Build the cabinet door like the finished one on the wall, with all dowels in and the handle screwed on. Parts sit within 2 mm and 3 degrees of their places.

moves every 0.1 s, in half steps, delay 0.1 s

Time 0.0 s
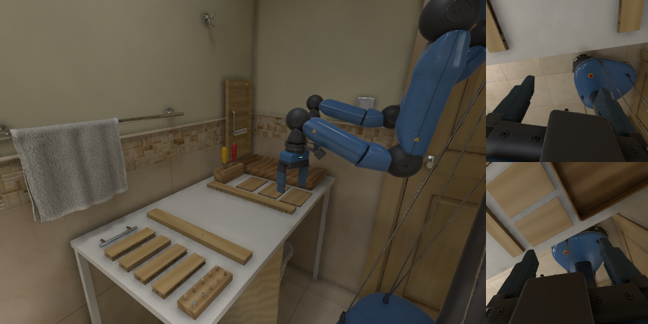C519 R580585536500600500580500560094e653536504 L542590443500600500580500560094e614556419

hold
B500502500
B502509502
B504518504
B505528505
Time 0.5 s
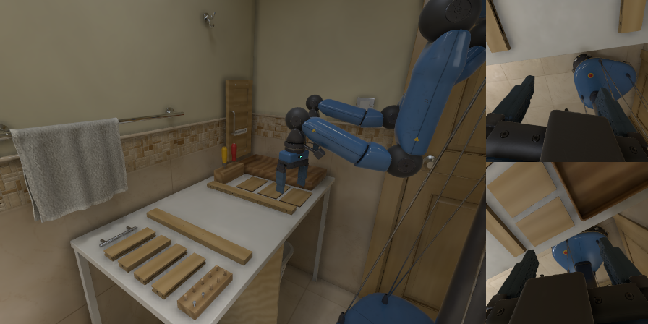C519 R578585535500600500579501561094e649536503 L539590441499600500579501561094e610556417

B506536506
B508543508
B509549510
B510554510
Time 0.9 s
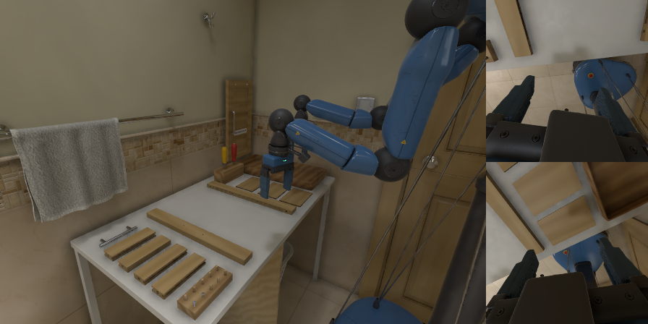C519 R558585523500600500578500563094e631536494 L522590429500600500578500563094e594556407

B510557511
B510559511
B510561512
B511561512
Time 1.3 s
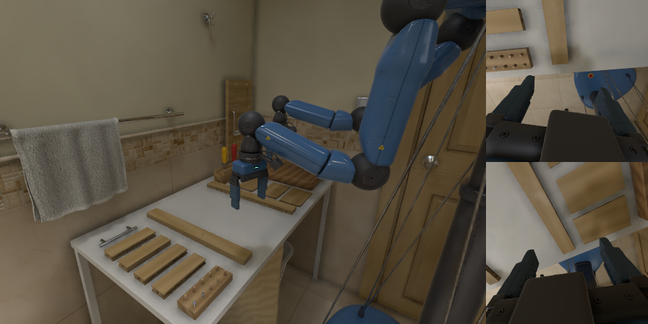C519 R531585507500600500576500565094e606536480 L498590412500600500576500565094e572556392

B511560512
B510557510
B509552510
B509546509
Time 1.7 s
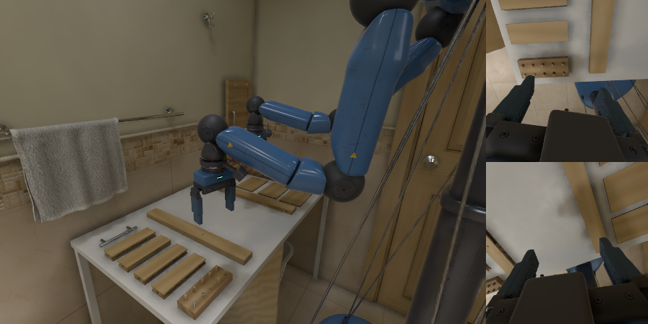C519 R505585490500600500574500568094e581536466 L476591394500600500574500568094e550556376

B508540508
B506533506
B504525505
B503516503
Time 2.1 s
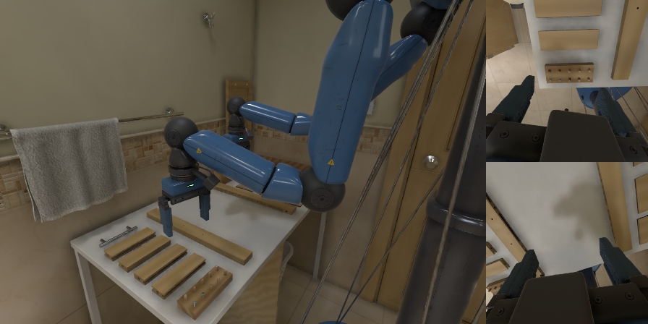C519 R491585480500600500572500569094e567536457 L463591383500600500572500569094e538556367

B501507501
hold
hold
hold
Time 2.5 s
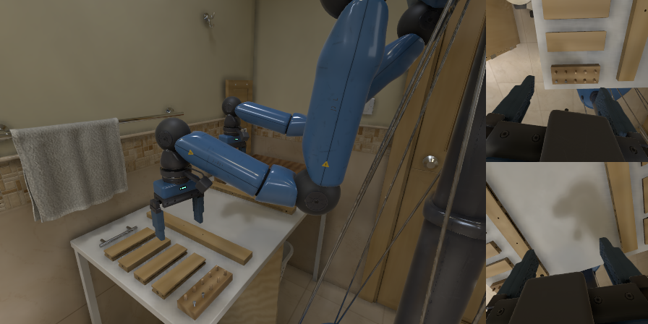C519 R490585479500600500572500569094e566536456 L462590382500600500572500569094e537556366

hold
hold
R503502511500498500486 L493502515501498503486 B500500500
R512506531500494500500 L492502540503496507500
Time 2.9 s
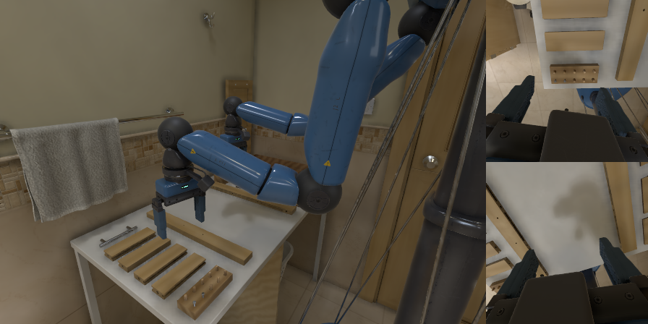C519 R490585480500600500572500570094e566536456 L462591383499600500572500570094e537556366

R527510560500490500500 L493500573502492504500
R537514585500488500500 L490498602500490500500
R540516601500486500500 L486500616499490497500
R538518604500484500500 L485504622500488496500
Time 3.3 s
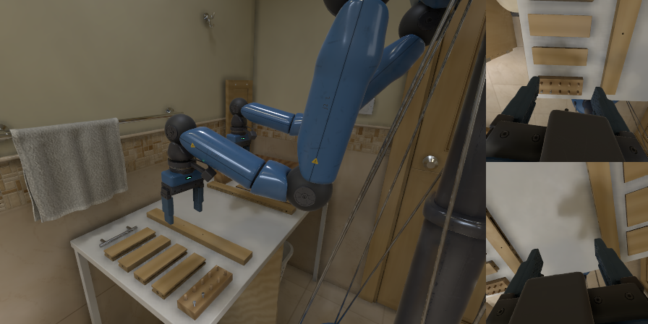C519 R497588497500600500565500576080e569536463 L460591403498600500567501574080e530555371

R536516599500484500500 L483504621500488496500
R535514589500486500500 L484502619501488498500
R528510566503490499500 L485502617501488498500
R519504542503494499500 L488500609501488498500
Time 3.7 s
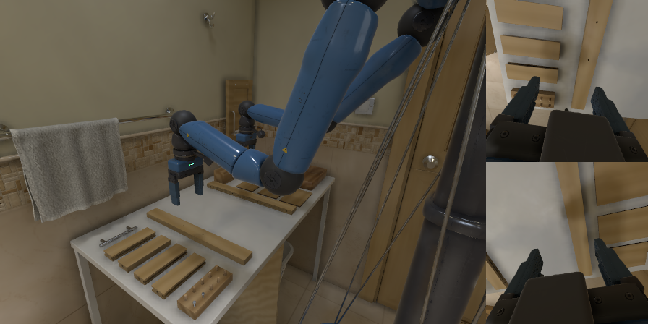C519 R504591516500600500557500582080e571535472 L456592430501600499560500580080e518551383

R510502518 L491500581502490501500
R502500504500498500500 L493500550
L496500523
hold
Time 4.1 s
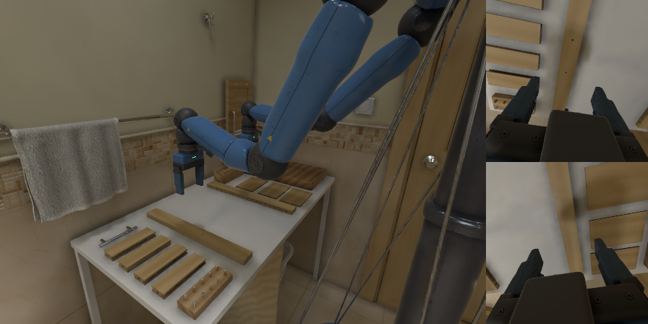C519 R506592518500600500555500583080e571534473 L455592442500600500556500583080e514547390

hold
hold
L500500500
R500508500e500508500 L500506500e500508500
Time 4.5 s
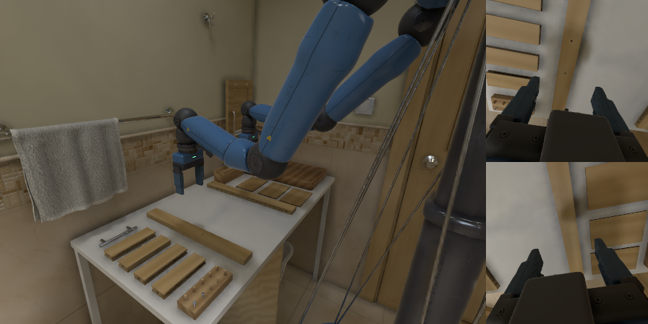C519 R506592518500600500555500583080e571534473 L455592442500600500556500583080e514547390

R500520500e500520500 L500518500e500520500
R500532500e500534500 L500532500e500534500
R500542500e500542500 L500544500e500542500
R500552500e500544500 L500554500e501544498
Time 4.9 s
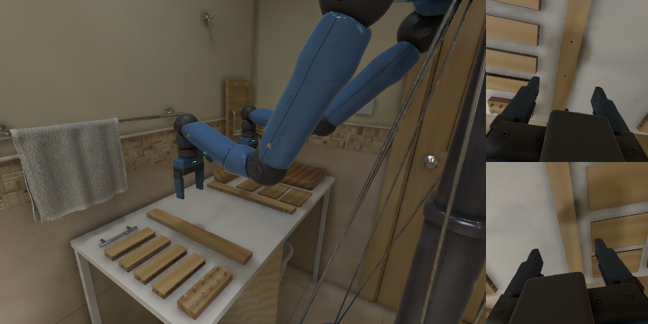C519 R506599518500600500555500583080e571541473 L455599442500600500556500583080e514554390

R500552500e500542500 L500550500e501542498
R500544500e500542500 L500542500e500540500
R500538500e500542500 L500538500e500540500
R500536500e500542500 L501538498e500542500
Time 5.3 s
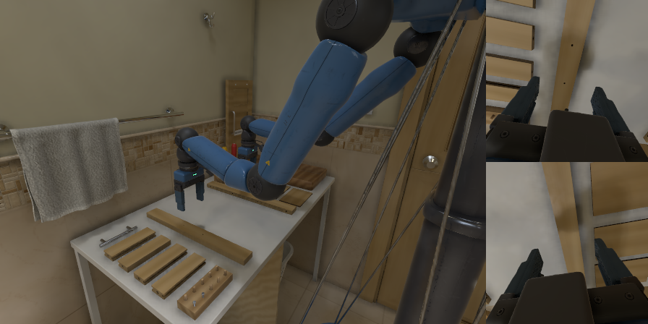C519 R506609518500600500555500583080e571550473 L455609442500600500556500583080e514563390

R501540498e500542500 L501540498e500542500
R500540500e501542498 L500540500e500540500
R500540500e500542500 L500540500e500540500
R500540500e500542500 L500540500e500540500
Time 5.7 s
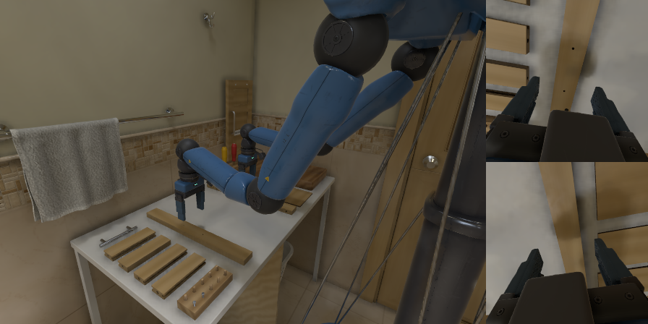C519 R506618518500600500555500583080e571559473 L455618442500600500556500583080e514572390

R501540498e501542498 L500540500e500540500
R501536498e501542498 L500534500e500540500
R500524500e500538500 L500524500e499538502
R500510500
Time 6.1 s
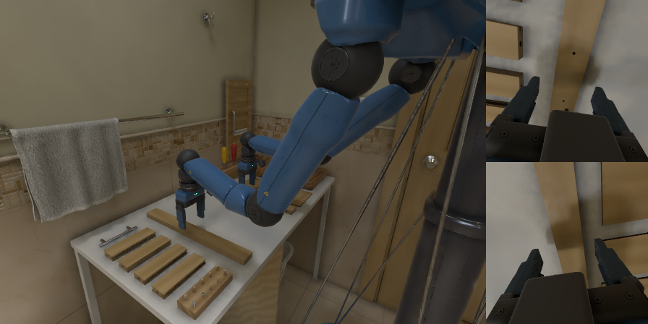C519 R506626518500600500555500583080e571568473 L455626442500600500556500583080e514581390

hold
hold
hold
hold
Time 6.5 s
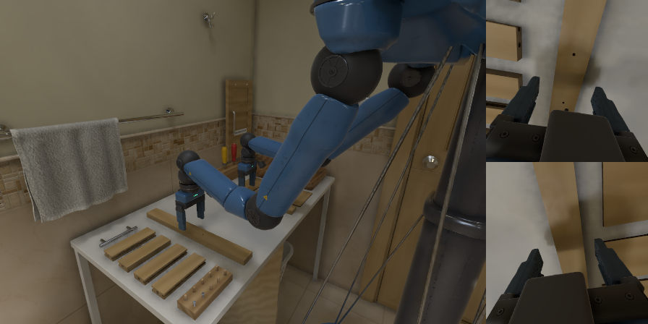C519 R506626518500600500555500583080e571568473 L455626442500600500556500583080e514582390

R502510501 L501512498
R502524501 L503524499
R502540501 L503538502
R503548502 L503548502
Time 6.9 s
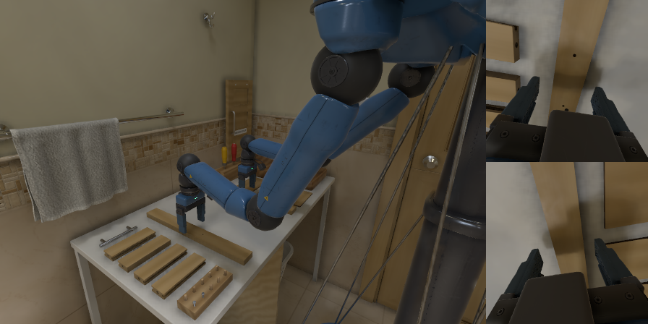C519 R506631518500600500555500583080e571568473 L455631442500600500556500583080e514582390

R503542502502502501500 L502544501
R502528501 L502530501
R500514500
hold
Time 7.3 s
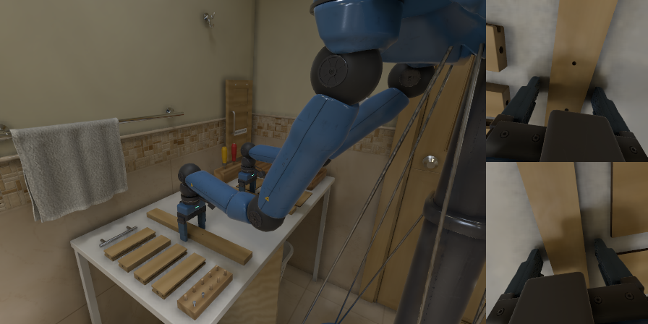C519 R506638519500600501556499583080e571568473 L455638443500600500556500583080e515582389

L500500500
R500498500499500502460 L501500498500500500460
R500500500500500500460 L500500500500500500460
R502500501500500500460 L500500500500498500460
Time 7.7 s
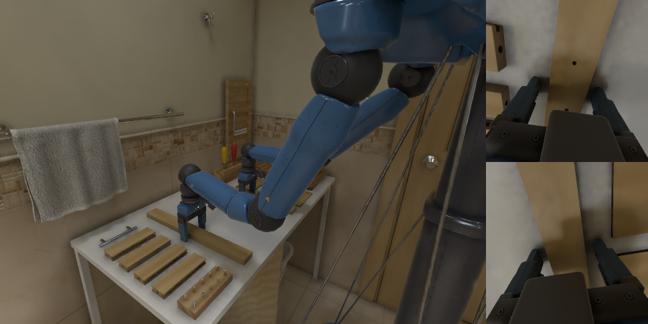C519 R506638519500600500556500583080e571568473 L455638443500600500556500583078e515582389

L500500500500500500460
R501500498500500500460 L500498500500500500460
R501500498500500500460 L500498500500500500460
R501500498500500500490 L500498500500500500490
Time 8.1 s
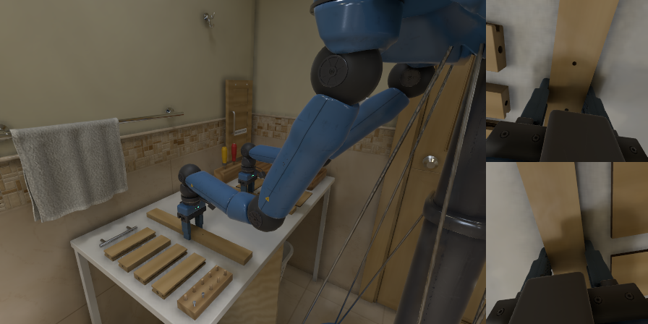C519 R506638519500600500556500583050e572568473 L455638443500600500556500583050e515582389

R500500500500500500490 L500498500500500500490
R500500500500500500490 L500498500500500500490
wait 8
R500496500 L501488498
R500492500 L501474498
R500486500 L500458500
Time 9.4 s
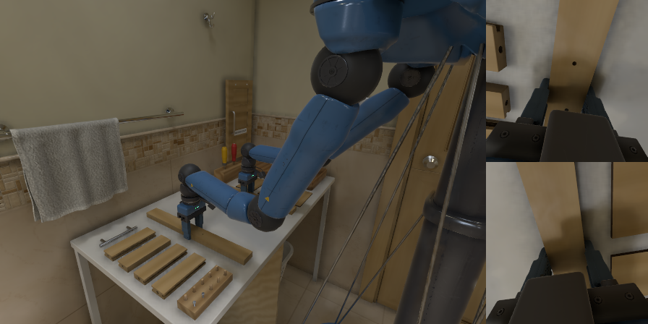C519 R506638519500600500556500583050e572568473 L455637443500600500556500583050e515582389

R501480498500498500500 L500446500
R503482495500492500500 L500450500500496500500
R505486491500482500500 L498464503500488500500
R510494487500468500500 L490480508500474500500
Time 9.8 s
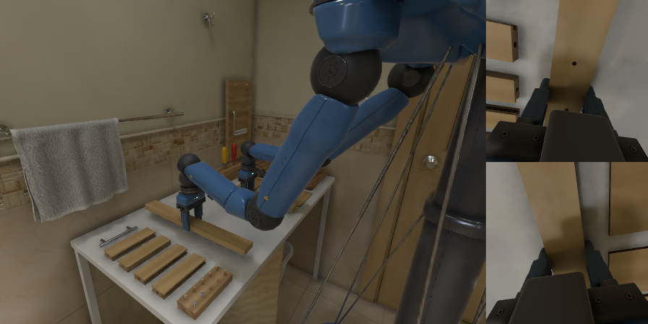C519 R506635518500600500552500585050e572569472 L455627443500600500554500584050e514581391

R512496484500456500500 L486492512500462500500
R514498480500450500500 L483498513500454500500
R515498479500448500500 L483498513502452501500
R513496478500448500500 L482496515502450501500
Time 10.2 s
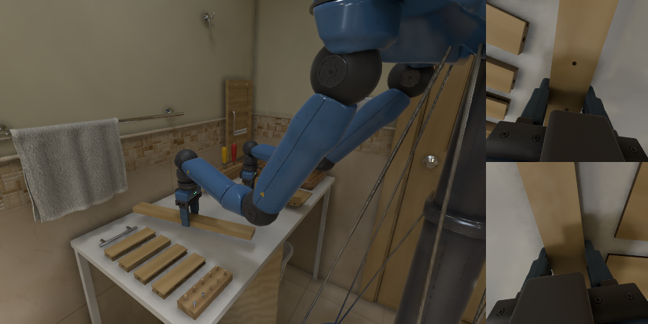C519 R509634515500600500520500598050e576573469 L452626446501600500525500597050e510579393

R513496478500448500500 L482496515500450500500
R514498480500446500500 L482496515500450500500
R514498480500446500500 L482498515500448500500
R515498479501448498500 L482496515499448502500
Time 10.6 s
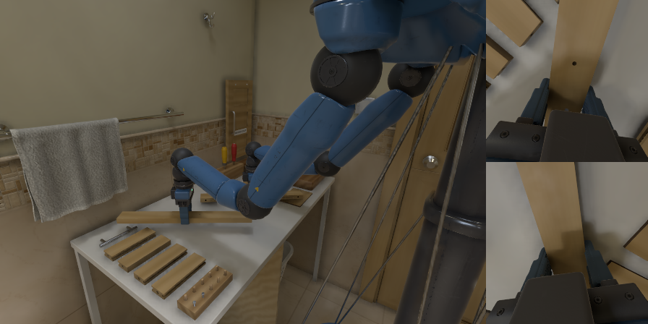C519 R512634510500600500478500598050e580576466 L448626449501600500486500599050e506576397

R515498479501448498500 L482496515499450502500
R515498479500448500500 L484496516502450501500
R515496479500448500500 L484496516502448501500
R514496480500448500500 L482496515500448500500
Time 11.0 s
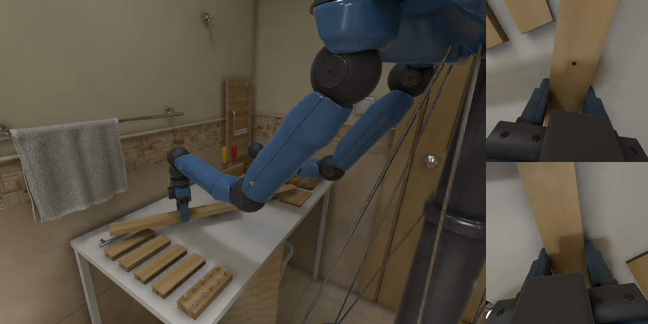C519 R515634505500600500441500581050e583579462 L444626453500600500448500585050e503573400

R513498482500452500500 L482496517500450500500
R508498486500466500500 L493498526500458500500
R506498490500480500500 L509502540500466500500
R505496496500490500500 L528508561500478500500
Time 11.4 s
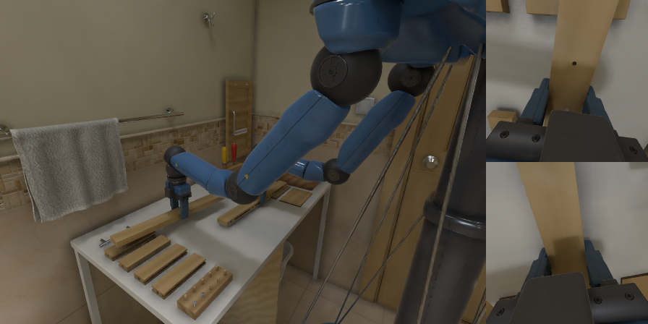C519 R517634502500600500419500558050e586581460 L441626458500600500421501562050e500569405

R503498499 L548512580502490501500
L561514593
L563514594
L557512583
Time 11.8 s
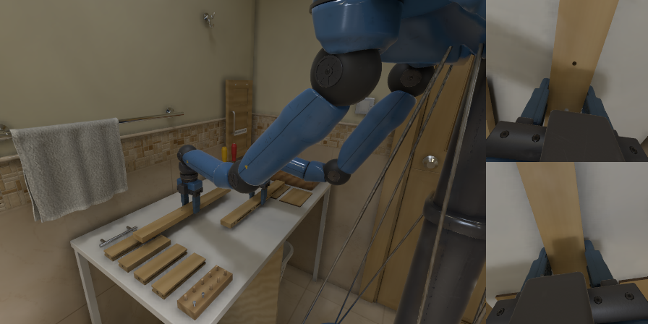C519 R517634502500600500417500556050e586581460 L452630476500600500417500555050e503563416

L546510567
L527510540
L513512517
L504518505
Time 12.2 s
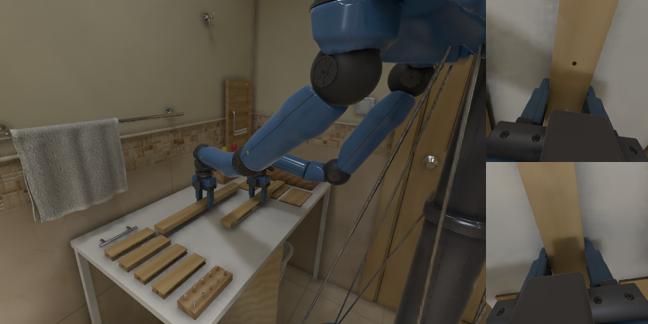C519 R517634502500600500417500556050e586581460 L460633488500600500417500555050e504558423

L502520501
L500514500
L501508498
L501502498
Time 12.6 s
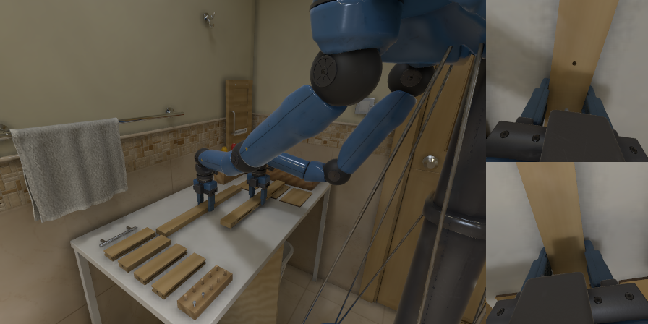C519 R517634502500600500417500556050e586581460 L460637489500600500417500555050e503556424

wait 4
R501496498
hold
hold
L500498500500500500516
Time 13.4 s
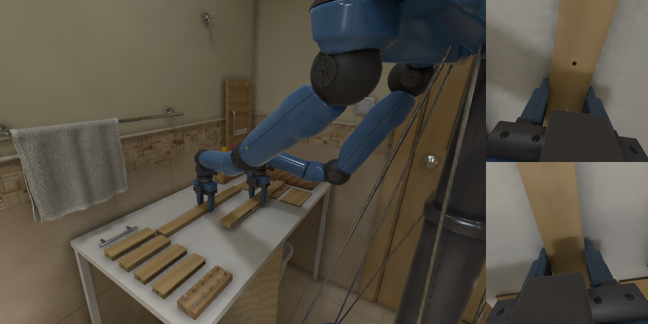C519 R517634502500600500417500556050e586581460 L460638488500600500417500556050e503556424

R503496499
hold
hold
hold
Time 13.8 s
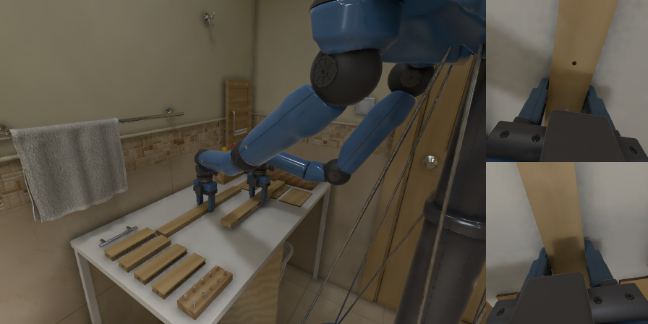C519 R518634502500600500417500556050e586581460 L460638489500600500417500556066e503555425

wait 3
L501500498
hold
L501496498
L500486500
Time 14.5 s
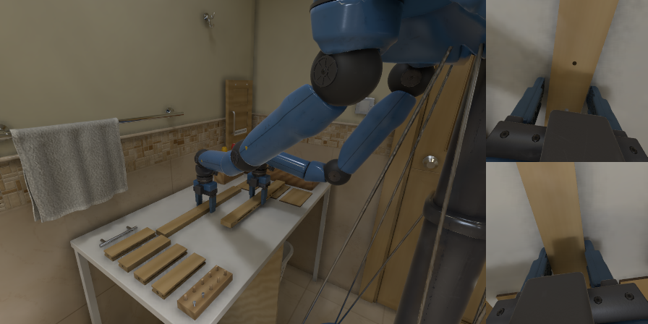C519 R518634502500600500417500556050e586581460 L460638488500600500417500556066e503556424

L500476500
L500458493500506500500
R499498497 L501448482498516499500
R493496491 L501458456500540500500
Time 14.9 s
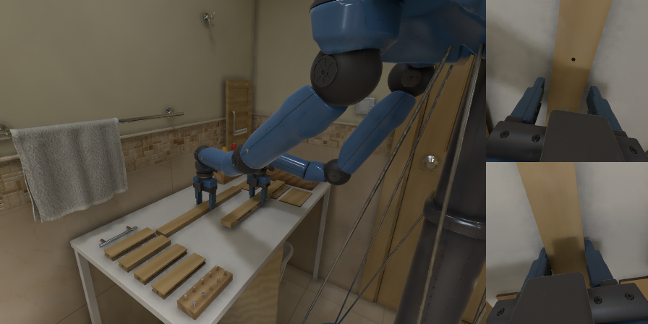C519 R518634502500600500417500556050e586581460 L460631488500600500419500558066e504560421

R486496485 L500474430500564500500
R474496470 L499486408500584500500
R461496456 L498490398500598500500
R453496451 L498492394498602499500
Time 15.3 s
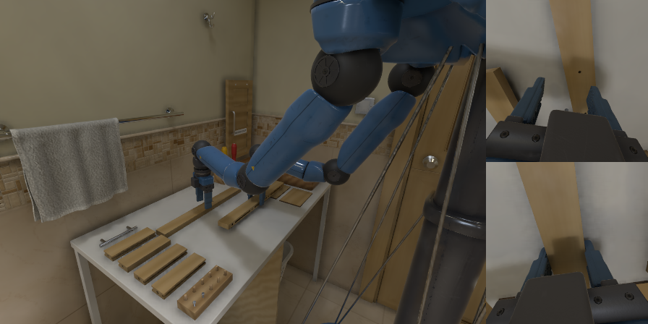C519 R513634497500600500417500556050e583580459 L460625472500600501459499591066e510573406

R452498448 L498492394498602499500
R452498448 L498494394500602500500
R452498448 L499494392499604502500
R452496448 L499496392497604501500
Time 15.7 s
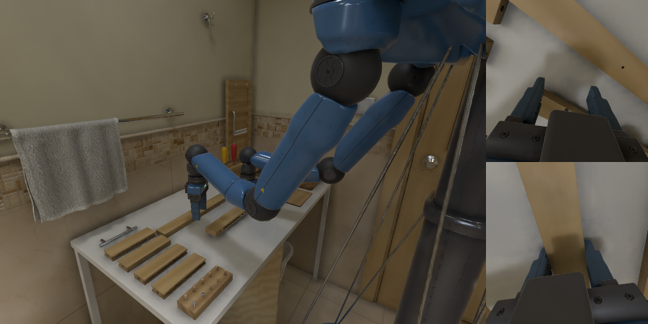C519 R503635486500600500417500556050e576577456 L460624449500600501534499594066e516582391

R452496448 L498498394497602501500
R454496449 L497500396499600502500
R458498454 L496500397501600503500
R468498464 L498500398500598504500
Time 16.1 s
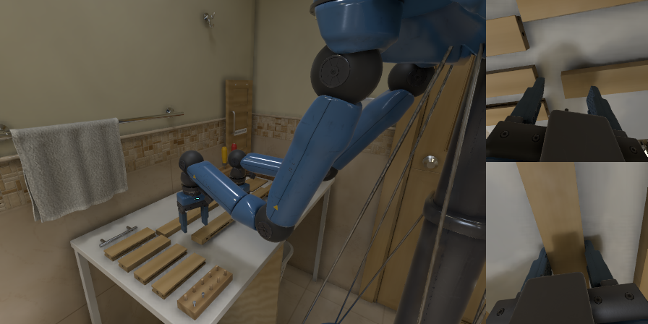C519 R492634475500600500417500556050e568573453 L459623426499600501590500544066e522587379

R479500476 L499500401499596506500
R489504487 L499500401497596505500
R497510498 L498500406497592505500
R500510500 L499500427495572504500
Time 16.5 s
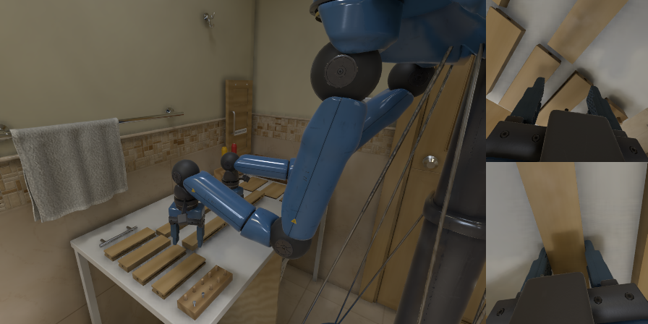C519 R488636470500600500417500556050e565571452 L458623405497600502596504473066e530589370

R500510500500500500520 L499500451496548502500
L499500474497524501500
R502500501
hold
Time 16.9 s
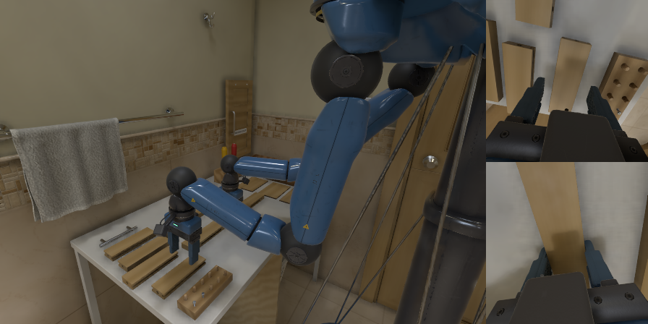C519 R488638470500600500417500556050e565571452 L458623395496600502583504445066e532589369

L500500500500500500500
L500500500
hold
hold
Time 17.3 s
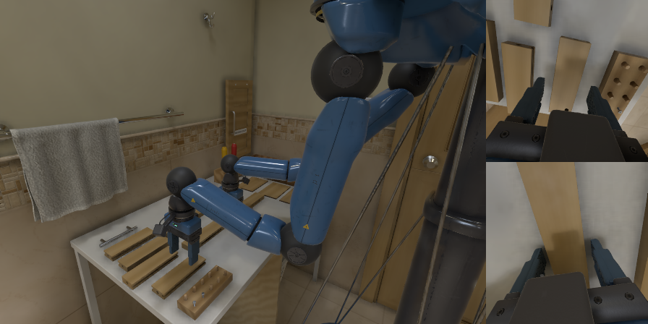C519 R488637470500600500417500556070e565571452 L458623395496600502583504445066e532589369

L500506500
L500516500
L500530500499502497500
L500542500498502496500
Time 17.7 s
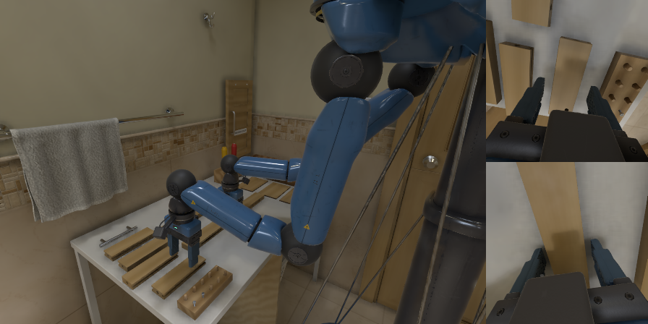C519 R488637470500600500417500556070e565571452 L458627395497600502583503444066e532589368

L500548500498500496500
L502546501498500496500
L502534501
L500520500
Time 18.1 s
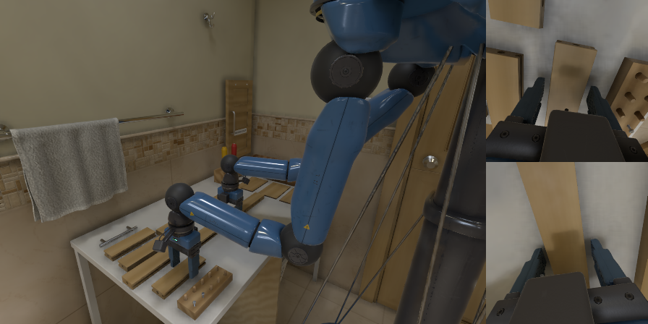C519 R488637470500600500417500556070e565571452 L458636396500600500583500444066e533589368

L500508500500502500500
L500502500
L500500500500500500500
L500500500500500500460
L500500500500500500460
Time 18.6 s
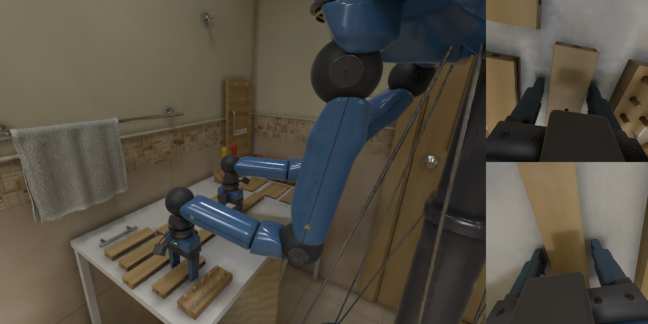C519 R488637470500600500417500556070e565571452 L458638396500600500583500444066e533589368

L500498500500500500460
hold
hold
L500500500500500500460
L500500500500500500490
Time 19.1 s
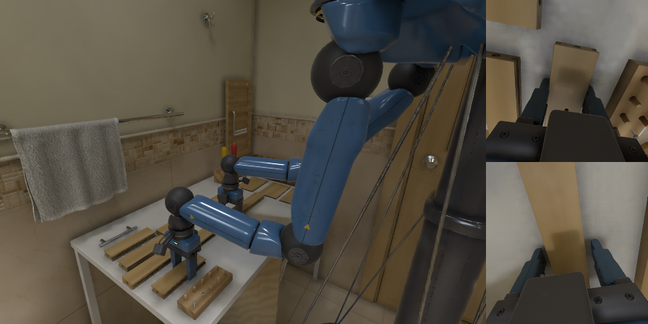C519 R488637470500600500417500556070e565571452 L458638396500600500583500444050e533589368

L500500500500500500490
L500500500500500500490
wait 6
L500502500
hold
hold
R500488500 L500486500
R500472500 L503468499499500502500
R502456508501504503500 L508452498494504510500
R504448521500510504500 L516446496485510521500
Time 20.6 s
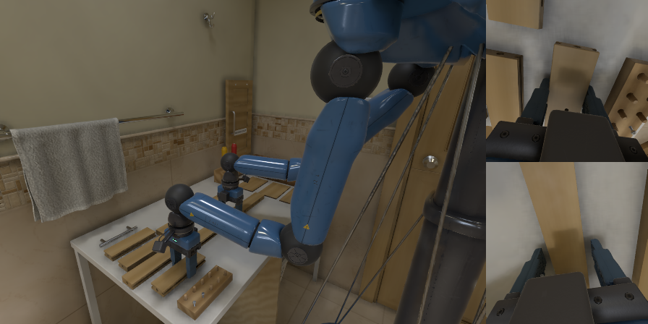C519 R488633470500600500417500556070e566571452 L458633395498600499582501443050e534590368

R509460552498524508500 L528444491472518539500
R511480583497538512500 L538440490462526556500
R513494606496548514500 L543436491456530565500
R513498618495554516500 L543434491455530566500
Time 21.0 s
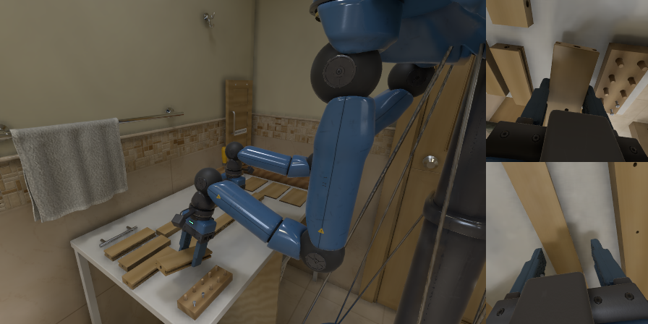C519 R490627484493600500432495573070e570572459 L465620394464591480570512430050e550589358

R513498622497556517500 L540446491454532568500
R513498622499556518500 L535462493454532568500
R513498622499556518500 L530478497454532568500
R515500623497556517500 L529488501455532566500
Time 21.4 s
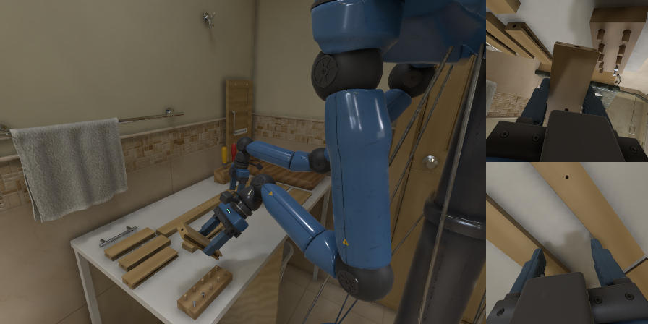C519 R493626511480598503469491595070e573571469 L474610392420551469544514411050e554585336

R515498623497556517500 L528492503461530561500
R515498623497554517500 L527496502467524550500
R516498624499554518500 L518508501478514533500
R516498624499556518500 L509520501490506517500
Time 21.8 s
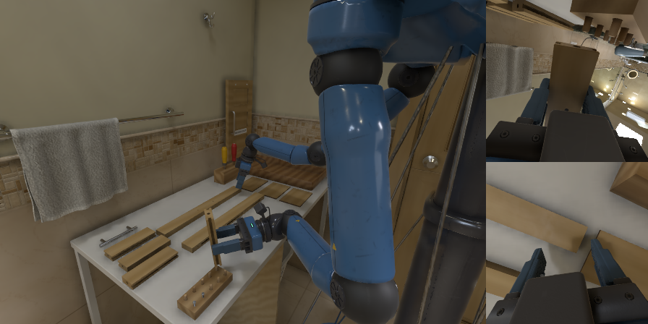C519 R496626538470595510512493599070e574566481 L480609392402505480521502402050e547582329

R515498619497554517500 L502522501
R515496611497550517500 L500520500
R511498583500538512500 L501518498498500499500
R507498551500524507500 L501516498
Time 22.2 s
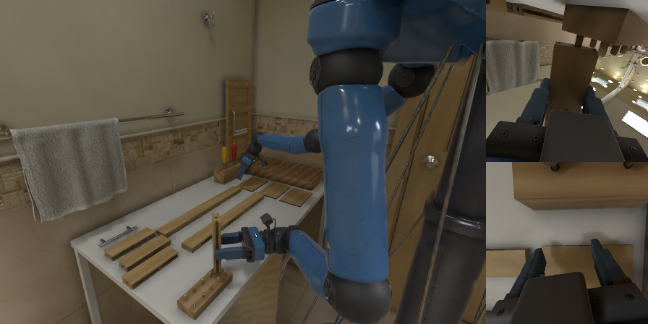C519 R500626563465591521550499587070e572555493 L480613393402499481519500402050e546583331

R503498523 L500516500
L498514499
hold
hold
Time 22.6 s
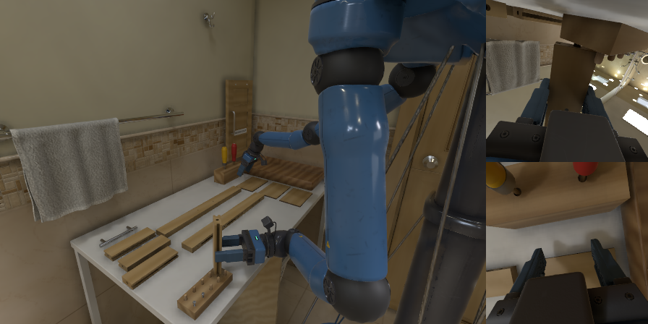C519 R501626568464590524556500583070e572552495 L480615393402498481519500402050e546583331

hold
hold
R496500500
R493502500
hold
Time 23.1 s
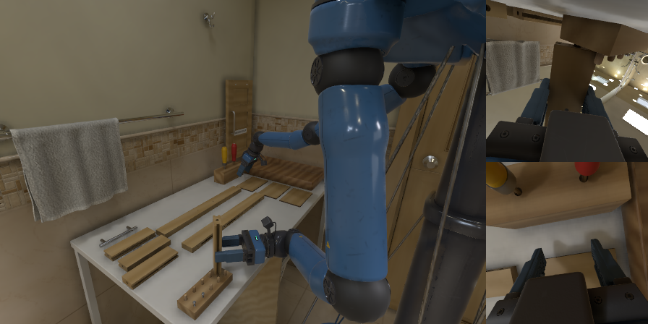C519 R500626568464590524556500583070e571552496 L480615393402498481519500402050e546583331

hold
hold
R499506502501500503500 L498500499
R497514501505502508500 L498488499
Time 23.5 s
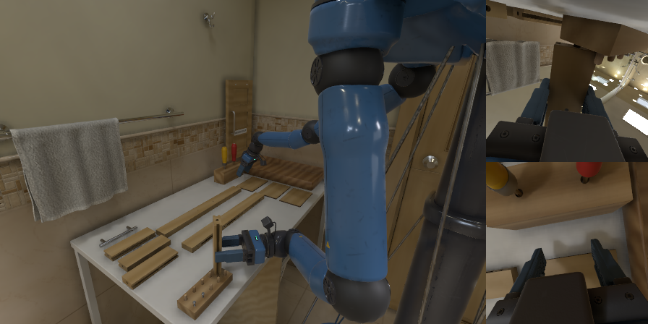C519 R500626568464590524556500583070e571552496 L480615393402499481519500402050e546583331

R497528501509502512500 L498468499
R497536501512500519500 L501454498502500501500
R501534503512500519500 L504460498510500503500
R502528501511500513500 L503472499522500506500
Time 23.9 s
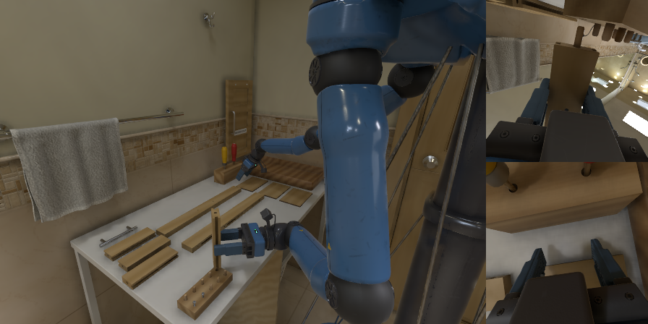C519 R499633568454583531556500583070e575558493 L480607392402500481519503402050e546582328

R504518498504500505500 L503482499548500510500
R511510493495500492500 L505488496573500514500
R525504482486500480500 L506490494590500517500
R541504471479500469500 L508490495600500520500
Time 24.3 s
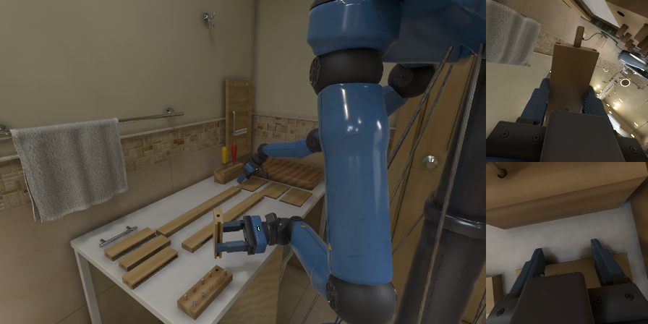C519 R502636567458586529556500583070e575559492 L481604392402500481516552416050e546581326

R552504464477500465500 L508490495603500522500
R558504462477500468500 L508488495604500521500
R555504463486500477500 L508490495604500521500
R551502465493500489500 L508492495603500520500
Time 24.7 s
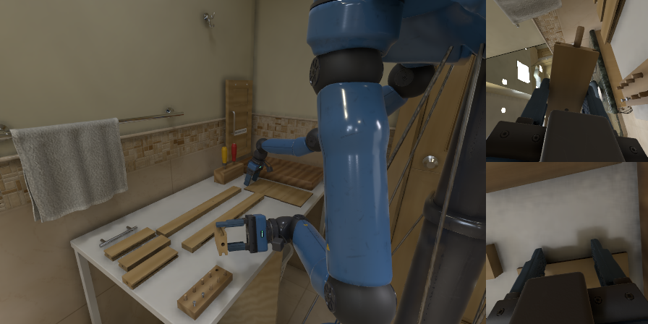C519 R513637559478596515556500583070e577561491 L483602391402500481504598478050e544581325

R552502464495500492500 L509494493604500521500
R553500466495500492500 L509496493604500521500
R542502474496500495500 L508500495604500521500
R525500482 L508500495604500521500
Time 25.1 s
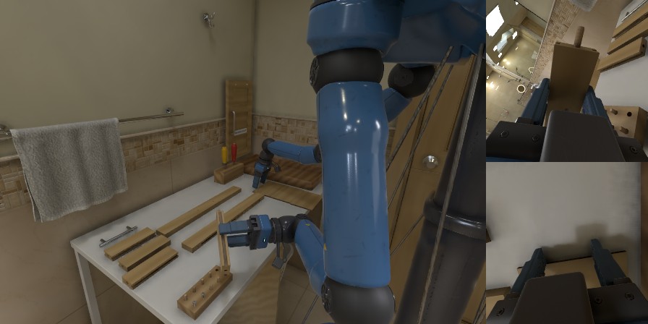C519 R524637552482598512556500583070e584570483 L484601390402500481490583554050e542580324

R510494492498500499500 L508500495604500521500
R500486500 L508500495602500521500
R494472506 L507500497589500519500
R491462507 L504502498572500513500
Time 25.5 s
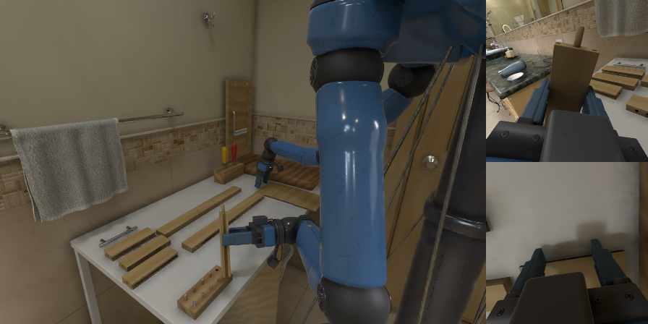C519 R525634551483598511556500583070e585571483 L486602389402499481481522596050e541580323

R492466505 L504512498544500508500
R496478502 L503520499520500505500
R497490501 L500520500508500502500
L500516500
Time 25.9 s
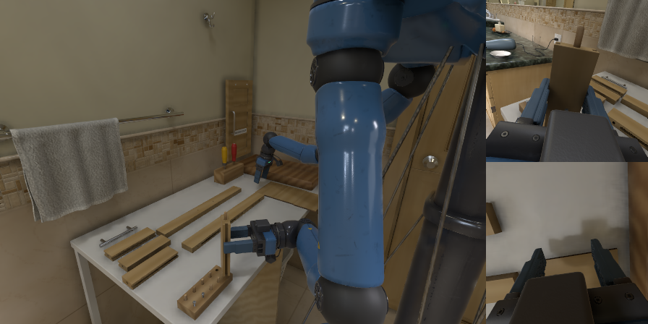C519 R523628552483598512556500583070e584570483 L486605389402499481481500598050e540580324

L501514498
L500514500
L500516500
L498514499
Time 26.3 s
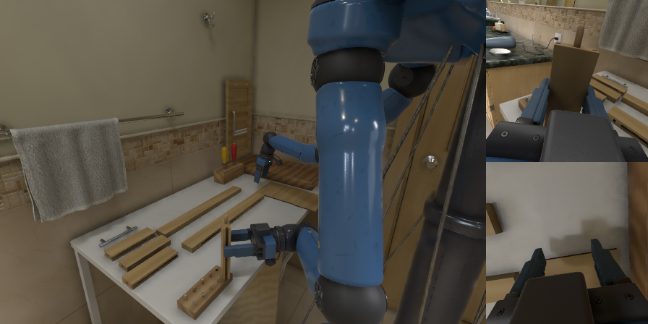C519 R523628552483598511556500583070e584570483 L487607389402498481481500598050e540581325

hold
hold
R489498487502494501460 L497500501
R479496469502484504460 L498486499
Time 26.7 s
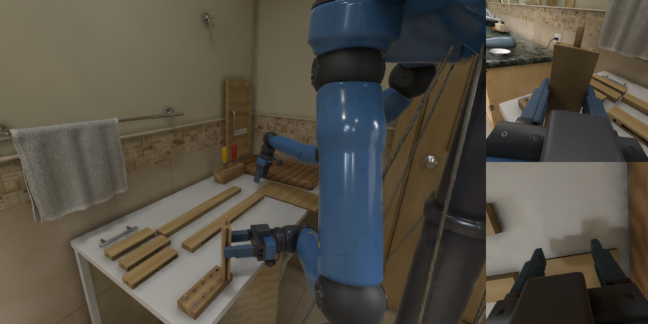C519 R523628551482598512555500584070e584571483 L487607389402499481481500598050e540581325

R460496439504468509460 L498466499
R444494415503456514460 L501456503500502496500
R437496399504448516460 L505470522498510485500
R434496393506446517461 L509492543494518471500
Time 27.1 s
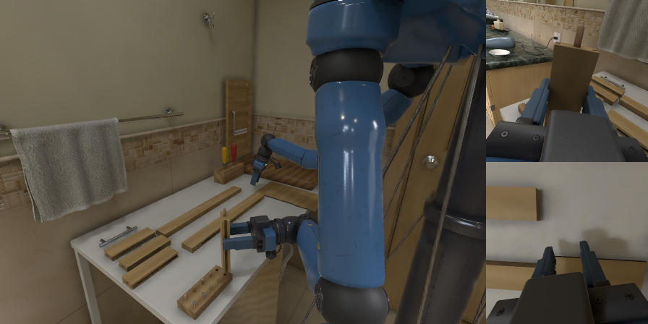C519 R511627534470595507527501596026e586576474 L487600391401505484484502599050e539579322

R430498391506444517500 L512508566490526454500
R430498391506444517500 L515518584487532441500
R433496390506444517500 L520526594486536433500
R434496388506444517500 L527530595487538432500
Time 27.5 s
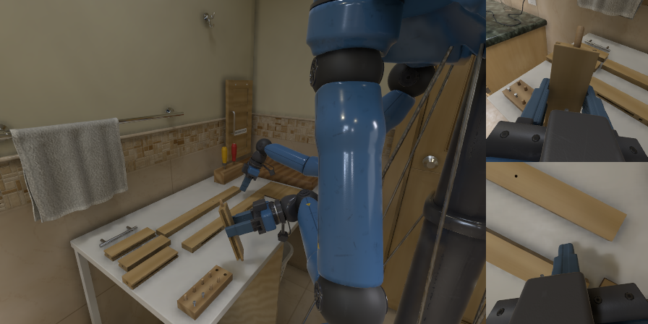C519 R496627510457590496485497599000e586579465 L490604407411545503510512599050e542581326

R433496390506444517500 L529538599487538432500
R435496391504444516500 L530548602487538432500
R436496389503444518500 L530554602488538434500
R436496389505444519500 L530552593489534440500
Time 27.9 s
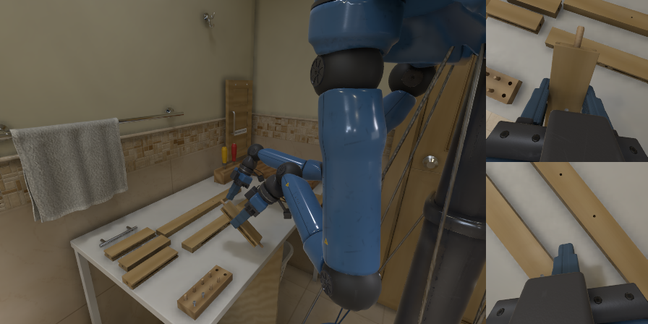C519 R482626485451585480446488583000e581579460 L497614429447583517543508590050e548588345

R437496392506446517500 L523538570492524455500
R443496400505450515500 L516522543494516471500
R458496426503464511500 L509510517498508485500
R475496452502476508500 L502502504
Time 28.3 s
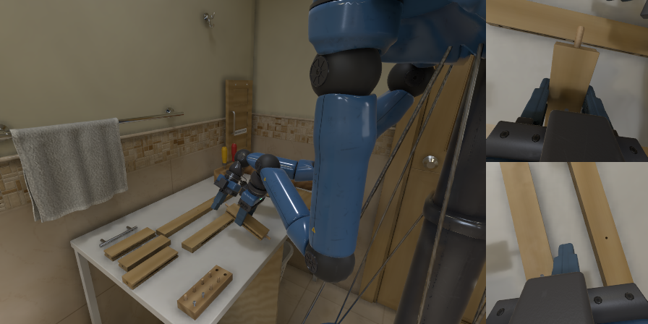C519 R469626465452581466422478558000e573575457 L500620440471594519556500583050e545590358

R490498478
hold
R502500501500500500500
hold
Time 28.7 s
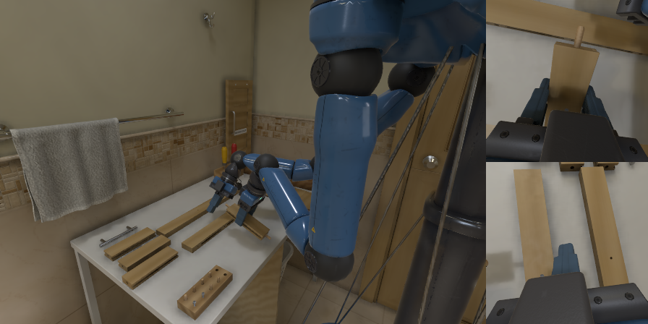C519 R468625462452580464419476554000e572574457 L501620440472594519556500583050e545590358

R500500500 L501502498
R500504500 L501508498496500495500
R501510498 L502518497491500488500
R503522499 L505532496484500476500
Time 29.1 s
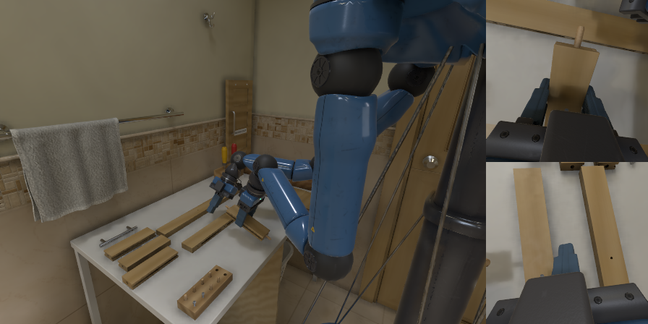C519 R468626462452580464419476554000e572574457 L501622440476596516556500583050e544590360

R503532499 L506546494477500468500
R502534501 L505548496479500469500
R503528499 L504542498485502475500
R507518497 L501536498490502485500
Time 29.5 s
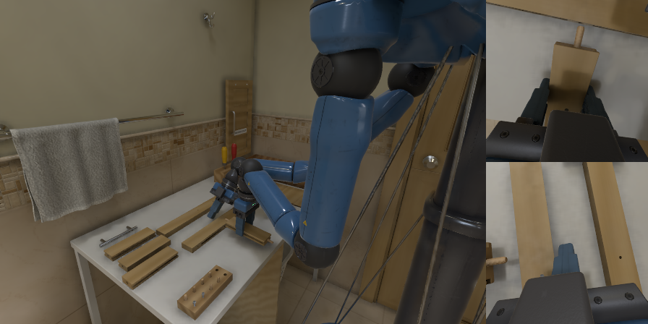C519 R469633462452580464419476554000e571574457 L502633439497600502556500583050e540590369

R509510493 L498530499
R509504493 L500520500
R508502495 L500512500
hold
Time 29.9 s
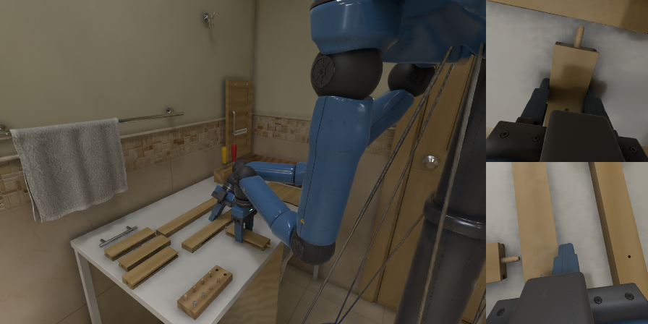C519 R470635460452580464419476554000e573575456 L502638439500600500557500582050e540590369

hold
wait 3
R503500499
R504500500
hold
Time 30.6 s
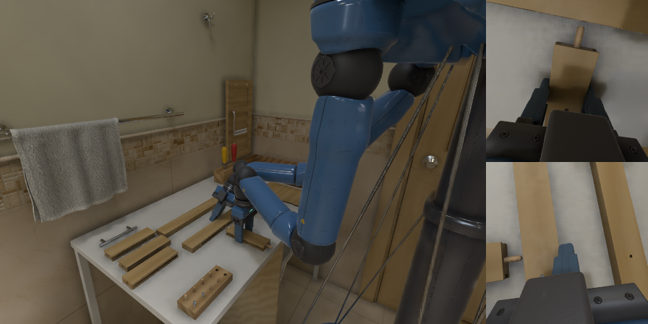C519 R471635460452580464419476554000e574576456 L502638439500600500557500582050e540590369

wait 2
L499502502
L497502505
L490502508500498500500
R501500498 L487502511
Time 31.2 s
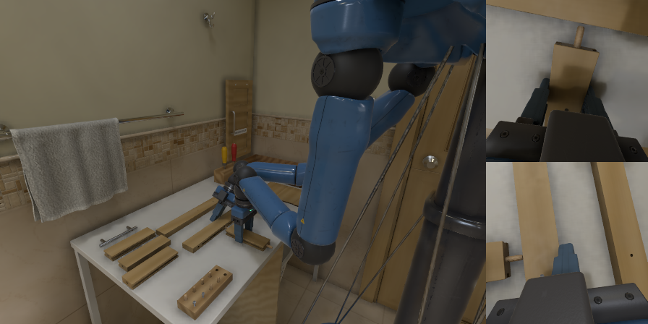C519 R471635460452580464419476554000e574576456 L501638439500600500557500582050e539590371

L484502511
R505500496 L481502512500498500500
R509500493 L480502514
R510500492 L479502515
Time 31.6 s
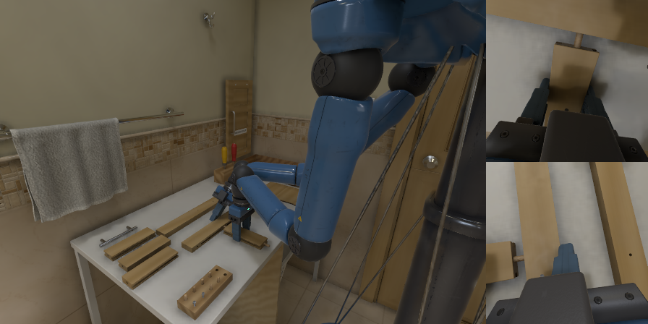C519 R471635461451580465420475555000e574576455 L499638441500600500556500583050e538589373

hold
R511500490497498498500 L487502511
hold
hold
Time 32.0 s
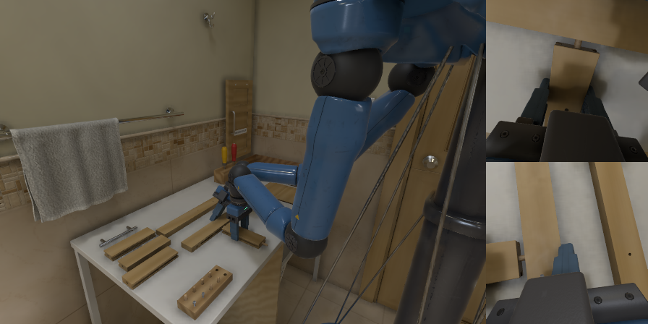C519 R471635461450579465420474555000e575576455 L498638442502600499556500583050e537589374

R508500495 L492502505
R505500499 L497502501502498504516
R504500500 L498502499
hold
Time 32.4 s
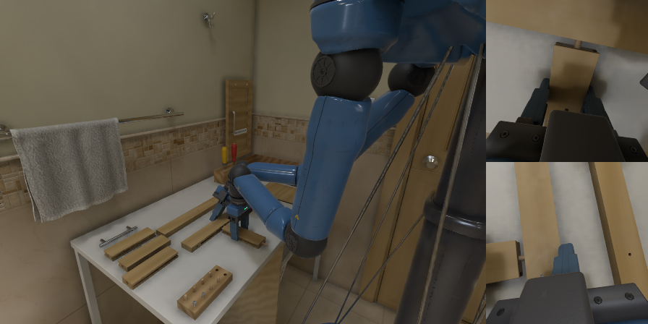C519 R471635461450579464420475555000e574576456 L498638442501600499556500583050e537589374

hold
hold
hold
L502496501
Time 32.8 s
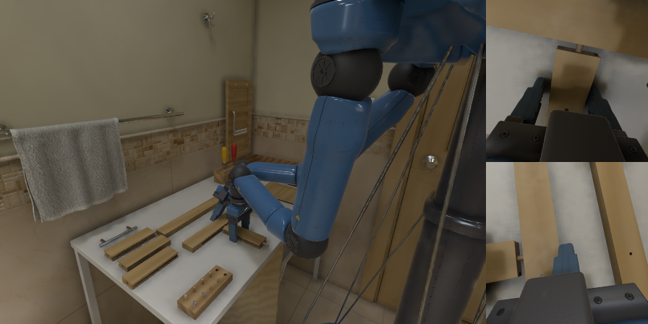C519 R471635461451579464420476555000e574576456 L498638442500600500556500583066e537589373

R500492500 L502488501
R499482502 L500478500
R493468503 L497460498500502500500
R492460505 L490448494500508500500
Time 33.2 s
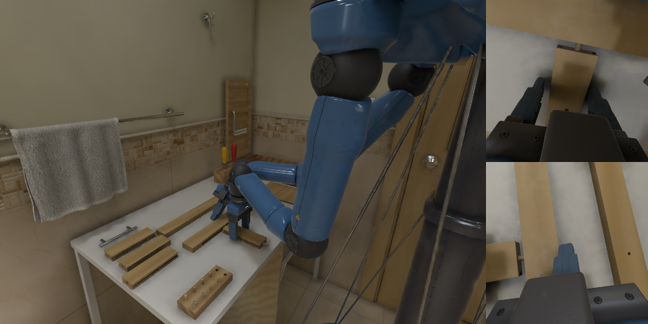C519 R471633461452580463420476555000e574576456 L498634442500600500556500583066e537589374

R492466505 L469456481502522501500
R496478502 L445470467502538501500
R497490501 L424484452501554503500
L408492443501564503500
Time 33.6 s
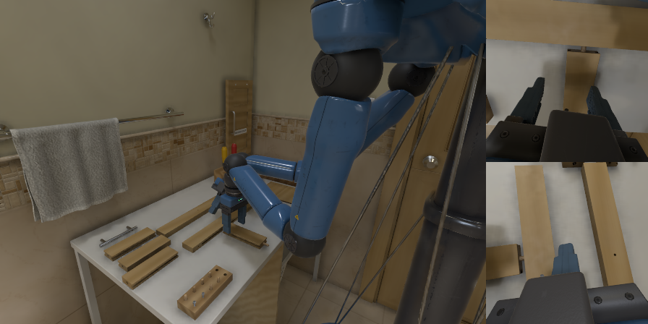C519 R470626462451579464420476554000e573575456 L489626437499600501572500569066e535589374

L404496438499570502500
L404496438496570502500
L404494438496570502500
L404494438497570501500
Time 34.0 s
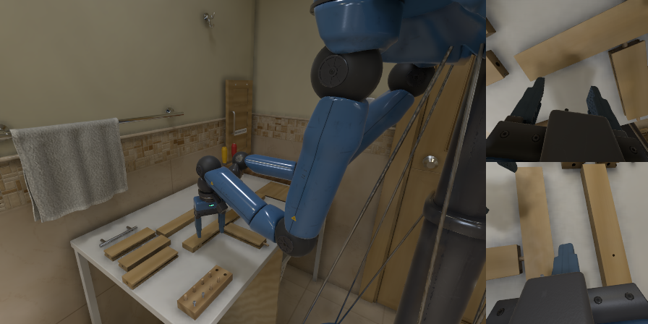C519 R470626462451579464420476554000e573575456 L468625423499600501597501524066e528588376

L404494438498570499500
L403496440497570501500
L408496443497568501500
L417496448499562502500
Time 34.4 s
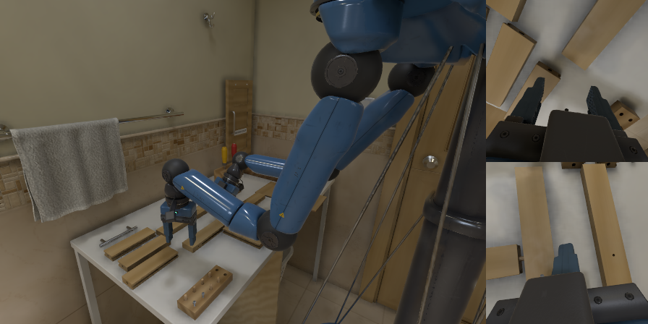C519 R470626462451579464420476554000e573575456 L447624410500600500596500472066e515585377

L438496460499544502500
L462496475499528502500
L483498490499514502500
hold
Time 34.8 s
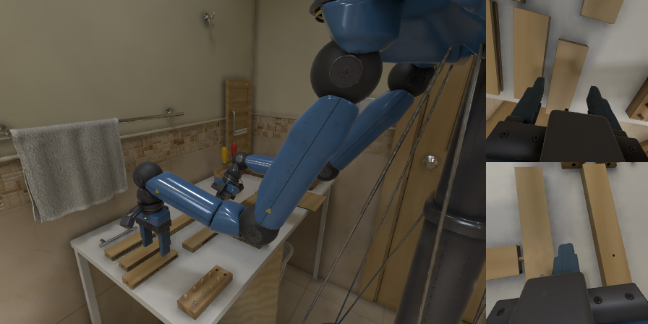C519 R470626462452579464420476554000e573575456 L435623402500600500583500445066e509583377

hold
R500498500 L500498500
hold
hold
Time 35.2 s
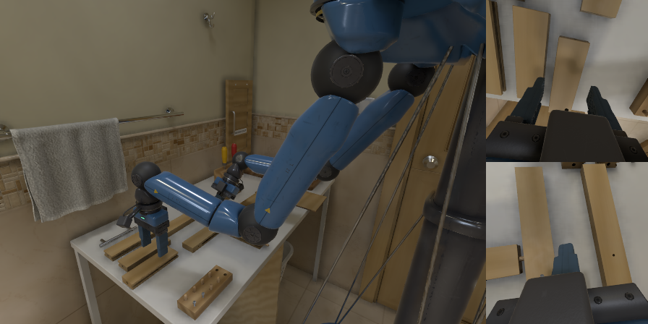C519 R470626462452579463420476554000e573575456 L435623403500600500583500444066e509583377

R500496500
L500498500
hold
hold
hold
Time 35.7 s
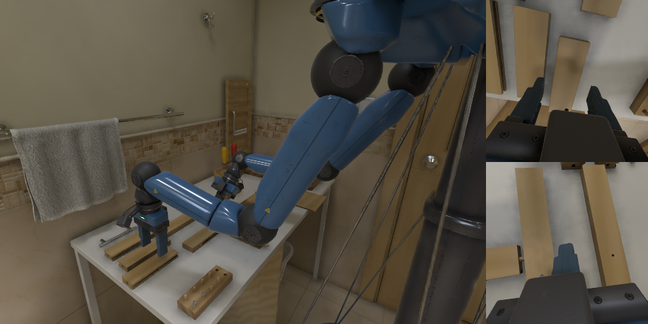C519 R470626462452579463420476554000e573575456 L435623403499600500583500444066e509583377

L503516499501500498496
L503532499
L503538499500502500500
L503536502
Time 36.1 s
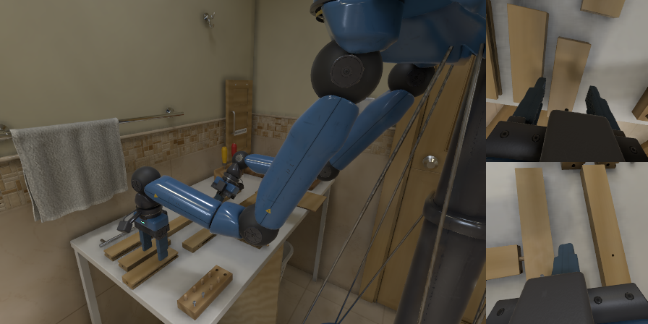C519 R470626462452579464420476554000e573575456 L435628402500600500583500444062e510583376

L503522502
L503506499
hold
hold
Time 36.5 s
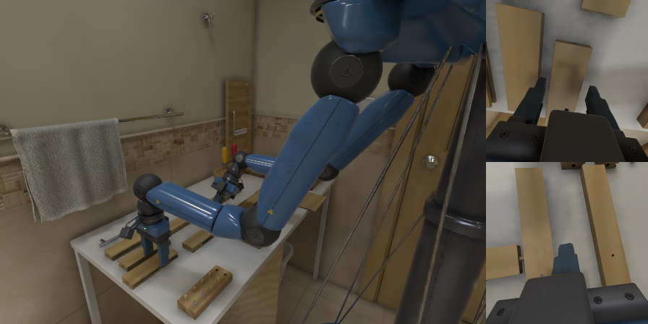C519 R470626462452579463420476554000e573575456 L436631403500600500583500444062e510583376

L500502500
L500506500
L500514500
L500520500
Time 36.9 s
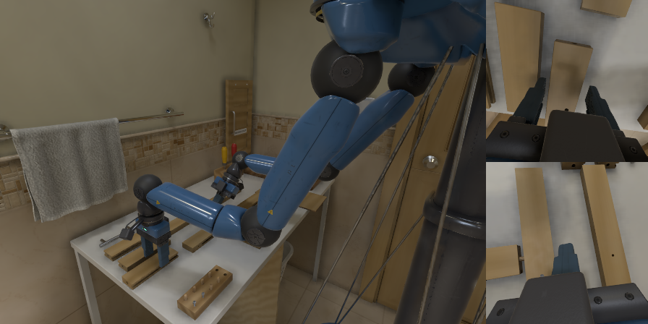C519 R470626462452579463420476554000e573575456 L436633403500600500583500444062e511584376

L500520500
L500518500
L500516500
L500510500
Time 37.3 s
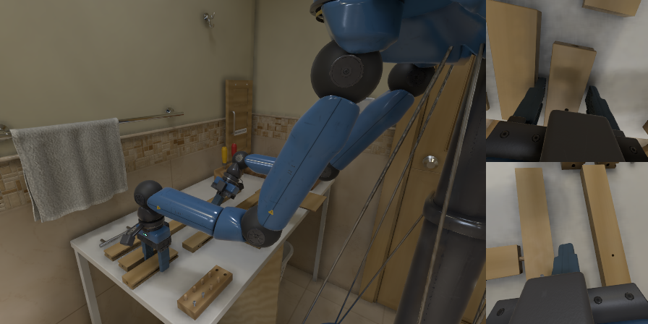C519 R470626462452579464420476554000e573575456 L436637403500600500583500444062e511584376

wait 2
L501500498500500500460
L501500498500500500460
L500498500500500500460
hold
L500500500500500500460
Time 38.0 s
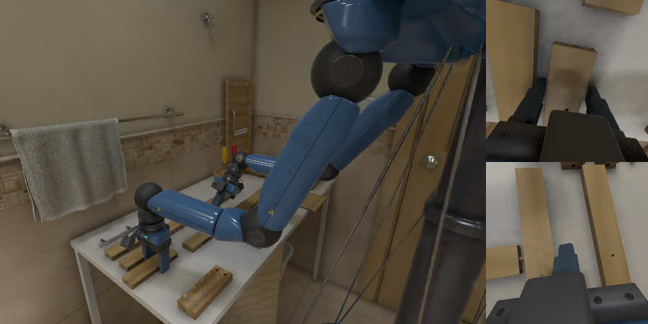C519 R470626462452579463420476554000e573575456 L436638403500600500583500444050e511584376

L500500500500500500490
L500500500500500500490
L500500500500500500490
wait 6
L502502501
hold
hold
L502484501
L504466498499500502500
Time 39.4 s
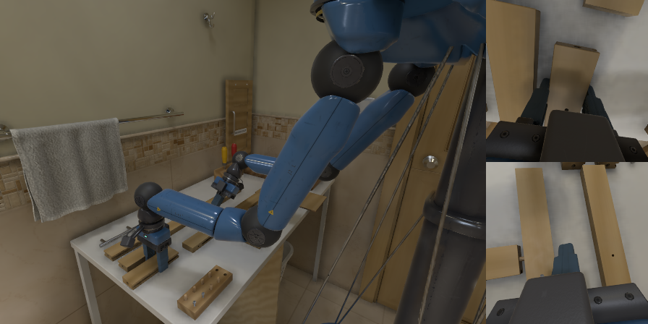C519 R470626462452579464420476554000e573575456 L436637403500600500583500444050e511584376

L511452493494504510500
L527448486487510522500
L551446477475518538500
L569442467463526554500
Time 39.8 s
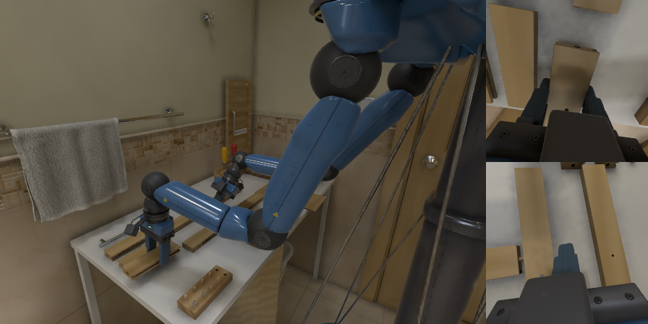C519 R469626462452580463420476554000e573575456 L440627400488599493579506439050e523587374

L578436463457528563500
L580436464456530565500
L574446465455530566500
L568460469454530568500
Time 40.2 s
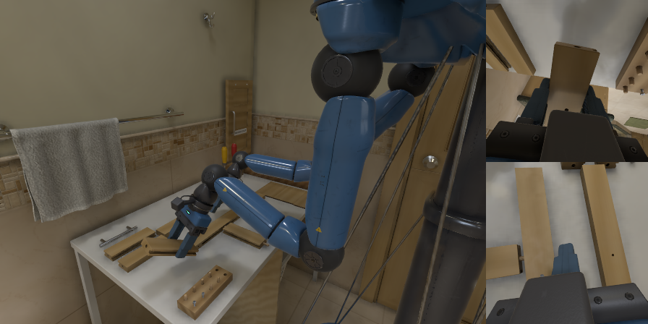C519 R470626462451579463420476554000e573575456 L457614393441576472558516420050e553589355

L560476473453532570500
L556486480453532570500
L552490487457530563500
L547496491465526554500
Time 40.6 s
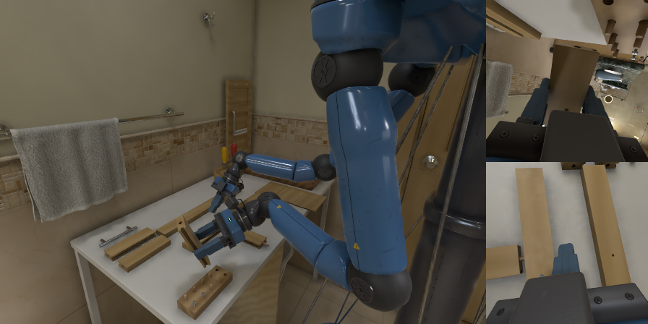C519 R470626462451579463420476554000e573575456 L470609387407526472531509405050e557582330

L532510494477518535500
R500500500 L515522498488508516500
L505524499494502506500
L503520499
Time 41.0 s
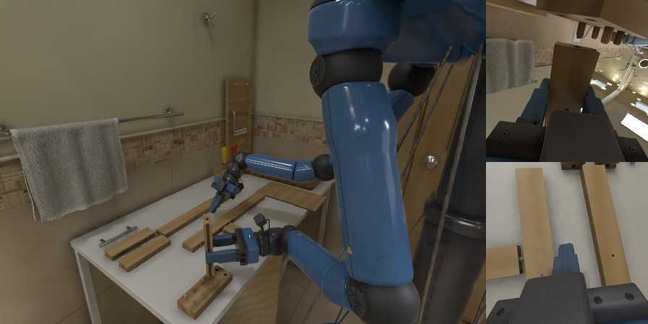C519 R469626462452579464420476554000e573575456 L476611386402501481519500402050e553581326

L500518500
L500518500
L501516498
L498514499
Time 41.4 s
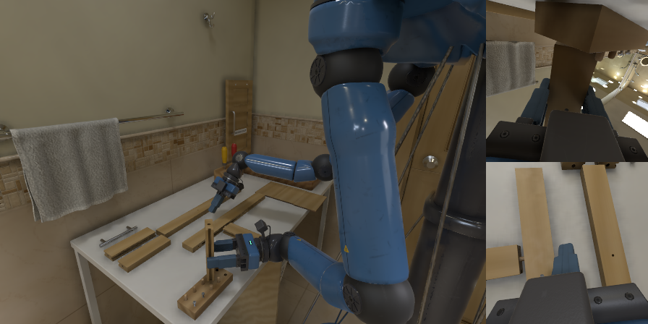C519 R470626462451579464420476554000e573575456 L476614386402499481519500402050e552581327

L498512499
hold
hold
hold
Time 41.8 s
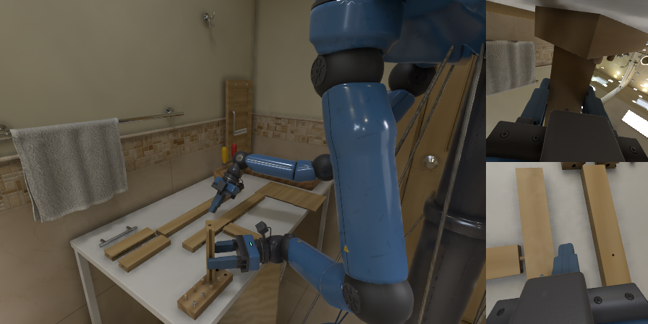C519 R470626462451579464420476554000e573575456 L476615386402499481519500402050e552581327

hold
R497500498
R486500485 L498502499
R474500466502500501500 L498490499
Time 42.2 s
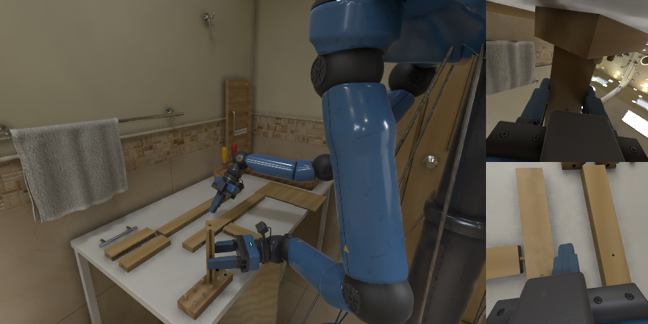C519 R469626461451579464420476555000e572575456 L476615386402499481519500402050e552581327

R455498438502500504500 L498468499
R439494415502500504500 L500452500503500499500
R430494402502500504500 L501460498510500503500
R433494406502500504500 L502474497522500506500
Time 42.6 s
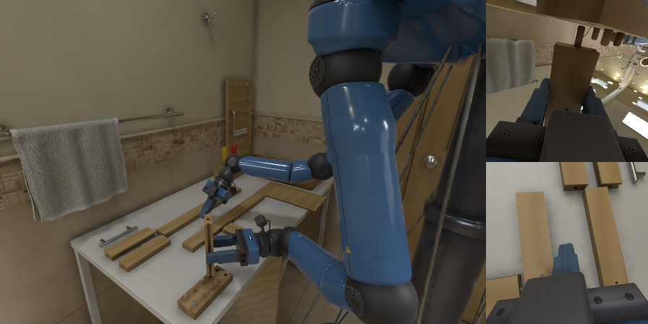C519 R458625446450579465420474554000e564570450 L476608386402501481519502402050e553580324

R450496428502500504500 L504482498548500510500
R468498455 L505488499573500514500
R486500480 L507490497591500520500
L508488495600498520500
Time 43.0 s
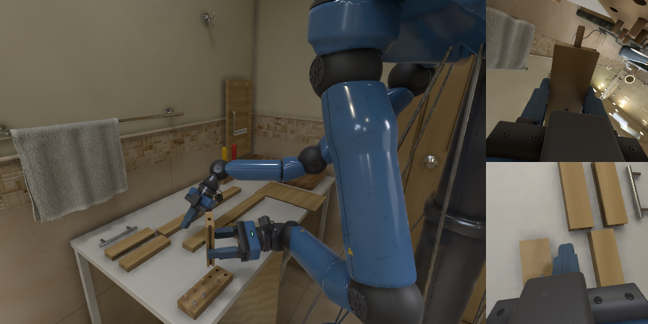C519 R448625433448579466421471553000e557564445 L477604386402501481517544412050e552579323

R502498501 L510488495603498520500
L508490495604500521500
L508492495603500522500
L508492495604500521500
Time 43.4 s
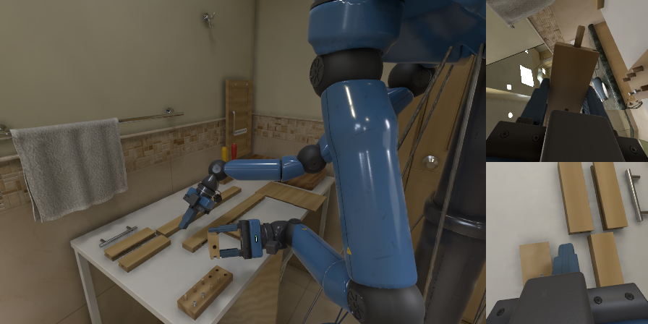C519 R448624433448578466421471554000e557564446 L478602385402500481506595469050e551578321

R500500500 L508494495604500521500
L508498495604500521500
L508500495604500521500
L508500495604500521500
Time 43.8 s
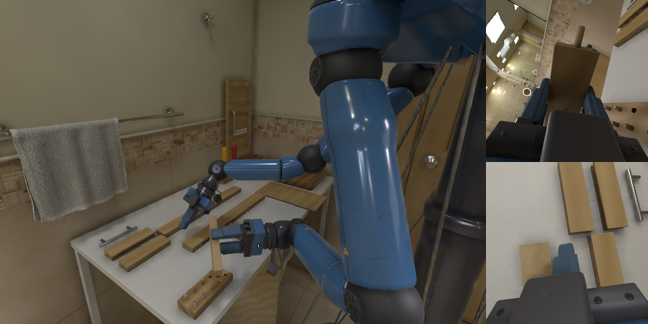C519 R448625433448578466421471554000e557564446 L480601383402500481491588546050e549577319

L508500495603500520500
L508500495601500519500
L507500497589500519500
L505502496572498516500
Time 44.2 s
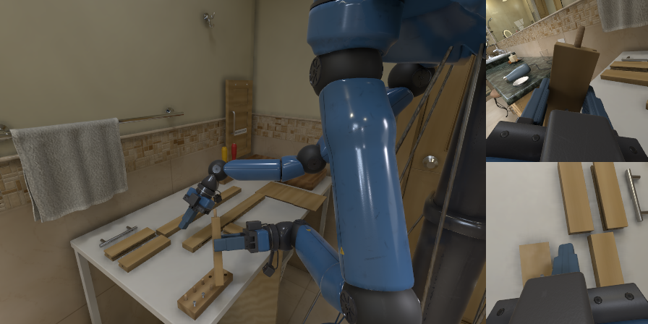C519 R448625433448578466421471554000e557564446 L482602382402500482483530594050e547577318

L502510497546498509500
L501520498521500503500
L502520501
L502516501
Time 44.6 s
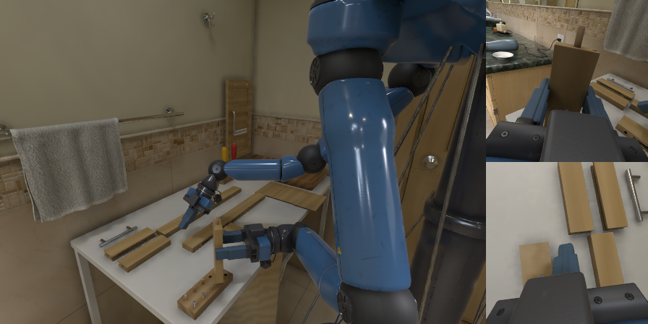C519 R448625433448578466421471554000e557564446 L482605382402500481481500598050e546577318

L500514500500500500500
L500514500
L500514500
L498514499
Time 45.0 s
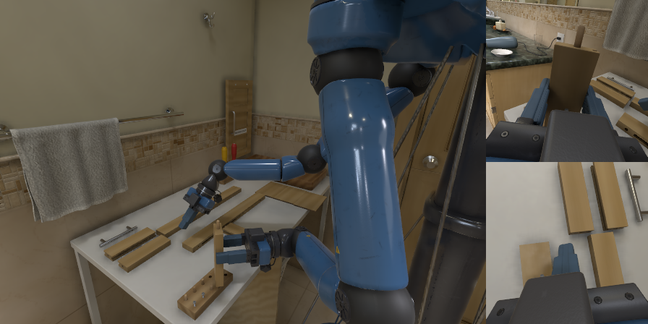C519 R448624433448578466421471554000e557564446 L482607382402499481481500598050e546578319

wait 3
L498510499
hold
R497502501
hold
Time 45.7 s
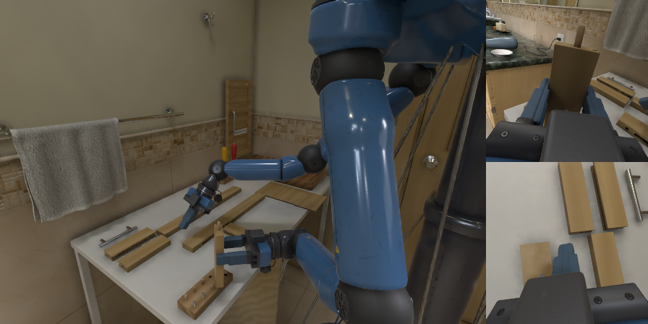C519 R448624433448578466421471554000e557564446 L483607382402499481481500598050e546578320

R497502501
hold
hold
L497498498
L497486498
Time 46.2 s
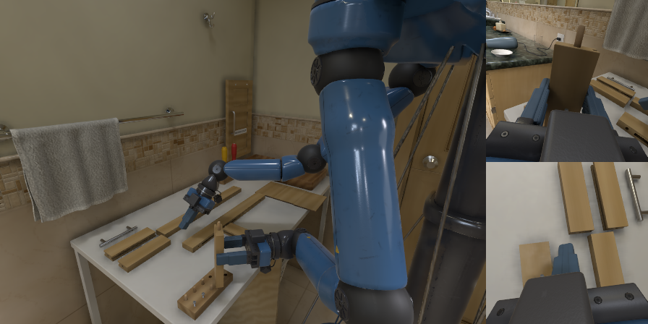C519 R448625433448578466421471554000e557564446 L482607382402500481481500598050e546578319

R498500499 L500466500
L501456503499502497500
L499470513498510485500
L494492525492518470500
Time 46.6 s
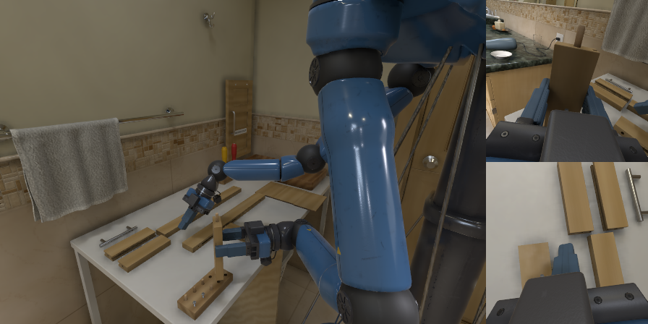C519 R448625433448578466421471554000e556564446 L482601383401506484484502599050e546576316

L492510537488526453500
L492518544488532442500
L495520546489534440500
L498520546490532443500
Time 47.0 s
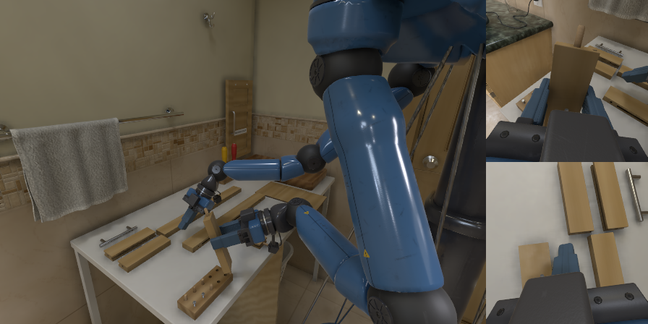C519 R448625432448578466421471554000e556564446 L480604392410544503509512599050e560573315

L498526546489532444500
L497536547489532444500
L499544548490534443500
L500550551489534440500
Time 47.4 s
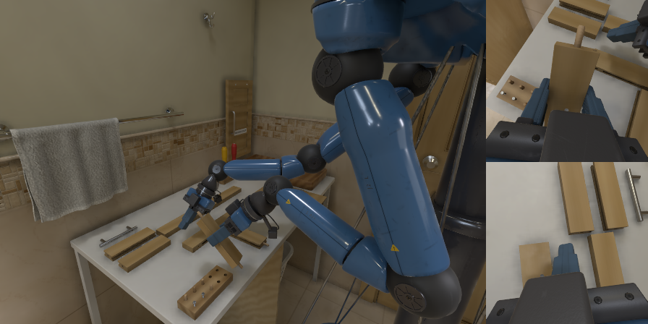C519 R448625433448578466421471554000e556564446 L480612402439577516537510592050e570581336

L501550549490534443500
L502536536492526455500
L504520521495516474500
L504510509498508487500
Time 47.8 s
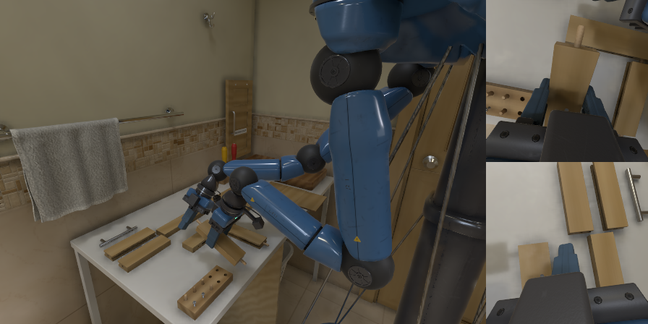C519 R448625433448578466421471554000e556564446 L480620410470593520556500583050e559588352

hold
hold
hold
hold
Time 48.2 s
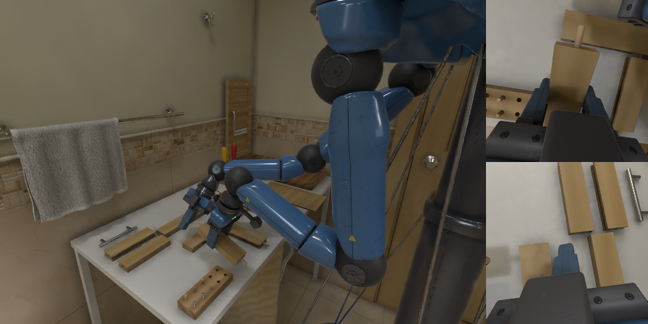C519 R448625432448578466421471554000e556564446 L480620410472594520557499582050e558588353

R500506500 L503508499496500495500
R503512499498502499500 L505518499489500487500
R504522500498502496500 L507534497482500475500
R505532499 L509546496477500468500
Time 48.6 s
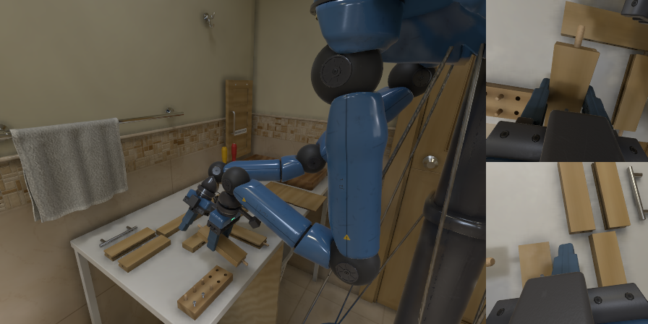C519 R448628432449579465421473554000e556563446 L481624410482598513557500582050e553589357

R504534500498500496500 L509548496478500470500
R507532497498500496500 L507542497484500476500
R507520497 L503536499489500487500
R510512495498500499500 L500530500496500495500
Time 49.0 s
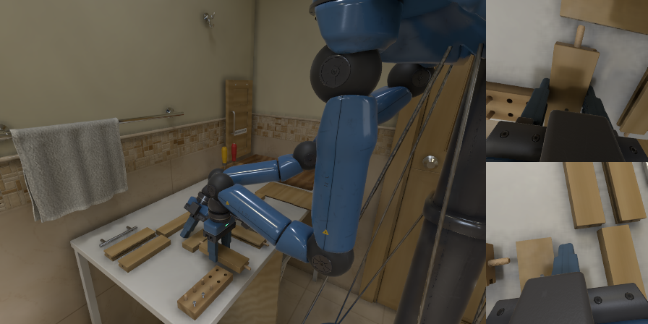C519 R449634432451579464420475555000e554561446 L482634410499600500557501582050e546590362

R510506495 L500522500
R508502495 L500512500
L500504500
hold
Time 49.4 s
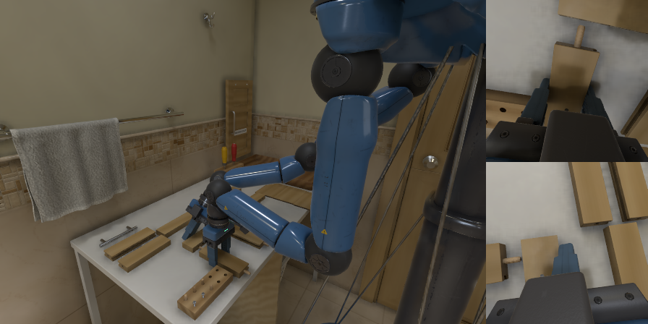C519 R451635431451579464420476555000e555562446 L482638410500600500557500582050e546590362

hold
hold
hold
R503498499
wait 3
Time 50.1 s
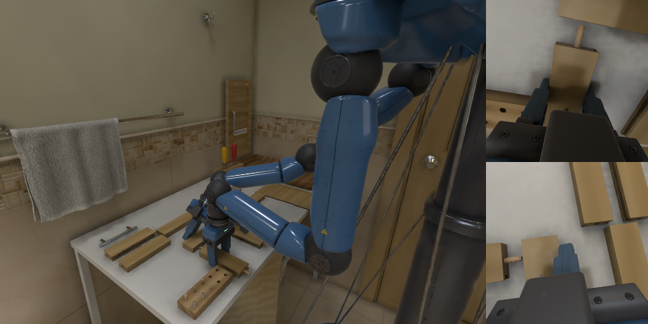C519 R451635431451579464420476555000e556563446 L482638410500600500557500582050e546590362

hold
L499502502
L497500505
L490500508500498500500
R503500499 L487500511
R504500498 L484500511
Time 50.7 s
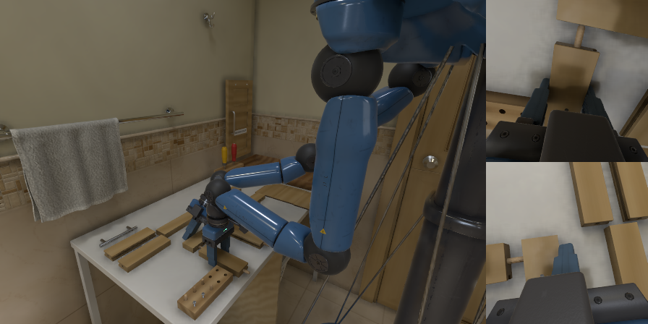C519 R451635431451579464420476555000e556563445 L481638411500600500556500583050e544590364

R505500496 L483500513
R507500492 L480500514
R511500490 L479500515
L482500515501498503500
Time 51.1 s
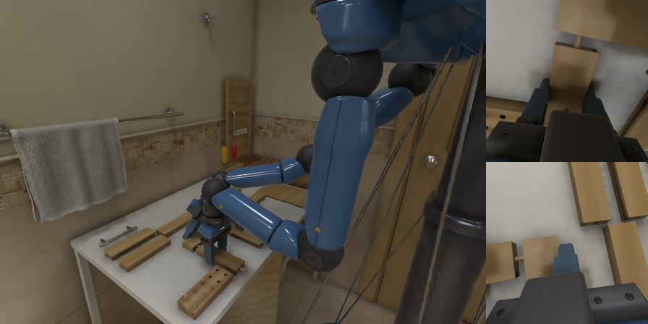C519 R451635431450579465421474556000e557564445 L479638412501600499556500583050e541590366

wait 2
L488500509
R512502488498498496500
R511502490
R508500495 L492500505
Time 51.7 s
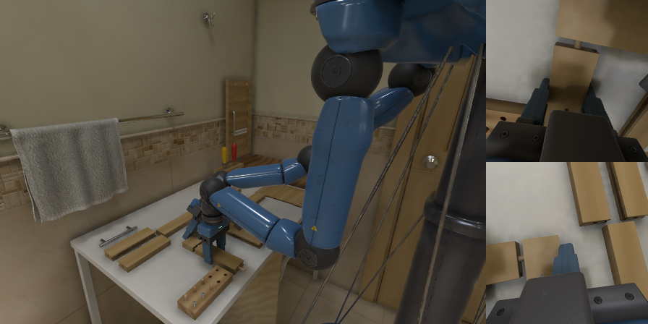C519 R451635432449579466422474556000e557565445 L478638413501600498556501583050e541590366

R504498498 L497500501502498504516
L500500500502498504500
R503500499
hold
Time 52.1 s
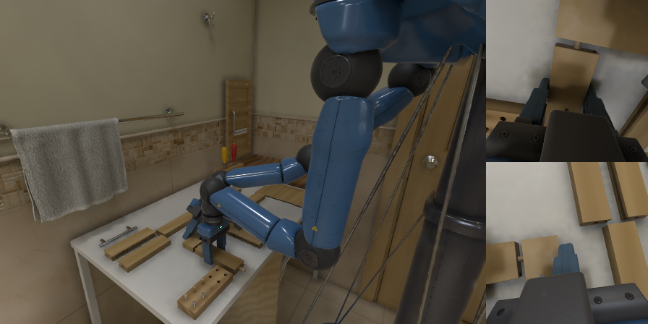C519 R451635431450579464421475556000e556564446 L478638413500600499556500583065e541590366

R502498501 L500496500
R499488502 L500488500
R497476505 L500478500
R499462513 L497460501500502500500
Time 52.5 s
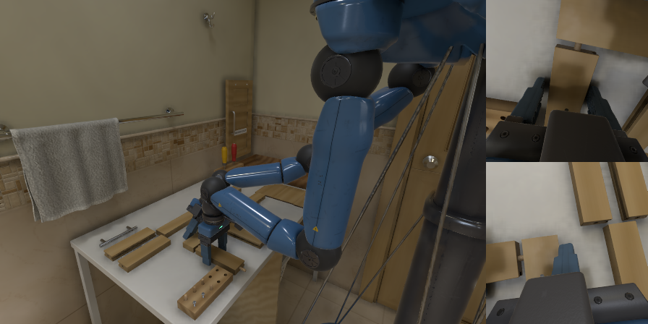C519 R451633432451579464420476555000e557564446 L478636413500600500555500583066e541590366

R506458525 L490448501500510500500
R523470547 L468456502501528503500
R543486568 L445470506501546503500
R558496586 L423482507500564500500
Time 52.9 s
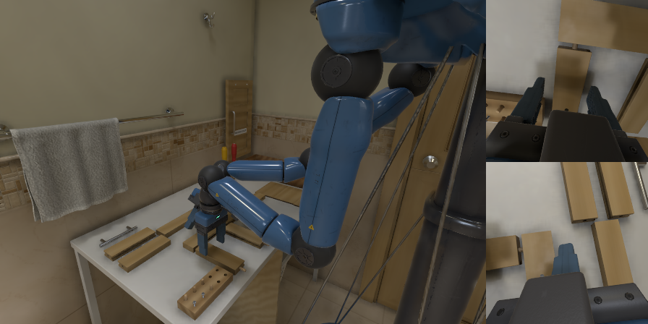C519 R455626440451579464420476555000e563570449 L474627413499600500567501574066e536590370

R563500596 L409490508498578499500
R564500599 L402494508498584499500
R565500597 L400494507498586499500
R566500596 L400492507498584499500
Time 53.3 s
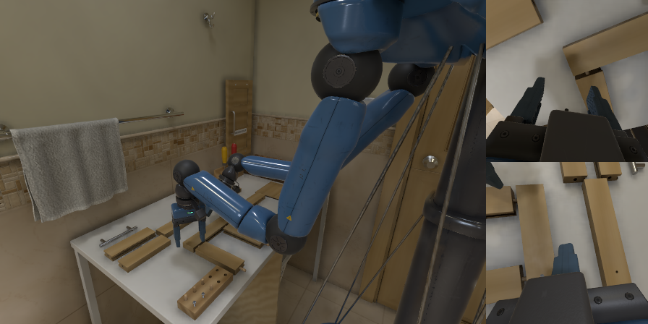C519 R469625461451579464420476555000e575576457 L453625415500600500597500524066e518586378

R566500596 L403492507499584502500
R567498599 L407494507501582503500
R567498599 L416494508502574501500
R565498597 L438494507500554500500
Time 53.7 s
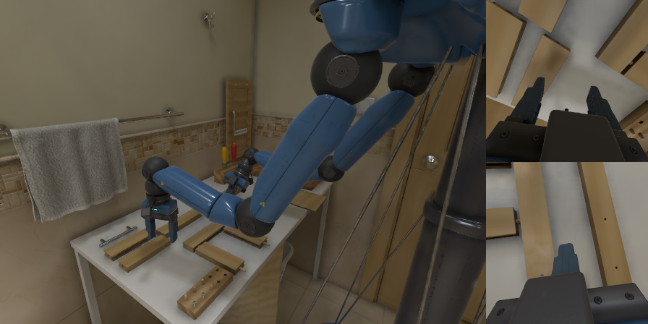C519 R484625482451579464420476555000e582578463 L432623417500600500593500463066e501578384

R565500597 L463496503499534502500
R567500599 L483500501501516503500
R566498596
R563498594
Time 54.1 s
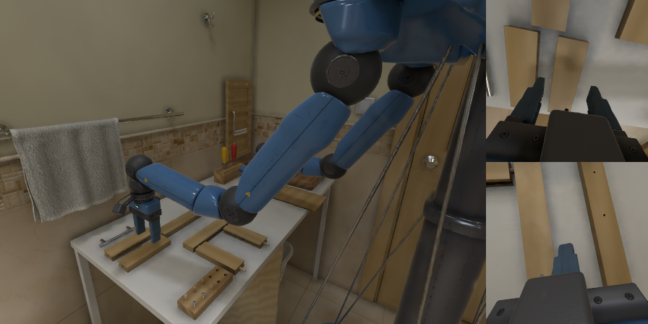C519 R498625504451579464420476555000e587577472 L425623417500600500583500444066e497575385

R558500586
R543500564
R527498540
R513498517
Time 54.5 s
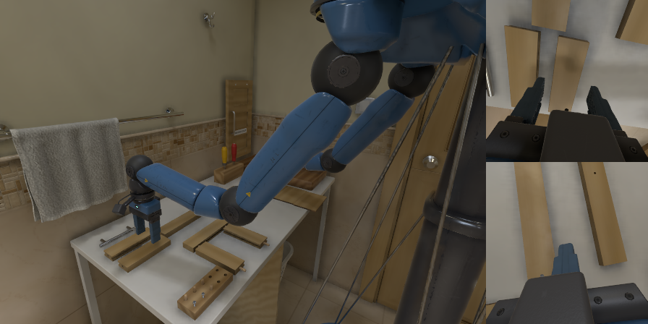C519 R509625520451579464420476555000e589575479 L425623418500600500583500444066e497576385

hold
hold
R498500499
hold
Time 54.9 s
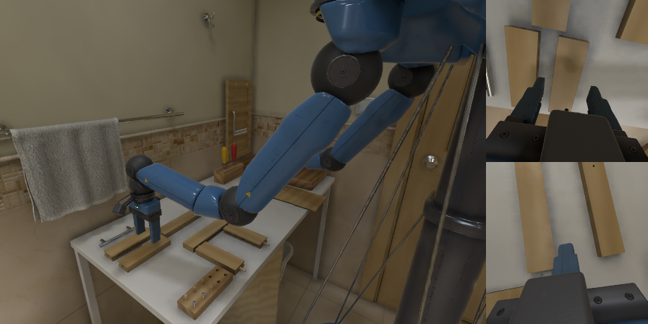C519 R510625521451579464420476555000e589575480 L425623417500600500583500444066e497576385

L500502500
L500510500
L502522501
L502538501
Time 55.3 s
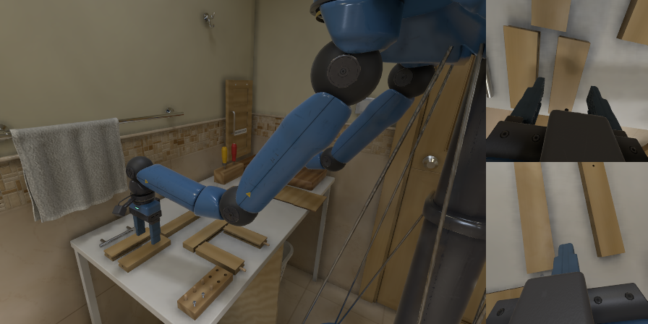C519 R510625521451579464420476555000e589575480 L425626418500600500583500444066e498576385

L502546501
L500548500
L499540502
L499528502
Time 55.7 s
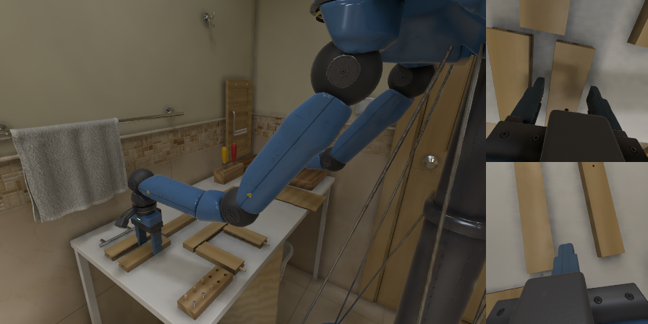C519 R510625521451579464420476555000e589575480 L425636418500600500583500444066e498576385

L502514501
L500504500500500500500
hold
hold
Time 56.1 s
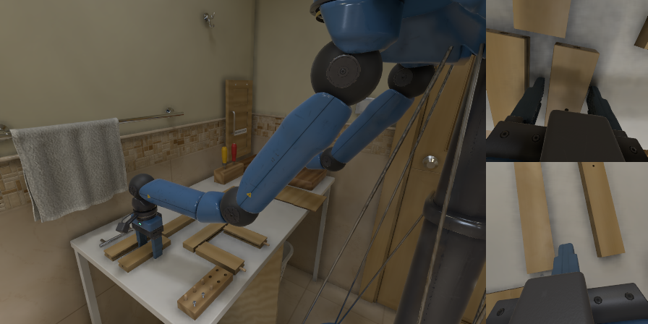C519 R510625521451579464420476555000e589575480 L425638418500600500583500444066e498576385

L503500499500500500460
L503500499500500500460
L500500500500500500460
L500498500
L500498500500500500460
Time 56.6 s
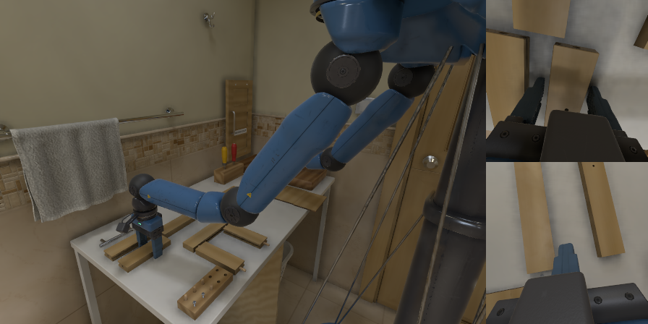C519 R510625521451579464420476555000e589575480 L425638418500600500583500444054e498576385

L500500500500500500460
L500500500500500500490
L501500498500500500490
L501500498500500500490
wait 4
L500484500
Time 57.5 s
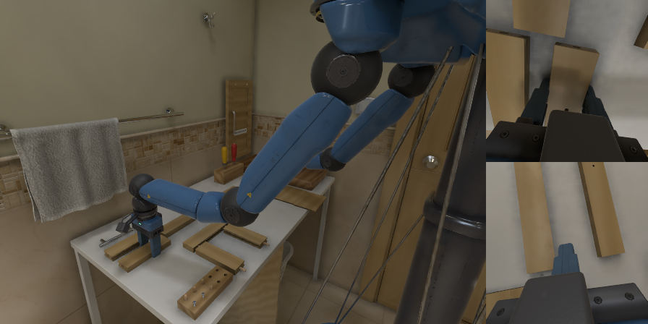C519 R510625521451579464420476555000e589575480 L425638418500600500583500444050e498576385

L501466498499502502500
L510454492496504507500
L524452479489508514500
L544454461480514530500
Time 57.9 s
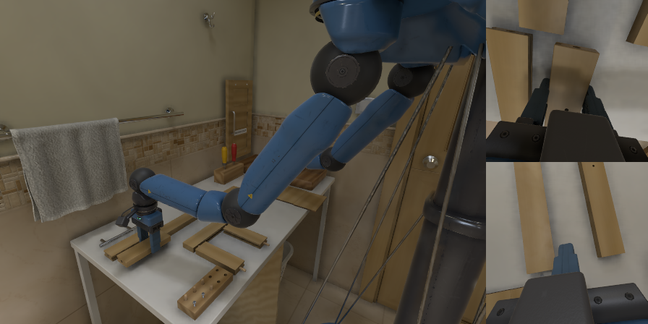C519 R510625521451579464420476555000e589575480 L427630416496600498582502442050e503579384

L560454447473518542500
L570450437467522548500
L574448435465524551500
L574450435464524553500
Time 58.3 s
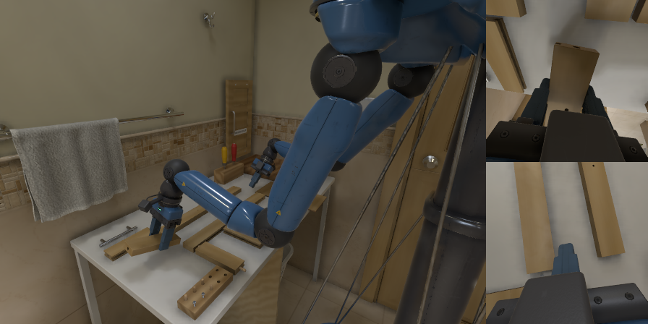C519 R510625521451579464420476555000e589575480 L440620405463591480570513429050e530589373

L573452437463524554500
L569462439460526558500
L567472442458528561500
L565482446456530565500
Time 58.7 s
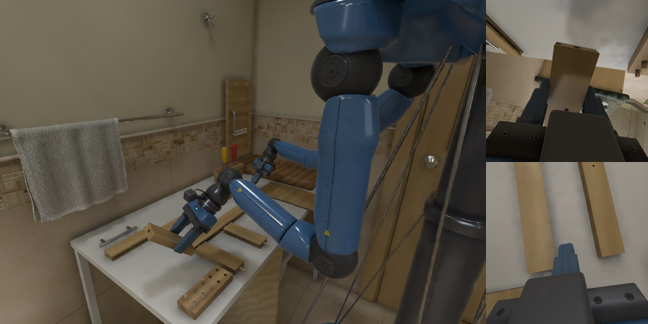C519 R510625521451579464420476555000e589575480 L456610391426560469548515414050e557587349

L564488452456532565500
L558494462460530558500
L549500473469524547500
L531512484481514531500
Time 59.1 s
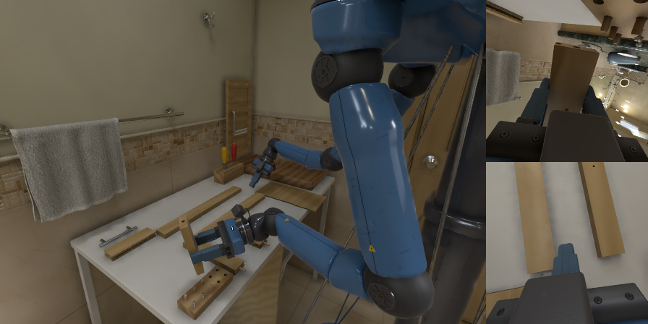C519 R510625521451579464420476555000e589575480 L469608381403512477523504403050e563579326

L514524492491506515500
L504524498
L500518500
L500516500
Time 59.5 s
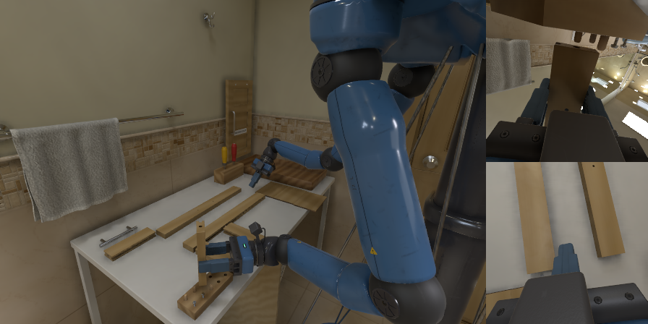C519 R510625521451579464420476555000e589575480 L472612380402500482518500402050e561579326

L501516498
L501514498
L501512498
L498510499
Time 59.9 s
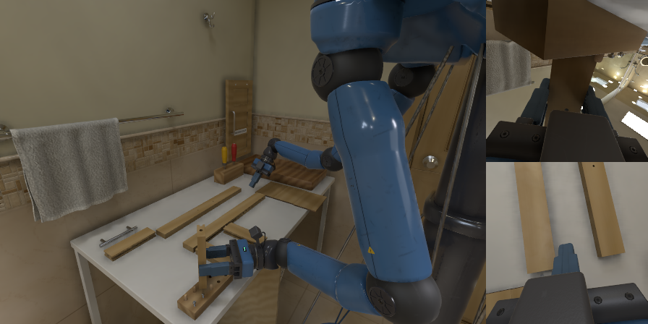C519 R510625521451579464420476555000e589574480 L472614380402499481519500402050e561579327

L498510499
hold
hold
L499500497
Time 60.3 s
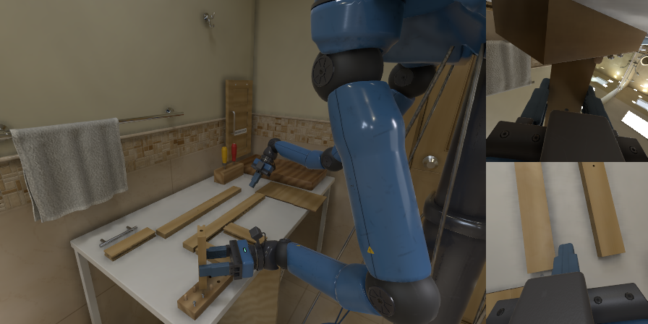C519 R510625521451579464420476555000e589575480 L472614380402499481519500402050e561579327

L499488497
L498466499
L500452500
L503458499508500502500
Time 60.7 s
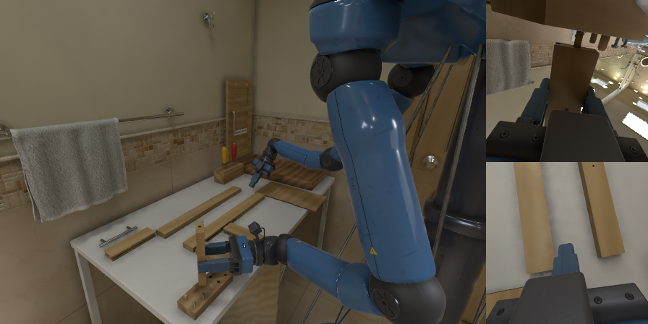C519 R510625521451579464420476555000e589575480 L472609380402500481519500402050e562578324

L503472499520500505500
L504484498548500510500
L505488496573500514500
L505490496590500517500
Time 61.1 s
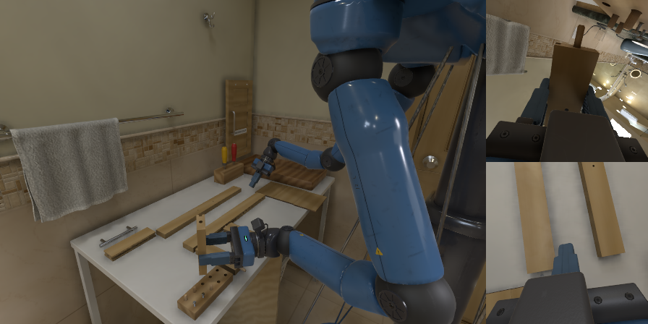C519 R510625521451579464420476555000e589575480 L473604379402500482517535408050e563577322

L508488495600500520500
L508488495603500522500
L508490495604500521500
L508490495605500519500
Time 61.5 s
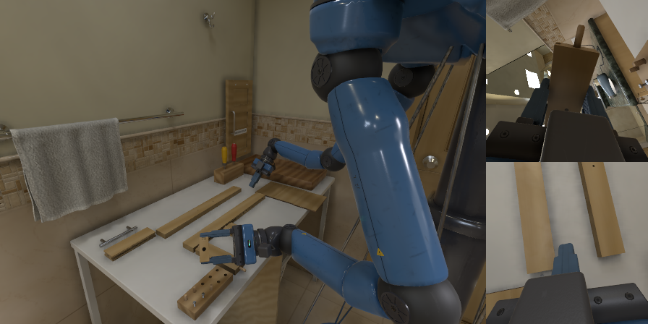C519 R510625521451579464420476555000e589575480 L474602378402500482507591459050e562576320

L508492495603500520500
L508494495603500520500
L508496495604500521500
L508498495604500521500
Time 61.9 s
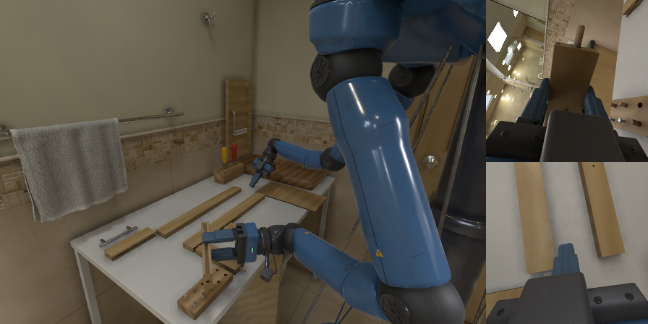C519 R510625521451579464420476555000e589575480 L476601377402500482493593536050e560574317

L508500495604500521500
L508500495605500519500
L508500495603500520500
L506500494590500517500
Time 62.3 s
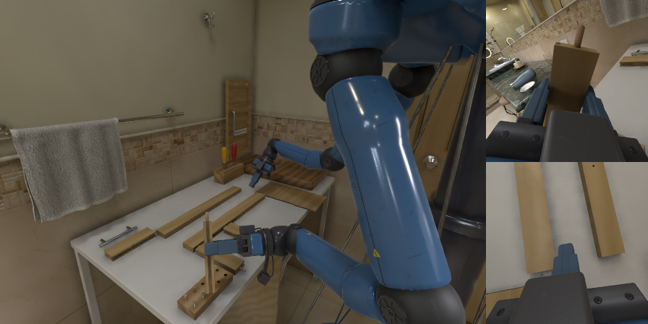C519 R510625521451579464420476555000e589575480 L477601376402500482483538591050e558574315

L505502496572500513500
L504512498546500509500
L503522499520500505500
L500520500508500502500
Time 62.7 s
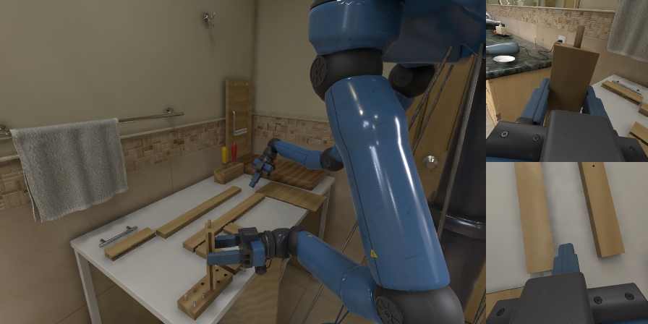C519 R510625521451579464420476555000e589575480 L478604376402500482482502598050e557574315

L500514500
L500514500
L500514500
L500512500
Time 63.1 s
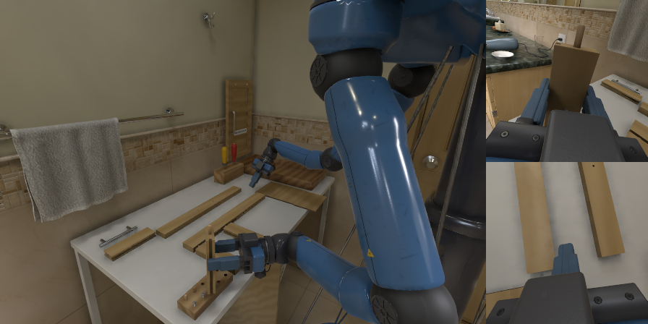C519 R510625521451579464420476555000e589574480 L478606376402500482482500598050e557574316

L498512499
hold
hold
L498496499
L498484499
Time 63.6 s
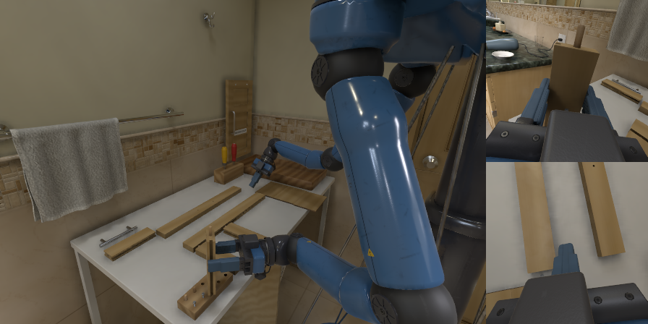C519 R511625521451579464420476555000e589575480 L478607376402499482482500598050e557575316

L501464503499500497500
L505454508499500497500
L515468533498506492500
L528490561496510484500
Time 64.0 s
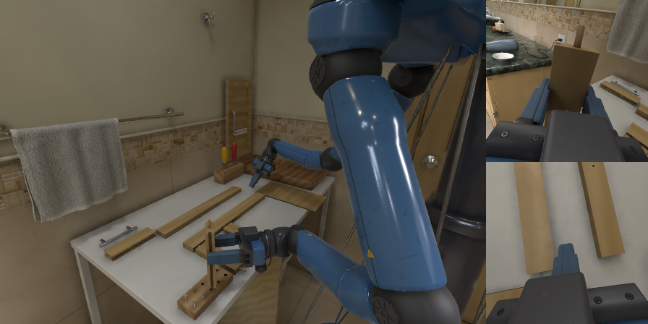C519 R510625521451579464420476555000e589575480 L479600377402502482482501598050e553574314

L540504589495514474500
L547510608493518465500
L555512617491520464500
L559512619493520465500
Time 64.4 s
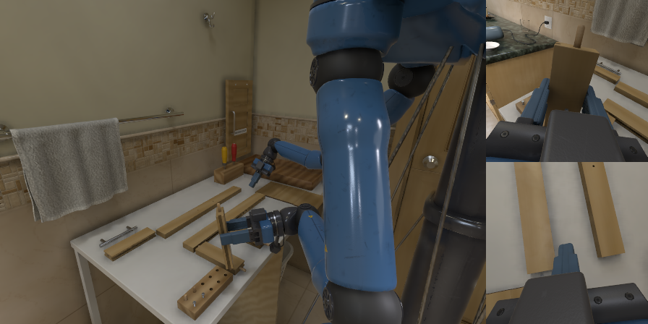C519 R510625521451579464420476555000e589575480 L488601397403523494495508600050e538580324

L559512619494520464500
L558512617492522463500
L558512617492522463500
L557512618494520464500
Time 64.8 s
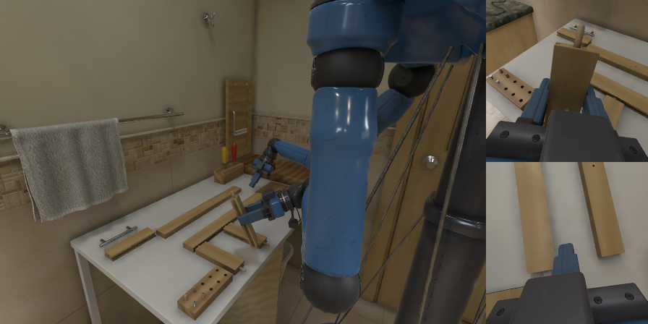C519 R510625521451579464420476555000e589575480 L501604423412548506514513598050e538588345

L558516617495518466500
L559520615494518468500
L559524612494518468500
L559526612495516469500
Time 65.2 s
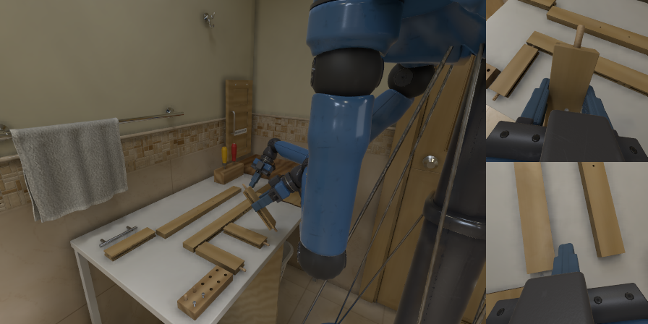C519 R510625521451579464420476555000e589575479 L514608448428569514530513594050e543590367

L559526612495516469500
L559526612494516471500
L559526612494516471500
L559526612495516469500
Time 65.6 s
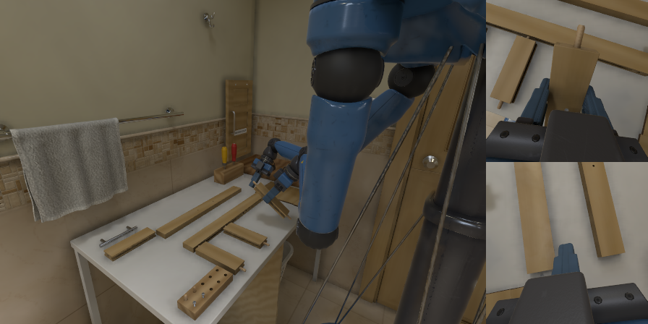C519 R510625521451579464420476555000e589575479 L528614473447583517544509589050e546587390

L557526607497516470500
L552522599498516473500
L539516575498512480500
L523510547498506487500
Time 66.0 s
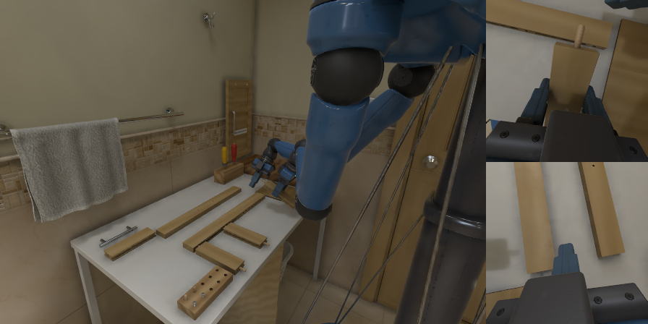C519 R510625521451579464420476555000e589575479 L540619495467593519555502583050e548579407

L511506521500502493500
hold
hold
hold
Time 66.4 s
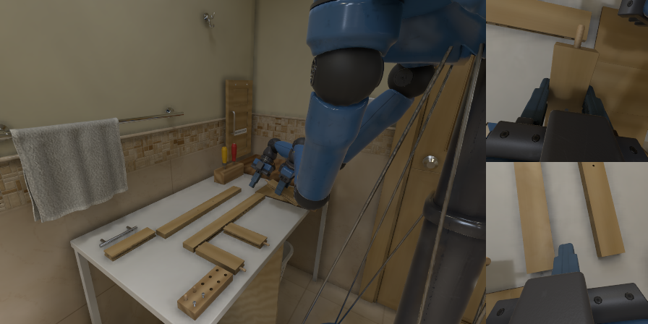C519 R510625521451579464420476555000e589575480 L542620499472594519557500582050e548578410

hold
R500504500 L500508500496500495500
R500512500 L503518499491500488500
R500524500 L504534498484500476500
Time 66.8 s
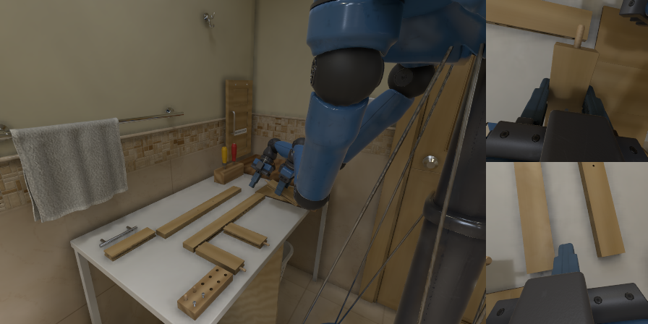C519 R510626521451579464420476555000e588574480 L542621499474595517557501582050e548577411

R500532500 L504546498478498466500
R500534500500498500500 L504546498479498469500
R500530500 L503542499485500475500
R504520498 L500536500490500485500
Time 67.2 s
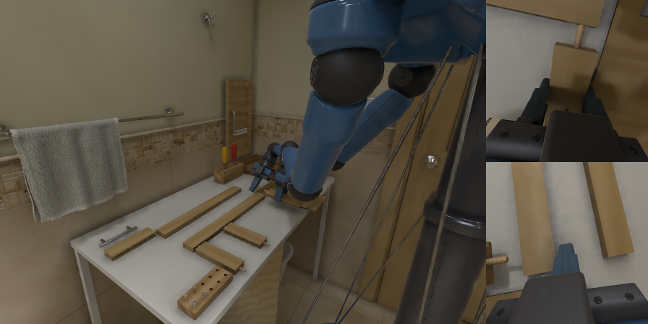C519 R510633521451579463420476555000e588573481 L543631499495600503556500583050e543573418

R509510493 L498530499
R509504493 L500520500
R508502495 L500512500
L500504500
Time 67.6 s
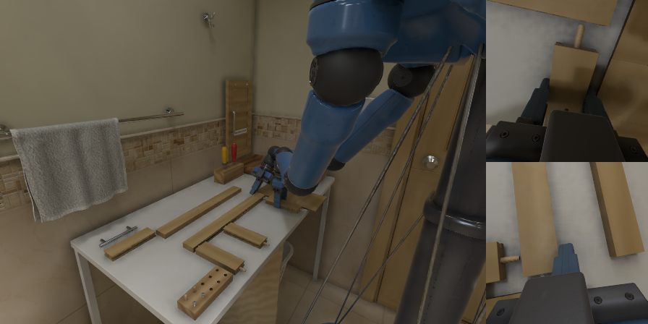C519 R512635520451579463420476555000e589575480 L543637499500600500556500583050e543572419

hold
hold
L497500501
L496500502
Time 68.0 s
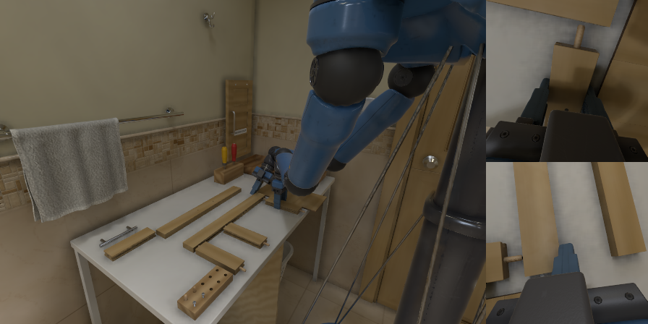C519 R512635520451579463420476555000e589575480 L543638499500600500556500583050e542572419

L491500507
R501500498 L487500511
R504500498 L484500511500498500500
R505500496 L481500512
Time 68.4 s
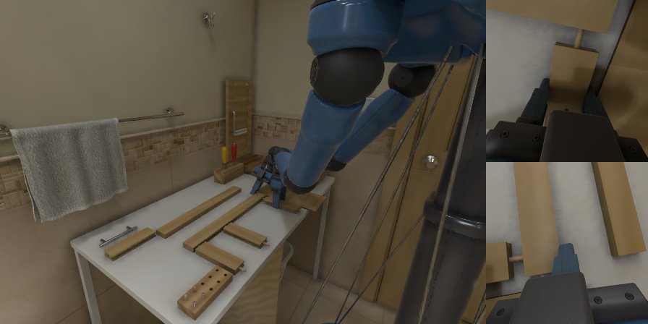C519 R512635520451579464420475555000e589575479 L541638500500600500556500583050e542571421

R508500495501500498500 L478500513
R511500493 L477500514
hold
hold
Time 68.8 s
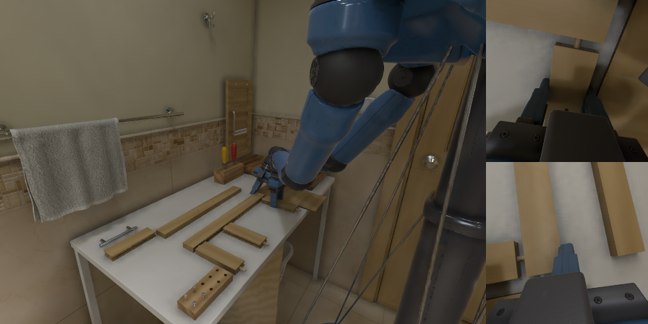C519 R512635520450579465420474554000e590575479 L539638502501600499556500583050e541569423

hold
R507500497 L492500505
R503498499 L497500501503498502516
R503498499
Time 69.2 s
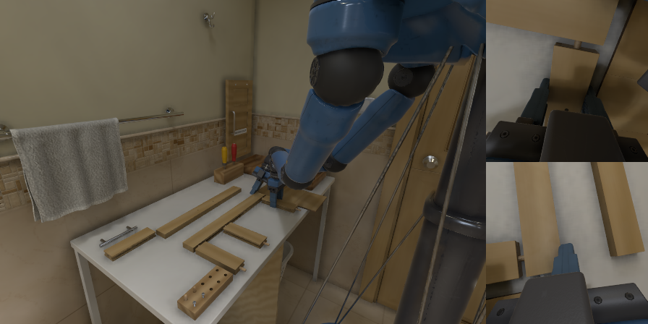C519 R512635520451579464420475554000e589575479 L539638502501600499556500583050e541569423

L497500501
hold
R501500498
hold
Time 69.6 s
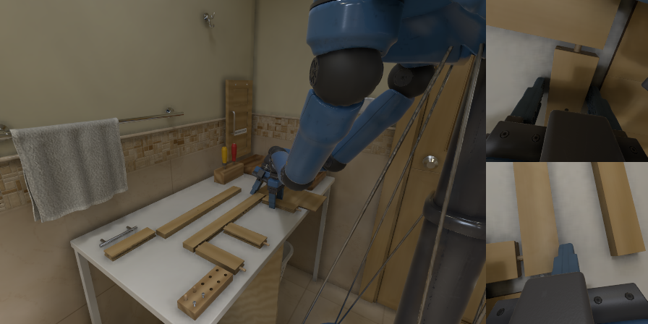C519 R512635520451580464420475555000e589575479 L539638502501600500555500583066e541570422

R500498500 L503496499
R497492501 L501488498
R496482502 L498474499
R495468504 L493456496499502502500
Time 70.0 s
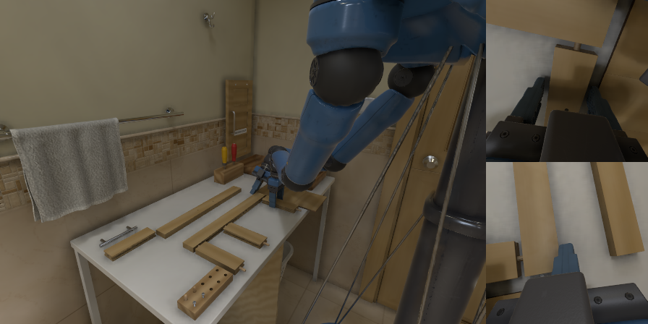C519 R511633521451580464420476555000e589575479 L539635502500600500555500583066e541570422

R493460503 L485448491499506502500
R493466503 L459458475500516500500
R496478502 L430476460498524499500
R497488501 L410490448498530499500
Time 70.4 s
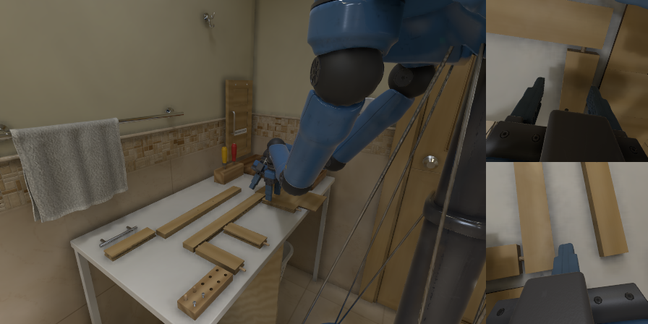C519 R510626521451580464420475555000e588574480 L530626497500600500564500577066e537573417

L398496441500536500500
L394498439500536500500
L396496440500536500500
L394498439499538502500
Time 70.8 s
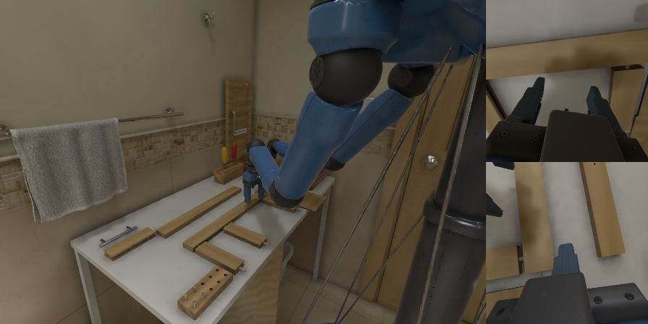C519 R510626521451580464420476554000e588574480 L507625484501600500582499557066e529578408

L393498441499538502500
L393498441499536502500
L393496441500536500500
L394498439500538500500
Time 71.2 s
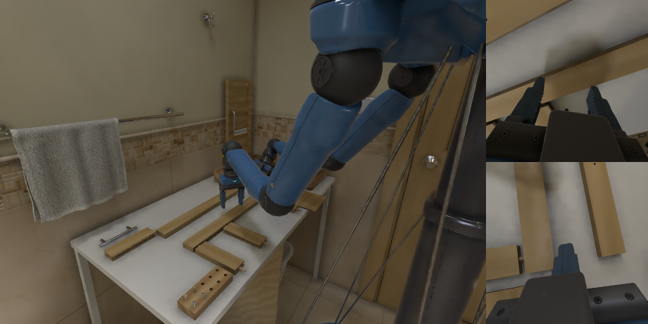C519 R510626521451580464420476555000e588574480 L483625471501600500595499532066e522580402

L396498440499538502500
L396498440499538502500
L395496442499538502500
L393496441499536502500
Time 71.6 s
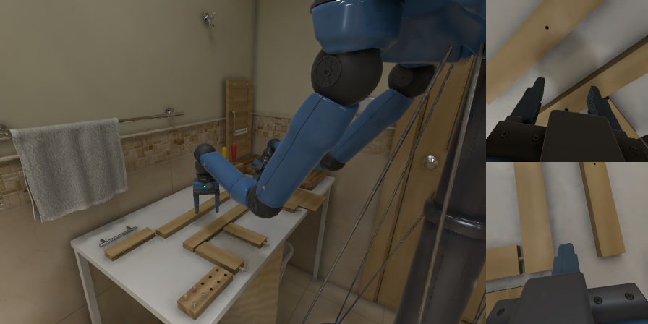C519 R510626521451580464420476555000e588574480 L460624458501600500600499503066e512578399

L394496439499536502500
L394496439500538500500
L393496441500538500500
L395496442499536502500
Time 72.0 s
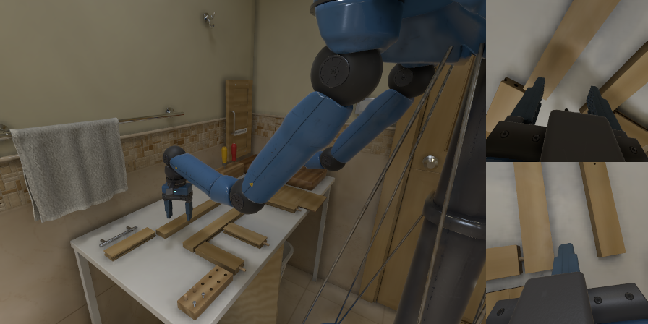C519 R510626521451580464420476555000e588574480 L437624444501600500597499475066e500573397

L396496440499536502500
L400496442502536501500
L406496446502534501500
L429498459499526502500
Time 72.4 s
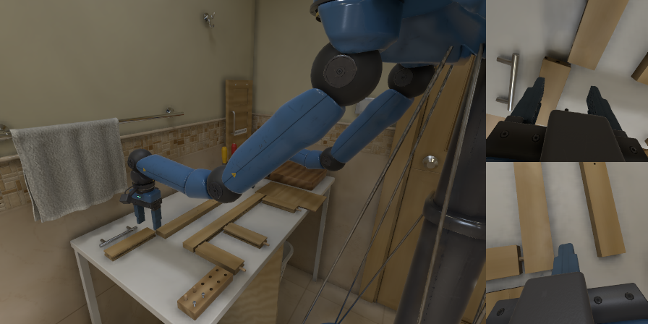C519 R510626521451580464420476555000e588574480 L414623432501600500587499451066e485563395

L456498476499516502500
L480498490
hold
hold
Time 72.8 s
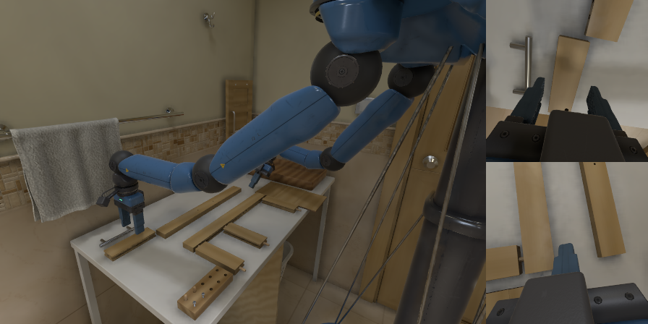C519 R510626521451580464420476555000e588574480 L408623429500600500583500445066e480558394

hold
L502506501
L502516501500502500500
L502530501
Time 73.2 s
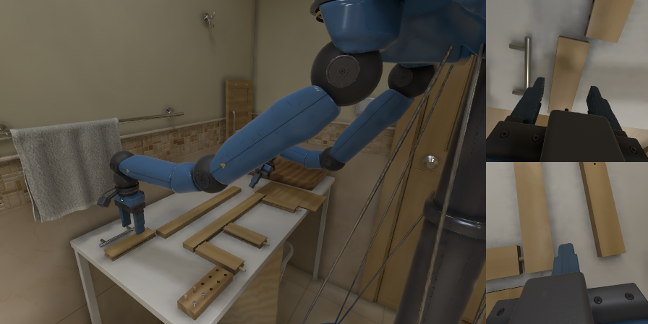C519 R510626521451580464420476555000e588574480 L409625429500600500583500444066e480559395

L502542501
L502548501
L499546502
L499532502
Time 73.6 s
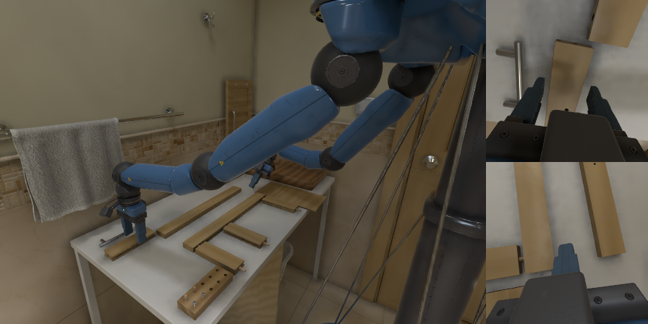C519 R510626521451580464420476555000e588574480 L409635429500600500583499444066e478556396

L502520501
L500508500
hold
hold
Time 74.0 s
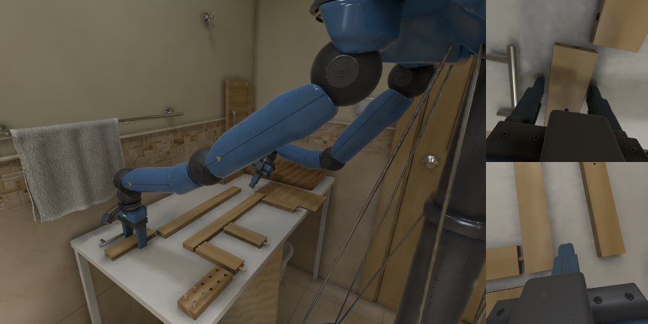C519 R510626521451580464420476555000e588574480 L409638429500600500583500444066e477554396

L501500498500500500460
L500500500500500500460
L500500500500500500460
hold
hold
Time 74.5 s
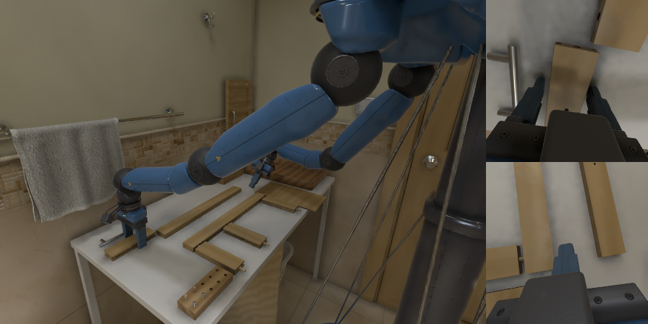C519 R510626521451580464420476555000e588574480 L409638429500600500583500444050e477554396

L502498501500500500460
L502498501500500500490
L500498500500500500490
L500498500500500500490
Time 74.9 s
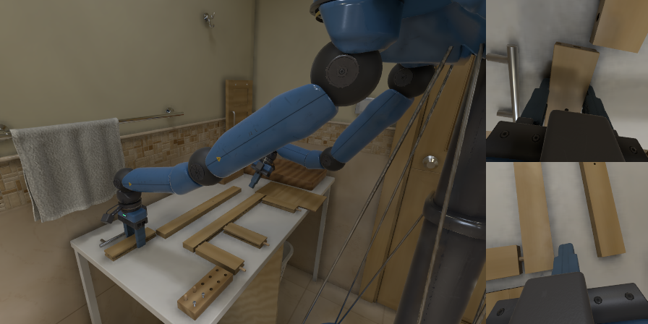C519 R510626521451580464420476555000e588574480 L409638429500600500583500444050e477554396

hold
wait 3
L501484498
L502466497499502502500
L509458489496504507500
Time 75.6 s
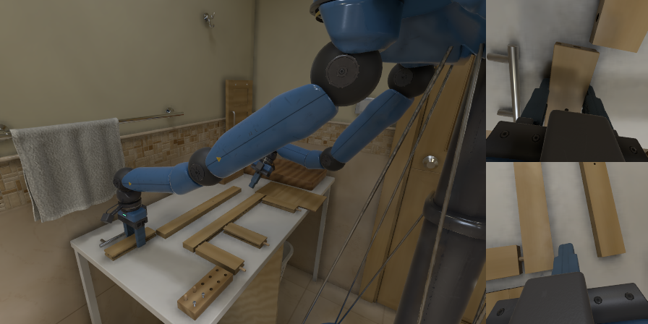C519 R510626521451580464420476555000e588574480 L409635429500600500583500444050e479557395

L522458478493506512500
L538464464489508519500
L546470455484510523500
L551472447481512528500
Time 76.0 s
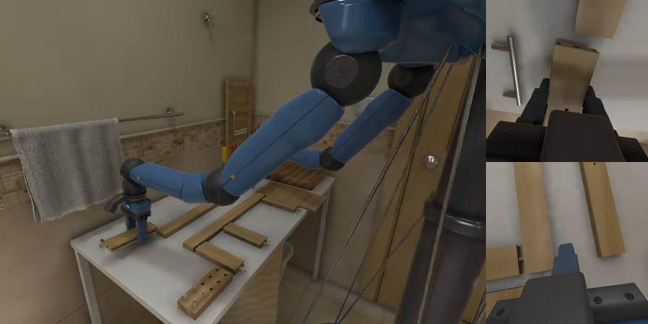C519 R510626521451580464420476555000e588574480 L414627423489599494579505439050e495573390

L560468438478514533500
L569464432473516537500
L574458428472518539500
L575456426471520541500
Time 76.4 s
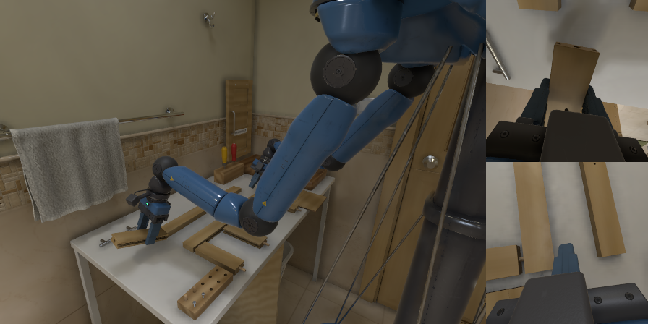C519 R510626521451580464420476554000e588574480 L428620410462590480569513429050e520586379

L576460424470520542500
L576464424468520546500
L575474426465522554500
L575482426462526559500
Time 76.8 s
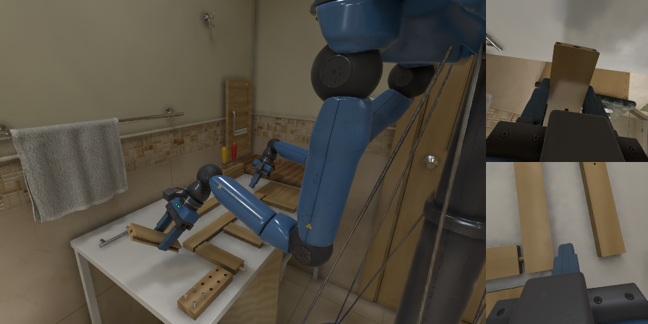C519 R510626521451580464420476554000e588574480 L444611394432567470552516416050e549590359

L575486430459528560500
L573490437459526560500
L568496445463526554500
L559500456468524546500
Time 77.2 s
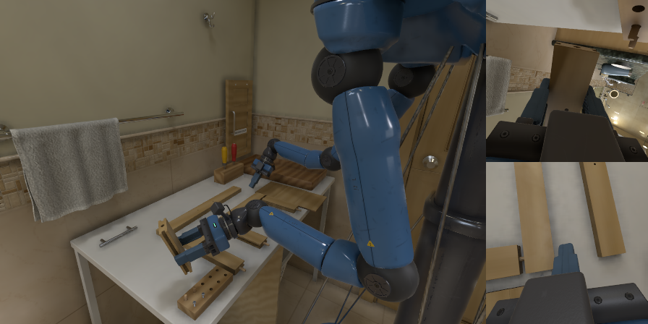C519 R510626521451580464420476554000e588574480 L460608379406521473529508405050e570580334

L540512473480516530500
L519524488492508514500
L507526497497502505500
L500520500
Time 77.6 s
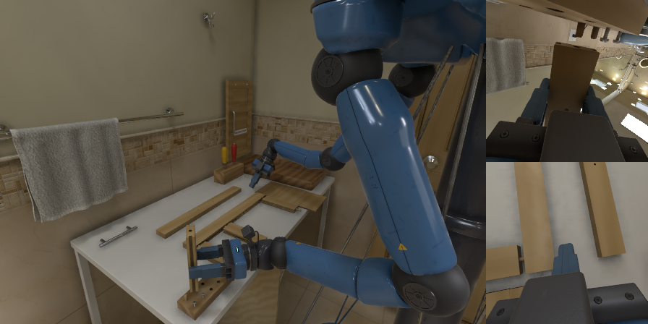C519 R510626521451580464420476555000e588574480 L468612373402500482518500402050e573577330

L500516500
L501520498
L499524497
L497526498
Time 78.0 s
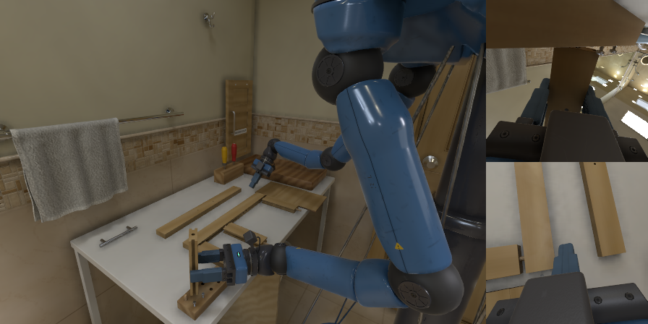C519 R511626521451580464420475554000e588574480 L468613374402497482518501402050e572578331

L497526498
hold
hold
hold
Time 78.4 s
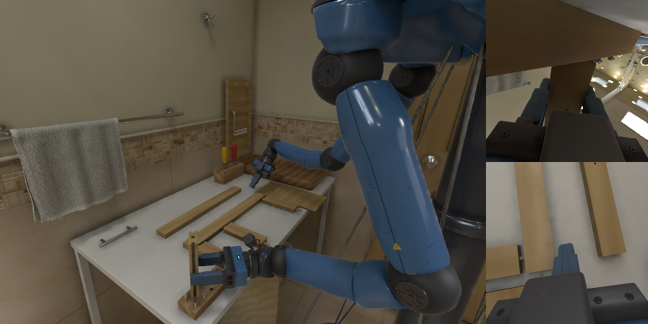C519 R510626521451580464420476555000e588574480 L468615374402499482518500402050e572578331

hold
hold
hold
hold
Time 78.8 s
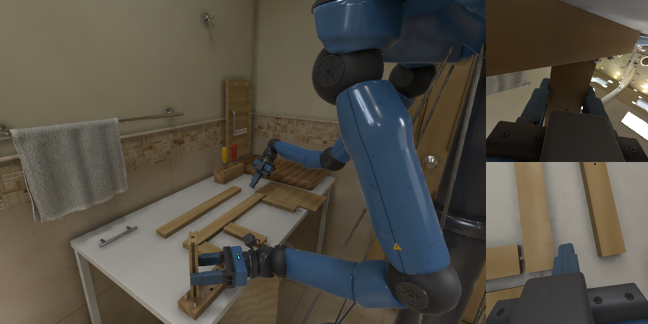C519 R510626521451580464420476555000e588574480 L468615374402499482518500402050e572578331

hold
hold
hold
hold
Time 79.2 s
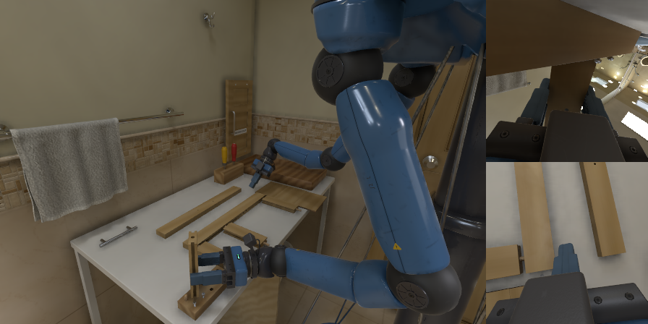C519 R510626521451580464420475555000e588574480 L468615374402499482518500402050e572578331

hold
hold
hold
hold
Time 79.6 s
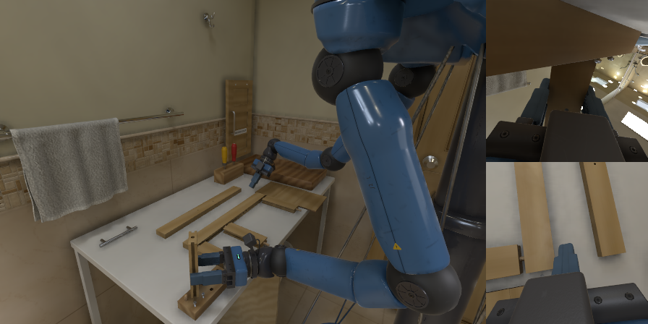C519 R510626521451580464420476555000e588574480 L468615374402499482518500402050e572578331

hold
hold
hold
hold
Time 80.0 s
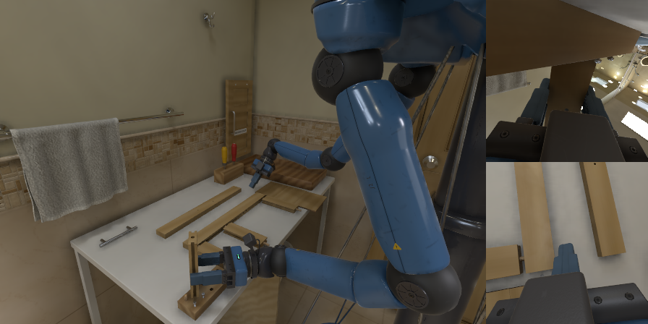C519 R510626521451580464420476555000e588574480 L468615374402499482518500402050e572578331

hold
hold
R489500484 L499500497
R474500466 L499488497
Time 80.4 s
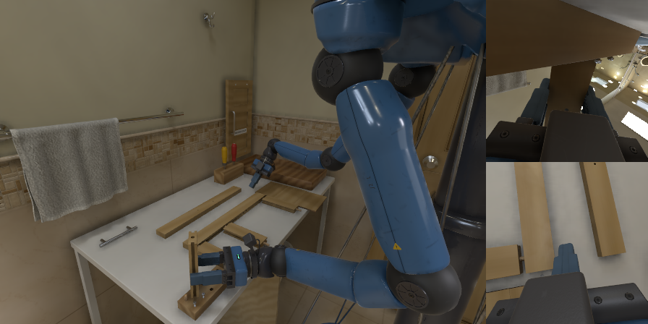C519 R510626521451580464420476555000e588575479 L468615374402499482518500402050e572578331

R454498437 L498468499
R439496412 L500452500
R435496403 L501458498508500502500
R436496408 L499472497520500505500
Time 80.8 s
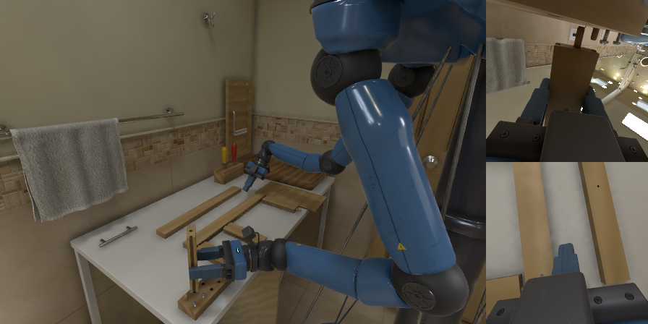C519 R499625506452580464420476554000e585577471 L468608373402500482518501402050e574576328

R450498428 L498482496547498512500
R467498454 L496488495571496517500
R485498479 L497488493587496522500
L495488492598494524500
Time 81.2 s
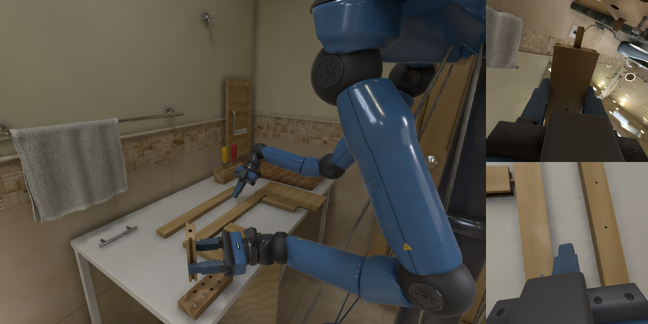C519 R489625492452580464420476554000e583578466 L467604372402499480518542411050e575576329

L495488492602494524500
L496490491604496525500
L496492491604496525500
L495492492604496525500
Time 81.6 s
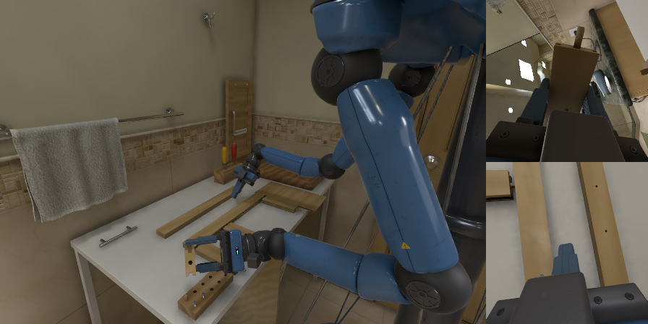C519 R489625492451580464420476555000e583578466 L466602371403499475507594468050e575577331

L495494492603498527500
L495496492602500529500
L497498493602500529500
L497500493602500529500
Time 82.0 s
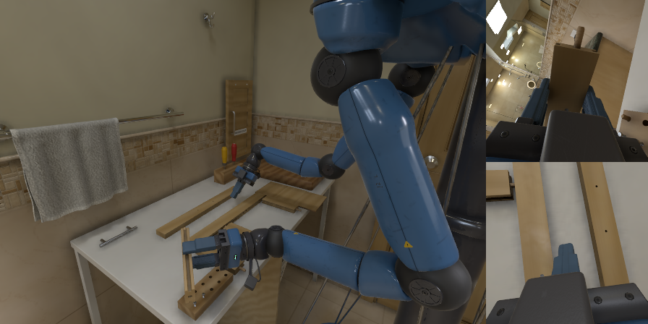C519 R489625492451580464420476555000e583578466 L465601369404500473488589544050e577577332

L495502492604500530500
L495500492599500529500
L496500495588500525500
L498502496572500520500
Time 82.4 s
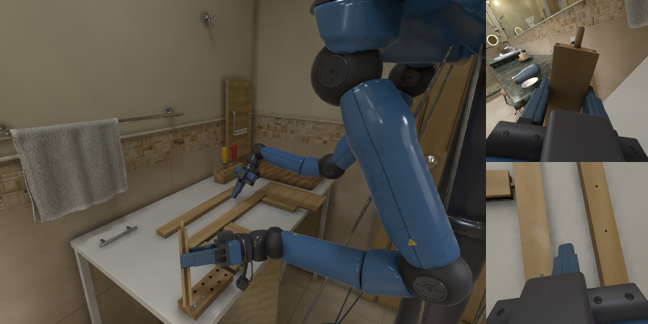C519 R489625492451580464420476555000e583578466 L464601368404500473474531592050e579577334

L499510497546500513500
L499520497522500506500
R500500500 L500520500
L500516500502500501500
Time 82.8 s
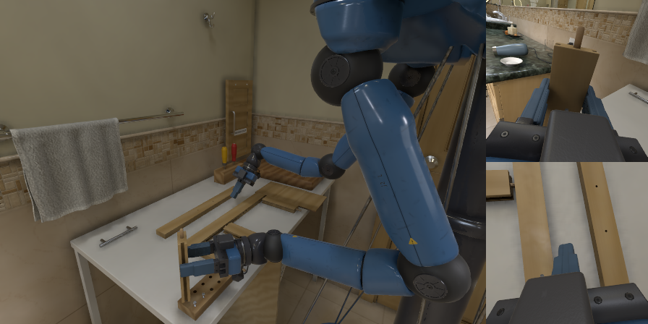C519 R489625492451580464420476555000e583578466 L464604367404500473473500596050e579577335

L500514500
L500514500
L500514500
L498514499
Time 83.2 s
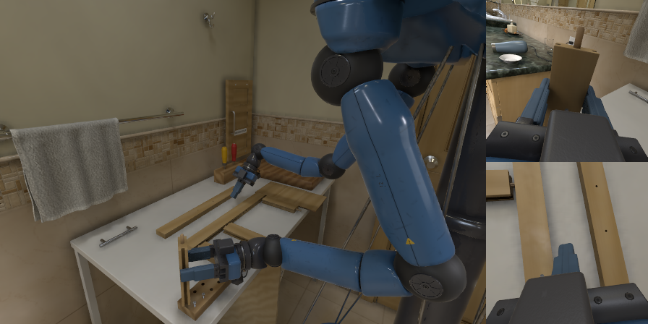C519 R489625492451580464420475555000e583578466 L464606367404499473473500596050e578578336

hold
hold
L498510499
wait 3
R497500501
R496500500
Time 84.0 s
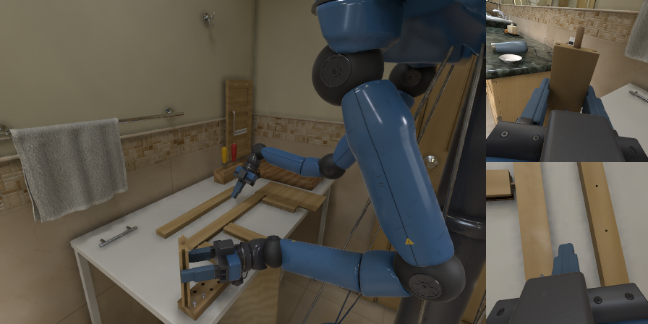C519 R490625492451580464420475554000e583578466 L464607367404499473473500596050e578578336

hold
hold
hold
L498500499
L498486499
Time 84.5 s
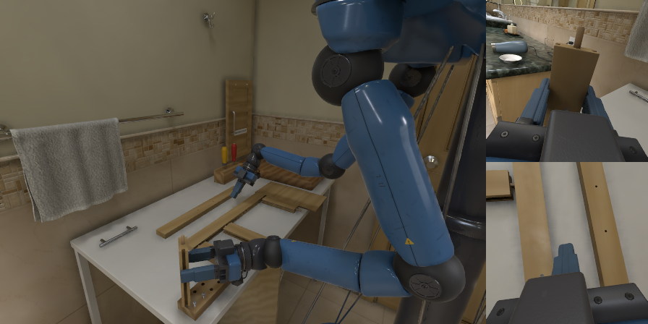C519 R489625492451580464420475555000e582577467 L464607367404499473473500596050e578578336

L500466500
L504456505499502497500
L515468525498506492500
R502500501 L526486550496510484500
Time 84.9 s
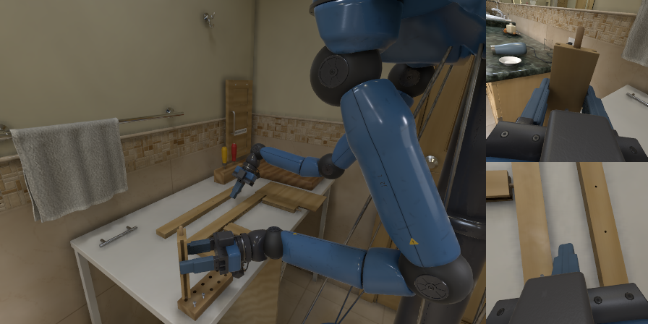C519 R489625492451580464420476554000e582577467 L465600369403503475475501597050e578576332

L533502569497516475500
L538510584495520469500
L547512596494522464500
L553512606493524461500
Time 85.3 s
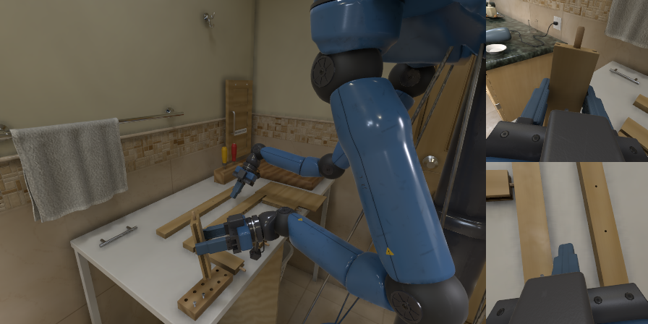C519 R489625492451580464420476554000e582577467 L474601387404524488490509599050e560576321

L557514611494526459500
L560514613493526458500
L561514612493524458500
L560516611494524459500
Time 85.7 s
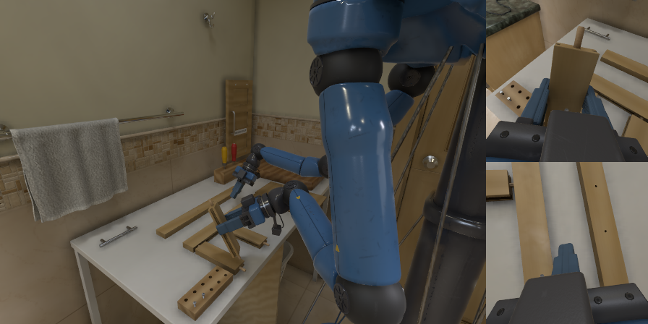C519 R489625492451580464420476555000e582577467 L487604411415552503513514598050e547583330

L561520609495524462500
L561526609494522464500
L561530609496522465500
L560530606496520465500
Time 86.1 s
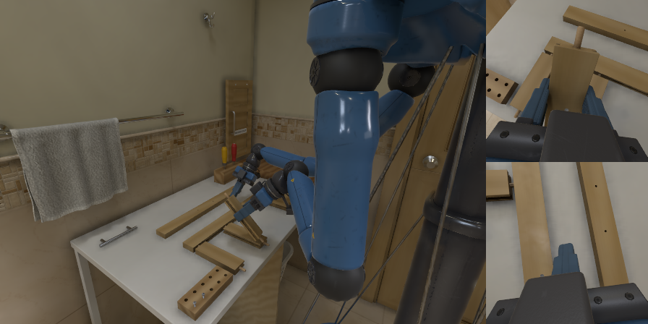C519 R489625492451580464420476555000e582577467 L500610434434574513533513594050e543589350

L560530606495520466500
L562530607495520466500
L560528602496520467500
L556524597496518467500
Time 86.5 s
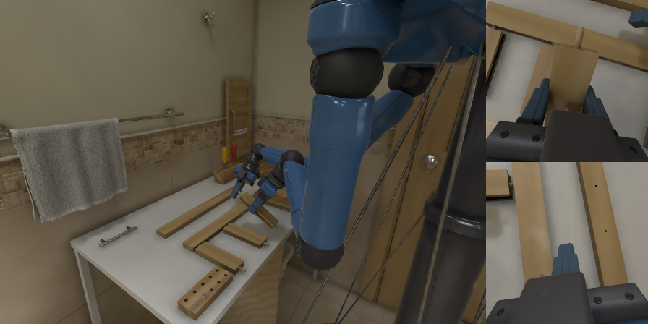C519 R489625492451580464420476555000e582577467 L514617457456588518549506587050e542590370

L546520579498514473500
L530514555499510483500
L515506530499506490500
hold
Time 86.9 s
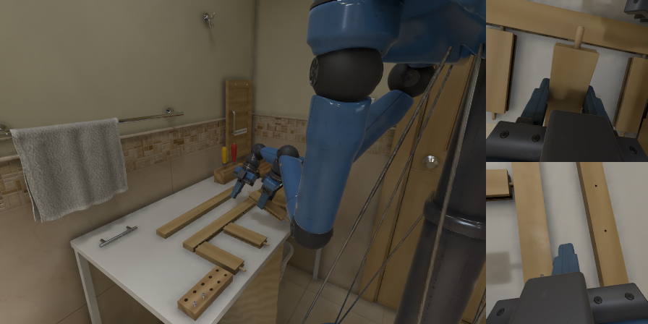C519 R489625492451580464420476555000e582577467 L522620470471594519557501582050e542588382

hold
hold
L500500500
hold
R500502500 L501504498498500496500
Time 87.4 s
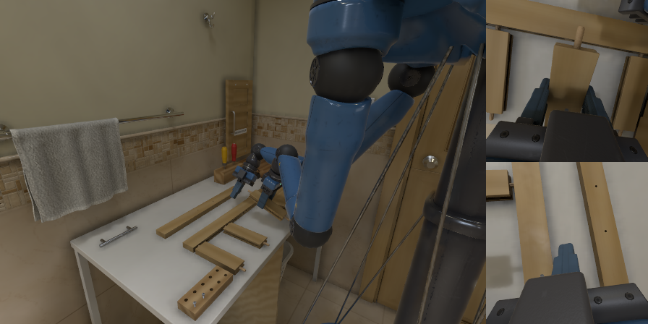C519 R489625492451580464420476555000e582577467 L521620470472594519557500582050e542588382

R501508498 L501512498495500490500
R504518498 L504528498488500481500
R504530498 L507544497481500470500
R504534498499502502500 L507548497478500466500
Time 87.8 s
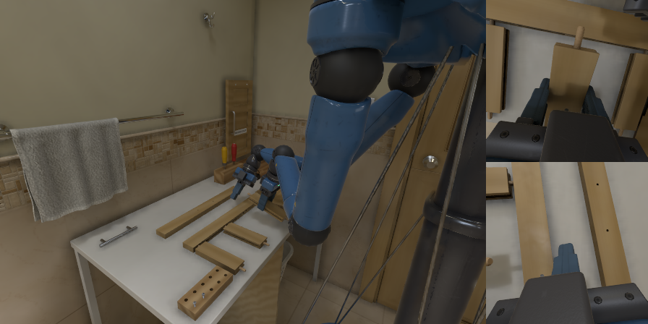C519 R490628492452580464420476554000e583578466 L522625469482598512557500582050e540587386

R504532498 L507544497482500473500
R507524497 L503538499487500483500
R509512493 L500534500495500492500
R509506493 L500524500499500497500
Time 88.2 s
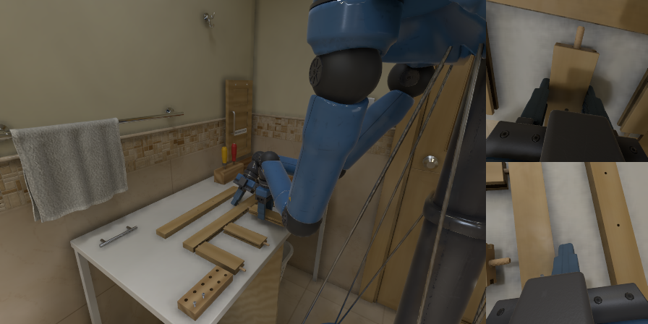C519 R490634491451579464420475555000e584579466 L523634469500600500557500582050e537586391

R508502495 L498516499
R505500496 L497508501
R503500499
hold
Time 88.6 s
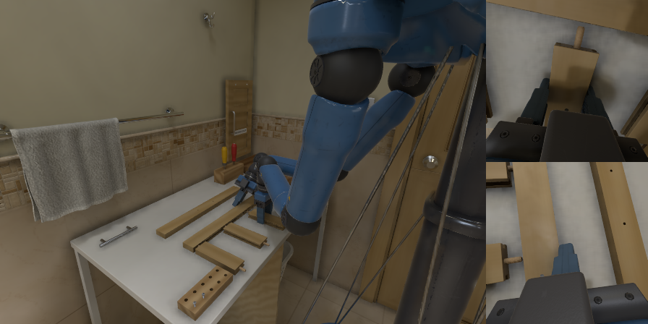C519 R492635490450579464420475555000e585579465 L523638469500600500557500582050e537586391

hold
L499500502
L498500503
L491500507
R501500498 L487500511500498500500
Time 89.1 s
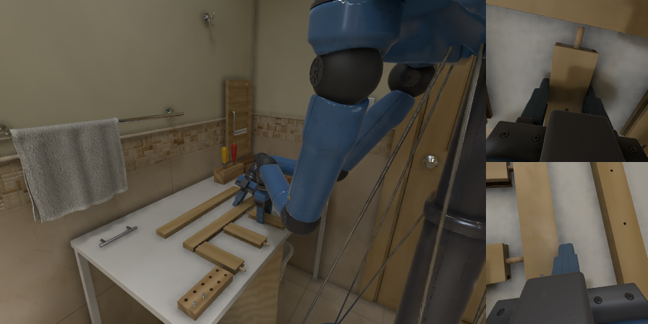C519 R492635490451579464420475555000e585579465 L522638470500600500557500582050e537586392

R504500498 L484500511
R505500496 L483500513
R508500495 L480500514
R510500492 L479500515502498501500
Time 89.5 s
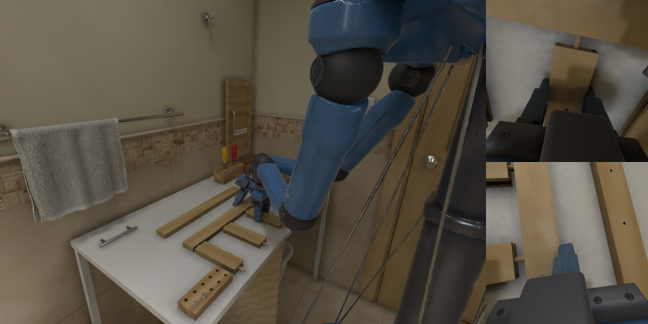C519 R492635491450579465421474555000e586579465 L520638472501600499557500582050e536585394

L483500513
hold
hold
hold
R506500494 L494500506
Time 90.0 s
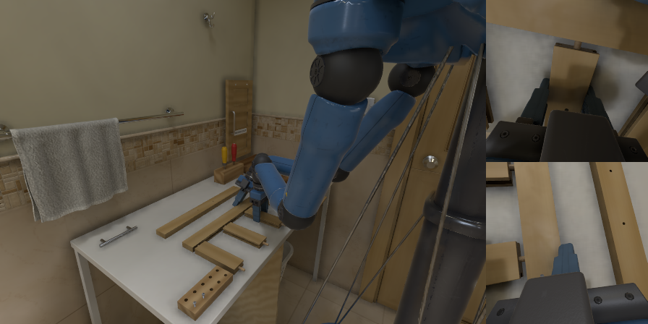C519 R492635491449579465421473555000e586580464 L519638472502600499556500583050e535585395

R502500497 L499500502503498502516
R501500498
hold
R504500498
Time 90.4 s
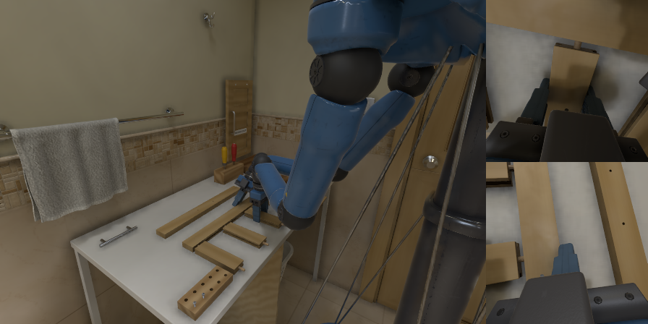C519 R491635491450579465421475555000e585579465 L519638472501600499556500583050e536585395

hold
L500500500
R501500498 L501498498
R501494498 L501488498
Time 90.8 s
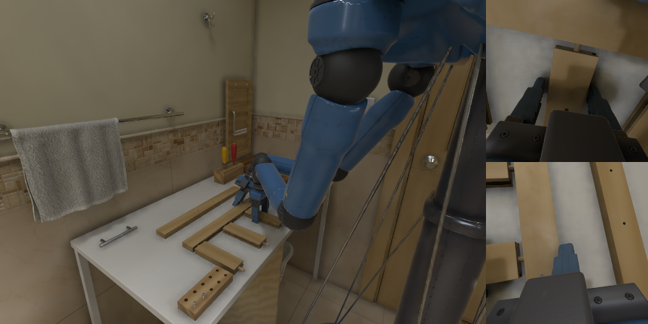C519 R492635491450579464420475555000e585579465 L519638472501600500556499583066e536585394

R498484499 L500476500502500501474
R496470502 L497458498
R495458504 L487448494501500503500
R495452504 L459456487501500505500
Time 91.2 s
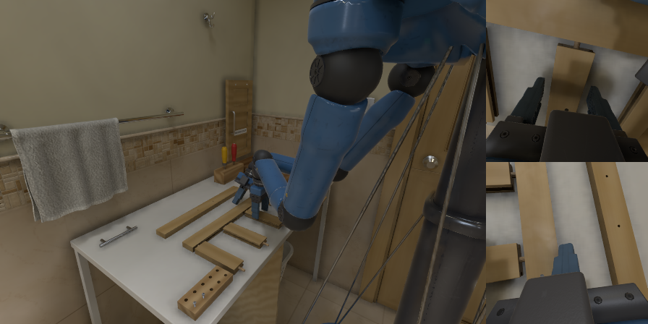C519 R491629491451579464420475555000e585579465 L517630472500600501556499583057e535585394

R493454503 L430474481505500508500
R495468501 L406488474505500510500
R497480501 L391496467507500511500
L385500466508500514500
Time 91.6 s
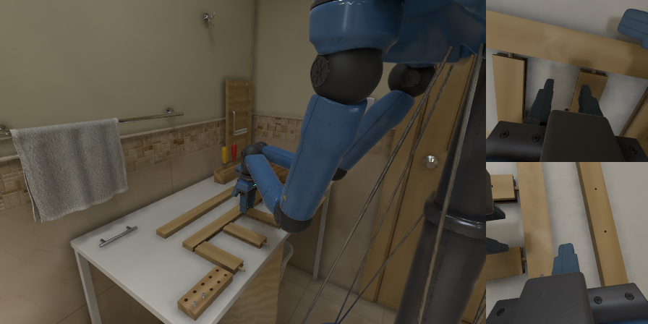C519 R490622491451579464420475555000e584578466 L498626466493600506556499583040e532586391

R500496500 L383498465510500515500
L385496466510500515500
L385498466508500514500
L384498468508500514500
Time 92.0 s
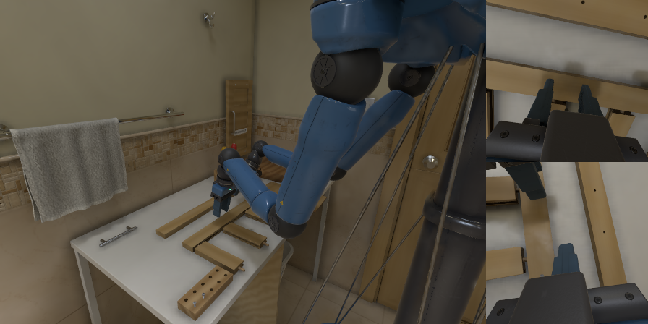C519 R490621491451579464420475555000e584578466 L473626459483598513556499583040e527586387

L384498468510500515500
L384496468510500515500
R500500500 L384496468510500515500
L384496468510498515500
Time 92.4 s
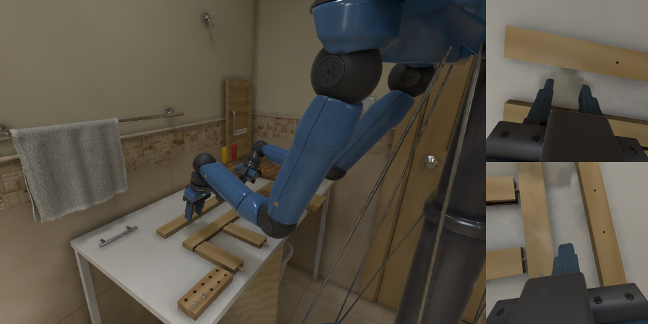C519 R490621492451579464420475555000e584578466 L447625452473594519556499583040e520585386

L384496468508498514500
L385496466508500514500
L384496468510500515500
L384496468510500515500
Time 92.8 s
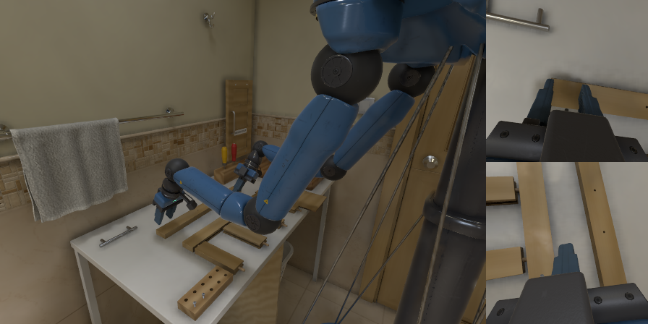C519 R490621492451579464420475555000e584578466 L421625444463590525556499583040e509581386

L384496468510500515500
L390496469508500514500
L400496472507500511500
L425496481507500509500
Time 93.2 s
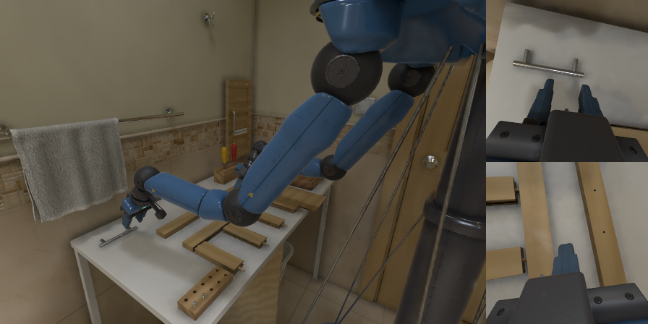C519 R490621492451579464420475555000e584578466 L397624437455584531556500583040e496575386

L453496488505500508500
L480498495
L494496499
hold
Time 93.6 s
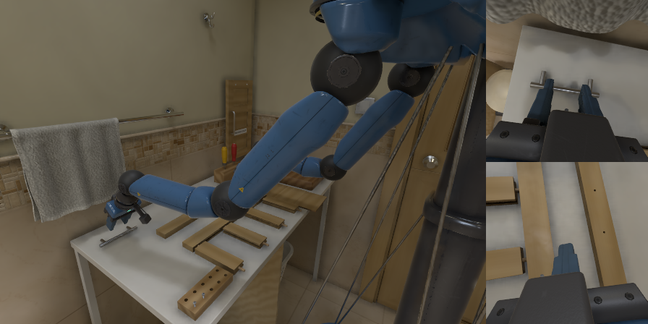C519 R490621492451579464420475555000e584578466 L391624436453582532556500583040e492572386

hold
hold
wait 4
L494506506
L486514512
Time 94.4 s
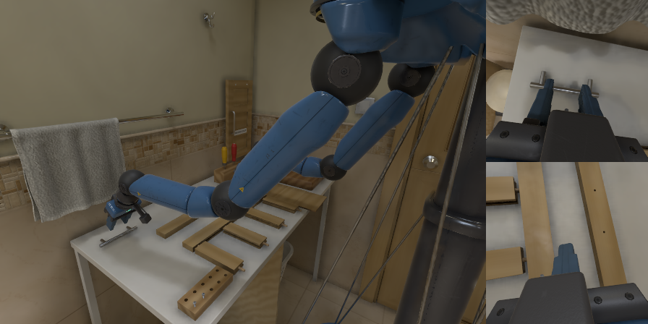C519 R490621492451579464420475555000e584578466 L391624436453582532556500583040e492572386

L477522519
L472528520
L479534515
L491536507
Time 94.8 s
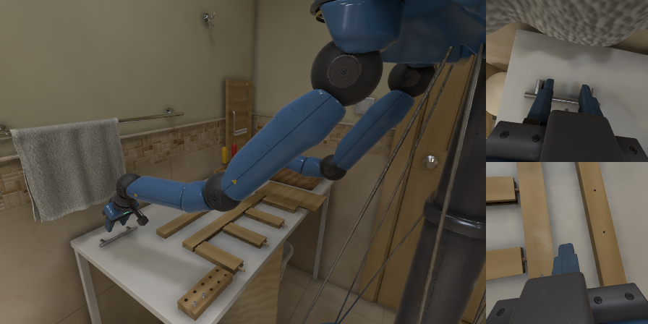C519 R490621492451579464420475555000e584578466 L386629440453582532556500583040e485565390

R503498499 L499530502
L504520498
L512510491
R500500500 L523504486
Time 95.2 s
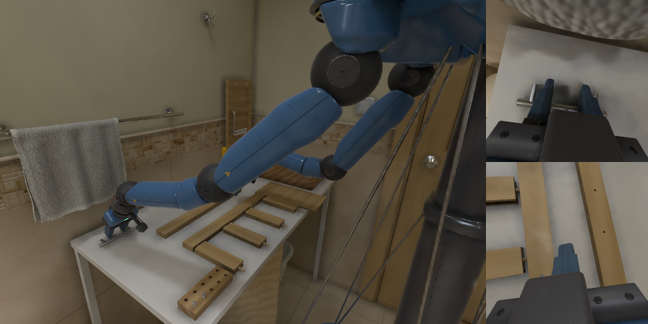C519 R490621492451579464420475555000e584578466 L386635440453582532556500583040e484565390

L531500479498500499500
L543500472498500496500
L555502463495500492500
L566504456493500491500
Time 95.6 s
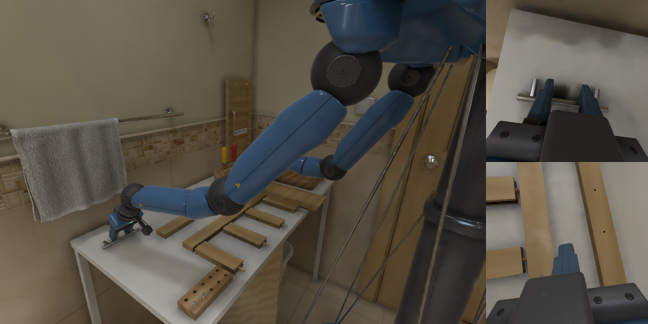C519 R490621492451579464420475555000e584578466 L394636435454583531556500583040e495574385

L575504449493500489500
L584504446492500486500
L587502445491500488500
L588504443491500488500
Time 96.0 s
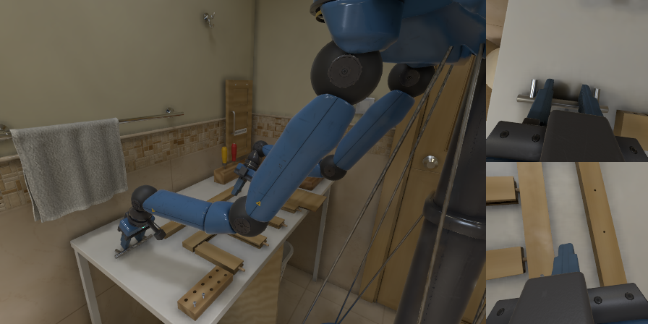C519 R490621492451579464420475555000e584578466 L410636424461588526556500583040e509583378

L587504440492500486500
L587504440492500486500
L588504443491500488500
L588504443491500488500
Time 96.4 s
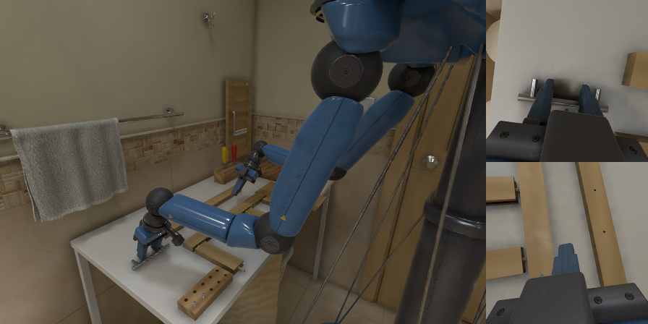C519 R490621492451579464420475555000e584578466 L429636411469593521556500583040e524588371

L588504443492500486500
L585502444492500486500
L575502449491500488500
L564502457492500490500
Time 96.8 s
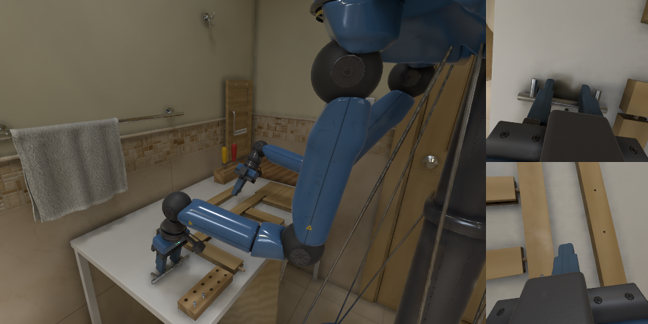C519 R490621492451579464420475555000e584578466 L448637399478596515556499583040e538590366

L545502471495500492500
L527500482496500495500
L511494493
L501486498
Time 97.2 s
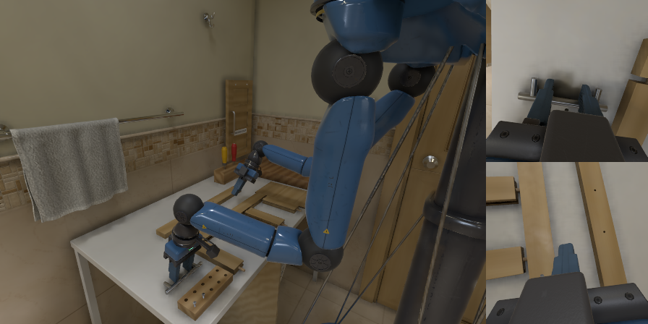C519 R490621492451579464420475555000e584578466 L456637393482598512556500583040e543590365

L496468502
L493454503
L493448503
L495450504
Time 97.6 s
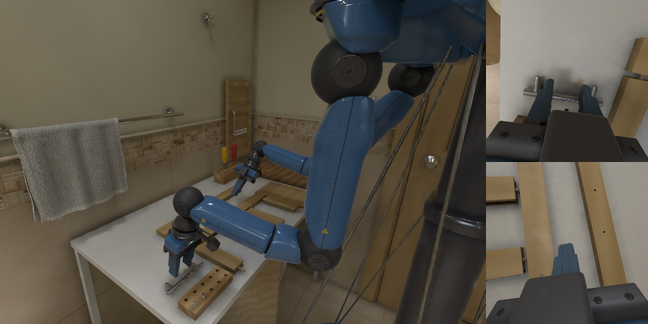C519 R490621492451579464420475555000e584578466 L455629393482598511556500583040e540590366

L495462504
L496478502
L500490500
hold
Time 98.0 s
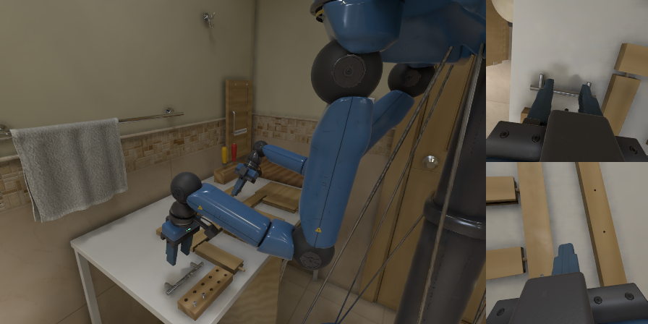C519 R490621492451579464420475555000e584578466 L455622394482598511556500583040e538590366

L500500500
hold
hold
B496496503
B488490510
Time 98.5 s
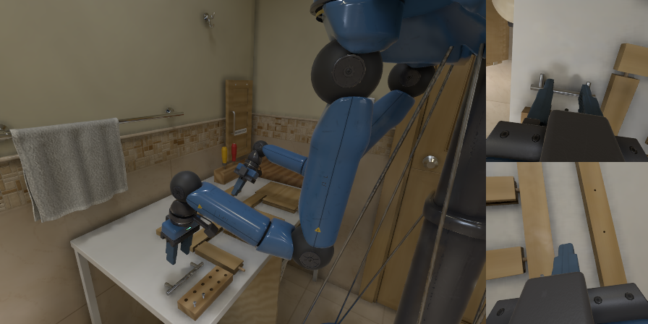C519 R490621492451579464420475555000e584578466 L455622394482598511556500583040e538590366

B480483517
R508494498500500500500 B473476522
B467470526
B463466530
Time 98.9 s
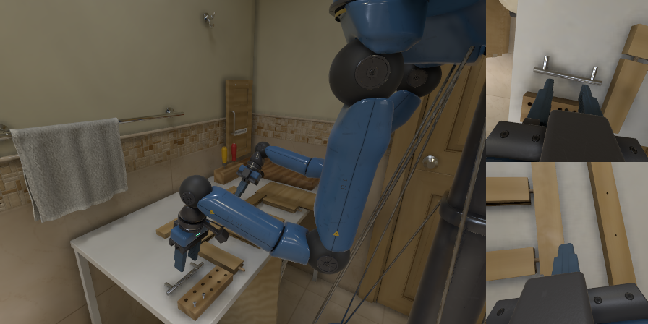C519 R497622485453580461417476551000e594578464 L467622385482598510551500586040e555590361

B461464533
B460463535
B461464534
B463466532
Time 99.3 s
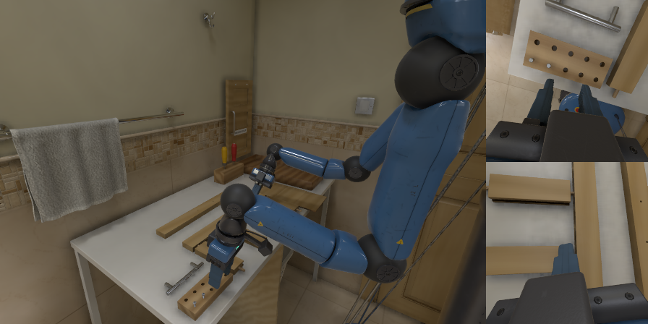C519 R512621473457579457413476542000e610578462 L492622371481598509542500591040e582590356

B467470528
B472475524
B479481518
L496504500501500498500 B486487512
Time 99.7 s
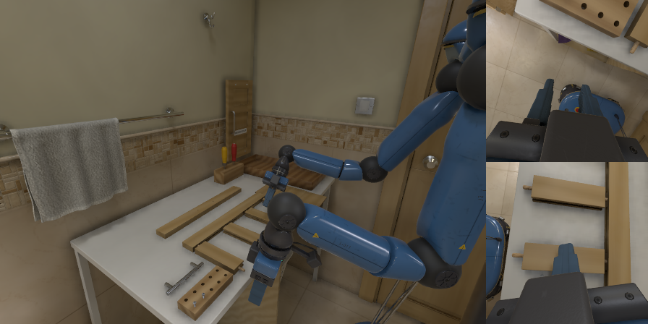C519 R525621465461579453409476535000e622578462 L513621362480598507534500594040e601590355

B494494506
L496502500
hold
hold
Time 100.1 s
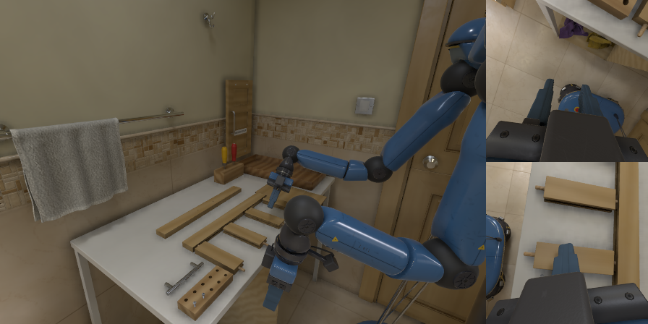C519 R526621464462579453409476533000e623578463 L516622360480598507533500594040e603590355

hold
hold
hold
hold
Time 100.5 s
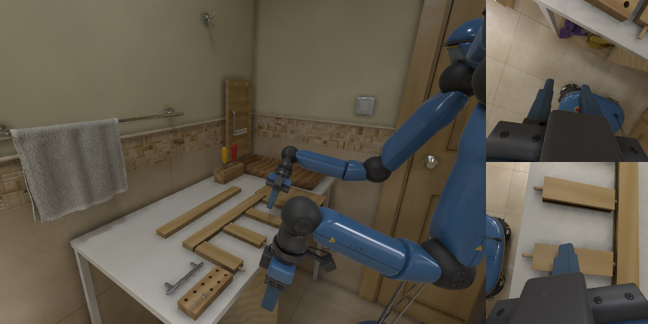C519 R526621464462579453409476533000e623578463 L516622360480598507533500594040e603590354

hold
hold
R500496500 L500496500
R502490501e500490500 L502488501e500490500
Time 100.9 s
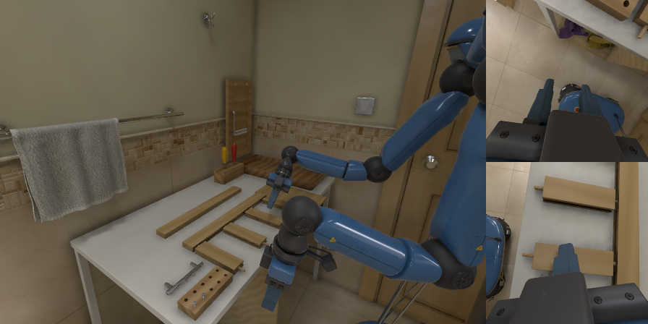C519 R526621464462579453409476533000e623578463 L516622360481598507533500594040e603590354

R502488501e500486500 L500488500e500486500
hold
L501500498
hold
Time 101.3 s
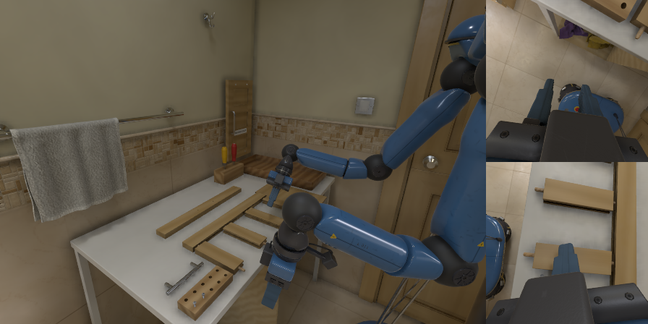C519 R526620464462579453409476533000e623577463 L516620360480598507533500594040e603588354

R498498499
hold
R504498500499504502500 L501500505500500500526
R512498503498514508500 L499500521498502499500
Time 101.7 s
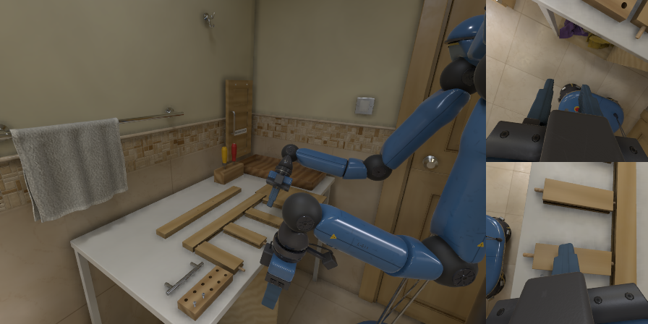C519 R526620464461579453409476534000e624577462 L516620360481598507533500594040e603588355

R524496507494528517500 L497502545498506496500
R543492514486548524500 L496504577499508495500
R560488520475564529500 L495506602497510493500
R571486522466570529500 L494506615495512492500
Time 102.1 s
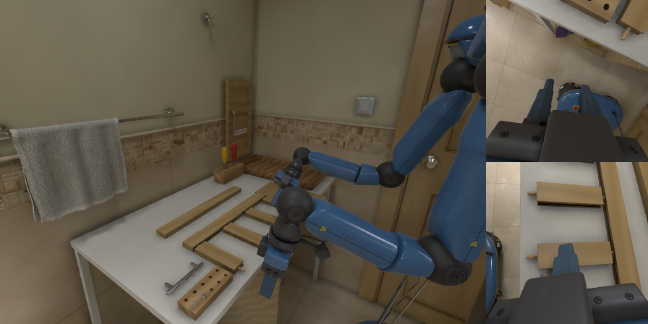C519 R533618466439569461426468559000e646586455 L515621373484599506537500593040e599588356

R575486522461572526500 L492506621496514491500
R577486523456570523500 L491506620496514491500
R579488524452568522500 L491508620496512491500
R584488527448570525500 L490508622496512491500
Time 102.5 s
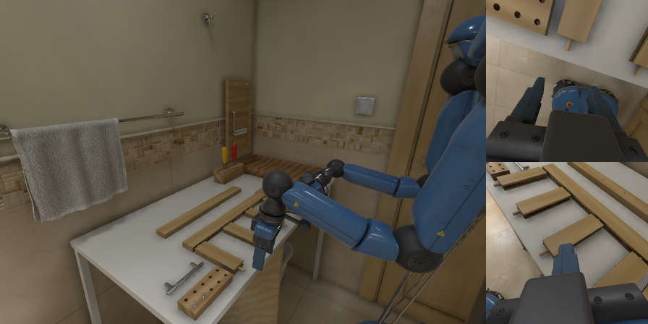C519 R550615471413547484473482595000e674588441 L514623399491600503546501589066e587585365

R590490529445570525500 L491506620498514492500
R594490531444568527500 L493504617498514492500
R588494528445564530530 L494504604498510492500
R575502522443560533500 L494504576499508495500
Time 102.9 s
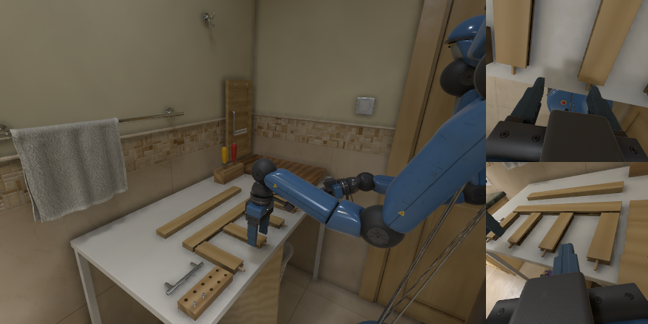C519 R569613477406529516523522595000e696581430 L512624425498600501555501584066e575578380

R557510518441554537500 L495502544
R537518513445546537500 L496500519501502498500
R521526508450540537500
R510530506453538539500
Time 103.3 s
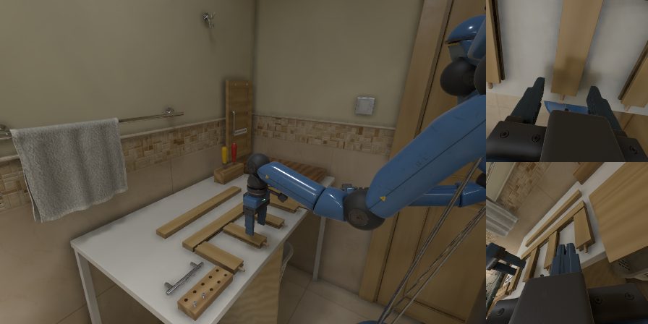C519 R580616480411516542541567562016e705578437 L511625434500600500557500582066e573576384

R509530505455536540500
R509532505456536541500 L500500500
R509532505460538544500
R510530506463542546500
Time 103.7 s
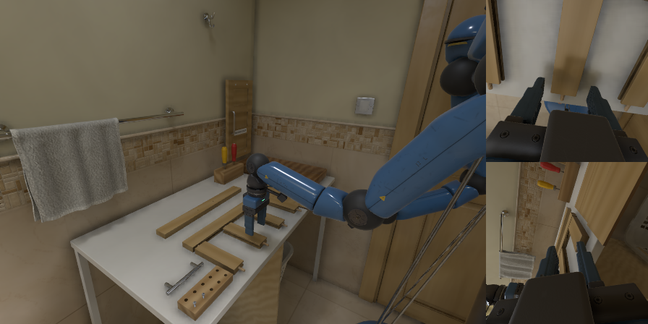C519 R582623481421507561527593524030e697582449 L511625434500600500557500582066e573576383

R510528506469542544500
R509520505479532534500
R507512504489522522500
hold
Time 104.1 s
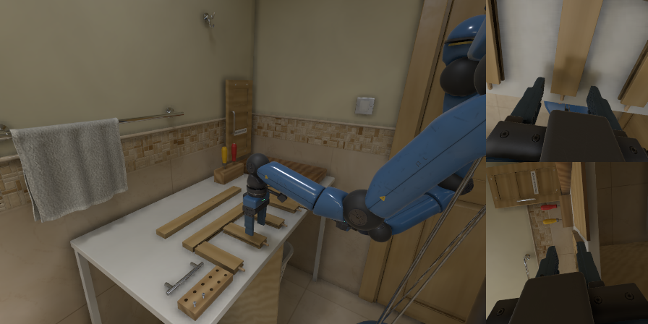C519 R584629482439500579502600501030e685586451 L511625434500600500557500582066e573576383

hold
hold
hold
R496508502 L500508500
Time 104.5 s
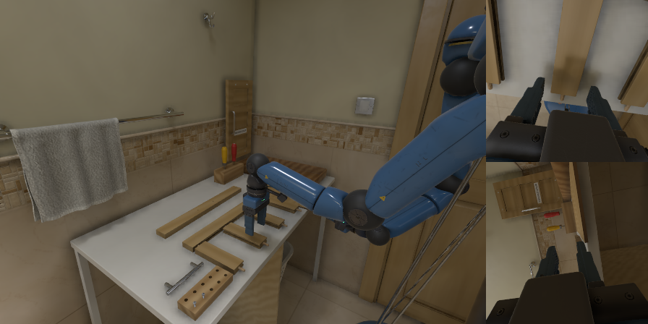C519 R584629482441500581500600500030e684586451 L511625434500600500557500582066e573576383

R493518508 L501518498
R490530513500502500500 L501532498
R488538516 L501538498499502502500
R484528519 L501532498
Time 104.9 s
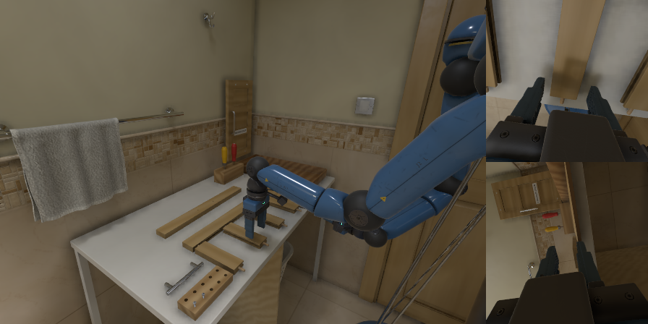C519 R583634484442500581500600500030e679587449 L511630433500600500557500582066e573576383

R485516521 L501522498
R482506526 L501512498
R478502529
R481500524
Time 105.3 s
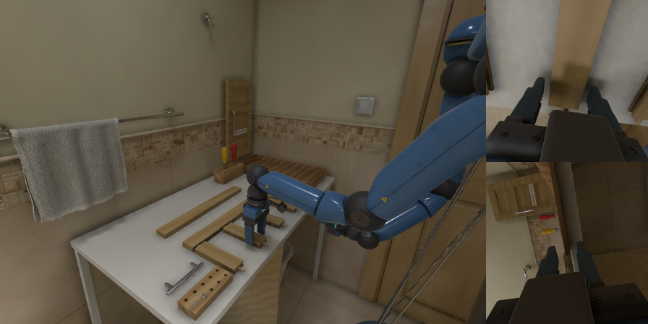C519 R579637490442500581500600500030e675588447 L512634433500600500558501582066e574577383

R489500514
R496498507
hold
hold
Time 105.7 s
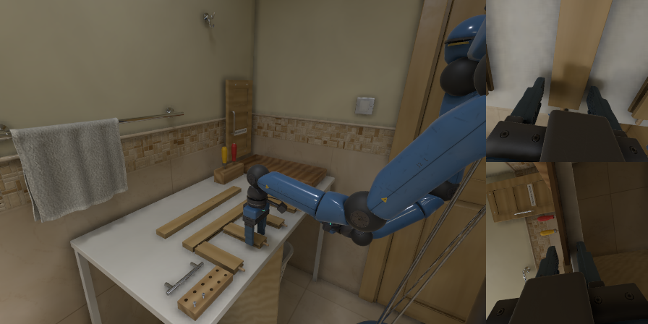C519 R577637493442500581500600500030e674588447 L512634433500600500558501582066e574577383

R500500500500500500470 L500498500500500500460
L500500500500500500460
L500500500500500500460
L500500500500500500460
L500498500500500500460
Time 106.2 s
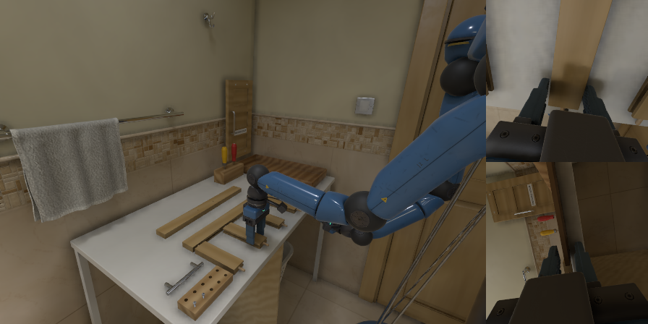C519 R577637493442500581500600500010e674588447 L512634433500600500558501582049e574577383

L500498500500500500490
L500498500500500500490
L500500500500500500490
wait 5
R508490495
R516478489
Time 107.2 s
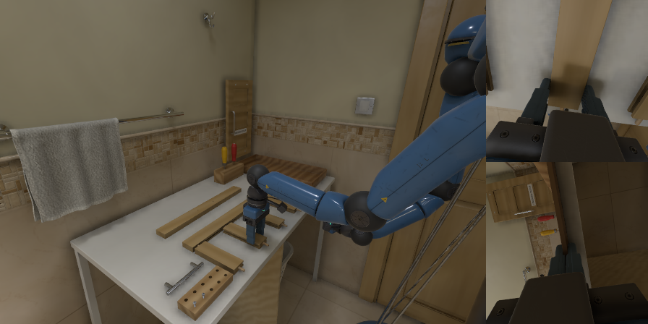C519 R577637492442500581500600500005e675588447 L512634433500600500558500582049e574577383

R519466481501496503500
R517464468502490504500
R503474444508474507500
R489484417514454511500
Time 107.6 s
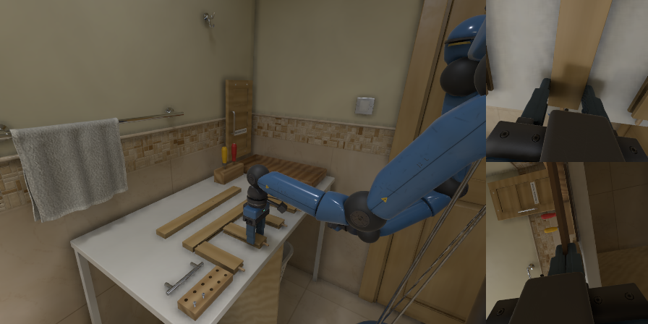C519 R580630487437499578498600501005e684586449 L512634433500600500557501582049e574576383

R483490389515438514500
R480492371510430515500
R480494362506428513500
R482496359504428509500
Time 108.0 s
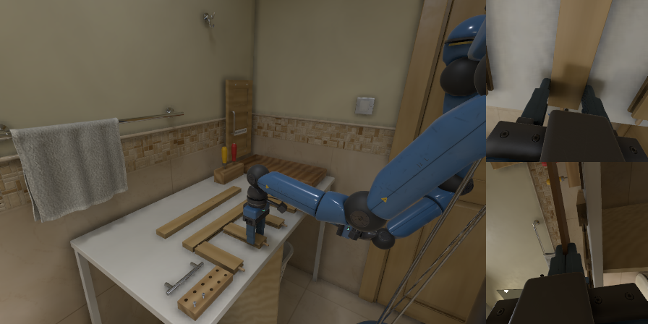C519 R576628462410485541486599505005e689585452 L512634433500600500557501582049e574576383

R481498360503432507500
R475500366503436502500
R460504373503440499500
R444508380503446495500
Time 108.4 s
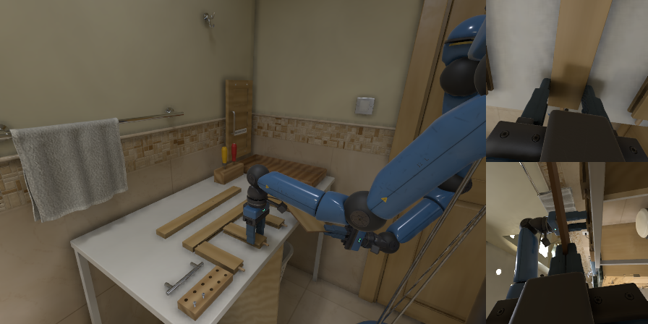C519 R572628433402482493482598499005e685586452 L512634433500600500557501582049e574576383

R434510385507452492500
R430510391510456492500
R432512396511460490500
R436514405512464488500
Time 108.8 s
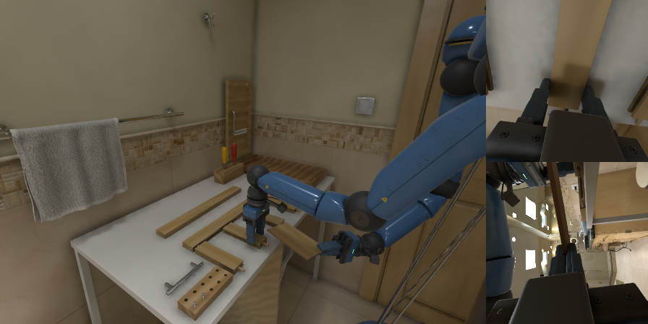C519 R557630408410488459487599498005e669588448 L512634433500600500557501582049e574577383

R446520430511474490500
R459526459509484493500
R475528483505492496500
R487522499
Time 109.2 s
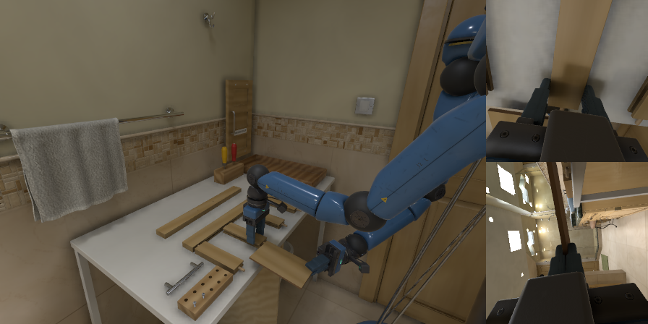C519 R547635395418497444494600504005e656588444 L512634433500600500558500582049e574577383

R493512503
hold
R499500502
hold
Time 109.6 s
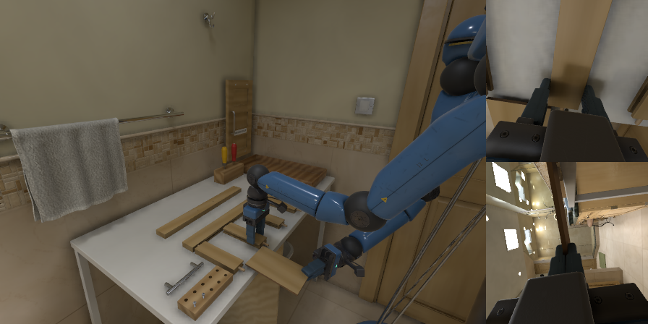C519 R546638395418497443494600504005e653588444 L512634433500600500557500582049e574577383

hold
R499502502501500503500
R498506503502498504500
R497512505505496508500
R494516506507496509500
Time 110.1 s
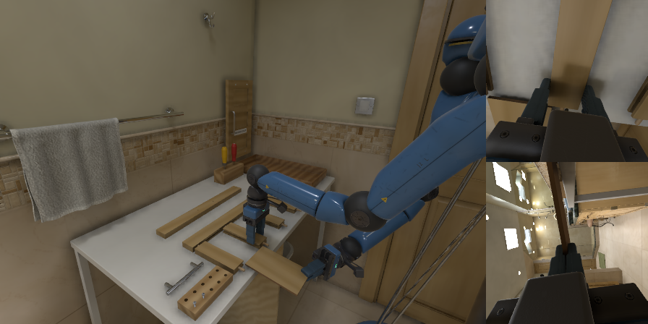C519 R546639396418497442492600505005e650587443 L512634433500600500557500582049e574577383

R494512506505496508500
R497508505
R498502503
R496496502
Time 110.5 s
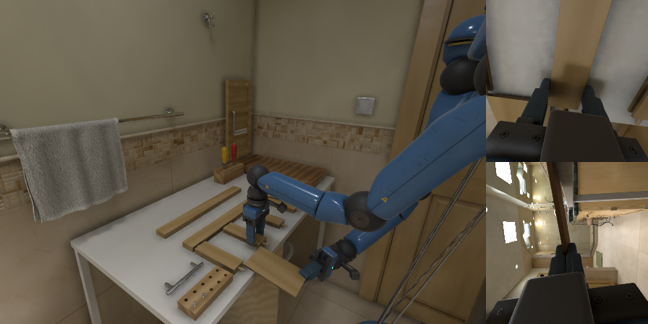C519 R545641397420495440488599508005e645586443 L512634433500600500557500582049e574577383

R496494502498500499500
R495496504
R495500504502500501500
R493502503502500504500
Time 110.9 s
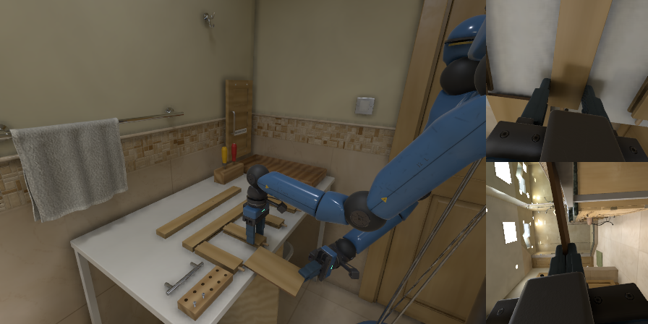C519 R544641398420495440488599507005e645586443 L511634433500600500558500582049e573576383

R493504503503500507500
R493506503505500508500
R497506501505500508500
L503500499
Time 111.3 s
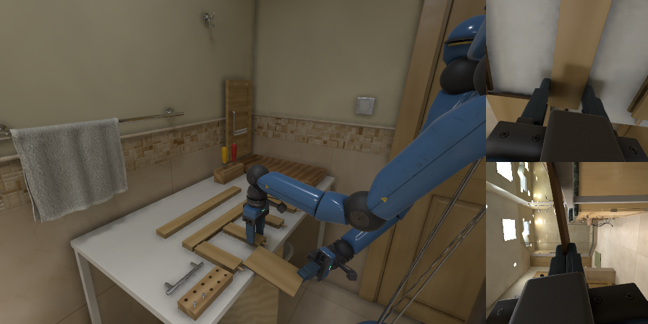C519 R543643398420493440484598510005e640585442 L511634433500600500558500582049e573576383

R502496501500500496500
R505488503497500489500
R504486505497502489500
R501492505499502495500
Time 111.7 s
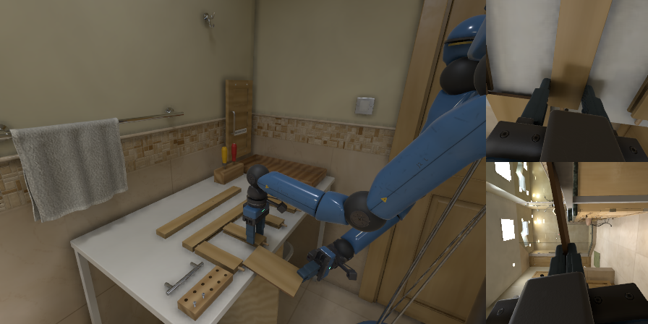C519 R544641398420497440489599509005e647586443 L512634433499600500557500582049e574577383

R497498505500502500500
R495504504501502505500
R496506502505504508500
R496504502505504508500
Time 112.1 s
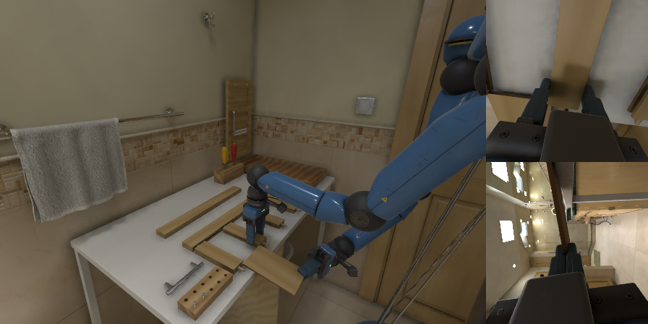C519 R544641399421496439488599509005e645586443 L512634433499600500558500582049e574576383

R496504502506502506500
hold
R495486501495500492500
R495468501486502480500
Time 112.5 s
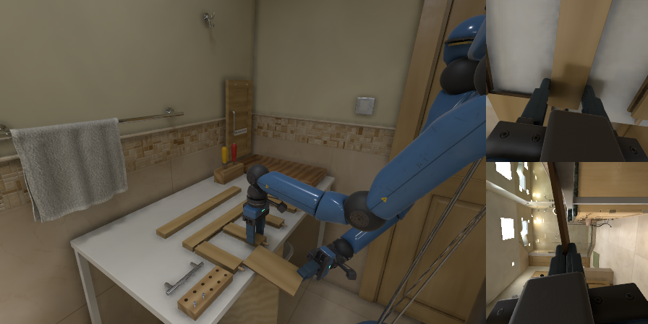C519 R543642399420495440486598510005e645586443 L512634433500600500558501582049e574576383

R493464500485504479500
R491472499489504487500
R494484499494502494500
hold
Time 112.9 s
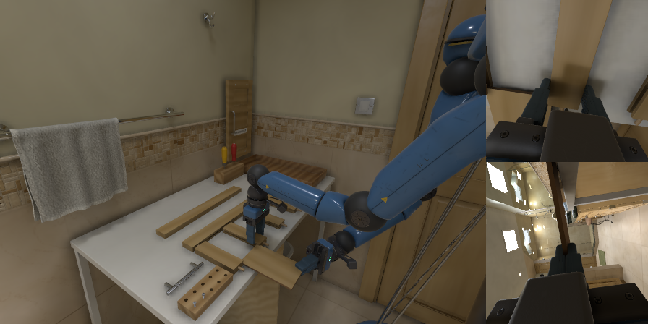C519 R542636399419500442500600501005e652587444 L512634433499600500557500582049e574577383

hold
hold
R500498500
R496498502
R487498506499502502500
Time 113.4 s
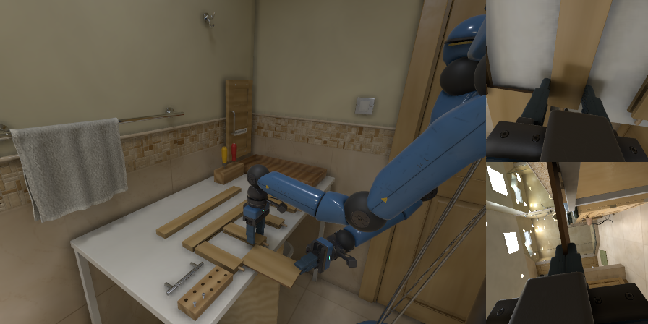C519 R541636399419500442500600501005e652587444 L512634433499600500557500582049e574577383

R477496512
R471496517500502500500
R465496523
R456498530
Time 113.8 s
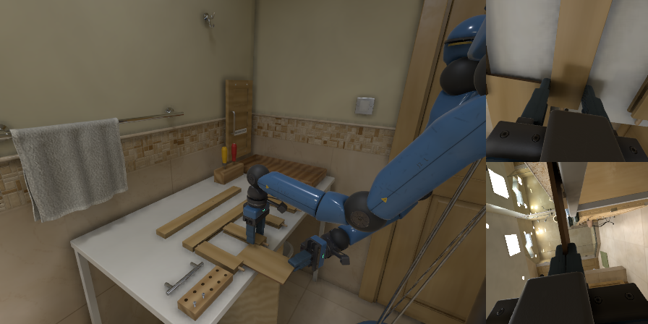C519 R535635403418500443500600500005e646586444 L512634433499600500558500582049e574577383

R453498532
R454498533
R462498528
R473498518
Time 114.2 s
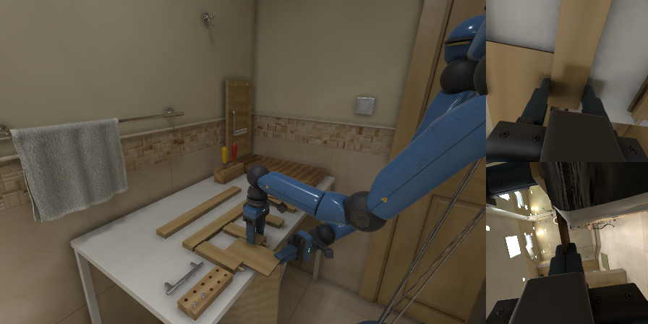C519 R525635410418500443500600500005e634583445 L512634433499600500558500582049e574577383

R485498510500502500519 L500500500500500500515
R495498504
R499498502
hold
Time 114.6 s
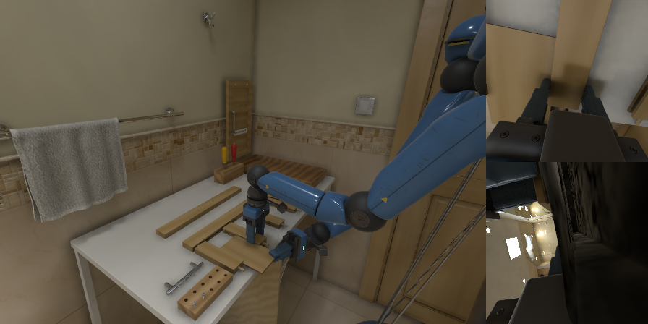C519 R523635411418500443500600500008e632582446 L512634433499600500558500582049e574577383

hold
hold
R505500503 L501492498
R515500509 L501482498
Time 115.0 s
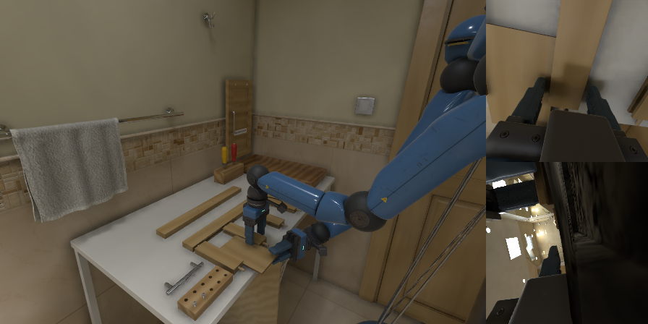C519 R523635412417500444500600500024e632582446 L512634433499600500558500582064e574577383

R530498520 L500470500500500500460
R541498529502500501500 L502456501500500500460
R538490542511510509500 L504456498500500500460
R523476551525522517500 L506472490
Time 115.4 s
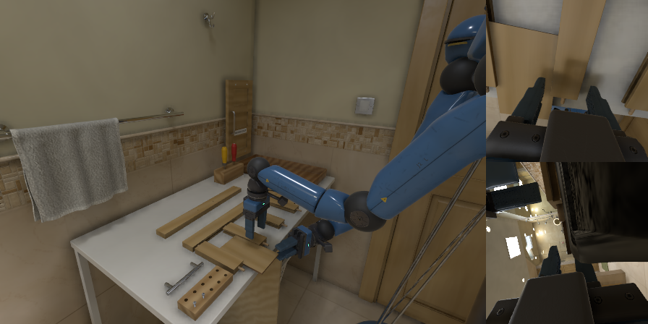C519 R531634418416500446498600504024e644586447 L512626433499600500558500582052e574577383

R512462566539536521500 L512486477500500500468
R507448581553546520500 L517490464
R508444587558548516540 L519488457
R509446582553542509540 L519488460
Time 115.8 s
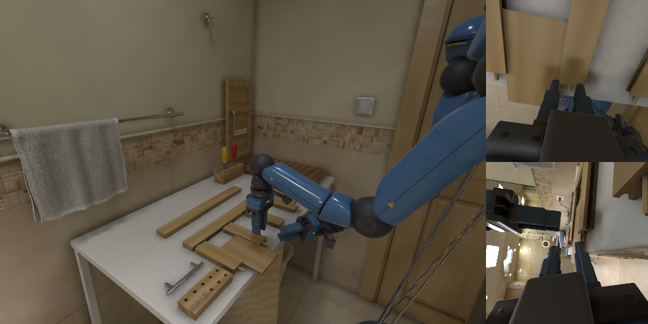C519 R533624435403502474491591541024e662588447 L515623426499600500558500582024e578580378

R506452579548538501540 L517492464
R504460582544536494540 L515496463498500499500
R502466585539532489500 L518498459
R496476596537530485500 L521504457
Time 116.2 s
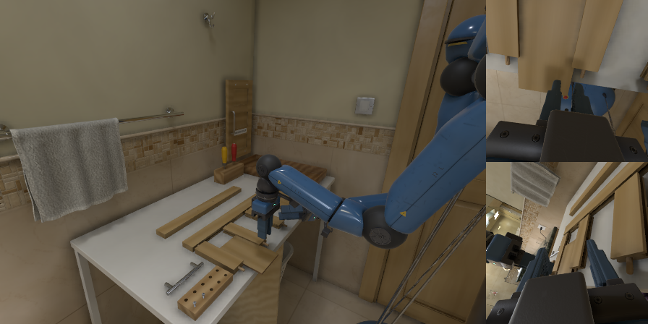C519 R534615452401510502508571570064e670588446 L519622418500600500558500582020e582582373

R492492607531530479500 L522510452
R488502617526528476500 L523516451
R486508624524526472500 L524522449
R484512628521524468500 L523526451
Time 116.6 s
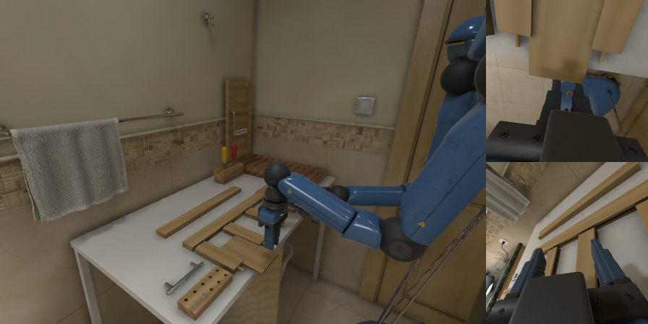C519 R532615477406524526535551579070e665588446 L524625407500600500558500582020e590586366

R484516628518522466500 L517528461
R484516628516518465500 L510532476
R485516626514514464500 L504540489
R486516624509510461500 L499542497
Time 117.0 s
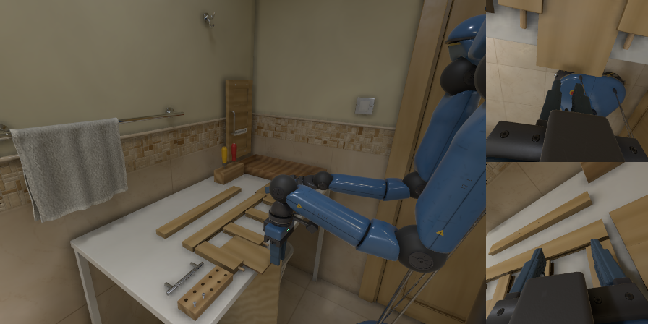C519 R529619504419542541555529578070e651587452 L526632401500600500558500582020e595587362

R487516623506506459500 L499532502
R487516618503502460500 L493518508
R488516617498498457500 L483508513
R489516612494494456500 L472500520
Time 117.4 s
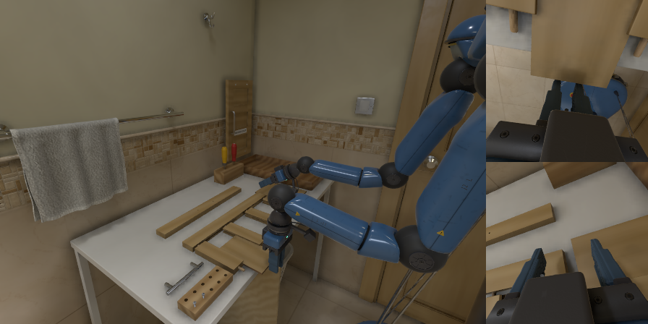C519 R526623530436564543562509578070e633580465 L525637402500600499558501582020e594587363

R491516597488492458500 L464498525
R493514582483490459500 L460500527
R495508558481492465500 L465500523
R501504533483494471500 L472498520
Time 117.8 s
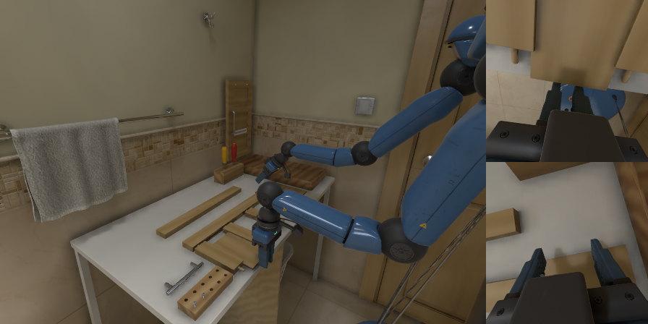C519 R524626549456584531558501582070e614563484 L517637408500600499558501582020e586584368

R505504519483496474500 L473498518
R503500511489498484500 L476498516
L480498514
L485500510
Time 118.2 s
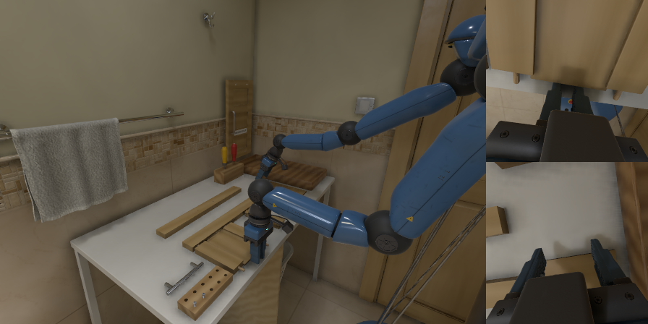C519 R525626551466591523556500583070e606550491 L511637411500600499558501582020e580582371

R501500498 L491498507
L499488502
L503476499500500500540
L509460501500500500540
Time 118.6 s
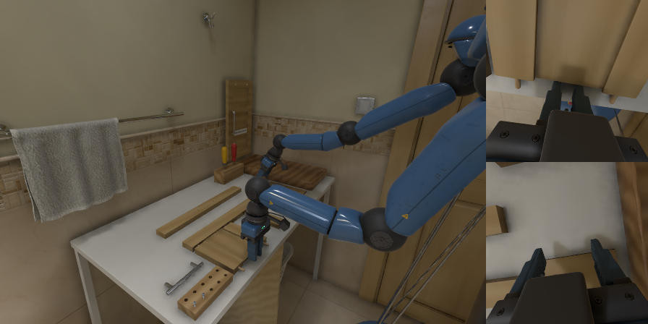C519 R525626551466591523556500583070e606551491 L510635412500600499558501582020e579582372

L513448510500500500540
L522456537500500500540
L531472568500500500540
L539488594500500500529
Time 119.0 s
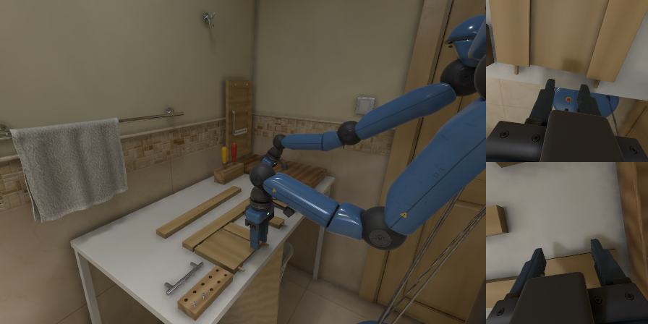C519 R525626551466591523556500583070e606551491 L515626420499600500558501582051e580581375

L543496607
L544498613
L544498613
L543498610
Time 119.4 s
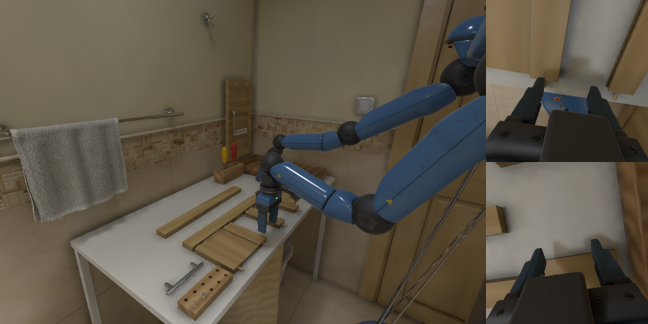C519 R525626551466591523556500583070e606551491 L525625444499600499558501582065e579577386

L541500602
L532500578
L521498550
L509498524
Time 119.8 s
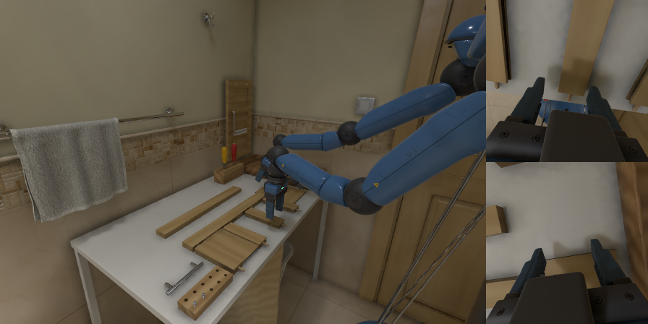C519 R525626551466591523556500583070e606551491 L532625462499600499558501582065e578572397

hold
hold
hold
R500506500502500501500
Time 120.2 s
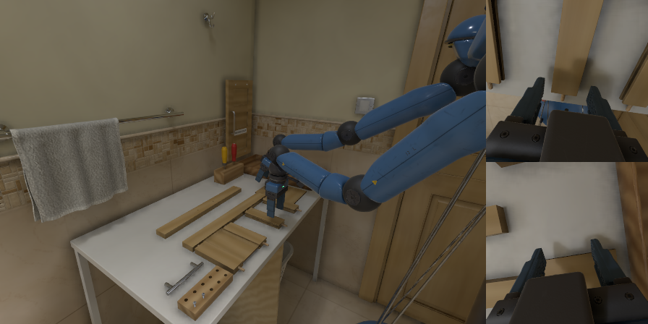C519 R525626551466591523556500583070e606551491 L532625463499600500558501582065e578572397

R499512502504500505500
R497524501507500511500
R497532501510500515500
R498536499510498515500
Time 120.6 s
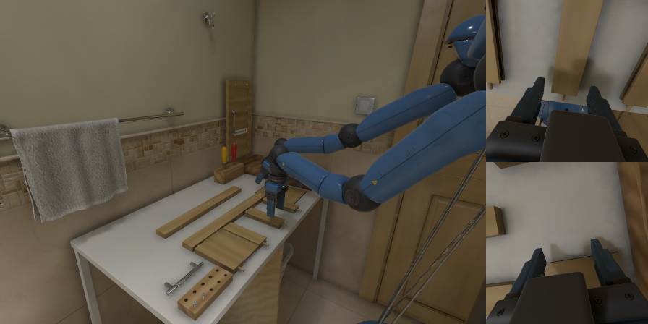C519 R524631551460587527556500583070e608555489 L532625463499600500558501582065e578572397

R497528501509498512500
R503518499504500505500
R508510495499500497500
R520506486491500488500
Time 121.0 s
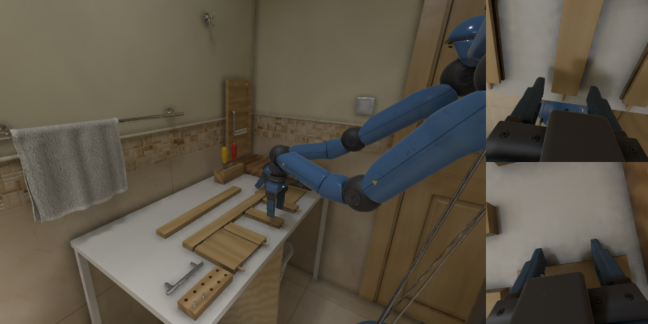C519 R525636551456585530556500583070e610556488 L532625463499600500558501582065e578572397

R532504477484500476500
R547504468478500466500
R558504462477500465500
R551502465484500476500
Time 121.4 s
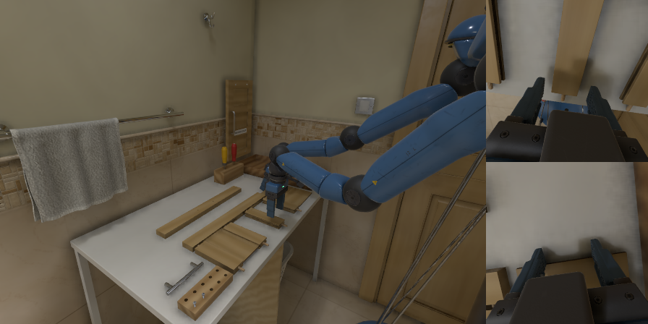C519 R534637545475595517555500583070e609555489 L532625463499600500558501582065e578572397

R546502470491500488500
R546502470495500492500
R546500470496500495500
R535500477498500496500
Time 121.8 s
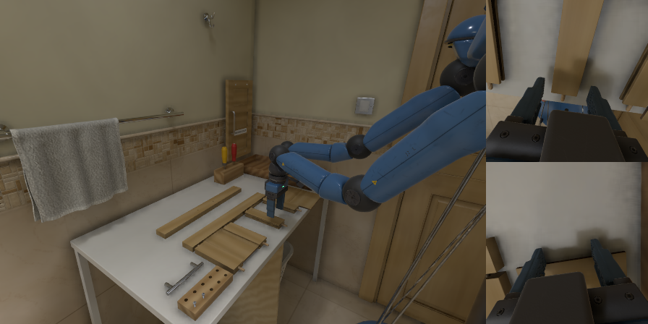C519 R544637538482598512555500583070e617566483 L532625463499600500558501582065e578572397

R522498487
R508492495
R500486500
R493472503
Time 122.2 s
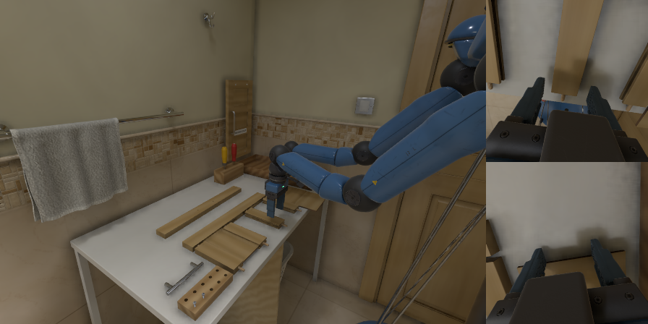C519 R547635536483598511555500583070e619568481 L532625463499600500558501582065e578572397

R491462507
R492466505
R496478502501500503500
R502486489508502519500
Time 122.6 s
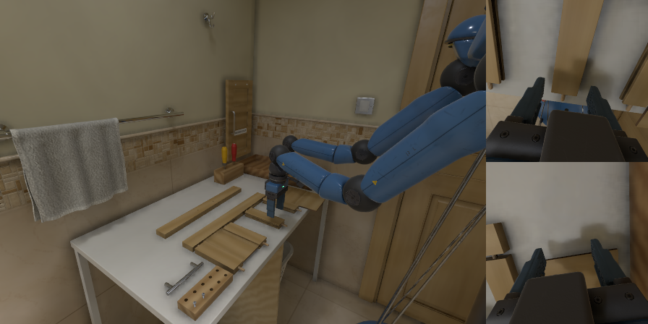C519 R545629537482598512555500583070e619568482 L532625463499600500558501582065e578572397

R513490475513506536500
R525488454514510550500
R536480440512512558500
R544476426509514563500
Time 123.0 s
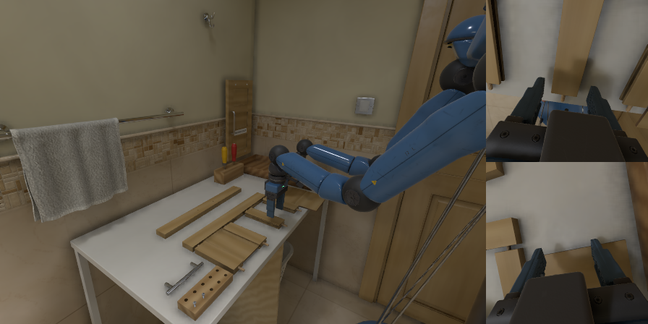C519 R550626529452585523559512580070e640583466 L532625463500600500558501582065e578572397

R553472413502516567500
R562470402495518567500
R566468398487522564500
R570468395482522561500
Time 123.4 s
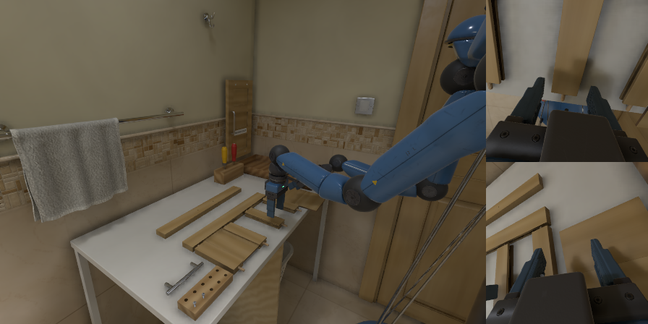C519 R562620508422555530557542570070e671588441 L532625463500600500558501582065e578572397

R573468394477522558500
R570474400471522555460
R561484413468522553500
R548498436466524552500
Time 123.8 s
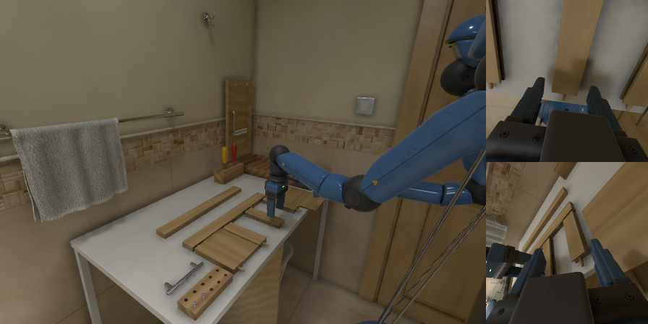C519 R577614487411526536543576550063e697580428 L532625462499600500558501582065e578572397

R533516464466530549500
R520530486467534548500
R513542498467538543500
R511542504469542540500
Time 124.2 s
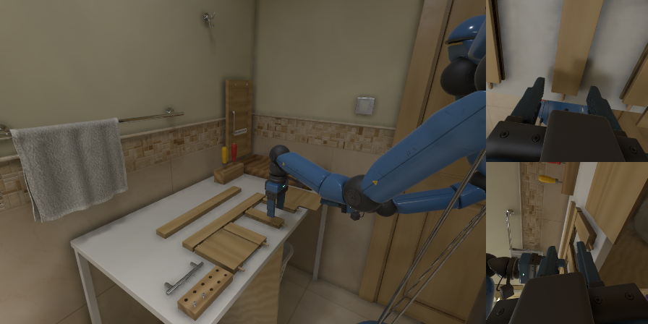C519 R582620482416506554520596520030e702580442 L532625463499600500558501582065e578572397

R514544508474548536500 L500500500
R515538507481546528500
R511526504487538518500
R508514502492526509500
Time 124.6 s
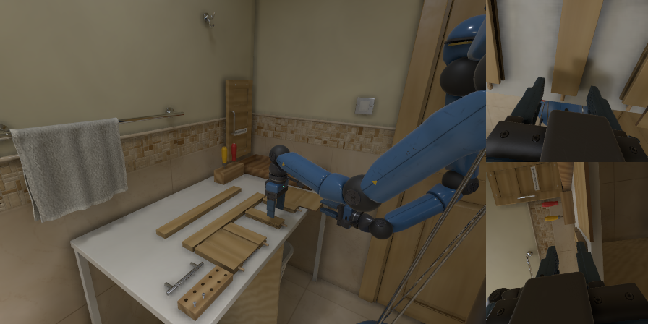C519 R585628484437500578502600501030e688585451 L532625463499600500558501582065e578572397

hold
hold
hold
R500500500
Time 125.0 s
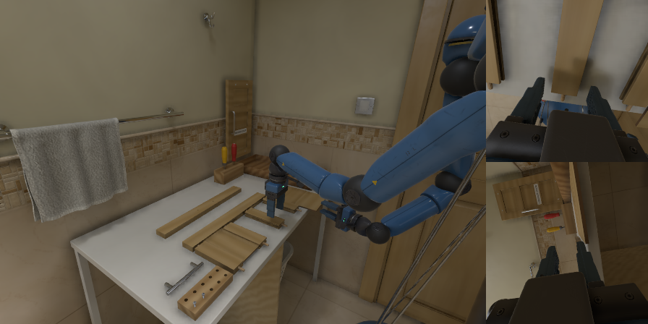C519 R585629484441500581500600500030e686586451 L532625463499600500558501582065e578572397

R499504502 L500502500
R495512504 L500510500
R493522508 L500520500
R488534512 L500534500501500498500
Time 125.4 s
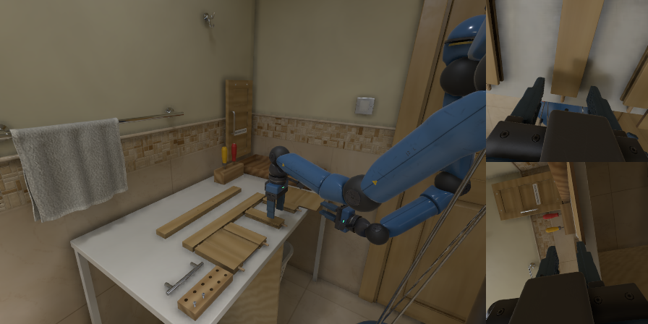C519 R585632485441501581500600500030e684586450 L532628463499600500558501582065e578572397

R486536515502498501500 L500536500
R487524518 L498528499
R485512521 L500516500
R479504527 L500506500
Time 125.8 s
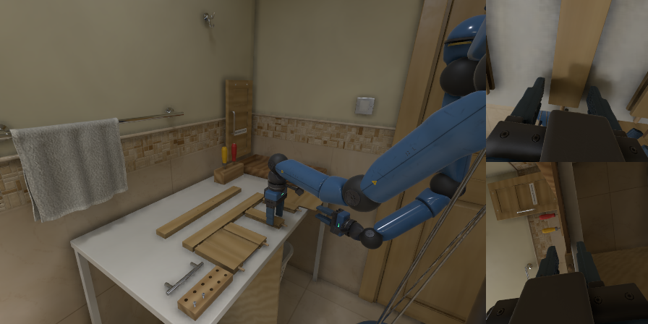C519 R581637489440499580500600501030e678587448 L532634463500600500558500582065e578572397

R479500527
R485498521
R490498513
hold
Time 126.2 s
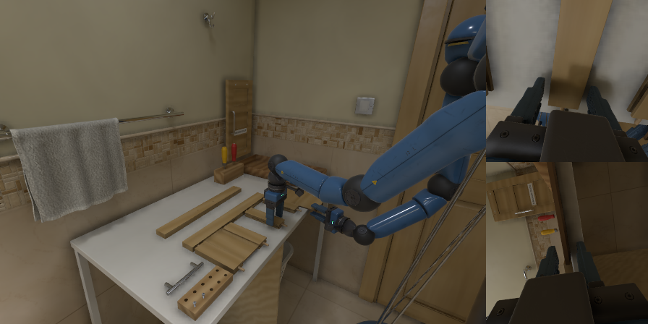C519 R578637494440500580500600500030e675588446 L532634463500600500558500582065e578572397

R500500500
R501500498500500500470 L502498501500500500460
L500498500500500500460
L500500500500500500460
hold
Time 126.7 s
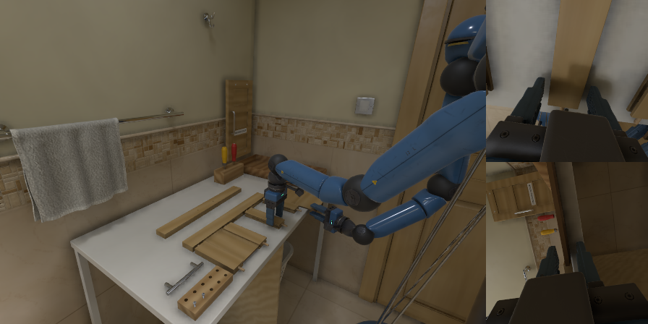C519 R578637493440500580500600500014e675588446 L532634463500600500558500582063e578572397

L500500500500500500460
L500498500500500500460
L500498500500500500490
L500498500500500500490
L500500500500500500490
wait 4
R508490495
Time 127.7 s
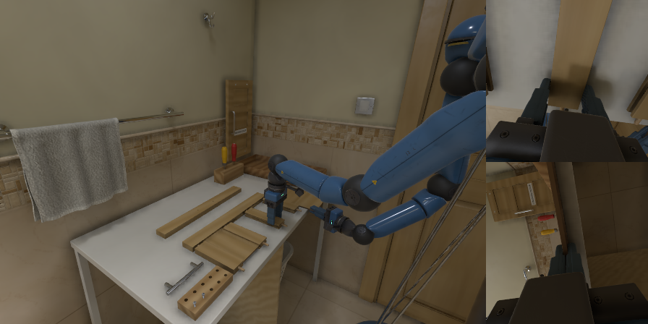C519 R578637493440500580500600500005e675588446 L532634463500600500558500582049e578571397

R515478490
R520466482502498501500
R521464473507492504500
R513472452515474509500
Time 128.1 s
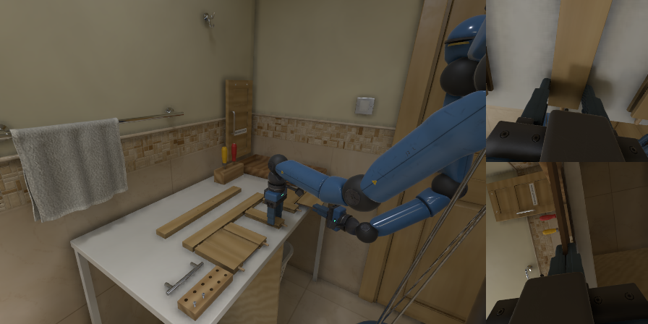C519 R581632490439499579500600501005e683586448 L532634463500600500558500582049e578571397

R506482431523458516500
R503488413521444520500
R503490402518436520500
R505492395513434517500
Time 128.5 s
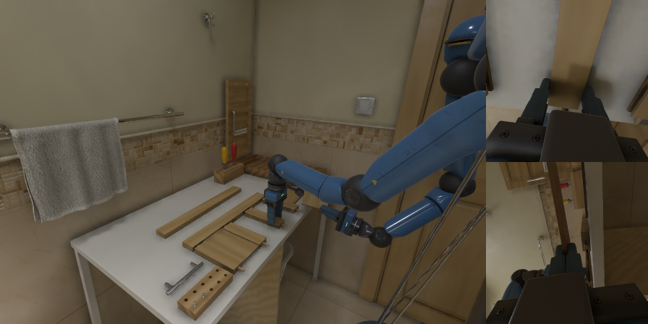C519 R583628475418481553485598512005e690585449 L532634463500600500558500582049e578571397

R507496392506432513500
R499498392503432507500
R488502395502434501500
R473508402501436494500
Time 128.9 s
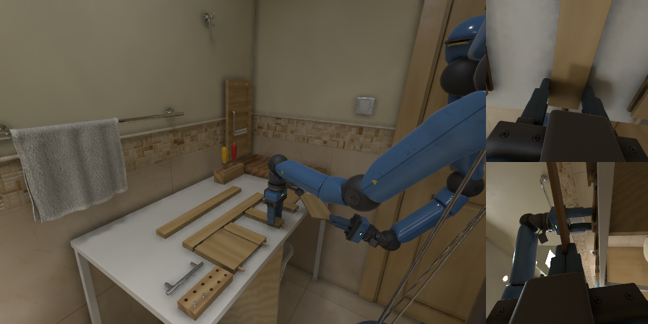C519 R583627451404472507473596506005e692584445 L532634463500600500558500582049e578571397

R459514410503436488500
R452516417509438482500
R450518421514442476500
R457522436514452476500
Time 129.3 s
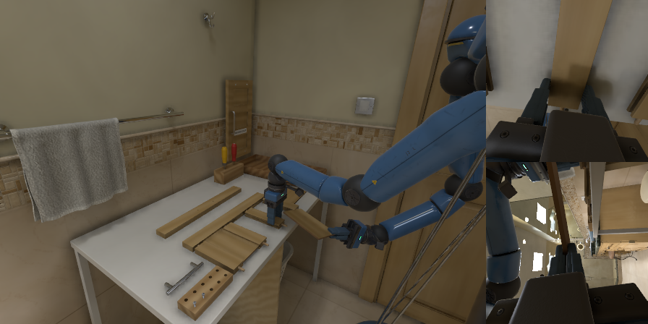C519 R574630432409483461482598498005e684586442 L532634463500600500558500582049e578571397

R465530461514466480500
R474530485511482490500
R484526500
R492518502
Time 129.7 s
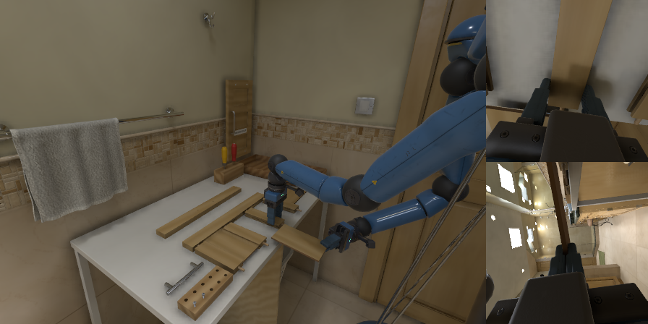C519 R568636425419497442494600504005e675588444 L532634463500600500558500582049e578572397

R496506502500500500500
hold
hold
R500500500
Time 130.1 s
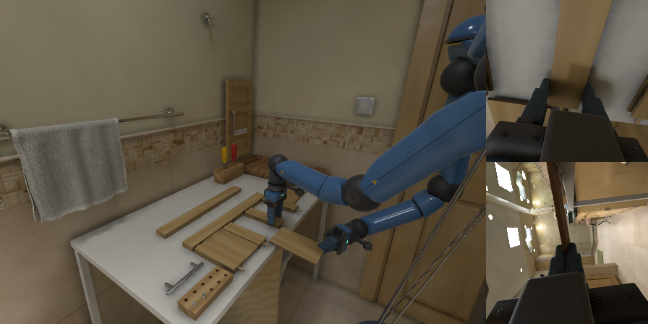C519 R567638425419498442494600504005e674588444 L532634463500600500558500582049e578571397

R499504502501498503500
R498508503502498504500
R496514507505496508500
R495518509505496510500
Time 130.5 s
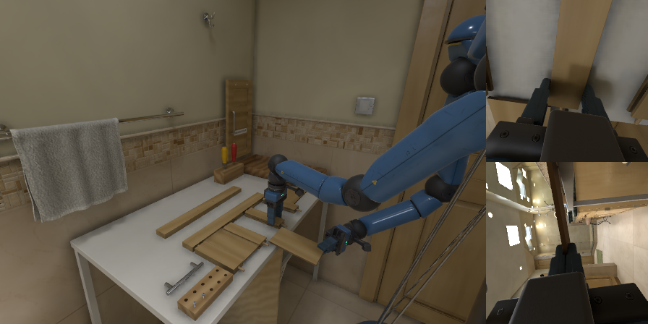C519 R567640426420496440491599506005e670588445 L532634463500600500558500582049e578571397

R495514509507496509500
R497508505504498505500
R498502503500498500500
R496496502
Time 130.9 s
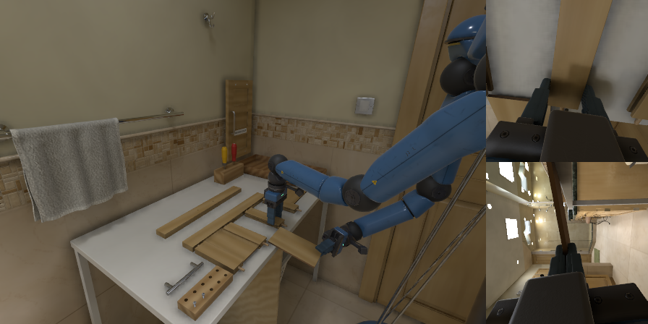C519 R566642427421495439487599508005e665588446 L532634463500600500558500582049e578571397

R495496504498500496500
R496496502
R496502502501500503500
R495506504504502505500
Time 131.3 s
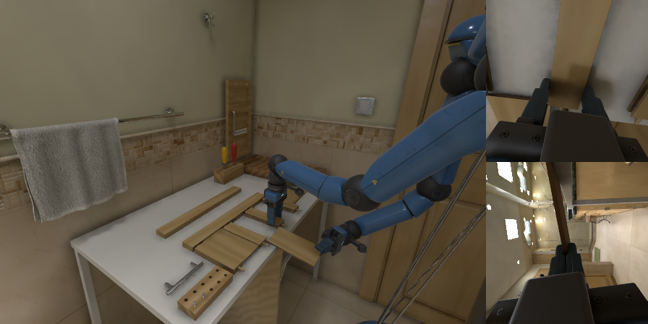C519 R565642427421495438487599508005e665588446 L532634463500600500558500582049e578571397

R495506504503502507500
R496506502503500507500
R497508501504500505500
R497504501502500504500
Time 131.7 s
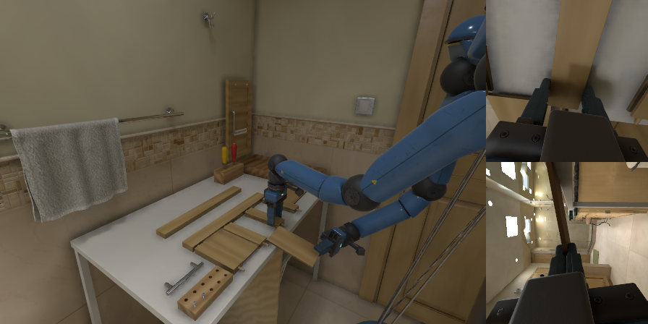C519 R565643428421493439483598511005e662588447 L532634463501600500557500582049e578571398

R502496501500500496500
R505488503498500487500
R502488504497500489500
R500492504497502493500
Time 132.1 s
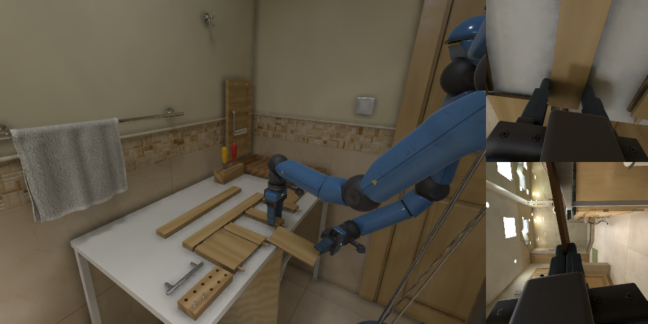C519 R565642428421497438488599510005e666588446 L532634463500600500557500582049e578571397

R498500503500502500500
R498506503502502504500
R498508503504502505500
R496506502506502506500
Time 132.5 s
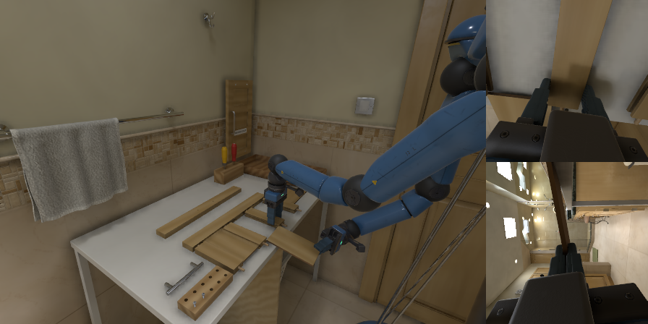C519 R565642429422495438486598510005e664588447 L532634463500600500557500582049e578571397

R496506502506502506500
hold
R496484502495502490500
R495464501486502477500
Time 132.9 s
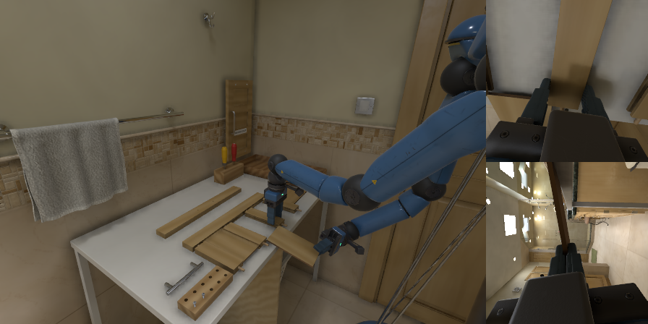C519 R564642429422496438487599510005e664588447 L532634463500600500558500582049e578571397

R493462500486504477500
R489474498488504486500
R491486499494504494500
R498494499498502499500
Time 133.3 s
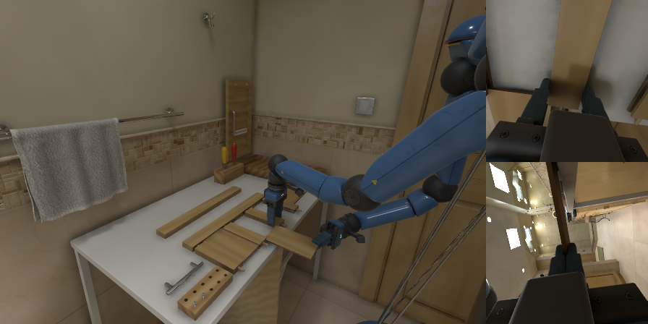C519 R562636429420500440499600501005e671588444 L532634463500600500557500582049e578572397

hold
hold
hold
R491498504
R480498509500502500500
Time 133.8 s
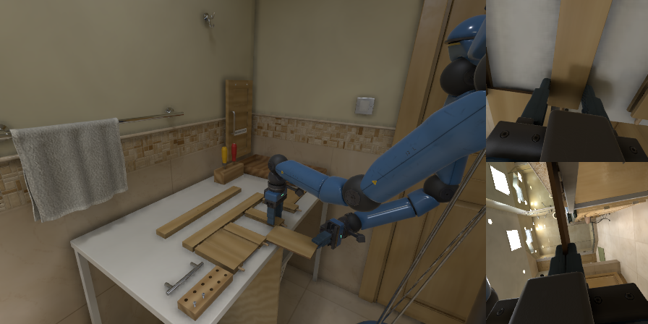C519 R562636429420500440499600501005e670588445 L532634463500600500557500582049e578572397

R472498516500504500500
R467498520
R458498526500502500500
R454498530
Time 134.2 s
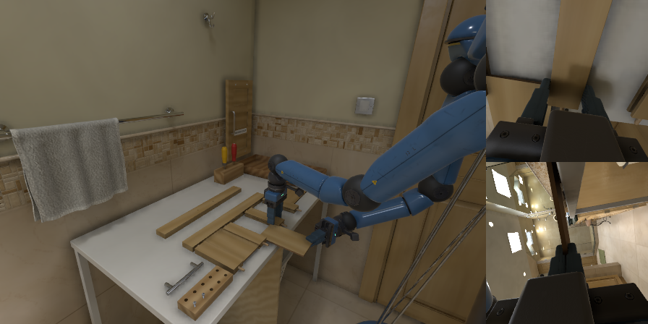C519 R556636433419500442500600501005e663588447 L532634463500600500557500582049e578572397

R453498532
R455498532
R467498524
R479500515500500500519 L500498500500500500515
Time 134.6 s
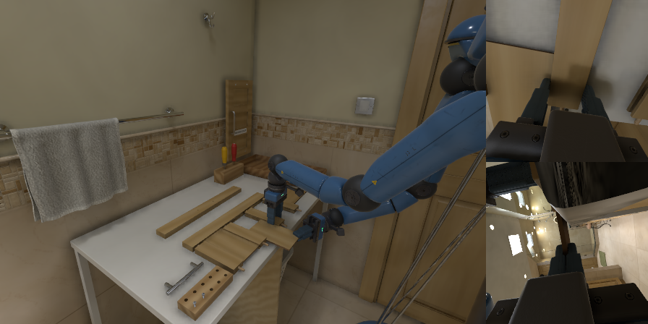C519 R546636440418500442500600500005e653587451 L532634463500600500557500582049e578572397

R490500508
R496500502
hold
hold
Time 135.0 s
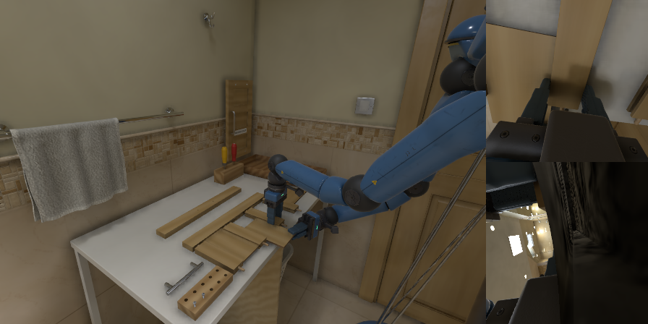C519 R544636441418500442500600500024e651587452 L532634463500600500557500582057e578572397

hold
R502500501
R512500507 L501490498
R523498516 L501476498500500500460
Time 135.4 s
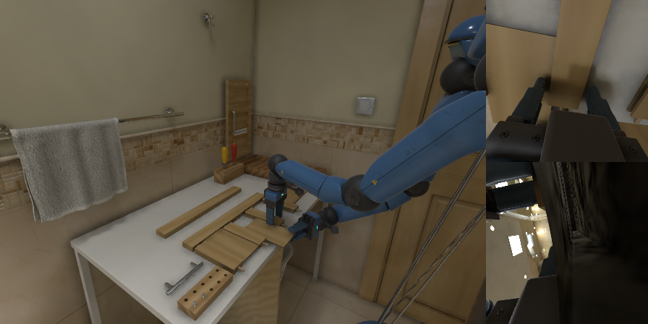C519 R545636442418500442500600501024e652587452 L532633463500600500557500582064e578572397

R536498526502502501500 L502462501500500500460
R541494532507506504500 L503456499500500500460
R530482535521522512500 L504466493500500500464
R513468536538540523500 L508480484
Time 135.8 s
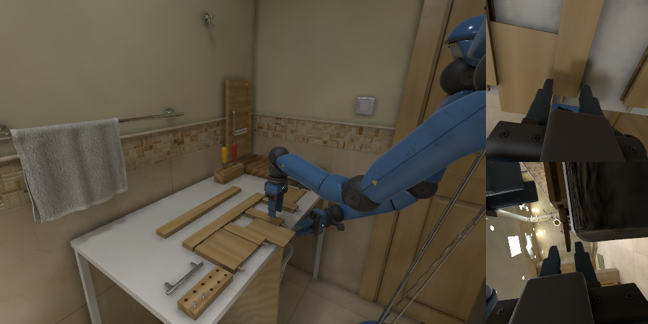C519 R552634449414501449496600508024e661588448 L532625462500600500558500582027e578572397

R506456544554552523500 L513486471
R506446552563560519500 L517488461
R507444554562558509500 L520490456
R509448552558552497540 L521490457
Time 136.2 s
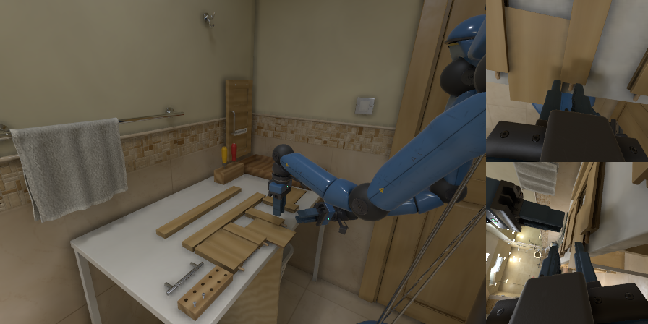C519 R553623459401503488496585552024e679587441 L536622454500600501557499582020e582577390

R509456552549544488540 L519492460
R507464551541536483540 L515496463
R502470555535532481540 L514500464
R497484559525530478540 L516506465
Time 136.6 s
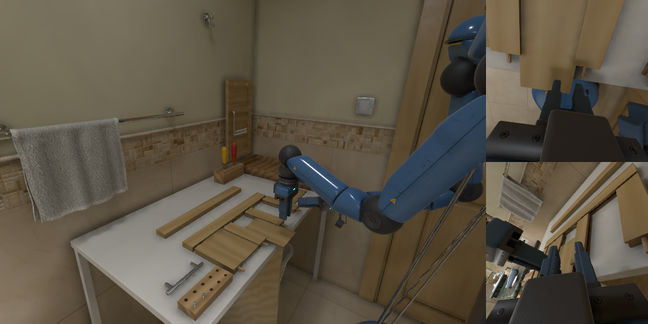C519 R555615470403513519523562575037e687585441 L540621446500600501557500582020e586581383

R493498561518526474533 L515510467
R492504563518522471500 L514512469
R488510582517522464500 L517514464
R484516607516526454500 L521520454
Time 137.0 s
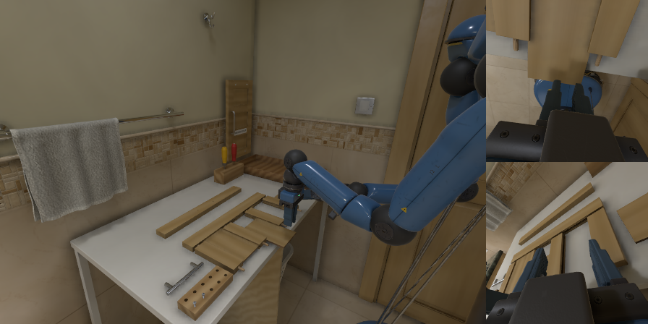C519 R553616486413530540549544575064e681587442 L543624438500600500557500582020e591584377

R482522620511522443500 L520526456
R481524621505516438500 L516528465
R482526620495506434500 L510534480
R483526618487496432500 L502542492
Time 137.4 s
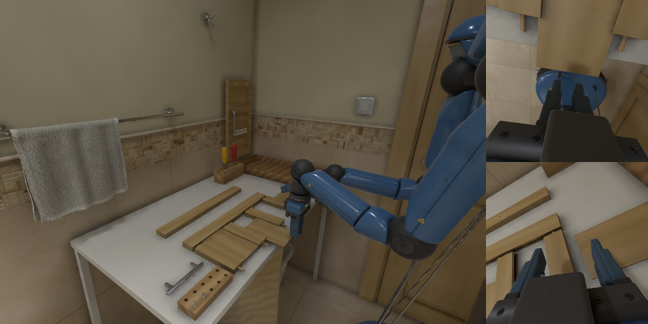C519 R549621511439562549570513570070e657588450 L547630431500600501557499582020e596586370

R484524607477486433500 L498540499
R487520592470480438500 L498528503
R491514576466478444500 L494516506
R498510555466480456500 L485506510
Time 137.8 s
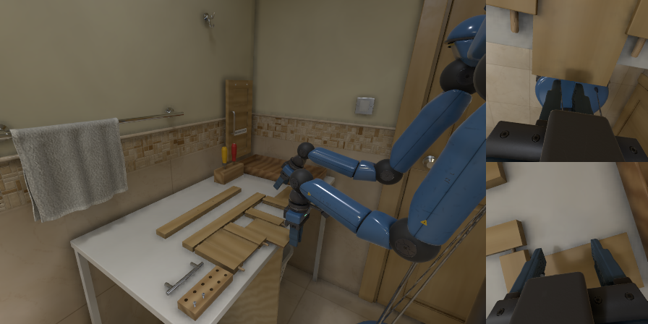C519 R546626532470592526562498579070e629577471 L546637431500600500557500582020e596586369

R501504533472484469500 L474500517
R501500514485492482500 L463498527
R501498503 L456498530
L456498530
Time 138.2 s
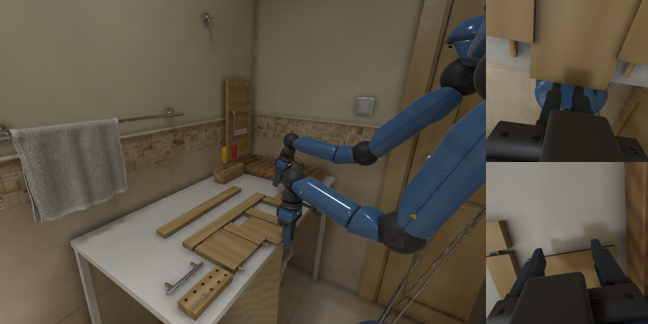C519 R546627537483598512555499583070e619568481 L538637436500600500558500582020e590584376

L463498527
L472500520
L479500515
L488498509
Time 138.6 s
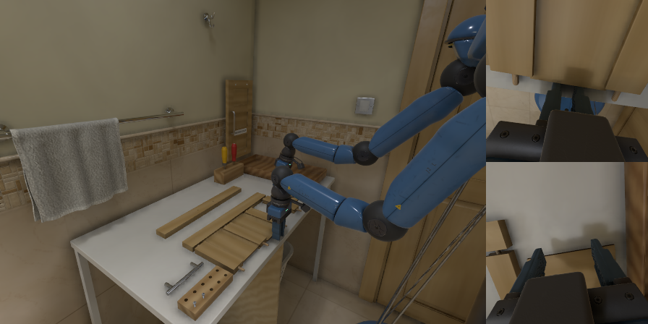C519 R546627537483598512556499583070e619568481 L532637441500600500557500582020e584581381

L493496503
L498488499
L503476499500500500540
L507460500500500500540
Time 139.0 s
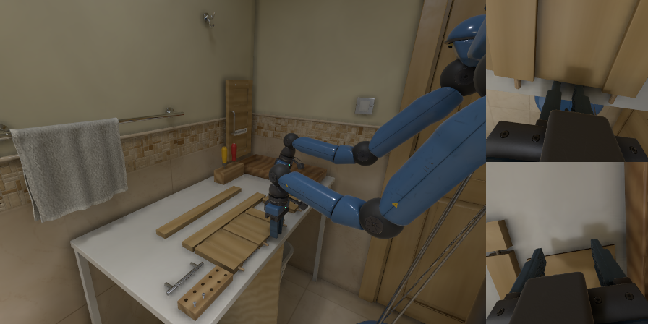C519 R546627537483598512556499583070e619568481 L531634442500600500557500582020e584581382

L508450510500500500540
L506458532500500500540
R500500500 L503472558500500500540
L499486579
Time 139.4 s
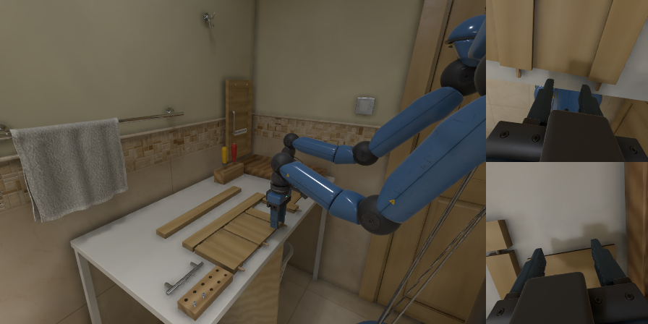C519 R546627537483598512556499583070e619568481 L532626448500600500557500582054e582578387

L499494583
L501496564
L501496538500502500500
L500498516
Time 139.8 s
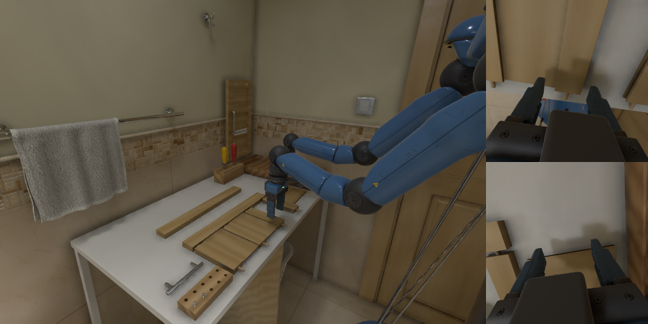C519 R546627537483598512556499583070e619568481 L532625462500600500558500582065e578572397

hold
hold
hold
R500506500
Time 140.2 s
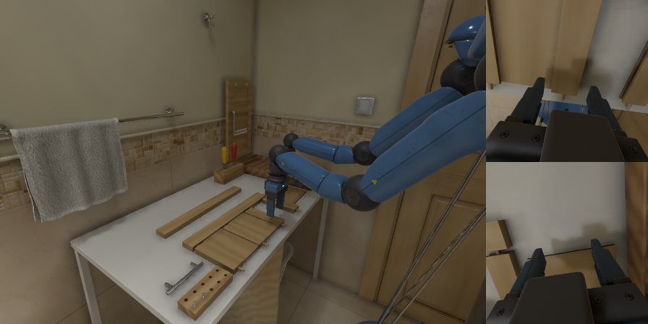C519 R546627537483598512556499583070e619568481 L532625463500600500558500581065e578571398

R499516502
R497528501499500502500
R496538502
R498538503
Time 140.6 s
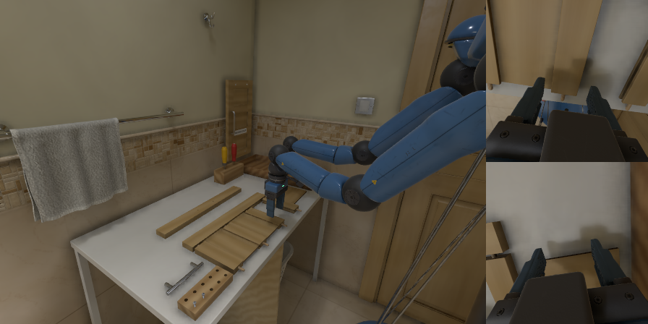C519 R546633537483598512556500583070e619568482 L532625463500600500558500581065e578571397

R499528502
R504516498
R509506493
R519502488
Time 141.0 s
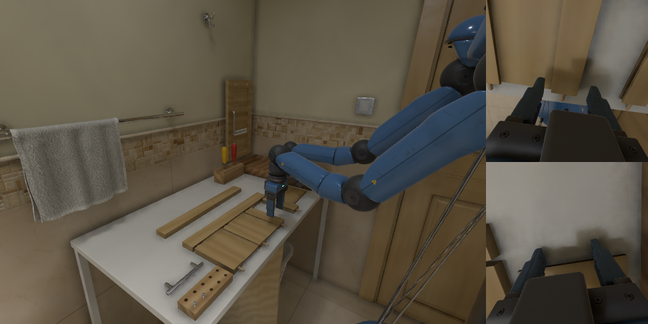C519 R546637537482598512556500583070e619568481 L532625463500600500558500581065e578571397

R530500481
R543500472
R551500465
R553500466
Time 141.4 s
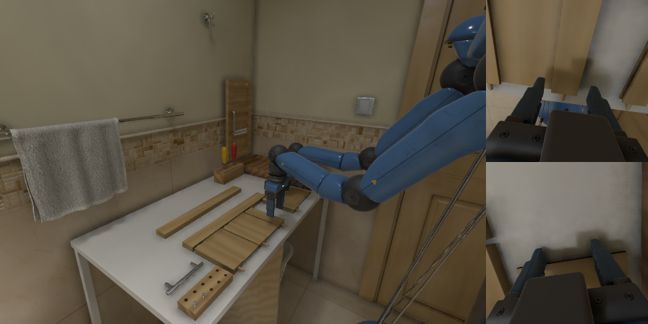C519 R554637531482598512556500583070e628576475 L532625463500600500558500581065e578571397

R549500469498500499500
R550500467
R548502466
R536502475
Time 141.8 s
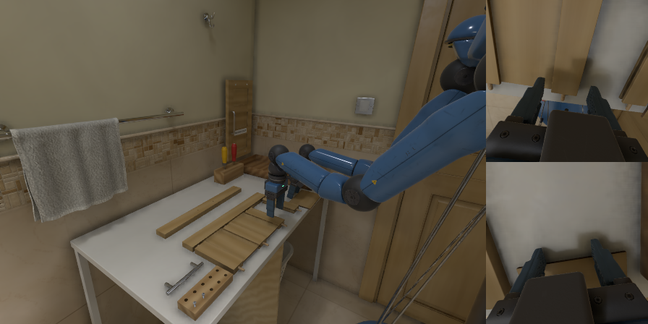C519 R565637524482598511556500583070e638582467 L532625463500600500558500581065e578571397

R524500484
R510492495
R500484500
R492472505
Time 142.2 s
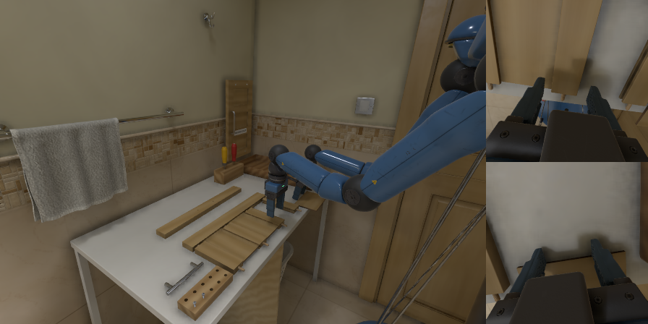C519 R568635522483598511556500583070e641583466 L532625463500600500558500581065e578571397

R490464505
R493468503
R497478501501500503500
R499484490504502516500
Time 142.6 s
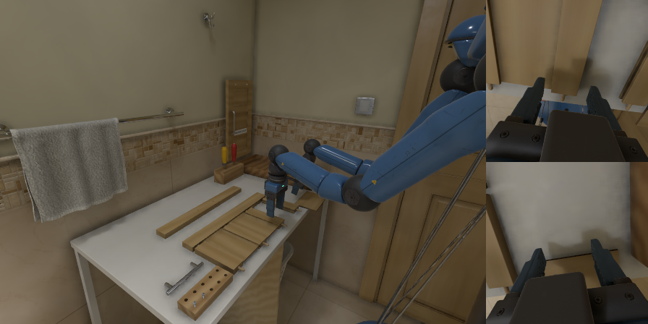C519 R567629523482598511556501583070e639582467 L532625463500600500558500581065e578571397

R505486473507506535500
R513482447510512557500
R521472426508518575500
R528464412499526583500
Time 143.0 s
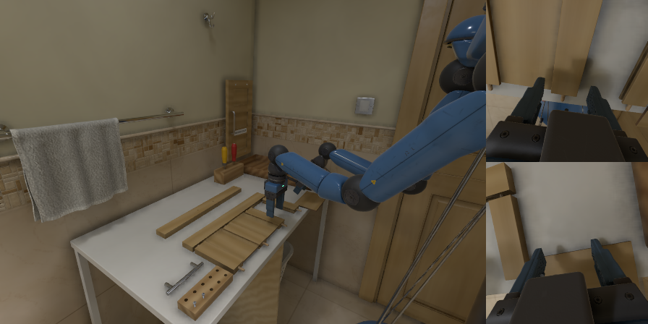C519 R569625512447583520559518579070e661588450 L532625463500600500558500581065e578571398

R532460405489530584500
R535460402480532579500
R536464405475532573460
R534474420470530569500
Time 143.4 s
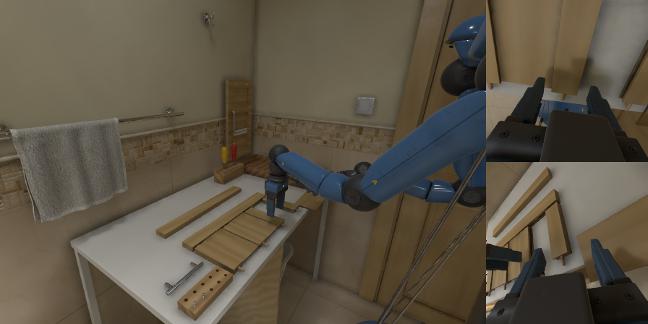C519 R576616491415544529552561560070e690582428 L532625463500600500558500581065e578571397

R529488440467530562500
R524506461467532555500
R517522480468534549500
R510532495470536545500
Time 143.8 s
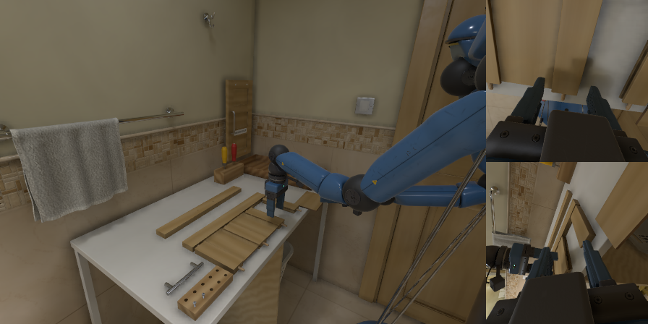C519 R582617482411515544531590531033e704578434 L532625463500600500558500581065e578571397

R508536502473540542500
R510540506475544538500 L500500500
R514540508478546533500
R512534507483544525500
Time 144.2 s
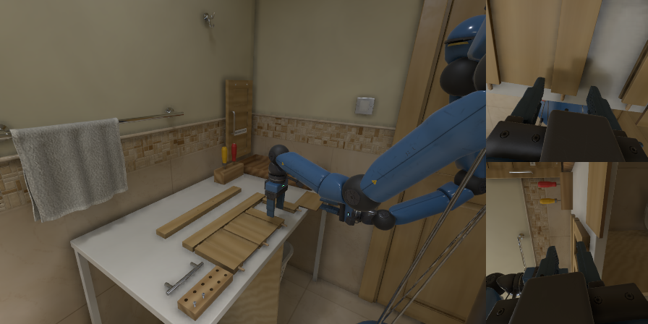C519 R584626483427502568508600506030e695583449 L532625463500600500558500581065e578571397

R511524504490536517500
R508512502494524510500
R503504502498512503500
hold
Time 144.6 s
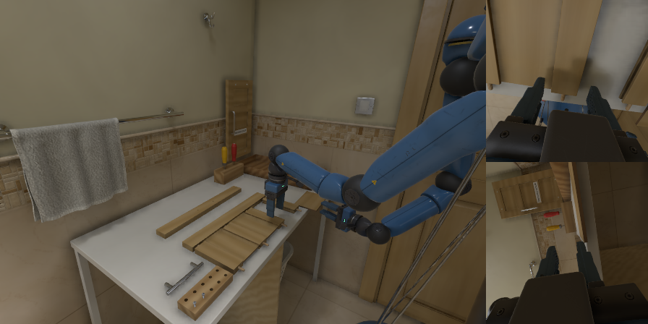C519 R585629484441500581500600500030e685586451 L532625463500600500558500581065e578571397

R500498500
hold
R499502502 L500502500
R494512506 L500510500
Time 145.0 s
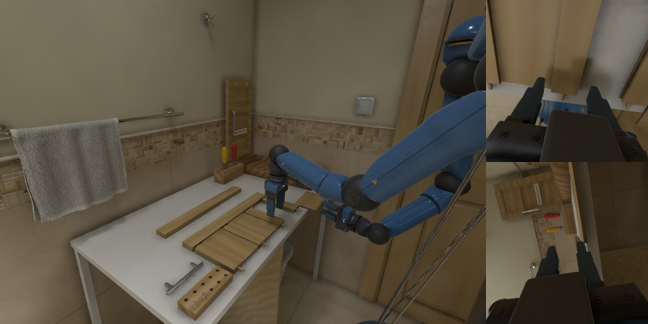C519 R585630484441500581500600500030e685586451 L532625463500600500558500581065e578571397

R491522511 L500522500500498500500
R488532516 L500534500
R487534518 L500538500
R486522520 L498528499
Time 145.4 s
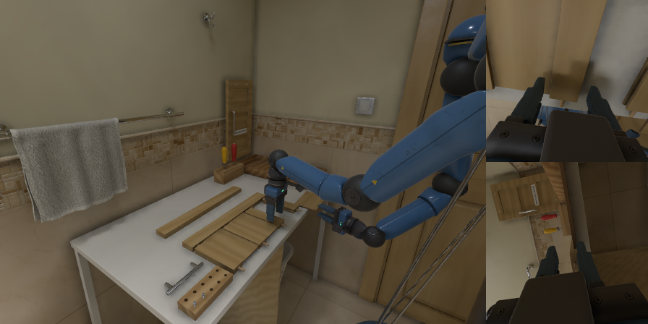C519 R583636487441500581500600500030e680587449 L532632463500600500557500582065e578571397

R484510523 L498516499
R479502527 L500506500
R482500526
R486498520
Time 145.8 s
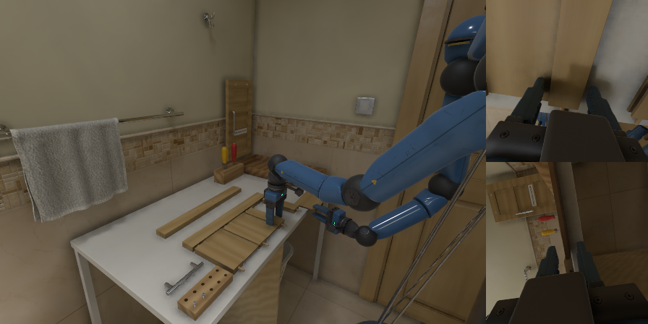C519 R579637493441500581500600500030e676587447 L532634463500600500557500582065e578571397

R491500511
R495500504
hold
hold
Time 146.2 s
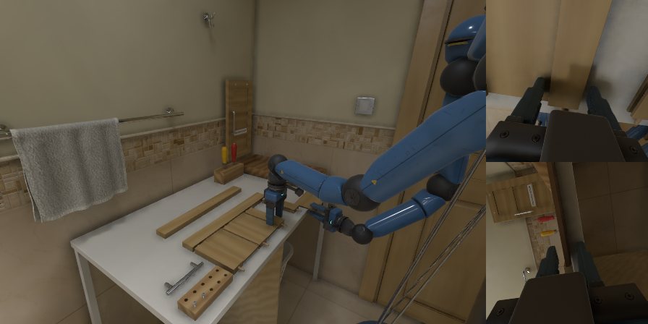C519 R577637494441500581500600500030e675588446 L532634463500600500557500582065e578571397

R502500501500500500470 L501500498500498500460
L501500498500498500460
L500500500500500500460
hold
L500498500500500500460
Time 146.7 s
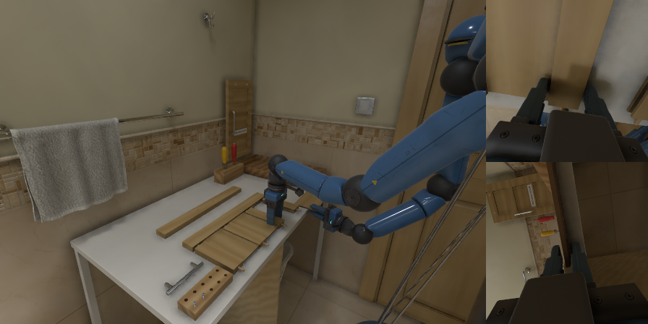C519 R578637494441500581500600500006e675588446 L532634463500600500557500582050e578571397

L500498500500500500490
L500498500500500500490
L500498500500500500490
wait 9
R509488493
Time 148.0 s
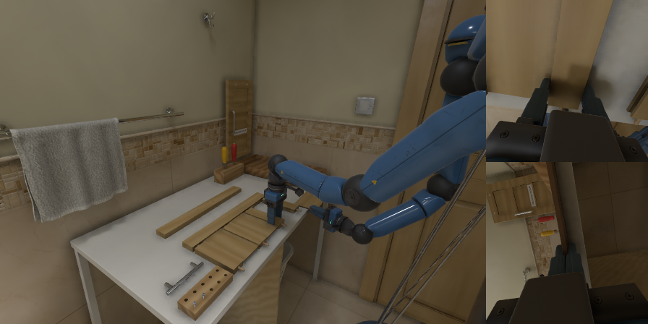C519 R578637494441500581500600500005e675588446 L532634463500600500557500582049e578571397

R514476488
R522466483503498502500 L500496500
R524462479509494505500
R524470472520484510500
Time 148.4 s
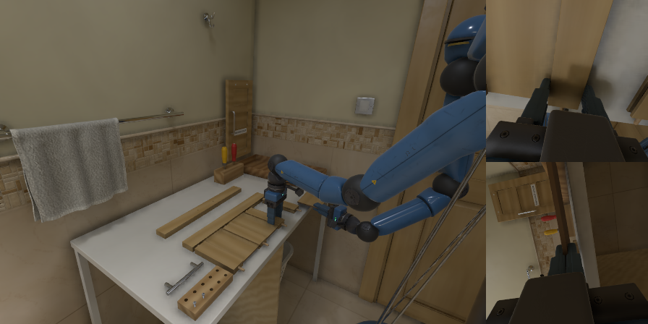C519 R582631491439498580499600502005e683586447 L532634463501600500557500582049e578571397

R524480461532474517500
R527486451536462522500
R527486444535456523500
R530488439526452523500
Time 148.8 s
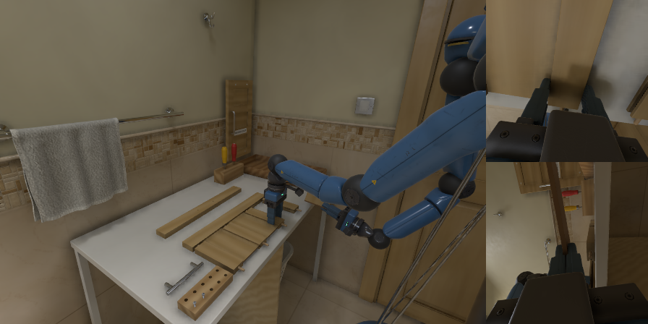C519 R588627481424470557481595524005e686586446 L532634463501600500557500582049e578571397

R532490440518450520500
R531494441512450514500 L500498500
R526496441507450511500
R512500449502450504500
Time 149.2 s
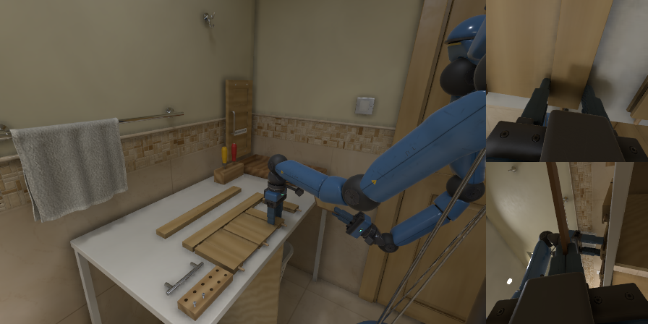C519 R594626467413457523461590521005e687585438 L532634463500600500557500582049e578571398

R499504460499450497500
R489506468499448490500
R482510473500448481500
R480512474505446473500
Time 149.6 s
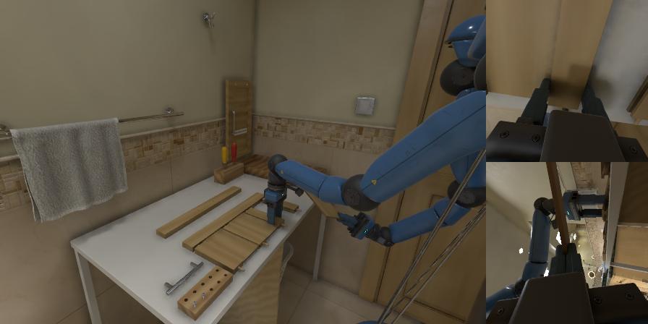C519 R592628459408464488463593504005e679586430 L532634463500600500557500582049e578571398

R483514474509440466500
R486520477512442461500
R487526487513454466500
R489530496513470475500
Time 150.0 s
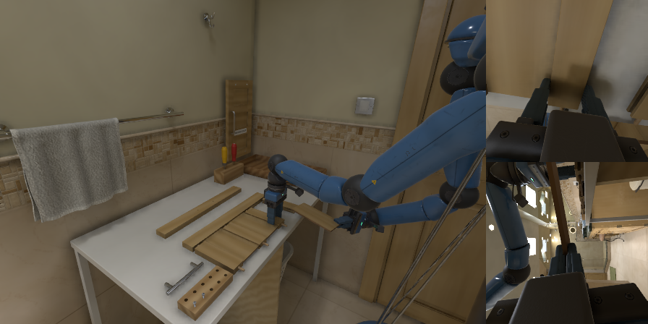C519 R589633454415491449489599501005e673587433 L532634463500600500557500582049e578571398

R490528501507486488500
R491520504
R496510502
R499502502502500501500
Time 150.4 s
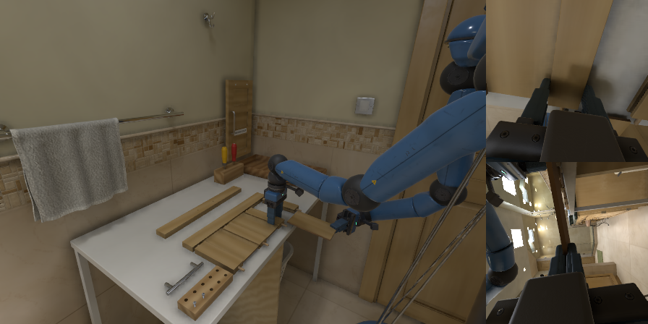C519 R587638454418497443494600504005e671588438 L532634463500600500557500582049e578571398

hold
hold
R499502502501498503500
R498508503503498507500
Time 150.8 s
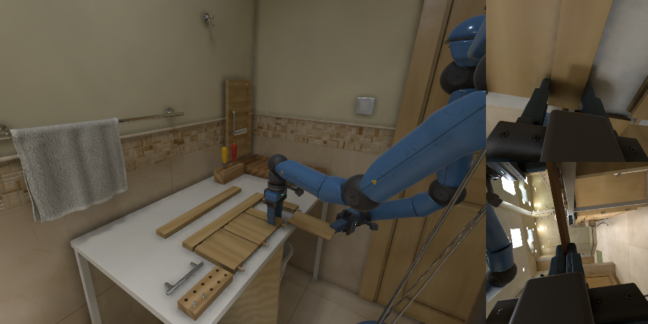C519 R587638454418497443494600504005e670588438 L532634463500600500557500582049e578571398

R496514507505496510500
R493518508507494511500
R493516508507496509500
R497510505504498505500
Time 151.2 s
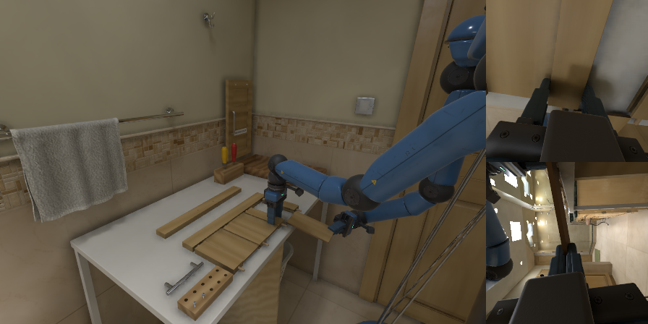C519 R586642456420494440487599508005e665588445 L532634463500600500557500582049e578571397

R498502503502498501500
R495494504499498497500
R496494502
R497498501498500499500
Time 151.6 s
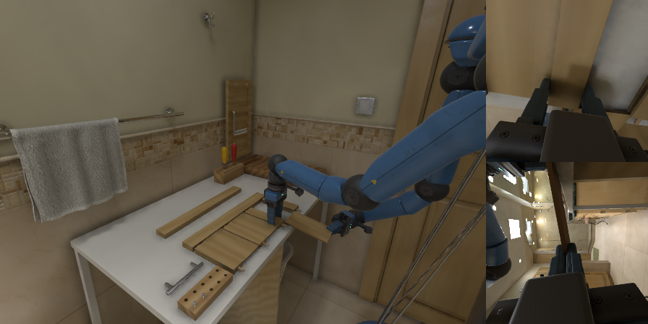C519 R585641457421495439487599508005e664588446 L532634463500600500557500582049e578571398

R497502501501502503500
R499504502503500507500
R499506502505500508500
R499506502505500508500
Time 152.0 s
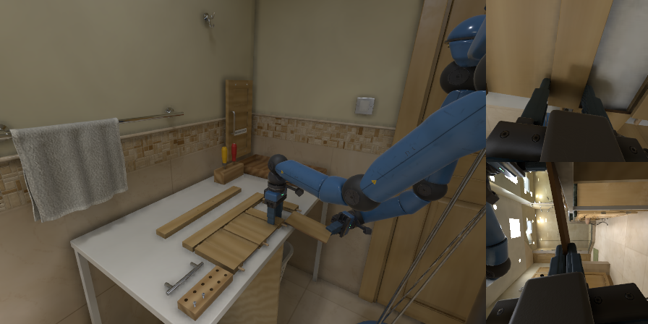C519 R584643457421494439484598510005e663588448 L532634463500600500557500582049e578571398

R497506501505500508500
R499504502
R502494504499500497500
R504486505497502489500
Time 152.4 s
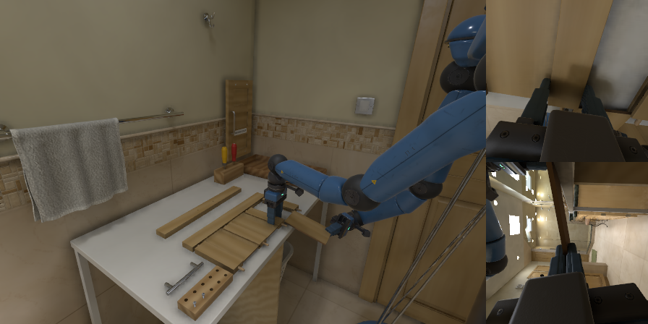C519 R584643458421493439483598511005e662588450 L532634463500600500557500582049e578571398

R502484504497502489500
R501490503497502493500
R498498503500502500500
R496504502503502507500
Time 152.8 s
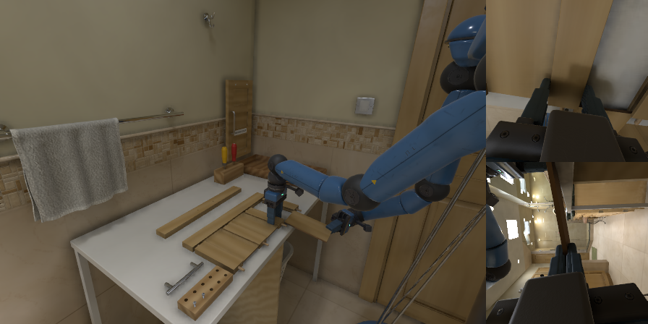C519 R585641458421497438488599510005e664588447 L532634463500600500557500582049e578571398

R496506502505502508500
R496506502507504509500
R496506502507504509500
R496502502504502505500
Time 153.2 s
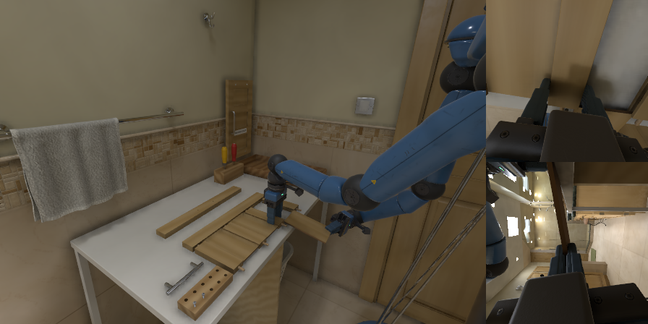C519 R584643458421494439483598512005e662588450 L532634463500600500557500582049e578571398

R499482502493502489500
R497460501484502476500
R494460499483502478500
R490472497488504486500
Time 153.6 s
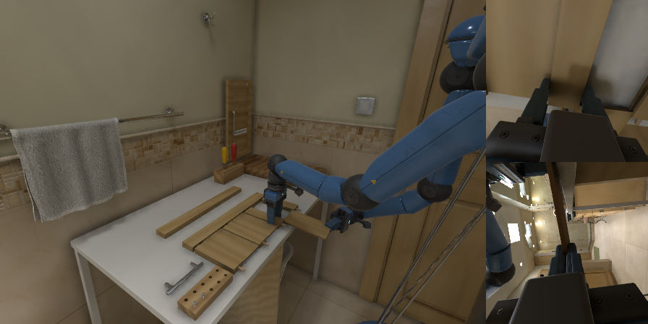C519 R583637458420499440497600503005e667588443 L532634463500600500557500582049e578571398

R494484499
R498494499
hold
hold
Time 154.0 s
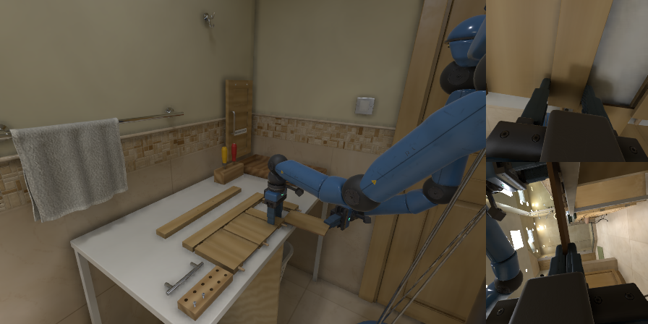C519 R582635458420500441500600501005e668588441 L532634463500600500557500582049e578571398

hold
R491498504499502502500
R480496509
R472496516500502500500
R466498522
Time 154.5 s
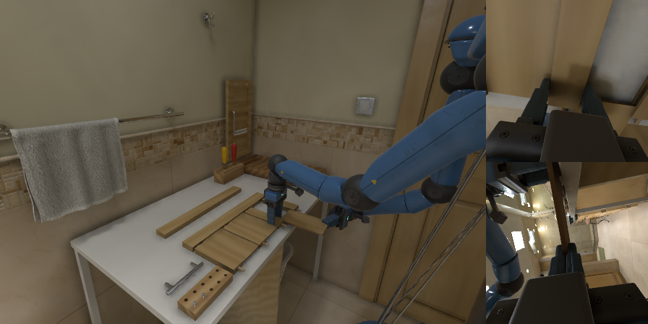C519 R579635460419500441500600500005e666588444 L532634463500600500557500582049e578571398

R458498526502502501500
R454498530
R453498532
R454498533
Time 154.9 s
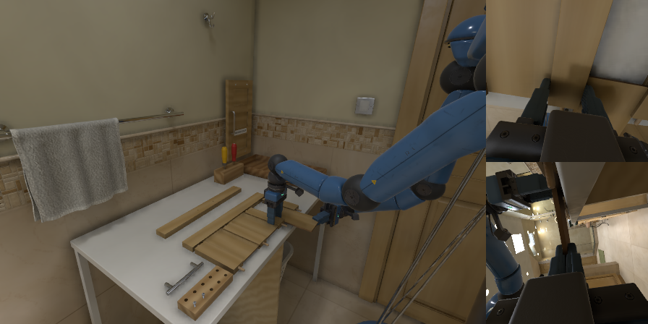C519 R570635466418500442500600500005e659588452 L532634463500600500557500582049e578571398

R466498526
R476498516500500500519 L500498500502500501515
hold
hold
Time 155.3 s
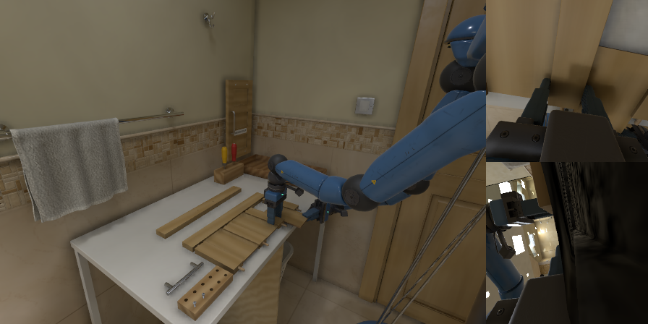C519 R563635471418500442500600500005e654587458 L532634463500600500557500582049e578571398

R501498498
hold
hold
R502500501 L500498500
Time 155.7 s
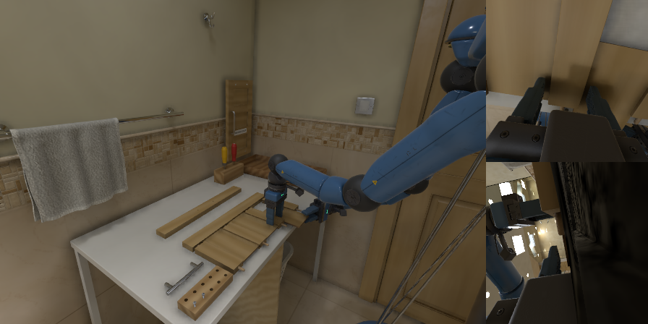C519 R563635471418500442500600500024e654587458 L532634463500600500557500582064e578572397

R512500507 L500488500
R523500516 L501476498500500500460
R534498525502502501500 L503464499500500500460
R540496531507506504500 L503456499500500500460
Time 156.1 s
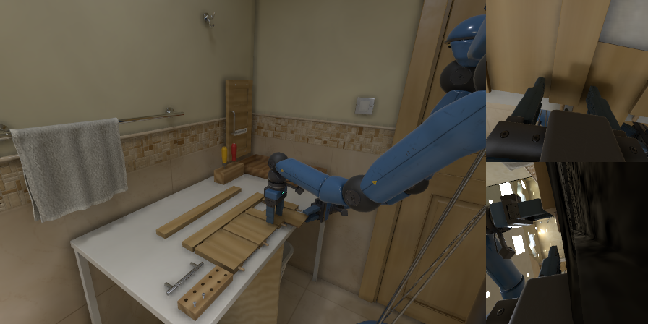C519 R566635473418500443500600500024e656587458 L532630463500600500557500582064e578572397

R533490531521524515500 L507464500
R521482531538544525500 L515480498
R514474534556562527500 L530488497498500499471
R516464540567572524500 L542488497
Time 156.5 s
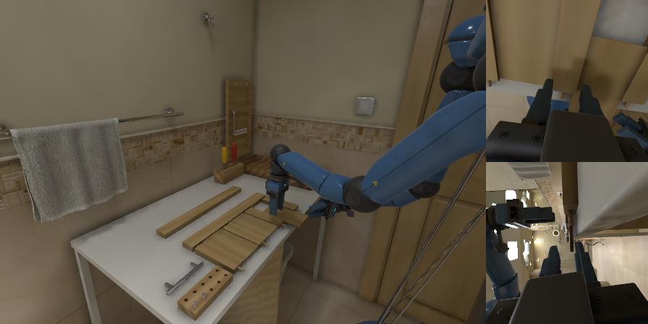C519 R572632481407499463490597523024e666588444 L534624463500600500557500582027e580573396

R521462543570572516500 L549486497
R525464543568568504500 L551488496
R526466542562560490500 L552492499
R527466540555554482500 L552500499
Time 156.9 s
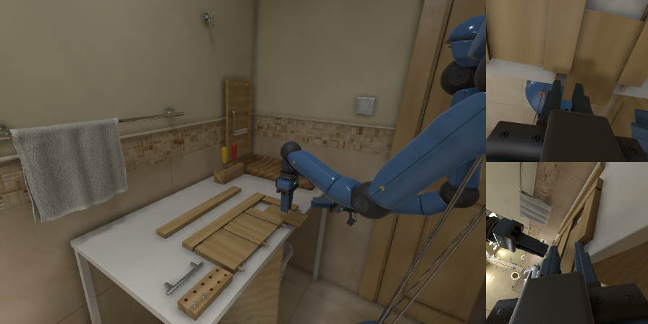C519 R577625490401498513508571570024e681585427 L545621462500600500557500582020e586576394

R527468537548546475500 L552506499
R524472533541540471476 L551514496
R517478526530528474500 L540512496
R508490514516514481500 L524508498
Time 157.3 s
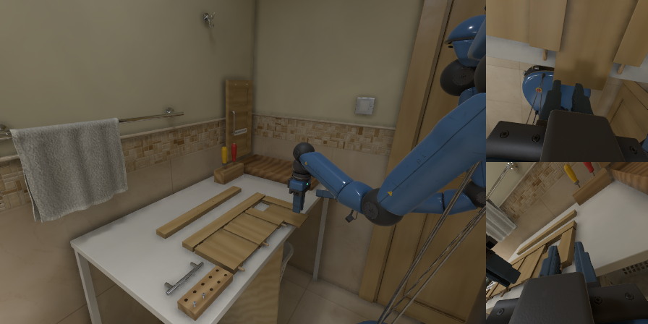C519 R583618497411506545543539581024e691581424 L556623461500600500557500582020e591579390

R501494510508508486500 L514506499
R499496509507506485500 L514508499
R499494509507506488500 L514506499
R500494507507504488500 L514504499
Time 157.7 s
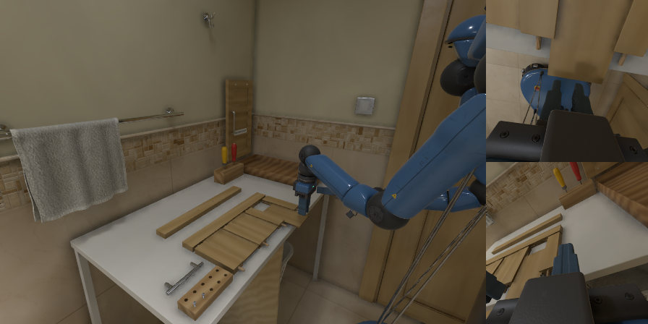C519 R583617500415513551552528581000e693581425 L560625461500600500557500582020e593580389

R502492508509506489500 L514504499
R503492511507506488500 L514506499
R487500511509504473500 L517512499
R465506512514500453500e484514535 L524522498e512504488
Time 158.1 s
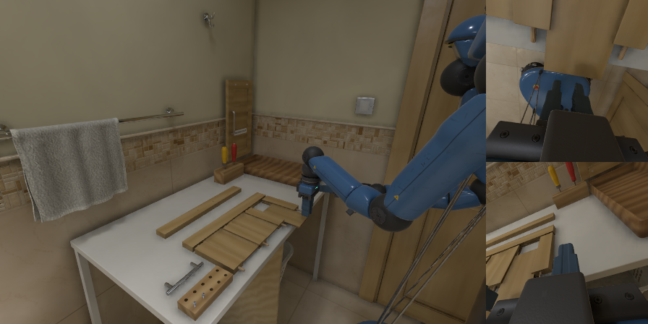C519 R583616502419519555558517580000e693580428 L563626461500600500557500582020e594579388

R457506514513494443500 L522532499
R450508505508484437500 L509536501
R453504504503476444500 L498530503
R455510508500468446500 L497530501
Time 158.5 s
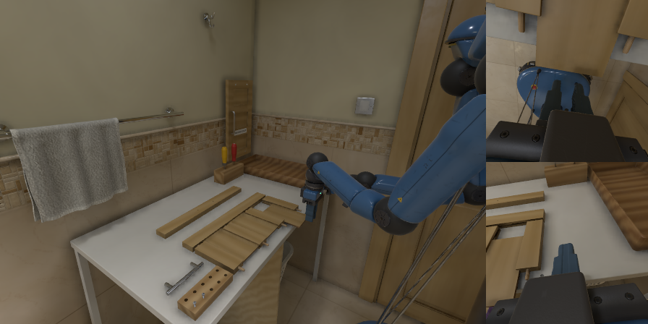C519 R574617504428546552553488584000e684585435 L567633461500600500557500582020e596581387

R454508507498458445500 L497522501
R450508505495440446500 L489512507
R450508502491422448500 L479504515
R449504500485408456500 L468500523
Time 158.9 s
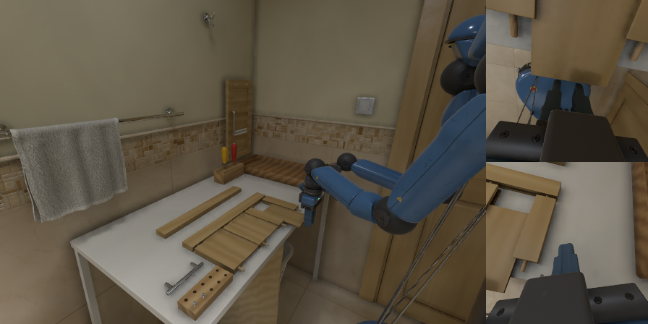C519 R563619506437574525510476597000e661588449 L565637462500600500557500582020e594580389

R455504497478400463500 L457500528
R467498497476416474500 L455498532
R481496496477440484500 L459498529
R494498494486468492500 L469498521
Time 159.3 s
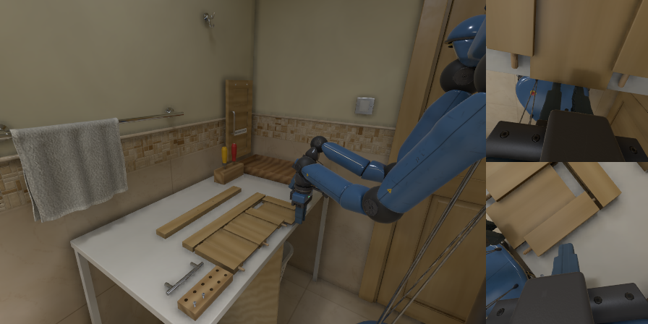C519 R554619505456587476445495584000e638581470 L556637468500600499557500582020e589575397

L477498514
R504498498 L486498508
R502498501500500500500 L492496505
L497490501
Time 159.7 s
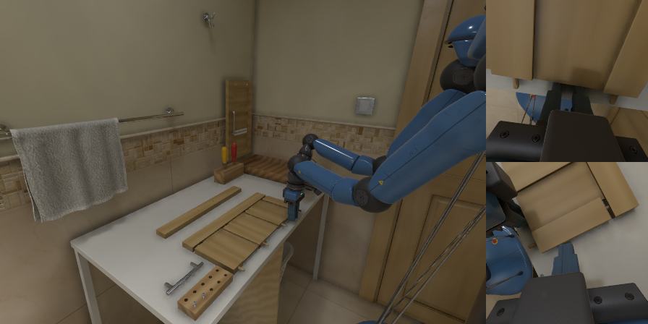C519 R554619505460586469438500578000e636580471 L552637471500600500557500582020e586573400

L500480500502500501540
L500462496500502500540
L497448489500508500540
R501498498 L474454477500522500540
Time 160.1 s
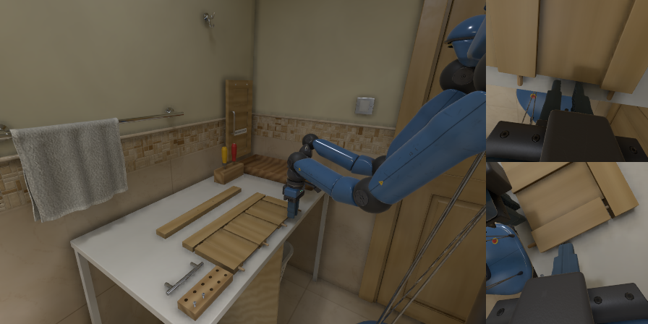C519 R554619505461586468438500578000e636580471 L551631471500600500558500581020e586574398

L445470467500538500540
L417484459500554500531
L400492454500564500500
L393496449498568499500
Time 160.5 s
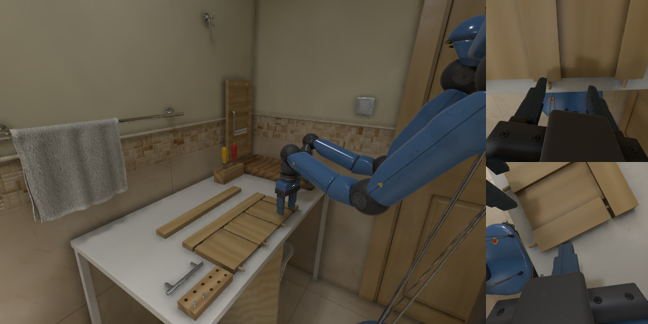C519 R554619505461586468438500578000e636580471 L537625463500600501581500558068e580573396

L391496448499570502500
L392496447499570502500
L394494448499570502500
L397494450500568500500
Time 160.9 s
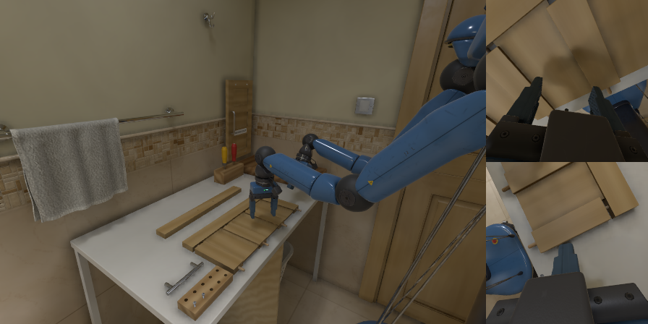C519 R554619505461586468438500578000e636580471 L513624452500600500600500510072e567568395

L401496455502564501500
L424496464501550503500
L452498476499532502500
L477498488499516502500
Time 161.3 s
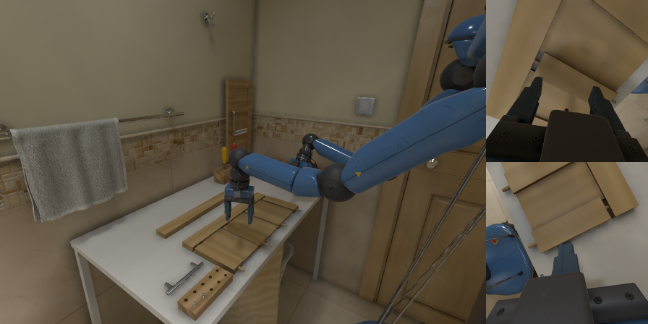C519 R554619505461586468438500578000e636580471 L494623443500600500595500468072e557561394

hold
L500500500500502500500
hold
hold
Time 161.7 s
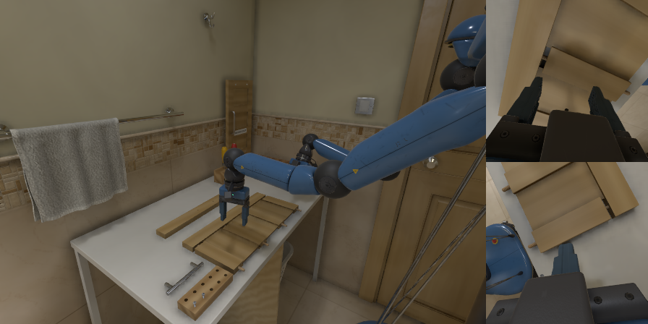C519 R554619505461586468438500578000e636580471 L493623442500600500593500463072e556560394

hold
hold
hold
B504501497
B509504494
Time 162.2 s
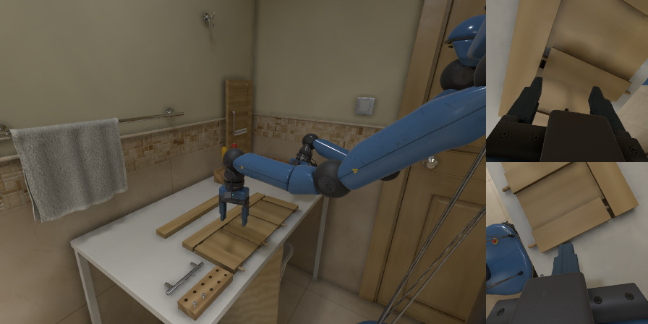C519 R554619505460586469438500578000e636580471 L492623443500600500593500463072e556560394

B514506491
B518507488
B523509485
B526510483
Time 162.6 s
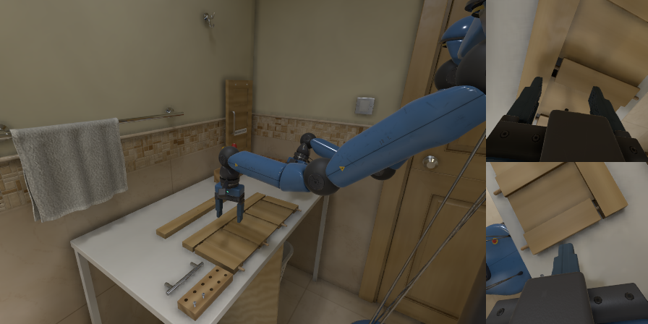C519 R550619510459586470441500580000e631580473 L486623450500600500592500460072e548560399

B528511481
B530512480
B532513479
B533512479
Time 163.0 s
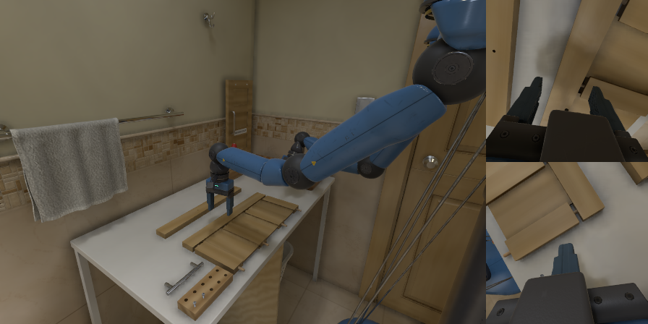C519 R543619519458586472446500584000e622580477 L476623462500600500589500455072e534560408

B532512479
B531512480
B529511481
B526510482
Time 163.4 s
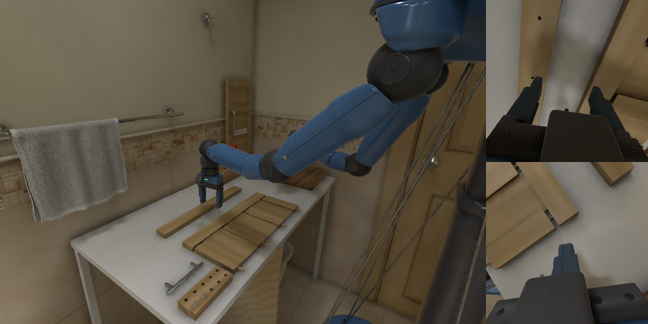C519 R537619529456586475451500587000e613580482 L466624476500600500586500449072e521560419

B523509484
B519508487
B515506490
B510504494
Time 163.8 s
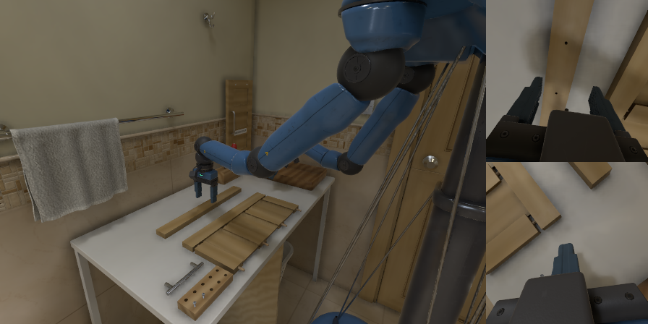C519 R533619535455586477455500589000e607580485 L461624486500600500584500446072e513560426

B505502497
hold
hold
hold
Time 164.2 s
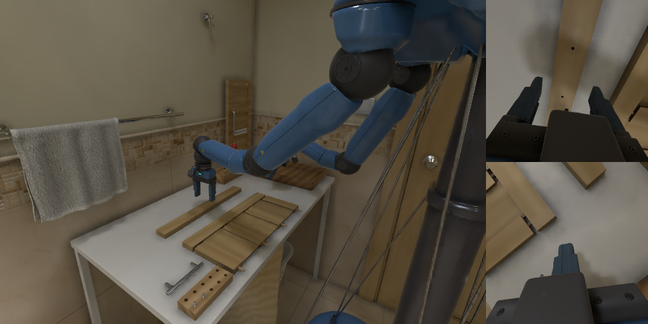C519 R533619536455586477455500589000e607580486 L460623487500600500584500445072e512560427

hold
hold
hold
hold
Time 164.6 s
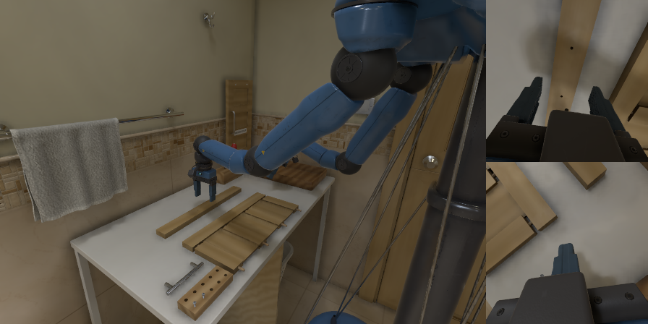C519 R533619536455586477455500589000e607580486 L460624487500600500584500445072e512560427

hold
hold
L500506500
L502516501
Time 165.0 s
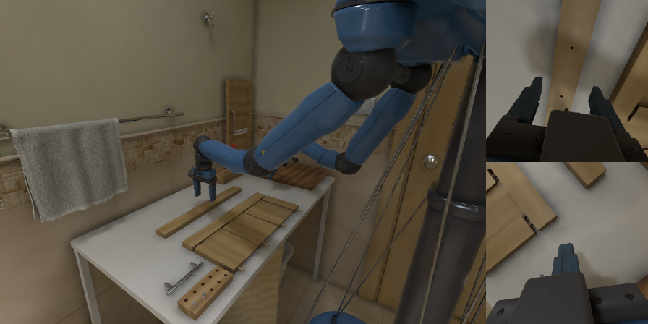C519 R533619536455586477455500589000e607580486 L460624487500600500584500445072e512560427

L501530503
L501540505
L501544505500502500500
L502544504
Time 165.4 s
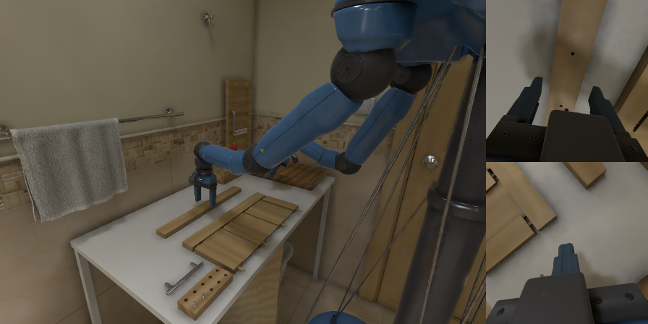C519 R533619536455586477455500589000e607580486 L460632488500600500583500445072e511558428

L502534501
L499520502
L500508500
hold
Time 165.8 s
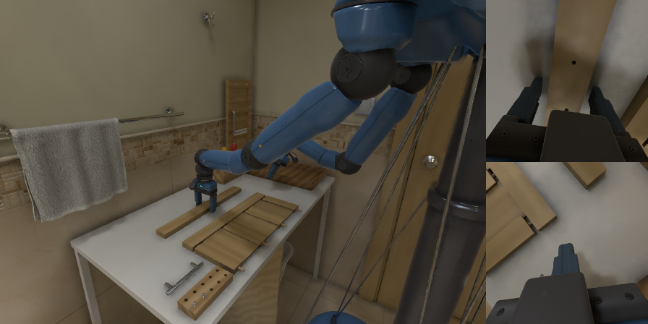C519 R533619536455586477455500589000e607580486 L460638488500600500583500444072e510556430

hold
L500500500500500500460
L500500500500500500460
L500498500500500500460
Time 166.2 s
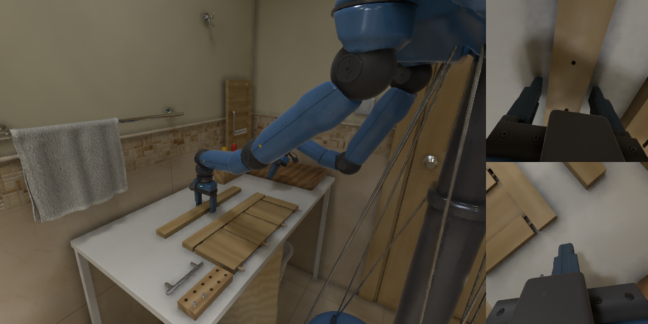C519 R533619536455586477455500589000e607580486 L460638488500600500583500444067e510556430

L500498500500500500460
L500500500500500500460
L500500500500500500490
L500500500500500500490
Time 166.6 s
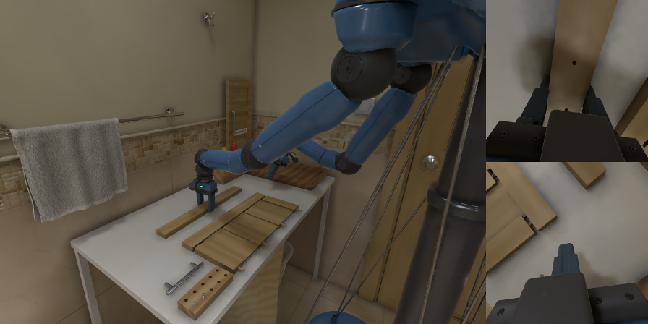C519 R533619536455586477455500589000e607580486 L460637488500600500583500444050e510556430

L500500500500500500490
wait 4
L500488500
L500474500
L503460499
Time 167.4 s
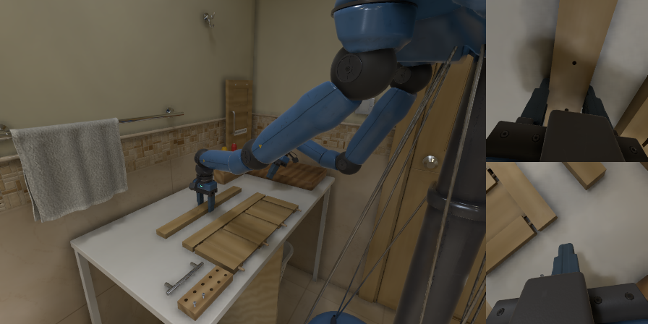C519 R533619536455586477455500589000e607580486 L460636488500600500583500444050e511557429

L510454495
L527468482
L549486464
L570496449500502500500
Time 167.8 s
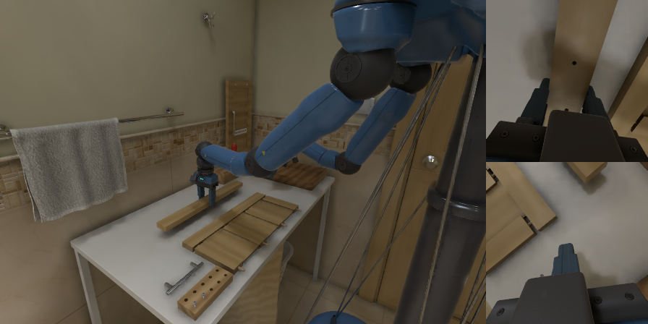C519 R533619536455586477455500589000e607580486 L464629485500600500583500444050e517566423

L584498441
L589498437
R499498497 L589498437
R491500488502498501500 L591498438
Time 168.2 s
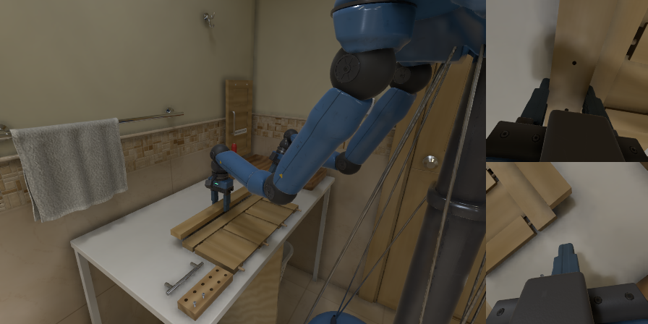C519 R533619536455586477455500589000e607580486 L483629472500600500583500444050e533580407

R479502476502494504500 L592498436
R460504455503488507500 L590500435
R441506434503484507500 L589500437500502500500
R431508421505482508500 L589498437
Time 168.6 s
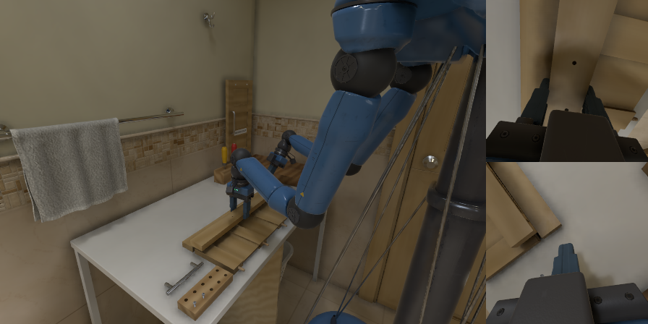C519 R526620528454585476449497586000e605581482 L502629458500600500583500444050e547587390

R427508416507480509500 L589498437
R425506415505480510500 L591500438
R426506418505480510500 L591502438
R426508418505480510500 L587506440
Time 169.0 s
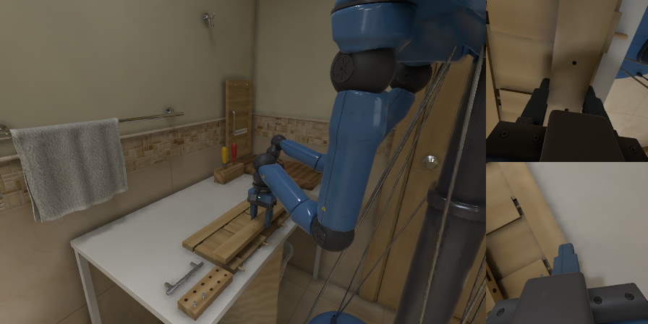C519 R510621510452583472438490577000e600581477 L522629444499600500582501443050e558588372

R425506415505480510500 L580512445
R425506415505480510500 L558520458499502497500
R426508418505478510500 L536522475
R430508423504480509500 L518514490
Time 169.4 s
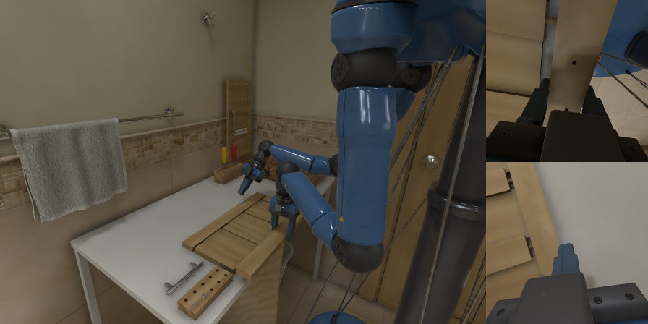C519 R493623492451581468427482566000e592578474 L537632433500600500582500443050e561586358

R436506431504482509500 L505504499500500500500
R454504449503488507500
R472502469502492504500
R488498486
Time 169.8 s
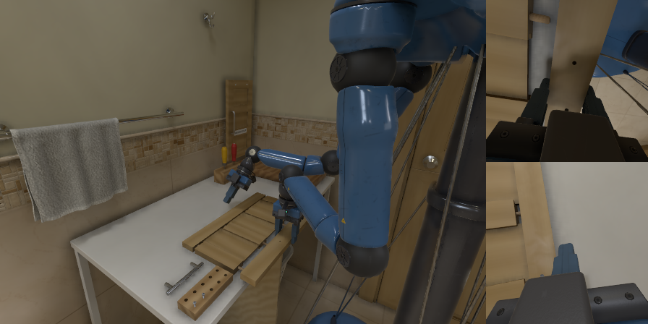C519 R481625478451580465421476557000e584575472 L538633433500600500582500443050e561586357

hold
R500498500
hold
hold
hold
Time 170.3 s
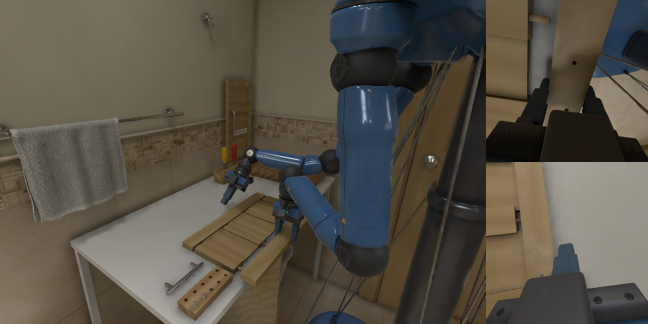C519 R480625477451580464421476556000e584575471 L538633433500600500582500442050e561586357

R500506500 L501500503
R500512500 L501506505
R502524501 L503512511
R502532501 L502514515
R500534500 L502512513
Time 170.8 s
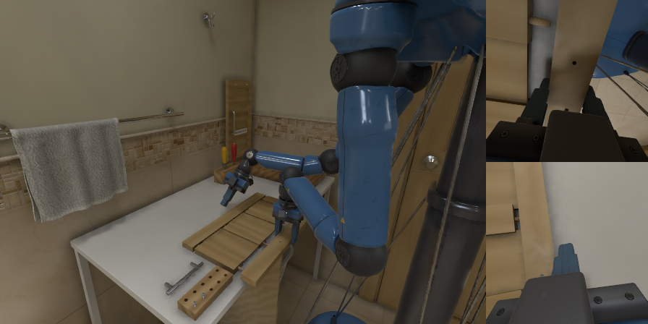C519 R480629477451580464421476556000e584574472 L539636434500600500582500442050e560586359

R500530500 L502508508
R505520496
R509510493
R509506493 L500498500
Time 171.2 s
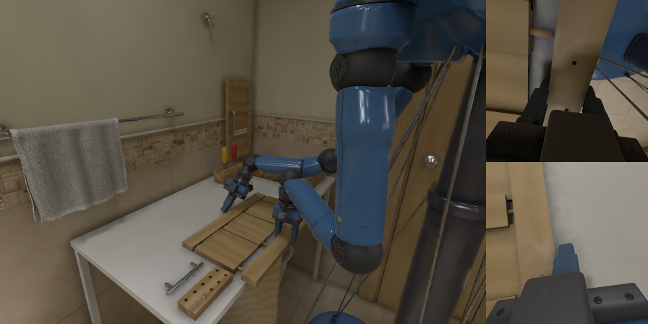C519 R481634477451580464421476556000e584575471 L539637436500600500582500442050e560586359

R507502497
L499498502
L496498502
L495498504
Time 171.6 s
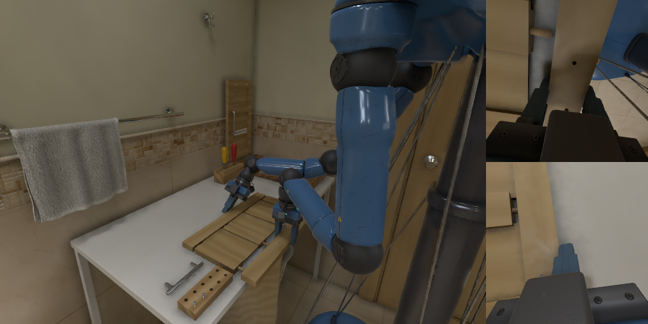C519 R481635476451579465421476556000e585575471 L539637436500600500582500442050e560586360

L494498506
R504500498 L492498505
R508500495 L493498503
R511500493 L495498504501500503500
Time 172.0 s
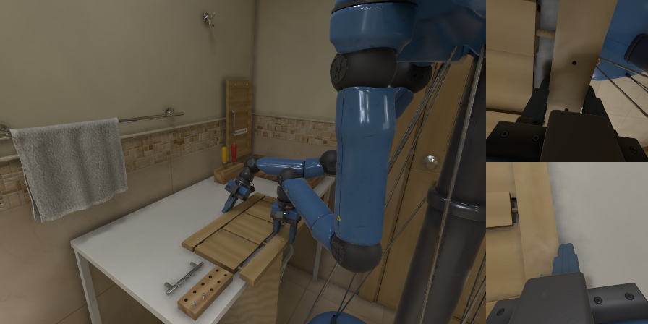C519 R482635476451579465421475556000e585576471 L537637437501600500582499442050e560587361

R515500490 L491498507
R518500485 L488498509
R522500483 L487498511
R526502480 L483498513
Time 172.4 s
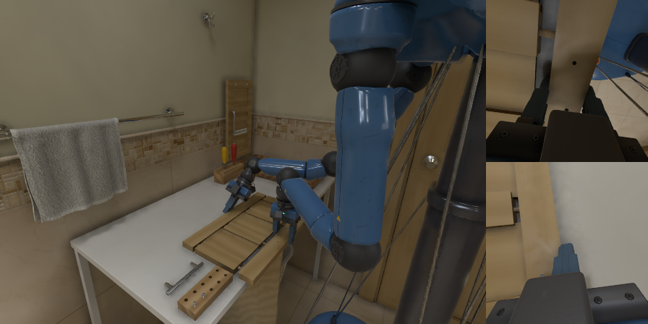C519 R483635476449579466421473556000e588577470 L537637437501600500582499442050e560587361

R527504479496498495500 L482498515
R528504477 L481498516
L481498516502498504500
hold
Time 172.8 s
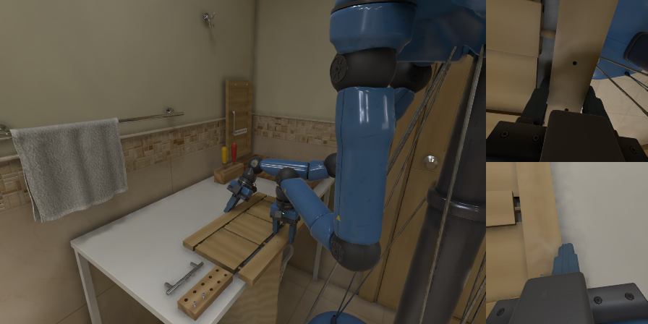C519 R483634476448578467422471556000e589578469 L537638437502600499581498442050e560587362

hold
R524508479 L483496513
R520506482 L488496509
R513504489 L494496506
R505500496 L500496500
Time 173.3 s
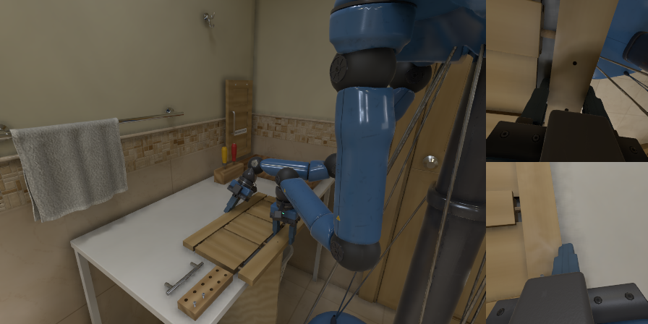C519 R483634475448579466422472556000e589577469 L537638437502600498581498442050e560587361

R500496500 L509498493
R497492505 L520498486
R497486505 L533498476501496503500
R495476504 L540498468
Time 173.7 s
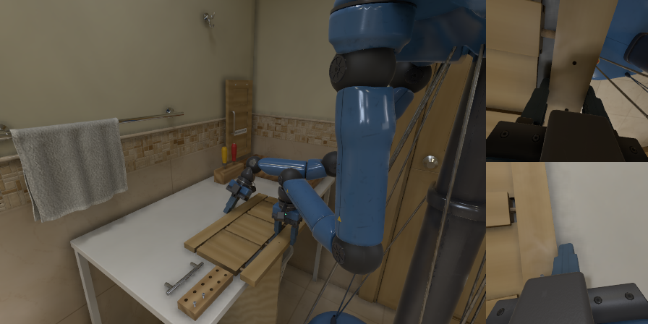C519 R483634476451579464421476556000e586576471 L540638435500600500582500443050e560586357

R496462502 L542498465
R496454502 L538498467500500500500
R497462501 L528498477
R497476501 L517500487500500500510
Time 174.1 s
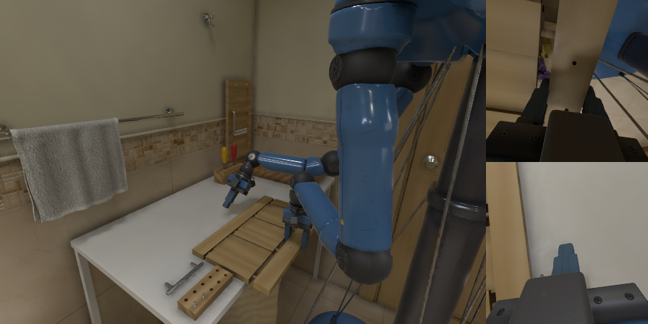C519 R482626477451579464420476556000e586576471 L548638428500600500583500444050e559584349

R499488502 L508500495500500500509
hold
hold
R501500498
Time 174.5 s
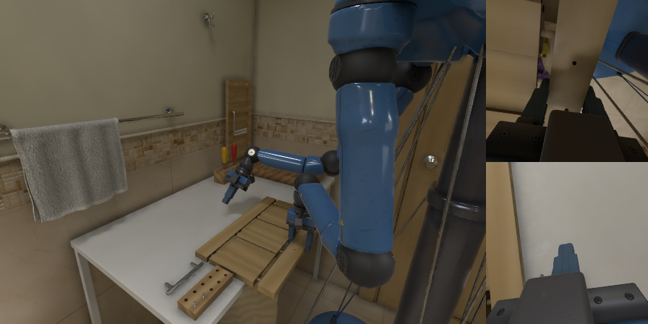C519 R482624477451579464420476556000e586576471 L550638427500600500583500444060e558583348

hold
R501500503500502500534 L500498500
R507496516498512496500 L500488500
R515490533493524491500 L500478500
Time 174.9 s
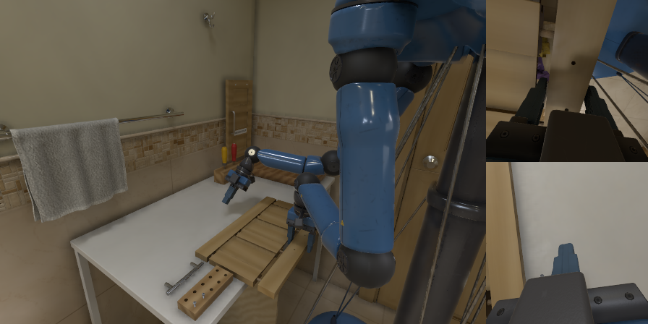C519 R482624478451579465421476557000e586576471 L550637427500600500583500444059e558583348

R529482560486546485500 L500464500
R542476586478568478500 L500458500502500501500
R550474600473580475500 L496468511508502507500
R551472605473586475500 L486482524517504515500
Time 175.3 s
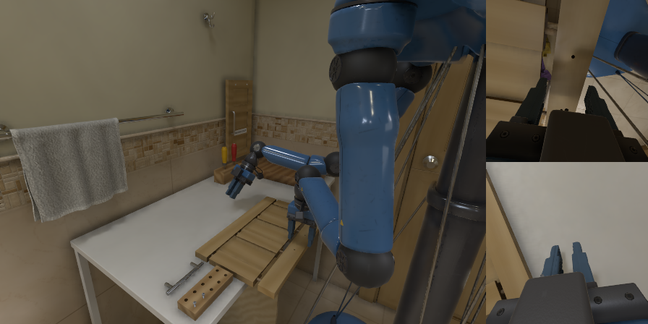C519 R489620493449582475449494586033e592578474 L549630428499600501583502444059e558583348

R553472606472590476500 L469490544534508530500
R553470606472594476500 L455490564548514541500
R553470606471596478500 L449486577554520546500
R553470606472596481500 L447484580553522551500
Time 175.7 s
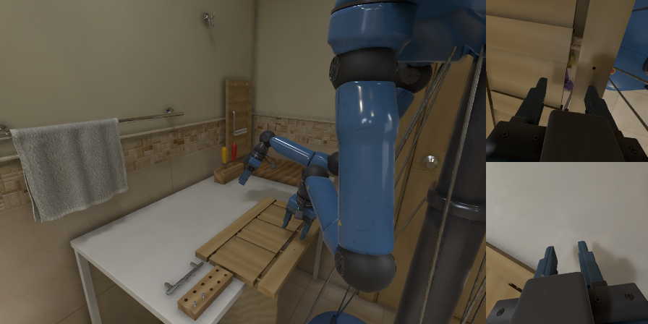C519 R501613516453588491516518597034e594578479 L542627439477593529574536443059e554581341

R554472607474598482500 L451482578550524549500
R554470607473600484500 L457482572543524545500
R555470606473602484500 L469486551532518533500
R558470605474604485500 L483492532520512521500
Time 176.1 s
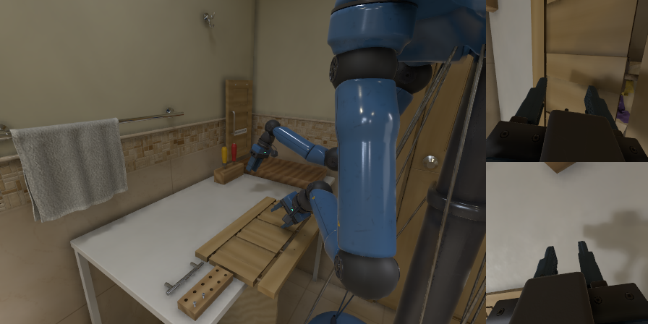C519 R513607539463593504579529554034e592574488 L532624455458566563545575452059e554579338

R559470603475606483500 L492496514510506511500
R559470601476606481500
R556472597477602479500
R552474588478594475500
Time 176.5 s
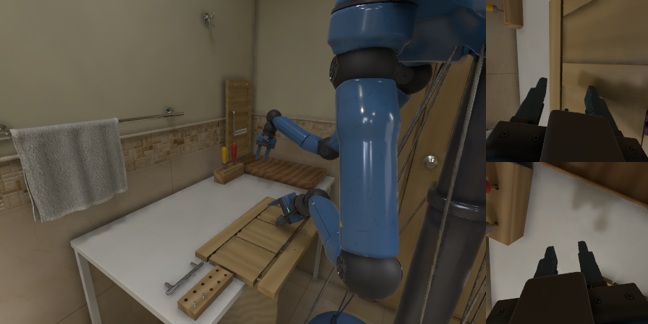C519 R526600562482598509595520475034e588563502 L530623458456558568538581455059e554579338

R541478564481570477500
R527484537487544483500
R512494514495522490500
R502496504
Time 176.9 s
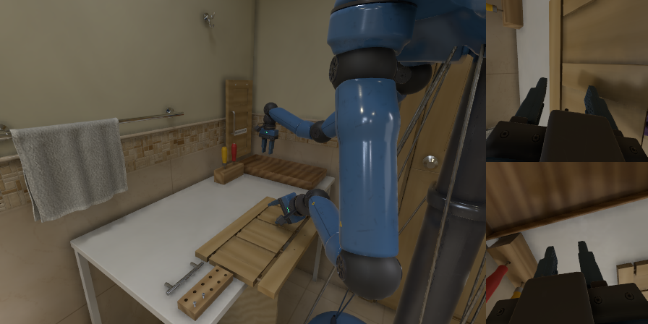C519 R534597574499600500575501433034e584552513 L530623458456558568538581455059e554579338

R500498500500500500500
hold
hold
hold
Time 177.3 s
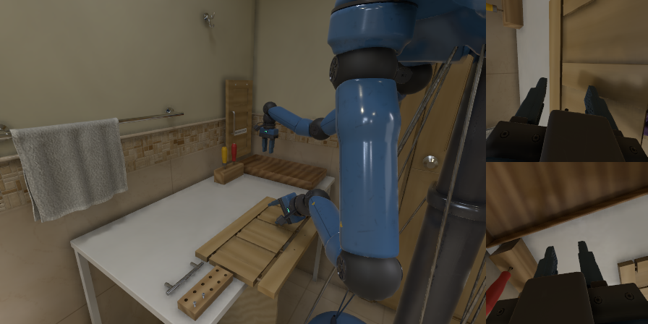C519 R534597574500600500574500433034e583551513 L530623457456558568538581455059e554579338

hold
B496501502
B486503508
B472506515
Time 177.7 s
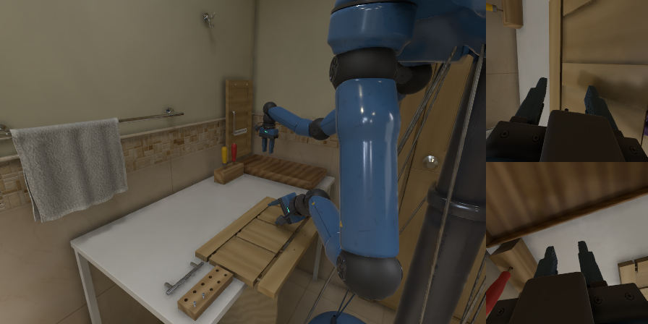C519 R534597573500600500574500433034e584551511 L531623457456559568539581455059e556579336

B458509522
B448511527
B444512530
R503494495 B445512529
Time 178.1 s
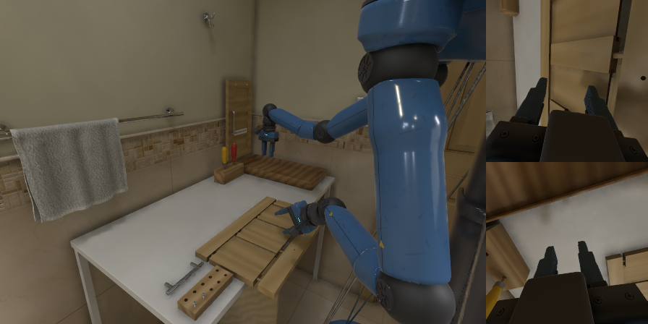C519 R533597551500600500579500439034e588551491 L538623435451559565542581458059e574579314

B450511526
B460508522
B473505516
B488503508
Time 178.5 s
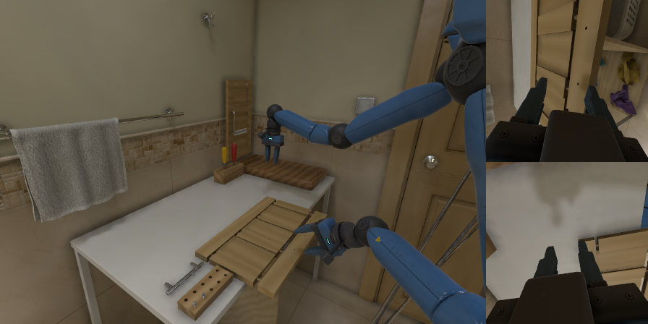C519 R535596527500600500583501445034e593551474 L549622412446558561545581462059e591579297

hold
hold
hold
hold
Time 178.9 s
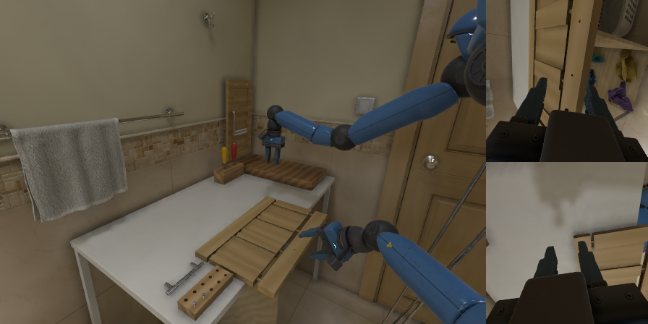C519 R534597527500600500584500445034e593551473 L549623411446559560545581462059e591579296

hold
hold
hold
hold
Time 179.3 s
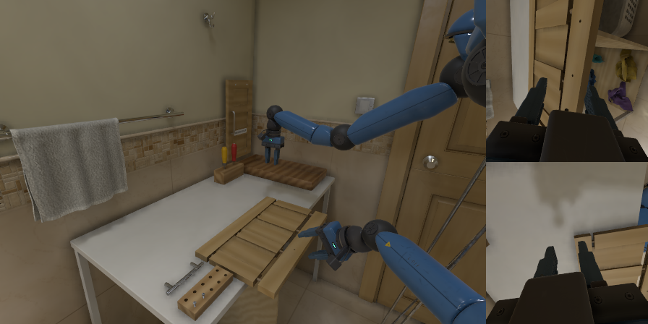C519 R534596526500600500584500445034e593551473 L549623410446558561545581462059e591579296

hold
hold
R501492498e500494500 L501492498e500494500
R501476498e500478500 L501476498e500478500
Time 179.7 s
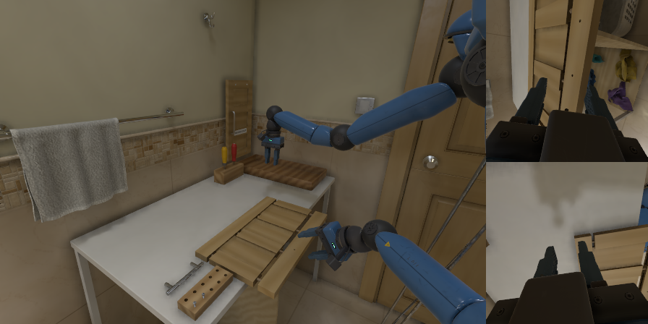C519 R534597526500600500584500445034e593551473 L549623411446559560545581462059e591579296

R500460500e500464500 L501462498e500464500
R500454500e500458500 L500456500e500458500
R500456500e500458500 L500456500e500458500
R500464500e501460498 L500464500e499460502
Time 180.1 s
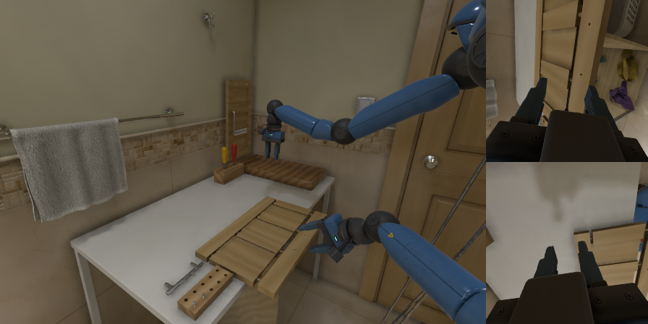C519 R534588526500600500584500445034e593542473 L549614410446558560545581462059e591570296

R500482500e501476498 L500482500e499474502
hold
hold
R500498500
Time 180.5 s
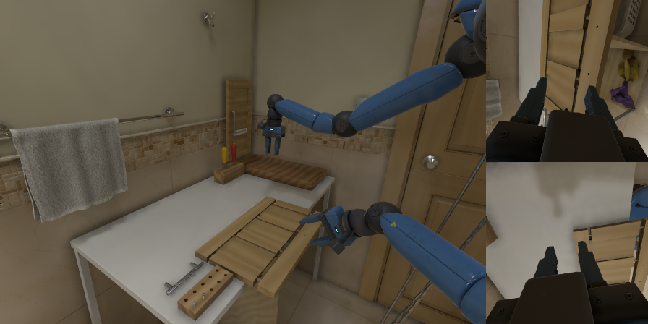C519 R534585526500600500584500445034e593539473 L549611410446558560545581462059e591567296

hold
L500498500500500500485
L499504497500496504500
L498512496503494511500
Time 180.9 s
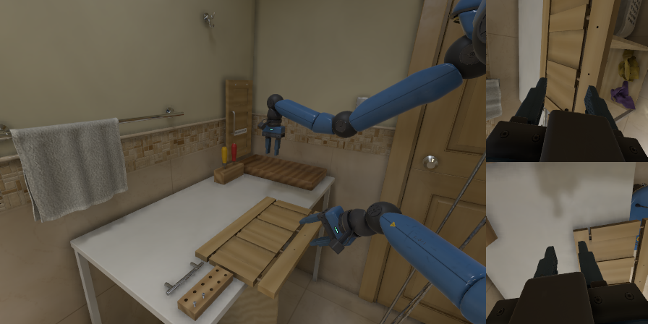C519 R534585526500600500584500445034e593539473 L549611410445558560545581462059e591567296

L493524496508492521500
L489532496514488534500
L489534496523492539500
L490534497529500541500
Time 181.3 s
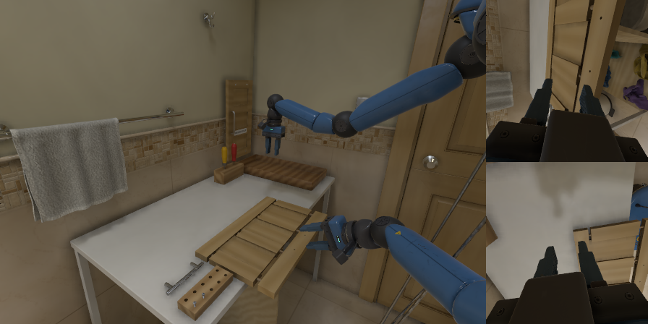C519 R534585526500600500584500445034e593539473 L547617409431541560530591472044e584568299

L495534497533504538500
L498536499533510531500
L500540500528514524500
L501548498518510513500
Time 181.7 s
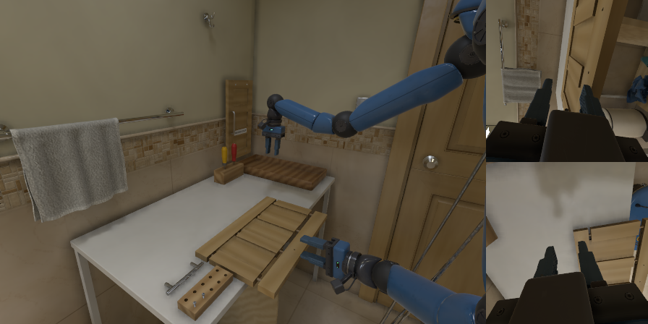C519 R534585526500600500584500445034e593539473 L546625409428507569504600494044e585572307

L501552498509506505500
L499540502
L495524504
L486512512
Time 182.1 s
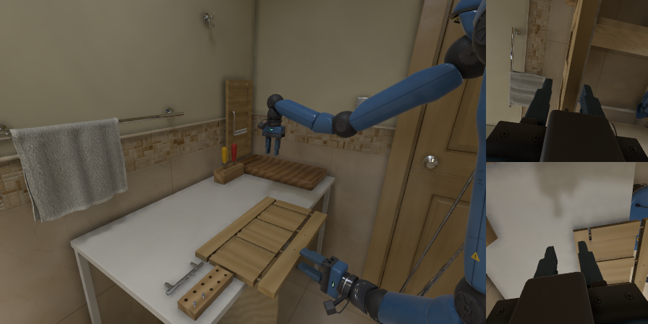C519 R534585526500600500584500445034e593539473 L546634409431500572500600500044e586574315

L478504522
L479500520
L485498514500500500460
L493500508500500500460
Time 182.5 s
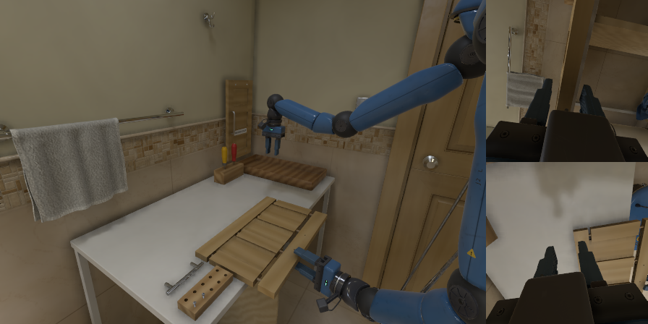C519 R534585526500600500584500445034e593539473 L542635413431500572500600500044e588575319

L499500502500500500460
L500498500500500500460
hold
hold
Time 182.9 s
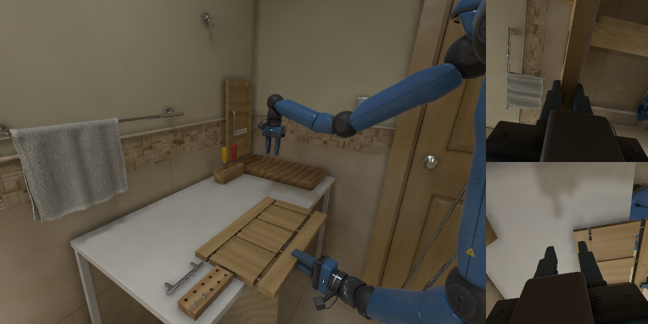C519 R534585526500600500584500445034e593539473 L541635414431500572500600500020e588575320

hold
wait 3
R507498504500502500500 L500494500499500497500
R512496507 L500486500496500495500
R510496506500502500500 L497472501495498490500
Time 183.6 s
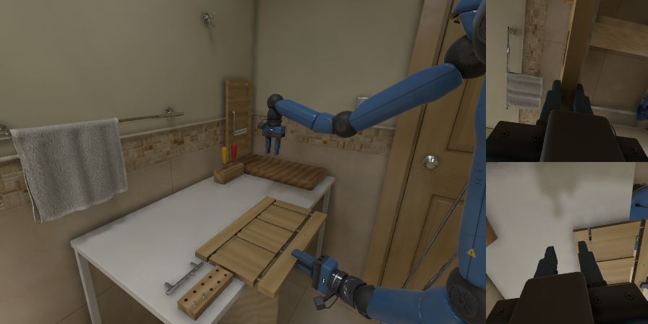C519 R535584527500600500583500445034e593540474 L541635414431501572501600499020e588574317

L496460502490498485500
L491444504486498480500
L490434505486498477500
L489436507487498478500
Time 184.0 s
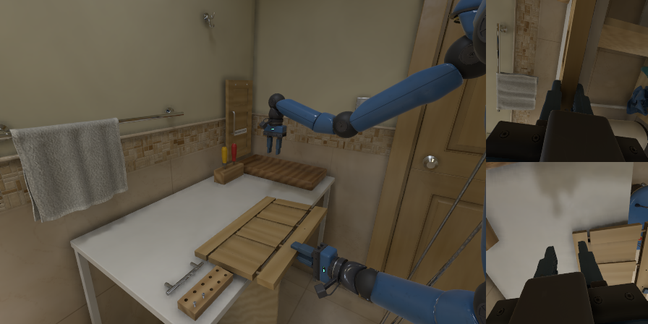C519 R536584527500600500583500444034e594540474 L540625414431516571514599490020e591571306

L489442507488500481500
L488446509490500482500
L485448510490500482500
L485450510490500482500
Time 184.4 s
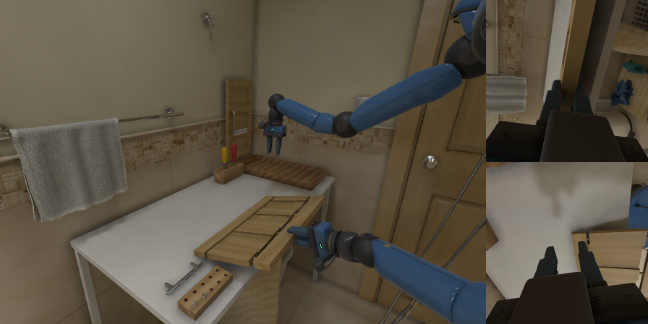C519 R536584527500600500583500444034e593540474 L537614416435534568528594481020e596570303

L484452511490498482500
L480450514488498481500
L471440517486498477500
L464434525483498474500
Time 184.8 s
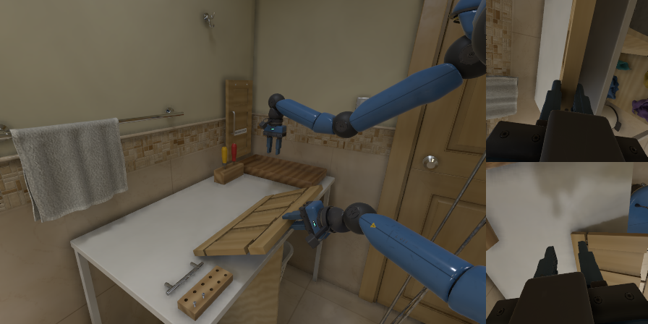C519 R536584527500600500583500444034e593540474 L533603419441550564542586472020e597572309

L459434529483498471500
L455436532483500471500
L449440535483500471500
L447444538483500471500
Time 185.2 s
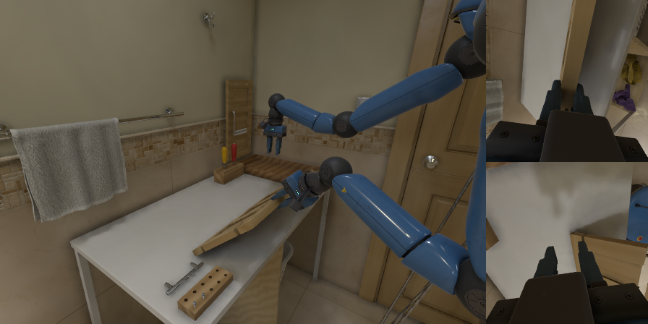C519 R536584527500600500583500444034e593540474 L524590425455570555559570460020e588576333

L444450539483498471500
L441454539481498470500
L438460542481498470500
L436464543480498472500
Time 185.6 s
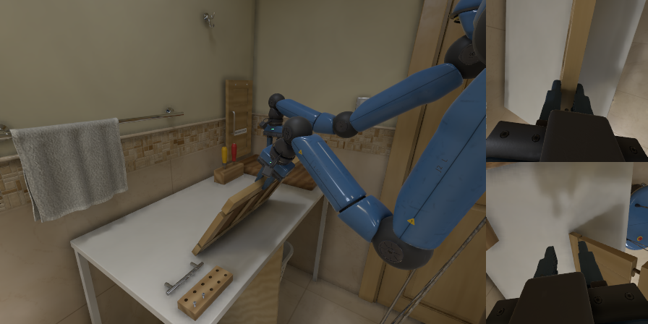C519 R536584527500600500583500444034e594540474 L511579434474586543573547450020e566570359

L435470542482498473500
L435476542482498473500
L438482542483500474500
L445486537484500476500
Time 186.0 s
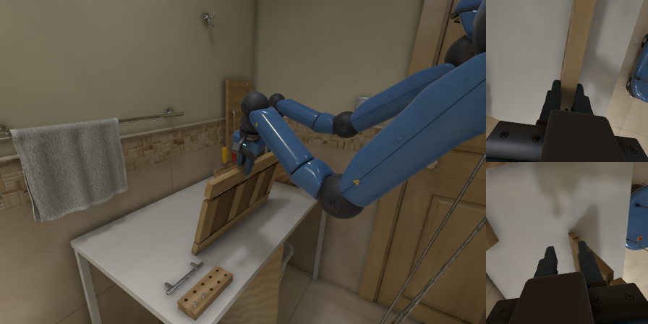C519 R536584527500600500583500444034e594540474 L497574443494595529581521445020e546555377

L454492530488500481500
L466494522491500488500
L480496514495498492500
L489496507498500496500
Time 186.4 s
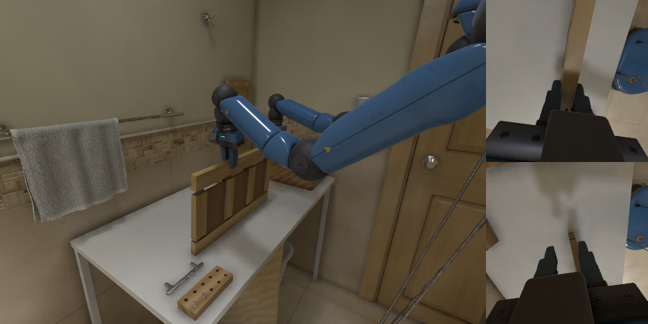C519 R536584527500600500583500444034e594540474 L488572450508598520583505444020e536542385

hold
hold
hold
hold
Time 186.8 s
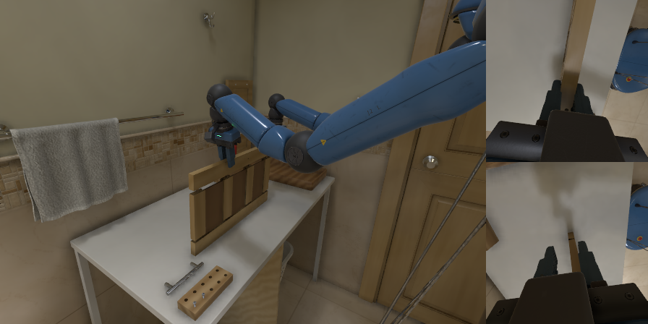C519 R536584527500600500583500444034e594540474 L487572450509598519583503444020e535541386

hold
R502498497
hold
hold
L501492498500500500500
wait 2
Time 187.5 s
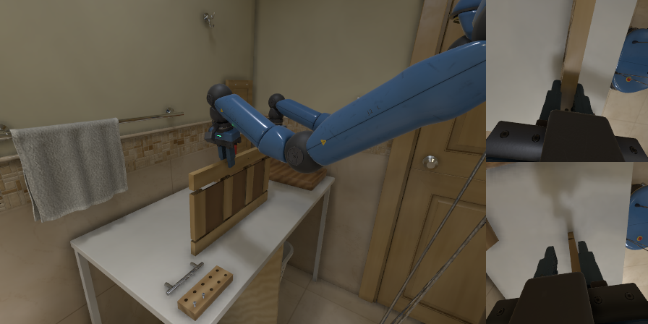C519 R536584527500600500583500444034e594540474 L487572450510598519583503444020e535541386

hold
hold
L501498498500500500512
hold
hold
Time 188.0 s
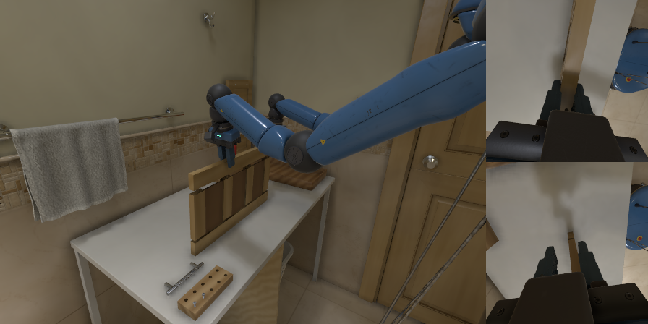C519 R536584527500600500583500444034e594540474 L487572450510598519583503444025e535541386

hold
hold
hold
R499500497 L501504498499500502500
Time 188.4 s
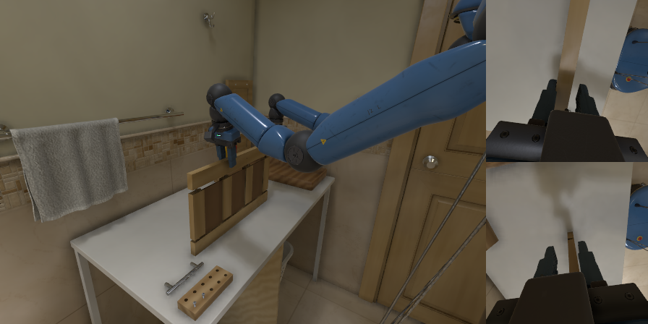C519 R536584527500600500583500444034e594540474 L487572450510598519583503444032e535541386

R496500491 L497508493
R491502480 L491514488496500502500
R484504472 L485520479491500504500
R478506463 L479528473488498504500
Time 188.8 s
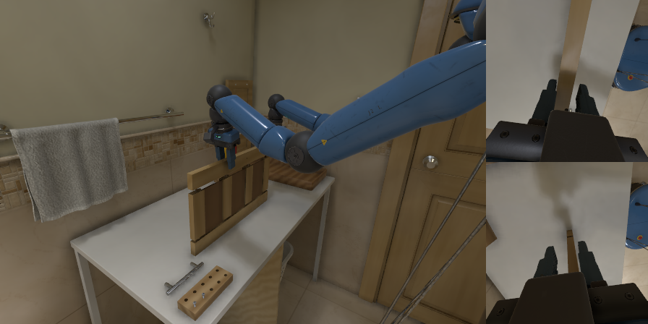C519 R534585523500600500583500444034e593541472 L485575448507599516583503444032e535541385

R473504460 L475530471488498504500
R470502454 L474528470490500505500
R466500444 L476526469490500505500
R459500436 L480524472488500504500
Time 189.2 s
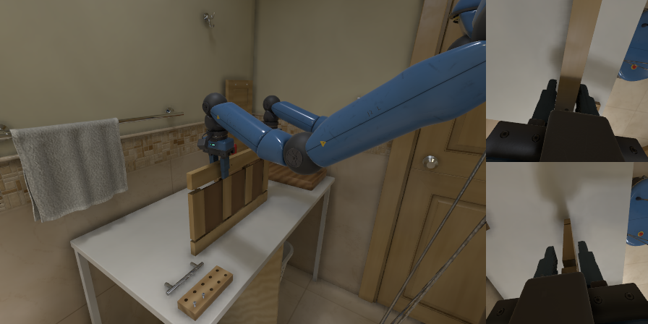C519 R527586513500600500583500444034e590542466 L479581442504600507583501444032e534541384

R455498431 L480522474488500504500
R453498430 L482518480492500505500
R454500433 L488514486495500504500
R462500442 L493508491496500502500
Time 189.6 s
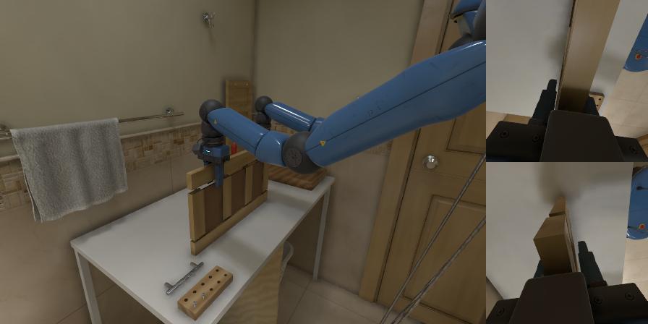C519 R517586498500600500583500444034e585542459 L476586437501600501583500444032e533541383

R477498461
R489502479 L502502501
R495508492 L502508501
R498514499 L502514501
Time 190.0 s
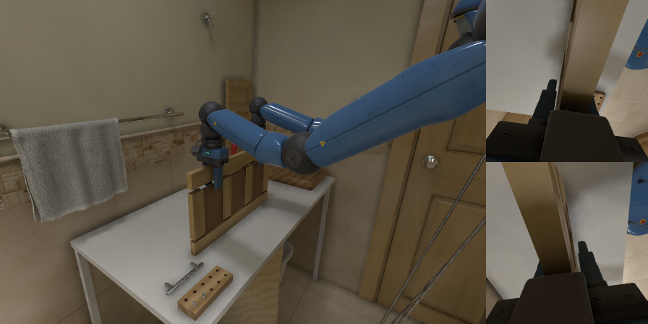C519 R513586492500600500583500444034e583542457 L475587437500600500583500444032e533541383

R500518500 L500518500
R500520500 L501518498
R500516500 L501520498
R500524500 L501526498
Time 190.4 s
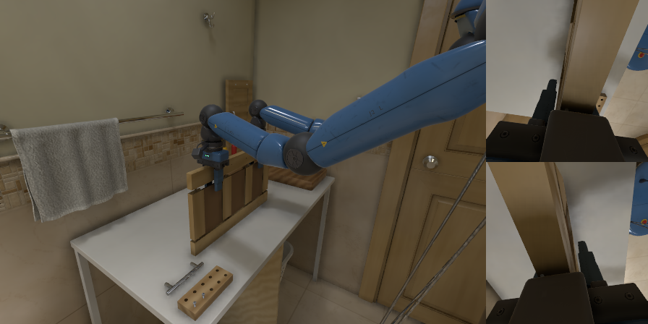C519 R514588492499600501583501444034e584542456 L476588437499600501583501444032e533541383

R499532502 L500534500
R497538501 L497542501
R497544501 L497546501
R497546501 L497548501
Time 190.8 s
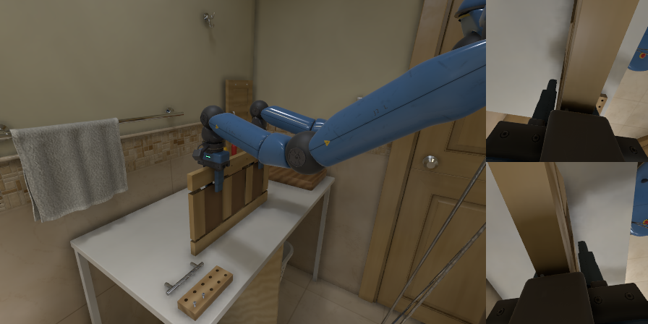C519 R514589492498600501583502444034e584542456 L476589437499600501583502444032e533541383

R498546503 L498550499
R496546502
R496546502 L497548501
hold
L497548501
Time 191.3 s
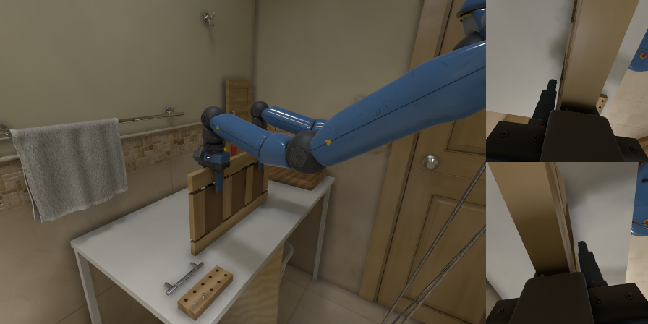C519 R514590492498600501583502444034e584542457 L476590437498600501583502444032e533541383

hold
R496546502 L497550501
R496548502 L497552501
R496554502 L497556501
R496562502 L497564501
R497568501 L498570499
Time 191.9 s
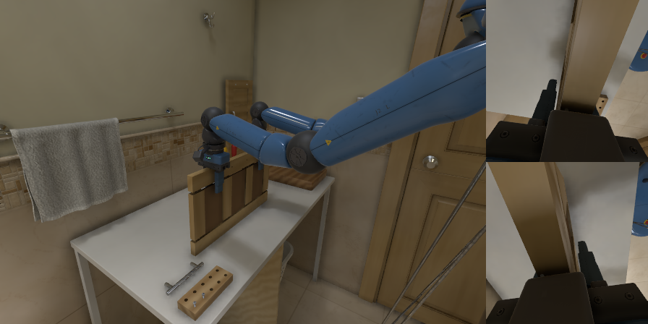C519 R514591492498600501583503444034e583542457 L476591437498600501583502444032e533541383

R497570501 L498574499
R496572502 L497576501
R496570502 L497574501
R496568502 L497572501
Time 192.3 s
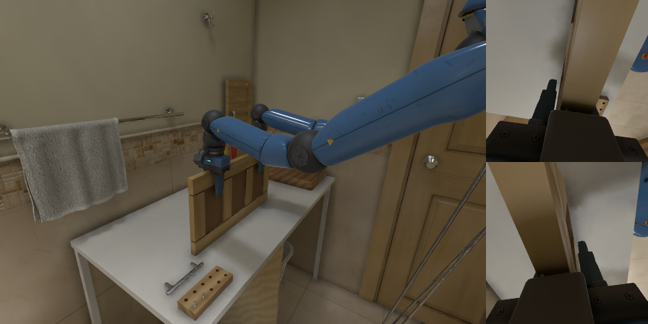C519 R514592492497600502583503444034e583542457 L476592436498600502583503444032e533541383

R496568502
hold
hold
R496554502 L497556501
R496540502 L497542501
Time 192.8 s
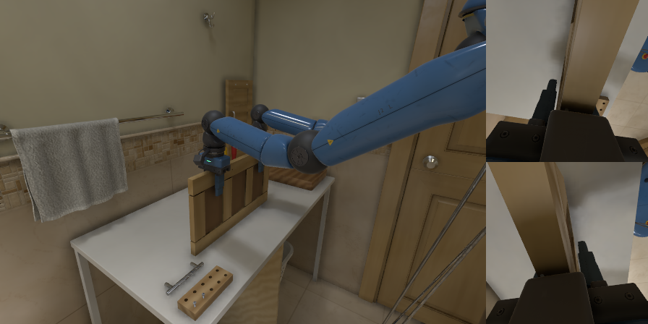C519 R514593492498600502583503444034e584542457 L476593436498600502583503444032e533541383

R495518504 L495520501
R496498500 L496500500
R489492487 L493494491
R481488470 L491490480
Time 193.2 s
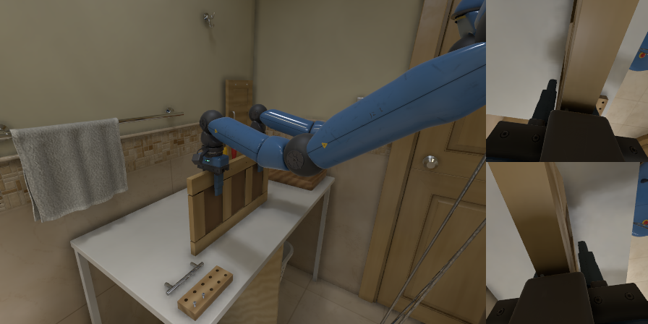C519 R513592492500600500583500444034e583543456 L475592437500600500583500444032e534543383

R470488445 L486490468
R457494425 L480496460
R446500416 L474502458
R442504418 L470504461
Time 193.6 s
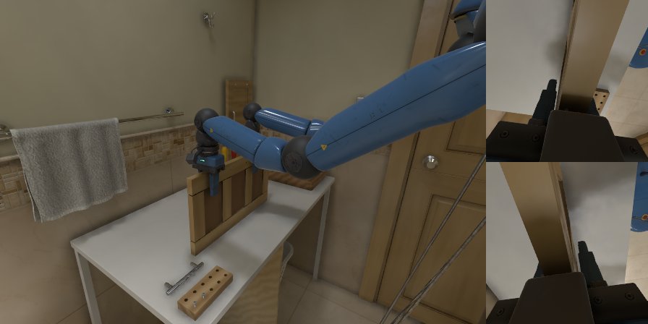C519 R505590479500600500583500444034e578538449 L471591430500600500583500444032e532543379

R448504431 L475504468
R462504447 L483506478
R482508468 L493512489
R494516487 L499518495
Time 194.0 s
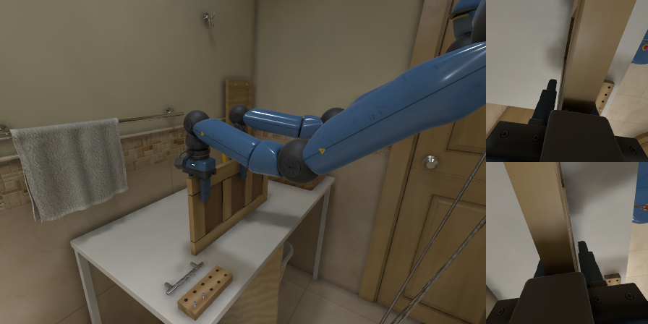C519 R494591465500600500583500444034e572532444 L466592424500600500583500444032e530543376

R499526497 L501528498
R497534501 L500542500
R497548501 L500558500
R496560502 L499570502
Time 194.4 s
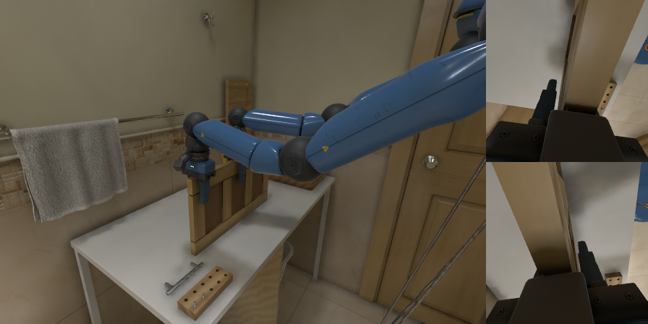C519 R494593465498600501583502444034e570529444 L466593423499600501583502444032e529542377

R495566504 L498576503
R495568504 L498576503
hold
hold
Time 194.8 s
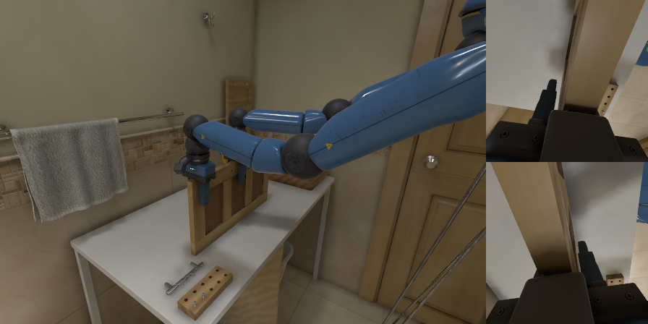C519 R494593464498600502583503444034e569528444 L466594423499600503583502444032e528541377

hold
hold
R498552503 L499556502
R498538503 L499542502
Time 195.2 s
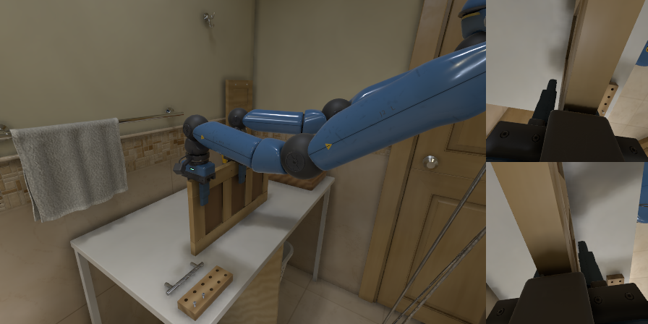C519 R494593464499600502583502444034e569528444 L466594423499600502583502444032e528542377

R497514505 L498518503
R500492504 L501494505
R510484518 L511484513
R526484534 L521480527
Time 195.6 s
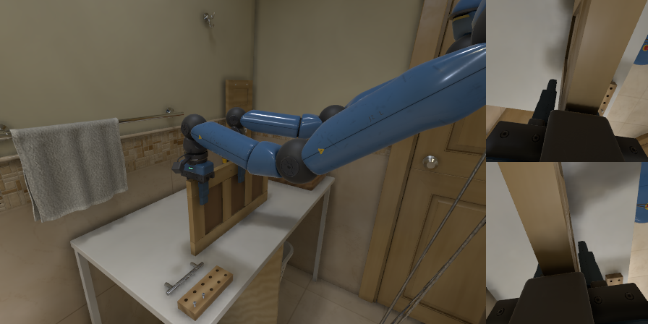C519 R494592466501600500583500444034e572533445 L466593425501600500583499444032e530543377

R548488557 L542484551
R559496577 L557492576
R562502591 L563500589
R562504595 L562504595
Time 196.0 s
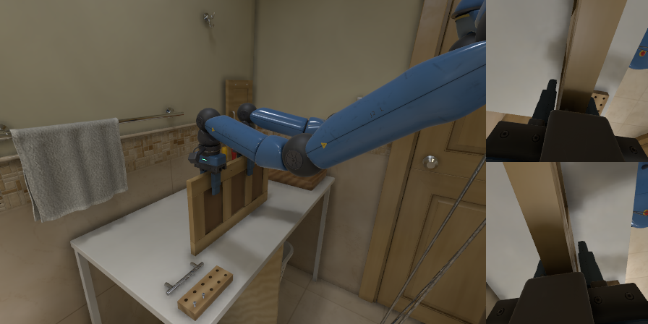C519 R506590482499600500583501444034e579540452 L477591439500600500583500444032e534541385

R561504593 L560504594
R560502590 L562502591
R554500577 L557498581
R546502560 L548500564
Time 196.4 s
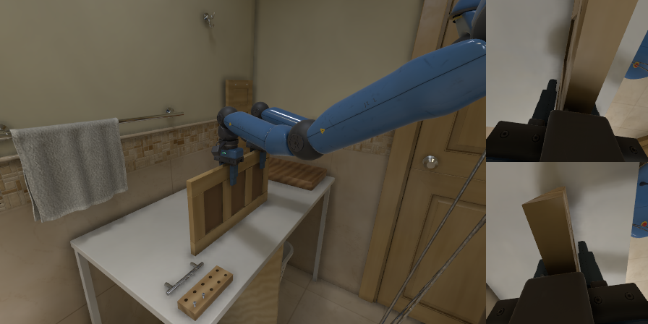C519 R518591501500600500583500444034e587543460 L490591459500600500583500444032e539533396

R528510535 L530508539
R510518515 L510518518
R498528503 L500528504
R497538501 L497534501
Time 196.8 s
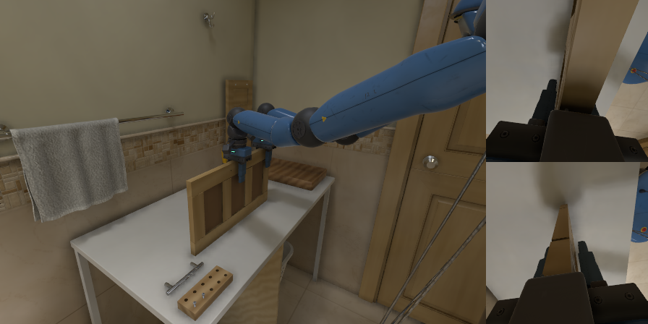C519 R522592507499600501583501444034e588543463 L494593465500600501583500444032e540529400

R499552497 L498548499
R498566499 L497562498
R493570500 L493568500
R491568499 L492568498
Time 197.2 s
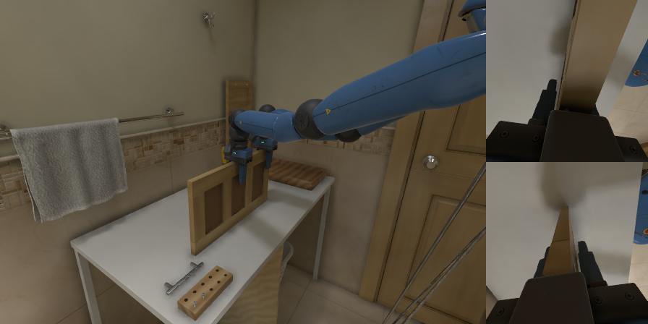C519 R523594507498600501583502444034e588541463 L495594465498600502583503444032e539524402

L493568496
R495564497 L496568495
hold
hold
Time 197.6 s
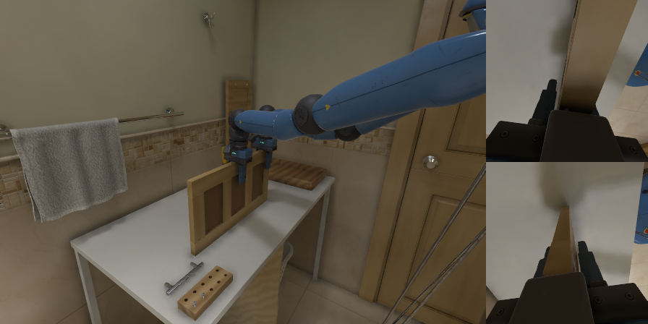C519 R523594507499600501583502444034e587541464 L494594466498600502583503444032e538523402

R493558496 L496558495
R493548496 L496544495
R492528498 L493520496
R492508498 L493494496
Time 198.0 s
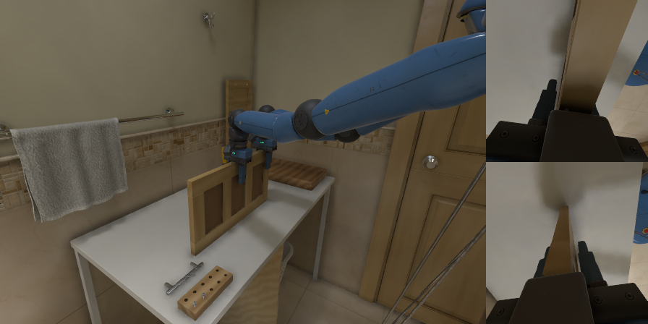C519 R523594507500600500583501444034e588543463 L495594465499600500583501444032e539527401

R495486497 L489476491
R499468495 L486464480
R501462494 L475472452
R503472495 L460484427
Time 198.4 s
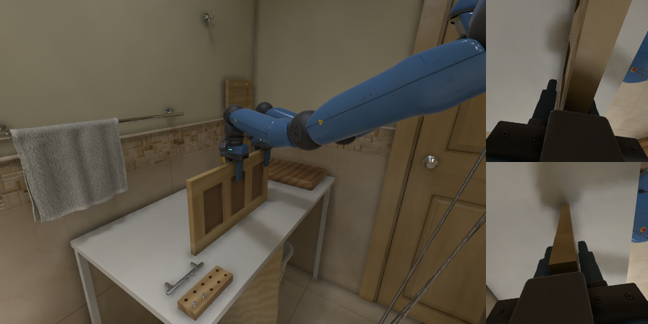C519 R521590507500600500583500444034e588543463 L490589461500600500583500444032e539533397

R501488498 L445494409
R498498499 L433500401
R491502492 L430502399
R485498479 L433500399
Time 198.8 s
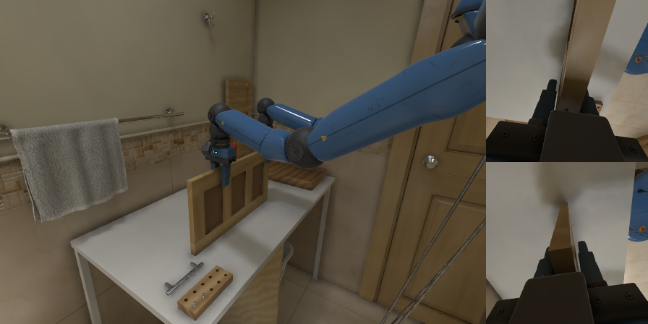C519 R521588506500600500583500444034e588542463 L477588440500600500583500444032e534541385

R475492459 L435498395
R465486442 L436494394
R459482433 L436496396
R456484429 L438498402
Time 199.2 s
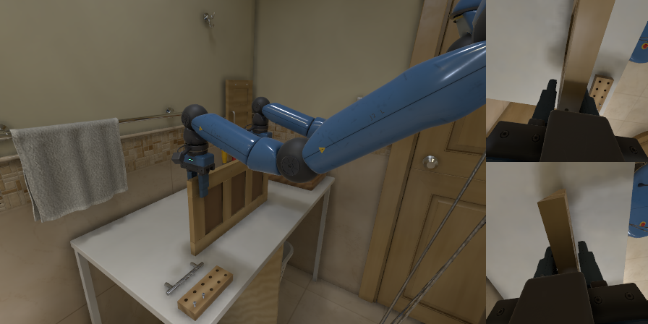C519 R514585494500600500583500444034e583541458 L462587417500600500583500444032e528543374

R456486429 L449504414
R455486431 L468514425
R455484431 L499534432
R458482430 L523550430499500502490
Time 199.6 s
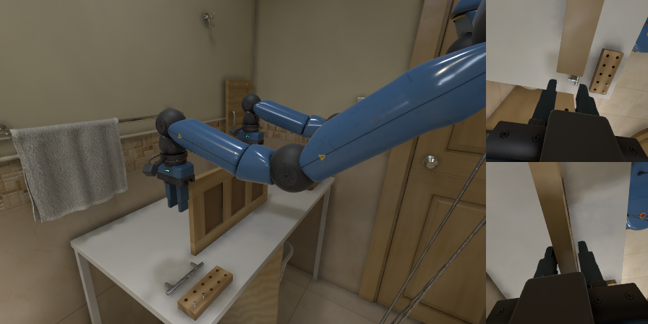C519 R504582479500600500583500444034e577537451 L455591400500600500583500444032e526546365

R460484431 L538564425
R461484437 L544572424500500500500
R471488455 L551578428
R482494473500500500466 L555580435
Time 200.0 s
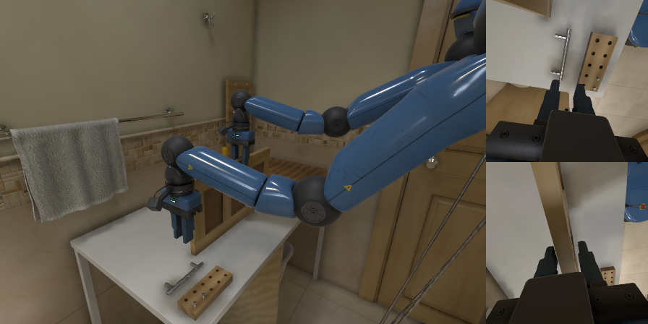C519 R496578466500600500583500444034e572532445 L464606383500600500583500444022e538560354

R491498488 L559578445
L557572455
L544554466
L527532479
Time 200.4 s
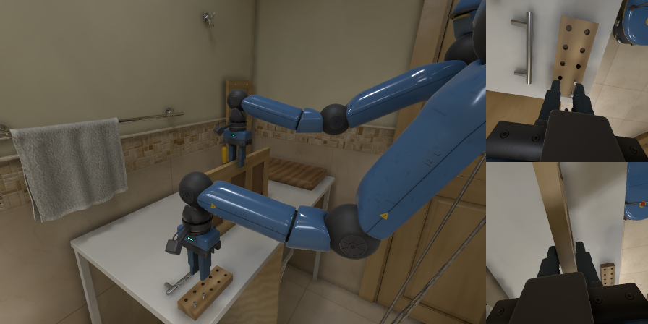C519 R494578464500600500583500444019e571531444 L476621373500600500583500444022e551568347

L512516488
hold
hold
hold
hold
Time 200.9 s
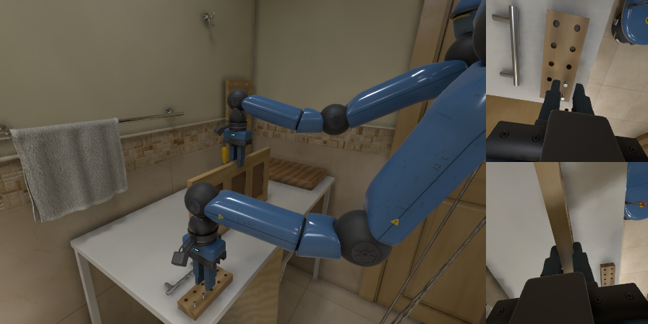C519 R494578464500600500583500444019e571531444 L477623371500600500583500444022e553569346

hold
hold
R502502501
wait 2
R501496503 L500506500
R501488503 L499514502
R502478501 L501524503
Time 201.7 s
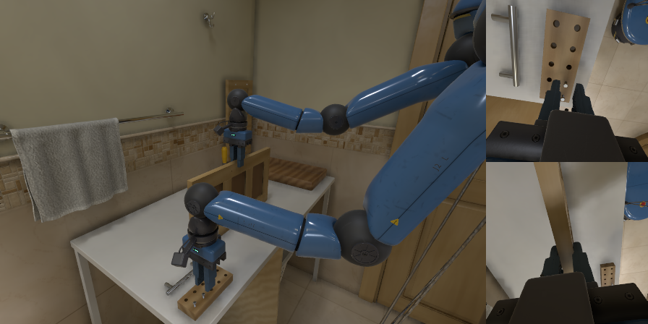C519 R494578465500600500583500444019e571531444 L477625371500600500583500444022e553569346

R502470501 L502530501
R500466500501496503500 L504526498
R501470498501488503500 L502516497499502502478
R504472500500478500500
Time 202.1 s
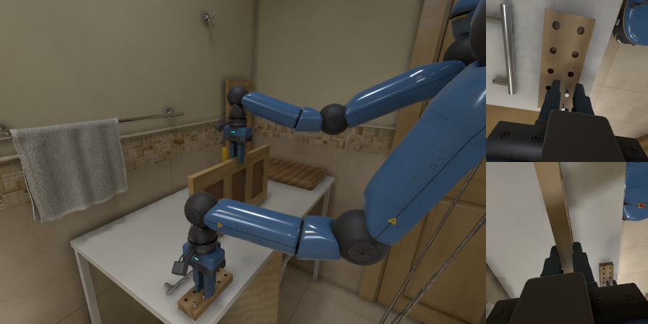C519 R494574465500600500585500448019e571530445 L477630372500600500583500444022e553569346

R504480505500470500500 L503500499
R504486509499460502500
R505490510499448502500
R507490511500438500500
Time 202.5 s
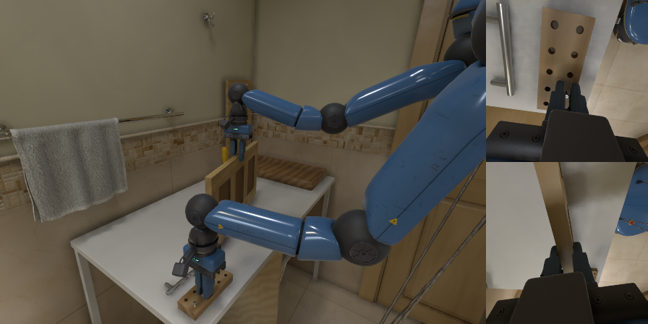C519 R495573467500600499598500478020e571530446 L477631372500600499582500443007e553569346

R509490512502430501500
R509488512502422501500
R509488512500416500500
R508490514500414500500
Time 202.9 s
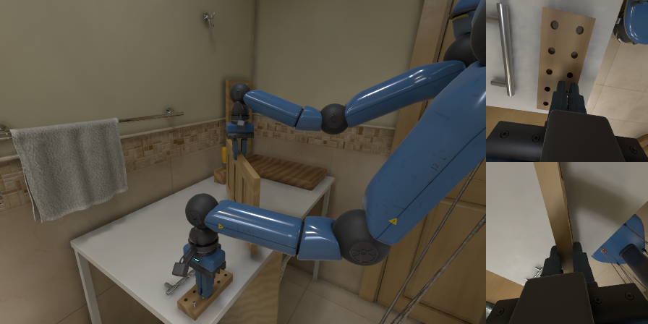C519 R496573470500600500592500539020e571531447 L477631372500600499582500443006e553569346

R510490515500414500500
R510490515500414500500
R510490515500416500500
R510490515500416500500
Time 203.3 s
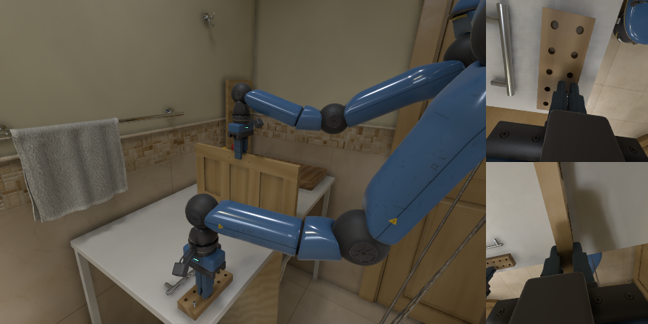C519 R498573474500600500546500589020e572531449 L477631372500600499582500443006e553569346

R510488515500414500500
R511488513500412500500
R510490515500414500500
R510490515500420500500
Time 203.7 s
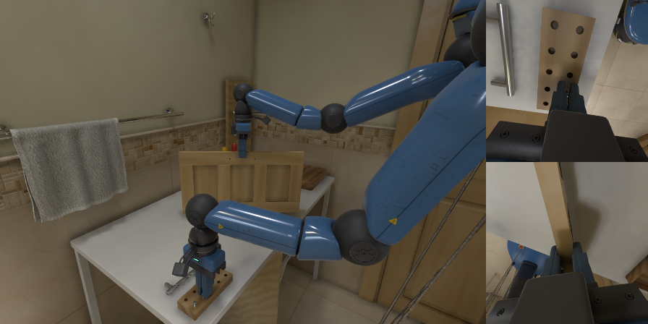C519 R499573478501600500478501597020e573531451 L477631372500600499582500443006e553569346

R509490512500426500500
R508488510502434501500
R507488509502444501500
R506488506500458500500
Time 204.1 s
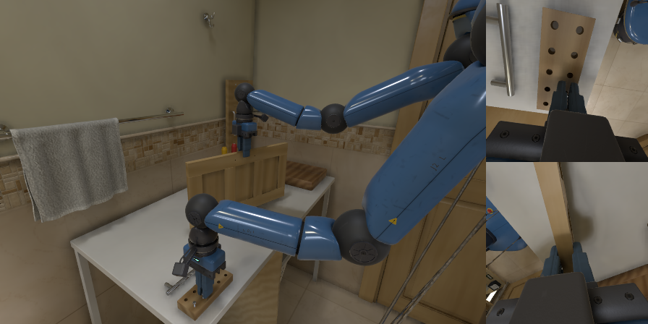C519 R501573480501600500431500572020e574531452 L477631372500600499582500443006e553569346

R504490505499468502500
R505490503499478502500
R504490500500486500500
R503498499
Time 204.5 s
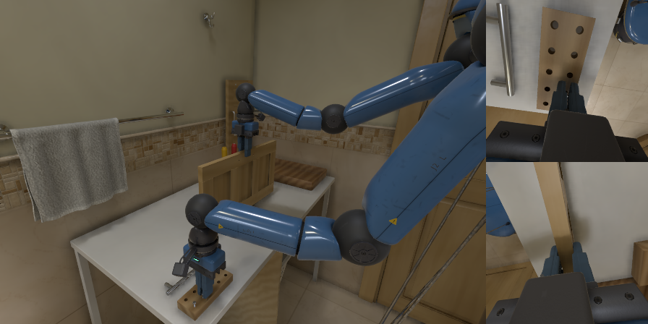C519 R501573482501600500418501557019e574531453 L477631372500600499582500443006e553569346

R501508498500498500500
R502512497
R502508497
R503504499
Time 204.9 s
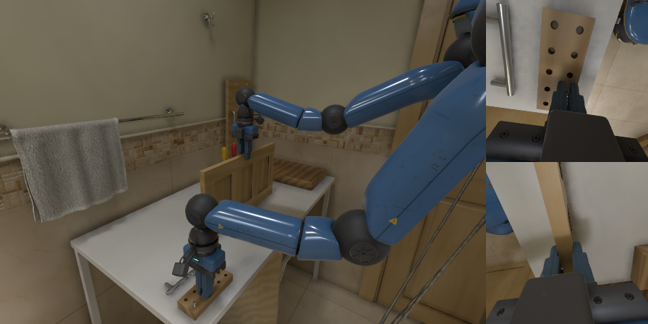C519 R501578481501600500418501557019e574532453 L477631372500600499582500443006e553569346

R503500499
R504498498502498501500
hold
hold
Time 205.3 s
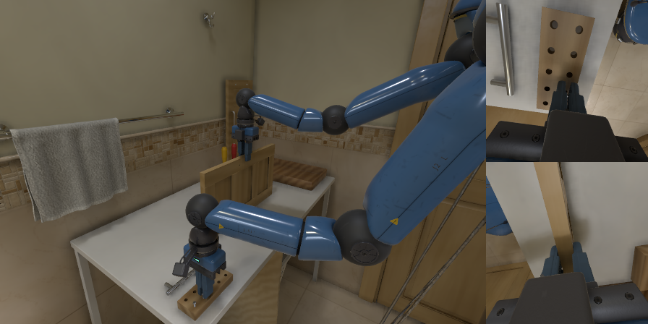C519 R501578481500600500418500557019e575533452 L477631372500600500582500443006e553569346

hold
R505498496502498501500 L500494500
R512498491504498505500 L500488500
R524500484507498511500 L501480498
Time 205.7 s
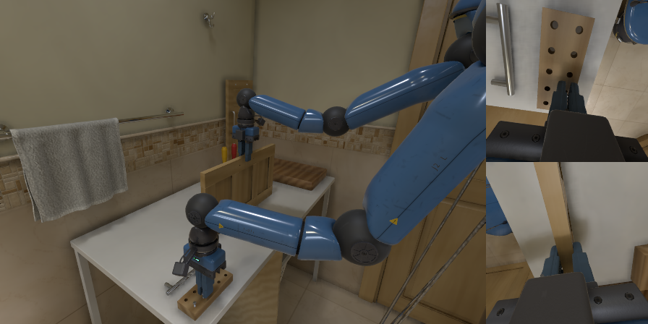C519 R502578481498600501418498557019e576536452 L477630372500600499582500443006e553569346

R535500477511498516500 L501474498
R546504470515498521500 L503466499
R558510462518500527500 L502462501
R565516458521500531500 L508470507
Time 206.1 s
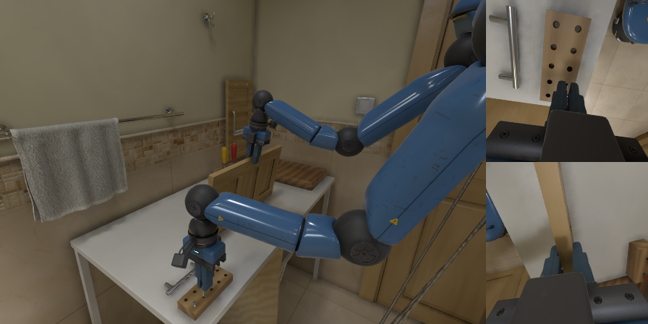C519 R512579474482598512419479555020e591554443 L477623372500600500582500443006e553569346

R569524455523500532500 L515480514
R566530456523500532500 L525490524
R565536458523500532500 L533496534
R562542458523500532500 L536500538
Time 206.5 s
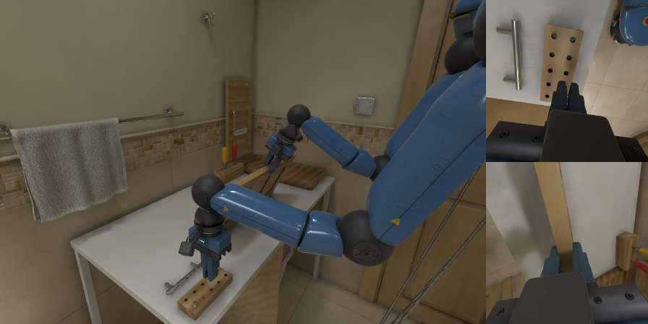C519 R526585464458586529429449549020e620572431 L482620377500600499582500443006e556570347

R560548462521500531500 L537500539501498498500
R557552464521500531500 L537500539
R555556467523500532500 L536500541
R551562470523500532500 L536500538
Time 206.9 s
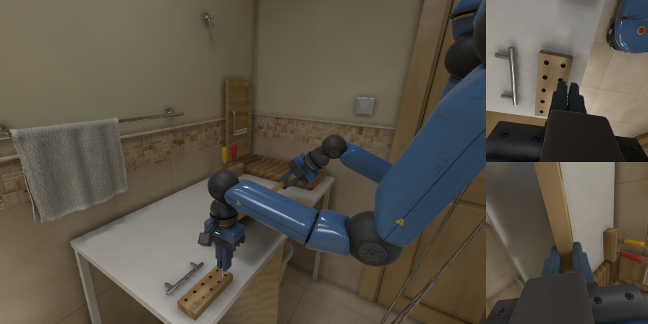C519 R539596456438566543446425538020e652576424 L490620385500600500583500444006e560571349

R544564473521500531500 L533500534
R538562476520500528500 L524500526
R532560477520498526500 L514498515
R528562480518498525500 L508498507
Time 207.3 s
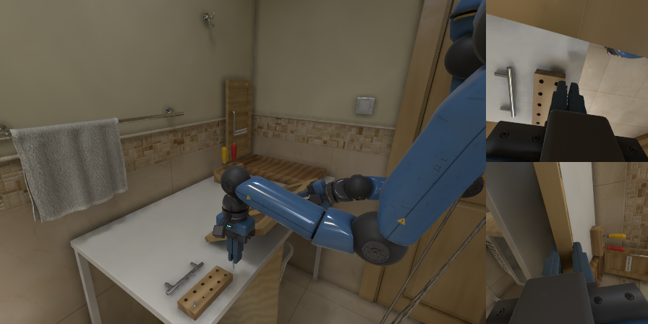C519 R547610451425542552466409524020e670573426 L496620391500600500583499444006e563572349

R524562484516498524500
R520560486516500524500 L500500500
R516564489516500524500
R512564491516500524500
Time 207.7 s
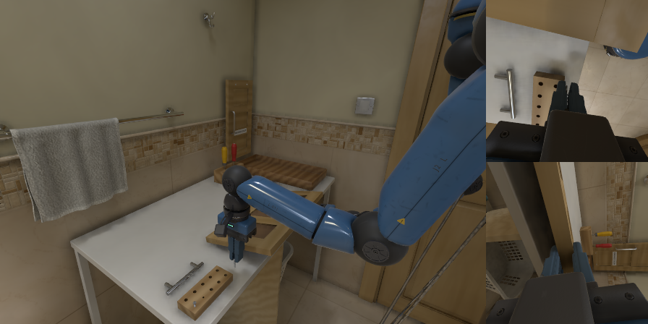C519 R552624448419518556485402510020e667574428 L496621391500600500583499444006e563572350

R509554493515500521500
R505542496511500516500
R502526497508500510500
R501518498504498505516
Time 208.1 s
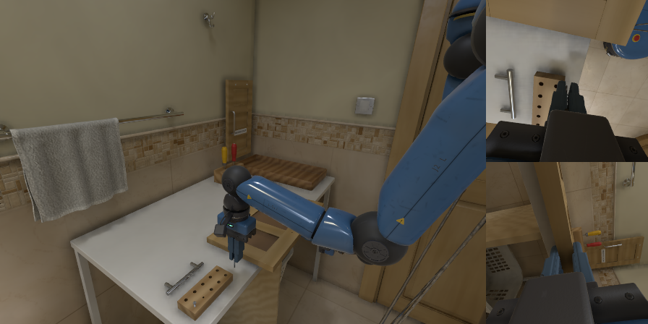C519 R553635447417501556499400501020e655576426 L496621392500600500583499444006e563572350

hold
R500502500
hold
R500502500500500500500
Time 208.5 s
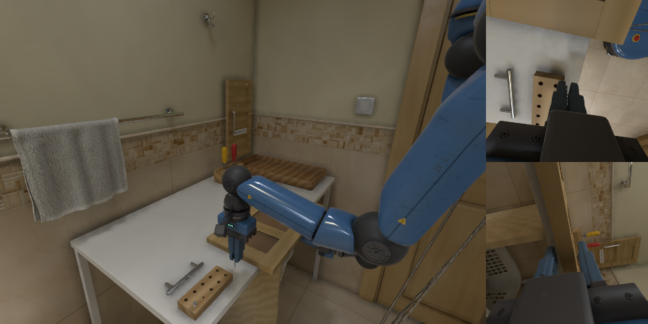C519 R553636447417500556500400500036e653576426 L496620391500600500583500444006e563572349

hold
R503500499
R511500493
R520498486
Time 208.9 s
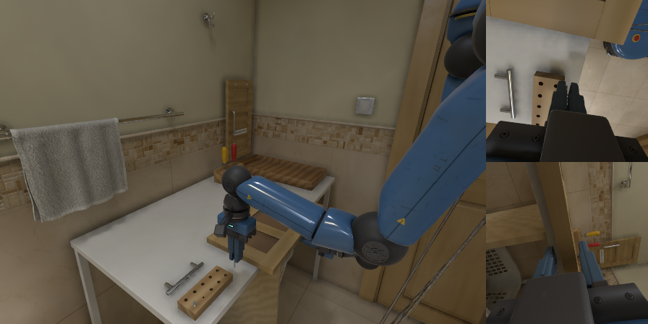C519 R554636446417500556500400500036e654576426 L496621391500600500583500444006e563572349

R529498483
R536496487498504499500
R535482507495516501500
R533468534490528505500 L502498501
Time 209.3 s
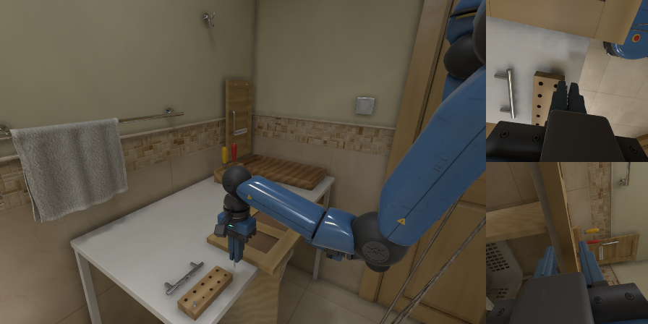C519 R561634444420501560500400502036e659575429 L496621391500600500583500444006e563572350

R537452559480546506500 L509498508
R546440579469560505500 L521500520
R552436585460568504500 L539500535
R554438584453572504514 L554500549
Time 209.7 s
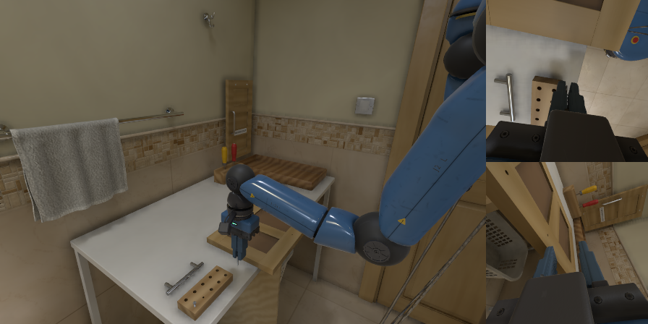C519 R570622460451515586509403522036e666574430 L501620396500600500583500444006e565572350

R553442583448570509500 L564500560
R546444583446568512500 L567500564
R532448590451566515500 L569500565
R521452597459560517500 L570500566
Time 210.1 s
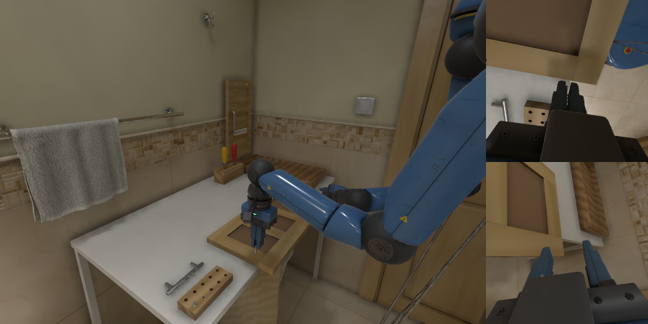C519 R580610478493548588534419547050e663575423 L515620409500600499583500444006e570573352

R510454604467552520500 L569500565
R505454608472546520500 L569500565
R504454610473540521500 L569500565
R502452609473532521500 L567500564
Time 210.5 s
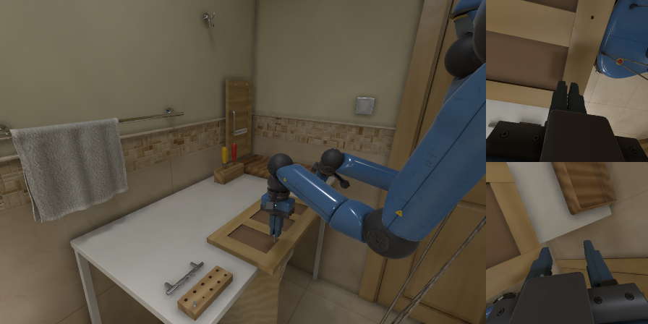C519 R582601501512568572562438548050e645576425 L531621423500600499583500444006e573572357

R501452608476526521500 L563500559
R499454607478520517500 L555502552
R499454607478512517500 L544504543
R497452606478508517500 L536504533
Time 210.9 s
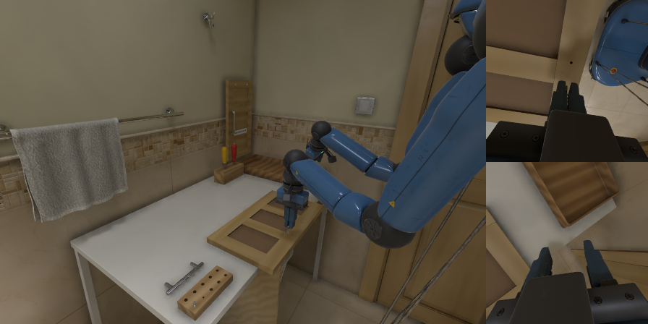C519 R582591524511582556577457547050e629573441 L543621435500600499583500444006e574571362

R497452606477504514500 L525504524
R495452605477498512500 L514502515
R496452603472494511500 L508500507
R496452600469492509500
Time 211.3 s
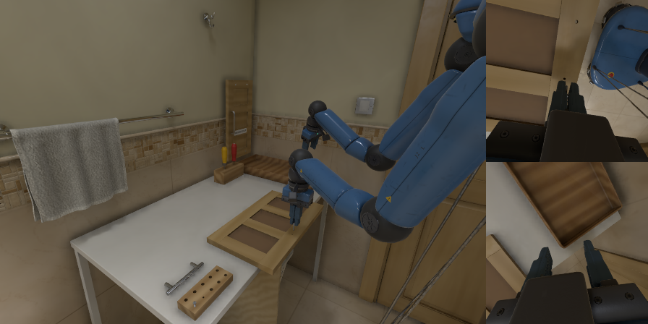C519 R581581547503592539580475554050e619562465 L547622439500600500583500444006e575570365

R496456591466492505500
R498460581463490503500
R499468560462492501500
R501478538463494496500
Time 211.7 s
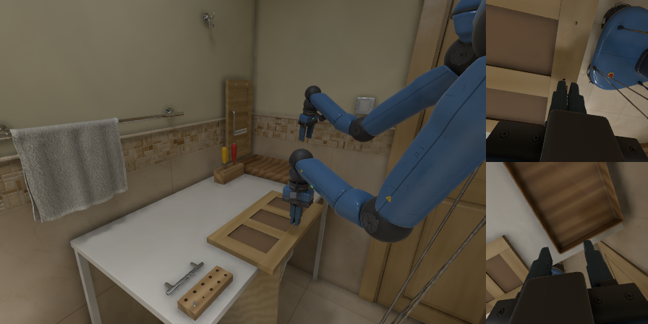C519 R580573565498599512577494564050e615539490 L547622439500600500583500444006e575570364

R501488517473496495500
R501494505
hold
hold
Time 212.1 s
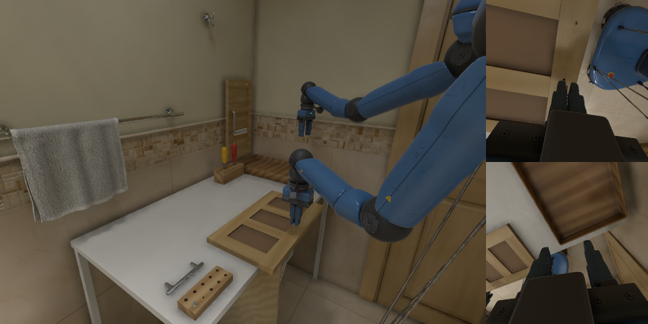C519 R581571568500600500576500566050e613528497 L547622439500600500583500444006e575570364

hold
hold
hold
R498500499
hold
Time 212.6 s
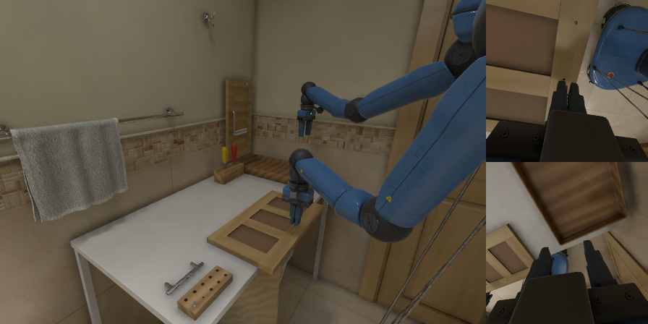C519 R580571568500600500576500566050e613529497 L547622439500600500583500444006e575570364

hold
L500500500
L497510501
L495520504501502503500
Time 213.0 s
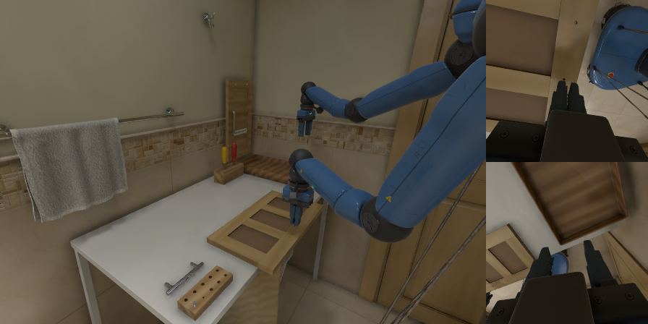C519 R580571567500600500576500566050e613529497 L546623439500600500583499444006e575570365

L495518504
L496514502
L497512501
L500510500
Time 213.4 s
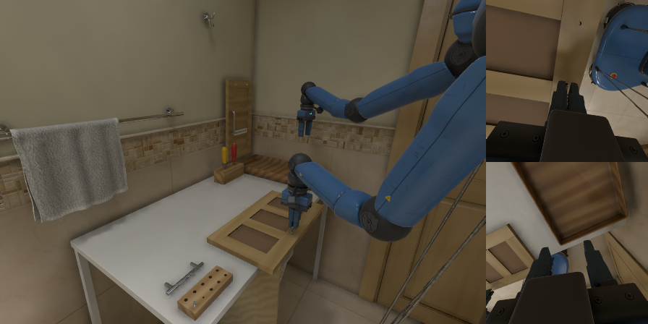C519 R580571568500600500576500566050e613529497 L545627440499600500582501443006e575570365

L500508500
L500506500
hold
hold
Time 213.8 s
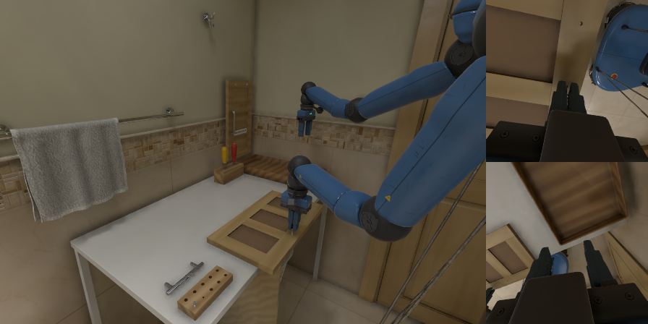C519 R580571568500600500576500566050e613529497 L546628440499600500582501443006e575570365

hold
L501504498
L501508498
L501516498
L501520498
L501516498
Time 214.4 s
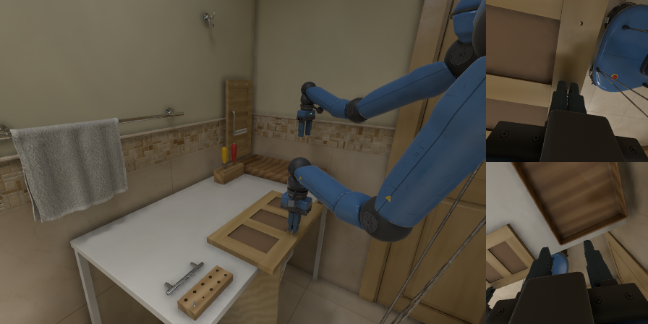C519 R580571568500600500576500566050e613529497 L546631439499600500582501443006e575570365

L500512500500500500513
hold
hold
hold
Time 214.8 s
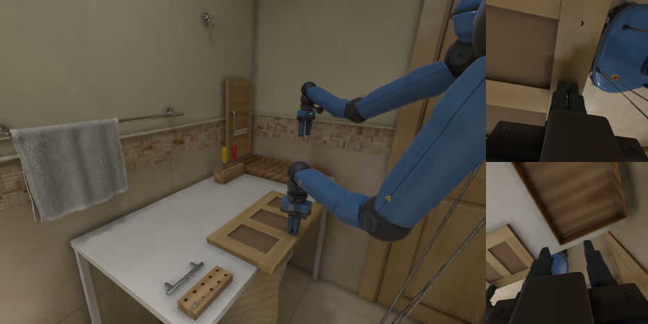C519 R580571568500600500576500566050e613529497 L546633439499600500582501443007e575570365

hold
hold
L500496500
L501486498
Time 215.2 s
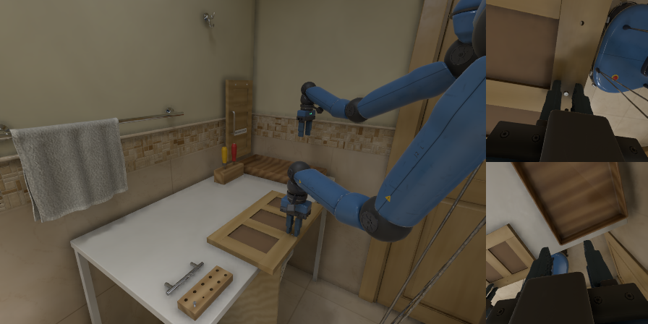C519 R580571568500600500576500566050e613529497 L546633439499600500582501443019e575570365

L501472498
L496458495500500500503
L487452487
L466466463
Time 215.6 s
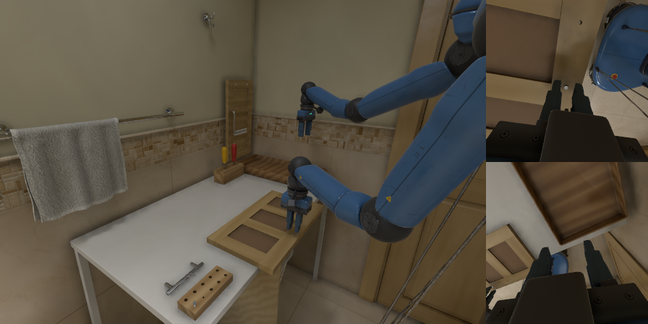C519 R580571568500600500576500566050e613529497 L545626439499600500582501443019e575571364

L443486440
L422496420
L410500409
L408500405
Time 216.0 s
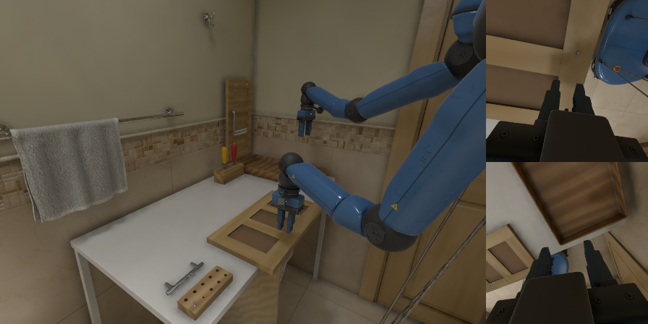C519 R580571568500600500576500566050e613529497 L531622425500600500582501443022e573573355

L408500405
L408500405
L408500405
L406500404
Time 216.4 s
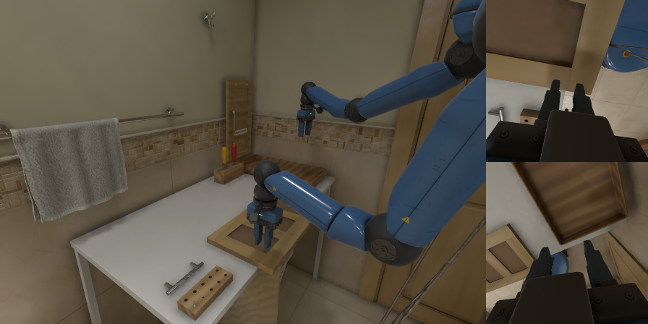C519 R580571568500600500576500566050e613529497 L511622404500600501582501443022e569573350

L405500406
L405500406
L406498404
L409498408
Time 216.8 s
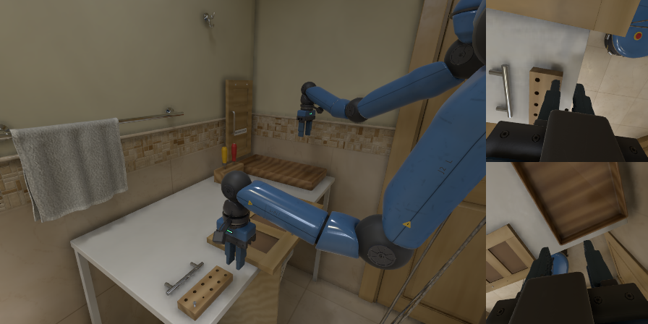C519 R580571568500600500576500566050e613529497 L490622383500600501582500443022e560571347

L415498416
L436498436
L458498458
L479500480
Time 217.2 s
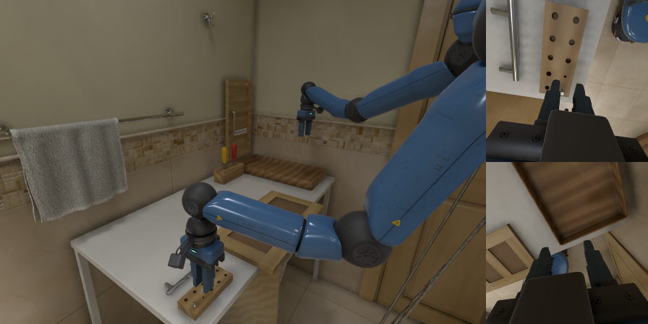C519 R580571567500600500576500566050e613529497 L474622367500600501582500443022e551568345

hold
hold
hold
L500504500500498500500
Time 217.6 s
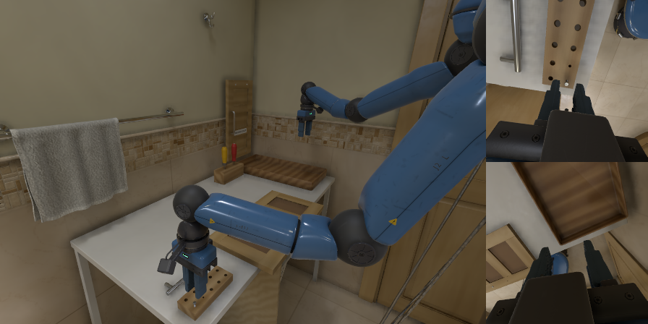C519 R580571568500600500576500566050e613529497 L473622365499600500582501443022e550568345

L500508500
L500516500
L502524501
L503528499
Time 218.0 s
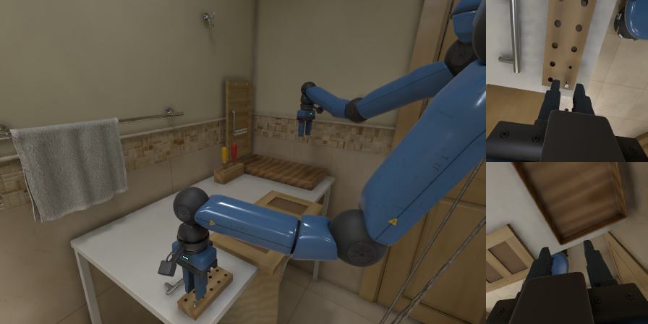C519 R580571567500600500576500566050e613529497 L473625365500600500583501444022e550568345

L502526501
L502518501
L500510500
L501506498
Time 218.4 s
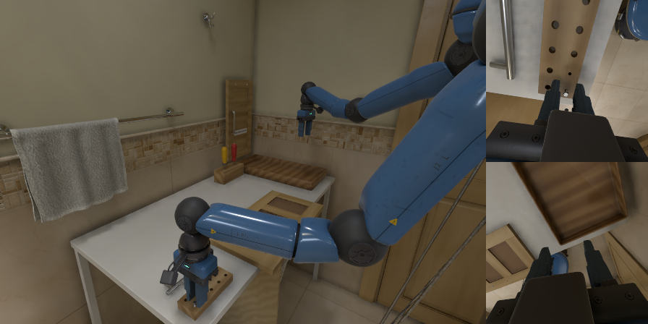C519 R580571568500600500576500566050e613529497 L473630365500600500583500444022e550568345

hold
hold
L500498500501500498477
hold
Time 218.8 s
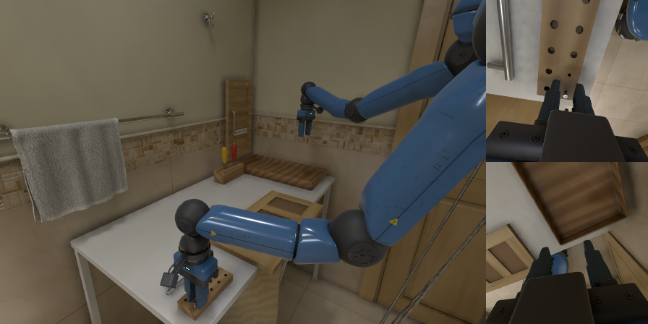C519 R580571568500600500576500566050e613529497 L473631365500600500583500444022e550568345

hold
hold
hold
hold
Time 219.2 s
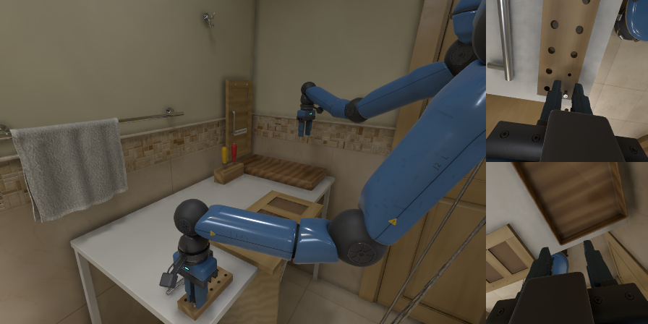C519 R580571568500600500576500566050e613529497 L473631365500600501583500444007e550568345

hold
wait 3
L500494500
L500484500
L500472500
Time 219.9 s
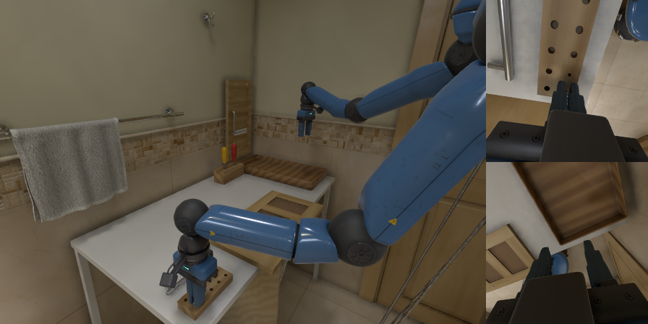C519 R580571568500600500576500566050e613529497 L473630365500600501583500444006e550568345

L502462501
L510462511
L523470523
L544484547
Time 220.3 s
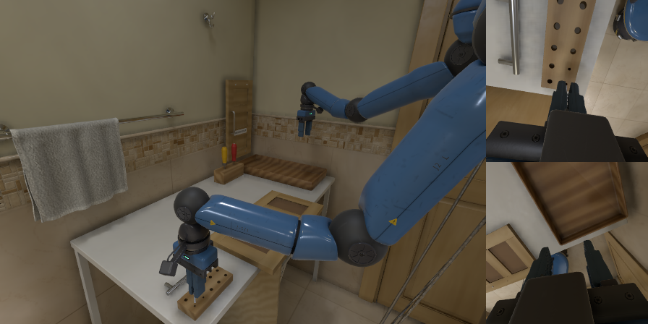C519 R580571567500600500576500566050e613529497 L474622367500600501583500444006e552569345

L564494571
L577500586
L581500591500500500500
L583500592
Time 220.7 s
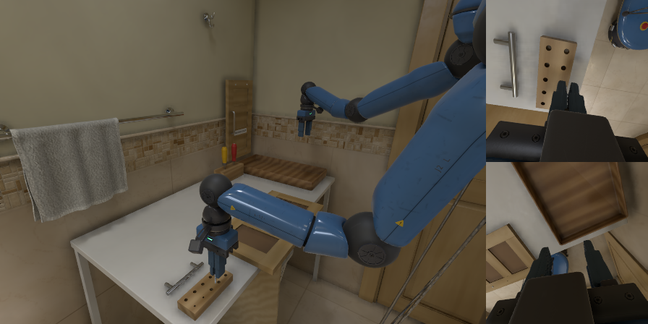C519 R580571568500600500576500566050e613529497 L489621383500600500583500444006e561572348

L585502591
L584502593
L583500592
L583500592
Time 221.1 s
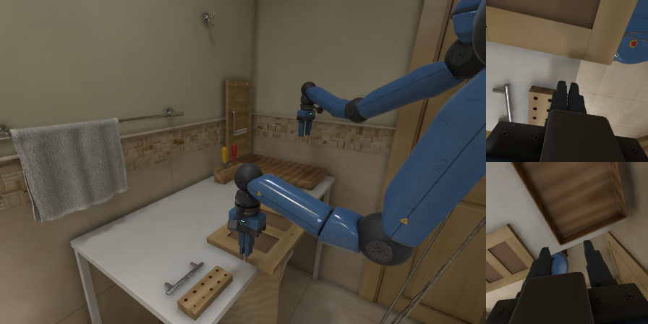C519 R580571567500600500576500566050e613529497 L507621403500600500583500444006e568573352

L584500593
L582500593
L582500593
L583500594
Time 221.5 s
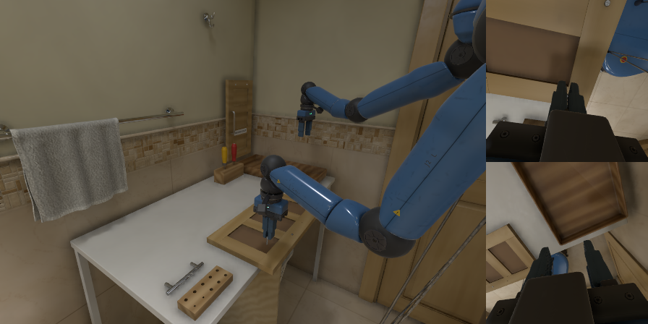C519 R580571568500600500576500566050e613529496 L526621423500600500583500444006e571572359

L583500594
L583500594
L583500592
L578498587
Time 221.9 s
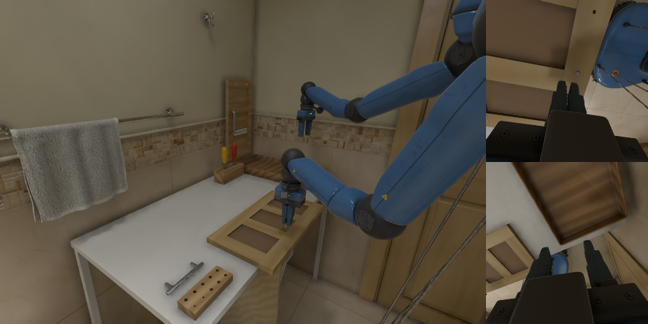C519 R580571568500600500576500566050e613529496 L544622443500600500583500444006e573568371

L571498580
L553498560
L534500537
L515500518
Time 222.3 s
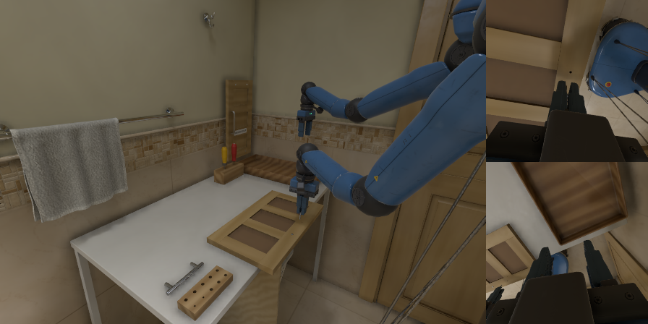C519 R580571568500600500576500566050e613529497 L558622458500600500583500444006e576563381

hold
hold
hold
hold
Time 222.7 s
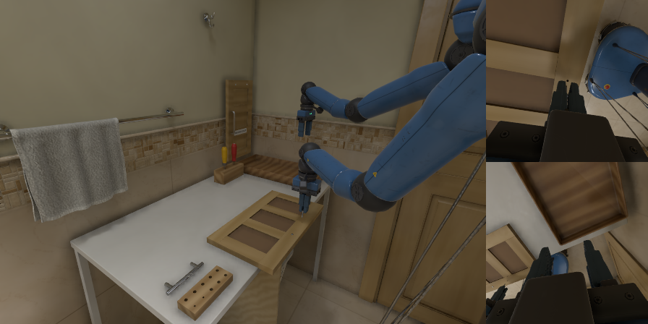C519 R580571567500600500576500566050e613529497 L559622460500600500583500444006e576563382

hold
L502510497500502500500
L505520496
L504520498
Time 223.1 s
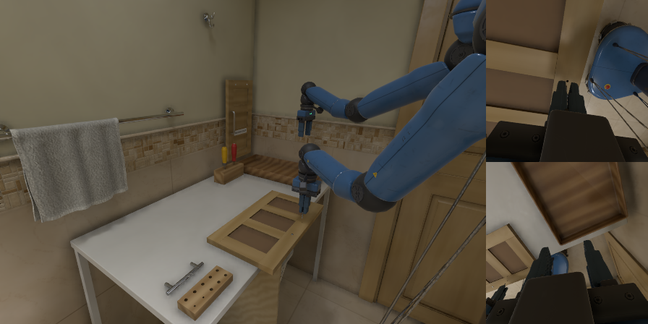C519 R580571568500600500576500566050e613529497 L559624459500600500582500443006e576563381

L501516498
L501514498498502499500
L501512498
L500508500500500500500
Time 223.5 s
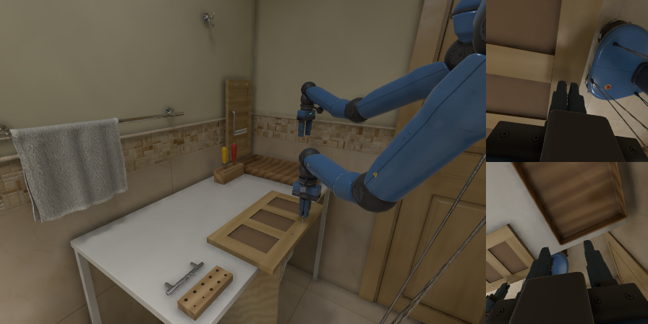C519 R580571568500600500576500566050e613529497 L560627459501600499582499442006e576563382

L500504500
hold
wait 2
L500504500
L500510500
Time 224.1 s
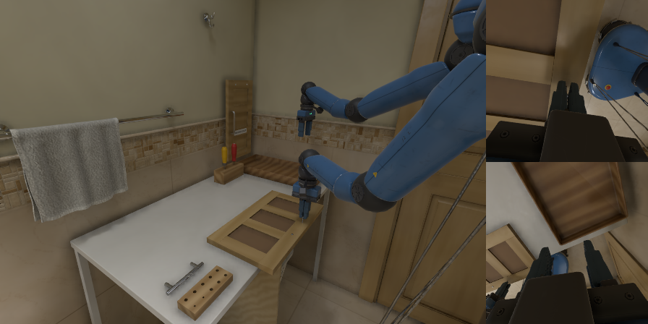C519 R580571568500600500576500566050e613529497 L560628459500600500582499443006e576563382

L498516499
L498520499
L501516498
L501510498500500500513
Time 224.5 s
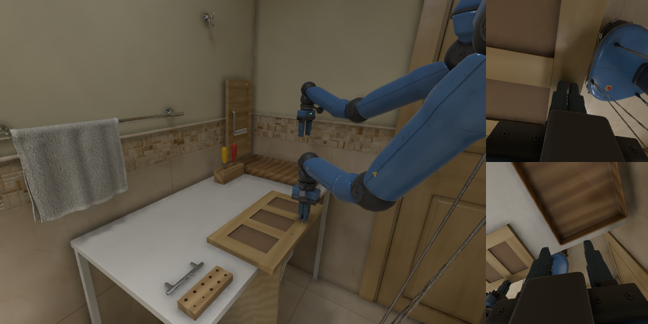C519 R580571568500600500576500566050e613529497 L559632459501600499582499443006e576562382

L500506500
hold
hold
L500496500
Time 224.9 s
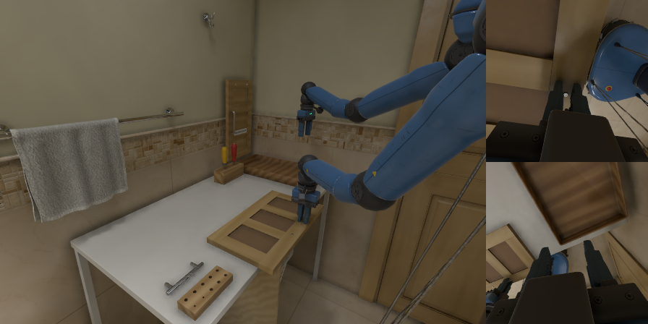C519 R580571568500600500576500566050e613529497 L560633459501600499582499443019e576562382

L500486500
L499474497500500500507
L498460496
L491454492
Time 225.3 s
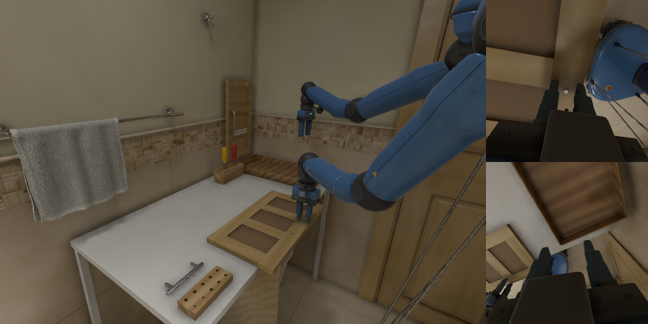C519 R580571568500600500576500566050e613529497 L559629459501600500582499443026e576563381

L471466478
L447484461
L421496445
L406502434
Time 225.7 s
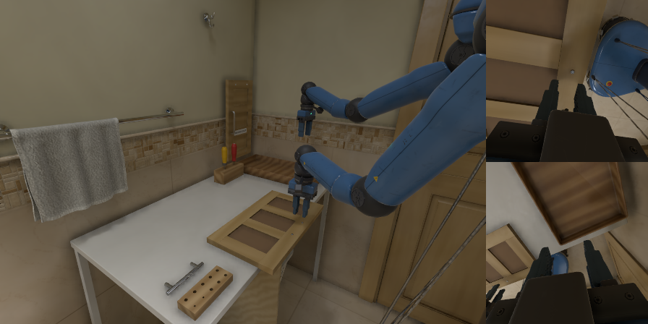C519 R580571568500600500576500566050e613529497 L551623453501600500582499443026e573565375

L401504429
L399504428
L398504429499498502500
L400504430
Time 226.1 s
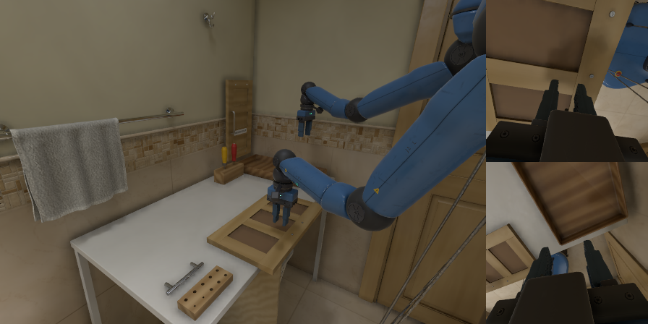C519 R580571567500600500576500566050e613529497 L528624437501600500582499443026e567568367

L400502430
L399502428
L398502429
L400504430
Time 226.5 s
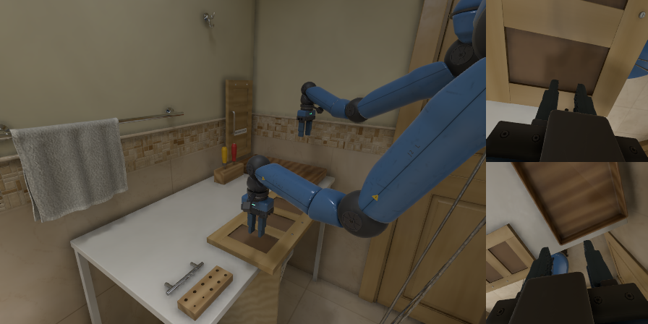C519 R580571568500600500576500566050e613529497 L506624422501600500582499443026e559567363

L401504429
L401502429
L398502429
L400502430
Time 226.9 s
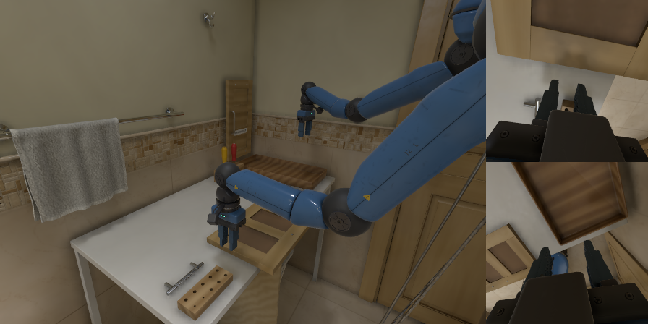C519 R580571568500600500576500566050e613529497 L484625406501600500582499443026e547563361

L405502433
L413502439
L435500454
L461498472
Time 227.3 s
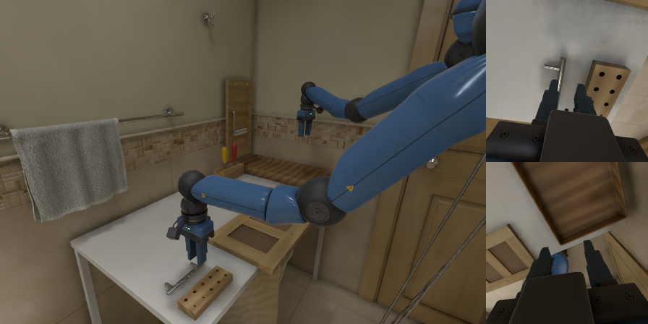C519 R580571567500600500576500566050e613529497 L464626392501600499582499443026e534556359

L484498488
L495498497
L500500500
hold
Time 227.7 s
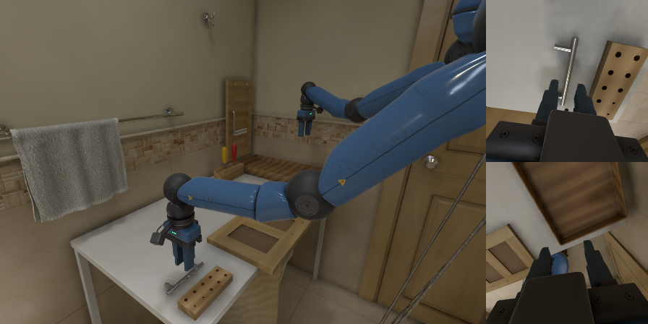C519 R580571568500600500576500566050e613529497 L460626390500600499582499443026e532554359

hold
hold
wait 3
L502506501
L503514499502498501500
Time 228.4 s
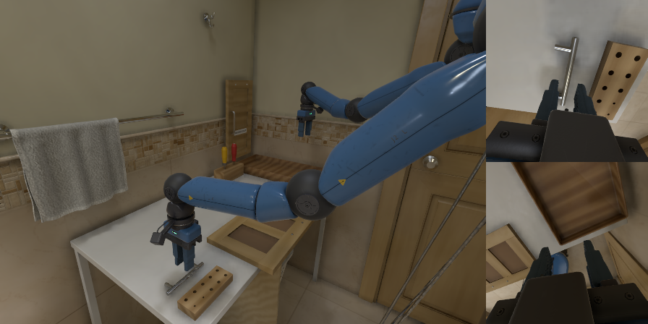C519 R580571568500600500576500566050e613529497 L460626390500600499582499443026e532554359

L501524498
L501534498
L503538499
L503536499
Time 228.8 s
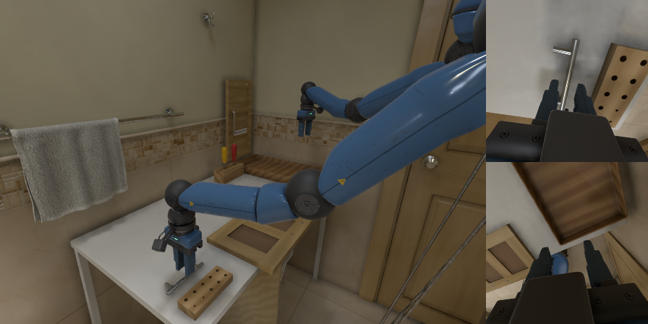C519 R580571567500600500576500566050e613529497 L461632390500600500583500444026e531554359

L502526501
L502514501
L500506500
hold
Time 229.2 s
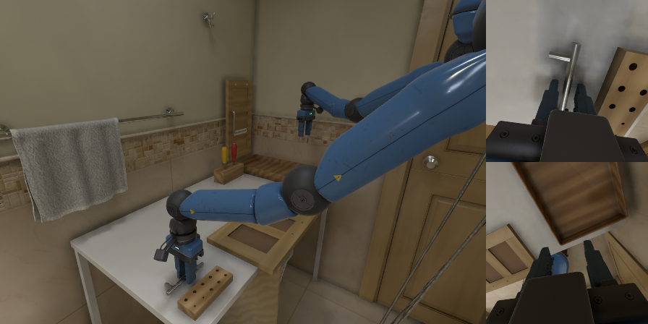C519 R580571568500600500576500566050e613529497 L461637390500600500583500444026e530552360

hold
L501500498500502500473
hold
hold
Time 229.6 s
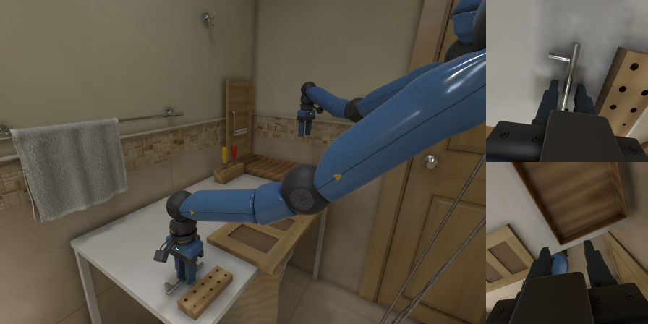C519 R580571568500600500576500566050e613529497 L461638390500600500582500443020e530552360

hold
hold
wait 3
L499490502503500502500
L499478502502500504500
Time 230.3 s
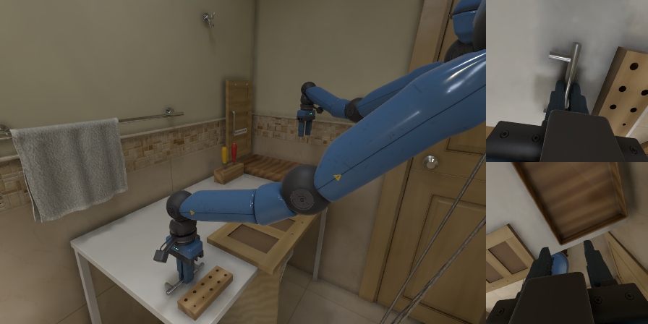C519 R580571568500600500576500566050e613529497 L461637390500600500582500443011e531553359

L501462498
L503450499498498503500
L507454500496490519500
L512464500493484538500
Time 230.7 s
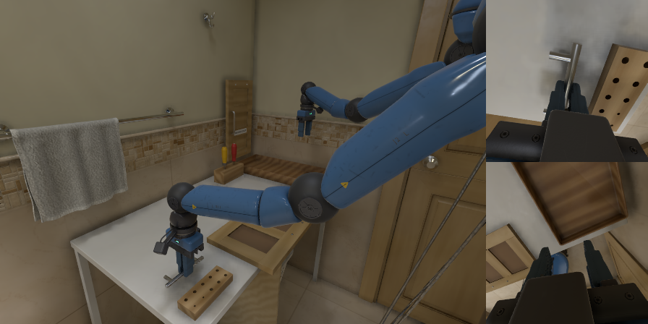C519 R580571567500600500576500566050e613529497 L461629390495600500583504445011e538559357

L524470503492476556500
L534466502490466571500
L543462502494464580500
L552454506503472588500
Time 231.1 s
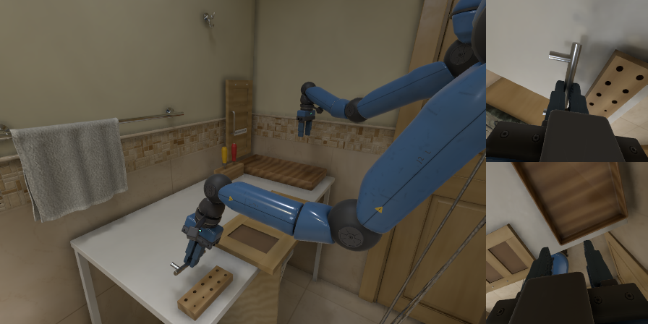C519 R580571568500600500576500566050e613529497 L466622390453588489583539461011e564572351

L558450509512482589500
L562448514520496587500
L564448518527512579500
L568448522532526571500
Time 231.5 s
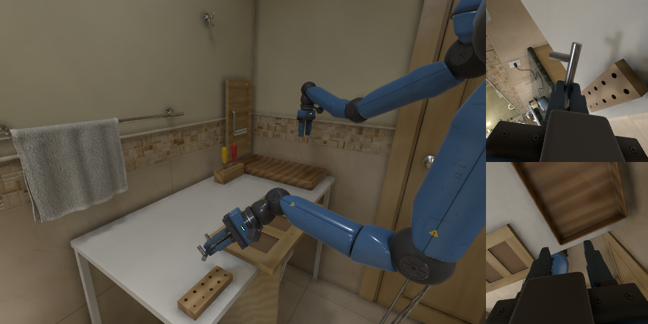C519 R580571568500600500576500566050e613529497 L479611392411544490545586477011e585576336

L570452523534536560500
L571456526532544547500
L565464523527544533500
L548476517517532518500
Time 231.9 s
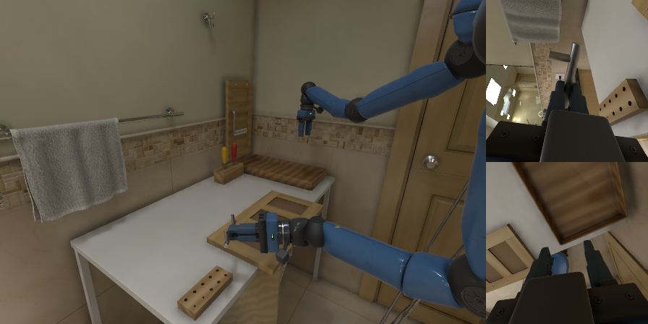C519 R580571567500600500576500566050e613529497 L494600397402504521503600494011e596574320

L529488510511520509500
L513496506505510503500
hold
hold
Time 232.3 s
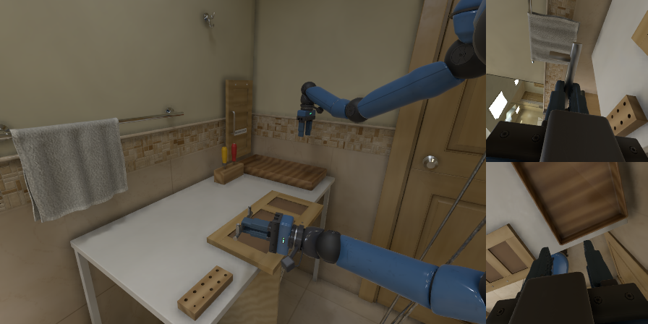C519 R580571567500600500576500566050e613529497 L500598399406497534497600502011e599573317

hold
L500500500 B501499502
B505493511
B511484525
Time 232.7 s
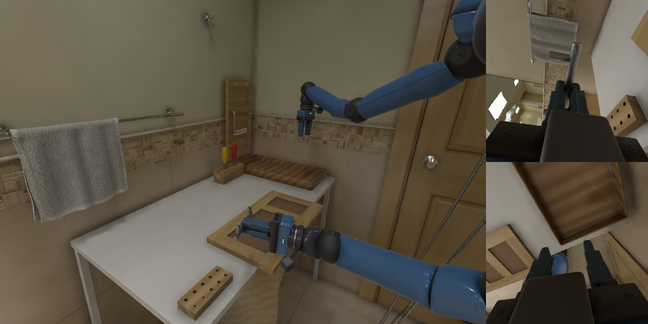C519 R578571568500600500575500566050e612529498 L499598398405497532497600502011e599573318

B517475539
B523467550
B528461560
B531458567
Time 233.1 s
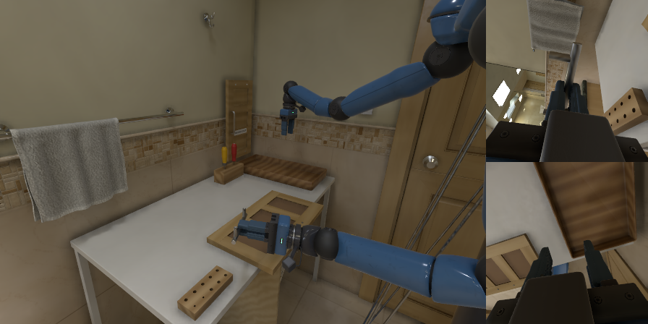C519 R549571574500600500564500577050e592529509 L496598395402497518497600501011e606573330

B533456571
B533456573
B532458570
B529461564
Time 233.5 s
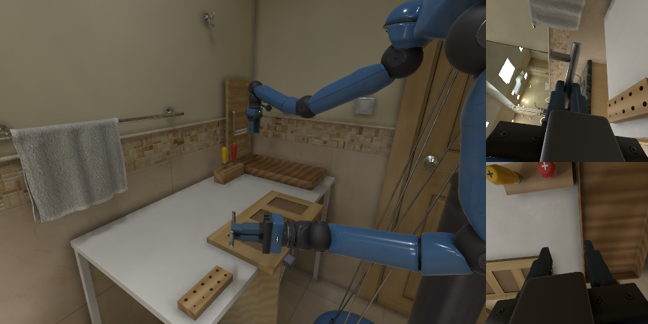C519 R504571575500600500546500589050e560529521 L491598389400497496497600500011e613573349

B525466556
B519473545
B514480532
B507489517
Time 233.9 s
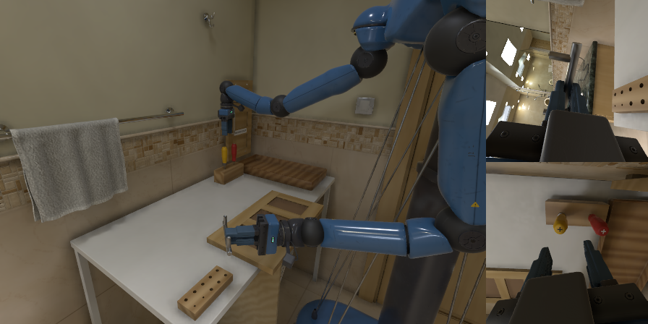C519 R474572571501600500533500594050e539529525 L488598384402497482497600499011e615573362

hold
hold
hold
hold
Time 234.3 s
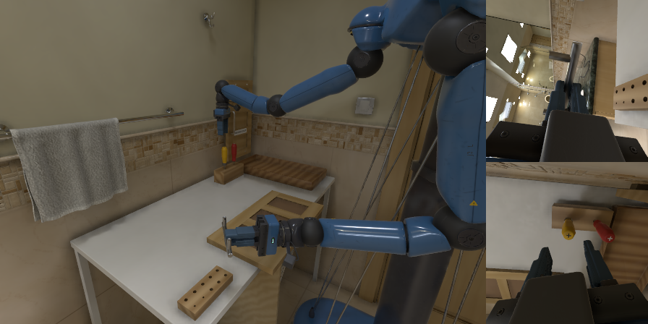C519 R474571569500600500532500595050e537529525 L489598383402497481497600500011e615573363

hold
hold
hold
hold
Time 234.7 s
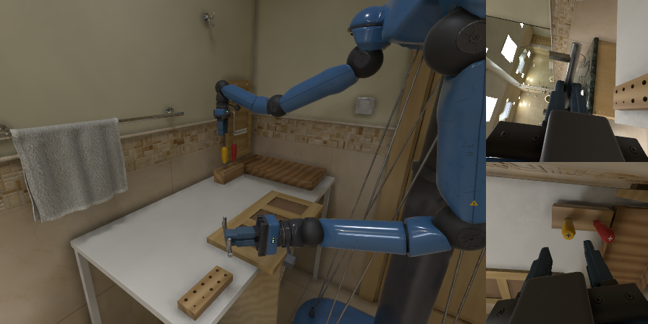C519 R473572570500600500532500595050e537529525 L488598384402497481497600500011e615573363

hold
hold
R500504500 L500502500
R499516502e500516500 L500516500e500516500
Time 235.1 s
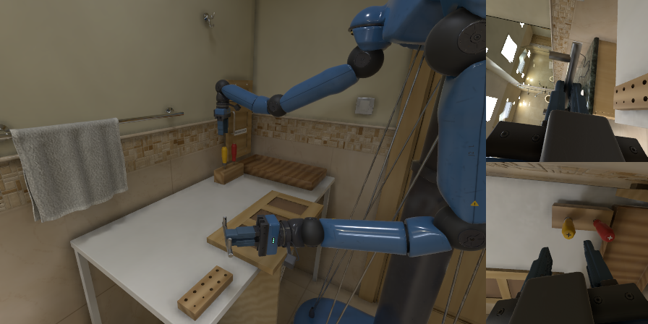C519 R473571570500600500532500595050e537529525 L489598383402497481497600500011e615573363

R500534500e500534500 L500532500e500534500
R500544500e500544500 L500544500e500542500
R500546500e500544500 L500546500e497542501
R500544500e500542500 L500544500e497542501
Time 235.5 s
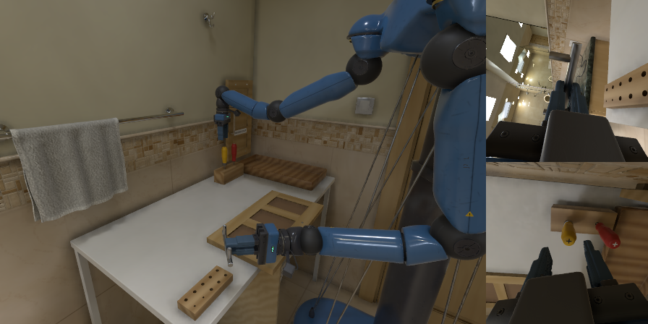C519 R473581570500600500532500595050e538537525 L489607383402497481497600500011e615582363

R501534498e500540500 L500532500e501540498
R500516500e499526502 L500516500e504528498
hold
hold
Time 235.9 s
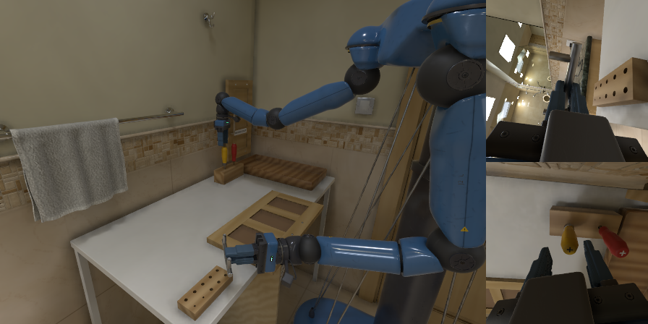C519 R473585570500600500532500595050e537543525 L489612383402497482497600500011e615588363

R503500499
hold
hold
R504506500500484500500
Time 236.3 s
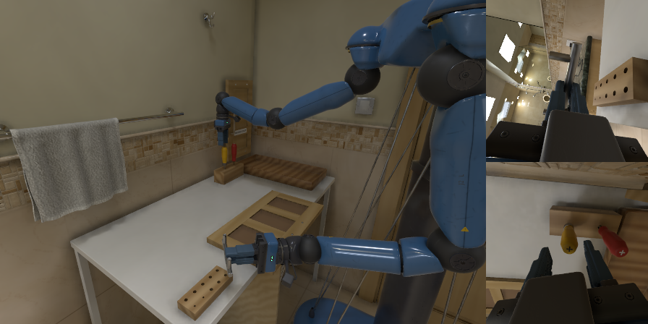C519 R473585570500600500532500595050e537543525 L489612383402497481497600500011e615588363

R511514502500460500500
R511520502500460500500
R507526500500476500500
R503542499500490500500
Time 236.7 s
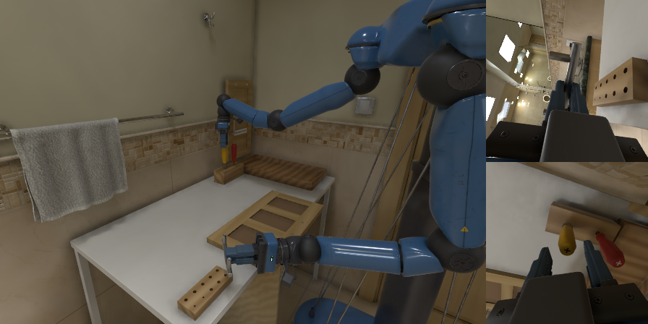C519 R475589570500600500508500600050e539546525 L489612383402497481497600500011e615588363

R502560501
R500570500
R500574500
R500562500
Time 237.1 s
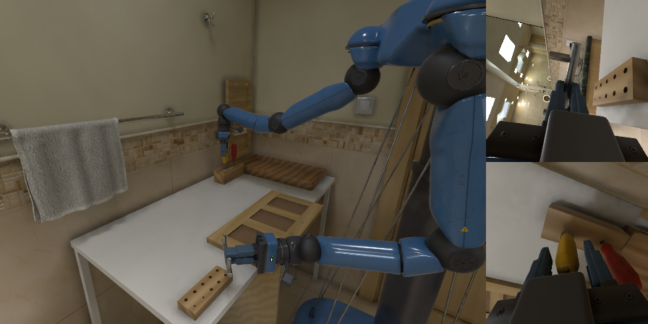C519 R475604570500600500507500600050e540548524 L489612383402497481497600500011e615588363

R500542500500500500460
R500522500500500500460
R501506498500500500460
hold
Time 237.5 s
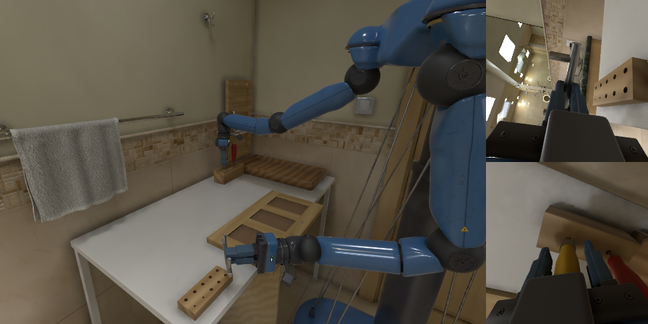C519 R475610570501600500507500600043e540547524 L489612383402497481497600500011e615588363

R500500500500500500460
R500500500500500500471
R500500500
hold
hold
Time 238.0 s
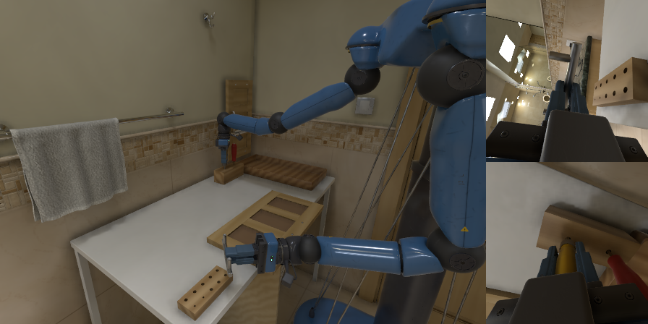C519 R475610570501600500507500600027e540547524 L489612383402497481497600500011e615588363

R500488500
R500472500
R501450498
R501432498
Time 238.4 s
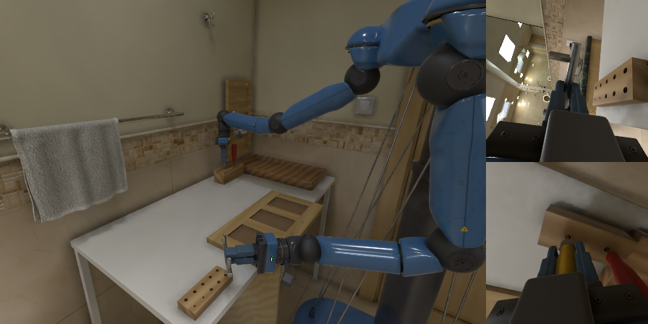C519 R475605570501600500507500600027e540548524 L489612383402497481497600500011e615588363

R501422498
R501426498500498500500
R498448492500496500500
R495470478500490500500
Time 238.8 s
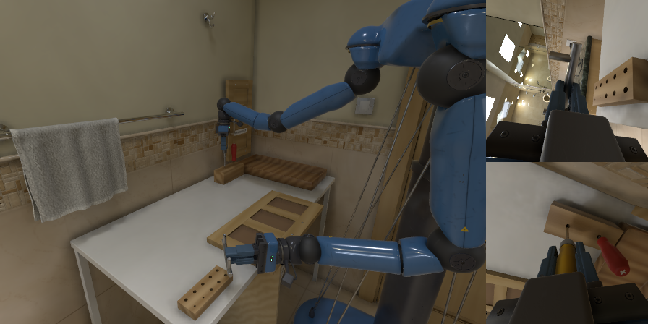C519 R475590569500600500506500600027e539546524 L489612383402497481497600500011e615588363

R488486446500476500500
R481496416501464503500
R474500396505456508500
R469500388509450512500
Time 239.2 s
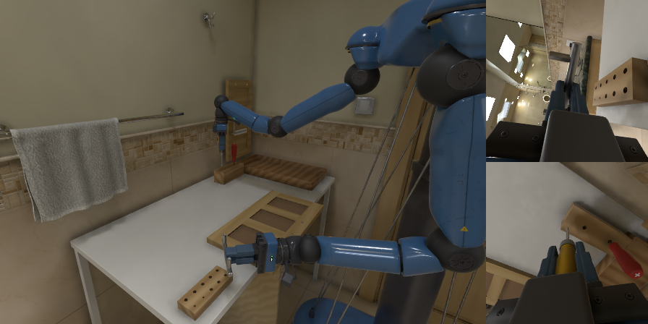C519 R471588553497600502481498598027e539553515 L489612383402497481497600500011e615588363

R470500384509448512500
R471500385505450510500
R473502386503450507500
R471502385503450502500
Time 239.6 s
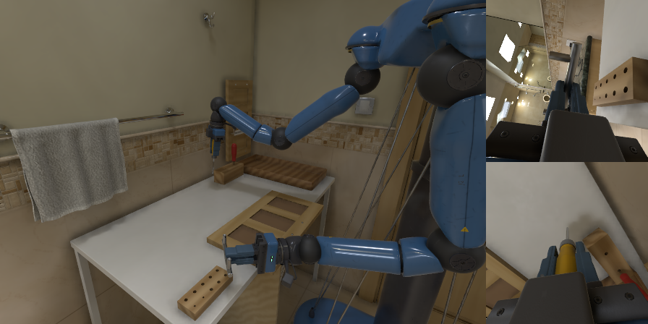C519 R464589527488599504445490583027e540562501 L489612383402497481497600500011e615588363

R472502383504450500500
R472500383503450499500
R475500387502450497500
R477500398501456494500
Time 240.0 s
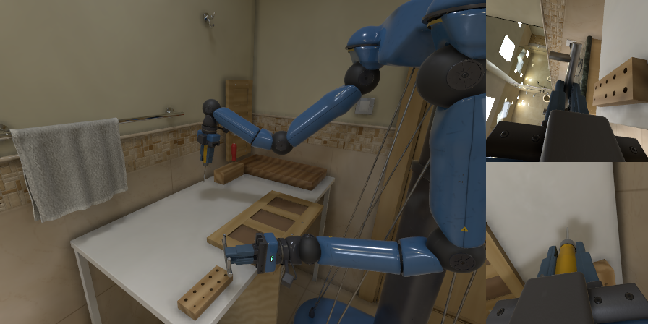C519 R458589502488599502418489556027e538562489 L489612383402497481497600500011e615588363

R484500425500468496500
R491498453499478497500
R496498479 L502498501
hold
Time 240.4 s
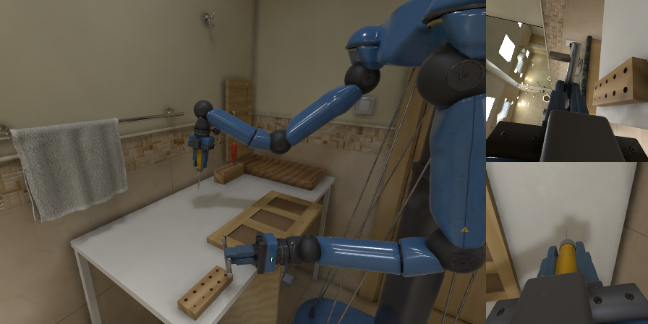C519 R455589490491600501409491541027e535559484 L489612383402497481497600500011e615588363

hold
hold
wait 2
B498500497
B493501489
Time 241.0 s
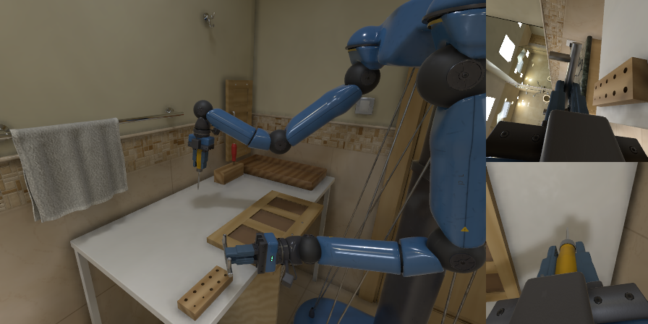C519 R455590490490600501409491541027e536560485 L489612383402497482497600500011e615588363

B486503478
B478505467
B470507456
B463508446
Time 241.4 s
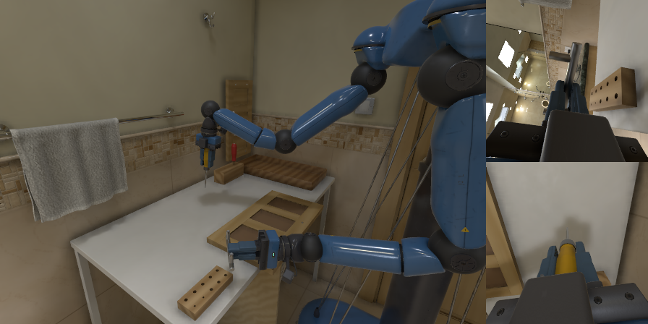C519 R467590501491600501413491548027e550559490 L492612392401497489497600500011e618588361

B459509439
R504496498 B455511432
B453512427
B451513424
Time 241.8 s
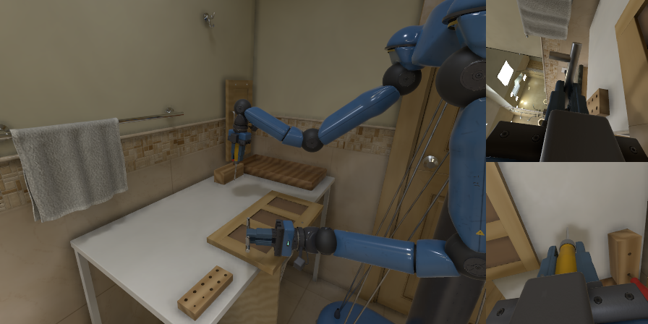C519 R504590523491600503424491564027e584560496 L507612411400497509497600500011e624588356

B450513424
B450513424
B451512426
B454511430
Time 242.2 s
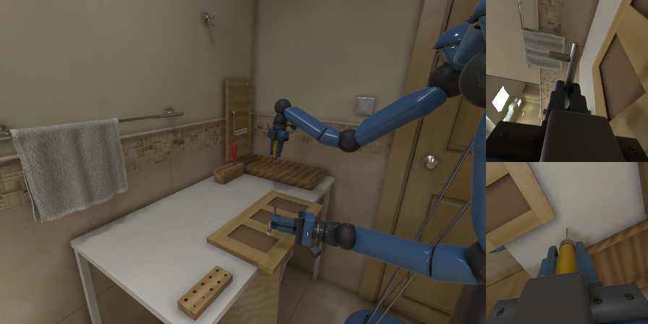C519 R551589538492600505441491580027e623560494 L528612429405497532497600501011e629588349

B458510436
B464509444
B469507453
B476505462
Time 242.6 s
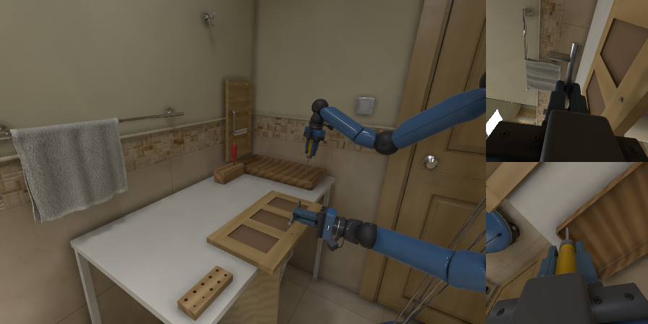C519 R591589543493600507457491590027e651560486 L548612440413497549497600502011e632588342

B483504473
B490502485
hold
hold
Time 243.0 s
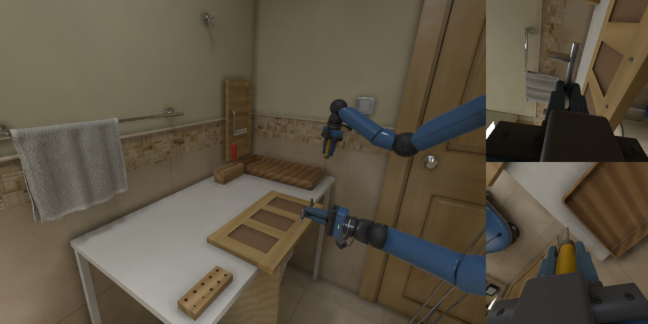C519 R606589543493600507463491593027e659560483 L556612443416497555497600502011e633588340

hold
hold
hold
hold
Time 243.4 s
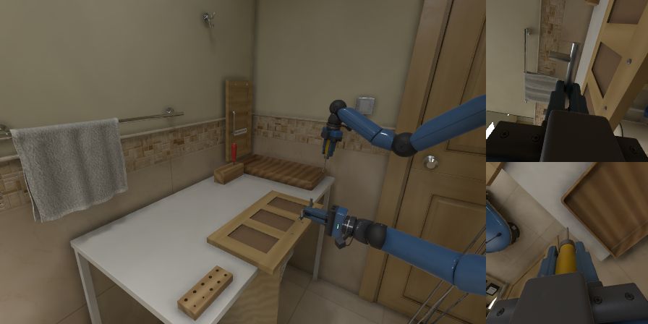C519 R605590543494600507463491592027e659560483 L555612443416497555498600502011e633588341

R493498484502490501500 L508512495
R478502466503476502500 L513530494500502500500
R461504437508458502500 L520552494500504500500
R448506412510442503500 L524570491500504500500
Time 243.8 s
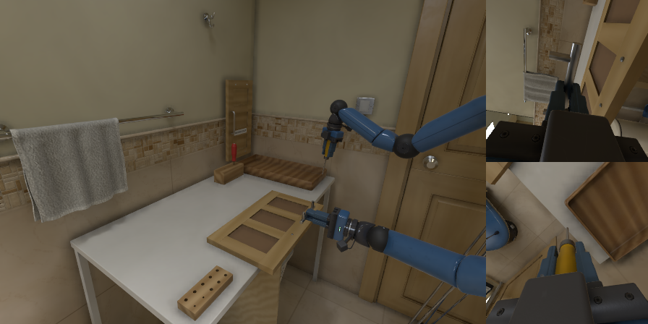C519 R602590538492599508452489587027e658563478 L558616442417497556498600502011e632588340

R441506397509432501500 L520582491
R438506390507428500500 L510588495
R438508390505428499500 L501588498
R437508392505428496500 L495584504
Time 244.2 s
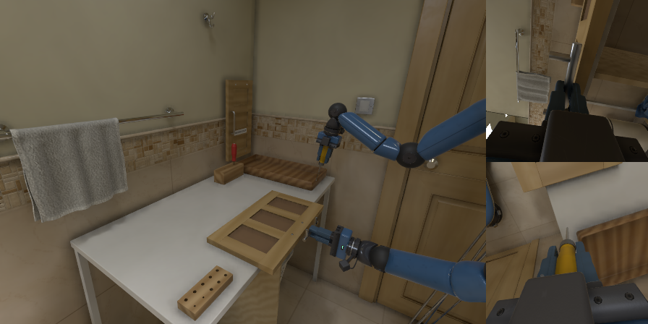C519 R589591515486599509415484550027e655568466 L561635440418496557497600502011e629589348

R438508390504426493500 L484566511498500499500
R438508390502426492500 L474542517
R440508389501428491500 L465522523
R441506388500428488500 L461510526
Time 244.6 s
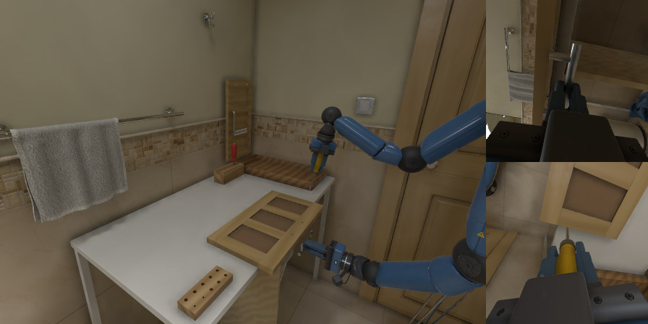C519 R575594491488599505401488497027e648566457 L557648444418497557497600502011e624590361

R442506391500428488500 L469504521
R444508396500430488500 L480502514
R448510404501434491500 L491500507
R451508407500438496500 L497500501
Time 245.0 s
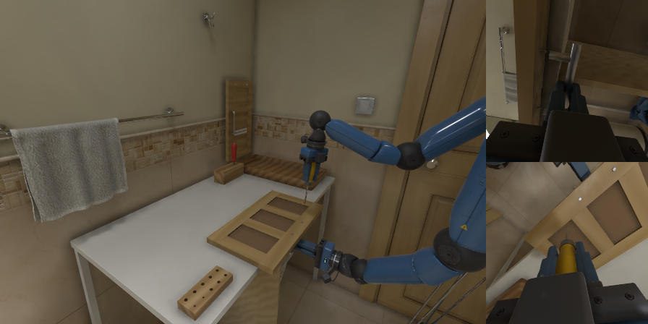C519 R562596468497600501416497446027e637559448 L551649448418497557498600502011e622590367

R451510410499442497500
R452510413501444498500
R455510419500446500500
R458508426500448500500
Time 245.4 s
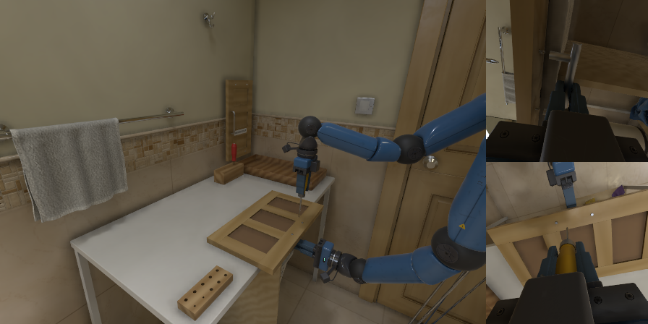C519 R551598448499600500448500415027e629550439 L551649448418497557498600502011e622590367

R469506444500462500500
R481502465500478500500
R492500486500490500500
hold
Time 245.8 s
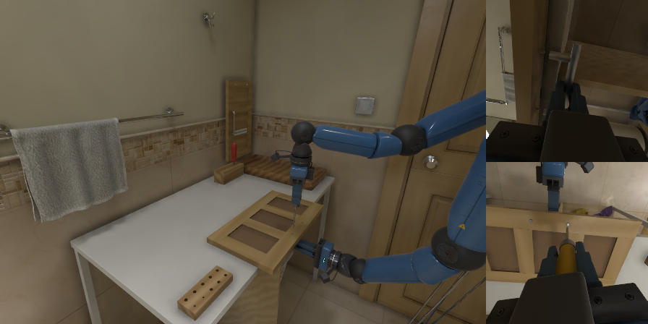C519 R545600437500600500471500404027e625543435 L551649448418497557498600502011e622590367

hold
hold
hold
hold
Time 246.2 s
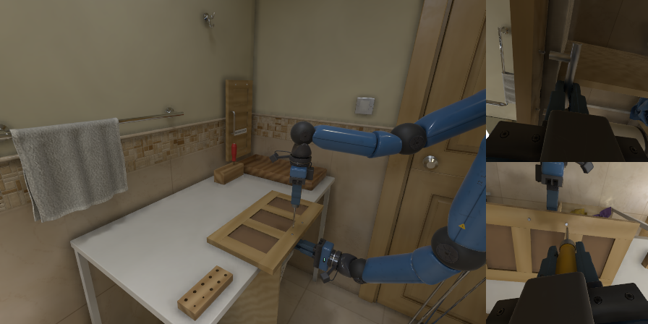C519 R545600438500600500471500404027e625543435 L551649448418497557498600502011e622590367

R500498500
hold
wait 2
L502492501
L503486502
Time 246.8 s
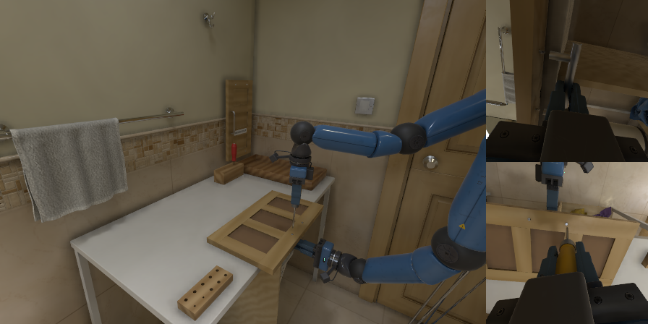C519 R545600438500600500471500404027e625543435 L551649448418497557498600502011e622590367

L503486499
L501490498
L499492502
L496492502
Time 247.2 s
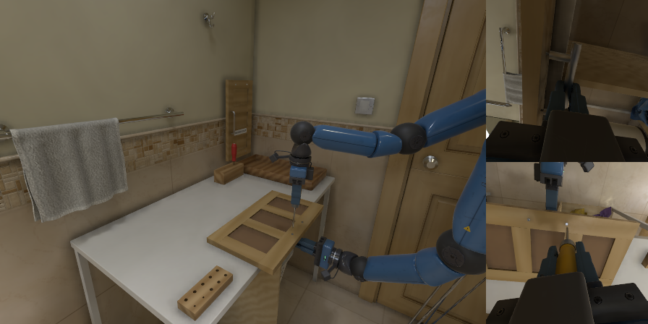C519 R545600438500600500471500404027e625543435 L551646448418497557498600502011e623590365

L498496499
L500498496
L503498495
L505498496
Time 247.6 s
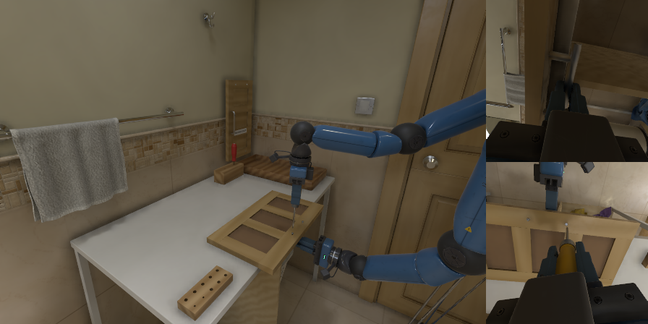C519 R545600438500600500471500404027e625543435 L551646448418497557498600501011e623590364

L505498499
L504498500
R502504501 L503498502
R503512502
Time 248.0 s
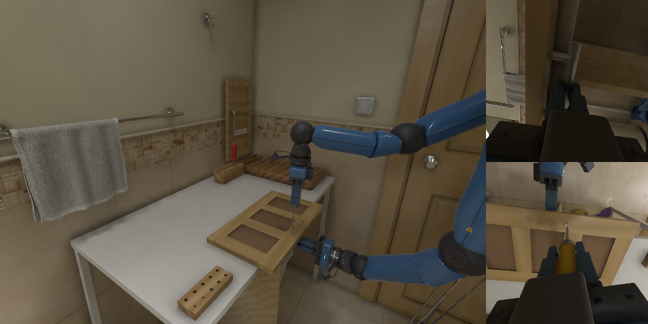C519 R545600438500600500471500404027e625543435 L551646448418498557498600502011e623590364

R503516502 L499498502
R501516503 L498498499
R499512502 L499496497
R500510500 L502494497
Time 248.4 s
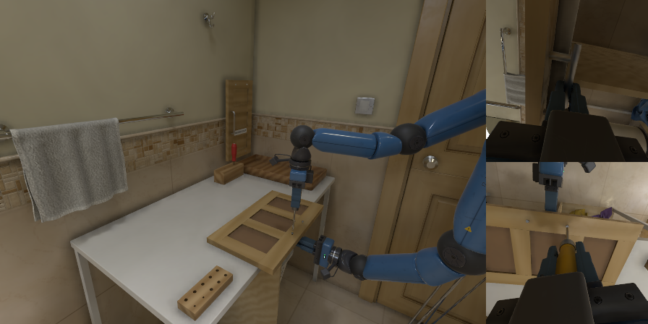C519 R545604438500600500471500404027e625543435 L551646448418497557498600502011e623590364

R501508498
R503508499500508500500
R503508499500550500500
R502504501500594500500
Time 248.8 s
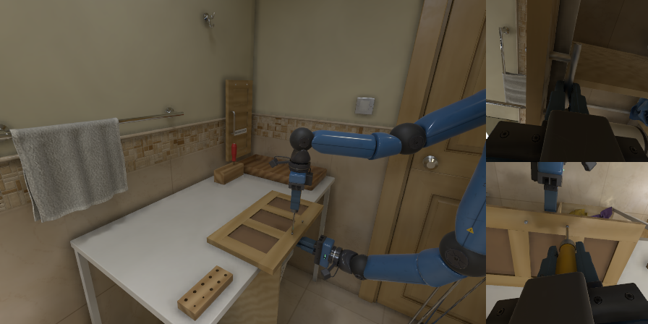C519 R545605438500600500464500407027e625543435 L551646448418498557499600501011e623590363

R503504499500614500500
R503504499501618498500
R501504498501618498500
R501502498501618498500
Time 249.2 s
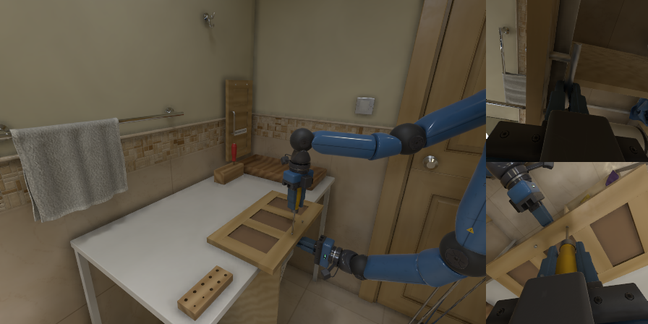C519 R545605438500600499406500465027e625542435 L551646448418498557499600501011e623590363

R503504499500618500500
R502504501502620501500
R500504500501620498500
R500502500501618498500
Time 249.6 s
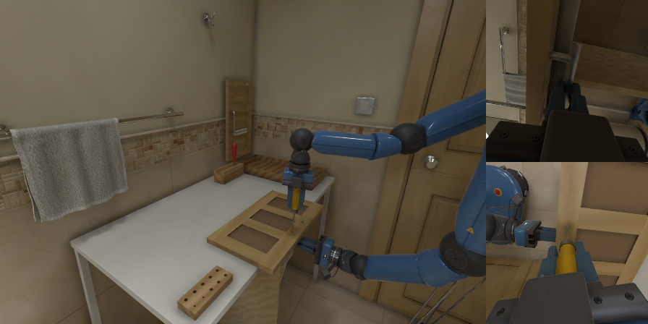C519 R545605438500600499414500551027e624542435 L551646448418498557499600501011e623590363

R502504501502618501500
R502504501502620501500
R502504501500620500500
R502504501500618500500
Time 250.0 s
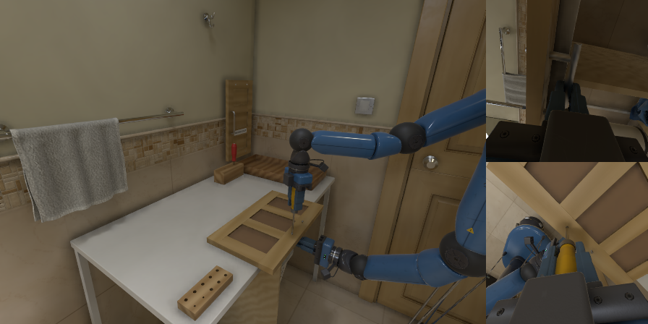C519 R544605438500600500485500599027e624542435 L551646448418498557499600501011e623590363

R502504501501618498500
R502504501501618498500
R502504501500618500500
R502504501502618501500
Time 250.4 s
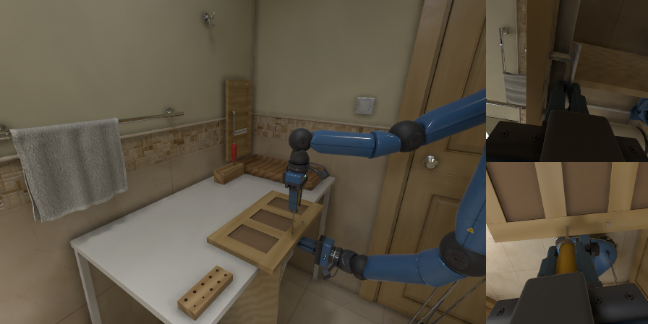C519 R544605438500600499567500574027e624542435 L551646448418498557499600501011e623590363

R503504502500620500500
R503502502500620500500
R503504502501618498500
R502504501501618498500
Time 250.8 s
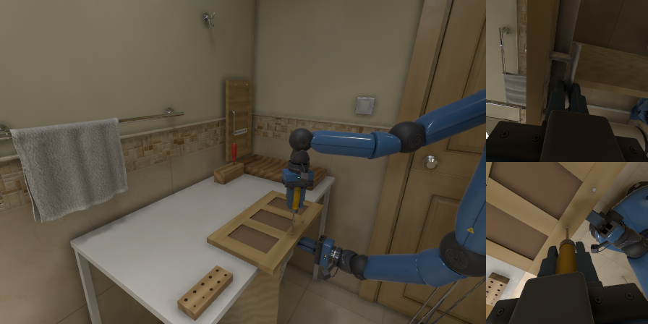C519 R544605438500600499600500494027e624542436 L551646448418498557499600501011e623590363

R503504502502620501500
R504504500502620501500
R504504500500618500500
R503504499501610498500
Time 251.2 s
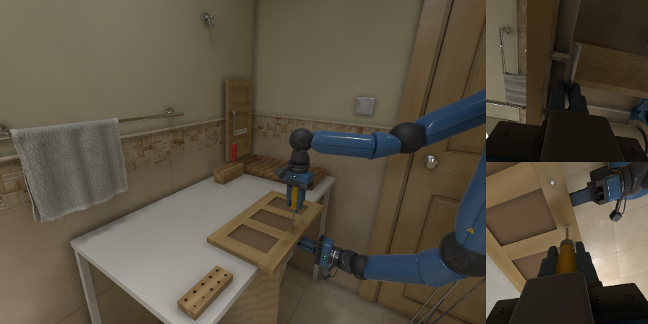C519 R545605438500600499558500419027e625543436 L551646448418498557499600501011e623590363

R502504501501570498500
R502504501502526501500
hold
hold
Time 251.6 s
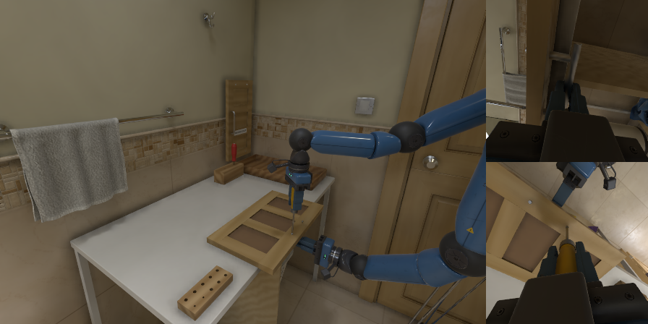C519 R545605438500600499519499402027e625543436 L551646448418498557499600502011e623590363

R502494501
R500488500500492500500
R500490500502452501500
R500494500502410501500
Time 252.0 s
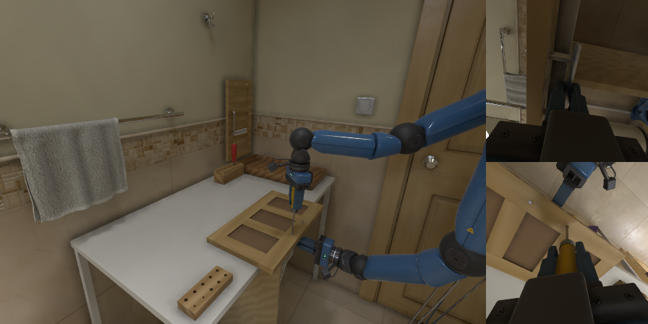C519 R545604438500600499526499404027e625543436 L551645448418498557498600501011e623590363

R501498498500390500500
R501496498500386500500
R501498498500386500500
R501498498500386500500
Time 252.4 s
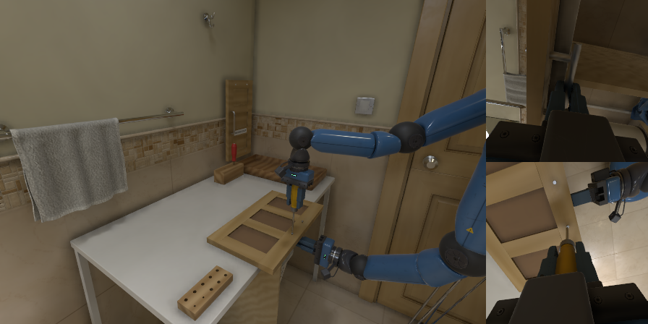C519 R544604438500600500589500454027e624542436 L551645448418498557498600501011e623590363

R501496498500388500500
R501496498500386500500
R501498498500386500500
R501498498500386500500
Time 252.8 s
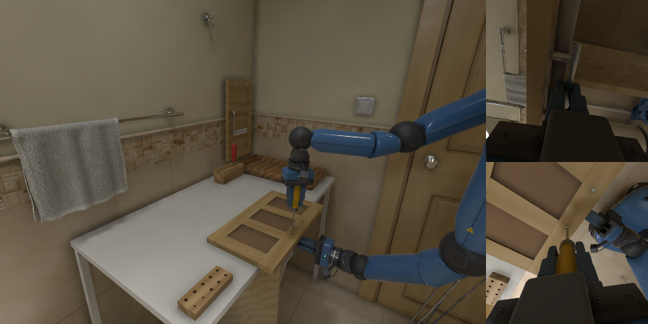C519 R544604438500600500593500537027e624541435 L551645448418498557498600501011e623590363

R501498498499386502500
R501498498499386502500
R503498499500386500500
R502496497502386501500
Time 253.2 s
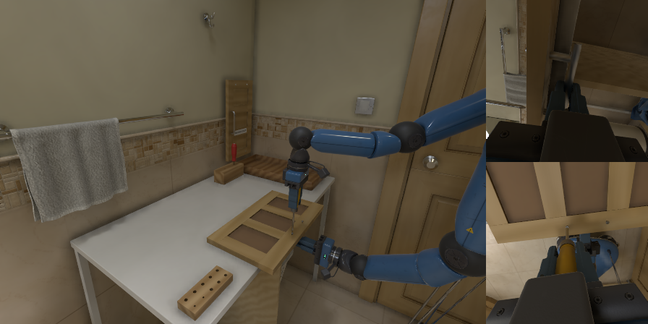C519 R544604438500600499532501595027e624542435 L551645448418498557498600501011e623590363

R502498497502386501500
R503498499500386500500
R503498499500386500500
R503498499500386500500
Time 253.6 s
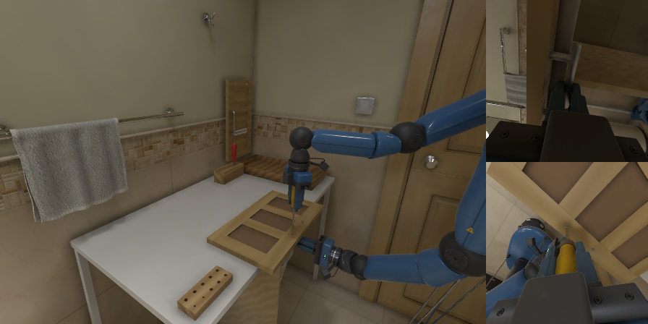C519 R544604438500600500449500586027e624542435 L551645448418498557498600501011e623590363

R504498500500386500500
R504498500500386500500
R503498499500386500500
R503500499502394501500
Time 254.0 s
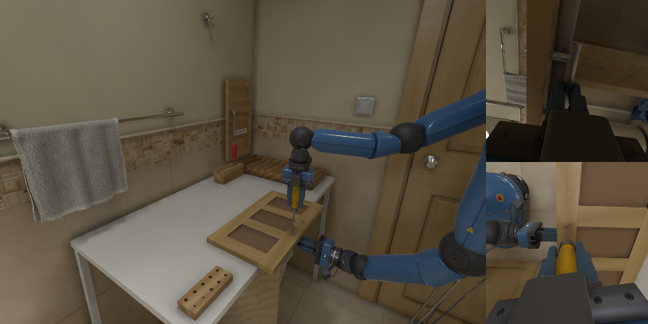C519 R545604438500600500401500517027e625542435 L551645448418498557498600501011e623590363

R503506499502434501500
R503512499500486500500
R500506500500544500500
R500506500500590500500
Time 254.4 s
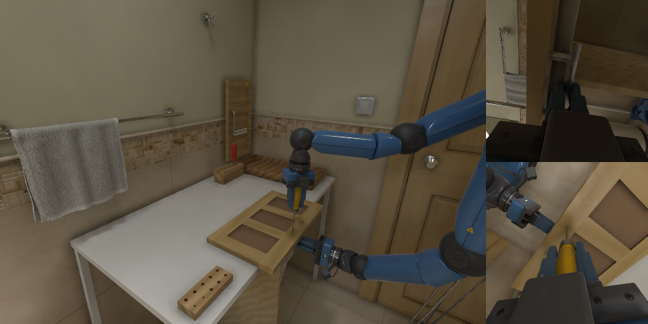C519 R545605438500600500401500484027e625542435 L551645448418498557498600501011e623590363

R500502500500612500500
R500502500500616500500
R500502500500616500500
R500502500502616501500
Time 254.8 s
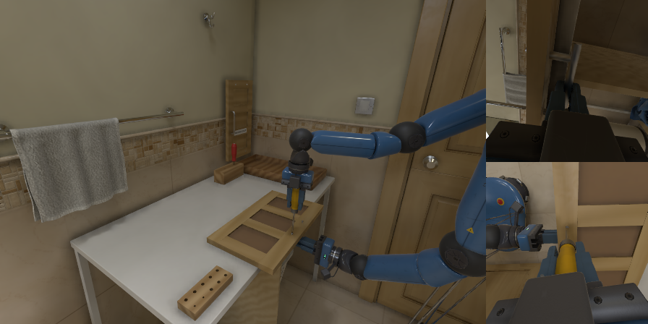C519 R545605438500600499421501561027e624542435 L551645448418498557499600501011e623590363

R500502500502616501500
R500502500500616500500
R500502500500616500500
R502502501500614500500
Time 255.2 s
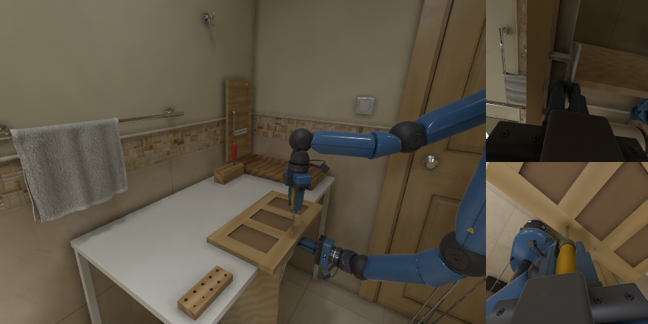C519 R544605438500600500495500600027e624541435 L551645448418498557499600501011e623590363

R502502501500616500500
R502502501500616500500
R502502501500616500500
R502502501500616500500
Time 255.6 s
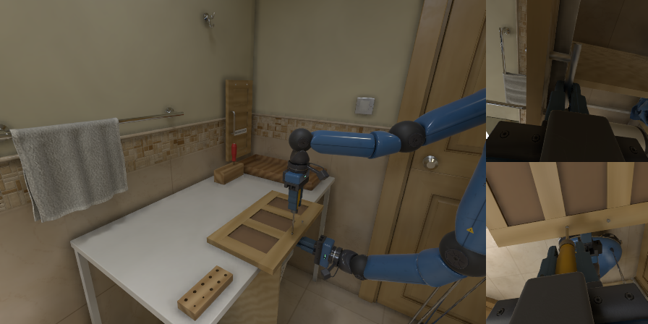C519 R544605438500600499572500569027e624542435 L551645448418498557499600501011e623590363

R502502501500616500500
R502502501500616500500
R502502501500616500500
R502502501500616500500
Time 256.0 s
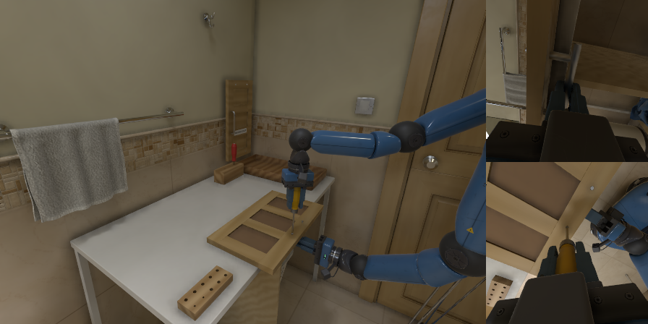C519 R544605438500600499599500490027e624542436 L551645448418498557499600501011e623590363

R502502501502616501500
R502502501502616501500
R502502501500616500500
R502502501500608500500
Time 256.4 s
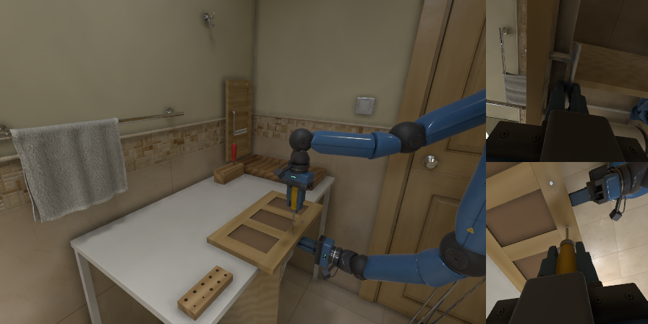C519 R545605438500600500557500418027e624542436 L551645448418498557499600501011e623590363

R502502501502568501500
hold
hold
R502502501500502500500
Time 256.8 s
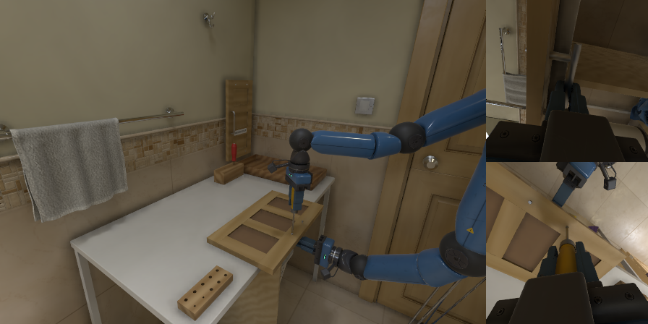C519 R545605438500600500520500402027e625542435 L551645448418498557499600501011e623590363

hold
hold
R501494498
R501488498502492501500
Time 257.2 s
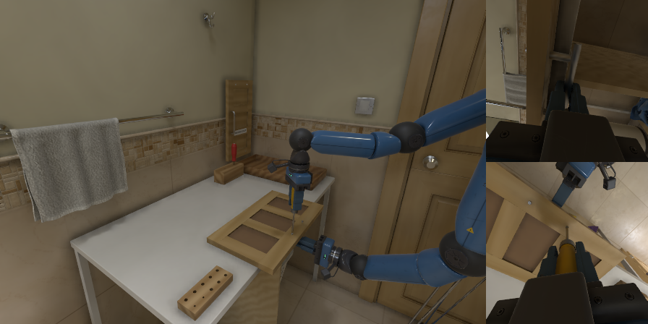C519 R545605438500600499519499402027e625542436 L551645448418498557498600501011e623590363

R500488500502452501500
R500492500500410500500
R501496498500392500500
R501498498500386500500
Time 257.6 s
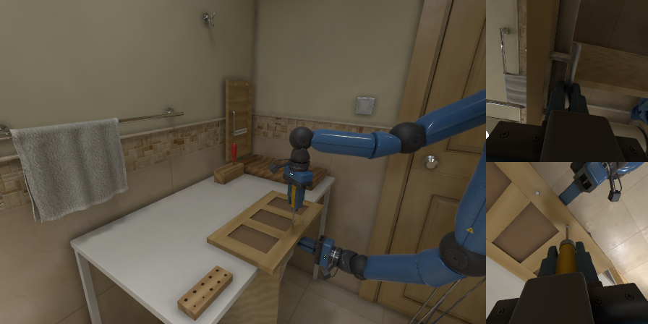C519 R545604438500600500561500421027e624542435 L551645448418498557498600501011e623590363

R501498498500386500500
R500498500500386500500
R500498500499386502500
R501498498499386502500
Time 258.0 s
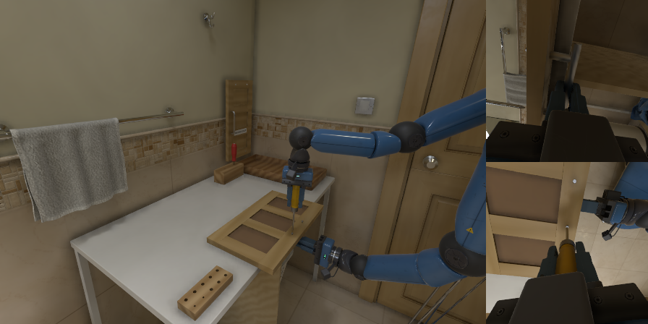C519 R544604438500600500600500495027e624542435 L551645448418498557498600501011e623590363

R501498498500386500500
R501498498500386500500
R501496498500386500500
R501496498502386501500
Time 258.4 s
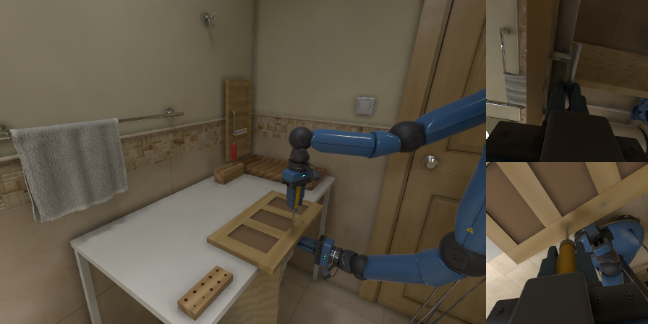C519 R544604438500600499569500573027e624542435 L551645448418498557498600501011e623590363

R502498497502386501500
R504498498500388500500
R503498499500386500500
R503498499500386500500
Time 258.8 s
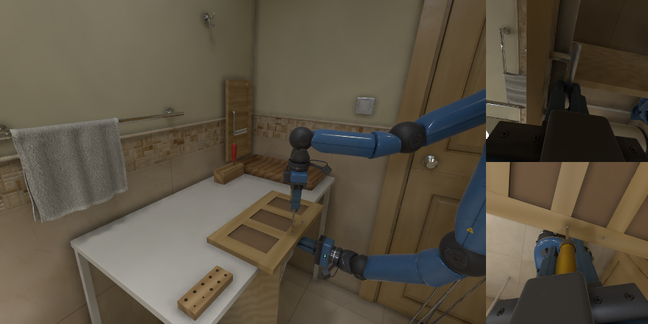C519 R544604438500600500490500599027e624542435 L551645448418498557498600501011e623590363

R503498499500386500500
R503498499500386500500
R503498499500386500500
R503498499500386500500
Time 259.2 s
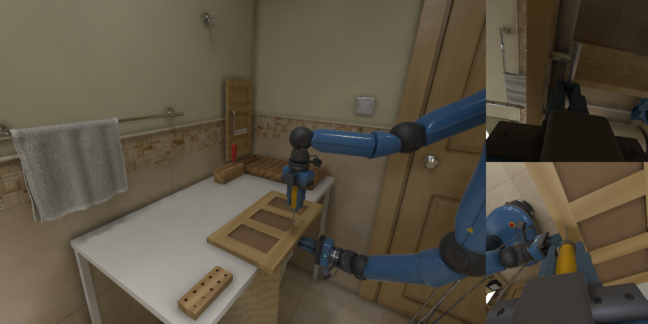C519 R545604438500600500418500557027e624542435 L551645448418498557498600501011e623590363

R503498499502386501500
R503498499502394501500
R503506499500434500500
R501510498500484500500
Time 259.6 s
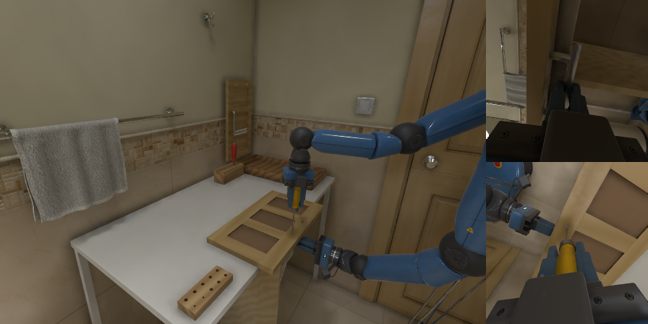C519 R545604438500600500402500481027e625543435 L551645448418498557498600501011e623590363

R500508500500544500500
R500502500500592500500
R500500500500610500500
R501502498502614501500
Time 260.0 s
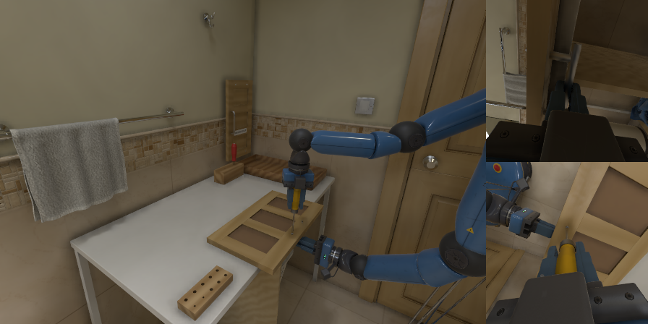C519 R545605438501600500403501523027e624541435 L551645448418498557498600501011e623590363

R501502498502614501500
R500500500500614500500
R500500500500614500500
R500502500500614500500
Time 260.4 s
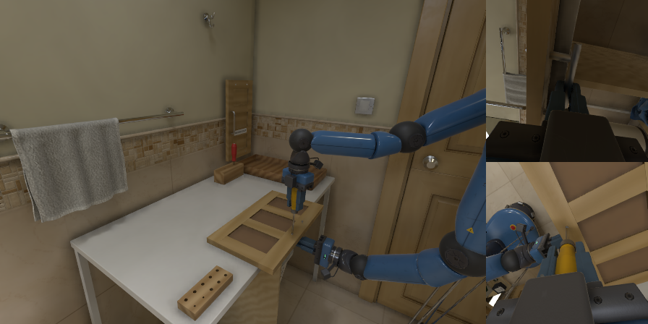C519 R544605437501600500454500589027e624541435 L551645448418498557498600501011e623590363

R500502500502614501500
R502500501502614501500
R502500501499614502500
R502500501499614502500
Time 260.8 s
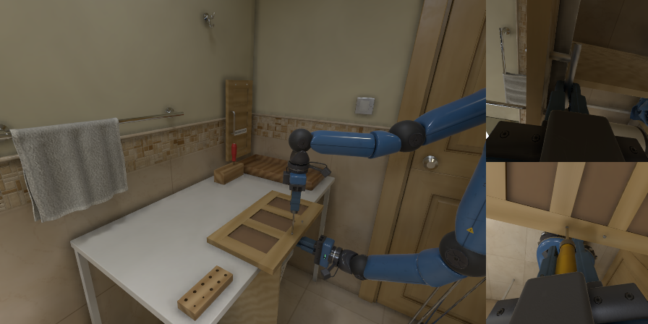C519 R544605438500600500537500593027e624542435 L551645448418498557498600501011e623590363

R500502500500614500500
R500502500500614500500
R502500501500614500500
R502500501500614500500
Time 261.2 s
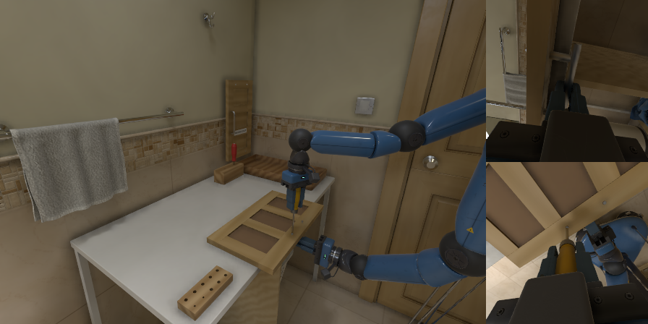C519 R544606438500600500595500532027e624541435 L551645448418498557499600501011e623590363

R502500501500614500500
R502500501502614501500
R502500501502614501500
R503500499500614500500
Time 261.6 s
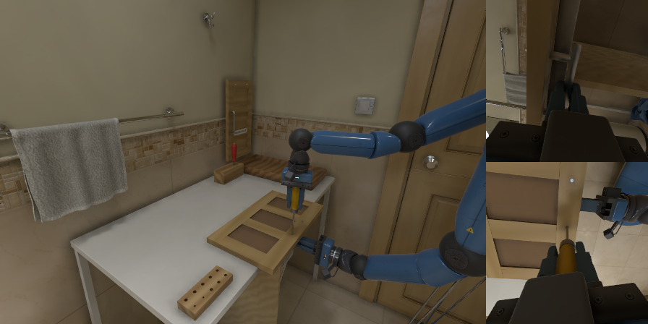C519 R545606438500600500586500449027e624542435 L551645448418498557498600501011e623590363

R503502499500614500500
R503502499502606501500
R501500498502566501500
R500500500500524500500
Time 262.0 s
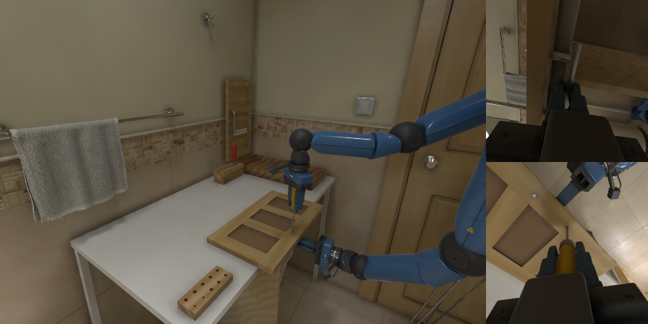C519 R545606438500600500524500403027e625543435 L551645448418498557498600501011e623590363

hold
hold
R503494499
R503488499502492501500
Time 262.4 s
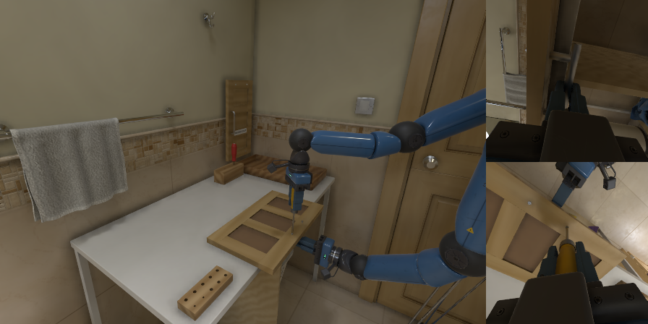C519 R545606438500600499519499402027e625542436 L551645448418498557498600501011e623590363

R500488500502452501500
R500492500500408500500
R501496498500390500500
R501498498500388500500
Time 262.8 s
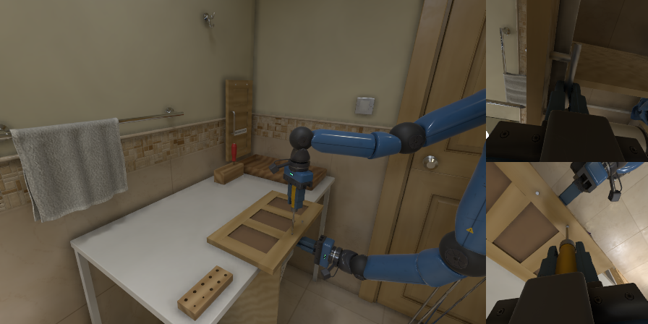C519 R545604438500600500561500421027e625542435 L551645448418498557498600501011e623590363

R501498498500386500500
R500498500500386500500
R501498498500386500500
R501498498500386500500
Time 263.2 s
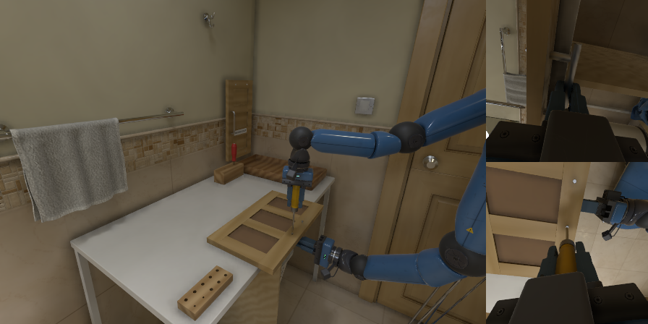C519 R544604438500600500600500495027e624542435 L551645448418498557498600501011e623590363

R499498497500386500500
R501496498500386500500
R501496498500386500500
R501498498500386500500
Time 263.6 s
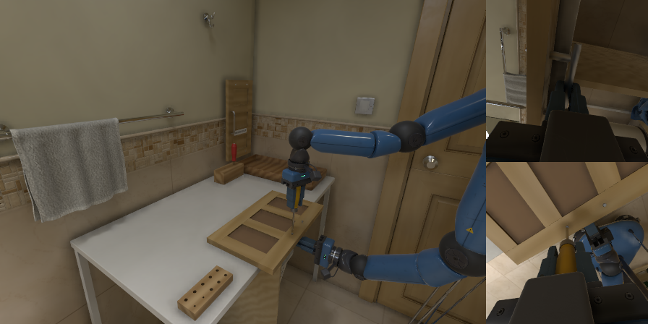C519 R544604438500600500569500573027e624541435 L551645448418498557498600501011e623590363

R501498498500386500500
R504498498500386500500
R504498498500388500500
R503498499500386500500
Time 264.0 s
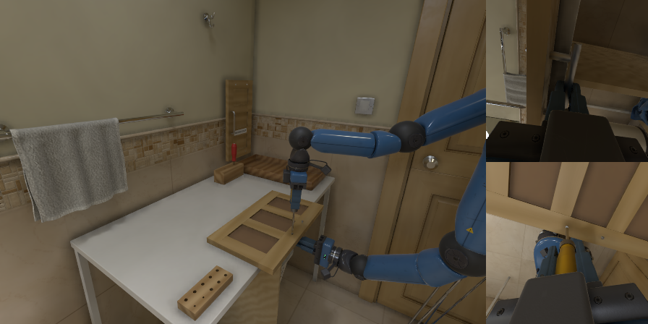C519 R544604438500600500490500599027e624542435 L551645448418498557498600501011e623590363

R503498499500386500500
R503498499500386500500
R503498499500386500500
R503498499500386500500
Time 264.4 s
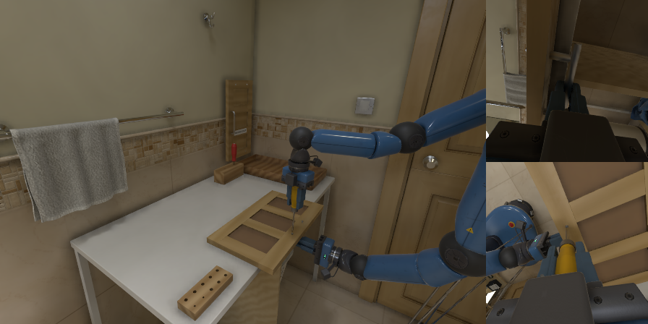C519 R545604438500600500418500557027e625542435 L551645448418498557498600501011e623590363

R503498499500386500500
R503498499500394500500
R503504499500434500500
R503512499499486502500
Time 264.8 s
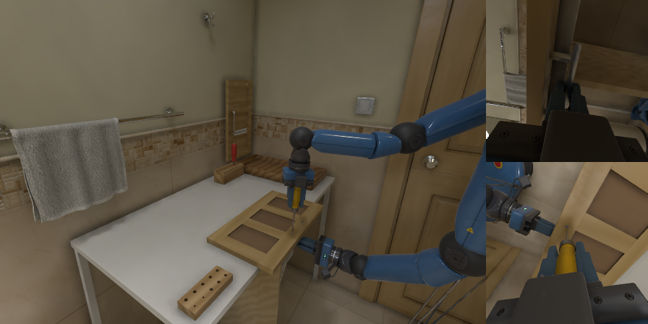C519 R545604438500600500402500481027e625542435 L551645448418498557498600501011e623590363

R500508500499544502500
R500502500500590500500
R501500498500610500500
R501500498500614500500
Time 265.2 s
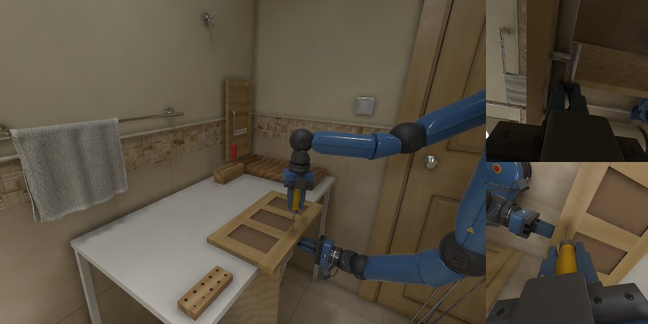C519 R545606438500600500403500523027e625543435 L551645448418498557498600501011e623590363

R500500500500614500500
R500500500500614500500
R500500500500614500500
R500500500500614500500
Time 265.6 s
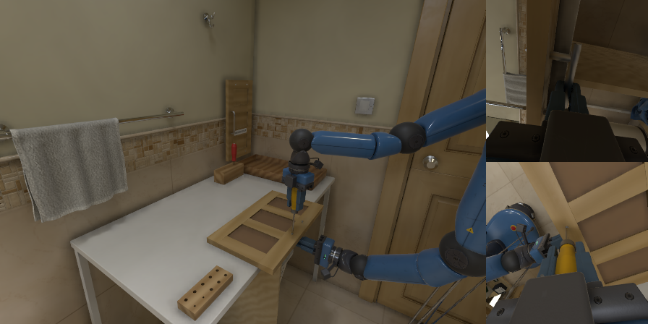C519 R545606438500600500454500589027e624542435 L551645448418498557498600501011e623590363

R500500500500614500500
R500500500500614500500
R500500500500614500500
R500500500500614500500
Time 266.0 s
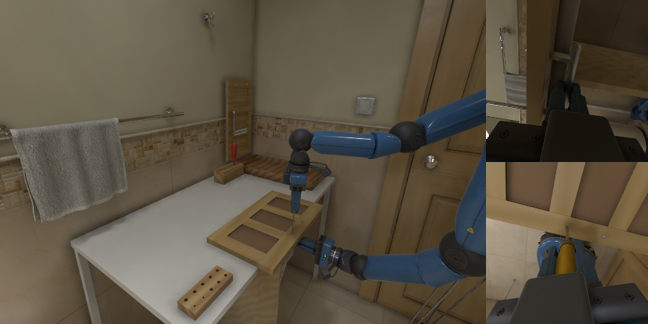C519 R544606438500600500537500593027e624541435 L551645448418498557498600501011e623590363

R500500500500614500500
R502500501500614500500
R502500501500614500500
R502500501500614500500
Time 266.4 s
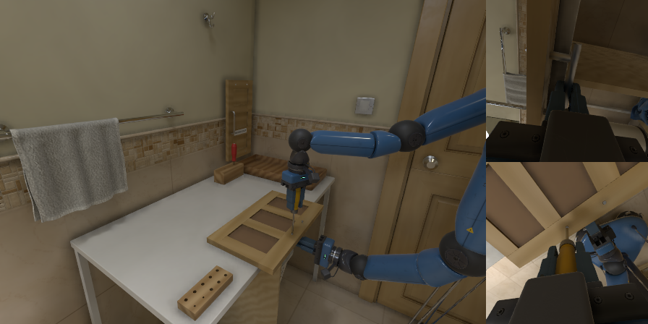C519 R544606438500600500595500532027e624541435 L551645448418498557498600501011e623590363

R502500501502614501500
R502500501502614501500
R503500499500614500500
R503500499500614500500
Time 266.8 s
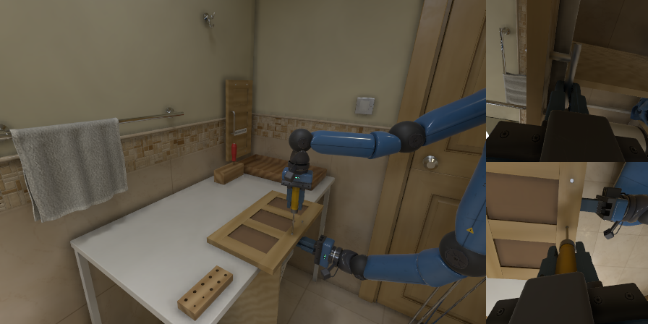C519 R545606438500600500586500449027e624542436 L551645448418498557498600501011e623590363

R503500499500614500500
R503500499502606501500
R501500498502566501500
R500500500500524500500
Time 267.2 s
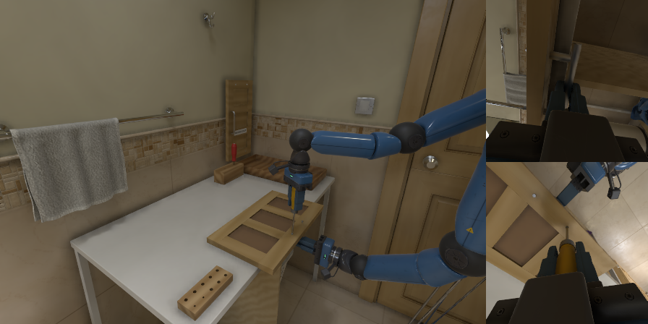C519 R545606438500600500524500403027e625543435 L551645448418498557498600501011e623590363

hold
hold
R501494498
R501488498502492501500
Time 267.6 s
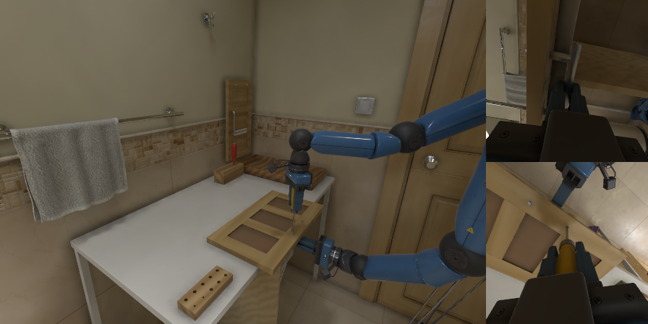C519 R545606438500600499519499402027e625542435 L551645448418498557498600501011e623590363

R500488500502452501500
R500492500500408500500
R501496498500390500500
R501498498500388500500
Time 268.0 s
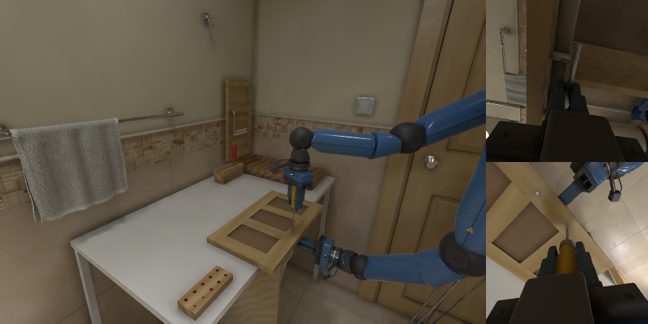C519 R545604438500600500561500421027e625542435 L551645448418498557498600501011e623590363

R501498498500386500500
R500498500500386500500
R500498500500386500500
R501498498500386500500
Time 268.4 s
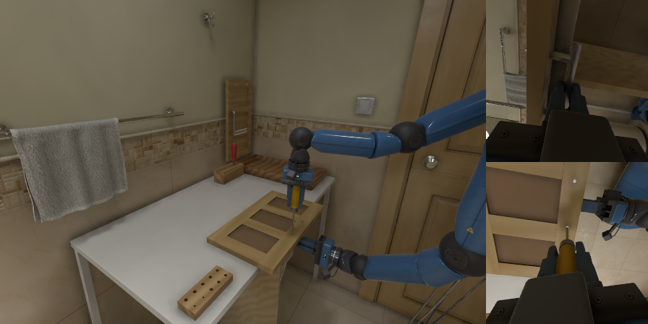C519 R544604438500600500600500495027e624542435 L551645448418498557498600501011e623590363

R501496498500386500500
R501496498500386500500
R501498498500386500500
R502498497500386500500
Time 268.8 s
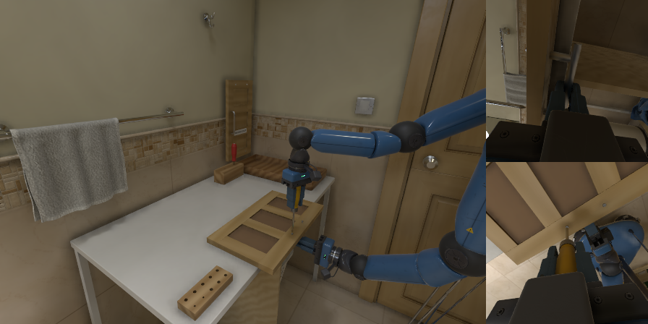C519 R544604438500600500569500573027e624542435 L551645448418498557498600501011e623590363

R502498497500386500500
R503498499500386500500
R503498499500386500500
R503498499500386500500
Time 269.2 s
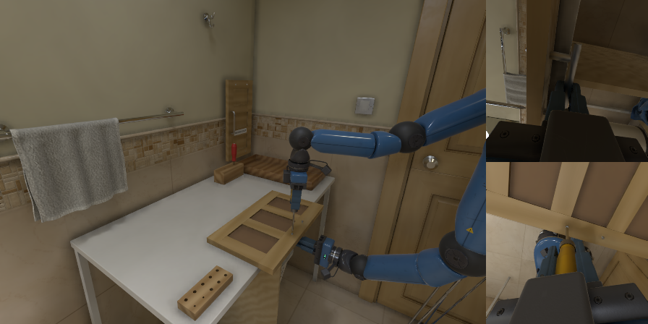C519 R544604438500600500490500599027e624542435 L551645448418498557498600501011e623590363

R503498499500386500500
R503498499500386500500
R503498499500386500500
R503498499500386500500
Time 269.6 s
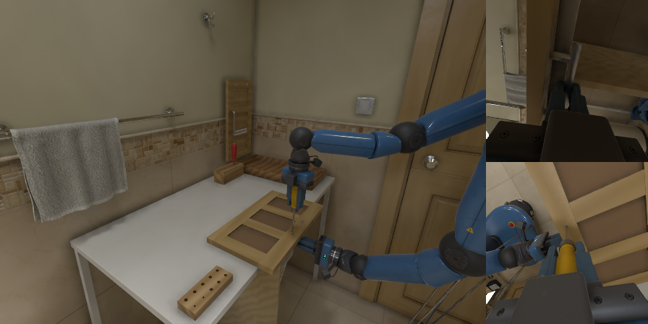C519 R545604438500600500418500557027e624542435 L551645448418498557498600501011e623590363

R503498499500386500500
R503498499500394500500
R503504499500434500500
R503510499499484502500
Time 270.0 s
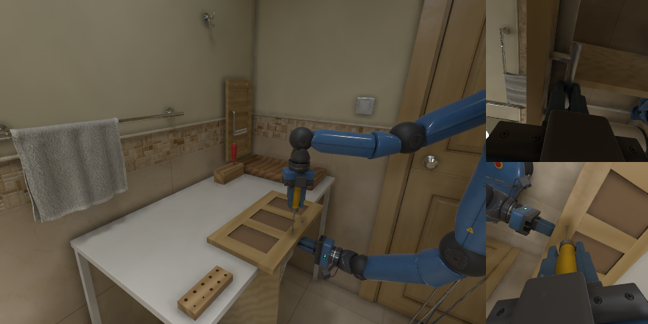C519 R545604438501600500402500481027e625542435 L551645448418498557498600501011e623590363

R501508498499544502500
R501504498500592500500
R501500498500612500500
R500500500500614500500
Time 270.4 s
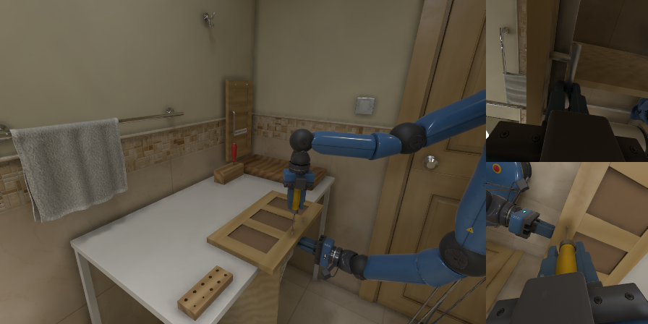C519 R545606437500600500403500523027e625543435 L551645448418498557498600501011e623590363

R498500499500612500500
R500500500500614500500
R500500500500614500500
R500500500500614500500
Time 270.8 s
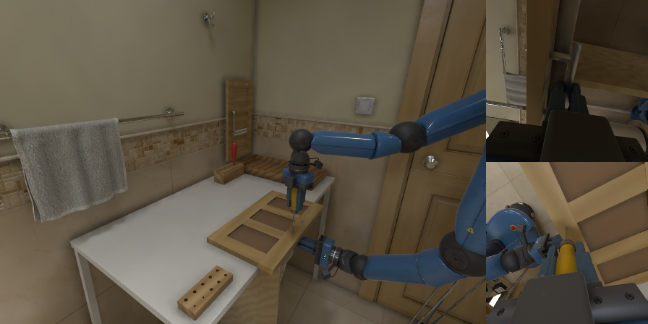C519 R545606437500600500454500589027e624542435 L551645448418498557498600501011e623590363

R500500500500614500500
R500500500500614500500
R500500500500614500500
R500500500500614500500
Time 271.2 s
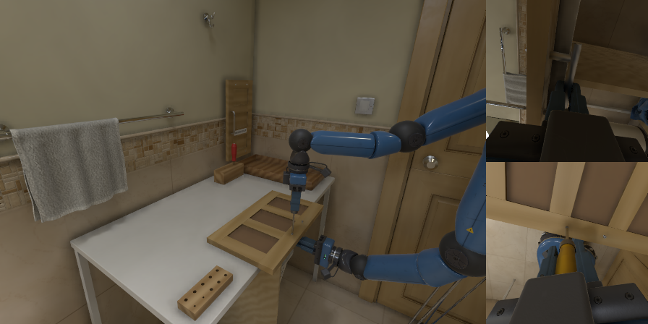C519 R544606438500600500538500593027e624541435 L551645448418498557498600501011e623590363

R502500501500614500500
R502500501502614501500
R502500501502614501500
R502500501500614500500
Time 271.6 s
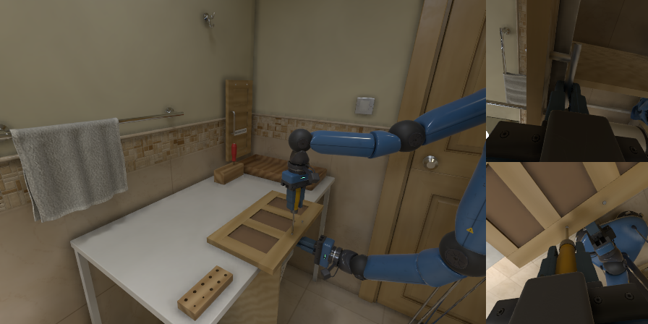C519 R544606438500600500595500532027e624541435 L551645448418498557498600501011e623590363

R502500501499614502500
R502500501502614501500
R503500499502614501500
R503500499500614500500
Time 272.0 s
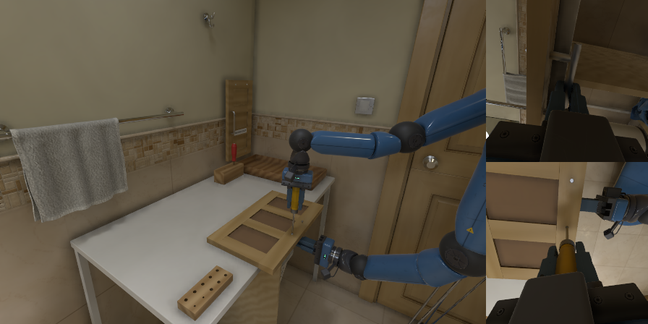C519 R545606438500600500586500448027e624542435 L551645448418498557498600501011e623590363

R501500498500614500500
R501500498500606500500
R501500498502566501500
hold
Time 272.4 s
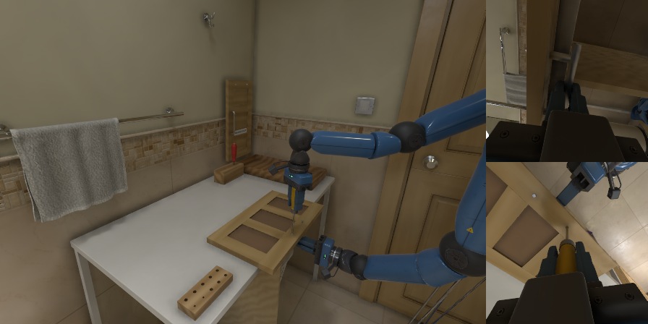C519 R545606438500600500523500403027e625542435 L551645448418498557498600501011e623590363

R500500500500504500500
hold
hold
R503494499
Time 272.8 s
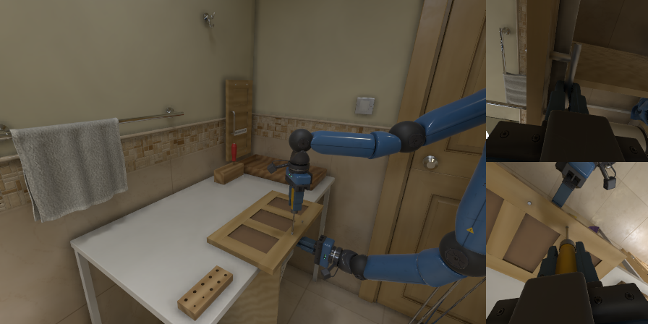C519 R545606438501600500519500402027e624542435 L551645448418498557498600501011e623590363

R503488499501490503500
R500488500500450500500
R500492500500410500500
R500496500500392500500
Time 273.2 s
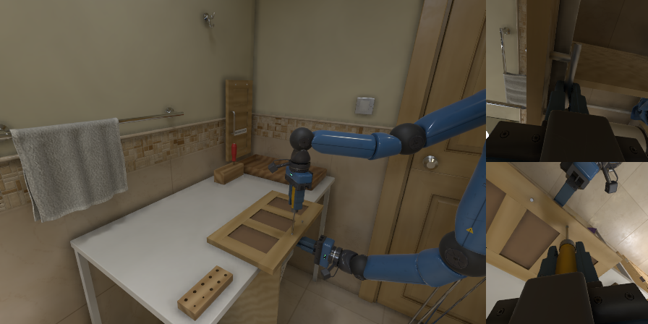C519 R545604438500600500543500410027e624542435 L551645448418498557498600501011e623590363

R501500498500386500500
R501498498500386500500
R501496498499386502500
R501496498499386502500
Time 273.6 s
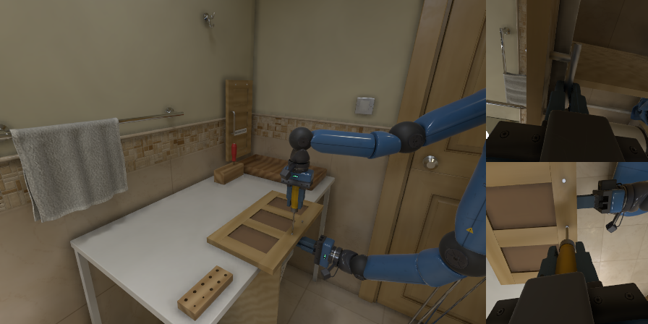C519 R545604438500600500596500473027e625542435 L551645448418498557498600501011e623590363

R500498500500386500500
R501500498500386500500
R501498498500386500500
R501496498502386501500
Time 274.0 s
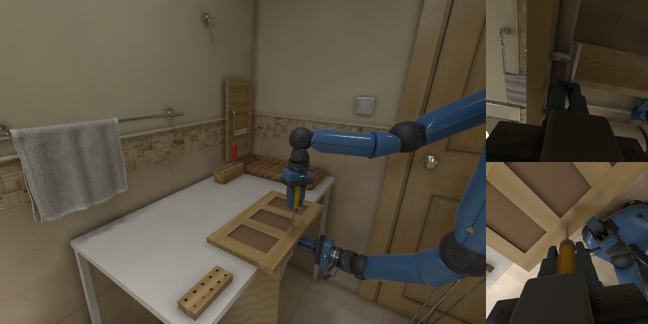C519 R544605438500600499583500556027e624542435 L551645448418498557498600501011e623590363

R501496498502386501500
R502498497500386500500
R502498497500386500500
R503498499500386500500
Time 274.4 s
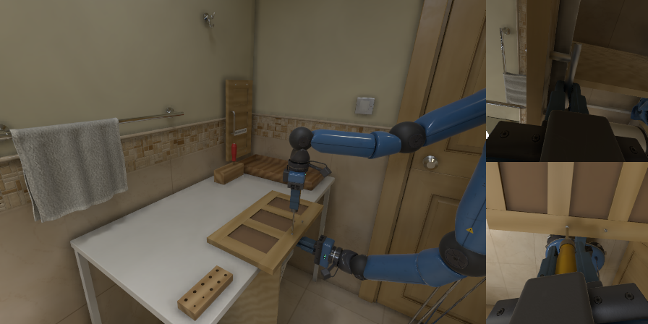C519 R544604437500600500511500599027e624542435 L551645448418498557498600501011e623590363

R503498499500386500500
R503498499500388500500
R503498499500386500500
R503498499500386500500
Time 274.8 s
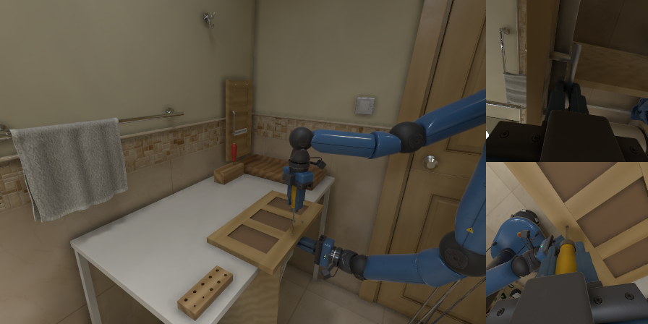C519 R545604437500600500432500573027e624542435 L551645448418498557498600501011e623590363

R503498499500386500500
R503498499500386500500
R503498499499394502500
R503504499499434502500
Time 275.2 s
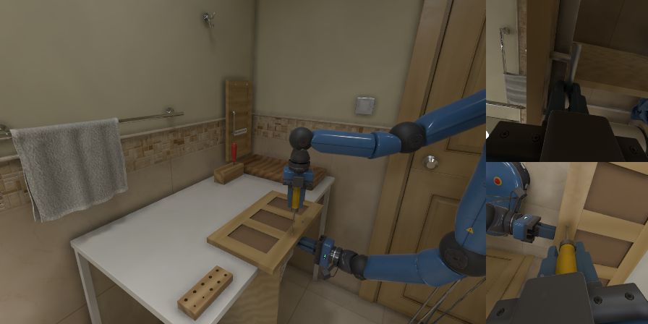C519 R545604437501600500400501496027e625543435 L551645448418498557498600501011e623590363

R502512501502484501500
R500508500502544501500
R501502498500592500500
R501500498500612500500
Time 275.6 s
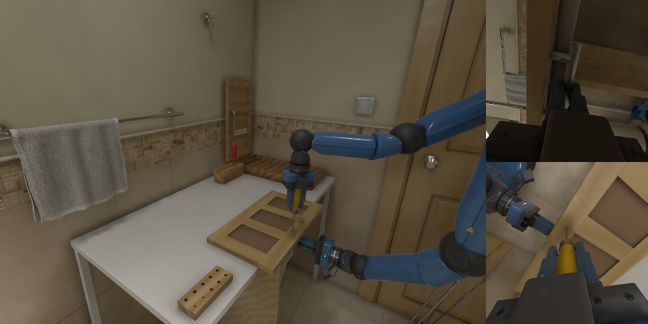C519 R545606438500600500400500502027e625543435 L551645448418498557498600501011e623590363

R501500498500614500500
R500500500500612500500
R500500500500614500500
R500500500500614500500
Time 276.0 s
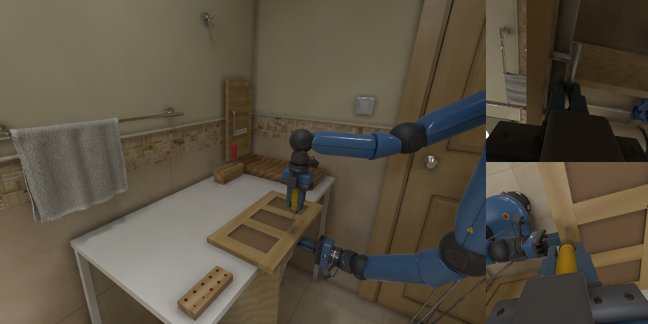C519 R545606437500600500436500577027e624542435 L551645448418498557498600501011e623590363

R500500500500614500500
R500500500500614500500
R500500500500614500500
R500500500500614500500
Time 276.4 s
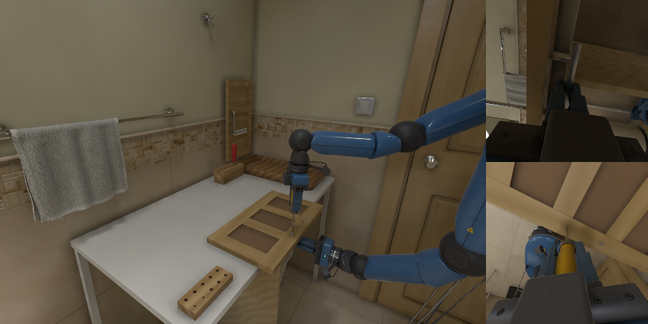C519 R544606438500600500517500599027e624541435 L551645448418498557498600501011e623590363

R502500501500614500500
R502500501500614500500
R502500501500614500500
R502500501502614501500
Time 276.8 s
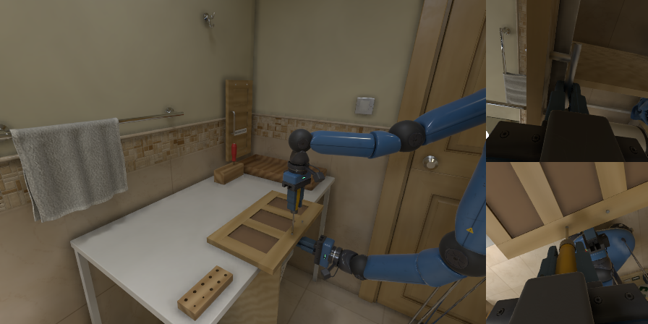C519 R544606438501600500586500551027e624541435 L551645448418498557498600501011e623590363

R503500499502614501500
R503500499500614500500
R502500501500614500500
R502500501500614500500
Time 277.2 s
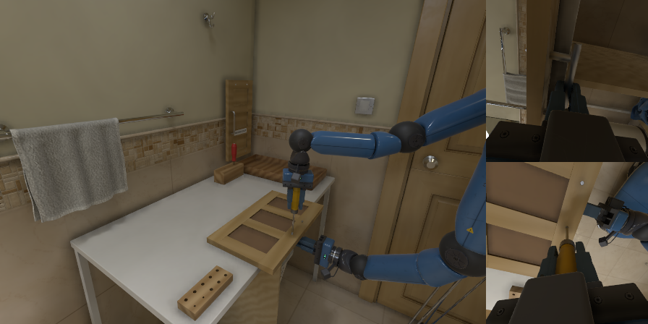C519 R545606438500600500595500468027e624542435 L551645448418498557498600501011e623590363

R503500499500614500500
R503500499502614501500
R503500499502606501500
R501500498500566500500
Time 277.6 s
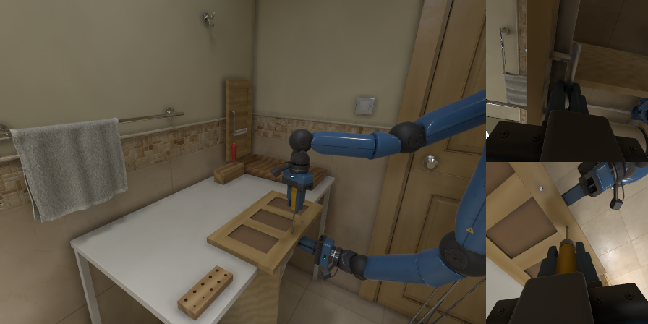C519 R545606438500600500538500407027e625543435 L551645448418498557498600501011e623590363

R500500500
hold
hold
hold
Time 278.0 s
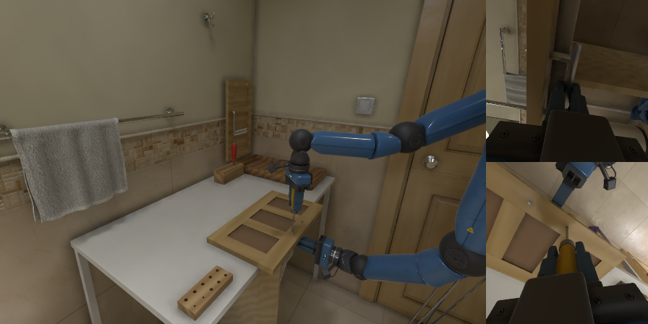C519 R545606438500600500520499402027e624542435 L551645448418498557498600501011e623590363

R501494498
R501488498502494501500
R500488500502454501500
R500492500500408500500
R501496498500390500500
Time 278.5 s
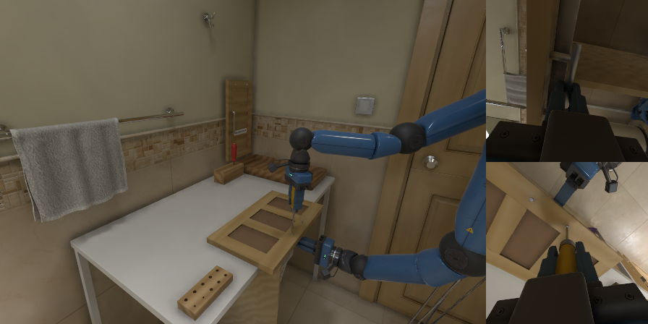C519 R545605438500600500543500410027e625542435 L551645448418498557498600501011e623590363

R500498500500386500500
R501498498500386500500
R501498498500386500500
R501498498500386500500
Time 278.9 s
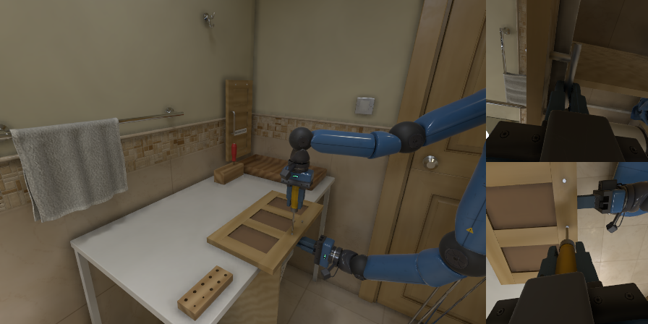C519 R544604438500600500596500474027e624542435 L551645448418498557498600501011e623590363

R501498498500386500500
R501496498500388500500
R501498498500386500500
R501498498500386500500
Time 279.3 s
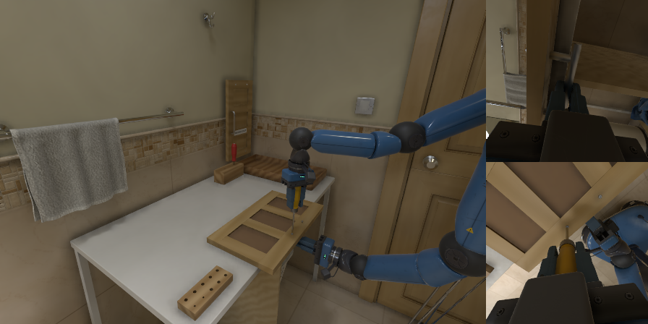C519 R544604438500600500583500556027e624542435 L551645448418498557498600501011e623590363

R501498498500386500500
R501496498500386500500
R501498498500386500500
R503498499500386500500
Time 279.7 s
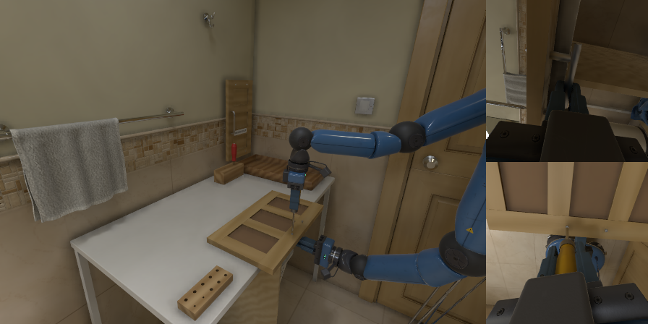C519 R544604438500600500511500599027e624542435 L551645448418498557498600501011e623590363

R503498499500386500500
R503498499500386500500
R503498499500386500500
R503498499500386500500
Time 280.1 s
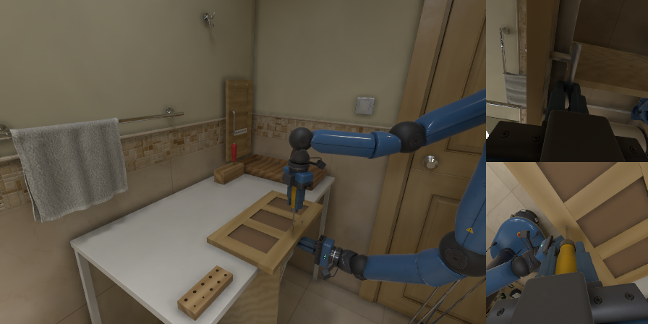C519 R544604438500600500432500573027e624542435 L551645448418498557498600501011e623590363

R503498499500386500500
R503498499500386500500
R503498499499394502500
R503504499499434502500
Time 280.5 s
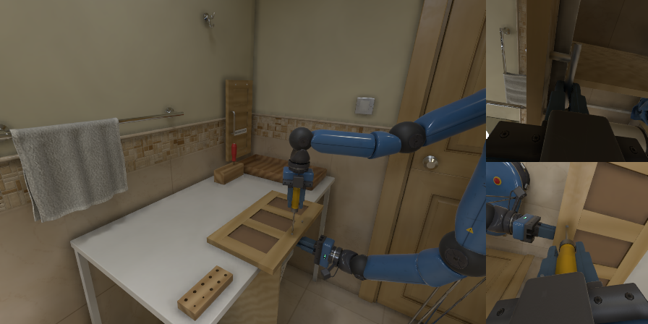C519 R545605438500600500400500496027e625542435 L551645448418498557498600501011e623590363

R503510499500486500500
R501508498500544500500
R501502498500590500500
R501500498500610500500
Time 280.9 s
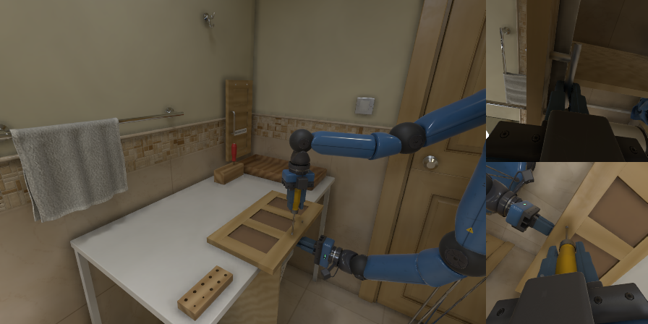C519 R545606438500600500400500501027e625542435 L551645448418498557498600501011e623590363

R501500498500614500500
R500500500500614500500
R500500500500614500500
R500500500500614500500
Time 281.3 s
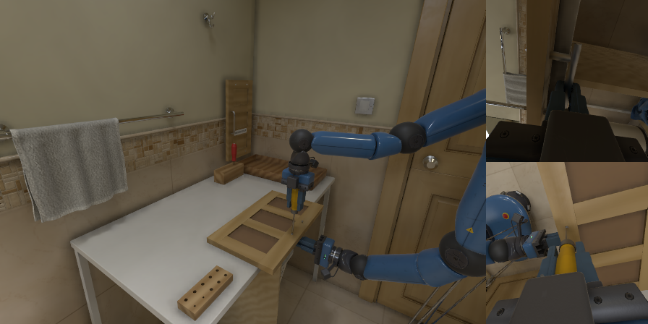C519 R545606437500600500436500577027e624542435 L551645448418498557498600501011e623590363

R500500500500614500500
R500500500500614500500
R500500500500614500500
R500500500500614500500
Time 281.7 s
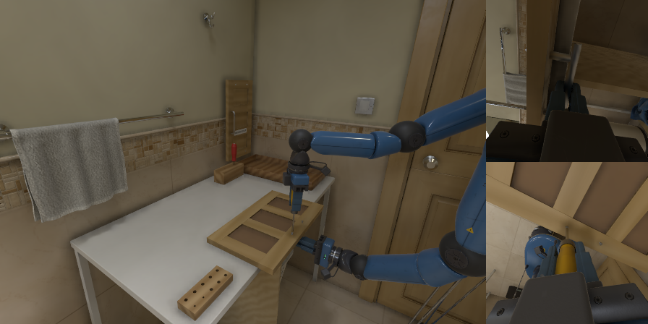C519 R544606438500600500517500599027e624541435 L551645448418498557498600501011e623590363

R500500500500614500500
R502500501500614500500
R502500501501614503500
R502500501502614501500
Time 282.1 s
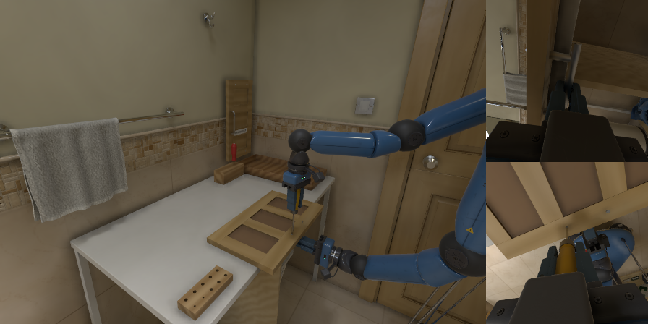C519 R544606438501600500586500552027e624542435 L551645448418498557498600501011e623590363

R500500500500614500500
R502500501500614500500
R503500499500614500500
R503500499502614501500
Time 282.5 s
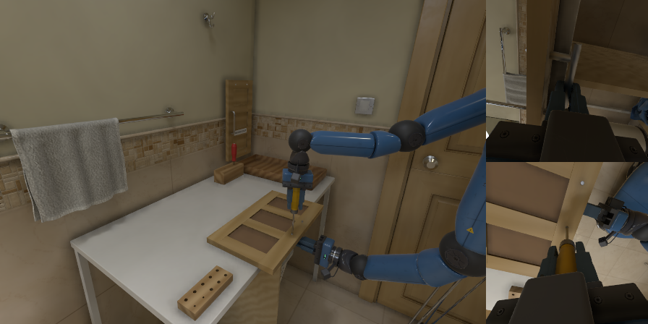C519 R544606438501600500595499468027e624541435 L551645448418498557498600501011e623590363

R503500499502614501500
R503500499500614500500
R503500499500606500500
R501500498500566500500
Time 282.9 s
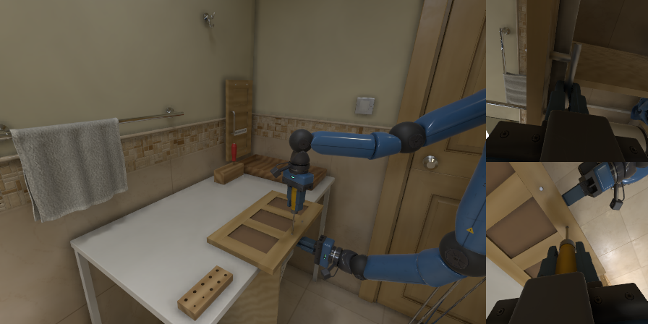C519 R545606438500600500538500408027e625542435 L551645448418498557498600501011e623590363

R501500498500524500500
hold
hold
R500494500
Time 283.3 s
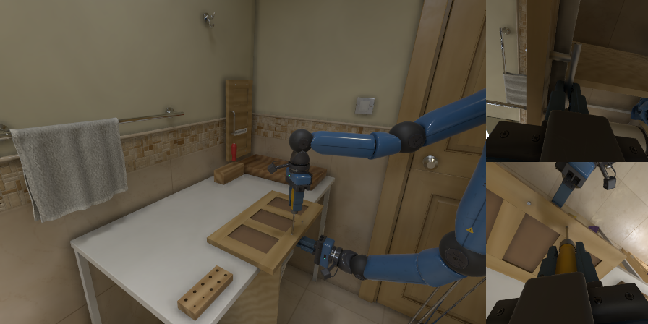C519 R545606438500600500519500402027e624542435 L551645448418498557498600501011e623590363

R500488500500492500500
R500488500500452500500
R500492500501408503500
R501496498501390503500
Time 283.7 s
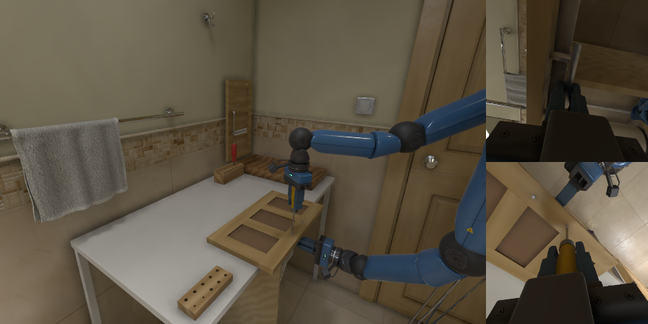C519 R544605438500600500553500415027e625542435 L551645448418498557498600501011e623590363

R501498498500388500500
R501498498500386500500
R500498500500386500500
R500498500500386500500
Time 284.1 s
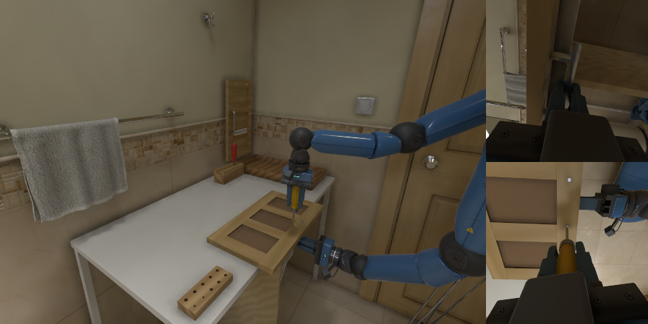C519 R544605438500600500599500484027e624542435 L551645448418498557498600501011e623590363

R501496498500386500500
R501498498500386500500
R501498498500386500500
R501498498500386500500
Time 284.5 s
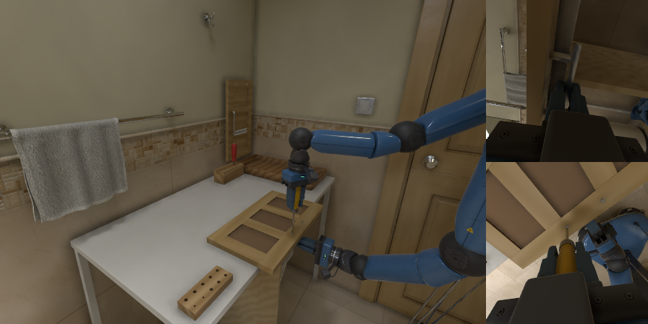C519 R544605438500600500576500564027e624541435 L551645448418498557498600501011e623590363

R501498498500386500500
R503498499500386500500
R504496498500386500500
R504498498500386500500
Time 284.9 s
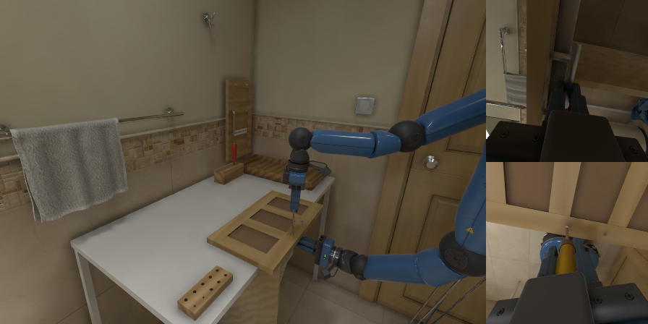C519 R544605438501600500501500600027e624541435 L551645448418498557498600501011e623590363

R501498498499386502500
R501498498499386502500
R503498499500386500500
R503498499502386501500
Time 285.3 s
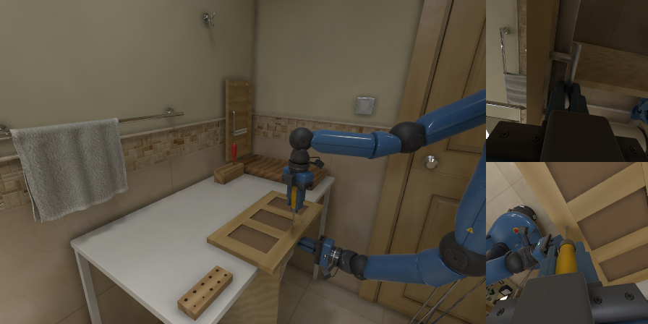C519 R545605437500600500424501565027e624542435 L551645448418498557498600501011e623590363

R503498499502386501500
R503498499500386500500
R503498499500394500500
R502504501500434500500
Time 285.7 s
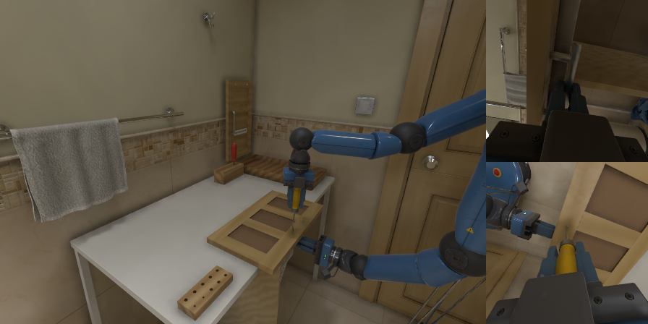C519 R545605437500600500401500487027e625543435 L551645448418498557498600501011e623590363

R503512499500484500500
R501508498500544500500
R501502498500590500500
R501500498500610500500
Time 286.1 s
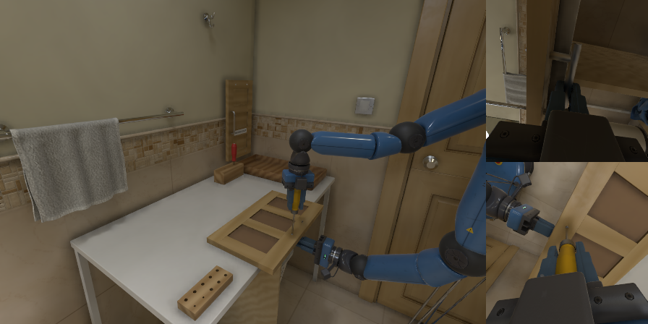C519 R545606437500600500401500512027e624542435 L551645448418498557498600501011e623590363

R501500498500614500500
R500500500500614500500
R500500500500614500500
R500500500500614500500
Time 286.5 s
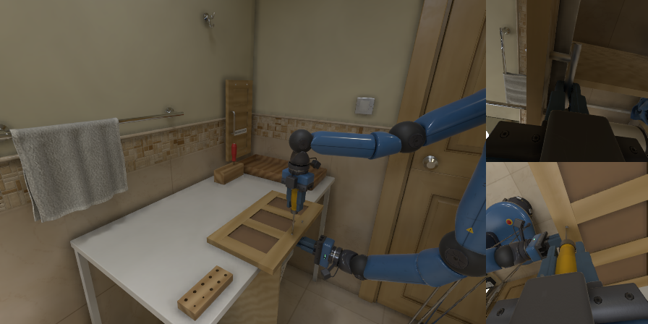C519 R544606437500600500444500583027e624541435 L551645448418498557498600501011e623590363

R500500500500614500500
R500500500500614500500
R500500500500614500500
R502500501499614502500
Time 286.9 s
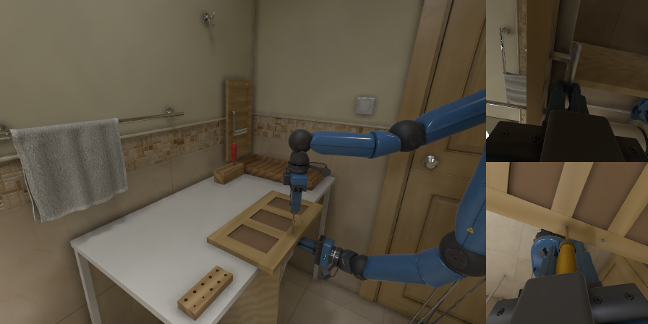C519 R544606438501600500527500596027e624541435 L551645448418498557498600501011e623590363

R502500501501614503500
R500500500500614500500
R500500500500614500500
R500500500500614500500
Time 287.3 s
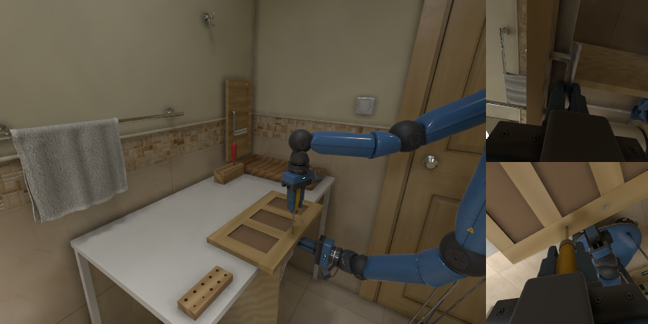C519 R544606438500600500591500542027e624541435 L551645448418498557498600501011e623590363

R503500499500614500500
R503500499502614501500
R503500499502614501500
R502500501500614500500
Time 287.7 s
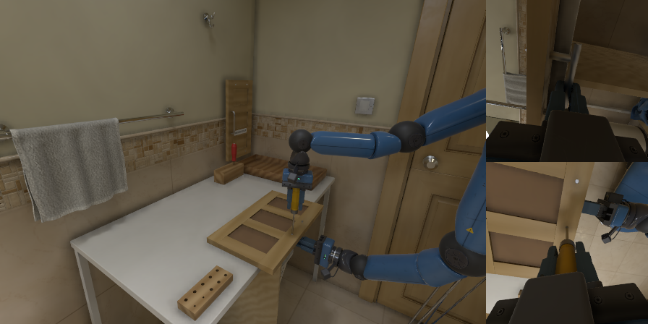C519 R545606438500600500591500458027e624542435 L551645448418498557498600501011e623590363

R502500501500614500500
R503500499500614500500
R503500499502606501500
R501500498502566501500
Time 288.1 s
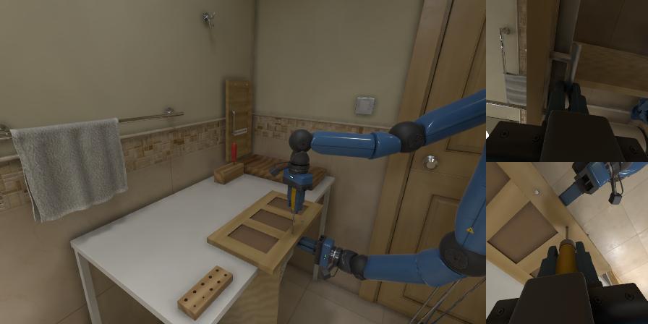C519 R545606438500600500529500404027e625542435 L551645448418498557498600501011e623590363

hold
R500500500500504500500
hold
hold
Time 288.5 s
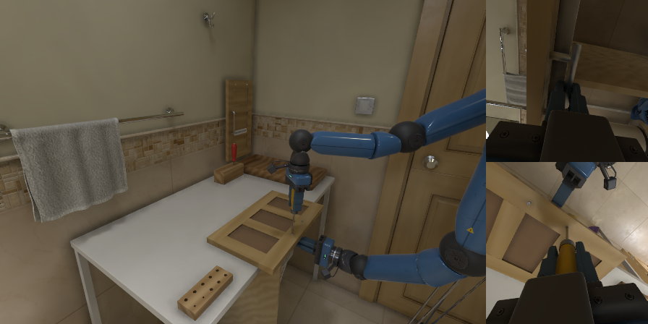C519 R545606438501600500519500402027e624542435 L551645448418498557498600501011e623590363

R503494499
R503488499501490503500
R500488500500452500500
R500494500500410500500
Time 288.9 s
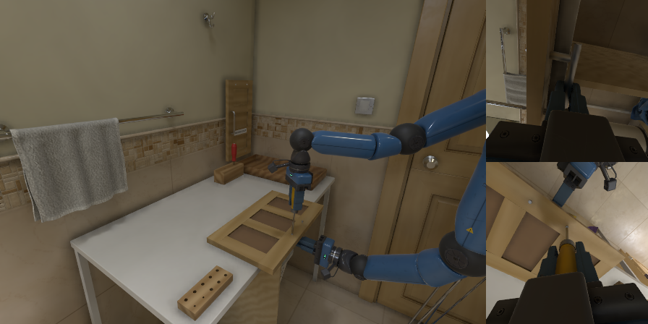C519 R545605438500600500534500406027e625542435 L551645448418498557498600501011e623590363

R500496500500390500500
R501498498500386500500
R501496498499386502500
R501498498499386502500
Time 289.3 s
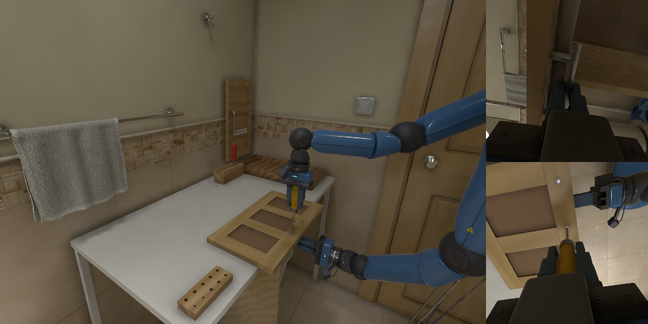C519 R545605438500600500593500463027e625542435 L551645448418498557498600501011e623590363

R500498500500386500500
R500498500500386500500
R501498498500386500500
R501498498502386501500
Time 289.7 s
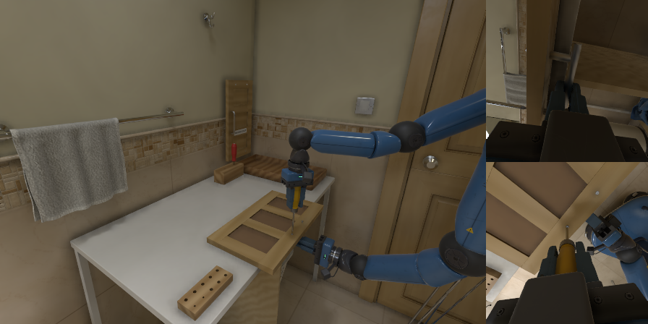C519 R544605438500600500588500547027e624542435 L551645448418498557498600501011e623590363

R501496498502386501500
R502498497500388500500
R502498497500386500500
R501498498500386500500
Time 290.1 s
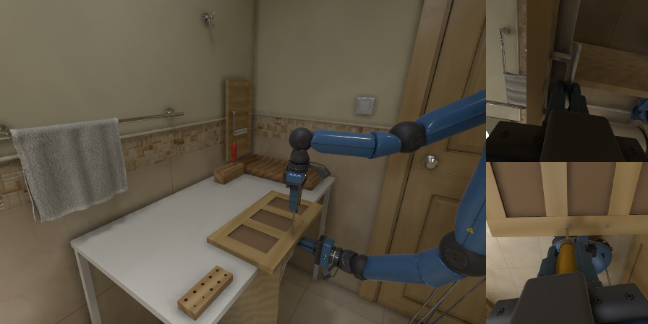C519 R544605437500600500522500598027e624542435 L551645448418498557498600501011e623590363

R503498499500386500500
R503498499500386500500
R503498499500386500500
R503498499500386500500
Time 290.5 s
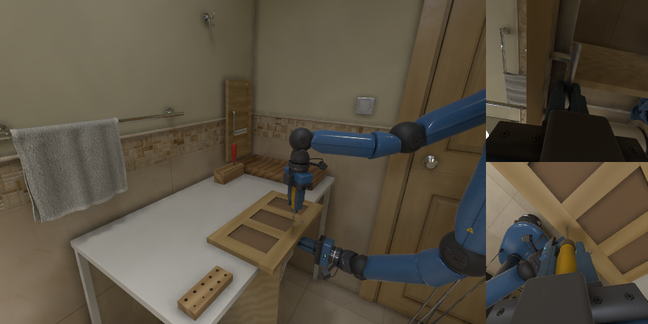C519 R545605437500600500440500580027e624542435 L551645448418498557498600501011e623590363

R503498499500386500500
R503498499500386500500
R503496499500386500500
R503498499499394502500
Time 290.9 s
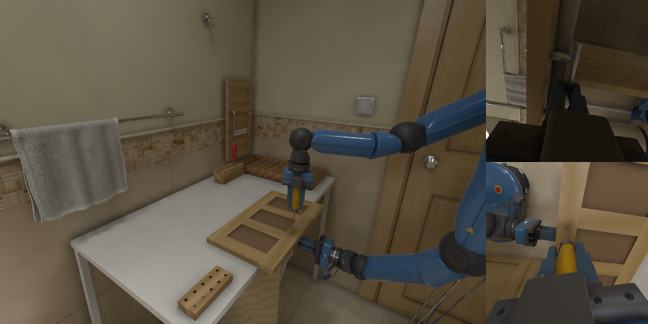C519 R545605438501600500400501506027e624542435 L551645448418498557498600501011e623590363

R503506499499434502500
R502512501500486500500
R500508500500544500500
R501502498500590500500
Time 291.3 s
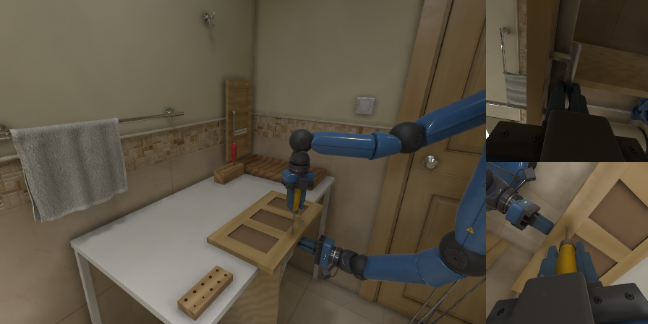C519 R545606438500600499400500492027e624542435 L551645448418498557498600501011e623590363

R501500498500610500500
R501500498500614500500
R501500498500614500500
R500500500500614500500
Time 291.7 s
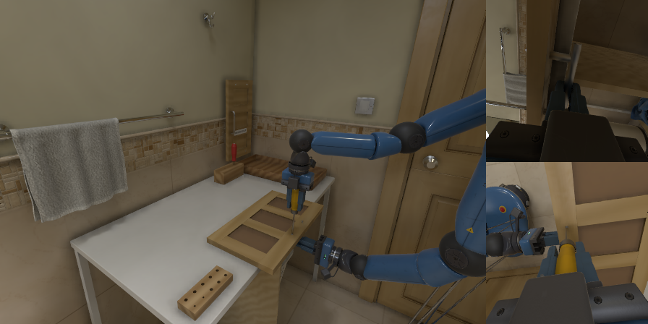C519 R545606437500600500428500569027e625542435 L551645448418498557498600501011e623590363

R500500500500614500500
R500500500500614500500
R500500500500614500500
R500500500500614500500
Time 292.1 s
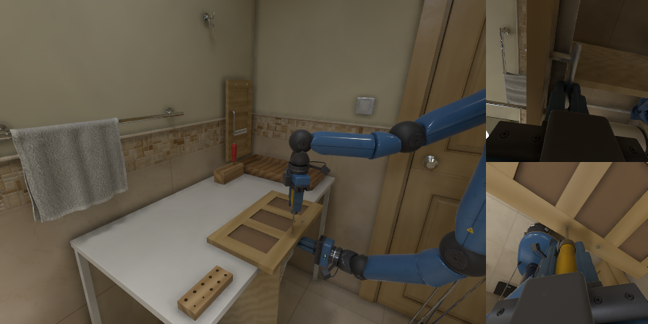C519 R544606438500600500506500600027e624541435 L551645448418498557498600501011e623590363

R500500500500614500500
R500500500500614500500
R502500501500614500500
R502500501499614502500
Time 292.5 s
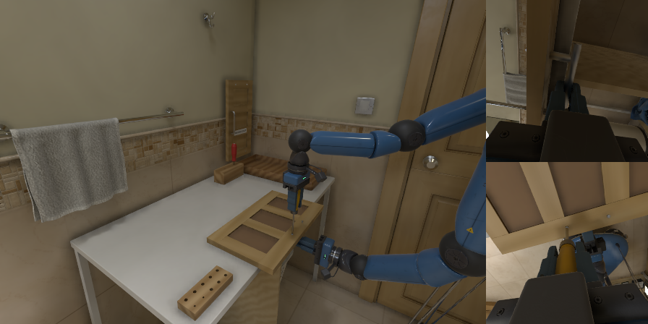C519 R544606438501600500580500561027e624541435 L551645448418498557498600501011e623590363

R502500501502614501500
R501500498500614500500
R503500499500614500500
R503500499500614500500
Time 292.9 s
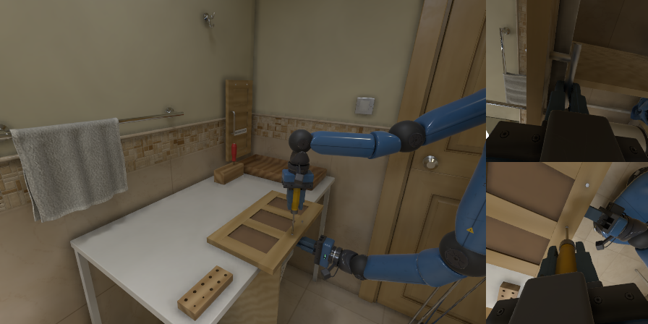C519 R545606438500600500598500479027e624542435 L551645448418498557498600501011e623590363

R503500499500614500500
R503500499500614500500
R503500499500614500500
R501500498500608500500
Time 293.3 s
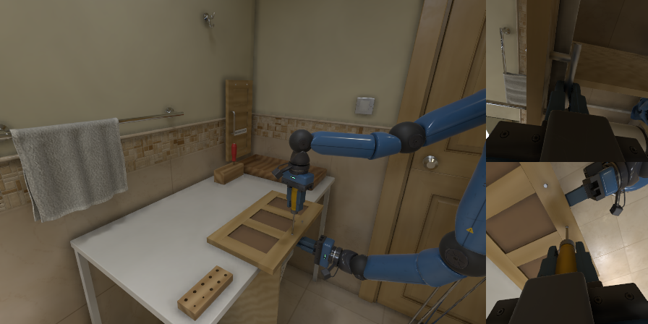C519 R545606438500600500547500412027e625542435 L551645448418498557498600501011e623590363

R501500498500566500500
R501500498502522501500
hold
R502500501500500500500
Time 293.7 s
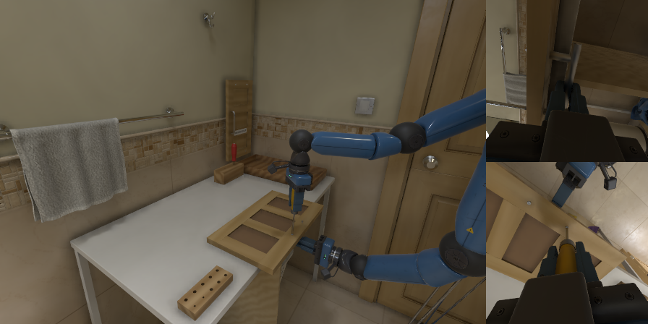C519 R545606438500600500520500402027e625542435 L551645448418498557498600501011e623590363

hold
hold
R501494498
R501488498500492500500
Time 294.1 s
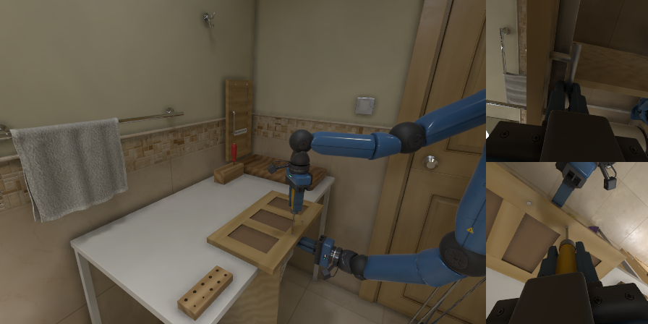C519 R545606438500600500520500402027e625542435 L551645448418498557498600501011e623590363

R500488500500452500500
R500492500500410500500
R500496500499390502500
R501498498499386502500
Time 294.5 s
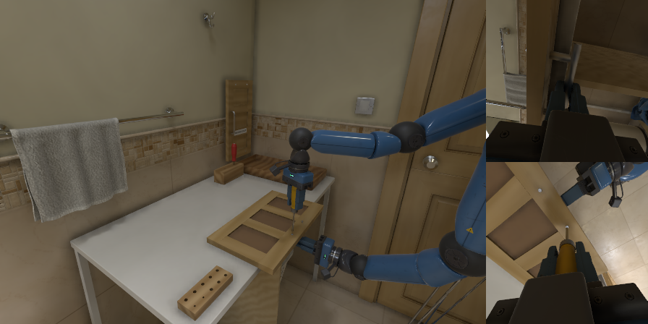C519 R545605438500600500569500428027e624542435 L551645448418498557498600501011e623590363

R500498500500386500500
R500498500500388500500
R501496498500388500500
R501498498500386500500
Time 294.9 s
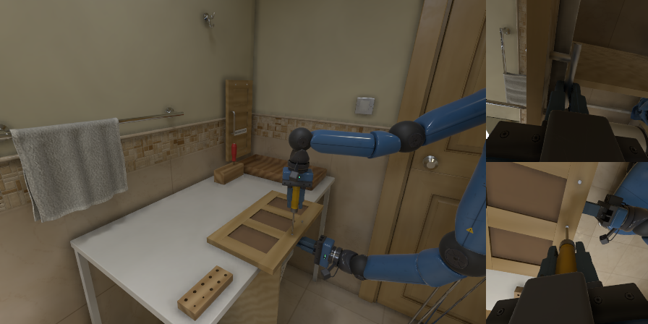C519 R544605438501600500600499505027e624541435 L551645448418498557498600501011e623590363

R501498498499386502500
R501498498499386502500
R501498498502386501500
R501496498502386501500
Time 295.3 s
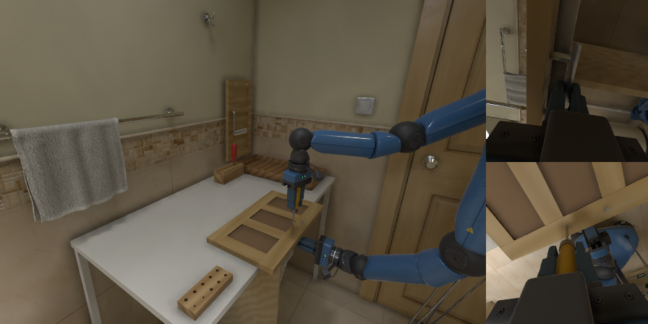C519 R544605438500600500561500579027e624542435 L551645448418498557498600501011e623590363

R503498499500386500500
R503498499500386500500
R501498498500386500500
R502498497500386500500
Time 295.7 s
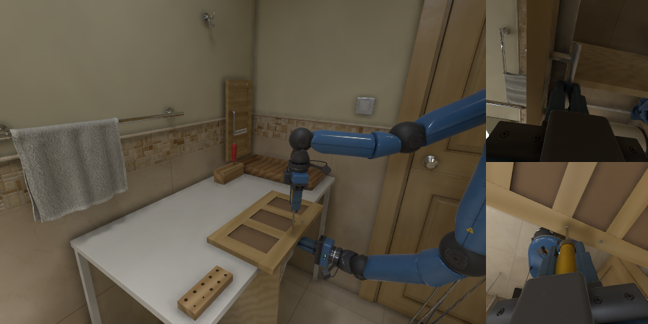C519 R544605438500600500479500598027e624542435 L551645448418498557498600501011e623590363

R504498498500386500500
R503498499500386500500
R503498499500386500500
R503496499500386500500
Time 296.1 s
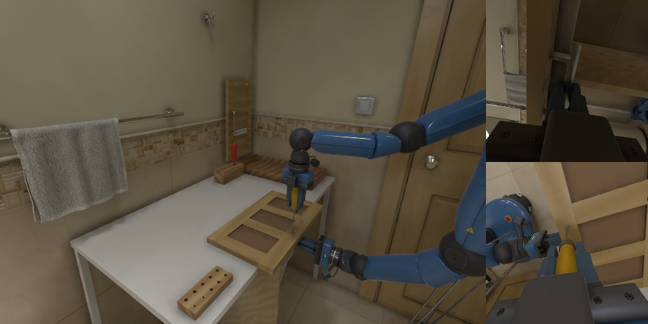C519 R545605437501600500412501548027e624542435 L551645448418498557498600501011e623590363

R503498499501386503500
R502500501499394502500
R503506499500434500500
R500508500500484500500
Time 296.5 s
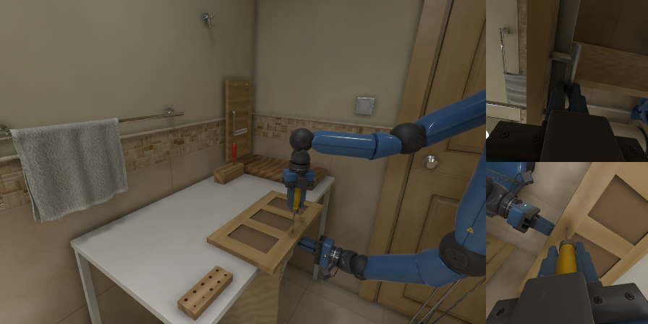C519 R545605438500600500402500479027e625542435 L551645448418498557498600501011e623590363

R501508498500544500500
R501502498500590500500
R501500498500610500500
R501500498500614500500
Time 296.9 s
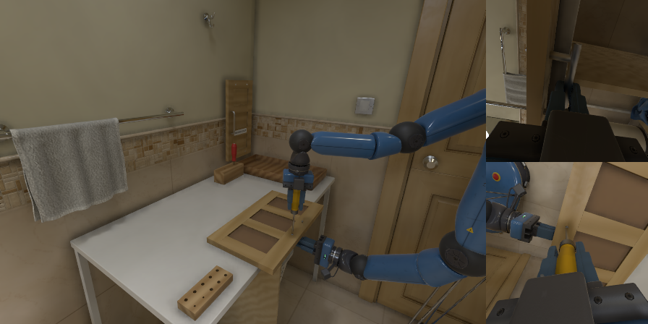C519 R545606437500600500406500533027e624542435 L551645448418498557498600501011e623590363

R500500500500614500500
R500500500500614500500
R500500500500614500500
R500500500500614500500
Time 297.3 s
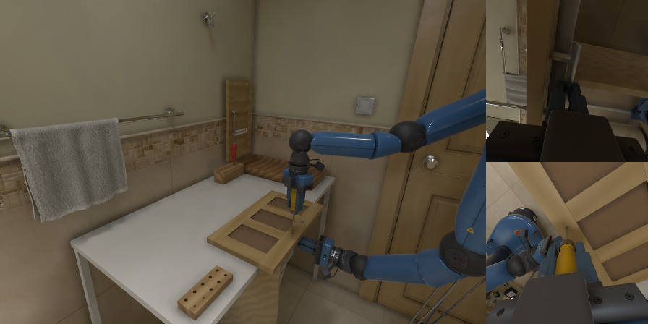C519 R544606438500600500464500593027e624541435 L551645448418498557498600501011e623590363

R500500500500614500500
R500500500500614500500
R502500501500614500500
R502500501499614502500
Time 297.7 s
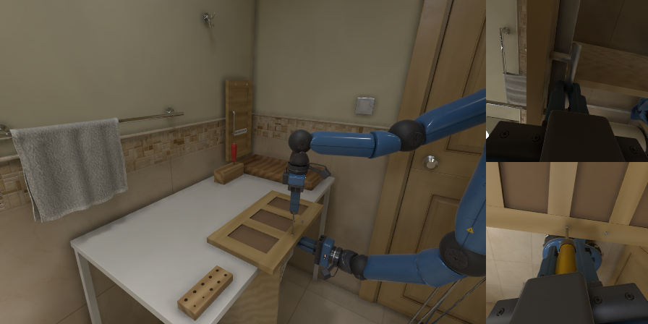C519 R544606438501600500547500588027e624541435 L551645448418498557498600501011e623590363

R502500501502614501500
R501500498500614500500
R500500500500614500500
R502500501500614500500
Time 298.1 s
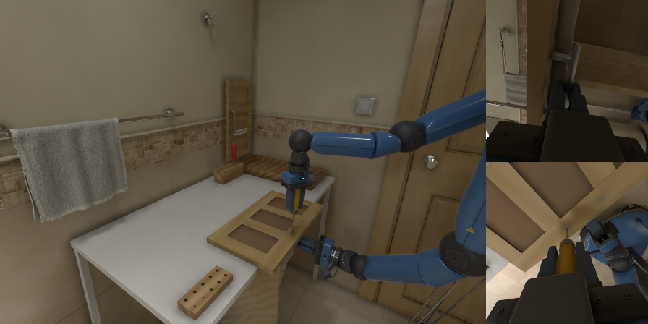C519 R544606438500600500598500521027e624541435 L551645448418498557498600501011e623590363

R502500501500614500500
R503500499502614501500
R503500499502614501500
R503500499500614500500
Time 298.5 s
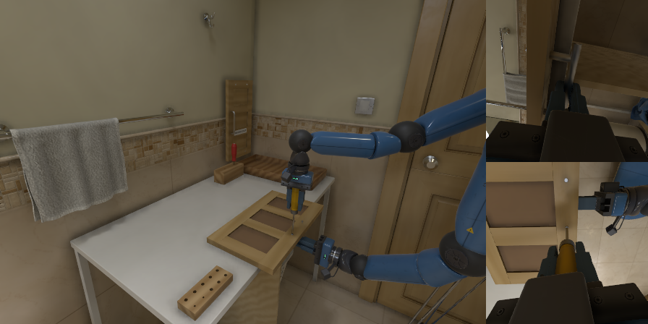C519 R545606438500600500580500440027e624542435 L551645448418498557498600501011e623590363

R503500499500614500500
R503500499500606500500
R501500498500566500500
hold
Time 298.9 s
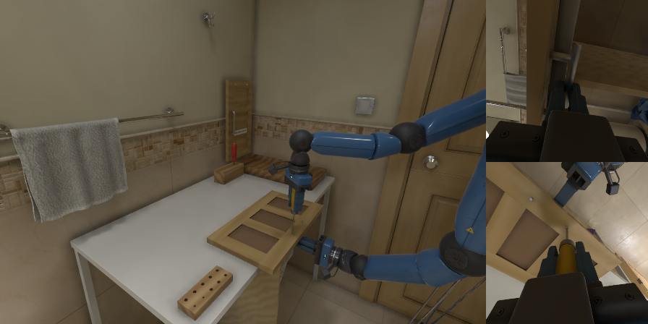C519 R545606438500600499521499402027e625542435 L551645448418498557498600501011e623590363

hold
hold
R503494499
R502486501500492500500
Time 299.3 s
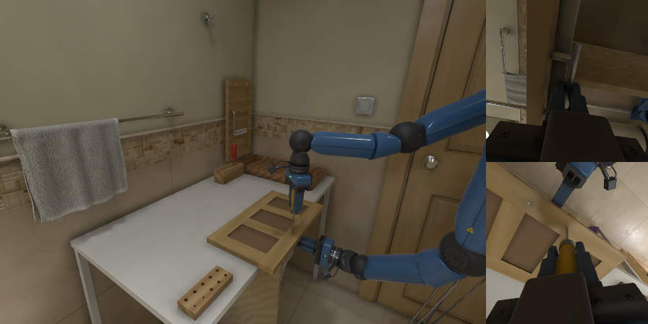C519 R545606438500600500520500402027e625543435 L551645448418498557498600501011e623590363

R500488500500454500500
R500492500500410500500
R501496498500390500500
R500498500499386502500
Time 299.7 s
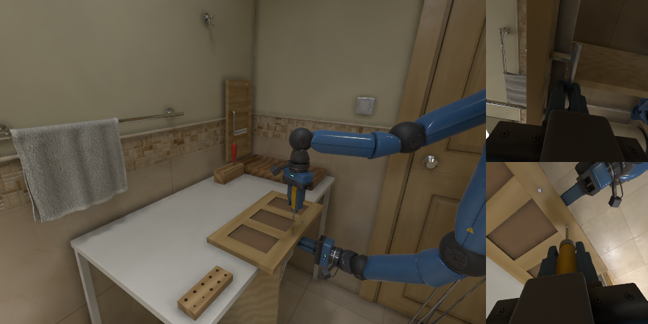C519 R545605438501600500569499428027e624542435 L551645448418498557498600501011e623590363

R500498500499386502500
R500498500502386501500
R501498498502386501500
R501498498500386500500
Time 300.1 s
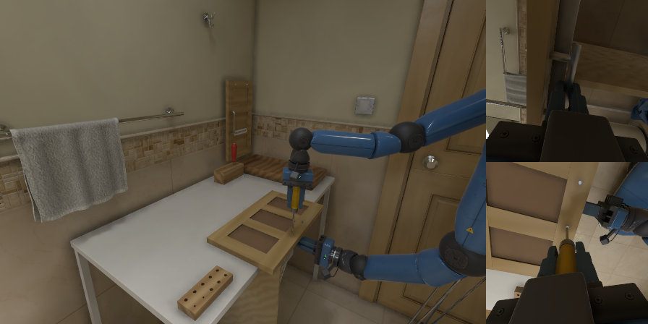C519 R544605438500600500600500506027e624542435 L551645448418498557498600501011e623590363

R501498498500388500500
R501496498500386500500
R501498498500386500500
R501498498500386500500
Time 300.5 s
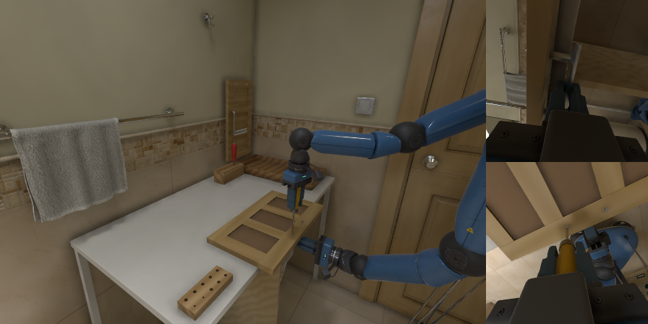C519 R544605438500600500561500580027e624542435 L551645448418498557498600501011e623590363

R502498497500386500500
R502498497500386500500
R503498499500386500500
R503498499500386500500
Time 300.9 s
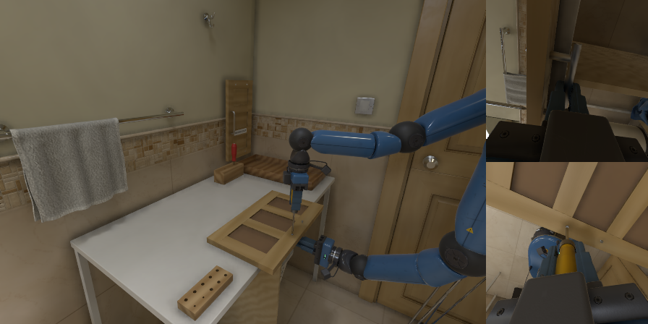C519 R544605437500600500479500598027e624542435 L551645448418498557498600501011e623590363

R503498499500386500500
R503498499500386500500
R503498499500386500500
R503498499499386502500
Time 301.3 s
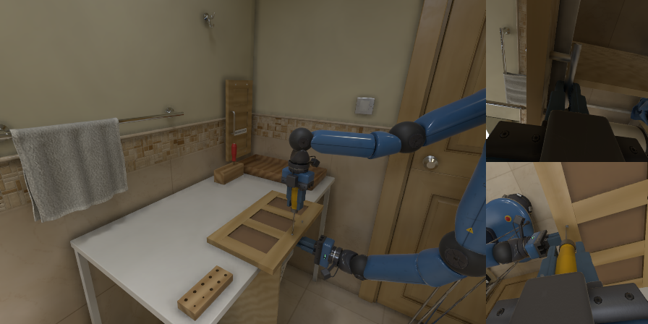C519 R545605438501600500412501547027e624542435 L551645448418498557498600501011e623590363

R503498499499386502500
R502498501502394501500
R502504501502434501500
R501512498
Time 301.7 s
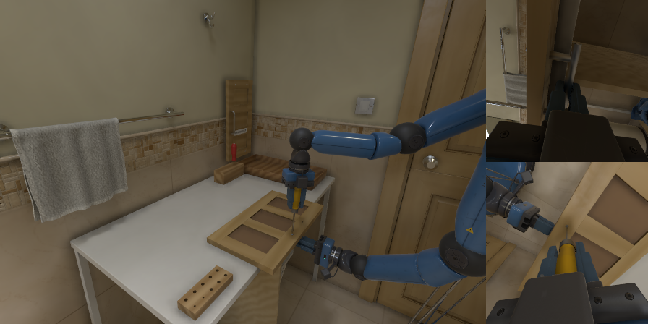C519 R545605438500600500402500478027e625543435 L551645448418498557498600501011e623590363

R501516498
R501516498500500500500
hold
hold
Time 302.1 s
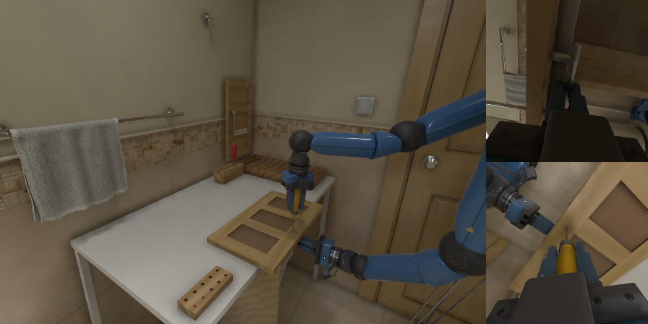C519 R545607437500600500403500477027e624541435 L551646448418498557499600502011e623590364

R503512499500548500500
R501512498500596500500
R501512498500614500500
R501512498499616502500
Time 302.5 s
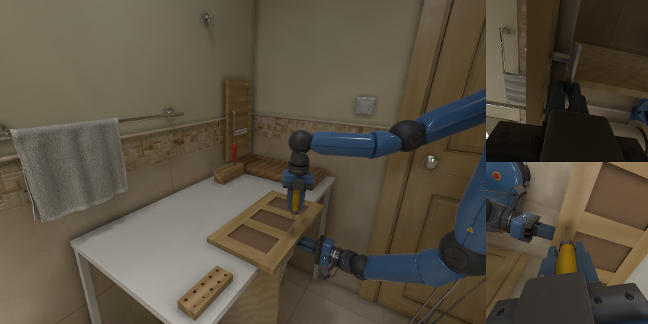C519 R545607437501600500405501532027e624540435 L551646448418498557499600502011e623590364

R503512499499616502500
R500512500499616502500
R500512500500616500500
R500512500500616500500
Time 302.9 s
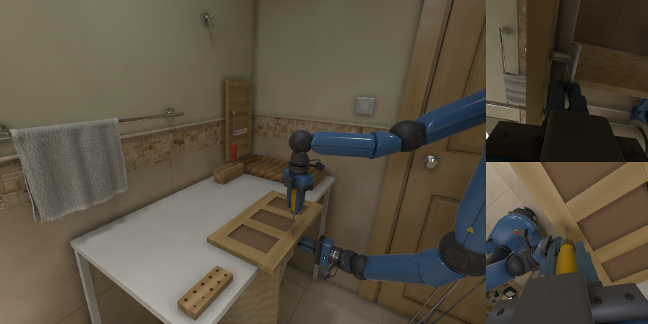C519 R544607438501600500463500593027e624540435 L551646448418498557499600501011e623590364

R500512500501616503500
R501512498501618503500
R500512500499616502500
R500512500499616502500
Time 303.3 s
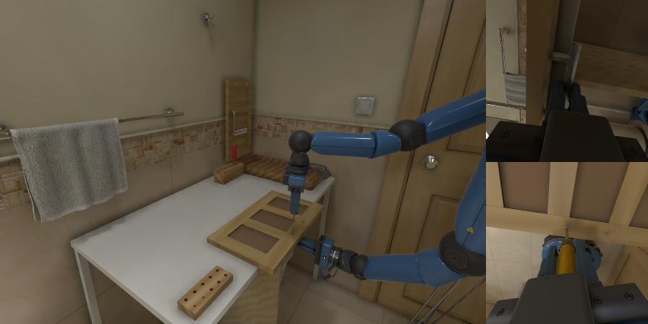C519 R544607438501600500546500589027e623540435 L551646448418498557499600501011e623590364

R500512500499616502500
R502512501501616503500
R502512501501616503500
R502512501501616503500
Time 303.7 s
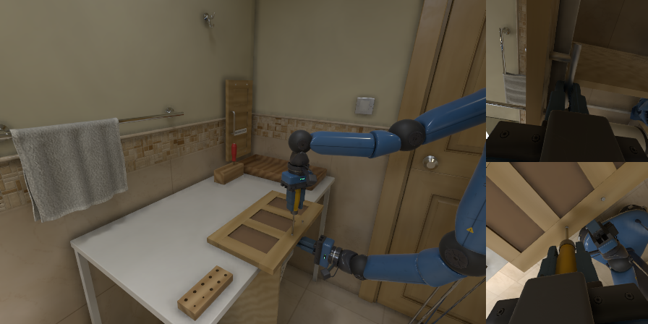C519 R545607438501600500597499523027e624541435 L551645448418498557498600501011e623590363

R500512500502616501500
R500512500500616500500
R502512501501616503500
R503512499501618503500
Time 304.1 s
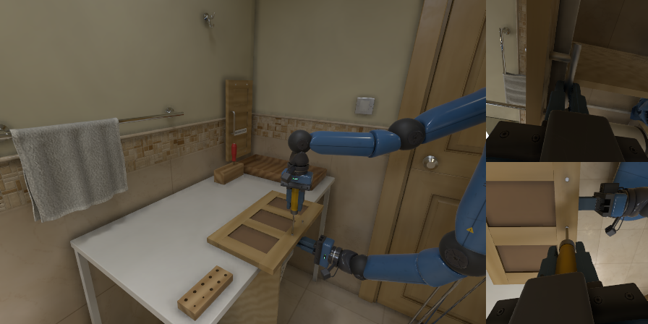C519 R545607438501600500581499441027e624540435 L551645448418498557498600501011e623590363

R503512499501618503500
R503512499502608501500
R500512500502568501500
R500512500500526500500
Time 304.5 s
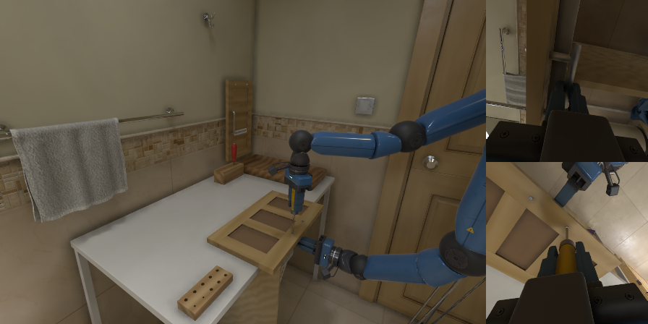C519 R545607438501600500522500402027e624541435 L551645448418498557498600501011e623590363

hold
R502512501501502503500
hold
hold
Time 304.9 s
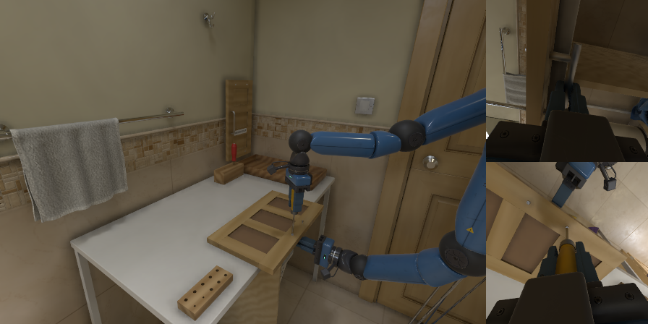C519 R545607438501600500520500402027e624541435 L551645448418498557498600501011e623590363

R502498501
R502488501500492500500
R500486500500452500500
R500490500501410503500
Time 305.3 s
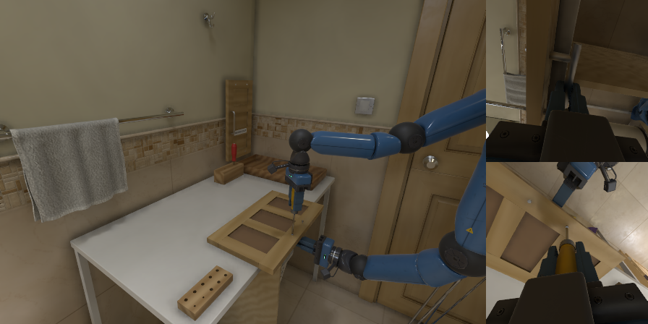C519 R545605438501600500535499406027e624542435 L551645448418498557498600501011e623590363

R501496498501390503500
R501498498500386500500
R501498498500388500500
R500498500500388500500
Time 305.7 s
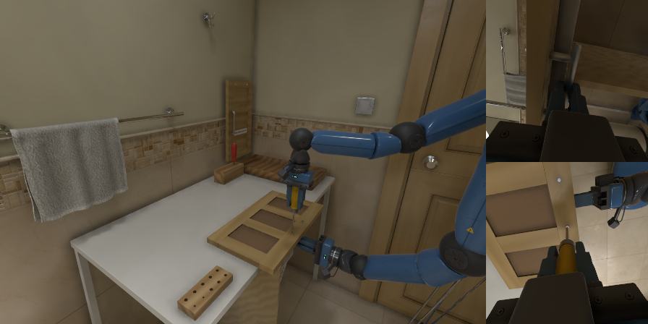C519 R544605438500600500593500464027e625542435 L551645448418498557498600501011e623590363

R501498498500386500500
R501496498500386500500
R501498498500386500500
R501498498500386500500
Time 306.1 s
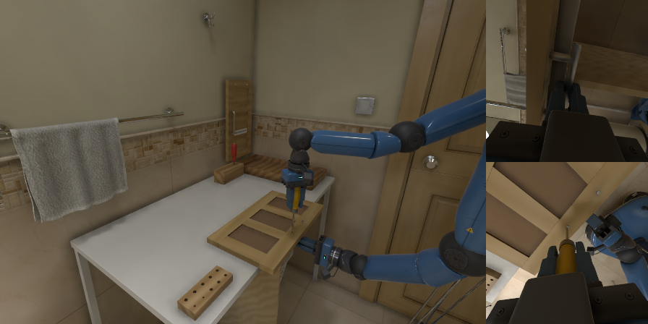C519 R544605438500600500588500547027e624541435 L551645448418498557498600501011e623590363

R501498498500386500500
R503496499500386500500
R504496498500386500500
R504498498499386502500
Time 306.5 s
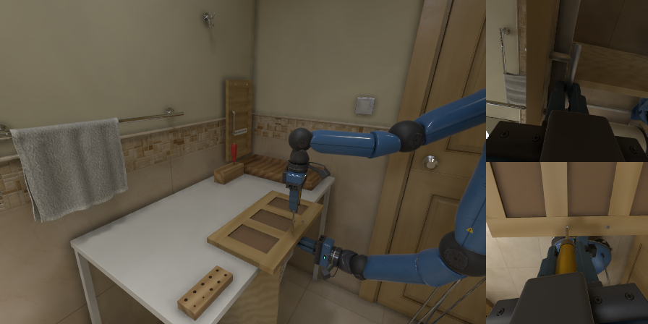C519 R544605438501600500522500598027e624541435 L551645448418498557498600501011e623590363

R501498498499386502500
R503498499502386501500
R503498499502386501500
R504500498500386500500
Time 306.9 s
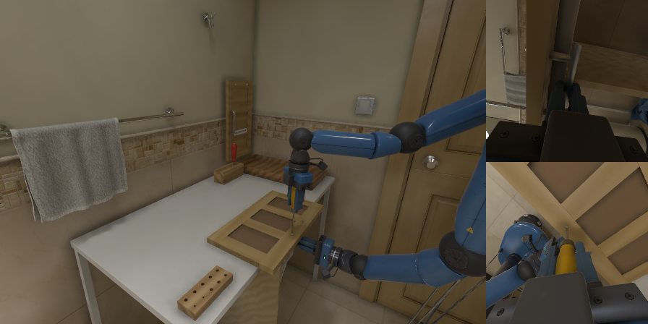C519 R545605438500600500440500580027e625542435 L551645448418498557498600501011e623590363

R503498499500388500500
R503498499500386500500
R503498499500386500500
R503498499500394500500
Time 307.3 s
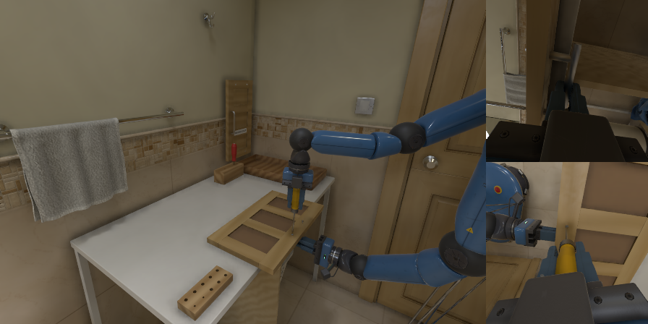C519 R545605438500600500400500506027e625542435 L551645448418498557498600501011e623590363

R501504498500434500500
R501512498
R501514498501496503500
R503512499
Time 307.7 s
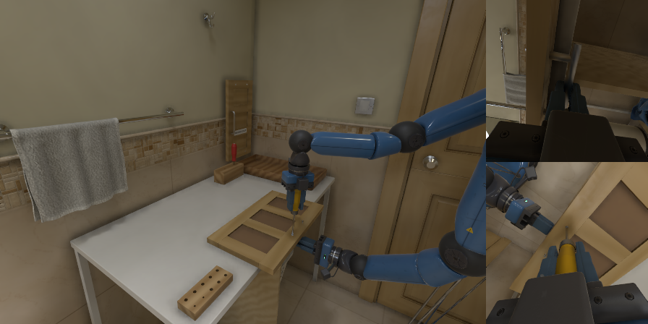C519 R545607437501600500403500477027e624542435 L551645448418498557498600501011e623590363

hold
R500514500500502500500
hold
hold
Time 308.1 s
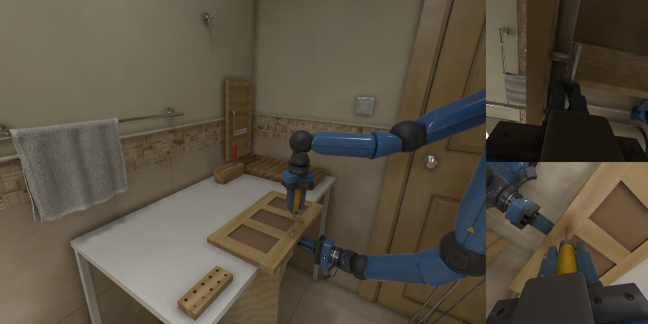C519 R545607437501600500403501477027e624541435 L551645448418498557499600501011e623590364

R502514501499548502500
R503514499499596502500
R501514498502614501500
R501514498500616500500
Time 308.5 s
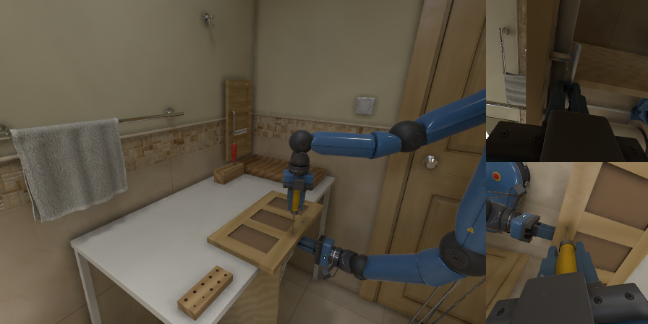C519 R545607437500600500405500532027e624541435 L551645448418498557498600501011e623590363

R500514500499616502500
R500512500499616502500
R500512500499616502500
R500512500499616502500
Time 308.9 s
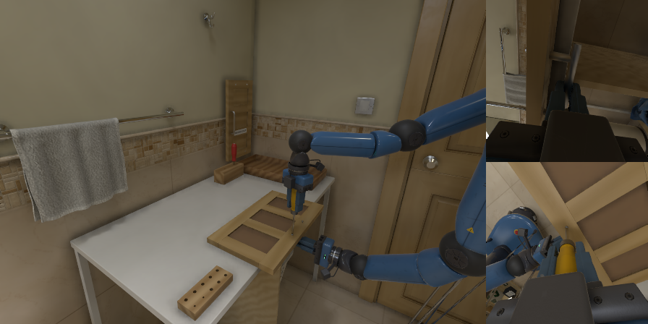C519 R545607438501600500463500593027e624541435 L551645448418498557498600501011e623590363

R500512500499616502500
R500512500500616500500
R500512500502616501500
R500512500501616503500
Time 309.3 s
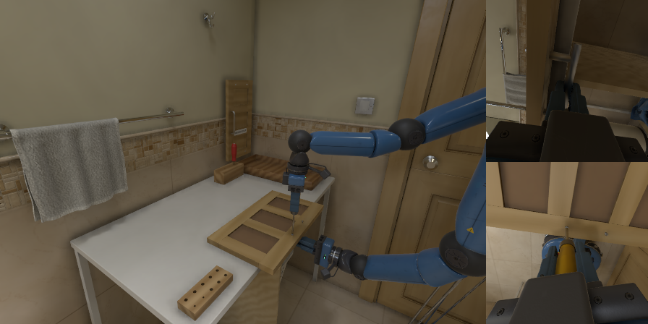C519 R544607438501600500546499589027e623539435 L551645448418498557498600501011e623590363

R502512501501618503500
R502512501501618503500
R502514501501616503500
R502512501501616503500
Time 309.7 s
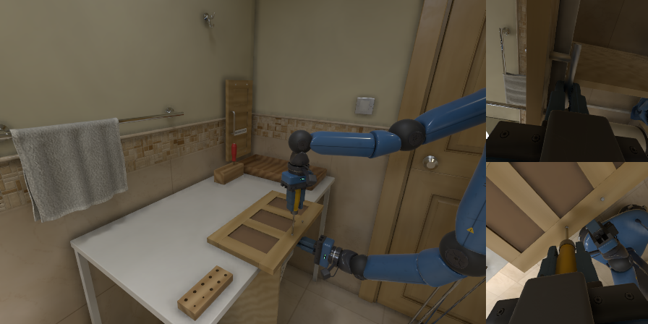C519 R545607438501600500597499522027e624540435 L551645448418498557498600501011e623590363

R502512501499616502500
R500512500499612502500
R500512500502586501500
R500512500502558501500
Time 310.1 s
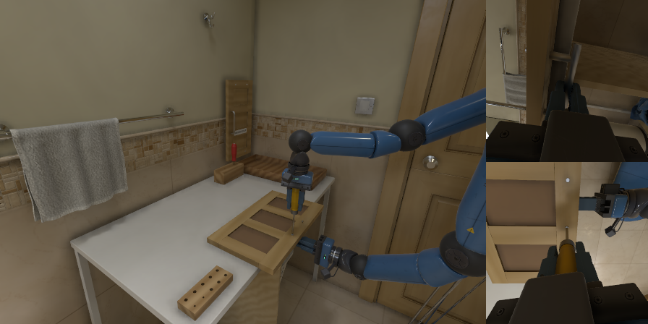C519 R545607438501600500586499449027e624540435 L551645448418498557498600501011e623590363

R502512501501544503500
R502512501501542503500
R502512501499542502500
R500512500499542502500
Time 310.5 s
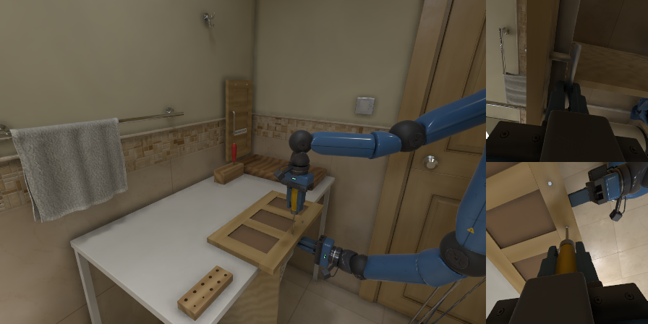C519 R545607438501600500568499426027e624541435 L551645448418498557498600501011e623590363

R500500500500498500500 L500500500500500500500
hold
hold
hold
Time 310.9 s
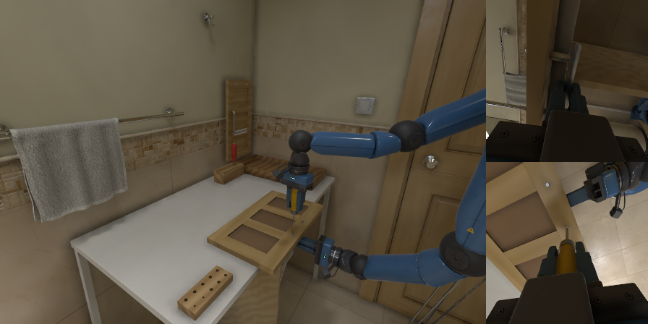C519 R545607438501600500568499427027e624541435 L551645448418498557498600501011e623590363

hold
R500490500
R500482500501494503500
R501476503501466503500
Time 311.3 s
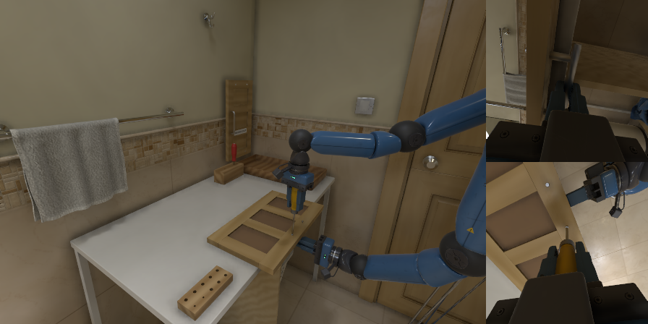C519 R545605438500600500570500428027e625542435 L551645448418498557498600501011e623590363

R504480505500434500500
R505486510501408498500
R508494514500394500500
R511496516500388500500
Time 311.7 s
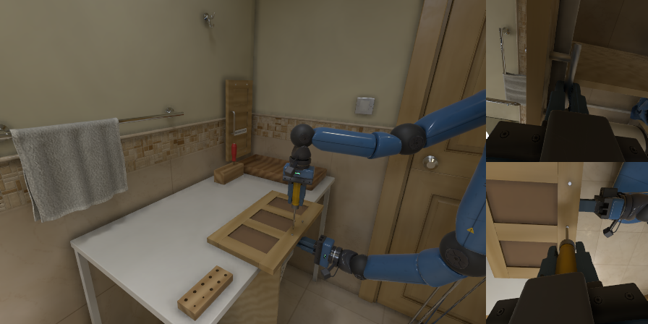C519 R546602440500600500599500484027e626544436 L551645448418498557498600501011e623590363

R513498517500384500500
R511498516500384500500
R511498516500386500500
R512498514503386499500
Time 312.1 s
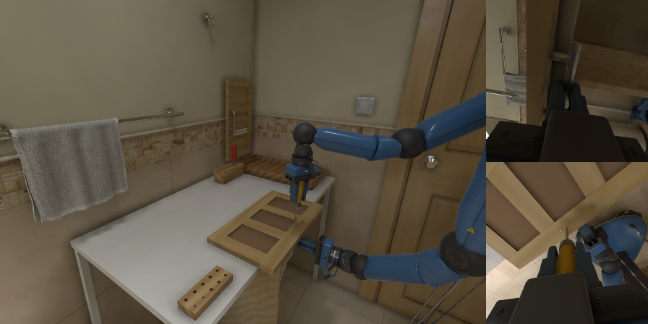C519 R548602443500600500576501565027e628548438 L551645448418498557498600501011e623590363

R512498514503384499500
R511496516500384500500
R513498517500386500500
R513498517500386500500
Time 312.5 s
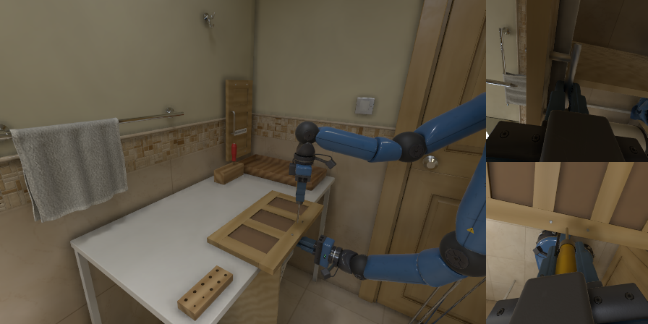C519 R551601447499600500499500600027e631552440 L551645448418498557498600501011e623590363

R513498517501384498500
R513498517501384498500
R513498517500386500500
R511496516500386500500
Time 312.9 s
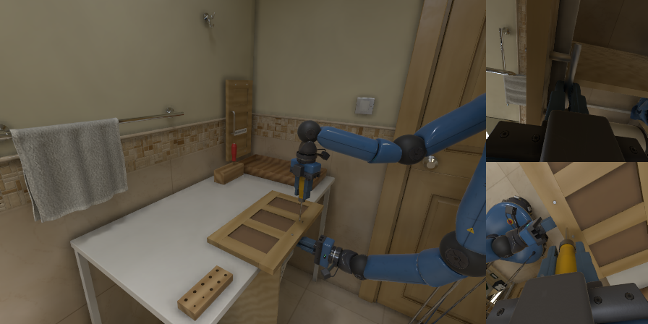C519 R554601451500600500423500563027e633554441 L551645448418498557498600501011e623590363

R511496516500384500500
R513498517500384500500
R513498517502386501500
R513498517502386501500
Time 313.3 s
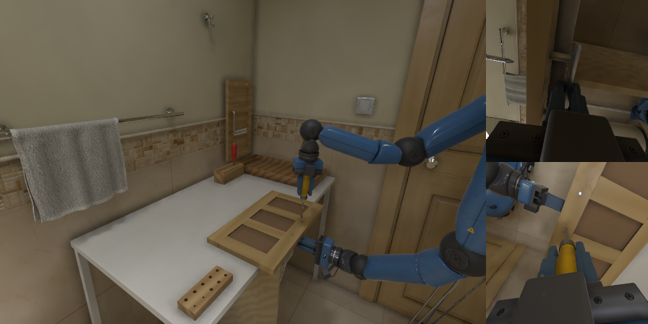C519 R557600455500600500402500482027e635556443 L551645448418498557498600501011e623590363

R511498516500384500500
R509498512501384498500
R505498508500392500500
R502498504500434500500
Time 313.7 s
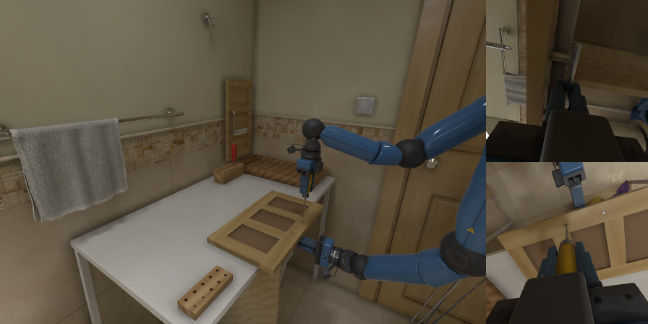C519 R559600457500600500449500414027e636558444 L551645448418498557498600501011e623590363

R499498502500478500500
R500498500500496500500
hold
R500500500
R500506500
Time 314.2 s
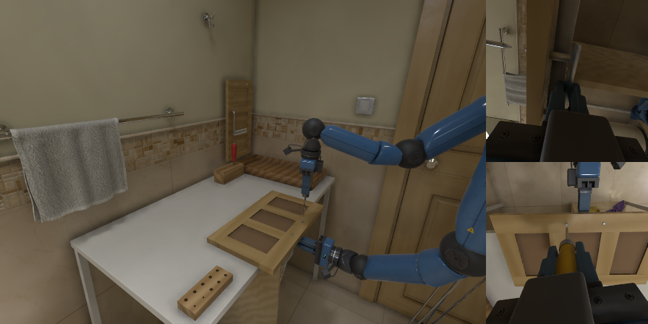C519 R559600457500600500458500409027e636558444 L551645448418498557498600501011e623590363

R500512500
R503516499
R503514499
R500512500
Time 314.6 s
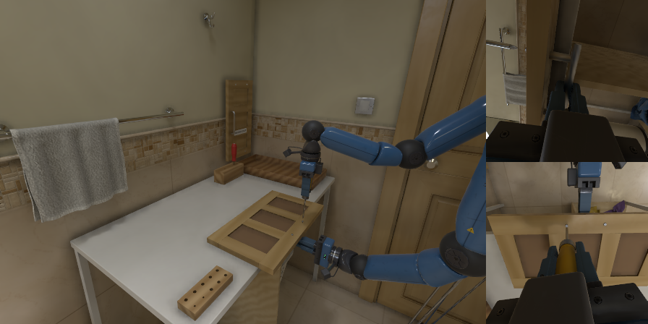C519 R559603457500600500458500409027e637558444 L551645448418498557498600501011e623590363

R500510500
R500510500
R500508500500506500500
R500504500500548500500
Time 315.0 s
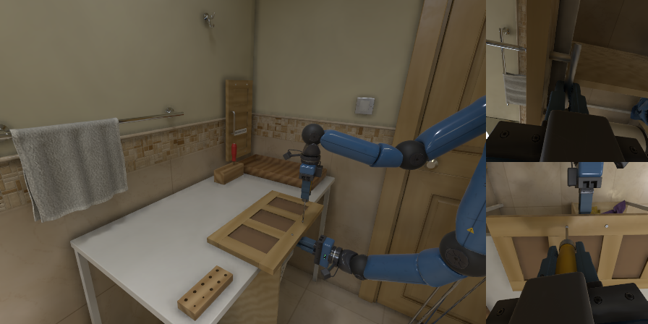C519 R559605457500600500458500409027e637559444 L551645448418498557498600501011e623590363

R501504498500594500500
R500504500500614500500
R500504500500618500500
R500504500500620500500
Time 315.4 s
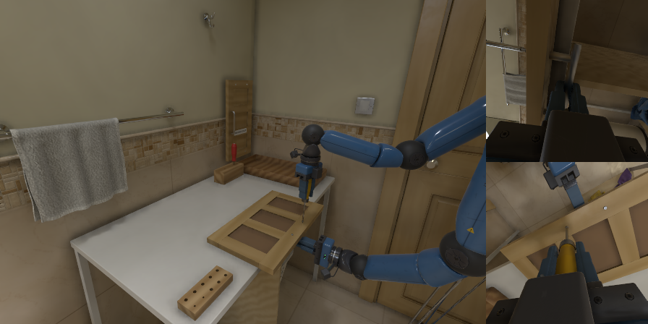C519 R559605457500600500410500456027e637559444 L551645448418498557498600501011e623590363

R500504500500620500500
R500504500500618500500
R500504500500618500500
R500504500500620500500
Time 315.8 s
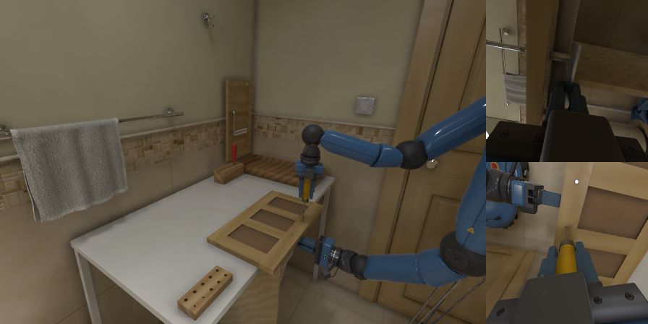C519 R559605457500600500409500542027e637558444 L551645448418498557498600501011e623590363

R500504500500620500500
R500504500500620500500
R499504502500618500500
R501504503500618500500
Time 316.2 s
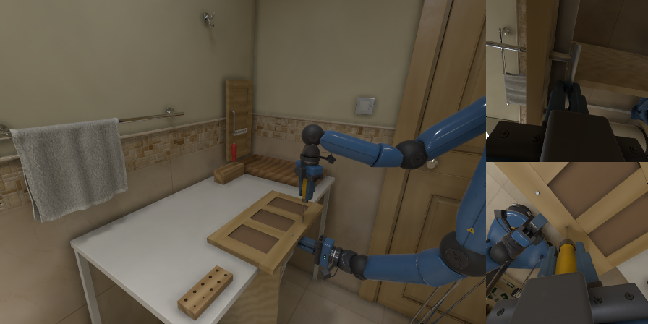C519 R558605457500600500476499597027e636558444 L551645448418498557498600501011e623590363

R501504503499620502500
R502504501499620502500
R502504501500618500500
R499504502500618500500
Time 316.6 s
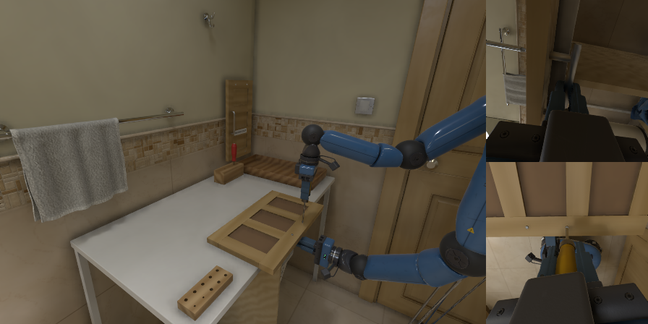C519 R559605457500600500561500580027e637558444 L551645448418498557498600501011e623590363

R499504502500620500500
R502504501500620500500
R502504501500620500500
R502504501500618500500
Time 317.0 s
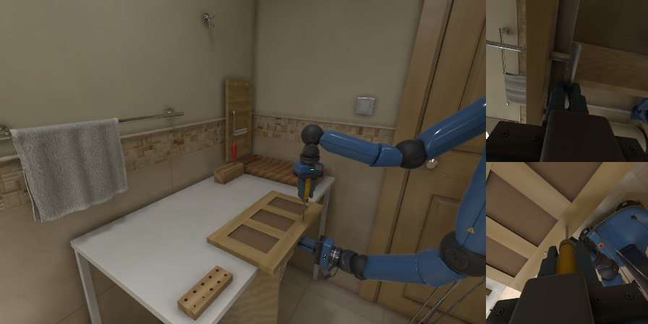C519 R559605457500600500600500503027e636558444 L551645448418498557498600501011e623590363

R502504501500618500500
R502504501500620500500
R502504501500620500500
R502504501500618500500
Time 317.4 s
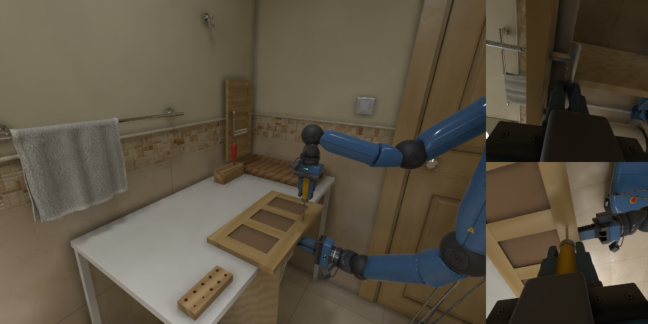C519 R559605457500600500565500424027e636558444 L551645448418498557498600501011e623590363

R502504501500610500500
R500504500500570500500
R500504500502526501500
hold
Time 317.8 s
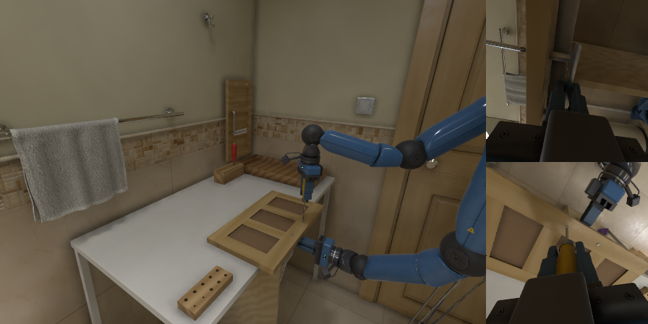C519 R559605457500600500507500400027e637558444 L551645448418498557498600501011e623590363

hold
R500496500500500500500
R500490500500492500500
R500490500500452500500
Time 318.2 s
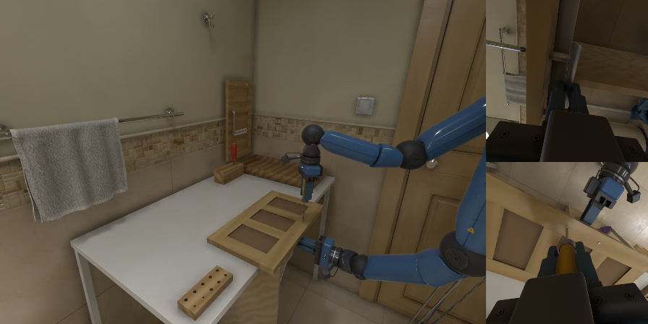C519 R559605457500600500507500400027e637559444 L551645448418498557498600501011e623590363

R500494500500410500500
R500498500500390500500
R499498502500386500500
R499498502500386500500
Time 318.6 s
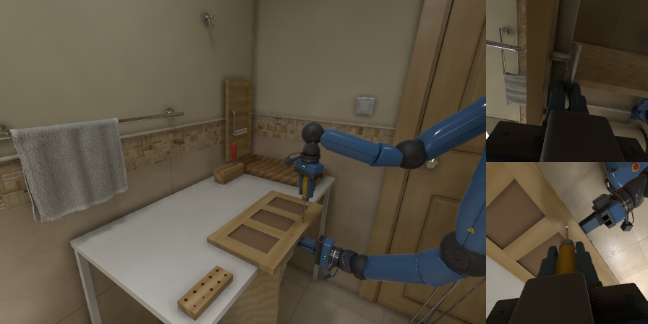C519 R559604457500600500568500426027e636558444 L551645448418498557498600501011e623590363

R500498500500388500500
R498500499500388500500
R498500499500386500500
R500498500500386500500
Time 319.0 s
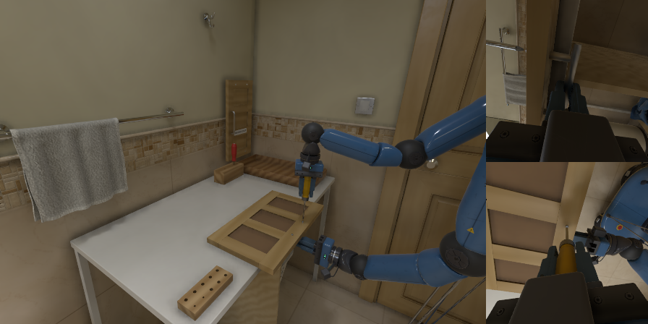C519 R558604457500600500600500502027e636558444 L551645448418498557498600501011e623590363

R500498500500386500500
R500500500500386500500
R501498498500386500500
R501498498500386500500
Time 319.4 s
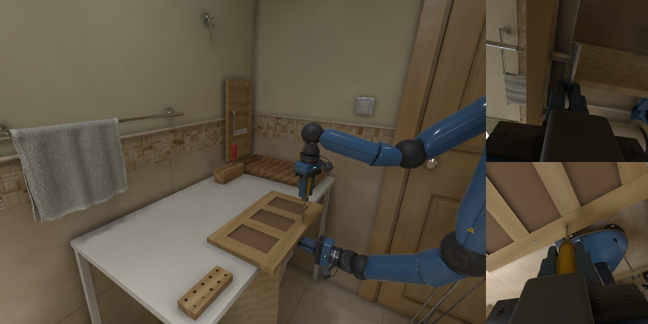C519 R558604457500600500563500578027e636558444 L551645448418498557498600501011e623590363

R500500500500386500500
R500500500500386500500
R500498500500386500500
R501498498500386500500
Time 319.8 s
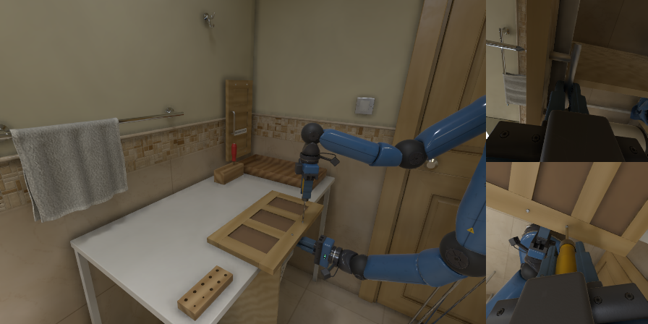C519 R558604457500600500482500598027e636558444 L551645448418498557498600501011e623590363

R501498498502386501500
R500500500502386501500
R500500500500386500500
R502498501500388500500
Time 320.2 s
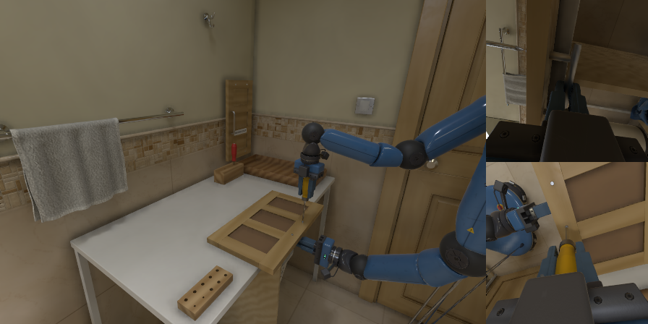C519 R558604457500600500413500550027e636558444 L551645448418498557498600501011e623590363

R502500501500394500500
R500508500500434500500
R500512500500484500500
R501508498500544500500
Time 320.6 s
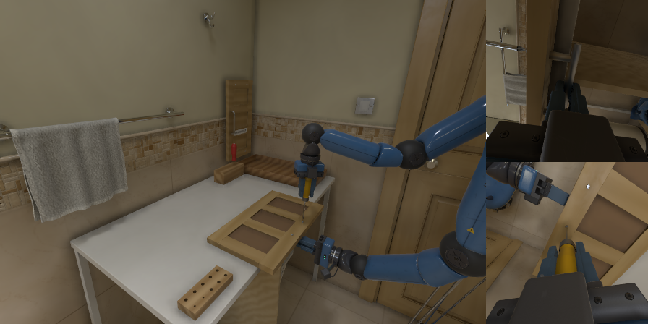C519 R558605457500600500400500492027e636558444 L551645448418498557498600501011e623590363

R500506500500592500500
R500502500500610500500
R500502500500614500500
R500502500500616500500
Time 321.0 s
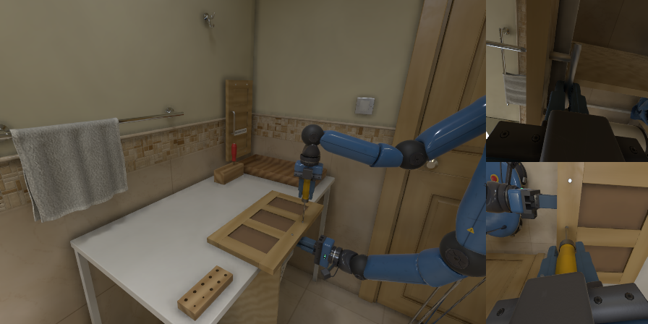C519 R559605457500600500416500554027e637558444 L551645448418498557498600501011e623590363

R500502500500616500500
R499502502500614500500
R499502502500614500500
R499502502500616500500
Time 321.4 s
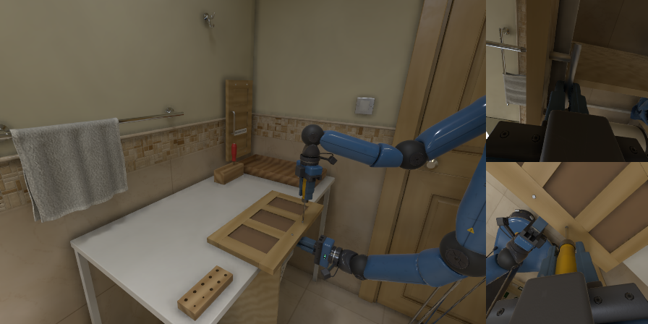C519 R558605457500600500487500599027e636558444 L551645448418498557498600501011e623590363

R500502500500614500500
R500502500499614502500
R502502501499616502500
R501502503500616500500
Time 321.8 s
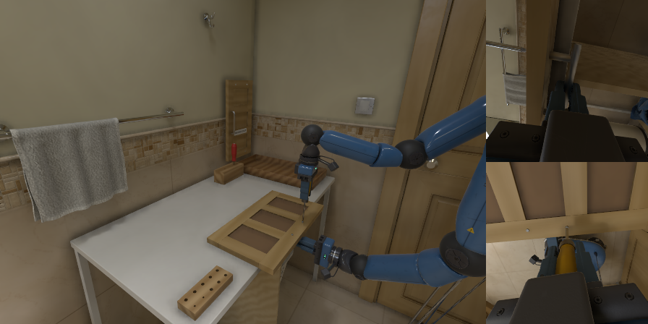C519 R558605457500600500567500574027e637558444 L551645448418498557498600501011e623590363

R499502502500614500500
R500502500500614500500
R500502500500614500500
R502502501500614500500
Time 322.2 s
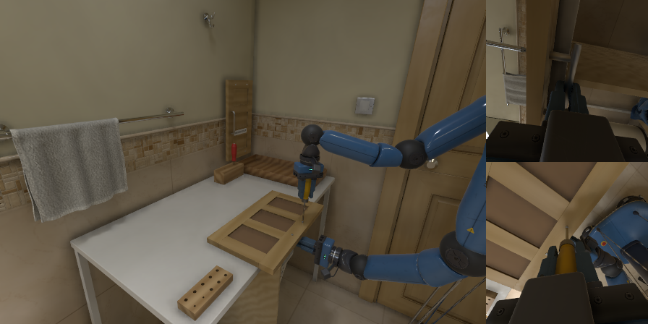C519 R558605457500600500600500497027e636558444 L551645448418498557498600501011e623590363

R502502501500614500500
R500502500500614500500
R500502500500614500500
R500502500502614501500
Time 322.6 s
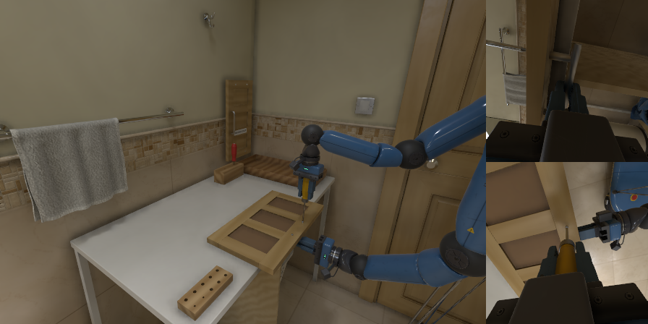C519 R559605457500600500563500422027e636558444 L551645448418498557498600501011e623590363

R500502500502606501500
R500502500500566500500
R500502500500524500500
hold
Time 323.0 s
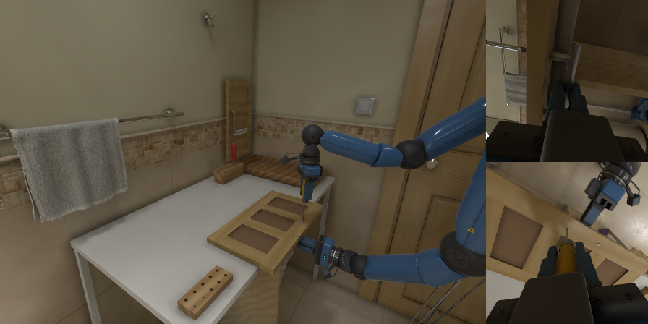C519 R559605457500600500507500400027e636558444 L551645448418498557498600501011e623590363

hold
R500496500
R500488500500492500500
R500488500500452500500
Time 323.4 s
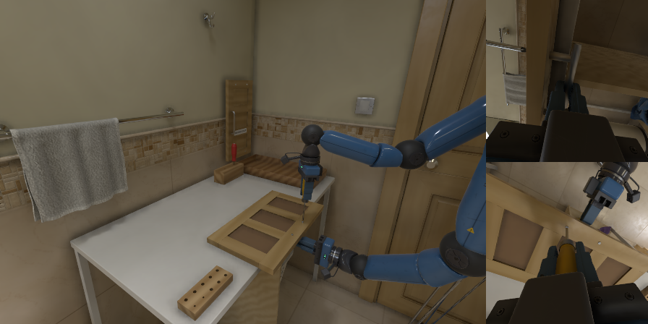C519 R559605457500600500507500400027e636558444 L551645448418498557498600501011e623590363

R500494500500408500500
R500500500500390500500
R500500500500386500500
R500498500500386500500
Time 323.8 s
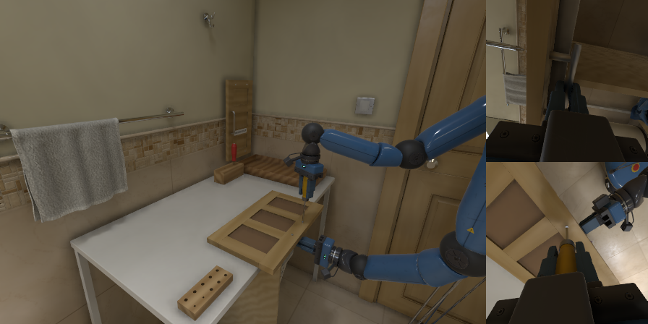C519 R559604457500600500567500426027e636558444 L551645448418498557498600501011e623590363

R500498500500386500500
R500500500500386500500
R500500500500386500500
R500498500500386500500
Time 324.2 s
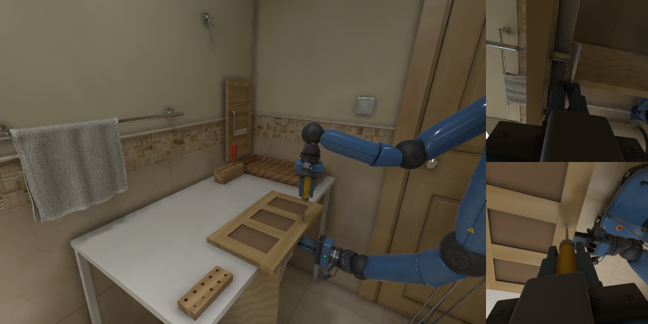C519 R559604457500600500600500503027e636558444 L551645448418498557498600501011e623590363

R498498499500386500500
R498500499500386500500
R500500500500386500500
R500498500500386500500
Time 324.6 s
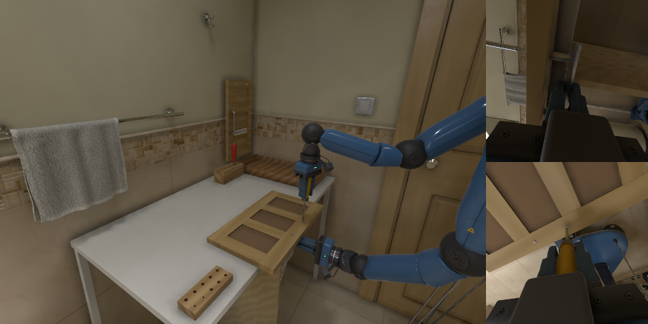C519 R558604457500600500563500578027e636558444 L551645448418498557498600501011e623590363

R500498500500386500500
R500498500500386500500
R501500498500388500500
R501500498500386500500
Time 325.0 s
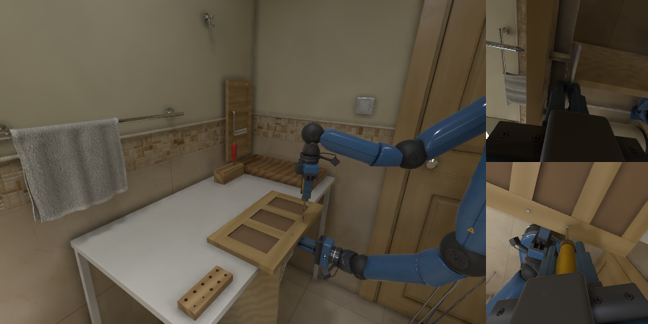C519 R558604457500600500482500598027e636558444 L551645448418498557498600501011e623590363

R501498498502386501500
R502498501502386501500
R502500501501386498500
R500500500501386498500
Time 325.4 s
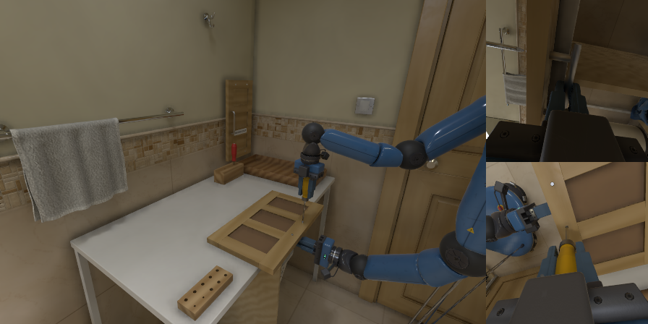C519 R559604457500600500413500550027e636558444 L551645448418498557498600501011e623590363

R500500500500394500500
R500506500499434502500
R500510500500486500500
R500508500500544500500
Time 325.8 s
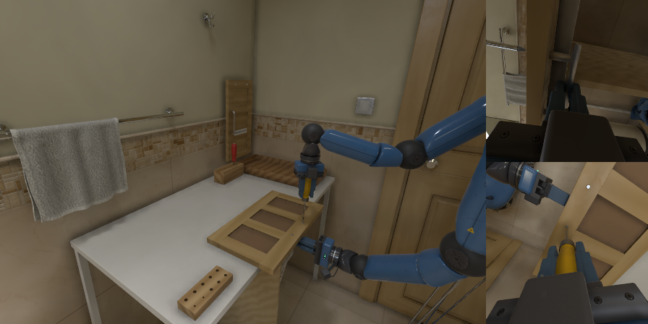C519 R559605457500600500400500492027e636558444 L551645448418498557498600501011e623590363

R500504500500590500500
R500502500500610500500
R500502500500614500500
R500502500500616500500
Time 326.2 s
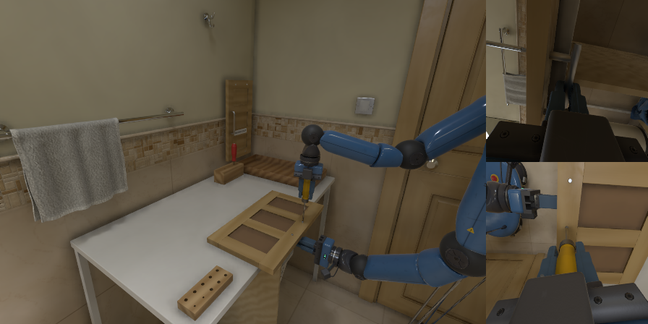C519 R559606457500600500416500554027e636558444 L551645448418498557498600501011e623590363

R500502500500616500500
R500502500500614500500
R500502500500614500500
R499502502500614500500
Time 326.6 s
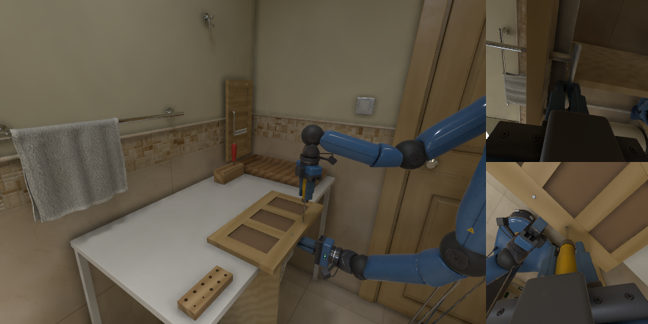C519 R558606457500600500487500599027e636558444 L551645448418498557498600501011e623590363

R499502502499614502500
R500502500499616502500
R500502500500614500500
R500502500500614500500
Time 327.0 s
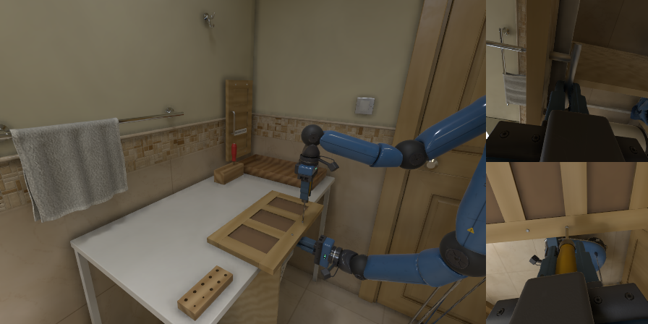C519 R558606457500600500567500574027e636558444 L551645448418498557498600501011e623590363

R500502500499614502500
R502502501499614502500
R502502501499614502500
R500502500500614500500
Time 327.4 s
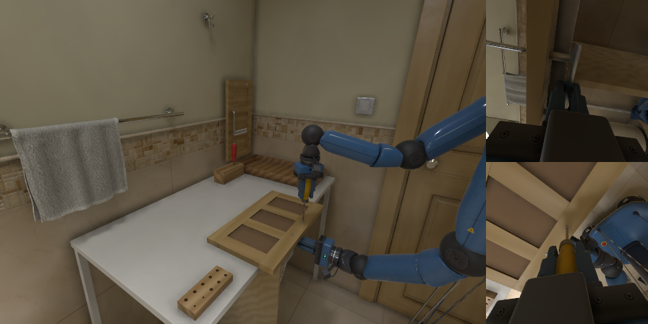C519 R559606457500600500600500497027e637559444 L551645448418498557498600501011e623590363

R500502500500614500500
R500502500500614500500
R500502500500614500500
R500502500500614500500
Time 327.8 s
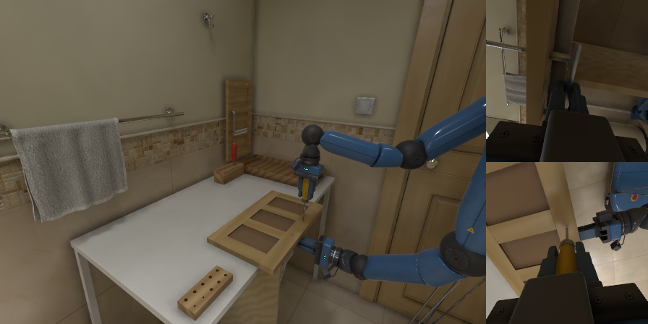C519 R559606457500600500563500422027e636558444 L551645448418498557498600501011e623590363

R500502500499606502500
R500502500499566502500
R500502500500524500500
hold
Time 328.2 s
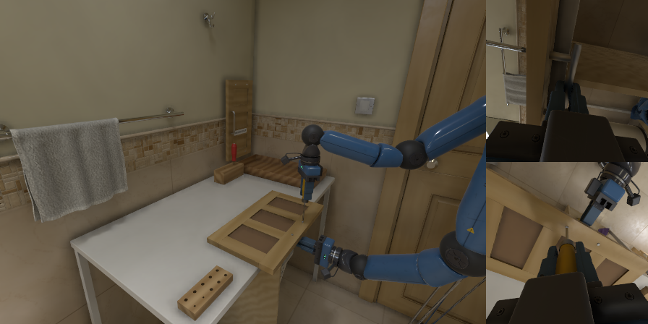C519 R559606457500600500506500400027e637558444 L551645448418498557498600501011e623590363

hold
R500494500
R500488500500490500500
R500490500500450500500
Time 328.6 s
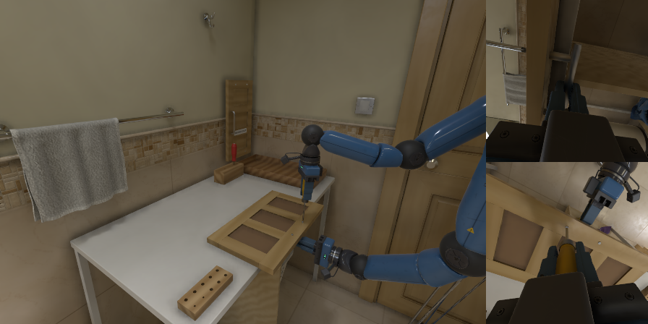C519 R559605457500600500506500400027e636558444 L551645448418498557498600501011e623590363

R500496500500408500500
R500498500500390500500
R500498500500388500500
R500498500500386500500
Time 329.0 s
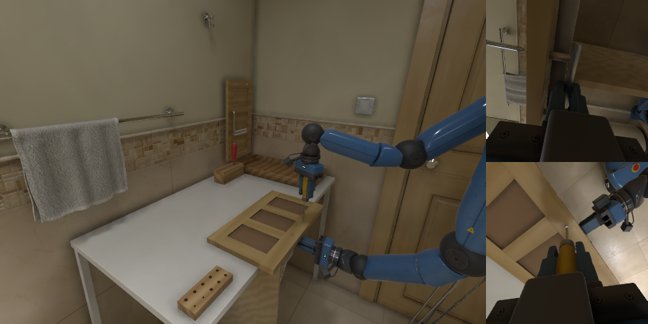C519 R559604457500600500567500426027e636558444 L551645448418498557498600501011e623590363

R500500500500386500500
R500500500500386500500
R500500500500386500500
R500498500500386500500
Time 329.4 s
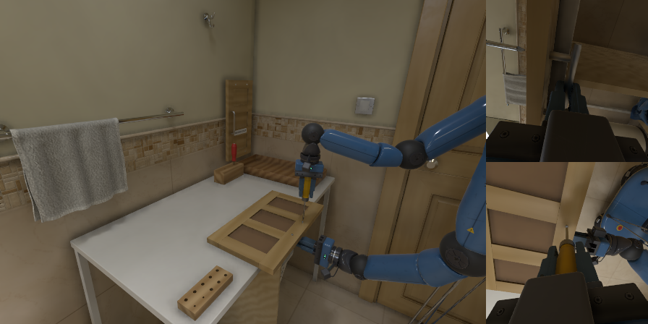C519 R559604457500600500600500503027e636558444 L551645448418498557498600501011e623590363

R500498500500386500500
R498498499500386500500
R498500499500386500500
R500500500500386500500
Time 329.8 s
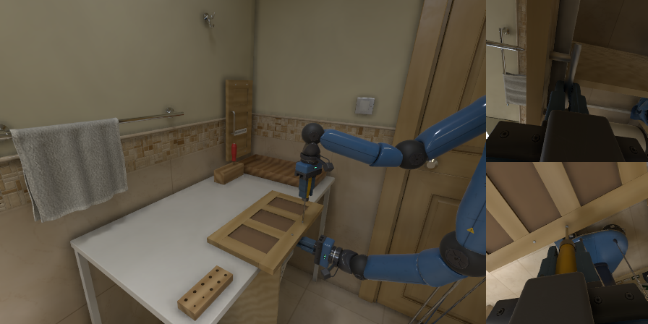C519 R558604457500600500563500578027e636558444 L551645448418498557498600501011e623590363

R500498500500386500500
R500498500500388500500
R501498498500386500500
R501500498500386500500
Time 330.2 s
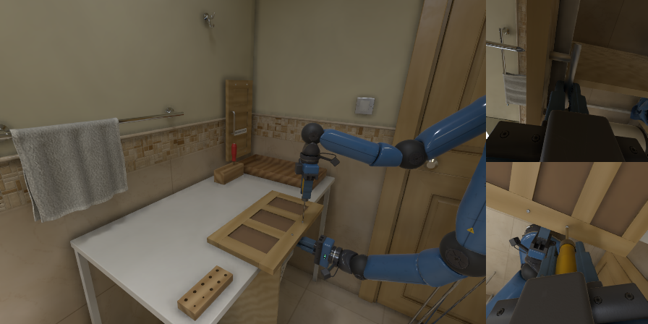C519 R558604457500600500482500598027e636558444 L551645448418498557498600501011e623590363

R501500498502386501500
R500498500502386501500
R502498501500386500500
R502500501501386498500
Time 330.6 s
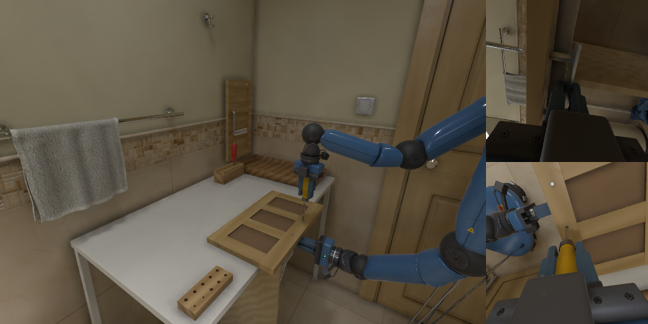C519 R558604457500600500413500550027e636558444 L551645448418498557498600501011e623590363

R502502501500394500500
R500506500500434500500
R500510500500484500500
R500508500500544500500
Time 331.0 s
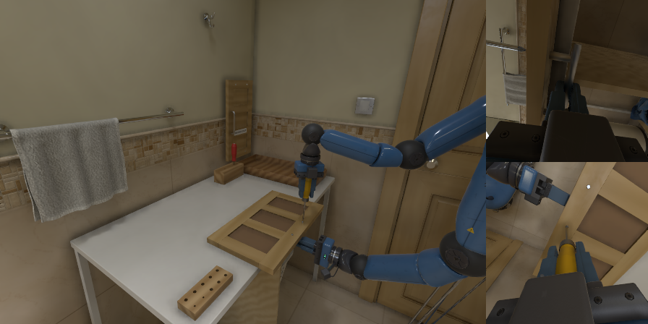C519 R559605457500600500400500491027e637558444 L551645448418498557498600501011e623590363

R500504500500592500500
R500502500500612500500
R500502500500614500500
R500502500500614500500
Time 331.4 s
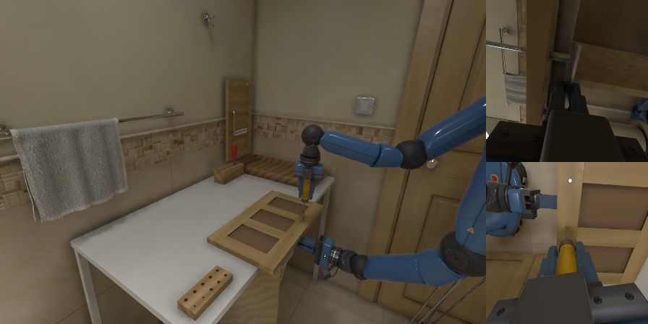C519 R559606457500600500416500554027e637558444 L551645448418498557498600501011e623590363

R500502500500616500500
R500502500500616500500
R500502500500614500500
R500502500500614500500
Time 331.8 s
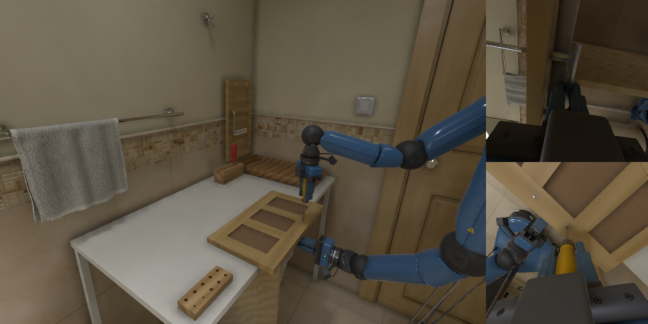C519 R558606457500600500487500599027e637558444 L551645448418498557498600501011e623590363

R500502500500616500500
R499502502499616502500
R500502500499614502500
R500502500499614502500
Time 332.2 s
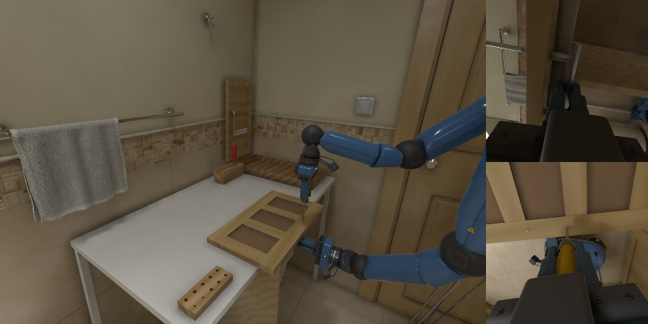C519 R558606457500600500567500574027e636558444 L551645448418498557498600501011e623590363

R500502500500614500500
R500502500500614500500
R502502501499614502500
R502502501499614502500
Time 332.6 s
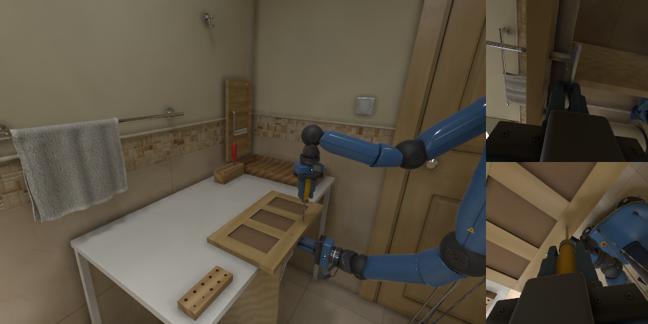C519 R559606457500600501600500498027e637558444 L551645448418498557498600501011e623590363

R500502500499614502500
R500502500500614500500
R500502500500614500500
R500502500500614500500
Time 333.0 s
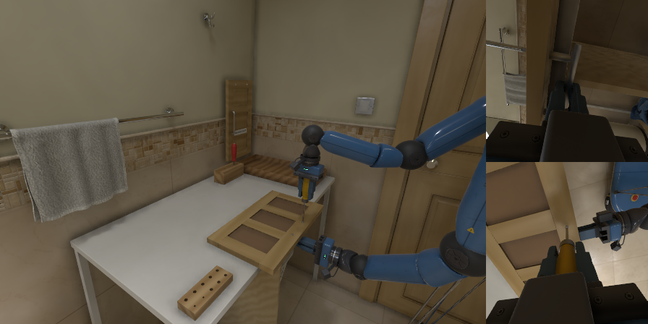C519 R559606457500600500563500423027e637558444 L551645448418498557498600501011e623590363

R500502500500606500500
R500502500500566500500
R500502500500524500500
hold
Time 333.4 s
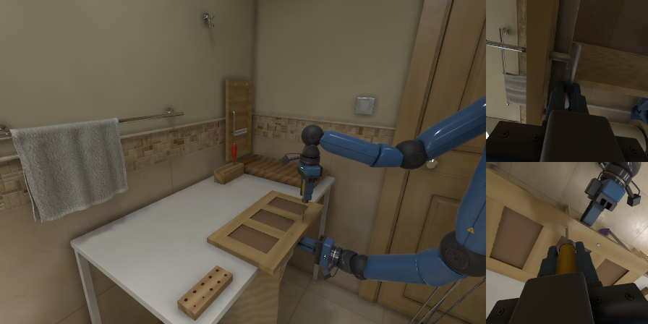C519 R559606457500600500507500400027e636558444 L551645448418498557498600501011e623590363

hold
R500494500
R502490501500492500500
R500490500500452500500
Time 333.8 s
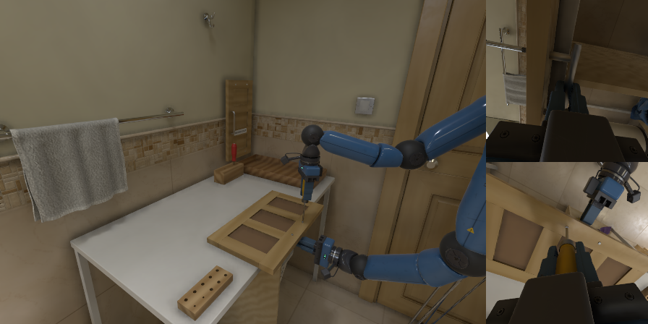C519 R559605457500600500507500400027e637558444 L551645448418498557498600501011e623590363

R500494500500408500500
R500498500500390500500
R500500500500388500500
R500500500500386500500
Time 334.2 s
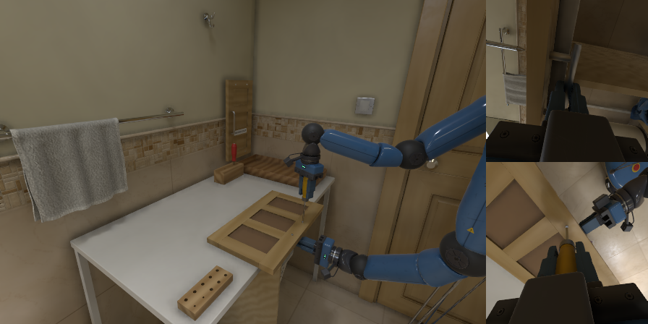C519 R559604457500600500567500426027e636558444 L551645448418498557498600501011e623590363

R500498500500386500500
R500498500500386500500
R500498500500386500500
R500500500500386500500
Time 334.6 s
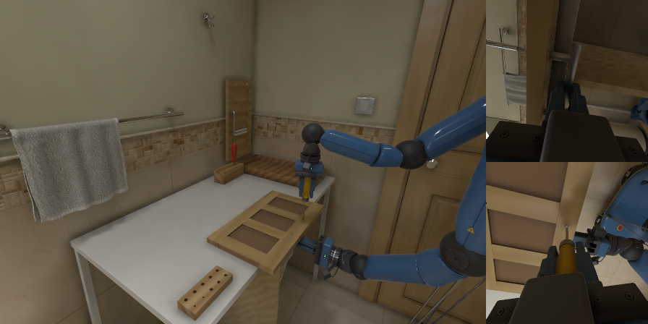C519 R559604457500600500600500503027e637558444 L551645448418498557498600501011e623590363

R500500500500386500500
R500500500500386500500
R498498499500386500500
R500498500501386498500
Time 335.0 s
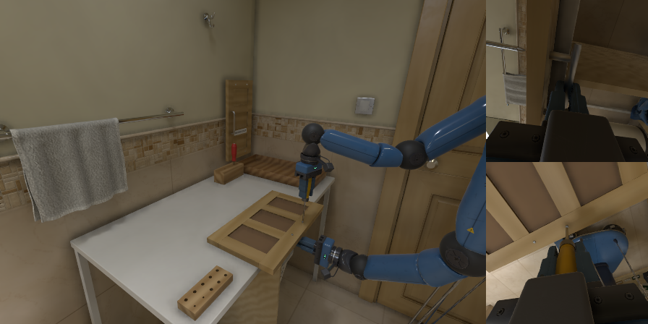C519 R559604457500600500563500578027e636558444 L551645448418498557498600501011e623590363

R500498500501386498500
R501500498500386500500
R501498498500386500500
R500498500500386500500
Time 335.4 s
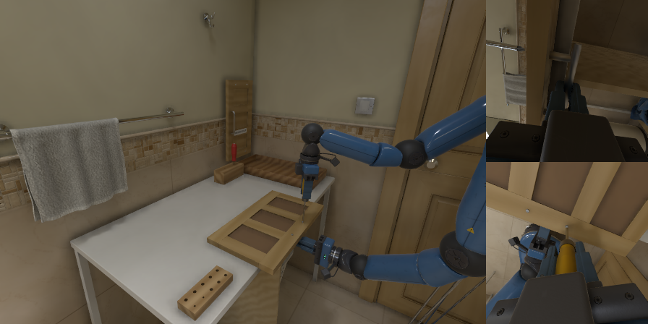C519 R559604457500600500482500598027e636558444 L551645448418498557498600501011e623590363

R500498500500386500500
R500500500500386500500
R500500500500386500500
R500500500500386500500
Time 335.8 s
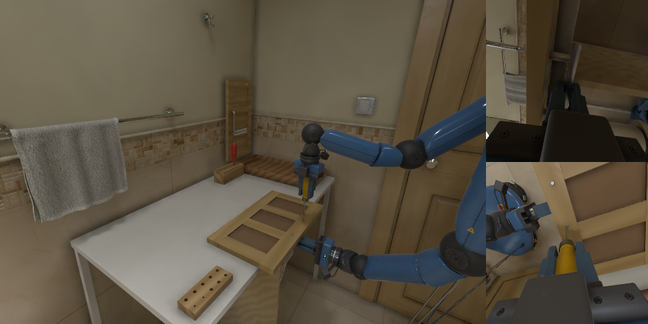C519 R559604457500600500413500550027e636558444 L551645448418498557498600501011e623590363

R500500500500394500500
R502506501500434500500
R500510500500484500500
R500508500500544500500
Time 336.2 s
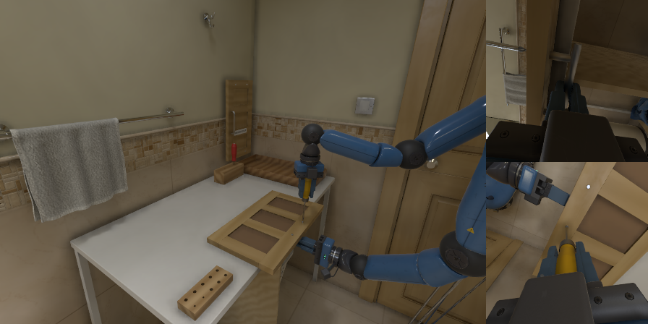C519 R559605457500600500400500491027e637558444 L551645448418498557498600501011e623590363

R500502500500590500500
R500502500500610500500
R500502500500614500500
R500502500500614500500
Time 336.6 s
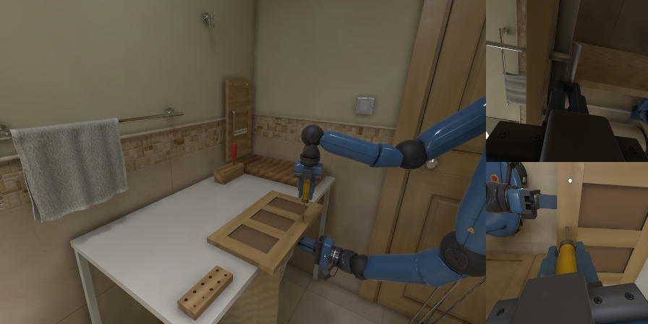C519 R559606457500600500416500554027e636558444 L551645448418498557498600501011e623590363

R500502500500614500500
R500502500500614500500
R500502500500614500500
R500502500500614500500
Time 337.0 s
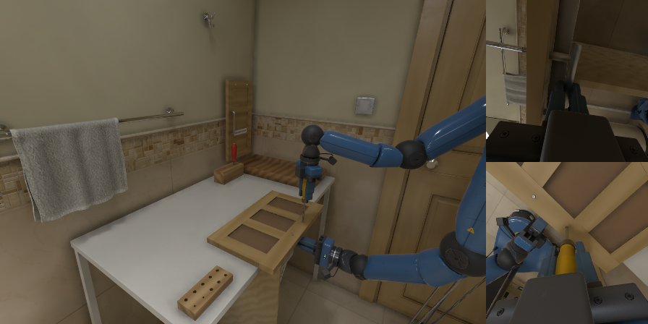C519 R558606457500600500487500599027e636558444 L551645448418498557498600501011e623590363

R500502500500614500500
R500502500500614500500
R500502500500614500500
R502502501499614502500
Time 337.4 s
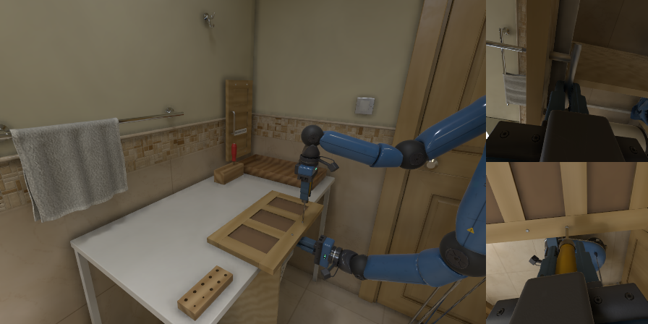C519 R558606457500600501567499574027e636558444 L551645448418498557498600501011e623590363

R502502501499614502500
R500502500500614500500
R500502500500614500500
R500502500500614500500
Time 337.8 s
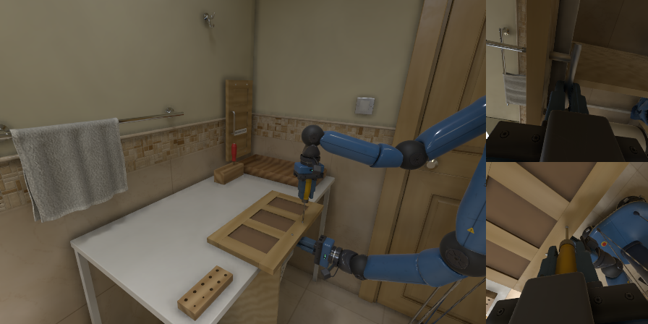C519 R559606457500600500600500498027e636558444 L551645448418498557498600501011e623590363

R502502501499614502500
R502502501499614502500
R500502500500614500500
R500502500500614500500
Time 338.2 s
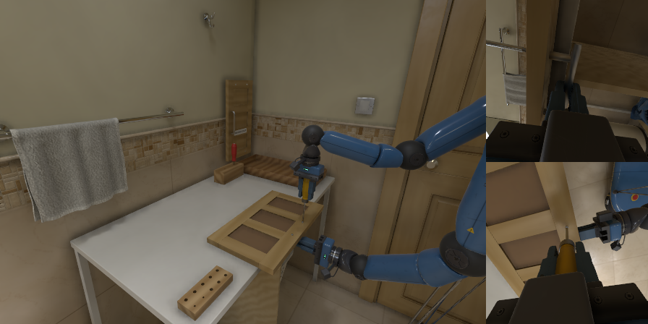C519 R559606457500600500563500422027e637559444 L551645448418498557498600501011e623590363

R500502500500606500500
R500502500500566500500
hold
hold
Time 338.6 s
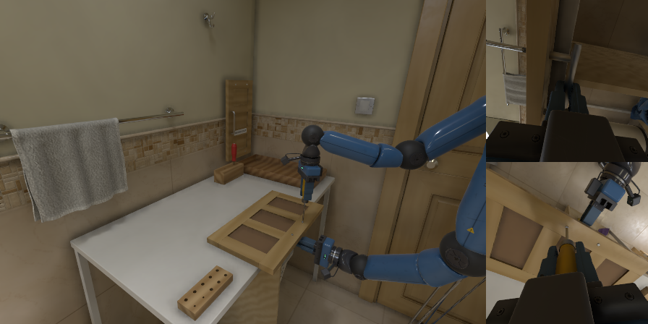C519 R559606457500600500506500400027e637558444 L551645448418498557498600501011e623590363

R500502500500500500500
hold
hold
R500496500
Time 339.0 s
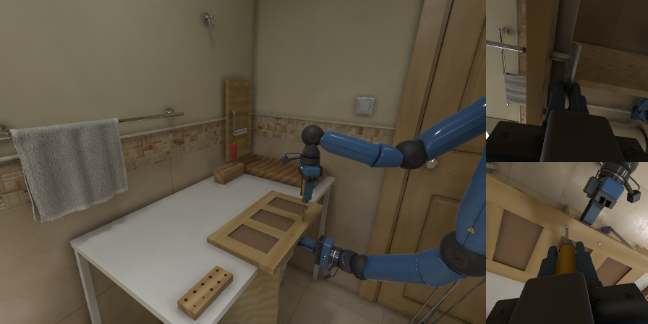C519 R559606457500600500506500400027e637558444 L551645448418498557498600501011e623590363

R500490500500492500500
R500488500500452500500
R500494500500408500500
R500498500500388500500
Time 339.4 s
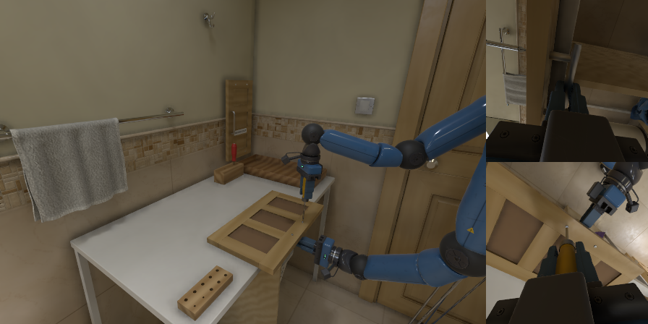C519 R559604457500600500541500409027e636558444 L551645448418498557498600501011e623590363

R500498500500386500500
R500498500500388500500
R500500500500388500500
R500500500500386500500
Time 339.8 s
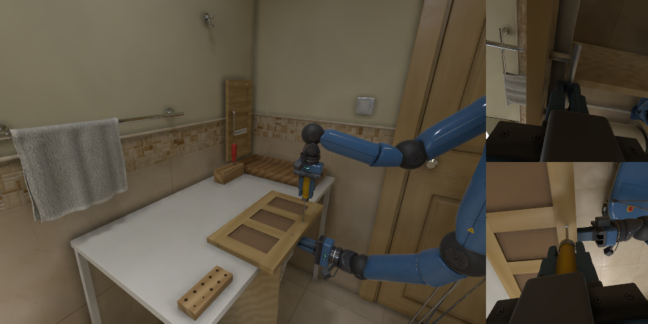C519 R559604457500600500596500471027e636558444 L551645448418498557498600501011e623590363

R500500500500386500500
R500498500500386500500
R500498500500386500500
R498498499500386500500
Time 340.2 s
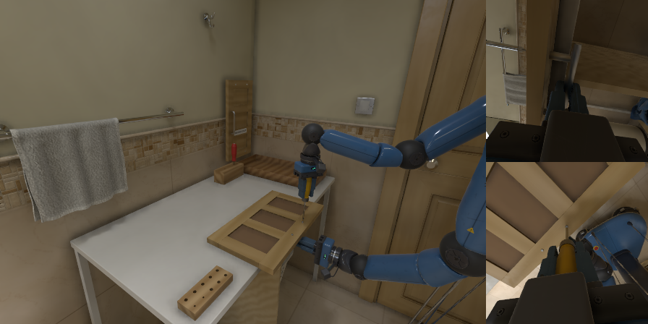C519 R559604457500600500584500554027e636558444 L551645448418498557498600501011e623590363

R498500499500386500500
R500500500500386500500
R500498500500386500500
R501498498500386500500
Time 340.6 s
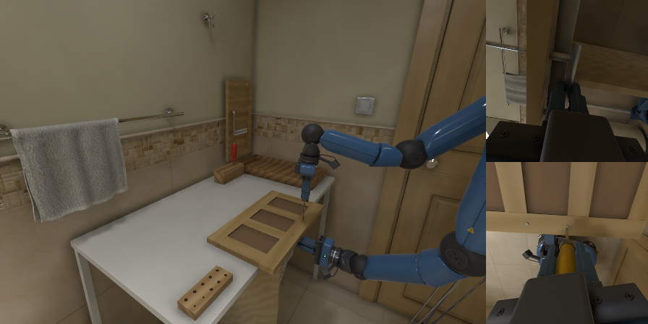C519 R558604457500600500514500599027e636558444 L551645448418498557498600501011e623590363

R501498498500386500500
R500500500500386500500
R500500500502386501500
R502498501502386501500
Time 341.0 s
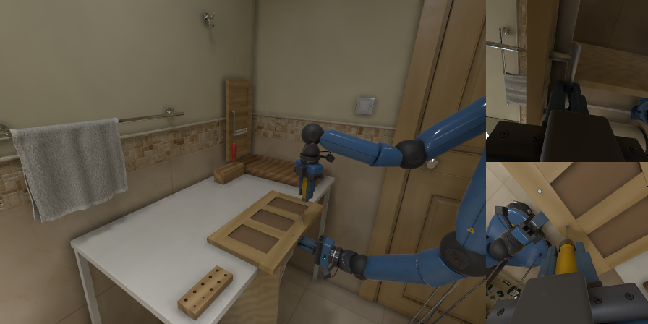C519 R558605457500600500434500575027e636558444 L551645448418498557498600501011e623590363

R503498499500386500500
R500500500500386500500
R500502500500394500500
R500506500500434500500
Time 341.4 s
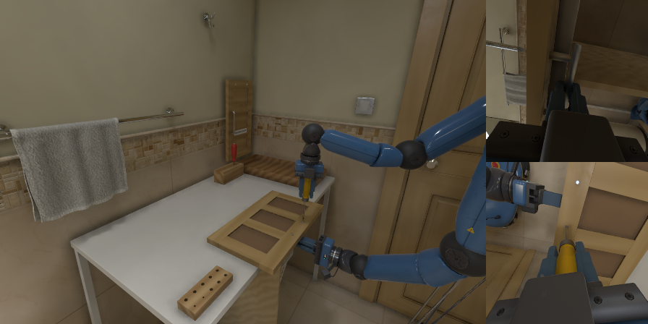C519 R559605457500600500400500501027e637558444 L551645448418498557498600501011e623590363

R500510500500484500500
R500508500500544500500
R500504500500592500500
R500502500500610500500
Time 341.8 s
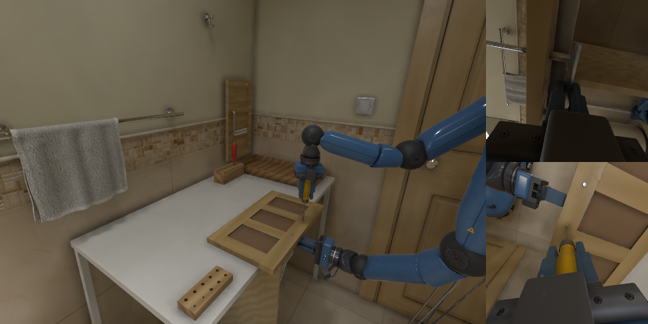C519 R559606457500600500403500525027e637558444 L551645448418498557498600501011e623590363

R500502500500614500500
R500502500500614500500
R500502500500614500500
R500502500500614500500
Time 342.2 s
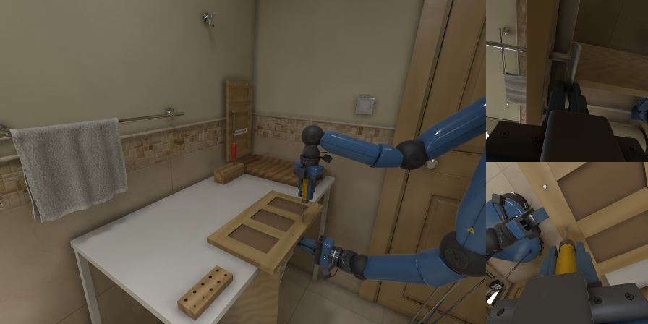C519 R559606457500600500456500590027e637559444 L551645448418498557498600501011e623590363

R500502500500614500500
R500502500500614500500
R500502500500614500500
R500502500499614502500
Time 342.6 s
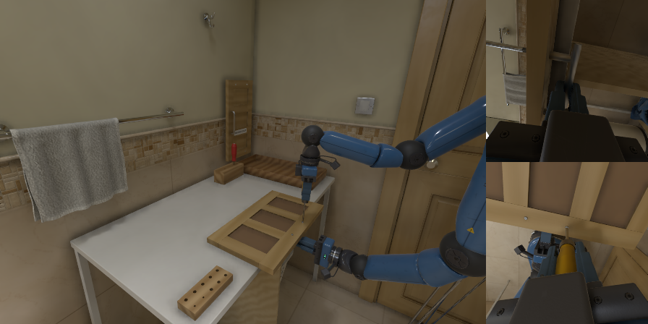C519 R558606457500600501540499592027e636558444 L551645448418498557498600501011e623590363

R500502500499614502500
R499502502497614501500
R499502502498614499500
R500502500500614500500
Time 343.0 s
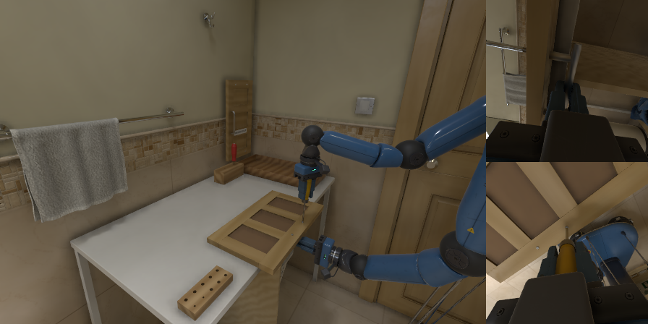C519 R558606457500600500596500529027e636558444 L551645448418498557498600501011e623590363

R500502500502614501500
R502502501499614502500
R502502501499614502500
R500502500500614500500
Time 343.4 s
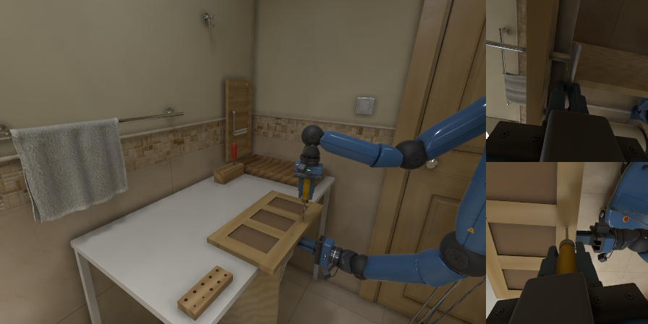C519 R559606457500600500584500446027e637559444 L551645448418498557498600501011e623590363

R500502500500614500500
R501502498500614500500
R501502498500606500500
R500502500500566500500
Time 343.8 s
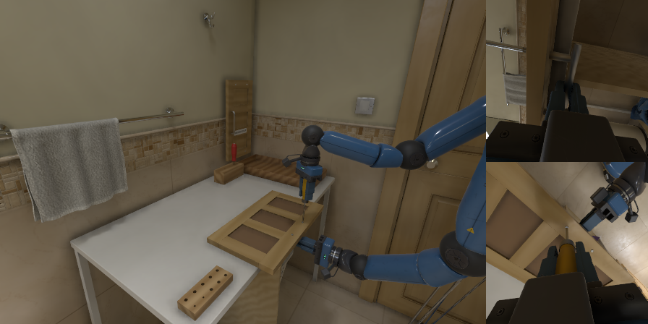C519 R559606457500600500516500401027e637559444 L551645448418498557498600501011e623590363

R500502500
R500502500500504500500
hold
hold
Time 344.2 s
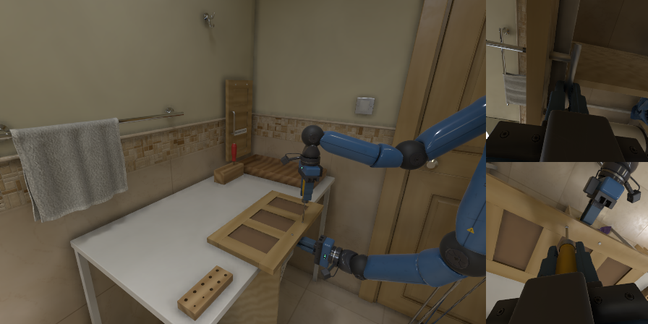C519 R559606457500600500505500400027e637559444 L551645448418498557498600501011e623590363

R500494500
R500488500500490500500
R500490500500450500500
R500496500500408500500
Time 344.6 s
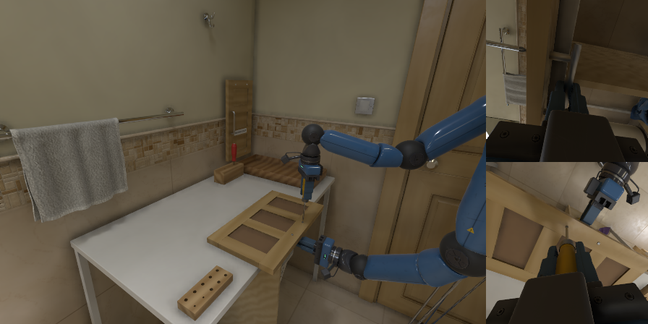C519 R559605457500600500521500402027e637558444 L551645448418498557498600501011e623590363

R500498500500390500500
R500498500500386500500
R500498500500386500500
R500500500500386500500
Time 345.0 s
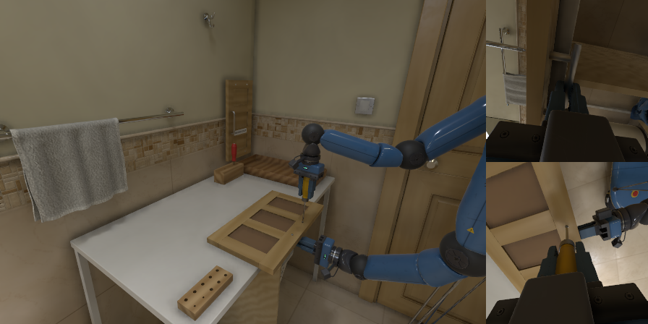C519 R559604457500600500587500452027e637558444 L551645448418498557498600501011e623590363

R500500500500386500500
R500500500500386500500
R500498500500388500500
R500498500500386500500
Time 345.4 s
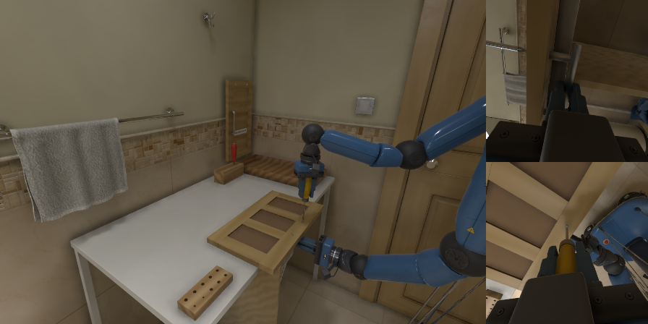C519 R559605457500600500594500535027e637558444 L551645448418498557498600501011e623590363

R498498499500386500500
R498500499500386500500
R500500500500386500500
R500498500500386500500
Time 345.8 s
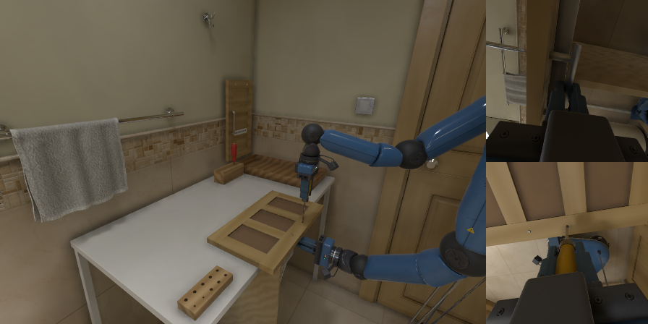C519 R558605457500600500535500594027e636558444 L551645448418498557498600501011e623590363

R500498500502386501500
R501498498502386501500
R501500498501386498500
R500500500501386498500
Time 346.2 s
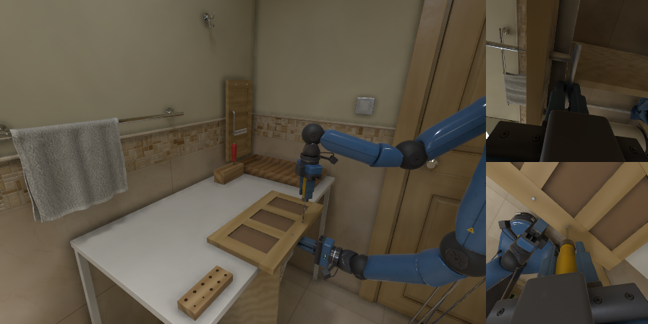C519 R559605457500600500451500587027e636558444 L551645448418498557498600501011e623590363

R500498500500386500500
R502498501500388500500
R502500501500386500500
R500500500500394500500
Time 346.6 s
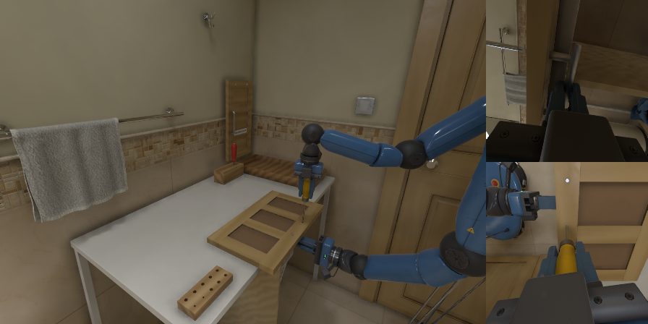C519 R559605457500600500402500520027e636558444 L551645448418498557498600501011e623590363

R500506500500434500500
R500512500500484500500
R501508498500544500500
R500502500500590500500
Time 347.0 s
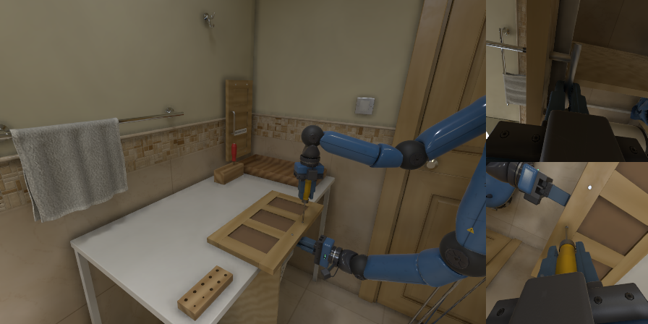C519 R559606457500600500400500505027e637558444 L551645448418498557498600501011e623590363

R500502500500610500500
R500502500500614500500
R500502500500614500500
R500502500500614500500
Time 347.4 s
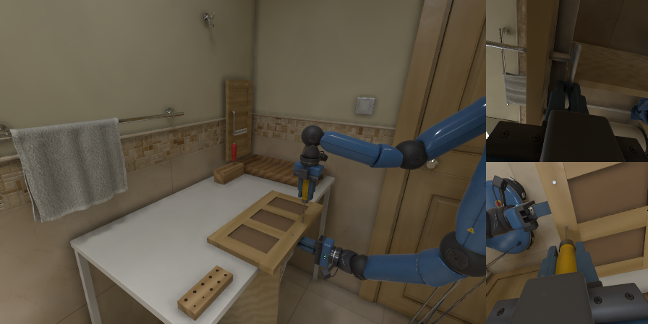C519 R559606457500600500438500578027e637558444 L551645448418498557498600501011e623590363

R500502500500614500500
R500502500499614502500
R500502500499614502500
R500502500498614499500
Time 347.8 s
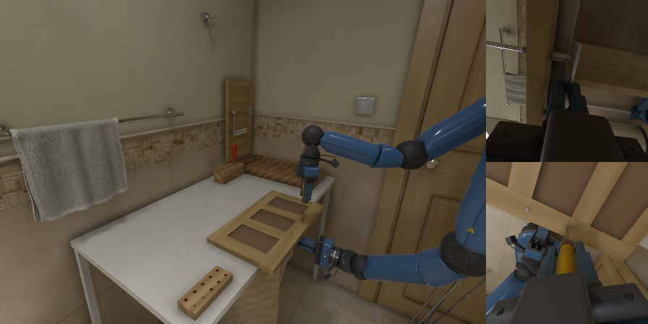C519 R559606457500600501519499598027e637559444 L551645448418498557498600501011e623590363

R499502502498614499500
R500502500499614502500
R502502501499614502500
R500502500500614500500
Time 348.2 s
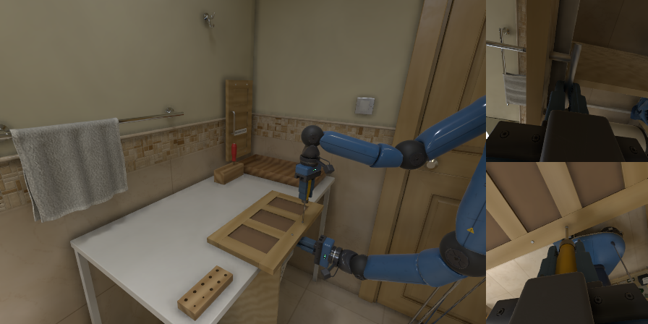C519 R559606457500600500587500549027e637559444 L551645448418498557498600501011e623590363

R500502500500614500500
R500502500500614500500
R502502501499614502500
R502502501499614502500
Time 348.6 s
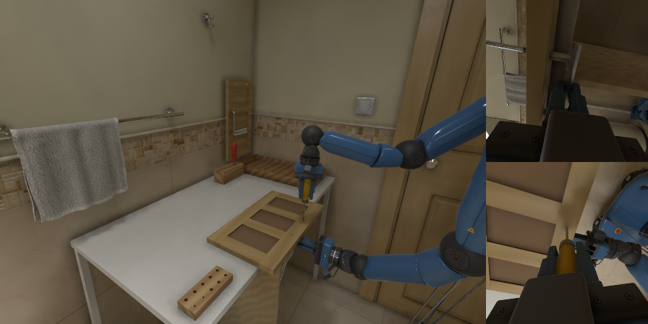C519 R559606457500600500594500466027e637559444 L551645448418498557498600501011e623590363

R500502500500614500500
R500502500500614500500
R501502498500614500500
R500502500500606500500
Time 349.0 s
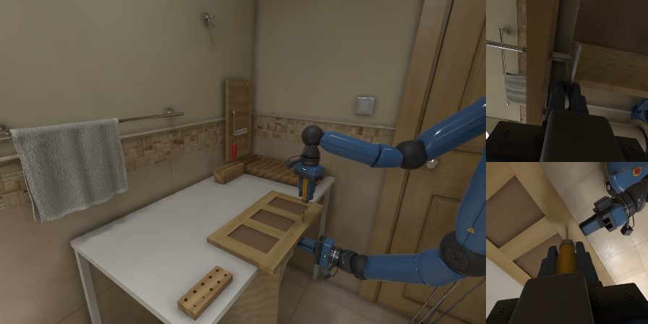C519 R559606457500600500535500406027e637559444 L551645448418498557498600501011e623590363

R500502500500566500500
R500502500500524500500
hold
hold
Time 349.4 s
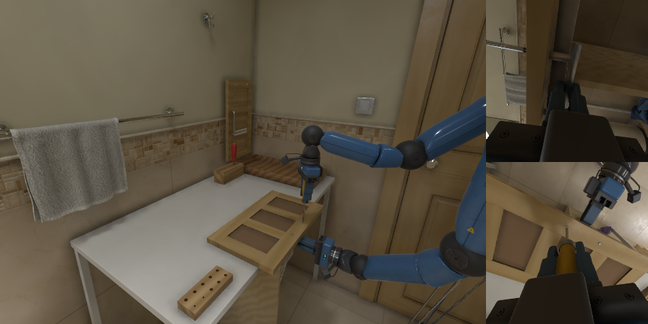C519 R559606457500600500506500400027e637559444 L551645448418498557498600501011e623590363

R500494500
R500488500500490500500
R500490500500450500500
R500496500500408500500
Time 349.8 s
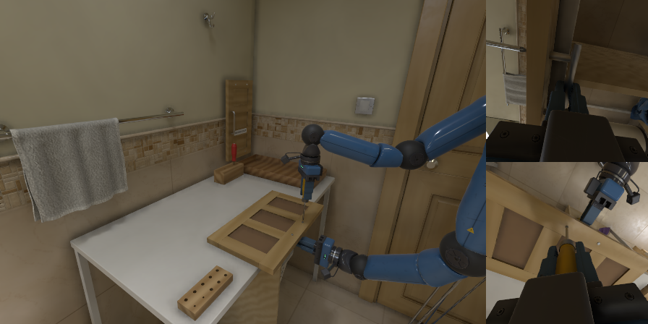C519 R559605457500600500522500402027e637558444 L551645448418498557498600501011e623590363

R500498500500390500500
R500498500500388500500
R500498500500388500500
R500500500500386500500
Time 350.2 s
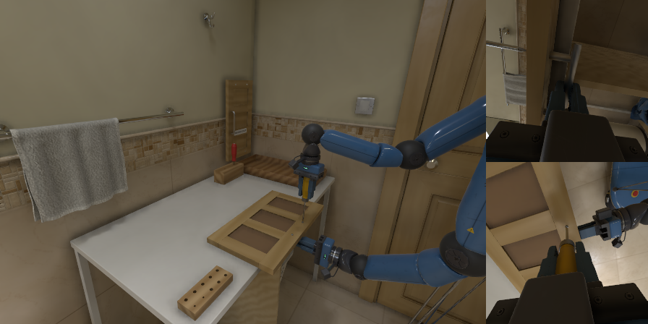C519 R559605457500600500587500451027e637558444 L551645448418498557498600501011e623590363

R500500500500386500500
R500500500500386500500
R500498500500386500500
R500498500500386500500
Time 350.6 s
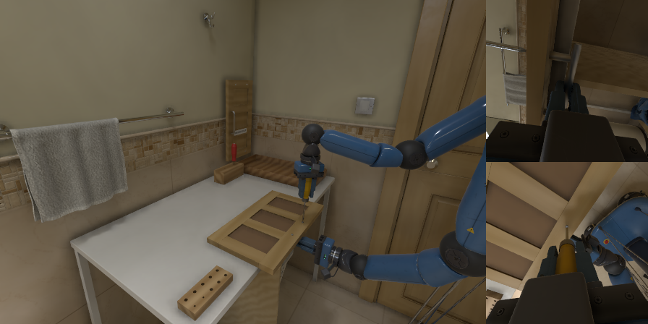C519 R559605457500600500594500535027e637558444 L551645448418498557498600501011e623590363

R498498499500386500500
R498500499500386500500
R500500500500386500500
R500498500500386500500
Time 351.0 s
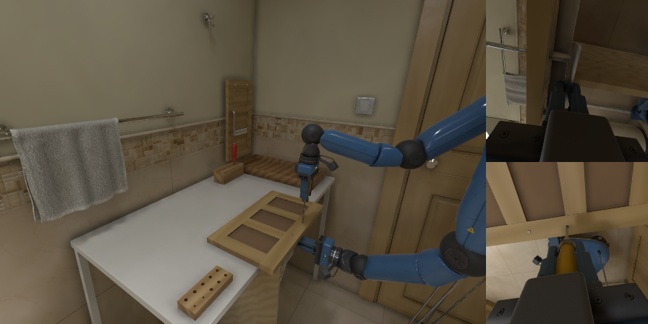C519 R558605457500600500535500594027e636558444 L551645448418498557498600501011e623590363

R500498500502386501500
R501498498502386501500
R501500498501386498500
R501500498501386498500
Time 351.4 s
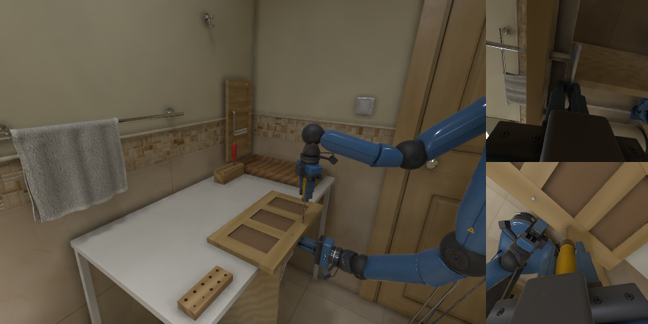C519 R559605457500600500451500587027e636558444 L551645448418498557498600501011e623590363

R500498500500386500500
R502498501500386500500
R502498501500388500500
R500500500500394500500
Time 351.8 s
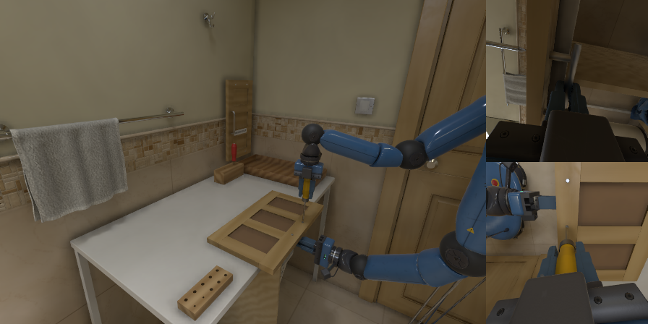C519 R559605457500600500402500520027e637558444 L551645448418498557498600501011e623590363

R500506500500434500500
R500512500500486500500
R500510500500544500500
R500502500500590500500
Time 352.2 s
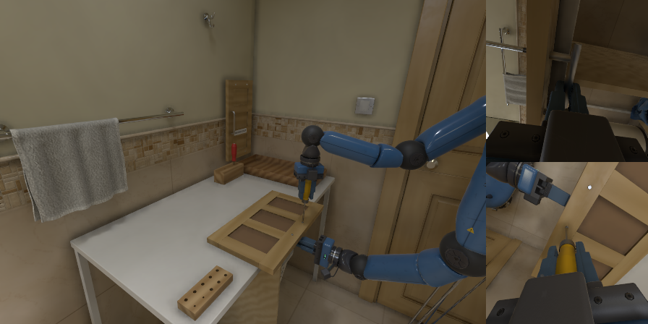C519 R559606457500600500400500505027e637558444 L551645448418498557498600501011e623590363

R500502500500610500500
R500502500500614500500
R500502500500614500500
R500502500500614500500
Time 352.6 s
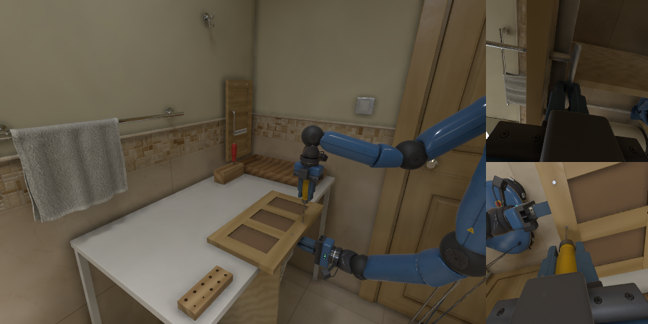C519 R559606457500600500438500579027e637558444 L551645448418498557498600501011e623590363

R500502500500614500500
R500502500500614500500
R500502500499614502500
R500502500499614502500
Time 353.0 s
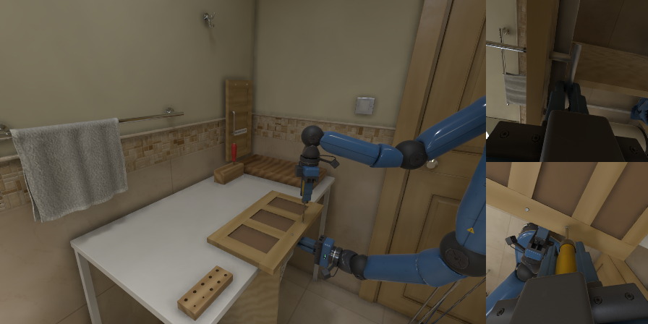C519 R558606457500600501520499598027e637559444 L551645448418498557498600501011e623590363

R500502500497614501500
R500502500498614499500
R500502500500614500500
R500502500500614500500
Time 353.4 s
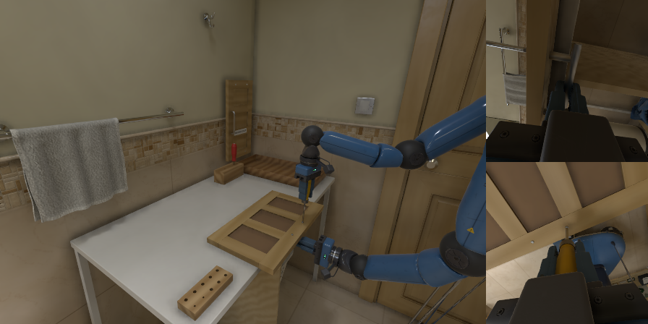C519 R558606457500600501587500549027e636558444 L551645448418498557498600501011e623590363

R502502501499614502500
R502502501499614502500
R500502500500614500500
R500502500500614500500
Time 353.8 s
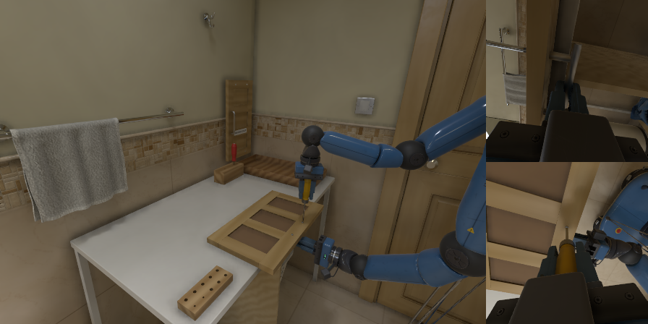C519 R559606457500600500594500466027e637558444 L551645448418498557498600501011e623590363

R500502500500614500500
R500502500499614502500
R500502500499614502500
R500502500500606500500
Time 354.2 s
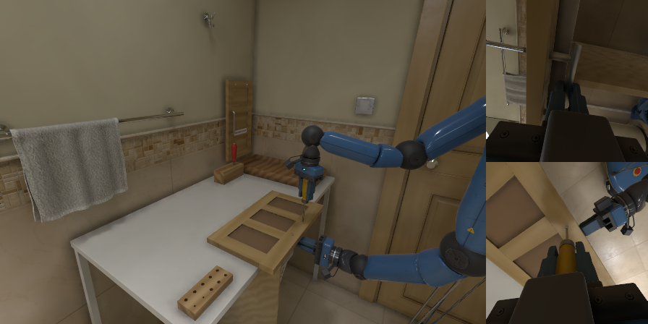C519 R559606457500600500535500406027e637559444 L551645448418498557498600501011e623590363

R500502500500566500500
hold
hold
R500502500500500500500
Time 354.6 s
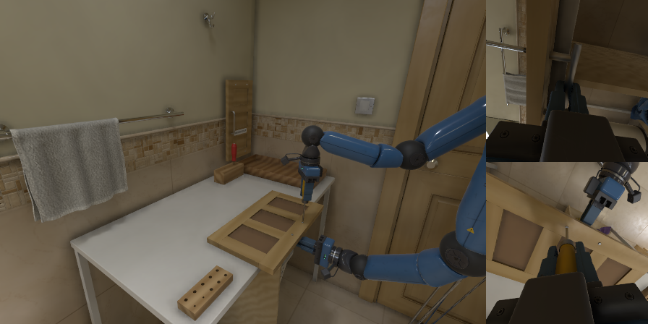C519 R559606457500600500506500400027e637559444 L551645448418498557498600501011e623590363

hold
hold
R500494500
R500490500500490500500
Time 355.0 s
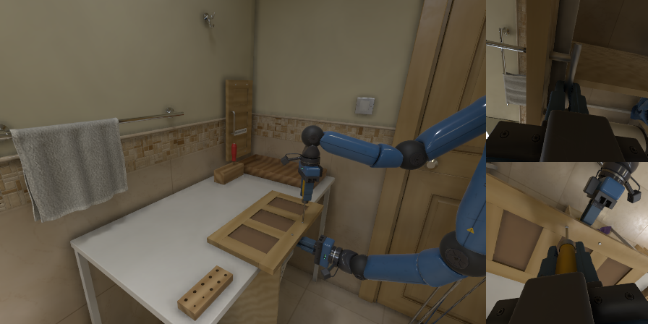C519 R559606457500600500506500400027e637559444 L551645448418498557498600501011e623590363

R500490500500452500500
R500494500500410500500
R500498500500390500500
R500500500500386500500
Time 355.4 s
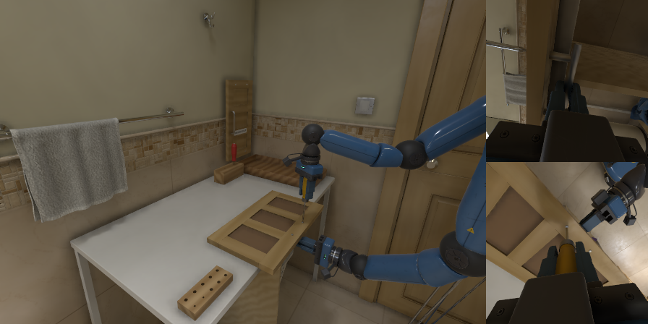C519 R559605457500600500559500419027e637558444 L551645448418498557498600501011e623590363

R500498500500386500500
R500498500500386500500
R500498500500386500500
R500500500500386500500
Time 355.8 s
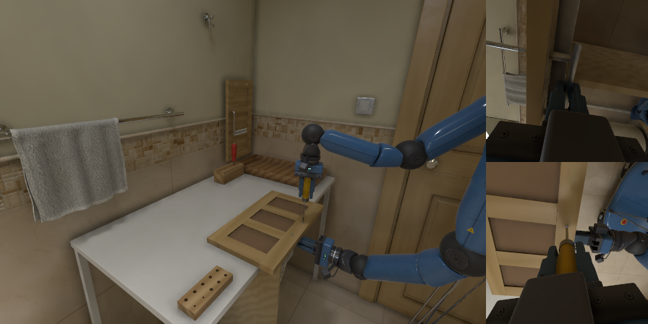C519 R559605457500600500600500492027e637558444 L551645448418498557498600501011e623590363

R500500500500386500500
R500500500500386500500
R500498500500386500500
R498498499500386500500
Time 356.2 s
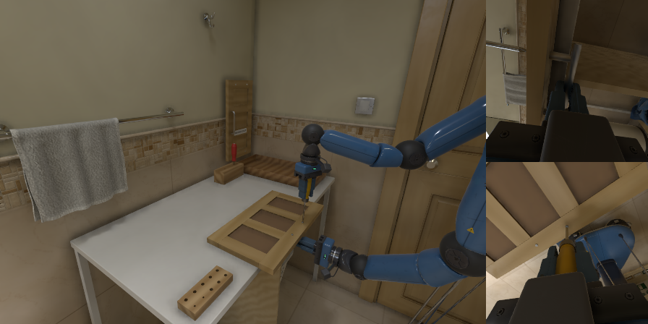C519 R559605457500600500571500571027e637558444 L551645448418498557498600501011e623590363

R498498499500386500500
R501500498500386500500
R501498498502386501500
R500498500502386501500
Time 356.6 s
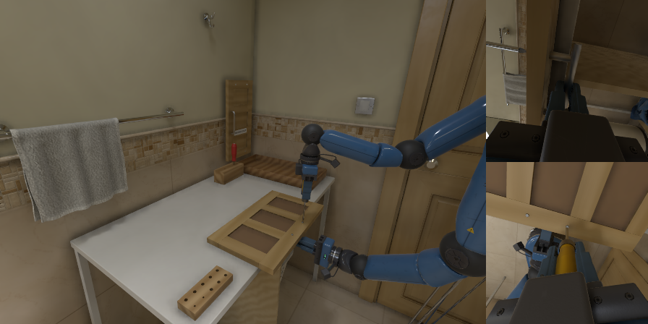C519 R558605457500600500492500600027e637558444 L551645448418498557498600501011e623590363

R500500500501386498500
R500500500501386498500
R500498500500386500500
R503498499500386500500
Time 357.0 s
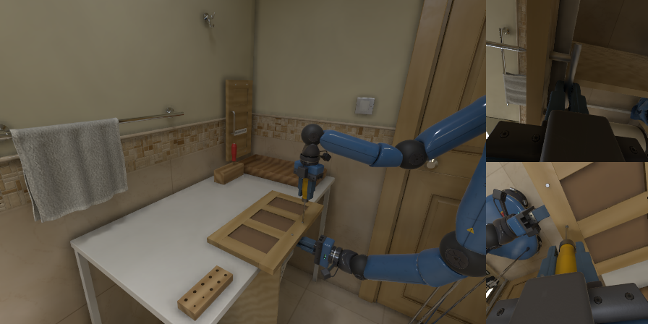C519 R558605457500600500419500559027e636558444 L551645448418498557498600501011e623590363

R503500499500386500500
R500500500500394500500
R500506500500434500500
R500512500500484500500
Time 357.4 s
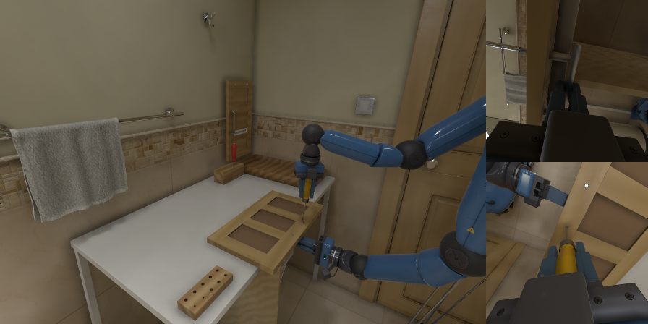C519 R559605457500600500400500492027e637558444 L551645448418498557498600501011e623590363

R500510500500544500500
R500504500500592500500
R500502500500612500500
R500502500500614500500
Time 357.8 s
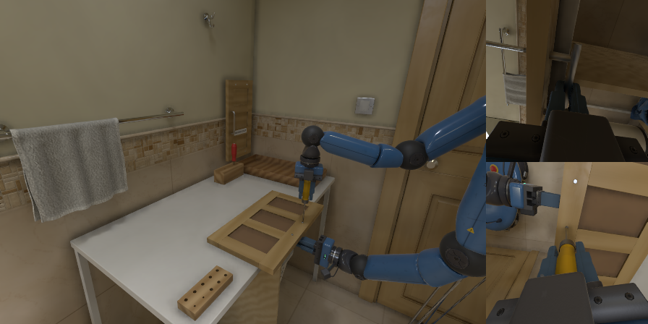C519 R559606457500600500411500545027e637559444 L551645448418498557498600501011e623590363

R500502500500614500500
R500502500499616502500
R500502500499616502500
R500502500498614499500
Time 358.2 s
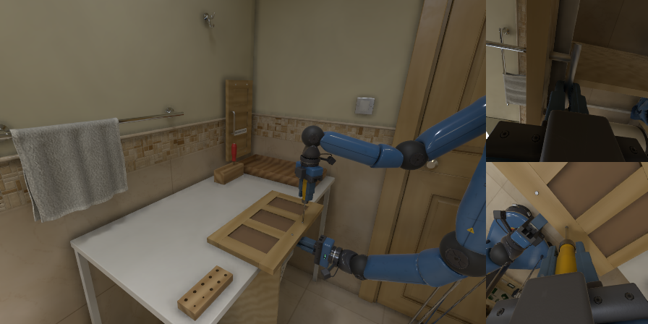C519 R559606457500600501477499597027e637559444 L551645448418498557498600501011e623590363

R500502500498614499500
R500502500500614500500
R500502500499614502500
R500502500499614502500
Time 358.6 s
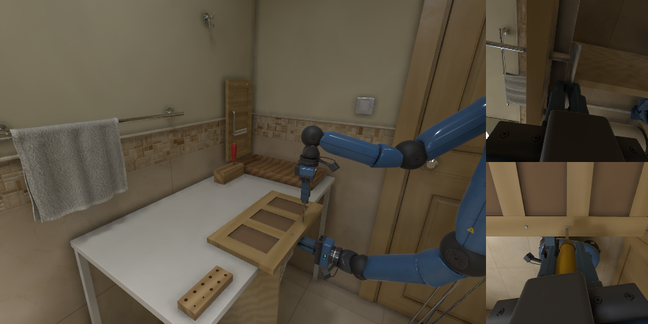C519 R559606457500600501559500581027e637558444 L551645448418498557498600501011e623590363

R500502500499614502500
R500502500500614500500
R500502500500614500500
R500502500499614502500
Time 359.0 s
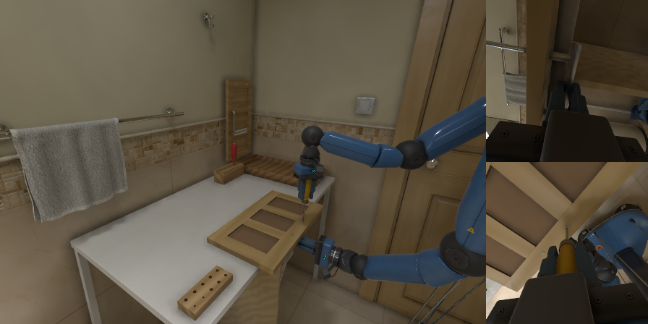C519 R559606457500600501600500508027e636558444 L551645448418498557498600501011e623590363

R502502501499614502500
R502502501499614502500
R500502500500614500500
R500502500500614500500
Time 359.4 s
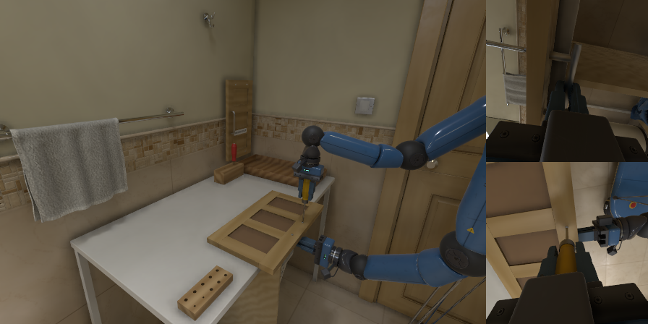C519 R559606457500600500571500429027e637559444 L551645448418498557498600501011e623590363

R500502500500614500500
R500502500499606502500
R500502500500566500500
hold
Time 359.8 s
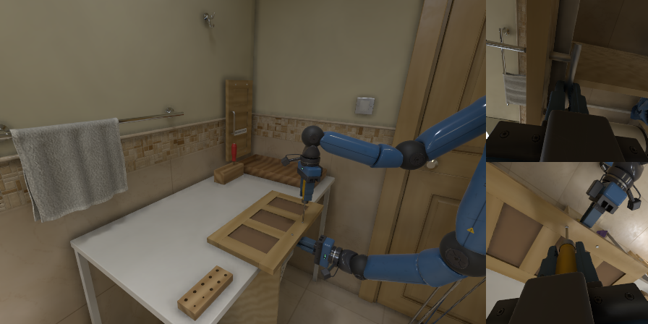C519 R559606457500600500507500400027e637559444 L551645448418498557498600501011e623590363

hold
hold
R500496500
R500490500499492502500
R500488500500452500500
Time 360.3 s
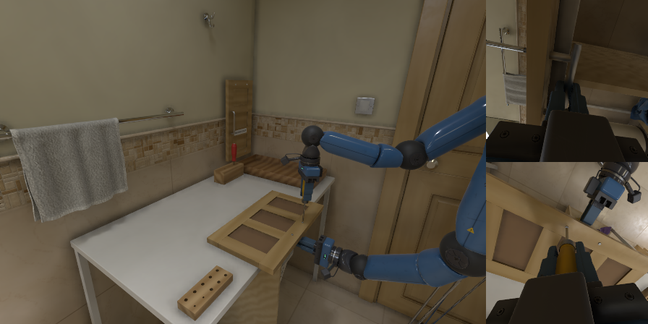C519 R559606457500600500508500400027e637559444 L551645448418498557498600501011e623590363

R500494500500408500500
R500498500500390500500
R500498500500388500500
R500498500500386500500
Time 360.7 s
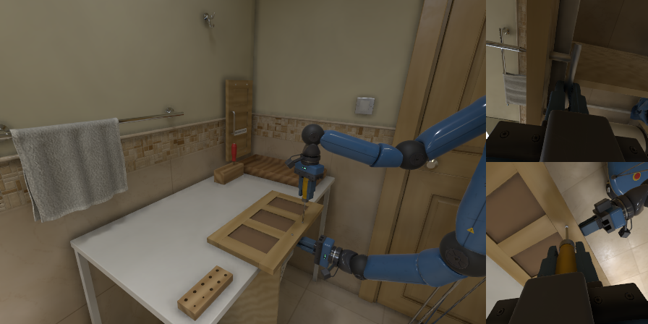C519 R559605457500600500575500434027e637558444 L551645448418498557498600501011e623590363

R500500500500386500500
R500500500500386500500
R500500500500386500500
R500498500500386500500
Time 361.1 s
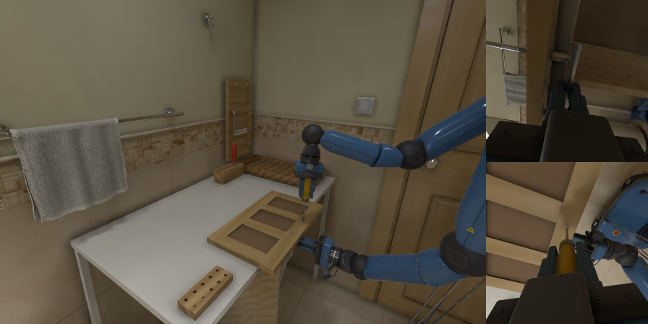C519 R559605457500600500599500514027e637559444 L551645448418498557498600501011e623590363

R500498500500386500500
R498498499500386500500
R498500499500386500500
R500500500500386500500
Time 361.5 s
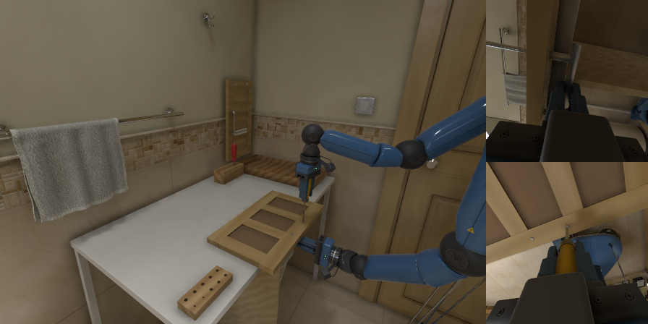C519 R558605457500600500554500584027e636558444 L551645448418498557498600501011e623590363

R500498500502386501500
R500498500502386501500
R501500498501386498500
R501500498501386498500
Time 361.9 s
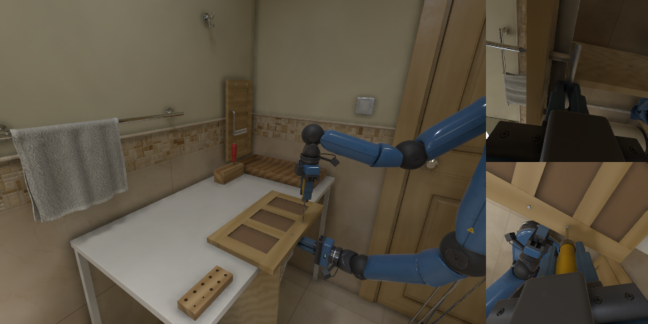C519 R559605457500600500471500596027e636558444 L551645448418498557498600501011e623590363

R500498500500386500500
R500498500500386500500
R502498501500386500500
R503498499500386500500
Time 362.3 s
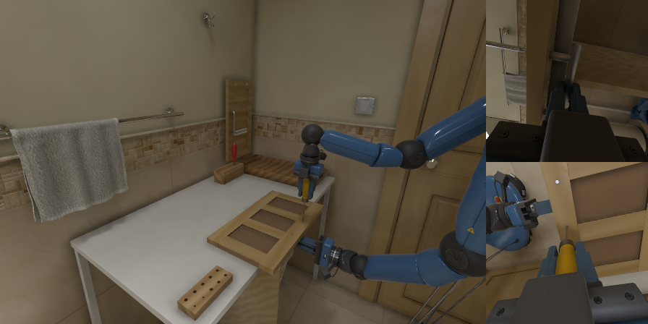C519 R559605457500600500408500540027e636558444 L551645448418498557498600501011e623590363

R500500500500394500500
R500508500500434500500
R500512500500486500500
R500508500500544500500
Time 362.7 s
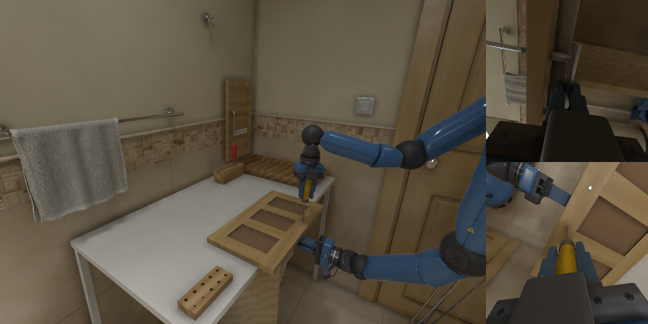C519 R559606457500600500400500493027e637559444 L551645448418498557498600501011e623590363

R500502500500590500500
R500502500500610500500
R500502500500614500500
R500502500500614500500
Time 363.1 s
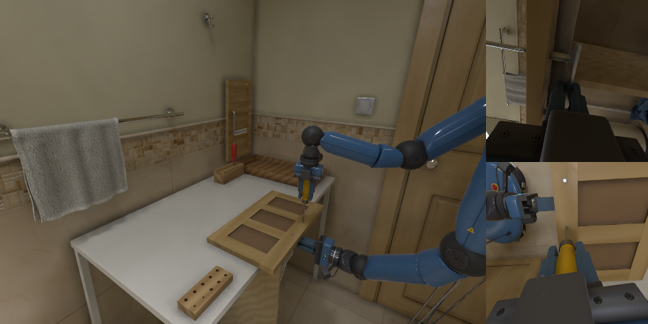C519 R559606457500600500422500563027e637559444 L551645448418498557498600501011e623590363

R500502500500614500500
R500502500500614500500
R500502500500614500500
R500502500499614502500
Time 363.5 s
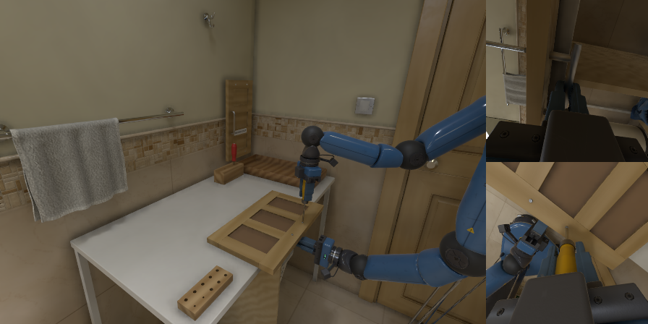C519 R558606457500600501498499600027e637558444 L551645448418498557498600501011e623590363

R500502500499614502500
R500502500497614501500
R500502500498614499500
R500502500500614500500
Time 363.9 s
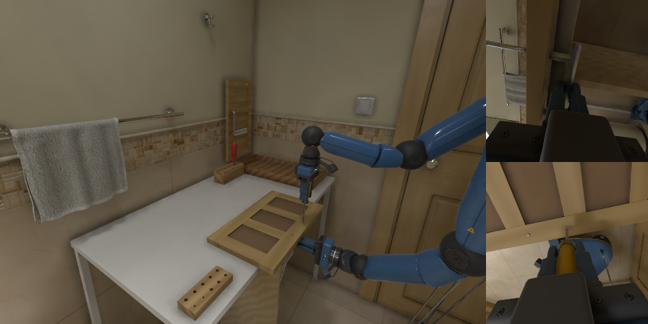C519 R558606457500600500574500567027e636558444 L551645448418498557498600501011e623590363

R500502500500614500500
R500502500499614502500
R502502501499614502500
R500502500499614502500
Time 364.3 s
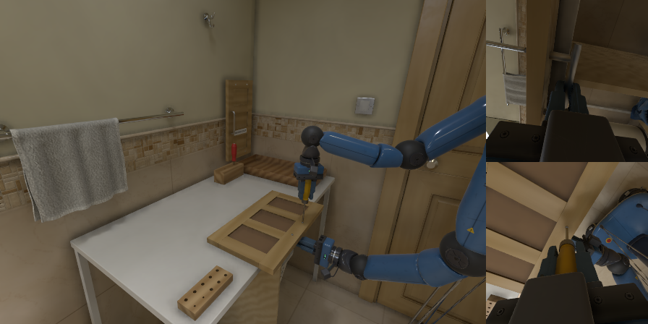C519 R559606457500600500599500487027e637559444 L551645448418498557498600501011e623590363

R500502500500614500500
R500502500500614500500
R500502500499614502500
R500502500499614502500
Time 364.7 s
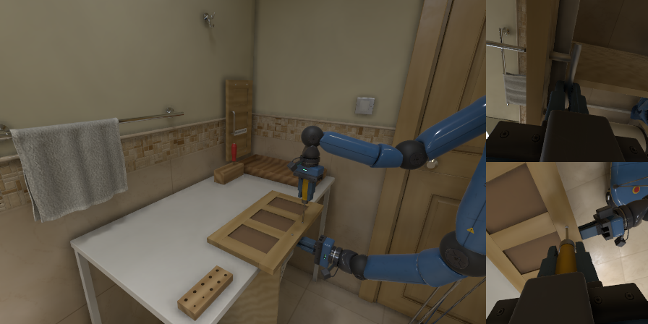C519 R559607457500600500554500416027e637559444 L551645448418498557498600501011e623590363

R501502498500606500500
R500502500500566500500
R500502500500524500500
hold
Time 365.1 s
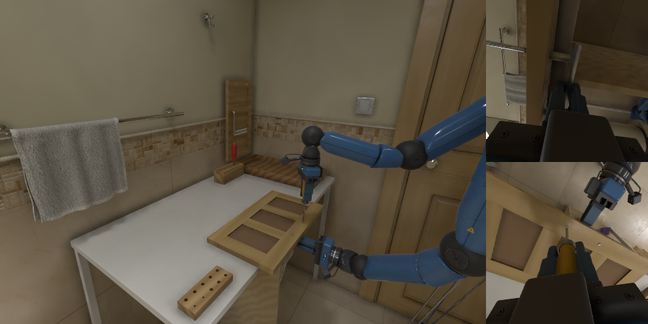C519 R559607457500600500506500400027e637559444 L551645448418498557498600501011e623590363

hold
R500494500
R500488500500490500500
R500490500500450500500
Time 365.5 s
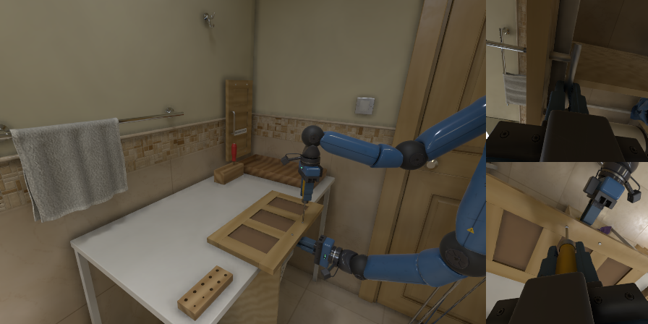C519 R559606457500600500508500400027e637559444 L551645448418498557498600501011e623590363

R500494500500408500500
R500498500500390500500
R500498500500388500500
R500500500500388500500
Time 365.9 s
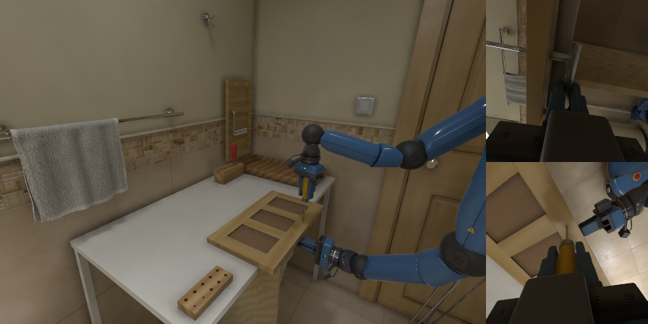C519 R559605457500600500575500434027e637559444 L551645448418498557498600501011e623590363

R500500500500386500500
R500500500500386500500
R500498500500386500500
R500498500500386500500
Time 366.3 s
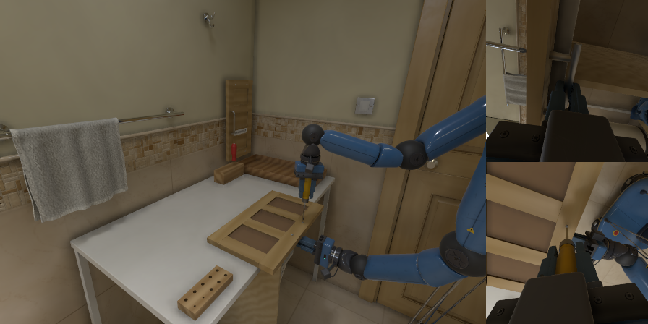C519 R559605457500600500599500514027e637559444 L551645448418498557498600501011e623590363

R498498499500386500500
R498498499500386500500
R500500500500386500500
R500500500500386500500
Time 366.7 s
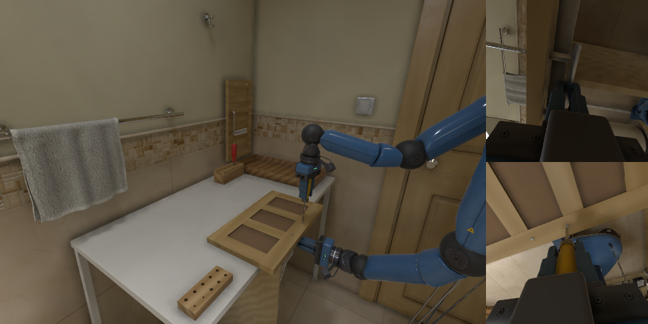C519 R558605457500600500554500584027e636558444 L551645448418498557498600501011e623590363

R500498500502386501500
R500498500502386501500
R501500498501386498500
R501500498501386498500
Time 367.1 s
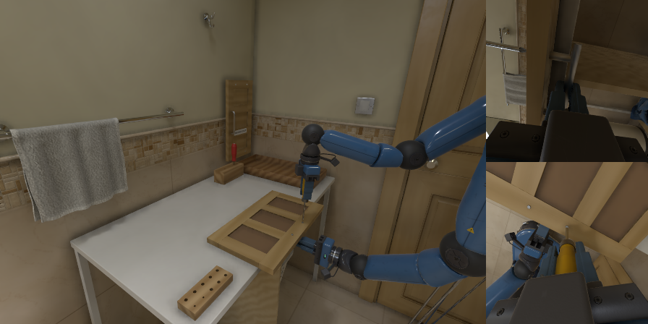C519 R559605457500600500471500596027e636558444 L551645448418498557498600501011e623590363

R500498500500386500500
R500498500500386500500
R502498501500386500500
R503498499500386500500
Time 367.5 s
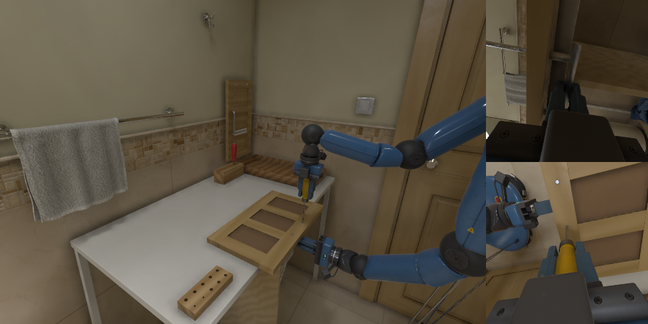C519 R559605457500600500408500540027e636558444 L551645448418498557498600501011e623590363

R500500500500394500500
R500508500500434500500
R500514500
R500514500
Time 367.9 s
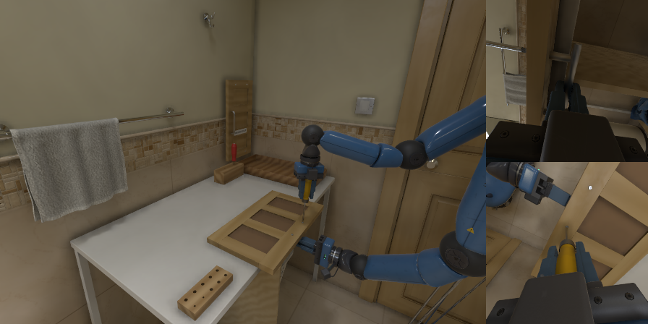C519 R559606457500600500400500490027e637559444 L551645448418498557498600501011e623590363

R500514500500500500500
R501514498
hold
hold
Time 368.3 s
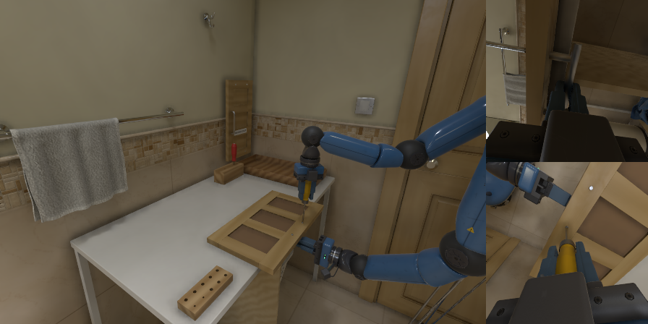C519 R559607457500600501400500490027e636558444 L551646448418498557498600501011e623590364

R500514500499548502500
R500514500499596502500
R500514500499614502500
R500514500499616502500
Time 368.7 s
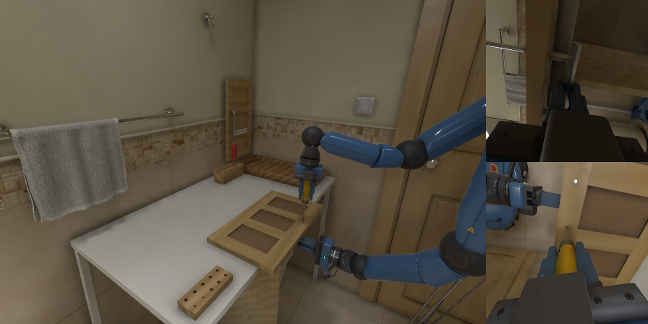C519 R559607457500600501410500544027e637558444 L551646448418498557498600501011e623590364

R500514500499616502500
R500514500499616502500
R500514500497616501500
R500514500497616501500
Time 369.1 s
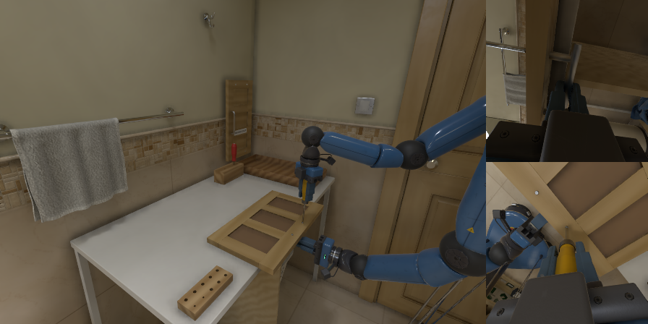C519 R558607457500600501475499597027e636558444 L551646448418498557498600501011e623590364

R500514500499616502500
R500514500499616502500
R500514500499616502500
R500514500499618502500
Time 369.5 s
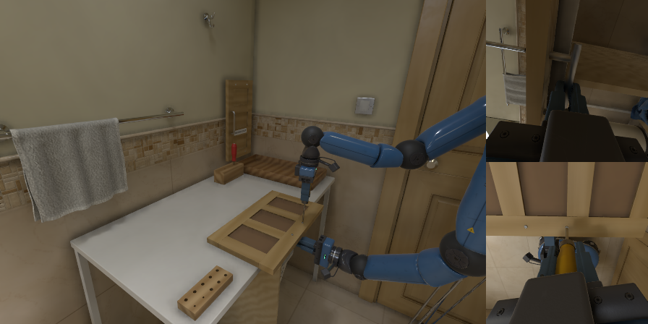C519 R558607457500600501558499582027e636558444 L551645448418498557498600501011e623590364

R500514500499616502500
R500514500499616502500
R502514501499616502500
R502514501499616502500
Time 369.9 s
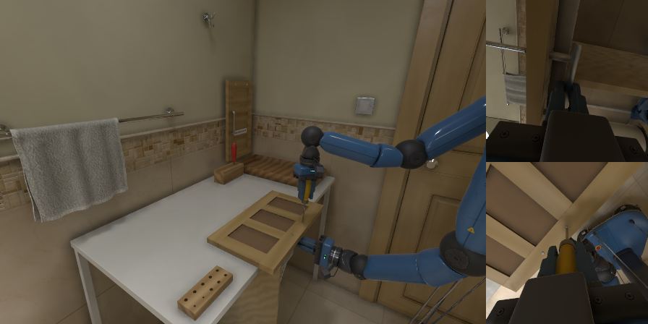C519 R559607457500600501600500509027e636558444 L551645448418498557498600501011e623590363

R500514500499616502500
R500514500499616502500
R500514500499616502500
R500514500499616502500
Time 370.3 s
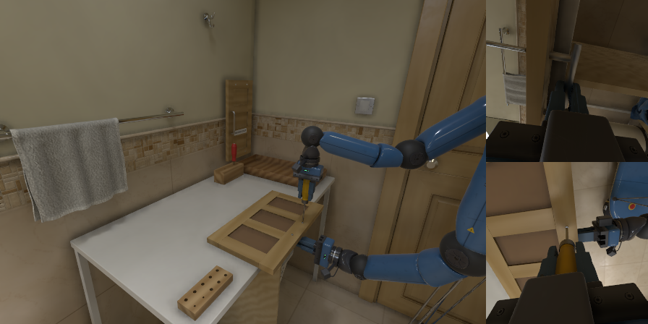C519 R559607457500600500572500430027e636558444 L551645448418498557498600501011e623590363

R501514498499616502500
R501514498499610502500
R501514498500570500500
hold
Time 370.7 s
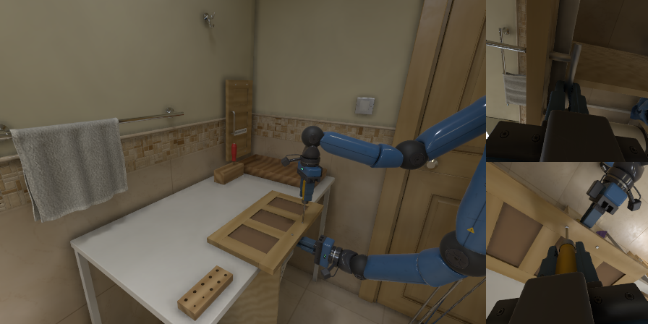C519 R559607457500600500508500400027e637558444 L551645448418498557498600501011e623590363

hold
R502514501499502502500
hold
R500514500
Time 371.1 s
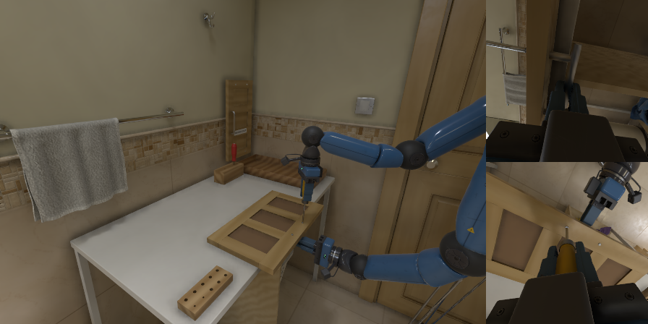C519 R559607457500600500507500400027e637559444 L551645448418498557498600501011e623590363

R500512500
R500500500500500500500
R500490500500492500500
R500486500500452500500
R500490500500410500500
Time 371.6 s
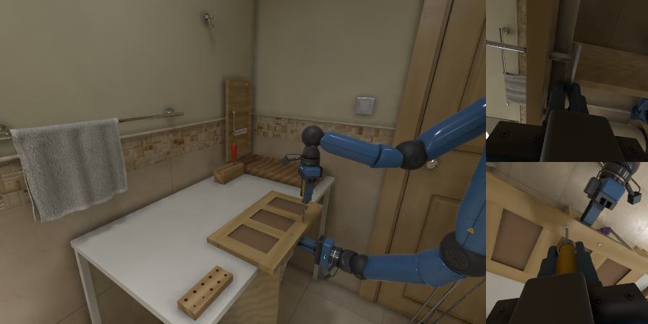C519 R559606457500600500514500401027e637559444 L551645448418498557498600501011e624590363

R500498500500390500500
R500500500500386500500
R500500500500386500500
R500498500500388500500
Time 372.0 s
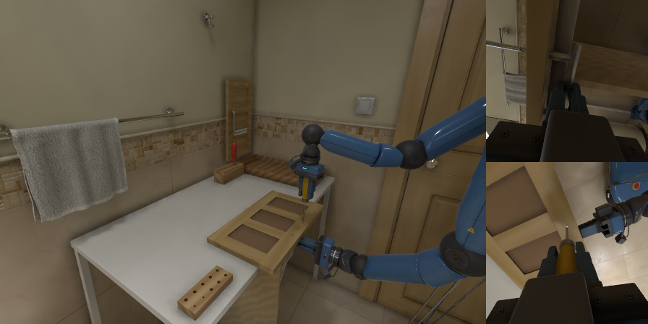C519 R559605457500600500582500443027e637558444 L551645448418498557498600501011e623590363

R500498500500388500500
R500498500500386500500
R500500500500386500500
R498500499500386500500
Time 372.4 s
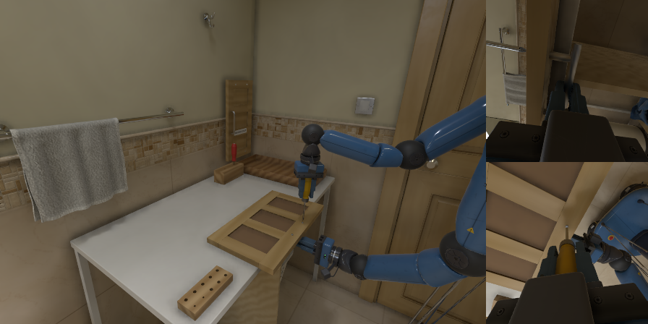C519 R559605457500600500597500525027e637558444 L551645448418498557498600501011e623590363

R498500499500386500500
R501498498500386500500
R501498498500386500500
R501500498500386500500
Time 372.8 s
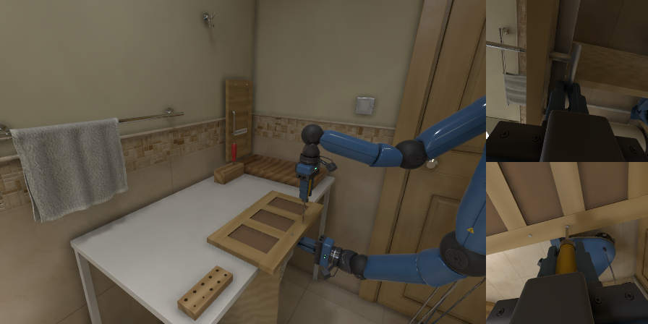C519 R559605457500600500544500590027e637558444 L551645448418498557498600501011e623590363

R500500500500388500500
R500498500502388501500
R500498500502386501500
R501500498500386500500
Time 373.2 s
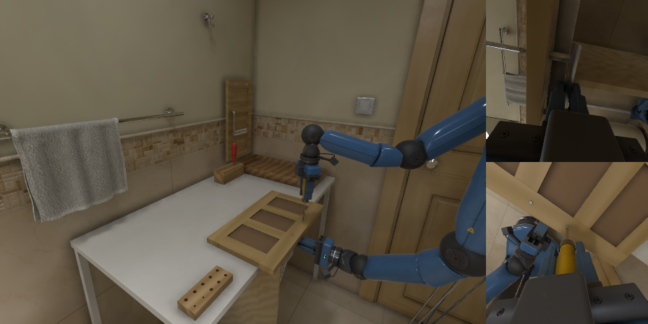C519 R558605457500600500461500592027e637559444 L551645448418498557498600501011e623590363

R501500498501386498500
R502498501500386500500
R502498501500386500500
R502500501500394500500
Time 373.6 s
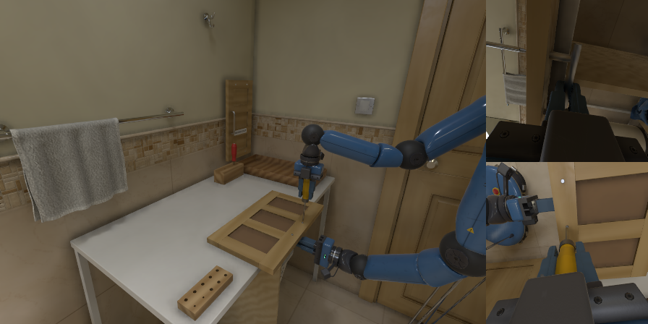C519 R559605457500600500405500530027e637558444 L551645448418498557498600501011e623590363

R500508500500434500500
R500514500
R500514500
R501516498500500500500
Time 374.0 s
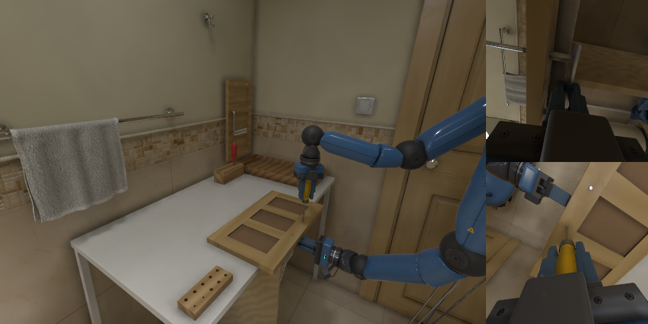C519 R559607457500600500400500490027e637559444 L551645448418498557498600501011e623590363

hold
hold
hold
R500514500500548500500
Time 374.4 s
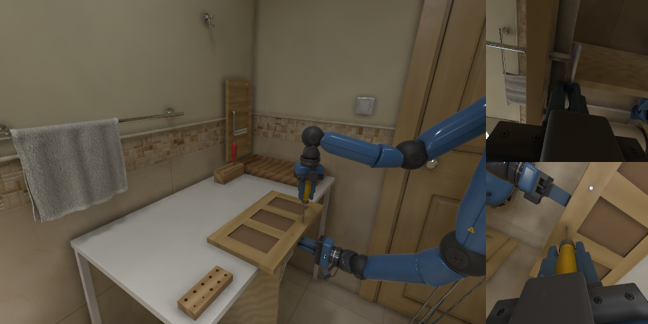C519 R559607457500600500400500490027e637558444 L551645448418498557498600501011e623590364

R500514500500596500500
R500514500499614502500
R500514500499610502500
R500514500499584502500
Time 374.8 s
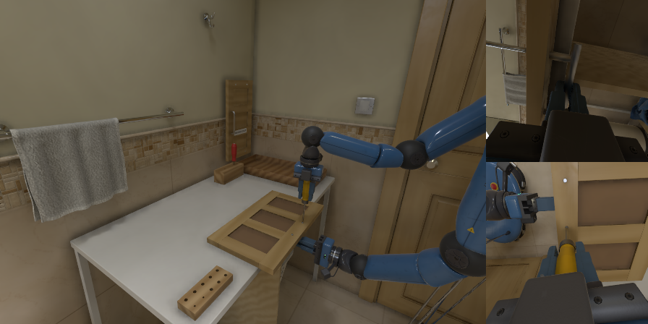C519 R559607457500600501421500561027e637558444 L551645448418498557499600501011e623590363

R500514500500556500500
R500514500500544500500
R500514500499540502500
R502514501499540502500
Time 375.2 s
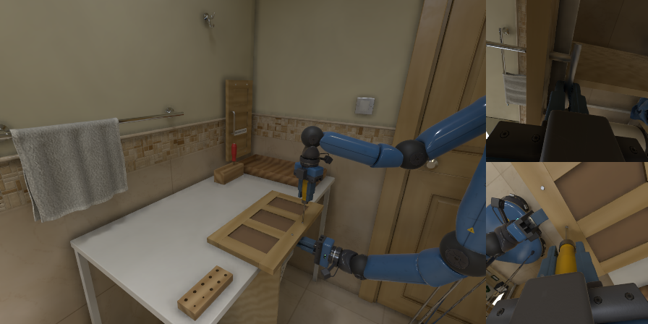C519 R558607457500600501448499585027e636558444 L551645448418498557499600501011e623590363

R500514500499544502500
R500514500500572500500
R500514500500600500500
R500514500499612502500
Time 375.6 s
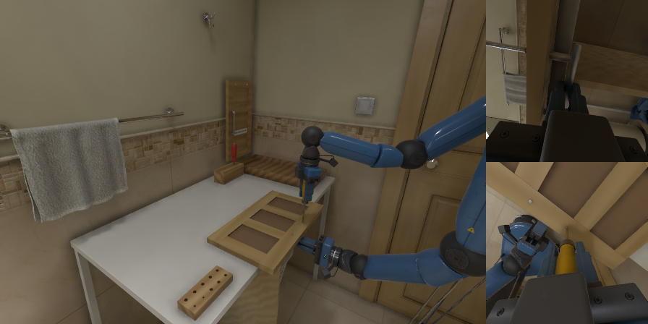C519 R558607457500600501497499600027e636558444 L551645448418498557499600501011e623590363

R502514501499616502500
R502514501499618502500
R500514500497616501500
R500514500497616501500
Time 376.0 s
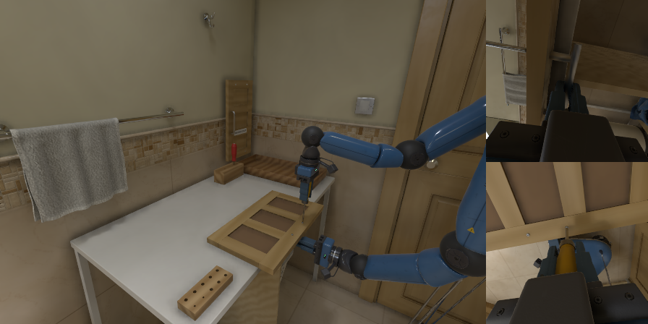C519 R558607457500600501573500568027e636558444 L551645448418498557499600501011e623590363

R500514500499618502500
R502514501499618502500
R500514500499614502500
R500514500500588500500
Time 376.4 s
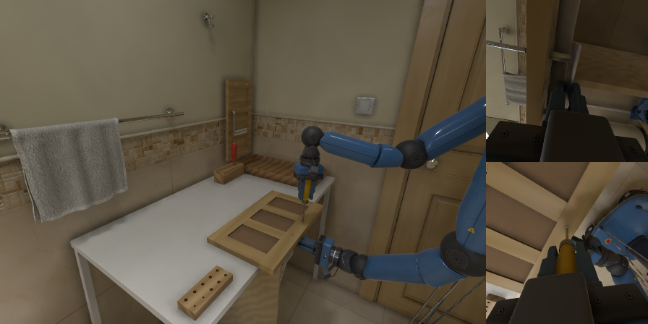C519 R559607457500600500600500490027e636558444 L551645448418498557499600501011e623590363

R500514500500558500500
R499500502500486500500
hold
hold
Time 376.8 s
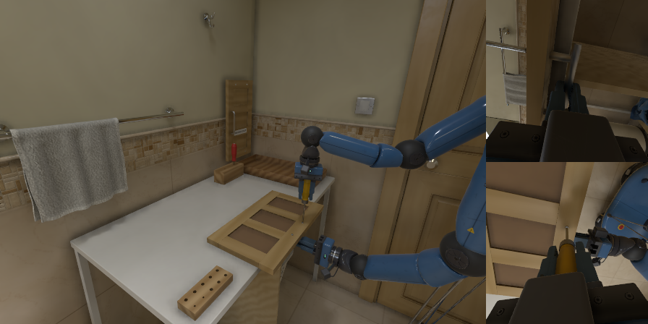C519 R558607457501600500599499484027e636558444 L551645448418498557498600501011e623590363

hold
hold
R500490500501500503500 L497500501500500500513
R500478500
R500468500
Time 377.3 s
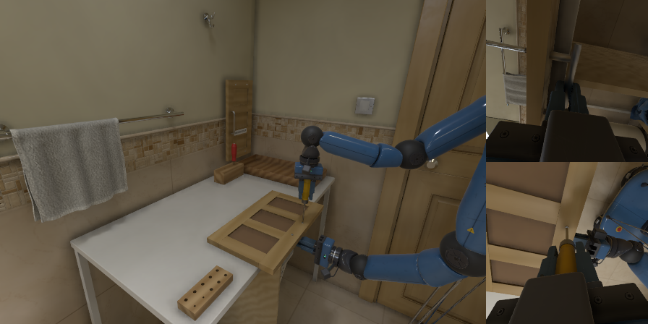C519 R559605457500600500599500484027e637558444 L551645448418498557498600501011e623590363

R502462501500498500500
R507466516500492500500 L500502500
R519478535500484500500
R535486563502470504500
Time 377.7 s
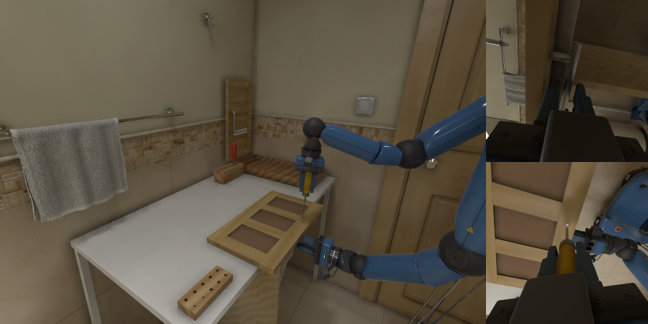C519 R560598460499600500599501488027e637559446 L550646448418498557499600501024e623590364

R545488588504460509500 L503498499
R552490599507454511500 L508498495
R553490602510452511500 L516500489
R554490605511450509500 L528500480
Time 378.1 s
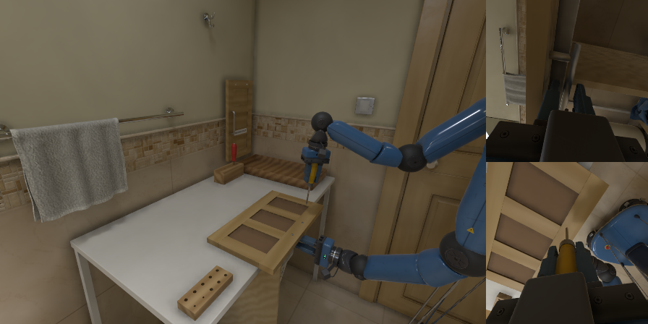C519 R570596479492600503598508519027e647566454 L552646447418498557499600501024e624590362

R554488605513450506500 L539498474
R555488603513452501500 L536496475
R555488603513452498500 L527488482
R556490604512450496500 L518466490
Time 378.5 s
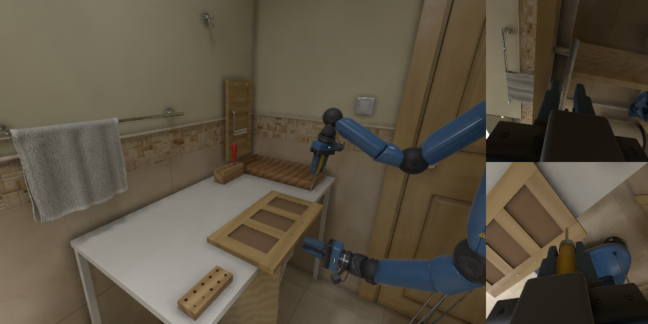C519 R582593502486599507584508554027e654568463 L559645442418498557499600501024e627590354

R556490604512450496500 L510440495
R556488604510452492500 L505416496
R556488601508452491500 L505402496
R556488597504454489500 L506400494
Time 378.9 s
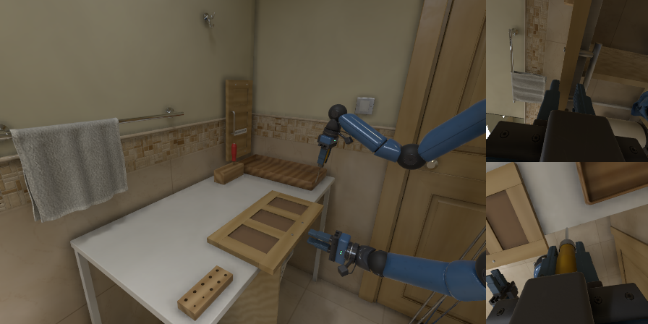C519 R594591525488599510559500581027e658565474 L561630441418499557499600501024e631588342

R551490589503458488500 L507406497
R538492565501468491500 L504430498
R523496539500478493500 L503456499
R510498518 L501478498
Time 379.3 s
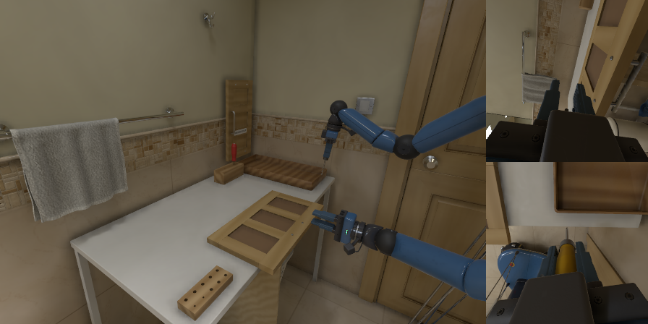C519 R604590542492599507534496594027e659560483 L562613440418499557499600501024e633586335

hold
R501498498500500500500
hold
hold
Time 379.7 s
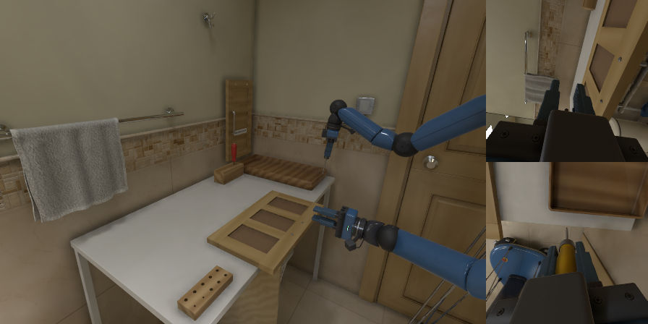C519 R605590543493600507531495595027e659559483 L562611440418498557499600501024e633586335

B502500503
B506499509
B511498516
B516497523
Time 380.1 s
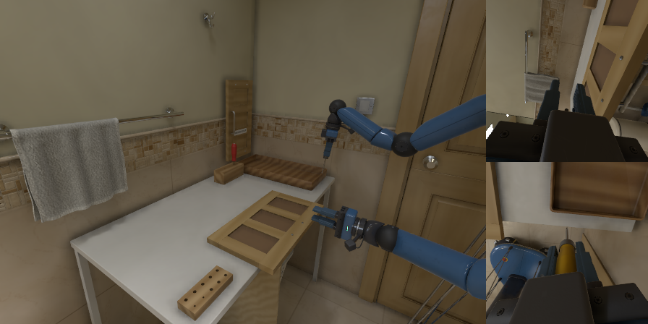C519 R602589543493600507529495595027e655560485 L561611439417498555498600501024e633586335

R496502502 B520496529
B523496534
B526496539
B529496544
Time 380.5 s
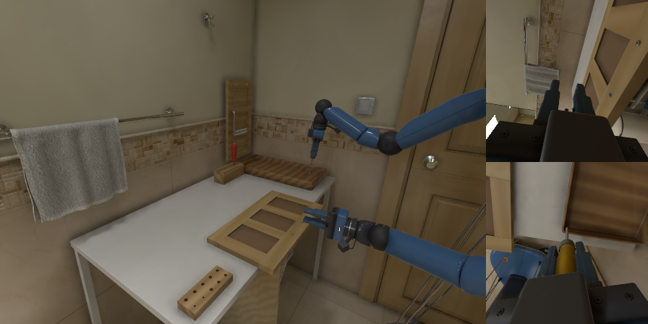C519 R581590543493600506520495598027e639559490 L550612436412498547498600501024e632586339

B532495549
B535495552
B537495554
B538495556
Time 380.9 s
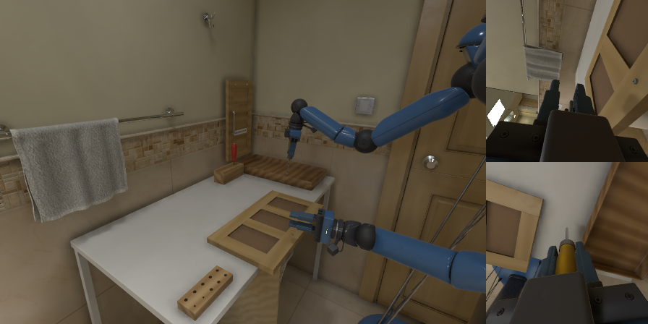C519 R550589538492600505505495600027e614559495 L535611428406498534498600501024e630586345

B538494557
B538494557
B538495557
B537495556
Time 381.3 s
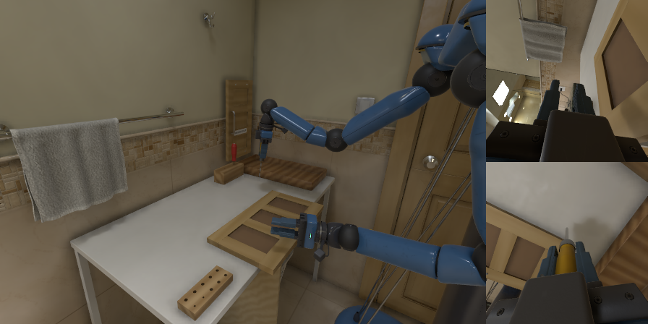C519 R514590527491600504488495599027e585559496 L519612416401498517498600500024e628586351

B536495554
B534495551
B532495548
B529495543
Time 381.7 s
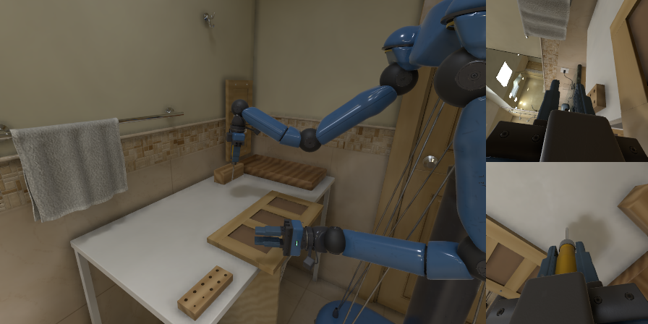C519 R483590511491600502472495596027e559559492 L506612402400498500498600500024e624586356

B526496539
B522496533
B518497528
B514497522
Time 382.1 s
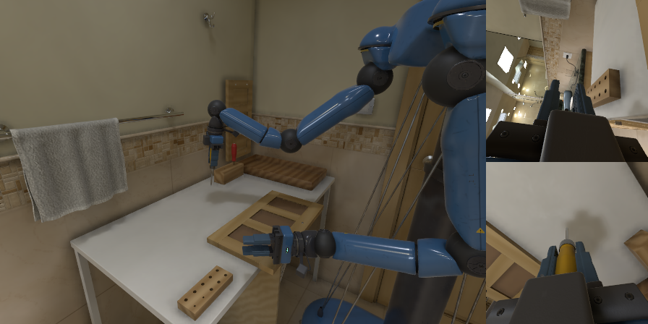C519 R464590498491600501461495592027e542559488 L499612392401498489498600500024e621586359

B511498515
B506499508
hold
hold
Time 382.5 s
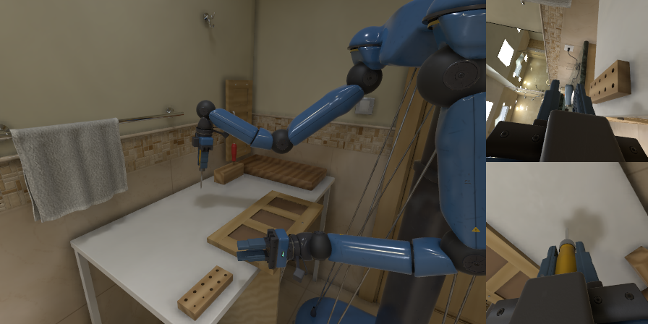C519 R457590492491600501457495590027e537559486 L496612388401498485498600500024e620586360

hold
hold
hold
hold
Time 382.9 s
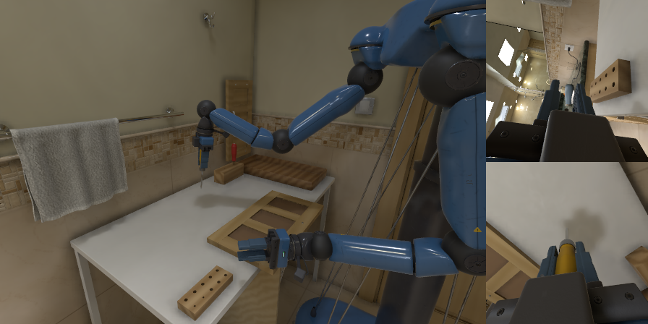C519 R458589492490600501458495590027e538559486 L497611388401498485498600500024e621586360

R502500515500502500500
R508498533500506500500
R514496562499512502500
R517496587500516504500
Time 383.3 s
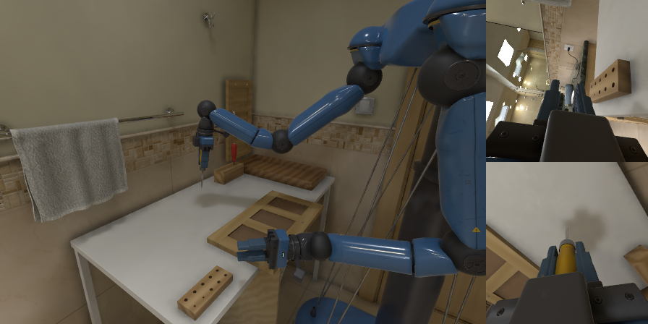C519 R458590497490600501460495592027e538560489 L497612388401498485498600500024e621586360

R521496604501520503500
R523498609500522500500
R525498610499520497500
R525498610499520495500
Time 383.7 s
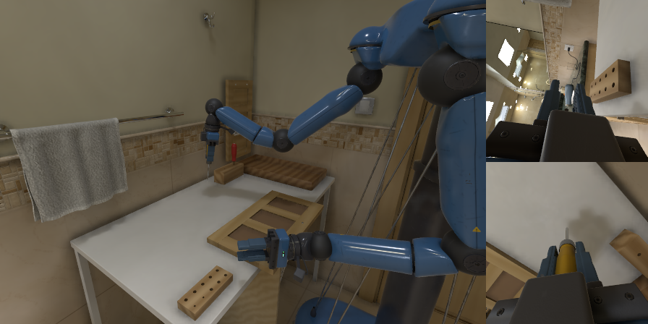C519 R463589520489599502475496597027e541560500 L497612388401498485498600500024e621586360

R525496610498520492500
R525496610497522489500
R526496609498522492500
R526496609499520495500
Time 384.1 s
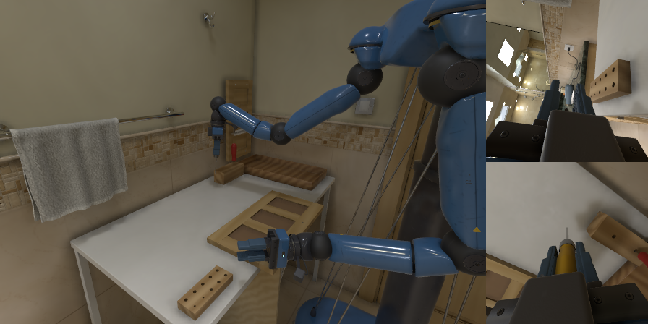C519 R469589544496600501490499600027e540553513 L497612388401498485498600500024e621586360

R524496603499518495500
R522496595500518496500
R516496570501514498500
R509498540500508500500
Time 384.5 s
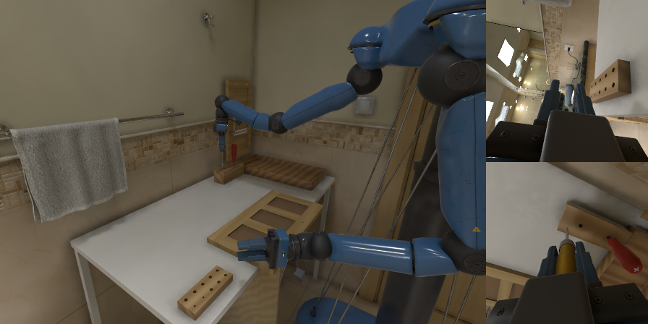C519 R474589566500600500504500600027e540544524 L497612388401498485498600500024e621586360

R504498516
hold
R500498500
hold
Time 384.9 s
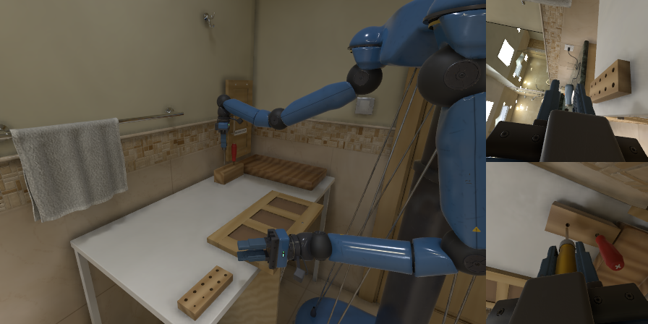C519 R475588570500600500506500600027e540543526 L497612388401498485498600500024e621586360

R500500500
R502510501500502500500
R504522500
R504526500
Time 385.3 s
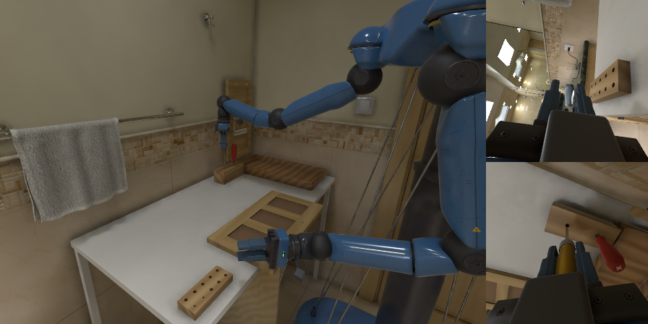C519 R475591570500600500507500600027e540544525 L497612388401498485498600500024e621586360

R502524501
R502532501
R503544499
R500556500
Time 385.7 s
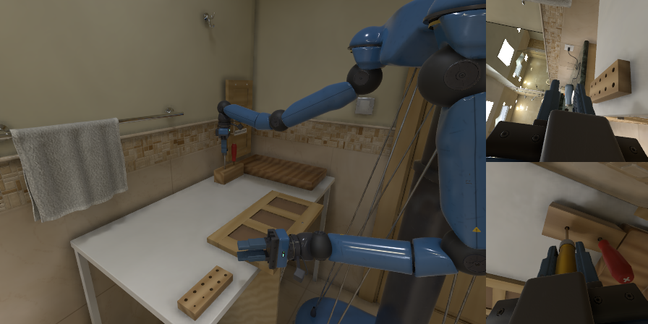C519 R475599570500600500507500600027e541545525 L497612388401498485498600500024e621586360

R500560500
R501548498
R501532498
R500514500
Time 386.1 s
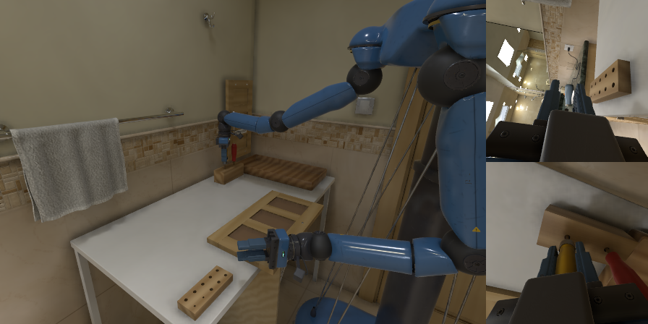C519 R475610570500600500507500600027e541546525 L497612388401498485498600500024e621586360

R500502500
hold
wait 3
R503498499
hold
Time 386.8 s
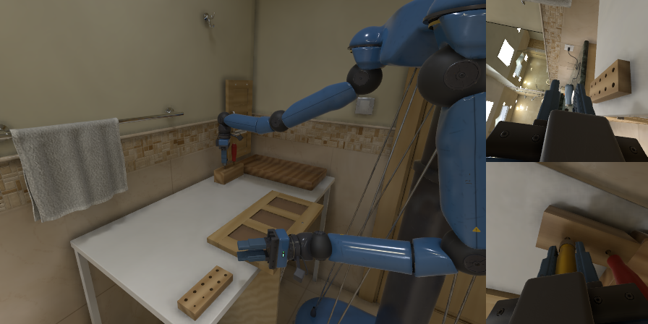C519 R475610570500600500507500600027e541546525 L497612388401498485498600500024e621586360

hold
hold
R501498498501500498523
hold
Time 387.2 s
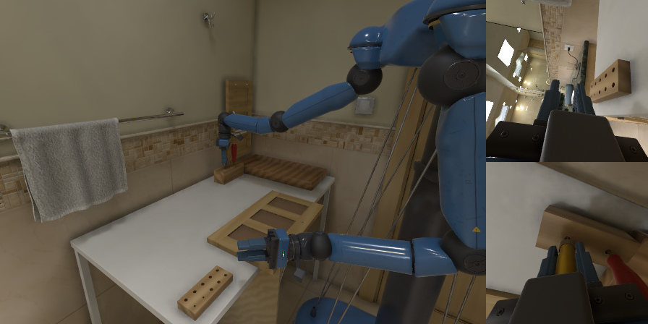C519 R475610570500600500507500600027e541546525 L497612388401498485498600500024e621586360

hold
hold
hold
hold
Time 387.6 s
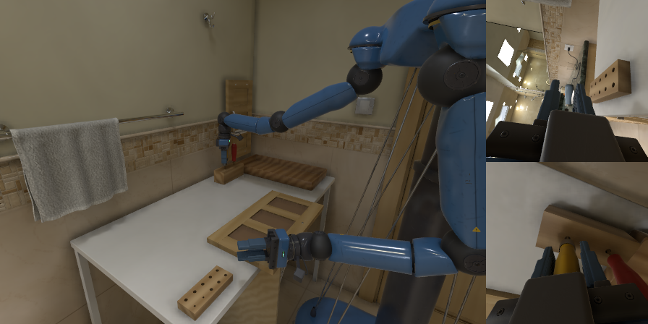C519 R475610570500600501507499600050e541546525 L497612388401498485498600500024e621586360

hold
hold
R500492500
R500476500
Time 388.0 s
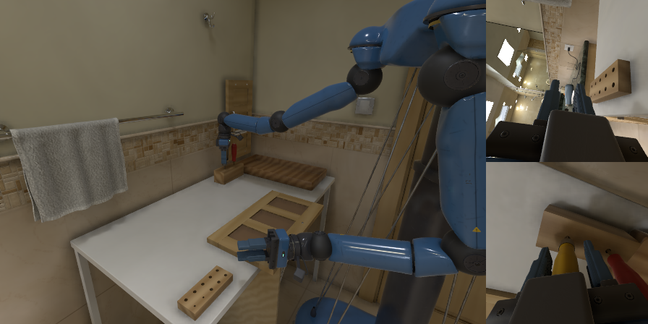C519 R475610570500600500507500600050e541546525 L497612388401498485498600500024e621586360

R500454500
R500428500
R500412500
R500410500
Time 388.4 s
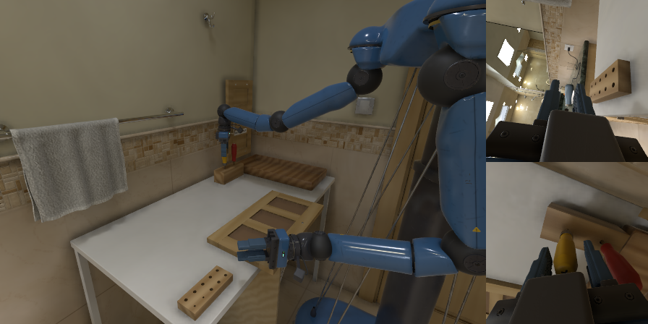C519 R475595570500600501507499600050e541545525 L497612388401498485498600500024e621586360

R505424496
R512448488
R516470481505500508500
R518480478513500522500
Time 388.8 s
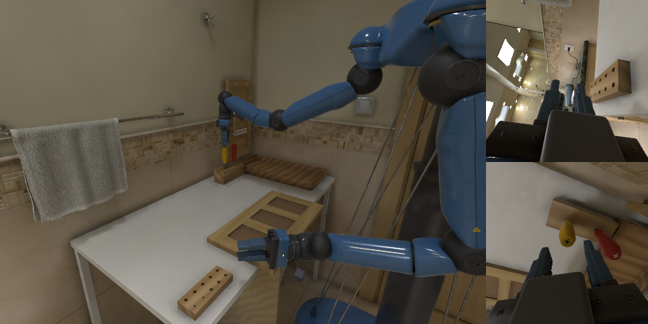C519 R477583568498600502507498600050e542548524 L497612388401498485498600500024e621586360

R522484476517500529500
R521486477516500524500
R516490481511500516500
R509494489507500509500
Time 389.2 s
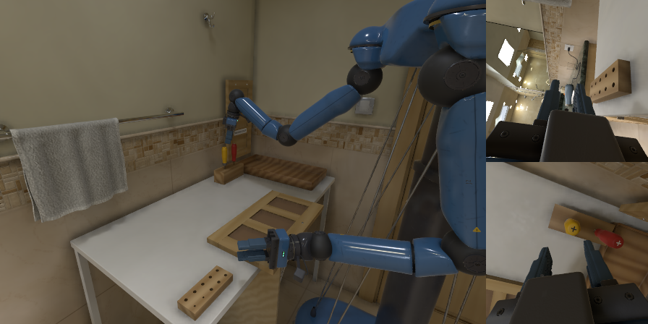C519 R481579563480597514509488599050e551562517 L497611388401498485498600500024e621586360

R502500497
hold
hold
hold
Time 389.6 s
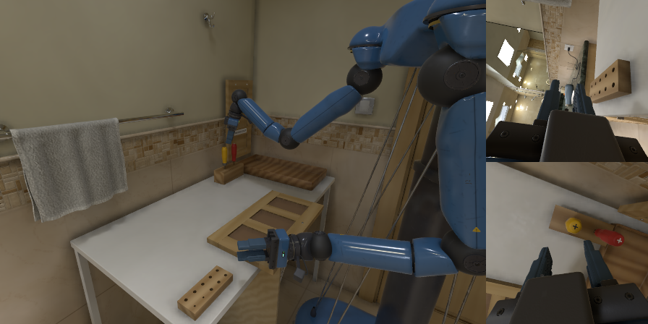C519 R482579563479597515509487599050e551563516 L497612388401498485498600500024e621586360

hold
hold
hold
hold
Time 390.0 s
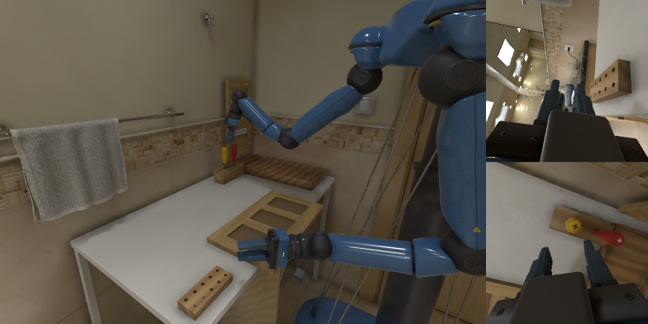C519 R482579563479597515509487599050e551563516 L497612388401498485498600500024e621586360

hold
hold
hold
hold
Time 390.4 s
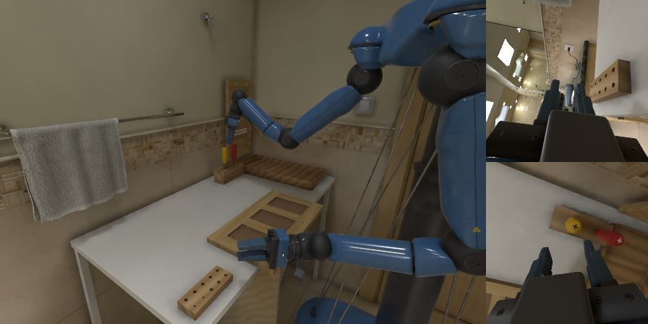C519 R482579563479597515509487599050e551563516 L497612388401498485498600500024e621586360

hold
hold
hold
hold
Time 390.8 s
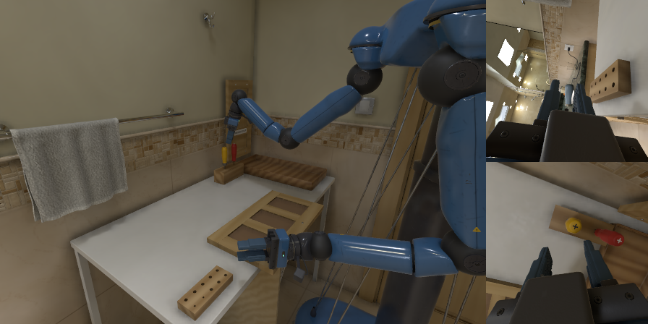C519 R482579563479597515509487599050e551563516 L497612388401498485498600500024e621586360

done
